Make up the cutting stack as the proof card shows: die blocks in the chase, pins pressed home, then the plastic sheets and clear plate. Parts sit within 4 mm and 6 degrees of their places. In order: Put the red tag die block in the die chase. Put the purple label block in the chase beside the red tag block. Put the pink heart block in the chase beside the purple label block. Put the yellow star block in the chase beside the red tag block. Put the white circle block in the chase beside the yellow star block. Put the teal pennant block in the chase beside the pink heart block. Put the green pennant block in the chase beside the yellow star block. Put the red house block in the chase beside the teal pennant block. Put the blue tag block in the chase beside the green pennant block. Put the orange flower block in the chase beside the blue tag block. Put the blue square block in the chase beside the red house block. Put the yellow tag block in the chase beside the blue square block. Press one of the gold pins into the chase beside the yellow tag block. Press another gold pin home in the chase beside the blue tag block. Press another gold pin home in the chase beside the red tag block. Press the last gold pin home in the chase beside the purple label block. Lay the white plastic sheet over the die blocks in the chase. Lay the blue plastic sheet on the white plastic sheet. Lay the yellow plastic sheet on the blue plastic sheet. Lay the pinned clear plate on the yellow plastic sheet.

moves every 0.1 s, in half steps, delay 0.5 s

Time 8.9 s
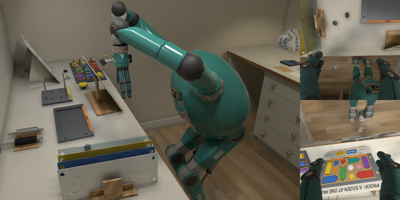C526 R463606598500600500529500404126t500425646i512574647m488574647e474572667 L472610504500600500472500596126t500575645i512426647m488426647e533576467

hold
R500496500e494504498 L500496500
R502484501e483508495 L502484501e489506495
R502470501e476504490 L502468501e483504493
R502458501499500502500e478494489 L500458500499500502500e483492495
R502448501e483484486 L502448501e485480500
R502444501e488476486 L502444501e489474503
R500448500e493470487 L502448501e492468506
R500454500e500466494 L500454500e496466505
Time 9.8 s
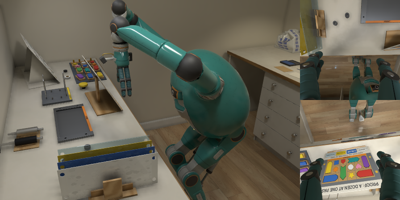C526 R463601598500600500529500404126t500425646i512574647m488574647e471573666 L472605504500600500472500596126t500575645i512426647m488426647e531576467

R502458501e503462497 L502456501e499466504
R502454501499500502500e509456499 L502452501499500502500e503460505
R502456501e512454502 L502454501e506458506
R502460501e511458499 L502460501e506460506
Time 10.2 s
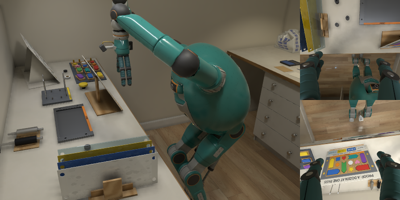C526 R463589598499600500529500404126t500425646i512574647m488574647e468568663 L473593504499600500472500596126t500575645i512426647m488426647e529570467

R500462500e511460499 L500462500e506460508
R500462500e513460500 L498464499e508460509
R500464500e513460498 L498464499e507460511
R496472499e515462500 L498472499e507464511
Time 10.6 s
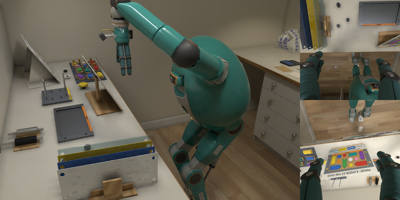C526 R464579598499600499529500404126t500425646i512574647m488574647e470559663 L473583504498600500472499596126t500575645i512426647m488426647e529562468

R494486498501500498500e515470500 L496486499501500498500e507474511
R492504500501500496500 L492506498501500496500
L494508498
R496506499
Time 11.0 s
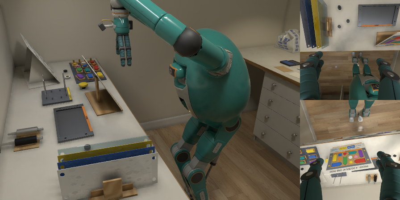C526 R464571598498600499529500404126t500425646i512574647m488574647e472550663 L473574504498600500472499596126t500575645i512426647m488426647e530553470

L502490501
hold
R503500503t500503500i500497500m500497500 Lt500497500i500503500m500503500
R502522513t500512500i500489500m500489500e506502521 Lt500488500i500512500m500512500
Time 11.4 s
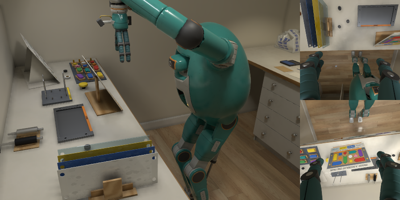C526 R462572598501600500529500404126t500425646i512574647m488574647e474547663 L472576504501600501472499596126t500575645i512426647m488426647e531551472

R502548526499502502500i500488500m500488500e510512543 Lt500488500i500512500m500512500
R504580541t500510499i500489499m500489499e510534564 Lt500490500i500511500m500511500
R506608554499502502500t500507499i500490499m500490499e514548578 Lt500493500i500511500m500511500
R507618559499502504500t500506500i500489500m500489500 L500498500t500494500i500511500m500511500
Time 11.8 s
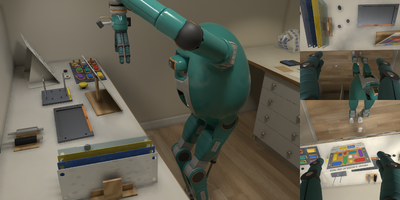C526 R463571598500600500529500404126t500426646i512573647m488573647e474547663 L472575504500600501472499596126t500575646i512427647m488427647e531550472

R507616559499502504500t500506500i500488500m500488500 Lt500494500i500511500m500511500
R506618561499504504500t500506500i500487500m500487500 Lt500494500i500511500m500511500
R506618561t500507500i500488500m500488500 Lt500493500i500511500m500511500
R507618559499502504500t500508500i500488500m500488500 Lt500492500i500511500m500511500
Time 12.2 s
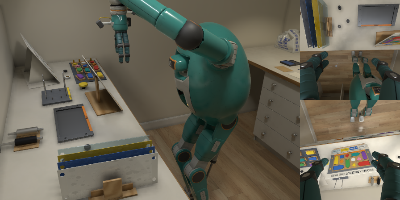C526 R464591607499600500527500404099t500440645i512557646m488557646e476554676 L472575504500600501472499596100t500560646i512443647m488443647e531550472

R507618559499502504500t500509500i500488500m500488500e546528560 Lt500491500i500512500m500512500
R509620559499502504500t500509500i500488500m500488500e547520552 Lt500491500i500512500m500512500
R513620559499502504500t500509500i500488500m500488500 Lt500491500i500512500m500512500
R516620555499504504500t500509500i500488500m500488500 Lt500492500i500505500m500505500
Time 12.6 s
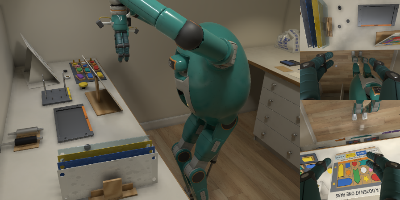C526 R465614619496600499525500403081t500446645i512544646m488544646e483564692 L472575504500600501472499596082t500554646i512455647m488455647e531550472

R518620556497504503500t500512500i500488500m500488500 Lt500489500i500506500m500506500
R521620555496504505500t500512500i500488500m500488500 Lt500488500
R523620553496506507500t500512500i500495500m500495500 Lt500497499i500504499m500504499
R526620552495506509500t500512500i500495500m500495500 Lt500484495i500514496m500514496
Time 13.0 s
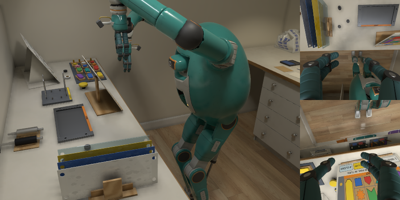C526 R466640631494600498524499403057t500457646i512531647m488531647e492569703 L472575504500600501472499596058t500543646i512468647m488468647e531550472

R528618553497506510500t500512500 Lt500496499i500502499m500502499
R532618552497506510500t500504499i500496499m500496499 Lt500484496i500509497m500509497
R535620549495506509500t500516494i500486495m500486495 Lt500503502i500493502m500493502
R538620545495506509500t500503500i500499500m500499500e506558506
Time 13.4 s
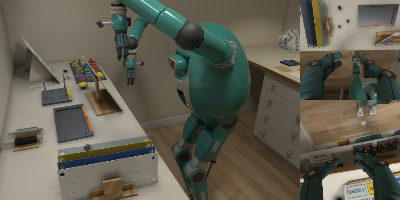C526 R471670644490599495520497402029t500472646i512518647m488518647e498576709 L472575504500600501472499596041t500532646i512474647m488474647e531550472

R543618543495506509500t500513496i500492497m500492497
R549616536495506509500t500497503i500507503m500507503 Lt500503501
R558614530497506510500i500505502m500505502
R568612523498504508500
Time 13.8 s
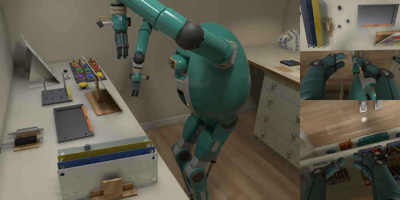C526 R478696655483598492515495401008t500485643i512510645m488510645e502585713 L472575504500600501472499596027t500523644i512479645m488479645e531550472

R574608517498504506500
R581604510498502506500
R589600505499502504500i500501500m500501500
R595594498499502504500
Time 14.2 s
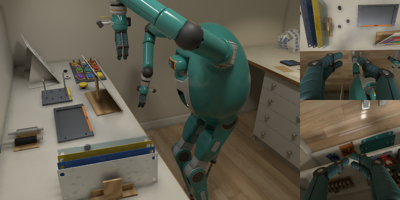C526 R490721663477597490511492401011t500485645i512513646m488513646e505602714 L472575504500600501472499596037t500528645i512474647m488474647e531550472

R597588492
R602586490497502501500e578578472
R600586487497502503500e580574464
R603584486
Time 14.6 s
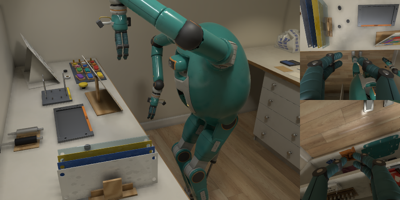C526 R506741665475596489509491401014t500484646i512515647m488515647e518623713 L472575504500600501472499596037t500528646i512474647m488474647e531550472

R603584486499502502500
R602584488499502504500
R600582487
R583566490499500502500e558546428
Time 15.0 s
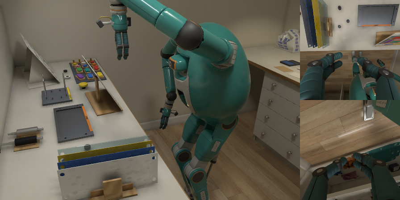C526 R530763663472595488508490401014t500484646i512515647m488515647e535640707 L472575504500600501472499596037t500528646i512474647m488474647e531550472

R556546494e533534441
R526524498
R508508500
hold
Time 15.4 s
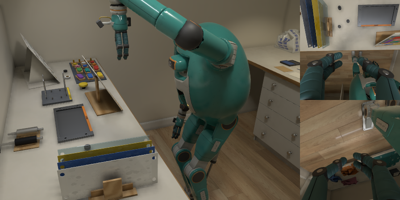C526 R550779660471595487506489401014t500484646i512515647m488515647e556654694 L472575504500600501472499596037t500528646i512474647m488474647e531550472

R500500500
hold
L499500502
L498502508502502501500
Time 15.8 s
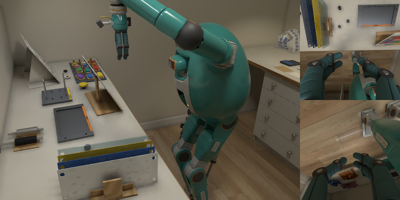C526 R557785660470595487507489401014t500484646i512515647m488515647e561658686 L472575504500600501472499596037t500528646i512474647m488474647e531550472

L497504516506504502500
L495506524510506503500
L494506534513510504500e500500500
L493508544518512503500
L494506553522514505500e500500500
L494508561525514506500e501502498
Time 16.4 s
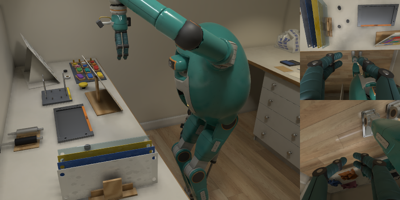C526 R557785659470595487507489401014t500484646i512515647m488515647e561658686 L471575506499600502473497596037t500528646i512474647m488474647e531551472

L495504570529516507500e499508497
L497502579533516508500e497510497
L500498586537516507500e499506497
L505492592540516506500e497512497
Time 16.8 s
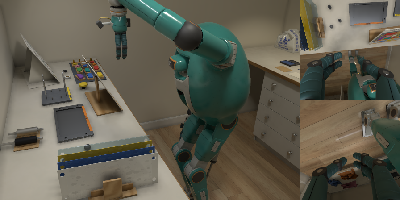C526 R557785659470595487507489401014t500484646i512515647m488515647e561658686 L470577514497599513480487597037t500528646i512474647m488474647e530551472

L508482595544514507500e497510497
L511480598547514504500e497512497
L513470598549512503500e497512497
L516458597554508502500e497512497
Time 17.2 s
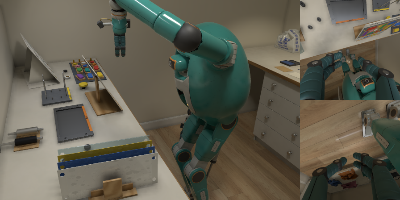C526 R558785660470595487507489401014t500484646i512515647m488515647e561658686 L469577532495592538494461592037t500528646i512474647m488474647e530553472

L515454593555504498500e497516495
L515444586558500497500e499512496
L512440577556494494500e497516495
L505438566557490491500e495518496
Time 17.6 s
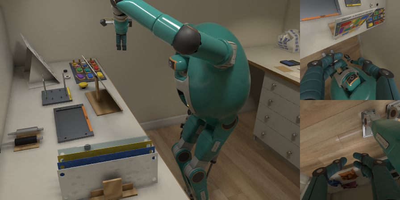C526 R557785659470595487507489401014t500484646i512515647m488515647e560658686 L472571554497574567505433574037t500528646i512474647m488474647e529554471

L497436556557486486500e495518496
L487438542553480483500e497516497
L476444530551476478500e497518495
L462452520546470474500e494518498
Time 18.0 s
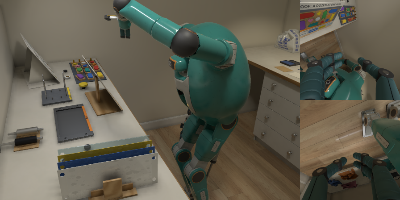C526 R557785659470595487507489401014t500484646i512515647m488515647e561658686 L474561572498546589504411546037t500528646i512474647m488474647e528557471

L448468507541466469500e494516500
L438474497538462466500e493510502
L426492488531456461500e492506504
L417508478524454457500e489504507
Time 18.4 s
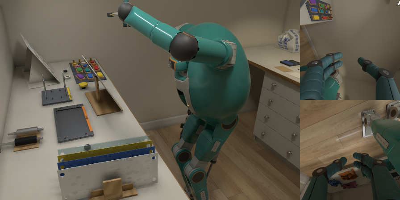C526 R557785659470595487507489401014t500484646i512515647m488515647e561658686 L471545584486504599488401502037t500528646i512474647m488474647e527560470

L413516471519452453500e490494512
L408538465512450449500e486490517
L414546461508450448500e483488522
L423558457503452444500e484480524
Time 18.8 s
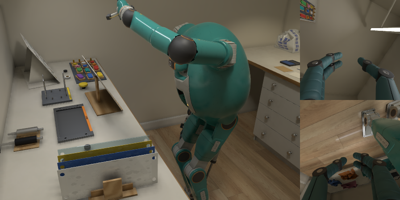C526 R558785659470595487507489401014t500484646i512515647m488515647e561658686 L457540583457485589468410470037t500528646i512474647m488474647e525563471

L438564456497454442500e485472529
L459568458491458443500e484472531
R500500500 L478570462487462441500e485470533
L498570466487466441500
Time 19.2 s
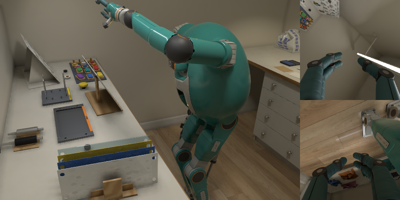C526 R557785659470595487507489401014t500484646i512515647m488515647e561658686 L440546576429496570455426450037t500528646i512474647m488474647e522561474

L517562474486472443500
L531560476484478443500
L545548483484484445500
L554540488485488447500
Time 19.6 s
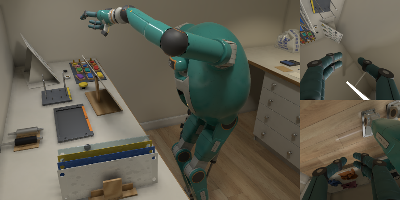C526 R557785659470595487507489401014t500484646i512515647m488515647e561658685 L429561566416531544447445436037t500528646i512474647m488474647e519555480

L561532494484492449500e495474530
L564522497486496452500e494474532
L565514499488498457500e498476527
L565504501490500459500e498478527
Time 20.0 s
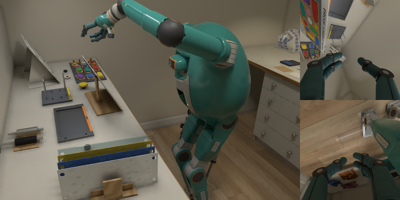C526 R557785659470595487507489401014t500484646i512515647m488515647e561658685 L435576560434572521439464429037t500528646i512474647m488474647e517549487

L560504502491502462500e497484524
L555498505492504466500e495488524
L549494505492504470500e498488520
L543492503495504475500e498486520
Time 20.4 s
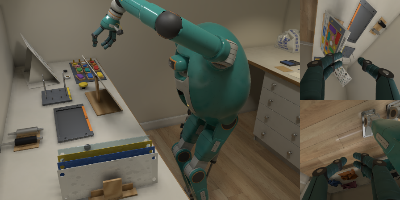C526 R557785660470595487507489401014t500484646i512515647m488515647e560658686 L448582558459590512432479430037t500528646i512474647m488474647e516544493

L539492502496504478500e500490513
L532488504497504482500e502488513
L522496503497504484500
L516492503499502491500
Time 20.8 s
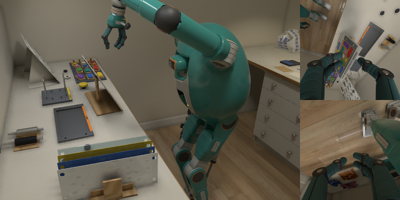C526 R557785659470595487507489401014t500484646i512515647m488515647e560658686 L461582559485599506427493432037t500528646i512474647m488474647e515541498

L510500501500500494500
hold
hold
L500500500
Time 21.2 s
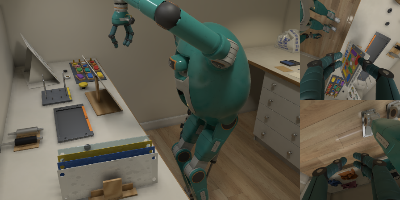C526 R557785659470595487507489401014t500484646i512515647m488515647e561658685 L470579560501600504424503435037t500528646i512474647m488474647e515538501

hold
hold
B501499499
B502497498
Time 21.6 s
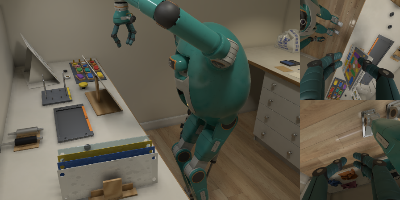C526 R557785659470595487507489401014t500484646i512515647m488515647e561658685 L471579560504600504425505435037t500528646i512474647m488474647e515539501

B503493497
B505490495
B507487493
B508484491
L498500499 B509482490
B510479488
B512476487
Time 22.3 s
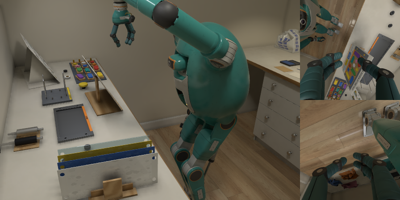C526 R556785662470595488506489401014t500484646i512515647m488515647e560658688 L469579563504600504424505435037t500528646i512474647m488474647e512539504

B513474486
B514472485
B515470483
B516468482
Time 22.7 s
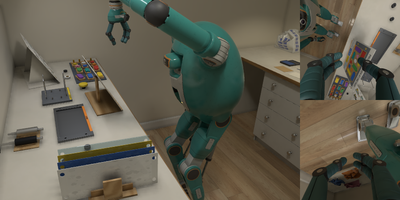C526 R552785668470595489503489401014t500484646i512515647m488515647e557658694 L463579572504600503422505438037t500528646i512474647m488474647e504539512

B517466482
B518464481
B518463480
B519462479
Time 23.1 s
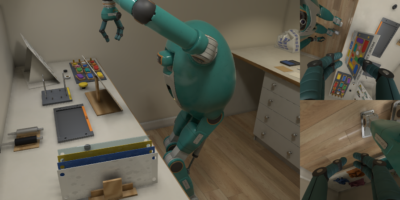C526 R546785681469595490497489401014t500484646i512515647m488515647e552658705 L451579589504600503419505442037t500528646i512474647m488474647e491539525

B519461479
B519460478
B520460478
B520460478
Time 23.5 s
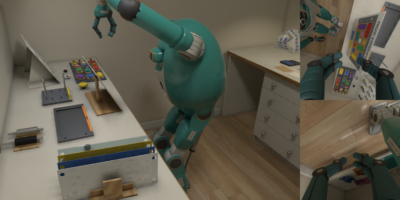C526 R540785695469595492492489401014t500484646i512515647m488515647e548658718 L440579609504600503416505447037t500528646i512474647m488474647e476539542

B520460478
B520460478
B519461479
B519461479
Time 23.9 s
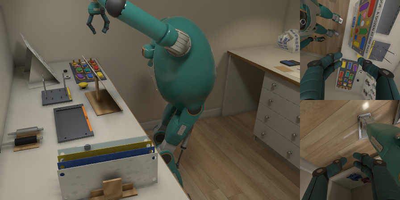C526 R534785711468595494485489402014t500484646i512515647m488515647e543658734 L428579632504600503412505452037t500528646i512474647m488474647e461539563

B518462479
B518464480
B517465481
B517467482
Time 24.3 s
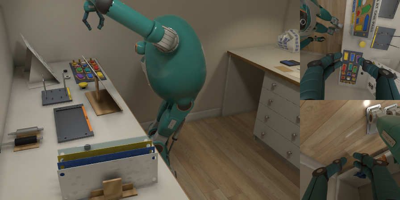C526 R530785726468595496479489403014t500484646i512515647m488515647e540658750 L420579653505600502410505457037t500528646i512474647m488474647e446539585

B516469483
B515471484
B514472485
B512475486
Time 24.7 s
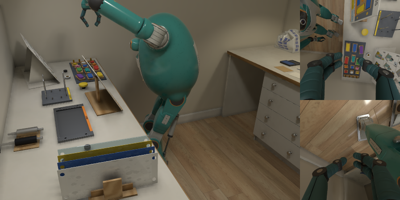C526 R526785741468595498474489404014t500484646i512515647m488515647e538658765 L412579675505600502407505463037t500528646i512474647m488474647e434539606

B511477488
B510480489
B509483490
B507486492
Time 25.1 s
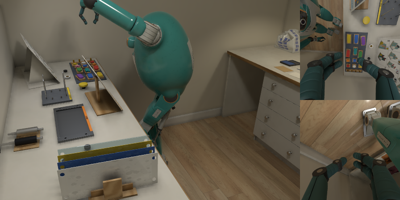C526 R524785754468595499469489406014t500484646i512515647m488515647e537658777 L407579694505600502406505468037t500528646i512474647m488474647e425539623

B506488494
B504491496
B503495497
hold
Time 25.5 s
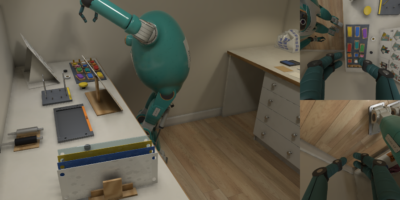C526 R523785764468595501465489407014t500484646i512515647m488515647e536658785 L403579708505600502404505471037t500528646i512474647m488474647e420539635

hold
hold
hold
hold
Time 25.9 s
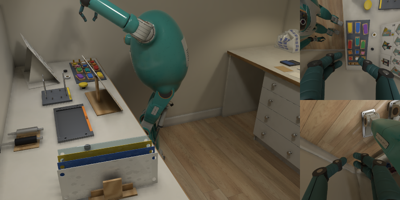C526 R522785767468595501464489407014t500484646i512515647m488515647e536658789 L402579713505600501404505472037t500528646i512474647m488474647e418539641

hold
hold
L501528504
L501560510
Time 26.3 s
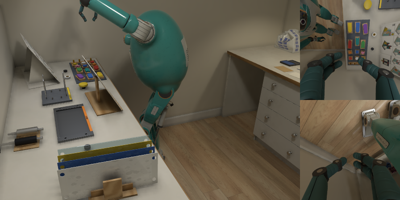C526 R522785767468595501464489407014t500484646i512515647m488515647e536658789 L402579712505600502404505472037t500528646i512474647m488474647e417539641

L500596516e479538497
L500618518e476544505
L503630520e475554507
L505630522500502500500e476558513
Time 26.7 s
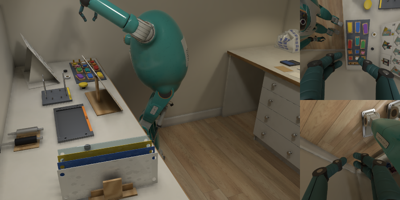C526 R522785767468595501464489407014t500484646i512515647m488515647e536658789 L402583713505600502404505472037t500528646i512474647m488474647e417540641

L503628522e478560517
L501632520e479564521
L501630520e483564522
L500622518e485564524
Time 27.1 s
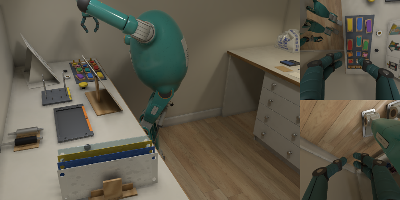C526 R522785767468595501464489407014t500484646i512515647m488515647e536658789 L403609717505600501404505472037t500528646i512474647m488474647e412549641

L500596512e490550517
L501570504
L500532500
hold
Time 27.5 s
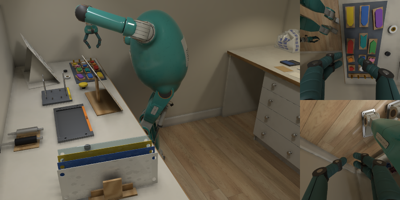C526 R522785767468595501464489407014t500484646i512515647m488515647e536658789 L403634721505600501404505473037t500528646i512474647m488474647e407563646

L500500500
hold
hold
L500524498
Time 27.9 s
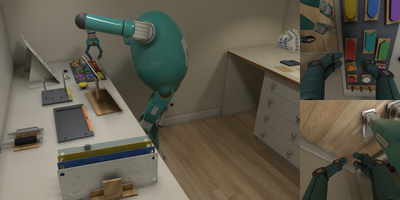C526 R522785767468595501464489407014t500484646i512515647m488515647e536658789 L403649722505600501404505473037t500528646i512474647m488474647e406571649

L502550498
L504562497
L504556499
L502544498
L500530500e501512506
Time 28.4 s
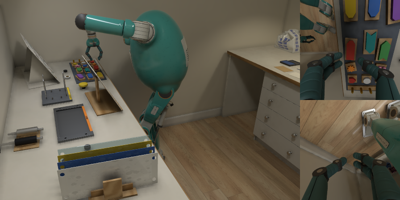C526 R522785767468595501464489407014t500484646i512515647m488515647e536658789 L403653722505600501404505473037t500528646i512474647m488474647e406572649

L500514500
hold
hold
L500500500
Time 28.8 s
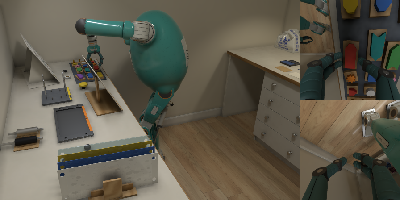C526 R522785767468595501464489407014t500484646i512515647m488515647e536658789 L404663722505600501404505473037t500528646i512474647m488474647e405580650

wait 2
L500500500t500495500i500505500m500505500
hold
Lt500495500i500505500m500505500
Lt500495500i500505500m500505500
Lt500495500i500501500m500501500
Lt500499499i500502499m500502499
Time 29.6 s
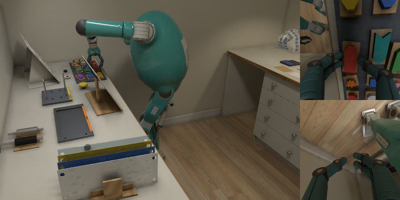C526 R522785767468595501464489407014t500484646i512515647m488515647e536658789 L404665722505600501404505473037t500528646i512474647m488474647e405580650

Lt500495498i500505498m500505498
Lt500491496i500509497m500509497
Lt500489496i500510497m500509497
hold
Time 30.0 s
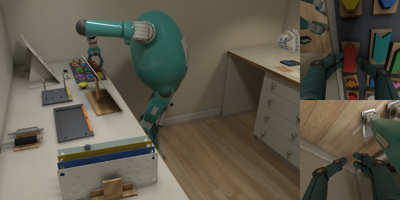C526 R522785767468595501464489407014t500484646i512515647m488515647e536658789 L404664722505600501404505473027t500522646i512478647m488478647e405580651

hold
L500498500
hold
L500496500
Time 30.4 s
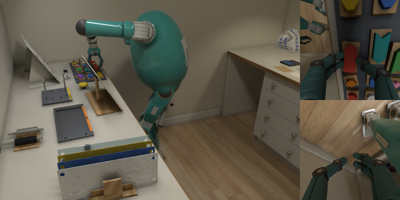C526 R522785767468595501464489407014t500484646i512515647m488515647e536658789 L404664722505600501404505473026t500522645i512478646m488479646e405580650

L500482500
L500456500
L493434481500492500500
L482424444500476500500
L474426411500464500500e506444406
L470436393500456498500e514448393
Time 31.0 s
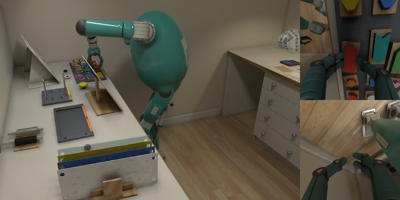C526 R522785767468595501464489407014t500484646i512515647m488515647e536658789 L404663722505600501404505473026t500522645i512479646m488479646e405579650

L467442389500454498500e522456390
L467442387500454498500e530462393
L467442387500452500500e539466396
L467442387500452500500e545470401
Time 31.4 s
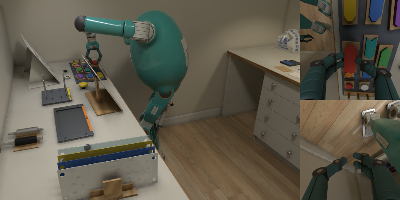C526 R522785767467595501464489407014t500484646i512515647m488515647e536658789 L402650714504600502408505462026t500522645i512479646m488479646e406569638

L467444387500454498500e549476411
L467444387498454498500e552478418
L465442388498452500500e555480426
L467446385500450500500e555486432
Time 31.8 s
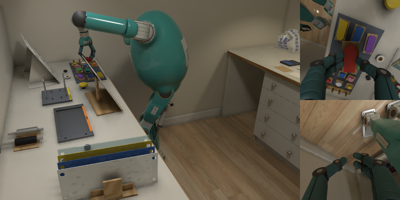C526 R522785767468595501464489407014t500484646i512515647m488515647e536658789 L395637690504600504426505433026t500522645i512479646m488479646e413561614

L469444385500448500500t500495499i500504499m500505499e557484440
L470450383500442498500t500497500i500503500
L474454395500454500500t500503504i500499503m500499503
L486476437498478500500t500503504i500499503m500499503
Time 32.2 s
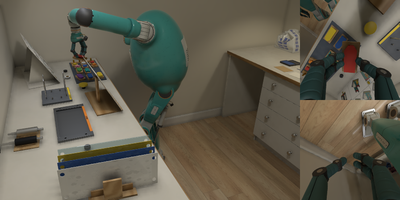C526 R522785767468595501464489407014t500484646i512515647m488515647e536658789 L387623662502600505458505409014t500515643i512484645m488484645e424556596

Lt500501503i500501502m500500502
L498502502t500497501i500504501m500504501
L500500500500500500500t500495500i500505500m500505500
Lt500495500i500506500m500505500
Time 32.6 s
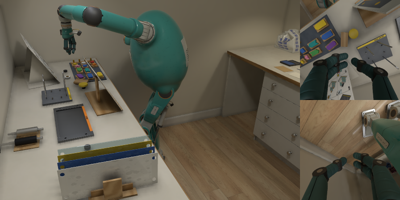C526 R522785767468595501464489407014t500484646i512515647m488515647e536658789 L381612638500600506495506400006t500511643i512488645m488488644e436554584

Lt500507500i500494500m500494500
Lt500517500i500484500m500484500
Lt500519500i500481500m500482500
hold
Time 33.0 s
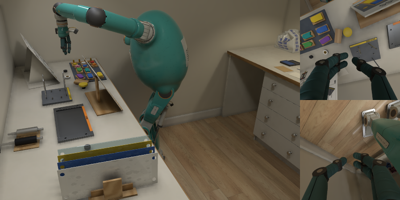C526 R522785767468595501464489407014t500484646i512515647m488515647e536658789 L380611636500600505498505400004t500511646i512490647m488489647e437554583

Lm500493500
hold
hold
hold
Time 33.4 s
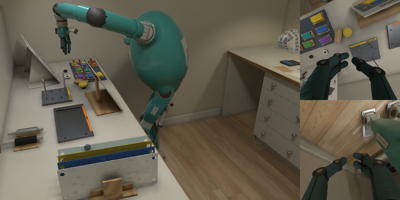C526 R522785767468595501464489407014t500484646i512515647m488515647e536658789 L380611635500600506498506400020t500519646i512483647m488482647e437554583

hold
hold
hold
hold
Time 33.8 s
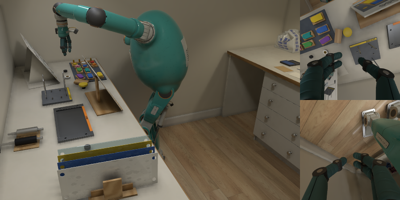C526 R522785767468595501464489407014t500484646i512515647m488515647e536658789 L380611636500600506498506400039t500529646i512473647m488472647e437554583

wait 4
L501506504498482498500t500505500i500495500m500496500
L501512508498462498500
L500520514497444496500m500496500
L500524518495428495500
L500528518495420491500e480498519
L501530520497418490500e482496519
L499532524499418494500e484496518
L502538530502418498500
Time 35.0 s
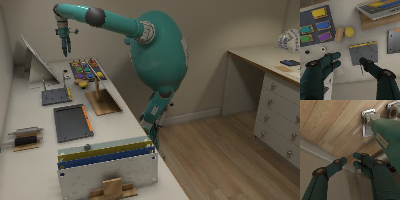C526 R522785767468595501464489407014t500484646i512515647m488515647e536658789 L380613637500600504523504403047t500533646i512468647m488469647e436554584

L503540534502418500500
L503544534502416498500
L501542534502416498500
L502544530502418498500e484502518
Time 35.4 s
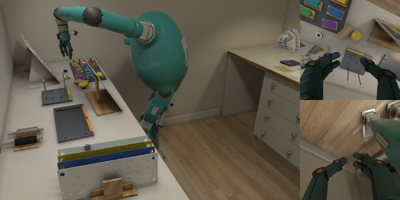C526 R522785767468595501464489407014t500484646i512515647m488515647e536658789 L381620642505600502574498433048t500533646i512468647m488468647e431554588

L501542524504418497500e490498513
L501538520506418497500
L502540516505418495500
L500538514506418497500
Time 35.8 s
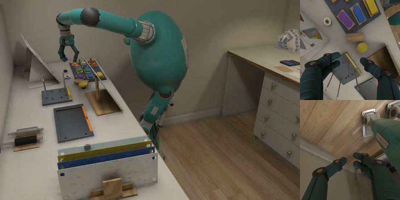C526 R522785767468595501464489407014t500484646i512515647m488515647e536658789 L381630650503600505600497495048t500533646i512468647m488468647e428556591

L502542512506418497500
L502542512506418499500e495504505
L502550512506426499500e491506509
L500558512506440499500e485516512
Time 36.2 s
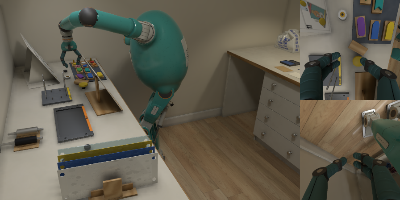C526 R522785767468595501464489407014t500484646i512515647m488515647e536658789 L381638654502600508588494547048t500533646i512468647m488468647e425557594

L499562510504466499500e482522515
L499554508
L499532504
hold
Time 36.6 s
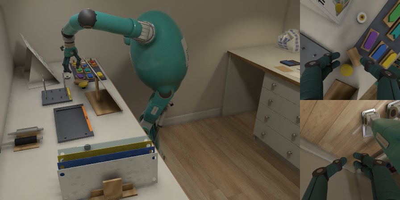C526 R522785767467595501464489407014t500484646i512515647m488515647e536658789 L381647656497599511547492588048t500533646i512468647m488468647e424558595

L500502500
L500500500
hold
hold
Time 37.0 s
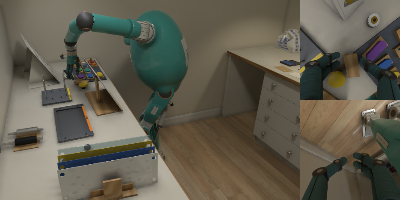C526 R522785767468595501464489407014t500484646i512515647m488515647e536658789 L381658658495599512534490594048t500533646i512468647m488468647e420562597

hold
L499512504498500498500
L499524508497500496500
L499528506
L499522504
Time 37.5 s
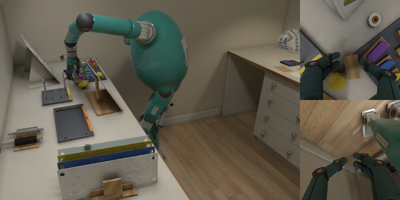C526 R522785767468595501464489407014t500484646i512515647m488515647e536658789 L381658658495599512534490594048t500533646i512468647m488468647e420563597

L500520502
L500518502
L500512502
hold
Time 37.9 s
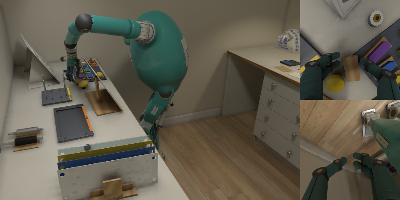C526 R522785767468595501464489407014t500484646i512515647m488515647e536658789 L381662659497599511534491594048t500533646i512468647m488468647e418565600

L500500500
hold
hold
Lt500495500i500506500m500505500
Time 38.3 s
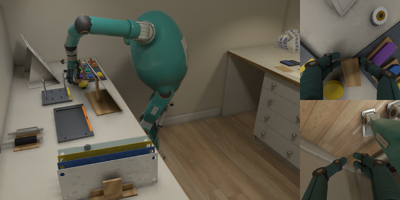C526 R522785767468595501464489407014t500484646i512515647m488515647e536658789 L381666660497599511534491594048t500533646i512468647m488468647e417567601

hold
Lt500495500m500505500
Li500502499m500502499
Lt500496499i500503499m500503499
Li500502499
Lt500496499i500502500m500504500
hold
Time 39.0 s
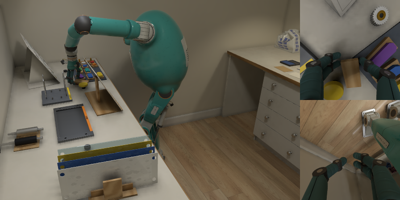C526 R522785767468595501464489407014t500484646i512515647m488515647e536658789 L381666660497599511534491594041t500530646i512472647m488471647e417567601

L500498500
L500496500i500501500m500505499
L500492500
L502488500
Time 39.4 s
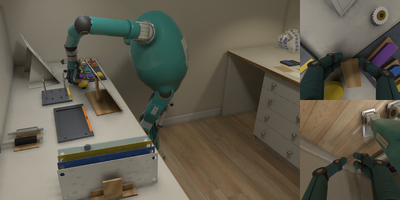C526 R522785767468595501464489407014t500484646i512515647m488515647e536658789 L381666660497599511534491594038t500528645i512475646m488472646e417567601

L502482500
L504478499
L506476499
L506476499
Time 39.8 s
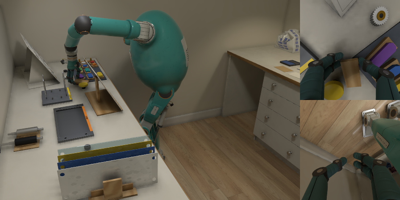C526 R522785767468595501464489407014t500484646i512515647m488515647e536658789 L381665660497599511534491594037t500528645i512476646m488472647e417566600

L506482499
hold
hold
L500500500
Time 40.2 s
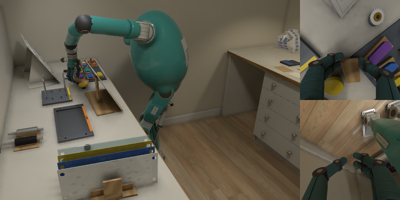C526 R522785767468595501464489407014t500484646i512515647m488515647e536658789 L381661660497599511534491594037t500528645i512476646m488472647e419564599

hold
hold
L510484499e507488495
L520468497e515476490
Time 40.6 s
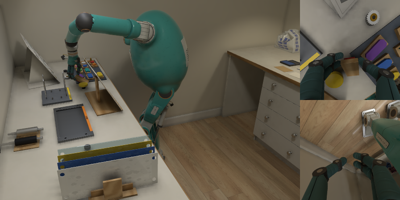C526 R522785767468595501464489407014t500484646i512515647m488515647e536658789 L382658659497599511534491594037t500528645i512476646m488472647e420563598

L526458497e522474481
L529456494e522476483
L527452494
L528452498500502500500
L528456510500506500500
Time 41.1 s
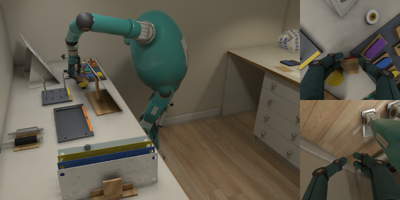C526 R522785767468595501464489407014t500484646i512515647m488515647e536658789 L385654659497599511534491594037t500528645i512476646m488472647e421560597

L526462527500512502500
L522478558499524504500
L515490585499534506500
L513498599499538508500e457488574
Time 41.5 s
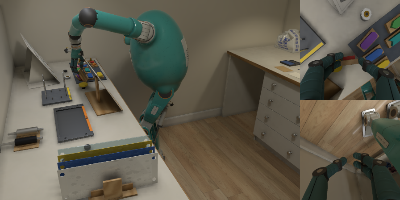C526 R522785767468595501464489407014t500484646i512515647m488515647e536658789 L391644658496599511535491593037t500528645i512476646m488472647e427555593

L514500603499540510500e459490582
L514500603499540510500e463494584
L514500601501540508500e468500579
L514500601503540508500e473504582
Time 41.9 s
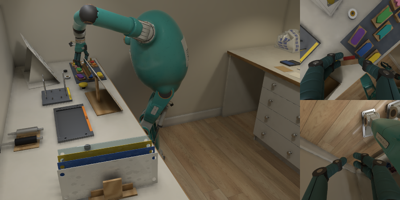C526 R522785767468595501464489407014t500484646i512515647m488515647e536658789 L395640670495599511549493587037t500528645i512476646m488472647e423553599

L513502601503540510500e476508580
L514498603505542509500e482508579
L514498601505542509500
L513500599505540509500
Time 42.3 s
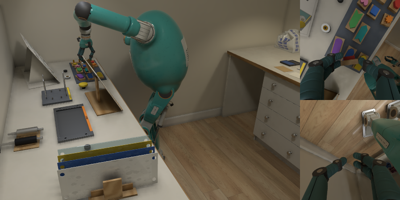C526 R522785767467595501464489407014t500484646i512515647m488515647e536658789 L397639692492599513573497568037t500528645i512476646m488472647e415551617

L513502597505538507500
L511508581505534507500
L508516561505526505500
L505522536504514503500e498516531
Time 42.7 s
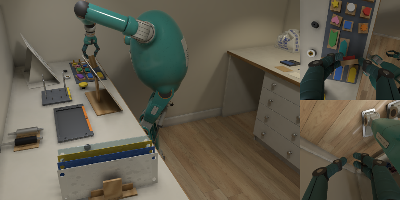C526 R522785767468595501464489407014t500484646i512515647m488515647e536658789 L400640717490598519592502539037t500528645i512476646m488472647e411553634

L500526514e498512518
L498518502
L500508500
hold
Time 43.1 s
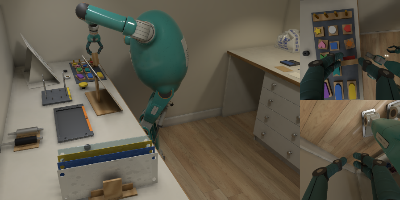C526 R522785767468595501464489407014t500484646i512515647m488515647e536658789 L402642732491597523598505519037t500528645i512476646m488472647e409558648

hold
L495506495511500505500
L490512489521500509500
L494514485528500510500
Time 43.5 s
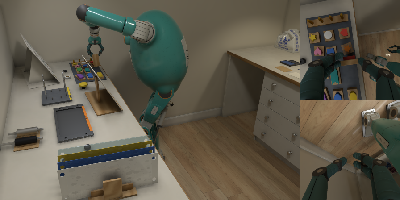C526 R522785767468595501464489407014t500484646i512515647m488515647e536658789 L402645734491596525598505517037t500528645i512476646m488472647e408560650

L502514486530500510500
L508514485527500508500
L508510485523500507500
L506506483517500506500e497520460
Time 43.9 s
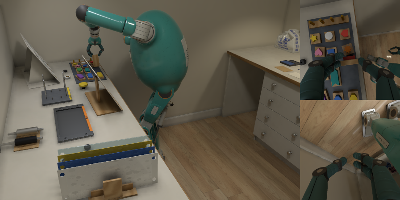C526 R522785767468595501464489407014t500484646i512515647m488515647e536658789 L401647733486593534598508518037t500528645i512476646m488472647e408561646

L508504481511500505500
L507504477506500503500
L507502475504500501500
L508506473
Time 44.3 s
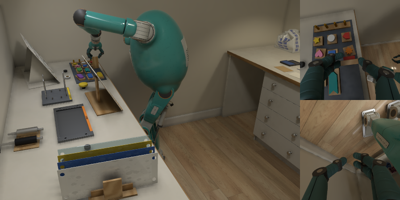C526 R522785767468595501464489407014t500484646i512515647m488515647e536658789 L402649730481584551597511520037t500528645i512476646m488472647e407566634

L510508472
L512512468
L512514468
L512520468e506512473
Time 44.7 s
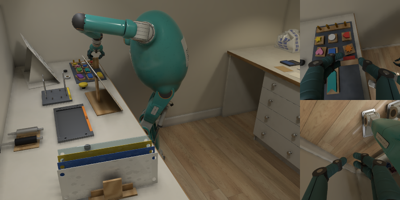C526 R522785767468595501464489407014t500484646i512515647m488515647e536658789 L404650725479581555597512520037t500528645i512476646m488472647e407569627

L512524468e505514475
L510526472e505520477
L509532475e503528479
L506526481e504524483
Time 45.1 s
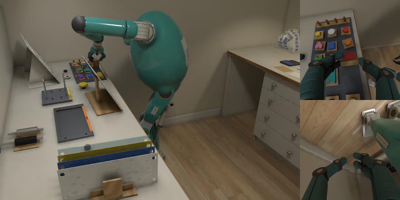C526 R522785767468595501464489407014t500484646i512515647m488515647e536658789 L406652719479581555597512520037t500528645i512476646m488472647e408571620

L508532483e500526488
L504526487
L503522492
hold
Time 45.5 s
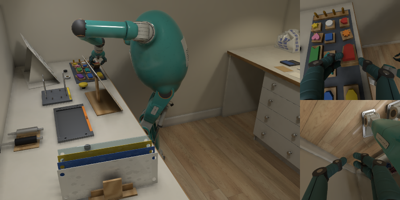C526 R522785767467595501464489407014t500484646i512515647m488515647e536658789 L408657713479581555597512520037t500528645i512476646m488472647e409575615

L500504500
L500500500
hold
Lt500498499m500503499
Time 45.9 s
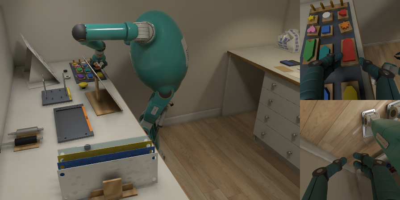C526 R522785767468595501464489407014t500484646i512515647m488515647e536658789 L409663710479581555597511520038t500528645i512475646m488472647e409580613

L500504500t500499500i500501500m500501500
L500508500t500501500i500499500m500499500
Lt500502500i500498500m500497500
L500498502t500503500i500496500m500496500
L499480506t500504500i500495500m500495500
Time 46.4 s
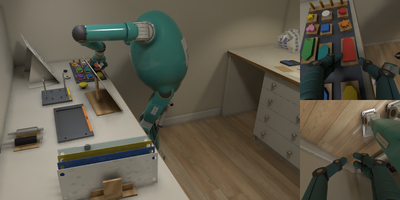C526 R522785767468595501464489407014t500484646i512515647m488515647e536658789 L409663710479581555597511520038t500529645i512475646m488472647e409581613

L497464510496498501500i500495500m500497500
L494462517477492493500i500496500m500499500
L491472523458484485500e489402612
L487480526447480481500e493422626
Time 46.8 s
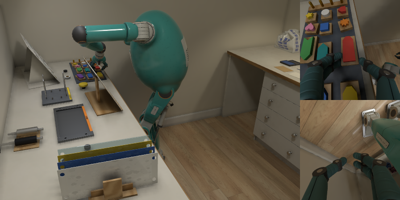C526 R522785767468595501464489407014t500484646i512515647m488515647e536658789 L409664710479581555597511520043t500531646i512472647m488469647e409581613

L489488526443478477500e493482612
L495496521446478475500e493522600
L498508516461484481500
L498526512476492487500
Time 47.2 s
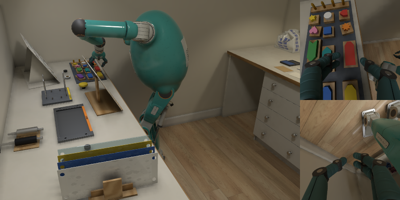C526 R522785767467595501464489407014t500484646i512515647m488515647e536658789 L408657713481592535596510526049t500534646i512468647m488467647e407568625

L499522506
hold
hold
hold
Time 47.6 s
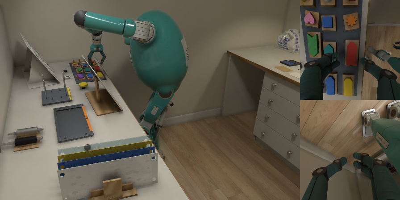C526 R522785767468595501464489407014t500484646i512515647m488515647e536658789 L407658717494600501593505535049t500534646i512468647m488467647e406568646

L500500500500498500500
hold
hold
L498512502500504500500t500496500i500504500m500505500
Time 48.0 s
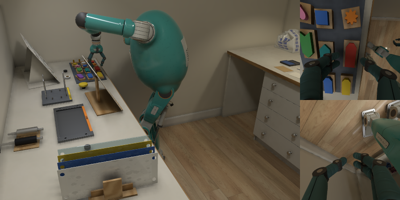C526 R522785767468595501464489407014t500484646i512515647m488515647e536658789 L407659717495600499593505536049t500534646i512468647m488467647e406570650

L499522504500506500500t500495500i500505500
L501526504500504500500t500495500i500505500m500505500
L500520502t500497499i500502499m500503499
L500512500t500496499i500503499m500503499
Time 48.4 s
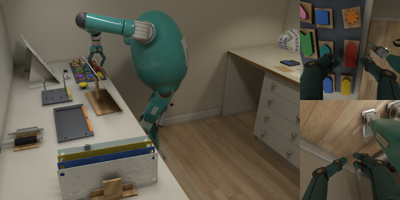C526 R522785767468595501464489407014t500484646i512515647m488515647e536658789 L407659717496600498593505536049t500534646i512468647m488467647e406570650

Lt500498500i500501500
Lt500497500i500502500m500502500
hold
Lt500501500i500500501m500499500
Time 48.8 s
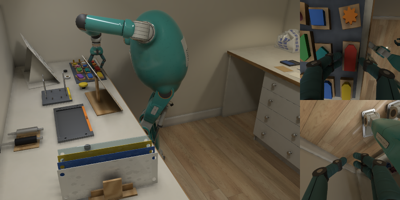C526 R522785767468595501464489407014t500484646i512515647m488515647e536658789 L406664718496600498594505534038t500528645i512473646m488473646e406573651

hold
Lt500497500i500503500m500503500
L500500500500502500500i500505500
L500500502i500506500
Lt500496500i500505500m500504500
L500498500t500496501i500501500m500504501
L500496500t500501500i500501499m500499500
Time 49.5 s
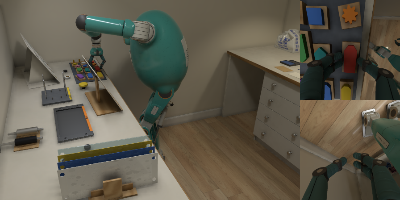C526 R522785767468595501464489407014t500484646i512515647m488515647e536658789 L406665718495600499594505534035t500526645i512474647m488474646e406573651

L500492500t500497498i500505498m500502499
L500470500t500492497i500508498m500505498
L497444494t500489496i500509498m500508498
L487428461m500507498
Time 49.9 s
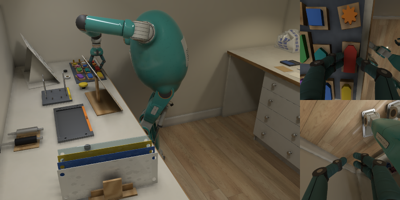C526 R522785767468595501464489407014t500484646i512515647m488515647e536658789 L406664718495600499594505533028t500523646i512478647m488478647e406573651

L476426425t500490497i500509498m500507498e507444418
L466432398
L463440388
L463446386498500500500
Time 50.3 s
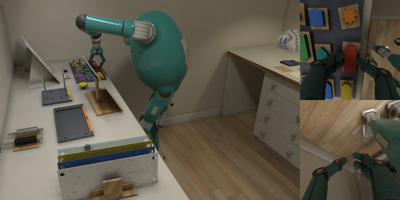C526 R522785767468595501464489407014t500484646i512515647m488515647e536658789 L406660718495600499594505533026t500522645i512479646m488478646e406570650

L463446386
L463446386e545474395
L462446384e552476402
L462446384e555484410
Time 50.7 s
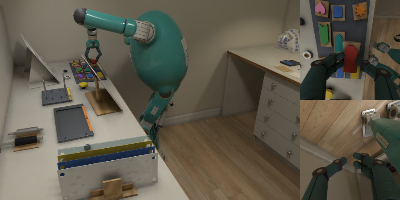C526 R522785767467595501464489407014t500484646i512515647m488515647e536658789 L401645701495600499594505533025t500522645i512480647m488479646e409560628

L463446386e556488420
L462448384
L464450382
L468454381498498500500
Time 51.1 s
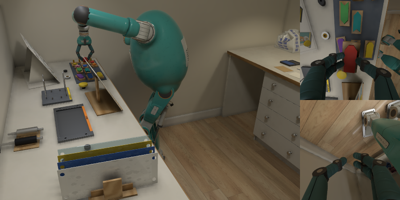C526 R522785767468595501464489407014t500484646i512515647m488515647e536658789 L392632673495600499594505533025t500522645i512480647m488479646e419555605

L472458379
L477468374
L485478371
L497494371e559508458
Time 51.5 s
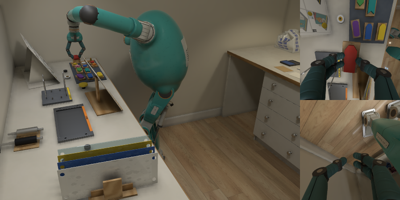C526 R522785767468595501464489407014t500484646i512515647m488515647e536658789 L386621651496600499594504533025t500522645i512480647m488479646e431553588

L509510370498498500500
L517524373
L522534374
L524544378498500500500
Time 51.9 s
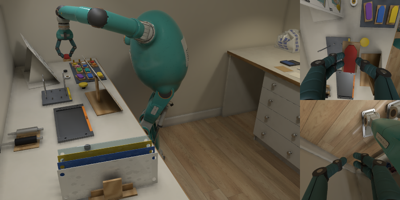C526 R522785767468595501464489407014t500484646i512515647m488515647e536658789 L380613625496600499594504534025t500522645i512480647m488479646e443556577

L526548379
L529550383498498500500
L531550383
L531552383
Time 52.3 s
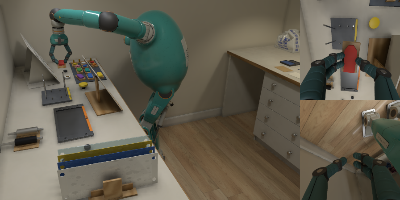C526 R522785767468595501464489407014t500484646i512515647m488515647e536658789 L383616597496600499594504534025t500522645i512480647m488479646e457559569

L531554383
L529556383498500500500
L529556385
L529554385
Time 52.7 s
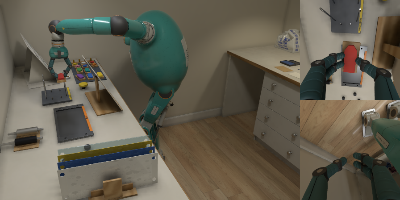C526 R522785767468595501464489407014t500484646i512515647m488515647e536658789 L390628568496600499594505535025t500522645i512480647m488479646e467562565

L531554385
L530560389
L527562400
L515560433
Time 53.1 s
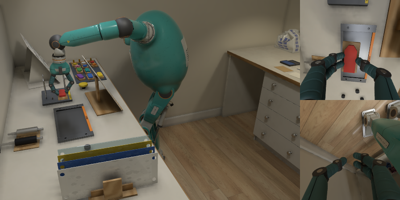C526 R522785767468595501464489407014t500484646i512515647m488515647e536658789 L396639546496600499593505535025t500522645i512480647m488479646e469563564

L504552471498500500500
L501532494
hold
hold
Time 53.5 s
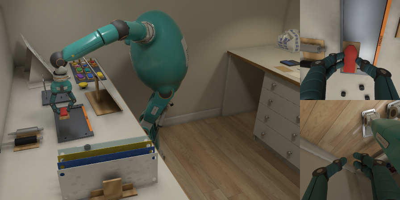C526 R522785767468595501464489407014t500484646i512515647m488515647e536658789 L402651522495600499593505536025t500522645i512480647m488479646e460569565

hold
hold
L493500507502498500500
L489500510504494499500
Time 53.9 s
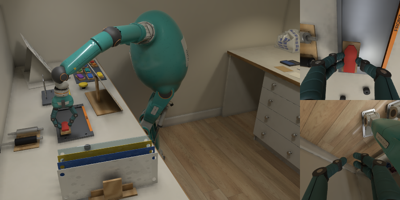C526 R522785767468595501464489407014t500484646i512515647m488515647e536658789 L404661516495600499593505535025t500522645i512480647m488479646e455574566

L491502507
L496504503
L500508502
L500512500
L500514500
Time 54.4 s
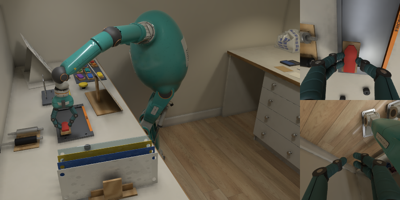C526 R522785767468595501464489407014t500484646i512515647m488515647e536658789 L403660517495600500593504537025t500522645i512480647m488479646e454574566

L500512500
L499508496
L497504492
L497504496
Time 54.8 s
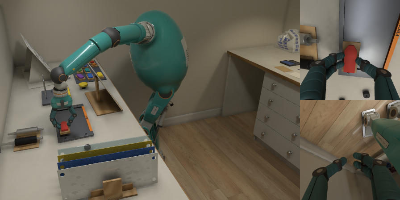C526 R522785767468595501464489407014t500484646i512515647m488515647e536658789 L402662517495600500592504538025t500522645i512480647m488479646e454575566

hold
hold
L502500498
hold
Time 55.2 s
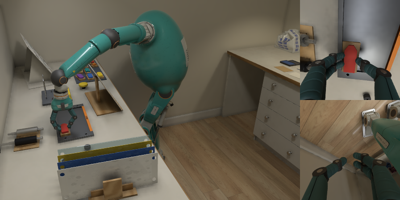C526 R522785767468595501464489407014t500484646i512515647m488515647e536658789 L402664517495600500592504538025t500522645i512480647m488479646e452577567

hold
hold
Lt500495498i500505498m500503499
Lt500499500i500501500m500501500
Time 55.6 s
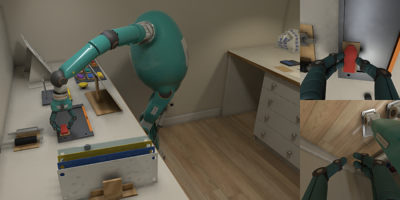C526 R522785767468595501464489407014t500484646i512515647m488515647e536658789 L402665517495600500592504538025t500522645i512480647m488479646e452577567

L500498500t500502500i500498500m500498500
Lt500503500i500497500m500497500
Lt500504500i500496500m500496500
Lt500503500
Li500496500
Li500498500
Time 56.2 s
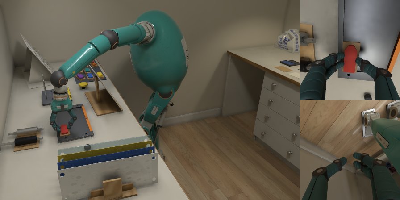C526 R522785767468595501464489407014t500484646i512515647m488515647e536658789 L402665516495600500592504538027t500523645i512479647m488478646e452577567

Lt500501500
L500498500
L499484504
L497458510
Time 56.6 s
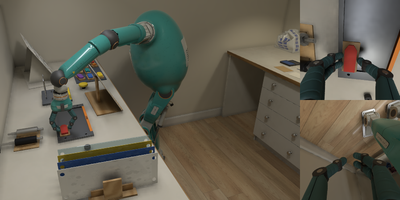C526 R522785767468595501464489407014t500484646i512515647m488515647e536658789 L402664516495600500592504538034t500526645i512475647m488475646e452577567

L495440537500510502500
L492436574500524500500
L487440603500536500500
L485444617500540500500
L484448621500540500500
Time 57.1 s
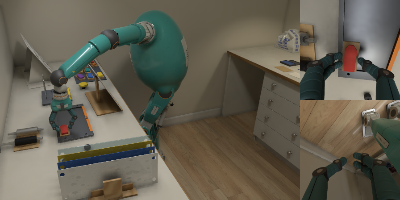C526 R522785767468595501464489407014t500484646i512515647m488515647e536658789 L402660517495600500592504538036t500527645i512474647m488474646e454574566

L484450623500540500500
L484450623502540498500
L484450623502540498500
L484450623502540500500
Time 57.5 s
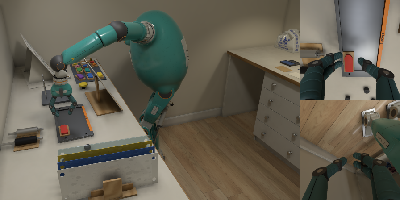C526 R522785767468595501464489407014t500484646i512515647m488515647e536658789 L399648534495600500598505519036t500527645i512474647m488474646e468564564

L484450623502538500500
L484450623500540500500
L484454625500542500500
L485458627502546500500
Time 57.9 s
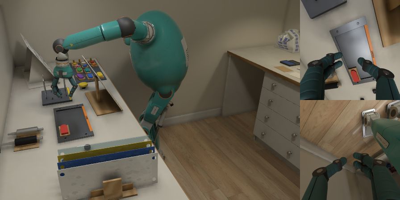C526 R522785767468595501464489407014t500484646i512515647m488515647e536658789 L395636563496600502599505486036t500528645i512474647m488474646e472562564

L485464627502550498500e439490524
L485472627500558498500
L485484627500570500500
L488504621500578500500
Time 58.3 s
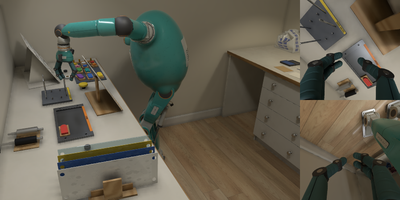C526 R522785767468595501464489407014t500484646i512515647m488515647e536658789 L392626587496600502592505460036t500528645i512474647m488474646e466561566

L490520606500582500500
L493536598500582500500
L493550596500582500500e434510547
L493558598500584500500e431514556
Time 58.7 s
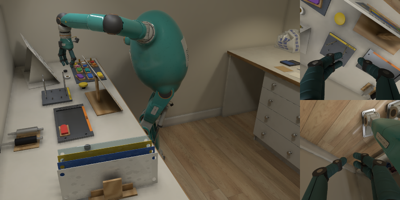C526 R522785767468595501464489407014t500484646i512515647m488515647e536658789 L389619617498600504563504422036t500528645i512474647m488474646e451559572

L493564602500584500500e428526562
L494574604502582500500e428534568
L494578604502580502500
L495580602501578504500
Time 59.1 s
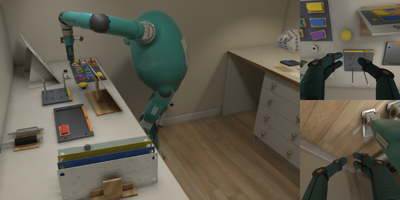C526 R522785767468595501464489407014t500484646i512515647m488515647e536658789 L387626639501600504506504400036t500528645i512474647m488474646e436561581

L495580600500578502500
L497574583502566502500
L497560553502538502500
L499540524500516502500e488518528
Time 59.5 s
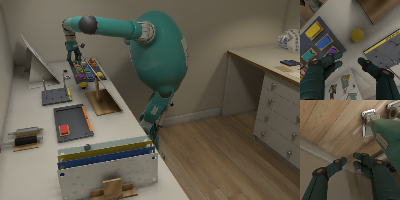C526 R522785767468595501464489407014t500484646i512515647m488515647e536658789 L385639659504600504454505412036t500528645i512474647m488474646e420568596

L499518508
hold
hold
hold
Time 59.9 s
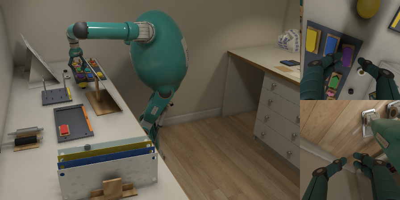C526 R522785767468595501464489407014t500484646i512515647m488515647e536658789 L384656678505600503416505446036t500528645i512474647m488474646e410578611

L502510500
L504520501
L502524502
L500520500
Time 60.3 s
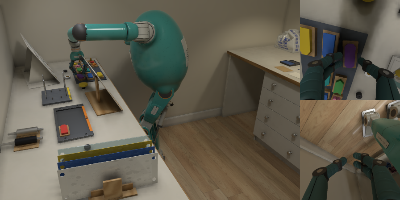C526 R522785767468595501464489407014t500484646i512515647m488515647e536658789 L384659680504600502414505449036t500528645i512474647m488474646e410579613

L500512500
hold
hold
Lt500496500i500505499m500504500
Li500506499
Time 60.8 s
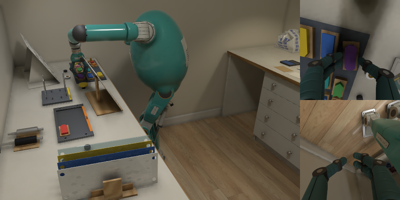C526 R522785767468595501464489407014t500484646i512515647m488515647e536658789 L385664680504600502414505449036t500528645i512474647m488474646e409581613

Lt500496500m500504500
Lt500496500i500505500m500505500
Lt500496500i500504500
Lt500501500i500499500m500505500
Lt500497499i500502499m500502499
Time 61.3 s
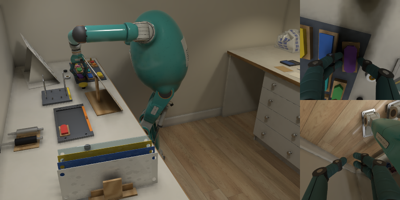C526 R522785767468595501464489407014t500484646i512515647m488515647e536658789 L385664680504600502414505449031t500525645i512477646m488476646e409581613

Lt500492497i500505498m500505498
Lt500487496i500508498m500507498
Lt500489497m500507498
L500498500i500508498
L500496500m500508498
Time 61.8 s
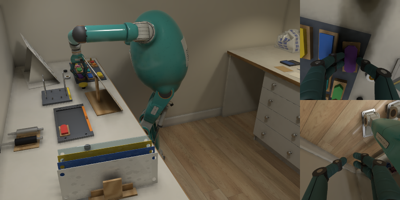C526 R522785767468595501464489407014t500484646i512515647m488515647e536658789 L385664680504600502414505449028t500524646i512479647m488480647e409581613

L500492500
L500470500
L499444494502496500500
L496420466502476500500
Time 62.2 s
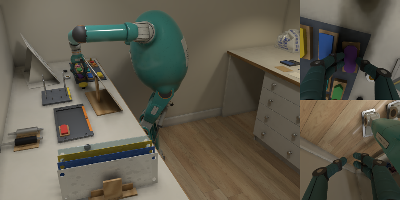C526 R522785767468595501464489407014t500484646i512515647m488515647e536658789 L385664680504600502414505449025t500522645i512479646m488479647e409581613

L490408437500452498500e531444443
L485406415500438498500e542442434
L482412408500430498500e549450431
L483416403500428500500e554458434
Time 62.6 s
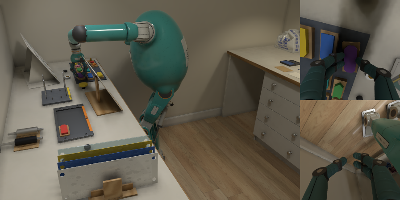C526 R522785767468595501464489407014t500484646i512515647m488515647e536658789 L384658680504600503415505448025t500522645i512480646m488480647e410578611

L485420401500428500500e556464438
L488424395500426500500e561468439
L491436388500430498500e561476443
L497446383500458498500
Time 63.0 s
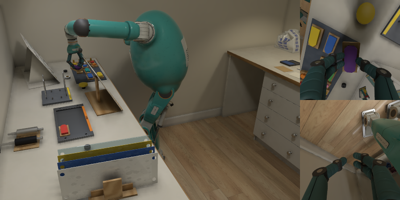C526 R522785767468595501464489407014t500484646i512515647m488515647e536658789 L382640666503600504438505421025t500522645i512480646m488480647e419567598

L500454379
L505468374498506500500
L509478372498514500500
L515488371498516500500
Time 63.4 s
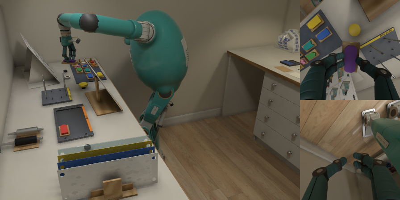C526 R523785767468595501464489407014t500484646i512515647m488515647e536658789 L379622641500600505495505400025t500522645i512480646m488480647e432560585

L519498372498516500500
L525510374498516500500
L530520377498514498500
L536530380498502498500
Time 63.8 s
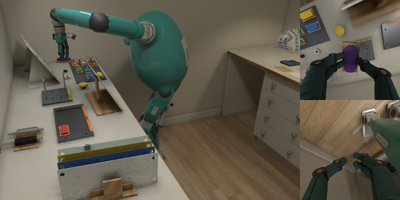C526 R522785767468595501464489407014t500484646i512515647m488515647e536658789 L380614614500600505496505400025t500522645i512480646m488480647e446560574

L539536382498488500500
L543544385498480500500
L548550391500476500500
L550556394500474500500
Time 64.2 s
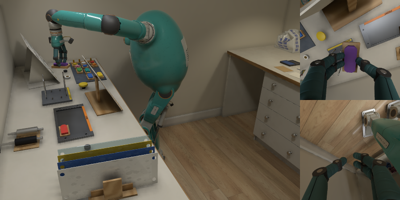C526 R522785767468595501464489407014t500484646i512515647m488515647e536658789 L385615590501600505486505401025t500522645i512480646m488480647e459561568

L551558398498474500500
L553562400498476500500
L553564400500476500500e518508496
L553564400500476500500
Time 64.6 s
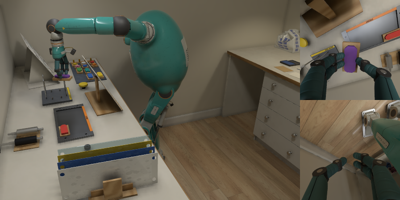C526 R522785767468595501464489407014t500484646i512515647m488515647e536658789 L394624565501600505495505400025t500522645i512480646m488480647e470561565

L552562402498476500500
L552568406498476500500
L547570415500478500500
L529564446
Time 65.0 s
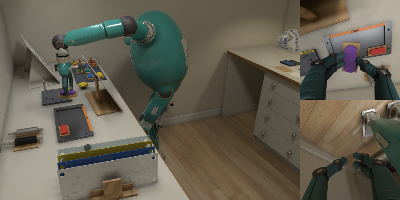C526 R522785767468595501464489407014t500484646i512515647m488515647e536658789 L406637543500600505514505401025t500522645i512480646m488480647e475562564

L511554476498496500500
L501532496
hold
hold
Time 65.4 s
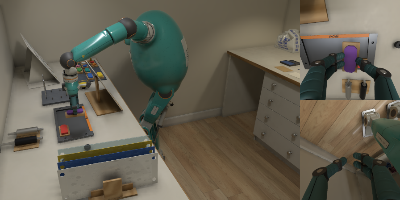C526 R522785767468595501464489407014t500484646i512515647m488515647e536658789 L418653521499600505533506406025t500522645i512480646m488480647e470565563

hold
hold
hold
hold
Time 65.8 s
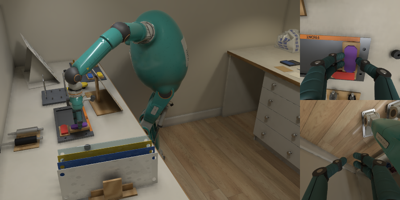C526 R522785767468595501464489407014t500484646i512515647m488515647e536658789 L419661518498600505535505407025t500522645i512480646m488480647e466568564

hold
L498500502
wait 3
L502500500502500502500
L502502500504500501500
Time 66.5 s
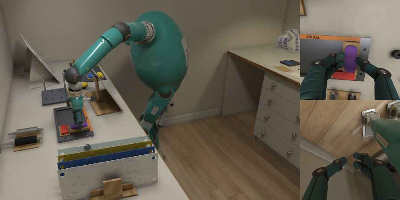C526 R522785767468595501464489407014t500484646i512515647m488515647e536658789 L419661518498600505535505406025t500522645i512480646m488480647e466568564

L502506500504500501500
L500508500
L498506500m500509497
L494502499
L496500499
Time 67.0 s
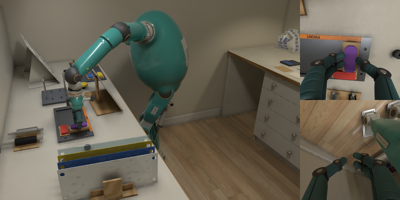C526 R522785767468595501464489407014t500484646i512515647m488515647e536658789 L419661518498600506535506407025t500522645i512480646m488480647e466568564

hold
L500502500
hold
L500506500
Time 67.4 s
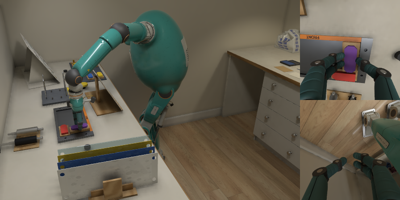C526 R522785767468595501464489407014t500484646i512515647m488515647e536658789 L419662518497600507535508407025t500522645i512480646m488480647e464569564

L500510500
L500510498
L499508494
hold
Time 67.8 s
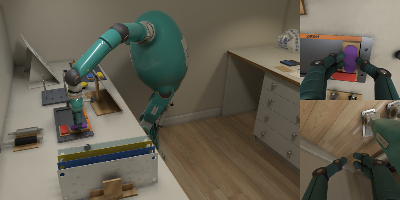C526 R522785767468595501464489407014t500484646i512515647m488515647e536658789 L419662518497600507535508407025t500522645i512480646m488480646e464569564

L499508496
hold
hold
hold
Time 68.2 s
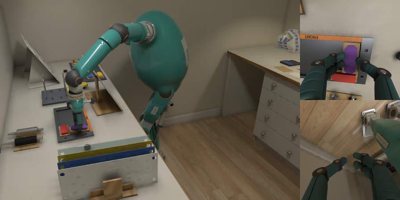C526 R522785767468595501464489407014t500484646i512515647m488515647e536658789 L419663518497600507535508407025t500522645i512480646m488480646e464570564

L499492496
L499480496
L498482500
Lt500491497i500506498
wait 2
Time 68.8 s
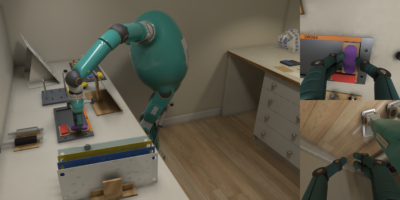C526 R522785767468595501464489407014t500484646i512515647m488515647e536658789 L419663518497600507535508407025t500522645i512480646m488479646e464570564

hold
hold
L502500498506498497500
L501500496514498496500
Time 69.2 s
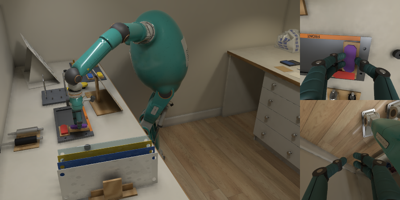C526 R522785767468595501464489407014t500484646i512515647m488515647e536658789 L419660517497600507535508407020t500519645i512482646m488482646e465569564

L501500494518498498500
L499500496518500498500
L492498497516500498500
L498500498516498498500
L508502499512498498500
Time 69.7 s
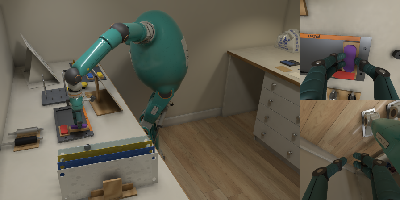C526 R522785767468595501464489407014t500484646i512515647m488515647e536658789 L419660517498599510536510407020t500519645i512482646m488482646e462571564

Le510522497
L502502500
L500506500
L496506499
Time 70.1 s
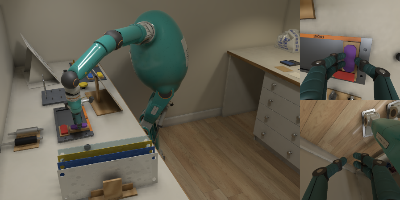C526 R522785767468595501464489407014t500484646i512515647m488515647e536658789 L418660517499597524537523410020t500519645i512482646m488482646e455583565

L494504499
hold
hold
L500500500
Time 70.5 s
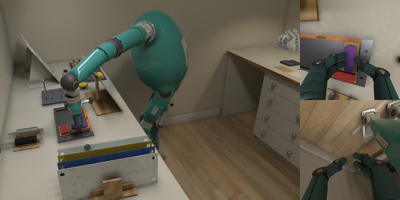C526 R522785767468595501464489407014t500484646i512515647m488515647e536658789 L420661517500596527537525411020t500519645i512482646m488482646e456587564

L500502500
L500506500
L500510500
L502508498
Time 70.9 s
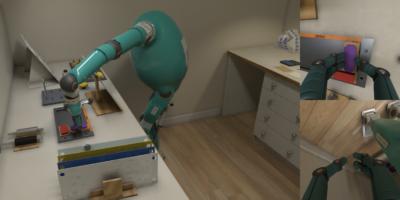C526 R522785767468595501464489407014t500484646i512515647m488515647e536658789 L419661517500596526537525411020t500519645i512482646m488482646e455589565

L501506496
L501504496
hold
hold
L500500500
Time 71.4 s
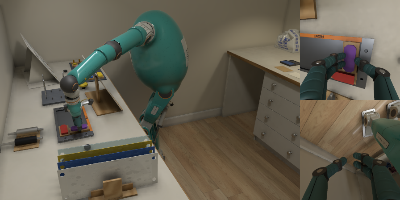C526 R522785767468595501464489407014t500484646i512515647m488515647e536658789 L419663517500596526537525411020t500519645i512482646m488482646e455591565

hold
hold
hold
hold
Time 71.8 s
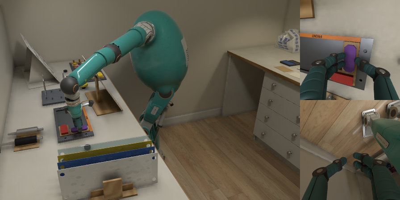C526 R522785767468595501464489407014t500484646i512515647m488515647e536658789 L419664516499596526537525411020t500519645i512482646m488482646e454594565

L502502498
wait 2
Li500507498m500507498
L500500500t500496499i500504499m500504499
Lt500503500i500498500m500498500
Lt500508501i500493500m500493500
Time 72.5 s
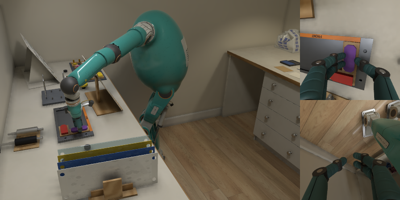C526 R522785767468595501464489407014t500484646i512515647m488515647e536658789 L419664516499596526537525411020t500519644i512482646m488481646e453595566

Lt500509501i500492500m500492500
Lm500493501
hold
Lt500501500m500499500
hold
L500498502
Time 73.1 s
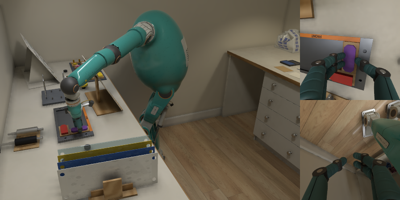C526 R522785767468595501464489407014t500484646i512515647m488515647e536658789 L419664516499596526537525411027t500523645i512478646m488478646e453595566

L498494502
L495472507
L484450516500504500500
L459436540500528500500
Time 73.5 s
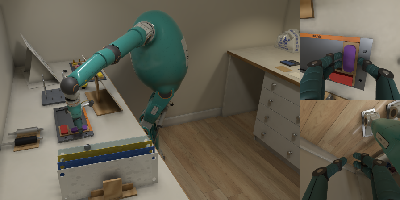C526 R522785767468595501464489407014t500484646i512515647m488515647e536658789 L419664516499596526537525411037t500527645i512474646m488474646e453595566

L430438568500554500500
L414442584500566500500
L409444587500566500500
L409448589500566500500
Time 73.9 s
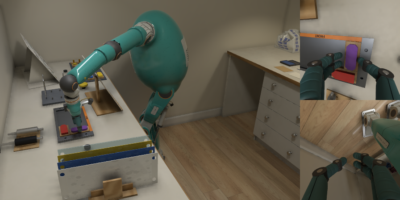C526 R522785767468595501464489407014t500484646i512515647m488515647e536658789 L418658517500596526536525410037t500527645i512474646m488474646e456585564

L411450589500566498500
L411448589500566498500
L409448589500564500500
L413450590500566500500
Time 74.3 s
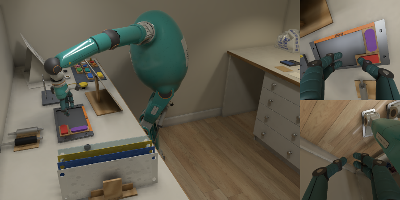C526 R522785767468595501464489407014t500484646i512515647m488515647e536658789 L401645533511597524494524403037t500527645i512474646m488474646e451576568

L416452596500568498500
L423458603500568498500e430482580
L430462612500568500500e447476572
L443468617500558500500e463478557
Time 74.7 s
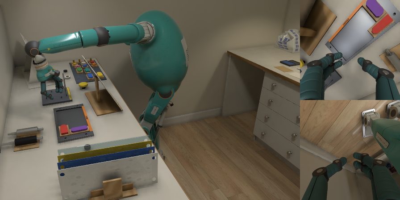C526 R522785767468595501464489407014t500484646i512515647m488515647e536658789 L379632554522597514444524421037t500527645i512474646m488474646e436575577

L452474623500542500500
L465488628500524500500
L475490632
L490498635502502500500
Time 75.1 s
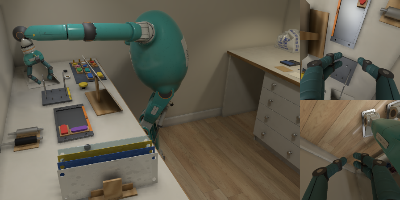C526 R522785767467595501464489407014t500484646i512515647m488515647e536658789 L363623577526597502412524458037t500527645i512474646m488474646e421572593

L498504635502502500500e488492528
L504508635502504500500e486492532
L508510634e483496539
L508512636502502500500
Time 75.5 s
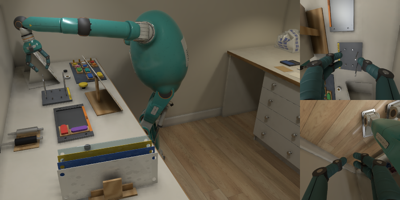C526 R522785767468595501464489407014t500484646i512515647m488515647e536658789 L356620601526596497407524472037t500527645i512474646m488474646e416569602

L508512634502502500500
L510514634502504500500
L510518634e480506573
L512524632500502500500e483508581
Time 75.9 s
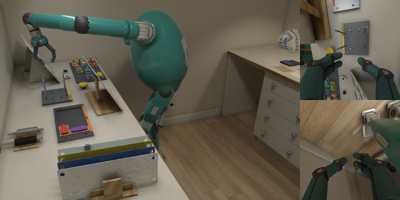C526 R522785767468595501464489407014t500484646i512515647m488515647e536658789 L357621630526596497407525475037t500527645i512474646m488474646e413567609

L511530630500504502500e485516585
L515536629503502506500e490518578
L517544627503500510500e495520569
L518548623504500514500e499522565
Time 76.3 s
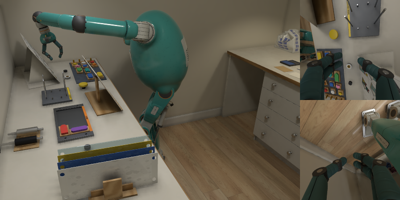C526 R522785767468595501464489407014t500484646i512515647m488515647e536658789 L359625659527596497406525477037t500527645i512474646m488474646e408569623

L518556621504500514500e501532566
L520558618506500513500
L522566616504500514500
L521564612504500516500
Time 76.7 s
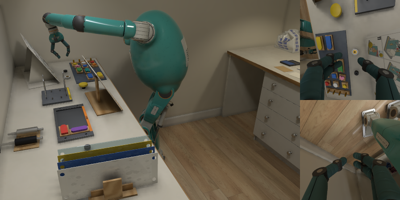C526 R522785767468595501464489407014t500484646i512515647m488515647e536658789 L361632687523597497405521478037t500527645i512474646m488474646e405573640

L521566608504500514500
L515560581503500510500
L509550549503500506500
L503530520
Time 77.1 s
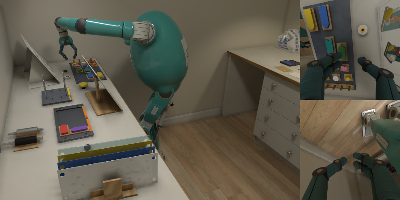C526 R522785767468595501464489407014t500484646i512515647m488515647e536658789 L366647716511599499403511479037t500527645i512474646m488474646e406580656

L501512506500500502500
L498500500
hold
hold
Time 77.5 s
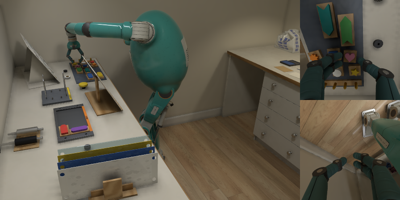C526 R522785767468595501464489407014t500484646i512515647m488515647e536658789 L368658731506600501402506479037t500527645i512474646m488474646e410589671

L500500500
L500502500
L500510502500502500500
L500522502
L500526502500502500500
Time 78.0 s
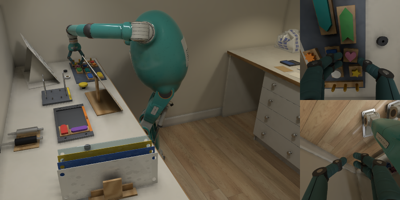C526 R522785767468595501464489407014t500484646i512515647m488515647e536658789 L368659731505600501402505479037t500527645i512474646m488474646e411589672

L500522500
L500512500
hold
hold
L500502500
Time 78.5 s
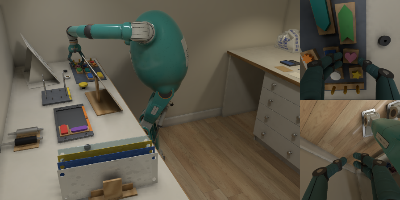C526 R522785767468595501464489407014t500484646i512515647m488515647e536658789 L368663732505600501402505480037t500527645i512474646m488474646e412592674

L500504500
hold
hold
hold
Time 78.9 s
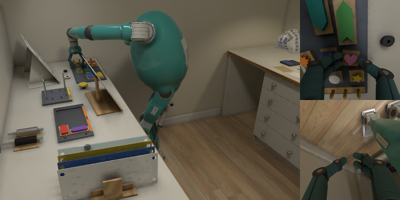C526 R522785767468595501464489407014t500484646i512515647m488515647e536658789 L368664732505600501402505480037t500527645i512474646m488474646e412593674

L500502500
L500504500m500500501
hold
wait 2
Li500504500
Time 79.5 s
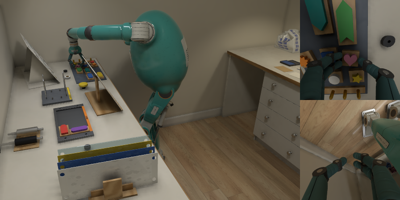C526 R522785767468595501464489407014t500484646i512515647m488515647e536658789 L368665732505600501402505480037t500528645i512474646m488474646e412593674

hold
Li500504500
Lt500497499i500501500m500503499
Lt500494498i500502499m500506498
Lt500494499
Li500504499m500504499
L500500500e500492502
Lt500496499m500503500
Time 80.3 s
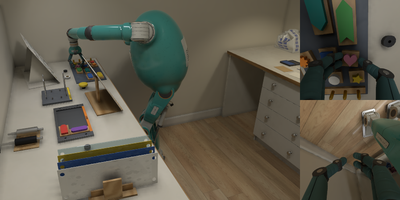C526 R522785767468595501464489407014t500484646i512515647m488515647e536658789 L368665732505600501402505480035t500527645i512475647m488475646e412593674

L500500500t500496499m500503500
L500500500t500496499m500504499
L500498500t500496499i500503499
L500482500t500495499i500504499m500505499
L500456500t500495499
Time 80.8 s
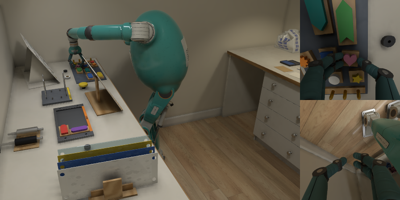C526 R522785767468595501464489407014t500484646i512515647m488515647e536658789 L368665732505600501402505480031t500525645i512477646m488477646e412592674

L500436484500490500500t500493499i500505499m500506499
L506432451500472500500t500495499
L508434420502458500500t500495499
L511438398502446500500t500494498i500506499m500507498e474440368
L513442385502438498500t500493498i500507499e488440366
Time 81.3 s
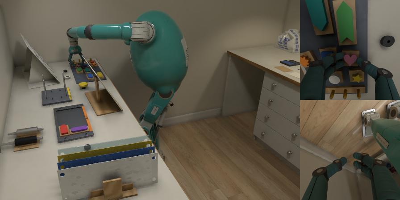C526 R522785767468595501464489407014t500484646i512515647m488515647e536658789 L368662732505600501402505480028t500523644i512478646m488478646e411589673

L514446379502434498500t500492497i500508498m500508498e500448367
L514448379500434498500t500491498e513454373
L514446377500434498500t500491497i500508497m500509497e524456380
L514444377502434498500e535458384
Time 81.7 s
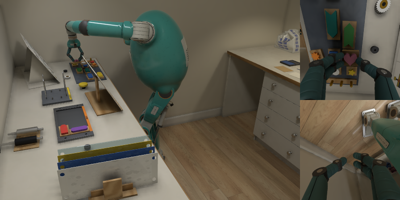C526 R522785767468595501464489407014t500484646i512515647m488515647e536658789 L370648720504600502409504459027t500522645i512478646m488478646e405578651

L516450377502432498500t500491497e546464389
L516452377500432498500e553468396
L516458375500430498500t500493498i500508498m500507498e560472403
L518466375499428496500t500494498i500507498e564480409
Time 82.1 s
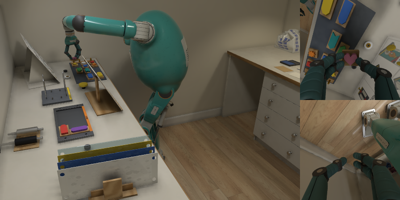C526 R522785767468595501464489407014t500484646i512515647m488515647e536658789 L373635691502600504444504417026t500522645i512478647m488479646e408567623

L518464381500424498500i500506498m500506498e569482416
L519476386500420498500e569488426
L517480389500418498500e568492434
L518482391500418500500
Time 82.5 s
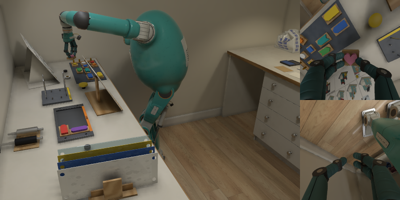C526 R522785767468595501464489407014t500484646i512515647m488515647e536658789 L376626667500600505485505401026t500522645i512478646m488479646e420560599

L520490392500416500500
L522494392500416500500
L522500392500418498500
L522506392500418498500
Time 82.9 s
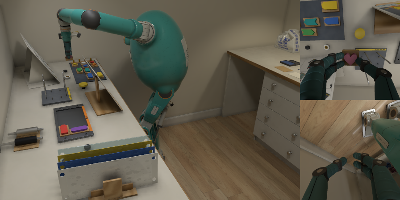C526 R522785767468595501464489407014t500484646i512515647m488515647e536658789 L381618639497600505549505413026t500522645i512478646m488479646e436557583

L522512394500416500500
L524516394500416500500
L524522392500418500500
L526530392500418500500
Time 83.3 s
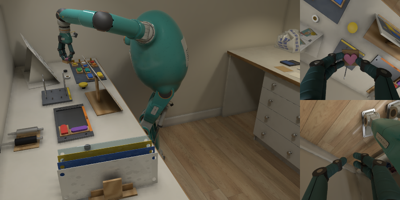C526 R522785767467595501464489407014t500484646i512515647m488515647e536658789 L386617615495600502590505458026t500522645i512478646m488479646e451558572

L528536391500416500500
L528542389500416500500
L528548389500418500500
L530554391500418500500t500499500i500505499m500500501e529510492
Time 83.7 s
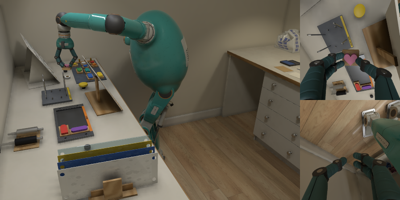C526 R522785767468595501464489407014t500484646i512515647m488515647e536658789 L391620595495600499599505511026t500522645i512478646m488479646e464560566

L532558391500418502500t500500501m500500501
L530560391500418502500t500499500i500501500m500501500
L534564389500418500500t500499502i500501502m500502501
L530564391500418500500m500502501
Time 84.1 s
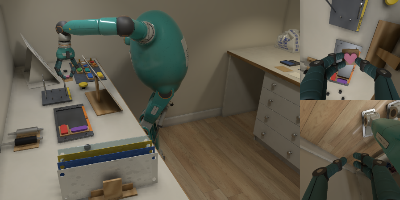C526 R522785767468595501464489407014t500484646i512515647m488515647e536658789 L398630569497600497569504573017t500517643i512482645m488484645e473561564

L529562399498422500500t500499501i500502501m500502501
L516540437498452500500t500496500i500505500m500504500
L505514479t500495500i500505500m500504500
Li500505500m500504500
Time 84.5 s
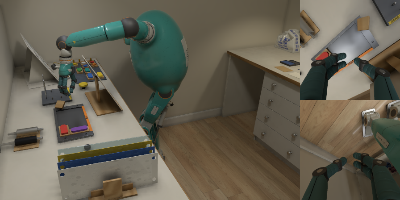C526 R522785767468595501464489407014t500484646i512515647m488515647e536658789 L404641548499600496521504598016t500517644i512483645m488484645e475563563

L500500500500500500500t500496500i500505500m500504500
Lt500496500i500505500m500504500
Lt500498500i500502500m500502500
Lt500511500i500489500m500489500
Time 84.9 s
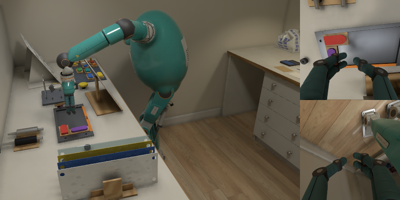C526 R522785767468595501464489407014t500484646i512515647m488515647e536658789 L409651531501600496476505597011t500515645i512486647m488487646e470564564

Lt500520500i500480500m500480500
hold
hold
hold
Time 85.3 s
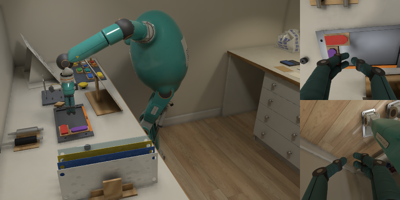C526 R522785767468595501464489407014t500484646i512515647m488515647e536658789 L409652531501600495476505597001t500510645i512492647m488492646e470564564

Lt500501500
hold
hold
hold
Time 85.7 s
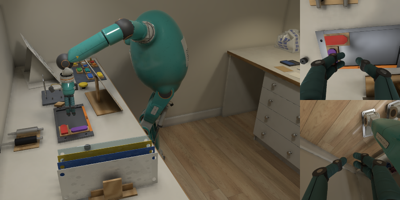C526 R522785767468595501464489407014t500484646i512515647m488515647e536658789 L409651531501600495476505597035t500527645i512475647m488475646e470564564

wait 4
L487502522498510502500t500504500i500496500m500496500
L472506546497520506500
L453510573495530511500i500496500m500496500
L439512591496540515500
L435514602498544516500
L435514604500546516500
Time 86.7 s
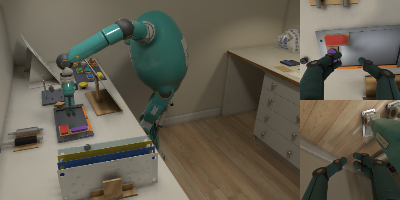C526 R522785767468595501464489407014t500484646i512515647m488515647e536658789 L408652533501600495479505598041t500530645i512471647m488471646e471564564

L435514602500546516500
L433514602500546518500
L437518599502544518500
L440520593504540516500
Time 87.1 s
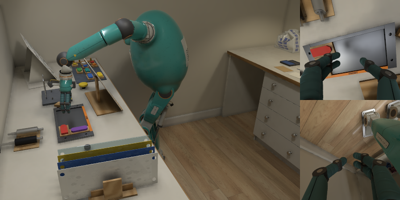C526 R522785767468595501464489407014t500484646i512515647m488515647e536658789 L397654548491599493501507600048t500533645i512468647m488468646e469564564

L455520573503524510500
L472520550
L487512526500502500500
hold
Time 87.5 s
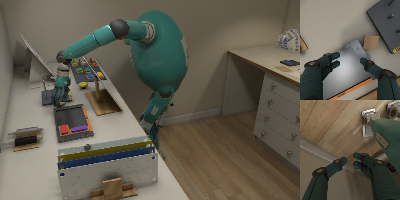C526 R522785767468595501464489407014t500484646i512515647m488515647e536658789 L381658572476597500537510592048t500533645i512468647m488468646e461565566

hold
hold
hold
L502500498502516502500
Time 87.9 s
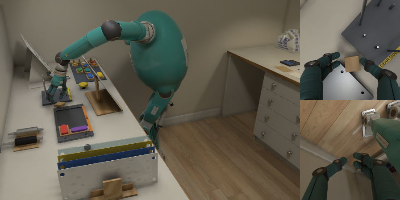C526 R522785767468595501464489407014t500484646i512515647m488515647e536658789 L374661584472596504547510588048t500533645i512468647m488468646e453567568

L506500497503536504500
L510500497503554506500
L510502497505566505500
L510502497506572503500
L510500499506576503500
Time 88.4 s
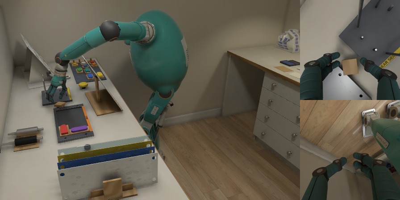C526 R522785767468595501464489407014t500484646i512515647m488515647e536658789 L374661584472596506551510585048t500533645i512468647m488468646e454567568

L510500499506578503500e486524500
L510502499508582503500
L510504501510586499500
L508498501510588499500
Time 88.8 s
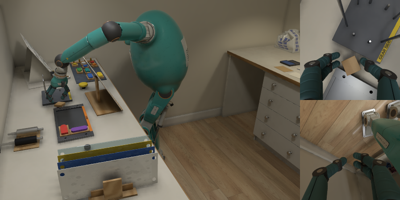C526 R522785767468595501464489407014t500484646i512515647m488515647e536658789 L376662584475594522583509555048t500533645i512468647m488468646e455568567

L508502501508580497500
L506502501506558497500
L506502501504536497500
L504500499502518500500
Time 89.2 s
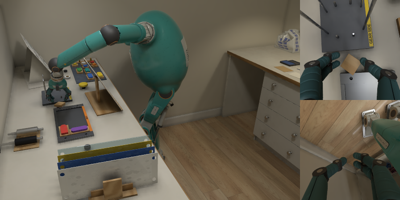C526 R522785767468595501464489407014t500484646i512515647m488515647e536658790 L378662584489592538599509507048t500533645i512468647m488468646e450574568

hold
hold
hold
L496514503
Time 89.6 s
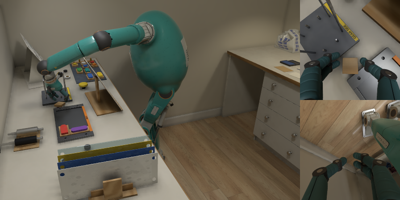C526 R522785767468595501464489407014t500484646i512515647m488515647e536658790 L380661585511589544590509458048t500533645i512468647m488468646e441581572

L496528503498502500500
L496528503
L498520498
hold
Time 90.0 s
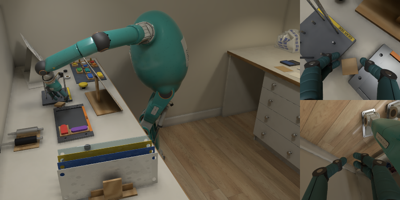C526 R522785767468595501464489407014t500484646i512515647m488515647e536658790 L380662585513589544588509454048t500533645i512468647m488468646e441581573

hold
hold
L500502502499500496500t500495500i500505500m500505500
L500504502499500492500
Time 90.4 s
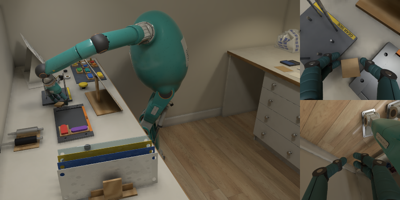C526 R522785767468595501464489407014t500484646i512515647m488515647e536658790 L380667585514589543588509453048t500533645i512468647m488468646e439584574

Li500505500
Li500503500m500501500
L502506500498500498500m500501500
Lt500498500i500503500
Lm500502500
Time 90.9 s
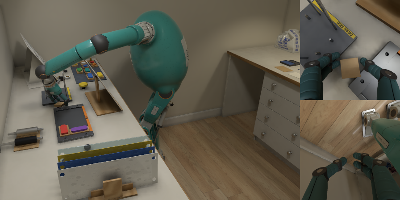C526 R522785767468595501464489407014t500484646i512515647m488515647e536658790 L380667585515589543588508453045t500531645i512469647m488469646e438585575

hold
Li500503500
L502504498
L502498498
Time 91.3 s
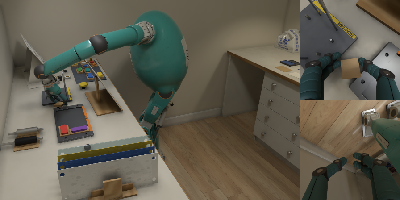C526 R522785767468595501464489407014t500484646i512515647m488515647e536658790 L380667585516589542588506453041t500529645i512470647m488471647e437585575

L502492500
L502488500500494500500i500503500m500503500
L500490500500486500500t500498500
L500492500500472500500m500503499
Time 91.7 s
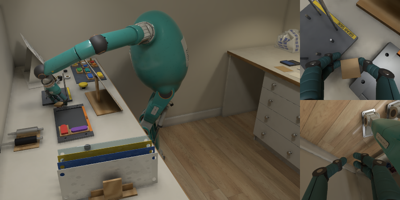C526 R522785767468595501464489407014t500484646i512515647m488515647e536658790 L380667585516589542588506453041t500529646i512470647m488471647e437585575

L500494500500460502500t500497499m500503499e530476482
L502494500501454504500
L500492502503452504500
L502496502502452502500
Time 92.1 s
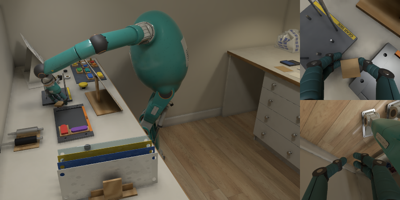C526 R522785767468595501464489407014t500484646i512515647m488515647e536658790 L380665585515589543590506456039t500529646i512473647m488471647e439584574

L500494500501454504500
L500494500501462504500
L500496502500474502500
L500498502500486500500
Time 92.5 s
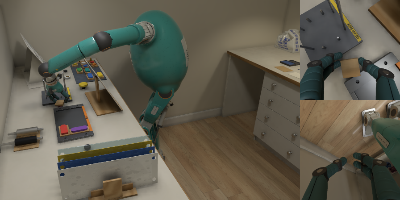C526 R522785767468595501464489407014t500484646i512515647m488515647e536658789 L380664585499589545599507488038t500528645i512474646m488471647e447578570

hold
hold
hold
hold
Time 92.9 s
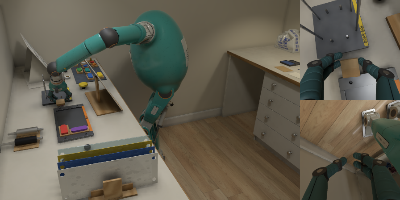C526 R522785767468595501464489407014t500484646i512515647m488515647e536658789 L379663586485589543598509517038t500528645i512474646m488471647e453574567

L498498500t500498500
hold
L500496500t500499500
L500496500
L500496500
hold
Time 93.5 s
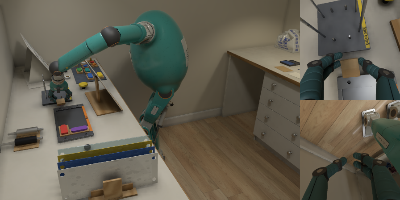C526 R522785767468595501464489407014t500484646i512515647m488515647e536658789 L379662586484589543598509519038t500528645i512474646m488471647e454574567

hold
hold
hold
hold
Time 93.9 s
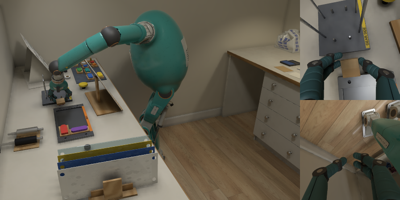C526 R522785767468595501464489407014t500484646i512515647m488515647e536658789 L379662586484589543598509519038t500528646i512474646m488471647e454573567

hold
L503506496498500502500
L505510491499500504500
L505512491
L505510491
L503506492
L503502492
L501496494496500499500
L501492496492500497500
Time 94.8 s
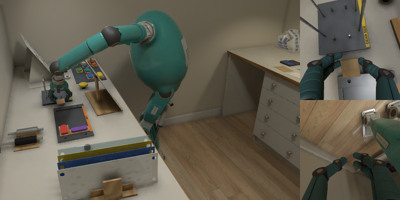C526 R522785767468595501464489407014t500484646i512515647m488515647e536658789 L380663584482589542598511518038t500528646i512474646m488471647e455573566

L502492498485500496500
L502492498481500492500
L500492498479500491500
L502492498479500491500
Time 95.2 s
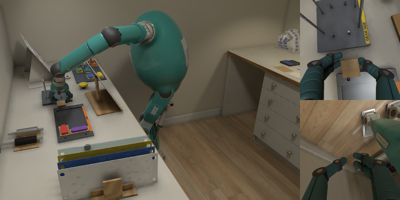C526 R522785767468595501464489407014t500484646i512515647m488515647e536658789 L380664583483589542598510518038t500528646i512474646m488471647e455573566

L501492496479500493500
L501492496479500493500
L501494496479500493500
L501496496479500493500e485492506
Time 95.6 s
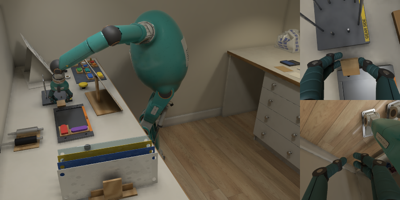C526 R522785767468595501464489407014t500484646i512515647m488515647e536658789 L381662582487595529598508517038t500528646i512474646m488471647e455572567

L501498496481500492500
L499496496485500494500
L502502498492500497500
hold
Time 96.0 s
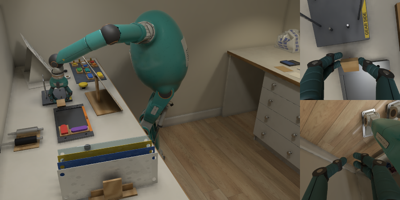C526 R522785767468595501464489407014t500484646i512515647m488515647e536658789 L381661581492599515599505516038t500528646i512474646m488471647e453571567

L500496502502500502500
L498494502504500501500
L499494504513500504500
L499496506523500507500
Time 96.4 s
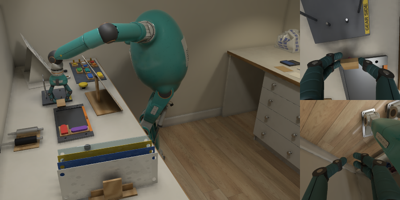C526 R522785767468595501464489407014t500484646i512515647m488515647e536658788 L382660579497600503599502515038t500528646i512474646m488471647e451570569

L501500504528500510500
L499502504530500510500
L498502502532500510500
L498504500530500512500
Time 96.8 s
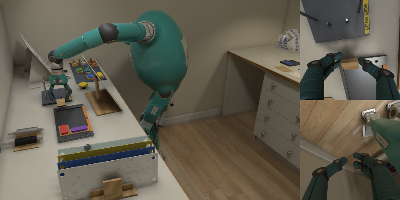C526 R522785767468595501464489407014t500484646i512515647m488515647e536658788 L381659580495600507599504516038t500528646i512474646m488471647e452570568

L500506498526500511500
L502506498523500509500
L502504498517500506500
L500502498511500505500
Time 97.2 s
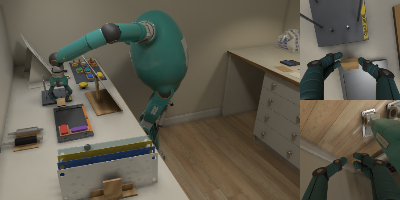C526 R522785767468595501464489407014t500484646i512515647m488515647e536658788 L381659582489596526598507517038t500528646i512474646m488471647e455570567

hold
hold
hold
L500502502
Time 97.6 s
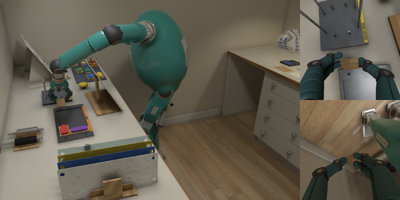C526 R522785767468595501464489407014t500484646i512515647m488515647e536658788 L381660581482588543598511519038t500528646i512474646m488471647e456572566

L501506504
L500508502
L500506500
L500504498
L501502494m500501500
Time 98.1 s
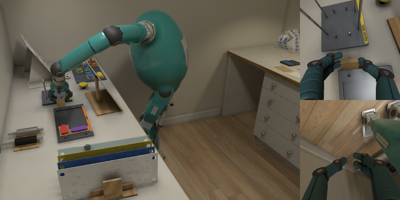C526 R522785767468595501464489407014t500484646i512515647m488515647e536658788 L381660582480587546597512519038t500528646i512474646m488471647e456572566

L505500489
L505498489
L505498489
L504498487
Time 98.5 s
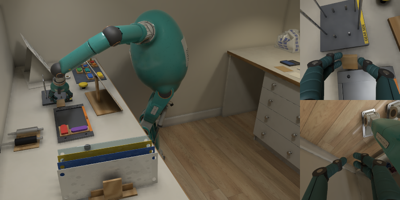C526 R522785767468595501464489407014t500484646i512515647m488515647e536658788 L381662582481587546597512519036t500527645i512474646m488474646e456573566

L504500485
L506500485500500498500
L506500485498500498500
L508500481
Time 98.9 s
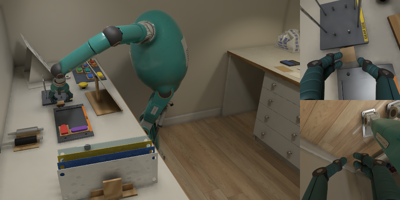C526 R522785767468595501464489407014t500484646i512515647m488515647e536658788 L381662580480587546597512519036t500527645i512474646m488474646e456573566

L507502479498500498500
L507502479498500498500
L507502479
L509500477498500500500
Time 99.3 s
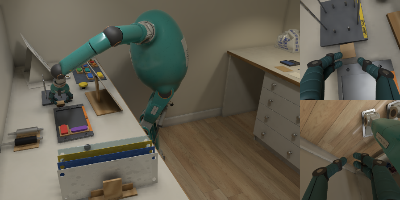C526 R522785767468595501464489407014t500484646i512515647m488515647e536658788 L383662576481587545597511519036t500527645i512474646m488474646e457573565

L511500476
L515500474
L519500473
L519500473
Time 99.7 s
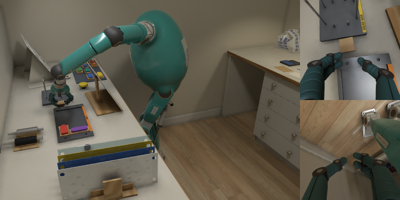C526 R522785767468595501464489407014t500484646i512515647m488515647e536658788 L384662573482588544598511519036t500527645i512474646m488474646e457573565

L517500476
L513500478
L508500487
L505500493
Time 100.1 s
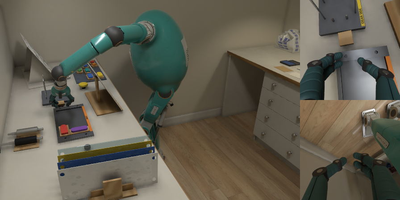C526 R522785767468595501464489407014t500484646i512515647m488515647e536658788 L388662567482588544598511519036t500527645i512474646m488474646e459573565

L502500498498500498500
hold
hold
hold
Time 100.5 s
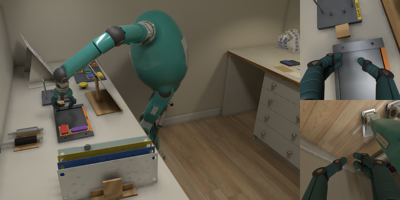C526 R522785767468595501464489407014t500484646i512515647m488515647e536658788 L390662562481588544598511519036t500527645i512474646m488474646e460572564

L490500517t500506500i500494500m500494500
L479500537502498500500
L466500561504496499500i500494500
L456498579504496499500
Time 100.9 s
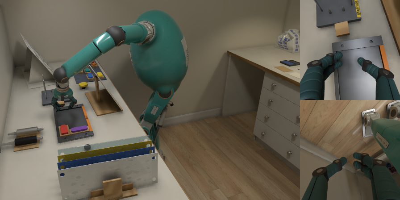C526 R522785767468595501464489407014t500484646i512515647m488515647e536658788 L391662562482589543598511519036t500527645i512474646m488474646e460572564

L453500585502496500500t500501500e475500509
L457502582502496500500e471502510
L468504565e477504509
L483510543
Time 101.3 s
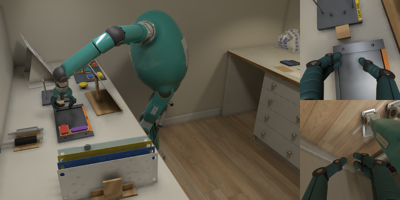C526 R522785767468595501464489407014t500484646i512515647m488515647e536658788 L388662567482588543597510520045t500532645i512470647m488469646e459573565

L490500519
L499502506
hold
hold
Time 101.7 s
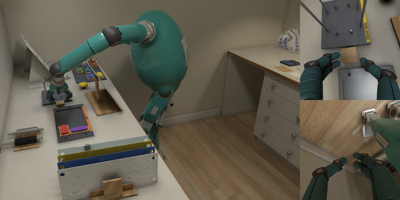C526 R523785767468595501464489407014t500484646i512515647m488515647e536658789 L378662584481588544597509523048t500533645i512468647m488468646e453574567

hold
L502512498
L504522497
L502524498
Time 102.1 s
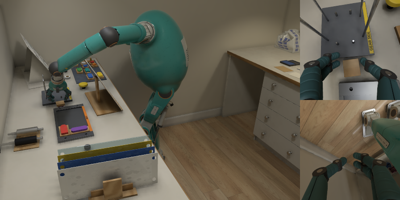C526 R522785767468595501464489407014t500484646i512515647m488515647e536658789 L377663588481588544597509523048t500533645i512468647m488468646e452574567

L500518500
hold
L500502500
hold
hold
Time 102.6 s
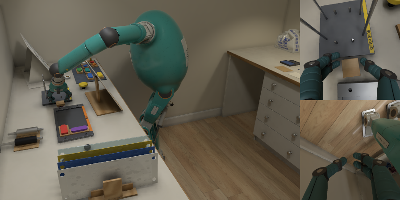C526 R522785767468595501464489407014t500484646i512515647m488515647e536658789 L377666588481588545597509523048t500533645i512468647m488468646e452575567

L500500500t500495500i500505500m500505500
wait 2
L500500500t500499500i500501500m500501500
Lt500497500i500502500m500502500
hold
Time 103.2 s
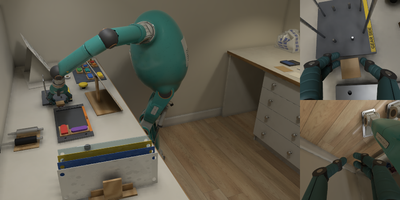C526 R522785767468595501464489407014t500484646i512515647m488515647e536658789 L377667588481587545597510523048t500533645i512468646m488468646e451576567

Lm500503500
L500500500t500497499i500503500m500504499
L500496500500504502500t500497499m500505499
L500494498499508504500
L499490492
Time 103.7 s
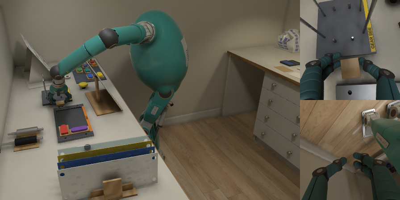C526 R522785767468595501464489407014t500484646i512515647m488515647e536658789 L377667588481587545597509523040t500528646i512471646m488471647e451576567

L496490486
L491492481
L491496479
L495502480
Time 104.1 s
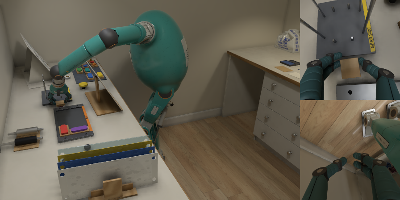C526 R522785767468595501464489407014t500484646i512515647m488515647e536658789 L377666588481587545597511519038t500528645i512474646m488472647e452576567

L498506484
L500506488
L501504492
L501498496496502499500
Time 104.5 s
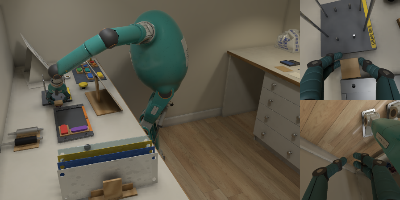C526 R522785767468595501464489407014t500484646i512515647m488515647e536658789 L375665584481587545597511519038t500528645i512474646m488472647e451576567

L500492498492500497500
L500490500485500494500
L502492500481500492500
L500492500477500491500
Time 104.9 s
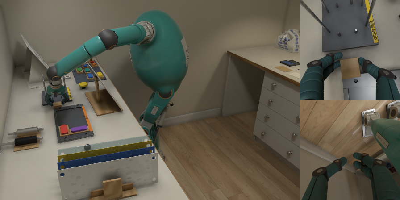C526 R522785767468595501464489407014t500484646i512515647m488515647e536658789 L376666581481587545597511519038t500528645i512474646m488472647e451577568

L500492500475500491500
L500492500475500491500
L500492498475500491500
L500494500474500489500
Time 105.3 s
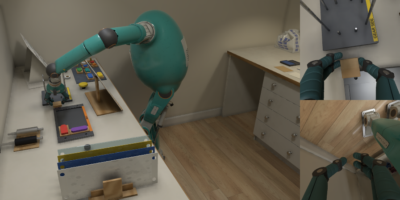C526 R522785767468595501464489407014t500484646i512515647m488515647e536658789 L376665581485592536598509518038t500528645i512474646m488472647e450575568

L500496500474500489500
L500498500472500490500e478490515
L500498498473500492500
L500496500477500493500
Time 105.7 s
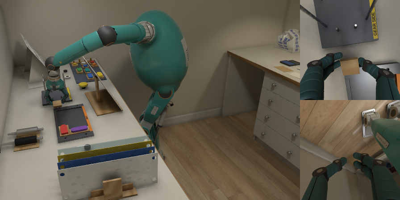C526 R522785767468595501464489407014t500484646i512515647m488515647e536658789 L376663580491598518599506516038t500528645i512474646m488472647e449573569

L502496498483498492500
L502498498489498495500
L500500498494500499500
L500496498500502500500
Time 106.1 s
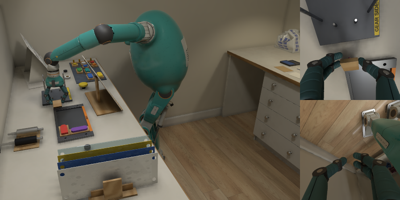C526 R522785767468595501464489407014t500484646i512515647m488515647e536658789 L376662579499600496599501515038t500528645i512474646m488472647e444571572

L502492498506500501500
L502492502517500506500
L503494506523500509500
L505494505528500510500
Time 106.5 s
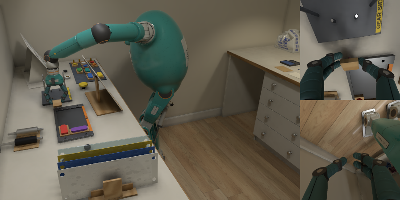C526 R522785767468595501464489407014t500484646i512515647m488515647e536658789 L377662579502599488599500516038t500528645i512474646m488472647e442571573

L507496507530500510500
L509500505532500512500
L511502505534500514500
L512502502534500512500
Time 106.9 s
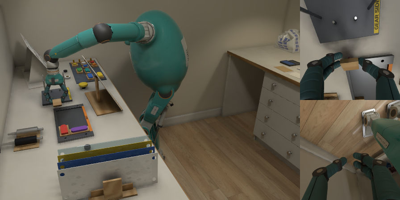C526 R522785767468595501464489407014t500484646i512515647m488515647e536658789 L377660579498600499599502516038t500528645i512474646m488472647e446571571

L512504500532502510500
L510504501528502510500
L510502499523500509500
L506500499517500506500
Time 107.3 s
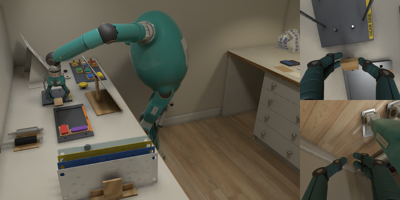C526 R522785767468595501464489407014t500484646i512515647m488515647e536658789 L378660581489597522598507517038t500528645i512474646m488472647e452570568

L502500498511500505500
hold
hold
hold
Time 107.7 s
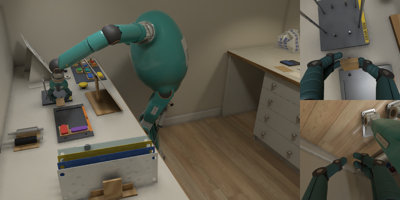C526 R522785767468595501464489407014t500484646i512515647m488515647e536658789 L381660582482589542598511518038t500528645i512474646m488472647e456571566

L498504502
L499508504
L500510502
L500508500
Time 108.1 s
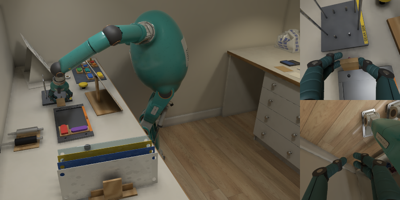C526 R522785767468595501464489407014t500484646i512515647m488515647e536658789 L381660582481587546597512519038t500528645i512474646m488472647e456572566

hold
L502502498
L503500496
L503496494
L503494494
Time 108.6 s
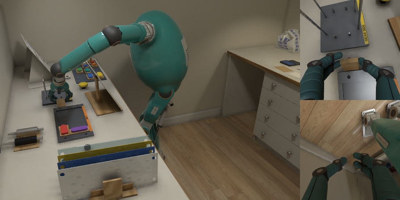C526 R522785767468595501464489407014t500484646i512515647m488515647e536658789 L381662582481587546597512519038t500528645i512474646m488472647e455573566

L501496494
L501496492
L503496492
L505498491
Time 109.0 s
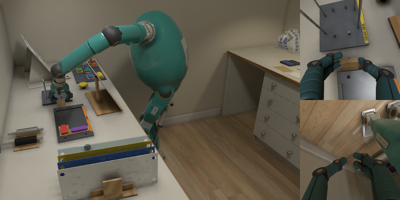C526 R522785767468595501464489407014t500484646i512515647m488515647e536658789 L381662582481587546597512519038t500528645i512474646m488472647e456572566

L505500491
L503500490
L503498490
L503500490
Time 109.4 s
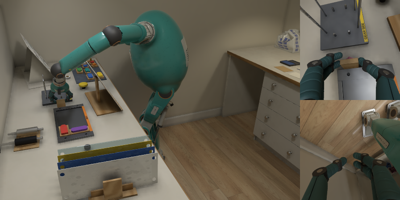C526 R522785767468595501464489407014t500484646i512515647m488515647e536658789 L381661580480587546597512519038t500528645i512474646m488472647e456572566

L505500489
L504502487
L506502485
L506502485
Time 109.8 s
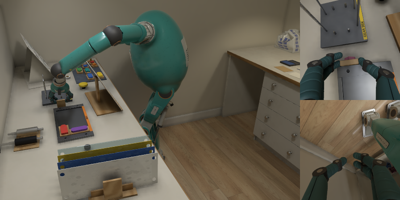C526 R522785767468595501464489407014t500484646i512515647m488515647e536658789 L382661578481587546597512519038t500528645i512474646m488472647e457572566

L508502483
L507502479
L507500477
L511500476498500498500
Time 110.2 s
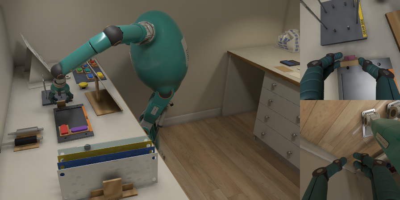C526 R522785767468595501464489407014t500484646i512515647m488515647e536658789 L383661576480587546597512519038t500528645i512474646m488472647e457572566

L515500476496500499500
L517500476496500499500
L519500475496500499500
L517502476
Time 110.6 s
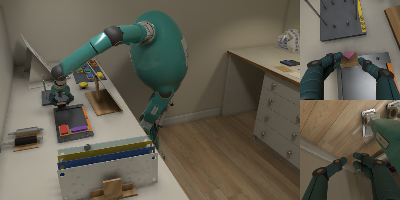C526 R522785767468595501464489407014t500484646i512515647m488515647e536658789 L385661572480587546597512519038t500528645i512474646m488472647e457573565

L513502478
L508500487
L503498494
L502500498
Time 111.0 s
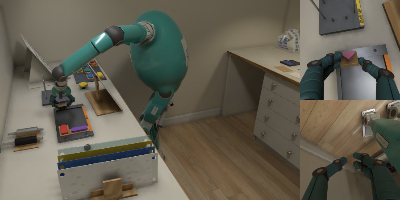C526 R522785767468595501464489407014t500484646i512515647m488515647e536658789 L388661566481588544598511519038t500528645i512474646m488472647e459572565

hold
hold
hold
L502502498
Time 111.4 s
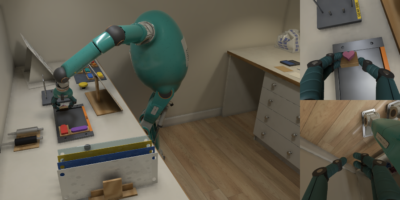C526 R522785767468595501464489407014t500484646i512515647m488515647e536658789 L390662563481588543598511519038t500528645i512474646m488472647e460572565

L503506496
L505510493
L505512489502500500500
L505512489
L505512491502500500500
L503510494
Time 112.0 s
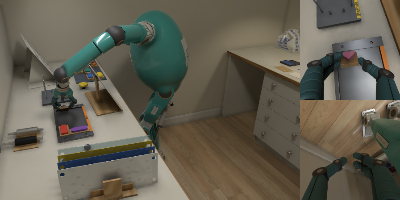C526 R522785767468595501464489407014t500484646i512515647m488515647e536658789 L391662562481588543598511519038t500528645i512474646m488472647e460572565

L503508494
L503506496
L501506496
hold
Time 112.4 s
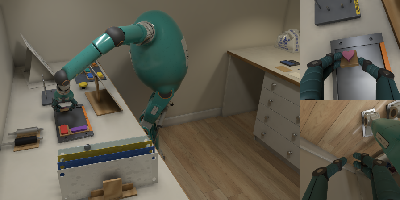C526 R522785767468595501464489407014t500484646i512515647m488515647e536658789 L392664560481588544598511519038t500528645i512474646m488472647e459574565

hold
hold
Lt500499500m500502500
Lt500499500i500501500m500500501
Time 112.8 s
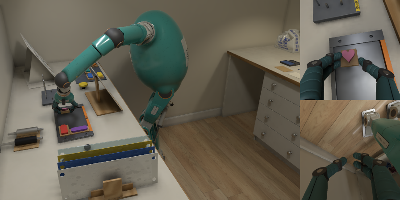C526 R522785767468595501464489407014t500484646i512515647m488515647e536658789 L392666559481588545598511519038t500528645i512473647m488472647e458575565

Lt500502500i500498500m500498500
Lt500503500i500497500m500497500
Lt500503500i500496500
Lt500503500
hold
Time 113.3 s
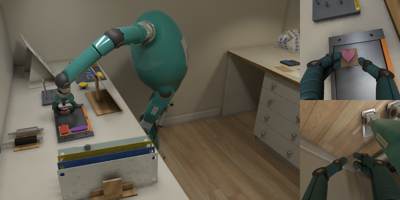C526 R522785767468595501464489407014t500484646i512515647m488515647e536658789 L392666559481588545598511519039t500528645i512473647m488471647e458575565

hold
hold
hold
hold
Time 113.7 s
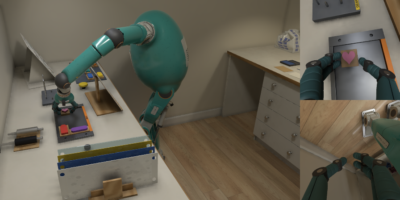C526 R522785767468595501464489407014t500484646i512515647m488515647e536658789 L392666559481588545598511519046t500532645i512469647m488468647e458575565

hold
L500494500
L500480500
L500472502498500500500
L498472502496498501500
L499480504485492494500
L497488506470486488500
L495494511460482485500
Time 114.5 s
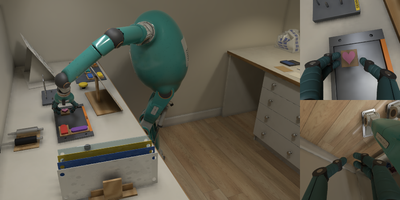C526 R522785767468595501464489407014t500484646i512515647m488515647e536658789 L392664559481588544598511519047t500532645i512469647m488468647e459574565

L494496513453478482500
L493496509457480482500
L493498505468484486500
L496500503481490490500
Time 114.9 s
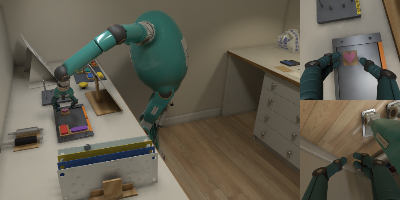C526 R522785767468595501464489407014t500484646i512515647m488515647e536658789 L392660560485594529597508524047t500532645i512469647m488468647e463569564

hold
L502500500498498498500
L502500498
hold
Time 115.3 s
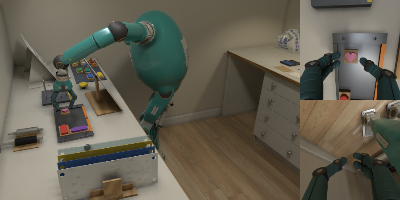C526 R522785767468595501464489407014t500484646i512515647m488515647e536658789 L391660561494600502594505533047t500532645i512469647m488468647e462567565

hold
hold
L503512506500504500500t500495500i500505500m500506500
L503526510500506502500
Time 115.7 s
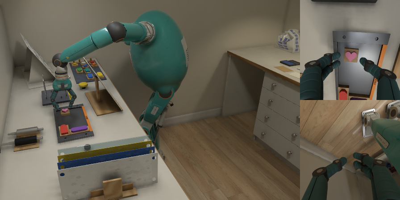C526 R522785767468595501464489407014t500484646i512515647m488515647e536658789 L391660561496600498593505535047t500532645i512469647m488468647e461568565

L503528506t500495500i500505500
L500522502500502500500t500497499m500503499
L500514500t500499500i500501500m500501500
hold
L500500500
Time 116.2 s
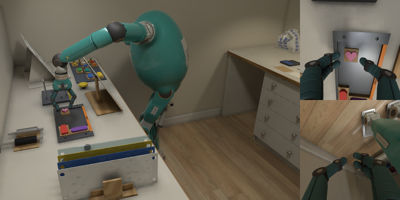C526 R522785767468595501464489407014t500484646i512515647m488515647e536658789 L391662562495600498594505533040t500529645i512472647m488472647e460568565

hold
hold
Lt500495500i500505500m500506500
hold
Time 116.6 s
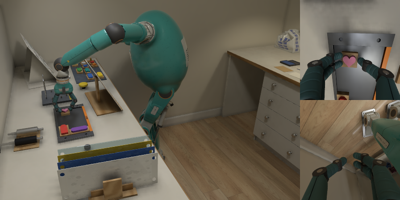C526 R522785767468595501464489407014t500484646i512515647m488515647e536658789 L392665562495600499594505532035t500527645i512474647m488475647e459569565

Lt500495500i500505500m500506500
Lt500499500i500501500m500502499
Lt500496499i500503499m500505498
Lt500494498i500505498m500506498
Lt500495498m500505498
L500500500i500504499
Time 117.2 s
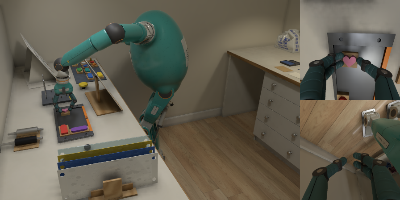C526 R522785767468595501464489407014t500484646i512515647m488515647e536658789 L391665562495600499594505532029t500523645i512477647m488477647e459569565

hold
L500498500t500496499m500505499
Lt500496499i500504499
L500496500t500495499i500505499m500504500
L500494500t500494498i500506498m500505499
L500488500t500493498i500506498
L500488500t500491497i500507498m500506498
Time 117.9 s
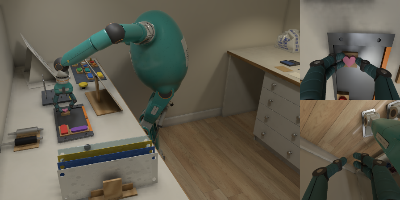C526 R522785767468595501464489407014t500484646i512515647m488515647e536658789 L391665562495600498594505532025t500521645i512479646m488480646e459569565

Li500507498
Lt500491497m500506498
Li500508498
hold
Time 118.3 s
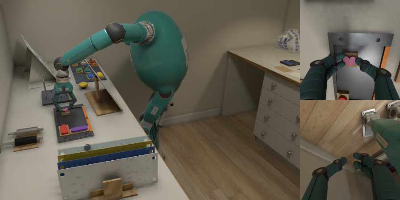C526 R522785767468595501464489407014t500484646i512515647m488515647e536658789 L392663562495600499594505532023t500521645i512480646m488481646e460569565

L503500496500490500500
L508500487500474500500
L515498476500454500500
L519496463500432500500
L522496457500418502500
L526496456500414502500
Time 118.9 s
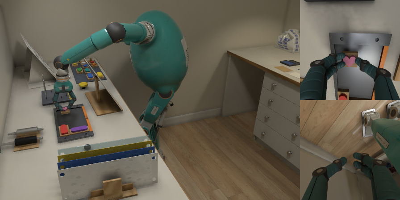C526 R522785767468595501464489407014t500484646i512515647m488515647e536658789 L392663562495600499594505533023t500521645i512480646m488481646e460568565

L528496456500414500500
L526496456500414500500
L524498454500412500500
L524498454500412500500
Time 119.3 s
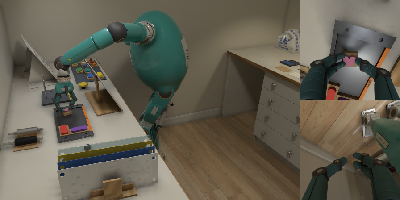C526 R522785767468595501464489407014t500484646i512515647m488515647e536658789 L396662554496600496568505573023t500521645i512480646m488481646e463567565

L525496444500426500500
L529494430500448500500
L527496428500472500500
L520498439
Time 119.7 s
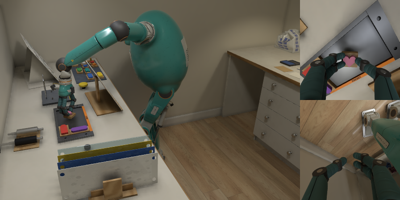C526 R522785767468595501464489407014t500484646i512515647m488515647e536658789 L402662545500600494510506599023t500521645i512480646m488481646e465566564

L511498460498498500500
L504500483
L501500496
L500500500
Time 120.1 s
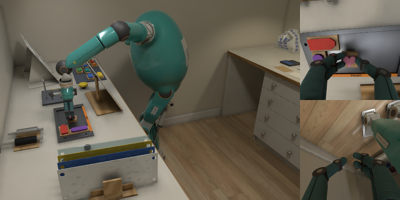C526 R522785767468595501464489407014t500484646i512515647m488515647e536658789 L407661533502600495470506595023t500521645i512480646m488481646e465567564

hold
hold
hold
hold
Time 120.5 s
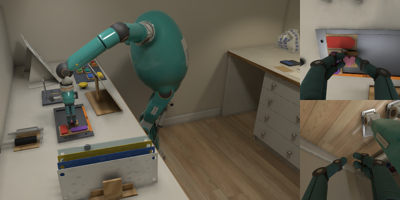C526 R522785767468595501464489407014t500484646i512515647m488515647e536658789 L409661526502600494468506595023t500521645i512480646m488481646e465568564

L498500502
hold
L500500500502500500500
hold
L500500500
hold
L500502500502500498500
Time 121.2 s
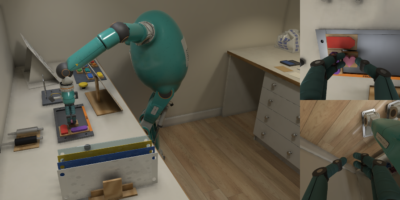C526 R522785767468595501464489407014t500484646i512515647m488515647e536658789 L409661526502600494468506595023t500521645i512480646m488481646e465568564

L502508498503500496500
L502512498
L502514500
L502512500
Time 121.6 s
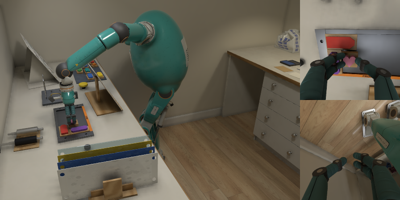C526 R522785767468595501464489407014t500484646i512515647m488515647e536658789 L409661526503600495468506595023t500521645i512480646m488481646e465568564

L502512500
L499508496
L497506494
L497504496
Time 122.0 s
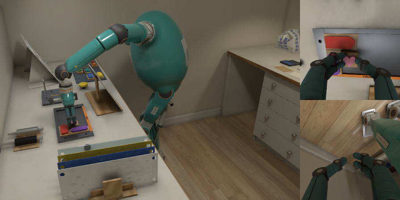C526 R522785767468595501464489407014t500484646i512515647m488515647e536658789 L409663526504600497468505595023t500521645i512480646m488481646e463570564

hold
hold
L500500498
hold
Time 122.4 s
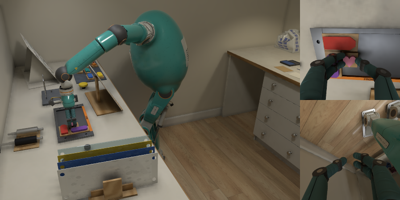C526 R522785767468595501464489407014t500484646i512515647m488515647e536658789 L409665525504600496468505595023t500521645i512480646m488481646e462571564

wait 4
L502502500
hold
hold
Lt500494498i500506498m500505499
L500500498t500498500i500502500m500502500
Lt500501500i500499500m500499500
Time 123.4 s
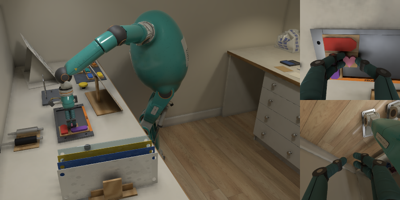C526 R522785767468595501464489407014t500484646i512515647m488515647e536658789 L409665525504600496468505595023t500521645i512480646m488482646e462572564

L500500500t500502500i500497500m500497500
hold
L500500500
hold
L500498500m500498500
L500492500m500497500
L498470502
L493446509
L474432536500508500500t500501500i500499500m500498500
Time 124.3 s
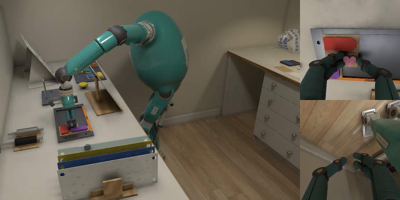C526 R522785767468595501464489407014t500484646i512515647m488515647e536658789 L409665525504600496468505595027t500523645i512478646m488481646e462572564

L452432565502516500500m500498501
L433444586502522500500i500499501
L426456597500524500500t500501501
L425464603500526500500
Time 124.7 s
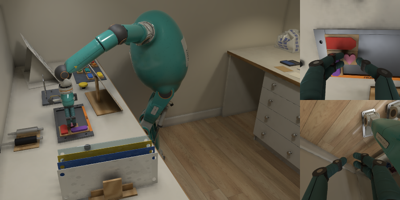C526 R522785767468595501464489407014t500484646i512515647m488515647e536658789 L408657527504600496469505595029t500523645i512478646m488478646e464569564

L427462605500526500500
L436460607500526500500
L446456610500528500500
L457452613500536500500
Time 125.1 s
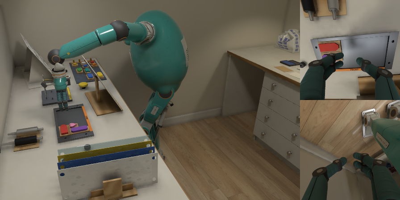C526 R522785767468595501464489407014t500484646i512515647m488515647e536658789 L395646542504600496483505598031t500524645i512476647m488476647e463567565

L465450616500544500500e464494517
L475448618500550502500e468492516
L486446619500550502500e470490516
L494456622500550500500e466494521
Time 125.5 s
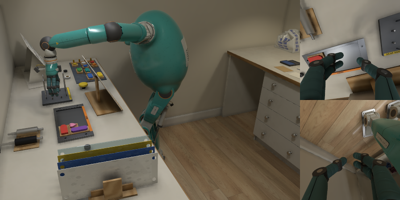C526 R522785767468595501464489407014t500484646i512515647m488515647e536658789 L380636568502600495507505600032t500525646i512476647m488476647e454568567

L498456623502550502500
L501472627502550502500
L501490631500546500500
L501508631500530500500
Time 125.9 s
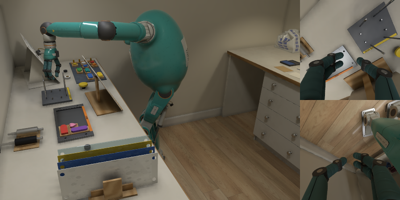C526 R523785767468595501464489407014t500484646i512515647m488515647e536658789 L375625594499600494542506591032t500525646i512476647m488476647e447567571

L501524629e442508548
L503540625e441514554
L506550620
L505560616
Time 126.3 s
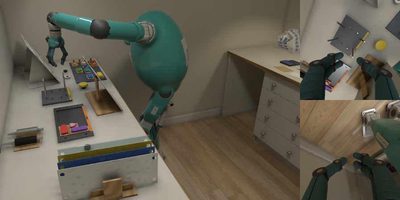C526 R522785767468595501464489407014t500484646i512515647m488515647e536658789 L375620618496600495568506573032t500525646i512476647m488476647e438567577

L505566612
L505566612502500500500
L506562608e454532577
L505552584
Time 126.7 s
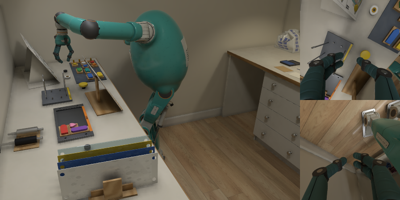C526 R522785767467595501464489407014t500484646i512515647m488515647e536658789 L375627645496600495572507569032t500525646i512476647m488476647e424571589

L501536556502500500500
L501518526
hold
L500500500
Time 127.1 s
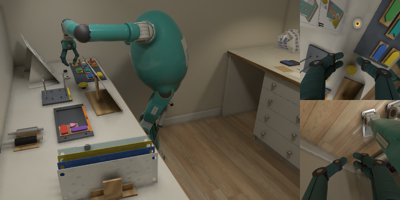C526 R522785767468595501464489407014t500484646i512515647m488515647e536658789 L376641669497600495572506569032t500525646i512476647m488476647e413579605

hold
hold
hold
B501498500
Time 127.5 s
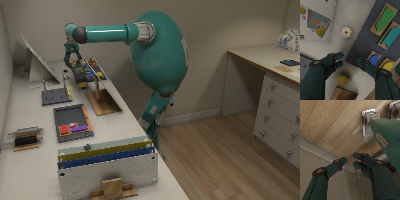C526 R522785767468595501464489407014t500484646i512515647m488515647e536658789 L377646676497600495572506569032t500525646i512476647m488476647e410582611

B505491498
B510483496
B514476495
B515473495
B514476495
B510483497
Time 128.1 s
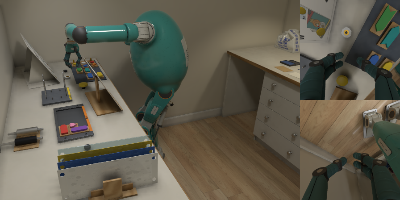C526 R522785768467595501464489407014t500484646i512515647m488515647e536658791 L376646677497600496572505569032t500525646i512476647m488476647e409582613

B505492499
hold
hold
hold
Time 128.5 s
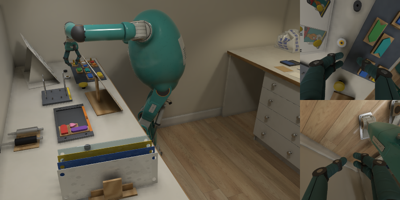C526 R519785778468595502463489408014t500484646i512515647m488515647e533658801 L372646690497600496573505568032t500525646i512476647m488476647e404582625

hold
hold
hold
hold
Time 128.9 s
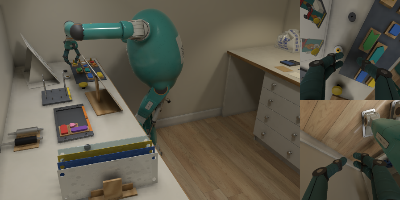C526 R518785781468595502463489408014t500484646i512515647m488515647e532658804 L371646694497600496573505568032t500525646i512476647m488476647e402582628

L496502527500506500500t500498500i500501500m500502500
L489504558500512500500
L484508592500518500500
L479514614500524502500
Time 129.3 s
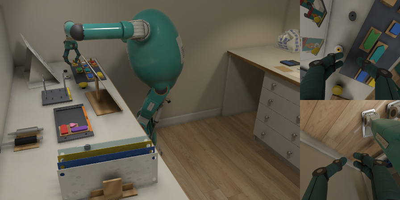C526 R518785781468595502463489408014t500484646i512515647m488515647e532658804 L371646694497600496573505568032t500525646i512476647m488476647e403582628

L479520627500528502500
L477524627500528502500e498514630
L478530623500526502500e508516632
L479534614500524502500e520522629
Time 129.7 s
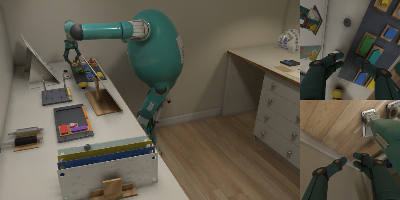C526 R518785781468595502463489408014t500484646i512515647m488515647e532658804 L368648708496600496580505560029t500523646i512477647m488477647e399583638

L486540583500518502500e523526600
L489536550500510502500e522520563
L493522519502504502500
L499510504
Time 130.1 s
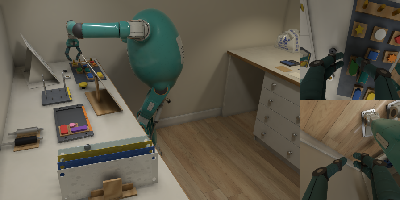C526 R518785781468595502463489408014t500484646i512515647m488515647e532658804 L363652732495600497589506545029t500523646i512477647m488478647e398587666

hold
hold
hold
L500512500500502500500
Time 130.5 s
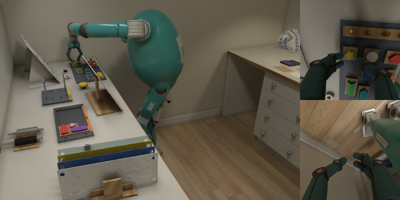C526 R518785781468595502463489408014t500484646i512515647m488515647e532658804 L361659745495600498593506537028t500523646i512477647m488478647e402592682

L498522500500504500500
L500526500
L500520500
L500512500
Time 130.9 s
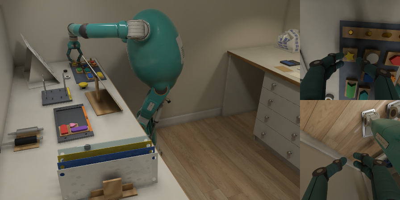C526 R518785781468595502463489408014t500484646i512515647m488515647e532658804 L361659745494600498593506537028t500523646i512477647m488478647e402592681

hold
hold
Lt500494500i500505500m500505500
hold
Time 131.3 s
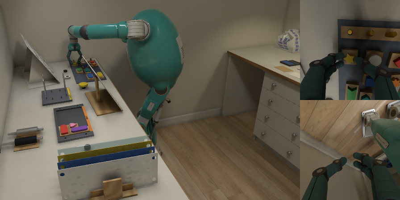C526 R518785781468595502463489408014t500484646i512515647m488515647e532658804 L361664745495600498594506535028t500523646i512477647m488478647e402594682

Lt500494500i500506500
Lt500494500i500506500m500505500
Lt500494500i500501500m500501500
Lt500496499i500503499m500503499
Lt500493496i500507497m500506497
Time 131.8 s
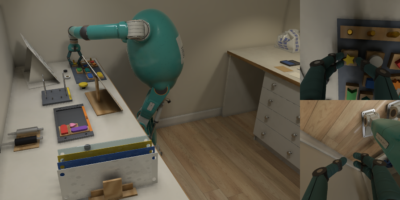C526 R518785781468595502463489408014t500484646i512515647m488515647e532658804 L361664745494600498593506535023t500520646i512480647m488480647e402595682

Lt500490495i500511496m500510496
Lt500489495
hold
L498500500i500509497
hold
L500498500
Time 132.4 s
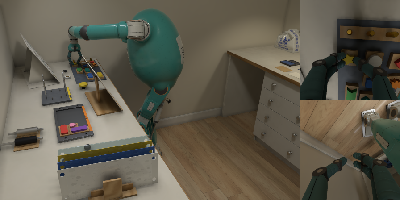C526 R518785781468595502463489408014t500484646i512515647m488515647e532658804 L361664745495600498594506535018t500517646i512482647m488482646e402595682

L500496500
L500494500
L500488500
L500488500
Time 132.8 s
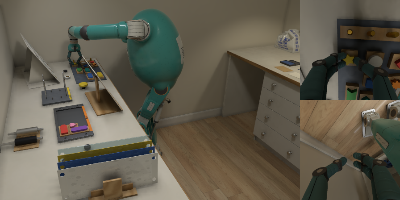C526 R518785781468595502463489408014t500484646i512515647m488515647e532658804 L361664745495600498593506535018t500517646i512482647m488482646e402595682

hold
hold
L500500500
hold
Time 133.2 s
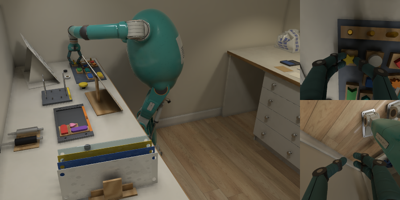C526 R518785781468595502463489408014t500484646i512515647m488515647e532658804 L361662745494600498593506535018t500517646i512482647m488482646e402594682

L500484498
L501458496
L505438469
L511438424
L513442389e476460370
L517448376e487460364
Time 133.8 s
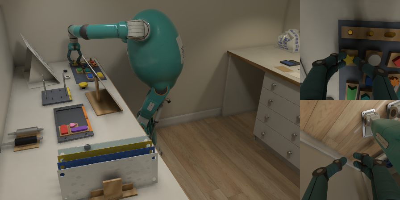C526 R518785781468595502463489408014t500484646i512515647m488515647e532658804 L361661745494600498593506535018t500517646i512482647m488482646e402593682

L519450374
L519454374
L519454374
L519454374
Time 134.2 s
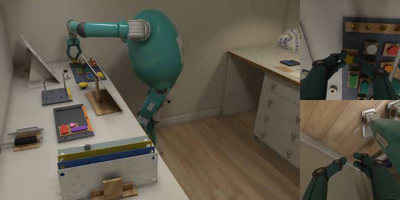C526 R518785782468595502463489408014t500484646i512515647m488515647e532658804 L362649734494600498593506535018t500517646i512482646m488482646e398585663

L519456374e543466386
L519458372498500500500
L519460372
L519462372
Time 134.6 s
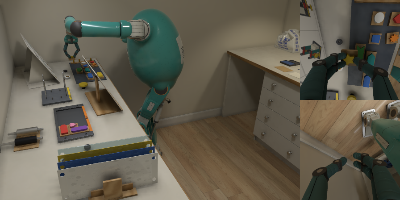C526 R518785781468595502463489408014t500484646i512515647m488515647e532658804 L366639707494600499593506535018t500517646i512482646m488482646e400579635

L519464372
L521466371
L521468371
L521470369
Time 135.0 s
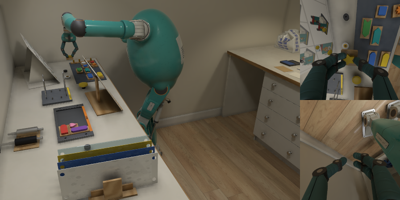C526 R518785781468595502463489408014t500484646i512515647m488515647e532658804 L371629680493600498593507535018t500517646i512482646m488482646e412572611

L521472369
L522474369
L522478369t500488495m500507498
L521484369498500500500
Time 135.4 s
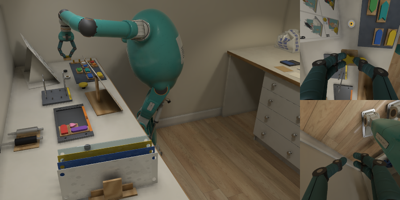C526 R518785781468595502463489408014t500484646i512515647m488515647e532658804 L375622652494600499593506535018t500517646i512483646m488482646e430568593

L520494367
L522504367498500498500
L522516369
L523530371
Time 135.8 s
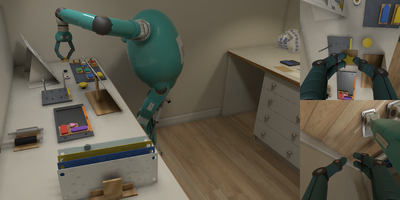C526 R518785781468595502463489408014t500484646i512515647m488515647e532658804 L381616624494600499593506535018t500517646i512482646m488482646e450562584

L521544373e529502493
L520554380498500500500e517506495
L519564386
L522576389
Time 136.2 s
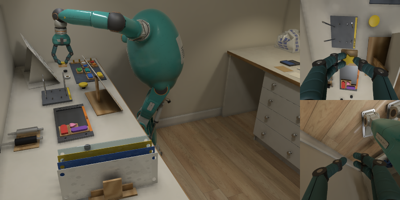C526 R518785781468595502463489408014t500484646i512515647m488515647e532658804 L386616592495600499593505535018t500517646i512482646m488482646e463559581

L518580394
L519582396
L519584398
L517588402
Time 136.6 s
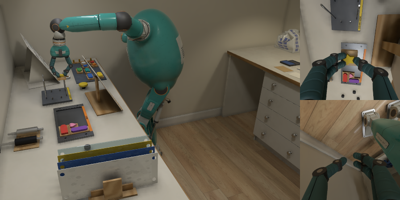C526 R518785781468595502463489408014t500484646i512515647m488515647e532658804 L390625569494600499593506535018t500517646i512482646m488482646e467559580

L513582425
L506570461
L502548486
hold
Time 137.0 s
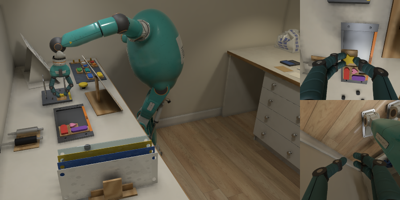C526 R518785781468595502463489408014t500484646i512515647m488515647e532658804 L395643546494600499593506536018t500517646i512482646m488482646e460564580

L500504500498500498500
hold
L500500502
hold
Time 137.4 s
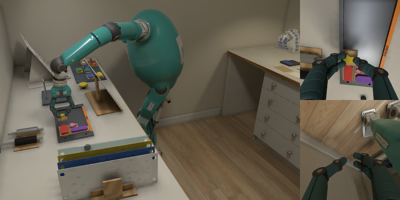C526 R518785781468595502463489408014t500484646i512515647m488515647e532658804 L397659533494600499593506536018t500517646i512482646m488482646e452573580

hold
L500502498505500495500
L498504498509500493500
L498510500
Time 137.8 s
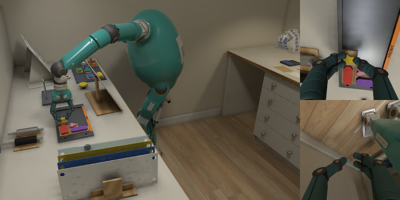C526 R518785781468595502463489408014t500484646i512515647m488515647e532658804 L397661533495600498593506535018t500517646i512482646m488482646e452573580

L500514502502500498500
L502514500
L500512500
L497508496
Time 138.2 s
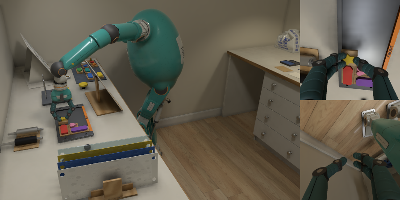C526 R518785781468595502463489408014t500484646i512515647m488515647e532658804 L397661533497600501593503536018t500517646i512482646m488482646e449576581

L497504494
L497502496
L500504498
hold
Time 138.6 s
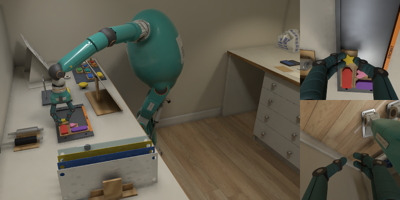C526 R518785781468595502463489408014t500484646i512515647m488515647e532658804 L397664533498600502593501536018t500517646i512482646m488482646e447578581

hold
L500500500
hold
hold
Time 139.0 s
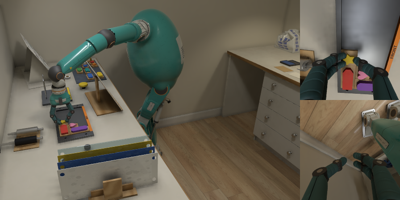C526 R518785781468595502463489408014t500484646i512515647m488515647e532658804 L397665532498600502593501536018t500517646i512482646m488482646e446580581

Lt500494498i500504499m500504499
Lt500501500i500501500m500501500
Lt500502500i500498500m500498500
Lt500503500i500497500m500497500
L500500500m500497500
Li500498500
hold
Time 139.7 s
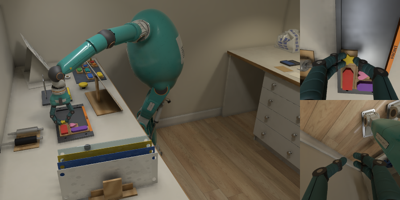C526 R518785781468595502463489408014t500484646i512515647m488515647e532658804 L397665532498600502593501536018t500517645i512482647m488482646e446580581

Lt500501500m500501500
Lm500501500
L498498500t500501500
L498492500
L500484500
L502476500m500499500
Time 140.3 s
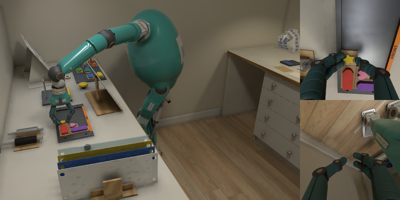C526 R518785781468595502463489408014t500484646i512515647m488515647e532658804 L397665532498600502593501536025t500521646i512479647m488480646e446580581

L500474500
L500478500
hold
hold
hold
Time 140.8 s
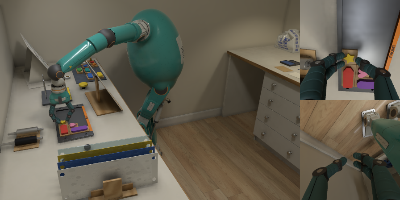C526 R518785781468595502463489408014t500484646i512515647m488515647e532658804 L397661532498600502593501535025t500521646i512479647m488480646e447578581

L490480516t500506500i500495500m500495500
L477458536
L460442567
L445440591
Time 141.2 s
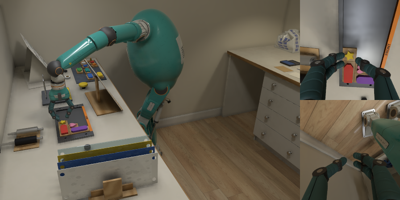C526 R518785781468595502463489408014t500484646i512515647m488515647e532658804 L397659532498600502593501535025t500521646i512479647m488479646e448577581

L439438602502500500500
L437438603
L437438603
L439440602e472486516
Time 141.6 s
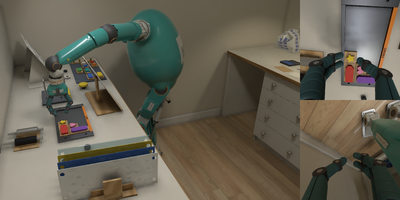C526 R518785781468595502463489408014t500484646i512515647m488515647e532658804 L392651540498600502594501535035t500527646i512475647m488475646e450571581

L439442604
L440442608
L445450614
L451454617502500502500
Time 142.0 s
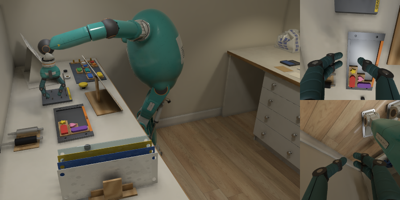C526 R518785781468595502463489408014t500484646i512515647m488515647e532658804 L378638561499600502594500535036t500527646i512474647m488474646e450567582

L460466623
L467476628
L476486633
L484496634e462492532
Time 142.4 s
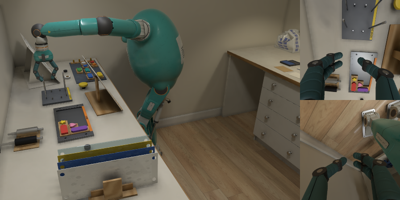C526 R518785781468595502463489408014t500484646i512515647m488515647e532658804 L364624588499600502594500535036t500527646i512474647m488474646e441565587

L494508632e463492534
L502516633e459498537
L508524634e461504536
L514528631e458508541
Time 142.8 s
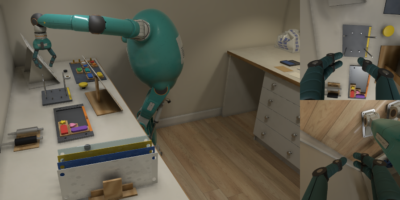C526 R518785781468595502463489408014t500484646i512515647m488515647e532658804 L358620612498600502594501535036t500527646i512474647m488474646e432564593

L514528631e457506547
L516530631e454506556
L516532631e451510564
L516530631e452512572
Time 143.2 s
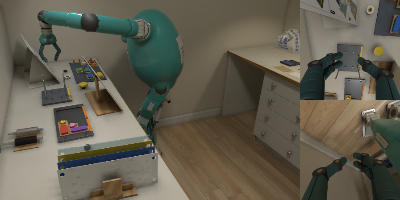C526 R518785781468595502463489408014t500484646i512515647m488515647e532658804 L358623641498600502594501535036t500527646i512474647m488474646e423564601

L518534631e455514578
L520536629e458514583
L522540628500500502500e461518591
L524540628e466520598
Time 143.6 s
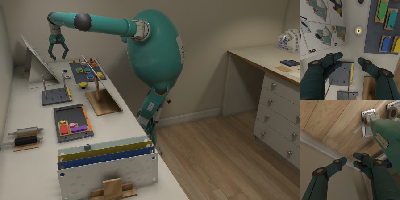C526 R518785781468595502463489408014t500484646i512515647m488515647e532658804 L361630672498600501594501535036t500527646i512474647m488474646e412565613

L525538626500500502500e473520603
L527544625498500502500e480526608
L529544625e489528613
L527544625498500502500e498530618
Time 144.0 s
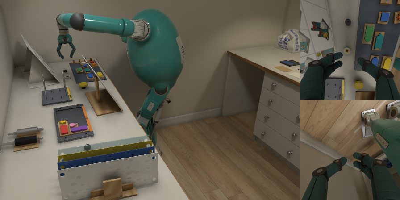C526 R518785781468595502463489408014t500484646i512515647m488515647e532658804 L365637697498600501594502535036t500527646i512474647m488474646e403569631

L527546621498500502500e508534620
L528548615498500502500e518536615
L521542586
L514544550
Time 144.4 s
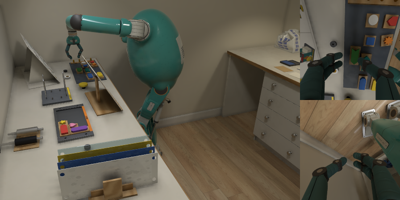C526 R518785781468595502463489408014t500484646i512515647m488515647e532658804 L370646724497600500593503535036t500527646i512474647m488474646e398574655

L503524520
L501508504
hold
L500500500
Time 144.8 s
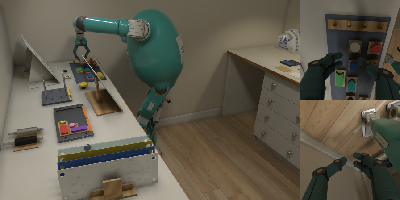C526 R518785781468595502463489408014t500484646i512515647m488515647e532658804 L376657749495600498593505535036t500527646i512474647m488474646e401581679

hold
hold
L500512500
L500524498
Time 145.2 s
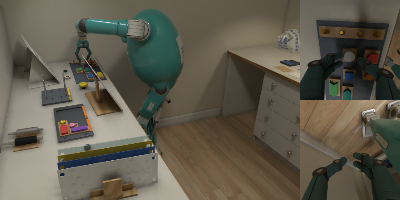C526 R518785781468595502463489408014t500484646i512515647m488515647e532658804 L376659750495600498593505535036t500527646i512474647m488474646e402584682

L500528498
L498520498
L498512498
L500504500
hold
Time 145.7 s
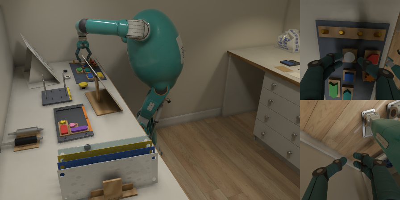C526 R518785781468595502463489408014t500484646i512515647m488515647e532658804 L376662750495600499593505535036t500527646i512474647m488474646e402585682

L500500500500502500500
hold
hold
Lt500495500i500505500m500504500
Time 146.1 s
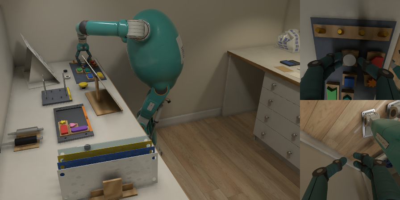C526 R518785781468595502463489408014t500484646i512515647m488515647e532658804 L376665750495600499593505535036t500527646i512474647m488474646e402587682

hold
Lt500495500i500505500m500504500
Lt500499500i500501500m500505500
Lt500497499i500503499m500501500
Lt500494498i500505498m500504499
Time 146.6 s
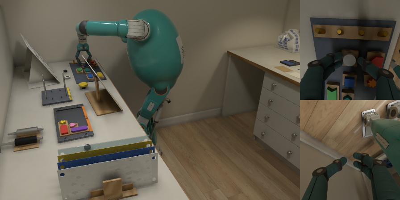C526 R518785781468595502463489408014t500484646i512515647m488515647e532658804 L376665750495600499594505535035t500527646i512475647m488475646e402587682

hold
L502500500
Lm500503499
L500498500t500495499m500505499
Lt500494498i500504499
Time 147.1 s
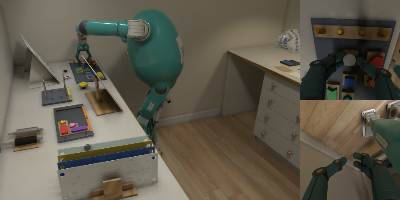C526 R518785781468595502463489408014t500484646i512515647m488515647e532658804 L376665750495600499594505535028t500523646i512478647m488477647e402587682

L498496500t500493498i500505499m500506498
L498496500i500506499
L500492500
L500488500t500493498
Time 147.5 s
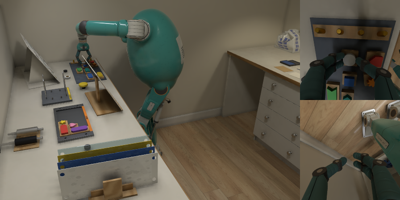C526 R518785781468595502463489408014t500484646i512515647m488515647e532658804 L376664750495600498594505534026t500522645i512479646m488477647e402587682

L500490500m500505499
hold
hold
hold
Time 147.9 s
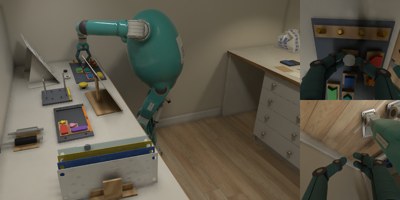C526 R518785781468595502463489408014t500484646i512515647m488515647e532658804 L376663750495600499594505535025t500521645i512480646m488479646e402586682

L500472498
L500446490
L501434453e486448446
L503438413e482444406
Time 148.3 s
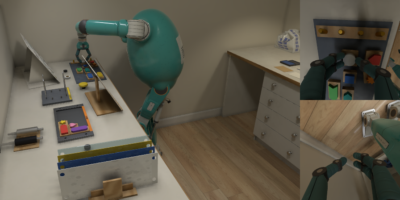C526 R518785781468595502463489408014t500484646i512515647m488515647e532658804 L376662750495600499594505535025t500521645i512480646m488479646e401586682

L503442388t500492497i500506498e484448385
L504448380t500491497i500507498m500506498
L504452380t500490497i500508498m500507498
L504450380
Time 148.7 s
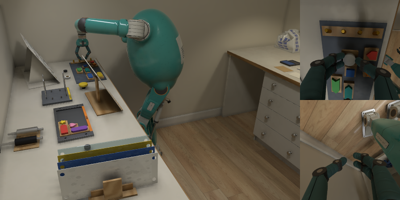C526 R518785781468595502463489408014t500484646i512515647m488515647e532658804 L376653746495600499594505535025t500521645i512480646m488479646e400579676

L504452380e525464387
L504452380m500508498
L504452380
L504454380
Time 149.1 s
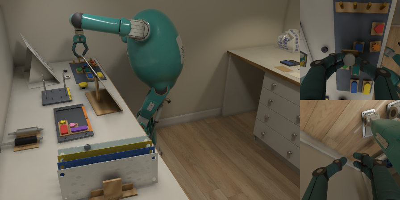C526 R518785781468595502463489408014t500484646i512515647m488515647e532658804 L377641721495600499594505535024t500521645i512480646m488479646e399570650

L504452380498500500500
L504452380e565476409
L504454380
L506456380
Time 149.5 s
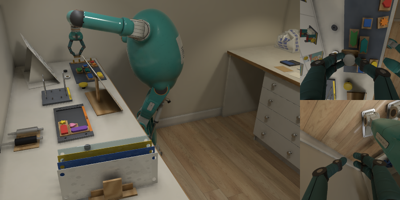C526 R518785781468595502463489408014t500484646i512515647m488515647e532658804 L378631695495600499594505535024t500521645i512480646m488479646e406563626

L506458378
L506460378
L505464376
L507470375
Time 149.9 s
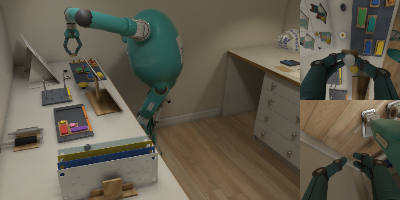C526 R518785781468595502463489408014t500484646i512515647m488515647e532658804 L379619666495600499594505534024t500521645i512480646m488479646e421559605

L511486373498498500500
L517504374
L521520375
L524532379
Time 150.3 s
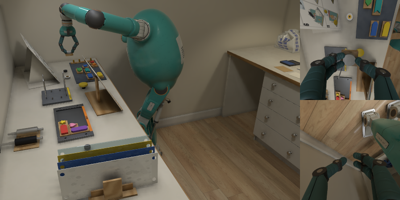C526 R518785781468595502463489408014t500484646i512515647m488515647e532658804 L381612643495600499594505534024t500521645i512480646m488479646e437558591

L526544381
L529550384
L529556386498500500500e553508488
L530558390
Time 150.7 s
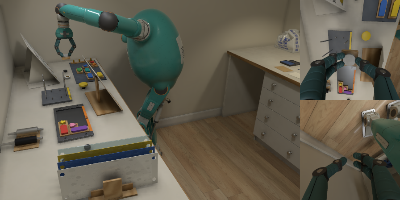C526 R518785781468595502463489408014t500484646i512515647m488515647e532658804 L384612616495600499593505535024t500521645i512480646m488479646e454560583

L530560392498500500500
L532562392
L532562392
L532560390
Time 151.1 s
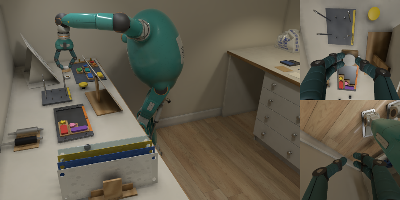C526 R518785781468595502463489408014t500484646i512515647m488515647e532658804 L391622591495600499593505535024t500521645i512480646m488479646e468561579

L532560390
L530562392
L529566398498502498500
L527570409
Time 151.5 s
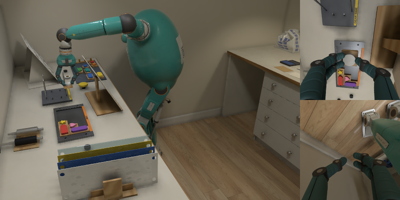C526 R518785781468595502463489408014t500484646i512515647m488515647e532658804 L398636568495600499593505535024t500521645i512480646m488479646e473561579

L516564443
L506552475
L501530496
L500510500
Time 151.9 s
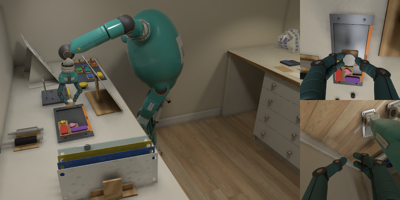C526 R518785781468595502463489408014t500484646i512515647m488515647e532658804 L405650544495600499593505535024t500521645i512480646m488479646e468563579

hold
hold
L500502500502500500500
L500506500504500499500
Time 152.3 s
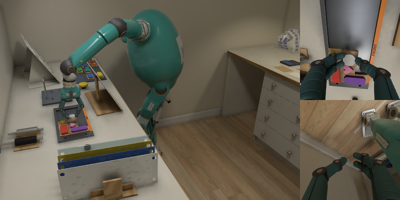C526 R518785781468595502463489408014t500484646i512515647m488515647e532658804 L407661536495600499594505535024t500521645i512480646m488479646e461566579

L500510500
L500512500
L500512500
L500512500
L499508496
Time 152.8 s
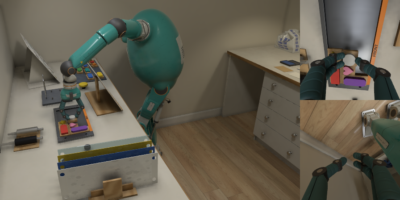C526 R518785781468595502463489408014t500484646i512515647m488515647e532658804 L407661537495600500594504535024t500521645i512480646m488479646e460567579

L497504494
L497504496
hold
L500502500
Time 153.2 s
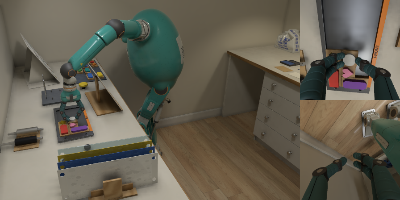C526 R518785781468595502463489408014t500484646i512515647m488515647e532658804 L407664537496600500594504535024t500521645i512480646m488479646e458568579

hold
hold
Lt500495498i500504498m500503499
Lt500501500i500501500m500501500
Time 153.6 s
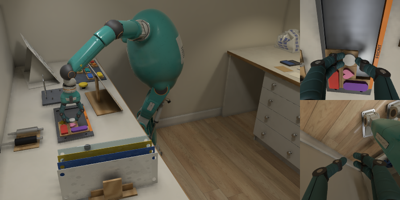C526 R518785781468595502463489408014t500484646i512515647m488515647e532658804 L407665536496600500594504535024t500521645i512480646m488479646e457568580

Lt500502500i500498500m500498500
L500500500t500502500i500497500m500497500
Lt500502500m500497500
hold
Lm500498500
L498498500m500497500
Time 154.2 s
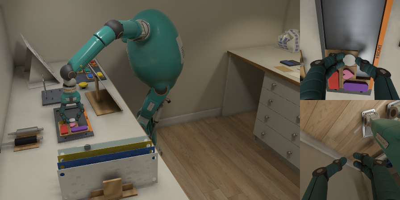C526 R518785781468595502463489408014t500484646i512515647m488515647e532658804 L407665536495600500594504535026t500522645i512480646m488479646e457568580

L498492500
L500484500m500497501
L502478500i500499500m500499501
L502474498m500501500
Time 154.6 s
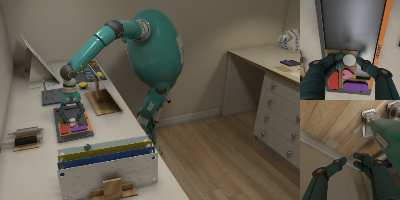C526 R518785781468595502463489408014t500484646i512515647m488515647e532658804 L407665536496600500594504535030t500524645i512477646m488477646e457568580

L500478500t500501500
L500490500m500501500
hold
hold
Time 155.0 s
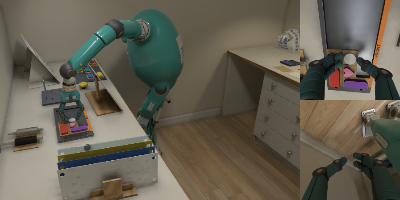C526 R518785781468595502463489408014t500484646i512515647m488515647e532658804 L407661536496600500594504535032t500525645i512477646m488474647e458567579

L493480517t500509500i500491500m500491500
L483458537t500517500i500483500m500483500
L472446567500498502500t500518500i500481500m500481500
L462444593m500487500
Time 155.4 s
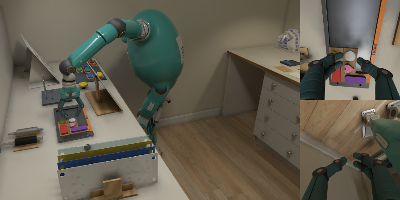C526 R518785781468595502463489408014t500484646i512515647m488515647e532658804 L407659536496600500594504535032t500525645i512476646m488476647e460566579

L455442606
L454442610
L454442610502500500500
L454442608t500501500
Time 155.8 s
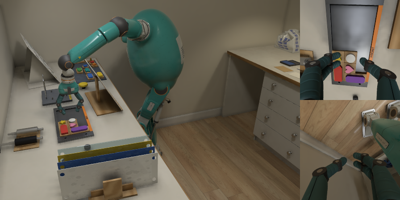C526 R518785781468595502463489408014t500484646i512515647m488515647e532658804 L402650546495600500593505536064t500541646i512460647m488460647e465564579

L454444610
L454444610
L456446612
L459450616502500500500
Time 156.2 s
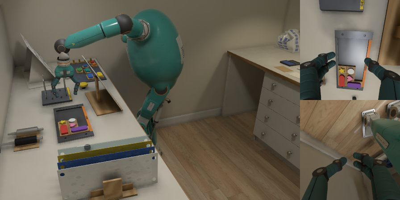C526 R518785781468595502463489408014t500484646i512515647m488515647e532658804 L392637570495600500593505535071t500545645i512456646m488456647e468561579

L464458619
L470466622
L479480625e443494525
L487496629502500500500e442492529
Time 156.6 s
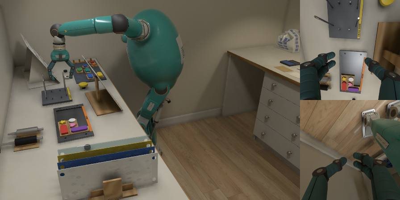C526 R518785781468595502463489408014t500484646i512515647m488515647e532658804 L382625593495600500593505535072t500545645i512456646m488456647e461561581

L502516629
L515536625
L520542620
L522548616502508500500
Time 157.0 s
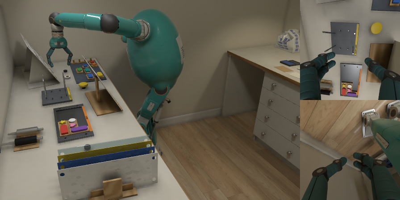C526 R518785781468595502463489408014t500484646i512515647m488515647e532658804 L376619620495600500593505535072t500545645i512456646m488456647e448561585

L520546606502536500500
L519542598500564500500e446510543
L518542594498578498500e444512547
L519544598498582500500e440516558
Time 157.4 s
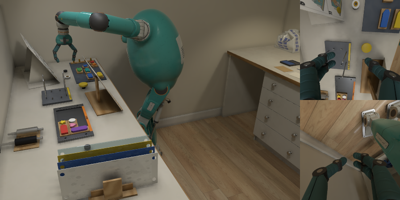C526 R518785781468595502463489408014t500484646i512515647m488515647e532658804 L379625643495600500593505535072t500545645i512456646m488456647e435561591

L520550602500582500500e439524564
L520550606500582500500e438530574
L521550608500582500500e442532582
L521552608500582500500e447534589
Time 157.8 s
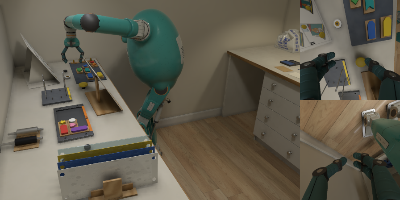C526 R517785781468595502463489408014t500484646i512515647m488515647e532658804 L383635665496600501600504496072t500545645i512456646m488456647e423564601

L520552602498580500500
L518550592498574502500
L514548565500550502500
L507542535502524500500
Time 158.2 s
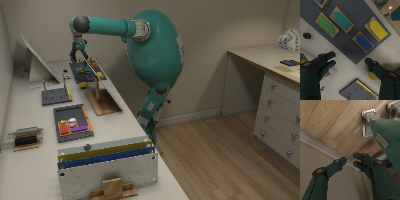C526 R517785782468595502463489408014t500484646i512515647m488515647e532658804 L387645688498600502579503439072t500545645i512456646m488456647e409570616

L502524514
hold
L500500500500500502500
hold
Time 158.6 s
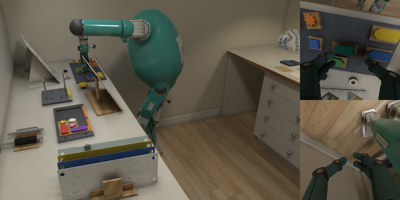C526 R518785781468595502463489408014t500484646i512515647m488515647e532658803 L391658708499600502537503407072t500545645i512456646m488456647e401578634

hold
hold
L498510498
L498520500500502500500
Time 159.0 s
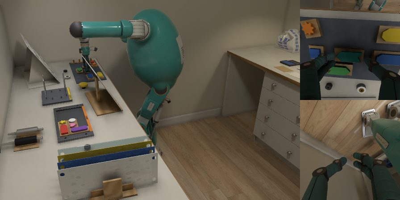C526 R518785781468595502463489408014t500484646i512515647m488515647e532658803 L391660709499600503535503406072t500545645i512456646m488456647e400580636

L500526500
L500520500
L500512500
hold
hold
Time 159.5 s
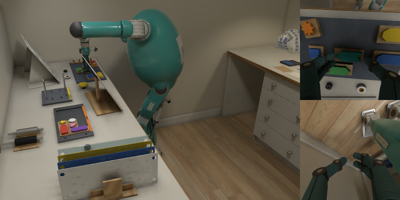C526 R518785781468595502463489408014t500484646i512515647m488515647e532658803 L391661709499600503535503406072t500545645i512456646m488456647e400581636

Lt500496500i500504500m500504500
Lt500495500i500505500m500505500
Lt500495500i500505500
Lt500501500i500505500m500505500
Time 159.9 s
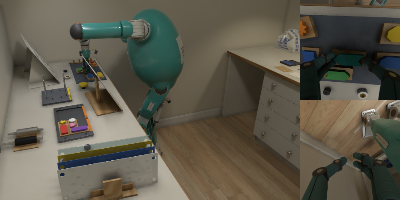C526 R518785781468595502463489408014t500484646i512515647m488515647e532658803 L391665709499600503534503406072t500545645i512456646m488456647e400583636

Li500505500m500501500
Lt500499500i500501500
Lt500493500i500502500m500503500
Lt500492500i500502500
Li500504500m500504500
Lt500493499i500506499m500506499
L498500500t500492499i500507499m500507499
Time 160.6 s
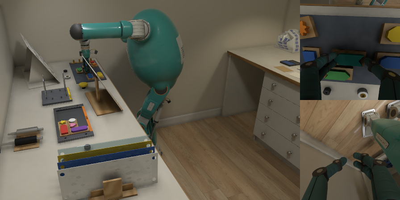C526 R518785781468595502463489408014t500484646i512515647m488515647e532658803 L391665709499600503534503406065t500543646i512461646m488460647e400583636

Lt500491499i500508499m500508499
L500498500t500490498i500508499m500508499
Lt500489498i500509499m500509499
L500496500t500488498
L500490500
L500486500
hold
L500498500
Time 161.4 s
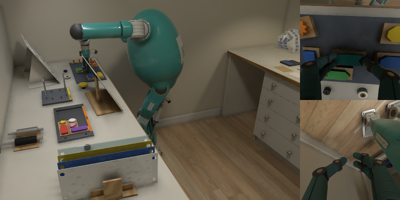C526 R518785781468595502463489408014t500484646i512515647m488515647e532658803 L391664709499600503534503406061t500540645i512462646m488461646e400583636

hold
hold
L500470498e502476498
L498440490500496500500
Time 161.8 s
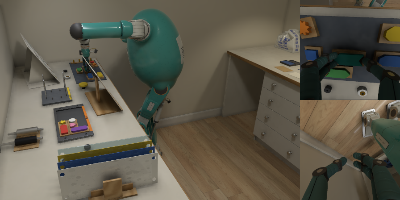C526 R518785781468595502463489408014t500484646i512515647m488515647e532658803 L391662709499600503534503406060t500539645i512462646m488461646e400582636

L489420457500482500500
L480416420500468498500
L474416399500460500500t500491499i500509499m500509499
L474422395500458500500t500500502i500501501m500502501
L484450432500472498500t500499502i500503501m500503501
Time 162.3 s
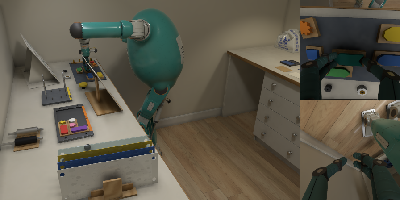C526 R518785781468595502463489408014t500484646i512515647m488515647e532658803 L390658708499600503535503406060t500539645i512462646m488461646e401577634

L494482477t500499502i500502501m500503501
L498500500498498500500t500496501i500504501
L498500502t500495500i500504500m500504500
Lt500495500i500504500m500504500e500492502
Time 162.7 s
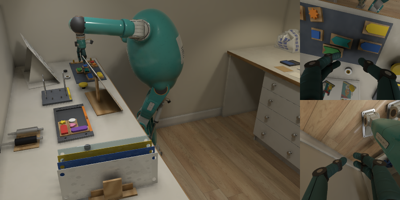C526 R518785781468595502463489408014t500484646i512515647m488515647e532658803 L386638688498600503559504420035t500526644i512474645m488473645e410568616

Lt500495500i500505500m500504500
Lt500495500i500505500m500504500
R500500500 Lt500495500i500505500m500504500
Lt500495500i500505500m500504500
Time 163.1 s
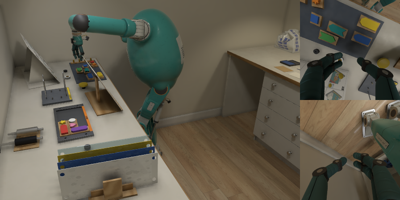C526 R518785781468595502463489408014t500484646i512515647m488515647e532658803 L385636686498600502563503423031t500524646i512476647m488475646e411567614

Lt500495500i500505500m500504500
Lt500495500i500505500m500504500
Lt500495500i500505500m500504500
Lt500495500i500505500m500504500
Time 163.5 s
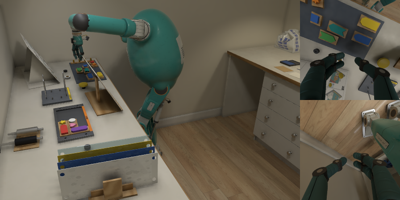C526 R518785781468595502463489408014t500484646i512515647m488515647e532658804 L385636686498600502563503423022t500519646i512481646m488479646e411566614

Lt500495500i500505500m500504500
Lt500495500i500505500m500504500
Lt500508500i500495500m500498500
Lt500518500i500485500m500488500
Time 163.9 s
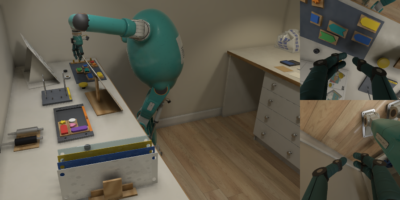C526 R518785781468595502463489408014t500484646i512515647m488515647e532658803 L385636685498600502563503423011t500513646i512486647m488484646e411566614

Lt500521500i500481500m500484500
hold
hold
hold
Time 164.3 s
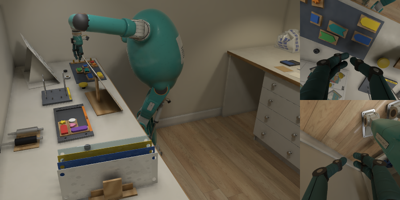C526 R518785781468595502463489408014t500484646i512515647m488515647e532658803 L385636685498600502563503423000t500507646i512491647m488488646e411566614

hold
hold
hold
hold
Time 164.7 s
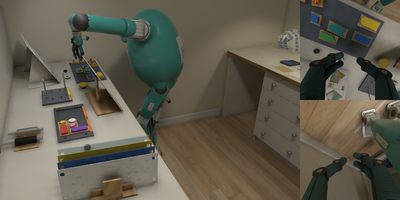C526 R518785781468595502463489408014t500484646i512515647m488515647e532658803 L385636686498600502563503423037t500528646i512474647m488474646e411566614

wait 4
L502506512500486500500t500499500i500501500
L506516525502468500500t500495499i500503500m500503500
L509530543502442500500t500499500i500501500m500502500
L510540555502420500500i500501500m500501500
L514550565502410500500e469516559
L514554565502406502500e470518567
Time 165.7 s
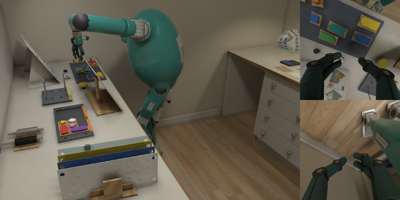C526 R518785781468595502463489408014t500484646i512515647m488515647e532658803 L385636686498600502566503425040t500529646i512472647m488472646e411566615

L513554561502406502500e473526565
L512554553502414500500e479530558
L508552537500444500500
L505546521500476500500
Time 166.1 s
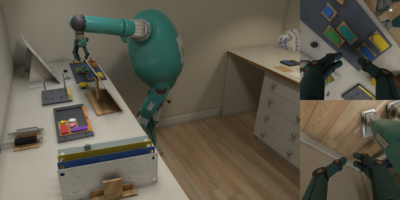C526 R518785781468595502463489408014t500484646i512515647m488515647e532658803 L387646699496600501597504477037t500528646i512474647m488474646e405569625

L502526510
L500510502502498500500
L500500500
hold
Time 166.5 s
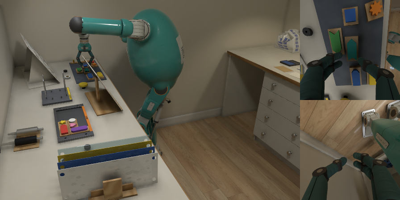C526 R518785781468595502463489408014t500484646i512515647m488515647e532658803 L389656708496600498596505526037t500528646i512474647m488474646e400575638

hold
hold
L498510500
L498520500
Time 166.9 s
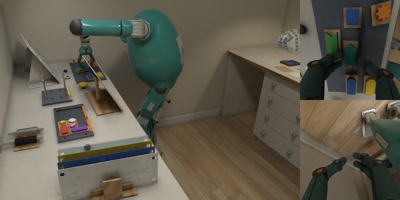C526 R518785781468595502463489408014t500484646i512515647m488515647e532658803 L390660710496600499595504529037t500528646i512474647m488474646e399578639

L498526500
L500522500
L500512500
hold
Li500499500
hold
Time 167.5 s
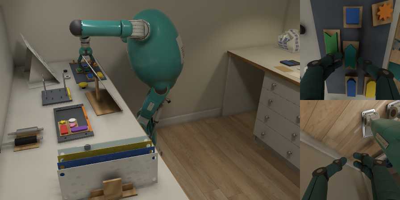C526 R518785781468595502463489408014t500484646i512515647m488515647e532658803 L389663710496600499596504529037t500528646i512474647m488474646e399580640

hold
Lt500495500i500504500m500505500
hold
L500502500t500495500i500505500
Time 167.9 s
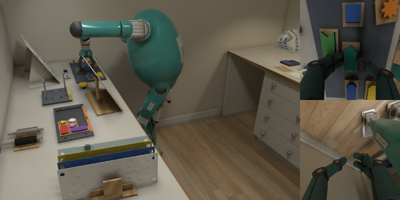C526 R518785781468595502463489408014t500484646i512515647m488515647e532658803 L389665710496600499596505529037t500528646i512474646m488474646e399581640

Lt500499500i500505500m500505500
Lt500496498i500502499m500502499
Lt500493498i500504499m500504499
Li500504498m500504498
Lt500492498i500506498m500506498
L500500500t500492498i500507498m500507498
Lt500492498i500508498m500508498
L500498500t500491497i500509498m500509498
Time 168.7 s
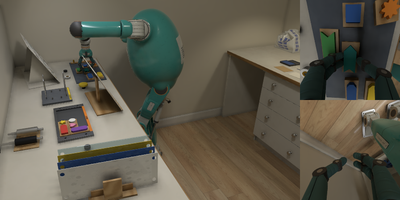C526 R518785781468595502463489408014t500484646i512515647m488515647e532658803 L389665710496600499596505529027t500522645i512477646m488477646e399581640

L500496500
L500492500
L500488500
L500488500
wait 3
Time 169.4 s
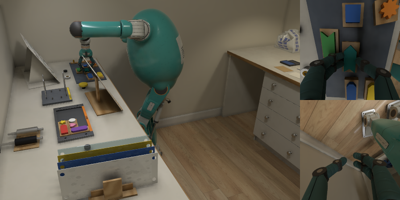C526 R518785781468595502463489408014t500484646i512515647m488515647e532658803 L389664710496600499596504529026t500521645i512478646m488479646e399580640

L500472498
L498442490498496500500
L491428455500482502500e517450455
L487430417500466500500e530448421
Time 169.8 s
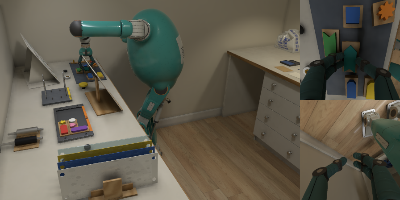C526 R518785781468595502463489408014t500484646i512515647m488515647e532658803 L389662710496600499596505529026t500521645i512479646m488479646e399579640

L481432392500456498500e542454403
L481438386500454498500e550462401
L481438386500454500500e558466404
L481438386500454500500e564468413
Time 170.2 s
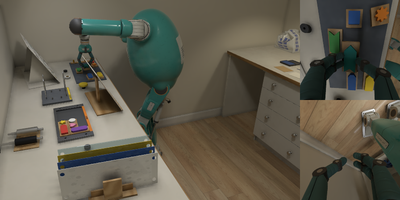C526 R518785781468595502463489408014t500484646i512515647m488515647e532658803 L389652706495600498594505535026t500521645i512479646m488479646e401573635

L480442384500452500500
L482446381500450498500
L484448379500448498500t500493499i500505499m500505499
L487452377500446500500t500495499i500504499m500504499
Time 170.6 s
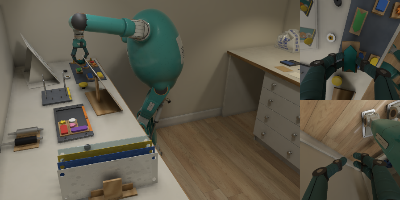C526 R518785781468595502463489408014t500484646i512515647m488515647e532658803 L384637679496600497574505567026t500521645i512479646m488479646e412564614

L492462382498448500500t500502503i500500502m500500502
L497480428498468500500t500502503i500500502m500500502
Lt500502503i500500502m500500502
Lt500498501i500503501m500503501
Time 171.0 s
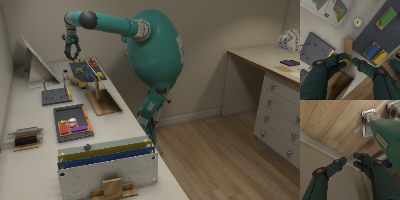C526 R518785781468595502463489408014t500484646i512515647m488515647e532658803 L381626656498600497548504587009t500512642i512486644m488486644e427560598

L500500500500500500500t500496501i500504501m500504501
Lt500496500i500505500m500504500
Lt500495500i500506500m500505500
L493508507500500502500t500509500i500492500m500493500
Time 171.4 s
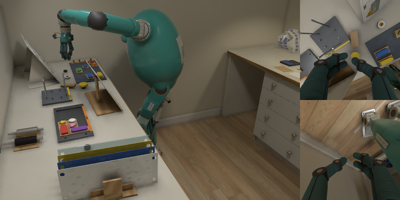C526 R518785781468595502463489408014t500484646i512515647m488515647e532658803 L381621640498600496526504597009t500513645i512487646m488487646e436560591

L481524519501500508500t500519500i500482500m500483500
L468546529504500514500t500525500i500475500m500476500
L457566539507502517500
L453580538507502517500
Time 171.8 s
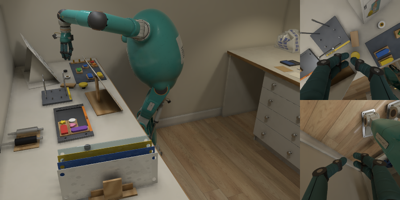C526 R518785781468595502463489408014t500484646i512515647m488515647e532658803 L381621640498600496526504597000t500508645i512492647m488491647e437560591

L456590527504500514500t500504500
L463598510503500510500
L471602496e474534514
L476592489500500502500
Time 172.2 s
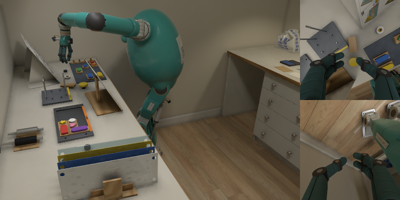C526 R518785781468595502463489408014t500484646i512515647m488515647e532658803 L373632647488599499526504597045t500532646i512469647m488470647e432562593

L482570491
L491546493
L497520496
hold
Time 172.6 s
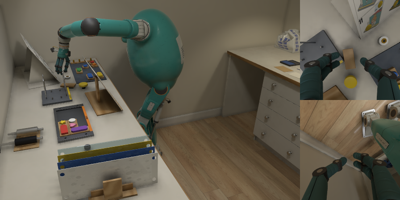C526 R518785781468595502463489408014t500484646i512515647m488515647e532658803 L365653649483599501525503597050t500534646i512467647m488467647e425570597

hold
L496514501
L492528501
L494532501
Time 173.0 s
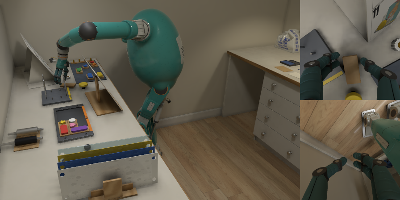C526 R518785781468595502463489408014t500484646i512515647m488515647e532658803 L363662647483599501525504597050t500534646i512467647m488467647e422574598

L498524500
L500514500
hold
hold
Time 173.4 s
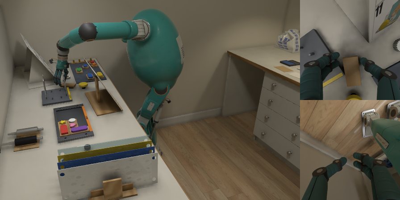C526 R518785781468595502463489408014t500484646i512515647m488515647e532658803 L363665647483599501525504597050t500534646i512467647m488467647e421576599

L502500498500498500500t500496500i500505500m500504500
L504500497500496500500t500495500m500505500
Lt500495500i500506500m500505500
Lt500497499i500503499m500502499
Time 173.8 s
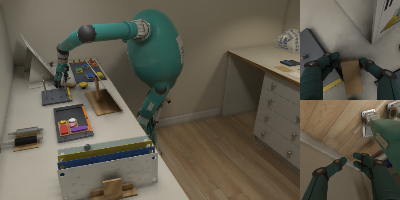C526 R518785781468595502463489408014t500484646i512515647m488515647e532658803 L362668648483598501525504597049t500534646i512467647m488468647e421578600

Lt500496499i500503499m500502499
Li500503499m500503499
hold
L500498500m500504500
L500494500
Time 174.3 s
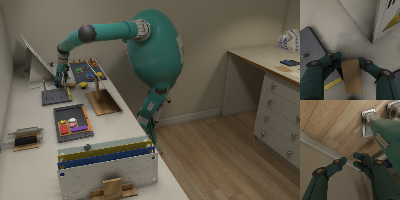C526 R518785781468595502463489408014t500484646i512515647m488515647e532658803 L363668647483598500524504597040t500530646i512472647m488472647e421578599

L502488502
L502476502
L504468501
L506462501
L507458503
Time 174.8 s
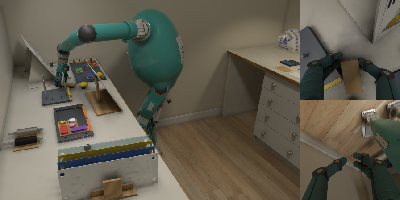C526 R518785781468595502463489408014t500484646i512515647m488515647e532658803 L363668647483598500523504597038t500529645i512475646m488472646e421577599

L507456505e508478497
L509458509e510474497
L512458512
L513456518
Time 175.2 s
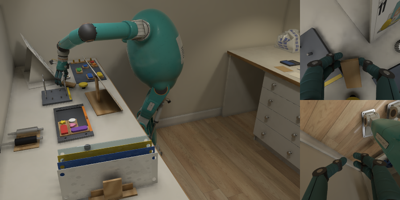C526 R518785781468595502463489408014t500484646i512515647m488515647e532658803 L364662647483598500524504597038t500529645i512475646m488472647e423575598

L517460522
L518458526
L518462526
L515470522
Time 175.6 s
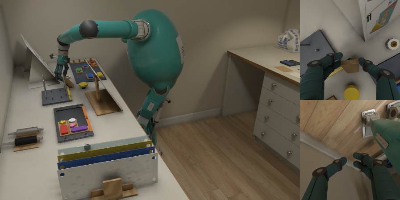C526 R518785781467595502463489408014t500484646i512515647m488515647e532658803 L365653649482598500524504597038t500529645i512475646m488472647e425570597

L510484513
hold
L500498502502498500500
hold
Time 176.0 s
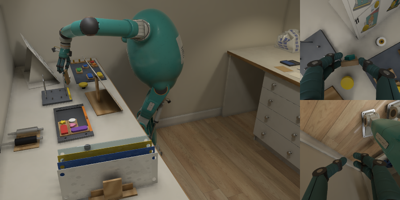C526 R518785781468595502463489408014t500484646i512515647m488515647e532658803 L369644654482598500524504597038t500529645i512475646m488472647e425567598

L500500500500500500500
hold
hold
L506500515500508502500
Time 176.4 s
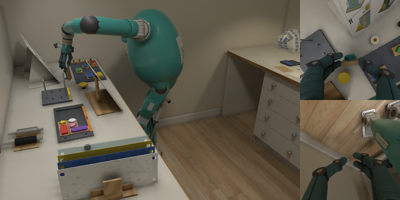C526 R518785781468595502463489408014t500484646i512515647m488515647e532658803 L371641656483598500523504597038t500529645i512475646m488472647e425566598

L513498532501516506500
L522498553502526510500
L528496566502534512500
L532498576504538512500e483496519
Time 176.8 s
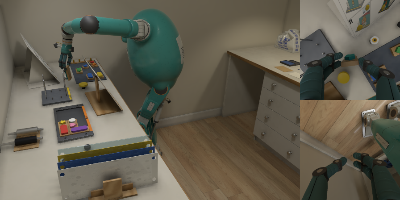C526 R518785781468595502463489408014t500484646i512515647m488515647e532658803 L371641656483598500523504597038t500529645i512475646m488472647e425566598

L534498580504540514500
L535498582506540513500
L535494582508542513500
L534496580508542511500
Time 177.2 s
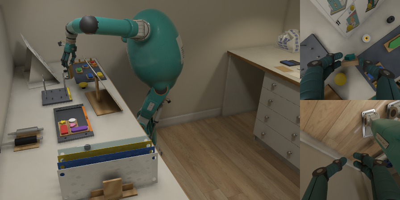C526 R518785781468595502463489408014t500484646i512515647m488515647e532658803 L375640669476597506543505590038t500529645i512475646m488472647e423566599

L534498580508540511500
L533498582510540511500e475504532
L533498582510542511500
L532496580511542508500
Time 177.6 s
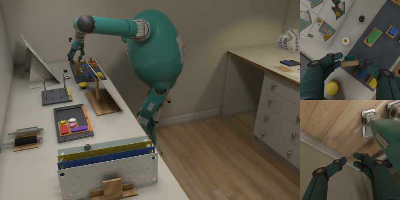C526 R518785781468595502463489408014t500484646i512515647m488515647e532658804 L382640684471594517565507576038t500529645i512475646m488472647e419567604

L532498578511540508500
L529502568511536506500
L525506559511532506500
L517512542509528505500e488512516
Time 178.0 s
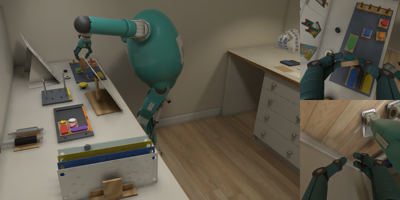C526 R518785781468595502463489408014t500484646i512515647m488515647e532658803 L389639702471590532584509553038t500529645i512475646m488472647e413568611

L512516526507524503500
L509518519507520503500
L508522515509520503500
L506522511508518501500
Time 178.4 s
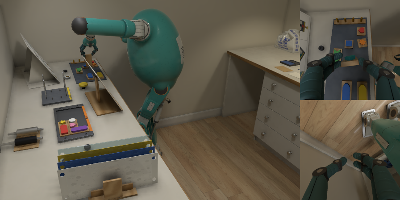C526 R518785781468595502463489408014t500484646i512515647m488515647e532658803 L395639718477586546595510529038t500529645i512475646m488472647e408572618

L503520510506516501500
L503512506502510502500
hold
L500500500
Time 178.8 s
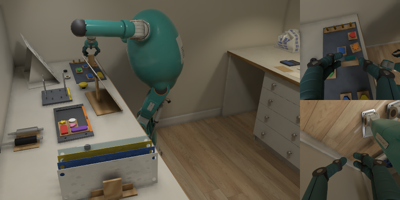C526 R518785781468595502463489408014t500484646i512515647m488515647e532658804 L397644723484582555599511511038t500529645i512475646m488472647e407575619

hold
hold
L502504498
L501510494
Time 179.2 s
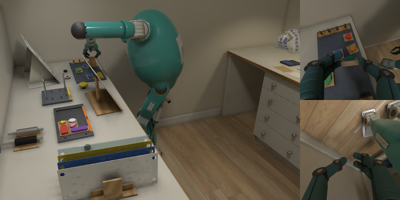C526 R518785781468595502463489408014t500484646i512515647m488515647e532658804 L398646724487581557599512506038t500529645i512475646m488472647e407577619

L501512492
L502510490
L504508485
L503506481
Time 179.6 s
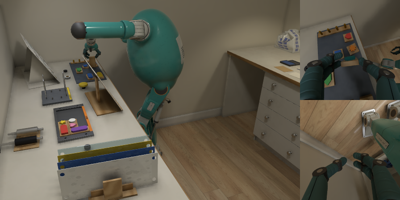C526 R518785781468595502463489408014t500484646i512515647m488515647e532658804 L398647724487581557599512506038t500529645i512475646m488472647e407578619

L503506481
L505506483
L505508477
L506510473
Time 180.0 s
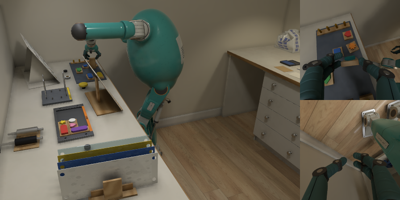C526 R518785781468595502463489408014t500484646i512515647m488515647e532658804 L399649722487581557599512506038t500529645i512475646m488472647e408579617

L506512471
L506516471
L505520469e517498477
L506522471
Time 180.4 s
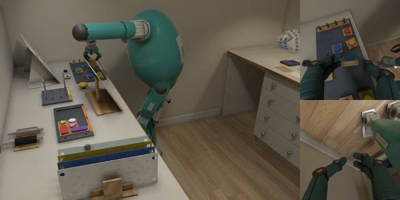C526 R518785781468595502463489408014t500484646i512515647m488515647e532658804 L399650718487581557599512506038t500529645i512475646m488472647e410579613

L506524473
L506528475
L505528477
L503530481
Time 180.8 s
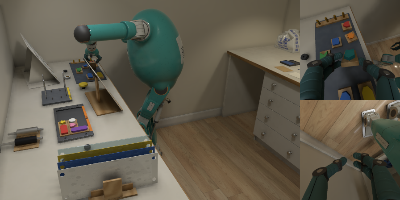C526 R518785781468595502463489408014t500484646i512515647m488515647e532658804 L401653711487581558599512506038t500529645i512475646m488472647e414580607

L502526486
L502522490
L501516492
L501512496
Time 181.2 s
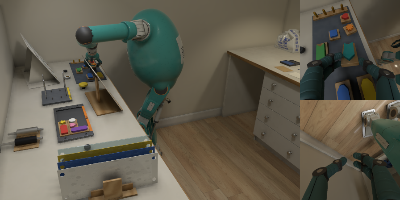C526 R518785781468595502463489408014t500484646i512515647m488515647e532658803 L402660705487581558599512506038t500529645i512475646m488472647e417582604

L500506498
hold
hold
L500502500t500498500
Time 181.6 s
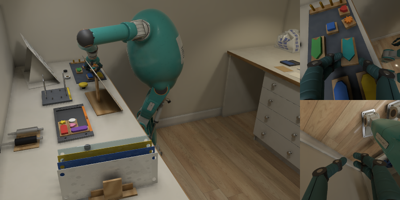C526 R518785781468595502463489408014t500484646i512515647m488515647e532658803 L403664703487581558599512506038t500529645i512475646m488472647e418585602

Lt500499500m500501500
L500502500t500501500i500499500m500499500
L500500502498500500500t500502500i500497500m500497500
L499486508494498499500t500504500i500496500m500496500
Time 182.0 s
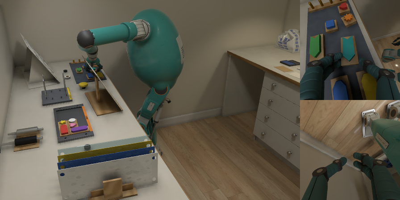C526 R518785781468595502463489408014t500484646i512515647m488515647e532658803 L403665703487581558599512506038t500529645i512474646m488472647e418585602

L496474517487496496500t500504500i500495500m500496500
L494478525469490493500i500495500
L492490529448482488500e430468612
L493496533439480485500t500501500e428464640
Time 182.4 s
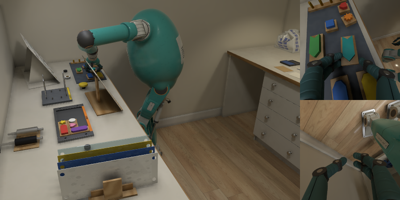C526 R518785781468595502463489408014t500484646i512515647m488515647e532658803 L403665703487581557599512506040t500530645i512474646m488471647e418585602

L495498531441482485500
L496498525453486487500
L498500514468490489500
L499500506483494495500i500499501
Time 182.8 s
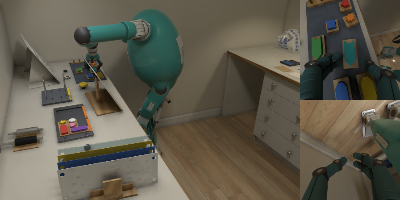C526 R518785781468595502463489408014t500484646i512515647m488515647e532658803 L402661707488592537599508511048t500534645i512468646m488468647e408580616

hold
hold
L500514500
L498528498
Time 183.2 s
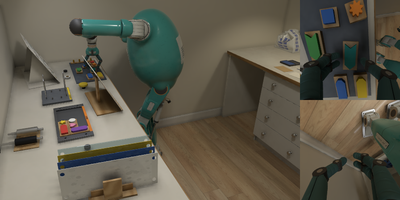C526 R518785781468595502463489408014t500484646i512515647m488515647e532658803 L401661711496600502598503520049t500534645i512468646m488467647e399576640

L498534498
L500526500
L502516500
L500506500
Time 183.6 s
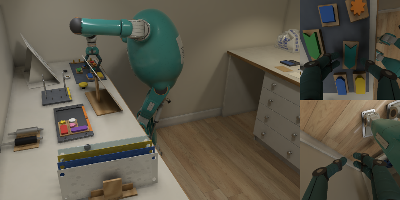C526 R518785781468595502463489408014t500484646i512515647m488515647e532658803 L401662712497600499598503520050t500534645i512466647m488467647e399577642

hold
Lt500502501
hold
hold
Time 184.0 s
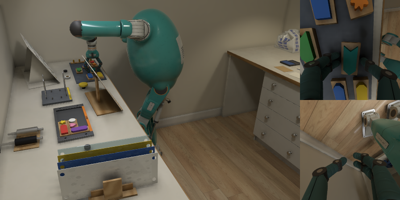C526 R518785781468595502463489408014t500484646i512515647m488515647e532658803 L401667711497600499598503520049t500533645i512467647m488467647e399580642

Lt500496501i500506500m500505500
hold
L498504500t500495500i500506500m500505500
L498504498500500502500t500495500i500506500m500506500
Lt500494500i500506500m500506500
Lt500499500i500501500m500506500
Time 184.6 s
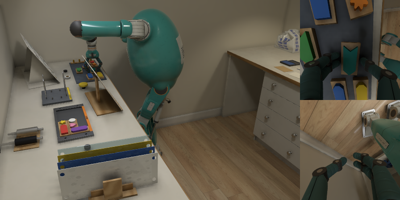C526 R518785781468595502463489408014t500484646i512515647m488515647e532658803 L401667711498600499598502520048t500533645i512467647m488468647e399580642

Lt500494499i500503499m500503499
Lt500489497i500507498m500506498
Lt500484496i500510497m500509497
hold
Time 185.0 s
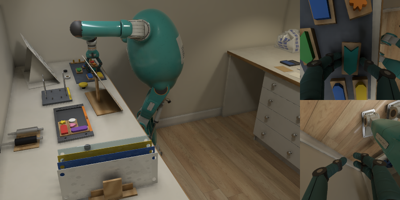C526 R518785781468595502463489408014t500484646i512515647m488515647e532658803 L401667711498600500598502520041t500532646i512473647m488473647e399580642

Li500510497m500510497
hold
hold
L498502500
L498500500
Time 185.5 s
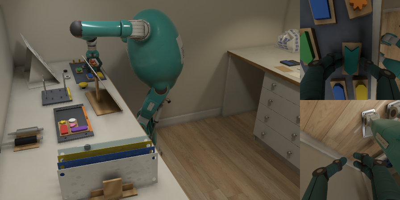C526 R518785781468595502463489408014t500484646i512515647m488515647e532658803 L401667711498600500598502520039t500531645i512475647m488475647e399580642

L498498500
L498492500
L498486500
L500488500
L500494500
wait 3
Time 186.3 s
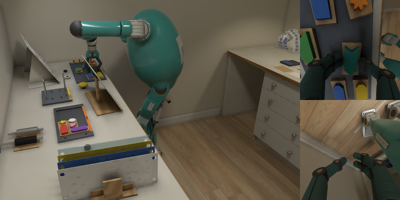C526 R518785781468595502463489408014t500484646i512515647m488515647e532658803 L400665711497600499598503520038t500530645i512475647m488475647e399579642

L500472498
L498444490e505458483
L489426457
L478424422
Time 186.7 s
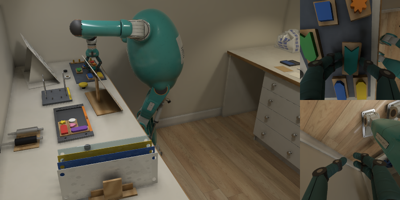C526 R518785781468595502463489408014t500484646i512515647m488515647e532658803 L400665712497600499598503520038t500530645i512475647m488475647e399579642

L471422401
L470430393
L470432393
L470432395e566464413
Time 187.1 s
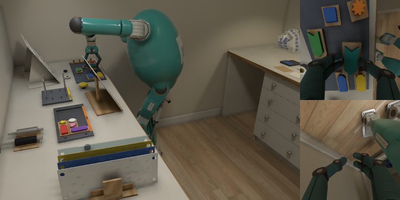C526 R518785781468595502463489408014t500484646i512515647m488515647e532658804 L399653705497600500598503520038t500530645i512475647m488475647e401572637

L470430393498500500500
L472428393
L474430395500498500500
L474428395500496500500
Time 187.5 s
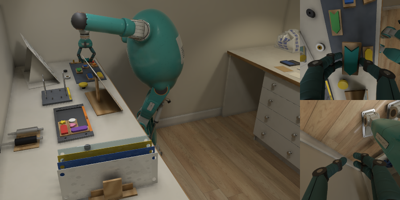C526 R518785781468595502463489408014t500484646i512515647m488515647e532658804 L393637683497600500598503520038t500530645i512475647m488475647e412564614

L476426394500494500500
L478428394500494500500
L481434390500494500500
L486444385500492500500
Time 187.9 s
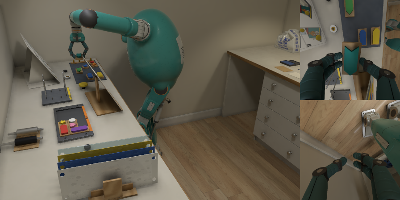C526 R518785781468595502463489408014t500484646i512515647m488515647e532658803 L388624663497600500598503521038t500530645i512475647m488475647e428558598

L496470379500492500500
L505500376500494500500
L514528377500494500500
L518548382498496500500
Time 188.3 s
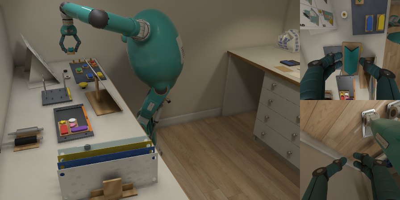C526 R518785781468595502463489408014t500484646i512515647m488515647e532658803 L383608640497600502597502525038t500530645i512475647m488475647e441557589

L524566391498496500500
L529576398
L532580402498498500500e550512486
L532582404498498500500
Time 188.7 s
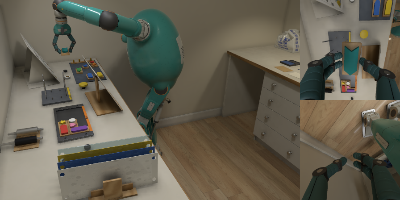C526 R518785781468595502463489408014t500484646i512515647m488515647e532658803 L384607613497600503595502530038t500530645i512475647m488475647e454559583

L531584408498496500500
L532586406
L530584406
L530584406498498500500
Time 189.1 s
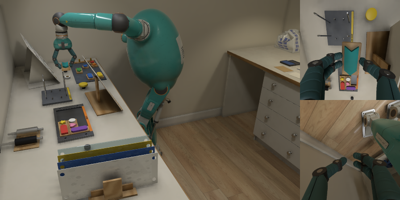C526 R518785781468595502463489408014t500484646i512515647m488515647e532658803 L390622591497600502595502532038t500530645i512475647m488475647e466561579

L529586413498496500500
L528586421
L518574449
L507558479
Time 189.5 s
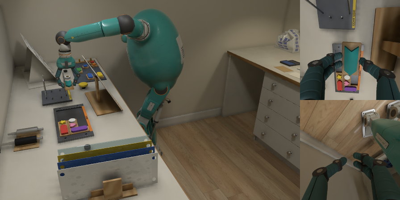C526 R518785781468595502463489408014t500484646i512515647m488515647e532658804 L397641571497600502594502533038t500530645i512475647m488475647e471562579

L501532496
L500510500
hold
hold
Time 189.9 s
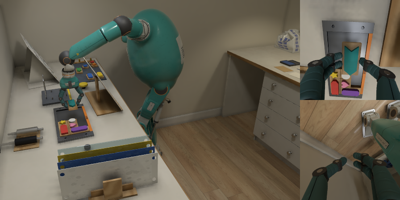C526 R518785781468595502463489408014t500484646i512515647m488515647e532658804 L403659555497600502594502535038t500530645i512475647m488475647e465564579

hold
hold
L498500502
hold
L498500502
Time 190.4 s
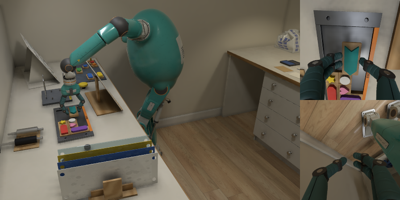C526 R518785781468595502463489408014t500484646i512515647m488515647e532658804 L403663554497600501594503535038t500530645i512475647m488475647e463565579

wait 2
L500504500
L502508500502500498500
L502514500
L502516498500500498500
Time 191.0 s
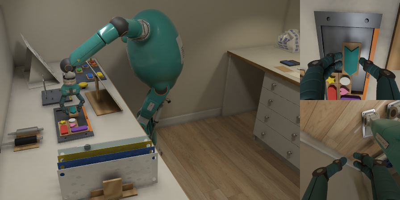C526 R518785781468595502463489408014t500484646i512515647m488515647e532658804 L403663554497600501594503535038t500530645i512475647m488475647e463565579

L502514498
L500510500
L500508502
hold
L500502500
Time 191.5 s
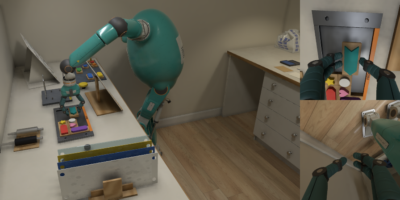C526 R518785781468595502463489408014t500484646i512515647m488515647e532658804 L403666554498600502594501535038t500530645i512475647m488475647e461565579

hold
hold
Lt500493499i500505499m500505499
L500498500t500501500i500501500m500501500
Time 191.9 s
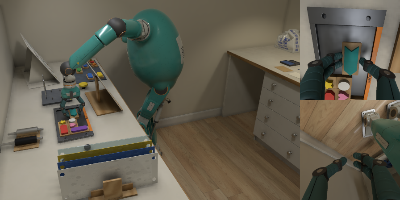C526 R518785781468595502463489408014t500484646i512515647m488515647e532658804 L403667554498600502594501535038t500530645i512475647m488475647e460566579

L500494500t500502500i500499500m500499500
L500490500t500502500i500497500m500497500
L504490497496500503500t500502500i500496500m500496500
L506490497495500505500
L504494497495500505500t500500499i500496500m500496500
Lt500499500
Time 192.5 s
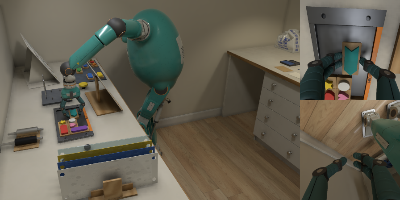C526 R518785781468595502463489408014t500484646i512515647m488515647e532658804 L403667554498600502594501535042t500533646i512474647m488474647e460566579

hold
hold
hold
hold
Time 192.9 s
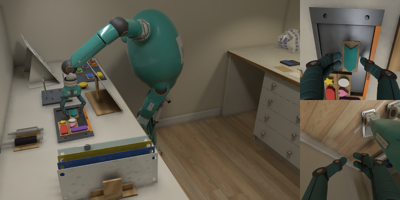C526 R518785781468595502463489408014t500484646i512515647m488515647e532658804 L404665554496600498594505535047t500534646i512470647m488470647e464565579

hold
L502500500
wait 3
Lt500495500i500505500m500505500
L502502500
Lt500495500i500505500m500505500
Lt500495500i500505500m500505500
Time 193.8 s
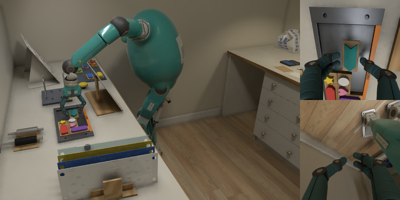C526 R518785781468595502463489408014t500484646i512515647m488515647e532658804 L404665554495600498594505535047t500533646i512468647m488468647e464565579

Lt500495500i500505500m500505500
Lt500495500i500505500m500505500
Lt500500499i500505500m500505500
Lt500501500i500502500m500501500
L500500500t500495499i500503499m500503499
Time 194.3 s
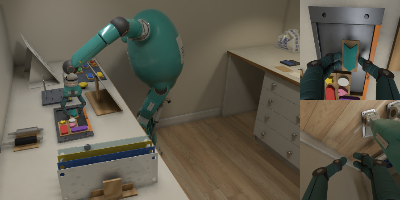C526 R518785781468595502463489408014t500484646i512515647m488515647e532658804 L404665554495600498594505535036t500527646i512474647m488474647e464565579

L500498500t500491498i500504498m500504498
L500496500m500505498
L500494500t500493498i500506498m500506498
L500490500t500493498i500507498m500507498
L500488500t500492498m500508498
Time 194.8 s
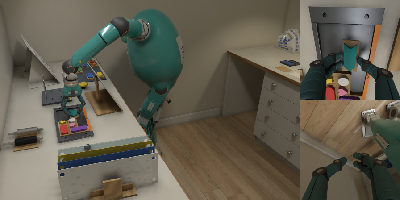C526 R518785781468595502463489408014t500484646i512515647m488515647e532658804 L404665554495600498594505535029t500524645i512477647m488477647e464565579

Lt500491497i500508498
hold
Lt500490497i500509498m500509498
hold
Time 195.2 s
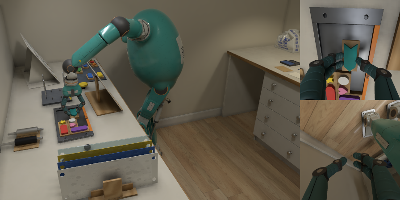C526 R518785781468595502463489408014t500484646i512515647m488515647e532658804 L404664554496600498594505535027t500522645i512478646m488478646e465564579

L502496500
L510486498501500496500
L519478495503500493500
L534482483
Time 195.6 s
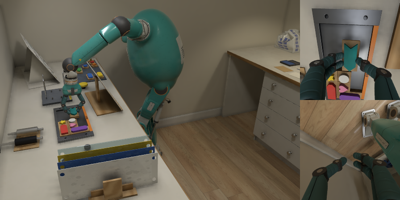C526 R518785781468595502463489408014t500484646i512515647m488515647e532658804 L404663554495600498594505535027t500522645i512478647m488478647e465564579

L544492471e534500495
L542500457
L530502447
L527504441500498498500
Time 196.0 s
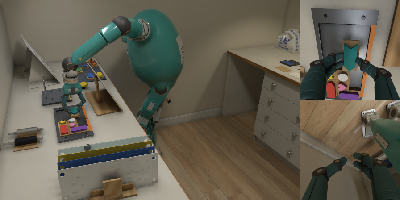C526 R518785781468595502463489408014t500484646i512515647m488515647e532658804 L406660553498600499594502535027t500522645i512478647m488478647e467563579

L524504444
L519502453
L513500466
L507500483
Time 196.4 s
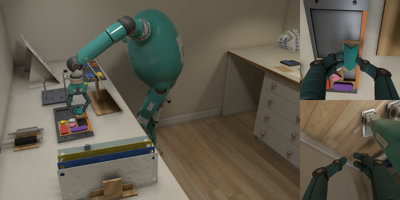C526 R518785781468595502463489408014t500484646i512515647m488515647e532658803 L415659545498600500594502535027t500522645i512478647m488478647e472564578

hold
hold
L500500500
hold
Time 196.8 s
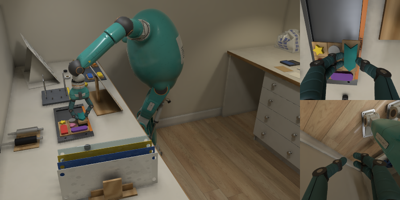C526 R518785781468595502463489408014t500484646i512515647m488515647e532658803 L419660535499600500593501536027t500522645i512478647m488478647e469565578

hold
L500504500498500502500
L500508500
L502512500498500502500
L500510500
L497506496
L495502495
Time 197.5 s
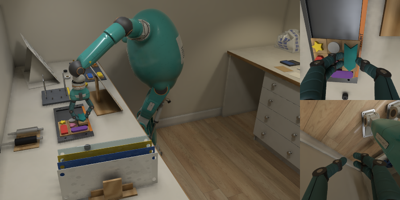C526 R518785781468595502463489408014t500484646i512515647m488515647e532658803 L419660534498600500593502536027t500522645i512478647m488478647e469565578

hold
L500500498
L500502500
L500504502
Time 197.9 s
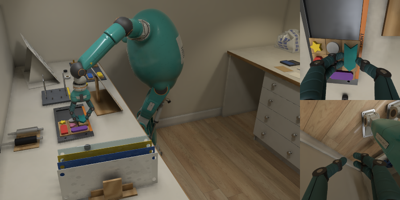C526 R518785781468595502463489408014t500484646i512515647m488515647e532658803 L419662534497600499593503536027t500522645i512478647m488478647e468565578

L500506502
L500510500
L500510500
L502508500
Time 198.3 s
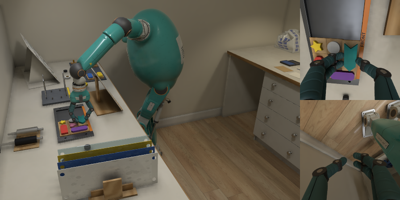C526 R518785781468595502463489408014t500484646i512515647m488515647e532658803 L419662533497600499593503536027t500522645i512478647m488478647e467565578

hold
hold
hold
Lt500495499i500505499m500505499
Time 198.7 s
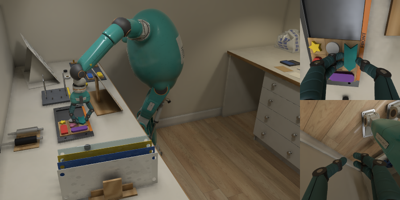C526 R518785781468595502463489408014t500484646i512515647m488515647e532658803 L419665533497600499593503536027t500522645i512478647m488478647e466565578

Lt500499500i500500501m500501500
Lt500502500i500498500m500498500
Lt500503500i500497500m500497500
Lm500497500
hold
Li500497500m500497500
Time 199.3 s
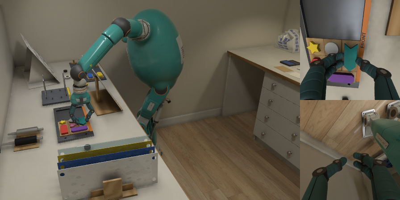C526 R518785781468595502463489408014t500484646i512515647m488515647e532658803 L419665533497600499593503536027t500522645i512478647m488478647e466565578

Lm500497500
L500498498i500497500
L500498500i500497500m500496500
L500492500
L500484500i500499500
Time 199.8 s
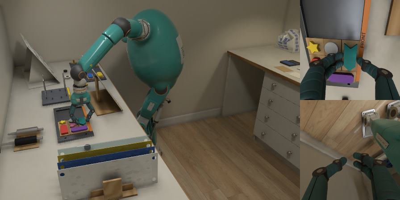C526 R518785781468595502463489408014t500484646i512515647m488515647e532658803 L419665533497600499593503536032t500525645i512476647m488476647e466565578

L500478500i500501500m500497501
L500474500i500501500
L500478500m500501500
Lt500501500
Lm500503499
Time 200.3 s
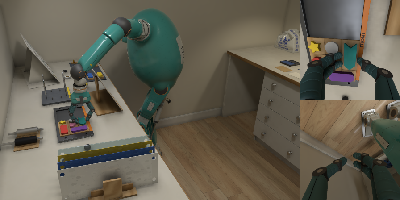C526 R518785781468595502463489408014t500484646i512515647m488515647e532658803 L419662533497600499593503536035t500525645i512473647m488473647e467565578

hold
hold
L492480515t500508500i500492500m500492500
L483462535m500492500
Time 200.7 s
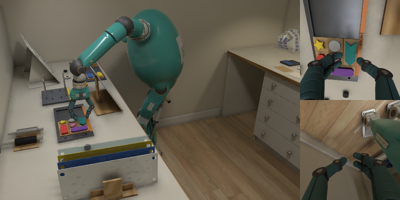C526 R518785781468595502463489408014t500484646i512515647m488515647e532658803 L419659533497600499593503536035t500526645i512474647m488474647e470564578

L468452566t500507500
L453450592i500497500
L445448603
L445448605
L445448605502500502500
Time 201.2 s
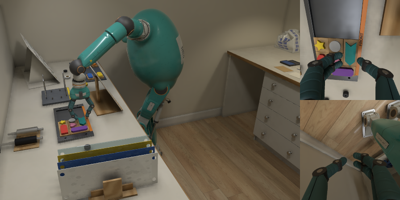C526 R518785781468595502463489408014t500484646i512515647m488515647e532658803 L418656536497600499593503536041t500529645i512471647m488472646e473563578

L445450605
L445450605
L445450605
L446450607
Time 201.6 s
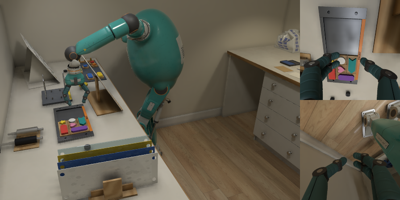C526 R518785781468595502463489408014t500484646i512515647m488515647e532658803 L408645555497600498593503535050t500534645i512467647m488467646e476560579

L446452607
L448456609502500500500
L452462612
L455470618
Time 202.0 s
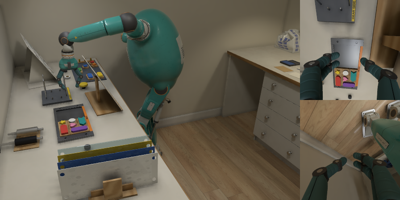C526 R518785781468595502463489408014t500484646i512515647m488515647e532658803 L396634577496600498593504535050t500534645i512467647m488467646e470560579

L460480621
L470496624502500500500e425498536
L481512624e429498537
L488528623
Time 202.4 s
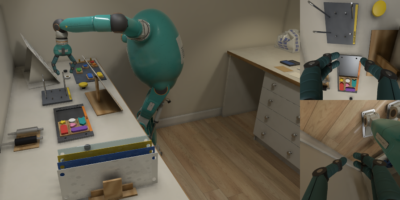C526 R518785781468595502463489408014t500484646i512515647m488515647e532658803 L384624601497600498593504535050t500534645i512467647m488467646e457561582

L496544620
L500550619
L500550619
L502550619502502500500
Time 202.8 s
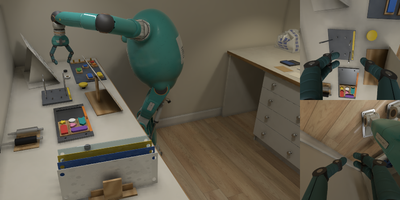C526 R518785781468595502463489408014t500484646i512515647m488515647e532658803 L377621627497600498593503535050t500534645i512467647m488467646e440561588

L502550619e432518571
L500550619502502500500e433518581
L500550619
L502552617
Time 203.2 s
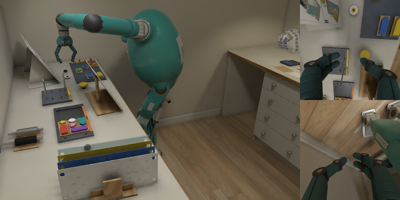C526 R518785781468595502463489408014t500484646i512515647m488515647e532658803 L376631656497600498593503535050t500534645i512467647m488467646e424565599

L502552617502502500500
L501552615
L500552607500502502500e468532598
L500550577500502502500e481526574
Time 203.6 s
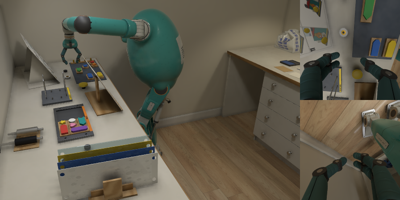C526 R518785781468595502463489408014t500484646i512515647m488515647e532658803 L376641679497600499594503534050t500534645i512467647m488467646e409570616

L501542544
L500526516
L501508504
hold
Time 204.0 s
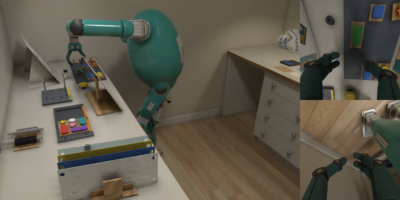C526 R518785781468595502463489408014t500484646i512515647m488515647e532658803 L376652704498600499594502533050t500534645i512467647m488467646e400578637

hold
hold
L498518500500502500500
L498536502500504500500
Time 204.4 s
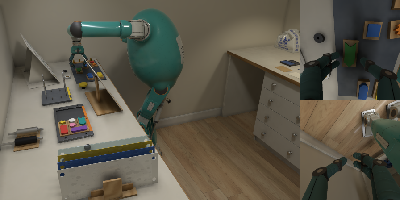C526 R518785781468595502463489408014t500484646i512515647m488515647e532658803 L375660712497600499594503533050t500534645i512467647m488467646e398582643

L498540502500504500500
L498530500
L500518500
hold
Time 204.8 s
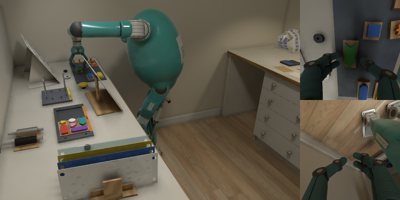C526 R518785781468595502463489408014t500484646i512515647m488515647e532658803 L375662712497600499595503532050t500534645i512467647m488467646e398582644

hold
Lt500496500i500505500m500505500
hold
L500502498i500505500
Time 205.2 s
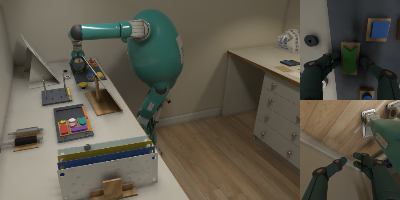C526 R518785781468595502463489408014t500484646i512515647m488515647e532658803 L375667713497600499595503530050t500534645i512467647m488467646e398586644

L498502498t500496500i500505500m500505500
Lt500496500i500505500m500505500
Lt500496500i500505500m500505500
Lt500499500i500501500m500501500
Lt500494499i500504499m500503499
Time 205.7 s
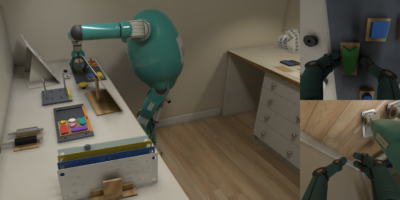C526 R518785781468595502463489408014t500484646i512515647m488515647e532658803 L376667713498600499595502530044t500532645i512471647m488471646e398586644

Lt500489498i500507498m500507498
Lt500486496i500510497m500509497
hold
Lt500486497i500510498m500509498
Li500510497
L498500500
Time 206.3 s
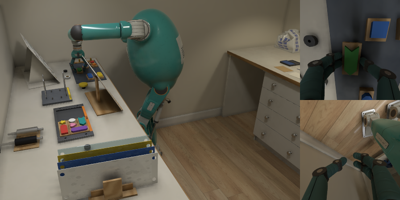C526 R518785781468595502463489408014t500484646i512515647m488515647e532658803 L375667713498600499595503530041t500532645i512474647m488474647e398586644

L498498500
L500496500
L500492500
L500486500
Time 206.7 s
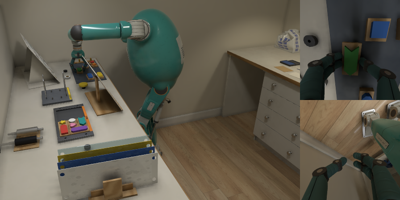C526 R518785781468595502463489408014t500484646i512515647m488515647e532658803 L375667713497600499595503530039t500530645i512475647m488474646e398586644

L500486500
hold
hold
hold
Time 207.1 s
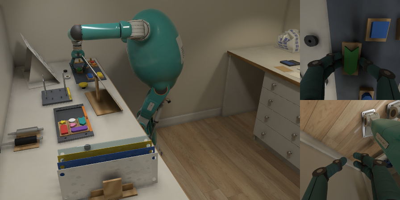C526 R518785781468595502463489408014t500484646i512515647m488515647e532658803 L375666713497600499595503530038t500530645i512474646m488474646e398586644

L500474498
L500446490500504500500
L496428458500518500500
L494426422500534500500e521450424
L495426400500540500500e530448406
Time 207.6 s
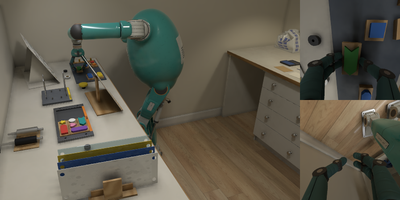C526 R518785781468595502463489408014t500484646i512515647m488515647e532658803 L375664713497600499595503530038t500530645i512474646m488474646e398585644

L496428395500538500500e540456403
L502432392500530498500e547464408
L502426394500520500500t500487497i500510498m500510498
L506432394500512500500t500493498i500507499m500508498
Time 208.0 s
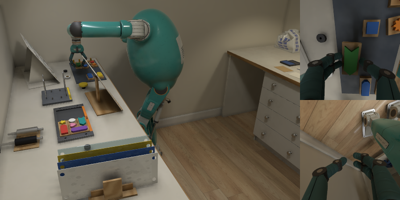C526 R518785781468595502463489408014t500484646i512515647m488515647e532658803 L375653706497600499598503522038t500530645i512474646m488474646e401577634

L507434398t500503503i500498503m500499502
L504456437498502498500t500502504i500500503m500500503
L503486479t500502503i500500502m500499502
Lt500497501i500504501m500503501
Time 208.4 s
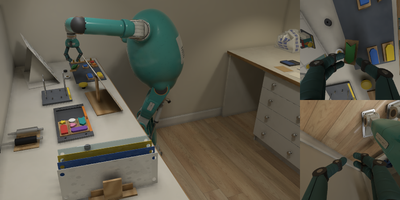C526 R518785781467595502463489408014t500484646i512515647m488515647e532658803 L375635681497600502600503495017t500518642i512484644m488483644e411568614

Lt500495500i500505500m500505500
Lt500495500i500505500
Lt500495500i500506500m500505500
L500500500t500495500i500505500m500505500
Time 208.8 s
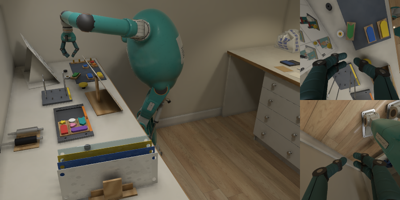C526 R518785781467595502463489408014t500484646i512515647m488515647e532658803 L376626667497600501600503492018t500518645i512484647m488483646e420564604

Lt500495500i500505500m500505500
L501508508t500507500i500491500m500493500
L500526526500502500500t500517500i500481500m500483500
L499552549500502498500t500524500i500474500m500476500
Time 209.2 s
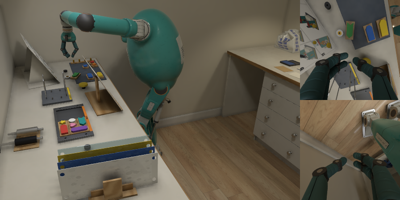C526 R518785781468595502463489408014t500484646i512515647m488515647e532658803 L376626667497600501600503492008t500514645i512489647m488488647e419564604

L501578571499504496500m500481500
L501598583
L501606583500504498500
L503600570e461550565
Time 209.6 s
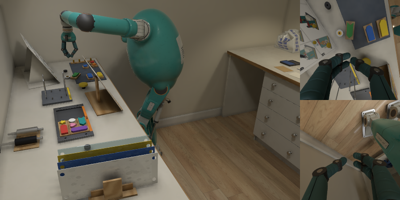C526 R518785781468595502463489408014t500484646i512515647m488515647e532658803 L376628669497600501600503492013t500516646i512486647m488486647e418565606

L503582544500502500500e476538544
L499554520
L499526506
hold
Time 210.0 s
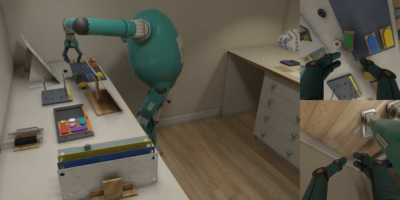C526 R518785781468595502463489408014t500484646i512515647m488515647e532658803 L376648686500600500599500489050t500534646i512467647m488467647e407576619

hold
hold
L498516500
L496530503
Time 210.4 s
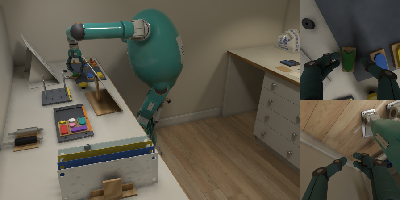C526 R518785781468595502463489408014t500484646i512515647m488515647e532658803 L376660692500600500599500489050t500534646i512466647m488467647e404582625

L498534502
L500528500
L500516500
L500506500
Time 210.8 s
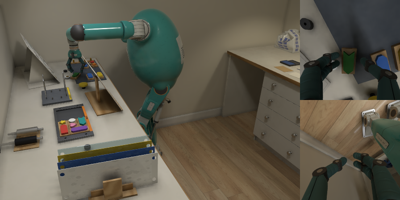C526 R518785781468595502463489408014t500484646i512515647m488515647e532658803 L376663692500600500599500488050t500534646i512466647m488467647e404582625

hold
hold
Lt500495500i500506500m500505500
L500502500
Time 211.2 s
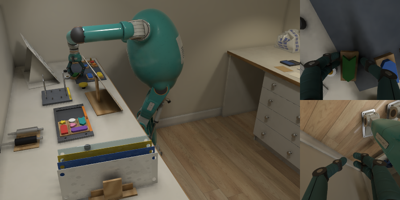C526 R518785781468595502463489408014t500484646i512515647m488515647e532658803 L376667692500600500599500489051t500534645i512466647m488467647e403586626

Li500501500m500505500
Lt500495500m500506500
Lt500495500m500505500
Lt500498500m500501500
Lt500495499i500506499m500503499
Lt500490498i500509498m500508498
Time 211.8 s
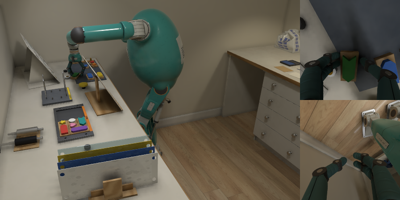C526 R518785781468595502463489408014t500484646i512515647m488515647e532658803 L376667692500600500599500489045t500532645i512468647m488470647e403586626

Lt500486496i500511497m500511497
Li500508498
Lt500486496i500508498m500512497
hold
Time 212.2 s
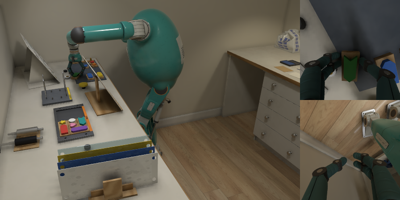C526 R518785781468595502463489408014t500484646i512515647m488515647e532658803 L376667692500600500599500489043t500530646i512468647m488472647e403586626

hold
L498500498
L498498498
L500496500
L500490502
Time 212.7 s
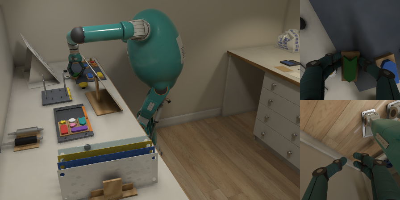C526 R518785781468595502463489408014t500484646i512515647m488515647e532658803 L376667692500600500599500488039t500528645i512472646m488473647e403586626

L500486500
L500488500
L500494500
hold
hold
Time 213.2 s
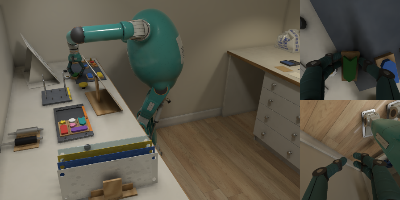C526 R518785781468595502463489408014t500484646i512515647m488515647e532658803 L376666692500600500599500489039t500528645i512472646m488473647e403585626

L500472498
L497442490500502500500
L486420460500512500500
L477416429498524500500e530450445
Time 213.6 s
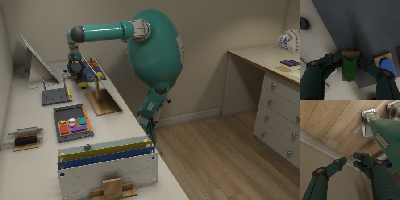C526 R518785781468595502463489408014t500484646i512515647m488515647e532658803 L376665692500600500599500488039t500528645i512472646m488473647e403584626

L471418405498530502500e540450433
L474426395500532502500e548458430
L481432388500536502500
L484434385498540502500
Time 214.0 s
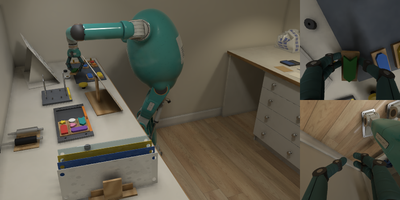C526 R518785781468595502463489408014t500484646i512515647m488515647e532658803 L374652687500600500598500482038t500528645i512472646m488473647e405579622

L490442382498546500500
L494444382498550498500
L496446381498550500500
L498448379498548500500
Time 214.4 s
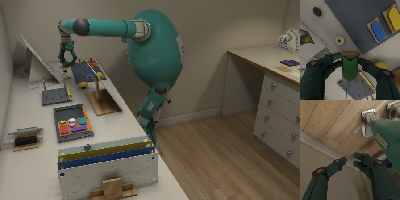C526 R518785781467595502463489408014t500484646i512515647m488515647e532658803 L369638667498600501592502462038t500528645i512472646m488473647e416570607

L505458376498548500500
L511468373498550500500
L519486372498548500500
L525502373498542500500
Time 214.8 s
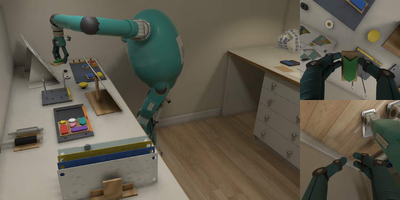C526 R518785781468595502463489408014t500484646i512515647m488515647e532658803 L368625641498600502573502432038t500528645i512472646m488473647e429566595

L534520376498526500500
L543534382
L548552391498502500500
L551564397
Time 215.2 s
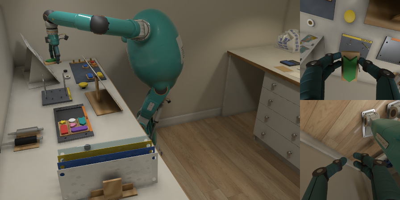C526 R518785781468595502463489408014t500484646i512515647m488515647e532658803 L370618614499600503545503411038t500528645i512472646m488473647e442564587

L554572405
L557576410
L557578412
L555578413
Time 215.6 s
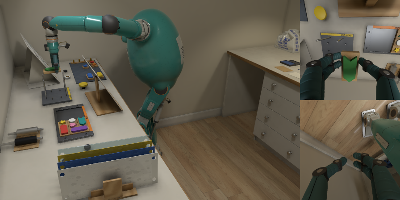C526 R518785781468595502463489408014t500484646i512515647m488515647e532658803 L379625589499600503535503406038t500528645i512472646m488473647e455562582

L554582415
L549582424498502498500
L531574453
L513558482
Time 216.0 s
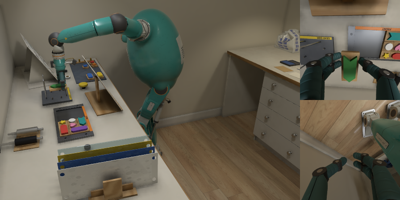C526 R518785781468595502463489408014t500484646i512515647m488515647e532658803 L392642569499600503535503406038t500528645i512472646m488473647e463561580

L502534498
hold
hold
hold
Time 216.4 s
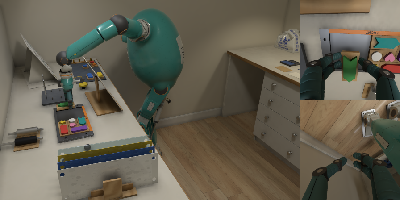C526 R518785781468595502463489408014t500484646i512515647m488515647e532658803 L402661554499600502534502406038t500528645i512472646m488473647e462564579

hold
hold
L498498500
hold
hold
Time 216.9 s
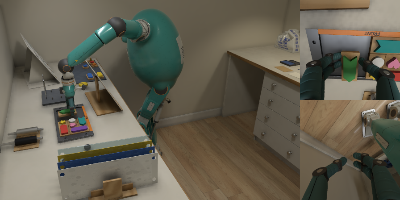C526 R518785781468595502463489408014t500484646i512515647m488515647e532658803 L402663554499600502534502406038t500528645i512472646m488473647e460565579

hold
L500504502
L500510502502500500500
L500514500
L500516500
L500514500i500508499m500513497
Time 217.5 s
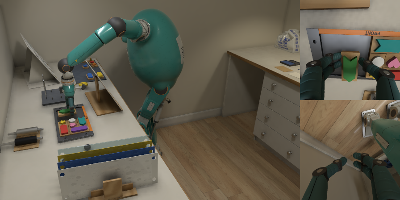C526 R518785781468595502463489408014t500484646i512515647m488515647e532658803 L402663554499600502534502406038t500528645i512472646m488473647e460565579

L500510500
L500506500
L502506500
hold
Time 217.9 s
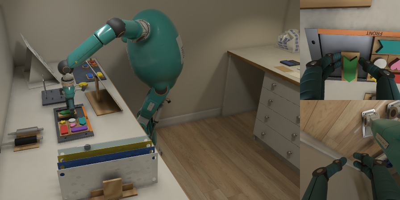C526 R518785781468595502463489408014t500484646i512515647m488515647e532658803 L402666554499600503534503406038t500528645i512472646m488473647e459566579

L500500500
hold
hold
Lt500493498i500504499m500507498
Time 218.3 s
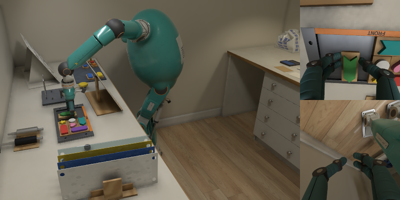C526 R518785781468595502463489408014t500484646i512515647m488515647e532658803 L402668554499600503534503406038t500528645i512472646m488473647e458567579

L500498500t500499500i500501500m500501500
L500492500t500502500i500498500m500498500
L498488500t500503500i500497500m500497500
L489490496i500497500m500497500
L478494491502498502500
L474496492m500498500
L479496493502498502500i500499500
L489498496t500501500
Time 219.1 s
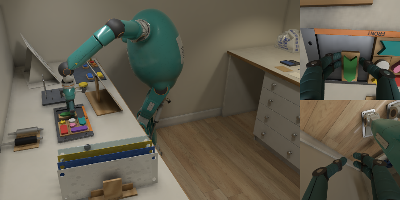C526 R518785781468595502463489408014t500484646i512515647m488515647e532658803 L402667554499600503534503406042t500530645i512471647m488472647e459566579

hold
hold
L500500500
hold
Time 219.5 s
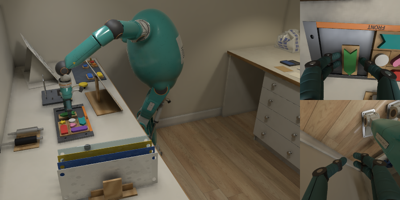C526 R518785781468595502463489408014t500484646i512515647m488515647e532658803 L398665552499600504535504407046t500532645i512469647m488469647e456569580

hold
hold
hold
L502502498
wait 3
L500502500t500496500i500505500m500506499
L500504500500498500500
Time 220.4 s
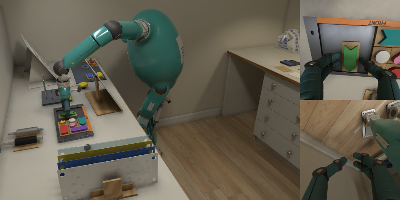C526 R518785781468595502463489408014t500484646i512515647m488515647e532658803 L397665552498600504536505407047t500533645i512469647m488469647e455569580

Lt500496500i500505500m500505500
Lt500496500i500505500m500504500
Lt500496500i500505500m500504500
Lt500496500i500505500m500505500
Lt500499500i500501500m500505500
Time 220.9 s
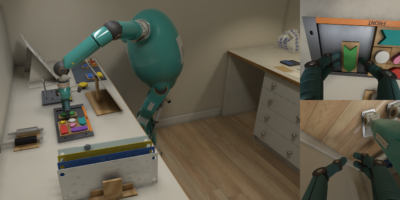C526 R518785781468595502463489408014t500484646i512515647m488515647e532658803 L397666552498600504536505407041t500530645i512471647m488472646e455569580

Lt500499500i500501500m500501500
L502500500t500495499i500504499m500503499
L502498500
L500496500t500495499i500505499m500504499
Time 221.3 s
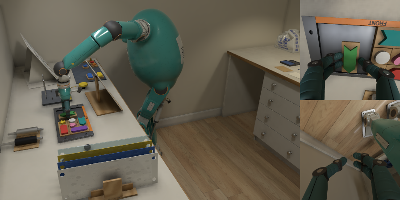C526 R518785781468595502463489408014t500484646i512515647m488515647e532658803 L397666552498600504536505407034t500527645i512476647m488476646e455569580

L500494500t500495499i500505499m500504499
L500490500t500494499i500505499m500505499
L500488500i500506499m500505499
Lt500492498i500507498m500506499
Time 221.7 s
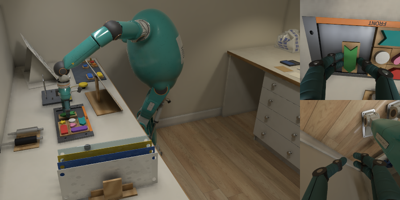C526 R518785781468595502463489408014t500484646i512515647m488515647e532658803 L397665552498600504536505407028t500524645i512478646m488478646e455569580

Lt500491497i500508497m500507498
Lt500490497i500509497m500508498
Li500510497
L500496498
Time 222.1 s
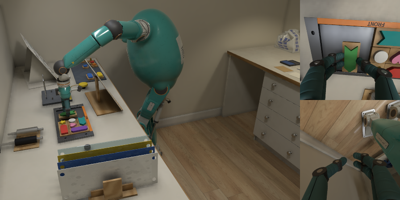C526 R518785781468595502463489408014t500484646i512515647m488515647e532658803 L397663552498600504536505407027t500523645i512479647m488479646e456568580

L502488488500500502500
L504482475499500504500
L507486469
L505494469
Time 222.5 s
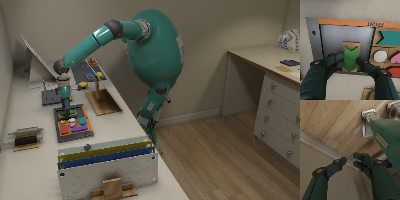C526 R518785781468595502463489408014t500484646i512515647m488515647e532658803 L397663552498600504536505407026t500522645i512479647m488479646e456568580

L503500479
hold
hold
hold
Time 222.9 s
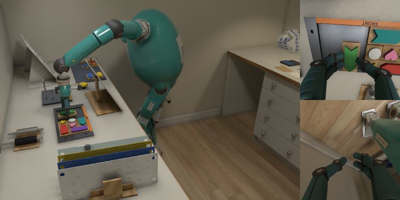C526 R518785781468595502463489408014t500484646i512515647m488515647e532658803 L398660547496600504536505407026t500523645i512479647m488480646e457567580

L500502500500500502500
L500508498501500504500
L502512498
L500514500
L500514500
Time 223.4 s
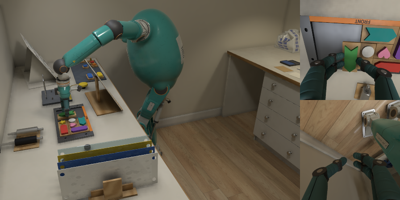C526 R518785781468595502463489408014t500484646i512515647m488515647e532658803 L398661545496600504536505407026t500523645i512479647m488480646e456568580

L500512500
L499508496
L497504494
L497504496
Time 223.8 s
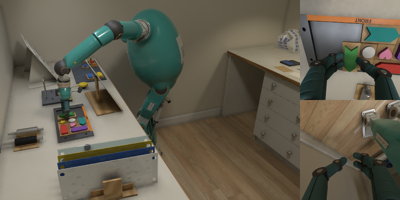C526 R518785781468595502463489408014t500484646i512515647m488515647e532658803 L398663545494600504536506407026t500523645i512479647m488480646e456569579

hold
L500504498
hold
hold
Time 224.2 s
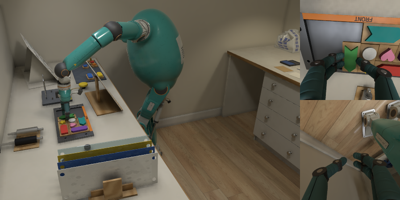C526 R518785781468595502463489408014t500484646i512515647m488515647e532658803 L398664544495600504536506407026t500522645i512479647m488479647e455570580

Lt500495499i500505499m500504499
Lt500501500i500501500m500501500
Lt500502500i500498500m500499500
Lt500503500i500497500m500498500
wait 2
L500502500t500503501
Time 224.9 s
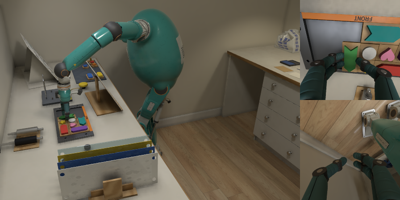C526 R518785781468595502463489408014t500484646i512515647m488515647e532658803 L398665544495600504536506407026t500522645i512478647m488479647e455570580

L500500500t500504501
L500494498
L500486498t500504501
L500478500t500501501m500498500
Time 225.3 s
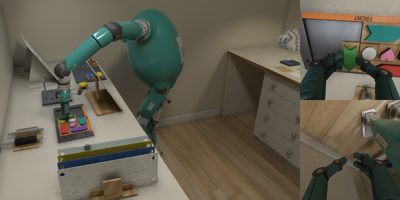C526 R518785781468595502463489408014t500484646i512515647m488515647e532658803 L398665544495600504536506407030t500523644i512475647m488476647e455570580

L500474502
L500478500t500499500
L500488500
hold
hold
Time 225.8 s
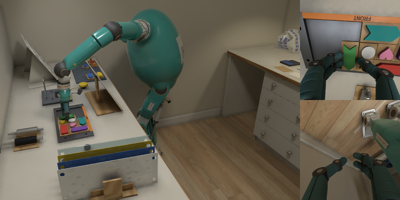C526 R518785781468595502463489408014t500484646i512515647m488515647e532658803 L398662544494600504536506407034t500527645i512475647m488476647e456569579

L492480515t500504500i500496499m500497499
L483458535t500508500i500492499m500492499
L467442564t500508500
L455438590
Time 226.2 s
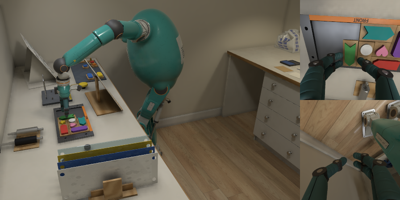C526 R518785781468595502463489408014t500484646i512515647m488515647e532658803 L398659544494600504536506407034t500526645i512475647m488475647e457568579

L449436601502500498500m500498500
L449438603
L449438603
L449438603500498498500
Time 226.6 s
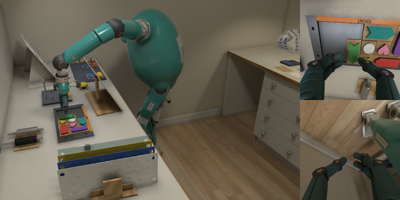C526 R518785781468595502463489408014t500484646i512515647m488515647e532658803 L395653549495600504536506407043t500531645i512471646m488471646e460564580

L447438603
L447438603502500498500
L449438605e443502523
L454440606502500498500e437500528
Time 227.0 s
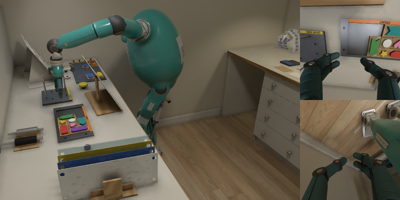C526 R518785781468595502463489408014t500484646i512515647m488515647e532658803 L383638573496600504536505407050t500534645i512467646m488467646e458563581

L460442611
L469454616502500498500
L478458623502496498500
L487466627502488498500
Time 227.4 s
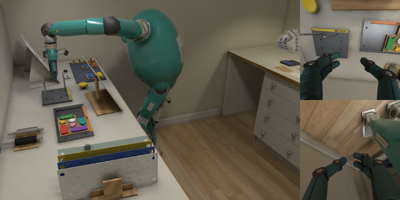C526 R518785781468595502463489408014t500484646i512515647m488515647e532658803 L373626592497600504537505407050t500534645i512467646m488467646e448564584

L499476628502478500500
L511484628502470500500e459492537
L524494628502466500500e461490538
L530502629502464500500e462492540
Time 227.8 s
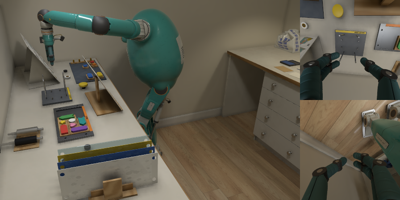C526 R518785781468595502463489408014t500484646i512515647m488515647e532658803 L365614616498600504537504407050t500534645i512467646m488467646e435565591

L537508626502464500500e460494545
L541512625502466500500e457496551
L543512625502466500500e456496557
L543516623502466500500e453500566
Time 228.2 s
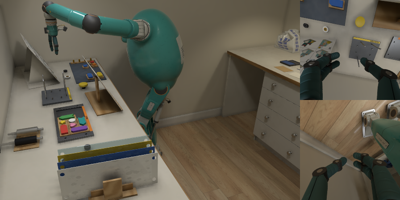C526 R518785781468595502463489408014t500484646i512515647m488515647e532658803 L366609647498600503555504417050t500534645i512467646m488467646e425563599

L541516623502466500500e455498574
L539522624502466500500e456498584
L537530624502464500500e458502593
L535538620502462500500e463508601
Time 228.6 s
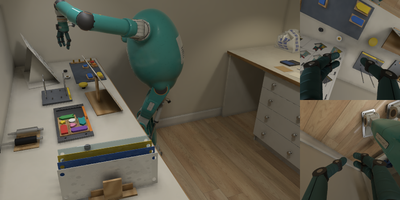C526 R518785781468595502463489408014t500484646i512515647m488515647e532658803 L373611671497600502572504431050t500534645i512467646m488467646e416562610

L530548617502458498500e467514604
L526556615502456500500e474518607
L521570610502454500500e480530606
L516574605502452500500e489534603
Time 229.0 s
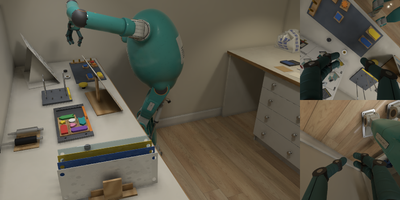C526 R518785781468595502463489408014t500484646i512515647m488515647e532658803 L383616701496600501589504454050t500534645i512467646m488467646e406562628

L511584597502450500500
L506592594502452500500
L506594590502452500500
L504590582502454500500
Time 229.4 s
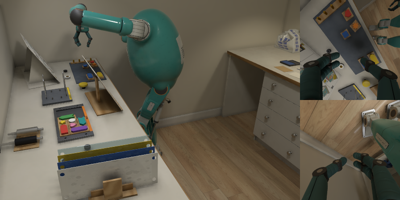C526 R518785781468595502463489408014t500484646i512515647m488515647e532658804 L388627723496600500598504480050t500534645i512467646m488467646e399566651

L503574558500468502500
L501556532500484502500
L500532512
hold
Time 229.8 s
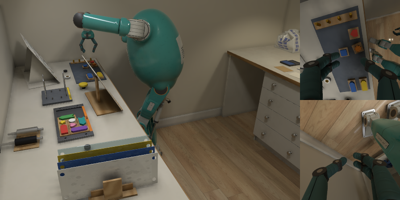C526 R518785781468595502463489408014t500484646i512515647m488515647e532658803 L390645744496600499599504517050t500534645i512467646m488467646e400577674

hold
hold
L500518500
L500534500500502500500e503514504
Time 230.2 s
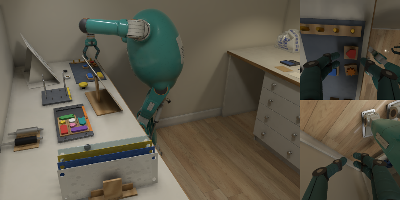C526 R518785781468595502463489408014t500484646i512515647m488515647e532658803 L391660755496600498593504536050t500534645i512467646m488467646e402586684

L500540500e503516504
L498530500
L500518500
hold
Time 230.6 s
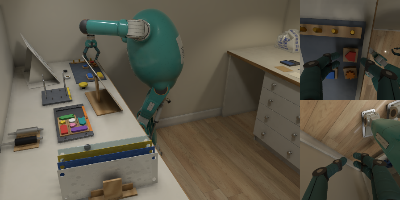C526 R518785781468595502463489408014t500484646i512515647m488515647e532658803 L390660755496600498593505536050t500534645i512467646m488467646e402586684

hold
hold
Lt500496500i500504500m500504500
hold
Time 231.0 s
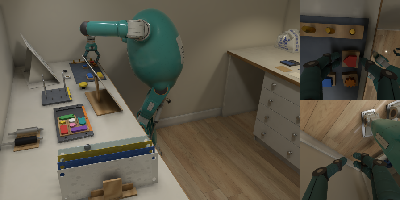C526 R518785781468595502463489408014t500484646i512515647m488515647e532658803 L390667755496600498594504535050t500534645i512467646m488467646e403589685

Lt500496500i500504500m500504500
Lt500496500i500504500m500504500
Lt500496500i500504500m500504500
Lt500501500i500504500m500504500
L498502498i500501500m500501500
Lt500495499i500502499m500502499
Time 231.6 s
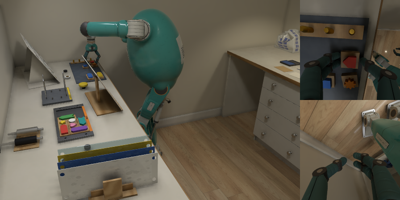C526 R518785781468595502463489408014t500484646i512515647m488515647e532658803 L391667755496600498594504535045t500532645i512470646m488470646e403589685

Lt500489498i500505499m500505499
Lt500485497i500508498m500508498
Li500508498
Lt500486497i500509498m500509498
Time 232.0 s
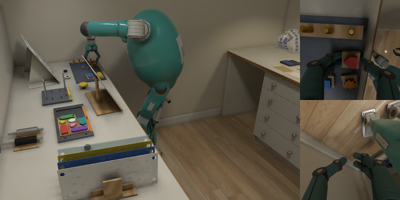C526 R518785781468595502463489408014t500484646i512515647m488515647e532658803 L390667755496600498594504535042t500532645i512473646m488473646e403589685

L498500498
hold
L498498498
L500496498
L500490500
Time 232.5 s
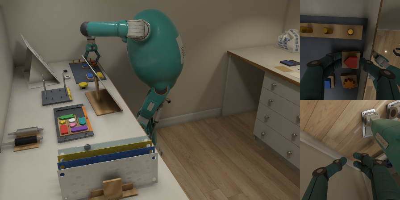C526 R518785781468595502463489408014t500484646i512515647m488515647e532658803 L391667755496600498594504535039t500530645i512474646m488474646e403589685

L500486500
L500488500
hold
hold
hold
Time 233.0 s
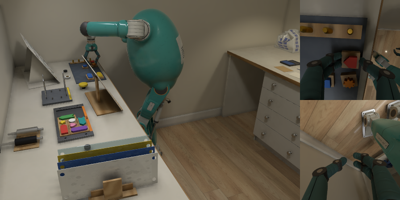C526 R518785781468595502463489408014t500484646i512515647m488515647e532658803 L390666755496600498593505535039t500529645i512473646m488473646e403589684

L500472498
L498446490
L495436452502500500500
L490444410e475454403
L484448385502500502500e478454382
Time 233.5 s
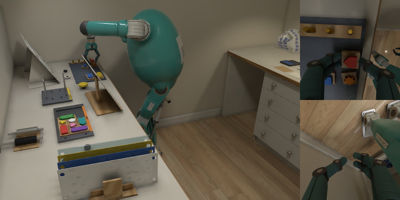C526 R518785781468595502463489408014t500484646i512515647m488515647e532658803 L390665755496600498594505535039t500529645i512473646m488473646e403588684

L486454379e489460376
L486458379e499468377
L486456379500500500500e510468377
L488458378e520470380
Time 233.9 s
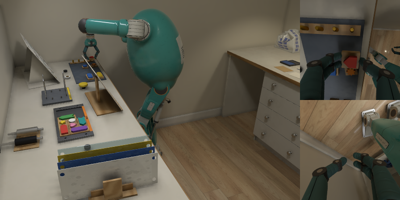C526 R518785781468595502463489408014t500484646i512515647m488515647e532658803 L389653745496600499594504535039t500529645i512473646m488473646e399580672

L488454378e531470384
L488452380e540472389
L488456380e548476393
L488454380e556476400
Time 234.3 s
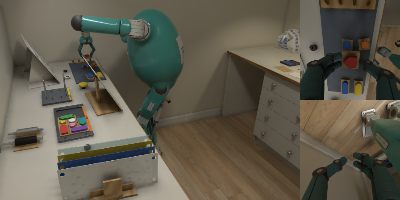C526 R518785781467595502463489408014t500484646i512515647m488515647e532658803 L387644723494600500593505535038t500529645i512473646m488473646e399572645

L488452380e564476403
L490456380e568480413
L490452380
L488452380
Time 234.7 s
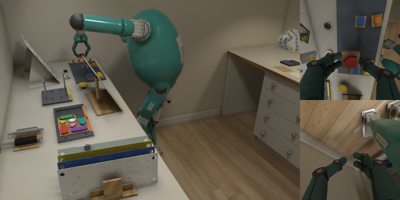C526 R518785781468595502463489408014t500484646i512515647m488515647e532658803 L384633693495600501593505535038t500529645i512473646m488473646e408566621

L489456378498498500500
L491458378
L495466375
L499478373
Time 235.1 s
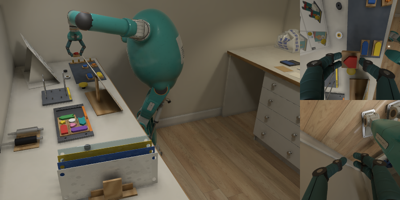C526 R518785781467595502463489408014t500484646i512515647m488515647e532658803 L382623667495600501594505535038t500529645i512473646m488473646e423562602

L503492372
L511508373
L517522376498500500500
L522540381
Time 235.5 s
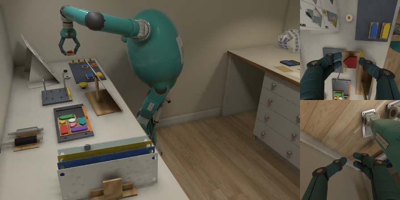C526 R518785781468595502463489408014t500484646i512515647m488515647e532658803 L381614641495600501593505536038t500529645i512473646m488473646e439560589

L527554387
L530564394498500500500
L533572400
L536578403e535504493
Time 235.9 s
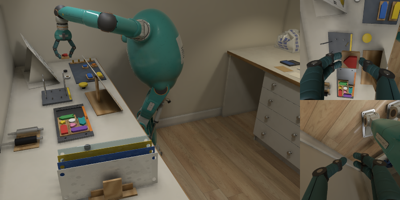C526 R518785781468595502463489408014t500484646i512515647m488515647e532658803 L382614617495600501593504536038t500529645i512473646m488473646e455560582

L538580405498500500500
L536580407
L536582407
L535584412
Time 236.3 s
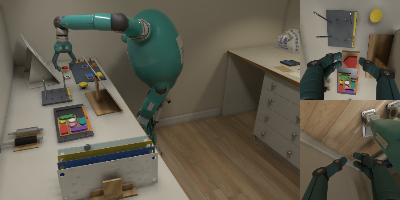C526 R518785781468595502463489408014t500484646i512515647m488515647e532658803 L389627593495600501593505536038t500529645i512473646m488473646e466560580

L531584422
L519574453498502498500
L507558481
L502532498
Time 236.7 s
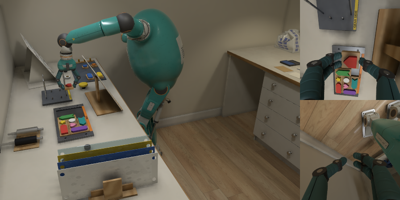C526 R518785781468595502463489408014t500484646i512515647m488515647e532658803 L397644573495600501593505536038t500529645i512473646m488473646e470560579

hold
hold
hold
hold
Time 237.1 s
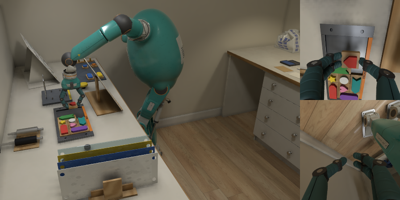C526 R518785781468595502463489408014t500484646i512515647m488515647e532658803 L402662559495600500593504535038t500529645i512473646m488473646e465563579

hold
hold
L498498500
hold
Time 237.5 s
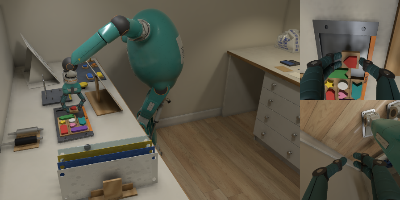C526 R518785781468595502463489408014t500484646i512515647m488515647e532658803 L403663559495600500593504535038t500529645i512473646m488473646e465563579

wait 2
L500504500
L500510500
L500514500500500498500
L500516500
L500514500
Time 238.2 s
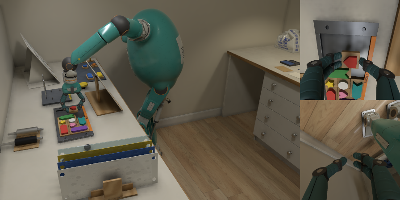C526 R518785781468595502463489408014t500484646i512515647m488515647e532658803 L402663559495600500593504535038t500529645i512473646m488473646e465563579

L500512500
L500508500
hold
L500504500
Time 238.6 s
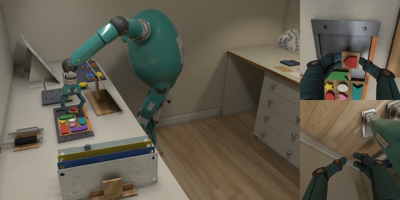C526 R518785781468595502463489408014t500484646i512515647m488515647e532658803 L402666559496600500593504535038t500529645i512473646m488473646e463564579

hold
hold
Lt500494498i500505499m500505499
L500500500t500501500i500501500m500501500
L502490500t500502500i500499500m500499500
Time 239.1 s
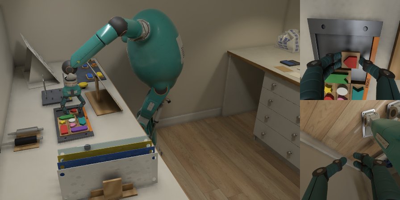C526 R518785781468595502463489408014t500484646i512515647m488515647e532658803 L402667559496600500593503535038t500529645i512473646m488473646e462565579

L502480500t500503500i500497500m500497500
L504480501498500502500
L505488505497500505500
L505494503i500498500m500498500
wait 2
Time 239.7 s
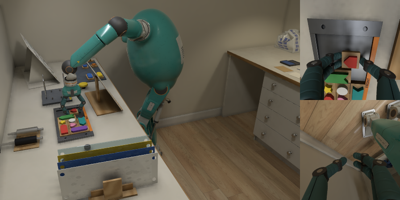C526 R518785781468595502463489408014t500484646i512515647m488515647e532658803 L402666559496600500593503535042t500531645i512472646m488472646e463564579

Li500499500m500499500
hold
hold
hold
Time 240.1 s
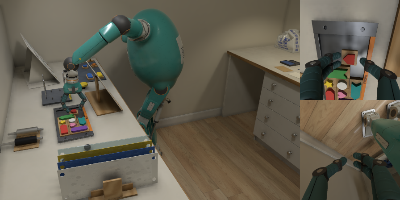C526 R518785781468595502463489408014t500484646i512515647m488515647e532658803 L403664560494600498593506535046t500533645i512469646m488469646e466563579

hold
L502500498
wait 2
L500502500
hold
Lt500496500i500504500m500504500
Lt500490500i500505500
Lt500496500m500505500
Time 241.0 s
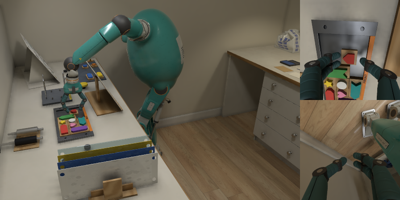C526 R518785781468595502463489408014t500484646i512515647m488515647e532658803 L403664560494600498593506535047t500533645i512469646m488469646e466563579

Lt500496500i500505500m500504500
Lt500497500i500504500m500504500
Li500504500m500504500
Li500502500m500502500
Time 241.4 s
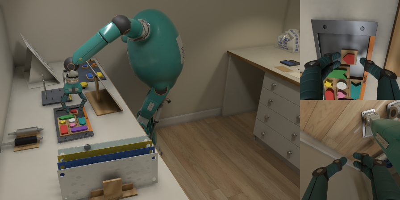C526 R518785781468595502463489408014t500484646i512515647m488515647e532658803 L403664560494600498593506535044t500531645i512470646m488470646e466563579

Li500502500m500502500
Lt500496499i500503499m500503499
Lt500500501i500501500m500501500
Lt500496499i500503499m500503499
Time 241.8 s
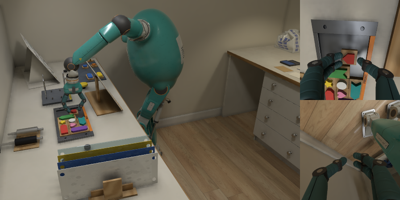C526 R518785781468595502463489408014t500484646i512515647m488515647e532658803 L403664560494600498593506535031t500524645i512476646m488476646e466563579

Lt500502501i500499501m500500501
Lt500501500
L500506500
L500512498
L500510498
hold
Lm500499500
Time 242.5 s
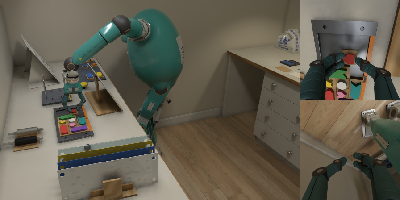C526 R518785781468595502463489408014t500484646i512515647m488515647e532658803 L403664560494600498593506535027t500522645i512478646m488478646e466563579

hold
hold
Li500505500m500504500
hold
Lm500504500
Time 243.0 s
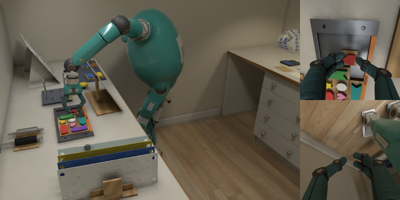C526 R518785781468595502463489408014t500484646i512515647m488515647e532658803 L403665559494600498593506535027t500523645i512479646m488479646e465563579

Li500505500m500504500
Li500505500m500504500
Li500501500m500504500
Lm500499500
Lt500496499i500503499m500502499
Lt500492497i500506498m500505498
Lt500489496i500508497m500508497
Lt500491497
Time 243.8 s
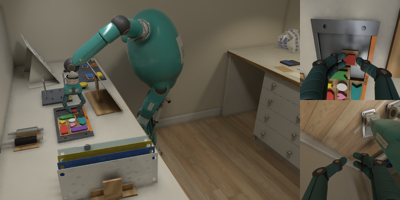C526 R518785781468595502463489408014t500484646i512515647m488515647e532658803 L403665559494600498593507535022t500523645i512483646m488484646e465563579

L502502502i500508498m500507498
Lt500493498
L502500500
hold
L502498500
L502494500
L500488500
L498488500
hold
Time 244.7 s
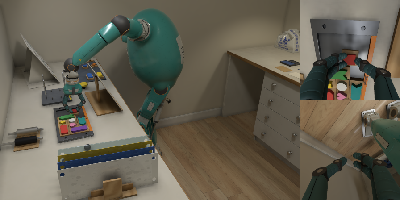C526 R518785781468595502463489408014t500484646i512515647m488515647e532658803 L403665559494600498593506535017t500520644i512485646m488486646e465563579

hold
L500500500
hold
L508494501
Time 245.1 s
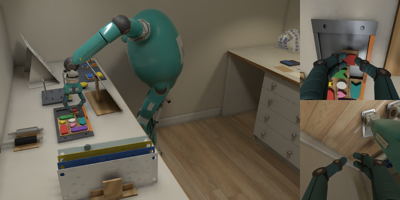C526 R518785781468595502463489408014t500484646i512515647m488515647e532658803 L403663559494600498593506535017t500520644i512485646m488486646e466563579

L522482499500498500500
L534480487
L542490469e536494499
L538500460
L526502460
L516502469
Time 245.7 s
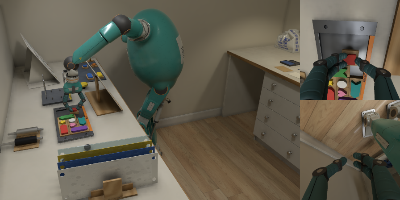C526 R518785781468595502463489408014t500484646i512515647m488515647e532658803 L405661559494600498593506536017t500520644i512485646m488486646e469561579

hold
hold
hold
L500504498
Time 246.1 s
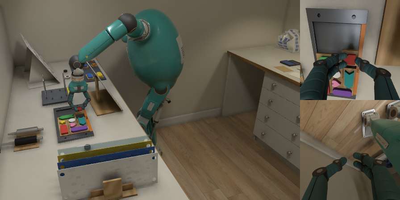C526 R518785781468595502463489408014t500484646i512515647m488515647e532658803 L413660552494600498593506536017t500520644i512485646m488486646e474561579

L502508498500500502500
L502512498
L502512500
L497506496
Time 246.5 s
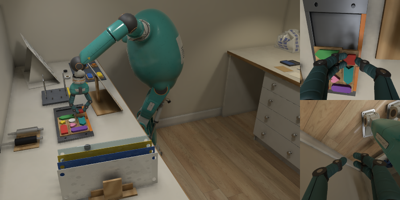C526 R518785781468595502463489408014t500484646i512515647m488515647e532658803 L414660550494600498593506536017t500520644i512485646m488486646e474561579

L497502494
hold
hold
L500502498
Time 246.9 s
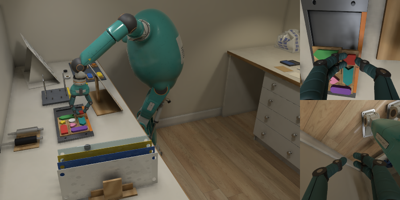C526 R518785781468595502463489408014t500484646i512515647m488515647e532658803 L414662550493600499593507536017t500520644i512485646m488486646e473561579

L500504500
L500508500
L500510500
L502510498
L502508498
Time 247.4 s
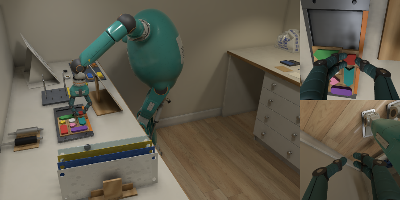C526 R518785781468595502463489408014t500484646i512515647m488515647e532658803 L414663549493600499593507536017t500520644i512485646m488486646e472561579

hold
hold
hold
Lt500496499i500504499m500503499
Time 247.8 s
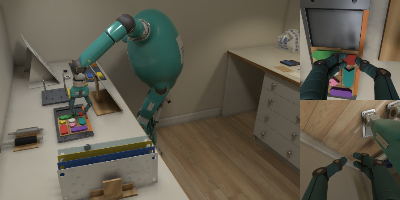C526 R518785781468595502463489408014t500484646i512515647m488515647e532658803 L414664549493600499593507536017t500520644i512485646m488486646e471562578

Lt500501500i500501500m500501500
L502500498t500502500i500499500m500498500
Li500498500
hold
hold
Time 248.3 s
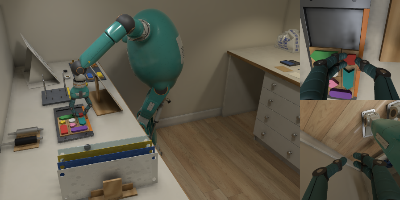C526 R518785781468595502463489408014t500484646i512515647m488515647e532658803 L414665549493600499593507536019t500521644i512484647m488486646e471562579

hold
L502498500
L502492500i500501499
L502484500t500499500
L500478500t500497500i500502499
L500474500
L498478502t500500501i500497500m500496500
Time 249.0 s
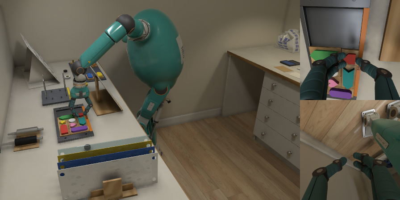C526 R518785781468595502463489408014t500484646i512515647m488515647e532658803 L414665549493600499593507536022t500522644i512482647m488484646e471562578

Li500496501
L500498500t500502501m500496501
hold
Lt500501500m500498501
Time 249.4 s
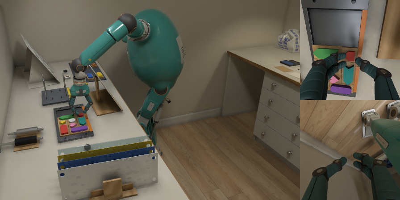C526 R518785781468595502463489408014t500484646i512515647m488515647e532658803 L414660549493600499593507536019t500520644i512483646m488484646e474561579

L495490505500504500500t500509500i500492500m500491500
L488470516500510500500t500513500i500487500m500487500
L475450536500528498500
L456434559500552498500
L445426575500568498500
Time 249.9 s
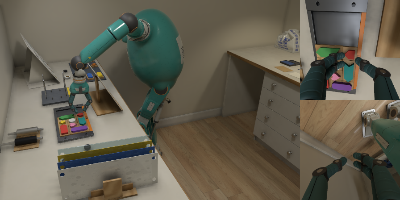C526 R518785781468595502463489408014t500484646i512515647m488515647e532658803 L414659549493600499593507536025t500521645i512479647m488480647e475560579

L440424582499572496500
L438424584497572496500
L438426584498572498500
L443430588500576498500
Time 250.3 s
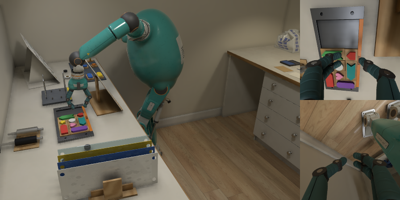C526 R518785781468595502463489408014t500484646i512515647m488515647e532658803 L409649557494600500599506515049t500533645i512468647m488468647e477559579

L447436593500578498500
L456446598498578498500
L465460602496576499500
L476474611498572498500
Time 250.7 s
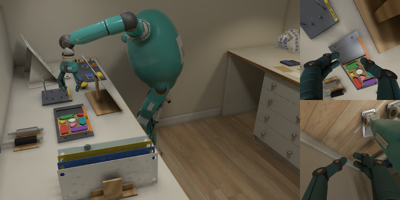C526 R518785781468595502463489408014t500484646i512515647m488515647e532658803 L395633574496600502592505462050t500534645i512467647m488467647e471559579

L486488621500562500500
L497504626500554500500
L511520626500550500500e456500517
L521532622502550500500
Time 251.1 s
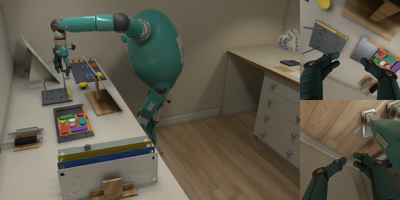C526 R518785781468595502463489408014t500484646i512515647m488515647e532658803 L386622592498600502561503421050t500534645i512467647m488467647e461560581

L524538620502550500500
L528548617500550498500
L528552615500554500500
L527556613502560500500e431514539
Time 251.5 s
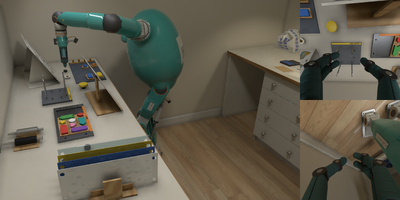C526 R518785781468595502463489408014t500484646i512515647m488515647e532658803 L384620618499600502520502402050t500534645i512467647m488467647e451561584

L527560611502566500500e426516548
L524564604502572500500
L522570594500576500500
L521570584500578500500
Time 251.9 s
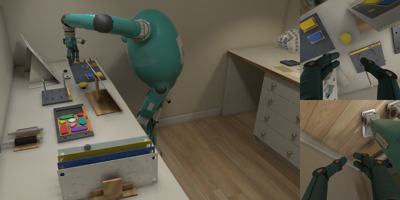C526 R518785781468595502463489408014t500484646i512515647m488515647e532658803 L390629644500600501482501402050t500534645i512467647m488467647e438563589

L517568574500578500500
L512564555500562500500
L509556533502532500500e473528534
L504538516502510500500
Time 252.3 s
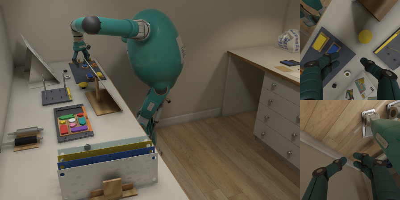C526 R518785781468595502463489408014t500484646i512515647m488515647e532658803 L395642667502600502436502423050t500534645i512467647m488467647e422569600

L503516506
hold
L500500500
hold
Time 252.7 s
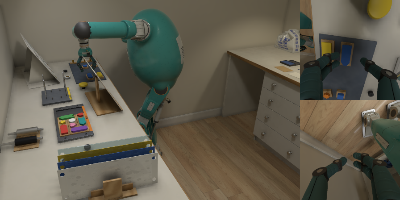C526 R518785781468595502463489408014t500484646i512515647m488515647e532658803 L398658681503600501407503464050t500534645i512467647m488467647e412577611

hold
hold
L502516500
L504530501
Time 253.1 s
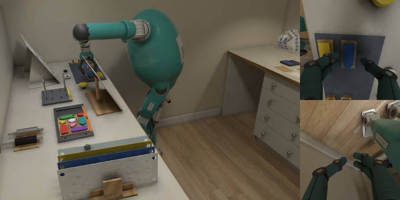C526 R518785781468595502463489408014t500484646i512515647m488515647e532658803 L399660682503600501406503465050t500534645i512467647m488467647e411578611

L502528502
L498516500
L498510500500498500500
L498510498
L496510499
L496508499
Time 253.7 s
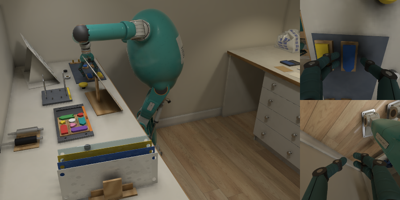C526 R518785781468595502463489408014t500484646i512515647m488515647e532658803 L399665682503600501406503465050t500534645i512467647m488467647e410581612

hold
hold
L500504500t500502501
hold
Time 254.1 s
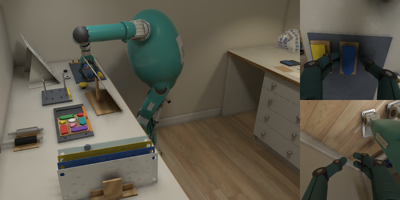C526 R518785781468595502463489408014t500484646i512515647m488515647e532658803 L398667682503600501407503464050t500533645i512467647m488467647e410582612

Lt500503501
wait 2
Lt500496501i500505500m500505500
Lt500496500
L500502500t500495500i500505500m500505500
Lt500495500i500505500m500505500
Lt500495500i500505500m500505500
Lt500499500i500501500m500501500
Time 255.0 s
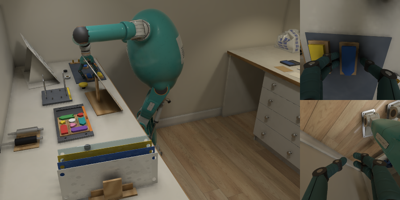C526 R518785781468595502463489408014t500484646i512515647m488515647e532658803 L398667682502600501407502464048t500533645i512467647m488467647e410582612

Lt500494499i500504499m500503499
Lt500489497i500507498m500507498
Lt500485496i500510497m500510497
hold
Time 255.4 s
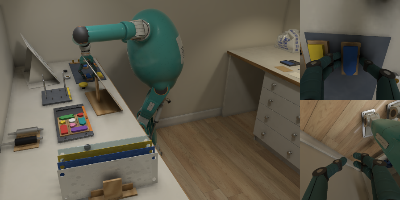C526 R518785781468595502463489408014t500484646i512515647m488515647e532658803 L398667682502600501407502464041t500530646i512472647m488473647e410582612

Lt500486496i500510497m500510497
Li500510498m500510498
hold
hold
L502498500
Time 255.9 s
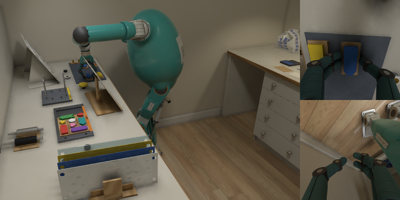C526 R518785781468595502463489408014t500484646i512515647m488515647e532658803 L398667682502600501407503464039t500529645i512473646m488473646e410582612

L502496500
L500492500
L500486500
L500488500
L500494500
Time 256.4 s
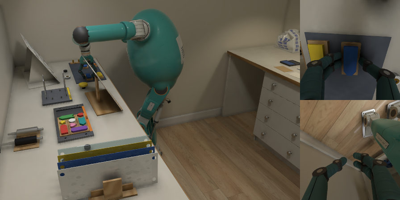C526 R518785781468595502463489408014t500484646i512515647m488515647e532658803 L398667682503600501407503464038t500529645i512473647m488473647e410582612

hold
hold
hold
L500472498
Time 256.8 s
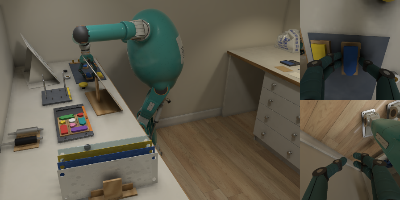C526 R518785781468595502463489408014t500484646i512515647m488515647e532658803 L398665682503600501407503464038t500529645i512473647m488473647e410581612

L497440492500496500500
L490412471500472500500
L482398448500448500500
L478390435500434500500e557438447
L477392429500428498500e561442450
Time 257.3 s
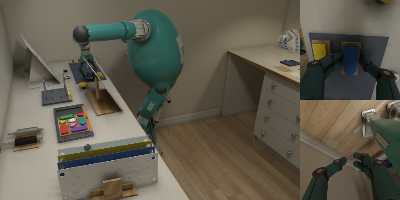C526 R518785781468595502463489408014t500484646i512515647m488515647e532658803 L398660682503600501407503464038t500529645i512473647m488473647e411580611

L475394427500426498500
L475394427500426500500
L476398425500424500500
L478402422500422500500
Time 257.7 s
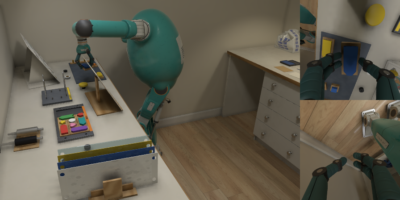C526 R518785781467595502463489408014t500484646i512515647m488515647e532658803 L394638670502600502428503431038t500529645i512473647m488473647e420568602

L480414422500422500500
L482426420500428500500
L486438405500454498500
L489452390500480498500
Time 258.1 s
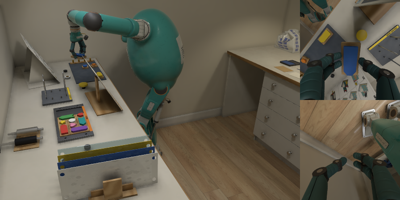C526 R518785781468595502463489408014t500484646i512515647m488515647e532658803 L389616654500600503476503403038t500529645i512473647m488473647e433560593

L494488380498492500500
L502524378498490500500
L505548388498476500500
L507560402498460500500
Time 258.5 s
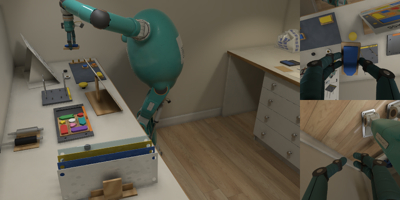C526 R518785781468595502463489408014t500484646i512515647m488515647e532658803 L386602638499600503518503402038t500529645i512473647m488473647e443557588

L507566414498442500500
L508568420500426500500
L510574420500418502500
L511582415500418502500e527508492
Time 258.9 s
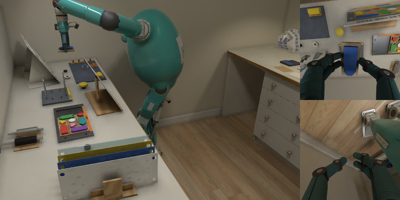C526 R518785781468595502463489408014t500484646i512515647m488515647e532658803 L386604613499600503529503404038t500529645i512473647m488473647e455559583

L511588411500418500500e517510493
L509592412500418500500
L512594409500418500500
L513596411500418500500
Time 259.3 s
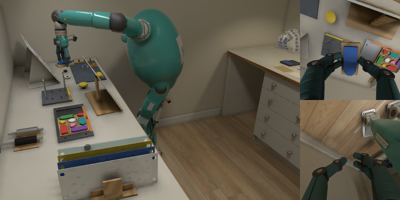C526 R518785781468595502463489408014t500484646i512515647m488515647e532658803 L388620595498600502572503431038t500529645i512473647m488473647e463560580

L511594415500420502500
L509592426498428502500
L505580453498456500500
L503562481
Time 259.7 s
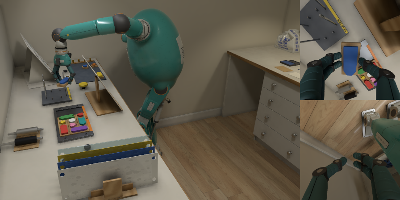C526 R518785781468595502463489408014t500484646i512515647m488515647e532658803 L391640576498600501599502486038t500529645i512473647m488473647e464562579

L501534496
hold
hold
hold
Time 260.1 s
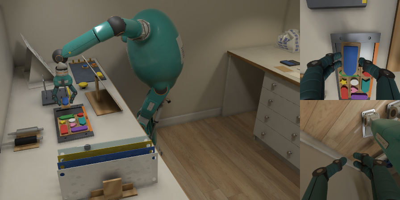C526 R518785781468595502463489408014t500484646i512515647m488515647e532658803 L393659560498600499594502535038t500529645i512473647m488473647e458565580

hold
hold
hold
L498498502
hold
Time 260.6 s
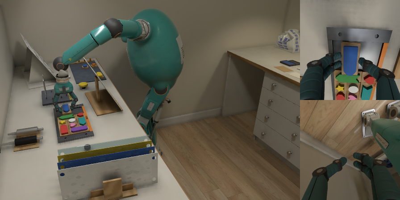C526 R518785781468595502463489408014t500484646i512515647m488515647e532658803 L393663560498600499594502535038t500529645i512473647m488473647e456566580

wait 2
L500502502
L498504502502500498500
L498508500
L500510498
L501506496
L503502495
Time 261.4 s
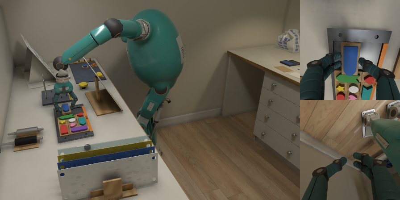C526 R518785781468595502463489408014t500484646i512515647m488515647e532658803 L393663560498600499594502535038t500529645i512473647m488473647e456566580

hold
hold
L500502500
hold
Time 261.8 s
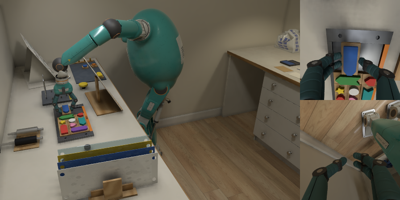C526 R518785781468595502463489408014t500484646i512515647m488515647e532658803 L393665560499600499594501535038t500529645i512473647m488473647e454567580

L500506502
L500510502
L500512500
L500508500
hold
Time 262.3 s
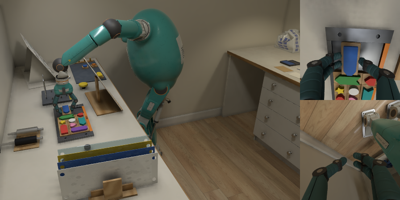C526 R518785781468595502463489408014t500484646i512515647m488515647e532658803 L393665560499600499594501535038t500529645i512473647m488473647e454567580

hold
L498500500
hold
L500500500
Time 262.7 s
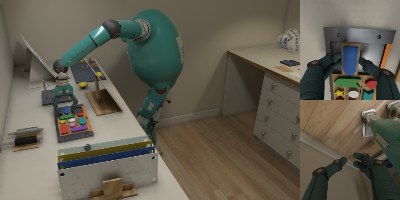C526 R518785781468595502463489408014t500484646i512515647m488515647e532658803 L393667560499600499594501535038t500529645i512473647m488473647e453568581

hold
Lt500490498i500508498m500508498
Lt500497499i500503499m500503499
L500498500t500501500i500499500m500499500
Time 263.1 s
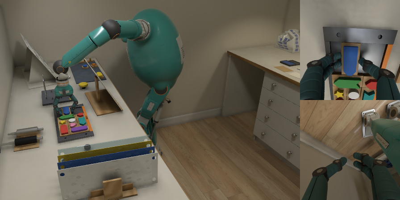C526 R518785781468595502463489408014t500484646i512515647m488515647e532658803 L393667560499600499594501535039t500529645i512473647m488473647e453568581

L500492500t500502500i500498500m500498500
L500488500t500503500i500497500m500497500
L500490500499500504500i500497500m500497500
L500492502499500508500t500501500i500497500m500497500
L502494500499498506500
L500498500i500499500
hold
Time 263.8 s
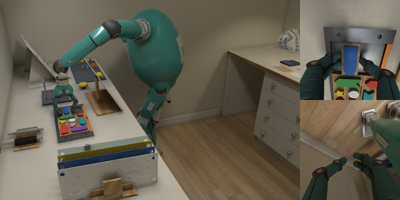C526 R518785781468595502463489408014t500484646i512515647m488515647e532658803 L393666560499600499594502535044t500532645i512470647m488471647e454568580

Lt500501500
hold
hold
hold
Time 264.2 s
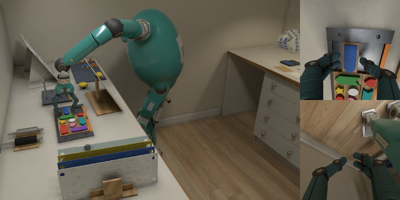C526 R518785781468595502463489408014t500484646i512515647m488515647e532658803 L393665560495600498593505536047t500532645i512468647m488468647e456566580

hold
L502502498
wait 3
Lt500495500i500505500m500505500
L502502498
Li500505500m500505500
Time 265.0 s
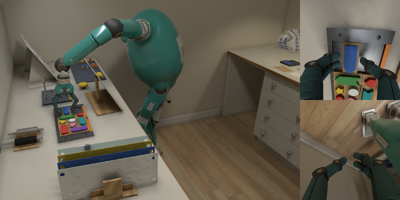C526 R518785781468595502463489408014t500484646i512515647m488515647e532658803 L393665560495600498593505536048t500533645i512468647m488468647e456567580

Lt500496500i500505500m500505500
Lt500496500i500505500m500505500
Lt500496500i500505500m500505500
L496498499t500499500i500505500m500505500
L489498496t500501500i500505500m500505500
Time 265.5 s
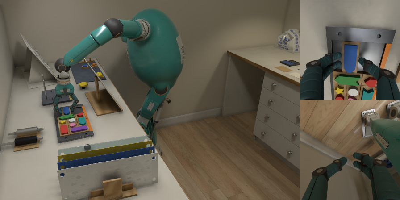C526 R518785781468595502463489408014t500484646i512515647m488515647e532658803 L393665560495600498593505536039t500529645i512473647m488473647e456567580

L485498494i500505500m500505500
L485500494i500506500m500505500
L485500494i500506500m500506500
L485502494i500506500m500506500
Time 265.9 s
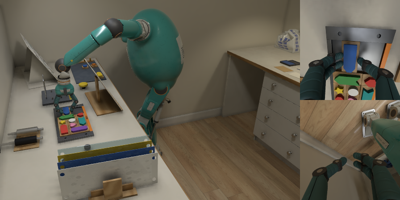C526 R518785781468595502463489408014t500484646i512515647m488515647e532658803 L393665559495600498593505536031t500526645i512478647m488478647e456567580

L485502494t500499500i500501500m500506500
L487502494t500496499i500502499m500502499
L489502496t500490498i500504498m500503498
L491502497t500486497i500508497m500506497
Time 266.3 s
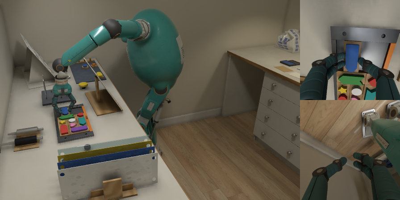C526 R518785781468595502463489408014t500484646i512515647m488515647e532658803 L390665558495600499593505536028t500528645i512483647m488483647e453568581

Lt500487497
L500504498i500509497m500508497
hold
hold
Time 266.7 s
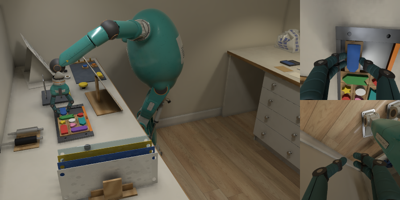C526 R518785781468595502463489408014t500484646i512515647m488515647e532658803 L387665557495600499593505536027t500529645i512485647m488485647e451569581

L495502497
L493502495
L491502495
L493502495
hold
L498502498
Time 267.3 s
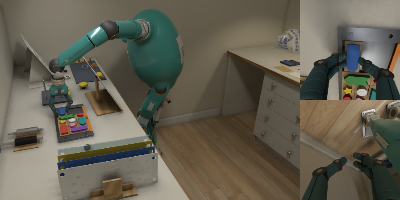C526 R518785781468595502463489408014t500484646i512515647m488515647e532658803 L387665557495600499593505536026t500528645i512485647m488485647e450569581

hold
hold
Lt500494499i500504499m500503499
Lt500499500i500501500m500500501
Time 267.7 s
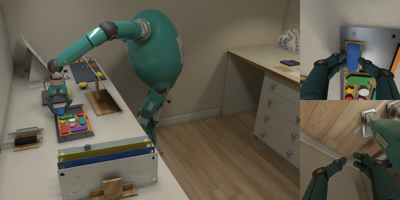C526 R518785781468595502463489408014t500484646i512515647m488515647e532658803 L385665556495600499593505536026t500528646i512485647m488485647e449570582

Lt500502500i500498500m500498500
Lt500503500i500497500m500497500
L500500500t500504500i500496500m500496500
L500500500t500508500i500488500m500488500
Lt500512500i500484500m500484500
hold
Lt500502500
Lt500496500
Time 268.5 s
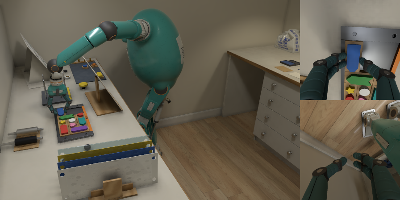C526 R518785781468595502463489408014t500484646i512515647m488515647e532658803 L385665556495600499593505536031t500531646i512483647m488483647e449570582

Lt500493500
L500498500
L500484502
L499458508
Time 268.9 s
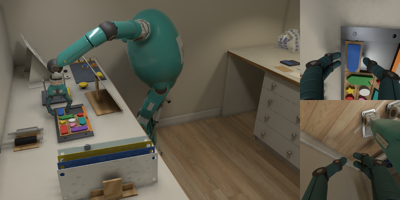C526 R518785781468595502463489408014t500484646i512515647m488515647e532658803 L385665556495600499593505536056t500541646i512467647m488467647e449570582

L498434529
L497420561500498500500
L495416588
L493420600
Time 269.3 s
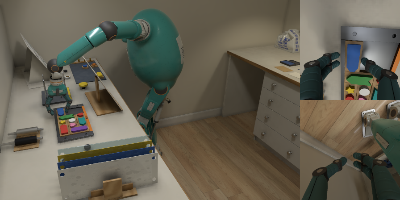C526 R518785781468595502463489408014t500484646i512515647m488515647e532658803 L385664556495600499593505536051t500535646i512467647m488467647e450570582

L494424604
L494426606
L494426608502500500500
L494426608
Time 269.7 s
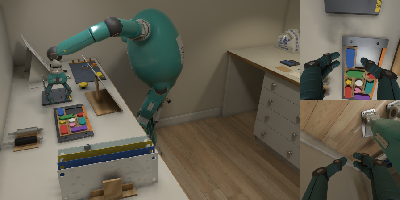C526 R518785781468595502463489408014t500484646i512515647m488515647e532658803 L384645571495600498593506536051t500535646i512467647m488467647e457564580

L494426606
L494428608
L495430610502500498500
L495434612e451488524
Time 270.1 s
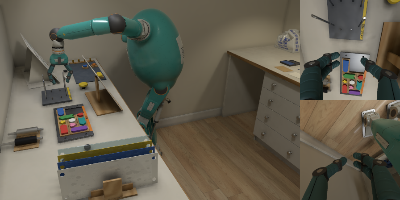C526 R518785781468595502463489408014t500484646i512515647m488515647e532658803 L383629593495600498593506536051t500535646i512467647m488467647e460561581

L497444616502496500500e444482531
L500454619502490500500e439480538
L505484623502486498500e439482540
L511522622502484498500
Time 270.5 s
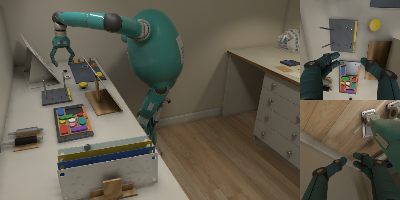C526 R518785781468595502463489408014t500484646i512515647m488515647e532658803 L382613617495600498593505536051t500535646i512467647m488467647e452560583

L516550619502486500500
L518558615502492500500
L519558614502496500500
L520558616502496500500
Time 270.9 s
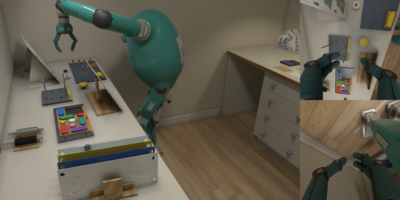C526 R518785781468595502463489408014t500484646i512515647m488515647e532658803 L382606639496600497591505542051t500535646i512467647m488467647e439556591

L520558616e433508575
L520558616502498500500e436508583
L519556614502498500500e439516590
L519558614502498500500e443522594
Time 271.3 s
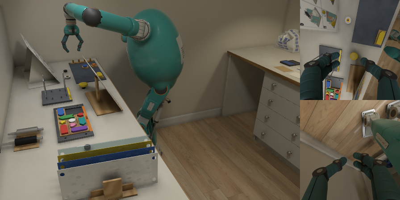C526 R518785781468595502463489408014t500484646i512515647m488515647e532658803 L386619667496600497587505548051t500535646i512467647m488467647e425557601

L519558614502498500500
L519558614502498500500
L519556614
L519558614502498500500
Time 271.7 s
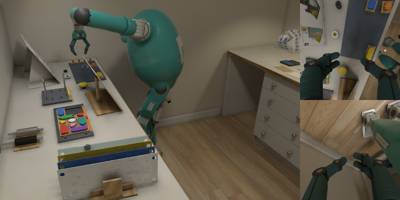C526 R518785781468595502463489408014t500484646i512515647m488515647e532658803 L390631692496600497587505550051t500535646i512467647m488467647e410560619

L519558612e485536616
L519560610500498502500e495536616
L516556591500498502500e502538595
L511552557e505536558
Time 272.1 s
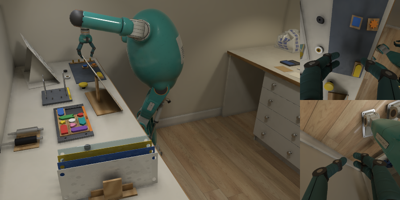C526 R518785781468595502463489408014t500484646i512515647m488515647e532658803 L393642714497600498586504551051t500535646i512467647m488467647e400567643

L504538526
L501518508
hold
hold
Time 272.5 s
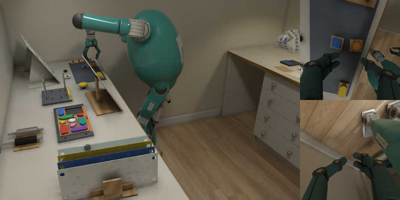C526 R518785781468595502463489408014t500484646i512515647m488515647e532658803 L397657738496600497585505552051t500535646i512467647m488467647e399575667

hold
hold
L500518498
L497534496
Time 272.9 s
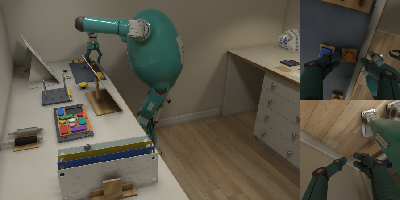C526 R518785781468595502463489408014t500484646i512515647m488515647e532658803 L397660741496600497585505552051t500535646i512467647m488467647e399579671

L498536498
L498528500
L500516500
hold
L500502500
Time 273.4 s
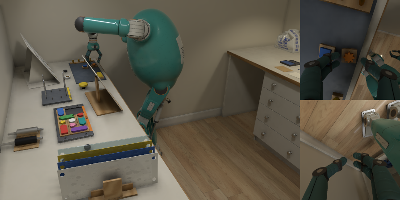C526 R518785781468595502463489408014t500484646i512515647m488515647e532658803 L397665740496600497585505552051t500535646i512467647m488467647e399581670

hold
hold
Lt500495500i500506500m500505500
L500500500
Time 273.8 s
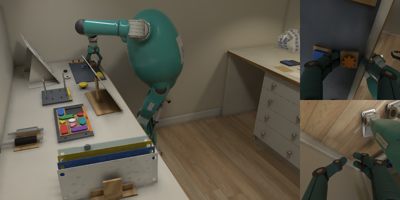C526 R518785781468595502463489408014t500484646i512515647m488515647e532658803 L397667740496600497585505552051t500535646i512467647m488467647e399583671

Lt500495500
Lt500494500i500506500m500505500
Lt500494500i500506500m500505500
Lt500499500i500501500m500505500
Lt500495498i500504498m500503499
Lt500489497i500508498m500507498
Lt500484495i500511497m500510497
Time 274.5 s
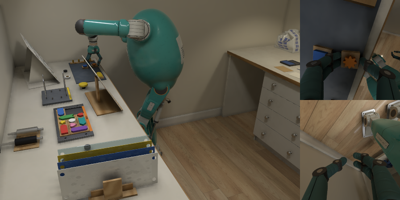C526 R518785781468595502463489408014t500484646i512515647m488515647e532658803 L397667740496600498585505552041t500530646i512472647m488471647e399583671

Lt500485496
Li500511497
hold
L500500500
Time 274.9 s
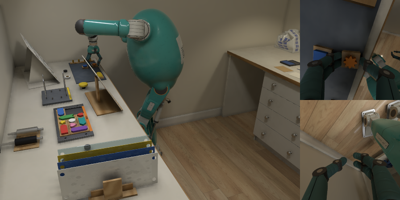C526 R518785781468595502463489408014t500484646i512515647m488515647e532658803 L397667740496600498585504552040t500530646i512473647m488472647e399583671

L500498500
L500496500
L500494500
L500492500
L500488500
L500488500
L500492500
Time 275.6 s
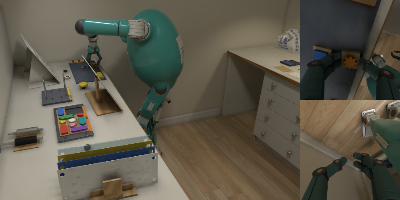C526 R518785781468595502463489408014t500484646i512515647m488515647e532658803 L397667740496600498585504552038t500529645i512474647m488473647e399583671

hold
hold
hold
L500474498
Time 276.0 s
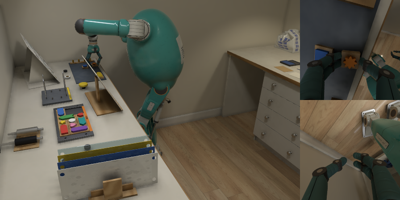C526 R518785781468595502463489408014t500484646i512515647m488515647e532658803 L397665740496600498585505552038t500529645i512474647m488473647e399582670

L497448490
L489438453e496452448
L481442414e496452410
L475448390e501458389
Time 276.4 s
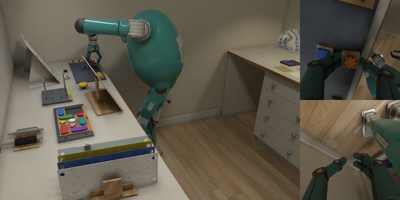C526 R518785781468595502463489408014t500484646i512515647m488515647e532658803 L397664740496600497585505552038t500529645i512474647m488473647e399582670

L474456385e510466383
L476460382500500500500e518470382
L474456383e529470384
L474460381e538476389
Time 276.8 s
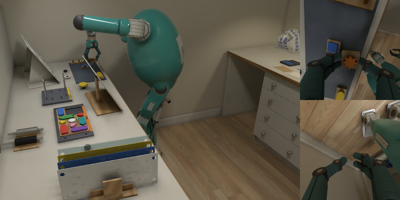C526 R518785781467595502463489408014t500484646i512515647m488515647e532658803 L394651727496600498585505552038t500529645i512474647m488473647e398573659

L474456383e547474396
L476460382
L476458382498500500500
L478456380
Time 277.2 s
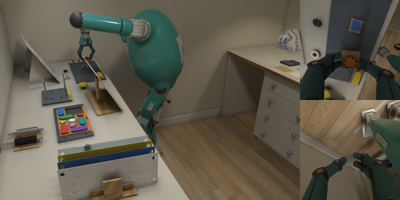C526 R518785781468595502463489408014t500484646i512515647m488515647e532658803 L390643705496600499585504552038t500529645i512474647m488473647e402566634

L480456382
L482456381498502500500
L486458381498504500500
L490458380498508500500e575488446
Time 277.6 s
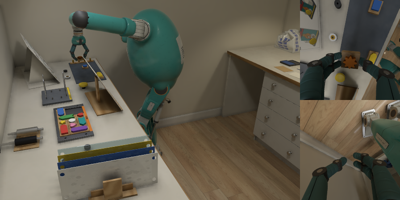C526 R518785781468595502463489408014t500484646i512515647m488515647e532658803 L384634680496600499585504552038t500529645i512474647m488473647e414562612

L492456380500510500500
L496458379500510502500
L502466378498510500500
L509482375498512500500
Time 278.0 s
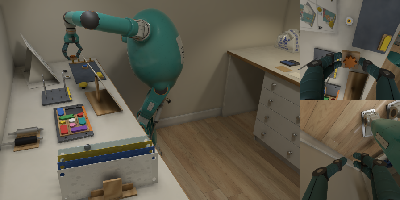C526 R518785781468595502463489408014t500484646i512515647m488515647e532658803 L381624654495600499586505551038t500529645i512474647m488473647e430560596

L515502376498512500500
L524526379
L529544384498504500500
L532558394
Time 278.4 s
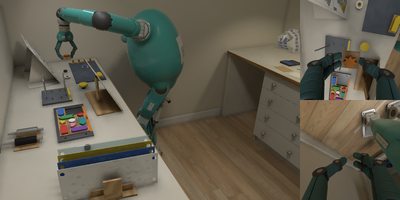C526 R518785781468595502463489408014t500484646i512515647m488515647e532658803 L381615625495600500590505544038t500529645i512474647m488473647e446559586

L535568400
L538578407
L539582411
L537584413498500500500e523508494
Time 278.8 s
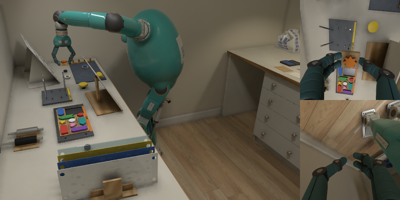C526 R518785781468595502463489408014t500484646i512515647m488515647e532658803 L385620602495600500592505539038t500529645i512474647m488473647e460561581

L538584415
L536586420
L534588428
L520576457
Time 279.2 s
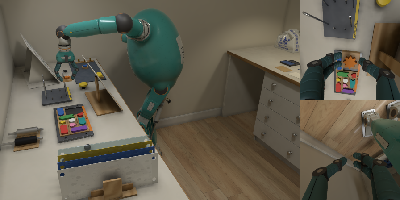C526 R518785781468595502463489408014t500484646i512515647m488515647e532658803 L395639579495600500592505539038t500529645i512474647m488473647e470561579

L507556483
L502530498
L500510502
hold
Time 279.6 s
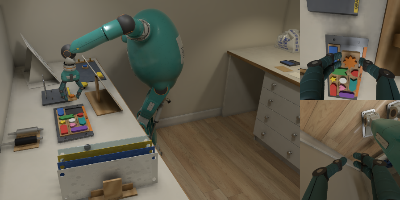C526 R518785781468595502463489408014t500484646i512515647m488515647e532658803 L402655564495600500592505539038t500529645i512474647m488473647e470562578

hold
hold
hold
hold
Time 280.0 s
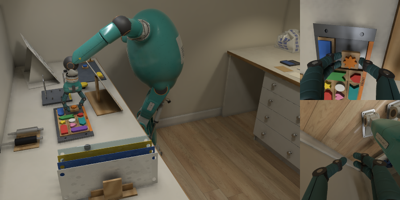C526 R518785781468595502463489408014t500484646i512515647m488515647e532658803 L403663562495600500592505539038t500529645i512474647m488473647e467563579

L498498500
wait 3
L500506500500500498500
L500512500499502496500
L500516500
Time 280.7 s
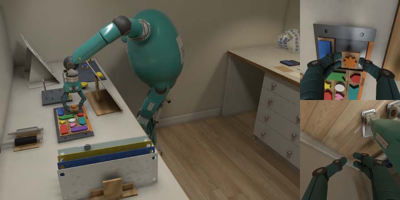C526 R518785781468595502463489408014t500484646i512515647m488515647e532658803 L403663562495600500592505539038t500529645i512474647m488473647e467563579

L498516500
L500514500
L500510500
L500506500
L500506500
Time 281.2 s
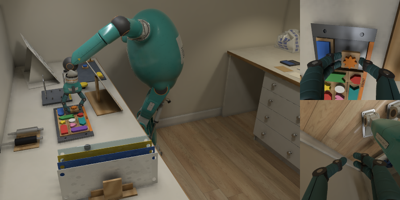C526 R518785781468595502463489408014t500484646i512515647m488515647e532658803 L403666562496600499592504538038t500529645i512474647m488473647e464564579

hold
hold
hold
L500504500t500493499i500506499m500506499
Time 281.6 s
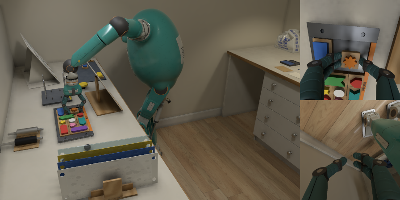C526 R518785781468595502463489408014t500484646i512515647m488515647e532658803 L403667562496600499592504539038t500529645i512474647m488473647e463564579

L500500500t500501500i500501500m500501500
L500488500t500502500i500499500m500499500
L502474502500502502500t500503500i500497500m500497500
L502478502500512502500m500497500
L502492500498526500500t500501500
L500500500498542500500i500498500
L500500500498550500500m500499500
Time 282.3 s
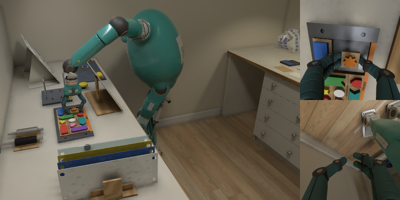C526 R518785781468595502463489408014t500484646i512515647m488515647e532658803 L403666562496600500592503538042t500531645i512472647m488472647e464564579

L502500500498544500500
L500500500498530500500
L500500500500516502500
hold
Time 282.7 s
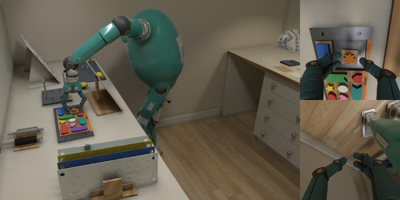C526 R518785781468595502463489408014t500484646i512515647m488515647e532658803 L403664563495600500599505516045t500532645i512470647m488469647e466564579

L500500500500500500500
L500500500
hold
hold
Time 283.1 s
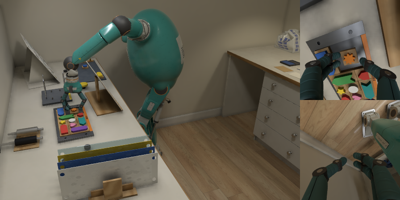C526 R518785781468595502463489408014t500484646i512515647m488515647e532658803 L403664563495600500600505497046t500532645i512469647m488469647e466563579

Lt500495500i500506500m500505500
hold
Lt500495500m500505500
Lt500498500m500502500
Lt500494499i500505499m500505499
Lt500498499i500502499m500502499
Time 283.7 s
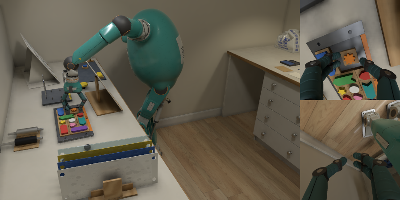C526 R518785781468595502463489408014t500484646i512515647m488515647e532658803 L403664563495600500600505497046t500532645i512469647m488469647e466563579

Lt500493498i500506498m500506498
Lt500501500i500499500m500500501
L500504500500502500500t500502501i500498501m500499501
L498510500500508500500
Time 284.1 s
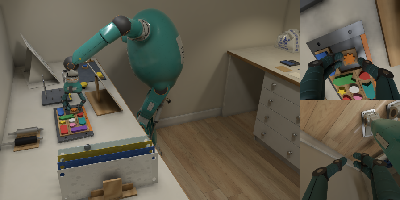C526 R518785781468595502463489408014t500484646i512515647m488515647e532658803 L403664563495600500600505497034t500526645i512475647m488474647e466563579

L498510500500510500500
L500506500
hold
Li500499500
hold
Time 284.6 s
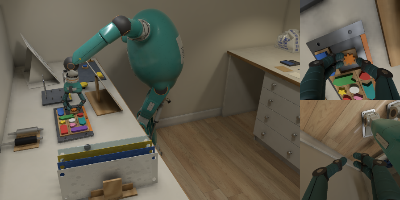C526 R518785781468595502463489408014t500484646i512515647m488515647e532658803 L403665563495600500600505493032t500525645i512476647m488476647e466564579

hold
Lt500496500i500504500m500505500
hold
Lt500496500m500505500
Lt500495500i500504500m500501500
Lt500495500i500504500
Lt500500499i500501500
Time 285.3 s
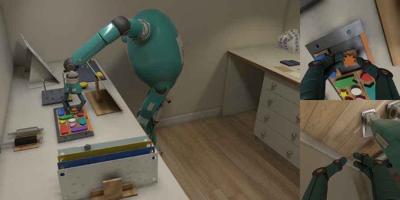C526 R518785781468595502463489408014t500484646i512515647m488515647e532658803 L403665563494600501600506492031t500525645i512476646m488477647e465564579

Lt500496498i500503499m500505498
Lt500492497i500506498m500508498
Lt500488497i500508498m500510497
hold
hold
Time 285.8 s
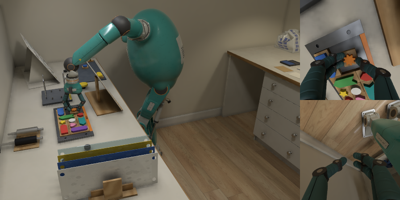C526 R518785781468595502463489408014t500484646i512515647m488515647e532658803 L403665563495600501600505492025t500522645i512481646m488479647e466564579

L498502500
Lt500489496
L498500500
hold
L500498498t500491497i500505498m500507498
L500494500t500492498i500504499m500506499
L500490500
L500490500
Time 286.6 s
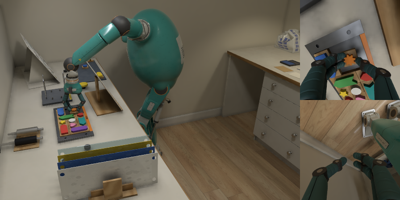C526 R518785781468595502463489408014t500484646i512515647m488515647e532658803 L403665563495600501600505492023t500521645i512481646m488480646e465564579

L500494500m500506498
hold
hold
L493490491497488494500t500492497i500505498m500507498
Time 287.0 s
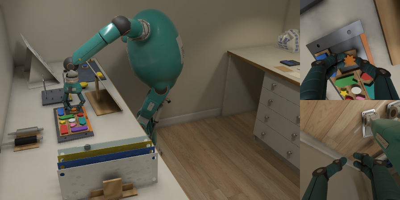C526 R518785781468595502463489408014t500484646i512515647m488515647e532658803 L403664563495600500600505492023t500521645i512482646m488480647e466563579

L487482480497476490500
L484486474497482492500
L484494476
L491498483
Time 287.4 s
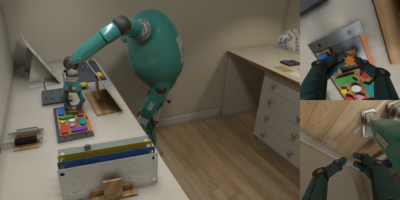C526 R518785781468595502463489408014t500484646i512515647m488515647e532658803 L403663563495600501600505492023t500521645i512481646m488480647e467563579

Lm500508498
Lt500491497
hold
Li500506498m500508497
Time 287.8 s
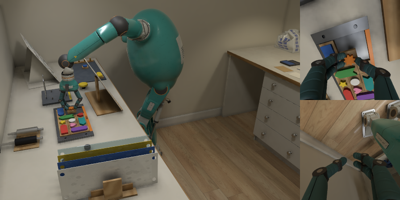C526 R518785781468595502463489408014t500484646i512515647m488515647e532658803 L400660558500600498600500503023t500521645i512482646m488480647e462564579

hold
Lt500490496
L500504500500500502500
L500508500498500502500
L502512500498500502500
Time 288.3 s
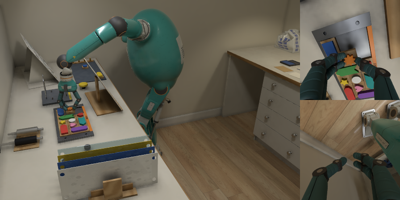C526 R518785781468595502463489408014t500484646i512515647m488515647e532658803 L399660557500600498600500503022t500521645i512482646m488480647e462564579

L500514500
L500514500
L500512498
L499508496
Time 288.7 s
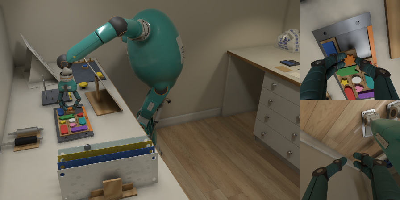C526 R518785781468595502463489408014t500484646i512515647m488515647e532658803 L399661557499600498600501503022t500520645i512482646m488480646e462564579

L497504494
L497502496
L500502498
hold
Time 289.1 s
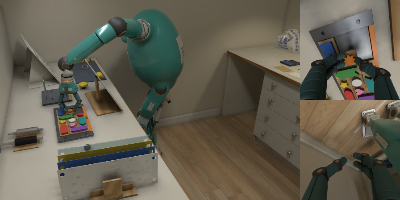C526 R518785781468595502463489408014t500484646i512515647m488515647e532658803 L399663557498600497600502503022t500520645i512482646m488480646e461565579

hold
hold
Lt500495498i500503499m500504499
Lt500499500i500501500m500500501
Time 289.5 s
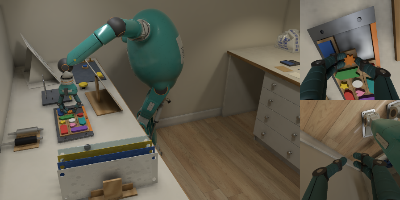C526 R518785781468595502463489408014t500484646i512515647m488515647e532658803 L399664556498600497600502503022t500520645i512482646m488481646e460565579

Lt500502500i500498500m500498500
Lt500502500i500497500m500497500
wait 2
L500500500
L502498500m500497501
L502492500m500496501
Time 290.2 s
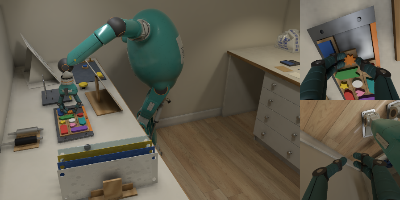C526 R518785781468595502463489408014t500484646i512515647m488515647e532658803 L399664556498600497600502503026t500523645i512480646m488480646e460565579

L500484500
L500478500i500499500m500499500
L500474500t500501500
L502478500i500498501
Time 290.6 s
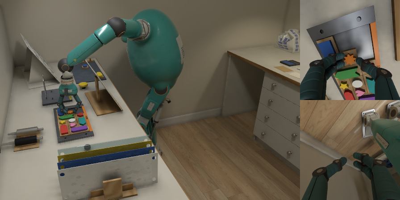C526 R518785781468595502463489408014t500484646i512515647m488515647e532658803 L400664556498600497600502503027t500523645i512479646m488478646e460565579

hold
hold
hold
L494478515t500509500i500491500m500492500
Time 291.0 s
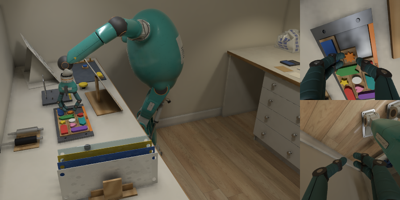C526 R518785781468595502463489408014t500484646i512515647m488515647e532658803 L400659556498600497600502503029t500524645i512478646m488477647e462564579

L487456534500498500500t500510500i500490500m500490500
L479436562
L473426585502496500500e516498498
L468422596502494500500
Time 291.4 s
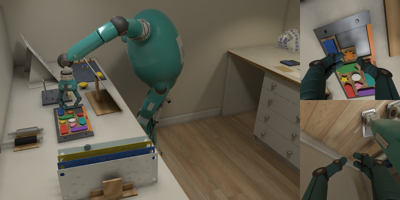C526 R518785781468595502463489408014t500484646i512515647m488515647e532658803 L400658556498600497600502503030t500524645i512477647m488477647e463564579

L466422598
L468422598502496500500
L469422600502496500500
L469424600502496500500
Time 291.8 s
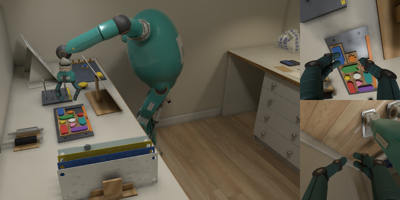C526 R518785781468595502463489408014t500484646i512515647m488515647e532658803 L396646568498600497600502504049t500534645i512467647m488467647e467562579

L469426602502496500500
L470434608502494500500
L473444613502494500500
L476458619502494500500
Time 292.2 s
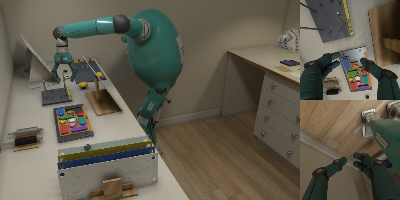C526 R518785781468595502463489408014t500484646i512515647m488515647e532658803 L388627592498600498600502508050t500534645i512467647m488467647e464561580

L478472623502494500500
L485492628502494500500e433486541
L491510629502492500500e434486544
L497528626502492500500e435490548
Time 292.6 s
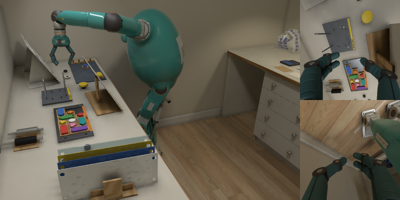C526 R518785781468595502463489408014t500484646i512515647m488515647e532658803 L382614612498600498599502512050t500534645i512467647m488467647e452560584

L500542621502492502500
L502552619502492502500
L504556617502492500500
L506556616502492500500e434508571
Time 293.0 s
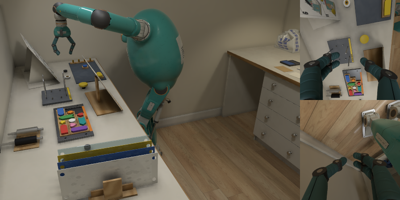C526 R518785781468595502463489408014t500484646i512515647m488515647e532658803 L378612643498600498598502517050t500534645i512467647m488467647e437557592

L506556616502492500500
L506556616502492500500
L504556617502492502500
L504558617502494502500
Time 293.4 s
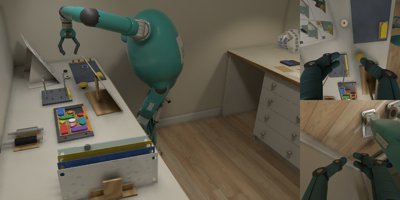C526 R518785781468595502463489408014t500484646i512515647m488515647e532658803 L378624668498600498597503523050t500534645i512467647m488467647e422558604

L506558616502494500500e455526604
L506558616502494500500e464528609
L505558615500494502500e472536609
L505558613500494502500e482540608
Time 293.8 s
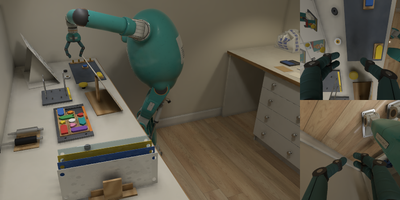C526 R518785781468595502463489408014t500484646i512515647m488515647e532658803 L379636693498600498596503529050t500534645i512467647m488467647e408562623

L506562604502494500500e489544603
L504554576502496502500
L502546542
L500526516
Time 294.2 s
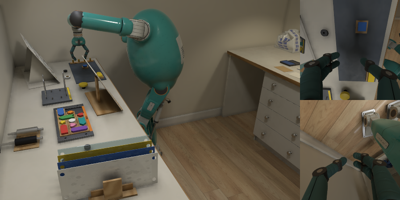C526 R518785781468595502463489408014t500484646i512515647m488515647e532658803 L380647715497600498595503533050t500534645i512467647m488467647e400568646

hold
hold
L500500498500498500500
hold
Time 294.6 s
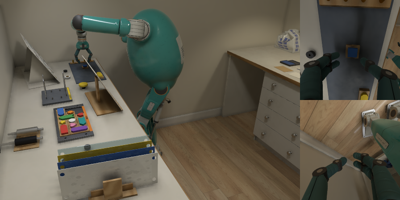C526 R518785781468595502463489408014t500484646i512515647m488515647e532658803 L381660733497600499593503535050t500534645i512467647m488467647e398577663

hold
L504516501500502500500
L506534501500504500500
L504538501
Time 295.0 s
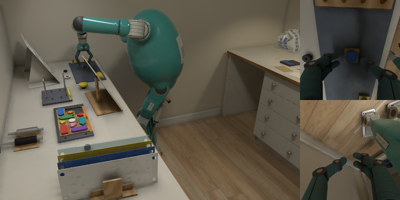C526 R518785781468595502463489408014t500484646i512515647m488515647e532658803 L381660733497600499593503536050t500534645i512467647m488467647e398578664

L500530502
L500518500
hold
hold
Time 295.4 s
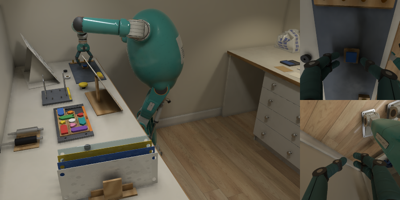C526 R518785781468595502463489408014t500484646i512515647m488515647e532658803 L382665733497600499594503535050t500534645i512467647m488467647e398580664

Lt500501501
hold
hold
Lt500496501i500505500m500505500
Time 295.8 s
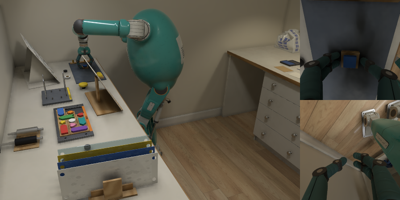C526 R518785781468595502463489408014t500484646i512515647m488515647e532658803 L382667733497600499594503535050t500533645i512467647m488467647e398582665

L500504500t500495500
Li500505500m500505500
L498504498t500494500i500506500m500505500
Li500506500m500505500
Lt500499500i500506500m500505500
Lt500496499i500502499m500502499
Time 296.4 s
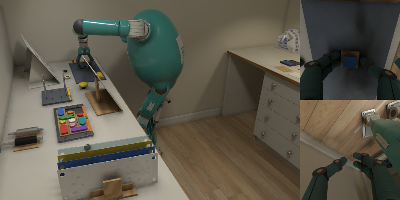C526 R518785781468595502463489408014t500484646i512515647m488515647e532658803 L382667733498600499594502535044t500532646i512470647m488470647e398582665

Lt500491497i500505498m500505498
Lt500485496i500508497m500508497
Lt500484496i500509497m500509498
Lt500486497
Li500509498
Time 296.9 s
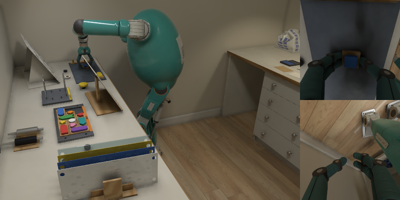C526 R518785781468595502463489408014t500484646i512515647m488515647e532658803 L382667733498600499594502535041t500532646i512474647m488474647e398582665

L498502498
L498500498
L498498498
L500496498
L500492500
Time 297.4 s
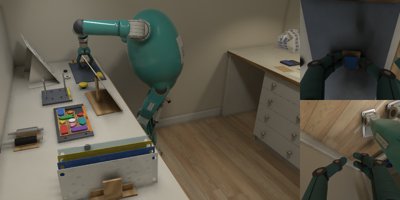C526 R518785781468595502463489408014t500484646i512515647m488515647e532658803 L382667733497600499594503535039t500530645i512474646m488474646e398582665

L500486500
L500488500
L500494500
hold
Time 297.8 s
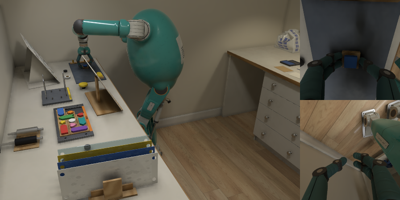C526 R518785781468595502463489408014t500484646i512515647m488515647e532658803 L382667733497600499594503535038t500530645i512474647m488474647e398582664

hold
L500474498
L500448490e502464484
L497436454e502450447
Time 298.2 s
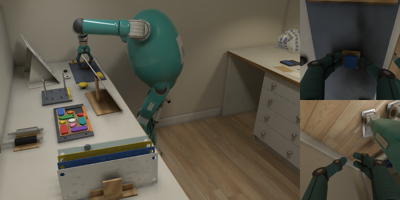C526 R518785781468595502463489408014t500484646i512515647m488515647e532658803 L381665733497600499594503535038t500530645i512474647m488474647e398581664

L495440412e505452410
L493448388e511458387
L494452382502500500500e520462382
L494456380
L494456380
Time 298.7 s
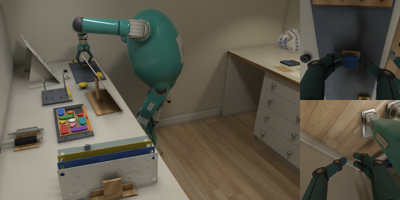C526 R518785781467595502463489408014t500484646i512515647m488515647e532658803 L381656729497600499594504535038t500529645i512474647m488474647e398574659

L494456382
L494456382
L492454380e561476408
L492454380498500500500e568476413
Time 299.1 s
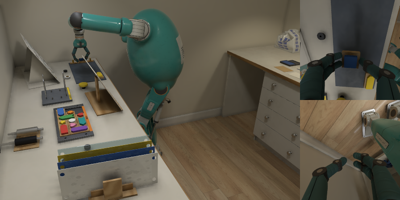C526 R518785781468595502463489408014t500484646i512515647m488515647e532658803 L380645704496600500594503535038t500529645i512474647m488474647e403566634

L494456380e569486421
L496460379500500500500e572492426
L496458379e575492434
L498458379
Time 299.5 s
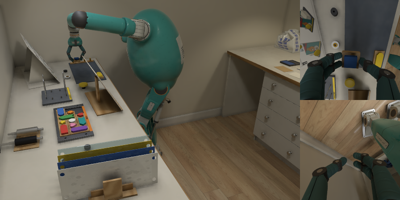C526 R518785781468595502463489408014t500484646i512515647m488515647e532658803 L379635678497600500594503535038t500529645i512474647m488474647e414561612

L502460378498498500500
L506466378498498500500
L510468377
L515474376
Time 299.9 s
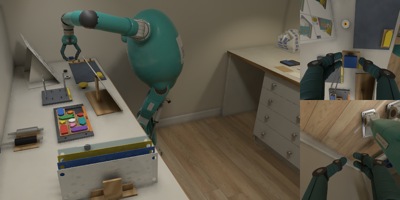C526 R518785781468595502463489408014t500484646i512515647m488515647e532658803 L378627655496600501594503535038t500529645i512474647m488474647e431559596

L524494377498498500500
L530516380
L534544390
L535564398
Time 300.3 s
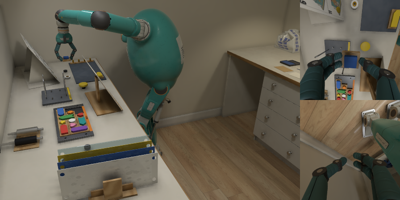C526 R518785781468595502463489408014t500484646i512515647m488515647e532658803 L379618629496600501594503535038t500529645i512474647m488474647e446559586

L534580408
L536588416e535510491
L535592422e525510494
L533594426498500500500e514508496
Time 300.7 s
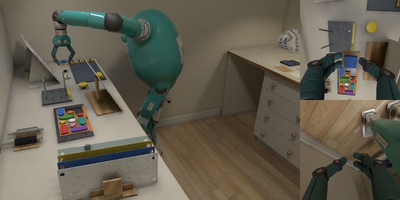C526 R518785781468595502463489408014t500484646i512515647m488515647e532658803 L386621600496600501593503536038t500529645i512474647m488474647e461561580

L536598430
L529592437
L518582461
L505560483
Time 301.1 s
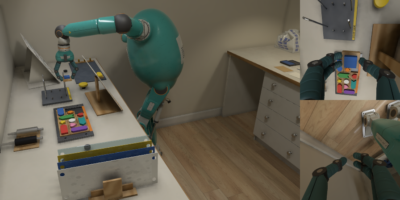C526 R518785781468595502463489408014t500484646i512515647m488515647e532658803 L394639582496600502593504536038t500529645i512474647m488474647e469562579

L502532498
hold
hold
hold
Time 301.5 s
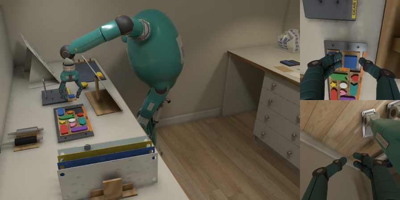C526 R518785781468595502463489408014t500484646i512515647m488515647e532658803 L400659569496600501593503536038t500529645i512474647m488474647e467563579

hold
L500502500500500498500
L500504500497500496500
L500508500
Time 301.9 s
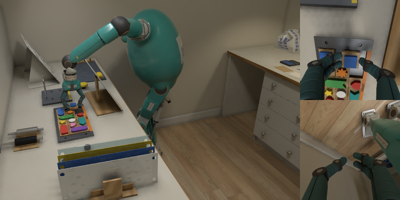C526 R518785781468595502463489408014t500484646i512515647m488515647e532658803 L400663569496600501593504536038t500529645i512474647m488474647e465564579

L500510500
L502508498
L501502496
hold
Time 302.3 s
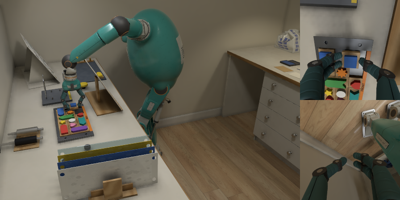C526 R518785781468595502463489408014t500484646i512515647m488515647e532658803 L400663568497600500593503536038t500529645i512474647m488474647e464564579

hold
L500502500
L500504502
L500506502
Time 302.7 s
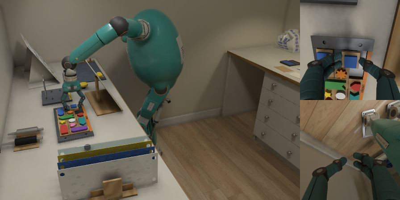C526 R518785781468595502463489408014t500484646i512515647m488515647e532658803 L401665568498600500593502536038t500529645i512474647m488474647e463564579

L500510502
L500510500i500511497m500510497
L500508500
L500504498
hold
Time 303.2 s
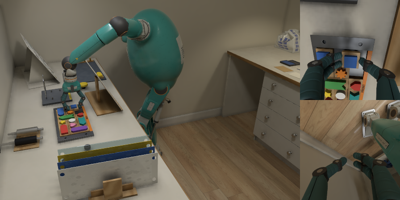C526 R518785781468595502463489408014t500484646i512515647m488515647e532658803 L401665568497600500593503536038t500529645i512474647m488474647e463564579

hold
hold
L500500500t500490498i500508498m500507498
L500498500t500497499i500503499m500503499
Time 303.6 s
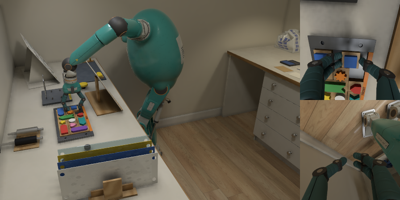C526 R518785781468595502463489408014t500484646i512515647m488515647e532658803 L400667568498600500593502536038t500530645i512474646m488474646e462565579

L502490500t500501500i500499500m500499500
L502482500t500502500i500498500m500498500
L500482502498502502500t500502500i500497500m500497500
L500488502499502504500t500502500
L500494500499502504500
Lt500499500i500497500m500498500
L498500502t500499500m500498500
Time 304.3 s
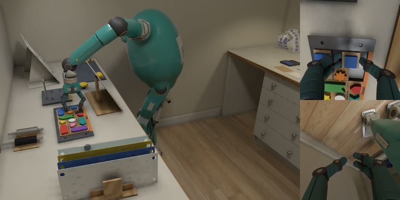C526 R518785781468595502463489408014t500484646i512515647m488515647e532658803 L401666568498600499593502536041t500531645i512473647m488473646e463564579

hold
hold
hold
hold
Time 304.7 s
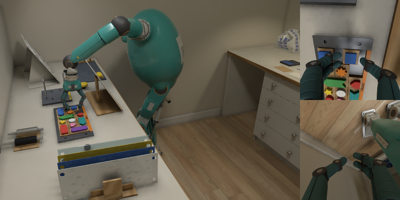C526 R518785781468595502463489408014t500484646i512515647m488515647e532658803 L401664568495600498594505535045t500533645i512471647m488471646e466564579

hold
L502500500
hold
L502502498
hold
L500500500
Lt500496500i500504500m500504500
Lt500495500i500505500
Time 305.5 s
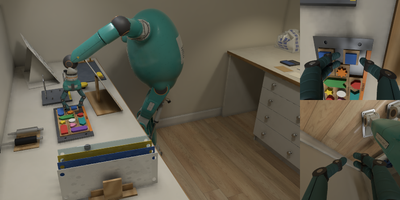C526 R518785781468595502463489408014t500484646i512515647m488515647e532658803 L401664568495600498594505535046t500532645i512468647m488469646e466564579

Lt500495500i500505500m500505500
Lt500499500i500501500m500501500
Lt500494499i500504499m500504499
Lt500498500i500502500m500501500
Lt500493498i500505499m500505499
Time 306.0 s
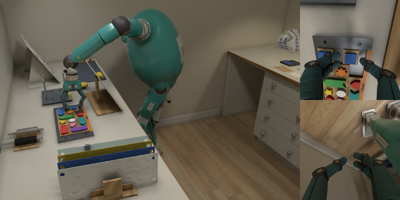C526 R518785781468595502463489408014t500484646i512515647m488515647e532658803 L401664568495600498594505535041t500530645i512471647m488471646e466564579

Lt500502501i500500501m500500501
L500502500
L502506500
L502512500500502500500
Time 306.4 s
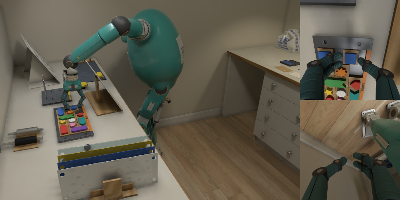C526 R518785781468595502463489408014t500484646i512515647m488515647e532658803 L401664568495600498594505535033t500525645i512475646m488475646e466564579

hold
hold
hold
Lt500499500i500506500m500505500
hold
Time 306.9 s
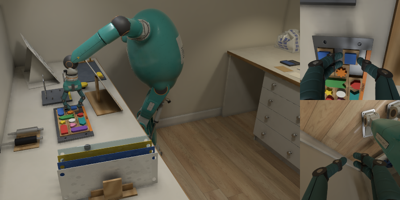C526 R518785781468595502463489408014t500484646i512515647m488515647e532658803 L401665568495600498594505535035t500526646i512475647m488475647e465564579

Li500506500m500505500
L502502500i500507500m500506500
Lt500498499i500502499m500502499
Lt500493498i500505498m500504498
Lt500489497i500508497m500507497
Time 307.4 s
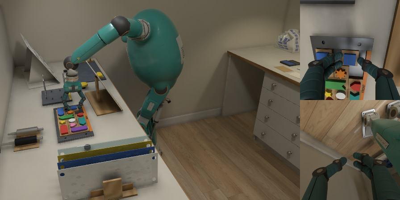C526 R518785781468595502463489408014t500484646i512515647m488515647e532658803 L401665568495600499594505534032t500527646i512477647m488477647e465564579

Lt500488497i500510497m500509497
hold
Li500510497
hold
L500502500t500492497
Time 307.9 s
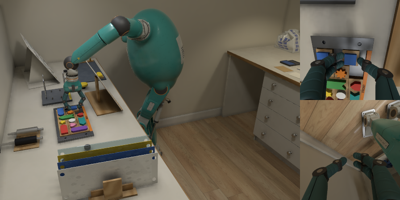C526 R518785781468595502463489408014t500484646i512515647m488515647e532658803 L401665568495600499594505534027t500522645i512479647m488479647e465564579

L500500500
L500498500
L500494500
L500488500
L500488500
hold
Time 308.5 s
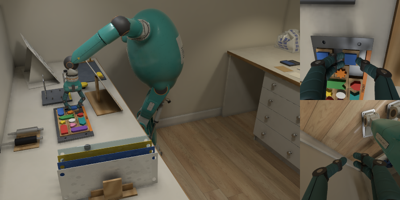C526 R518785781468595502463489408014t500484646i512515647m488515647e532658803 L401665568495600499594505534025t500522644i512480647m488480646e465564579

hold
hold
L508486497498498498500
L517476493498496498500
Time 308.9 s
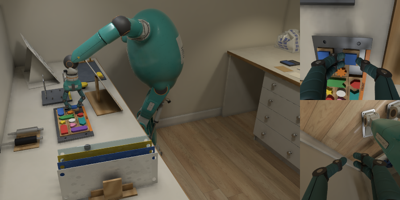C526 R518785781468595502463489408014t500484646i512515647m488515647e532658803 L401663568495600499594505534024t500522644i512481647m488481646e466563579

L529482479
L537496466
L531504463500500498500
L518504469
L507502483
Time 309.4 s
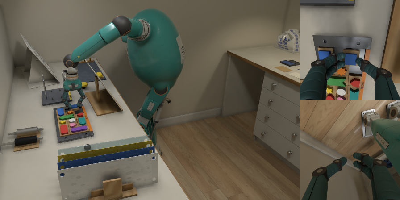C526 R518785781468595502463489408014t500484646i512515647m488515647e532658803 L402661568496600498594505535024t500522644i512481647m488481646e469563578

hold
hold
hold
L500506500502500502500
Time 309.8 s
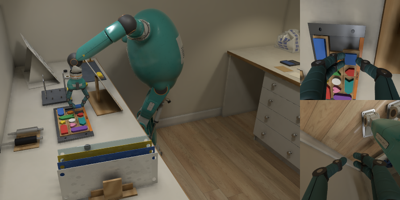C526 R518785781468595502463489408014t500484646i512515647m488515647e532658803 L409660561496600497593504536024t500522644i512481647m488481646e473562578

L502510500505500503500
L502510500
L500510498
L497508496t500490497i500508498
L497502494
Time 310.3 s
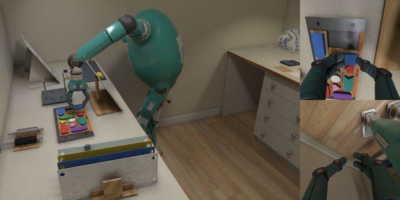C526 R518785781468595502463489408014t500484646i512515647m488515647e532658803 L409660560496600498593504536024t500522644i512481647m488481646e473562578

hold
L500500498
L500502500
L500504502
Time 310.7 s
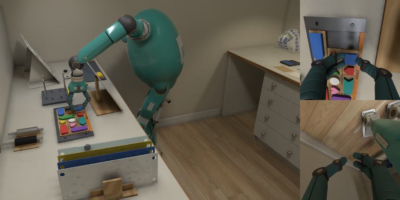C526 R518785781468595502463489408014t500484646i512515647m488515647e532658803 L410663560495600499593505536024t500522644i512481647m488481646e472562578

L500506500
L500510500
L502510500
L502508498
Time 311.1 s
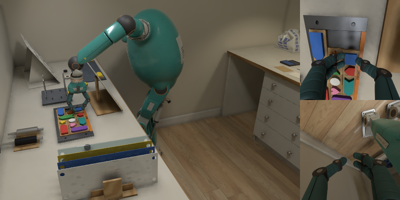C526 R518785781468595502463489408014t500484646i512515647m488515647e532658803 L409663559495600500593505536024t500522645i512481647m488481646e472563578

hold
hold
hold
Lt500495499i500504499m500504499
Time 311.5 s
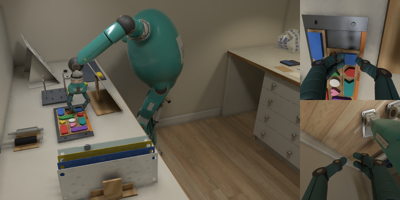C526 R518785781468595502463489408014t500484646i512515647m488515647e532658803 L409664559495600499593505536024t500522645i512481647m488480646e471563578

Lt500499500i500501500m500501500
L502500500t500502500i500498500m500498500
Lt500502500i500497500m500497500
hold
hold
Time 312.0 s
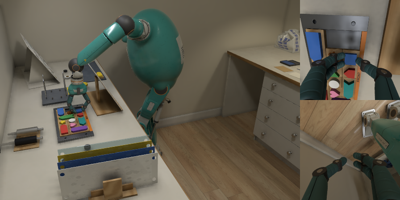C526 R518785781468595502463489408014t500484646i512515647m488515647e532658803 L409665559495600499593505536024t500522645i512481647m488480646e471563578

hold
L500498500
L500492500
L500484500t500499500e514504498
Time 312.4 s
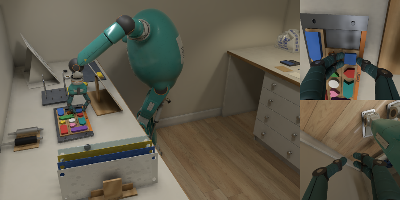C526 R518785781468595502463489408014t500484646i512515647m488515647e532658803 L410665559495600499593505536029t500524645i512478647m488477646e471563578

L500478500i500498500m500499500
L500474500t500500501
L500478500t500501500
Lm500499500
Lt500501500
hold
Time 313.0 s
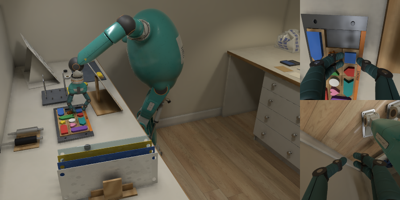C526 R518785781468595502463489408014t500484646i512515647m488515647e532658803 L410662559495600499593505536029t500524645i512478647m488477646e473563578

L500500500
L495488507t500509500i500491500m500491500
L487468520
L474450542t500508500m500492500
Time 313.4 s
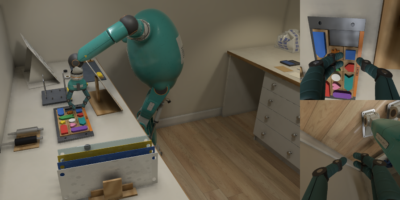C526 R518785781468595502463489408014t500484646i512515647m488515647e532658803 L410659559495600499593505536032t500525645i512476647m488476646e475563578

L458438567
L448432583502498500500
L443432590
L443432590
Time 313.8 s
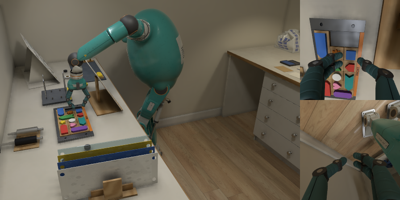C526 R518785781468595502463489408014t500484646i512515647m488515647e532658803 L408654562495600499593505536046t500532645i512469647m488469647e476562578

L443432590
L443432592
L443434594
L450438599
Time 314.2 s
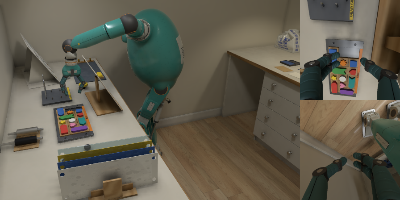C526 R518785781468595502463489408014t500484646i512515647m488515647e532658803 L396640580495600500593505536050t500534645i512467647m488467646e473561578

L457442604
L469452612
L482466618e438488530
L502486621e450486528
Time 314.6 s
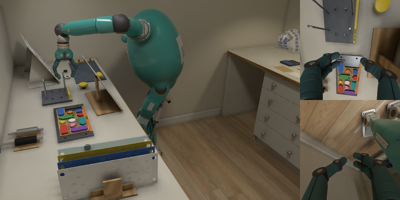C526 R518785781468595502463489408014t500484646i512515647m488515647e532658803 L384625599495600499593505536050t500534645i512467647m488467646e461561580

L522504620
L542526615502502498500
L551538608
L556552601
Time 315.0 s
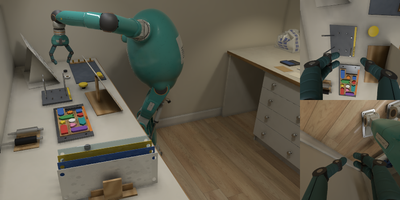C526 R518785781468595502463489408014t500484646i512515647m488515647e532658803 L378617620495600499593505536050t500534645i512467647m488467646e447560585

L558558598
L559564594e449504536
L560568590e442506547
L559572584502500498500
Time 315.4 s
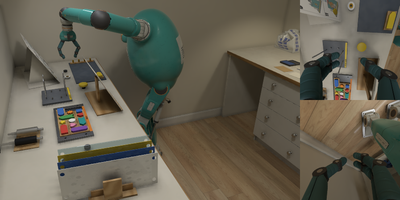C526 R518785781468595502463489408014t500484646i512515647m488515647e532658803 L387622648496600499593505535050t500534645i512467647m488467646e439559590

L559576582
L558578578
L558580576
L548572561
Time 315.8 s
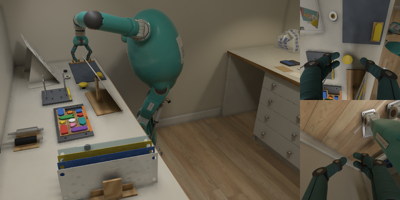C526 R518785781468595502463489408014t500484646i512515647m488515647e532658803 L400636668496600498593505535050t500534645i512467647m488467646e427560598

L530560538
L515540518
L505518505e494506511
hold
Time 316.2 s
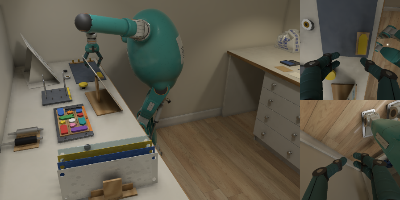C526 R518785781468595502463489408014t500484646i512515647m488515647e532658803 L412653684496600498594504535050t500534645i512467647m488467646e412568613

hold
hold
L500516500
L500532502
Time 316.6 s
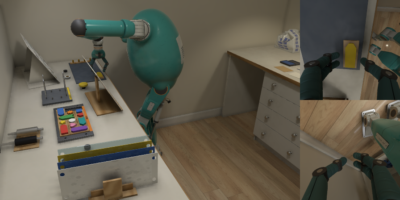C526 R518785781468595502463489408014t500484646i512515647m488515647e532658803 L415660688496600499593504536050t500534645i512467647m488467646e407574620

L500536502
L498530500
L500518500
hold
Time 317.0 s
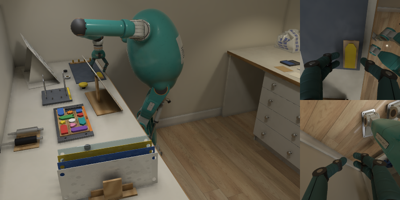C526 R518785781468595502463489408014t500484646i512515647m488515647e532658803 L415662688496600499593504536050t500534645i512467647m488467646e407574620

hold
hold
hold
Lt500496501i500505500m500505500
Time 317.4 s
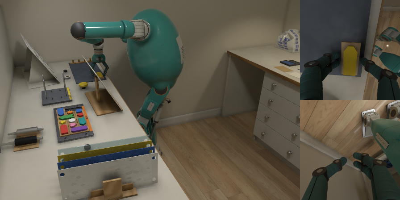C526 R518785781468595502463489408014t500484646i512515647m488515647e532658803 L415667688496600499593504535050t500534645i512467647m488467646e405579621

hold
L500500500t500496500i500505500
Lt500495500i500506500m500505500
Lt500494500i500506500m500505500
Lt500499500i500502500m500505500
Lt500496499i500502499m500502500
Lt500491498i500506498m500505499
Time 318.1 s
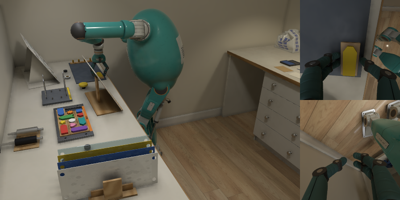C526 R518785781468595502463489408014t500484646i512515647m488515647e532658803 L415667688496600499593504535044t500532646i512470647m488470647e406579621

Lt500486496i500510497m500508497
Lt500485496m500509497
Lt500485496i500511498m500509498
hold
hold
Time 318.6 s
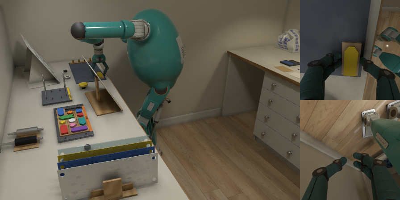C526 R518785781468595502463489408014t500484646i512515647m488515647e532658803 L415667688496600499593504535040t500531646i512474647m488473647e406579621

hold
L498498500
L498494500
L500490500
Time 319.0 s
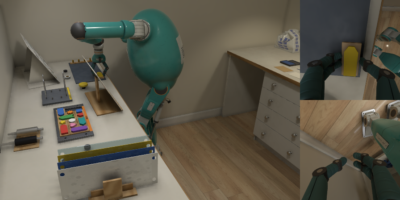C526 R518785781468595502463489408014t500484646i512515647m488515647e532658803 L415667688496600499593504535039t500530645i512474647m488474646e405579621

L500486500
L500488500
hold
hold
hold
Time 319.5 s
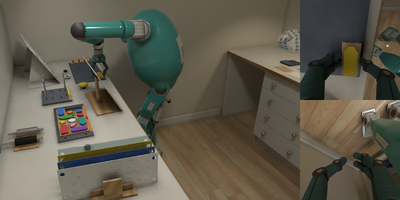C526 R518785781468595502463489408014t500484646i512515647m488515647e532658803 L415666688496600499593504536038t500529645i512474647m488474647e406578621

L500470498
L495438493500502500500
L474414474500512500500
L453402455500522500500
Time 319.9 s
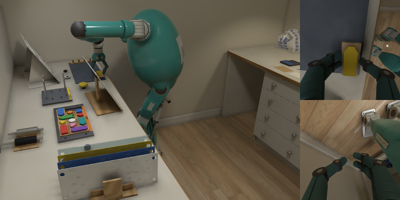C526 R518785781468595502463489408014t500484646i512515647m488515647e532658803 L415665688496600499593504536038t500529645i512474647m488473647e406577621

L441396442502528502500e567438425
L438398437502530502500e570450431
L437406429500530502500e568466439
L435414421500532502500
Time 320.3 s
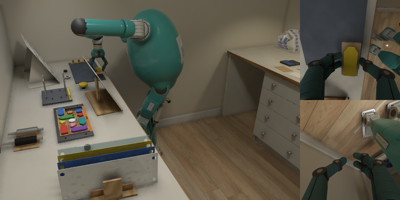C526 R518785781468595502463489408014t500484646i512515647m488515647e532658803 L413653686496600499595504532038t500529645i512474647m488473647e410570616

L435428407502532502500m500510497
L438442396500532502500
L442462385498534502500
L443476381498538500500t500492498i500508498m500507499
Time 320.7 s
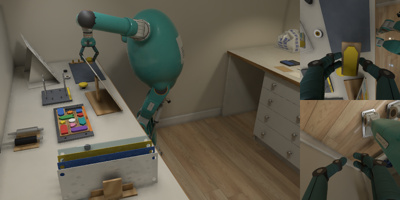C526 R518785781467595502463489408014t500484646i512515647m488515647e532658803 L400631672495600502599505512038t500529645i512474647m488473647e425559601

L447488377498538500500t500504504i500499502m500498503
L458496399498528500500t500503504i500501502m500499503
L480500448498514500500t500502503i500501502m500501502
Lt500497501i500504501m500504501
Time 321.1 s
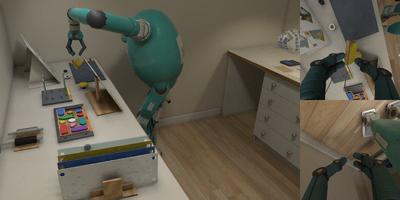C526 R518785781468595502463489408014t500484646i512515647m488515647e532658803 L386619651495600505599505488017t500517642i512483645m488482644e438558591

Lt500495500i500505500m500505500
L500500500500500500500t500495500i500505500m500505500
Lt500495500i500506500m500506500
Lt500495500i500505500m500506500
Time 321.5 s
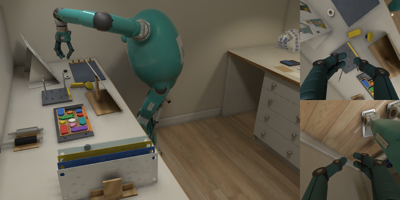C526 R518785781468595502463489408014t500484646i512515647m488515647e532658803 L378617631497600506595505468016t500518645i512485647m488483647e444560587

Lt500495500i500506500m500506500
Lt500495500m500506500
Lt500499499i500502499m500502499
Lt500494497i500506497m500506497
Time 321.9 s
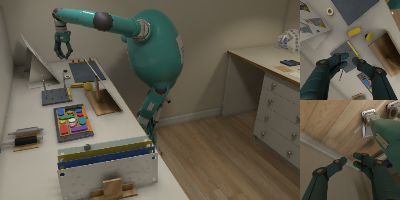C526 R518785781468595502463489408014t500484646i512515647m488515647e532658803 L378617631497600506595505468005t500512646i512491647m488489647e444560587

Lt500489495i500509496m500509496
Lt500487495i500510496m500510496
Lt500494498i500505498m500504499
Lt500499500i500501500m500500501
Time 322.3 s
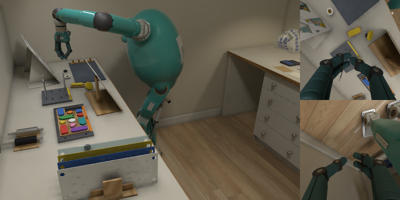C526 R518785781468595502463489408014t500484646i512515647m488515647e532658803 L378617631497600506595505468000t500507645i512495647m488494647e444560587

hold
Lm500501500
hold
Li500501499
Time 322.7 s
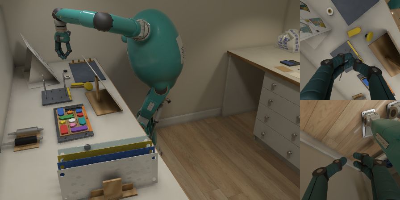C526 R518785781468595502463489408014t500484646i512515647m488515647e532658803 L378617631497600506595505468000t500504644i512498646m488497645e444560587

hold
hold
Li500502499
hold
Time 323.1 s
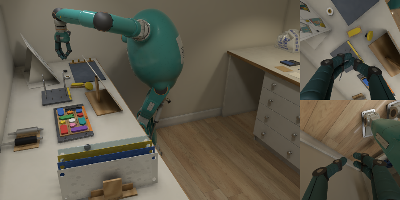C526 R518785781468595502463489408014t500484646i512515647m488515647e532658803 L378617631497600506595505468000t500505645i512497646m488496647e444560587

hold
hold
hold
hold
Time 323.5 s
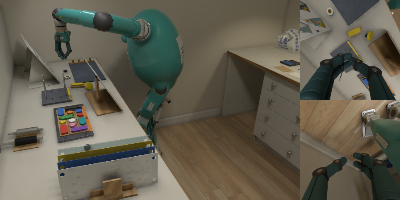C526 R518785781468595502463489408014t500484646i512515647m488515647e532658803 L378617631497600506595505468000t500505645i512496646m488496647e444560587

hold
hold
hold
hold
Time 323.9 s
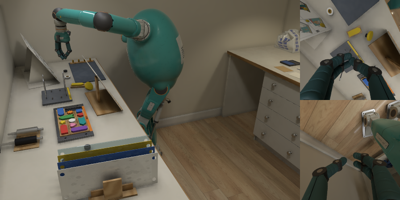C526 R518785781468595502463489408014t500484646i512515647m488515647e532658803 L378617631497600506595505468000t500505645i512496646m488496647e444560587

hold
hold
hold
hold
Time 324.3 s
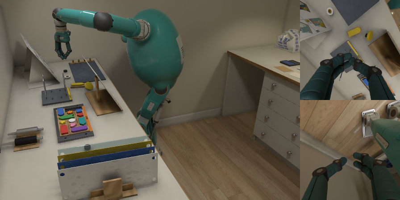C526 R518785781468595502463489408014t500484646i512515647m488515647e532658803 L378617631497600506595505468000t500505645i512496646m488496647e444560587

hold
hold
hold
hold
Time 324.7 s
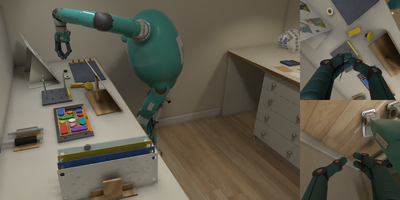C526 R518785781468595502463489408014t500484646i512515647m488515647e532658803 L378617631497600506595505468000t500505645i512496646m488496647e444560587

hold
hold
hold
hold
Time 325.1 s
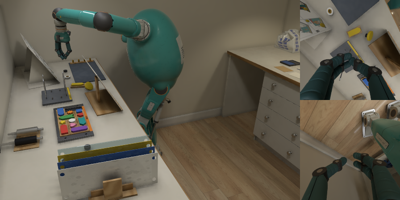C526 R518785781468595502463489408014t500484646i512515647m488515647e532658803 L378617631497600506595505468000t500505645i512496646m488496647e444560587

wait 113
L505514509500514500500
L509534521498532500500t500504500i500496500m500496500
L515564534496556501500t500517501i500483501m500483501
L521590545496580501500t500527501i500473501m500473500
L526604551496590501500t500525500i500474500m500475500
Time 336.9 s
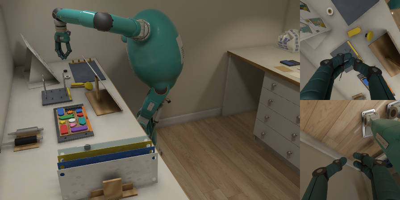C526 R518785781468595502463489408014t500484646i512515647m488515647e532658803 L378617631497600506595505468000t500505645i512496646m488496647e444560587

L526610551496590503500
L523612547497588505500e460530518
L520606541497578505500t500502500i500497500e461530520
L514584526498548502500
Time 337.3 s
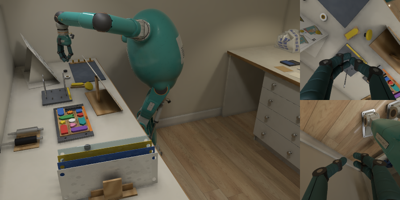C526 R518785781468595502463489408014t500484646i512515647m488515647e532658803 L382630637499600505575504434018t500519646i512484647m488484647e440563588

L508562513m500499500
L503534504500502500500
hold
hold
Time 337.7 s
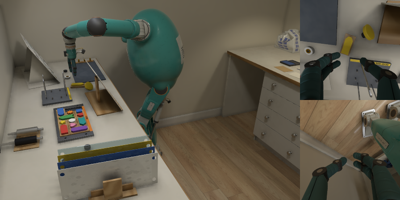C526 R518785781468595502463489408014t500484646i512515647m488515647e532658803 L387653647500600503520503402050t500534645i512467646m488468647e432569591

hold
hold
hold
L500498498
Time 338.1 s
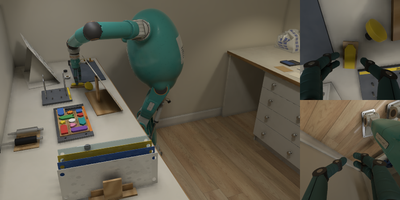C526 R518785781468595502463489408014t500484646i512515647m488515647e532658803 L388662649500600503512503401050t500534645i512467647m488467647e429573593

hold
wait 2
L498516502
L496532503
L496538503
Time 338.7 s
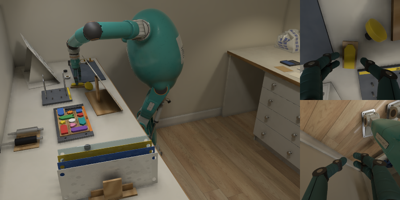C526 R518785781468595502463489408014t500484646i512515647m488515647e532658803 L388662649500600503513503401050t500534645i512467647m488467647e429573593

L498530500
L500516500
hold
hold
hold
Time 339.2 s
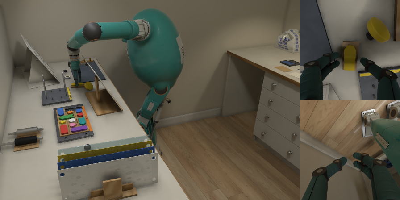C526 R518785781468595502463489408014t500484646i512515647m488515647e532658803 L387666649500600503513503401050t500534645i512467647m488467647e427575594

L500504500502500500500
hold
hold
Lt500496500i500505500m500505500
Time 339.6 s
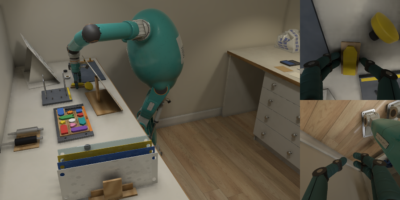C526 R518785781468595502463489408014t500484646i512515647m488515647e532658803 L387669649500600502513502401050t500534645i512467647m488467647e427576594

hold
L500502502t500496500i500505500m500505500
L500502502t500495500i500505500m500505500
Li500505500m500505500
Lt500495500i500505500m500505500
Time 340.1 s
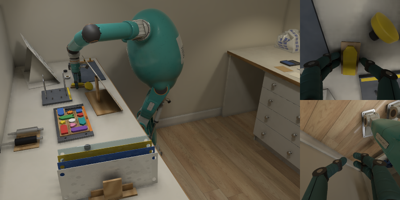C526 R518785781468595502463489408014t500484646i512515647m488515647e532658803 L387669649500600502513502401048t500534645i512469647m488469647e427576594

Lt500497500i500502500m500502500
Lt500492498i500504498m500505498
Lt500487496i500508497m500508497
Lt500486496i500509497m500509497
Lt500486497i500510498m500510498
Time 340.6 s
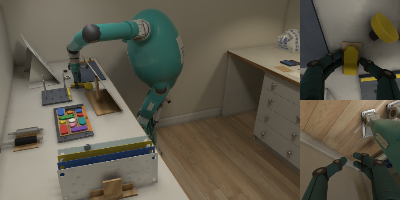C526 R518785781468595502463489408014t500484646i512515647m488515647e532658803 L387668649500600503513503401041t500532646i512474647m488474647e427576594

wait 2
L500500502
L500498502
L500496502
L500492500
L500486500
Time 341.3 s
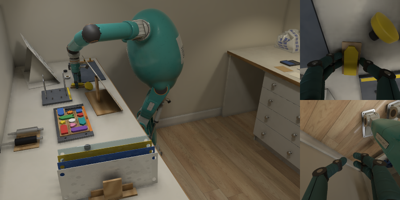C526 R518785781468595502463489408014t500484646i512515647m488515647e532658803 L387668649500600503513503401038t500530645i512474646m488474647e427576594

L500488500
L500494500
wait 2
L500484498
L500466498
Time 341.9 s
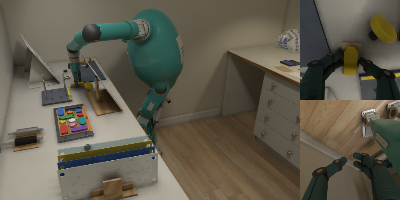C526 R518785781468595502463489408014t500484646i512515647m488515647e532658803 L387666649500600503513503401038t500530645i512474646m488474647e428575593

L496454501
L492448499
L485434496
L477422495500498500500
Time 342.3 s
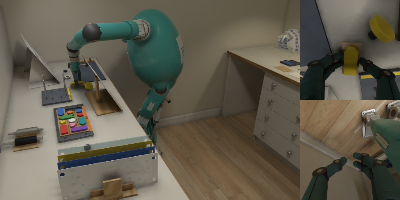C526 R518785781468595502463489408014t500484646i512515647m488515647e532658803 L387665649500600503513503401038t500530645i512474646m488474647e428574593

L469418493e505470503
L466418489e503470506
L465418481
L463418469
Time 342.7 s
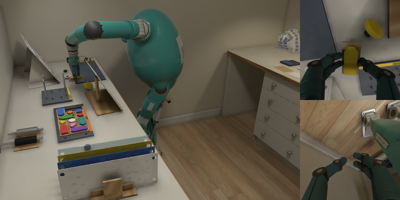C526 R518785781468595502463489408014t500484646i512515647m488515647e532658803 L385653649500600503513503401038t500530645i512474646m488474647e431570592

L464426451500498500500
L468434434
L475448417498498500500
L481462404498496500500
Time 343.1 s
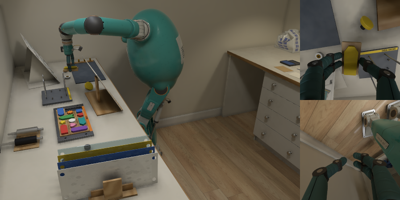C526 R518785781468595502463489408014t500484646i512515647m488515647e532658804 L377633645499600503514503401038t500530645i512474646m488474647e432564593

L486476393
L491488388498496500500
L495500385498496500500
L501508385498496500500
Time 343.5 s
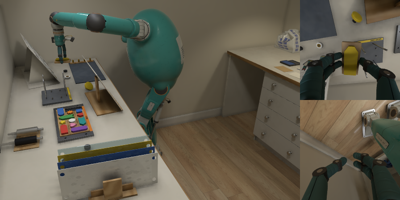C526 R518785781468595502463489408014t500484646i512515647m488515647e532658803 L371620630499600503515503401038t500530645i512474646m488474647e435562591

L511520389498494500500
L522534395500494500500
L537550411500492500500
L548564428498490500500
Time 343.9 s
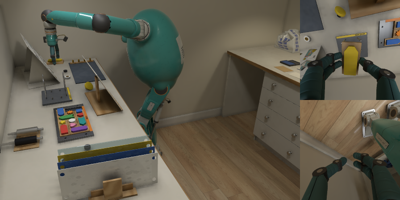C526 R518785781468595502463489408014t500484646i512515647m488515647e532658803 L369618609499600503518503402038t500530645i512474647m488474647e442562587

L557576451498490500500
L562584466500490500500
L564588480500488500500
L563588488500490500500
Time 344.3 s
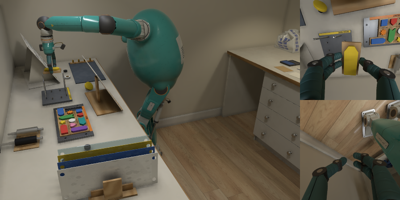C526 R518785781468595502463489408014t500484646i512515647m488515647e532658803 L375627585499600504523504403038t500530645i512474647m488474647e450563583

L555586492500492500500
L545580493500492500500
L528566496
L512548498
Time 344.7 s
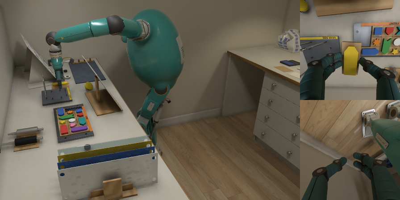C526 R518785781468595502463489408014t500484646i512515647m488515647e532658803 L387643579499600503530503405038t500530645i512474647m488474647e460563580

L502526502
hold
hold
hold
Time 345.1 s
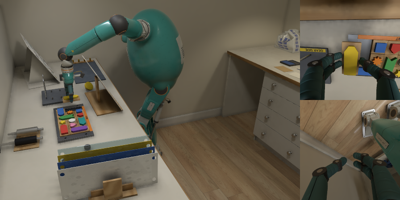C526 R518785781468595502463489408014t500484646i512515647m488515647e532658803 L397660577499600503536503407038t500530645i512474647m488474647e462563580

L500506498
L502512498
L502512500
L502510500
L500508500
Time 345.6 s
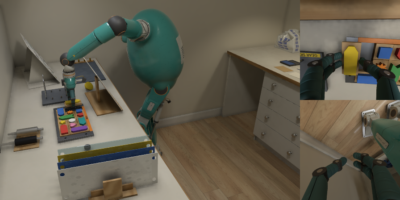C526 R518785781468595502463489408014t500484646i512515647m488515647e532658803 L397663578499600503535503407038t500530645i512474647m488474647e461564580

hold
hold
L500502500
hold
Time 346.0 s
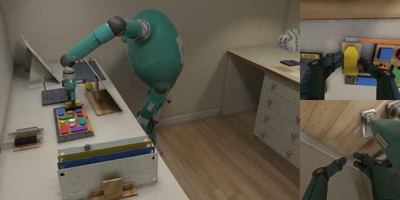C526 R518785781468595502463489408014t500484646i512515647m488515647e532658803 L398665577499600503535503407038t500530645i512474646m488474647e460564580

hold
Lt500493499i500505499m500505499
L500498500t500499500i500501500m500501500
L500494500t500501500i500498500m500498500
L500492498t500503500i500497500m500497500
L500490498502500502500i500497500m500497500
L498490498
L498494498502500502500t500499500i500497500m500497500
Lt500499500i500498500
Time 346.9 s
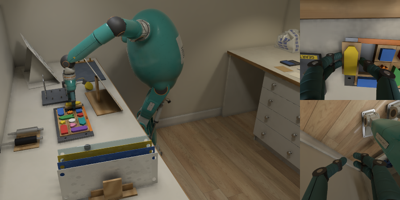C526 R518785781468595502463489408014t500484646i512515647m488515647e532658803 L398665577499600503535503407041t500531646i512473647m488473647e460564580

hold
hold
hold
Lt500496500i500504500m500505500
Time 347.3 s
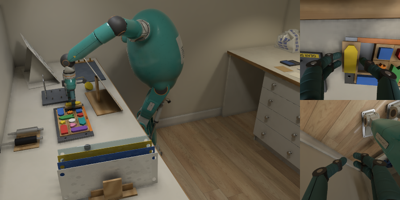C526 R518785781468595502463489408014t500484646i512515647m488515647e532658803 L397664577498600504535504407045t500533646i512470647m488471647e461564580

L502498498t500495500i500505500m500506500
Lt500495500i500505500
Lt500495500i500505500m500506500
Lt500495500i500505500m500506500
Lt500495500i500505500m500506500
Lt500495500i500505500m500506500
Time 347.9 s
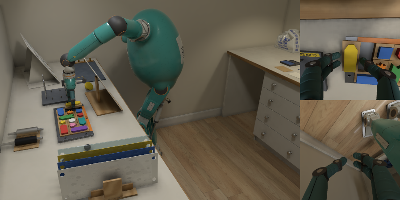C526 R518785781468595502463489408014t500484646i512515647m488515647e532658803 L397663577498600505535505407041t500530646i512471647m488472647e461564580

Lt500501500i500505500m500501500
L500500500t500498500i500502500m500503499
L500498500t500494498i500504498m500506498
L500496500t500489496i500506497m500508497
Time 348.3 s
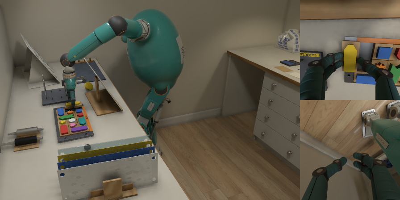C526 R518785781468595502463489408014t500484646i512515647m488515647e532658803 L398663577498600505535505407031t500525646i512476647m488477647e461564580

L500494500t500488496i500508497m500509497
L500490500
L500488500
hold
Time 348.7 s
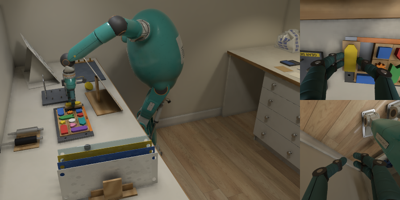C526 R518785781468595502463489408014t500484646i512515647m488515647e532658803 L398663577498600504535505407027t500523646i512479647m488479647e462564580

hold
hold
hold
L505498483502500500500
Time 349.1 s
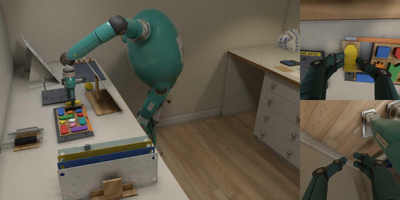C526 R518785781468595502463489408014t500484646i512515647m488515647e532658803 L398661577498600504535505407026t500522645i512479646m488479647e462563580

L511496464
L514498457502500500500
L513500464
L507498479
hold
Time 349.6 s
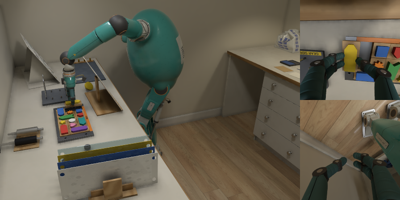C526 R518785781468595502463489408014t500484646i512515647m488515647e532658803 L398661574498600505535506407026t500522645i512479646m488479647e463563580

L500500500
hold
hold
hold
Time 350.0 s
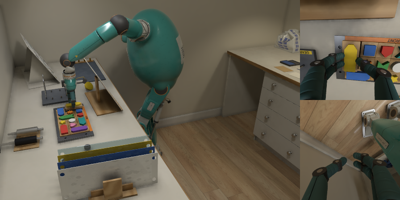C526 R518785781468595502463489408014t500484646i512515647m488515647e532658803 L400660568498600506535507407026t500522645i512479646m488479647e464562579

hold
L500500502
hold
hold
L500500500
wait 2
L500504500
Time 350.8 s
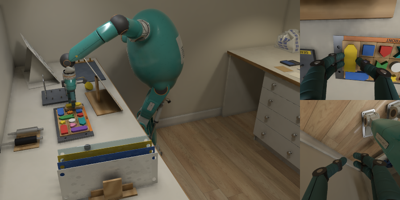C526 R518785781468595502463489408014t500484646i512515647m488515647e532658803 L400661569498600506535506407026t500522645i512479646m488479647e464562579

L500506500
L500508500
L500510498
L499508496
L497502494
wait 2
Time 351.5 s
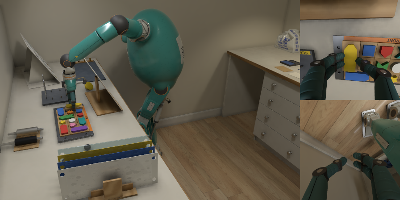C526 R518785781468595502463489408014t500484646i512515647m488515647e532658803 L400662569498600506535506407026t500522645i512479646m488479647e463563579

L500502500
L500504502
L500506502
L500508502
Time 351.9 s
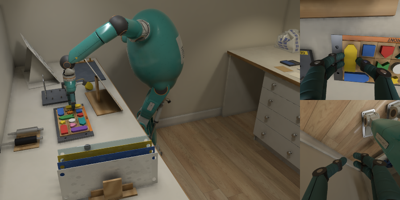C526 R518785781468595502463489408014t500484646i512515647m488515647e532658803 L400663568498600506535506407026t500522645i512479646m488479647e462563579

L500510500
L500508500
hold
hold
hold
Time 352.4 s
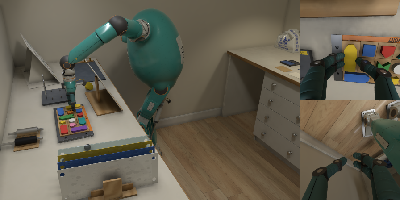C526 R518785781468595502463489408014t500484646i512515647m488515647e532658803 L400664568498600506535506407026t500522645i512479646m488479647e462564579

Lt500495499i500504499m500505499
Lt500501500i500501500m500501500
Lt500502500i500499500m500498500
Lt500503500i500497500m500497500
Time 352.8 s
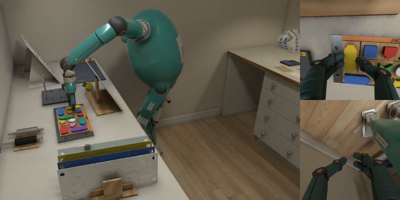C526 R518785781468595502463489408014t500484646i512515647m488515647e532658803 L400665568498600506535506407026t500522645i512479646m488479647e461564579

Lt500503500
hold
Lt500504501
hold
Lt500505501
L500498498
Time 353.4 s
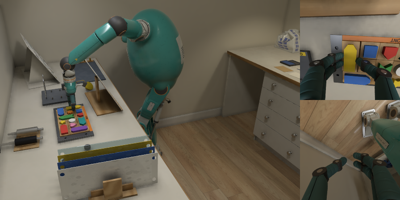C526 R518785781468595502463489408014t500484646i512515647m488515647e532658803 L400665568498600506535506407029t500522644i512476647m488476647e461564579

L500492498t500506502
L500484498
L500478502t500501501m500499500
L500474502t500499500
L500480500t500498499m500499499
L500490500
hold
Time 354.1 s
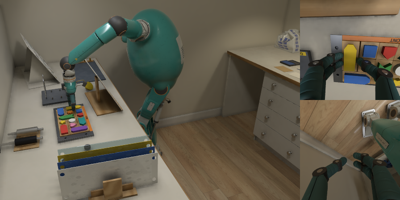C526 R518785781468595502463489408014t500484646i512515647m488515647e532658803 L400663568498600506535506407035t500527646i512475647m488476647e462563579

hold
L489474508502500500500t500505500i500495500m500496500
L476446518506500499500t500513500i500487500m500488500
L459422535508500497500t500515500i500485500m500485500
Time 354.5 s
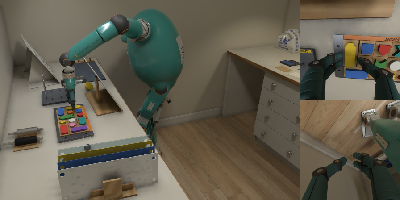C526 R518785781468595502463489408014t500484646i512515647m488515647e532658803 L400659568498600506535506407034t500526645i512475647m488475647e464562579

L441408549512500496500
L432402557514500496500
L432404561515500494500
L439412576515500494500m500499500
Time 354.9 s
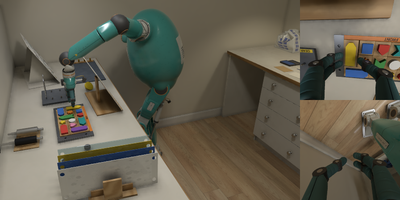C526 R518785781468595502463489408014t500484646i512515647m488515647e532658803 L398653570498600508535508407042t500530645i512471647m488471646e464561580

L447424587513504494500
L460446585508532497500
L474466579502562500500e447500524
L483480575500578500500
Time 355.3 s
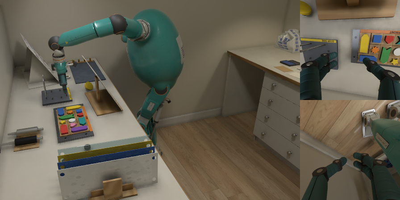C526 R518785781468595502463489408014t500484646i512515647m488515647e532658803 L384633581501599517535516408064t500541645i512460647m488460646e457563581

L487486577498584500500
L492496582498584500500
L497498587498584502500
L501504587498584502500
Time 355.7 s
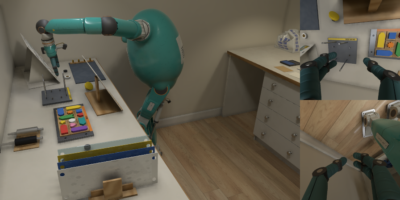C526 R518785781468595502463489408014t500484646i512515647m488515647e532658803 L376621597507597522521520404064t500541645i512460647m488460646e445565585

L503510585500584502500
L506516578500584502500e465504526
L509520571500584502500e469500525
L514528567500582502500
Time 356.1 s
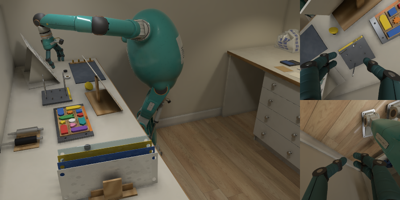C526 R518785781468595502463489408014t500484646i512515647m488515647e532658803 L373618616519598512454519413064t500541645i512460647m488460646e435566590

L520540564500582502500
L535570557500582500500
L548596549498580498500
L557612532498576498500
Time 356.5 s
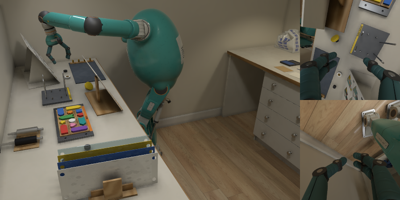C526 R518785781468595502463489408014t500484646i512515647m488515647e532658803 L375621633521598499411518458064t500541645i512460647m488460646e427567596

L557612516500570500500
L545588505500552500500e505524491
L529558502500532500500e502512498
L512528502500514500500
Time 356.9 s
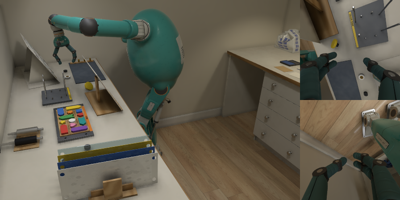C526 R518785781468595502463489408014t500484646i512515647m488515647e532658804 L380633644517598488402518509064t500541645i512460647m488460646e423572598

hold
hold
hold
hold
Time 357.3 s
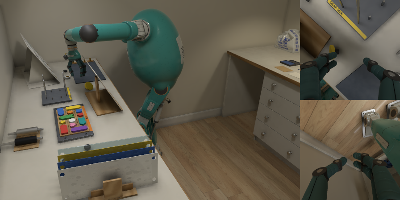C526 R518785781468595502463489408014t500484646i512515647m488515647e532658803 L391653647510598481416519551064t500541645i512460647m488460646e423577597

hold
L517504491
L536510482
L541514478
L534514483
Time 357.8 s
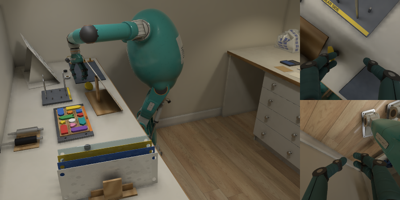C526 R518785781468595502463489408014t500484646i512515647m488515647e532658803 L391656647510598481418519554064t500541645i512460647m488460646e423578597

L524518488
L515518492
L506516497
L498512500
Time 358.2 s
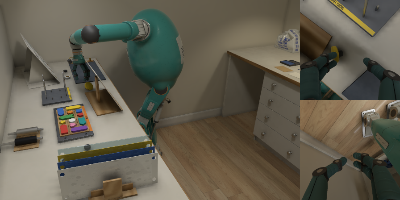C526 R518785781468595502463489408014t500484646i512515647m488515647e532658803 L397657644510598481418519554064t500541645i512460647m488460646e427577594

L492508503
L491504505
L489500506
L487496506
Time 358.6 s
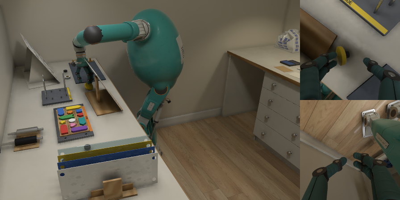C526 R518785781468595502463489408014t500484646i512515647m488515647e532658803 L401661643510598481418519554064t500541645i512460647m488460646e429578592

L487496506
L487496508
L487498508
L487500506
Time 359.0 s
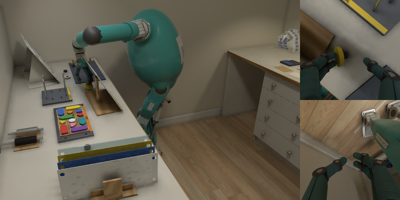C526 R518785781468595502463489408014t500484646i512515647m488515647e532658803 L399662644510598481418519554065t500541645i512460647m488459646e428579593

L487500506
L487500508
L487500508
L487500506
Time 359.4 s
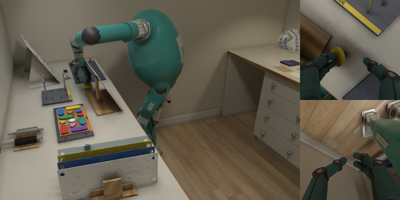C526 R518785781468595502463489408014t500484646i512515647m488515647e532658803 L396661645510598481418519554065t500541645i512460647m488459646e426579595

L487502506
L489502506
L492500503
hold
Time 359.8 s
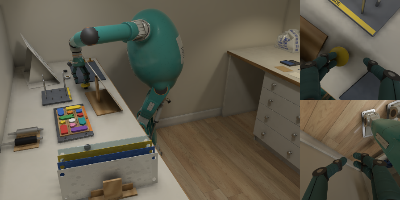C526 R518785781468595502463489408014t500484646i512515647m488515647e532658803 L393661647510598481418519554065t500541645i512460647m488459646e424580596

hold
hold
hold
L500474510t500491500i500508500m500508500
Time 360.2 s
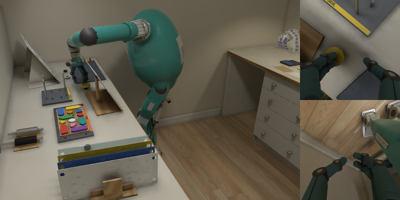C526 R518785781468595502463489408014t500484646i512515647m488515647e532658803 L391661648510598481418519554065t500541645i512460647m488459646e422581598

L498448527502494500500t500488500i500512500m500512500
L496450567504468501500t500488500i500512500m500512500
L494466606505440503500t500488500i500512500m500512500e448500558
L491480629505428503500t500488500i500512500m500512500e439506576
L490486635505428503500t500488500i500512500m500512500e440512584
L492490635505428503500t500498500i500502500m500501500e447514589
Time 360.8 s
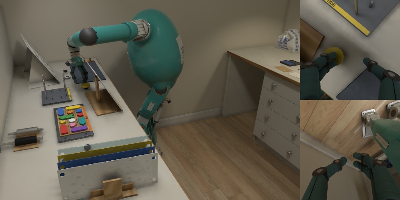C526 R518785781468595502463489408014t500484646i512515647m488515647e532658803 L391658649510598481418518554058t500538645i512463647m488462646e422579598

L492492635505428503500t500495499i500504499m500504499e453512592
L492492635503428506500t500499500i500501500m500501500e462508595
L492498635503428506500t500494499i500505499m500505499e467510600
L492498635503430506500t500492497i500507498m500507498e474508605
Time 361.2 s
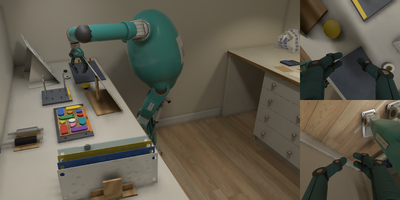C526 R518785781468595502463489408014t500484646i512515647m488515647e532658804 L389651672513598489402515516029t500523645i512477647m488477647e410580613

L494502632501430504500t500501500i500501500m500499500e480508610
L494504634501428504500t500498500i500502500m500502500e489506615
L494508634499428504500t500503502i500499501m500500501e498506620
L492508635499430506500t500499500i500501500m500501500e509506626
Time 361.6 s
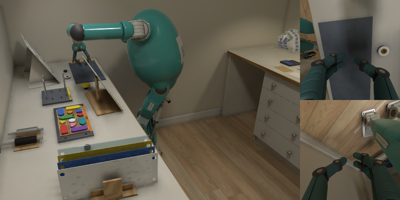C526 R518785781468595502463489408014t500484646i512515647m488515647e532658803 L387649701514599497407512464020t500518645i512482646m488481646e400583634

L492510633499430506500t500502501i500499501m500500501e522506630
L493510627499432504500e534506630
L493514616496434503500
L495524590498450502500
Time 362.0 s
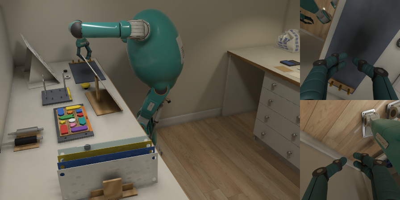C526 R518785781468595502463489408014t500484646i512515647m488515647e532658803 L385650734509600503443508418013t500515645i512485646m488484646e397584660

L496534555501472504500
L496530525500488502500
hold
hold
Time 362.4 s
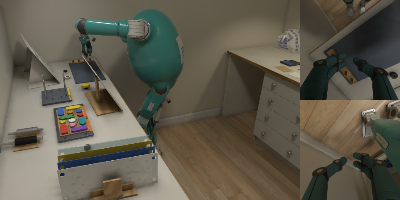C526 R518785781468595502463489408014t500484646i512515647m488515647e532658803 L383652759505600504484504401015t500516645i512484647m488484647e404586689

L496516503
L495532507
L497534507
L498526502
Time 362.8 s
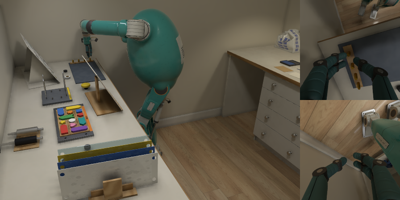C526 R518785781468595502463489408014t500484646i512515647m488515647e532658803 L383658769503600503503503400015t500516645i512484647m488484647e410590699

L500516498500500502500
L500506498
hold
hold
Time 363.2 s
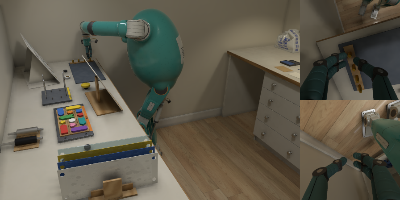C526 R518785781468595502463489408014t500484646i512515647m488515647e532658803 L382663771503600504503503400015t500516645i512484647m488484647e412593701

hold
Lt500495500i500506500m500505500
hold
Lt500495500i500506500m500505500
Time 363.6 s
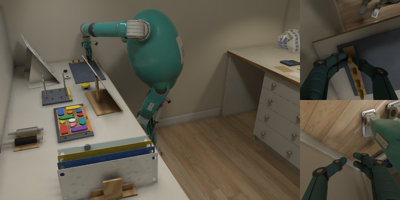C526 R518785781468595502463489408014t500484646i512515647m488515647e532658803 L382665770502600504503504400015t500516645i512484647m488484647e412594701

Lt500495500i500506500m500506500
Lt500500499i500501499m500505500
Lm500506500
Lt500495498i500506498m500503499
Lt500486495i500512496m500507496
Lt500479491i500517493m500512493
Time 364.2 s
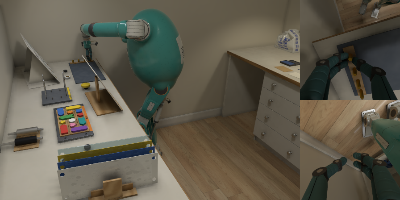C526 R518785781468595502463489408014t500484646i512515647m488515647e532658803 L382665770502600504503504400006t500512646i512489648m488489647e412594701

Lt500479490i500520491m500512493
L500498500t500482491i500522490
L500496500
L500492500i500523489m500507497
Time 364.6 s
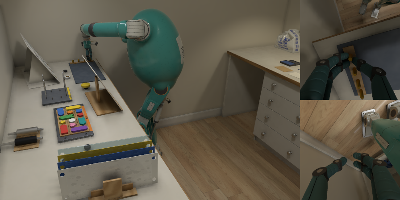C526 R518785781468595502463489408014t500484646i512515647m488515647e532658803 L382665770502600504503504400003t500511645i512489647m488494646e412594701

L500486500
L499474496
L500456488
L500454464502500498500e463466445
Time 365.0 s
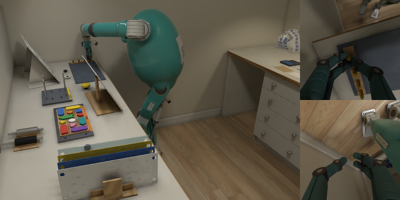C526 R518785781468595502463489408014t500484646i512515647m488515647e532658803 L382664770502600504503504400000t500507644i512488648m488500643e412594701

L501468427503500495500e448472401
L503486398505500495500e446486373
L502494382507500495500e456492359
L503500374507502493500e468498357
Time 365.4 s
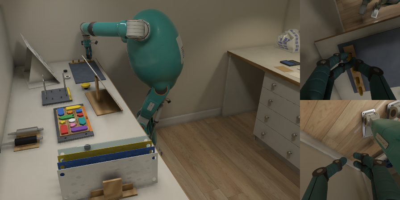C526 R518785781468595502463489408014t500484646i512515647m488515647e532658803 L382659769502600504503504400000t500507644i512488648m488501643e410591698

L504500370505502493500e483498359
L502500370503502493500e496498365
L500500370501504496500e509494371
L500502368500506498500e520494378
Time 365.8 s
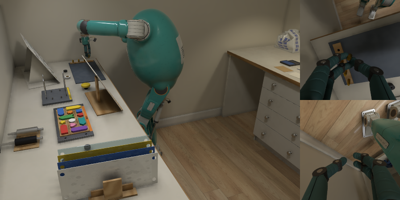C526 R518785781467595502463489408014t500484646i512515647m488515647e532658803 L383654750504600508503508400000t500507644i512488648m488501643e399586673

L500498370500508500500e529488382
L500498370498508500500e536486389
L499490373498510498500t500484492i500524488e543482396
L497474377498510500500e550472405
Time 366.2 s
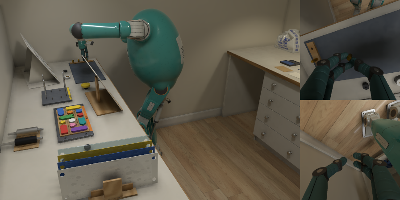C526 R518785781468595502462489408014t500484646i512515647m488515647e532658803 L384654722508599511502511401000t500507644i512488648m488501643e398586643

L498458381498508500500e555464413
L499442387496508501500
L498430393496508501500
L499420399498508500500
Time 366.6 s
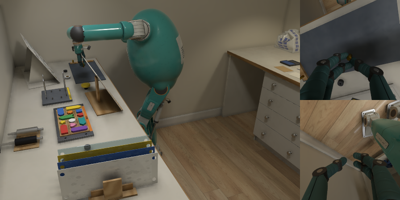C526 R518785781468595502463489408014t500484646i512515647m488515647e532658803 L384653694509599510495511401000t500507644i512488648m488501643e406582619

L499420399498508500500
L498424397498506500500
L498434391498506500500
L498448383498508500500
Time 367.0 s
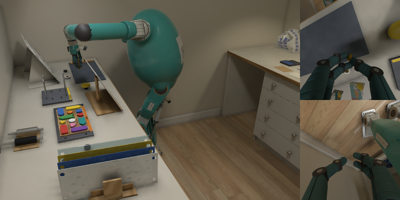C526 R518785781468595502463489408014t500484646i512515647m488515647e532658803 L384643672508599509490510401000t500507645i512488648m488501643e419574601

L499460377496510501500
L501468376496510503500
L505478374498510502500
L509492373498516500500
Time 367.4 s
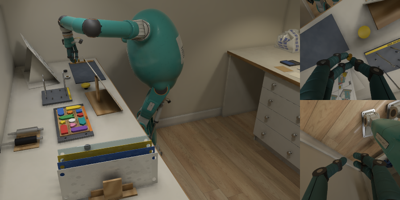C526 R518785781468595502463489408014t500484646i512515647m488515647e532658803 L384627650508599508485509402000t500507645i512488648m488501643e434567591

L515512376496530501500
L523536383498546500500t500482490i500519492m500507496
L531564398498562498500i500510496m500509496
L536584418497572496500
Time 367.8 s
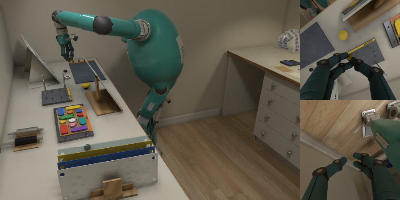C526 R518785781468595502463489408014t500484646i512515647m488515647e532658803 L384618620507599507477508403000t500507645i512488648m488501643e448563584

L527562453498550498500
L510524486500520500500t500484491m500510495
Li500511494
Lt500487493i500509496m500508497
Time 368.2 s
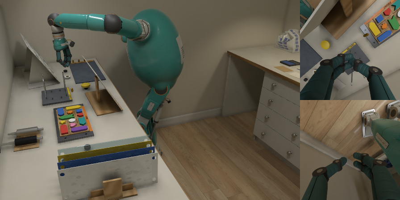C526 R518785781468595502463489408014t500484646i512515647m488515647e532658803 L389625595509599504448508415000t500504643i512499644m488500643e458561581

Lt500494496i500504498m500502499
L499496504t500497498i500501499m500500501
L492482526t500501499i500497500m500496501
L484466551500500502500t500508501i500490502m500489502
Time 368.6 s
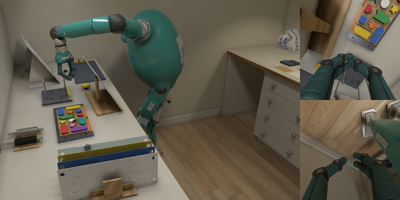C526 R518785781468595502463489408014t500484646i512515647m488515647e532658803 L393633589511599502430509429000t500503643i512499644m488499644e460561581

L474450581t500512501i500486502m500485502
L467440600501500504500t500512502
L464434609t500507501m500493501
L464432611501500504500
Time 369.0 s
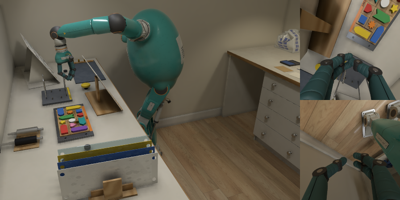C526 R518785781468595502463489408014t500484646i512515647m488515647e532658803 L393633590511599502430509429000t500505644i512498645m488498645e459561581

L465434613i500499500
L467436612501500504500
L469440614t500499500i500501500m500501500e421496551
L473444617501500504500e420492561
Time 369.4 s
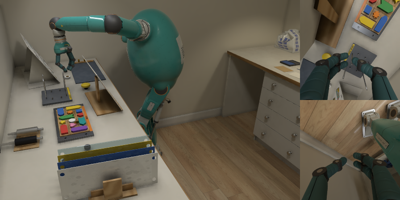C526 R518785781468595502463489408014t500484646i512515647m488515647e532658803 L386621608508600501430507429014t500516645i512485646m488485647e451563583

L476450623e423488568
L483458626500500502500e429484576
L487466629500500500500e436476583
L494476630502500498500e445470587
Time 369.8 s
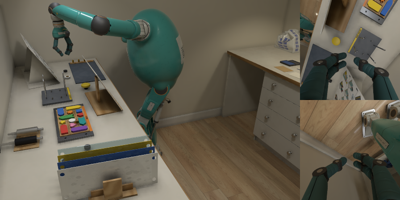C526 R518785781468595502463489408014t500484646i512515647m488515647e532658803 L379607632506600501430505429017t500518645i512484647m488484647e434564591

L502490633501500496500e453468590
L508498632501500496500e459476591
L510514632503500495500e460492593
L510526630503498495500
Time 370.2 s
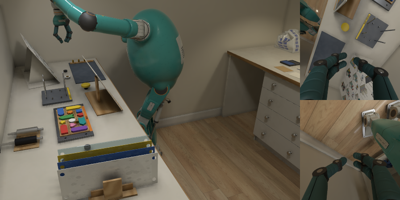C526 R518785781468595502463489408014t500484646i512515647m488515647e532658803 L373596662504600500429503429015t500517645i512485647m488485647e418561608

L507540626501496496500
L505550623502488498500
L504562617502468500500e481520588
L501572611500450502500e487522585
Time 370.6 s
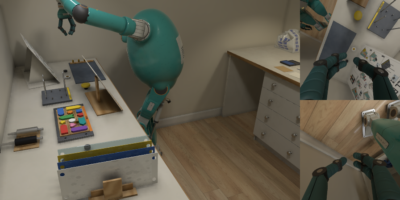C526 R518785781468595502463489408014t500484646i512515647m488515647e532658803 L374595687507600500430505429015t500517645i512485647m488485647e408556628

L498580604500444502500
L495588600500444502500
L492590596501444504500
L492596592501446504500
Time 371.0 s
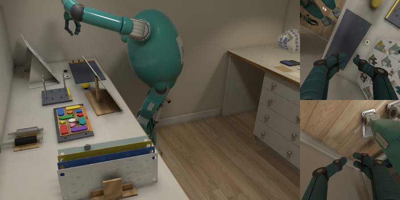C526 R518785781468595502463489408014t500484646i512515647m488515647e532658803 L375604714509600502435507424015t500517645i512485647m488485647e401560649

L492598590500448502500
L492598590498448502500
L493596586498446502500
L493594576498450502500
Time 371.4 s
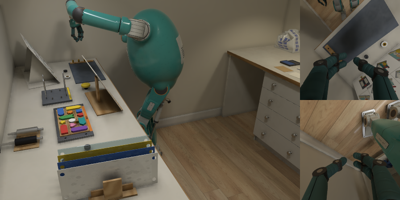C526 R518785781468595502463489408014t500484646i512515647m488515647e532658803 L374624739506600504476505403015t500517645i512485647m488485647e400568668

L493580550500470502500
L496562525500488502500
L495534507500498502500
hold
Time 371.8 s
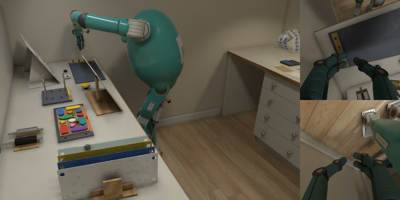C526 R518785781468595502463489408014t500484646i512515647m488515647e532658803 L373645759503600504515503401015t500517645i512485647m488485647e405581690

hold
hold
L500500500
hold
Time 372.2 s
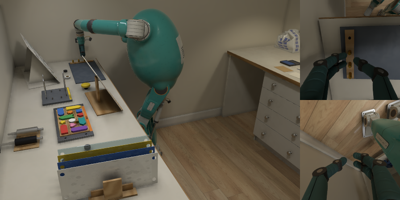C526 R518785781468595502463489408014t500484646i512515647m488515647e532658803 L372658766502600504529503404015t500517645i512485647m488485647e412590702

L500502500
L502510500
L502520500
L502524500
L500522500
L500512500
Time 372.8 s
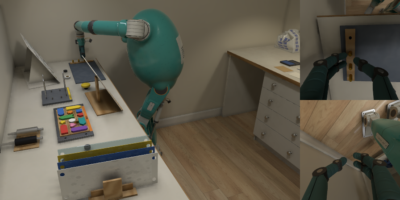C526 R518785781468595502463489408014t500484646i512515647m488515647e532658803 L372659766501600504528503404015t500517645i512485647m488485647e412590702

L500504500
hold
hold
hold
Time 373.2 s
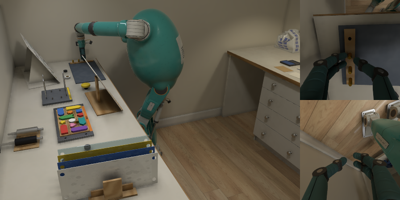C526 R518785781468595502463489408014t500484646i512515647m488515647e532658803 L372663766502600504528503404015t500517645i512485647m488485647e412593702

Lt500496500i500505500m500505500
hold
Lt500496500i500505500m500505500
Lt500496500i500505500m500505500
Lt500501500i500501500m500505500
Lt500501500m500505500
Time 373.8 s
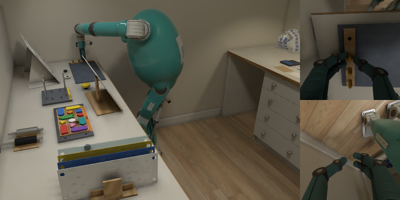C526 R518785781468595502463489408014t500484646i512515647m488515647e532658803 L372664766502600504528503404011t500515645i512486647m488487647e412593702

Lt500498499i500503498m500501499
Lt500494498i500506498m500502498
Lt500490496i500508497m500504497
Li500508497
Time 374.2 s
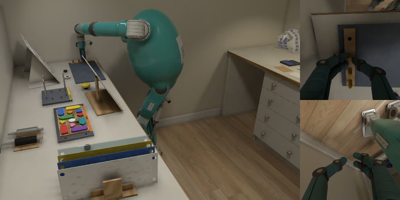C526 R518785781468595502463489408014t500484646i512515647m488515647e532658803 L372664766502600504528504404006t500513646i512489647m488492647e412593702

Lt500493497i500509497
Lt500494498
L500498500
L500496500i500510496
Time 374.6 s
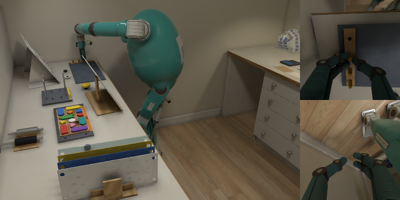C526 R518785781468595502463489408014t500484646i512515647m488515647e532658803 L372664766502600504528503404001t500511645i512489647m488496645e412593702

L500492500
L500488500
L498488500
hold
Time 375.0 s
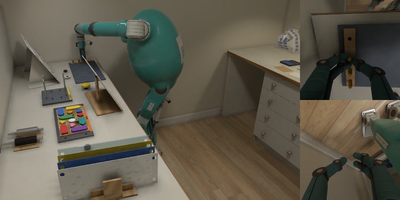C526 R518785781468595502463489408014t500484646i512515647m488515647e532658803 L372664766502600504528503404000t500510645i512489647m488497644e412593702

hold
hold
L503484493500502500500
L506468485500506500500e474470465
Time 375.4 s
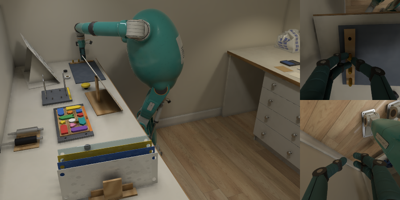C526 R518785781468595502463489408014t500484646i512515647m488515647e532658803 L372662766501600504528503404000t500510645i512489647m488497644e412592702

L513472464502516500500e457466434
L521488440502528498500
L526496421502536498500
L527496413502538498500
L524496403502538498500
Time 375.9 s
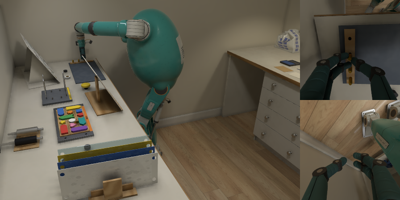C526 R518785781468595502463489408014t500484646i512515647m488515647e532658803 L372659765501600504527503404000t500510645i512489647m488497644e409589698

L519498396502538498500e479484392
L514500393500538498500
L510500391500536498500
L505500390500534498500
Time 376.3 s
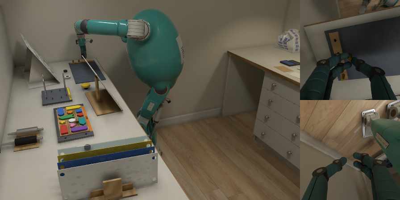C526 R518785781468595502463489408014t500484646i512515647m488515647e532658803 L378656749503600505503505400000t500510645i512489647m488497644e400585676

L503500388499534496500
L503500388499534496500e518488404
L503500390500532498500
L503500390500532498500
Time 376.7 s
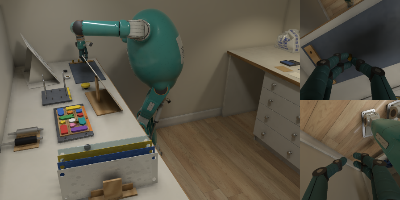C526 R518785781468595502463489408014t500484646i512515647m488515647e532658803 L381656729505600505479506403000t500510645i512489647m488497644e398582652

L503502388498534498500
L503500388498534498500
L503496390500534498500e543482423
L502486392500534498500e548476428
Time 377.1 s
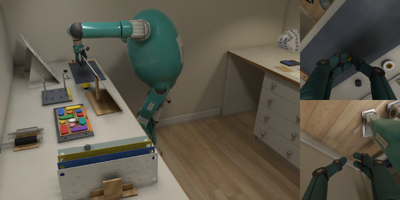C526 R518785781468595502463489408014t500484646i512515647m488515647e532658803 L382656705508600504455507411000t500510645i512489647m488497644e402580631

L500472395498534498500e549474436
L495452402498526498500e550470444
L494440410498516498500e551468450
L492422420500512500500e549462460
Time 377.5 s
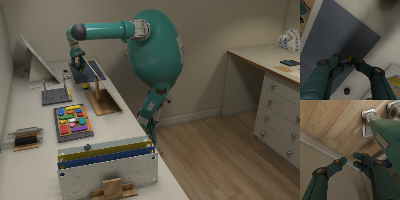C526 R518785781468595502463489408014t500484646i512515647m488515647e532658803 L383656678510599502432508427000t500510645i512489647m488497644e410578612

L491416429500510498500i500511495
L491416431498510498500
L495418428498512498500
L501430417498512500500
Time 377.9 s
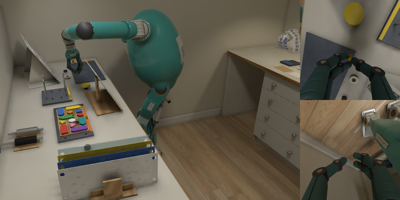C526 R518785781467595502463489408014t500484646i512515647m488515647e532658803 L383646657511599499420509441000t500510645i512489647m488497644e422572599

L508448406498510500500
L517472398498510498500
L524490395500510498500
L528510395500510498500
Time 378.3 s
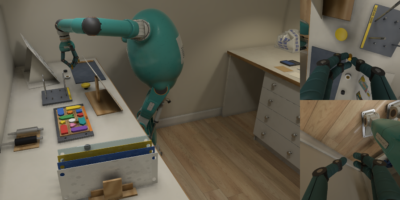C526 R518785781468595502463489408014t500484646i512515647m488515647e532658803 L382628641512599498415509448000t500510645i512489647m488497644e431565593

L531524396498510500500
L532542404498508500500
L531556412498506500500
L531572424498506500500
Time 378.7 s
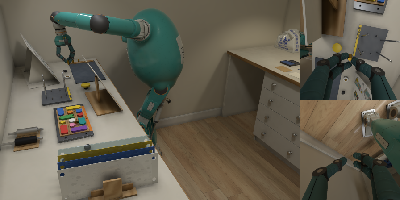C526 R518785781468595502463489408014t500484646i512515647m488515647e532658803 L384621623512599497412510454000t500510645i512489647m488497644e444563586

L528582433498506500500
L529588439
L528588443500504500500
L523582454500504500500
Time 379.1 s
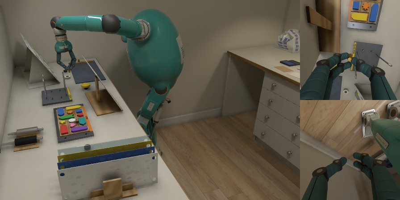C526 R518785781468595502463489408014t500484646i512515647m488515647e532658803 L391628601512599497409510460000t500510645i512489647m488497644e457562581

L517572465
L511558480
L505542491
L500524498
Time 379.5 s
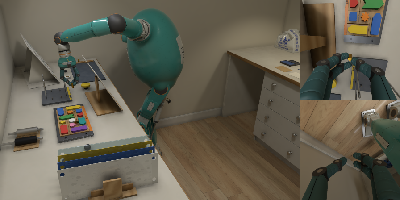C526 R518785781468595502463489408014t500484646i512515647m488515647e532658803 L399648586512599496408510463000t500511645i512489647m488497644e461562580

hold
hold
L500498502500502500500
hold
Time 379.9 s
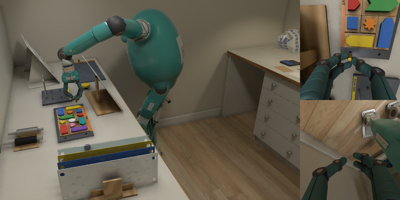C526 R518785781468595502463489408014t500484646i512515647m488515647e532658803 L401661580512599496407510464000t500511645i512489647m488497644e458564580

hold
L502502500500500502500
L504502499500502502500t500487494i500517492m500506497
L504504499500502502500t500476487i500525487m500514493
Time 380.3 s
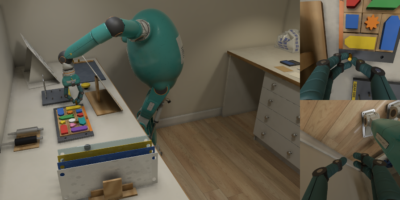C526 R518785781468595502463489408014t500484646i512515647m488515647e532658803 L401662580512599496407510464000t500511645i512489647m488497644e458565580

L500506500t500471482i500529483m500518490
L500508500i500530483
L500510500t500473483i500531482
L502514500
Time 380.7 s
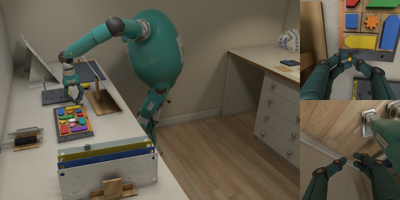C526 R518785781468595502463489408014t500484646i512515647m488515647e532658803 L402662581511599496407509465000t500510645i512489647m488498643e459565580

L502516500t500474484
L502518500
L502522500
hold
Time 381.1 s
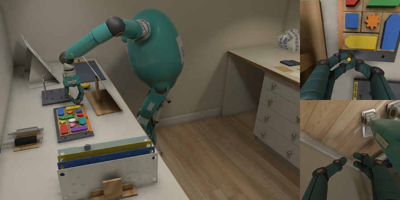C526 R518785781468595502463489408014t500484646i512515647m488515647e532658803 L402663581511599496407509466000t500508644i512489647m488504641e458565580

Lt500473482i500529485
L502508500
L502504500
L500500500
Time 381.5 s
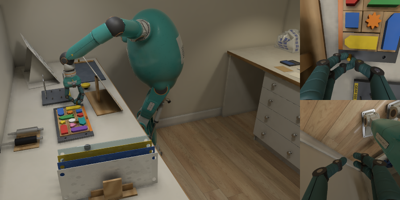C526 R518785781468595502463489408014t500484646i512515647m488515647e532658803 L402664581510599495407508465000t500507643i512489647m488504641e458565580

L498498500
hold
hold
hold
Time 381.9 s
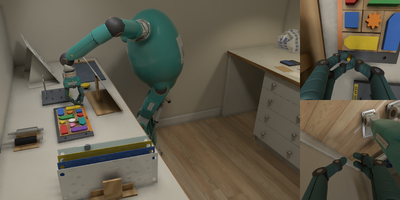C526 R518785781468595502463489408014t500484646i512515647m488515647e532658803 L402665580511599495407508465000t500507643i512488647m488504641e458565580

hold
hold
L498498500
hold
hold
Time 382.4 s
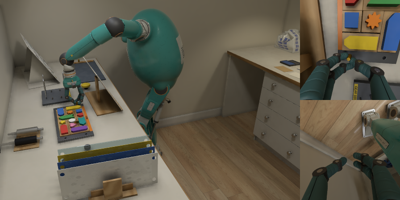C526 R518785781468595502463489408014t500484646i512515647m488515647e532658803 L401665580511599496407509466000t500507643i512488647m488504641e458565580

Lt500486492i500516493m500506496
Lt500501500i500501500m500501500
L498500500t500502500i500499500m500499500
Lt500502500i500498500m500498500
Lt500502500i500497500m500496500
Li500497499m500496500
Li500497499
hold
Lt500501500i500500499m500493502
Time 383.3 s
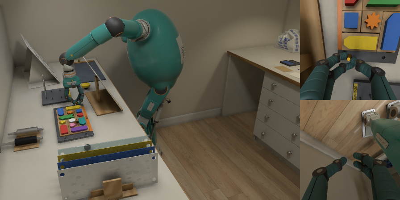C526 R518785781468595502463489408014t500484646i512515647m488515647e532658803 L401664580511599496407509466000t500510644i512485648m488502641e458565580

Lt500503501i500501500m500490504
L500498500t500504501i500502500m500489504
L500496500t500504501m500491503
L500486500m500494502
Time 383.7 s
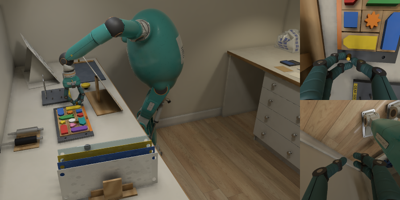C526 R518785781468595502463489408014t500484646i512515647m488515647e532658803 L401665580511599496406509466004t500511644i512482647m488499641e458565580

L500472500t500502501
L499456504
L494444511500498500500
L486426524m500499500
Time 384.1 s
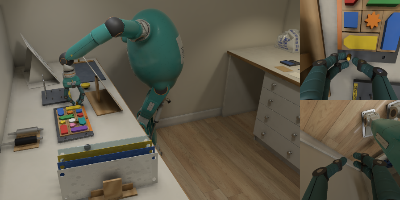C526 R518785781468595502463489408014t500484646i512515647m488515647e532658803 L401664580511599496407509466012t500515645i512484647m488488645e458565580

L475404538502496500500
L467394552502494500500
L464396566500492500500
L460410581500488500500
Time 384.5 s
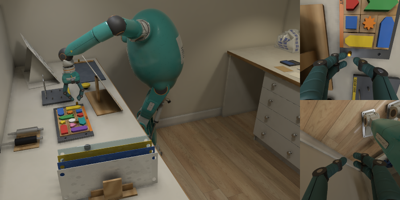C526 R518785781468595502463489408014t500484646i512515647m488515647e532658803 L400654582511599496407508465015t500517646i512484647m488485646e461563580

L456428596502478500500
L452452609502472500500
L451476617502472502500
L452494621502472502500e421516536
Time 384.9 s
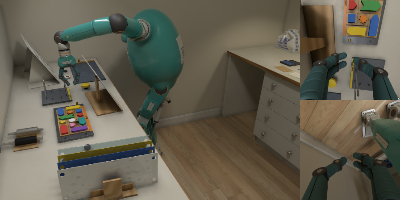C526 R518785781468595502463489408014t500484646i512515647m488515647e532658803 L393631594510599497408508461015t500517646i512484647m488485646e460561581

L456506622502474502500e418512543
L458514624500472502500e418514549
L460520623500468502500
L462524623502464502500
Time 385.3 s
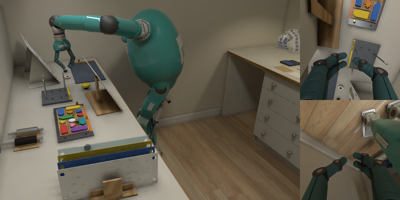C526 R518785781468595502463489408014t500484646i512515647m488515647e532658803 L384623615510599499416508446015t500517646i512484647m488485646e446564584

L464526623502458502500
L466530623500454502500
L468532622501454504500e437516578
L468534622501456504500e442514584
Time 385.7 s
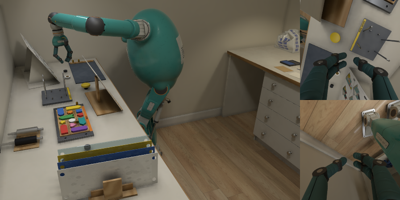C526 R518785781468595502463489408014t500484646i512515647m488515647e532658803 L374625641509600500430507429015t500517646i512484647m488485646e428568595

L470536622501458504500e445518591
L470540622500458502500e450524597
L470534622500458502500e459520603
L472540620500458502500
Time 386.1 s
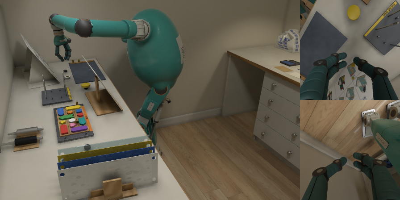C526 R518785781468595502463489408014t500484646i512515647m488515647e532658803 L367631667507600503455505411015t500517646i512484647m488485646e413572610

L473544615500456502500
L479552588500466502500
L489554546500484502500
L496544515
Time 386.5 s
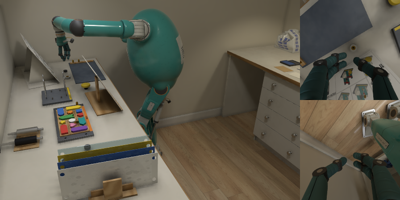C526 R518785781468595502462489408014t500484646i512515647m488515647e532658803 L360639694505600503485504401015t500517646i512484647m488485646e402577632

hold
hold
hold
hold
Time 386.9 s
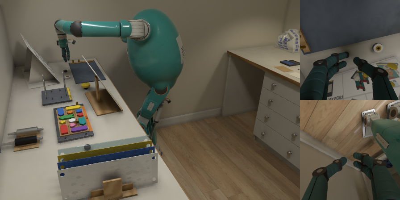C526 R518785781468595502463489408014t500484646i512515647m488515647e532658803 L355650713503600504509503400015t500517646i512484647m488485646e398583650

L500502498
hold
L500502498
L500502498
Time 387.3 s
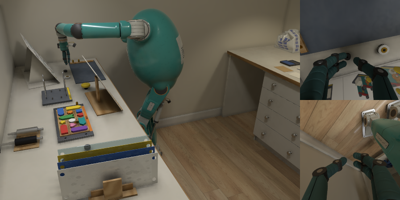C526 R518785781468595502463489408014t500484646i512515647m488515647e532658803 L355652713502600504508504400015t500517646i512484647m488485646e398585651

hold
hold
hold
B500500496
B500500483
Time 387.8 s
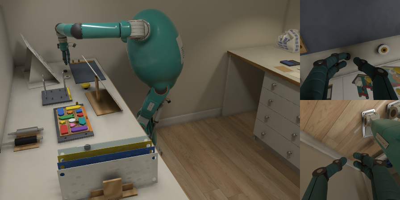C526 R518785781468595502463489408014t500484646i512515647m488515647e532658803 L355653712502600504508504400015t500517646i512484647m488485646e398585650

B500499466
B500499450
B500499440
B499499436
B499499438
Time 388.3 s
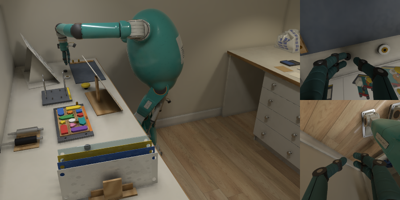C526 R520785781468595503459489409014t500484646i512515647m488515647e534658803 L355653717503600504505504400015t500517646i512484647m488485646e397585652

B500500445
B500500458
B500500475
hold
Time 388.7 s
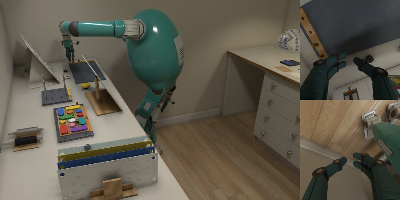C526 R531785777469595508446489417014t500484646i512515647m488515647e549658796 L358653740503600503490504401015t500517646i512484647m488485646e388585671

hold
hold
hold
hold
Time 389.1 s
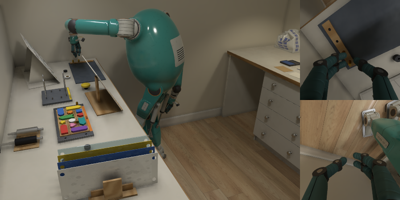C526 R539785773470595512435489425014t500484646i512515647m488515647e560658789 L363653759504600503476504403015t500517646i512484647m488485646e384585686

L498520514
L495538525
L496542522
L497530513
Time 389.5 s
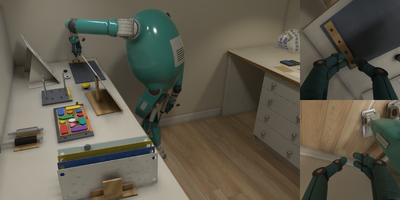C526 R539785773470595512436489424014t500484646i512515647m488515647e560658789 L363653758504600503477504403015t500517646i512484647m488485646e384585686

L500526504
L501524502
L500516500
hold
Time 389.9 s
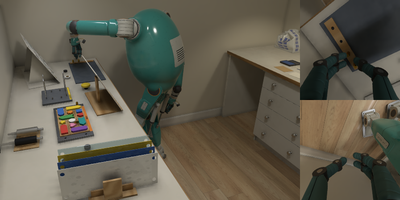C526 R539785773470595512436489424014t500484646i512515647m488515647e560658789 L362659762504600503477504403015t500517646i512484647m488485646e385589691

hold
hold
hold
hold
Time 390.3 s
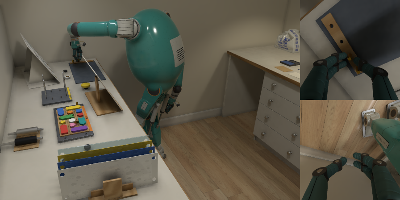C526 R539785773470595512436489424014t500484646i512515647m488515647e560658789 L362664763504600503477504403015t500517646i512484647m488485646e386592692

L498498501
hold
L501498502
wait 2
Lt500495500i500505500m500504500
hold
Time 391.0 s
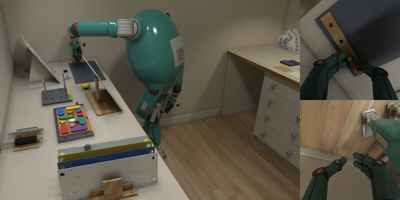C526 R539785773470595512436489424014t500484646i512515647m488515647e560658789 L362663763504600503477504403015t500517646i512484647m488485646e386592692

Lt500495500i500506500m500505500
Lt500495500i500506500m500505500
Lt500499500i500501500m500505500
Lm500505500
Lt500500499i500500499m500505500
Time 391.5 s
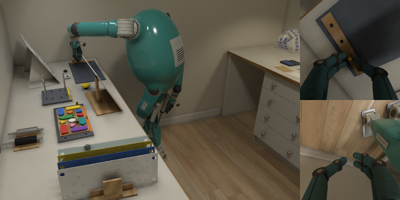C526 R539785773470595512436489424014t500484646i512515647m488515647e560658789 L362663763504600503477504403010t500514646i512487647m488487646e386592692

Lt500495498i500505498m500501499
Lt500492497i500508497m500502498
Lt500489496i500510497m500503498
Lm500503498
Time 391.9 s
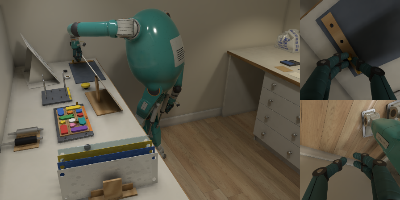C526 R539785773470595512436489424014t500484646i512515647m488515647e560658789 L362663763504600503477504403005t500512646i512488648m488491647e386592692

Lt500492497
Li500512495
L500498500
L500494500
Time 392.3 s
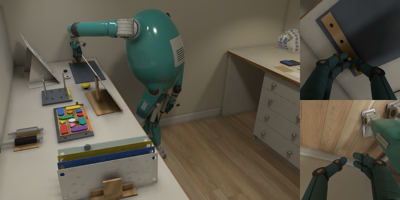C526 R539785773470595512436489424014t500484646i512515647m488515647e560658789 L362663763504600503477504403001t500510645i512488647m488495645e386592692

L500488500
L500488500
L500492500
hold
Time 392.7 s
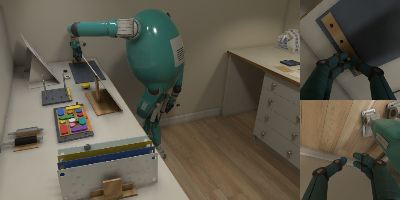C526 R539785773470595512436489424014t500484646i512515647m488515647e560658789 L362663763504600503477504403000t500509645i512488648m488497644e386592692

hold
hold
L502482495500502500500
L507468483500506500500
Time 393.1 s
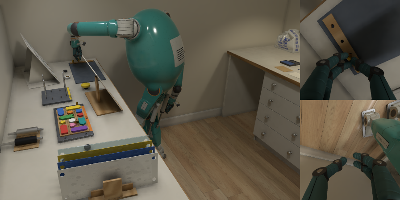C526 R539785773470595512436489424014t500484646i512515647m488515647e560658789 L362661763504600503477504403000t500509645i512488647m488497644e386591692

L524472454502516499500
L539488422501526497500t500496499i500509497m500498501e478480408
L543496404500532496500t500497499e481482395
L543496400502534495500t500496498e490486395
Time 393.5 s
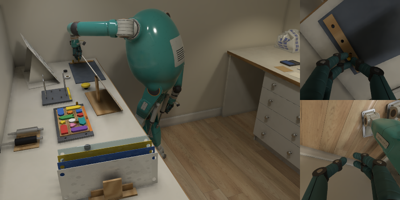C526 R539785773470595512436489424014t500484646i512515647m488515647e560658789 L362660763504600503476504403000t500509645i512488647m488497644e385590691

L540500397502530495500t500494497i500510496m500501500e498490394
L530496395500526496500t500493497e506486396
L523502392498520496500i500511496e512488400
L515498392499516498500t500493497e518484399
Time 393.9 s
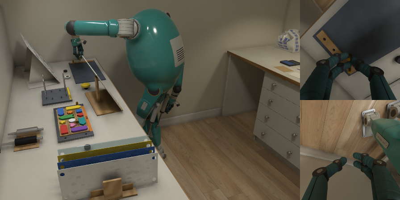C526 R539785773470595512436489424014t500484646i512515647m488515647e560658789 L369656748505600503460505408000t500510646i512488647m488496644e382586674

L509500390499514498500t500494498i500510496e525482400
L507502391498514496500t500495498i500509496m500499500e532480403
L506498392499514498500t500498499i500507497m500497501
L506500392499512498500
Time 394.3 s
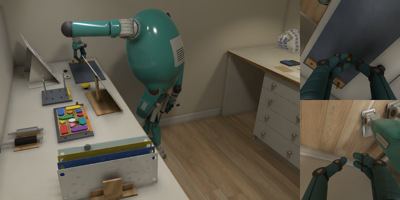C526 R539785773470595512436489424014t500484646i512515647m488515647e560658789 L376655726508600503444507418000t500509645i512489647m488497644e383583651

L506500389499512498500
L506496389498514496500
L506488392498514496500
L505478394499512498500
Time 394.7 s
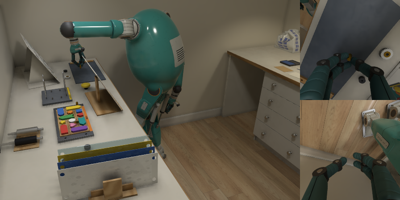C526 R539785773470595512436489424014t500484646i512515647m488515647e560658789 L378655702510599502435508424000t500510646i512489647m488496645e390579630

L504464397499510498500
L504452402
L503440409498504501500
L502432411
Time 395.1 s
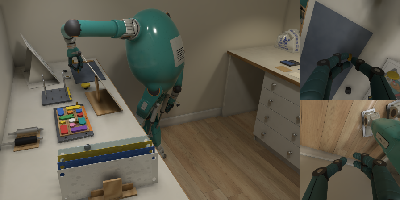C526 R539785773470595512436489424014t500484646i512515647m488515647e560658789 L380654678512599501428509431002t500511646i512489647m488494645e403572613

L501428414499502498500
L500430417499504498500
L498430416e561482478
L497432414499502498500
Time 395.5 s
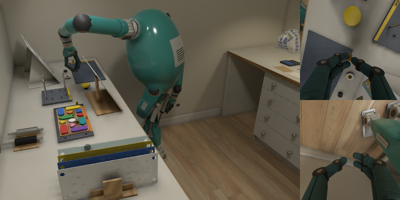C526 R539785773470595512436489424014t500484646i512515647m488515647e560658789 L381642655512599500425509435002t500511646i512489647m488494645e419562601

L490444409499502498500
L480460403497504499500
L465480401
L456502401t500495498
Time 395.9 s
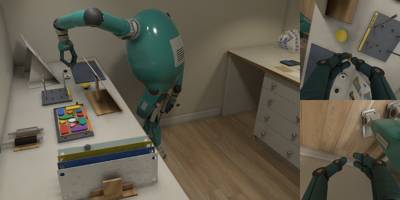C526 R539785773470595512436489424014t500484646i512515647m488515647e560658789 L381627636512599501424510436002t500511646i512489647m488494645e434556596

L458524405t500494498i500508497m500501500
L466540407
L483556410t500493497i500509496m500502499
L501566414t500492497i500510496m500503499
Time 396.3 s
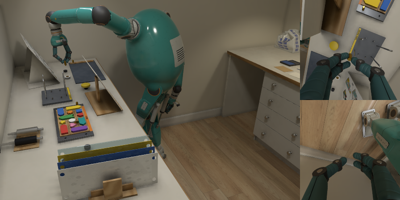C526 R539785773470595512436489424014t500484646i512515647m488515647e560658789 L377620618513599500422510438002t500511646i512489647m488494645e440554594

L517574422
L526578428
L530580431
L529578434
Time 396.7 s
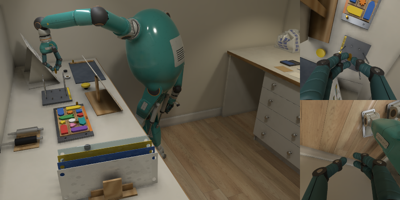C526 R539785773470595512436489424014t500484646i512515647m488515647e560658789 L371630596513599500423511438001t500510646i512489647m488495645e436556595

L525570443
L519562457
L511552477
L504540489t500494497m500499500
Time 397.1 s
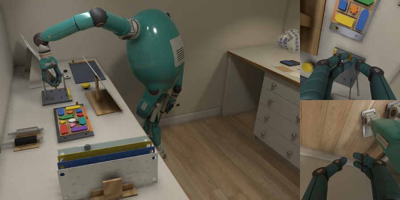C526 R539785773470595512436489424014t500484646i512515647m488515647e560658789 L376644582513599500423510438000t500510646i512489647m488497644e436557595

L501522497t500495498i500509497
L500506500t500498499i500507497m500497501
hold
hold
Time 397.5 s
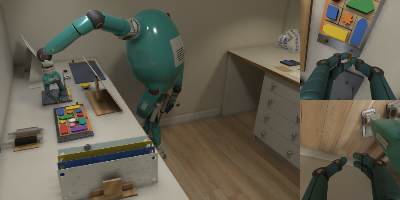C526 R539785773470595512436489424014t500484646i512515647m488515647e560658789 L380658573513599500423510437000t500510646i512489647m488497644e431560595

Lt500496499i500506498
hold
hold
L502498499504500504500
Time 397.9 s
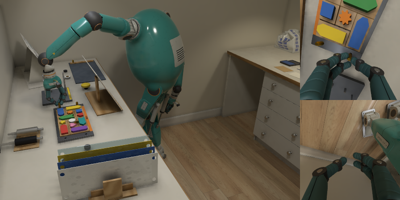C526 R539785773470595512436489424014t500484646i512515647m488515647e560658789 L380661572513599500423510437002t500511646i512489647m488495645e430561596

L504498498510500511500
L504498495512500514500
L503498496511500512500
L501500497506500508500
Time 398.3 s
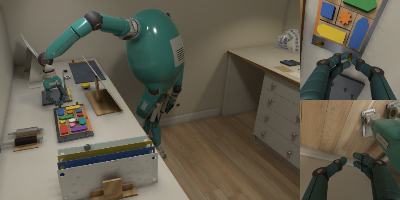C526 R539785773470595512436489424014t500484646i512515647m488515647e560658789 L380661572513599500423510437002t500511646i512489647m488495645e430561596

L500504500
L500504500
L500504500
L500504500
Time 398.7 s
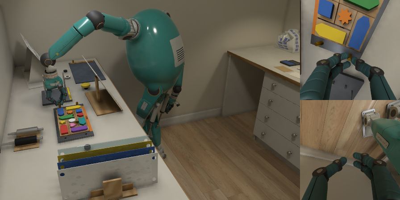C526 R539785773470595512436489424014t500484646i512515647m488515647e560658789 L380661572504600508422508438002t500511646i512489647m488495645e433560595

L500504500
L500504500
L500506500
hold
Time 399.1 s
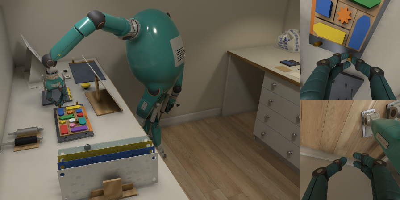C526 R539785773470595512436489424014t500484646i512515647m488515647e560658789 L380661572503600509422507438002t500511646i512489647m488495645e434560594

L500504500t500496498i500507497
Lt500495498i500508497m500501500
Lt500494497
Lt500493497i500509497m500502499
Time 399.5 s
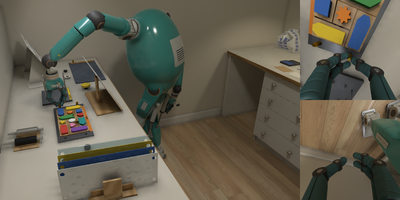C526 R539785773470595512436489424014t500484646i512515647m488515647e560658789 L380662572503600508422507438002t500510646i512489647m488495645e433560595

Li500510496m500502499
Lt500491496i500512495m500504498
L500502500504500498500t500486493i500516493m500507497
L499502498505500497500t500485493i500517493m500507497
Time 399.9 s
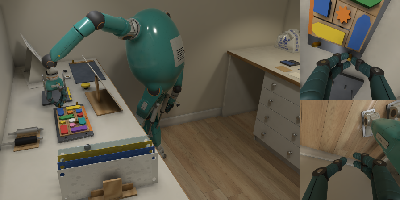C526 R539785773470595512436489424014t500484646i512515647m488515647e560658789 L380662572503600508422507438001t500510645i512489647m488495645e433560595

L497506499t500485493
L498508501t500488494i500516493m500503498
L501510502t500487494i500518492m500504498
L502514504
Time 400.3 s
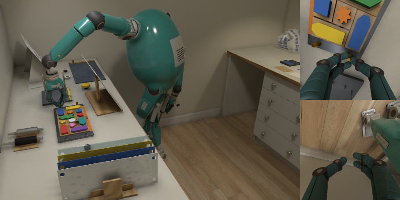C526 R539785773470595512436489424014t500484646i512515647m488515647e560658789 L380662572503600509422508438000t500509645i512489647m488498644e432560595

L500516504
L500518504
hold
hold
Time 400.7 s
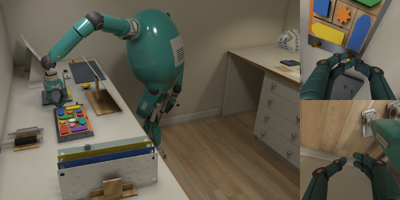C526 R539785773470595512436489424014t500484646i512515647m488515647e560658789 L380663571504599511422510438000t500508644i512489647m488500643e431561595

L498508501
L498504501
L497500499
L497498499
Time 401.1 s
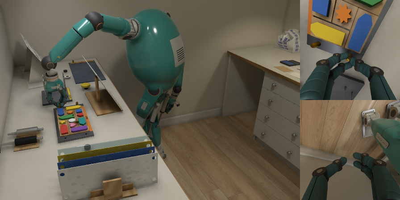C526 R539785773470595512436489424014t500484646i512515647m488515647e560658789 L381664572503599510422509438000t500507644i512488647m488500643e431561595

hold
L498500501500500500500t500490496i500517493m500502499
Lt500495499i500513495m500498501
Lt500497499i500512495m500497501
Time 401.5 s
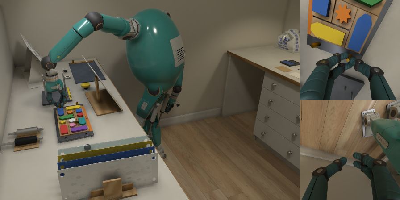C526 R539785773470595512436489424014t500484646i512515647m488515647e560658789 L380663571504599511422510438000t500508644i512488647m488500643e431561595

L500500500
Lt500494497i500513495m500499500
L500502500502498499500t500491496i500514494m500502499
L499500498506484495500t500487494i500516493m500505498
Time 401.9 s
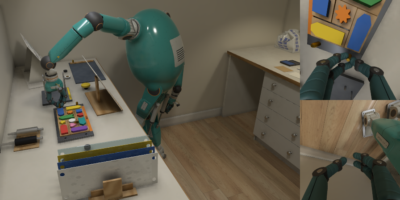C526 R539785773470595512436489424014t500484646i512515647m488515647e560658789 L380663571504599511422510438000t500509645i512489647m488499644e431561595

L498500496510470493500i500517493
L498500496509464495500t500487494i500517492m500505498
L501502497504466498500
L502504499500478500500
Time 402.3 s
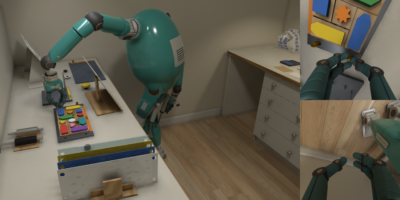C526 R539785773470595512436489424014t500484646i512515647m488515647e560658789 L380663571504599512423511437000t500509645i512489647m488498644e431561595

L502508499t500486493i500519492m500504498
L501510502t500483491i500521490m500507497
L501512502t500480489i500524488m500509495
L502514504t500477487i500526486m500511493
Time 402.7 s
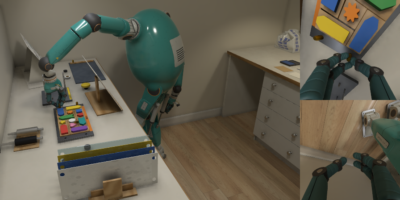C526 R539785773470595512436489424014t500484646i512515647m488515647e560658789 L380663571504598517439516422000t500509645i512489647m488500643e428563596

L502516504t500475485i500529484m500513492
L502518504t500473483i500531482m500514491
L500518504t500474484i500532482
L500516504t500473482i500527486
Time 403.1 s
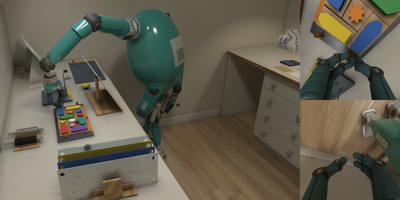C526 R539785773470595512436489424014t500484646i512515647m488515647e560658789 L380663571503598517443516420000t500507644i512489647m488501643e429563596

hold
L497508504
L497502504
L496498504t500480486i500520489m500512493
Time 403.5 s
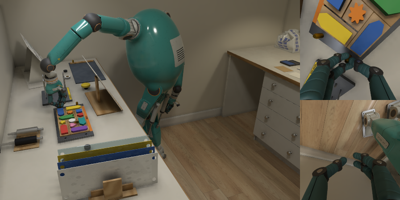C526 R539785773470595512436489424014t500484646i512515647m488515647e560658789 L380664571503599517443516420000t500505643i512491646m488502641e428563596

L499490498500500500500
Lt500481487m500513493
Lt500480486i500518490m500514493
hold
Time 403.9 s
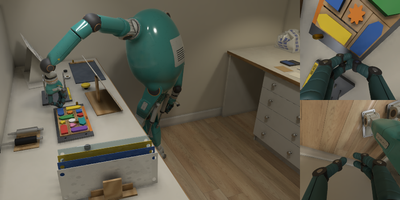C526 R539785773470595512436489424014t500484646i512515647m488515647e560658789 L380665571504598517442516420000t500498640i512500643m488503641e428563596

hold
Li500518489m500514492
Lt500484489i500514492m500510494
Lt500489493i500509495m500506497
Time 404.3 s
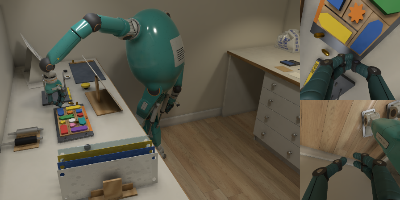C526 R539785773470595512436489424014t500484646i512515647m488515647e560658789 L380664571504598517442516420000t500499640i512500643m488503641e428563596

Lt500495497i500504498m500501500
R500500500 L499496503t500498498i500502499m500498501
L495474512t500503499i500498500m500494502
L489446526498498501500t500512502i500490502m500486504
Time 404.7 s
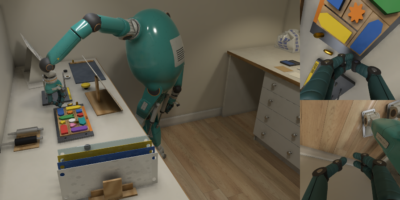C526 R539785773470595512436489424014t500484646i512515647m488515647e560658789 L380664571504598517442516420000t500499641i512499644m488502642e428563596

L484418544498494501500t500518504i500484503m500481505
L482396561497494499500t500518504i500484503m500480506
L484388571497492499500i500490501m500487503
L488392578497492499500t500504501i500496500m500495501
L490400586497490499500i500499500m500499500
L493408596497490499500t500499501i500501500m500501500
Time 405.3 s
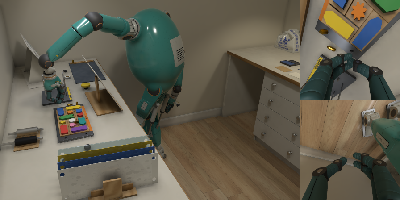C526 R539785773470595512436489424014t500484646i512515647m488515647e560658789 L378653576503599517444515419000t500508642i512491646m488494644e435558594

L491430610498490501500
L488456623500490500500
L486480631499490498500t500499500i500501500
L483496634499492498500m500501500
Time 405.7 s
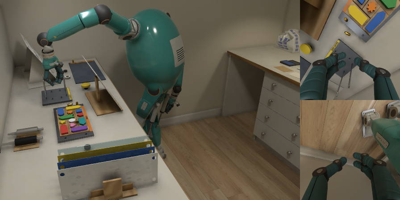C526 R539785773470595512436489424014t500484646i512515647m488515647e560658789 L375632590503599514448513416021t500519645i512482647m488482647e444551595

L483512634499492498500t500499500i500501500m500502499
L482520632500492500500
L482526632500492500500
L482530632499492498500
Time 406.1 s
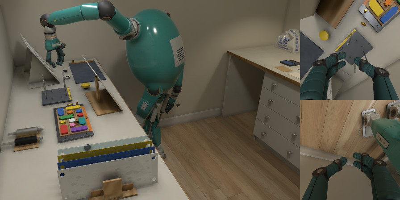C526 R539785773470595512436489424014t500484646i512515647m488515647e560658789 L372619618502599511455511411019t500518645i512483647m488483647e443548596

L483532630499492498500
L483532630500494500500
L483530630498494501500e403562565
L481530631498492501500e407556581
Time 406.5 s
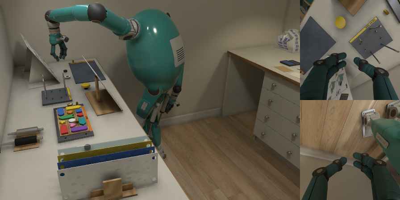C526 R539785773470595512436489424014t500484646i512515647m488515647e560658789 L369622643502600509459509409017t500518645i512484647m488484647e428555599

L482530632499492498500e415552593
L483532630499494498500
L483530630498494501500
L483534630497494499500
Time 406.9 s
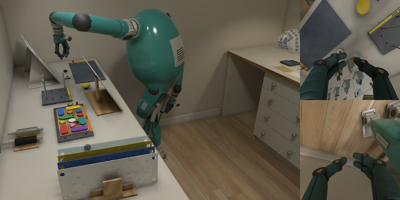C526 R539785773470595512436489424014t500484646i512515647m488515647e560658789 L365628671502600508463508407016t500517645i512484647m488484646e407569609

L484530632499494498500
L484530632500494500500
L483532630498492501500
L484534627498492501500e492518634
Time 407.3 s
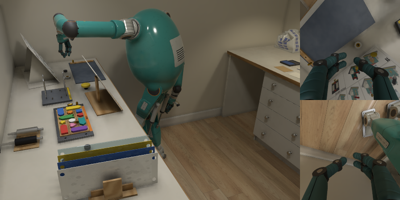C526 R539785773470595512436489424014t500484646i512515647m488515647e559658789 L360636703503600505469506405016t500517645i512484647m488484646e389580631

L483540625498496501500e504516635
L481544617500496500500e516518633
L485544590500498500500
L488532560
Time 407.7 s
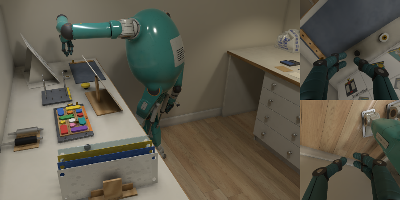C526 R539785773470595512436489424014t500484646i512515647m488515647e559658789 L356642731503600504474504404016t500517645i512484647m488484646e382588659

L494520528
L497506508
hold
hold
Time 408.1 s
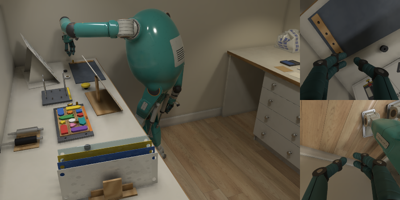C526 R539785773470595512436489424014t500484646i512515647m488515647e560658789 L353650753504600502477503403016t500517645i512484647m488484646e384591687

L498522501
L497540504
L499542503
L498530501
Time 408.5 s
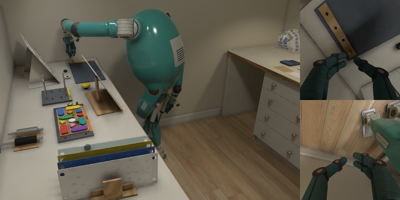C526 R539785773470595512436489424014t500484646i512515647m488515647e560658789 L352653759503600503477503403016t500517645i512484647m488484646e386592692

L499526498
L500524500
hold
L500506500
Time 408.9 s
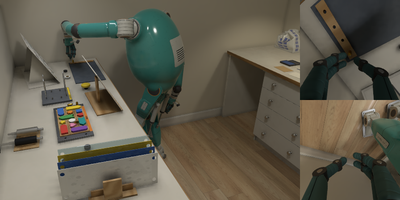C526 R539785773470595512436489424014t500484646i512515647m488515647e560658789 L351660759503600503477503403016t500517645i512484647m488484646e387596693

L500500500
hold
hold
Lt500495500i500506500m500505500
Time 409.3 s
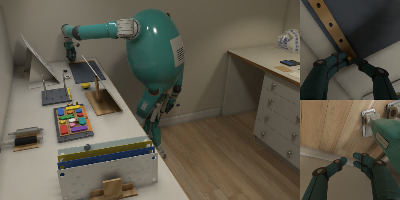C526 R539785773470595512436489424014t500484646i512515647m488515647e560658789 L351664759503600503477503403016t500517645i512484647m488484646e387598693

L503500501
Lt500495500i500506500
Lt500495500i500506499m500505500
L499498498t500501500i500501499m500505500
L499494498t500501500m500505500
L500490500m500505500
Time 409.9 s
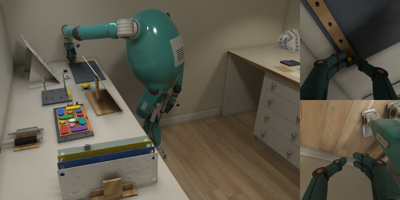C526 R539785773470595512436489424014t500484646i512515647m488515647e560658789 L351664759503600503477504403010t500514645i512487647m488487647e387598693

L501488502t500495498i500503499m500501499
L500492500t500491497i500506498m500502498
L500496500t500489496i500508498m500503498
Li500509497m500503498
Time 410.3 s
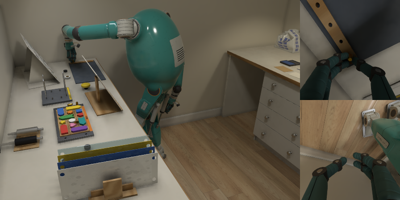C526 R539785773470595512436489424014t500484646i512515647m488515647e560658789 L351664759503600503477503403006t500514646i512489647m488492647e387598693

Lt500493498
L500496500i500511496
L502482495t500495498
L507468483500502500500
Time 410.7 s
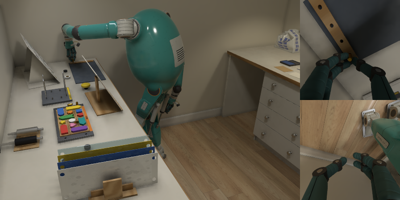C526 R539785773470595512436489424014t500484646i512515647m488515647e560658789 L352662759503600503477503403001t500510645i512488647m488495645e387597693

L518472452501504502500
L533488418502508499500e473492390
L539498400502510499500
L542498398500510500500
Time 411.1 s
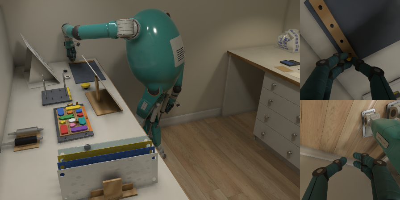C526 R539785773470595512436489424014t500484646i512515647m488515647e560658789 L352661759503600503477503403000t500509645i512488647m488497644e387596692

L544500397500510500500
L542498398499510498500
L541498396499510498500
L542498398502510499500
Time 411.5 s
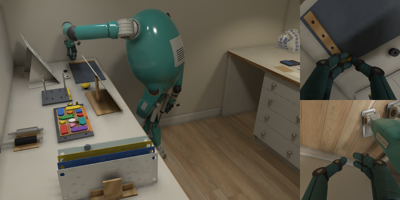C526 R539785773470595512436489424014t500484646i512515647m488515647e560658789 L359657741502600504471504404000t500510645i512488647m488497644e382594671

L542500398502512499500e529472398
L540500397499512498500
L534498395499510498500
L529498393500512500500
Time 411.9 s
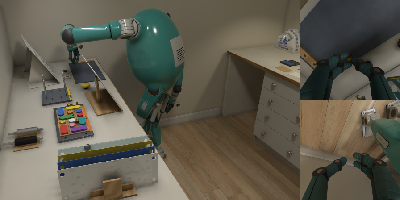C526 R539785773470595512436489424014t500484646i512515647m488515647e560658789 L368656719502600504464504407000t500510645i512488647m488497644e384593647

L520500393500514500500
L510498392500514500500
L501490392500514500500
L497480392499514498500
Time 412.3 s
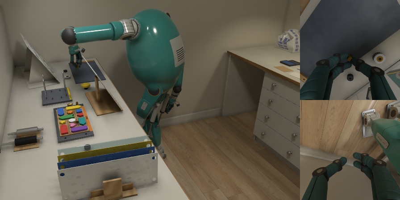C526 R539785773470595512436489424014t500484646i512515647m488515647e560658789 L376656699503600504457505410000t500510645i512488647m488497644e392586625

L498464398499512498500
L499448404500510500500
L500434412498508501500
L501426419498506501500
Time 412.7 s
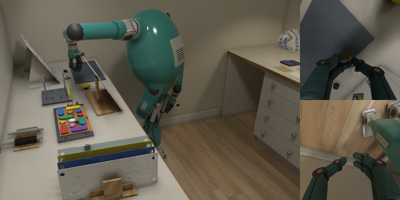C526 R539785773470595512436489424014t500484646i512515647m488515647e560658789 L379655673503600505447506415000t500510645i512488647m488497644e407575608

L502422420500506500500
L502422420e571458486
L499424420499504498500
L494430418499506498500
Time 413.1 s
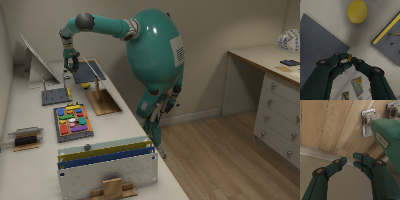C526 R539785773470595512436489424014t500484646i512515647m488515647e560658789 L379643653503600504442506419000t500510645i512488647m488497644e423559600

L482444412
L470460405498504501500
L456486404i500511495
L450510406
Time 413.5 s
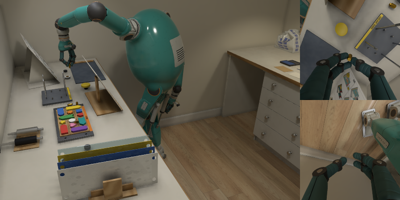C526 R539785773470595512436489424014t500484646i512515647m488515647e560658789 L379626636504600505439506421000t500510645i512488647m488497644e439549597

L460534408
L478550408
L499562411
L516570418
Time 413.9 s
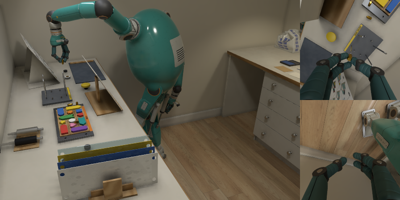C526 R539785773470595512436489424014t500484646i512515647m488515647e560658789 L372620616504600505437506423000t500510645i512489647m488497644e443548597

L528572423497500499500
L532574426
L532574426
L533574427
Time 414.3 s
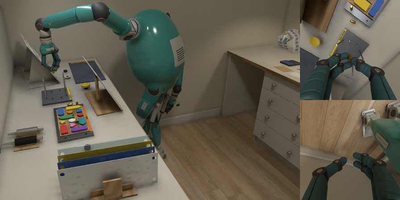C526 R539785773470595512436489424014t500484646i512515647m488515647e560658789 L368629599504600505437507423000t500510645i512489647m488497644e438551597

L527568439500502500500
L521560453
L511550474
L505540488
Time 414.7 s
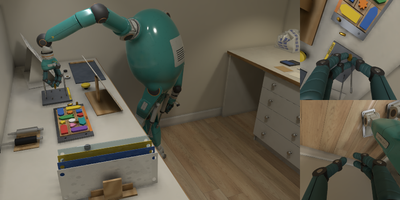C526 R539785773470595512436489424014t500484646i512515647m488515647e560658789 L376647580504600505437506422000t500510645i512489647m488497644e437553596

L501522497
hold
hold
L500502500498500496500
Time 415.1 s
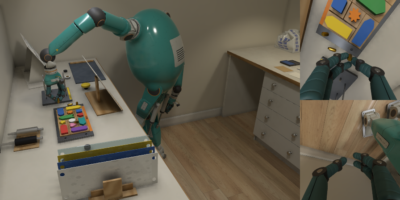C526 R539785773470595512436489424014t500484646i512515647m488515647e560658789 L380660572504600505436507423000t500510645i512489647m488497644e433557596

L499506498499500494500
L500508500
L500506500
L500504500
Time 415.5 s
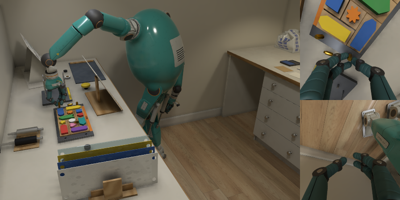C526 R539785773470595512436489424014t500484646i512515647m488515647e560658789 L380662572504600505437506423000t500510645i512489647m488497644e432558596

L500504500
L500504500
L500504500
L500504500
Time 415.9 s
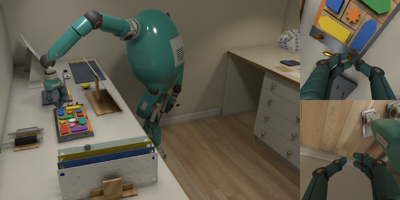C526 R539785773470595512436489424014t500484646i512515647m488515647e560658789 L380663572507600504437508423000t500510645i512489647m488497644e430560596

hold
hold
L500502500498500496500t500488494i500516493m500506498
L498502501496500493500t500479489i500523489m500512494
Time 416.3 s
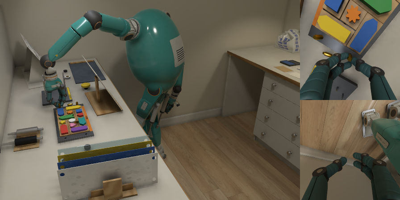C526 R539785773470595512436489424014t500484646i512515647m488515647e560658789 L380664572507600504437508423000t500510645i512489647m488497644e429560596

L498506501t500475485i500526486m500514492
L500510500t500476486i500527486m500512493
L500512500t500477487
L501514502
L501518502t500478488
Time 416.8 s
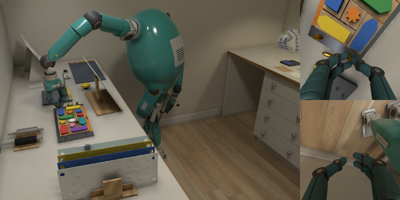C526 R539785773470595512436489424014t500484646i512515647m488515647e560658789 L380664572510599503437508423000t500509644i512489647m488501643e429561596

L501520502
L501518502
hold
L501512502
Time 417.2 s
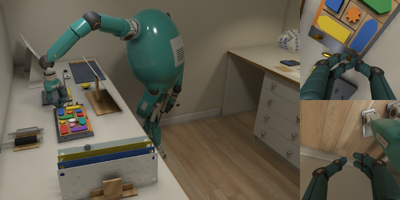C526 R539785773470595512436489424014t500484646i512515647m488515647e560658789 L380664572510599503437508423000t500507644i512489647m488503641e428561596

L500502500
L499500498
L499498498
L499496498i500528485
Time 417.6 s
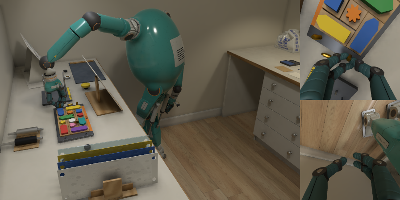C526 R539785773470595512436489424014t500484646i512515647m488515647e560658789 L380666572510599502437508423000t500507644i512489647m488503641e427562597

hold
hold
L500498500t500489494i500515493m500505497
L501500502t500500499i500501500m500501500
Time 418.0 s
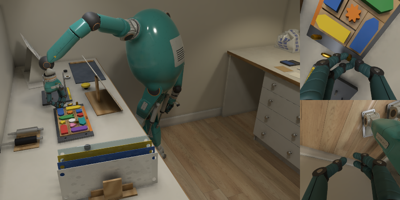C526 R539785773470595512436489424014t500484646i512515647m488515647e560658789 L380665572510599503437509423000t500508644i512488647m488503641e427562597

L503498501t500501500i500499500m500498500
Lt500502500i500497500m500497500
L500494500t500503500i500496500m500496500
L501488502m500496500
L501480502t500503500i500498500m500496501
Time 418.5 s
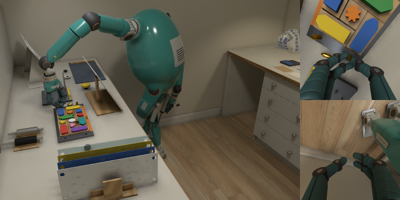C526 R539785773470595512436489424014t500484646i512515647m488515647e560658789 L380665572510599503437509423000t500509644i512488647m488503642e428561596

L501476502500496500500i500500499m500491503
L502468504500476500500t500502501m500490504
L503464505499450503500t500502501i500501500m500490504
L504472504499422503500i500501500
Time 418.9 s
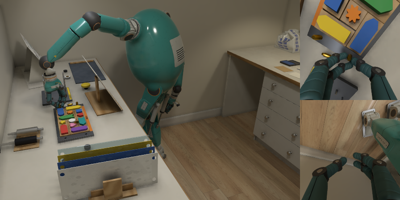C526 R539785773470595512436489424014t500484646i512515647m488515647e560658789 L380664572510599503437508423004t500512645i512484647m488499642e429561596

L504482504500402504500m500496501
L504490504498392505500
L503494505497388504500
L503494505498386501500m500499500
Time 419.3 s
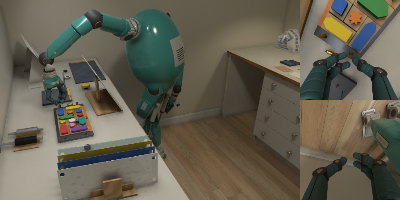C526 R539785773470595512436489424014t500484646i512515647m488515647e560658789 L380657572509600504452508412011t500515645i512484647m488489645e432557596

L504496507498388501500
L504498507498388501500
L504498507498388501500
L504498507497388499500
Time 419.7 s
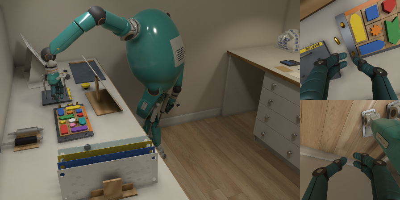C526 R539785773470595512436489424014t500484646i512515647m488515647e560658789 L381654573502600506527505404013t500515646i512485647m488486646e436553596

L504498507497388499500
L503500510499388498500
L505502511501388497500
L508504516501388497500
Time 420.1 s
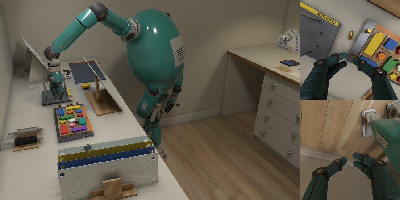C526 R539785773470595512436489424014t500484646i512515647m488515647e560658789 L382654575498600503589503455013t500515646i512485647m488485646e437549598

L513506520502388499500
L518512527501388502500
L519516529501390502500
L515518526503406501500
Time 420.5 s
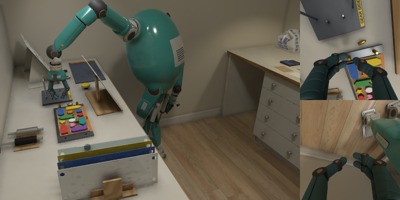C526 R539785773470595512436489424014t500484646i512515647m488515647e560658789 L382654576499600500597501526013t500515646i512485647m488485646e435546601

L512520519503424501500
L507528510500450500500
L504532507500472500500
L502522504500488500500
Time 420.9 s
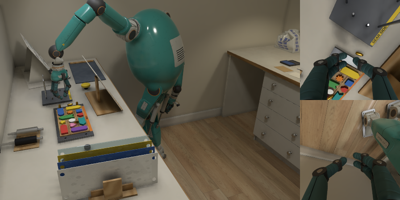C526 R539785773470595512436489424014t500484646i512515647m488515647e560658789 L386656582500600500537500593013t500515646i512485647m488485646e433543604

L500508500
hold
hold
hold
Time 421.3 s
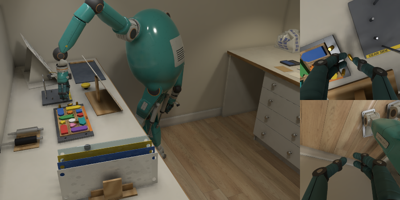C526 R539785773470595512436489424014t500484646i512515647m488515647e560658789 L388661585500600500499500600013t500515646i512485647m488485646e430544605

L504508500
L507516501
L507518501
L505516502
L501514502
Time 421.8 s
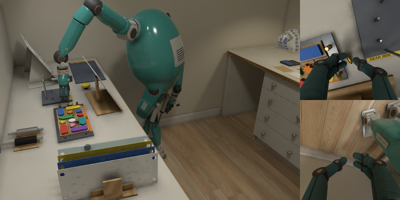C526 R539785773470595512436489424014t500484646i512515647m488515647e560658789 L388663585500600500496500600013t500515646i512485647m488485646e430545604

L497510504
L497508504
L497506504
L497504504
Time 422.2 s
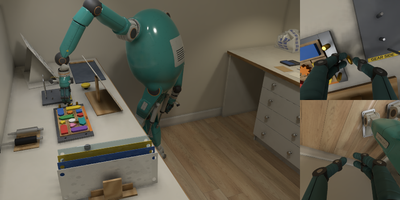C526 R539785773470595512436489424014t500484646i512515647m488515647e560658789 L389666585500600500496500600013t500515646i512485647m488485646e429547604

L497504504
L497502504
L497500504
L498500501
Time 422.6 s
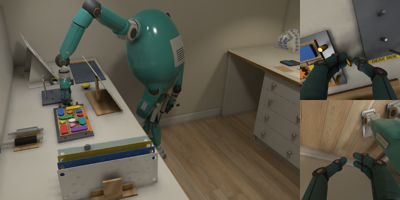C526 R539785773470595512436489424014t500484646i512515647m488515647e560658789 L389668586500600500496500600013t500515646i512485647m488485646e428548603

L498500496
L497500495
L496502496
hold
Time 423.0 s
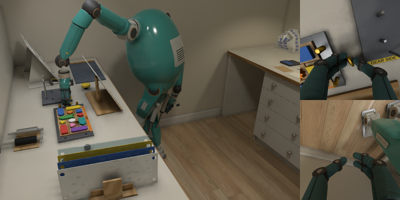C526 R539785773470595512436489424014t500484646i512515647m488515647e560658789 L388668587500600500496500600013t500515646i512485647m488485646e428548603

hold
hold
hold
hold
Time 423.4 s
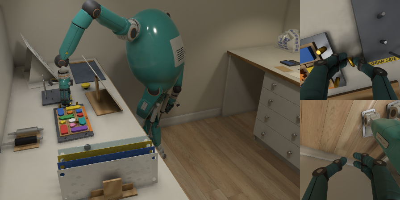C526 R539785773470595512436489424014t500484646i512515647m488515647e560658789 L388669586500600500496500600013t500515646i512485647m488485646e428549603

L500502500
L500504500
L499504503t500501500
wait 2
L500504500
Lt500502501
Lt500497501i500504500m500504500
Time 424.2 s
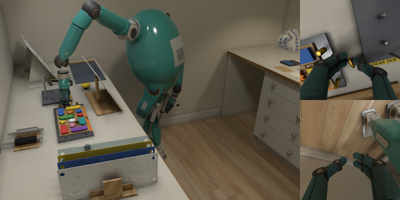C526 R539785773470595512436489424014t500484646i512515647m488515647e560658789 L388669586500600500496500600013t500515645i512485647m488485646e428549603

Li500505500
Lt500496500i500505500m500505500
Lt500495500i500505500m500505500
Lt500494500i500505500m500505500
Lt500499500i500505500m500499500
Lt500497499i500501499m500503499
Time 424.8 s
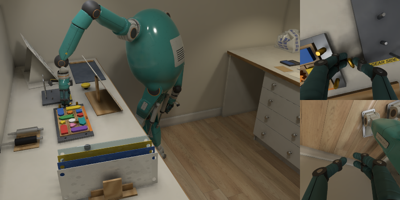C526 R539785773470595512436489424014t500484646i512515647m488515647e560658789 L387669586500600500496500600008t500513646i512488647m488488646e428549603

Lt500494497i500503498m500506497
Lt500490495i500505497m500510496
Lt500489495i500506497m500510496
Lm500510496
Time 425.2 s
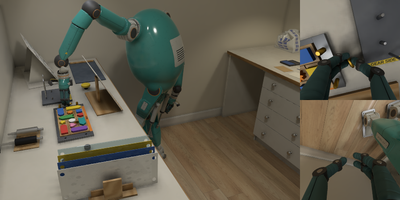C526 R539785773470595512436489424014t500484646i512515647m488515647e560658789 L387669586500600500496500600003t500511646i512494647m488489647e428549603

Lt500491496
hold
hold
hold
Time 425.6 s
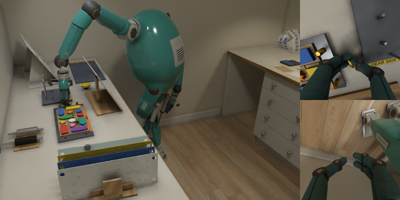C526 R539785773470595512436489424014t500484646i512515647m488515647e560658789 L387669586500600500496500600000t500509645i512497644m488490647e427549603

L500502500
L500500500
L500498500
L500496500
L500494500
L500492500
L500490500
L500486500
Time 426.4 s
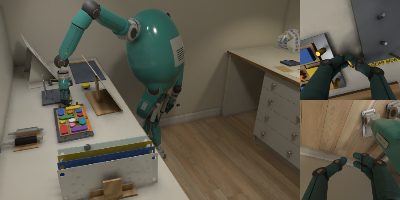C526 R539785773470595512436489424014t500484646i512515647m488515647e560658789 L387669586500600500496500600000t500509645i512498644m488489647e428549603

L500480500
L500478500
L500480500
L500486500
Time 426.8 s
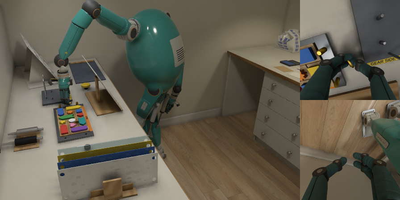C526 R539785773470595512436489424014t500484646i512515647m488515647e560658789 L387667586500600500496500600000t500509645i512498644m488489647e428548603

L500492500
hold
hold
hold
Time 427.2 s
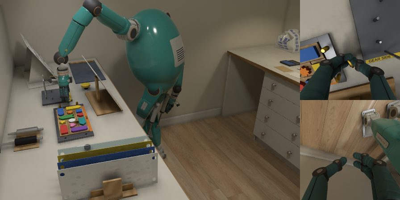C526 R539785773470595512436489424014t500484646i512515647m488515647e560658789 L387663586500600500496500600000t500509645i512498644m488489647e430545605

L504484494500504500500
L507468483500506500500e523484497
L514460461500512500500t500492497m500511496e536486491
L522462437500518500500e538496483
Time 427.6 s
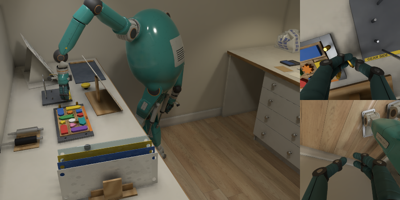C526 R539785773470595512436489424014t500484646i512515647m488515647e560658789 L387662586500600500496500600000t500509645i512498644m488489647e430544605

L528476418500520500500e534510478
L530490409500520500500e528524470
L533500405499522498500m500512495e520532469
L531500406499522498500e520536469
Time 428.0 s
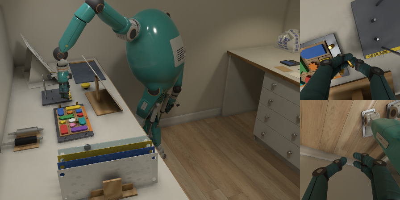C526 R539785773470595512436489424014t500484646i512515647m488515647e559658789 L390655580500600500503500600000t500509645i512498644m488489647e434542604

L531500410499520498500e513538473
L526500419500518500500e507536478
L521500440498514501500e503528485
L513500460497510499500e501520493
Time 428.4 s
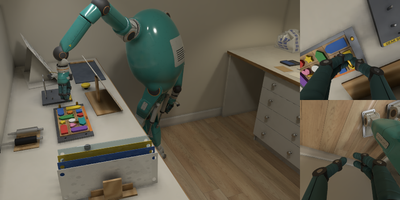C526 R539785773470595512436489424014t500484646i512515647m488515647e560658789 L396653561500600500519500598000t500509645i512498644m488489647e441546598

L508500480
hold
hold
hold
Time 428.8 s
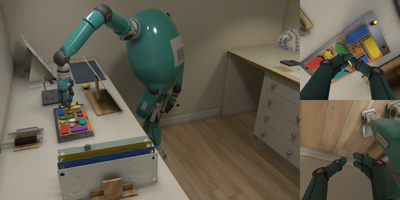C526 R539785773470595512436489424014t500484646i512515647m488515647e559658789 L401653547500600501530500595000t500509645i512498644m488489647e443554594

hold
hold
L498500501
L497500504 B499501500
L496500504 B499501501
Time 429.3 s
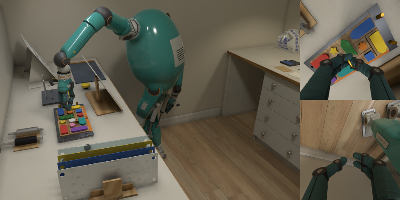C526 R539785773470595512436489424014t500484646i512515647m488515647e560658789 L402653544500600500532500595000t500509645i512498644m488489647e443555593

L495500507 B498502502
L492500511 B497502502
L491500513500502500500 B497503502
L491500513 B496504503
L487500515 B495505504
L487500518501502502500 B495505504
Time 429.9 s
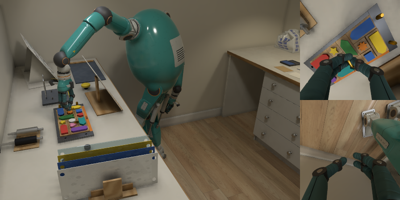C526 R539785772470595512436489424014t500484646i512515647m488515647e560658789 L402653544500600500531500595000t500509645i512498644m488489647e443555593

L486500520 B495506504
L484498526500502500500 B494506504
L482500527 B493507505
L482500527502502499500 B492507506
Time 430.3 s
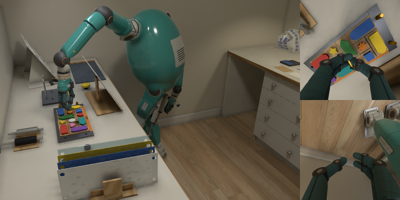C526 R539785770470595511436489424014t500484646i512515647m488515647e560658787 L402653544500600500531500595000t500509645i512498644m488489647e445554590

L481500529502504499500m500513495 B492508506
L478500533 B491508506
L476500533500502500500 B491509507
L475500536501502502500 B491509507
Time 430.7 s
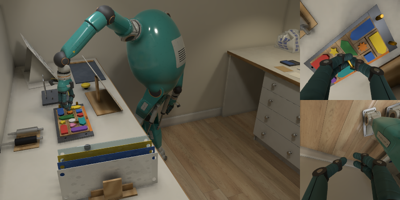C526 R539785768470595511437489423014t500484646i512515647m488515647e560658784 L401653545500600500532500595000t500509645i512498644m488489647e447553587

L475500538500504500500 B490509507
L474500540500504500500 B490510507
L472500541 B489510508
L469500540501504502500 B489511508
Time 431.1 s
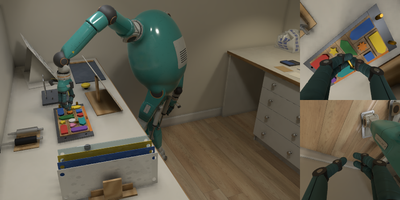C526 R540785763469595510439489422014t500484646i512515647m488515647e560658781 L401653544501600500532500595000t500509645i512498644m488490647e451552581

L471500543500504500500 B489511509
L471500545500504500500 B489511509
L469500545500504500500 B488511509
L469500547 B488512509
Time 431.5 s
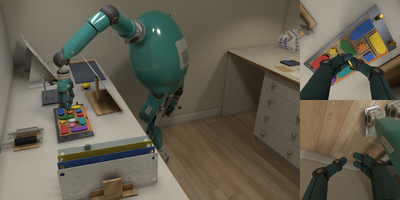C526 R541785758469595510441489420014t500484646i512515647m488515647e561658776 L401653545500600500531500595000t500509645i512498644m488490647e454551575

L471500546500504500500 B487512509
L468500545 B487512509
L468500546500504500500 B488512509
L469500548502504499500 B488512509
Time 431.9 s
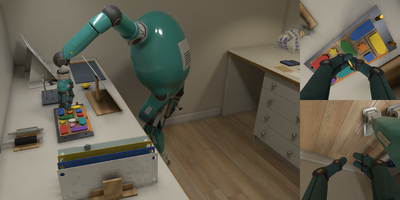C526 R542785753469595509443489419014t500484646i512515647m488515647e561658771 L401653545500600500532500595000t500509645i512498644m488490647e458551568

L467500548503504501500 B487512509
L468500547501504502500 B487512509
L470500547500504500500 B488512509
L469500546 B488512509
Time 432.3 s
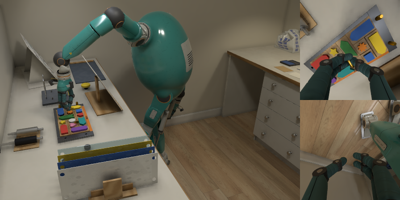C526 R543785748469595508445489417014t500484646i512515647m488515647e562658766 L401653545500600500532500595000t500509645i512498644m488490647e461552560

L467500547500504500500 B488512509
L469498546m500513494 B488512509
L470500545500504500500 B488512509
L470500545 B488511509
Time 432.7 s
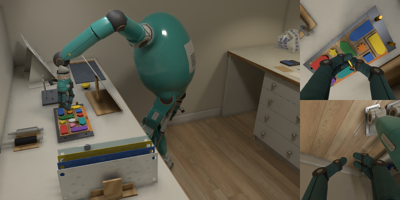C526 R545785741468595507447489416014t500484646i512515647m488515647e563658760 L401653545500600500532500595000t500509645i512498644m488490647e464554552

L471500542500504500500 B488511509
L473500541 B488511508
L472500541501502502500 B489511508
L474500541500504500500 B490510508
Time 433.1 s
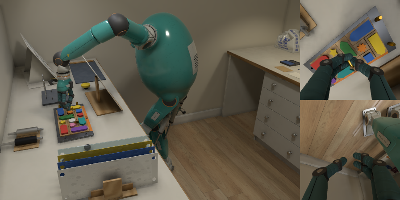C526 R546785735468595506450489414014t500484646i512515647m488515647e564658755 L401653545500600500532500595000t500509645i512498644m488490647e466557544

L473500539 B490510508
L475500538500502500500 B490509507
L476500535501502502500 B491509507
L479500532500502500500 B491509506
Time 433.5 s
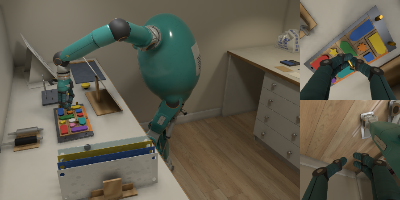C526 R548785730468595506452489413014t500484646i512515647m488515647e565658750 L401653545500600500532500595000t500509645i512498644m488490647e468561537

L479500530502504500500 B492508506
L480500528 B492507506
L482500527500502500500 B493507506
L484500528 B493507505
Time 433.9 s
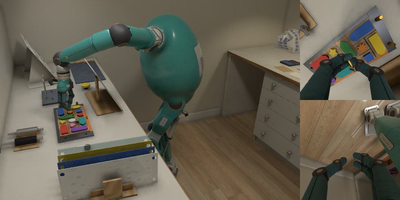C526 R549785726468595505454489412014t500484646i512515647m488515647e566658746 L401653545500600500532500595000t500509645i512498644m488490647e469565531

L483500524500502500500 B494506504
L484500520 B494505504
L488500519 B495505504
L489500517 B496505503
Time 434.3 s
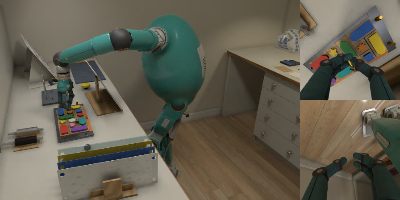C526 R550785722468595504455489411014t500484646i512515647m488515647e567658742 L401653545500600500532500595000t500509645i512498644m488490647e470568527

L490500512500502500500 B496504503
L492500510 B497503502
L494500510 B498502502
L495500507 B498501501
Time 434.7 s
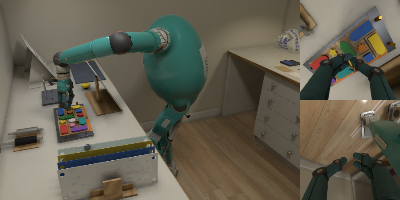C526 R551785719468595504457489411014t500484646i512515647m488515647e568658740 L401653545500600500532500595000t500509645i512498644m488490647e470571524

L497500505
hold
B500501501
B500502501
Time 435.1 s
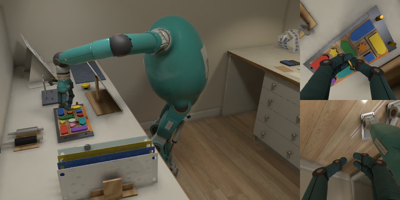C526 R552785717468595504457489410014t500484646i512515647m488515647e568658738 L401653545500600500532500595000t500509645i512498644m488490647e470572523

L499500504 B499503501
L498500509 B498503501
L497500513500502500500 B498503502
L495500515 B498504503
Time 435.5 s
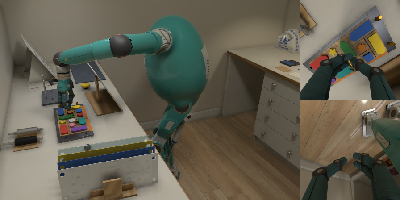C526 R552785717468595504457489410014t500484646i512515647m488515647e568658738 L401653545500600500532500595000t500509645i512498644m488490647e470572523

L491500518 B498506503
L491500518e487500507 B498507504
L492500520500502500500 B497507504
L493500524 B497507504
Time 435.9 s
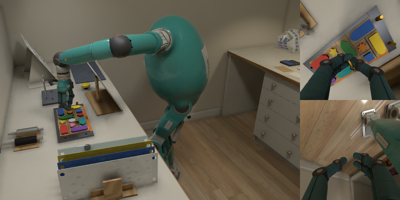C526 R552785716468595503458489410014t500484646i512515647m488515647e568658737 L402653544500600500531500595000t500509645i512498644m488490647e470573521

L493500528500502500500 B497508505
L490500531500502500500 B496509506
L487502531500502500500 B496510506
L488500533500502500500 B496511506
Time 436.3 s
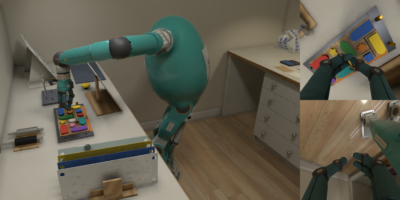C526 R552785714468595503459489410014t500484646i512515647m488515647e567658735 L401653544500600500531500595000t500509645i512498644m488490647e469573519

L486498535500502500500t500493497m500514493 B495512506
L486500537500504500500 B495512506
L486500539 B495512507
L486500541500502500500 B495513508
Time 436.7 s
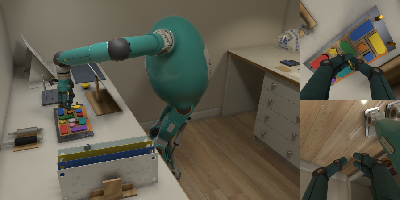C526 R552785709468595503460489409014t500484646i512515647m488515647e567658731 L402653545500600500532500595000t500509645i512498644m488490647e468576516

L485500543500504500500 B494513508
L484500543 B494514508
L485500547502504500500 B494514508
L484500547 B494515508
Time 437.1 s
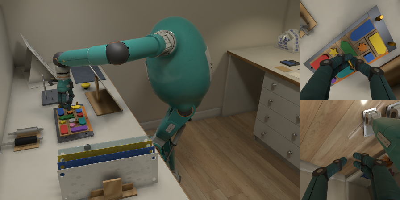C526 R551785705468595502462489408014t500484646i512515647m488515647e566658726 L401653544500600500532500595000t500510645i512499644m488490646e467578512

L482500549500504500500 B494515508
L482500549e469506526 B494515509
L482502549500502500500e469504528 B494515509
L482500550500504502500 B494516509
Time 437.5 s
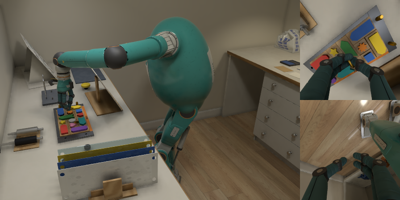C526 R551785698468595501464489407014t500484646i512515647m488515647e565658721 L402653544500600500532500595000t500510645i512499644m488491646e466581507

L483500550500504500500 B493516509
L483502550500504500500 B493516509
L483500552500504500500 B493516509
L482498552500504500500 B493516509
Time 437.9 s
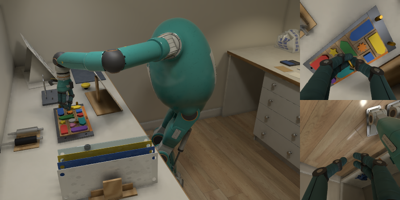C526 R551785692468595500467489406014t500484646i512515647m488515647e565658715 L401653544500600500531500595000t500510645i512499644m488491646e464583504

L482500552500504500500 B494516509
L482500551 B494516509
L481500549500504500500 B493516509
L483500549 B493516509
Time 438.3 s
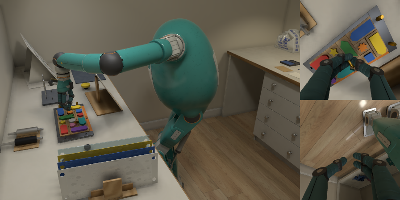C526 R551785686468595500469489406014t500484646i512515647m488515647e564658708 L401653544500600500532500595000t500510645i512499644m488491646e462585501

L483498549500504502500 B494516509
L482500549 B494516509
L482502549500504500500 B494515509
L483500547t500492497m500512495 B494514508
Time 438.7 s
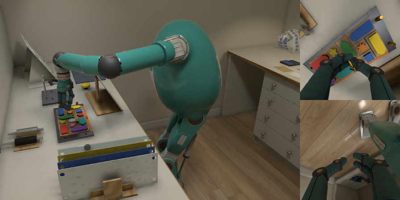C526 R551785679468595499471489405014t500484646i512515647m488515647e564658702 L401653544500600500532500595000t500510645i512499644m488491646e461587500

L485498546500504500500 B494514508
L485500544e481498538 B494514508
L485500542500502500500e480496536 B494514508
L484498542502504500500e482498536 B494513508
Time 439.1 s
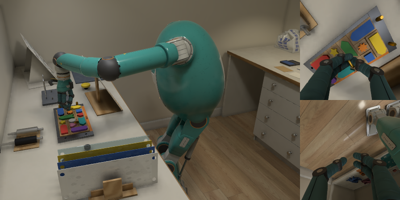C526 R552785672468595498474489404014t500484646i512515647m488515647e563658695 L401653544500600500532500595000t500510645i512499643m488491646e461589498

L488504540 B495513507
L486496538500502502500 B495512507
L488502536500502500500 B496511506
L487500534500502500500 B496511506
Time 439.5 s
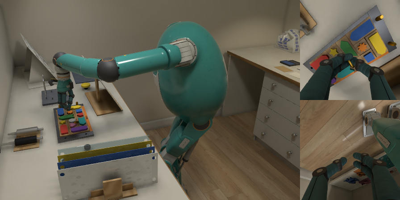C526 R552785666468595497477489403014t500484646i512515647m488515647e564658689 L401652544500600500532500595000t500510646i512499643m488490646e461589498

L487498534500504500500 B496510506
L489500530 B496510506
L491500528 B496509505
L491500526500502502500 B496508504
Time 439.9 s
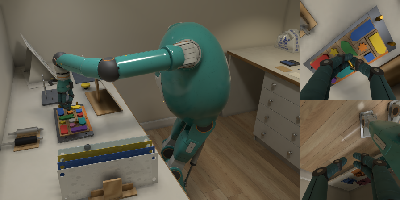C526 R553785661468595496479489403014t500484646i512515647m488515647e564658684 L402653544500600500532500595000t500510646i512499643m488490646e461590499

L491500524 B497507504
L493500522500502500500 B498506504
L493500518 B498506503
L493500514 B498505503
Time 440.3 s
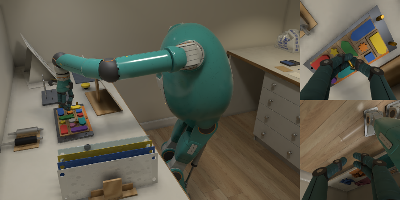C526 R553785657468595496480489403014t500484646i512515647m488515647e564658680 L401653544500600500532500595000t500510646i512499643m488490646e462590500

L495498512 B498504502
L497500512 B499503502
L497500510 B499503501
hold
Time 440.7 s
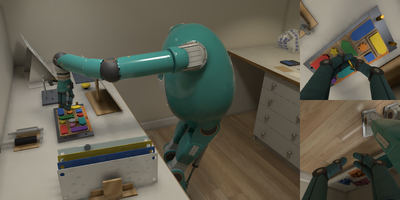C526 R554785654468595495482489402014t500484646i512515647m488515647e564658678 L401653544500600500532500595000t500510646i512499643m488490646e463590501

L500500500
hold
hold
hold
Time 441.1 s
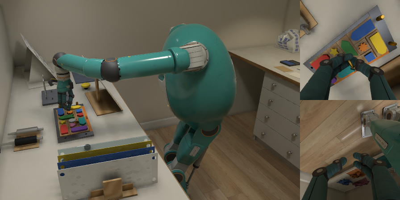C526 R554785652468595495482489402014t500484646i512515647m488515647e564658676 L402653544500600500531500595000t500510646i512499643m488490646e463590501

L500500500
hold
L500500500500502500500
L500500500
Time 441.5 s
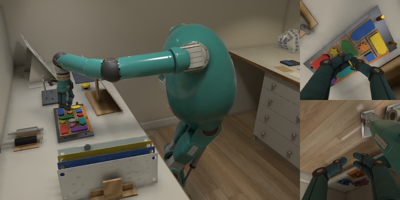C526 R554785652468595495482489402014t500484646i512515647m488515647e564658676 L402653544500600500531500595000t500510646i512499643m488490646e463590501

hold
hold
L501498486500502506500
L504496468499502514500
L505496446497502524500
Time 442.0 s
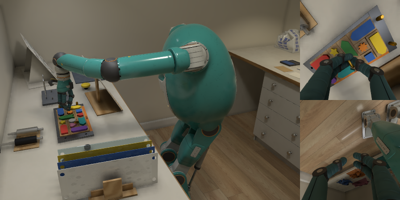C526 R554785652468595495482489402014t500484646i512515647m488515647e564658676 L401653544500600500532500595000t500510646i512499643m488490646e463590501

L506496434496504530500
L508500428498506534500
L506502426498508536500
L508506430496506536500
L507508436496506536500e554496427
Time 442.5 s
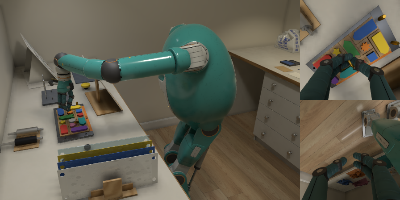C526 R554785652468595495482489402014t500484646i512515647m488515647e564658676 L402652539493600499533503594000t500510646i512499643m488490646e466590491

L507512440496506534500e553498437
L505512444496506530500e551504447
L504510456499504524500e540506462
L504508470499502516500
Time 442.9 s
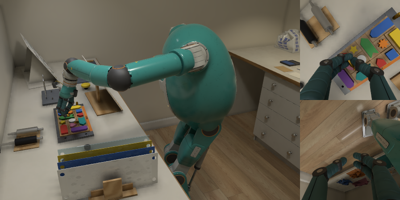C526 R554785652468595495482489402014t500484646i512515647m488515647e564658676 L403653523467595498535514593000t500510646i512499643m488490646e478590472

L503504486
hold
L500500500500500500500
hold
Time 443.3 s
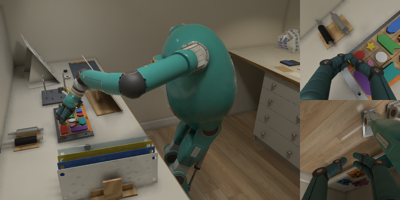C526 R554785652468595495482489402014t500484646i512515647m488515647e564658676 L404655510444583497534526591000t500510646i512499643m488490646e488590460

hold
Le498490502
Le494474504
Le492462506
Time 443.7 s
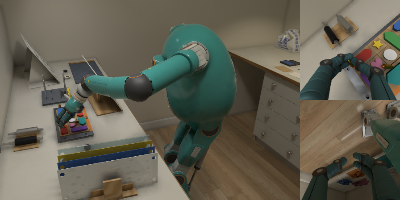C526 R554785652468595495482489402014t500484646i512515647m488515647e564658676 L404655508441581497533527590000t500510646i512499643m488490646e490591459

L500502502e490462507
Le489460511
Le491460512
Le491460512
Lt500491496e491468512
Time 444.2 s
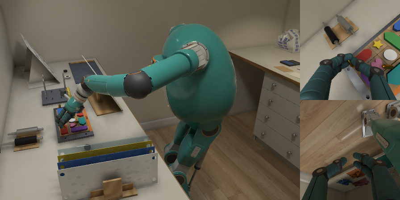C526 R555785652468595495482489402014t500484646i512515647m488515647e564658676 L404656508442581497533527590000t500510646i512499643m488490646e489586459

hold
hold
hold
hold
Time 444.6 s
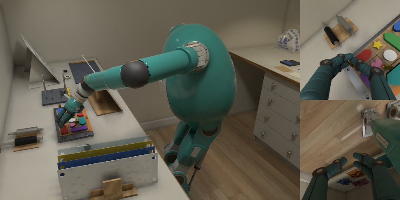C526 R554785652468595495482489402014t500484646i512515647m488515647e564658676 L404655508441581497533527590000t500510646i512499643m488490646e487578462

hold
L502502496500504506500
L504504492499508514500
L507506486499510524500
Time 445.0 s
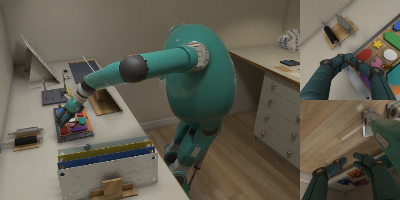C526 R554785652468595495482489402014t500484646i512515647m488515647e564658676 L404656508441581497533527590000t500510646i512499643m488490647e486576463

L509506482498512532500
L511510481500514534500e540532466
L511510483500516534500e542542466
L509510486500514532500e544554468
L507512488501512526500e541556474
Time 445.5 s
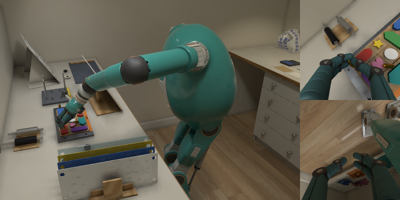C526 R554785652468595495482489402014t500484646i512515647m488515647e564658676 L404656507436577499534530589000t500510646i512499643m488490647e490578459

L502506492501508522500e531542484
L504510494501504516500e523538489
L504508498501504514500e521536491
L504508498501504512500e520534493
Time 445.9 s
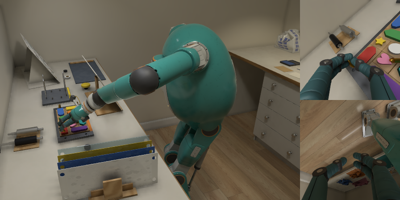C526 R555785652468595495482489402014t500484646i512515647m488515647e564658676 L406658504419559506535539585000t500510646i512499643m488490647e499587452

L502508498501502512500e518534495
L502510498503502512500e518536497
L504512498503502512500e520536497
L502508498501502512500e518532499
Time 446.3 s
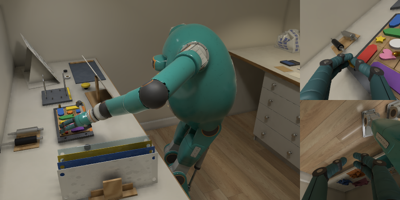C526 R555785652468595495482489402014t500484646i512515647m488515647e564658676 L407659502412546511533543584000t500510646i512499643m488490647e504596449

L502506500e510520501
Le504508500
hold
hold
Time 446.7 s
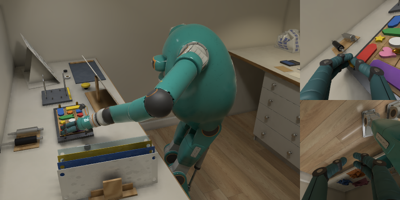C526 R554785652468595495482489402014t500484646i512515647m488515647e564658676 L407661502408537513530545584000t500510646i512499643m488490647e508603449

hold
L498500500
L498502500e504508500
L500504500e506514500
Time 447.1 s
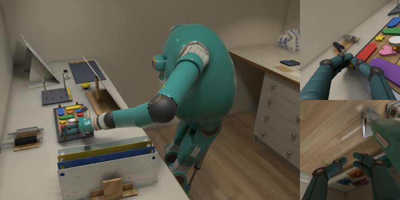C526 R554785652468595495482489402014t500484646i512515647m488515647e564658676 L407662502407534514529545584000t500510646i512499643m488490647e510606449

L502504500e508514500
L502504500e508512500
L502504500e508512500
L502506500e506514500
L502504500e506512500
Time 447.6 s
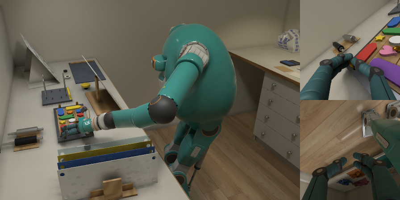C526 R554785652468595495482489402014t500484646i512515647m488515647e564658676 L407662502407534514529545584000t500510646i512499643m488490647e511607449

L502504500e508512500
L502506500e508512500
Le504508500
L502504500
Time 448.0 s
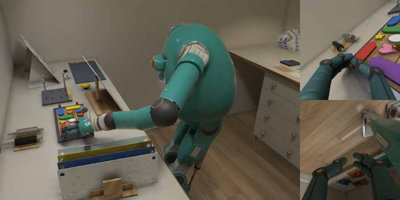C526 R554785652468595495482489402014t500484646i512515647m488515647e564658676 L408663502407534514529545584000t500510645i512499643m488490647e512610449

hold
hold
L502502500
Le506508500
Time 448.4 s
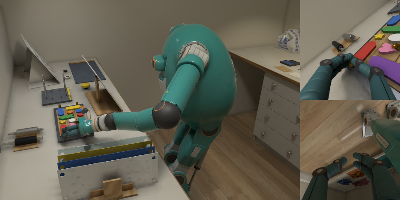C526 R555785652468595495482489402014t500484646i512515647m488515647e564658676 L408664502407534514529545584000t500509645i512499643m488490647e513612449

L504502500
Le510512501
L504502500
Le508512500
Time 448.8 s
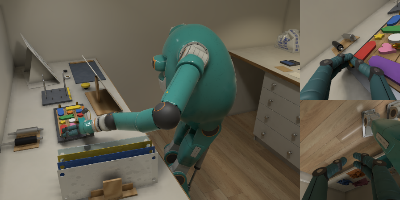C526 R554785652468595495482489402014t500484646i512515647m488515647e564658676 L408664502407534514529545584000t500509645i512499643m488490647e513612449

L502504500
hold
Lt500492497i500502500m500504499
hold
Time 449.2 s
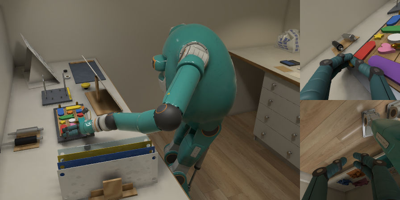C526 R554785652468595495482489402014t500484646i512515647m488515647e564658676 L408663502407534514529545584000t500509645i512499643m488490647e515614449

Li500503499
Li500504499m500504499
Lt500493496i500505498
hold
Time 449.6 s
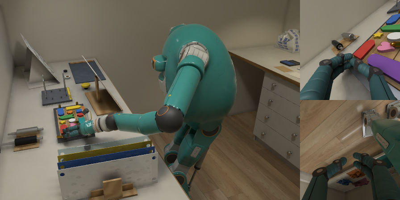C526 R554785652468595495482489402014t500484646i512515647m488515647e564658676 L409664502407534514529545584000t500506644i512498644m488498644e516615449

Lt500494497i500503499m500503499
Lt500500501i500499501m500499501
Lt500499500
Lt500499500
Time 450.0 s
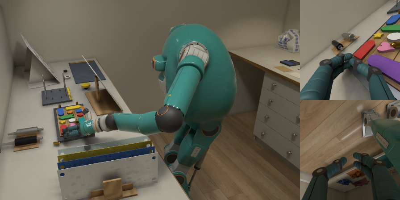C526 R554785652468595495482489402014t500484646i512515647m488515647e564658676 L409664502407534514529545584000t500505644i512498645m488497645e516615449

Lt500498499i500501500m500501500
hold
Li500501500
hold
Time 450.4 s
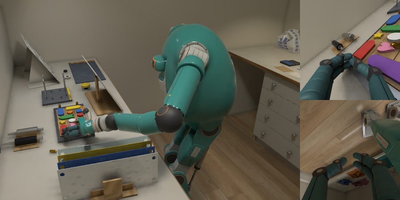C526 R554785652468595495482489402014t500484646i512515647m488515647e564658676 L409664502407534514529545584000t500506645i512497645m488496646e516615449

hold
hold
hold
hold
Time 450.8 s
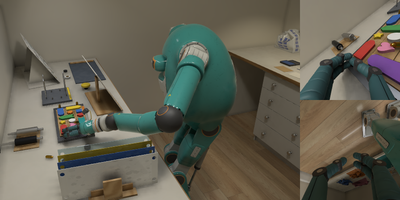C526 R554785652468595495482489402014t500484646i512515647m488515647e564658676 L409664502407534514529545584000t500506645i512497646m488496646e516615449

hold
hold
hold
hold
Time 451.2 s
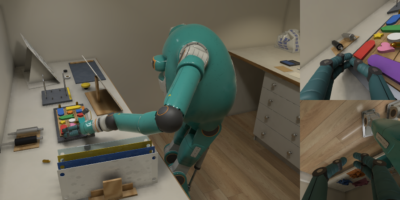C526 R554785652468595495482489402014t500484646i512515647m488515647e564658676 L409664502407534514529545584000t500506645i512497646m488496646e516615449

hold
hold
hold
hold
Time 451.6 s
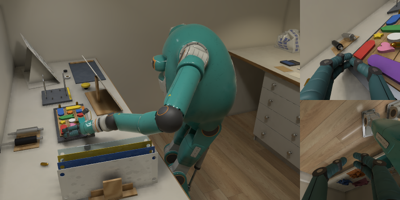C526 R554785652468595495482489402014t500484646i512515647m488515647e564658676 L409664502407534514529545584000t500506645i512497646m488496646e516615449

hold
L502484498498500494500
L506468494499498486500e495454488
L509464488497496476500e489432485
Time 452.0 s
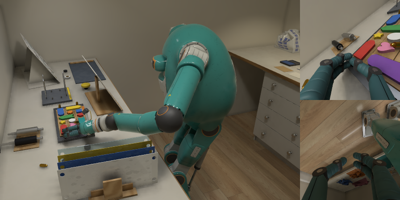C526 R554785652468595495482489402014t500484646i512515647m488515647e564658676 L409664502407534514529545584000t500506645i512497646m488496646e516615449

L511472485496496468500
L511482481496496464500
L511488479496496462500
L511492479496494462500
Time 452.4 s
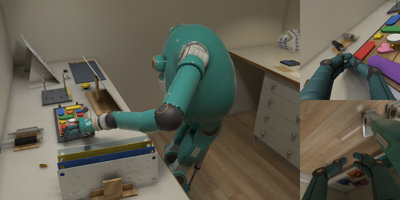C526 R554785652468595495482489402014t500484646i512515647m488515647e564658676 L409661502409539513531544584000t500506645i512497646m488496646e515610448

L509492480496494462500
L509492480496494462500
L509492480496494462500
L511492479498494462500
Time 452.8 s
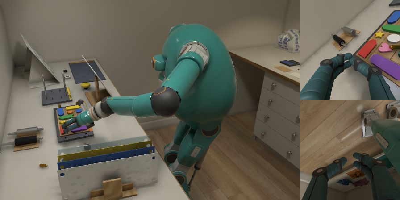C526 R554785652468595495482489402014t500484646i512515647m488515647e564658676 L412657498421561509539538584000t500506645i512497646m488496646e511594446

L511494481498496462500
L509494480498496462500
L509496480498496460500
L509494480498494462500
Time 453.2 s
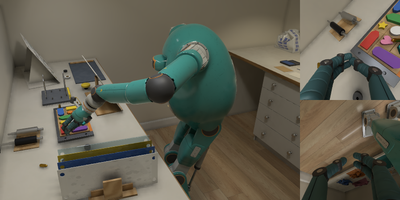C526 R554785652468595495482489402014t500484646i512515647m488515647e564658676 L415655493441580504545529585000t500506645i512497646m488496646e506585448

L509494480498494462500
L509494480498496464500
L509496482498496466500
L507498486499496474500
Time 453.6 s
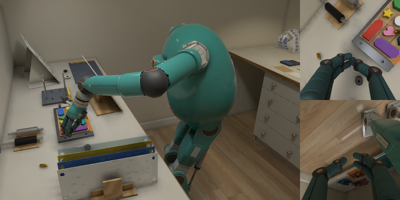C526 R554785652468595495482489402014t500484646i512515647m488515647e564658676 L418654488469595502549514586000t500506645i512497646m488496646e501582451

L504498492499498484500
L502500496498498492500
L500500498
L500500498500500500500
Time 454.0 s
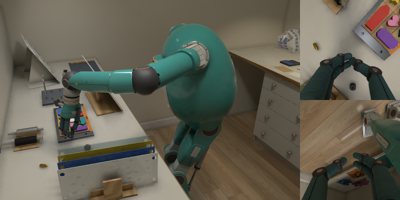C526 R554785652468595495482489402014t500484646i512515647m488515647e564658676 L420653484495600500549502587000t500506645i512497646m488496646e493583456

hold
B500500499
B500501491
B499503476
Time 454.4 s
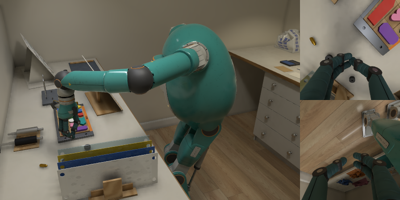C526 R554785652468595495482489402014t500484646i512515647m488515647e564658676 L421653484500600500548500588000t500506645i512497646m488496646e491583458

B498505458
B498507445
L500500500 B498508437
B498508434
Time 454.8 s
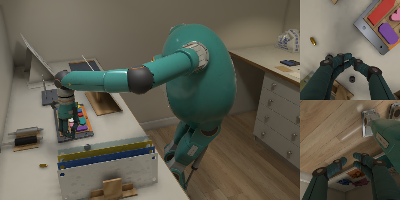C526 R556785652468595496480489403014t500484646i512515647m488515647e565658676 L419653486500600500550500587000t500506645i512497646m488496646e490583458

B498507436
B499507444
B499505456
B499503472
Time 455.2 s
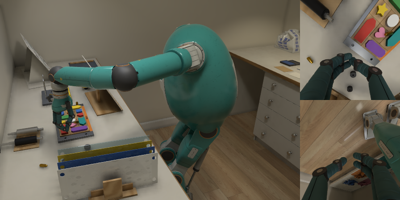C526 R567785648468595500467489406014t500484646i512515647m488515647e580658670 L408653503500600500562500579000t500506645i512497646m488496646e473583466

hold
hold
hold
hold
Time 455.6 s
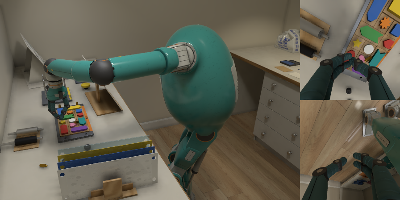C526 R579785641468595506450489414014t500484646i512515647m488515647e596658661 L397653527500600500575500566000t500506645i512497646m488496646e455583479

hold
hold
E510502
E534507
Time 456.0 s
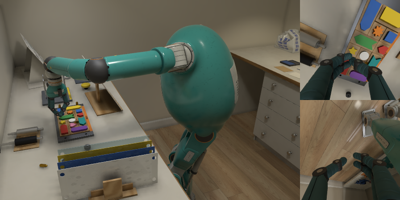C526 R580785641468595506450489414014t500484646i512515647m488515647e597658660 L397653528500600500575500566000t500506645i512497646m488496646e454583480

E567514
E599521
E619525
E622526
E608523
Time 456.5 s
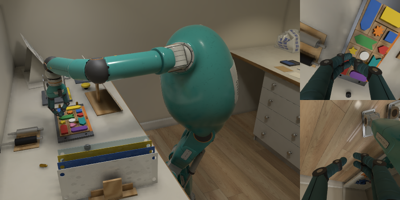C526 R580785641468595506450489414014t500484646i512515647m488515647e597658660 L397653528500600500575500566000t500506645i512497646m488496646e454583480

E579517
hold
hold
hold
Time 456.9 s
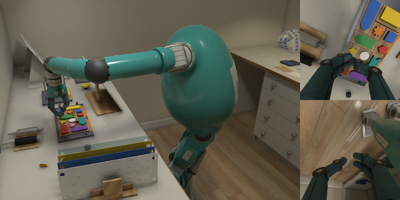C526 R580785641468595506450489414014t500484646i512515647m488515647e597658660 L397653528500600500575500566000t500506645i512497646m488496646e454583480

hold
hold
hold
hold
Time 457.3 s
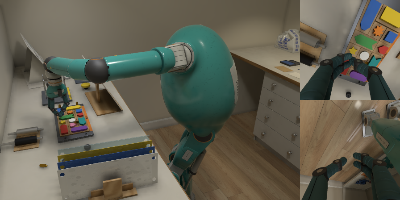C526 R580785641468595506450489414014t500484646i512515647m488515647e597658660 L397653528500600500575500566000t500506645i512497646m488496646e454583480

L500500482500498500500m500500499
L502502461500496500500t500503500i500496501m500496500
L505504435500494500500t500508500i500490501m500491501
L507504418500492500500t500510500i500488501m500489501
L506504406500490500500
L506506402500490500500
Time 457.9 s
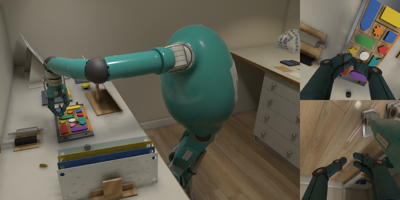C526 R580785641468595506450489414014t500484646i512515647m488515647e597658660 L397653528500600500575500566000t500506645i512497646m488496646e454583479

L505506399500490500500i500498500
L505504399500490500500
L505504399498490499500
L505506399498490499500
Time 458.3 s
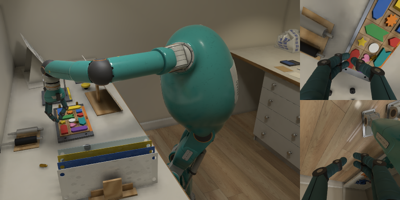C526 R580785641468595506450489414014t500484646i512515647m488515647e597658660 L398654510500600500571500571011t500515645i512487646m488487646e460582470

L500514401500492500500e520490483
L493520404500494500500e509502491
L487526412500496500500e498516499
L483532424
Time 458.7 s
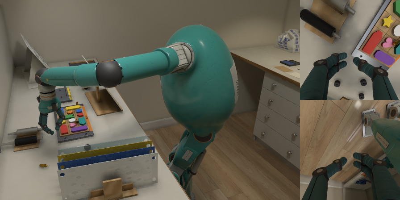C526 R580785641468595506450489414014t500484646i512515647m488515647e597658660 L399655491500600500566500575014t500516645i512485647m488485647e468580463

L482526443
L489518465
L495508484497500501500
L498502495
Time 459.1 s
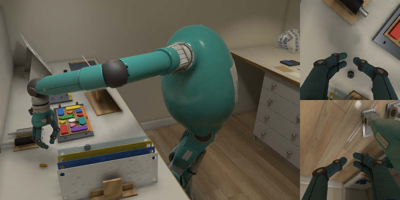C526 R580785640468595506450489414014t500484646i512515647m488515647e597658660 L399658470500600500562500579014t500516645i512485647m488485647e470581460

hold
hold
L497514501500492500500
L497526501500484500500
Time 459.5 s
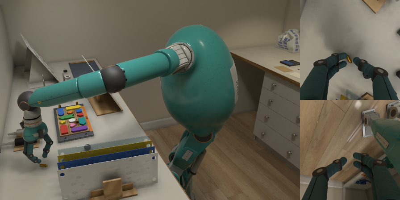C526 R580785641468595506450489414014t500484646i512515647m488515647e597658660 L396663460500600501561499579014t500516645i512485647m488485647e468584462

L498526499500488500500
L498518499500494500500
L500514500
L500512500
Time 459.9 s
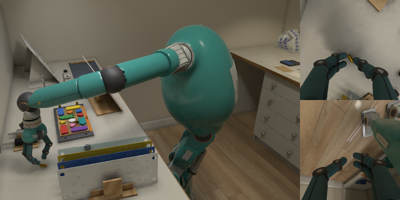C526 R580785641468595506450489414014t500484646i512515647m488515647e597658660 L396664459500600500560500580014t500516645i512485647m488485647e468585462

L500506500
hold
Lt500500501
hold
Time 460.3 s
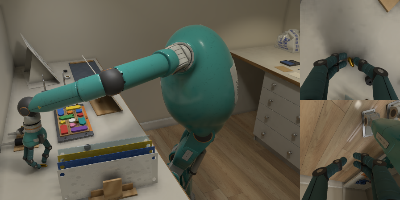C526 R580785641468595506450489414014t500484646i512515647m488515647e597658660 L395668459500600500555500584014t500516645i512485647m488485647e467588463

hold
Lt500496500i500505500m500505500
Lt500495500
Li500505500m500505500
Lt500496500i500505500m500505500
Lt500501500i500505500m500501500
Lt500501500i500505500
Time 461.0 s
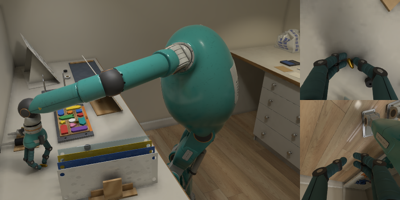C526 R580785641468595506450489414014t500484646i512515647m488515647e597658660 L395669459500600500555500584013t500515645i512486647m488485647e467588464

Lt500498499i500501499m500502499
Lt500494498i500502498m500504498
Lt500491497i500503498m500506498
Li500504498m500507497
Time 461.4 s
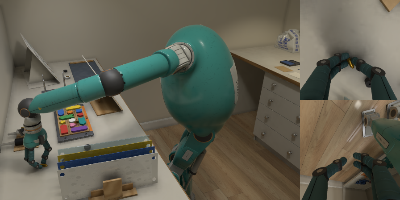C526 R580785641468595506450489414014t500484646i512515647m488515647e597658660 L395669459500600500555500584004t500512645i512492647m488489647e467588464

hold
hold
Lm500508498
hold
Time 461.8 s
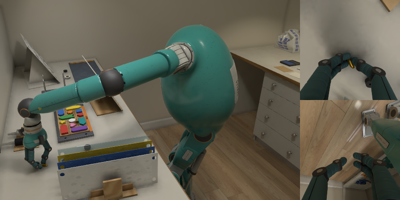C526 R580785641468595506450489414014t500484646i512515647m488515647e597658660 L395669459500600500555500584001t500510645i512495645m488489646e467588464

hold
L500502500
L500500500
L500498500
L500496500
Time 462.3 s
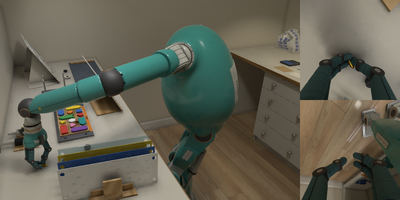C526 R580785641468595506450489414014t500484646i512515647m488515647e597658660 L395669459500600500555500584000t500510645i512497644m488490646e467588464

L500494500
L500490500m500510496
L500488500
L500484500
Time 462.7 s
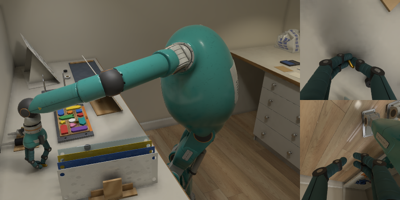C526 R580785641468595506450489414014t500484646i512515647m488515647e597658660 L395669459500600500555500584000t500509645i512497644m488489647e467588463

L500480500
L500478500
L500482500
L500490500
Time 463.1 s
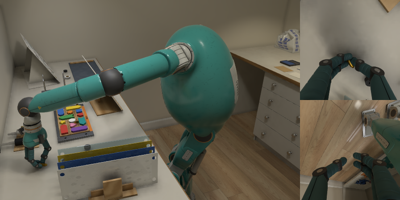C526 R580785641468595506450489414014t500484646i512515647m488515647e597658660 L395667459500600500555500584000t500509645i512497644m488489647e467587463

L500496500
hold
hold
hold
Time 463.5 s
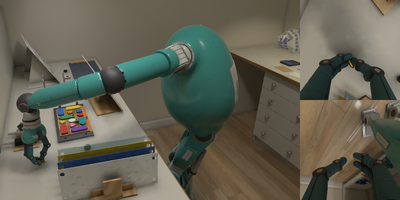C526 R580785641468595506450489414014t500484646i512515647m488515647e597658660 L395663459500600500555500584000t500509645i512497644m488489647e468585463

L502494505501502507500
L502488514503506513500
L504478522505510521500
L507474531507512526500
L508468533508512531500
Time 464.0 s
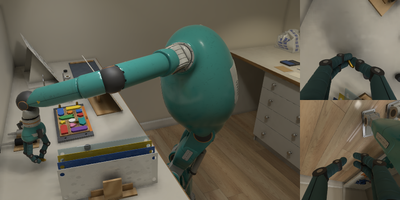C526 R580785641468595506450489414014t500484646i512515647m488515647e597658660 L395662459500600500555500584000t500509645i512497644m488489647e468585462

L507468535510512532500
L507468535511514531500
L507470535511514531500
L508470536511514531500t500495498m500511495
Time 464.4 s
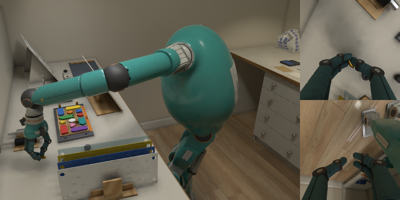C526 R580785641468595506450489414014t500484646i512515647m488515647e597658660 L396658464486599503559506580000t500509645i512497644m488489647e476578456

L508474536513514531500
L511478535514514530500
L514482534514514530500
L516486538514514530500
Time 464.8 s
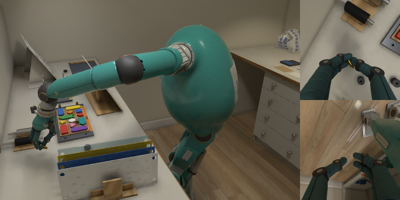C526 R580785641468595506450489414014t500484646i512515647m488515647e597658660 L396652471466593511564514576000t500509645i512497644m488489647e486569451

L520492540514510530500
L527498543513504531500
L534504551514500534500
L542514558514498534500
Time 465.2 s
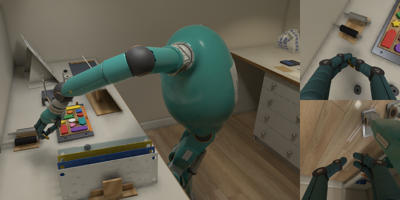C526 R580785641468595506450489414014t500484646i512515647m488515647e597658660 L398646480446580525567523570000t500509645i512497644m488490647e494562450

L546518560514498534500
L545524553511498531500
L540522548509498530500
L531516536508498524500
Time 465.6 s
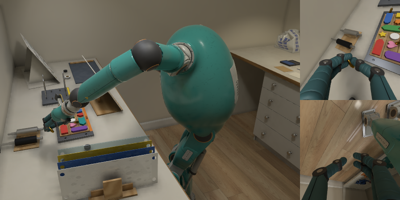C526 R580785641468595506450489414014t500484646i512515647m488515647e597658660 L403645488432565533564531570000t500509645i512497644m488490647e498559449

L521510524507498517500
L510504512
L503502504
hold
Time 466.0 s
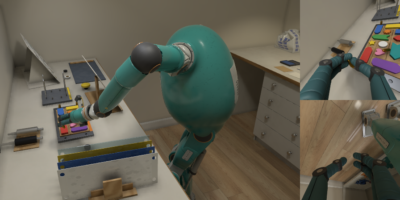C526 R580785641468595506450489414014t500484646i512515647m488515647e597658660 L413649501417542537553540574000t500509645i512497644m488490647e495565449

hold
L510506512503500508500
L522514527505500516500
L538526544508498524500
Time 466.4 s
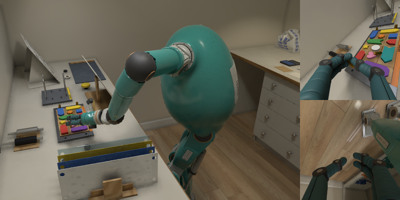C526 R580785641468595506450489414014t500484646i512515647m488515647e597658660 L416650504414534537549542576000t500509645i512497644m488490647e492569449

L545528553509496530500
L540528548510498528500
L531522536509498522500
L518518521505498516500
L509516509503500511500
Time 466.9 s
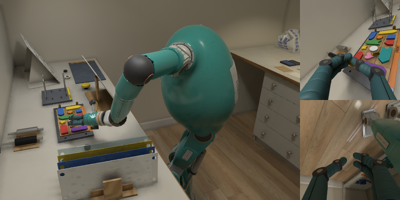C526 R580785641468595506450489414014t500484646i512515647m488515647e597658660 L419652508411526538546544577000t500509645i512497644m488490647e488577449

L504510502
L502504501
hold
hold
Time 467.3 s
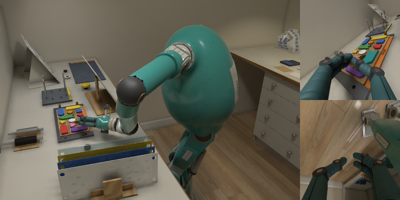C526 R580785641468595506450489414014t500484646i512515647m488515647e597658660 L426657517407507537536547581000t500509645i512497644m488490647e483594451

L500504500
L500506500501500503500
L500506500
L500504500
L500504500499500502500
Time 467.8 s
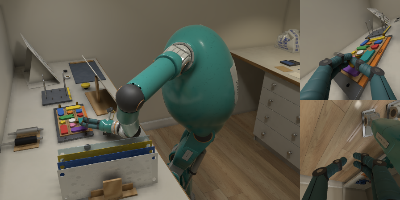C526 R580785641468595506450489414014t500484646i512515647m488515647e597658660 L427659518407504537534547581000t500509645i512497644m488490647e483597451

hold
hold
hold
L500500500
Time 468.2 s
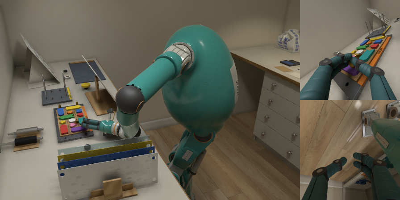C526 R580785641468595506450489414014t500484646i512515647m488515647e597658660 L427660518407502537534547581000t500509645i512497644m488490647e483598452

hold
L500502500
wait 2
Lt500497499m500509496
Lt500499500m500503499
Lt500501500i500499500m500499500
Lt500502500i500497500m500498500
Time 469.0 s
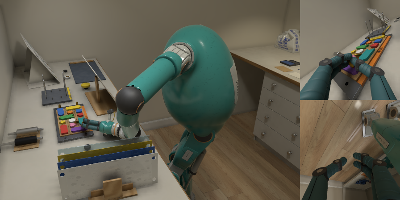C526 R580785641468595506450489414014t500484646i512515647m488515647e597658660 L427660518407502537533548581000t500509645i512497644m488490647e483599452

Lt500503500i500496501m500497500
Lt500504500i500495501m500496500
Lt500505500i500491501
Li500491501
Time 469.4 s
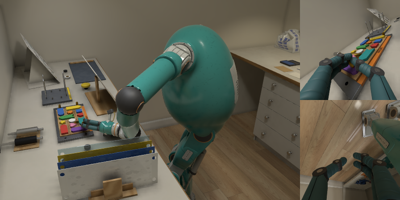C526 R580785641468595506450489414014t500484646i512515647m488515647e597658660 L427661518407502537533548581000t500510645i512498644m488489647e483599452

Li500493501m500499499
Li500496501
Li500498501
Li500498501
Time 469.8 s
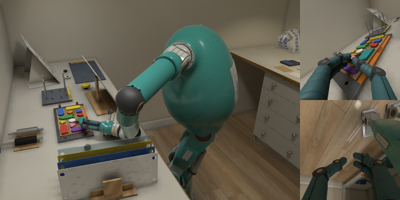C526 R580785641468595506450489414014t500484646i512515647m488515647e597658660 L427661518407502537533548581009t500514645i512492645m488485647e483599452

hold
hold
L506496497499500497500
L512492495497500494500
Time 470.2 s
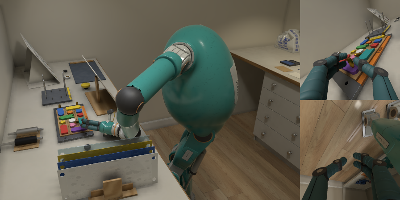C526 R580785641468595506450489414014t500484646i512515647m488515647e597658660 L427661518407502537533548581015t500517645i512485646m488484646e483599452

L513492496496500491500
L511492497496500491500
L506492497496502491500
L503492499496504491500
L495488502493510487500
L489484503489516483500
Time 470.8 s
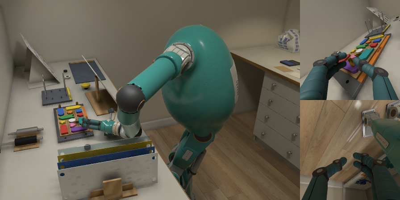C526 R580785641468595506450489414014t500484646i512515647m488515647e597658660 L429659517407506537535548580015t500517645i512484646m488484646e484596451

L484480505486522479500
L480480508482524477500
L479478510482524477500
L480478508482524479500
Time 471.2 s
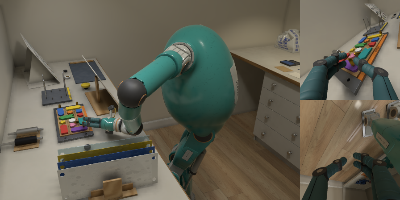C526 R580785641468595506450489414014t500484646i512515647m488515647e597658660 L430658517410515540542548577015t500517645i512484646m488484646e485589449

L478480507479524480500
L478480509479524480500
L479478510479524480500
L479480510476524481500
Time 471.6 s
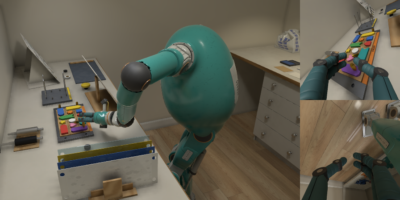C526 R580785641468595506450489414014t500484646i512515647m488515647e597658660 L426654519421534551561548563015t500517645i512484646m488484646e490573449

L480480508477524484500
L481480510476526485500
L482482509475524487500
L483486507475522487500
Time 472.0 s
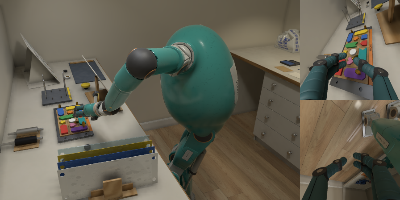C526 R580785641468595506450489414014t500484646i512515647m488515647e597658660 L422649521437552558578546543015t500517645i512484647m488484646e494564449

L488490505473524486500
L491492504472522488500
L496496503475510487500
L502502501476496485500
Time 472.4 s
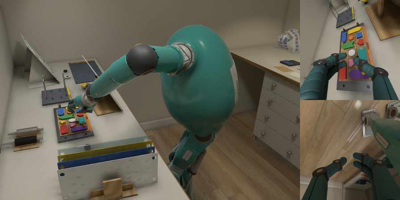C526 R580785641468595506450489414014t500484646i512515647m488515647e597658660 L418645523457570556589541517015t500517645i512484647m488484646e493563450

L506506497474486484500
L510512494474480484500
L514516491475476483500e476524508
L516520490478476482500e471528512
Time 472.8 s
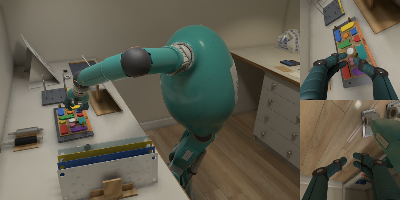C526 R580785641468595506450489414014t500484646i512515647m488515647e597658660 L416644523471584546594533500015t500517645i512484647m488484646e488566451

L520524488479476480500e473524513
L519522490480478478500e468522517
L519522490480478478500
L516520490482480479500
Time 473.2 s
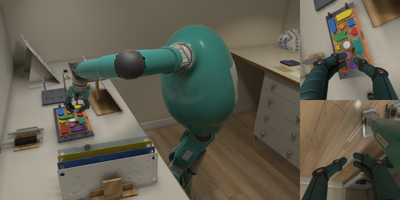C526 R580785641468595506450489414014t500484646i512515647m488515647e597658660 L419647521477594525597522509015t500517645i512484647m488484646e482570453

L514516491486484484500
L510512494490490488500
L504506497
L500502500498498499500
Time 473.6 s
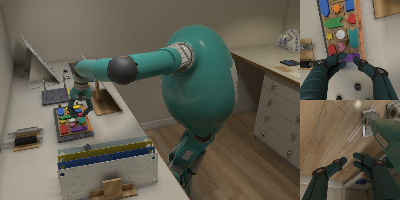C526 R580785641468595506450489414014t500484646i512515647m488515647e597658660 L423652518489599508597509522015t500517645i512484647m488484646e476575456

L500500500
hold
L500500500
L503508499499496497500
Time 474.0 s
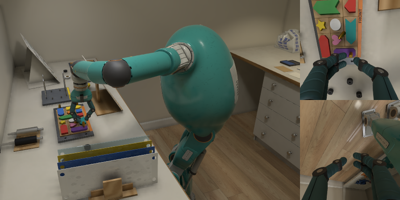C526 R580785641468595506450489414014t500484646i512515647m488515647e597658660 L425654517496600501596504528015t500517645i512484647m488484646e473578459

L504518497497492496500
L503520499497492496500
L501518498
L501516498
L500516500
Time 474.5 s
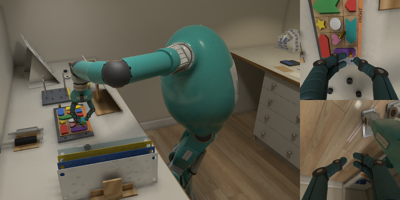C526 R580785641468595506450489414014t500484646i512515647m488515647e597658660 L425654517496600501595503529015t500517645i512484647m488484646e472578459

L500510500
L500504500
hold
hold
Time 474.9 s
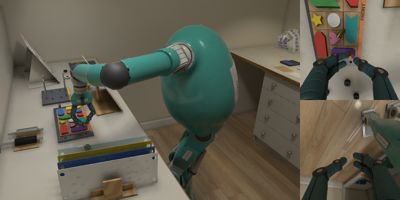C526 R580785641468595506450489414014t500484646i512515647m488515647e597658660 L426659517498600499594502533015t500517645i512484647m488484646e471580460

L499500502
hold
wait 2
Lt500496500i500505500m500504500
hold
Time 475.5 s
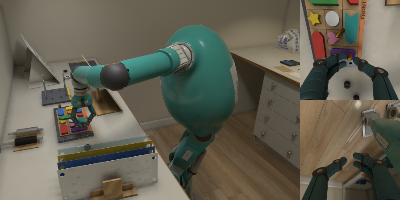C526 R580785641468595506450489414014t500484646i512515647m488515647e597658660 L426660517498600499594502533015t500517645i512484647m488484646e471581460

Lt500496500i500505500m500504500
Lt500496500i500505500m500504500
Lt500496500i500501500m500504500
Lt500501500m500504500
Li500500499m500504500
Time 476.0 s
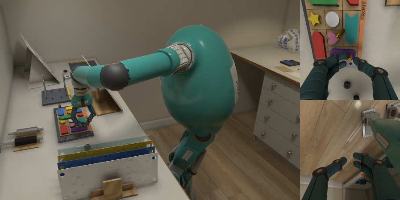C526 R580785641468595506450489414014t500484646i512515647m488515647e597658660 L426660517498600499594502533010t500514645i512487647m488486646e471581460

Lm500504500
Lt500499500i500502500m500499500
Lt500495499i500504499m500501499
Lt500492497i500506498m500503498
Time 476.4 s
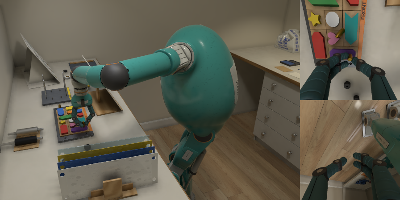C526 R580785641468595506450489414014t500484646i512515647m488515647e597658660 L426660517498600499594502533005t500512646i512488647m488491646e471581460

Lt500491497i500508497m500505498
Lt500493497
Li500509496m500503499
hold
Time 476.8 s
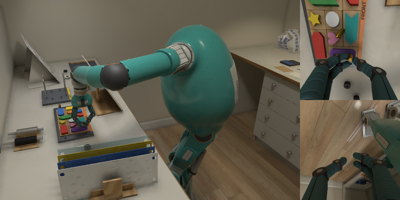C526 R580785641468595506450489414014t500484646i512515647m488515647e597658660 L426660517498600499594502533005t500513645i512489647m488493646e471581460

Li500510496
hold
hold
L498496499
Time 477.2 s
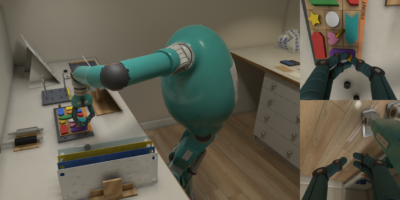C526 R580785641468595506450489414014t500484646i512515647m488515647e597658660 L426660517498600499594502533000t500510645i512488647m488497644e471581460

L496490498
L489488490
L478492477
L466498466501498503500
L458500460
L455500456501498503500
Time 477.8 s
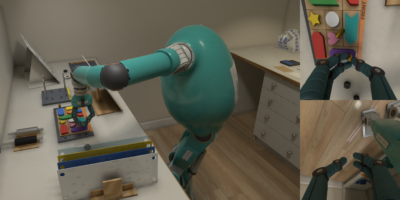C526 R580785641468595506450489414014t500484646i512515647m488515647e597658660 L426659517498600499594502533000t500510645i512489647m488498644e471580460

L458502460501498503500
L466506466
L473512475
L479516480
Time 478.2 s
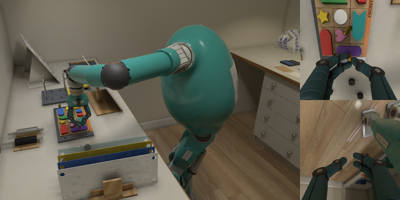C526 R580785641468595506450489414014t500484646i512515647m488515647e597658660 L420658511497600500594503534000t500510645i512489647m488498644e472580459

L483518485
L490512488
L497506494
hold
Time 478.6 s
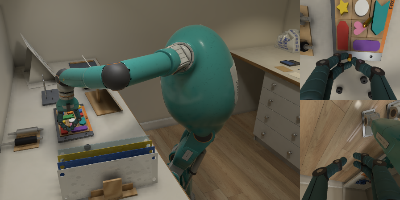C526 R580785641468595506450489414014t500484646i512515647m488515647e597658660 L411659503496600500594504534000t500510645i512489647m488498644e472581459

L500500500
hold
L499502502499500502500
L501504503500498504500
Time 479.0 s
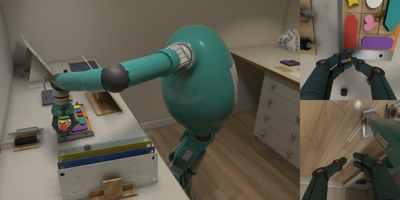C526 R580785641468595506450489414014t500484646i512515647m488515647e597658660 L409662500496600501594504534000t500510645i512489647m488498644e471583460

L501506503502498505500
L500504500
L500504500
L500504500
L500506500
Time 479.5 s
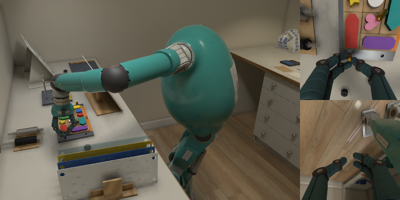C526 R580785641468595506450489414014t500484646i512515647m488515647e597658660 L409662501494600500594505535000t500510645i512489647m488498644e471583459

L500506500
hold
hold
hold
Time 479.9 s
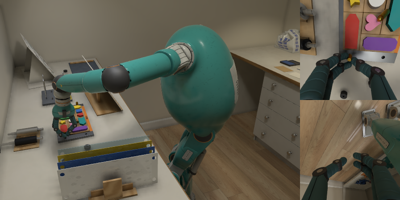C526 R580785641468595506450489414014t500484646i512515647m488515647e597658660 L409663501493600501593507535000t500510645i512489647m488498644e472583459

hold
L502502501501500503500t500488495i500516493m500506497
L504502502501500507500t500479489i500523489m500513493
L504504500t500476486i500526486m500515491
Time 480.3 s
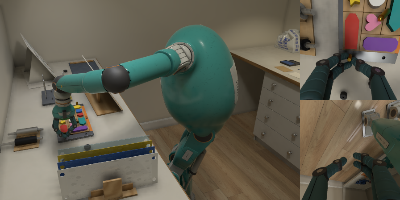C526 R580785641468595506450489414014t500484646i512515647m488515647e597658660 L409664501493600501593507535000t500510644i512489647m488498644e472583459

L502508501m500513493
L503512499i500527486
L504514500t500478487
L505516498t500479488
L505520498
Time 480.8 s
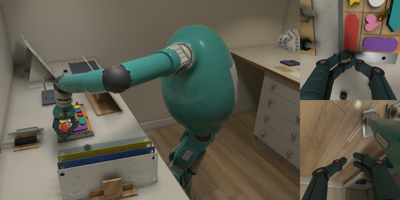C526 R580785641468595506450489414014t500484646i512515647m488515647e597658660 L409664501489599501593509535000t500508644i512488647m488502642e473582458

L505522498
L505522498
L506526497
L507524499i500528485
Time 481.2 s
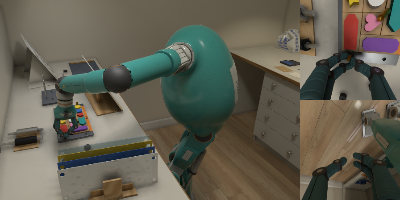C526 R580785641468595506450489414014t500484646i512515647m488515647e597658660 L409664501489599501593510535000t500507643i512488647m488503642e473582458

Lt500477486i500525488e496504503
hold
L504512500
L503504499
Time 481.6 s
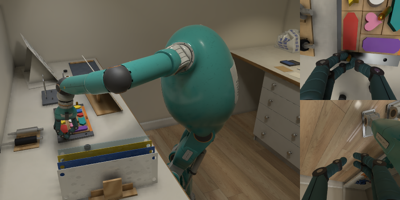C526 R580785641468595506450489414014t500484646i512515647m488515647e597658660 L409666501488599501593511535000t500507643i512488647m488503642e473583458

L500498500
L498494499
L497494501
L497494501
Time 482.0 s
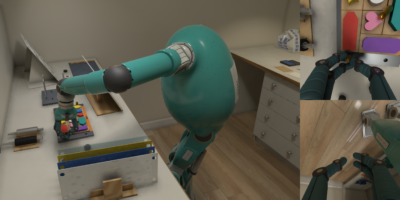C526 R580785641468595506450489414014t500484646i512515647m488515647e597658660 L409666501488599502593511536000t500506642i512487647m488503642e473582458

hold
hold
L498496499t500488494i500514495m500505497
L498498499t500499500i500501500m500501500
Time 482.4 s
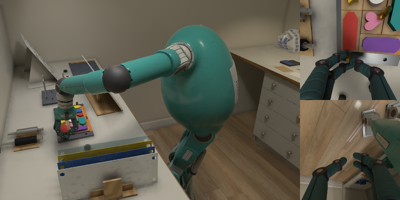C526 R580785641468595506450489414014t500484646i512515647m488515647e597658660 L409666501490599501593509535000t500506643i512487647m488503642e472582458

L498498499t500501500i500498500m500499500
L496500498t500502499i500497499m500497500
L498498499t500502499i500496499m500496500
L499494502t500502499m500496500
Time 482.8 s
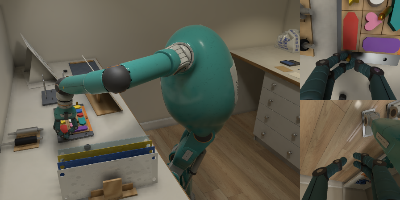C526 R579785641468595506450489414014t500484646i512515647m488515647e597658660 L409665501490599501593509535000t500507643i512487647m488503642e472582458

L499480502i500498500
L502466501t500501499
L503460504500506500500
L503464511503514499500t500502501i500501500m500492503
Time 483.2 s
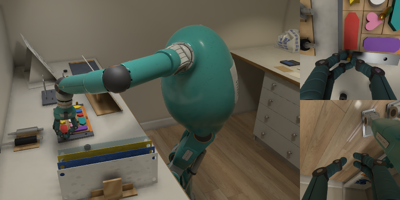C526 R580785641468595506450489414014t500484646i512515647m488515647e597658660 L409665501489599501593510535000t500511644i512485647m488501642e472582458

L505478525506530501500t500503502m500489504
L508490538510548503500t500503502m500489503
L511498544512556502500m500493502
L510498546513558500500t500502501i500501499m500496501
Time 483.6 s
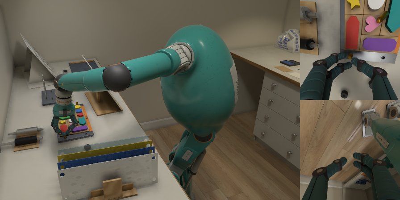C526 R580785641468595506450489414014t500484646i512515647m488515647e597658660 L408659501489599501593510535005t500512643i512483647m488498642e473580458

L509500548513560497500
L509500548512560495500e481512515
L507498547512560495500
L507498547512560495500
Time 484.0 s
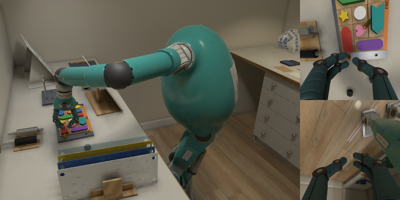C526 R580785641468595506450489414014t500484646i512515647m488515647e597658660 L410655507489599510599510509012t500515645i512483647m488488646e474579458

L509500548511558492500m500499500
L508502545511554492500
L504510531507540495500
L502516517504522497500
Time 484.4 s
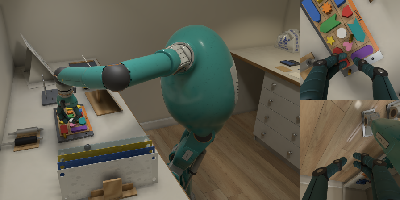C526 R580785641468595506450489414014t500484646i512515647m488515647e597658660 L412655518499597523594509467014t500516645i512485646m488485646e470582460

L502512505
hold
hold
L500502500
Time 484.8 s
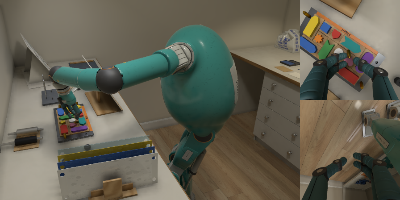C526 R580785641468595506450489414014t500484646i512515647m488515647e597658660 L414655528514595528573509433015t500517645i512485646m488485646e464588466

hold
hold
hold
hold
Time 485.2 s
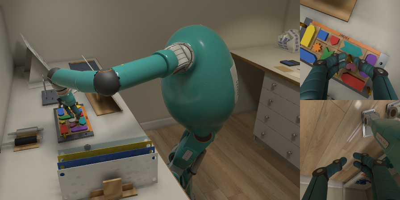C526 R580785641468595506450489414014t500484646i512515647m488515647e597658660 L414657529517594528569509428015t500517645i512485646m488485646e463589467

hold
L499506502495498493500t500499500
L499512502489496486500t500496498i500502499m500502499
L498516504489496487500t500497500i500502500m500503500
L497514501491496491500t500499500i500501500m500501500
L500512500t500497499i500502499m500502499
L500510500t500499501i500502501m500502501
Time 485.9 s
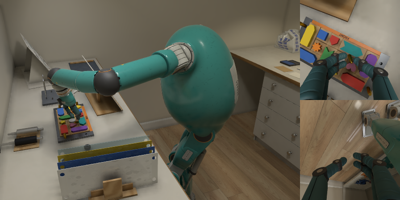C526 R580785641468595506450489414014t500484646i512515647m488515647e597658660 L414657529517594528570509429015t500517645i512485646m488485646e462590468

L500506500t500499500i500501500m500501500
Lt500497499i500502500m500502500
Lt500499500i500501500m500501500
Lt500501501
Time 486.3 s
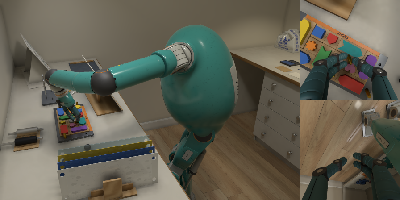C526 R580785641468595506450489414014t500484646i512515647m488515647e597658660 L414660529525594522572497431010t500514645i512486646m488487646e459592472

hold
hold
L500504500
L498506499
L498506499
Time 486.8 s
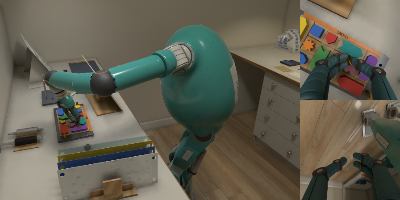C526 R580785641468595506450489414014t500484646i512515647m488515647e597658660 L414661529525594522572497431007t500513646i512488646m488488646e459592472

L500506500
L500506500
L500504500
L500504500
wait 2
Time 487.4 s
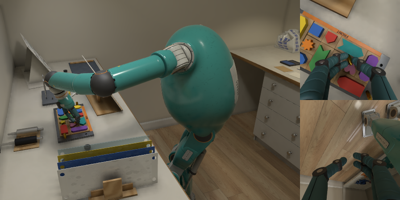C526 R580785641468595506450489414014t500484646i512515647m488515647e597658660 L414662529525594522572497431008t500513646i512488646m488488646e459593473

Lt500495500i500504500m500504500
hold
Lt500501500i500504500m500500501
Lt500502500i500504501
Li500505500m500500499
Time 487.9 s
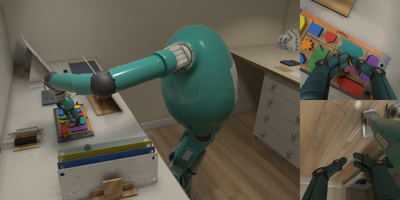C526 R580785641468595506450489414014t500484646i512515647m488515647e597658660 L414662529525594522572497431007t500512645i512488646m488488646e459593473

Lt500497500i500500499m500503499
Lt500494498i500502498m500506498
Lt500491496i500504497m500508497
Li500505498m500509497
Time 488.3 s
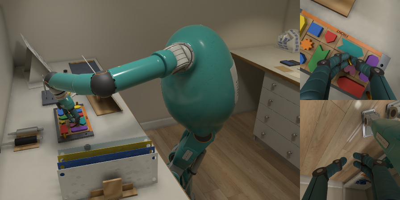C526 R580785641468595506450489414014t500484646i512515647m488515647e597658660 L414663529525594522572497431004t500512646i512491647m488489647e459593473

hold
hold
hold
L500500500
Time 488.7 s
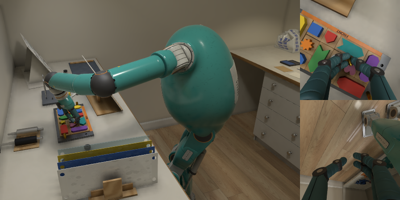C526 R580785641468595506450489414014t500484646i512515647m488515647e597658660 L414663529525594522572497430002t500510645i512493646m488489647e459593473

L500498500
L500496500t500495499i500500499
L500496500t500498500i500498501m500507497
L500494500t500499500i500497501m500506497
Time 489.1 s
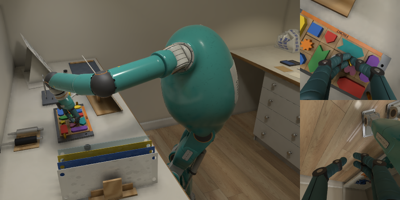C526 R580785641468595506450489414014t500484646i512515647m488515647e597658660 L414663529525594522572497431000t500509644i512497645m488489647e459593473

L500492500
L498492499t500497499m500504499
L500490500
L500488500i500501500
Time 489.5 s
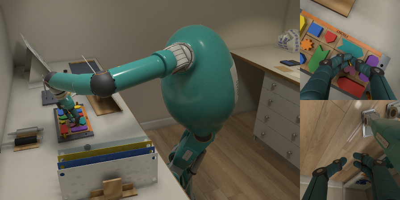C526 R580785641468595506450489414014t500484646i512515647m488515647e597658660 L414662529525594522572497431000t500509645i512497644m488489647e459593473

L500484500t500498499m500501500
L500486500t500497498i500503499m500502499
L500488500t500496498i500503499m500503499
L500494500t500496499i500503499m500503499
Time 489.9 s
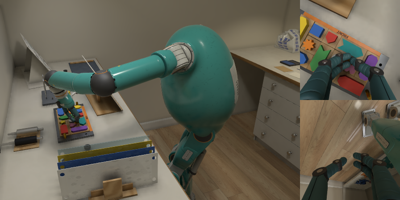C526 R580785641468595506450489414014t500484646i512515647m488515647e597658660 L414660529525594522572497431000t500507644i512494645m488494645e459592472

L500496500t500495499i500504499m500503499
Lt500501501i500499501m500499501
Lt500501500i500500501
Lt500501500m500501500
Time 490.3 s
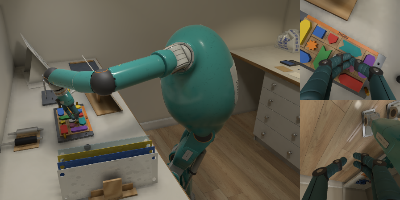C526 R580785641468595506450489414014t500484646i512515647m488515647e597658660 L414657529525594522572498431000t500505643i512496645m488495645e459591472

Lt500503501i500498501m500498501
Lt500519507i500481506m500481506
Lt500542508i500456506m500458507
Lt500558502i500447503m500451504
Lt500546497i500456497m500451496
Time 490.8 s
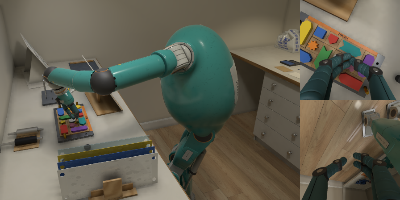C526 R580785641468595506450489414014t500484646i512515647m488515647e597658660 L414657529525594522572497431000t500506644i512495646m488495646e459591472

Lt500529494i500473496m500468494
Lt500516495i500480494m500479494
hold
hold
Lt500503499
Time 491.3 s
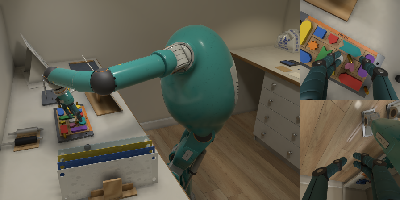C526 R580785641468595506450489414014t500484646i512515647m488515647e597658660 L414657529525594522572497431095t500559651i512446652m488447652e459591472

L500502500498500504500t500493500i500507500m500507500
L502504501493502510500t500488500i500512500m500512500
L504504500488502514500t500488500i500512500m500511500e503484495
L504502502486504518500t500491499i500511499m500510499
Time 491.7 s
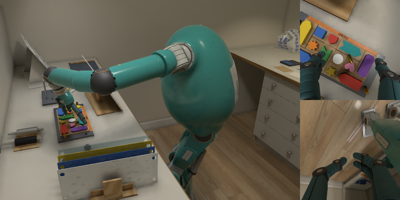C526 R580785641468595506450489414014t500484646i512515647m488515647e597658660 L414657529525594522572497431126t500574646i512427647m488427647e459591472

L504502500485504517500t500493500i500511500m500511500
L504504500485504517500t500494500i500512500m500511500
L504506500486504518500t500494500i500512500m500512500
L504506502486504518500t500493499i500512496m500511497
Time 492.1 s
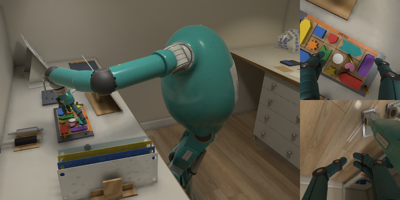C526 R580785641468595506450489414014t500484646i512515647m488515647e597658660 L414658529519597517571498430110t500564646i512438647m488437647e460589471

L504504502488502514500t500493499i500512491m500511493
Lt500492500i500513485m500512487
Lt500492498i500512488m500512487
Lt500491494i500511492m500511490
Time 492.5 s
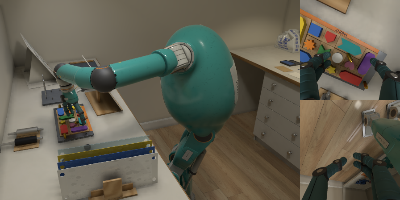C526 R580785641468595506450489414014t500484646i512515647m488515647e597658660 L415659529506600506569500428089t500556646i512451647m488450647e460587470

Lt500490490i500510497m500511495
Lt500489487i500506499m500510498
Lt500489489i500505500m500505500
Lt500491493i500505500m500505500
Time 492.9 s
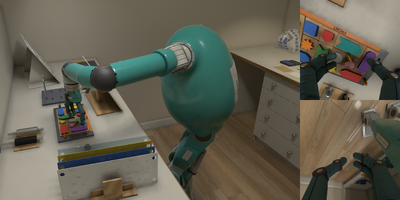C526 R580785641468595506450489414014t500484646i512515647m488515647e597658660 L415659529500600500569500427063t500547645i512468633m488466635e460587470

Lt500493497i500505500m500504500
Lt500494500
Lt500495500
Lm500500499
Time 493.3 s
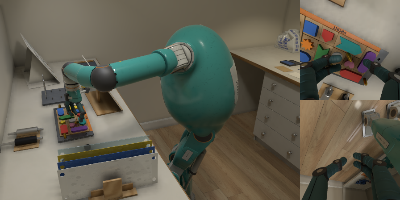C526 R580785641468595506450489414014t500484646i512515647m488515647e597658660 L415659529500600500569500427042t500535634i512476631m488476630e460587470

Lt500496499i500502499m500501499
Lt500498500i500501500m500500501
Li500501499m500502500
Lt500498501i500499501m500500501
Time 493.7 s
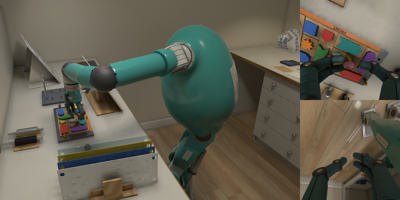C526 R580785641468595506450489414014t500484646i512515647m488515647e597658660 L415659529500600500569500427028t500526629i512481631m488480630e460587470

Lt500498500i500501500m500501500
Lt500498500i500499500m500499500
Li500499500
hold
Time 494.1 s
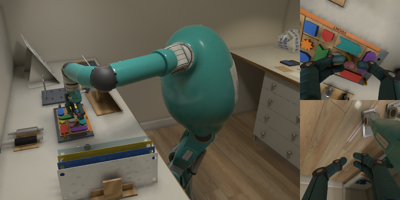C526 R580785641468595506450489414014t500484646i512515647m488515647e597658660 L415659529500600500569500427023t500522630i512482630m488481630e460587470

hold
L500506500505498496500
L499514502511494492500t500497499i500502499m500502499
L499520502514494491500t500497500i500503500m500503500
L498518499514494491500t500499500i500501500m500501500
L499516497514494491500t500498499i500502499m500502499
L499516497511494492500t500501500i500500501m500500501
L499514497507496495500t500499500i500502500m500502500
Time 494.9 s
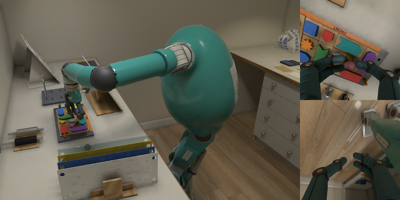C526 R580785641468595506450489414014t500484646i512515647m488515647e597658660 L415660529502600503569500428022t500520629i512481630m488481630e460588470

L500512500t500499501i500501501
Lt500498500i500501500
Lt500501500m500500501
Lt500499500
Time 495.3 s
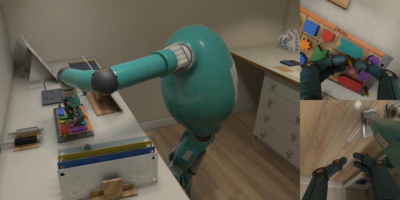C526 R580785641468595506450489414014t500484646i512515647m488515647e597658660 L415664529509599513573503432018t500518629i512483630m488483630e461590469

hold
Lt500499500
L500502500m500501499
L502504501
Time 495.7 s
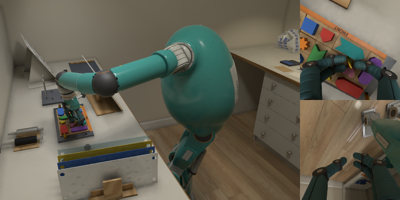C526 R580785641468595506450489414014t500484646i512515647m488515647e597658660 L415666529510598515574503433016t500517629i512484631m488484631e461591469

L502506501
hold
L500502500
L500502500
hold
Lt500501501
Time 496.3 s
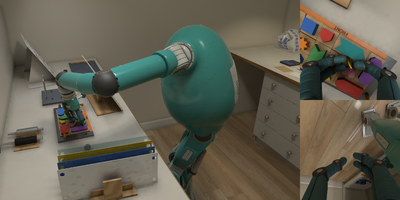C526 R580785641468595506450489414014t500484646i512515647m488515647e597658660 L415666529510598515574503432015t500516629i512484631m488484630e462591469

Lt500497501i500504500m500504500
L500502500505500498500t500496501i500505500m500505500
L498502499511500497500i500505500
Lt500496500i500505500m500505500
L498502499i500505499m500505500
Lt500502500i500506499m500499500
Li500506499m500499500
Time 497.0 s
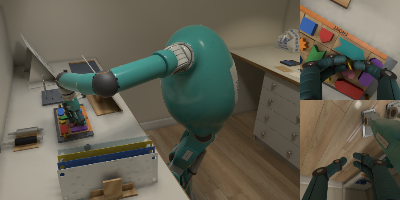C526 R580785641468595506450489414014t500484646i512515647m488515647e597658660 L415667529510598516574504433011t500514629i512486631m488487630e462591469

Li500506499
Lt500500501i500504499m500501500
Lt500497499i500502498m500502499
Lt500495498i500503497m500504498
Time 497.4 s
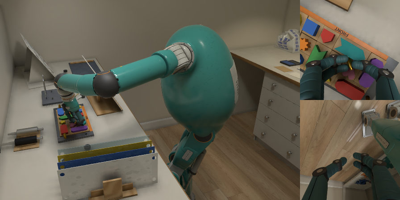C526 R580785641468595506450489414014t500484646i512515647m488515647e597658660 L415666530511597520574505433006t500512630i512489631m488490631e462592469

hold
Li500504498
hold
L500498500m500505498
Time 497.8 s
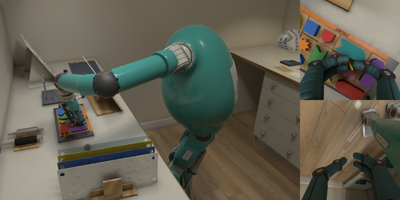C526 R580785641468595506450489414014t500484646i512515647m488515647e597658660 L415666530511597520574505433006t500514629i512491632m488489631e462592469

hold
L500496500t500498499
L500494500t500499500m500504499
L500492500i500499501
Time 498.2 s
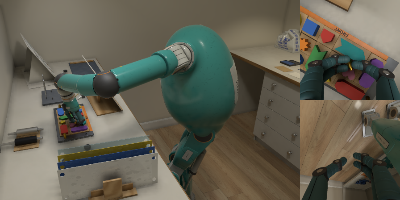C526 R580785641468595506450489414014t500484646i512515647m488515647e597658660 L415667530512597520574505433004t500512629i512493629m488489631e462592469

L500492500m500503498
L500490500
L500488500
L500486500
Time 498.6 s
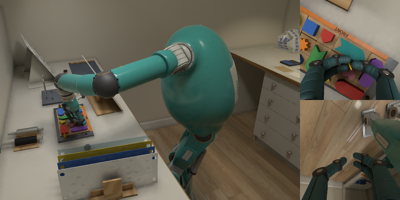C526 R580785641468595506450489414014t500484646i512515647m488515647e597658660 L415666529511597520574505433003t500512629i512494629m488489631e462591468

L500486500
L500484500
L500484500
L500488500
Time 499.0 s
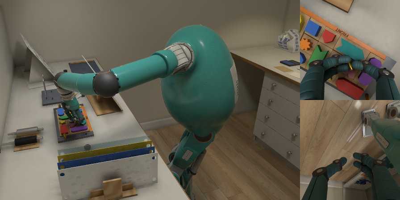C526 R580785641468595506450489414014t500484646i512515647m488515647e597658660 L415664529511597520574505433004t500512630i512493630m488490631e462591468

L500490500
hold
hold
hold
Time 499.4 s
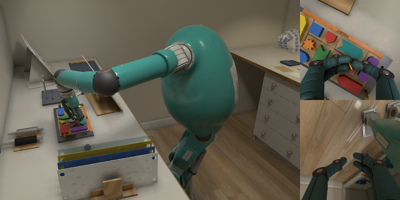C526 R580785641468595506450489414014t500484646i512515647m488515647e597658660 L415661529511597520574505433004t500512630i512493630m488490631e463589468

L497496489502492501500
L494490477504482502500
L490486463504474502500
L487488455504468502500
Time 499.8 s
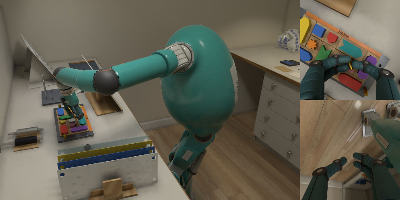C526 R580785641468595506450489414014t500484646i512515647m488515647e597658660 L415659529511597520574505433004t500512630i512493630m488490631e463589468

L486490452504464500500
L487494451506464501500e529472474
L487498451506464501500e528478476
L488500453504464500500e524486481
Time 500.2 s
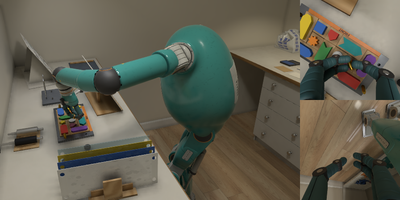C526 R580785641468595506450489414014t500484646i512515647m488515647e597658660 L414658526509597522579507439004t500512630i512493630m488490631e466587464

L490504454504464500500e523486482
L488502453504464500500
L489502452504464500500
L488502453506464501500
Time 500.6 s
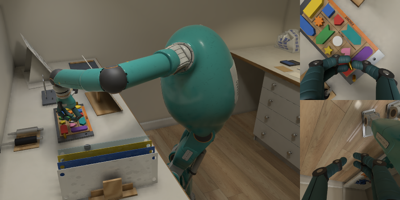C526 R580785641468595506450489414014t500484646i512515647m488515647e597658660 L411656515501596527594509466004t500512630i512493630m488490631e472582459

L490504454505464503500
L490504454505466503500
L490502454504466502500
L488502453504464502500
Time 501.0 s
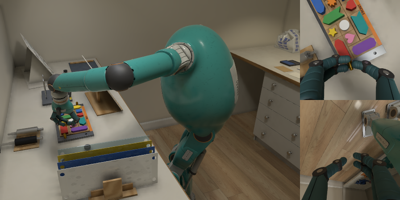C526 R580785641468595506450489414014t500484646i512515647m488515647e597658660 L409657506494595529599509489004t500512630i512493630m488490631e477579455

L488502453505464503500
L490502454504464505500
L490502454504464505500
L489502456503464504500
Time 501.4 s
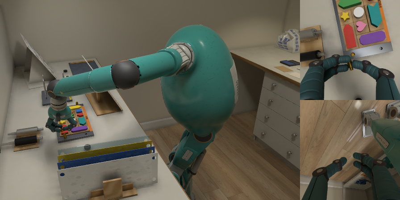C526 R580785641468595506450489414014t500484646i512515647m488515647e597658660 L406657495484594530598511519004t500512630i512493630m488490631e481576453

L488502453503464504500
L489502456504464505500
L489502456504464505500
L489504456503464504500
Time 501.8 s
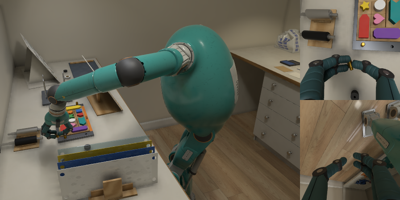C526 R580785641468595506450489414014t500484646i512515647m488515647e597658660 L403658485473592527588512545004t500512630i512493630m488490631e485573451

L488506458502464505500
L491510461502466505500
L493524465501472503500
L492536471501478503500
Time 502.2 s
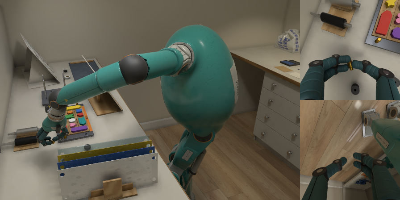C526 R580785641468595506450489414014t500484646i512515647m488515647e597658660 L401658476465591522575513565004t500512630i512493630m488490631e487571450

L493542483
L497538492
L501522498
hold
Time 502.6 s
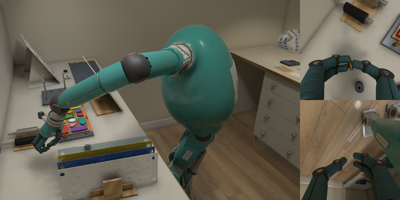C526 R580785641468595506450489414014t500484646i512515647m488515647e597658660 L399661466458590512553514584004t500512630i512493630m488490631e488571450

hold
L500500500
hold
L500506500
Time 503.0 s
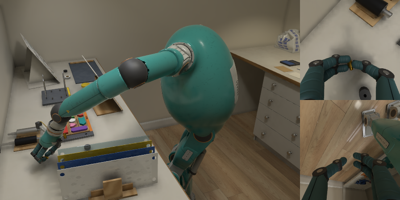C526 R580785641468595506450489414014t500484646i512515647m488515647e597658660 L398669463456589510549514586004t500512630i512493630m488490631e486575450

L500510500
L500512500
L500512500
L500510500
L500506500
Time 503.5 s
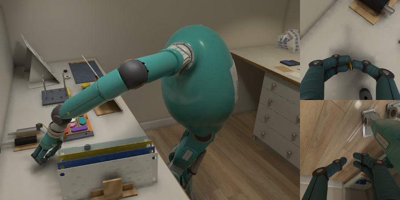C526 R580785641468595506450489414014t500484646i512515647m488515647e597658660 L398670464456589510549514586004t500512630i512493630m488490631e486576450

hold
hold
Lt500499499m500501499
Lt500500499m500501500
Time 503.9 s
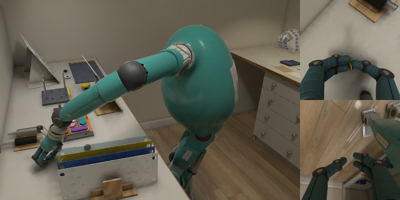C526 R580785641468595506450489414014t500484646i512515647m488515647e597658660 L398672464456589510549514586004t500512630i512493630m488490631e485577450

Lt500502500i500498500m500498500
Lt500503500i500497500m500497500
Lt500504500i500495500m500495500
Li500495500
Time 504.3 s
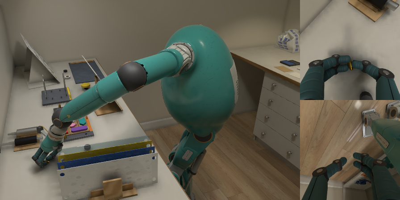C526 R580785641468595506450489414014t500484646i512515647m488515647e597658660 L398672464456589510549514586004t500512630i512493630m488490631e485577450

hold
Li500496501
Li500497501
Li500497501
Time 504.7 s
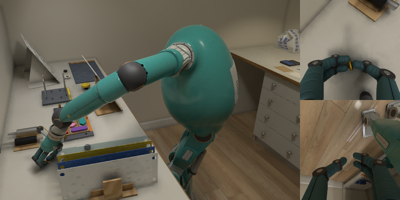C526 R580785641468595506450489414014t500484646i512515647m488515647e597658660 L398672464456589510549514586010t500516629i512490630m488486631e485577450

hold
hold
hold
hold
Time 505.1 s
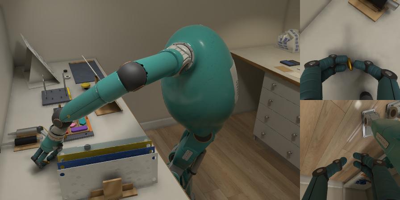C526 R580785641468595506450489414014t500484646i512515647m488515647e597658660 L398672464456589510549514586014t500517629i512486630m488484631e485577450

L500498500
L500494500
L500488500
L500484500
L499486502500500496500
L497490501498500490500
L495492502495502484500
L495490502492504476500
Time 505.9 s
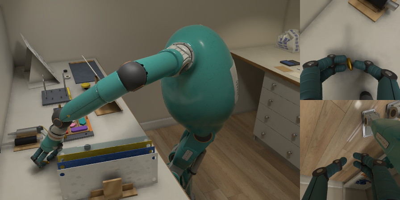C526 R580785641468595506450489414014t500484646i512515647m488515647e597658660 L398671463456589510549514586015t500517629i512485630m488484631e486577450

L493488501492504471500
L492488503492504467500e454524528
L492488503491504466500
L492486503489504469500
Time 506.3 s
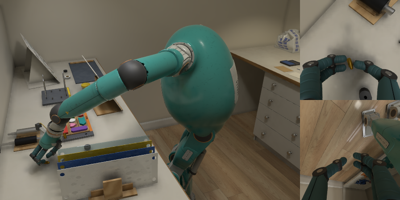C526 R580785641468595506450489414014t500484646i512515647m488515647e597658660 L397668464463592509550512586015t500517629i512485631m488484631e484577451

L496492503491504475500
L497494501494502481500
L498496499497500489500
L500498500498500495500
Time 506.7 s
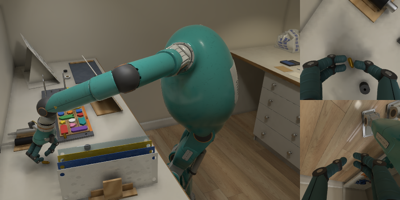C526 R580785641468595506450489414014t500484646i512515647m488515647e597658660 L396665464485599505555504583015t500517629i512485631m488484631e475582456

hold
hold
hold
L501508498499498502500
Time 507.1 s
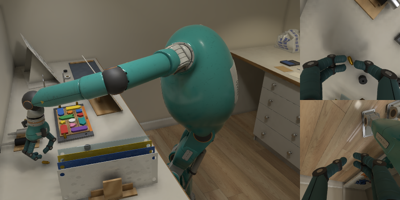C526 R580785641468595506450489414014t500484646i512515647m488515647e597658660 L396664464499600501557500582015t500517629i512485631m488484631e469585462

L502518496
L501522498500498500500
L500524500
L500524500
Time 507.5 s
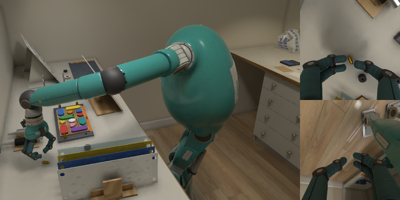C526 R580785641468595506450489414014t500484646i512515647m488515647e597658660 L396664464500600500557500582015t500517629i512485631m488484631e468586462

L500522500
L500518500
L500514500
L500512500
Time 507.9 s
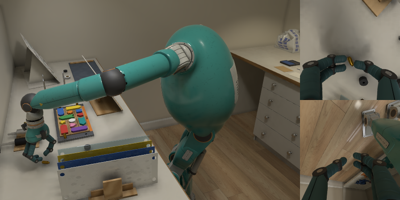C526 R580785641468595506450489414014t500484646i512515647m488515647e597658660 L396668464500600500556500583015t500517629i512485631m488484631e468588462

L499508502
L499506502
L500504500
hold
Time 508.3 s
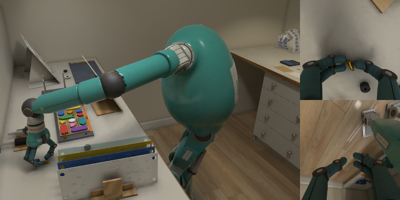C526 R580785641468595506450489414014t500484646i512515647m488515647e597658660 L396672464500600500556500583015t500517629i512485631m488484631e467590463

hold
Lt500495500i500505500m500505500
L499502497
Lt500495500i500505500m500505500
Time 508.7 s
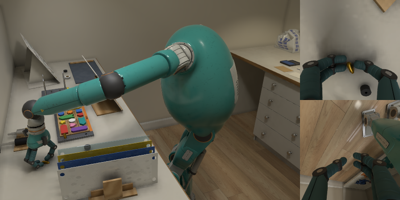C526 R580785641468595506450489414014t500484646i512515647m488515647e597658660 L396673464500600500556500583015t500517629i512485631m488485631e467591463

Lt500496500i500505500m500505500
Lt500502500i500505500m500501500
Li500505500m500499500
Lt500500499i500500499m500501500
Lt500497499i500500499m500502499
Lt500495498i500501498m500504498
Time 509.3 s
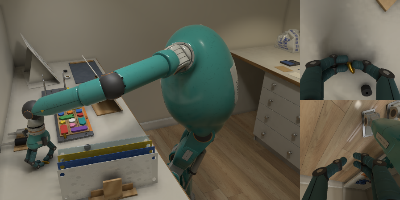C526 R580785641468595506450489414014t500484646i512515647m488515647e597658660 L396673464500600500556500583006t500512629i512490631m488489631e467591463

hold
Lm500505498
hold
Lt500497499
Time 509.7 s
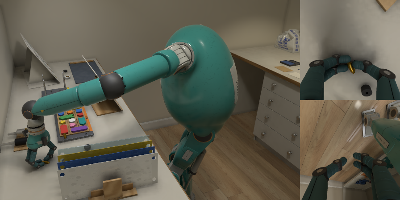C526 R580785641468595506450489414014t500484646i512515647m488515647e597658660 L396673464500600500556500583005t500513629i512493630m488489630e467591463

Li500501500
hold
hold
hold
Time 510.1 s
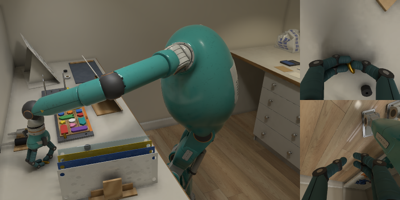C526 R580785641468595506450489414014t500484646i512515647m488515647e597658660 L396673464500600500556500583002t500511628i512494629m488490630e467591463

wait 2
L500498500
L500496500
L500494500
L500492500
L499490502
L499486502
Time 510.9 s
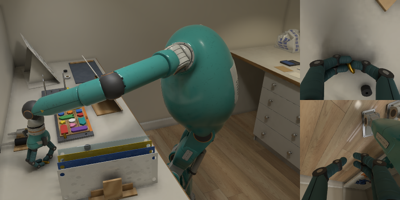C526 R580785641468595506450489414014t500484646i512515647m488515647e597658660 L396673464500600500556500583002t500511629i512495629m488490630e467591463

L500484500
L501480498
L500478500
L500478500
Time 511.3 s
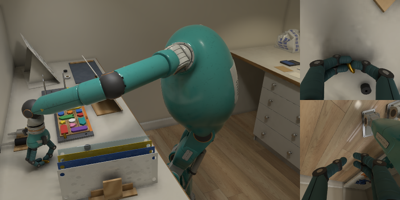C526 R580785641468595506450489414014t500484646i512515647m488515647e597658660 L396671464500600500556500583002t500511629i512495629m488490630e467590463

L500480500
L500486500
hold
L500498500
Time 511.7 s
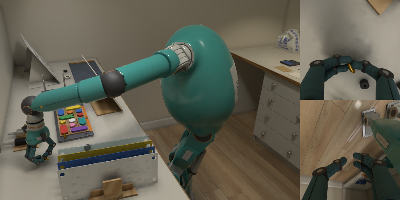C526 R580785641468595506450489414014t500484646i512515647m488515647e597658660 L396667464500600500556500583002t500511629i512495629m488490630e468588462

hold
hold
L505496503500504504500
L512490506501508512500
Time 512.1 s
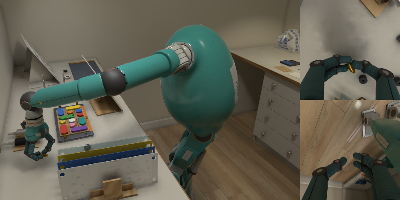C526 R580785641468595506450489414014t500484646i512515647m488515647e597658660 L396664464500600500556500583002t500511629i512495629m488490630e468586462

L520480508501514521500
L527474514501518525500
L532472517502520526500
L531474518504522527500
L531474518505522530500
L531474518506522528500
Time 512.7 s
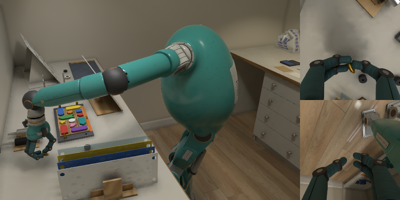C526 R580785641468595506450489414014t500484646i512515647m488515647e597658660 L397663465494600500559504580002t500511629i512495629m488490630e474582457

L531476518509522527500
L530478520509522527500
L527482521509522527500
L524484524510520528500
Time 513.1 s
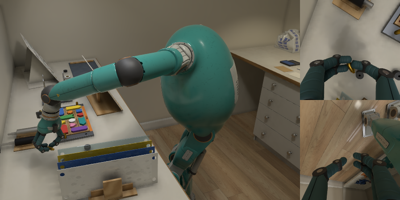C526 R580785641468595506450489414014t500484646i512515647m488515647e597658660 L404657469471596505570518569002t500511629i512495629m488490630e488569451

L524488528513516527500
L524490533515512528500
L523494539518504530500
L522500545521498529500
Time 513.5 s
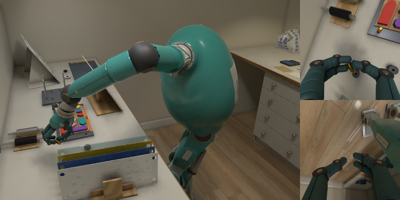C526 R580785641468595506450489414014t500484646i512515647m488515647e597658660 L410652473456589514575528560002t500511629i512495629m488490630e498558450

L522506554522496527500e511526488
L518510561522496527500e490526493
L515514562521494529500
L513516561521494529500
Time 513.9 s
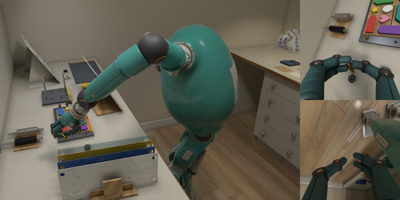C526 R580785641468595506450489414014t500484646i512515647m488515647e597658660 L415649480438573528572539557002t500511629i512495629m488490630e504555449

L513516557517496527500
L511512548515496523500
L508508533511496517500
L506506519508498511500
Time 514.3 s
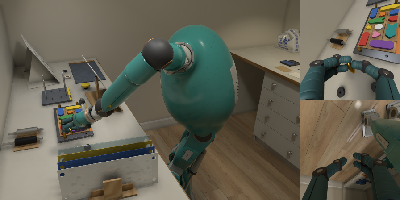C526 R580785641468595506450489414014t500484646i512515647m488515647e597658660 L418650491425556535563543565002t500511629i512495629m488490630e503560447

L503500508
L501500503
hold
hold
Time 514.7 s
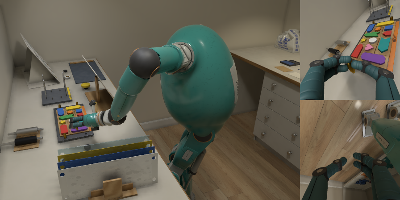C526 R580785641468595506450489414014t500484646i512515647m488515647e597658660 L420653503415537538552546572002t500511629i512495629m488490630e493568449

L501504516503498506500
L504510536509498514500
L509516552514496521500
L511516557517494524500
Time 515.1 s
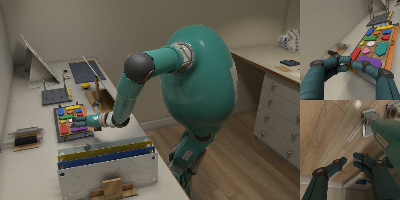C526 R580785641468595506450489414014t500484646i512515647m488515647e597658660 L421653504414533538550546574002t500511629i512495629m488490630e491569449

L510516550515494523500
L508514536510496519500e456560529
L506514519508498515500e470546523
L502514510506500510500
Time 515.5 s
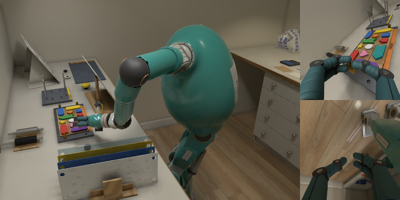C526 R580785641468595506450489414014t500484646i512515647m488515647e597658660 L421655511410523538544546577002t500511629i512495629m488490630e484577451

L501510503
hold
hold
L500504500499500502500
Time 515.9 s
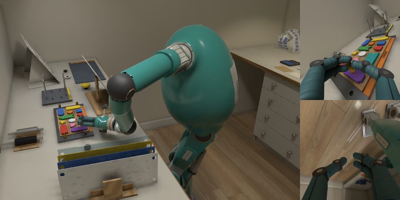C526 R580785641468595506450489414014t500484646i512515647m488515647e597658660 L423657519407506537535545582002t500511629i512495629m488490630e475591457

L501506498501500503500
L501508498501500503500
L500506500
hold
hold
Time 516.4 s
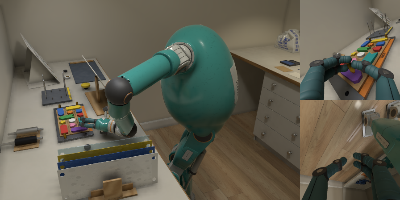C526 R580785641468595506450489414014t500484646i512515647m488515647e597658660 L423659519407504537535545583002t500511629i512495629m488490630e474593458

hold
L498502499
L498504499
hold
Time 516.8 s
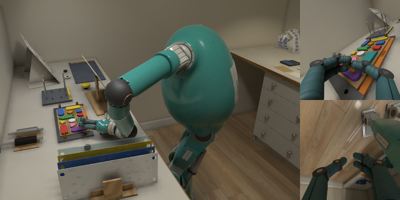C526 R580785641468595506450489414014t500484646i512515647m488515647e597658660 L423660519407503537534545583002t500511629i512495629m488490630e473595458

hold
hold
Lt500499500m500502500
Lt500501500i500499500m500499500
L500502500t500502500i500498500m500498500
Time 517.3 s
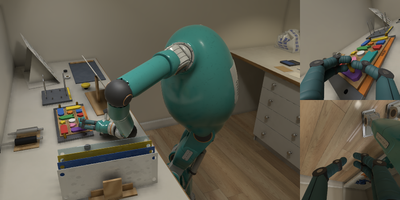C526 R580785641468595506450489414014t500484646i512515647m488515647e597658660 L423660519407503537534545583001t500511629i512495629m488490630e473595458

Lt500504499i500496500m500497499
Lt500505499i500495500m500496499
Lt500505500i500492501m500496500
Lt500502501i500493502
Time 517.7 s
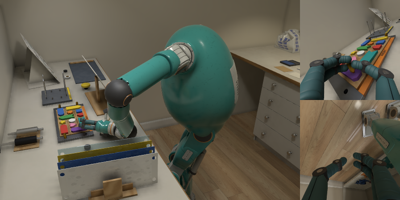C526 R580785641468595506450489414014t500484646i512515647m488515647e597658660 L423660519407503537534545583002t500511629i512495629m488489631e473595458

Lm500499500
Li500497501
hold
hold
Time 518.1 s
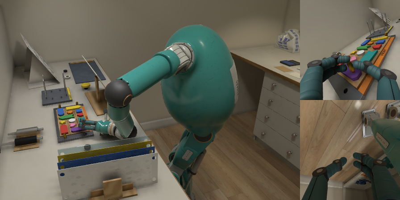C526 R580785641468595506450489414014t500484646i512515647m488515647e597658660 L423661519407503537534545583013t500517628i512489629m488485630e473595458

Li500499500
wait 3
L503486499499500497500t500503500i500497500m500497500
L503474499497500492500
L501472498496500491500t500503500
L500478500494504490500
L496482503493510487500
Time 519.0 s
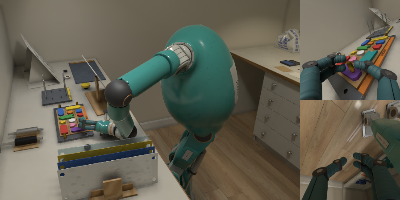C526 R580785641468595506450489414014t500484646i512515647m488515647e597658660 L423661519407503537534545583015t500517629i512484630m488484630e473595458

L494486503490514484500
L490486506486520479500
L486486506484524478500
L486486506482524477500
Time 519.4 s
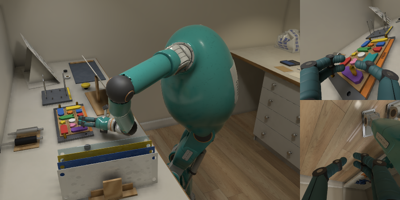C526 R580785641468595506450489414014t500484646i512515647m488515647e597658660 L423656519407508537536545582021t500520629i512482630m488481630e476588455

L486486506480524478500
L485486508479524480500
L485488508479526480500
L485488508477526479500
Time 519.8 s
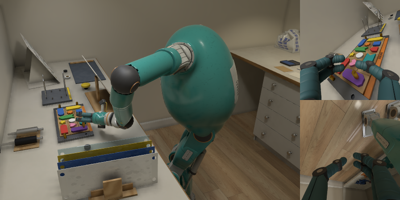C526 R580785641468595506450489414014t500484646i512515647m488515647e597658660 L422653520415524546552545572022t500520629i512481630m488481630e483576452

L487488507478522482500
L493492505484516487500
L496496503492508494500
L497498501495504497500
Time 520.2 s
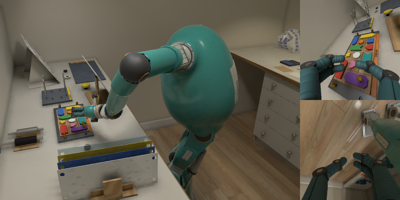C526 R580785641468595506450489414014t500484646i512515647m488515647e597658660 L419651522429543556570545555022t500520629i512481630m488481630e490568450

L497500501495504497500
L497500501495504497500
L496500503496504498500
L499498502496504498500e499498502
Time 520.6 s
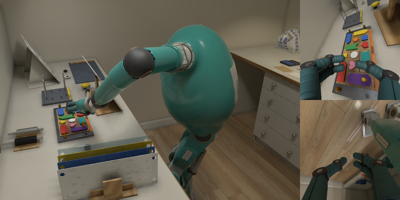C526 R580785641468595506450489414014t500484646i512515647m488515647e597658660 L417649523443558559582542538022t500520629i512481630m488481630e491566450

L499498502497504496500e499498502
L500496504497504496500e499498502
Re501500498 L500500504496504495500e491490509
L496496503495504497500
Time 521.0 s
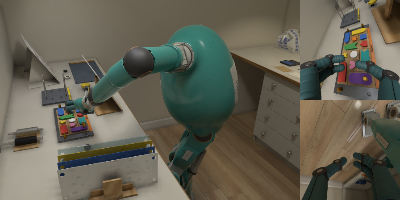C526 R580785641468595506450489414014t500484646i512515647m488515647e597658660 L416648524446561559584542534022t500520629i512481630m488481630e491565450

L496496503491508495500
L495492502481516493500
L492492503474520489500
L490494502472522488500e479494514
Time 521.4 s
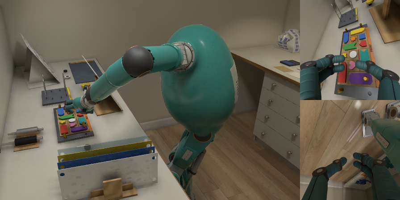C526 R580785641468595506450489414014t500484646i512515647m488515647e597658659 L416648524450563559586541530022t500520629i512481630m488481630e490565451

L494494503472520488500e477496515
L499496502473510486500
L502496501475498487500e478492516
L508504497474486484500
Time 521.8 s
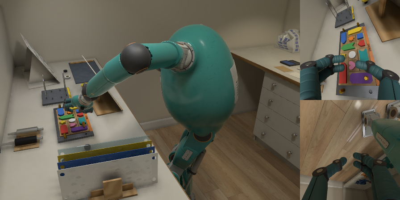C526 R580785641468595506450489414014t500484646i512515647m488515647e597658659 L416647525457570557590540519022t500520629i512481630m488481630e487562453

L514510491475480483500
L515508488475478483500
L521514486476478481500e477494518
L523516485477478479500e476502517
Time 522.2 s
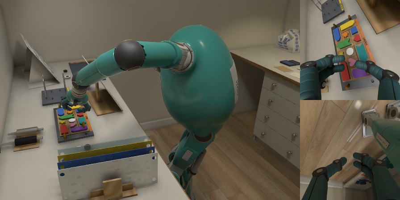C526 R580785641468595506450489414014t500484646i512515647m488515647e597658660 L415646525471585543595531502022t500520629i512481630m488481630e482561456

L523518485478478477500e476502517
L522518484480480478500
L518514487483482480500
L512508490488486485500
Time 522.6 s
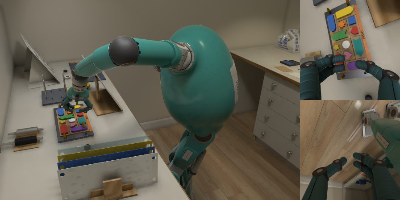C526 R580785641468595506450489414014t500484646i512515647m488515647e597658660 L419649521478595522597520512022t500520629i512481630m488481630e478559460

L507506495491492491500
L505504496
hold
L500500500
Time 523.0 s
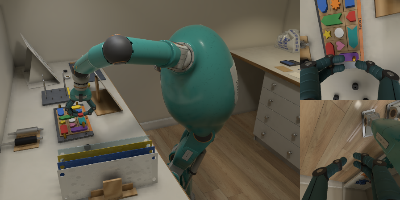C526 R580785640468595506450489414014t500484646i512515647m488515647e597658660 L424652518490599507597508523022t500520629i512481630m488481630e472559464

hold
hold
hold
Lt500504505i500495505m500495505
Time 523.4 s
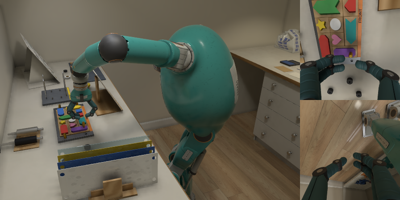C526 R580785641468595506450489414014t500484646i512515647m488515647e597658660 L425653517496600501596504528022t500520629i512481630m488481630e471559466

Lt500519514i500481514m500481514
Lt500537517i500461517m500461517
Lt500544512i500456512m500456512
Lt500534504i500463503m500463503
Lt500523498i500479498m500479498
hold
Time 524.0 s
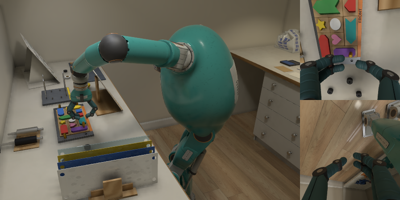C526 R580785641468595506450489414014t500484646i512515647m488515647e597658660 L425653517495600501596504528032t500525635i512476636m488476636e471559466

hold
L500500500501498498500t500498500i500502500m500502500
L501502498499496497500t500488500i500511500m500511500
L501502498499496497500t500488500i500512500m500512500
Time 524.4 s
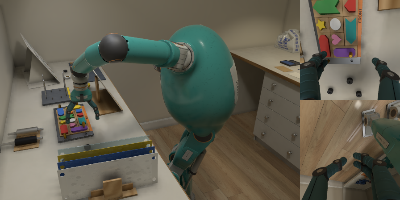C526 R580785641468595506450489414014t500484646i512515647m488515647e597658660 L425653517495600501596504528123t500570647i512430648m488429648e471559466

L501502498499496497500t500489499i500511499m500511499
L502500496498496499500t500493499i500510499m500510499
L502500496498496499500t500494500i500511500m500511500
L501502498t500495500i500512500m500512500
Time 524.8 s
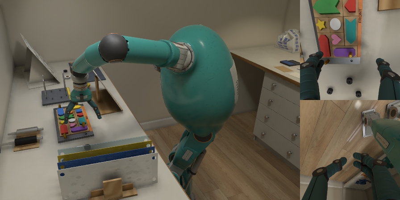C526 R580785641468595506450489414014t500484646i512515647m488515647e597658660 L425653517496600501596503529123t500571646i512431647m488431647e470559466

Lt500494500i500513500m500513500
L500502500t500493500i500512500m500512500
L500502500t500492500i500512500m500512500
Lt500491500i500512500m500512500
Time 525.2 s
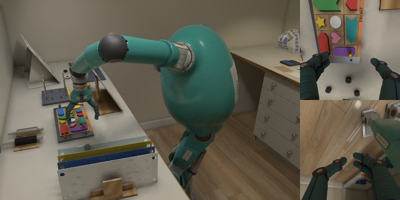C526 R580785641468595506450489414014t500484646i512515647m488515647e597658660 L426653516497600500595502532096t500559645i512445646m488445646e470559466

L500502500t500491500i500512500m500512500
L500504500t500491500i500512500m500512500
Lt500491500i500512500m500512500
L500502500t500489500i500512500m500512500
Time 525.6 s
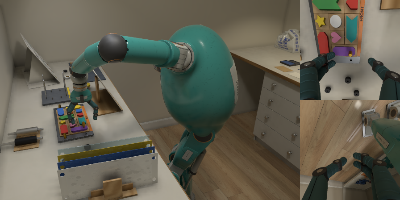C526 R580785641468595506450489414014t500484646i512515647m488515647e597658660 L426654516498600500595502532072t500550646i512461647m488461647e470559466

L500502500t500488500i500511500m500511500
Lt500488500i500505500m500505500
L500502500t500488500i500504500m500504500
L500504500t500487500
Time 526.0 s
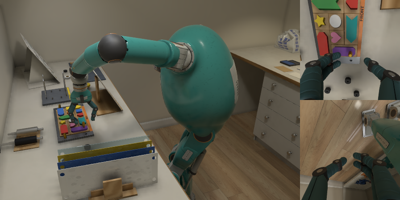C526 R580785641468595506450489414014t500484646i512515647m488515647e597658660 L426654516498600500595502532050t500540646i512473647m488473647e470559466

L500506500t500498499i500503499m500503499
L500506500t500496498i500505498m500506498
L500508500t500498500i500501500m500501500
L500510500t500494499i500502500m500502500
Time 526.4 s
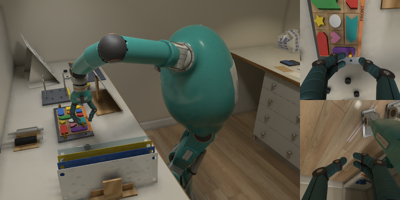C526 R580785641468595506450489414014t500484646i512515647m488515647e597658660 L426655516498600500595502532027t500527646i512482647m488482647e470559466

L500512500t500492498i500503499m500503499
L500510500t500498501i500498501m500498501
L500510500t500501501
L500508500i500497501
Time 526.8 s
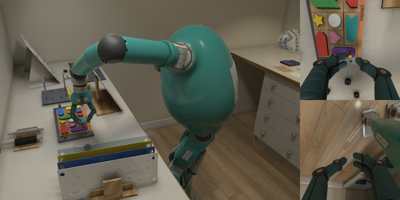C526 R580785641468595506450489414014t500484646i512515647m488515647e597658660 L426657516498600500595502532016t500520645i512486646m488486646e469560467

L500506500
L500504500
hold
hold
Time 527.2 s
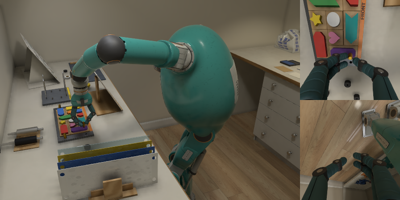C526 R580785641468595506450489414014t500484646i512515647m488515647e597658660 L426659516498600500595502532014t500516645i512485647m488485647e468561467

hold
L499498502
hold
hold
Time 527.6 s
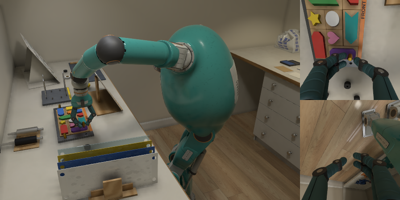C526 R580785641468595506450489414014t500484646i512515647m488515647e597658660 L426660516498600500595502532016t500517645i512484647m488484647e468561467

hold
Lt500496500i500505500m500506500
hold
L499500502t500496500i500505500
Lt500496500i500505500m500506499
Lt500496500i500505500m500506500
Lt500501500i500500499
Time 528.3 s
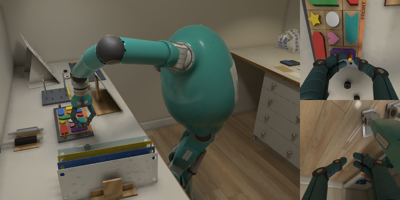C526 R580785641468595506450489414014t500484646i512515647m488515647e597658660 L426659516498600500595502532015t500517645i512485647m488485647e468561468

Lt500498499i500503498m500501499
Lt500495497i500505497m500502498
Lt500491496i500507497m500503497
Li500507498
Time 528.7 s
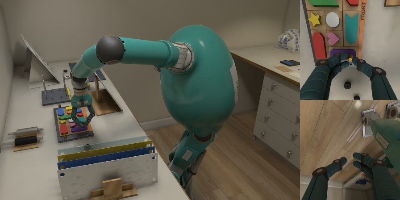C526 R580785641468595506450489414014t500484646i512515647m488515647e597658660 L425659517498600500595502532005t500513646i512489647m488492647e468561468

Li500508498
Lt500494498i500508497
Li500509496
hold
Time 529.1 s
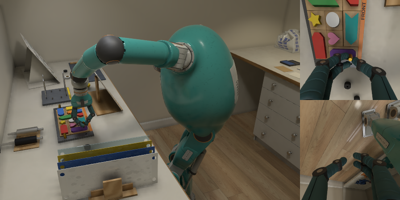C526 R580785641468595506450489414014t500484646i512515647m488515647e597658660 L425659516498600500595502532002t500511645i512489646m488495645e468561468

hold
hold
L500498500
L500496500
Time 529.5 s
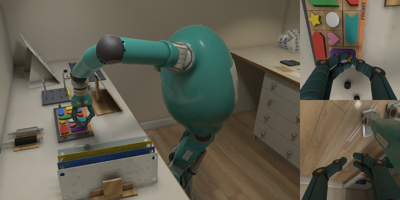C526 R580785641468595506450489414014t500484646i512515647m488515647e597658660 L425659516498600500595502532000t500510644i512489647m488497644e468561468

L503492495
L507490483500498500500
L512492472
L516498465500496500500
L517506468
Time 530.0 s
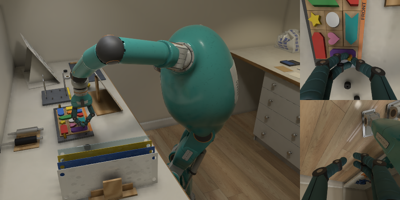C526 R580785641468595506450489414014t500484646i512515647m488515647e597658660 L425659516498600500595502532000t500510644i512489647m488497644e468561468

L512512477
L505516487
L500518496
L500514500
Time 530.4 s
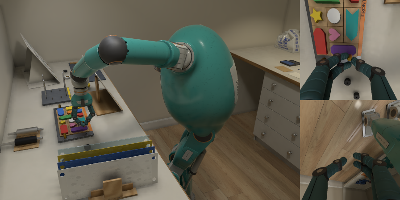C526 R580785641468595506450489414014t500484646i512515647m488515647e597658660 L427657512497600500594502533000t500510644i512489647m488497644e472561463

hold
hold
hold
L500502500503498504500
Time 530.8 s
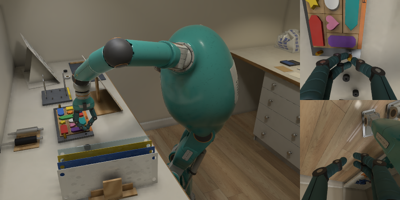C526 R580785641468595506450489414014t500484646i512515647m488515647e597658660 L429660508498600500594502535000t500510644i512489647m488497644e474562462

L503504499506498510500
L504504497508500511500
L503504499506500510500
L502504501503500506500
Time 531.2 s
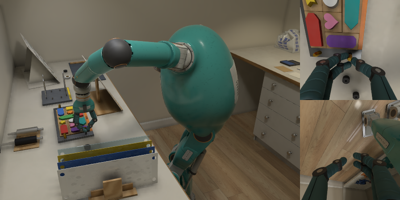C526 R580785641468595506450489414014t500484646i512515647m488515647e597658660 L429661508497600500594502535000t500510644i512489647m488497644e474562462

L500504500
L501506498
L500506500
L500506500
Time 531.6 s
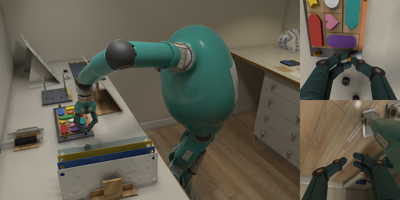C526 R580785641468595506450489414014t500484646i512515647m488515647e597658660 L430662508491599504593507535000t500510644i512489647m488497644e477563459

L500506500
hold
Lt500496498i500510496
hold
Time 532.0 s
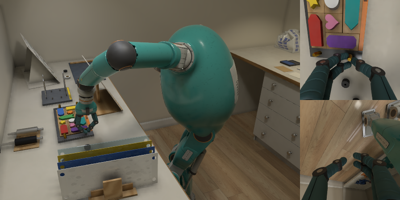C526 R580785641468595506450489414014t500484646i512515647m488515647e597658660 L430663508489599505593508535000t500510644i512489647m488497644e477563459

hold
L501502498502500505500t500489496i500515494m500506498
L503502499503500508500t500480490i500522490m500513494
L504506500t500476487i500525488m500515492
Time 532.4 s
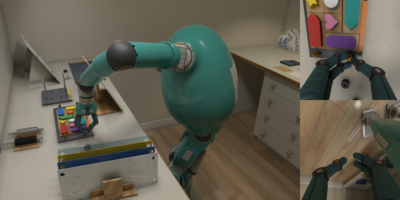C526 R580785641468595506450489414014t500484646i512515647m488515647e597658660 L430664508489599505593508535000t500510644i512489646m488497644e477563459

L503510499i500526487
L503514499i500527486
L505518498
L506520497t500479488
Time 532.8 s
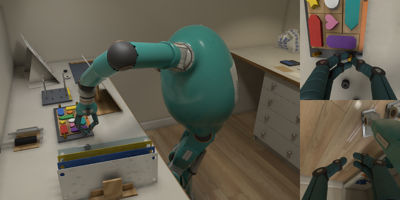C526 R580785641468595506450489414014t500484646i512515647m488515647e597658660 L430664508486599506593511536000t500509644i512489646m488500643e478563458

L507522495
L505520494
Lt500478487i500525488
L503512495
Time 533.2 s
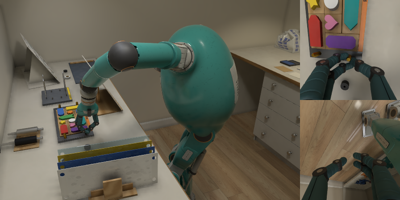C526 R580785641468595506450489414014t500484646i512515647m488515647e597658660 L430665508485599507593512536000t500507643i512488646m488503642e478563458

L502506496
L499504497
L496500498
hold
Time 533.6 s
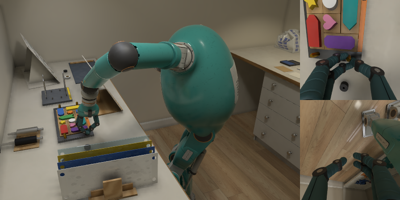C526 R580785641468595506450489414014t500484646i512515647m488515647e597658660 L431665508484599507593512535000t500506642i512488647m488503642e478564458

hold
hold
hold
L500500500499500502500t500475484i500529485m500513492
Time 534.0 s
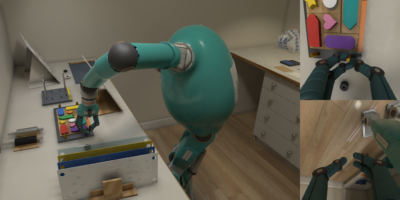C526 R580785641468595506450489414014t500484646i512515647m488515647e597658660 L430665508485599506593511536000t500507643i512488647m488503642e478564458

L502500501498498504500t500474483i500530485m500514492
L502504501498498504500i500530484m500514491
L503508499
L504512497
L505514498
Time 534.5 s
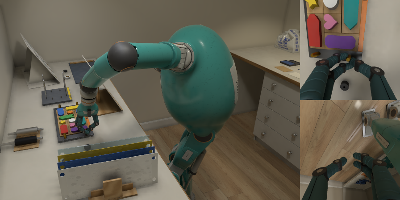C526 R580785641468595506450489414014t500484646i512515647m488515647e597658660 L430665508485599506593512536000t500506642i512487647m488503642e478564458

L506518497
L505520494
L508522493497500496500
L508524493
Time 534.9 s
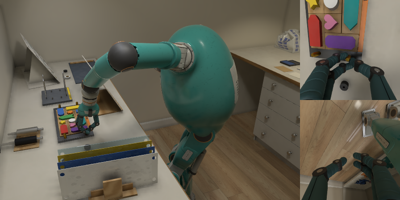C526 R580785641468595506450489414014t500484646i512515647m488515647e597658660 L430665509483598505592514536000t500505642i512487647m488503641e478564458

L506524492
hold
L504514493
L503506495
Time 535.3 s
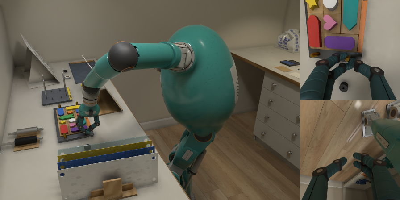C526 R580785641468595506450489414014t500484646i512515647m488515647e597658660 L431666509482598506592515536000t500504641i512486647m488503641e478564458

L500502496
L499498497
L499498497
hold
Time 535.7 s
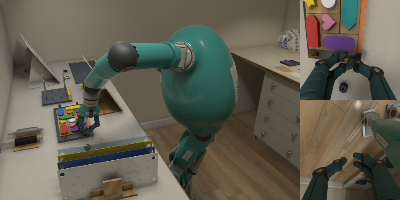C526 R580785641468595506450489414014t500484646i512515647m488515647e597658660 L431666509482598505592515536000t500503640i512485648m488503641e478564458

hold
Lt500479487i500530485m500512493
L498502499t500483491i500527488m500508496
Lt500486493i500524489m500506497
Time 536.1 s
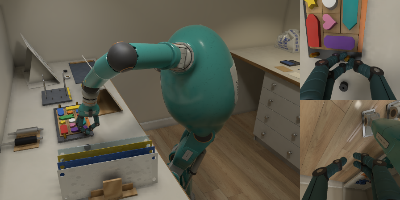C526 R580785641468595506450489414014t500484646i512515647m488515647e597658660 L430665509484599505592514536000t500503640i512485648m488503641e478564458

Lt500488494i500522490m500504498
L499502497t500489495i500520491m500504498
Lt500490496i500519492m500503499
Lt500491496m500503499
Li500518493
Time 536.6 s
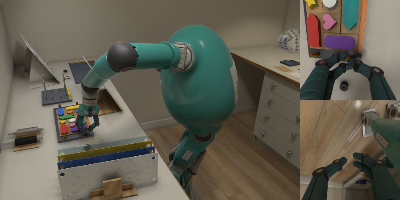C526 R580785641468595506450489414014t500484646i512515647m488515647e597658660 L430665509484599505592514536000t500504641i512486648m488503642e478564458

Lt500493497i500513495m500502499
L498502499t500498499i500505499m500501500
L496500500t500501500i500499500m500499500
Lt500502500i500498500m500498500
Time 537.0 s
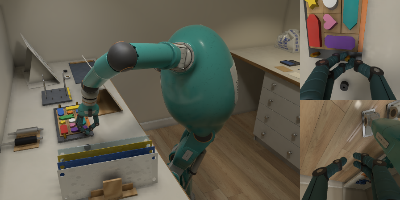C526 R580785641468595506450489414014t500484646i512515647m488515647e597658660 L430665509484599505592513536000t500505642i512486648m488501642e478564458

Lt500503500i500497499m500496500
L497498501t500504500i500496499m500495500
L497494501t500508502i500496498m500486503
L498490499499500497500t500509503i500499499m500485504
L498486499498500495500t500508503i500501499m500488504
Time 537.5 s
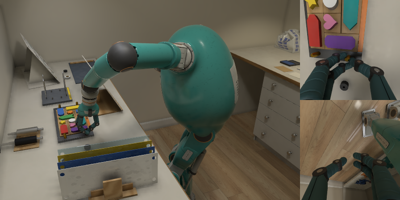C526 R580785641468595506450489414014t500484646i512515647m488515647e597658660 L430665508484599504592513536000t500506642i512484649m488501642e478564458

L496484500497500492500m500493502
L496484500497500492500t500503501m500496501
L498490499
Li500501500
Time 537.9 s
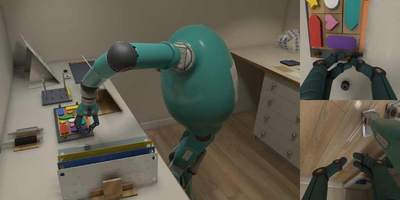C526 R580785641468595506450489414014t500484646i512515647m488515647e597658660 L430664508485599504592513536011t500513644i512480647m488491644e478563458

hold
hold
L497502501t500495500i500506500m500504500
L494502499
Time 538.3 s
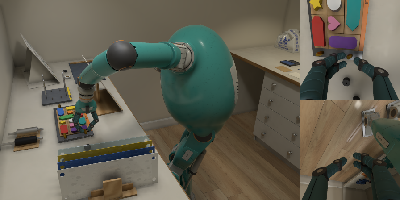C526 R580785641468595506450489414014t500484646i512515647m488515647e597658660 L429661508489599503593509536018t500518645i512481647m488484646e477563459

L495502497t500495500i500506500m500505500
Lt500495500i500506500m500505500
Lt500495500i500506500m500505500
Lt500495500i500506500m500505500
Lt500499500i500503499m500505500
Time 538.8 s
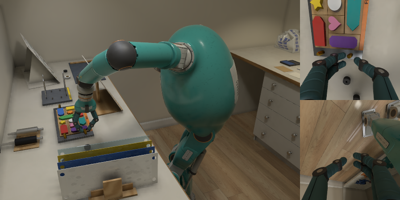C526 R580785641468595506450489414014t500484646i512515647m488515647e597658660 L428661508489599503593509536012t500515646i512485647m488485646e477563459

Li500501499m500505500
L502502501t500496498i500505498m500501499
L504502500t500493497i500507497m500502498
L506502501i500507498
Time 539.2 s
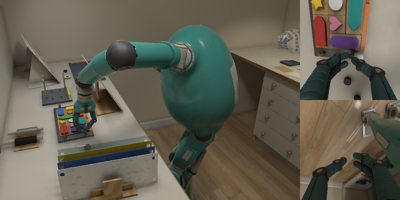C526 R580785641468595506450489414014t500484646i512515647m488515647e597658660 L428661508489599503593509536003t500510646i512491648m488491647e477563459

L507502499
L507502499t500497499i500507497
L507502499
hold
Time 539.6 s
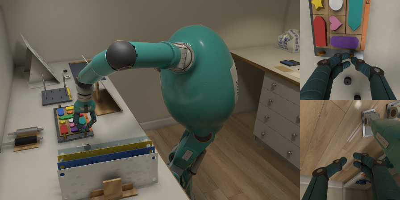C526 R580785641468595506450489414014t500484646i512515647m488515647e597658660 L428661508489599503593509536000t500510645i512491647m488494646e477563459

Li500506498
hold
hold
L500506500
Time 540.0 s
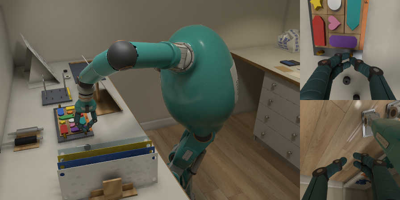C526 R580785641468595506450489414014t500484646i512515647m488515647e597658660 L430661508489599503593509536000t500507645i512492647m488495645e478563458

L502508501
L503512499
L504516497
L505518496
L505520496
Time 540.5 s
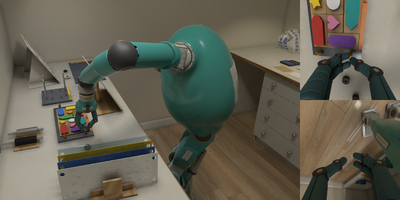C526 R580785641468595506450489414014t500484646i512515647m488515647e597658660 L430661508489599503593509536000t500507645i512492647m488495645e478563458

L505522496
L505520496
hold
hold
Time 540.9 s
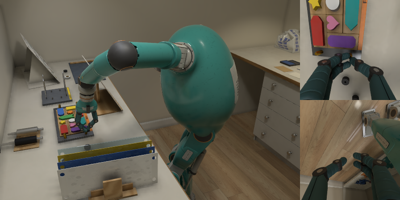C526 R580785641468595506450489414014t500484646i512515647m488515647e597658660 L430661508488599504593510536000t500507645i512492646m488495645e478563458

hold
L501520494
L498520490
L498522490
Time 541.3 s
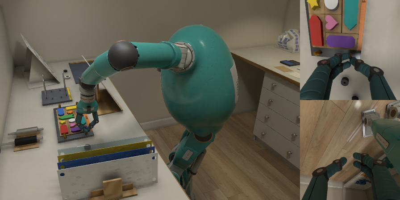C526 R580785641468595506450489414014t500484646i512515647m488515647e597658660 L431662508488599504593510536000t500508644i512492646m488495645e478563458

L496522491
L497524494
hold
hold
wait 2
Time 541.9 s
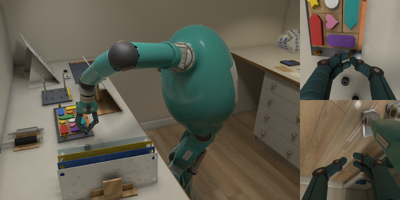C526 R580785641468595506450489414014t500484646i512515647m488515647e597658660 L430662508488599504593510536000t500508644i512492646m488495645e478563458

L502514496t500498499i500503499
L501508498t500499500i500501500
L501502498t500502500i500499500m500498500
L500492500t500503500i500497500m500497500
L498472499498504499500t500505500i500496500m500495500
L498452499498512499500
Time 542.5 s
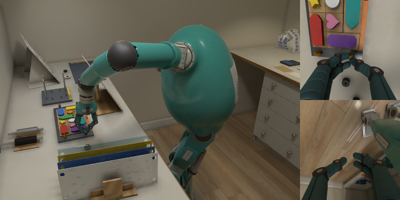C526 R580785641468595506450489414014t500484646i512515647m488515647e597658660 L430663508488599504593510536000t500507644i512491646m488495645e478563458

L499448493499538497500t500504501m500495501
L497454487497564496500t500503501m500495501
L497458485496576495500t500503501i500499500m500496501
L496456487494580495500m500497501
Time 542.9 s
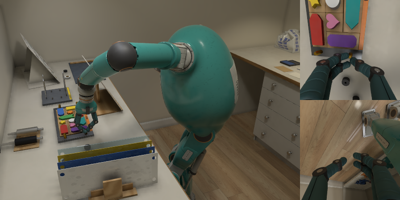C526 R580785641468595506450489414014t500484646i512515647m488515647e597658660 L430660508489599503593509535002t500510644i512488646m488493645e479563458

L496454487493580496500
L496456487495580497500
L497456485495580497500
L498456486494582499500
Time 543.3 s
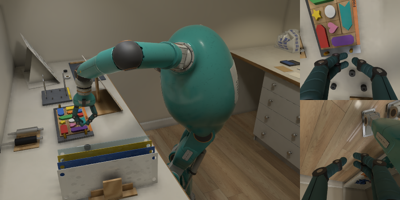C526 R580785641468595506450489414014t500484646i512515647m488515647e597658660 L429649506493600505600507495010t500514645i512486646m488488645e484562455

L497456487493580501500
L497458489493576501500
L497466489494562499500
L497478492496546500500
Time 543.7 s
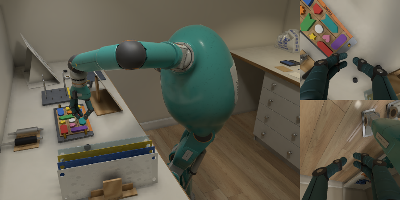C526 R580785641468595506450489414014t500484646i512515647m488515647e597658660 L429640503498600505584504446012t500515645i512486646m488486646e486561454

L500490496497524501500
L501498498
L500500500
hold
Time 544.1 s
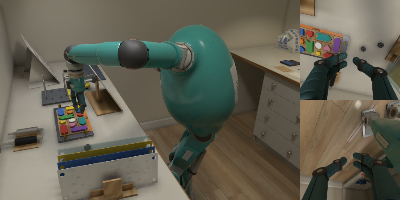C526 R580785641468595506450489414014t500484646i512515647m488515647e597658660 L428630500500600501537501407012t500515645i512486646m488486646e487560454

hold
B498502500
B495506500
B492511500
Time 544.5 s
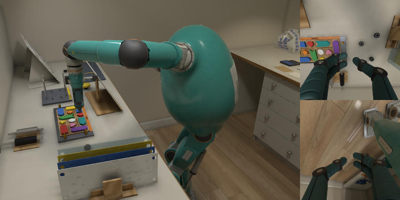C526 R580785641468595506450489414014t500484646i512515647m488515647e597658660 L428628499500600500527500404012t500515645i512486646m488486646e487560454

B488516500
B484520500
B481524500
B479527500
B477530500
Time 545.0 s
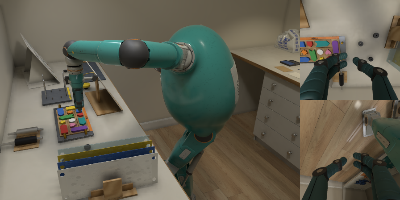C526 R581785638468595506450489414014t500484646i512515647m488515647e598658657 L429628497500600500527500404012t500515645i512486646m488486646e488560451

B475532500
B473534500
B472536500
B471538500
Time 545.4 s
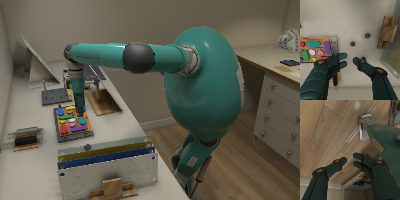C526 R585785626468595506450489414014t500484646i512515647m488515647e603658645 L433628485500600500527500404012t500515645i512486646m488486646e492560439

B471538501
B471538501
B471537500
B472536499
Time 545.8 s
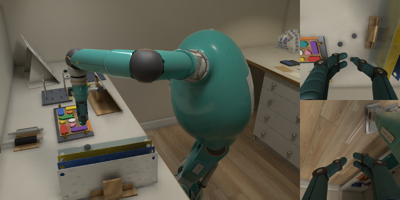C526 R592785609468595506450489414014t500484646i512515647m488515647e609658628 L440628467500600500527500404012t500515645i512486646m488486646e499560422

B473534500
B475531500
B478529500
B480526500
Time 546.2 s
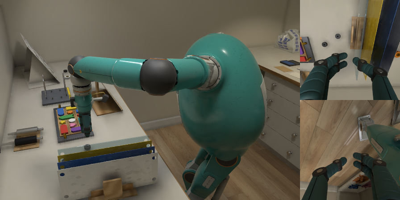C526 R599785589468595506450489414014t500484646i512515647m488515647e616658608 L447629448500600500527500404012t500515645i512486646m488486646e506560402

B483522500
B486518500
B489514500
B492510500
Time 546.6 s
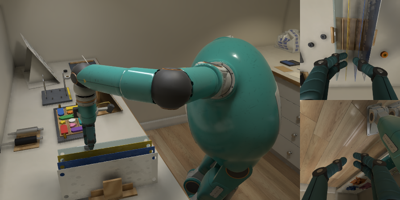C526 R605785571468595506450489414014t500484646i512515647m488515647e622658592 L454628429500600500527500404012t500515645i512486646m488486646e512560385

B496505500
hold
hold
E498500
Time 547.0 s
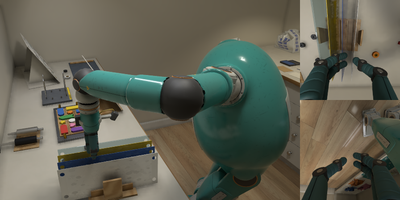C526 R609785562468595506450489414014t500484646i512515647m488515647e626658582 L457629420500600500527500404012t500515645i512486646m488486646e516560376

E482500
E456500
E433500
E429500
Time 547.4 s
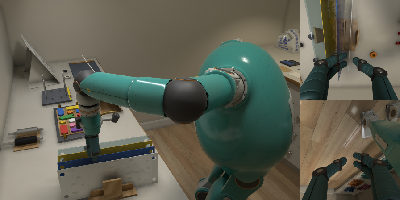C526 R609785561468595506450489414014t500484646i512515647m488515647e627658581 L457629420500600500527500404012t500515645i512486646m488486646e516560374

E447500
hold
hold
hold
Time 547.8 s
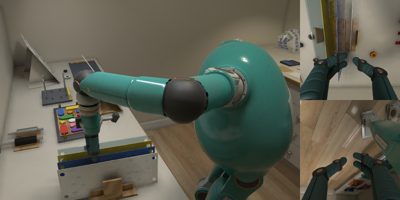C526 R609785561468595506450489414014t500484646i512515647m488515647e627658581 L457629420500600500527500404012t500515645i512486646m488486646e516560374

hold
hold
hold
L500518500501500496500
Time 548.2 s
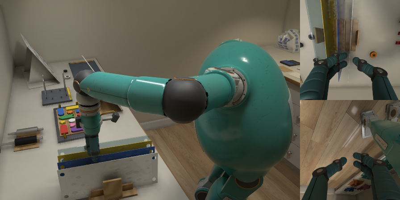C526 R609785561468595506450489414014t500484646i512515647m488515647e627658581 L457629420500600500527500404012t500515645i512486646m488486646e516560374

L500536502501502492500
L498538502501502492500
L498530502503502494500
L500524500
L500520500500500500500
L500512500
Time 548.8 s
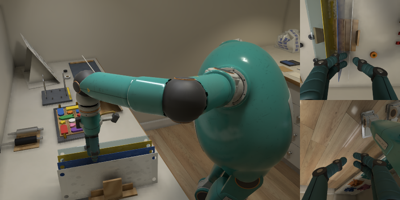C526 R609785561468595506450489414014t500484646i512515647m488515647e627658581 L457631420502600500527500404012t500515645i512486646m488486646e515560375

hold
hold
hold
hold
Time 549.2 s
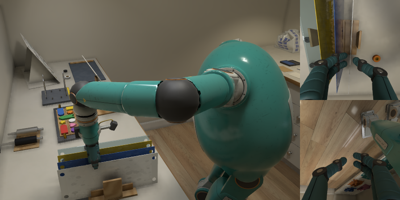C526 R609785561468595506450489414014t500484646i512515647m488515647e627658581 L457638420505600501526500403012t500515645i512486646m488486646e513561376

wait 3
Lt500496500i500504500m500504500
L500500502
Lt500496500i500504500
Lt500496500i500505500m500504500
L500498500t500496500m500504500
L500496500t500496500i500505500m500504500
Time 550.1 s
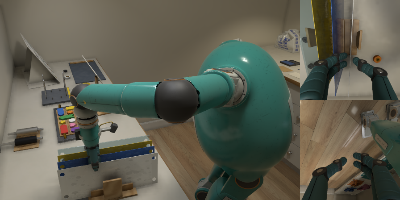C526 R609785561468595506450489414014t500484646i512515647m488515647e627658581 L457638420505600501526500404011t500515645i512486646m488487646e513561376

L500490500t500496500i500505500m500504500
L500486500t500498499i500502499m500501499
L500486500t500493496i500505497m500504497
L500488500t500489494i500508495m500508496
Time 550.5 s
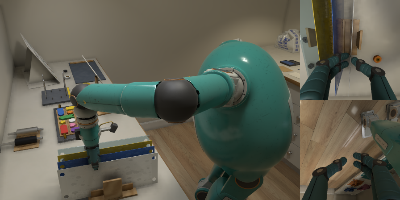C526 R609785561468595506450489414014t500484646i512515647m488515647e627658581 L457638420505600501526500404001t500509645i512491647m488491646e512561376

L500492500t500488494i500509495
Li500509496m500508497
hold
hold
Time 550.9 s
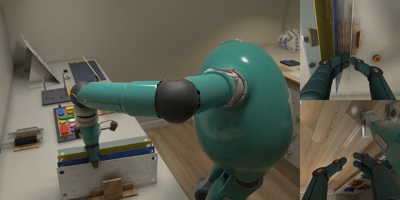C526 R609785561468595506450489414014t500484646i512515647m488515647e627658581 L457636420505600501526500404000t500508645i512493647m488493646e513561376

L500478500
L500452500
L500422500
L500402500
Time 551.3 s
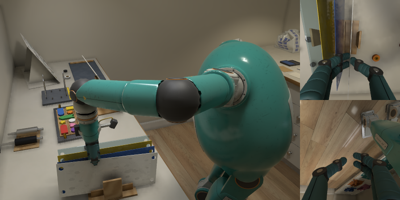C526 R609785561468595506450489414014t500484646i512515647m488515647e627658581 L457635420505600501526500404000t500507645i512493646m488494646e513561376

L500390500
L500390502500498498500
L496396514502494500500
L487410532506486501500
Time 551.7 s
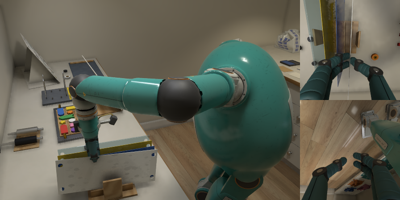C526 R609785561468595506450489414014t500484646i512515647m488515647e627658581 L457625420505600501526500403000t500507645i512493646m488494646e514560375

L472446563512470504500e469478530
L458482589517456507500e467478533
L454502600519450509500
L454506602519450511500
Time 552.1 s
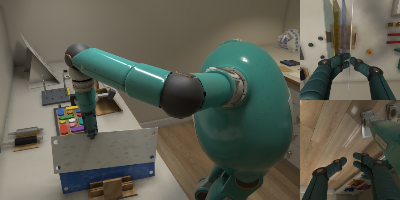C526 R609785561468595506450489414014t500484646i512515647m488515647e627658581 L457602421504600502528501404000t500507645i512493646m488494646e514557377

L456506603518450513500
L456506603518450515500
L456510603516450517500
L458512603513450518500e464484551
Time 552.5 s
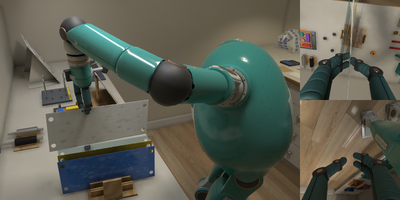C526 R609785561468595506450489414014t500484646i512515647m488515647e627658581 L449595439498599513554512417000t500507645i512493646m488493646e506552384

L460516603513450518500e463482559
L462520603511452518500e459484571
L462528603507456517500e455488584
L462532603505458517500e455494596
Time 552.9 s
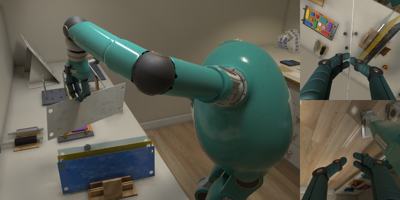C526 R609785561468595506450489414014t500484646i512515647m488515647e627658581 L438597461481596520578527444000t500507645i512493646m488493646e498550392

L464536602505458517500e457498609
L467540600504460517500e464502618
L467546598502460516500e468512631
L467546598501460518500e477520638
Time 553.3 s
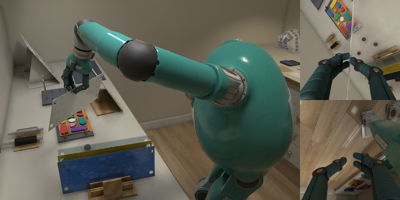C526 R609785561468595506450489414014t500484646i512515647m488515647e627658581 L430601480464592517588540472000t500507645i512493646m488493646e489547408

L465546600499460518500
L467548598498462516500
L475560587498468514500
L483566570498476512500
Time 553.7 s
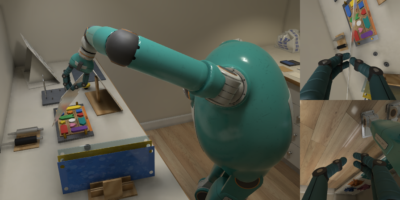C526 R609785561468595506450489414014t500484646i512515647m488515647e627658580 L422609501449586505586551500000t500507645i512494646m488493646e480548434

L491560545499486506500
L496546524
L499524508
hold
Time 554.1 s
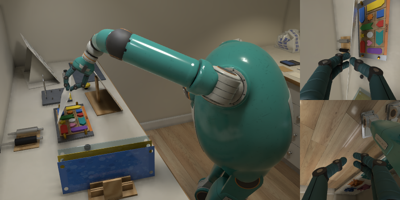C526 R609785561468595506450489414014t500484646i512515647m488515647e627658581 L414619522440579488576561522000t500507645i512494646m488493646e479558465

L500500498
hold
hold
hold
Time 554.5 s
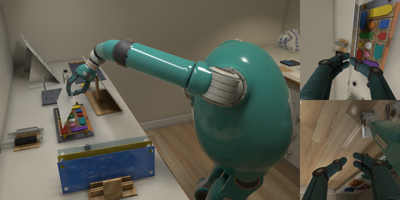C526 R609785561468595506450489414014t500484646i512515647m488515647e627658581 L413631531439577482572564528000t500507645i512494646m488493646e480568476

L496514497
L491526495e499510504
L492530497
L500522500
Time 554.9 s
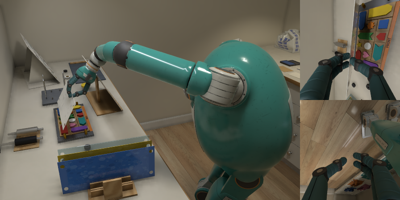C526 R609785561468595506450489414014t500484646i512515647m488515647e627658581 L413631531438577482572564528000t500507645i512494646m488493646e480567476

L508524503
L514524504
L515522506500502500500
L515520506
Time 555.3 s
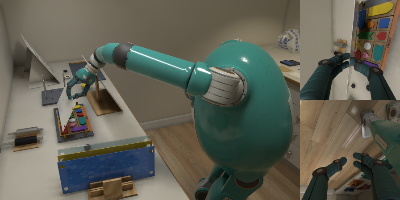C526 R609785561468595506450489414014t500484646i512515647m488515647e627658581 L411635530438577482572564528000t500507645i512494646m488493646e480569476

L515518506
L514516504498500500500
L508510503
hold
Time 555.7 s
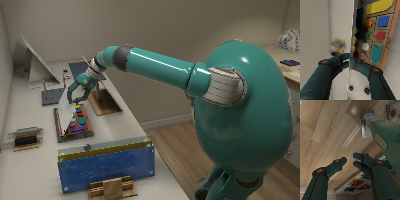C526 R609785561468595506450489414014t500484646i512515647m488515647e627658581 L413640531438577482572564528000t500507645i512494646m488493646e480571477

hold
hold
hold
L506508501500502500500
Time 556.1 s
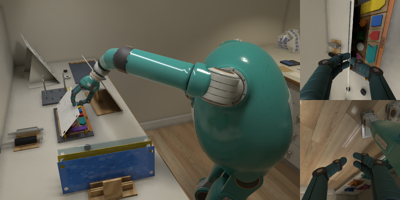C526 R609785561468595506450489414014t500484646i512515647m488515647e627658581 L416643532438577482572564527000t500507645i512494646m488493646e480573478

L512516502
L514522502
L516522504
L513524506498502502500
L513522506495502505500
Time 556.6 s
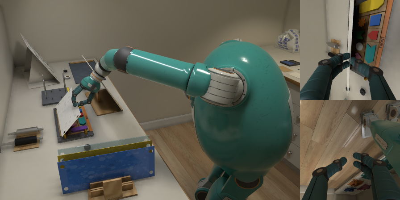C526 R609785561468595506450489414014t500484646i512515647m488515647e627658581 L417644532438577483572564526000t500507645i512494646m488493646e480573477

L511524506497500508500
L511522506497500508500
L510522503497500508500e509508518
L508522503497500510500
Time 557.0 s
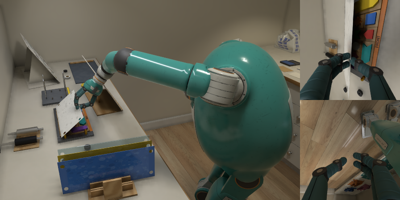C526 R609785561468595506450489414014t500484646i512515647m488515647e627658581 L419648533438576483572565526000t500507645i512494646m488493646e480575478

L506520503497500510500
L508522501495500505500
L504516501497500506500
L504516503497500506500
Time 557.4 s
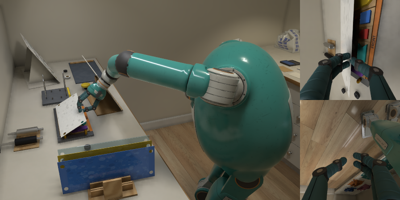C526 R609785561468595506450489414014t500484646i512515647m488515647e627658581 L422653534433571480568570523000t500508645i512494646m488493646e481578482

L504514501497500504500
L502512500497500504500
hold
L500504500
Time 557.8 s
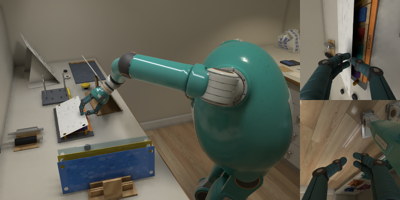C526 R609785561468595506450489414014t500484646i512515647m488515647e627658580 L423657534429567479564574521000t500508645i512494646m488493646e483581485

hold
hold
hold
hold
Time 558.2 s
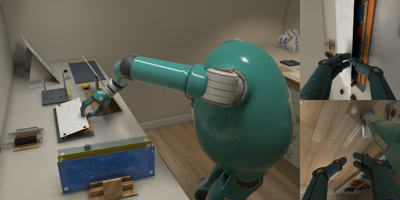C526 R609785561468595506450489414014t500484646i512515647m488515647e627658580 L423660534426564477561577520000t500509646i512494646m488493646e484583486

L498496500t500493497i500504499m500504499
L496494499501500496500t500499500i500501500m500501500
L496496499504500488500t500502500i500498500m500498500
L498498500507500479500t500503500i500497500m500497500
L500502502508502473500t500503499i500495500m500495500
L500504500508502473500t500507499i500491500m500491500
L500506500508500477500t500507499
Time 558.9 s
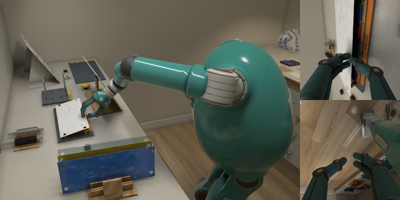C526 R609785561468595506450489414014t500484646i512515647m488515647e627658580 L423659534427564477561577520000t500509646i512494646m488493646e484583486

L498506500507500481500t500504500i500494501m500495501
L500508500504500486500t500501500
L502508500503500490500m500499501
L508504503501500494500
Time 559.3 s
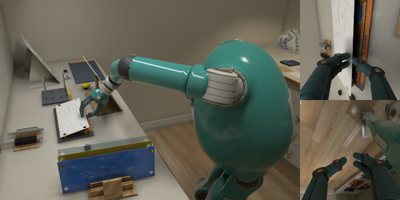C526 R609785561468595506450489414014t500484646i512515647m488515647e627658581 L423660535439577482574563523008t500514646i512489646m488489646e481582481

L510496502501500496500
L509474491506500489500
L506454471509504479500e476454446
L508440436508520477500
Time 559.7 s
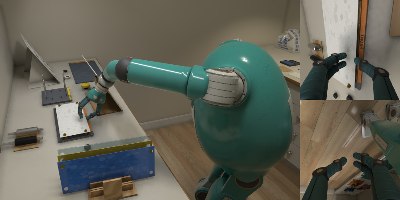C526 R609785561468595506450489414014t500484646i512515647m488515647e627658581 L423661535448584485580554526018t500519646i512483647m488484647e480583480

L514438409505540479500
L517438391503550478500
L517440385501554480500
L520442384499556480500e510460356
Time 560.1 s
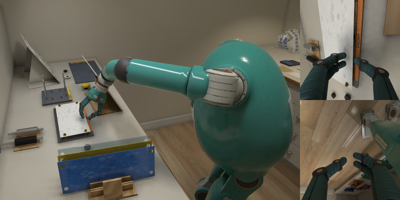C526 R609785561468595506450489414014t500484646i512515647m488515647e627658581 L426656532456589489585546527018t500519646i512483647m488483647e478578474

L520444384497556479500
L520446384495556479500
L522454380491556480500
L528462381490556484500
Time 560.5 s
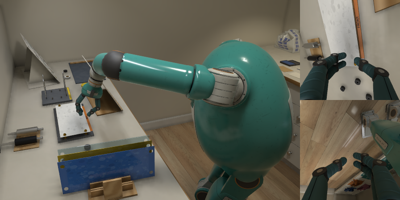C526 R609785561468595506450489414014t500484646i512515647m488515647e627658581 L429645514468595502595532502018t500519646i512483647m488483647e473566442

L533470380492556487500
L535478378492556489500e547492416
L539484378491554493500e552488423
L540490381491554495500
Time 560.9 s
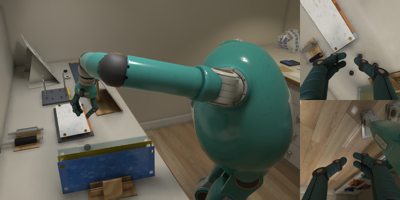C526 R609785561468595506450489414014t500484646i512515647m488515647e627658581 L434633490485598511591518463018t500519646i512483647m488483647e479561416

L542496381491554495500
L542504381491554495500
L541512389491550495500
L531526418494534497500
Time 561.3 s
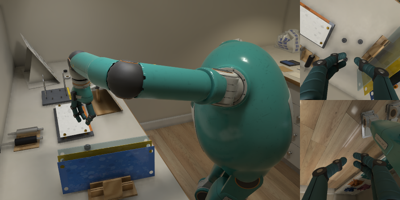C526 R609785561468595506450489414014t500484646i512515647m488515647e627658580 L442627464498600509569508428018t500518646i512483647m488483647e490559397

L516534450
L506526477
hold
hold
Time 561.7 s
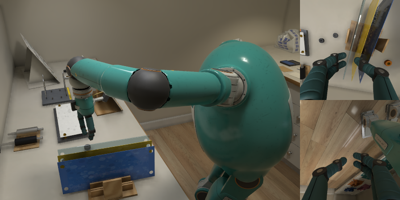C526 R609785561468595506450489414014t500484646i512515647m488515647e627658580 L451627438504600503536502407018t500518646i512483647m488483647e504560382

hold
L500516502t500498499i500502499m500502499
L500532502t500494498i500505498m500505498
L500534500t500497499i500502499m500502499
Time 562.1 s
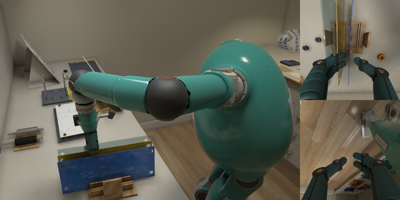C526 R609785561468595506450489414014t500484646i512515647m488515647e627658581 L455632429505600502526500403018t500518646i512483647m488483647e508561379

L500526500t500494498i500504499m500504499
L500514500t500491497i500507498m500507498
L500506500t500490496i500508497m500508497
Lt500502501i500499501m500499501
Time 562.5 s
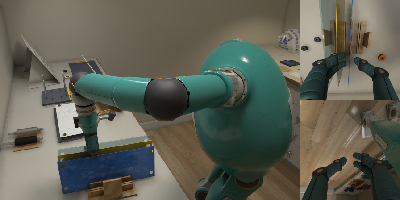C526 R609785561468595506450489414014t500484646i512515647m488515647e627658581 L455635429505600502526500404015t500517645i512485646m488485646e507562379

Lt500508504i500494503m500494503
Lt500510504i500493503m500493503
Lt500505502i500496501m500496501
Lt500497500i500504500m500504500
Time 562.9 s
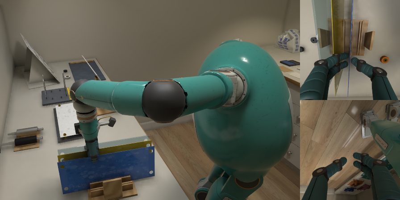C526 R609785561468595506450489414014t500484646i512515647m488515647e627658581 L455639429505600502526500404000t500507642i512491644m488492644e507563379

L500500502t500495500
Lt500495500
L500500502t500495500i500505500m500505500
Lt500495500i500505500m500505500
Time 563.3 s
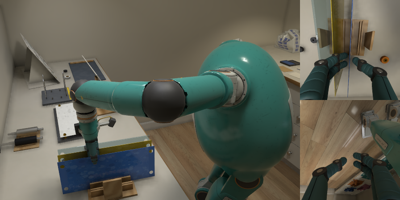C526 R609785561468595506450489414014t500484646i512515647m488515647e627658581 L455639429505600502527500404013t500516646i512486647m488486647e506563379

L500498500t500495500i500505500m500505500
L500496500t500498499i500501499m500501499
L500492500t500494496i500504497m500505497
L500486500t500489494i500508496m500508496
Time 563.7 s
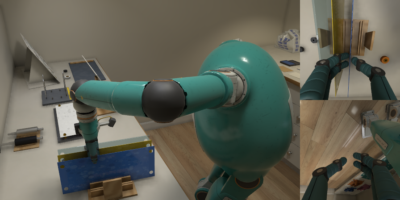C526 R609785561468595506450489414014t500484646i512515647m488515647e627658581 L455639429505600502526500404003t500511646i512490647m488491647e506563379

L500468500t500488494i500509496m500509496
L500448500
L500420500
L500398500
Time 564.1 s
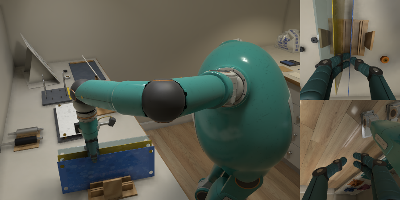C526 R609785561468595506450489414014t500484646i512515647m488515647e627658581 L455638429505600502526500404000t500508645i512493646m488493646e506563379

L500386500
L500386502e500474510
L494392513502494500500
L487406530506486501500
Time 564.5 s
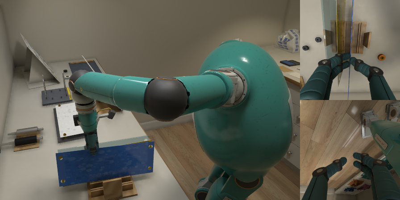C526 R609785561468595506450489414014t500484646i512515647m488515647e627658581 L455624429505600502526500404000t500507645i512494646m488494646e508561379

L473446561512468502500
L458480587519452507500
L450502600521444511500
L452506604520444513500
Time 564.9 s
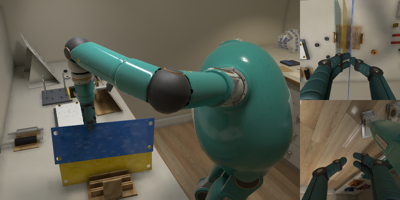C526 R609785561468595506450489414014t500484646i512515647m488515647e626658580 L454600431504600503529502404000t500507645i512494646m488494646e508556381

L454506604520444515500e467490542
L454508604518444517500e469486544
L454512604515444519500e466488551
L456516605515444521500
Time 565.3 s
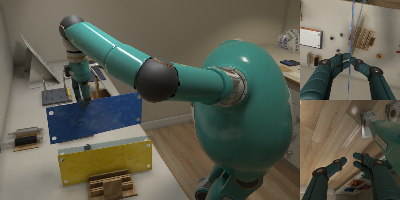C526 R609785561468595506450489414014t500484646i512515647m488515647e627658580 L446596447497599514556513418000t500507645i512494646m488494646e501554388

L457524607513446522500
L460528605509450522500
L460536605507454519500
L460542603505454519500
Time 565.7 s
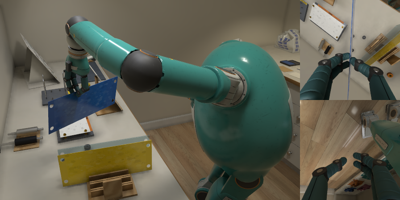C526 R609785561468595506450489414014t500484646i512515647m488515647e627658581 L435598469478595520581530450000t500507645i512494646m488494646e493552398

L462546601503456519500e466504628
L465548600501456518500
L465550600499456520500
L465558598497456518500
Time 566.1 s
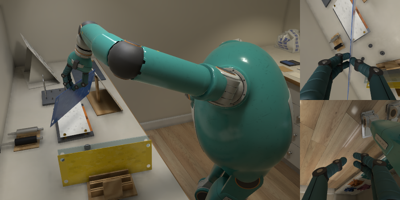C526 R609785561468595506450489414014t500484646i512515647m488515647e627658581 L425604492457589513588545484000t500507645i512494646m488494646e483551416

L468564588498462516500
L474570575496472512500
L487566549497484508500
L496550524
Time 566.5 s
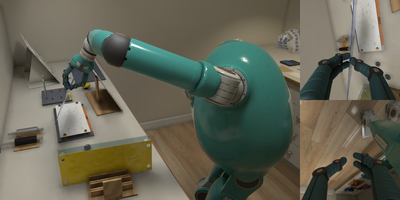C526 R609785561468595506450489414014t500484646i512515647m488515647e627658581 L417614513443582497581557513000t500507645i512494646m488494646e477554446

L499526506
hold
hold
L500502500
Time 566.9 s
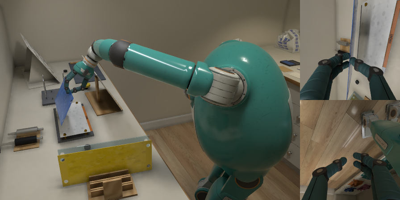C526 R609785561468595506450489414014t500484646i512515647m488515647e627658581 L412627529439577482572563528000t500507645i512494646m488494646e479568473

hold
hold
L500512498506506503500e494494485
L500526498510510503500e490496472
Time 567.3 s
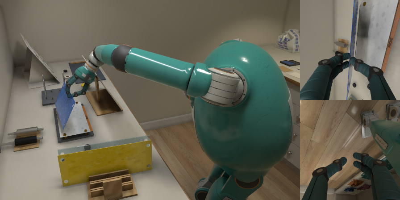C526 R609785561468595506450489414014t500484646i512515647m488515647e627658581 L412631530438577482571564528000t500507645i512494646m488494646e479570474

L500528498506508501500e491504480
L504528501502504500500
L508526503
L511522506500502500500
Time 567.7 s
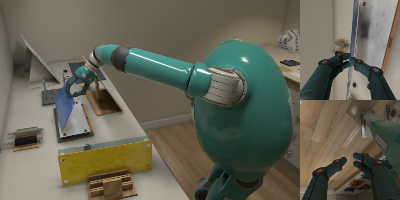C526 R609785561468595506450489414014t500484646i512515647m488515647e627658580 L412632530437576484571564528000t500507645i512494646m488494646e478570473

L515524506498502500500
L513520506498502500500
L513518506
L512516504498500500500
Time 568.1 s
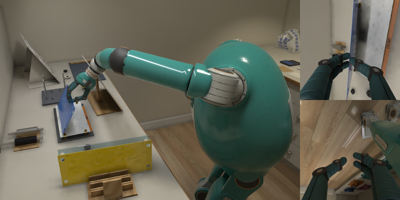C526 R609785561468595506450489414014t500484646i512515647m488515647e627658581 L412638530436576489572564527000t500507645i512494646m488494646e477571470

L508510501
L502504500498500498500
L500500500
hold
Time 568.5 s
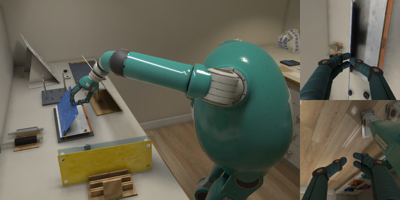C526 R609785561468595506450489414014t500484646i512515647m488515647e627658581 L415642532436576489572564525000t500507645i512494646m488494646e477574471

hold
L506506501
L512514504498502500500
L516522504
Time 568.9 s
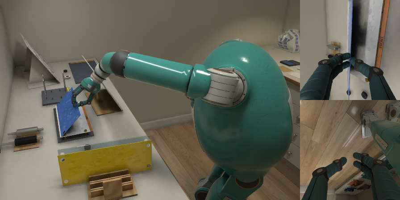C526 R609785561468595506450489414014t500484646i512515647m488515647e627658581 L416644532437577488573564525000t500507645i512494646m488494646e477574472

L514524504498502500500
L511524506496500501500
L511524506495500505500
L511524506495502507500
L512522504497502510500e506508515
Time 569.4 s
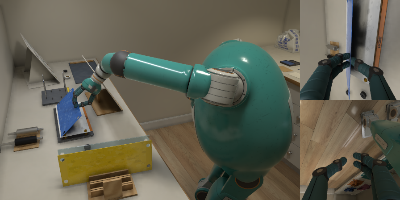C526 R609785561468595506450489414014t500484646i512515647m488515647e627658581 L418645532437577488573564523000t500507645i512494646m488494646e477575473

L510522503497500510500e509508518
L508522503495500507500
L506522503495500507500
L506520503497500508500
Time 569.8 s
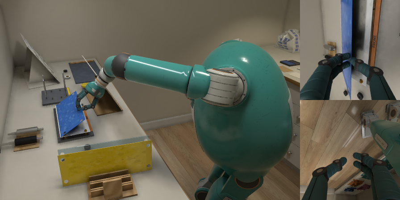C526 R609785561468595506450489414014t500484646i512515647m488515647e627658581 L421651533434574486571567521000t500508645i512494646m488494646e478578475

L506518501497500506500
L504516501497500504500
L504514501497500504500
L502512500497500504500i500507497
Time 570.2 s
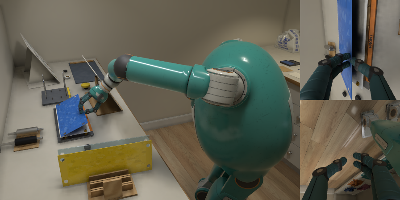C526 R609785561468595506450489414014t500484646i512515647m488515647e627658580 L422655534430569484567572518000t500508645i512494646m488494646e480581479

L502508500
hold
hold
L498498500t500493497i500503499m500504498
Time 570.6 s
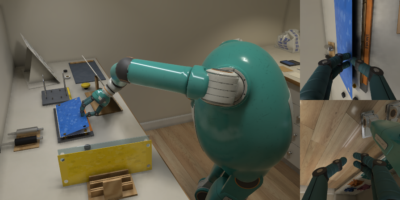C526 R609785561468595506450489414014t500484646i512515647m488515647e627658580 L423659534426565482563576516000t500509646i512494646m488494646e481584481

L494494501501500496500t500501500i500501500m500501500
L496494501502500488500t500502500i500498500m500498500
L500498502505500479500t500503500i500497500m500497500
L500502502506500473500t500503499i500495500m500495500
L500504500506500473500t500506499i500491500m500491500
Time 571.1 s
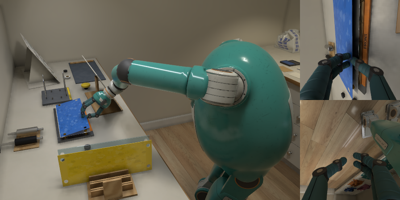C526 R609785561468595506450489414014t500484646i512515647m488515647e627658580 L423660534425564482562577516000t500509646i512494646m488494646e481585482

L498506500506500477500t500506499
L500508500505500481500t500504500i500495501m500494501
L502508500504500484500i500497501
L504510501503500490500
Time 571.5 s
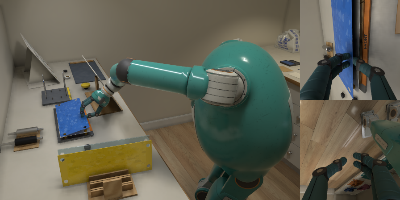C526 R609785561468595506450489414014t500484646i512515647m488515647e627658580 L423659535435574484572567518005t500513646i512491646m488491646e480584479

L508508503501500494500t500505501
L510502502501500496500t500507502
L510478487504500486500e487474478
L505448466508504477500t500500501
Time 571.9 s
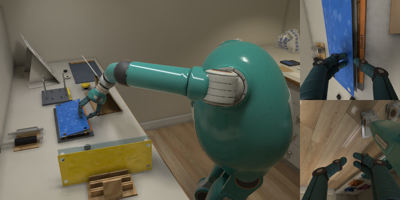C526 R609785561468595506450489414014t500484646i512515647m488515647e627658580 L423661535446583487580556520014t500515644i512484646m488484646e479585477

L508434434506522475500
L512432405504544476500t500498500
L517432387501556478500
L518434381499558478500e499452348
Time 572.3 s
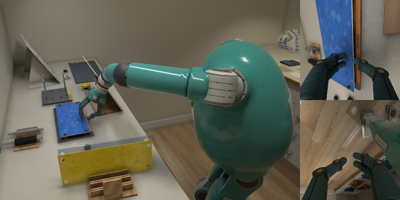C526 R609785561468595506450489414014t500484646i512515647m488515647e627658580 L425661535450586488583551521019t500519645i512483646m488483647e478583475

L518436381495558477500
L520438382493560479500
L525448378491562478500
L527456375489562480500
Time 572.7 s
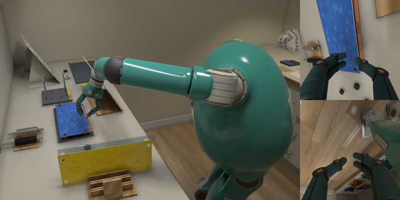C526 R609785561468595506450489414014t500484646i512515647m488515647e627658581 L428646516467594502594533498018t500518646i512483646m488483647e472572447

L531464373488560486500e540482407
L538474372489560490500e546484410
L544484373491560493500e554488409
L546494373491560493500
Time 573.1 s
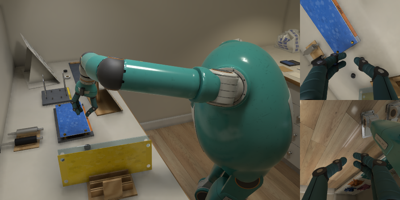C526 R609785561468595506450489414014t500484646i512515647m488515647e627658581 L433634495483598509590519462018t500518646i512483646m488483647e477565420

L545502375489560494500
L544510383488558496500
L534524412492538497500
L518536446
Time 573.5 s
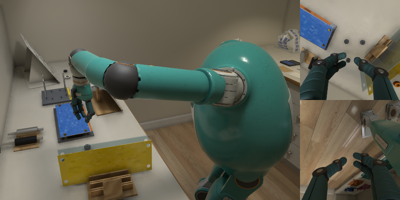C526 R609785561468595506450489414014t500484646i512515647m488515647e627658580 L442627464498600507561507421018t500518646i512483646m488483647e487562399

L508528475
hold
hold
L498500502
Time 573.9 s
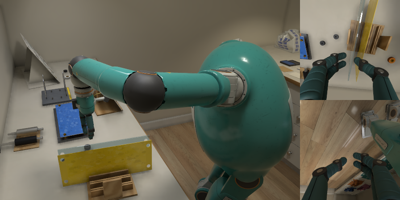C526 R609785561468595506450489414014t500484646i512515647m488515647e627658581 L452629440502600501527501404018t500518646i512483646m488483647e500562384

hold
hold
L500514500512500504500t500497500i500502500m500502500
L500528500519500505500t500496498m500503499
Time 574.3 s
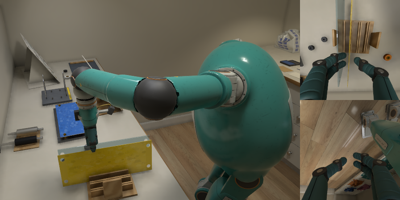C526 R609785561468595506450489414014t500484646i512515647m488515647e627658581 L453632437503600501527500404018t500518646i512483646m488483647e502563383

L500530500516500504500t500498500m500502500
L498526500t500496498i500503499m500503499
L500516500t500500501i500501500m500501500
L500506502
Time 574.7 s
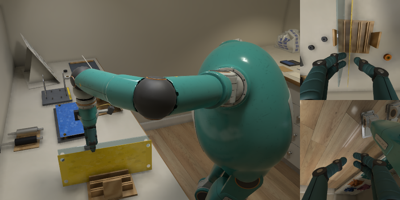C526 R609785561468595506450489414014t500484646i512515647m488515647e627658581 L452633438502600504527503404017t500518646i512483646m488483647e503563382

hold
Lt500501500m500499500
hold
hold
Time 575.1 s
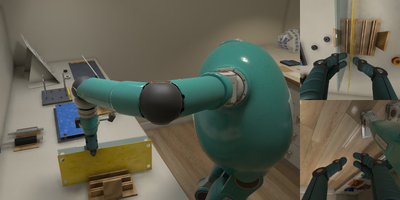C526 R609785561468595506450489414014t500484646i512515647m488515647e627658581 L452639437500599511527510404011t500514645i512486646m488486646e505565380

L500500502498500500500t500495500i500504500m500504500
L500500502496500499500
L500500502494500499500t500495500i500505500
L498500502494500497500t500495500i500505500m500504500
Lt500495500i500505500m500504500
L500498502496500499500t500500499i500505500m500504500
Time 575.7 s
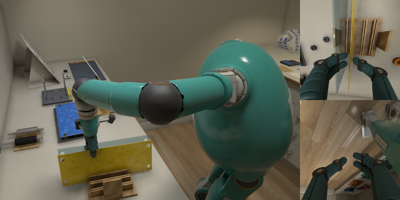C526 R609785561468595506450489414014t500484646i512515647m488515647e627658581 L452639438500599510527510404013t500515645i512486646m488485646e505565380

L500494502t500501500i500504500m500504500
L500490502494502499500t500496498i500502499m500501499
L500484500492500499500t500489496i500504498m500504498
L500478502492500499500t500485493i500507496m500507496
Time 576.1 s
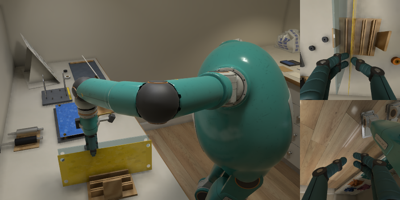C526 R609785561468595506450489414014t500484646i512515647m488515647e627658581 L452639438501600507527506404002t500510646i512491647m488490646e503565381

L500464502t500485493i500510495m500509496
L500446500t500487494
L500420498500500498500i500511495
L500396500m500509496e507474505
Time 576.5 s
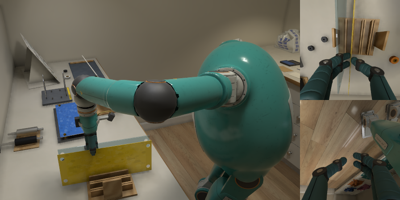C526 R609785561468595506450489414014t500484646i512515647m488515647e627658581 L452637438502600502526502404000t500508645i512493647m488493646e501564383

L502384500e507468507
L499386504500498500500
L491400519504488501500
L480422539510476502500
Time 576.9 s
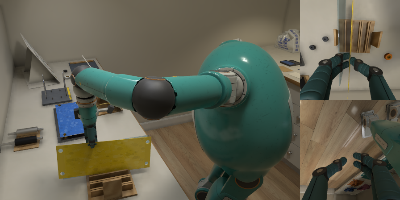C526 R609785561468595506450489414014t500484646i512515647m488515647e627658581 L452628438502600500526500404000t500507645i512493647m488493646e502562383

L465456570517460507500
L454488592521446511500
L450504604522438514500
L450508604522438515500e467492544
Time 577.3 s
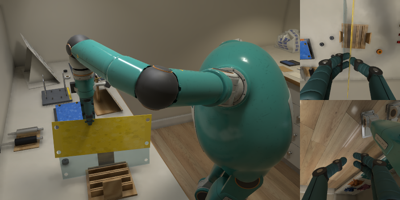C526 R609785561468595506450489414014t500484646i512515647m488515647e627658581 L451601440502600502530501404000t500507645i512493647m488493646e502556386

L454510604519438519500e468492548
L453514606517438521500e465494555
L455522607515438522500e461496567
L455528607513440522500e462494579
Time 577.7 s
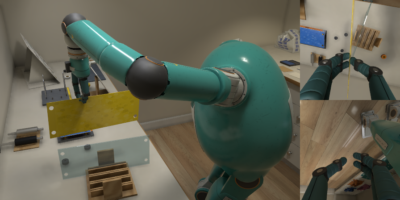C526 R609785561468595506450489414014t500484646i512515647m488515647e627658581 L442596458492599514561516423000t500507645i512493647m488493646e495555394

L457534607511446522500e461496595
L458540605507450521500
L460548603503452521500
L462554601501452520500
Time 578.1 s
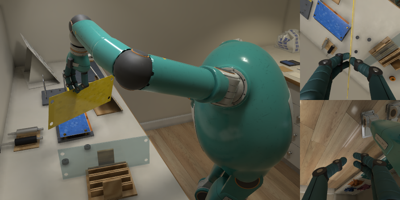C526 R609785561468595506450489414014t500484646i512515647m488515647e627658581 L431599480470594516585534460000t500507645i512493647m488493646e486553407

L463554599501452522500
L463558598499454522500
L468568588497460518500
L476576575496468514500e522562637
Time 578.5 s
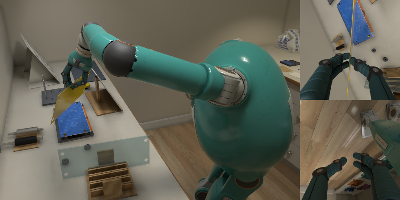C526 R609785561468595506450489414014t500484646i512515647m488515647e627658580 L421608503451587505587549496000t500507645i512494647m488493646e478554430

L487568549497482508500
L496550526
L499524508
L500512500t500488495i500511494
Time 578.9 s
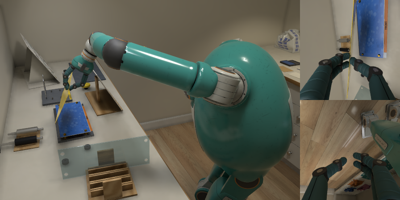C526 R609785561468595506450489414014t500484646i512515647m488515647e627658580 L414618521441580488577560520000t500507645i512494647m488493646e476564462

L498502498500500502500
hold
L500500500
hold
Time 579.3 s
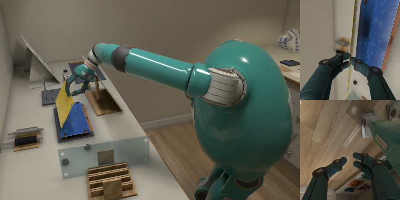C526 R609785561468595506450489414014t500484646i512515647m488515647e627658581 L412630530440577480572564528000t500507645i512494646m488493646e479572476

L502502500
L506512501
L508524501502498500500
L506528503
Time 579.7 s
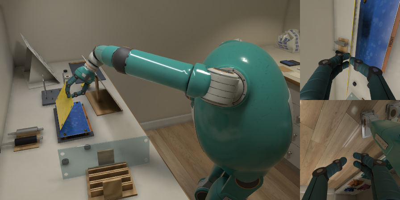C526 R609785561468595506450489414014t500484646i512515647m488515647e627658581 L411631530439576480571564528000t500507645i512494646m488493646e479572475

L504526503
L508526503
L512526504
L514522504500502500500
L514518504
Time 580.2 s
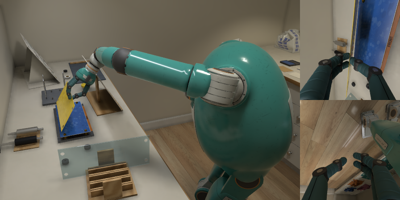C526 R609785561468595506450489414014t500484646i512515647m488515647e627658581 L413634530439577480571564529000t500506645i512494646m488493646e479574475

L512516504
L509514505
L506508503
hold
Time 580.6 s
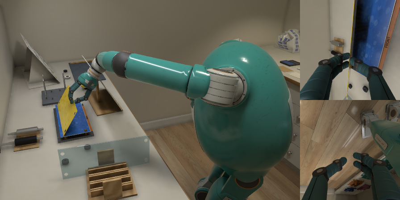C526 R609785561468595506450489414014t500484646i512515647m488515647e627658581 L415640531439577480571564528000t500507645i512494646m488493646e479577476

hold
hold
L504508501
L510516503
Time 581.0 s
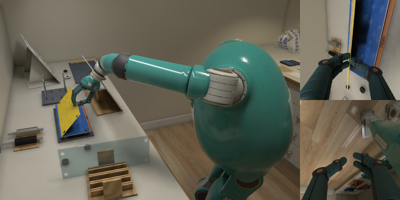C526 R609785561468595506450489414014t500484646i512515647m488515647e627658581 L417643532439576480571564528000t500507645i512494646m488493646e479578476

L514522504e503504507
L514522504
L513522506500500502500
L513526506497500504500
L512524504497502508500
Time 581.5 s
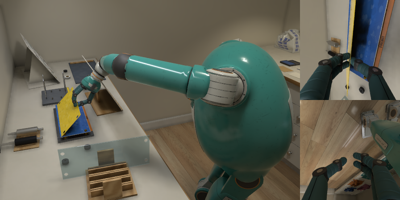C526 R609785561468595506450489414014t500484646i512515647m488515647e627658581 L417644532439577480571564528000t500507646i512494646m488493646e479579476

L510522503497502510500
L508522503497500510500
L508522503497500508500
L508522503497500508500
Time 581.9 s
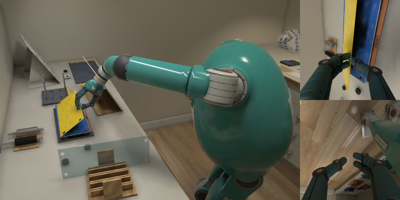C526 R609785561468595506450489414014t500484646i512515647m488515647e627658581 L420649533438576480570565528000t500507646i512494646m488493646e479581478

L506520501497500508500
L506518501497500508500
L504516501497500506500t500486493i500510496
L502514500497500504500
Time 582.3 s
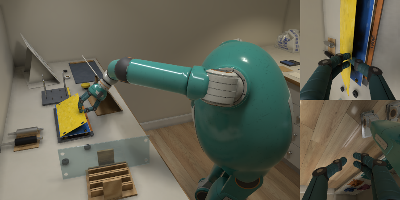C526 R609785561468595506450489414014t500484646i512515647m488515647e627658581 L422654534432570478566571525000t500508646i512494646m488493646e480584480

L502512500500500502500
hold
L500504500500500500500
hold
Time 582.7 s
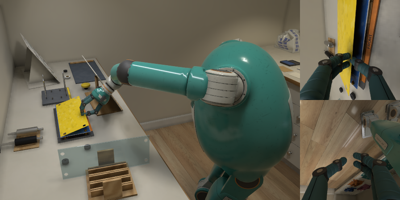C526 R609785561468595506450489414014t500484646i512515647m488515647e627658581 L423657534428566476561575523000t500508646i512494646m488493646e482587482

hold
hold
hold
L496498499t500492496i500505498m500504498
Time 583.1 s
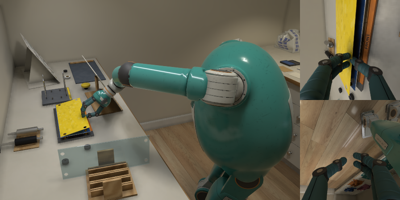C526 R609785561468595506450489414014t500484646i512515647m488515647e627658581 L424659534427564476560577523000t500509646i512494646m488493646e482588483

L494494499501500496500t500499500i500501500m500501500
L496496499504500488500t500501500i500498500m500498500
L500498500509500479500t500503500i500497500m500497500
L500502500510500473500t500503499i500496500m500496500e489486480
L498504500508502473500t500508499i500491500m500491500
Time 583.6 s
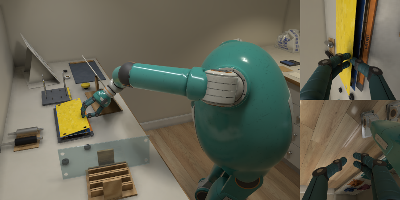C526 R609785561468595506450489414014t500484646i512515647m488515647e627658581 L423659534427564476560577523000t500509647i512494646m488493646e482588483

L498504500508502477500t500509499i500491501m500491501
L500506500507500481500t500506499i500494501m500494501
L502510500504500484500
L502508500503500490500t500500499
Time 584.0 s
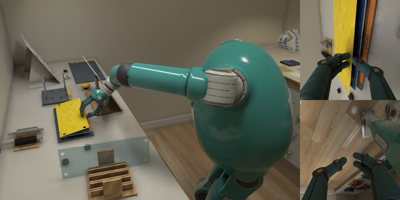C526 R609785561468595506450489414014t500484646i512515647m488515647e627658581 L423659534436574479569567526004t500512647i512491646m488491646e480587480

L506504503t500499500
L510496502503500496500
L510476489504500488500t500499500
L506454473507504481500
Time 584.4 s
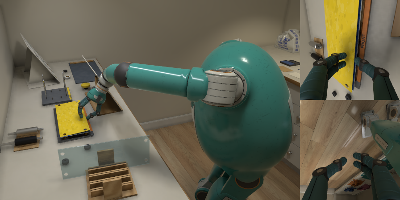C526 R609785561468595506450489414014t500484646i512515647m488515647e627658581 L424661534448584483579555529019t500520646i512483647m488483647e479587478

L507442442510524477500
L511438415508546477500e463442355
L514436397506560477500e477446343
L518438394502566476500e495458349
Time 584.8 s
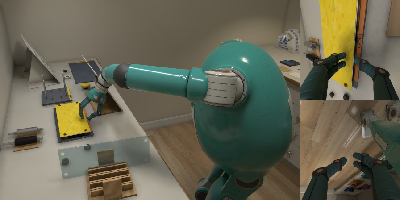C526 R609785561468595506450489414014t500484646i512515647m488515647e627658581 L425658533454588486582548530019t500519645i512483647m488483647e478586475

L519442390497568477500e509470364
L519446390495570477500e518476379
L521450388493570477500
L525460387489570478500
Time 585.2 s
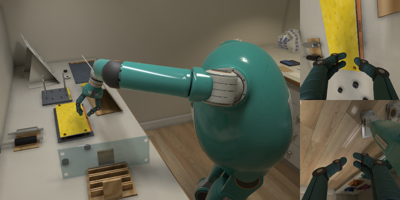C526 R609785561468595506450489414014t500484646i512515647m488515647e627658581 L429645515468595504595532501018t500519645i512483647m488483647e472574448

L529464387490566484500
L536474386492562489500
L540484385491560493500
L542490387489560494500
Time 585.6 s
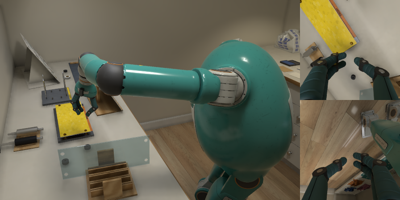C526 R609785561468595506450489414014t500484646i512515647m488515647e627658580 L433635495487598512589517458018t500519645i512483647m488483647e476569422

L543500389489560494500e547488432
L542508395491558495500e550486437
L532516420492538497500e540498451
L520526450e525504469
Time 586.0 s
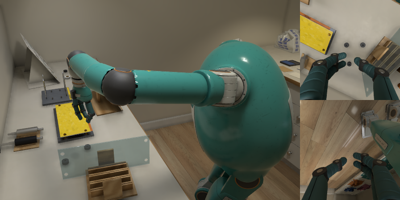C526 R609785561468595506450489414014t500484646i512515647m488515647e627658581 L443628467502600509557506418018t500519645i512483647m488483647e484567403

L507522479
L501508494
L498498500500500500500
hold
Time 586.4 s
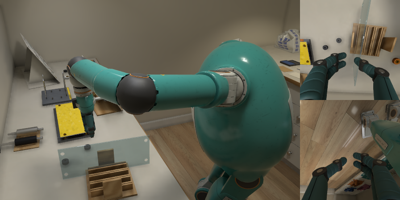C526 R609785561468595506450489414014t500484646i512515647m488515647e627658581 L450630449506600502527500404018t500519645i512483647m488483647e494565390

hold
hold
L500516500t500499500i500502500m500501500
L502530498500502500500t500495498i500505498m500504498
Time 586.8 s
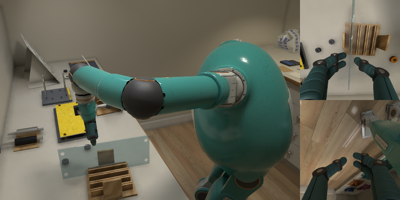C526 R609785561468595506450489414014t500484646i512515647m488515647e627658581 L451632446507600502526500404018t500519645i512483647m488483647e495566388

L502534498t500498499i500502499m500502499
L500526500t500494498i500505498m500505498
L500514502t500501501i500500501m500499501
L500506500t500496499i500503499m500503499
Lt500492497i500507498m500506498
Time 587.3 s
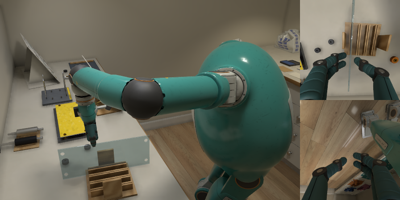C526 R609785561468595506450489414014t500484646i512515647m488515647e627658581 L451636446507600501526500403016t500517645i512485647m488484646e495567388

Lt500500501i500501500m500500501
Lt500497500i500502500m500502500
Lt500506503i500494502m500496502
Lt500500501i500501501m500501501
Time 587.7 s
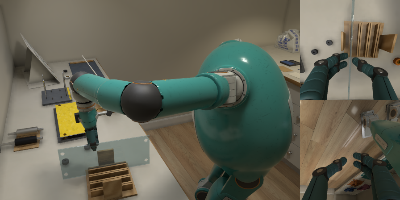C526 R609785561468595506450489414014t500484646i512515647m488515647e627658581 L451639446507600501526500403011t500514644i512487646m488486646e495568388

Lt500498501i500502501m500502501
Lm500504501
Lt500496500i500505500m500505500
Lt500496500i500505500m500505500
Lt500501500i500501500m500503500
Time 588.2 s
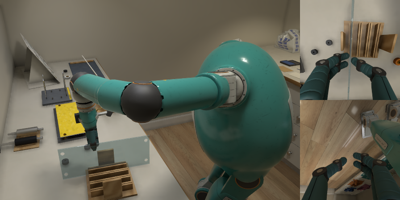C526 R609785561468595506450489414014t500484646i512515647m488515647e627658581 L451639446507600501526500403007t500513645i512489646m488488646e495568388

Lt500487493i500510495m500510495
Lt500474484i500520489m500519489
Lt500466476i500527484m500526484
hold
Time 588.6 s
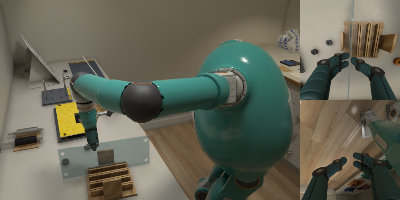C526 R609785561468595506450489414014t500484646i512515647m488515647e627658581 L451639446507600502526500403001t500510646i512492647m488492647e495568388

Lt500468478
hold
hold
L500498500
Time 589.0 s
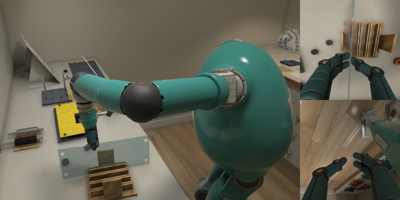C526 R609785561468595506450489414014t500484646i512515647m488515647e627658581 L451639446507600502526500403000t500508644i512493646m488493646e495568388

L500496500
L500492500
L500488500
L500484500
L500480500
L500476500
L500478500
L500486500
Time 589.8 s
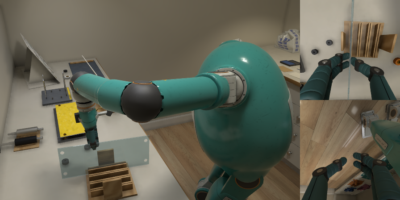C526 R609785561468595506450489414014t500484646i512515647m488515647e627658581 L451638446507600502526500403000t500508644i512493646m488493646e495567388

hold
hold
hold
L500478500
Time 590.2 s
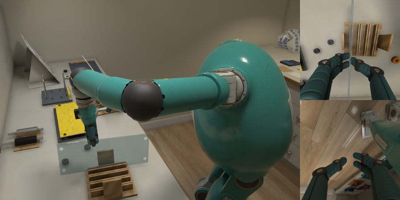C526 R609785561468595506450489414014t500484646i512515647m488515647e627658581 L451634446506600501526500403000t500508644i512493646m488493646e495566388

L500452500
L502422500
L500406502500498498500
L492404513504490499500e498470514
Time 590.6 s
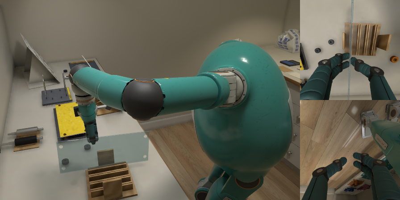C526 R609785561468595506450489414014t500484646i512515647m488515647e627658581 L451633446507600502526500403000t500508644i512493646m488493646e495566388

L483418532508480501500
L469448558515462506500
L455480580521446509500t500469479i500527484
L448492591523438512500
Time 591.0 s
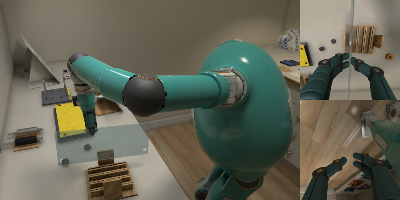C526 R609785561468595506450489414014t500484646i512515647m488515647e627658581 L451616446507600502527500404000t500508644i512493646m488493646e496563388

L449494593522438515500
L451498596521438519500
L453502596519438521500e473494546
L455506596517438523500e469494558
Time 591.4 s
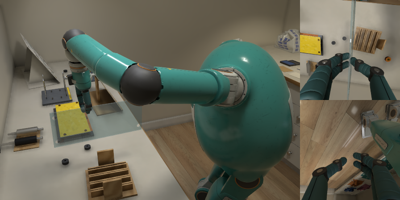C526 R609785561468595506450489414014t500484646i512515647m488515647e627658580 L443607460499599514555513418000t500508644i512493646m488493646e493559394

L455510598513438522500e467494572
L456518601511444522500e464494590
L458520601507448523500e464502606
L461528599503450521500e468510618
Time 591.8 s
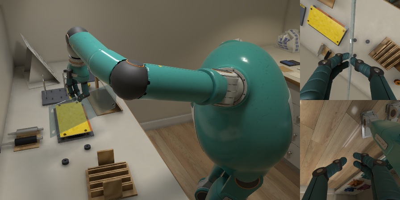C526 R609785561468595506450489414014t500484646i512515647m488515647e627658581 L433607478479595522580529448000t500508644i512493646m488493646e486559403

L463528599503450523500e476512632
L463532600501450522500e488518648
L463540598497450522500e502530660
L471550587497458520500
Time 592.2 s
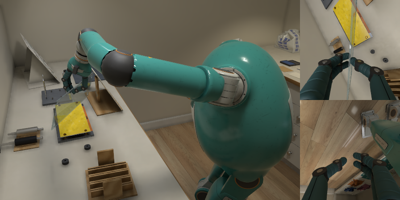C526 R609785561468595506450489414014t500484646i512515647m488515647e627658580 L423610499456589513588545487000t500508644i512493646m488493646e478559422

L479564572498470514500
L487558545499484508500
L495544521
L499524506
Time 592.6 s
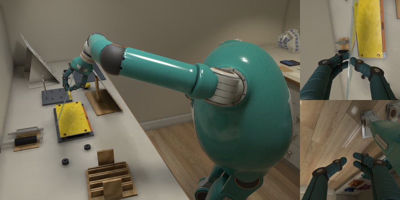C526 R609785561468595506450489414014t500484646i512515647m488515647e627658581 L413618522441580491577560521000t500507644i512493646m488493646e475563454

Lt500470480i500528483
hold
L500498500500500502500
hold
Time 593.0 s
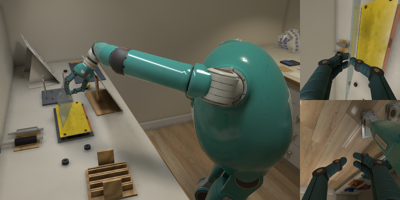C526 R609785561468595506450489414014t500484646i512515647m488515647e627658581 L411629531438577484572563529000t500507644i512493646m488493646e478573472

hold
L490514498
L483530495502498502500
L488534496
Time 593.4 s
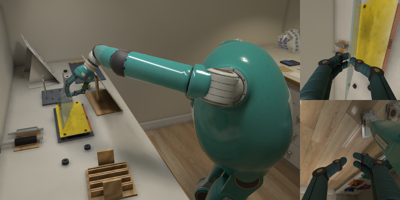C526 R609785561468595506450489414014t500484646i512515647m488515647e627658581 L411630531438577484571564528000t500507644i512493646m488493646e478573473

L500526502
L509522505500502500500
L516522504
L519520507
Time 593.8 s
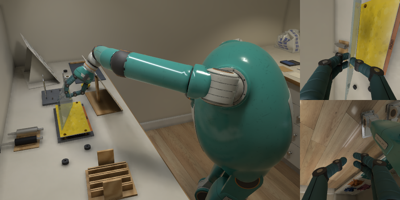C526 R609785561468595506450489414014t500484646i512515647m488515647e627658581 L409633530438576483571564529000t500507644i512493646m488493646e478576473

L519520507500502500500e501500504
L521524507
L517520507
L512516504498502498500
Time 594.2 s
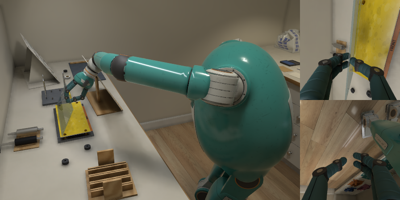C526 R609785561468595506450489414014t500484646i512515647m488515647e627658581 L411639531437576484571565529000t500507644i512493646m488493646e478579474

hold
hold
hold
L504508503t500472482i500525485m500523488
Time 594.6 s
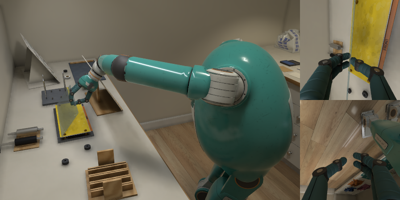C526 R609785561468595506450489414014t500484646i512515647m488515647e627658580 L415643533437576484571565528000t500508644i512494646m488493646e478579474

L508514503t500474484i500523486m500521489
L511520506500502500500t500475485i500522487m500520490
L511522506498502500500t500476486i500521488m500519490
L511524506498502502500t500476486i500520489m500518491
L510524503497502504500i500519490m500517492
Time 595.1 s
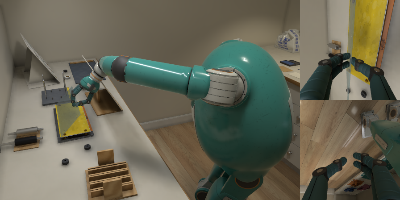C526 R609785561468595506450489414014t500484646i512515647m488515647e627658580 L415644533437576484571565527000t500508644i512494646m488493646e478580474

L510524503497500506500t500476486m500516492
L510522503497500510500i500518490
L509522505497500510500t500476486m500516493
L508522503497502508500m500515493
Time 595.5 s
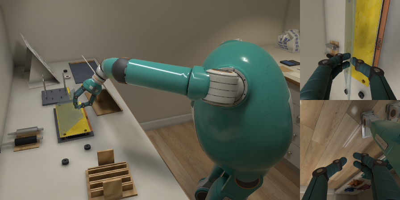C526 R609785561468595506450489414014t500484646i512515647m488515647e627658580 L418648534436575484571566525000t500509645i512494645m488494645e478582475

L506520503497502506500i500517491
L506520503497500506500
L504520503497500506500
L502518502497500504500
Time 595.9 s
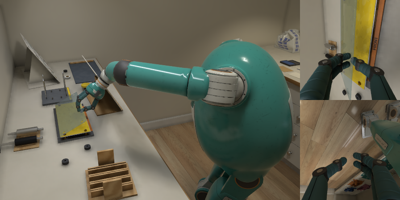C526 R609785561468595506450489414014t500484646i512515647m488515647e627658580 L420652534432571482567570523000t500510646i512494645m488494645e479585478

L502516500500500502500
L500514500500500502500
L500510500
Lt500474485i500516492m500514494
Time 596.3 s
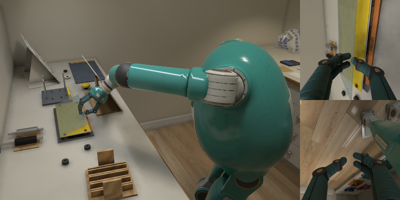C526 R609785561468595506450489414014t500484646i512515647m488515647e627658580 L421656535427566480562575521000t500511646i512494645m488494645e481588480

hold
hold
L496502499t500486493i500509496m500507497
L496498499501500494500t500501500i500501500m500501500
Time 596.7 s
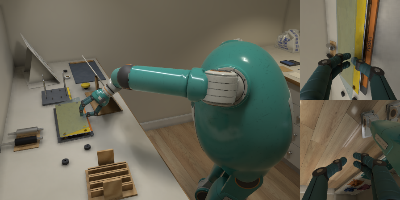C526 R609785561468595506450489414014t500484646i512515647m488515647e627658580 L421658535425563479560578519000t500511646i512494645m488494645e482591482

L498498500504500484500t500502500i500499500m500499500e493486493
L502498502508500475500t500502500i500497500m500497500
L504500503508502471500t500502499i500495500m500495500
L502502500508502473500t500504499i500492501m500492501
L500506500508500477500t500503498i500492501m500492501
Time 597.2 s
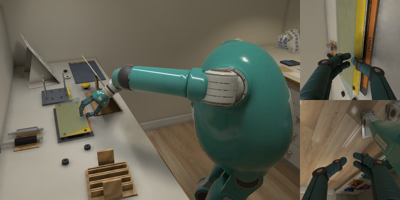C526 R609785561468595506450489414014t500484646i512515647m488515647e627658580 L421659535426564479561577519003t500514647i512494645m488494645e482591481

L500508500507500481500t500503499
L502510500504500484500
L504510501502500488500t500504501
L510508503t500505501
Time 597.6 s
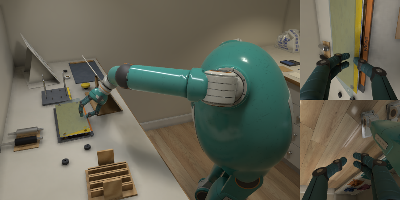C526 R609785561468595506450489414014t500484646i512515647m488515647e627658581 L422659536440578484575562523012t500517646i512488646m488488646e480588478

L514504504t500506502m500500501
L512496500503500494500t500507502
L503478492504500488500t500502501
L501464480505500483500t500499500
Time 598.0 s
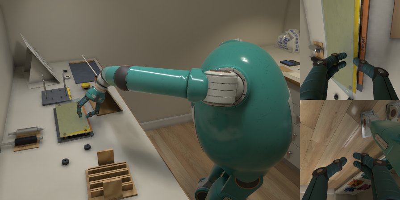C526 R609785561468595506450489414014t500484646i512515647m488515647e627658581 L422660536448585486581553525015t500515644i512483646m488483646e479589477

L502460474505500481500t500498500
L501472482t500498500
hold
L502502500500500498500
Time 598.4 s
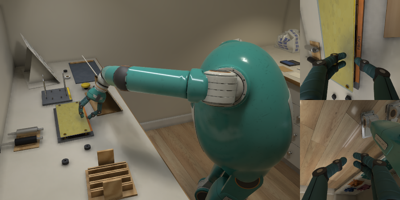C526 R609785561468595506450489414014t500484646i512515647m488515647e627658581 L425658535454588488584548526020t500520645i512483646m488483647e478588476

L500500500
hold
hold
hold
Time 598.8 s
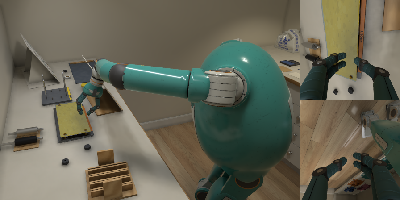C526 R609785561468595506450489414014t500484646i512515647m488515647e627658581 L425653532460591490587541527018t500518645i512483646m488483647e476585470

L506486477500500498500t500508500i500491500m500492499e490480470
L514468449503500494500t500517500i500483500m500483499e479464436
L524448425504500488500t500524500i500476500m500476499
L535440414504502486500t500519500i500480500m500480500
L548438410502512488500i500488500
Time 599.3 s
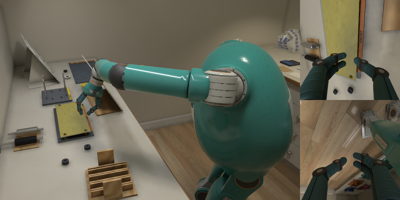C526 R609785561468595506450489414014t500484646i512515647m488515647e627658581 L425653532461591490587540527018t500518645i512483646m488483647e476585470

L562440414502524490500
L569440419501528492500e513454389
L570444424499526492500
L560454440499522492500
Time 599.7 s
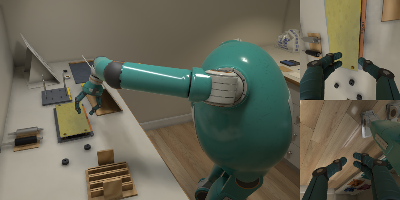C526 R609785561468595506450489414014t500484646i512515647m488515647e627658581 L430644518467594492590534528060t500539646i512462647m488462646e472576452

L543470456499518494500
L522482477
hold
hold
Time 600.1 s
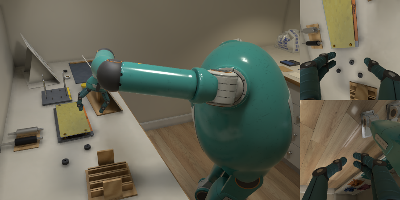C526 R609785561468595506450489414014t500484646i512515647m488515647e627658580 L442632502470595499595530513069t500543646i512458647m488457647e475567428

hold
hold
hold
hold
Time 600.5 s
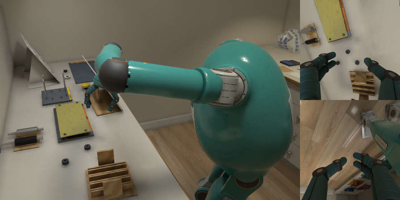C526 R609785561468595506450489414014t500484646i512515647m488515647e627658580 L450626495473596501596527503069t500544646i512458647m488457647e477564420

hold
hold
hold
hold
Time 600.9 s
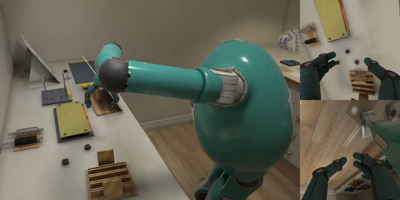C526 R609785561468595506450489414014t500484646i512515647m488515647e627658580 L450627495474596501596526503069t500544646i512458647m488457647e477564420

hold
hold
hold
hold
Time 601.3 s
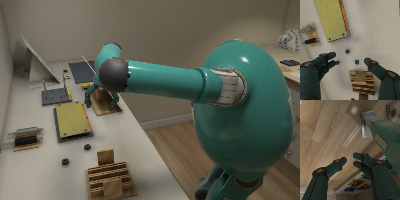C526 R609785561468595506450489414014t500484646i512515647m488515647e627658580 L450627495474596501596526503069t500544646i512458647m488457647e477564420

hold
hold
hold
hold
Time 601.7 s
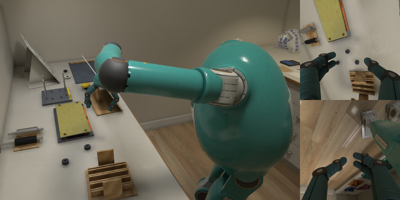C526 R609785561468595506450489414014t500484646i512515647m488515647e627658580 L450627495474596501596526503069t500544646i512458647m488457647e477564420

done
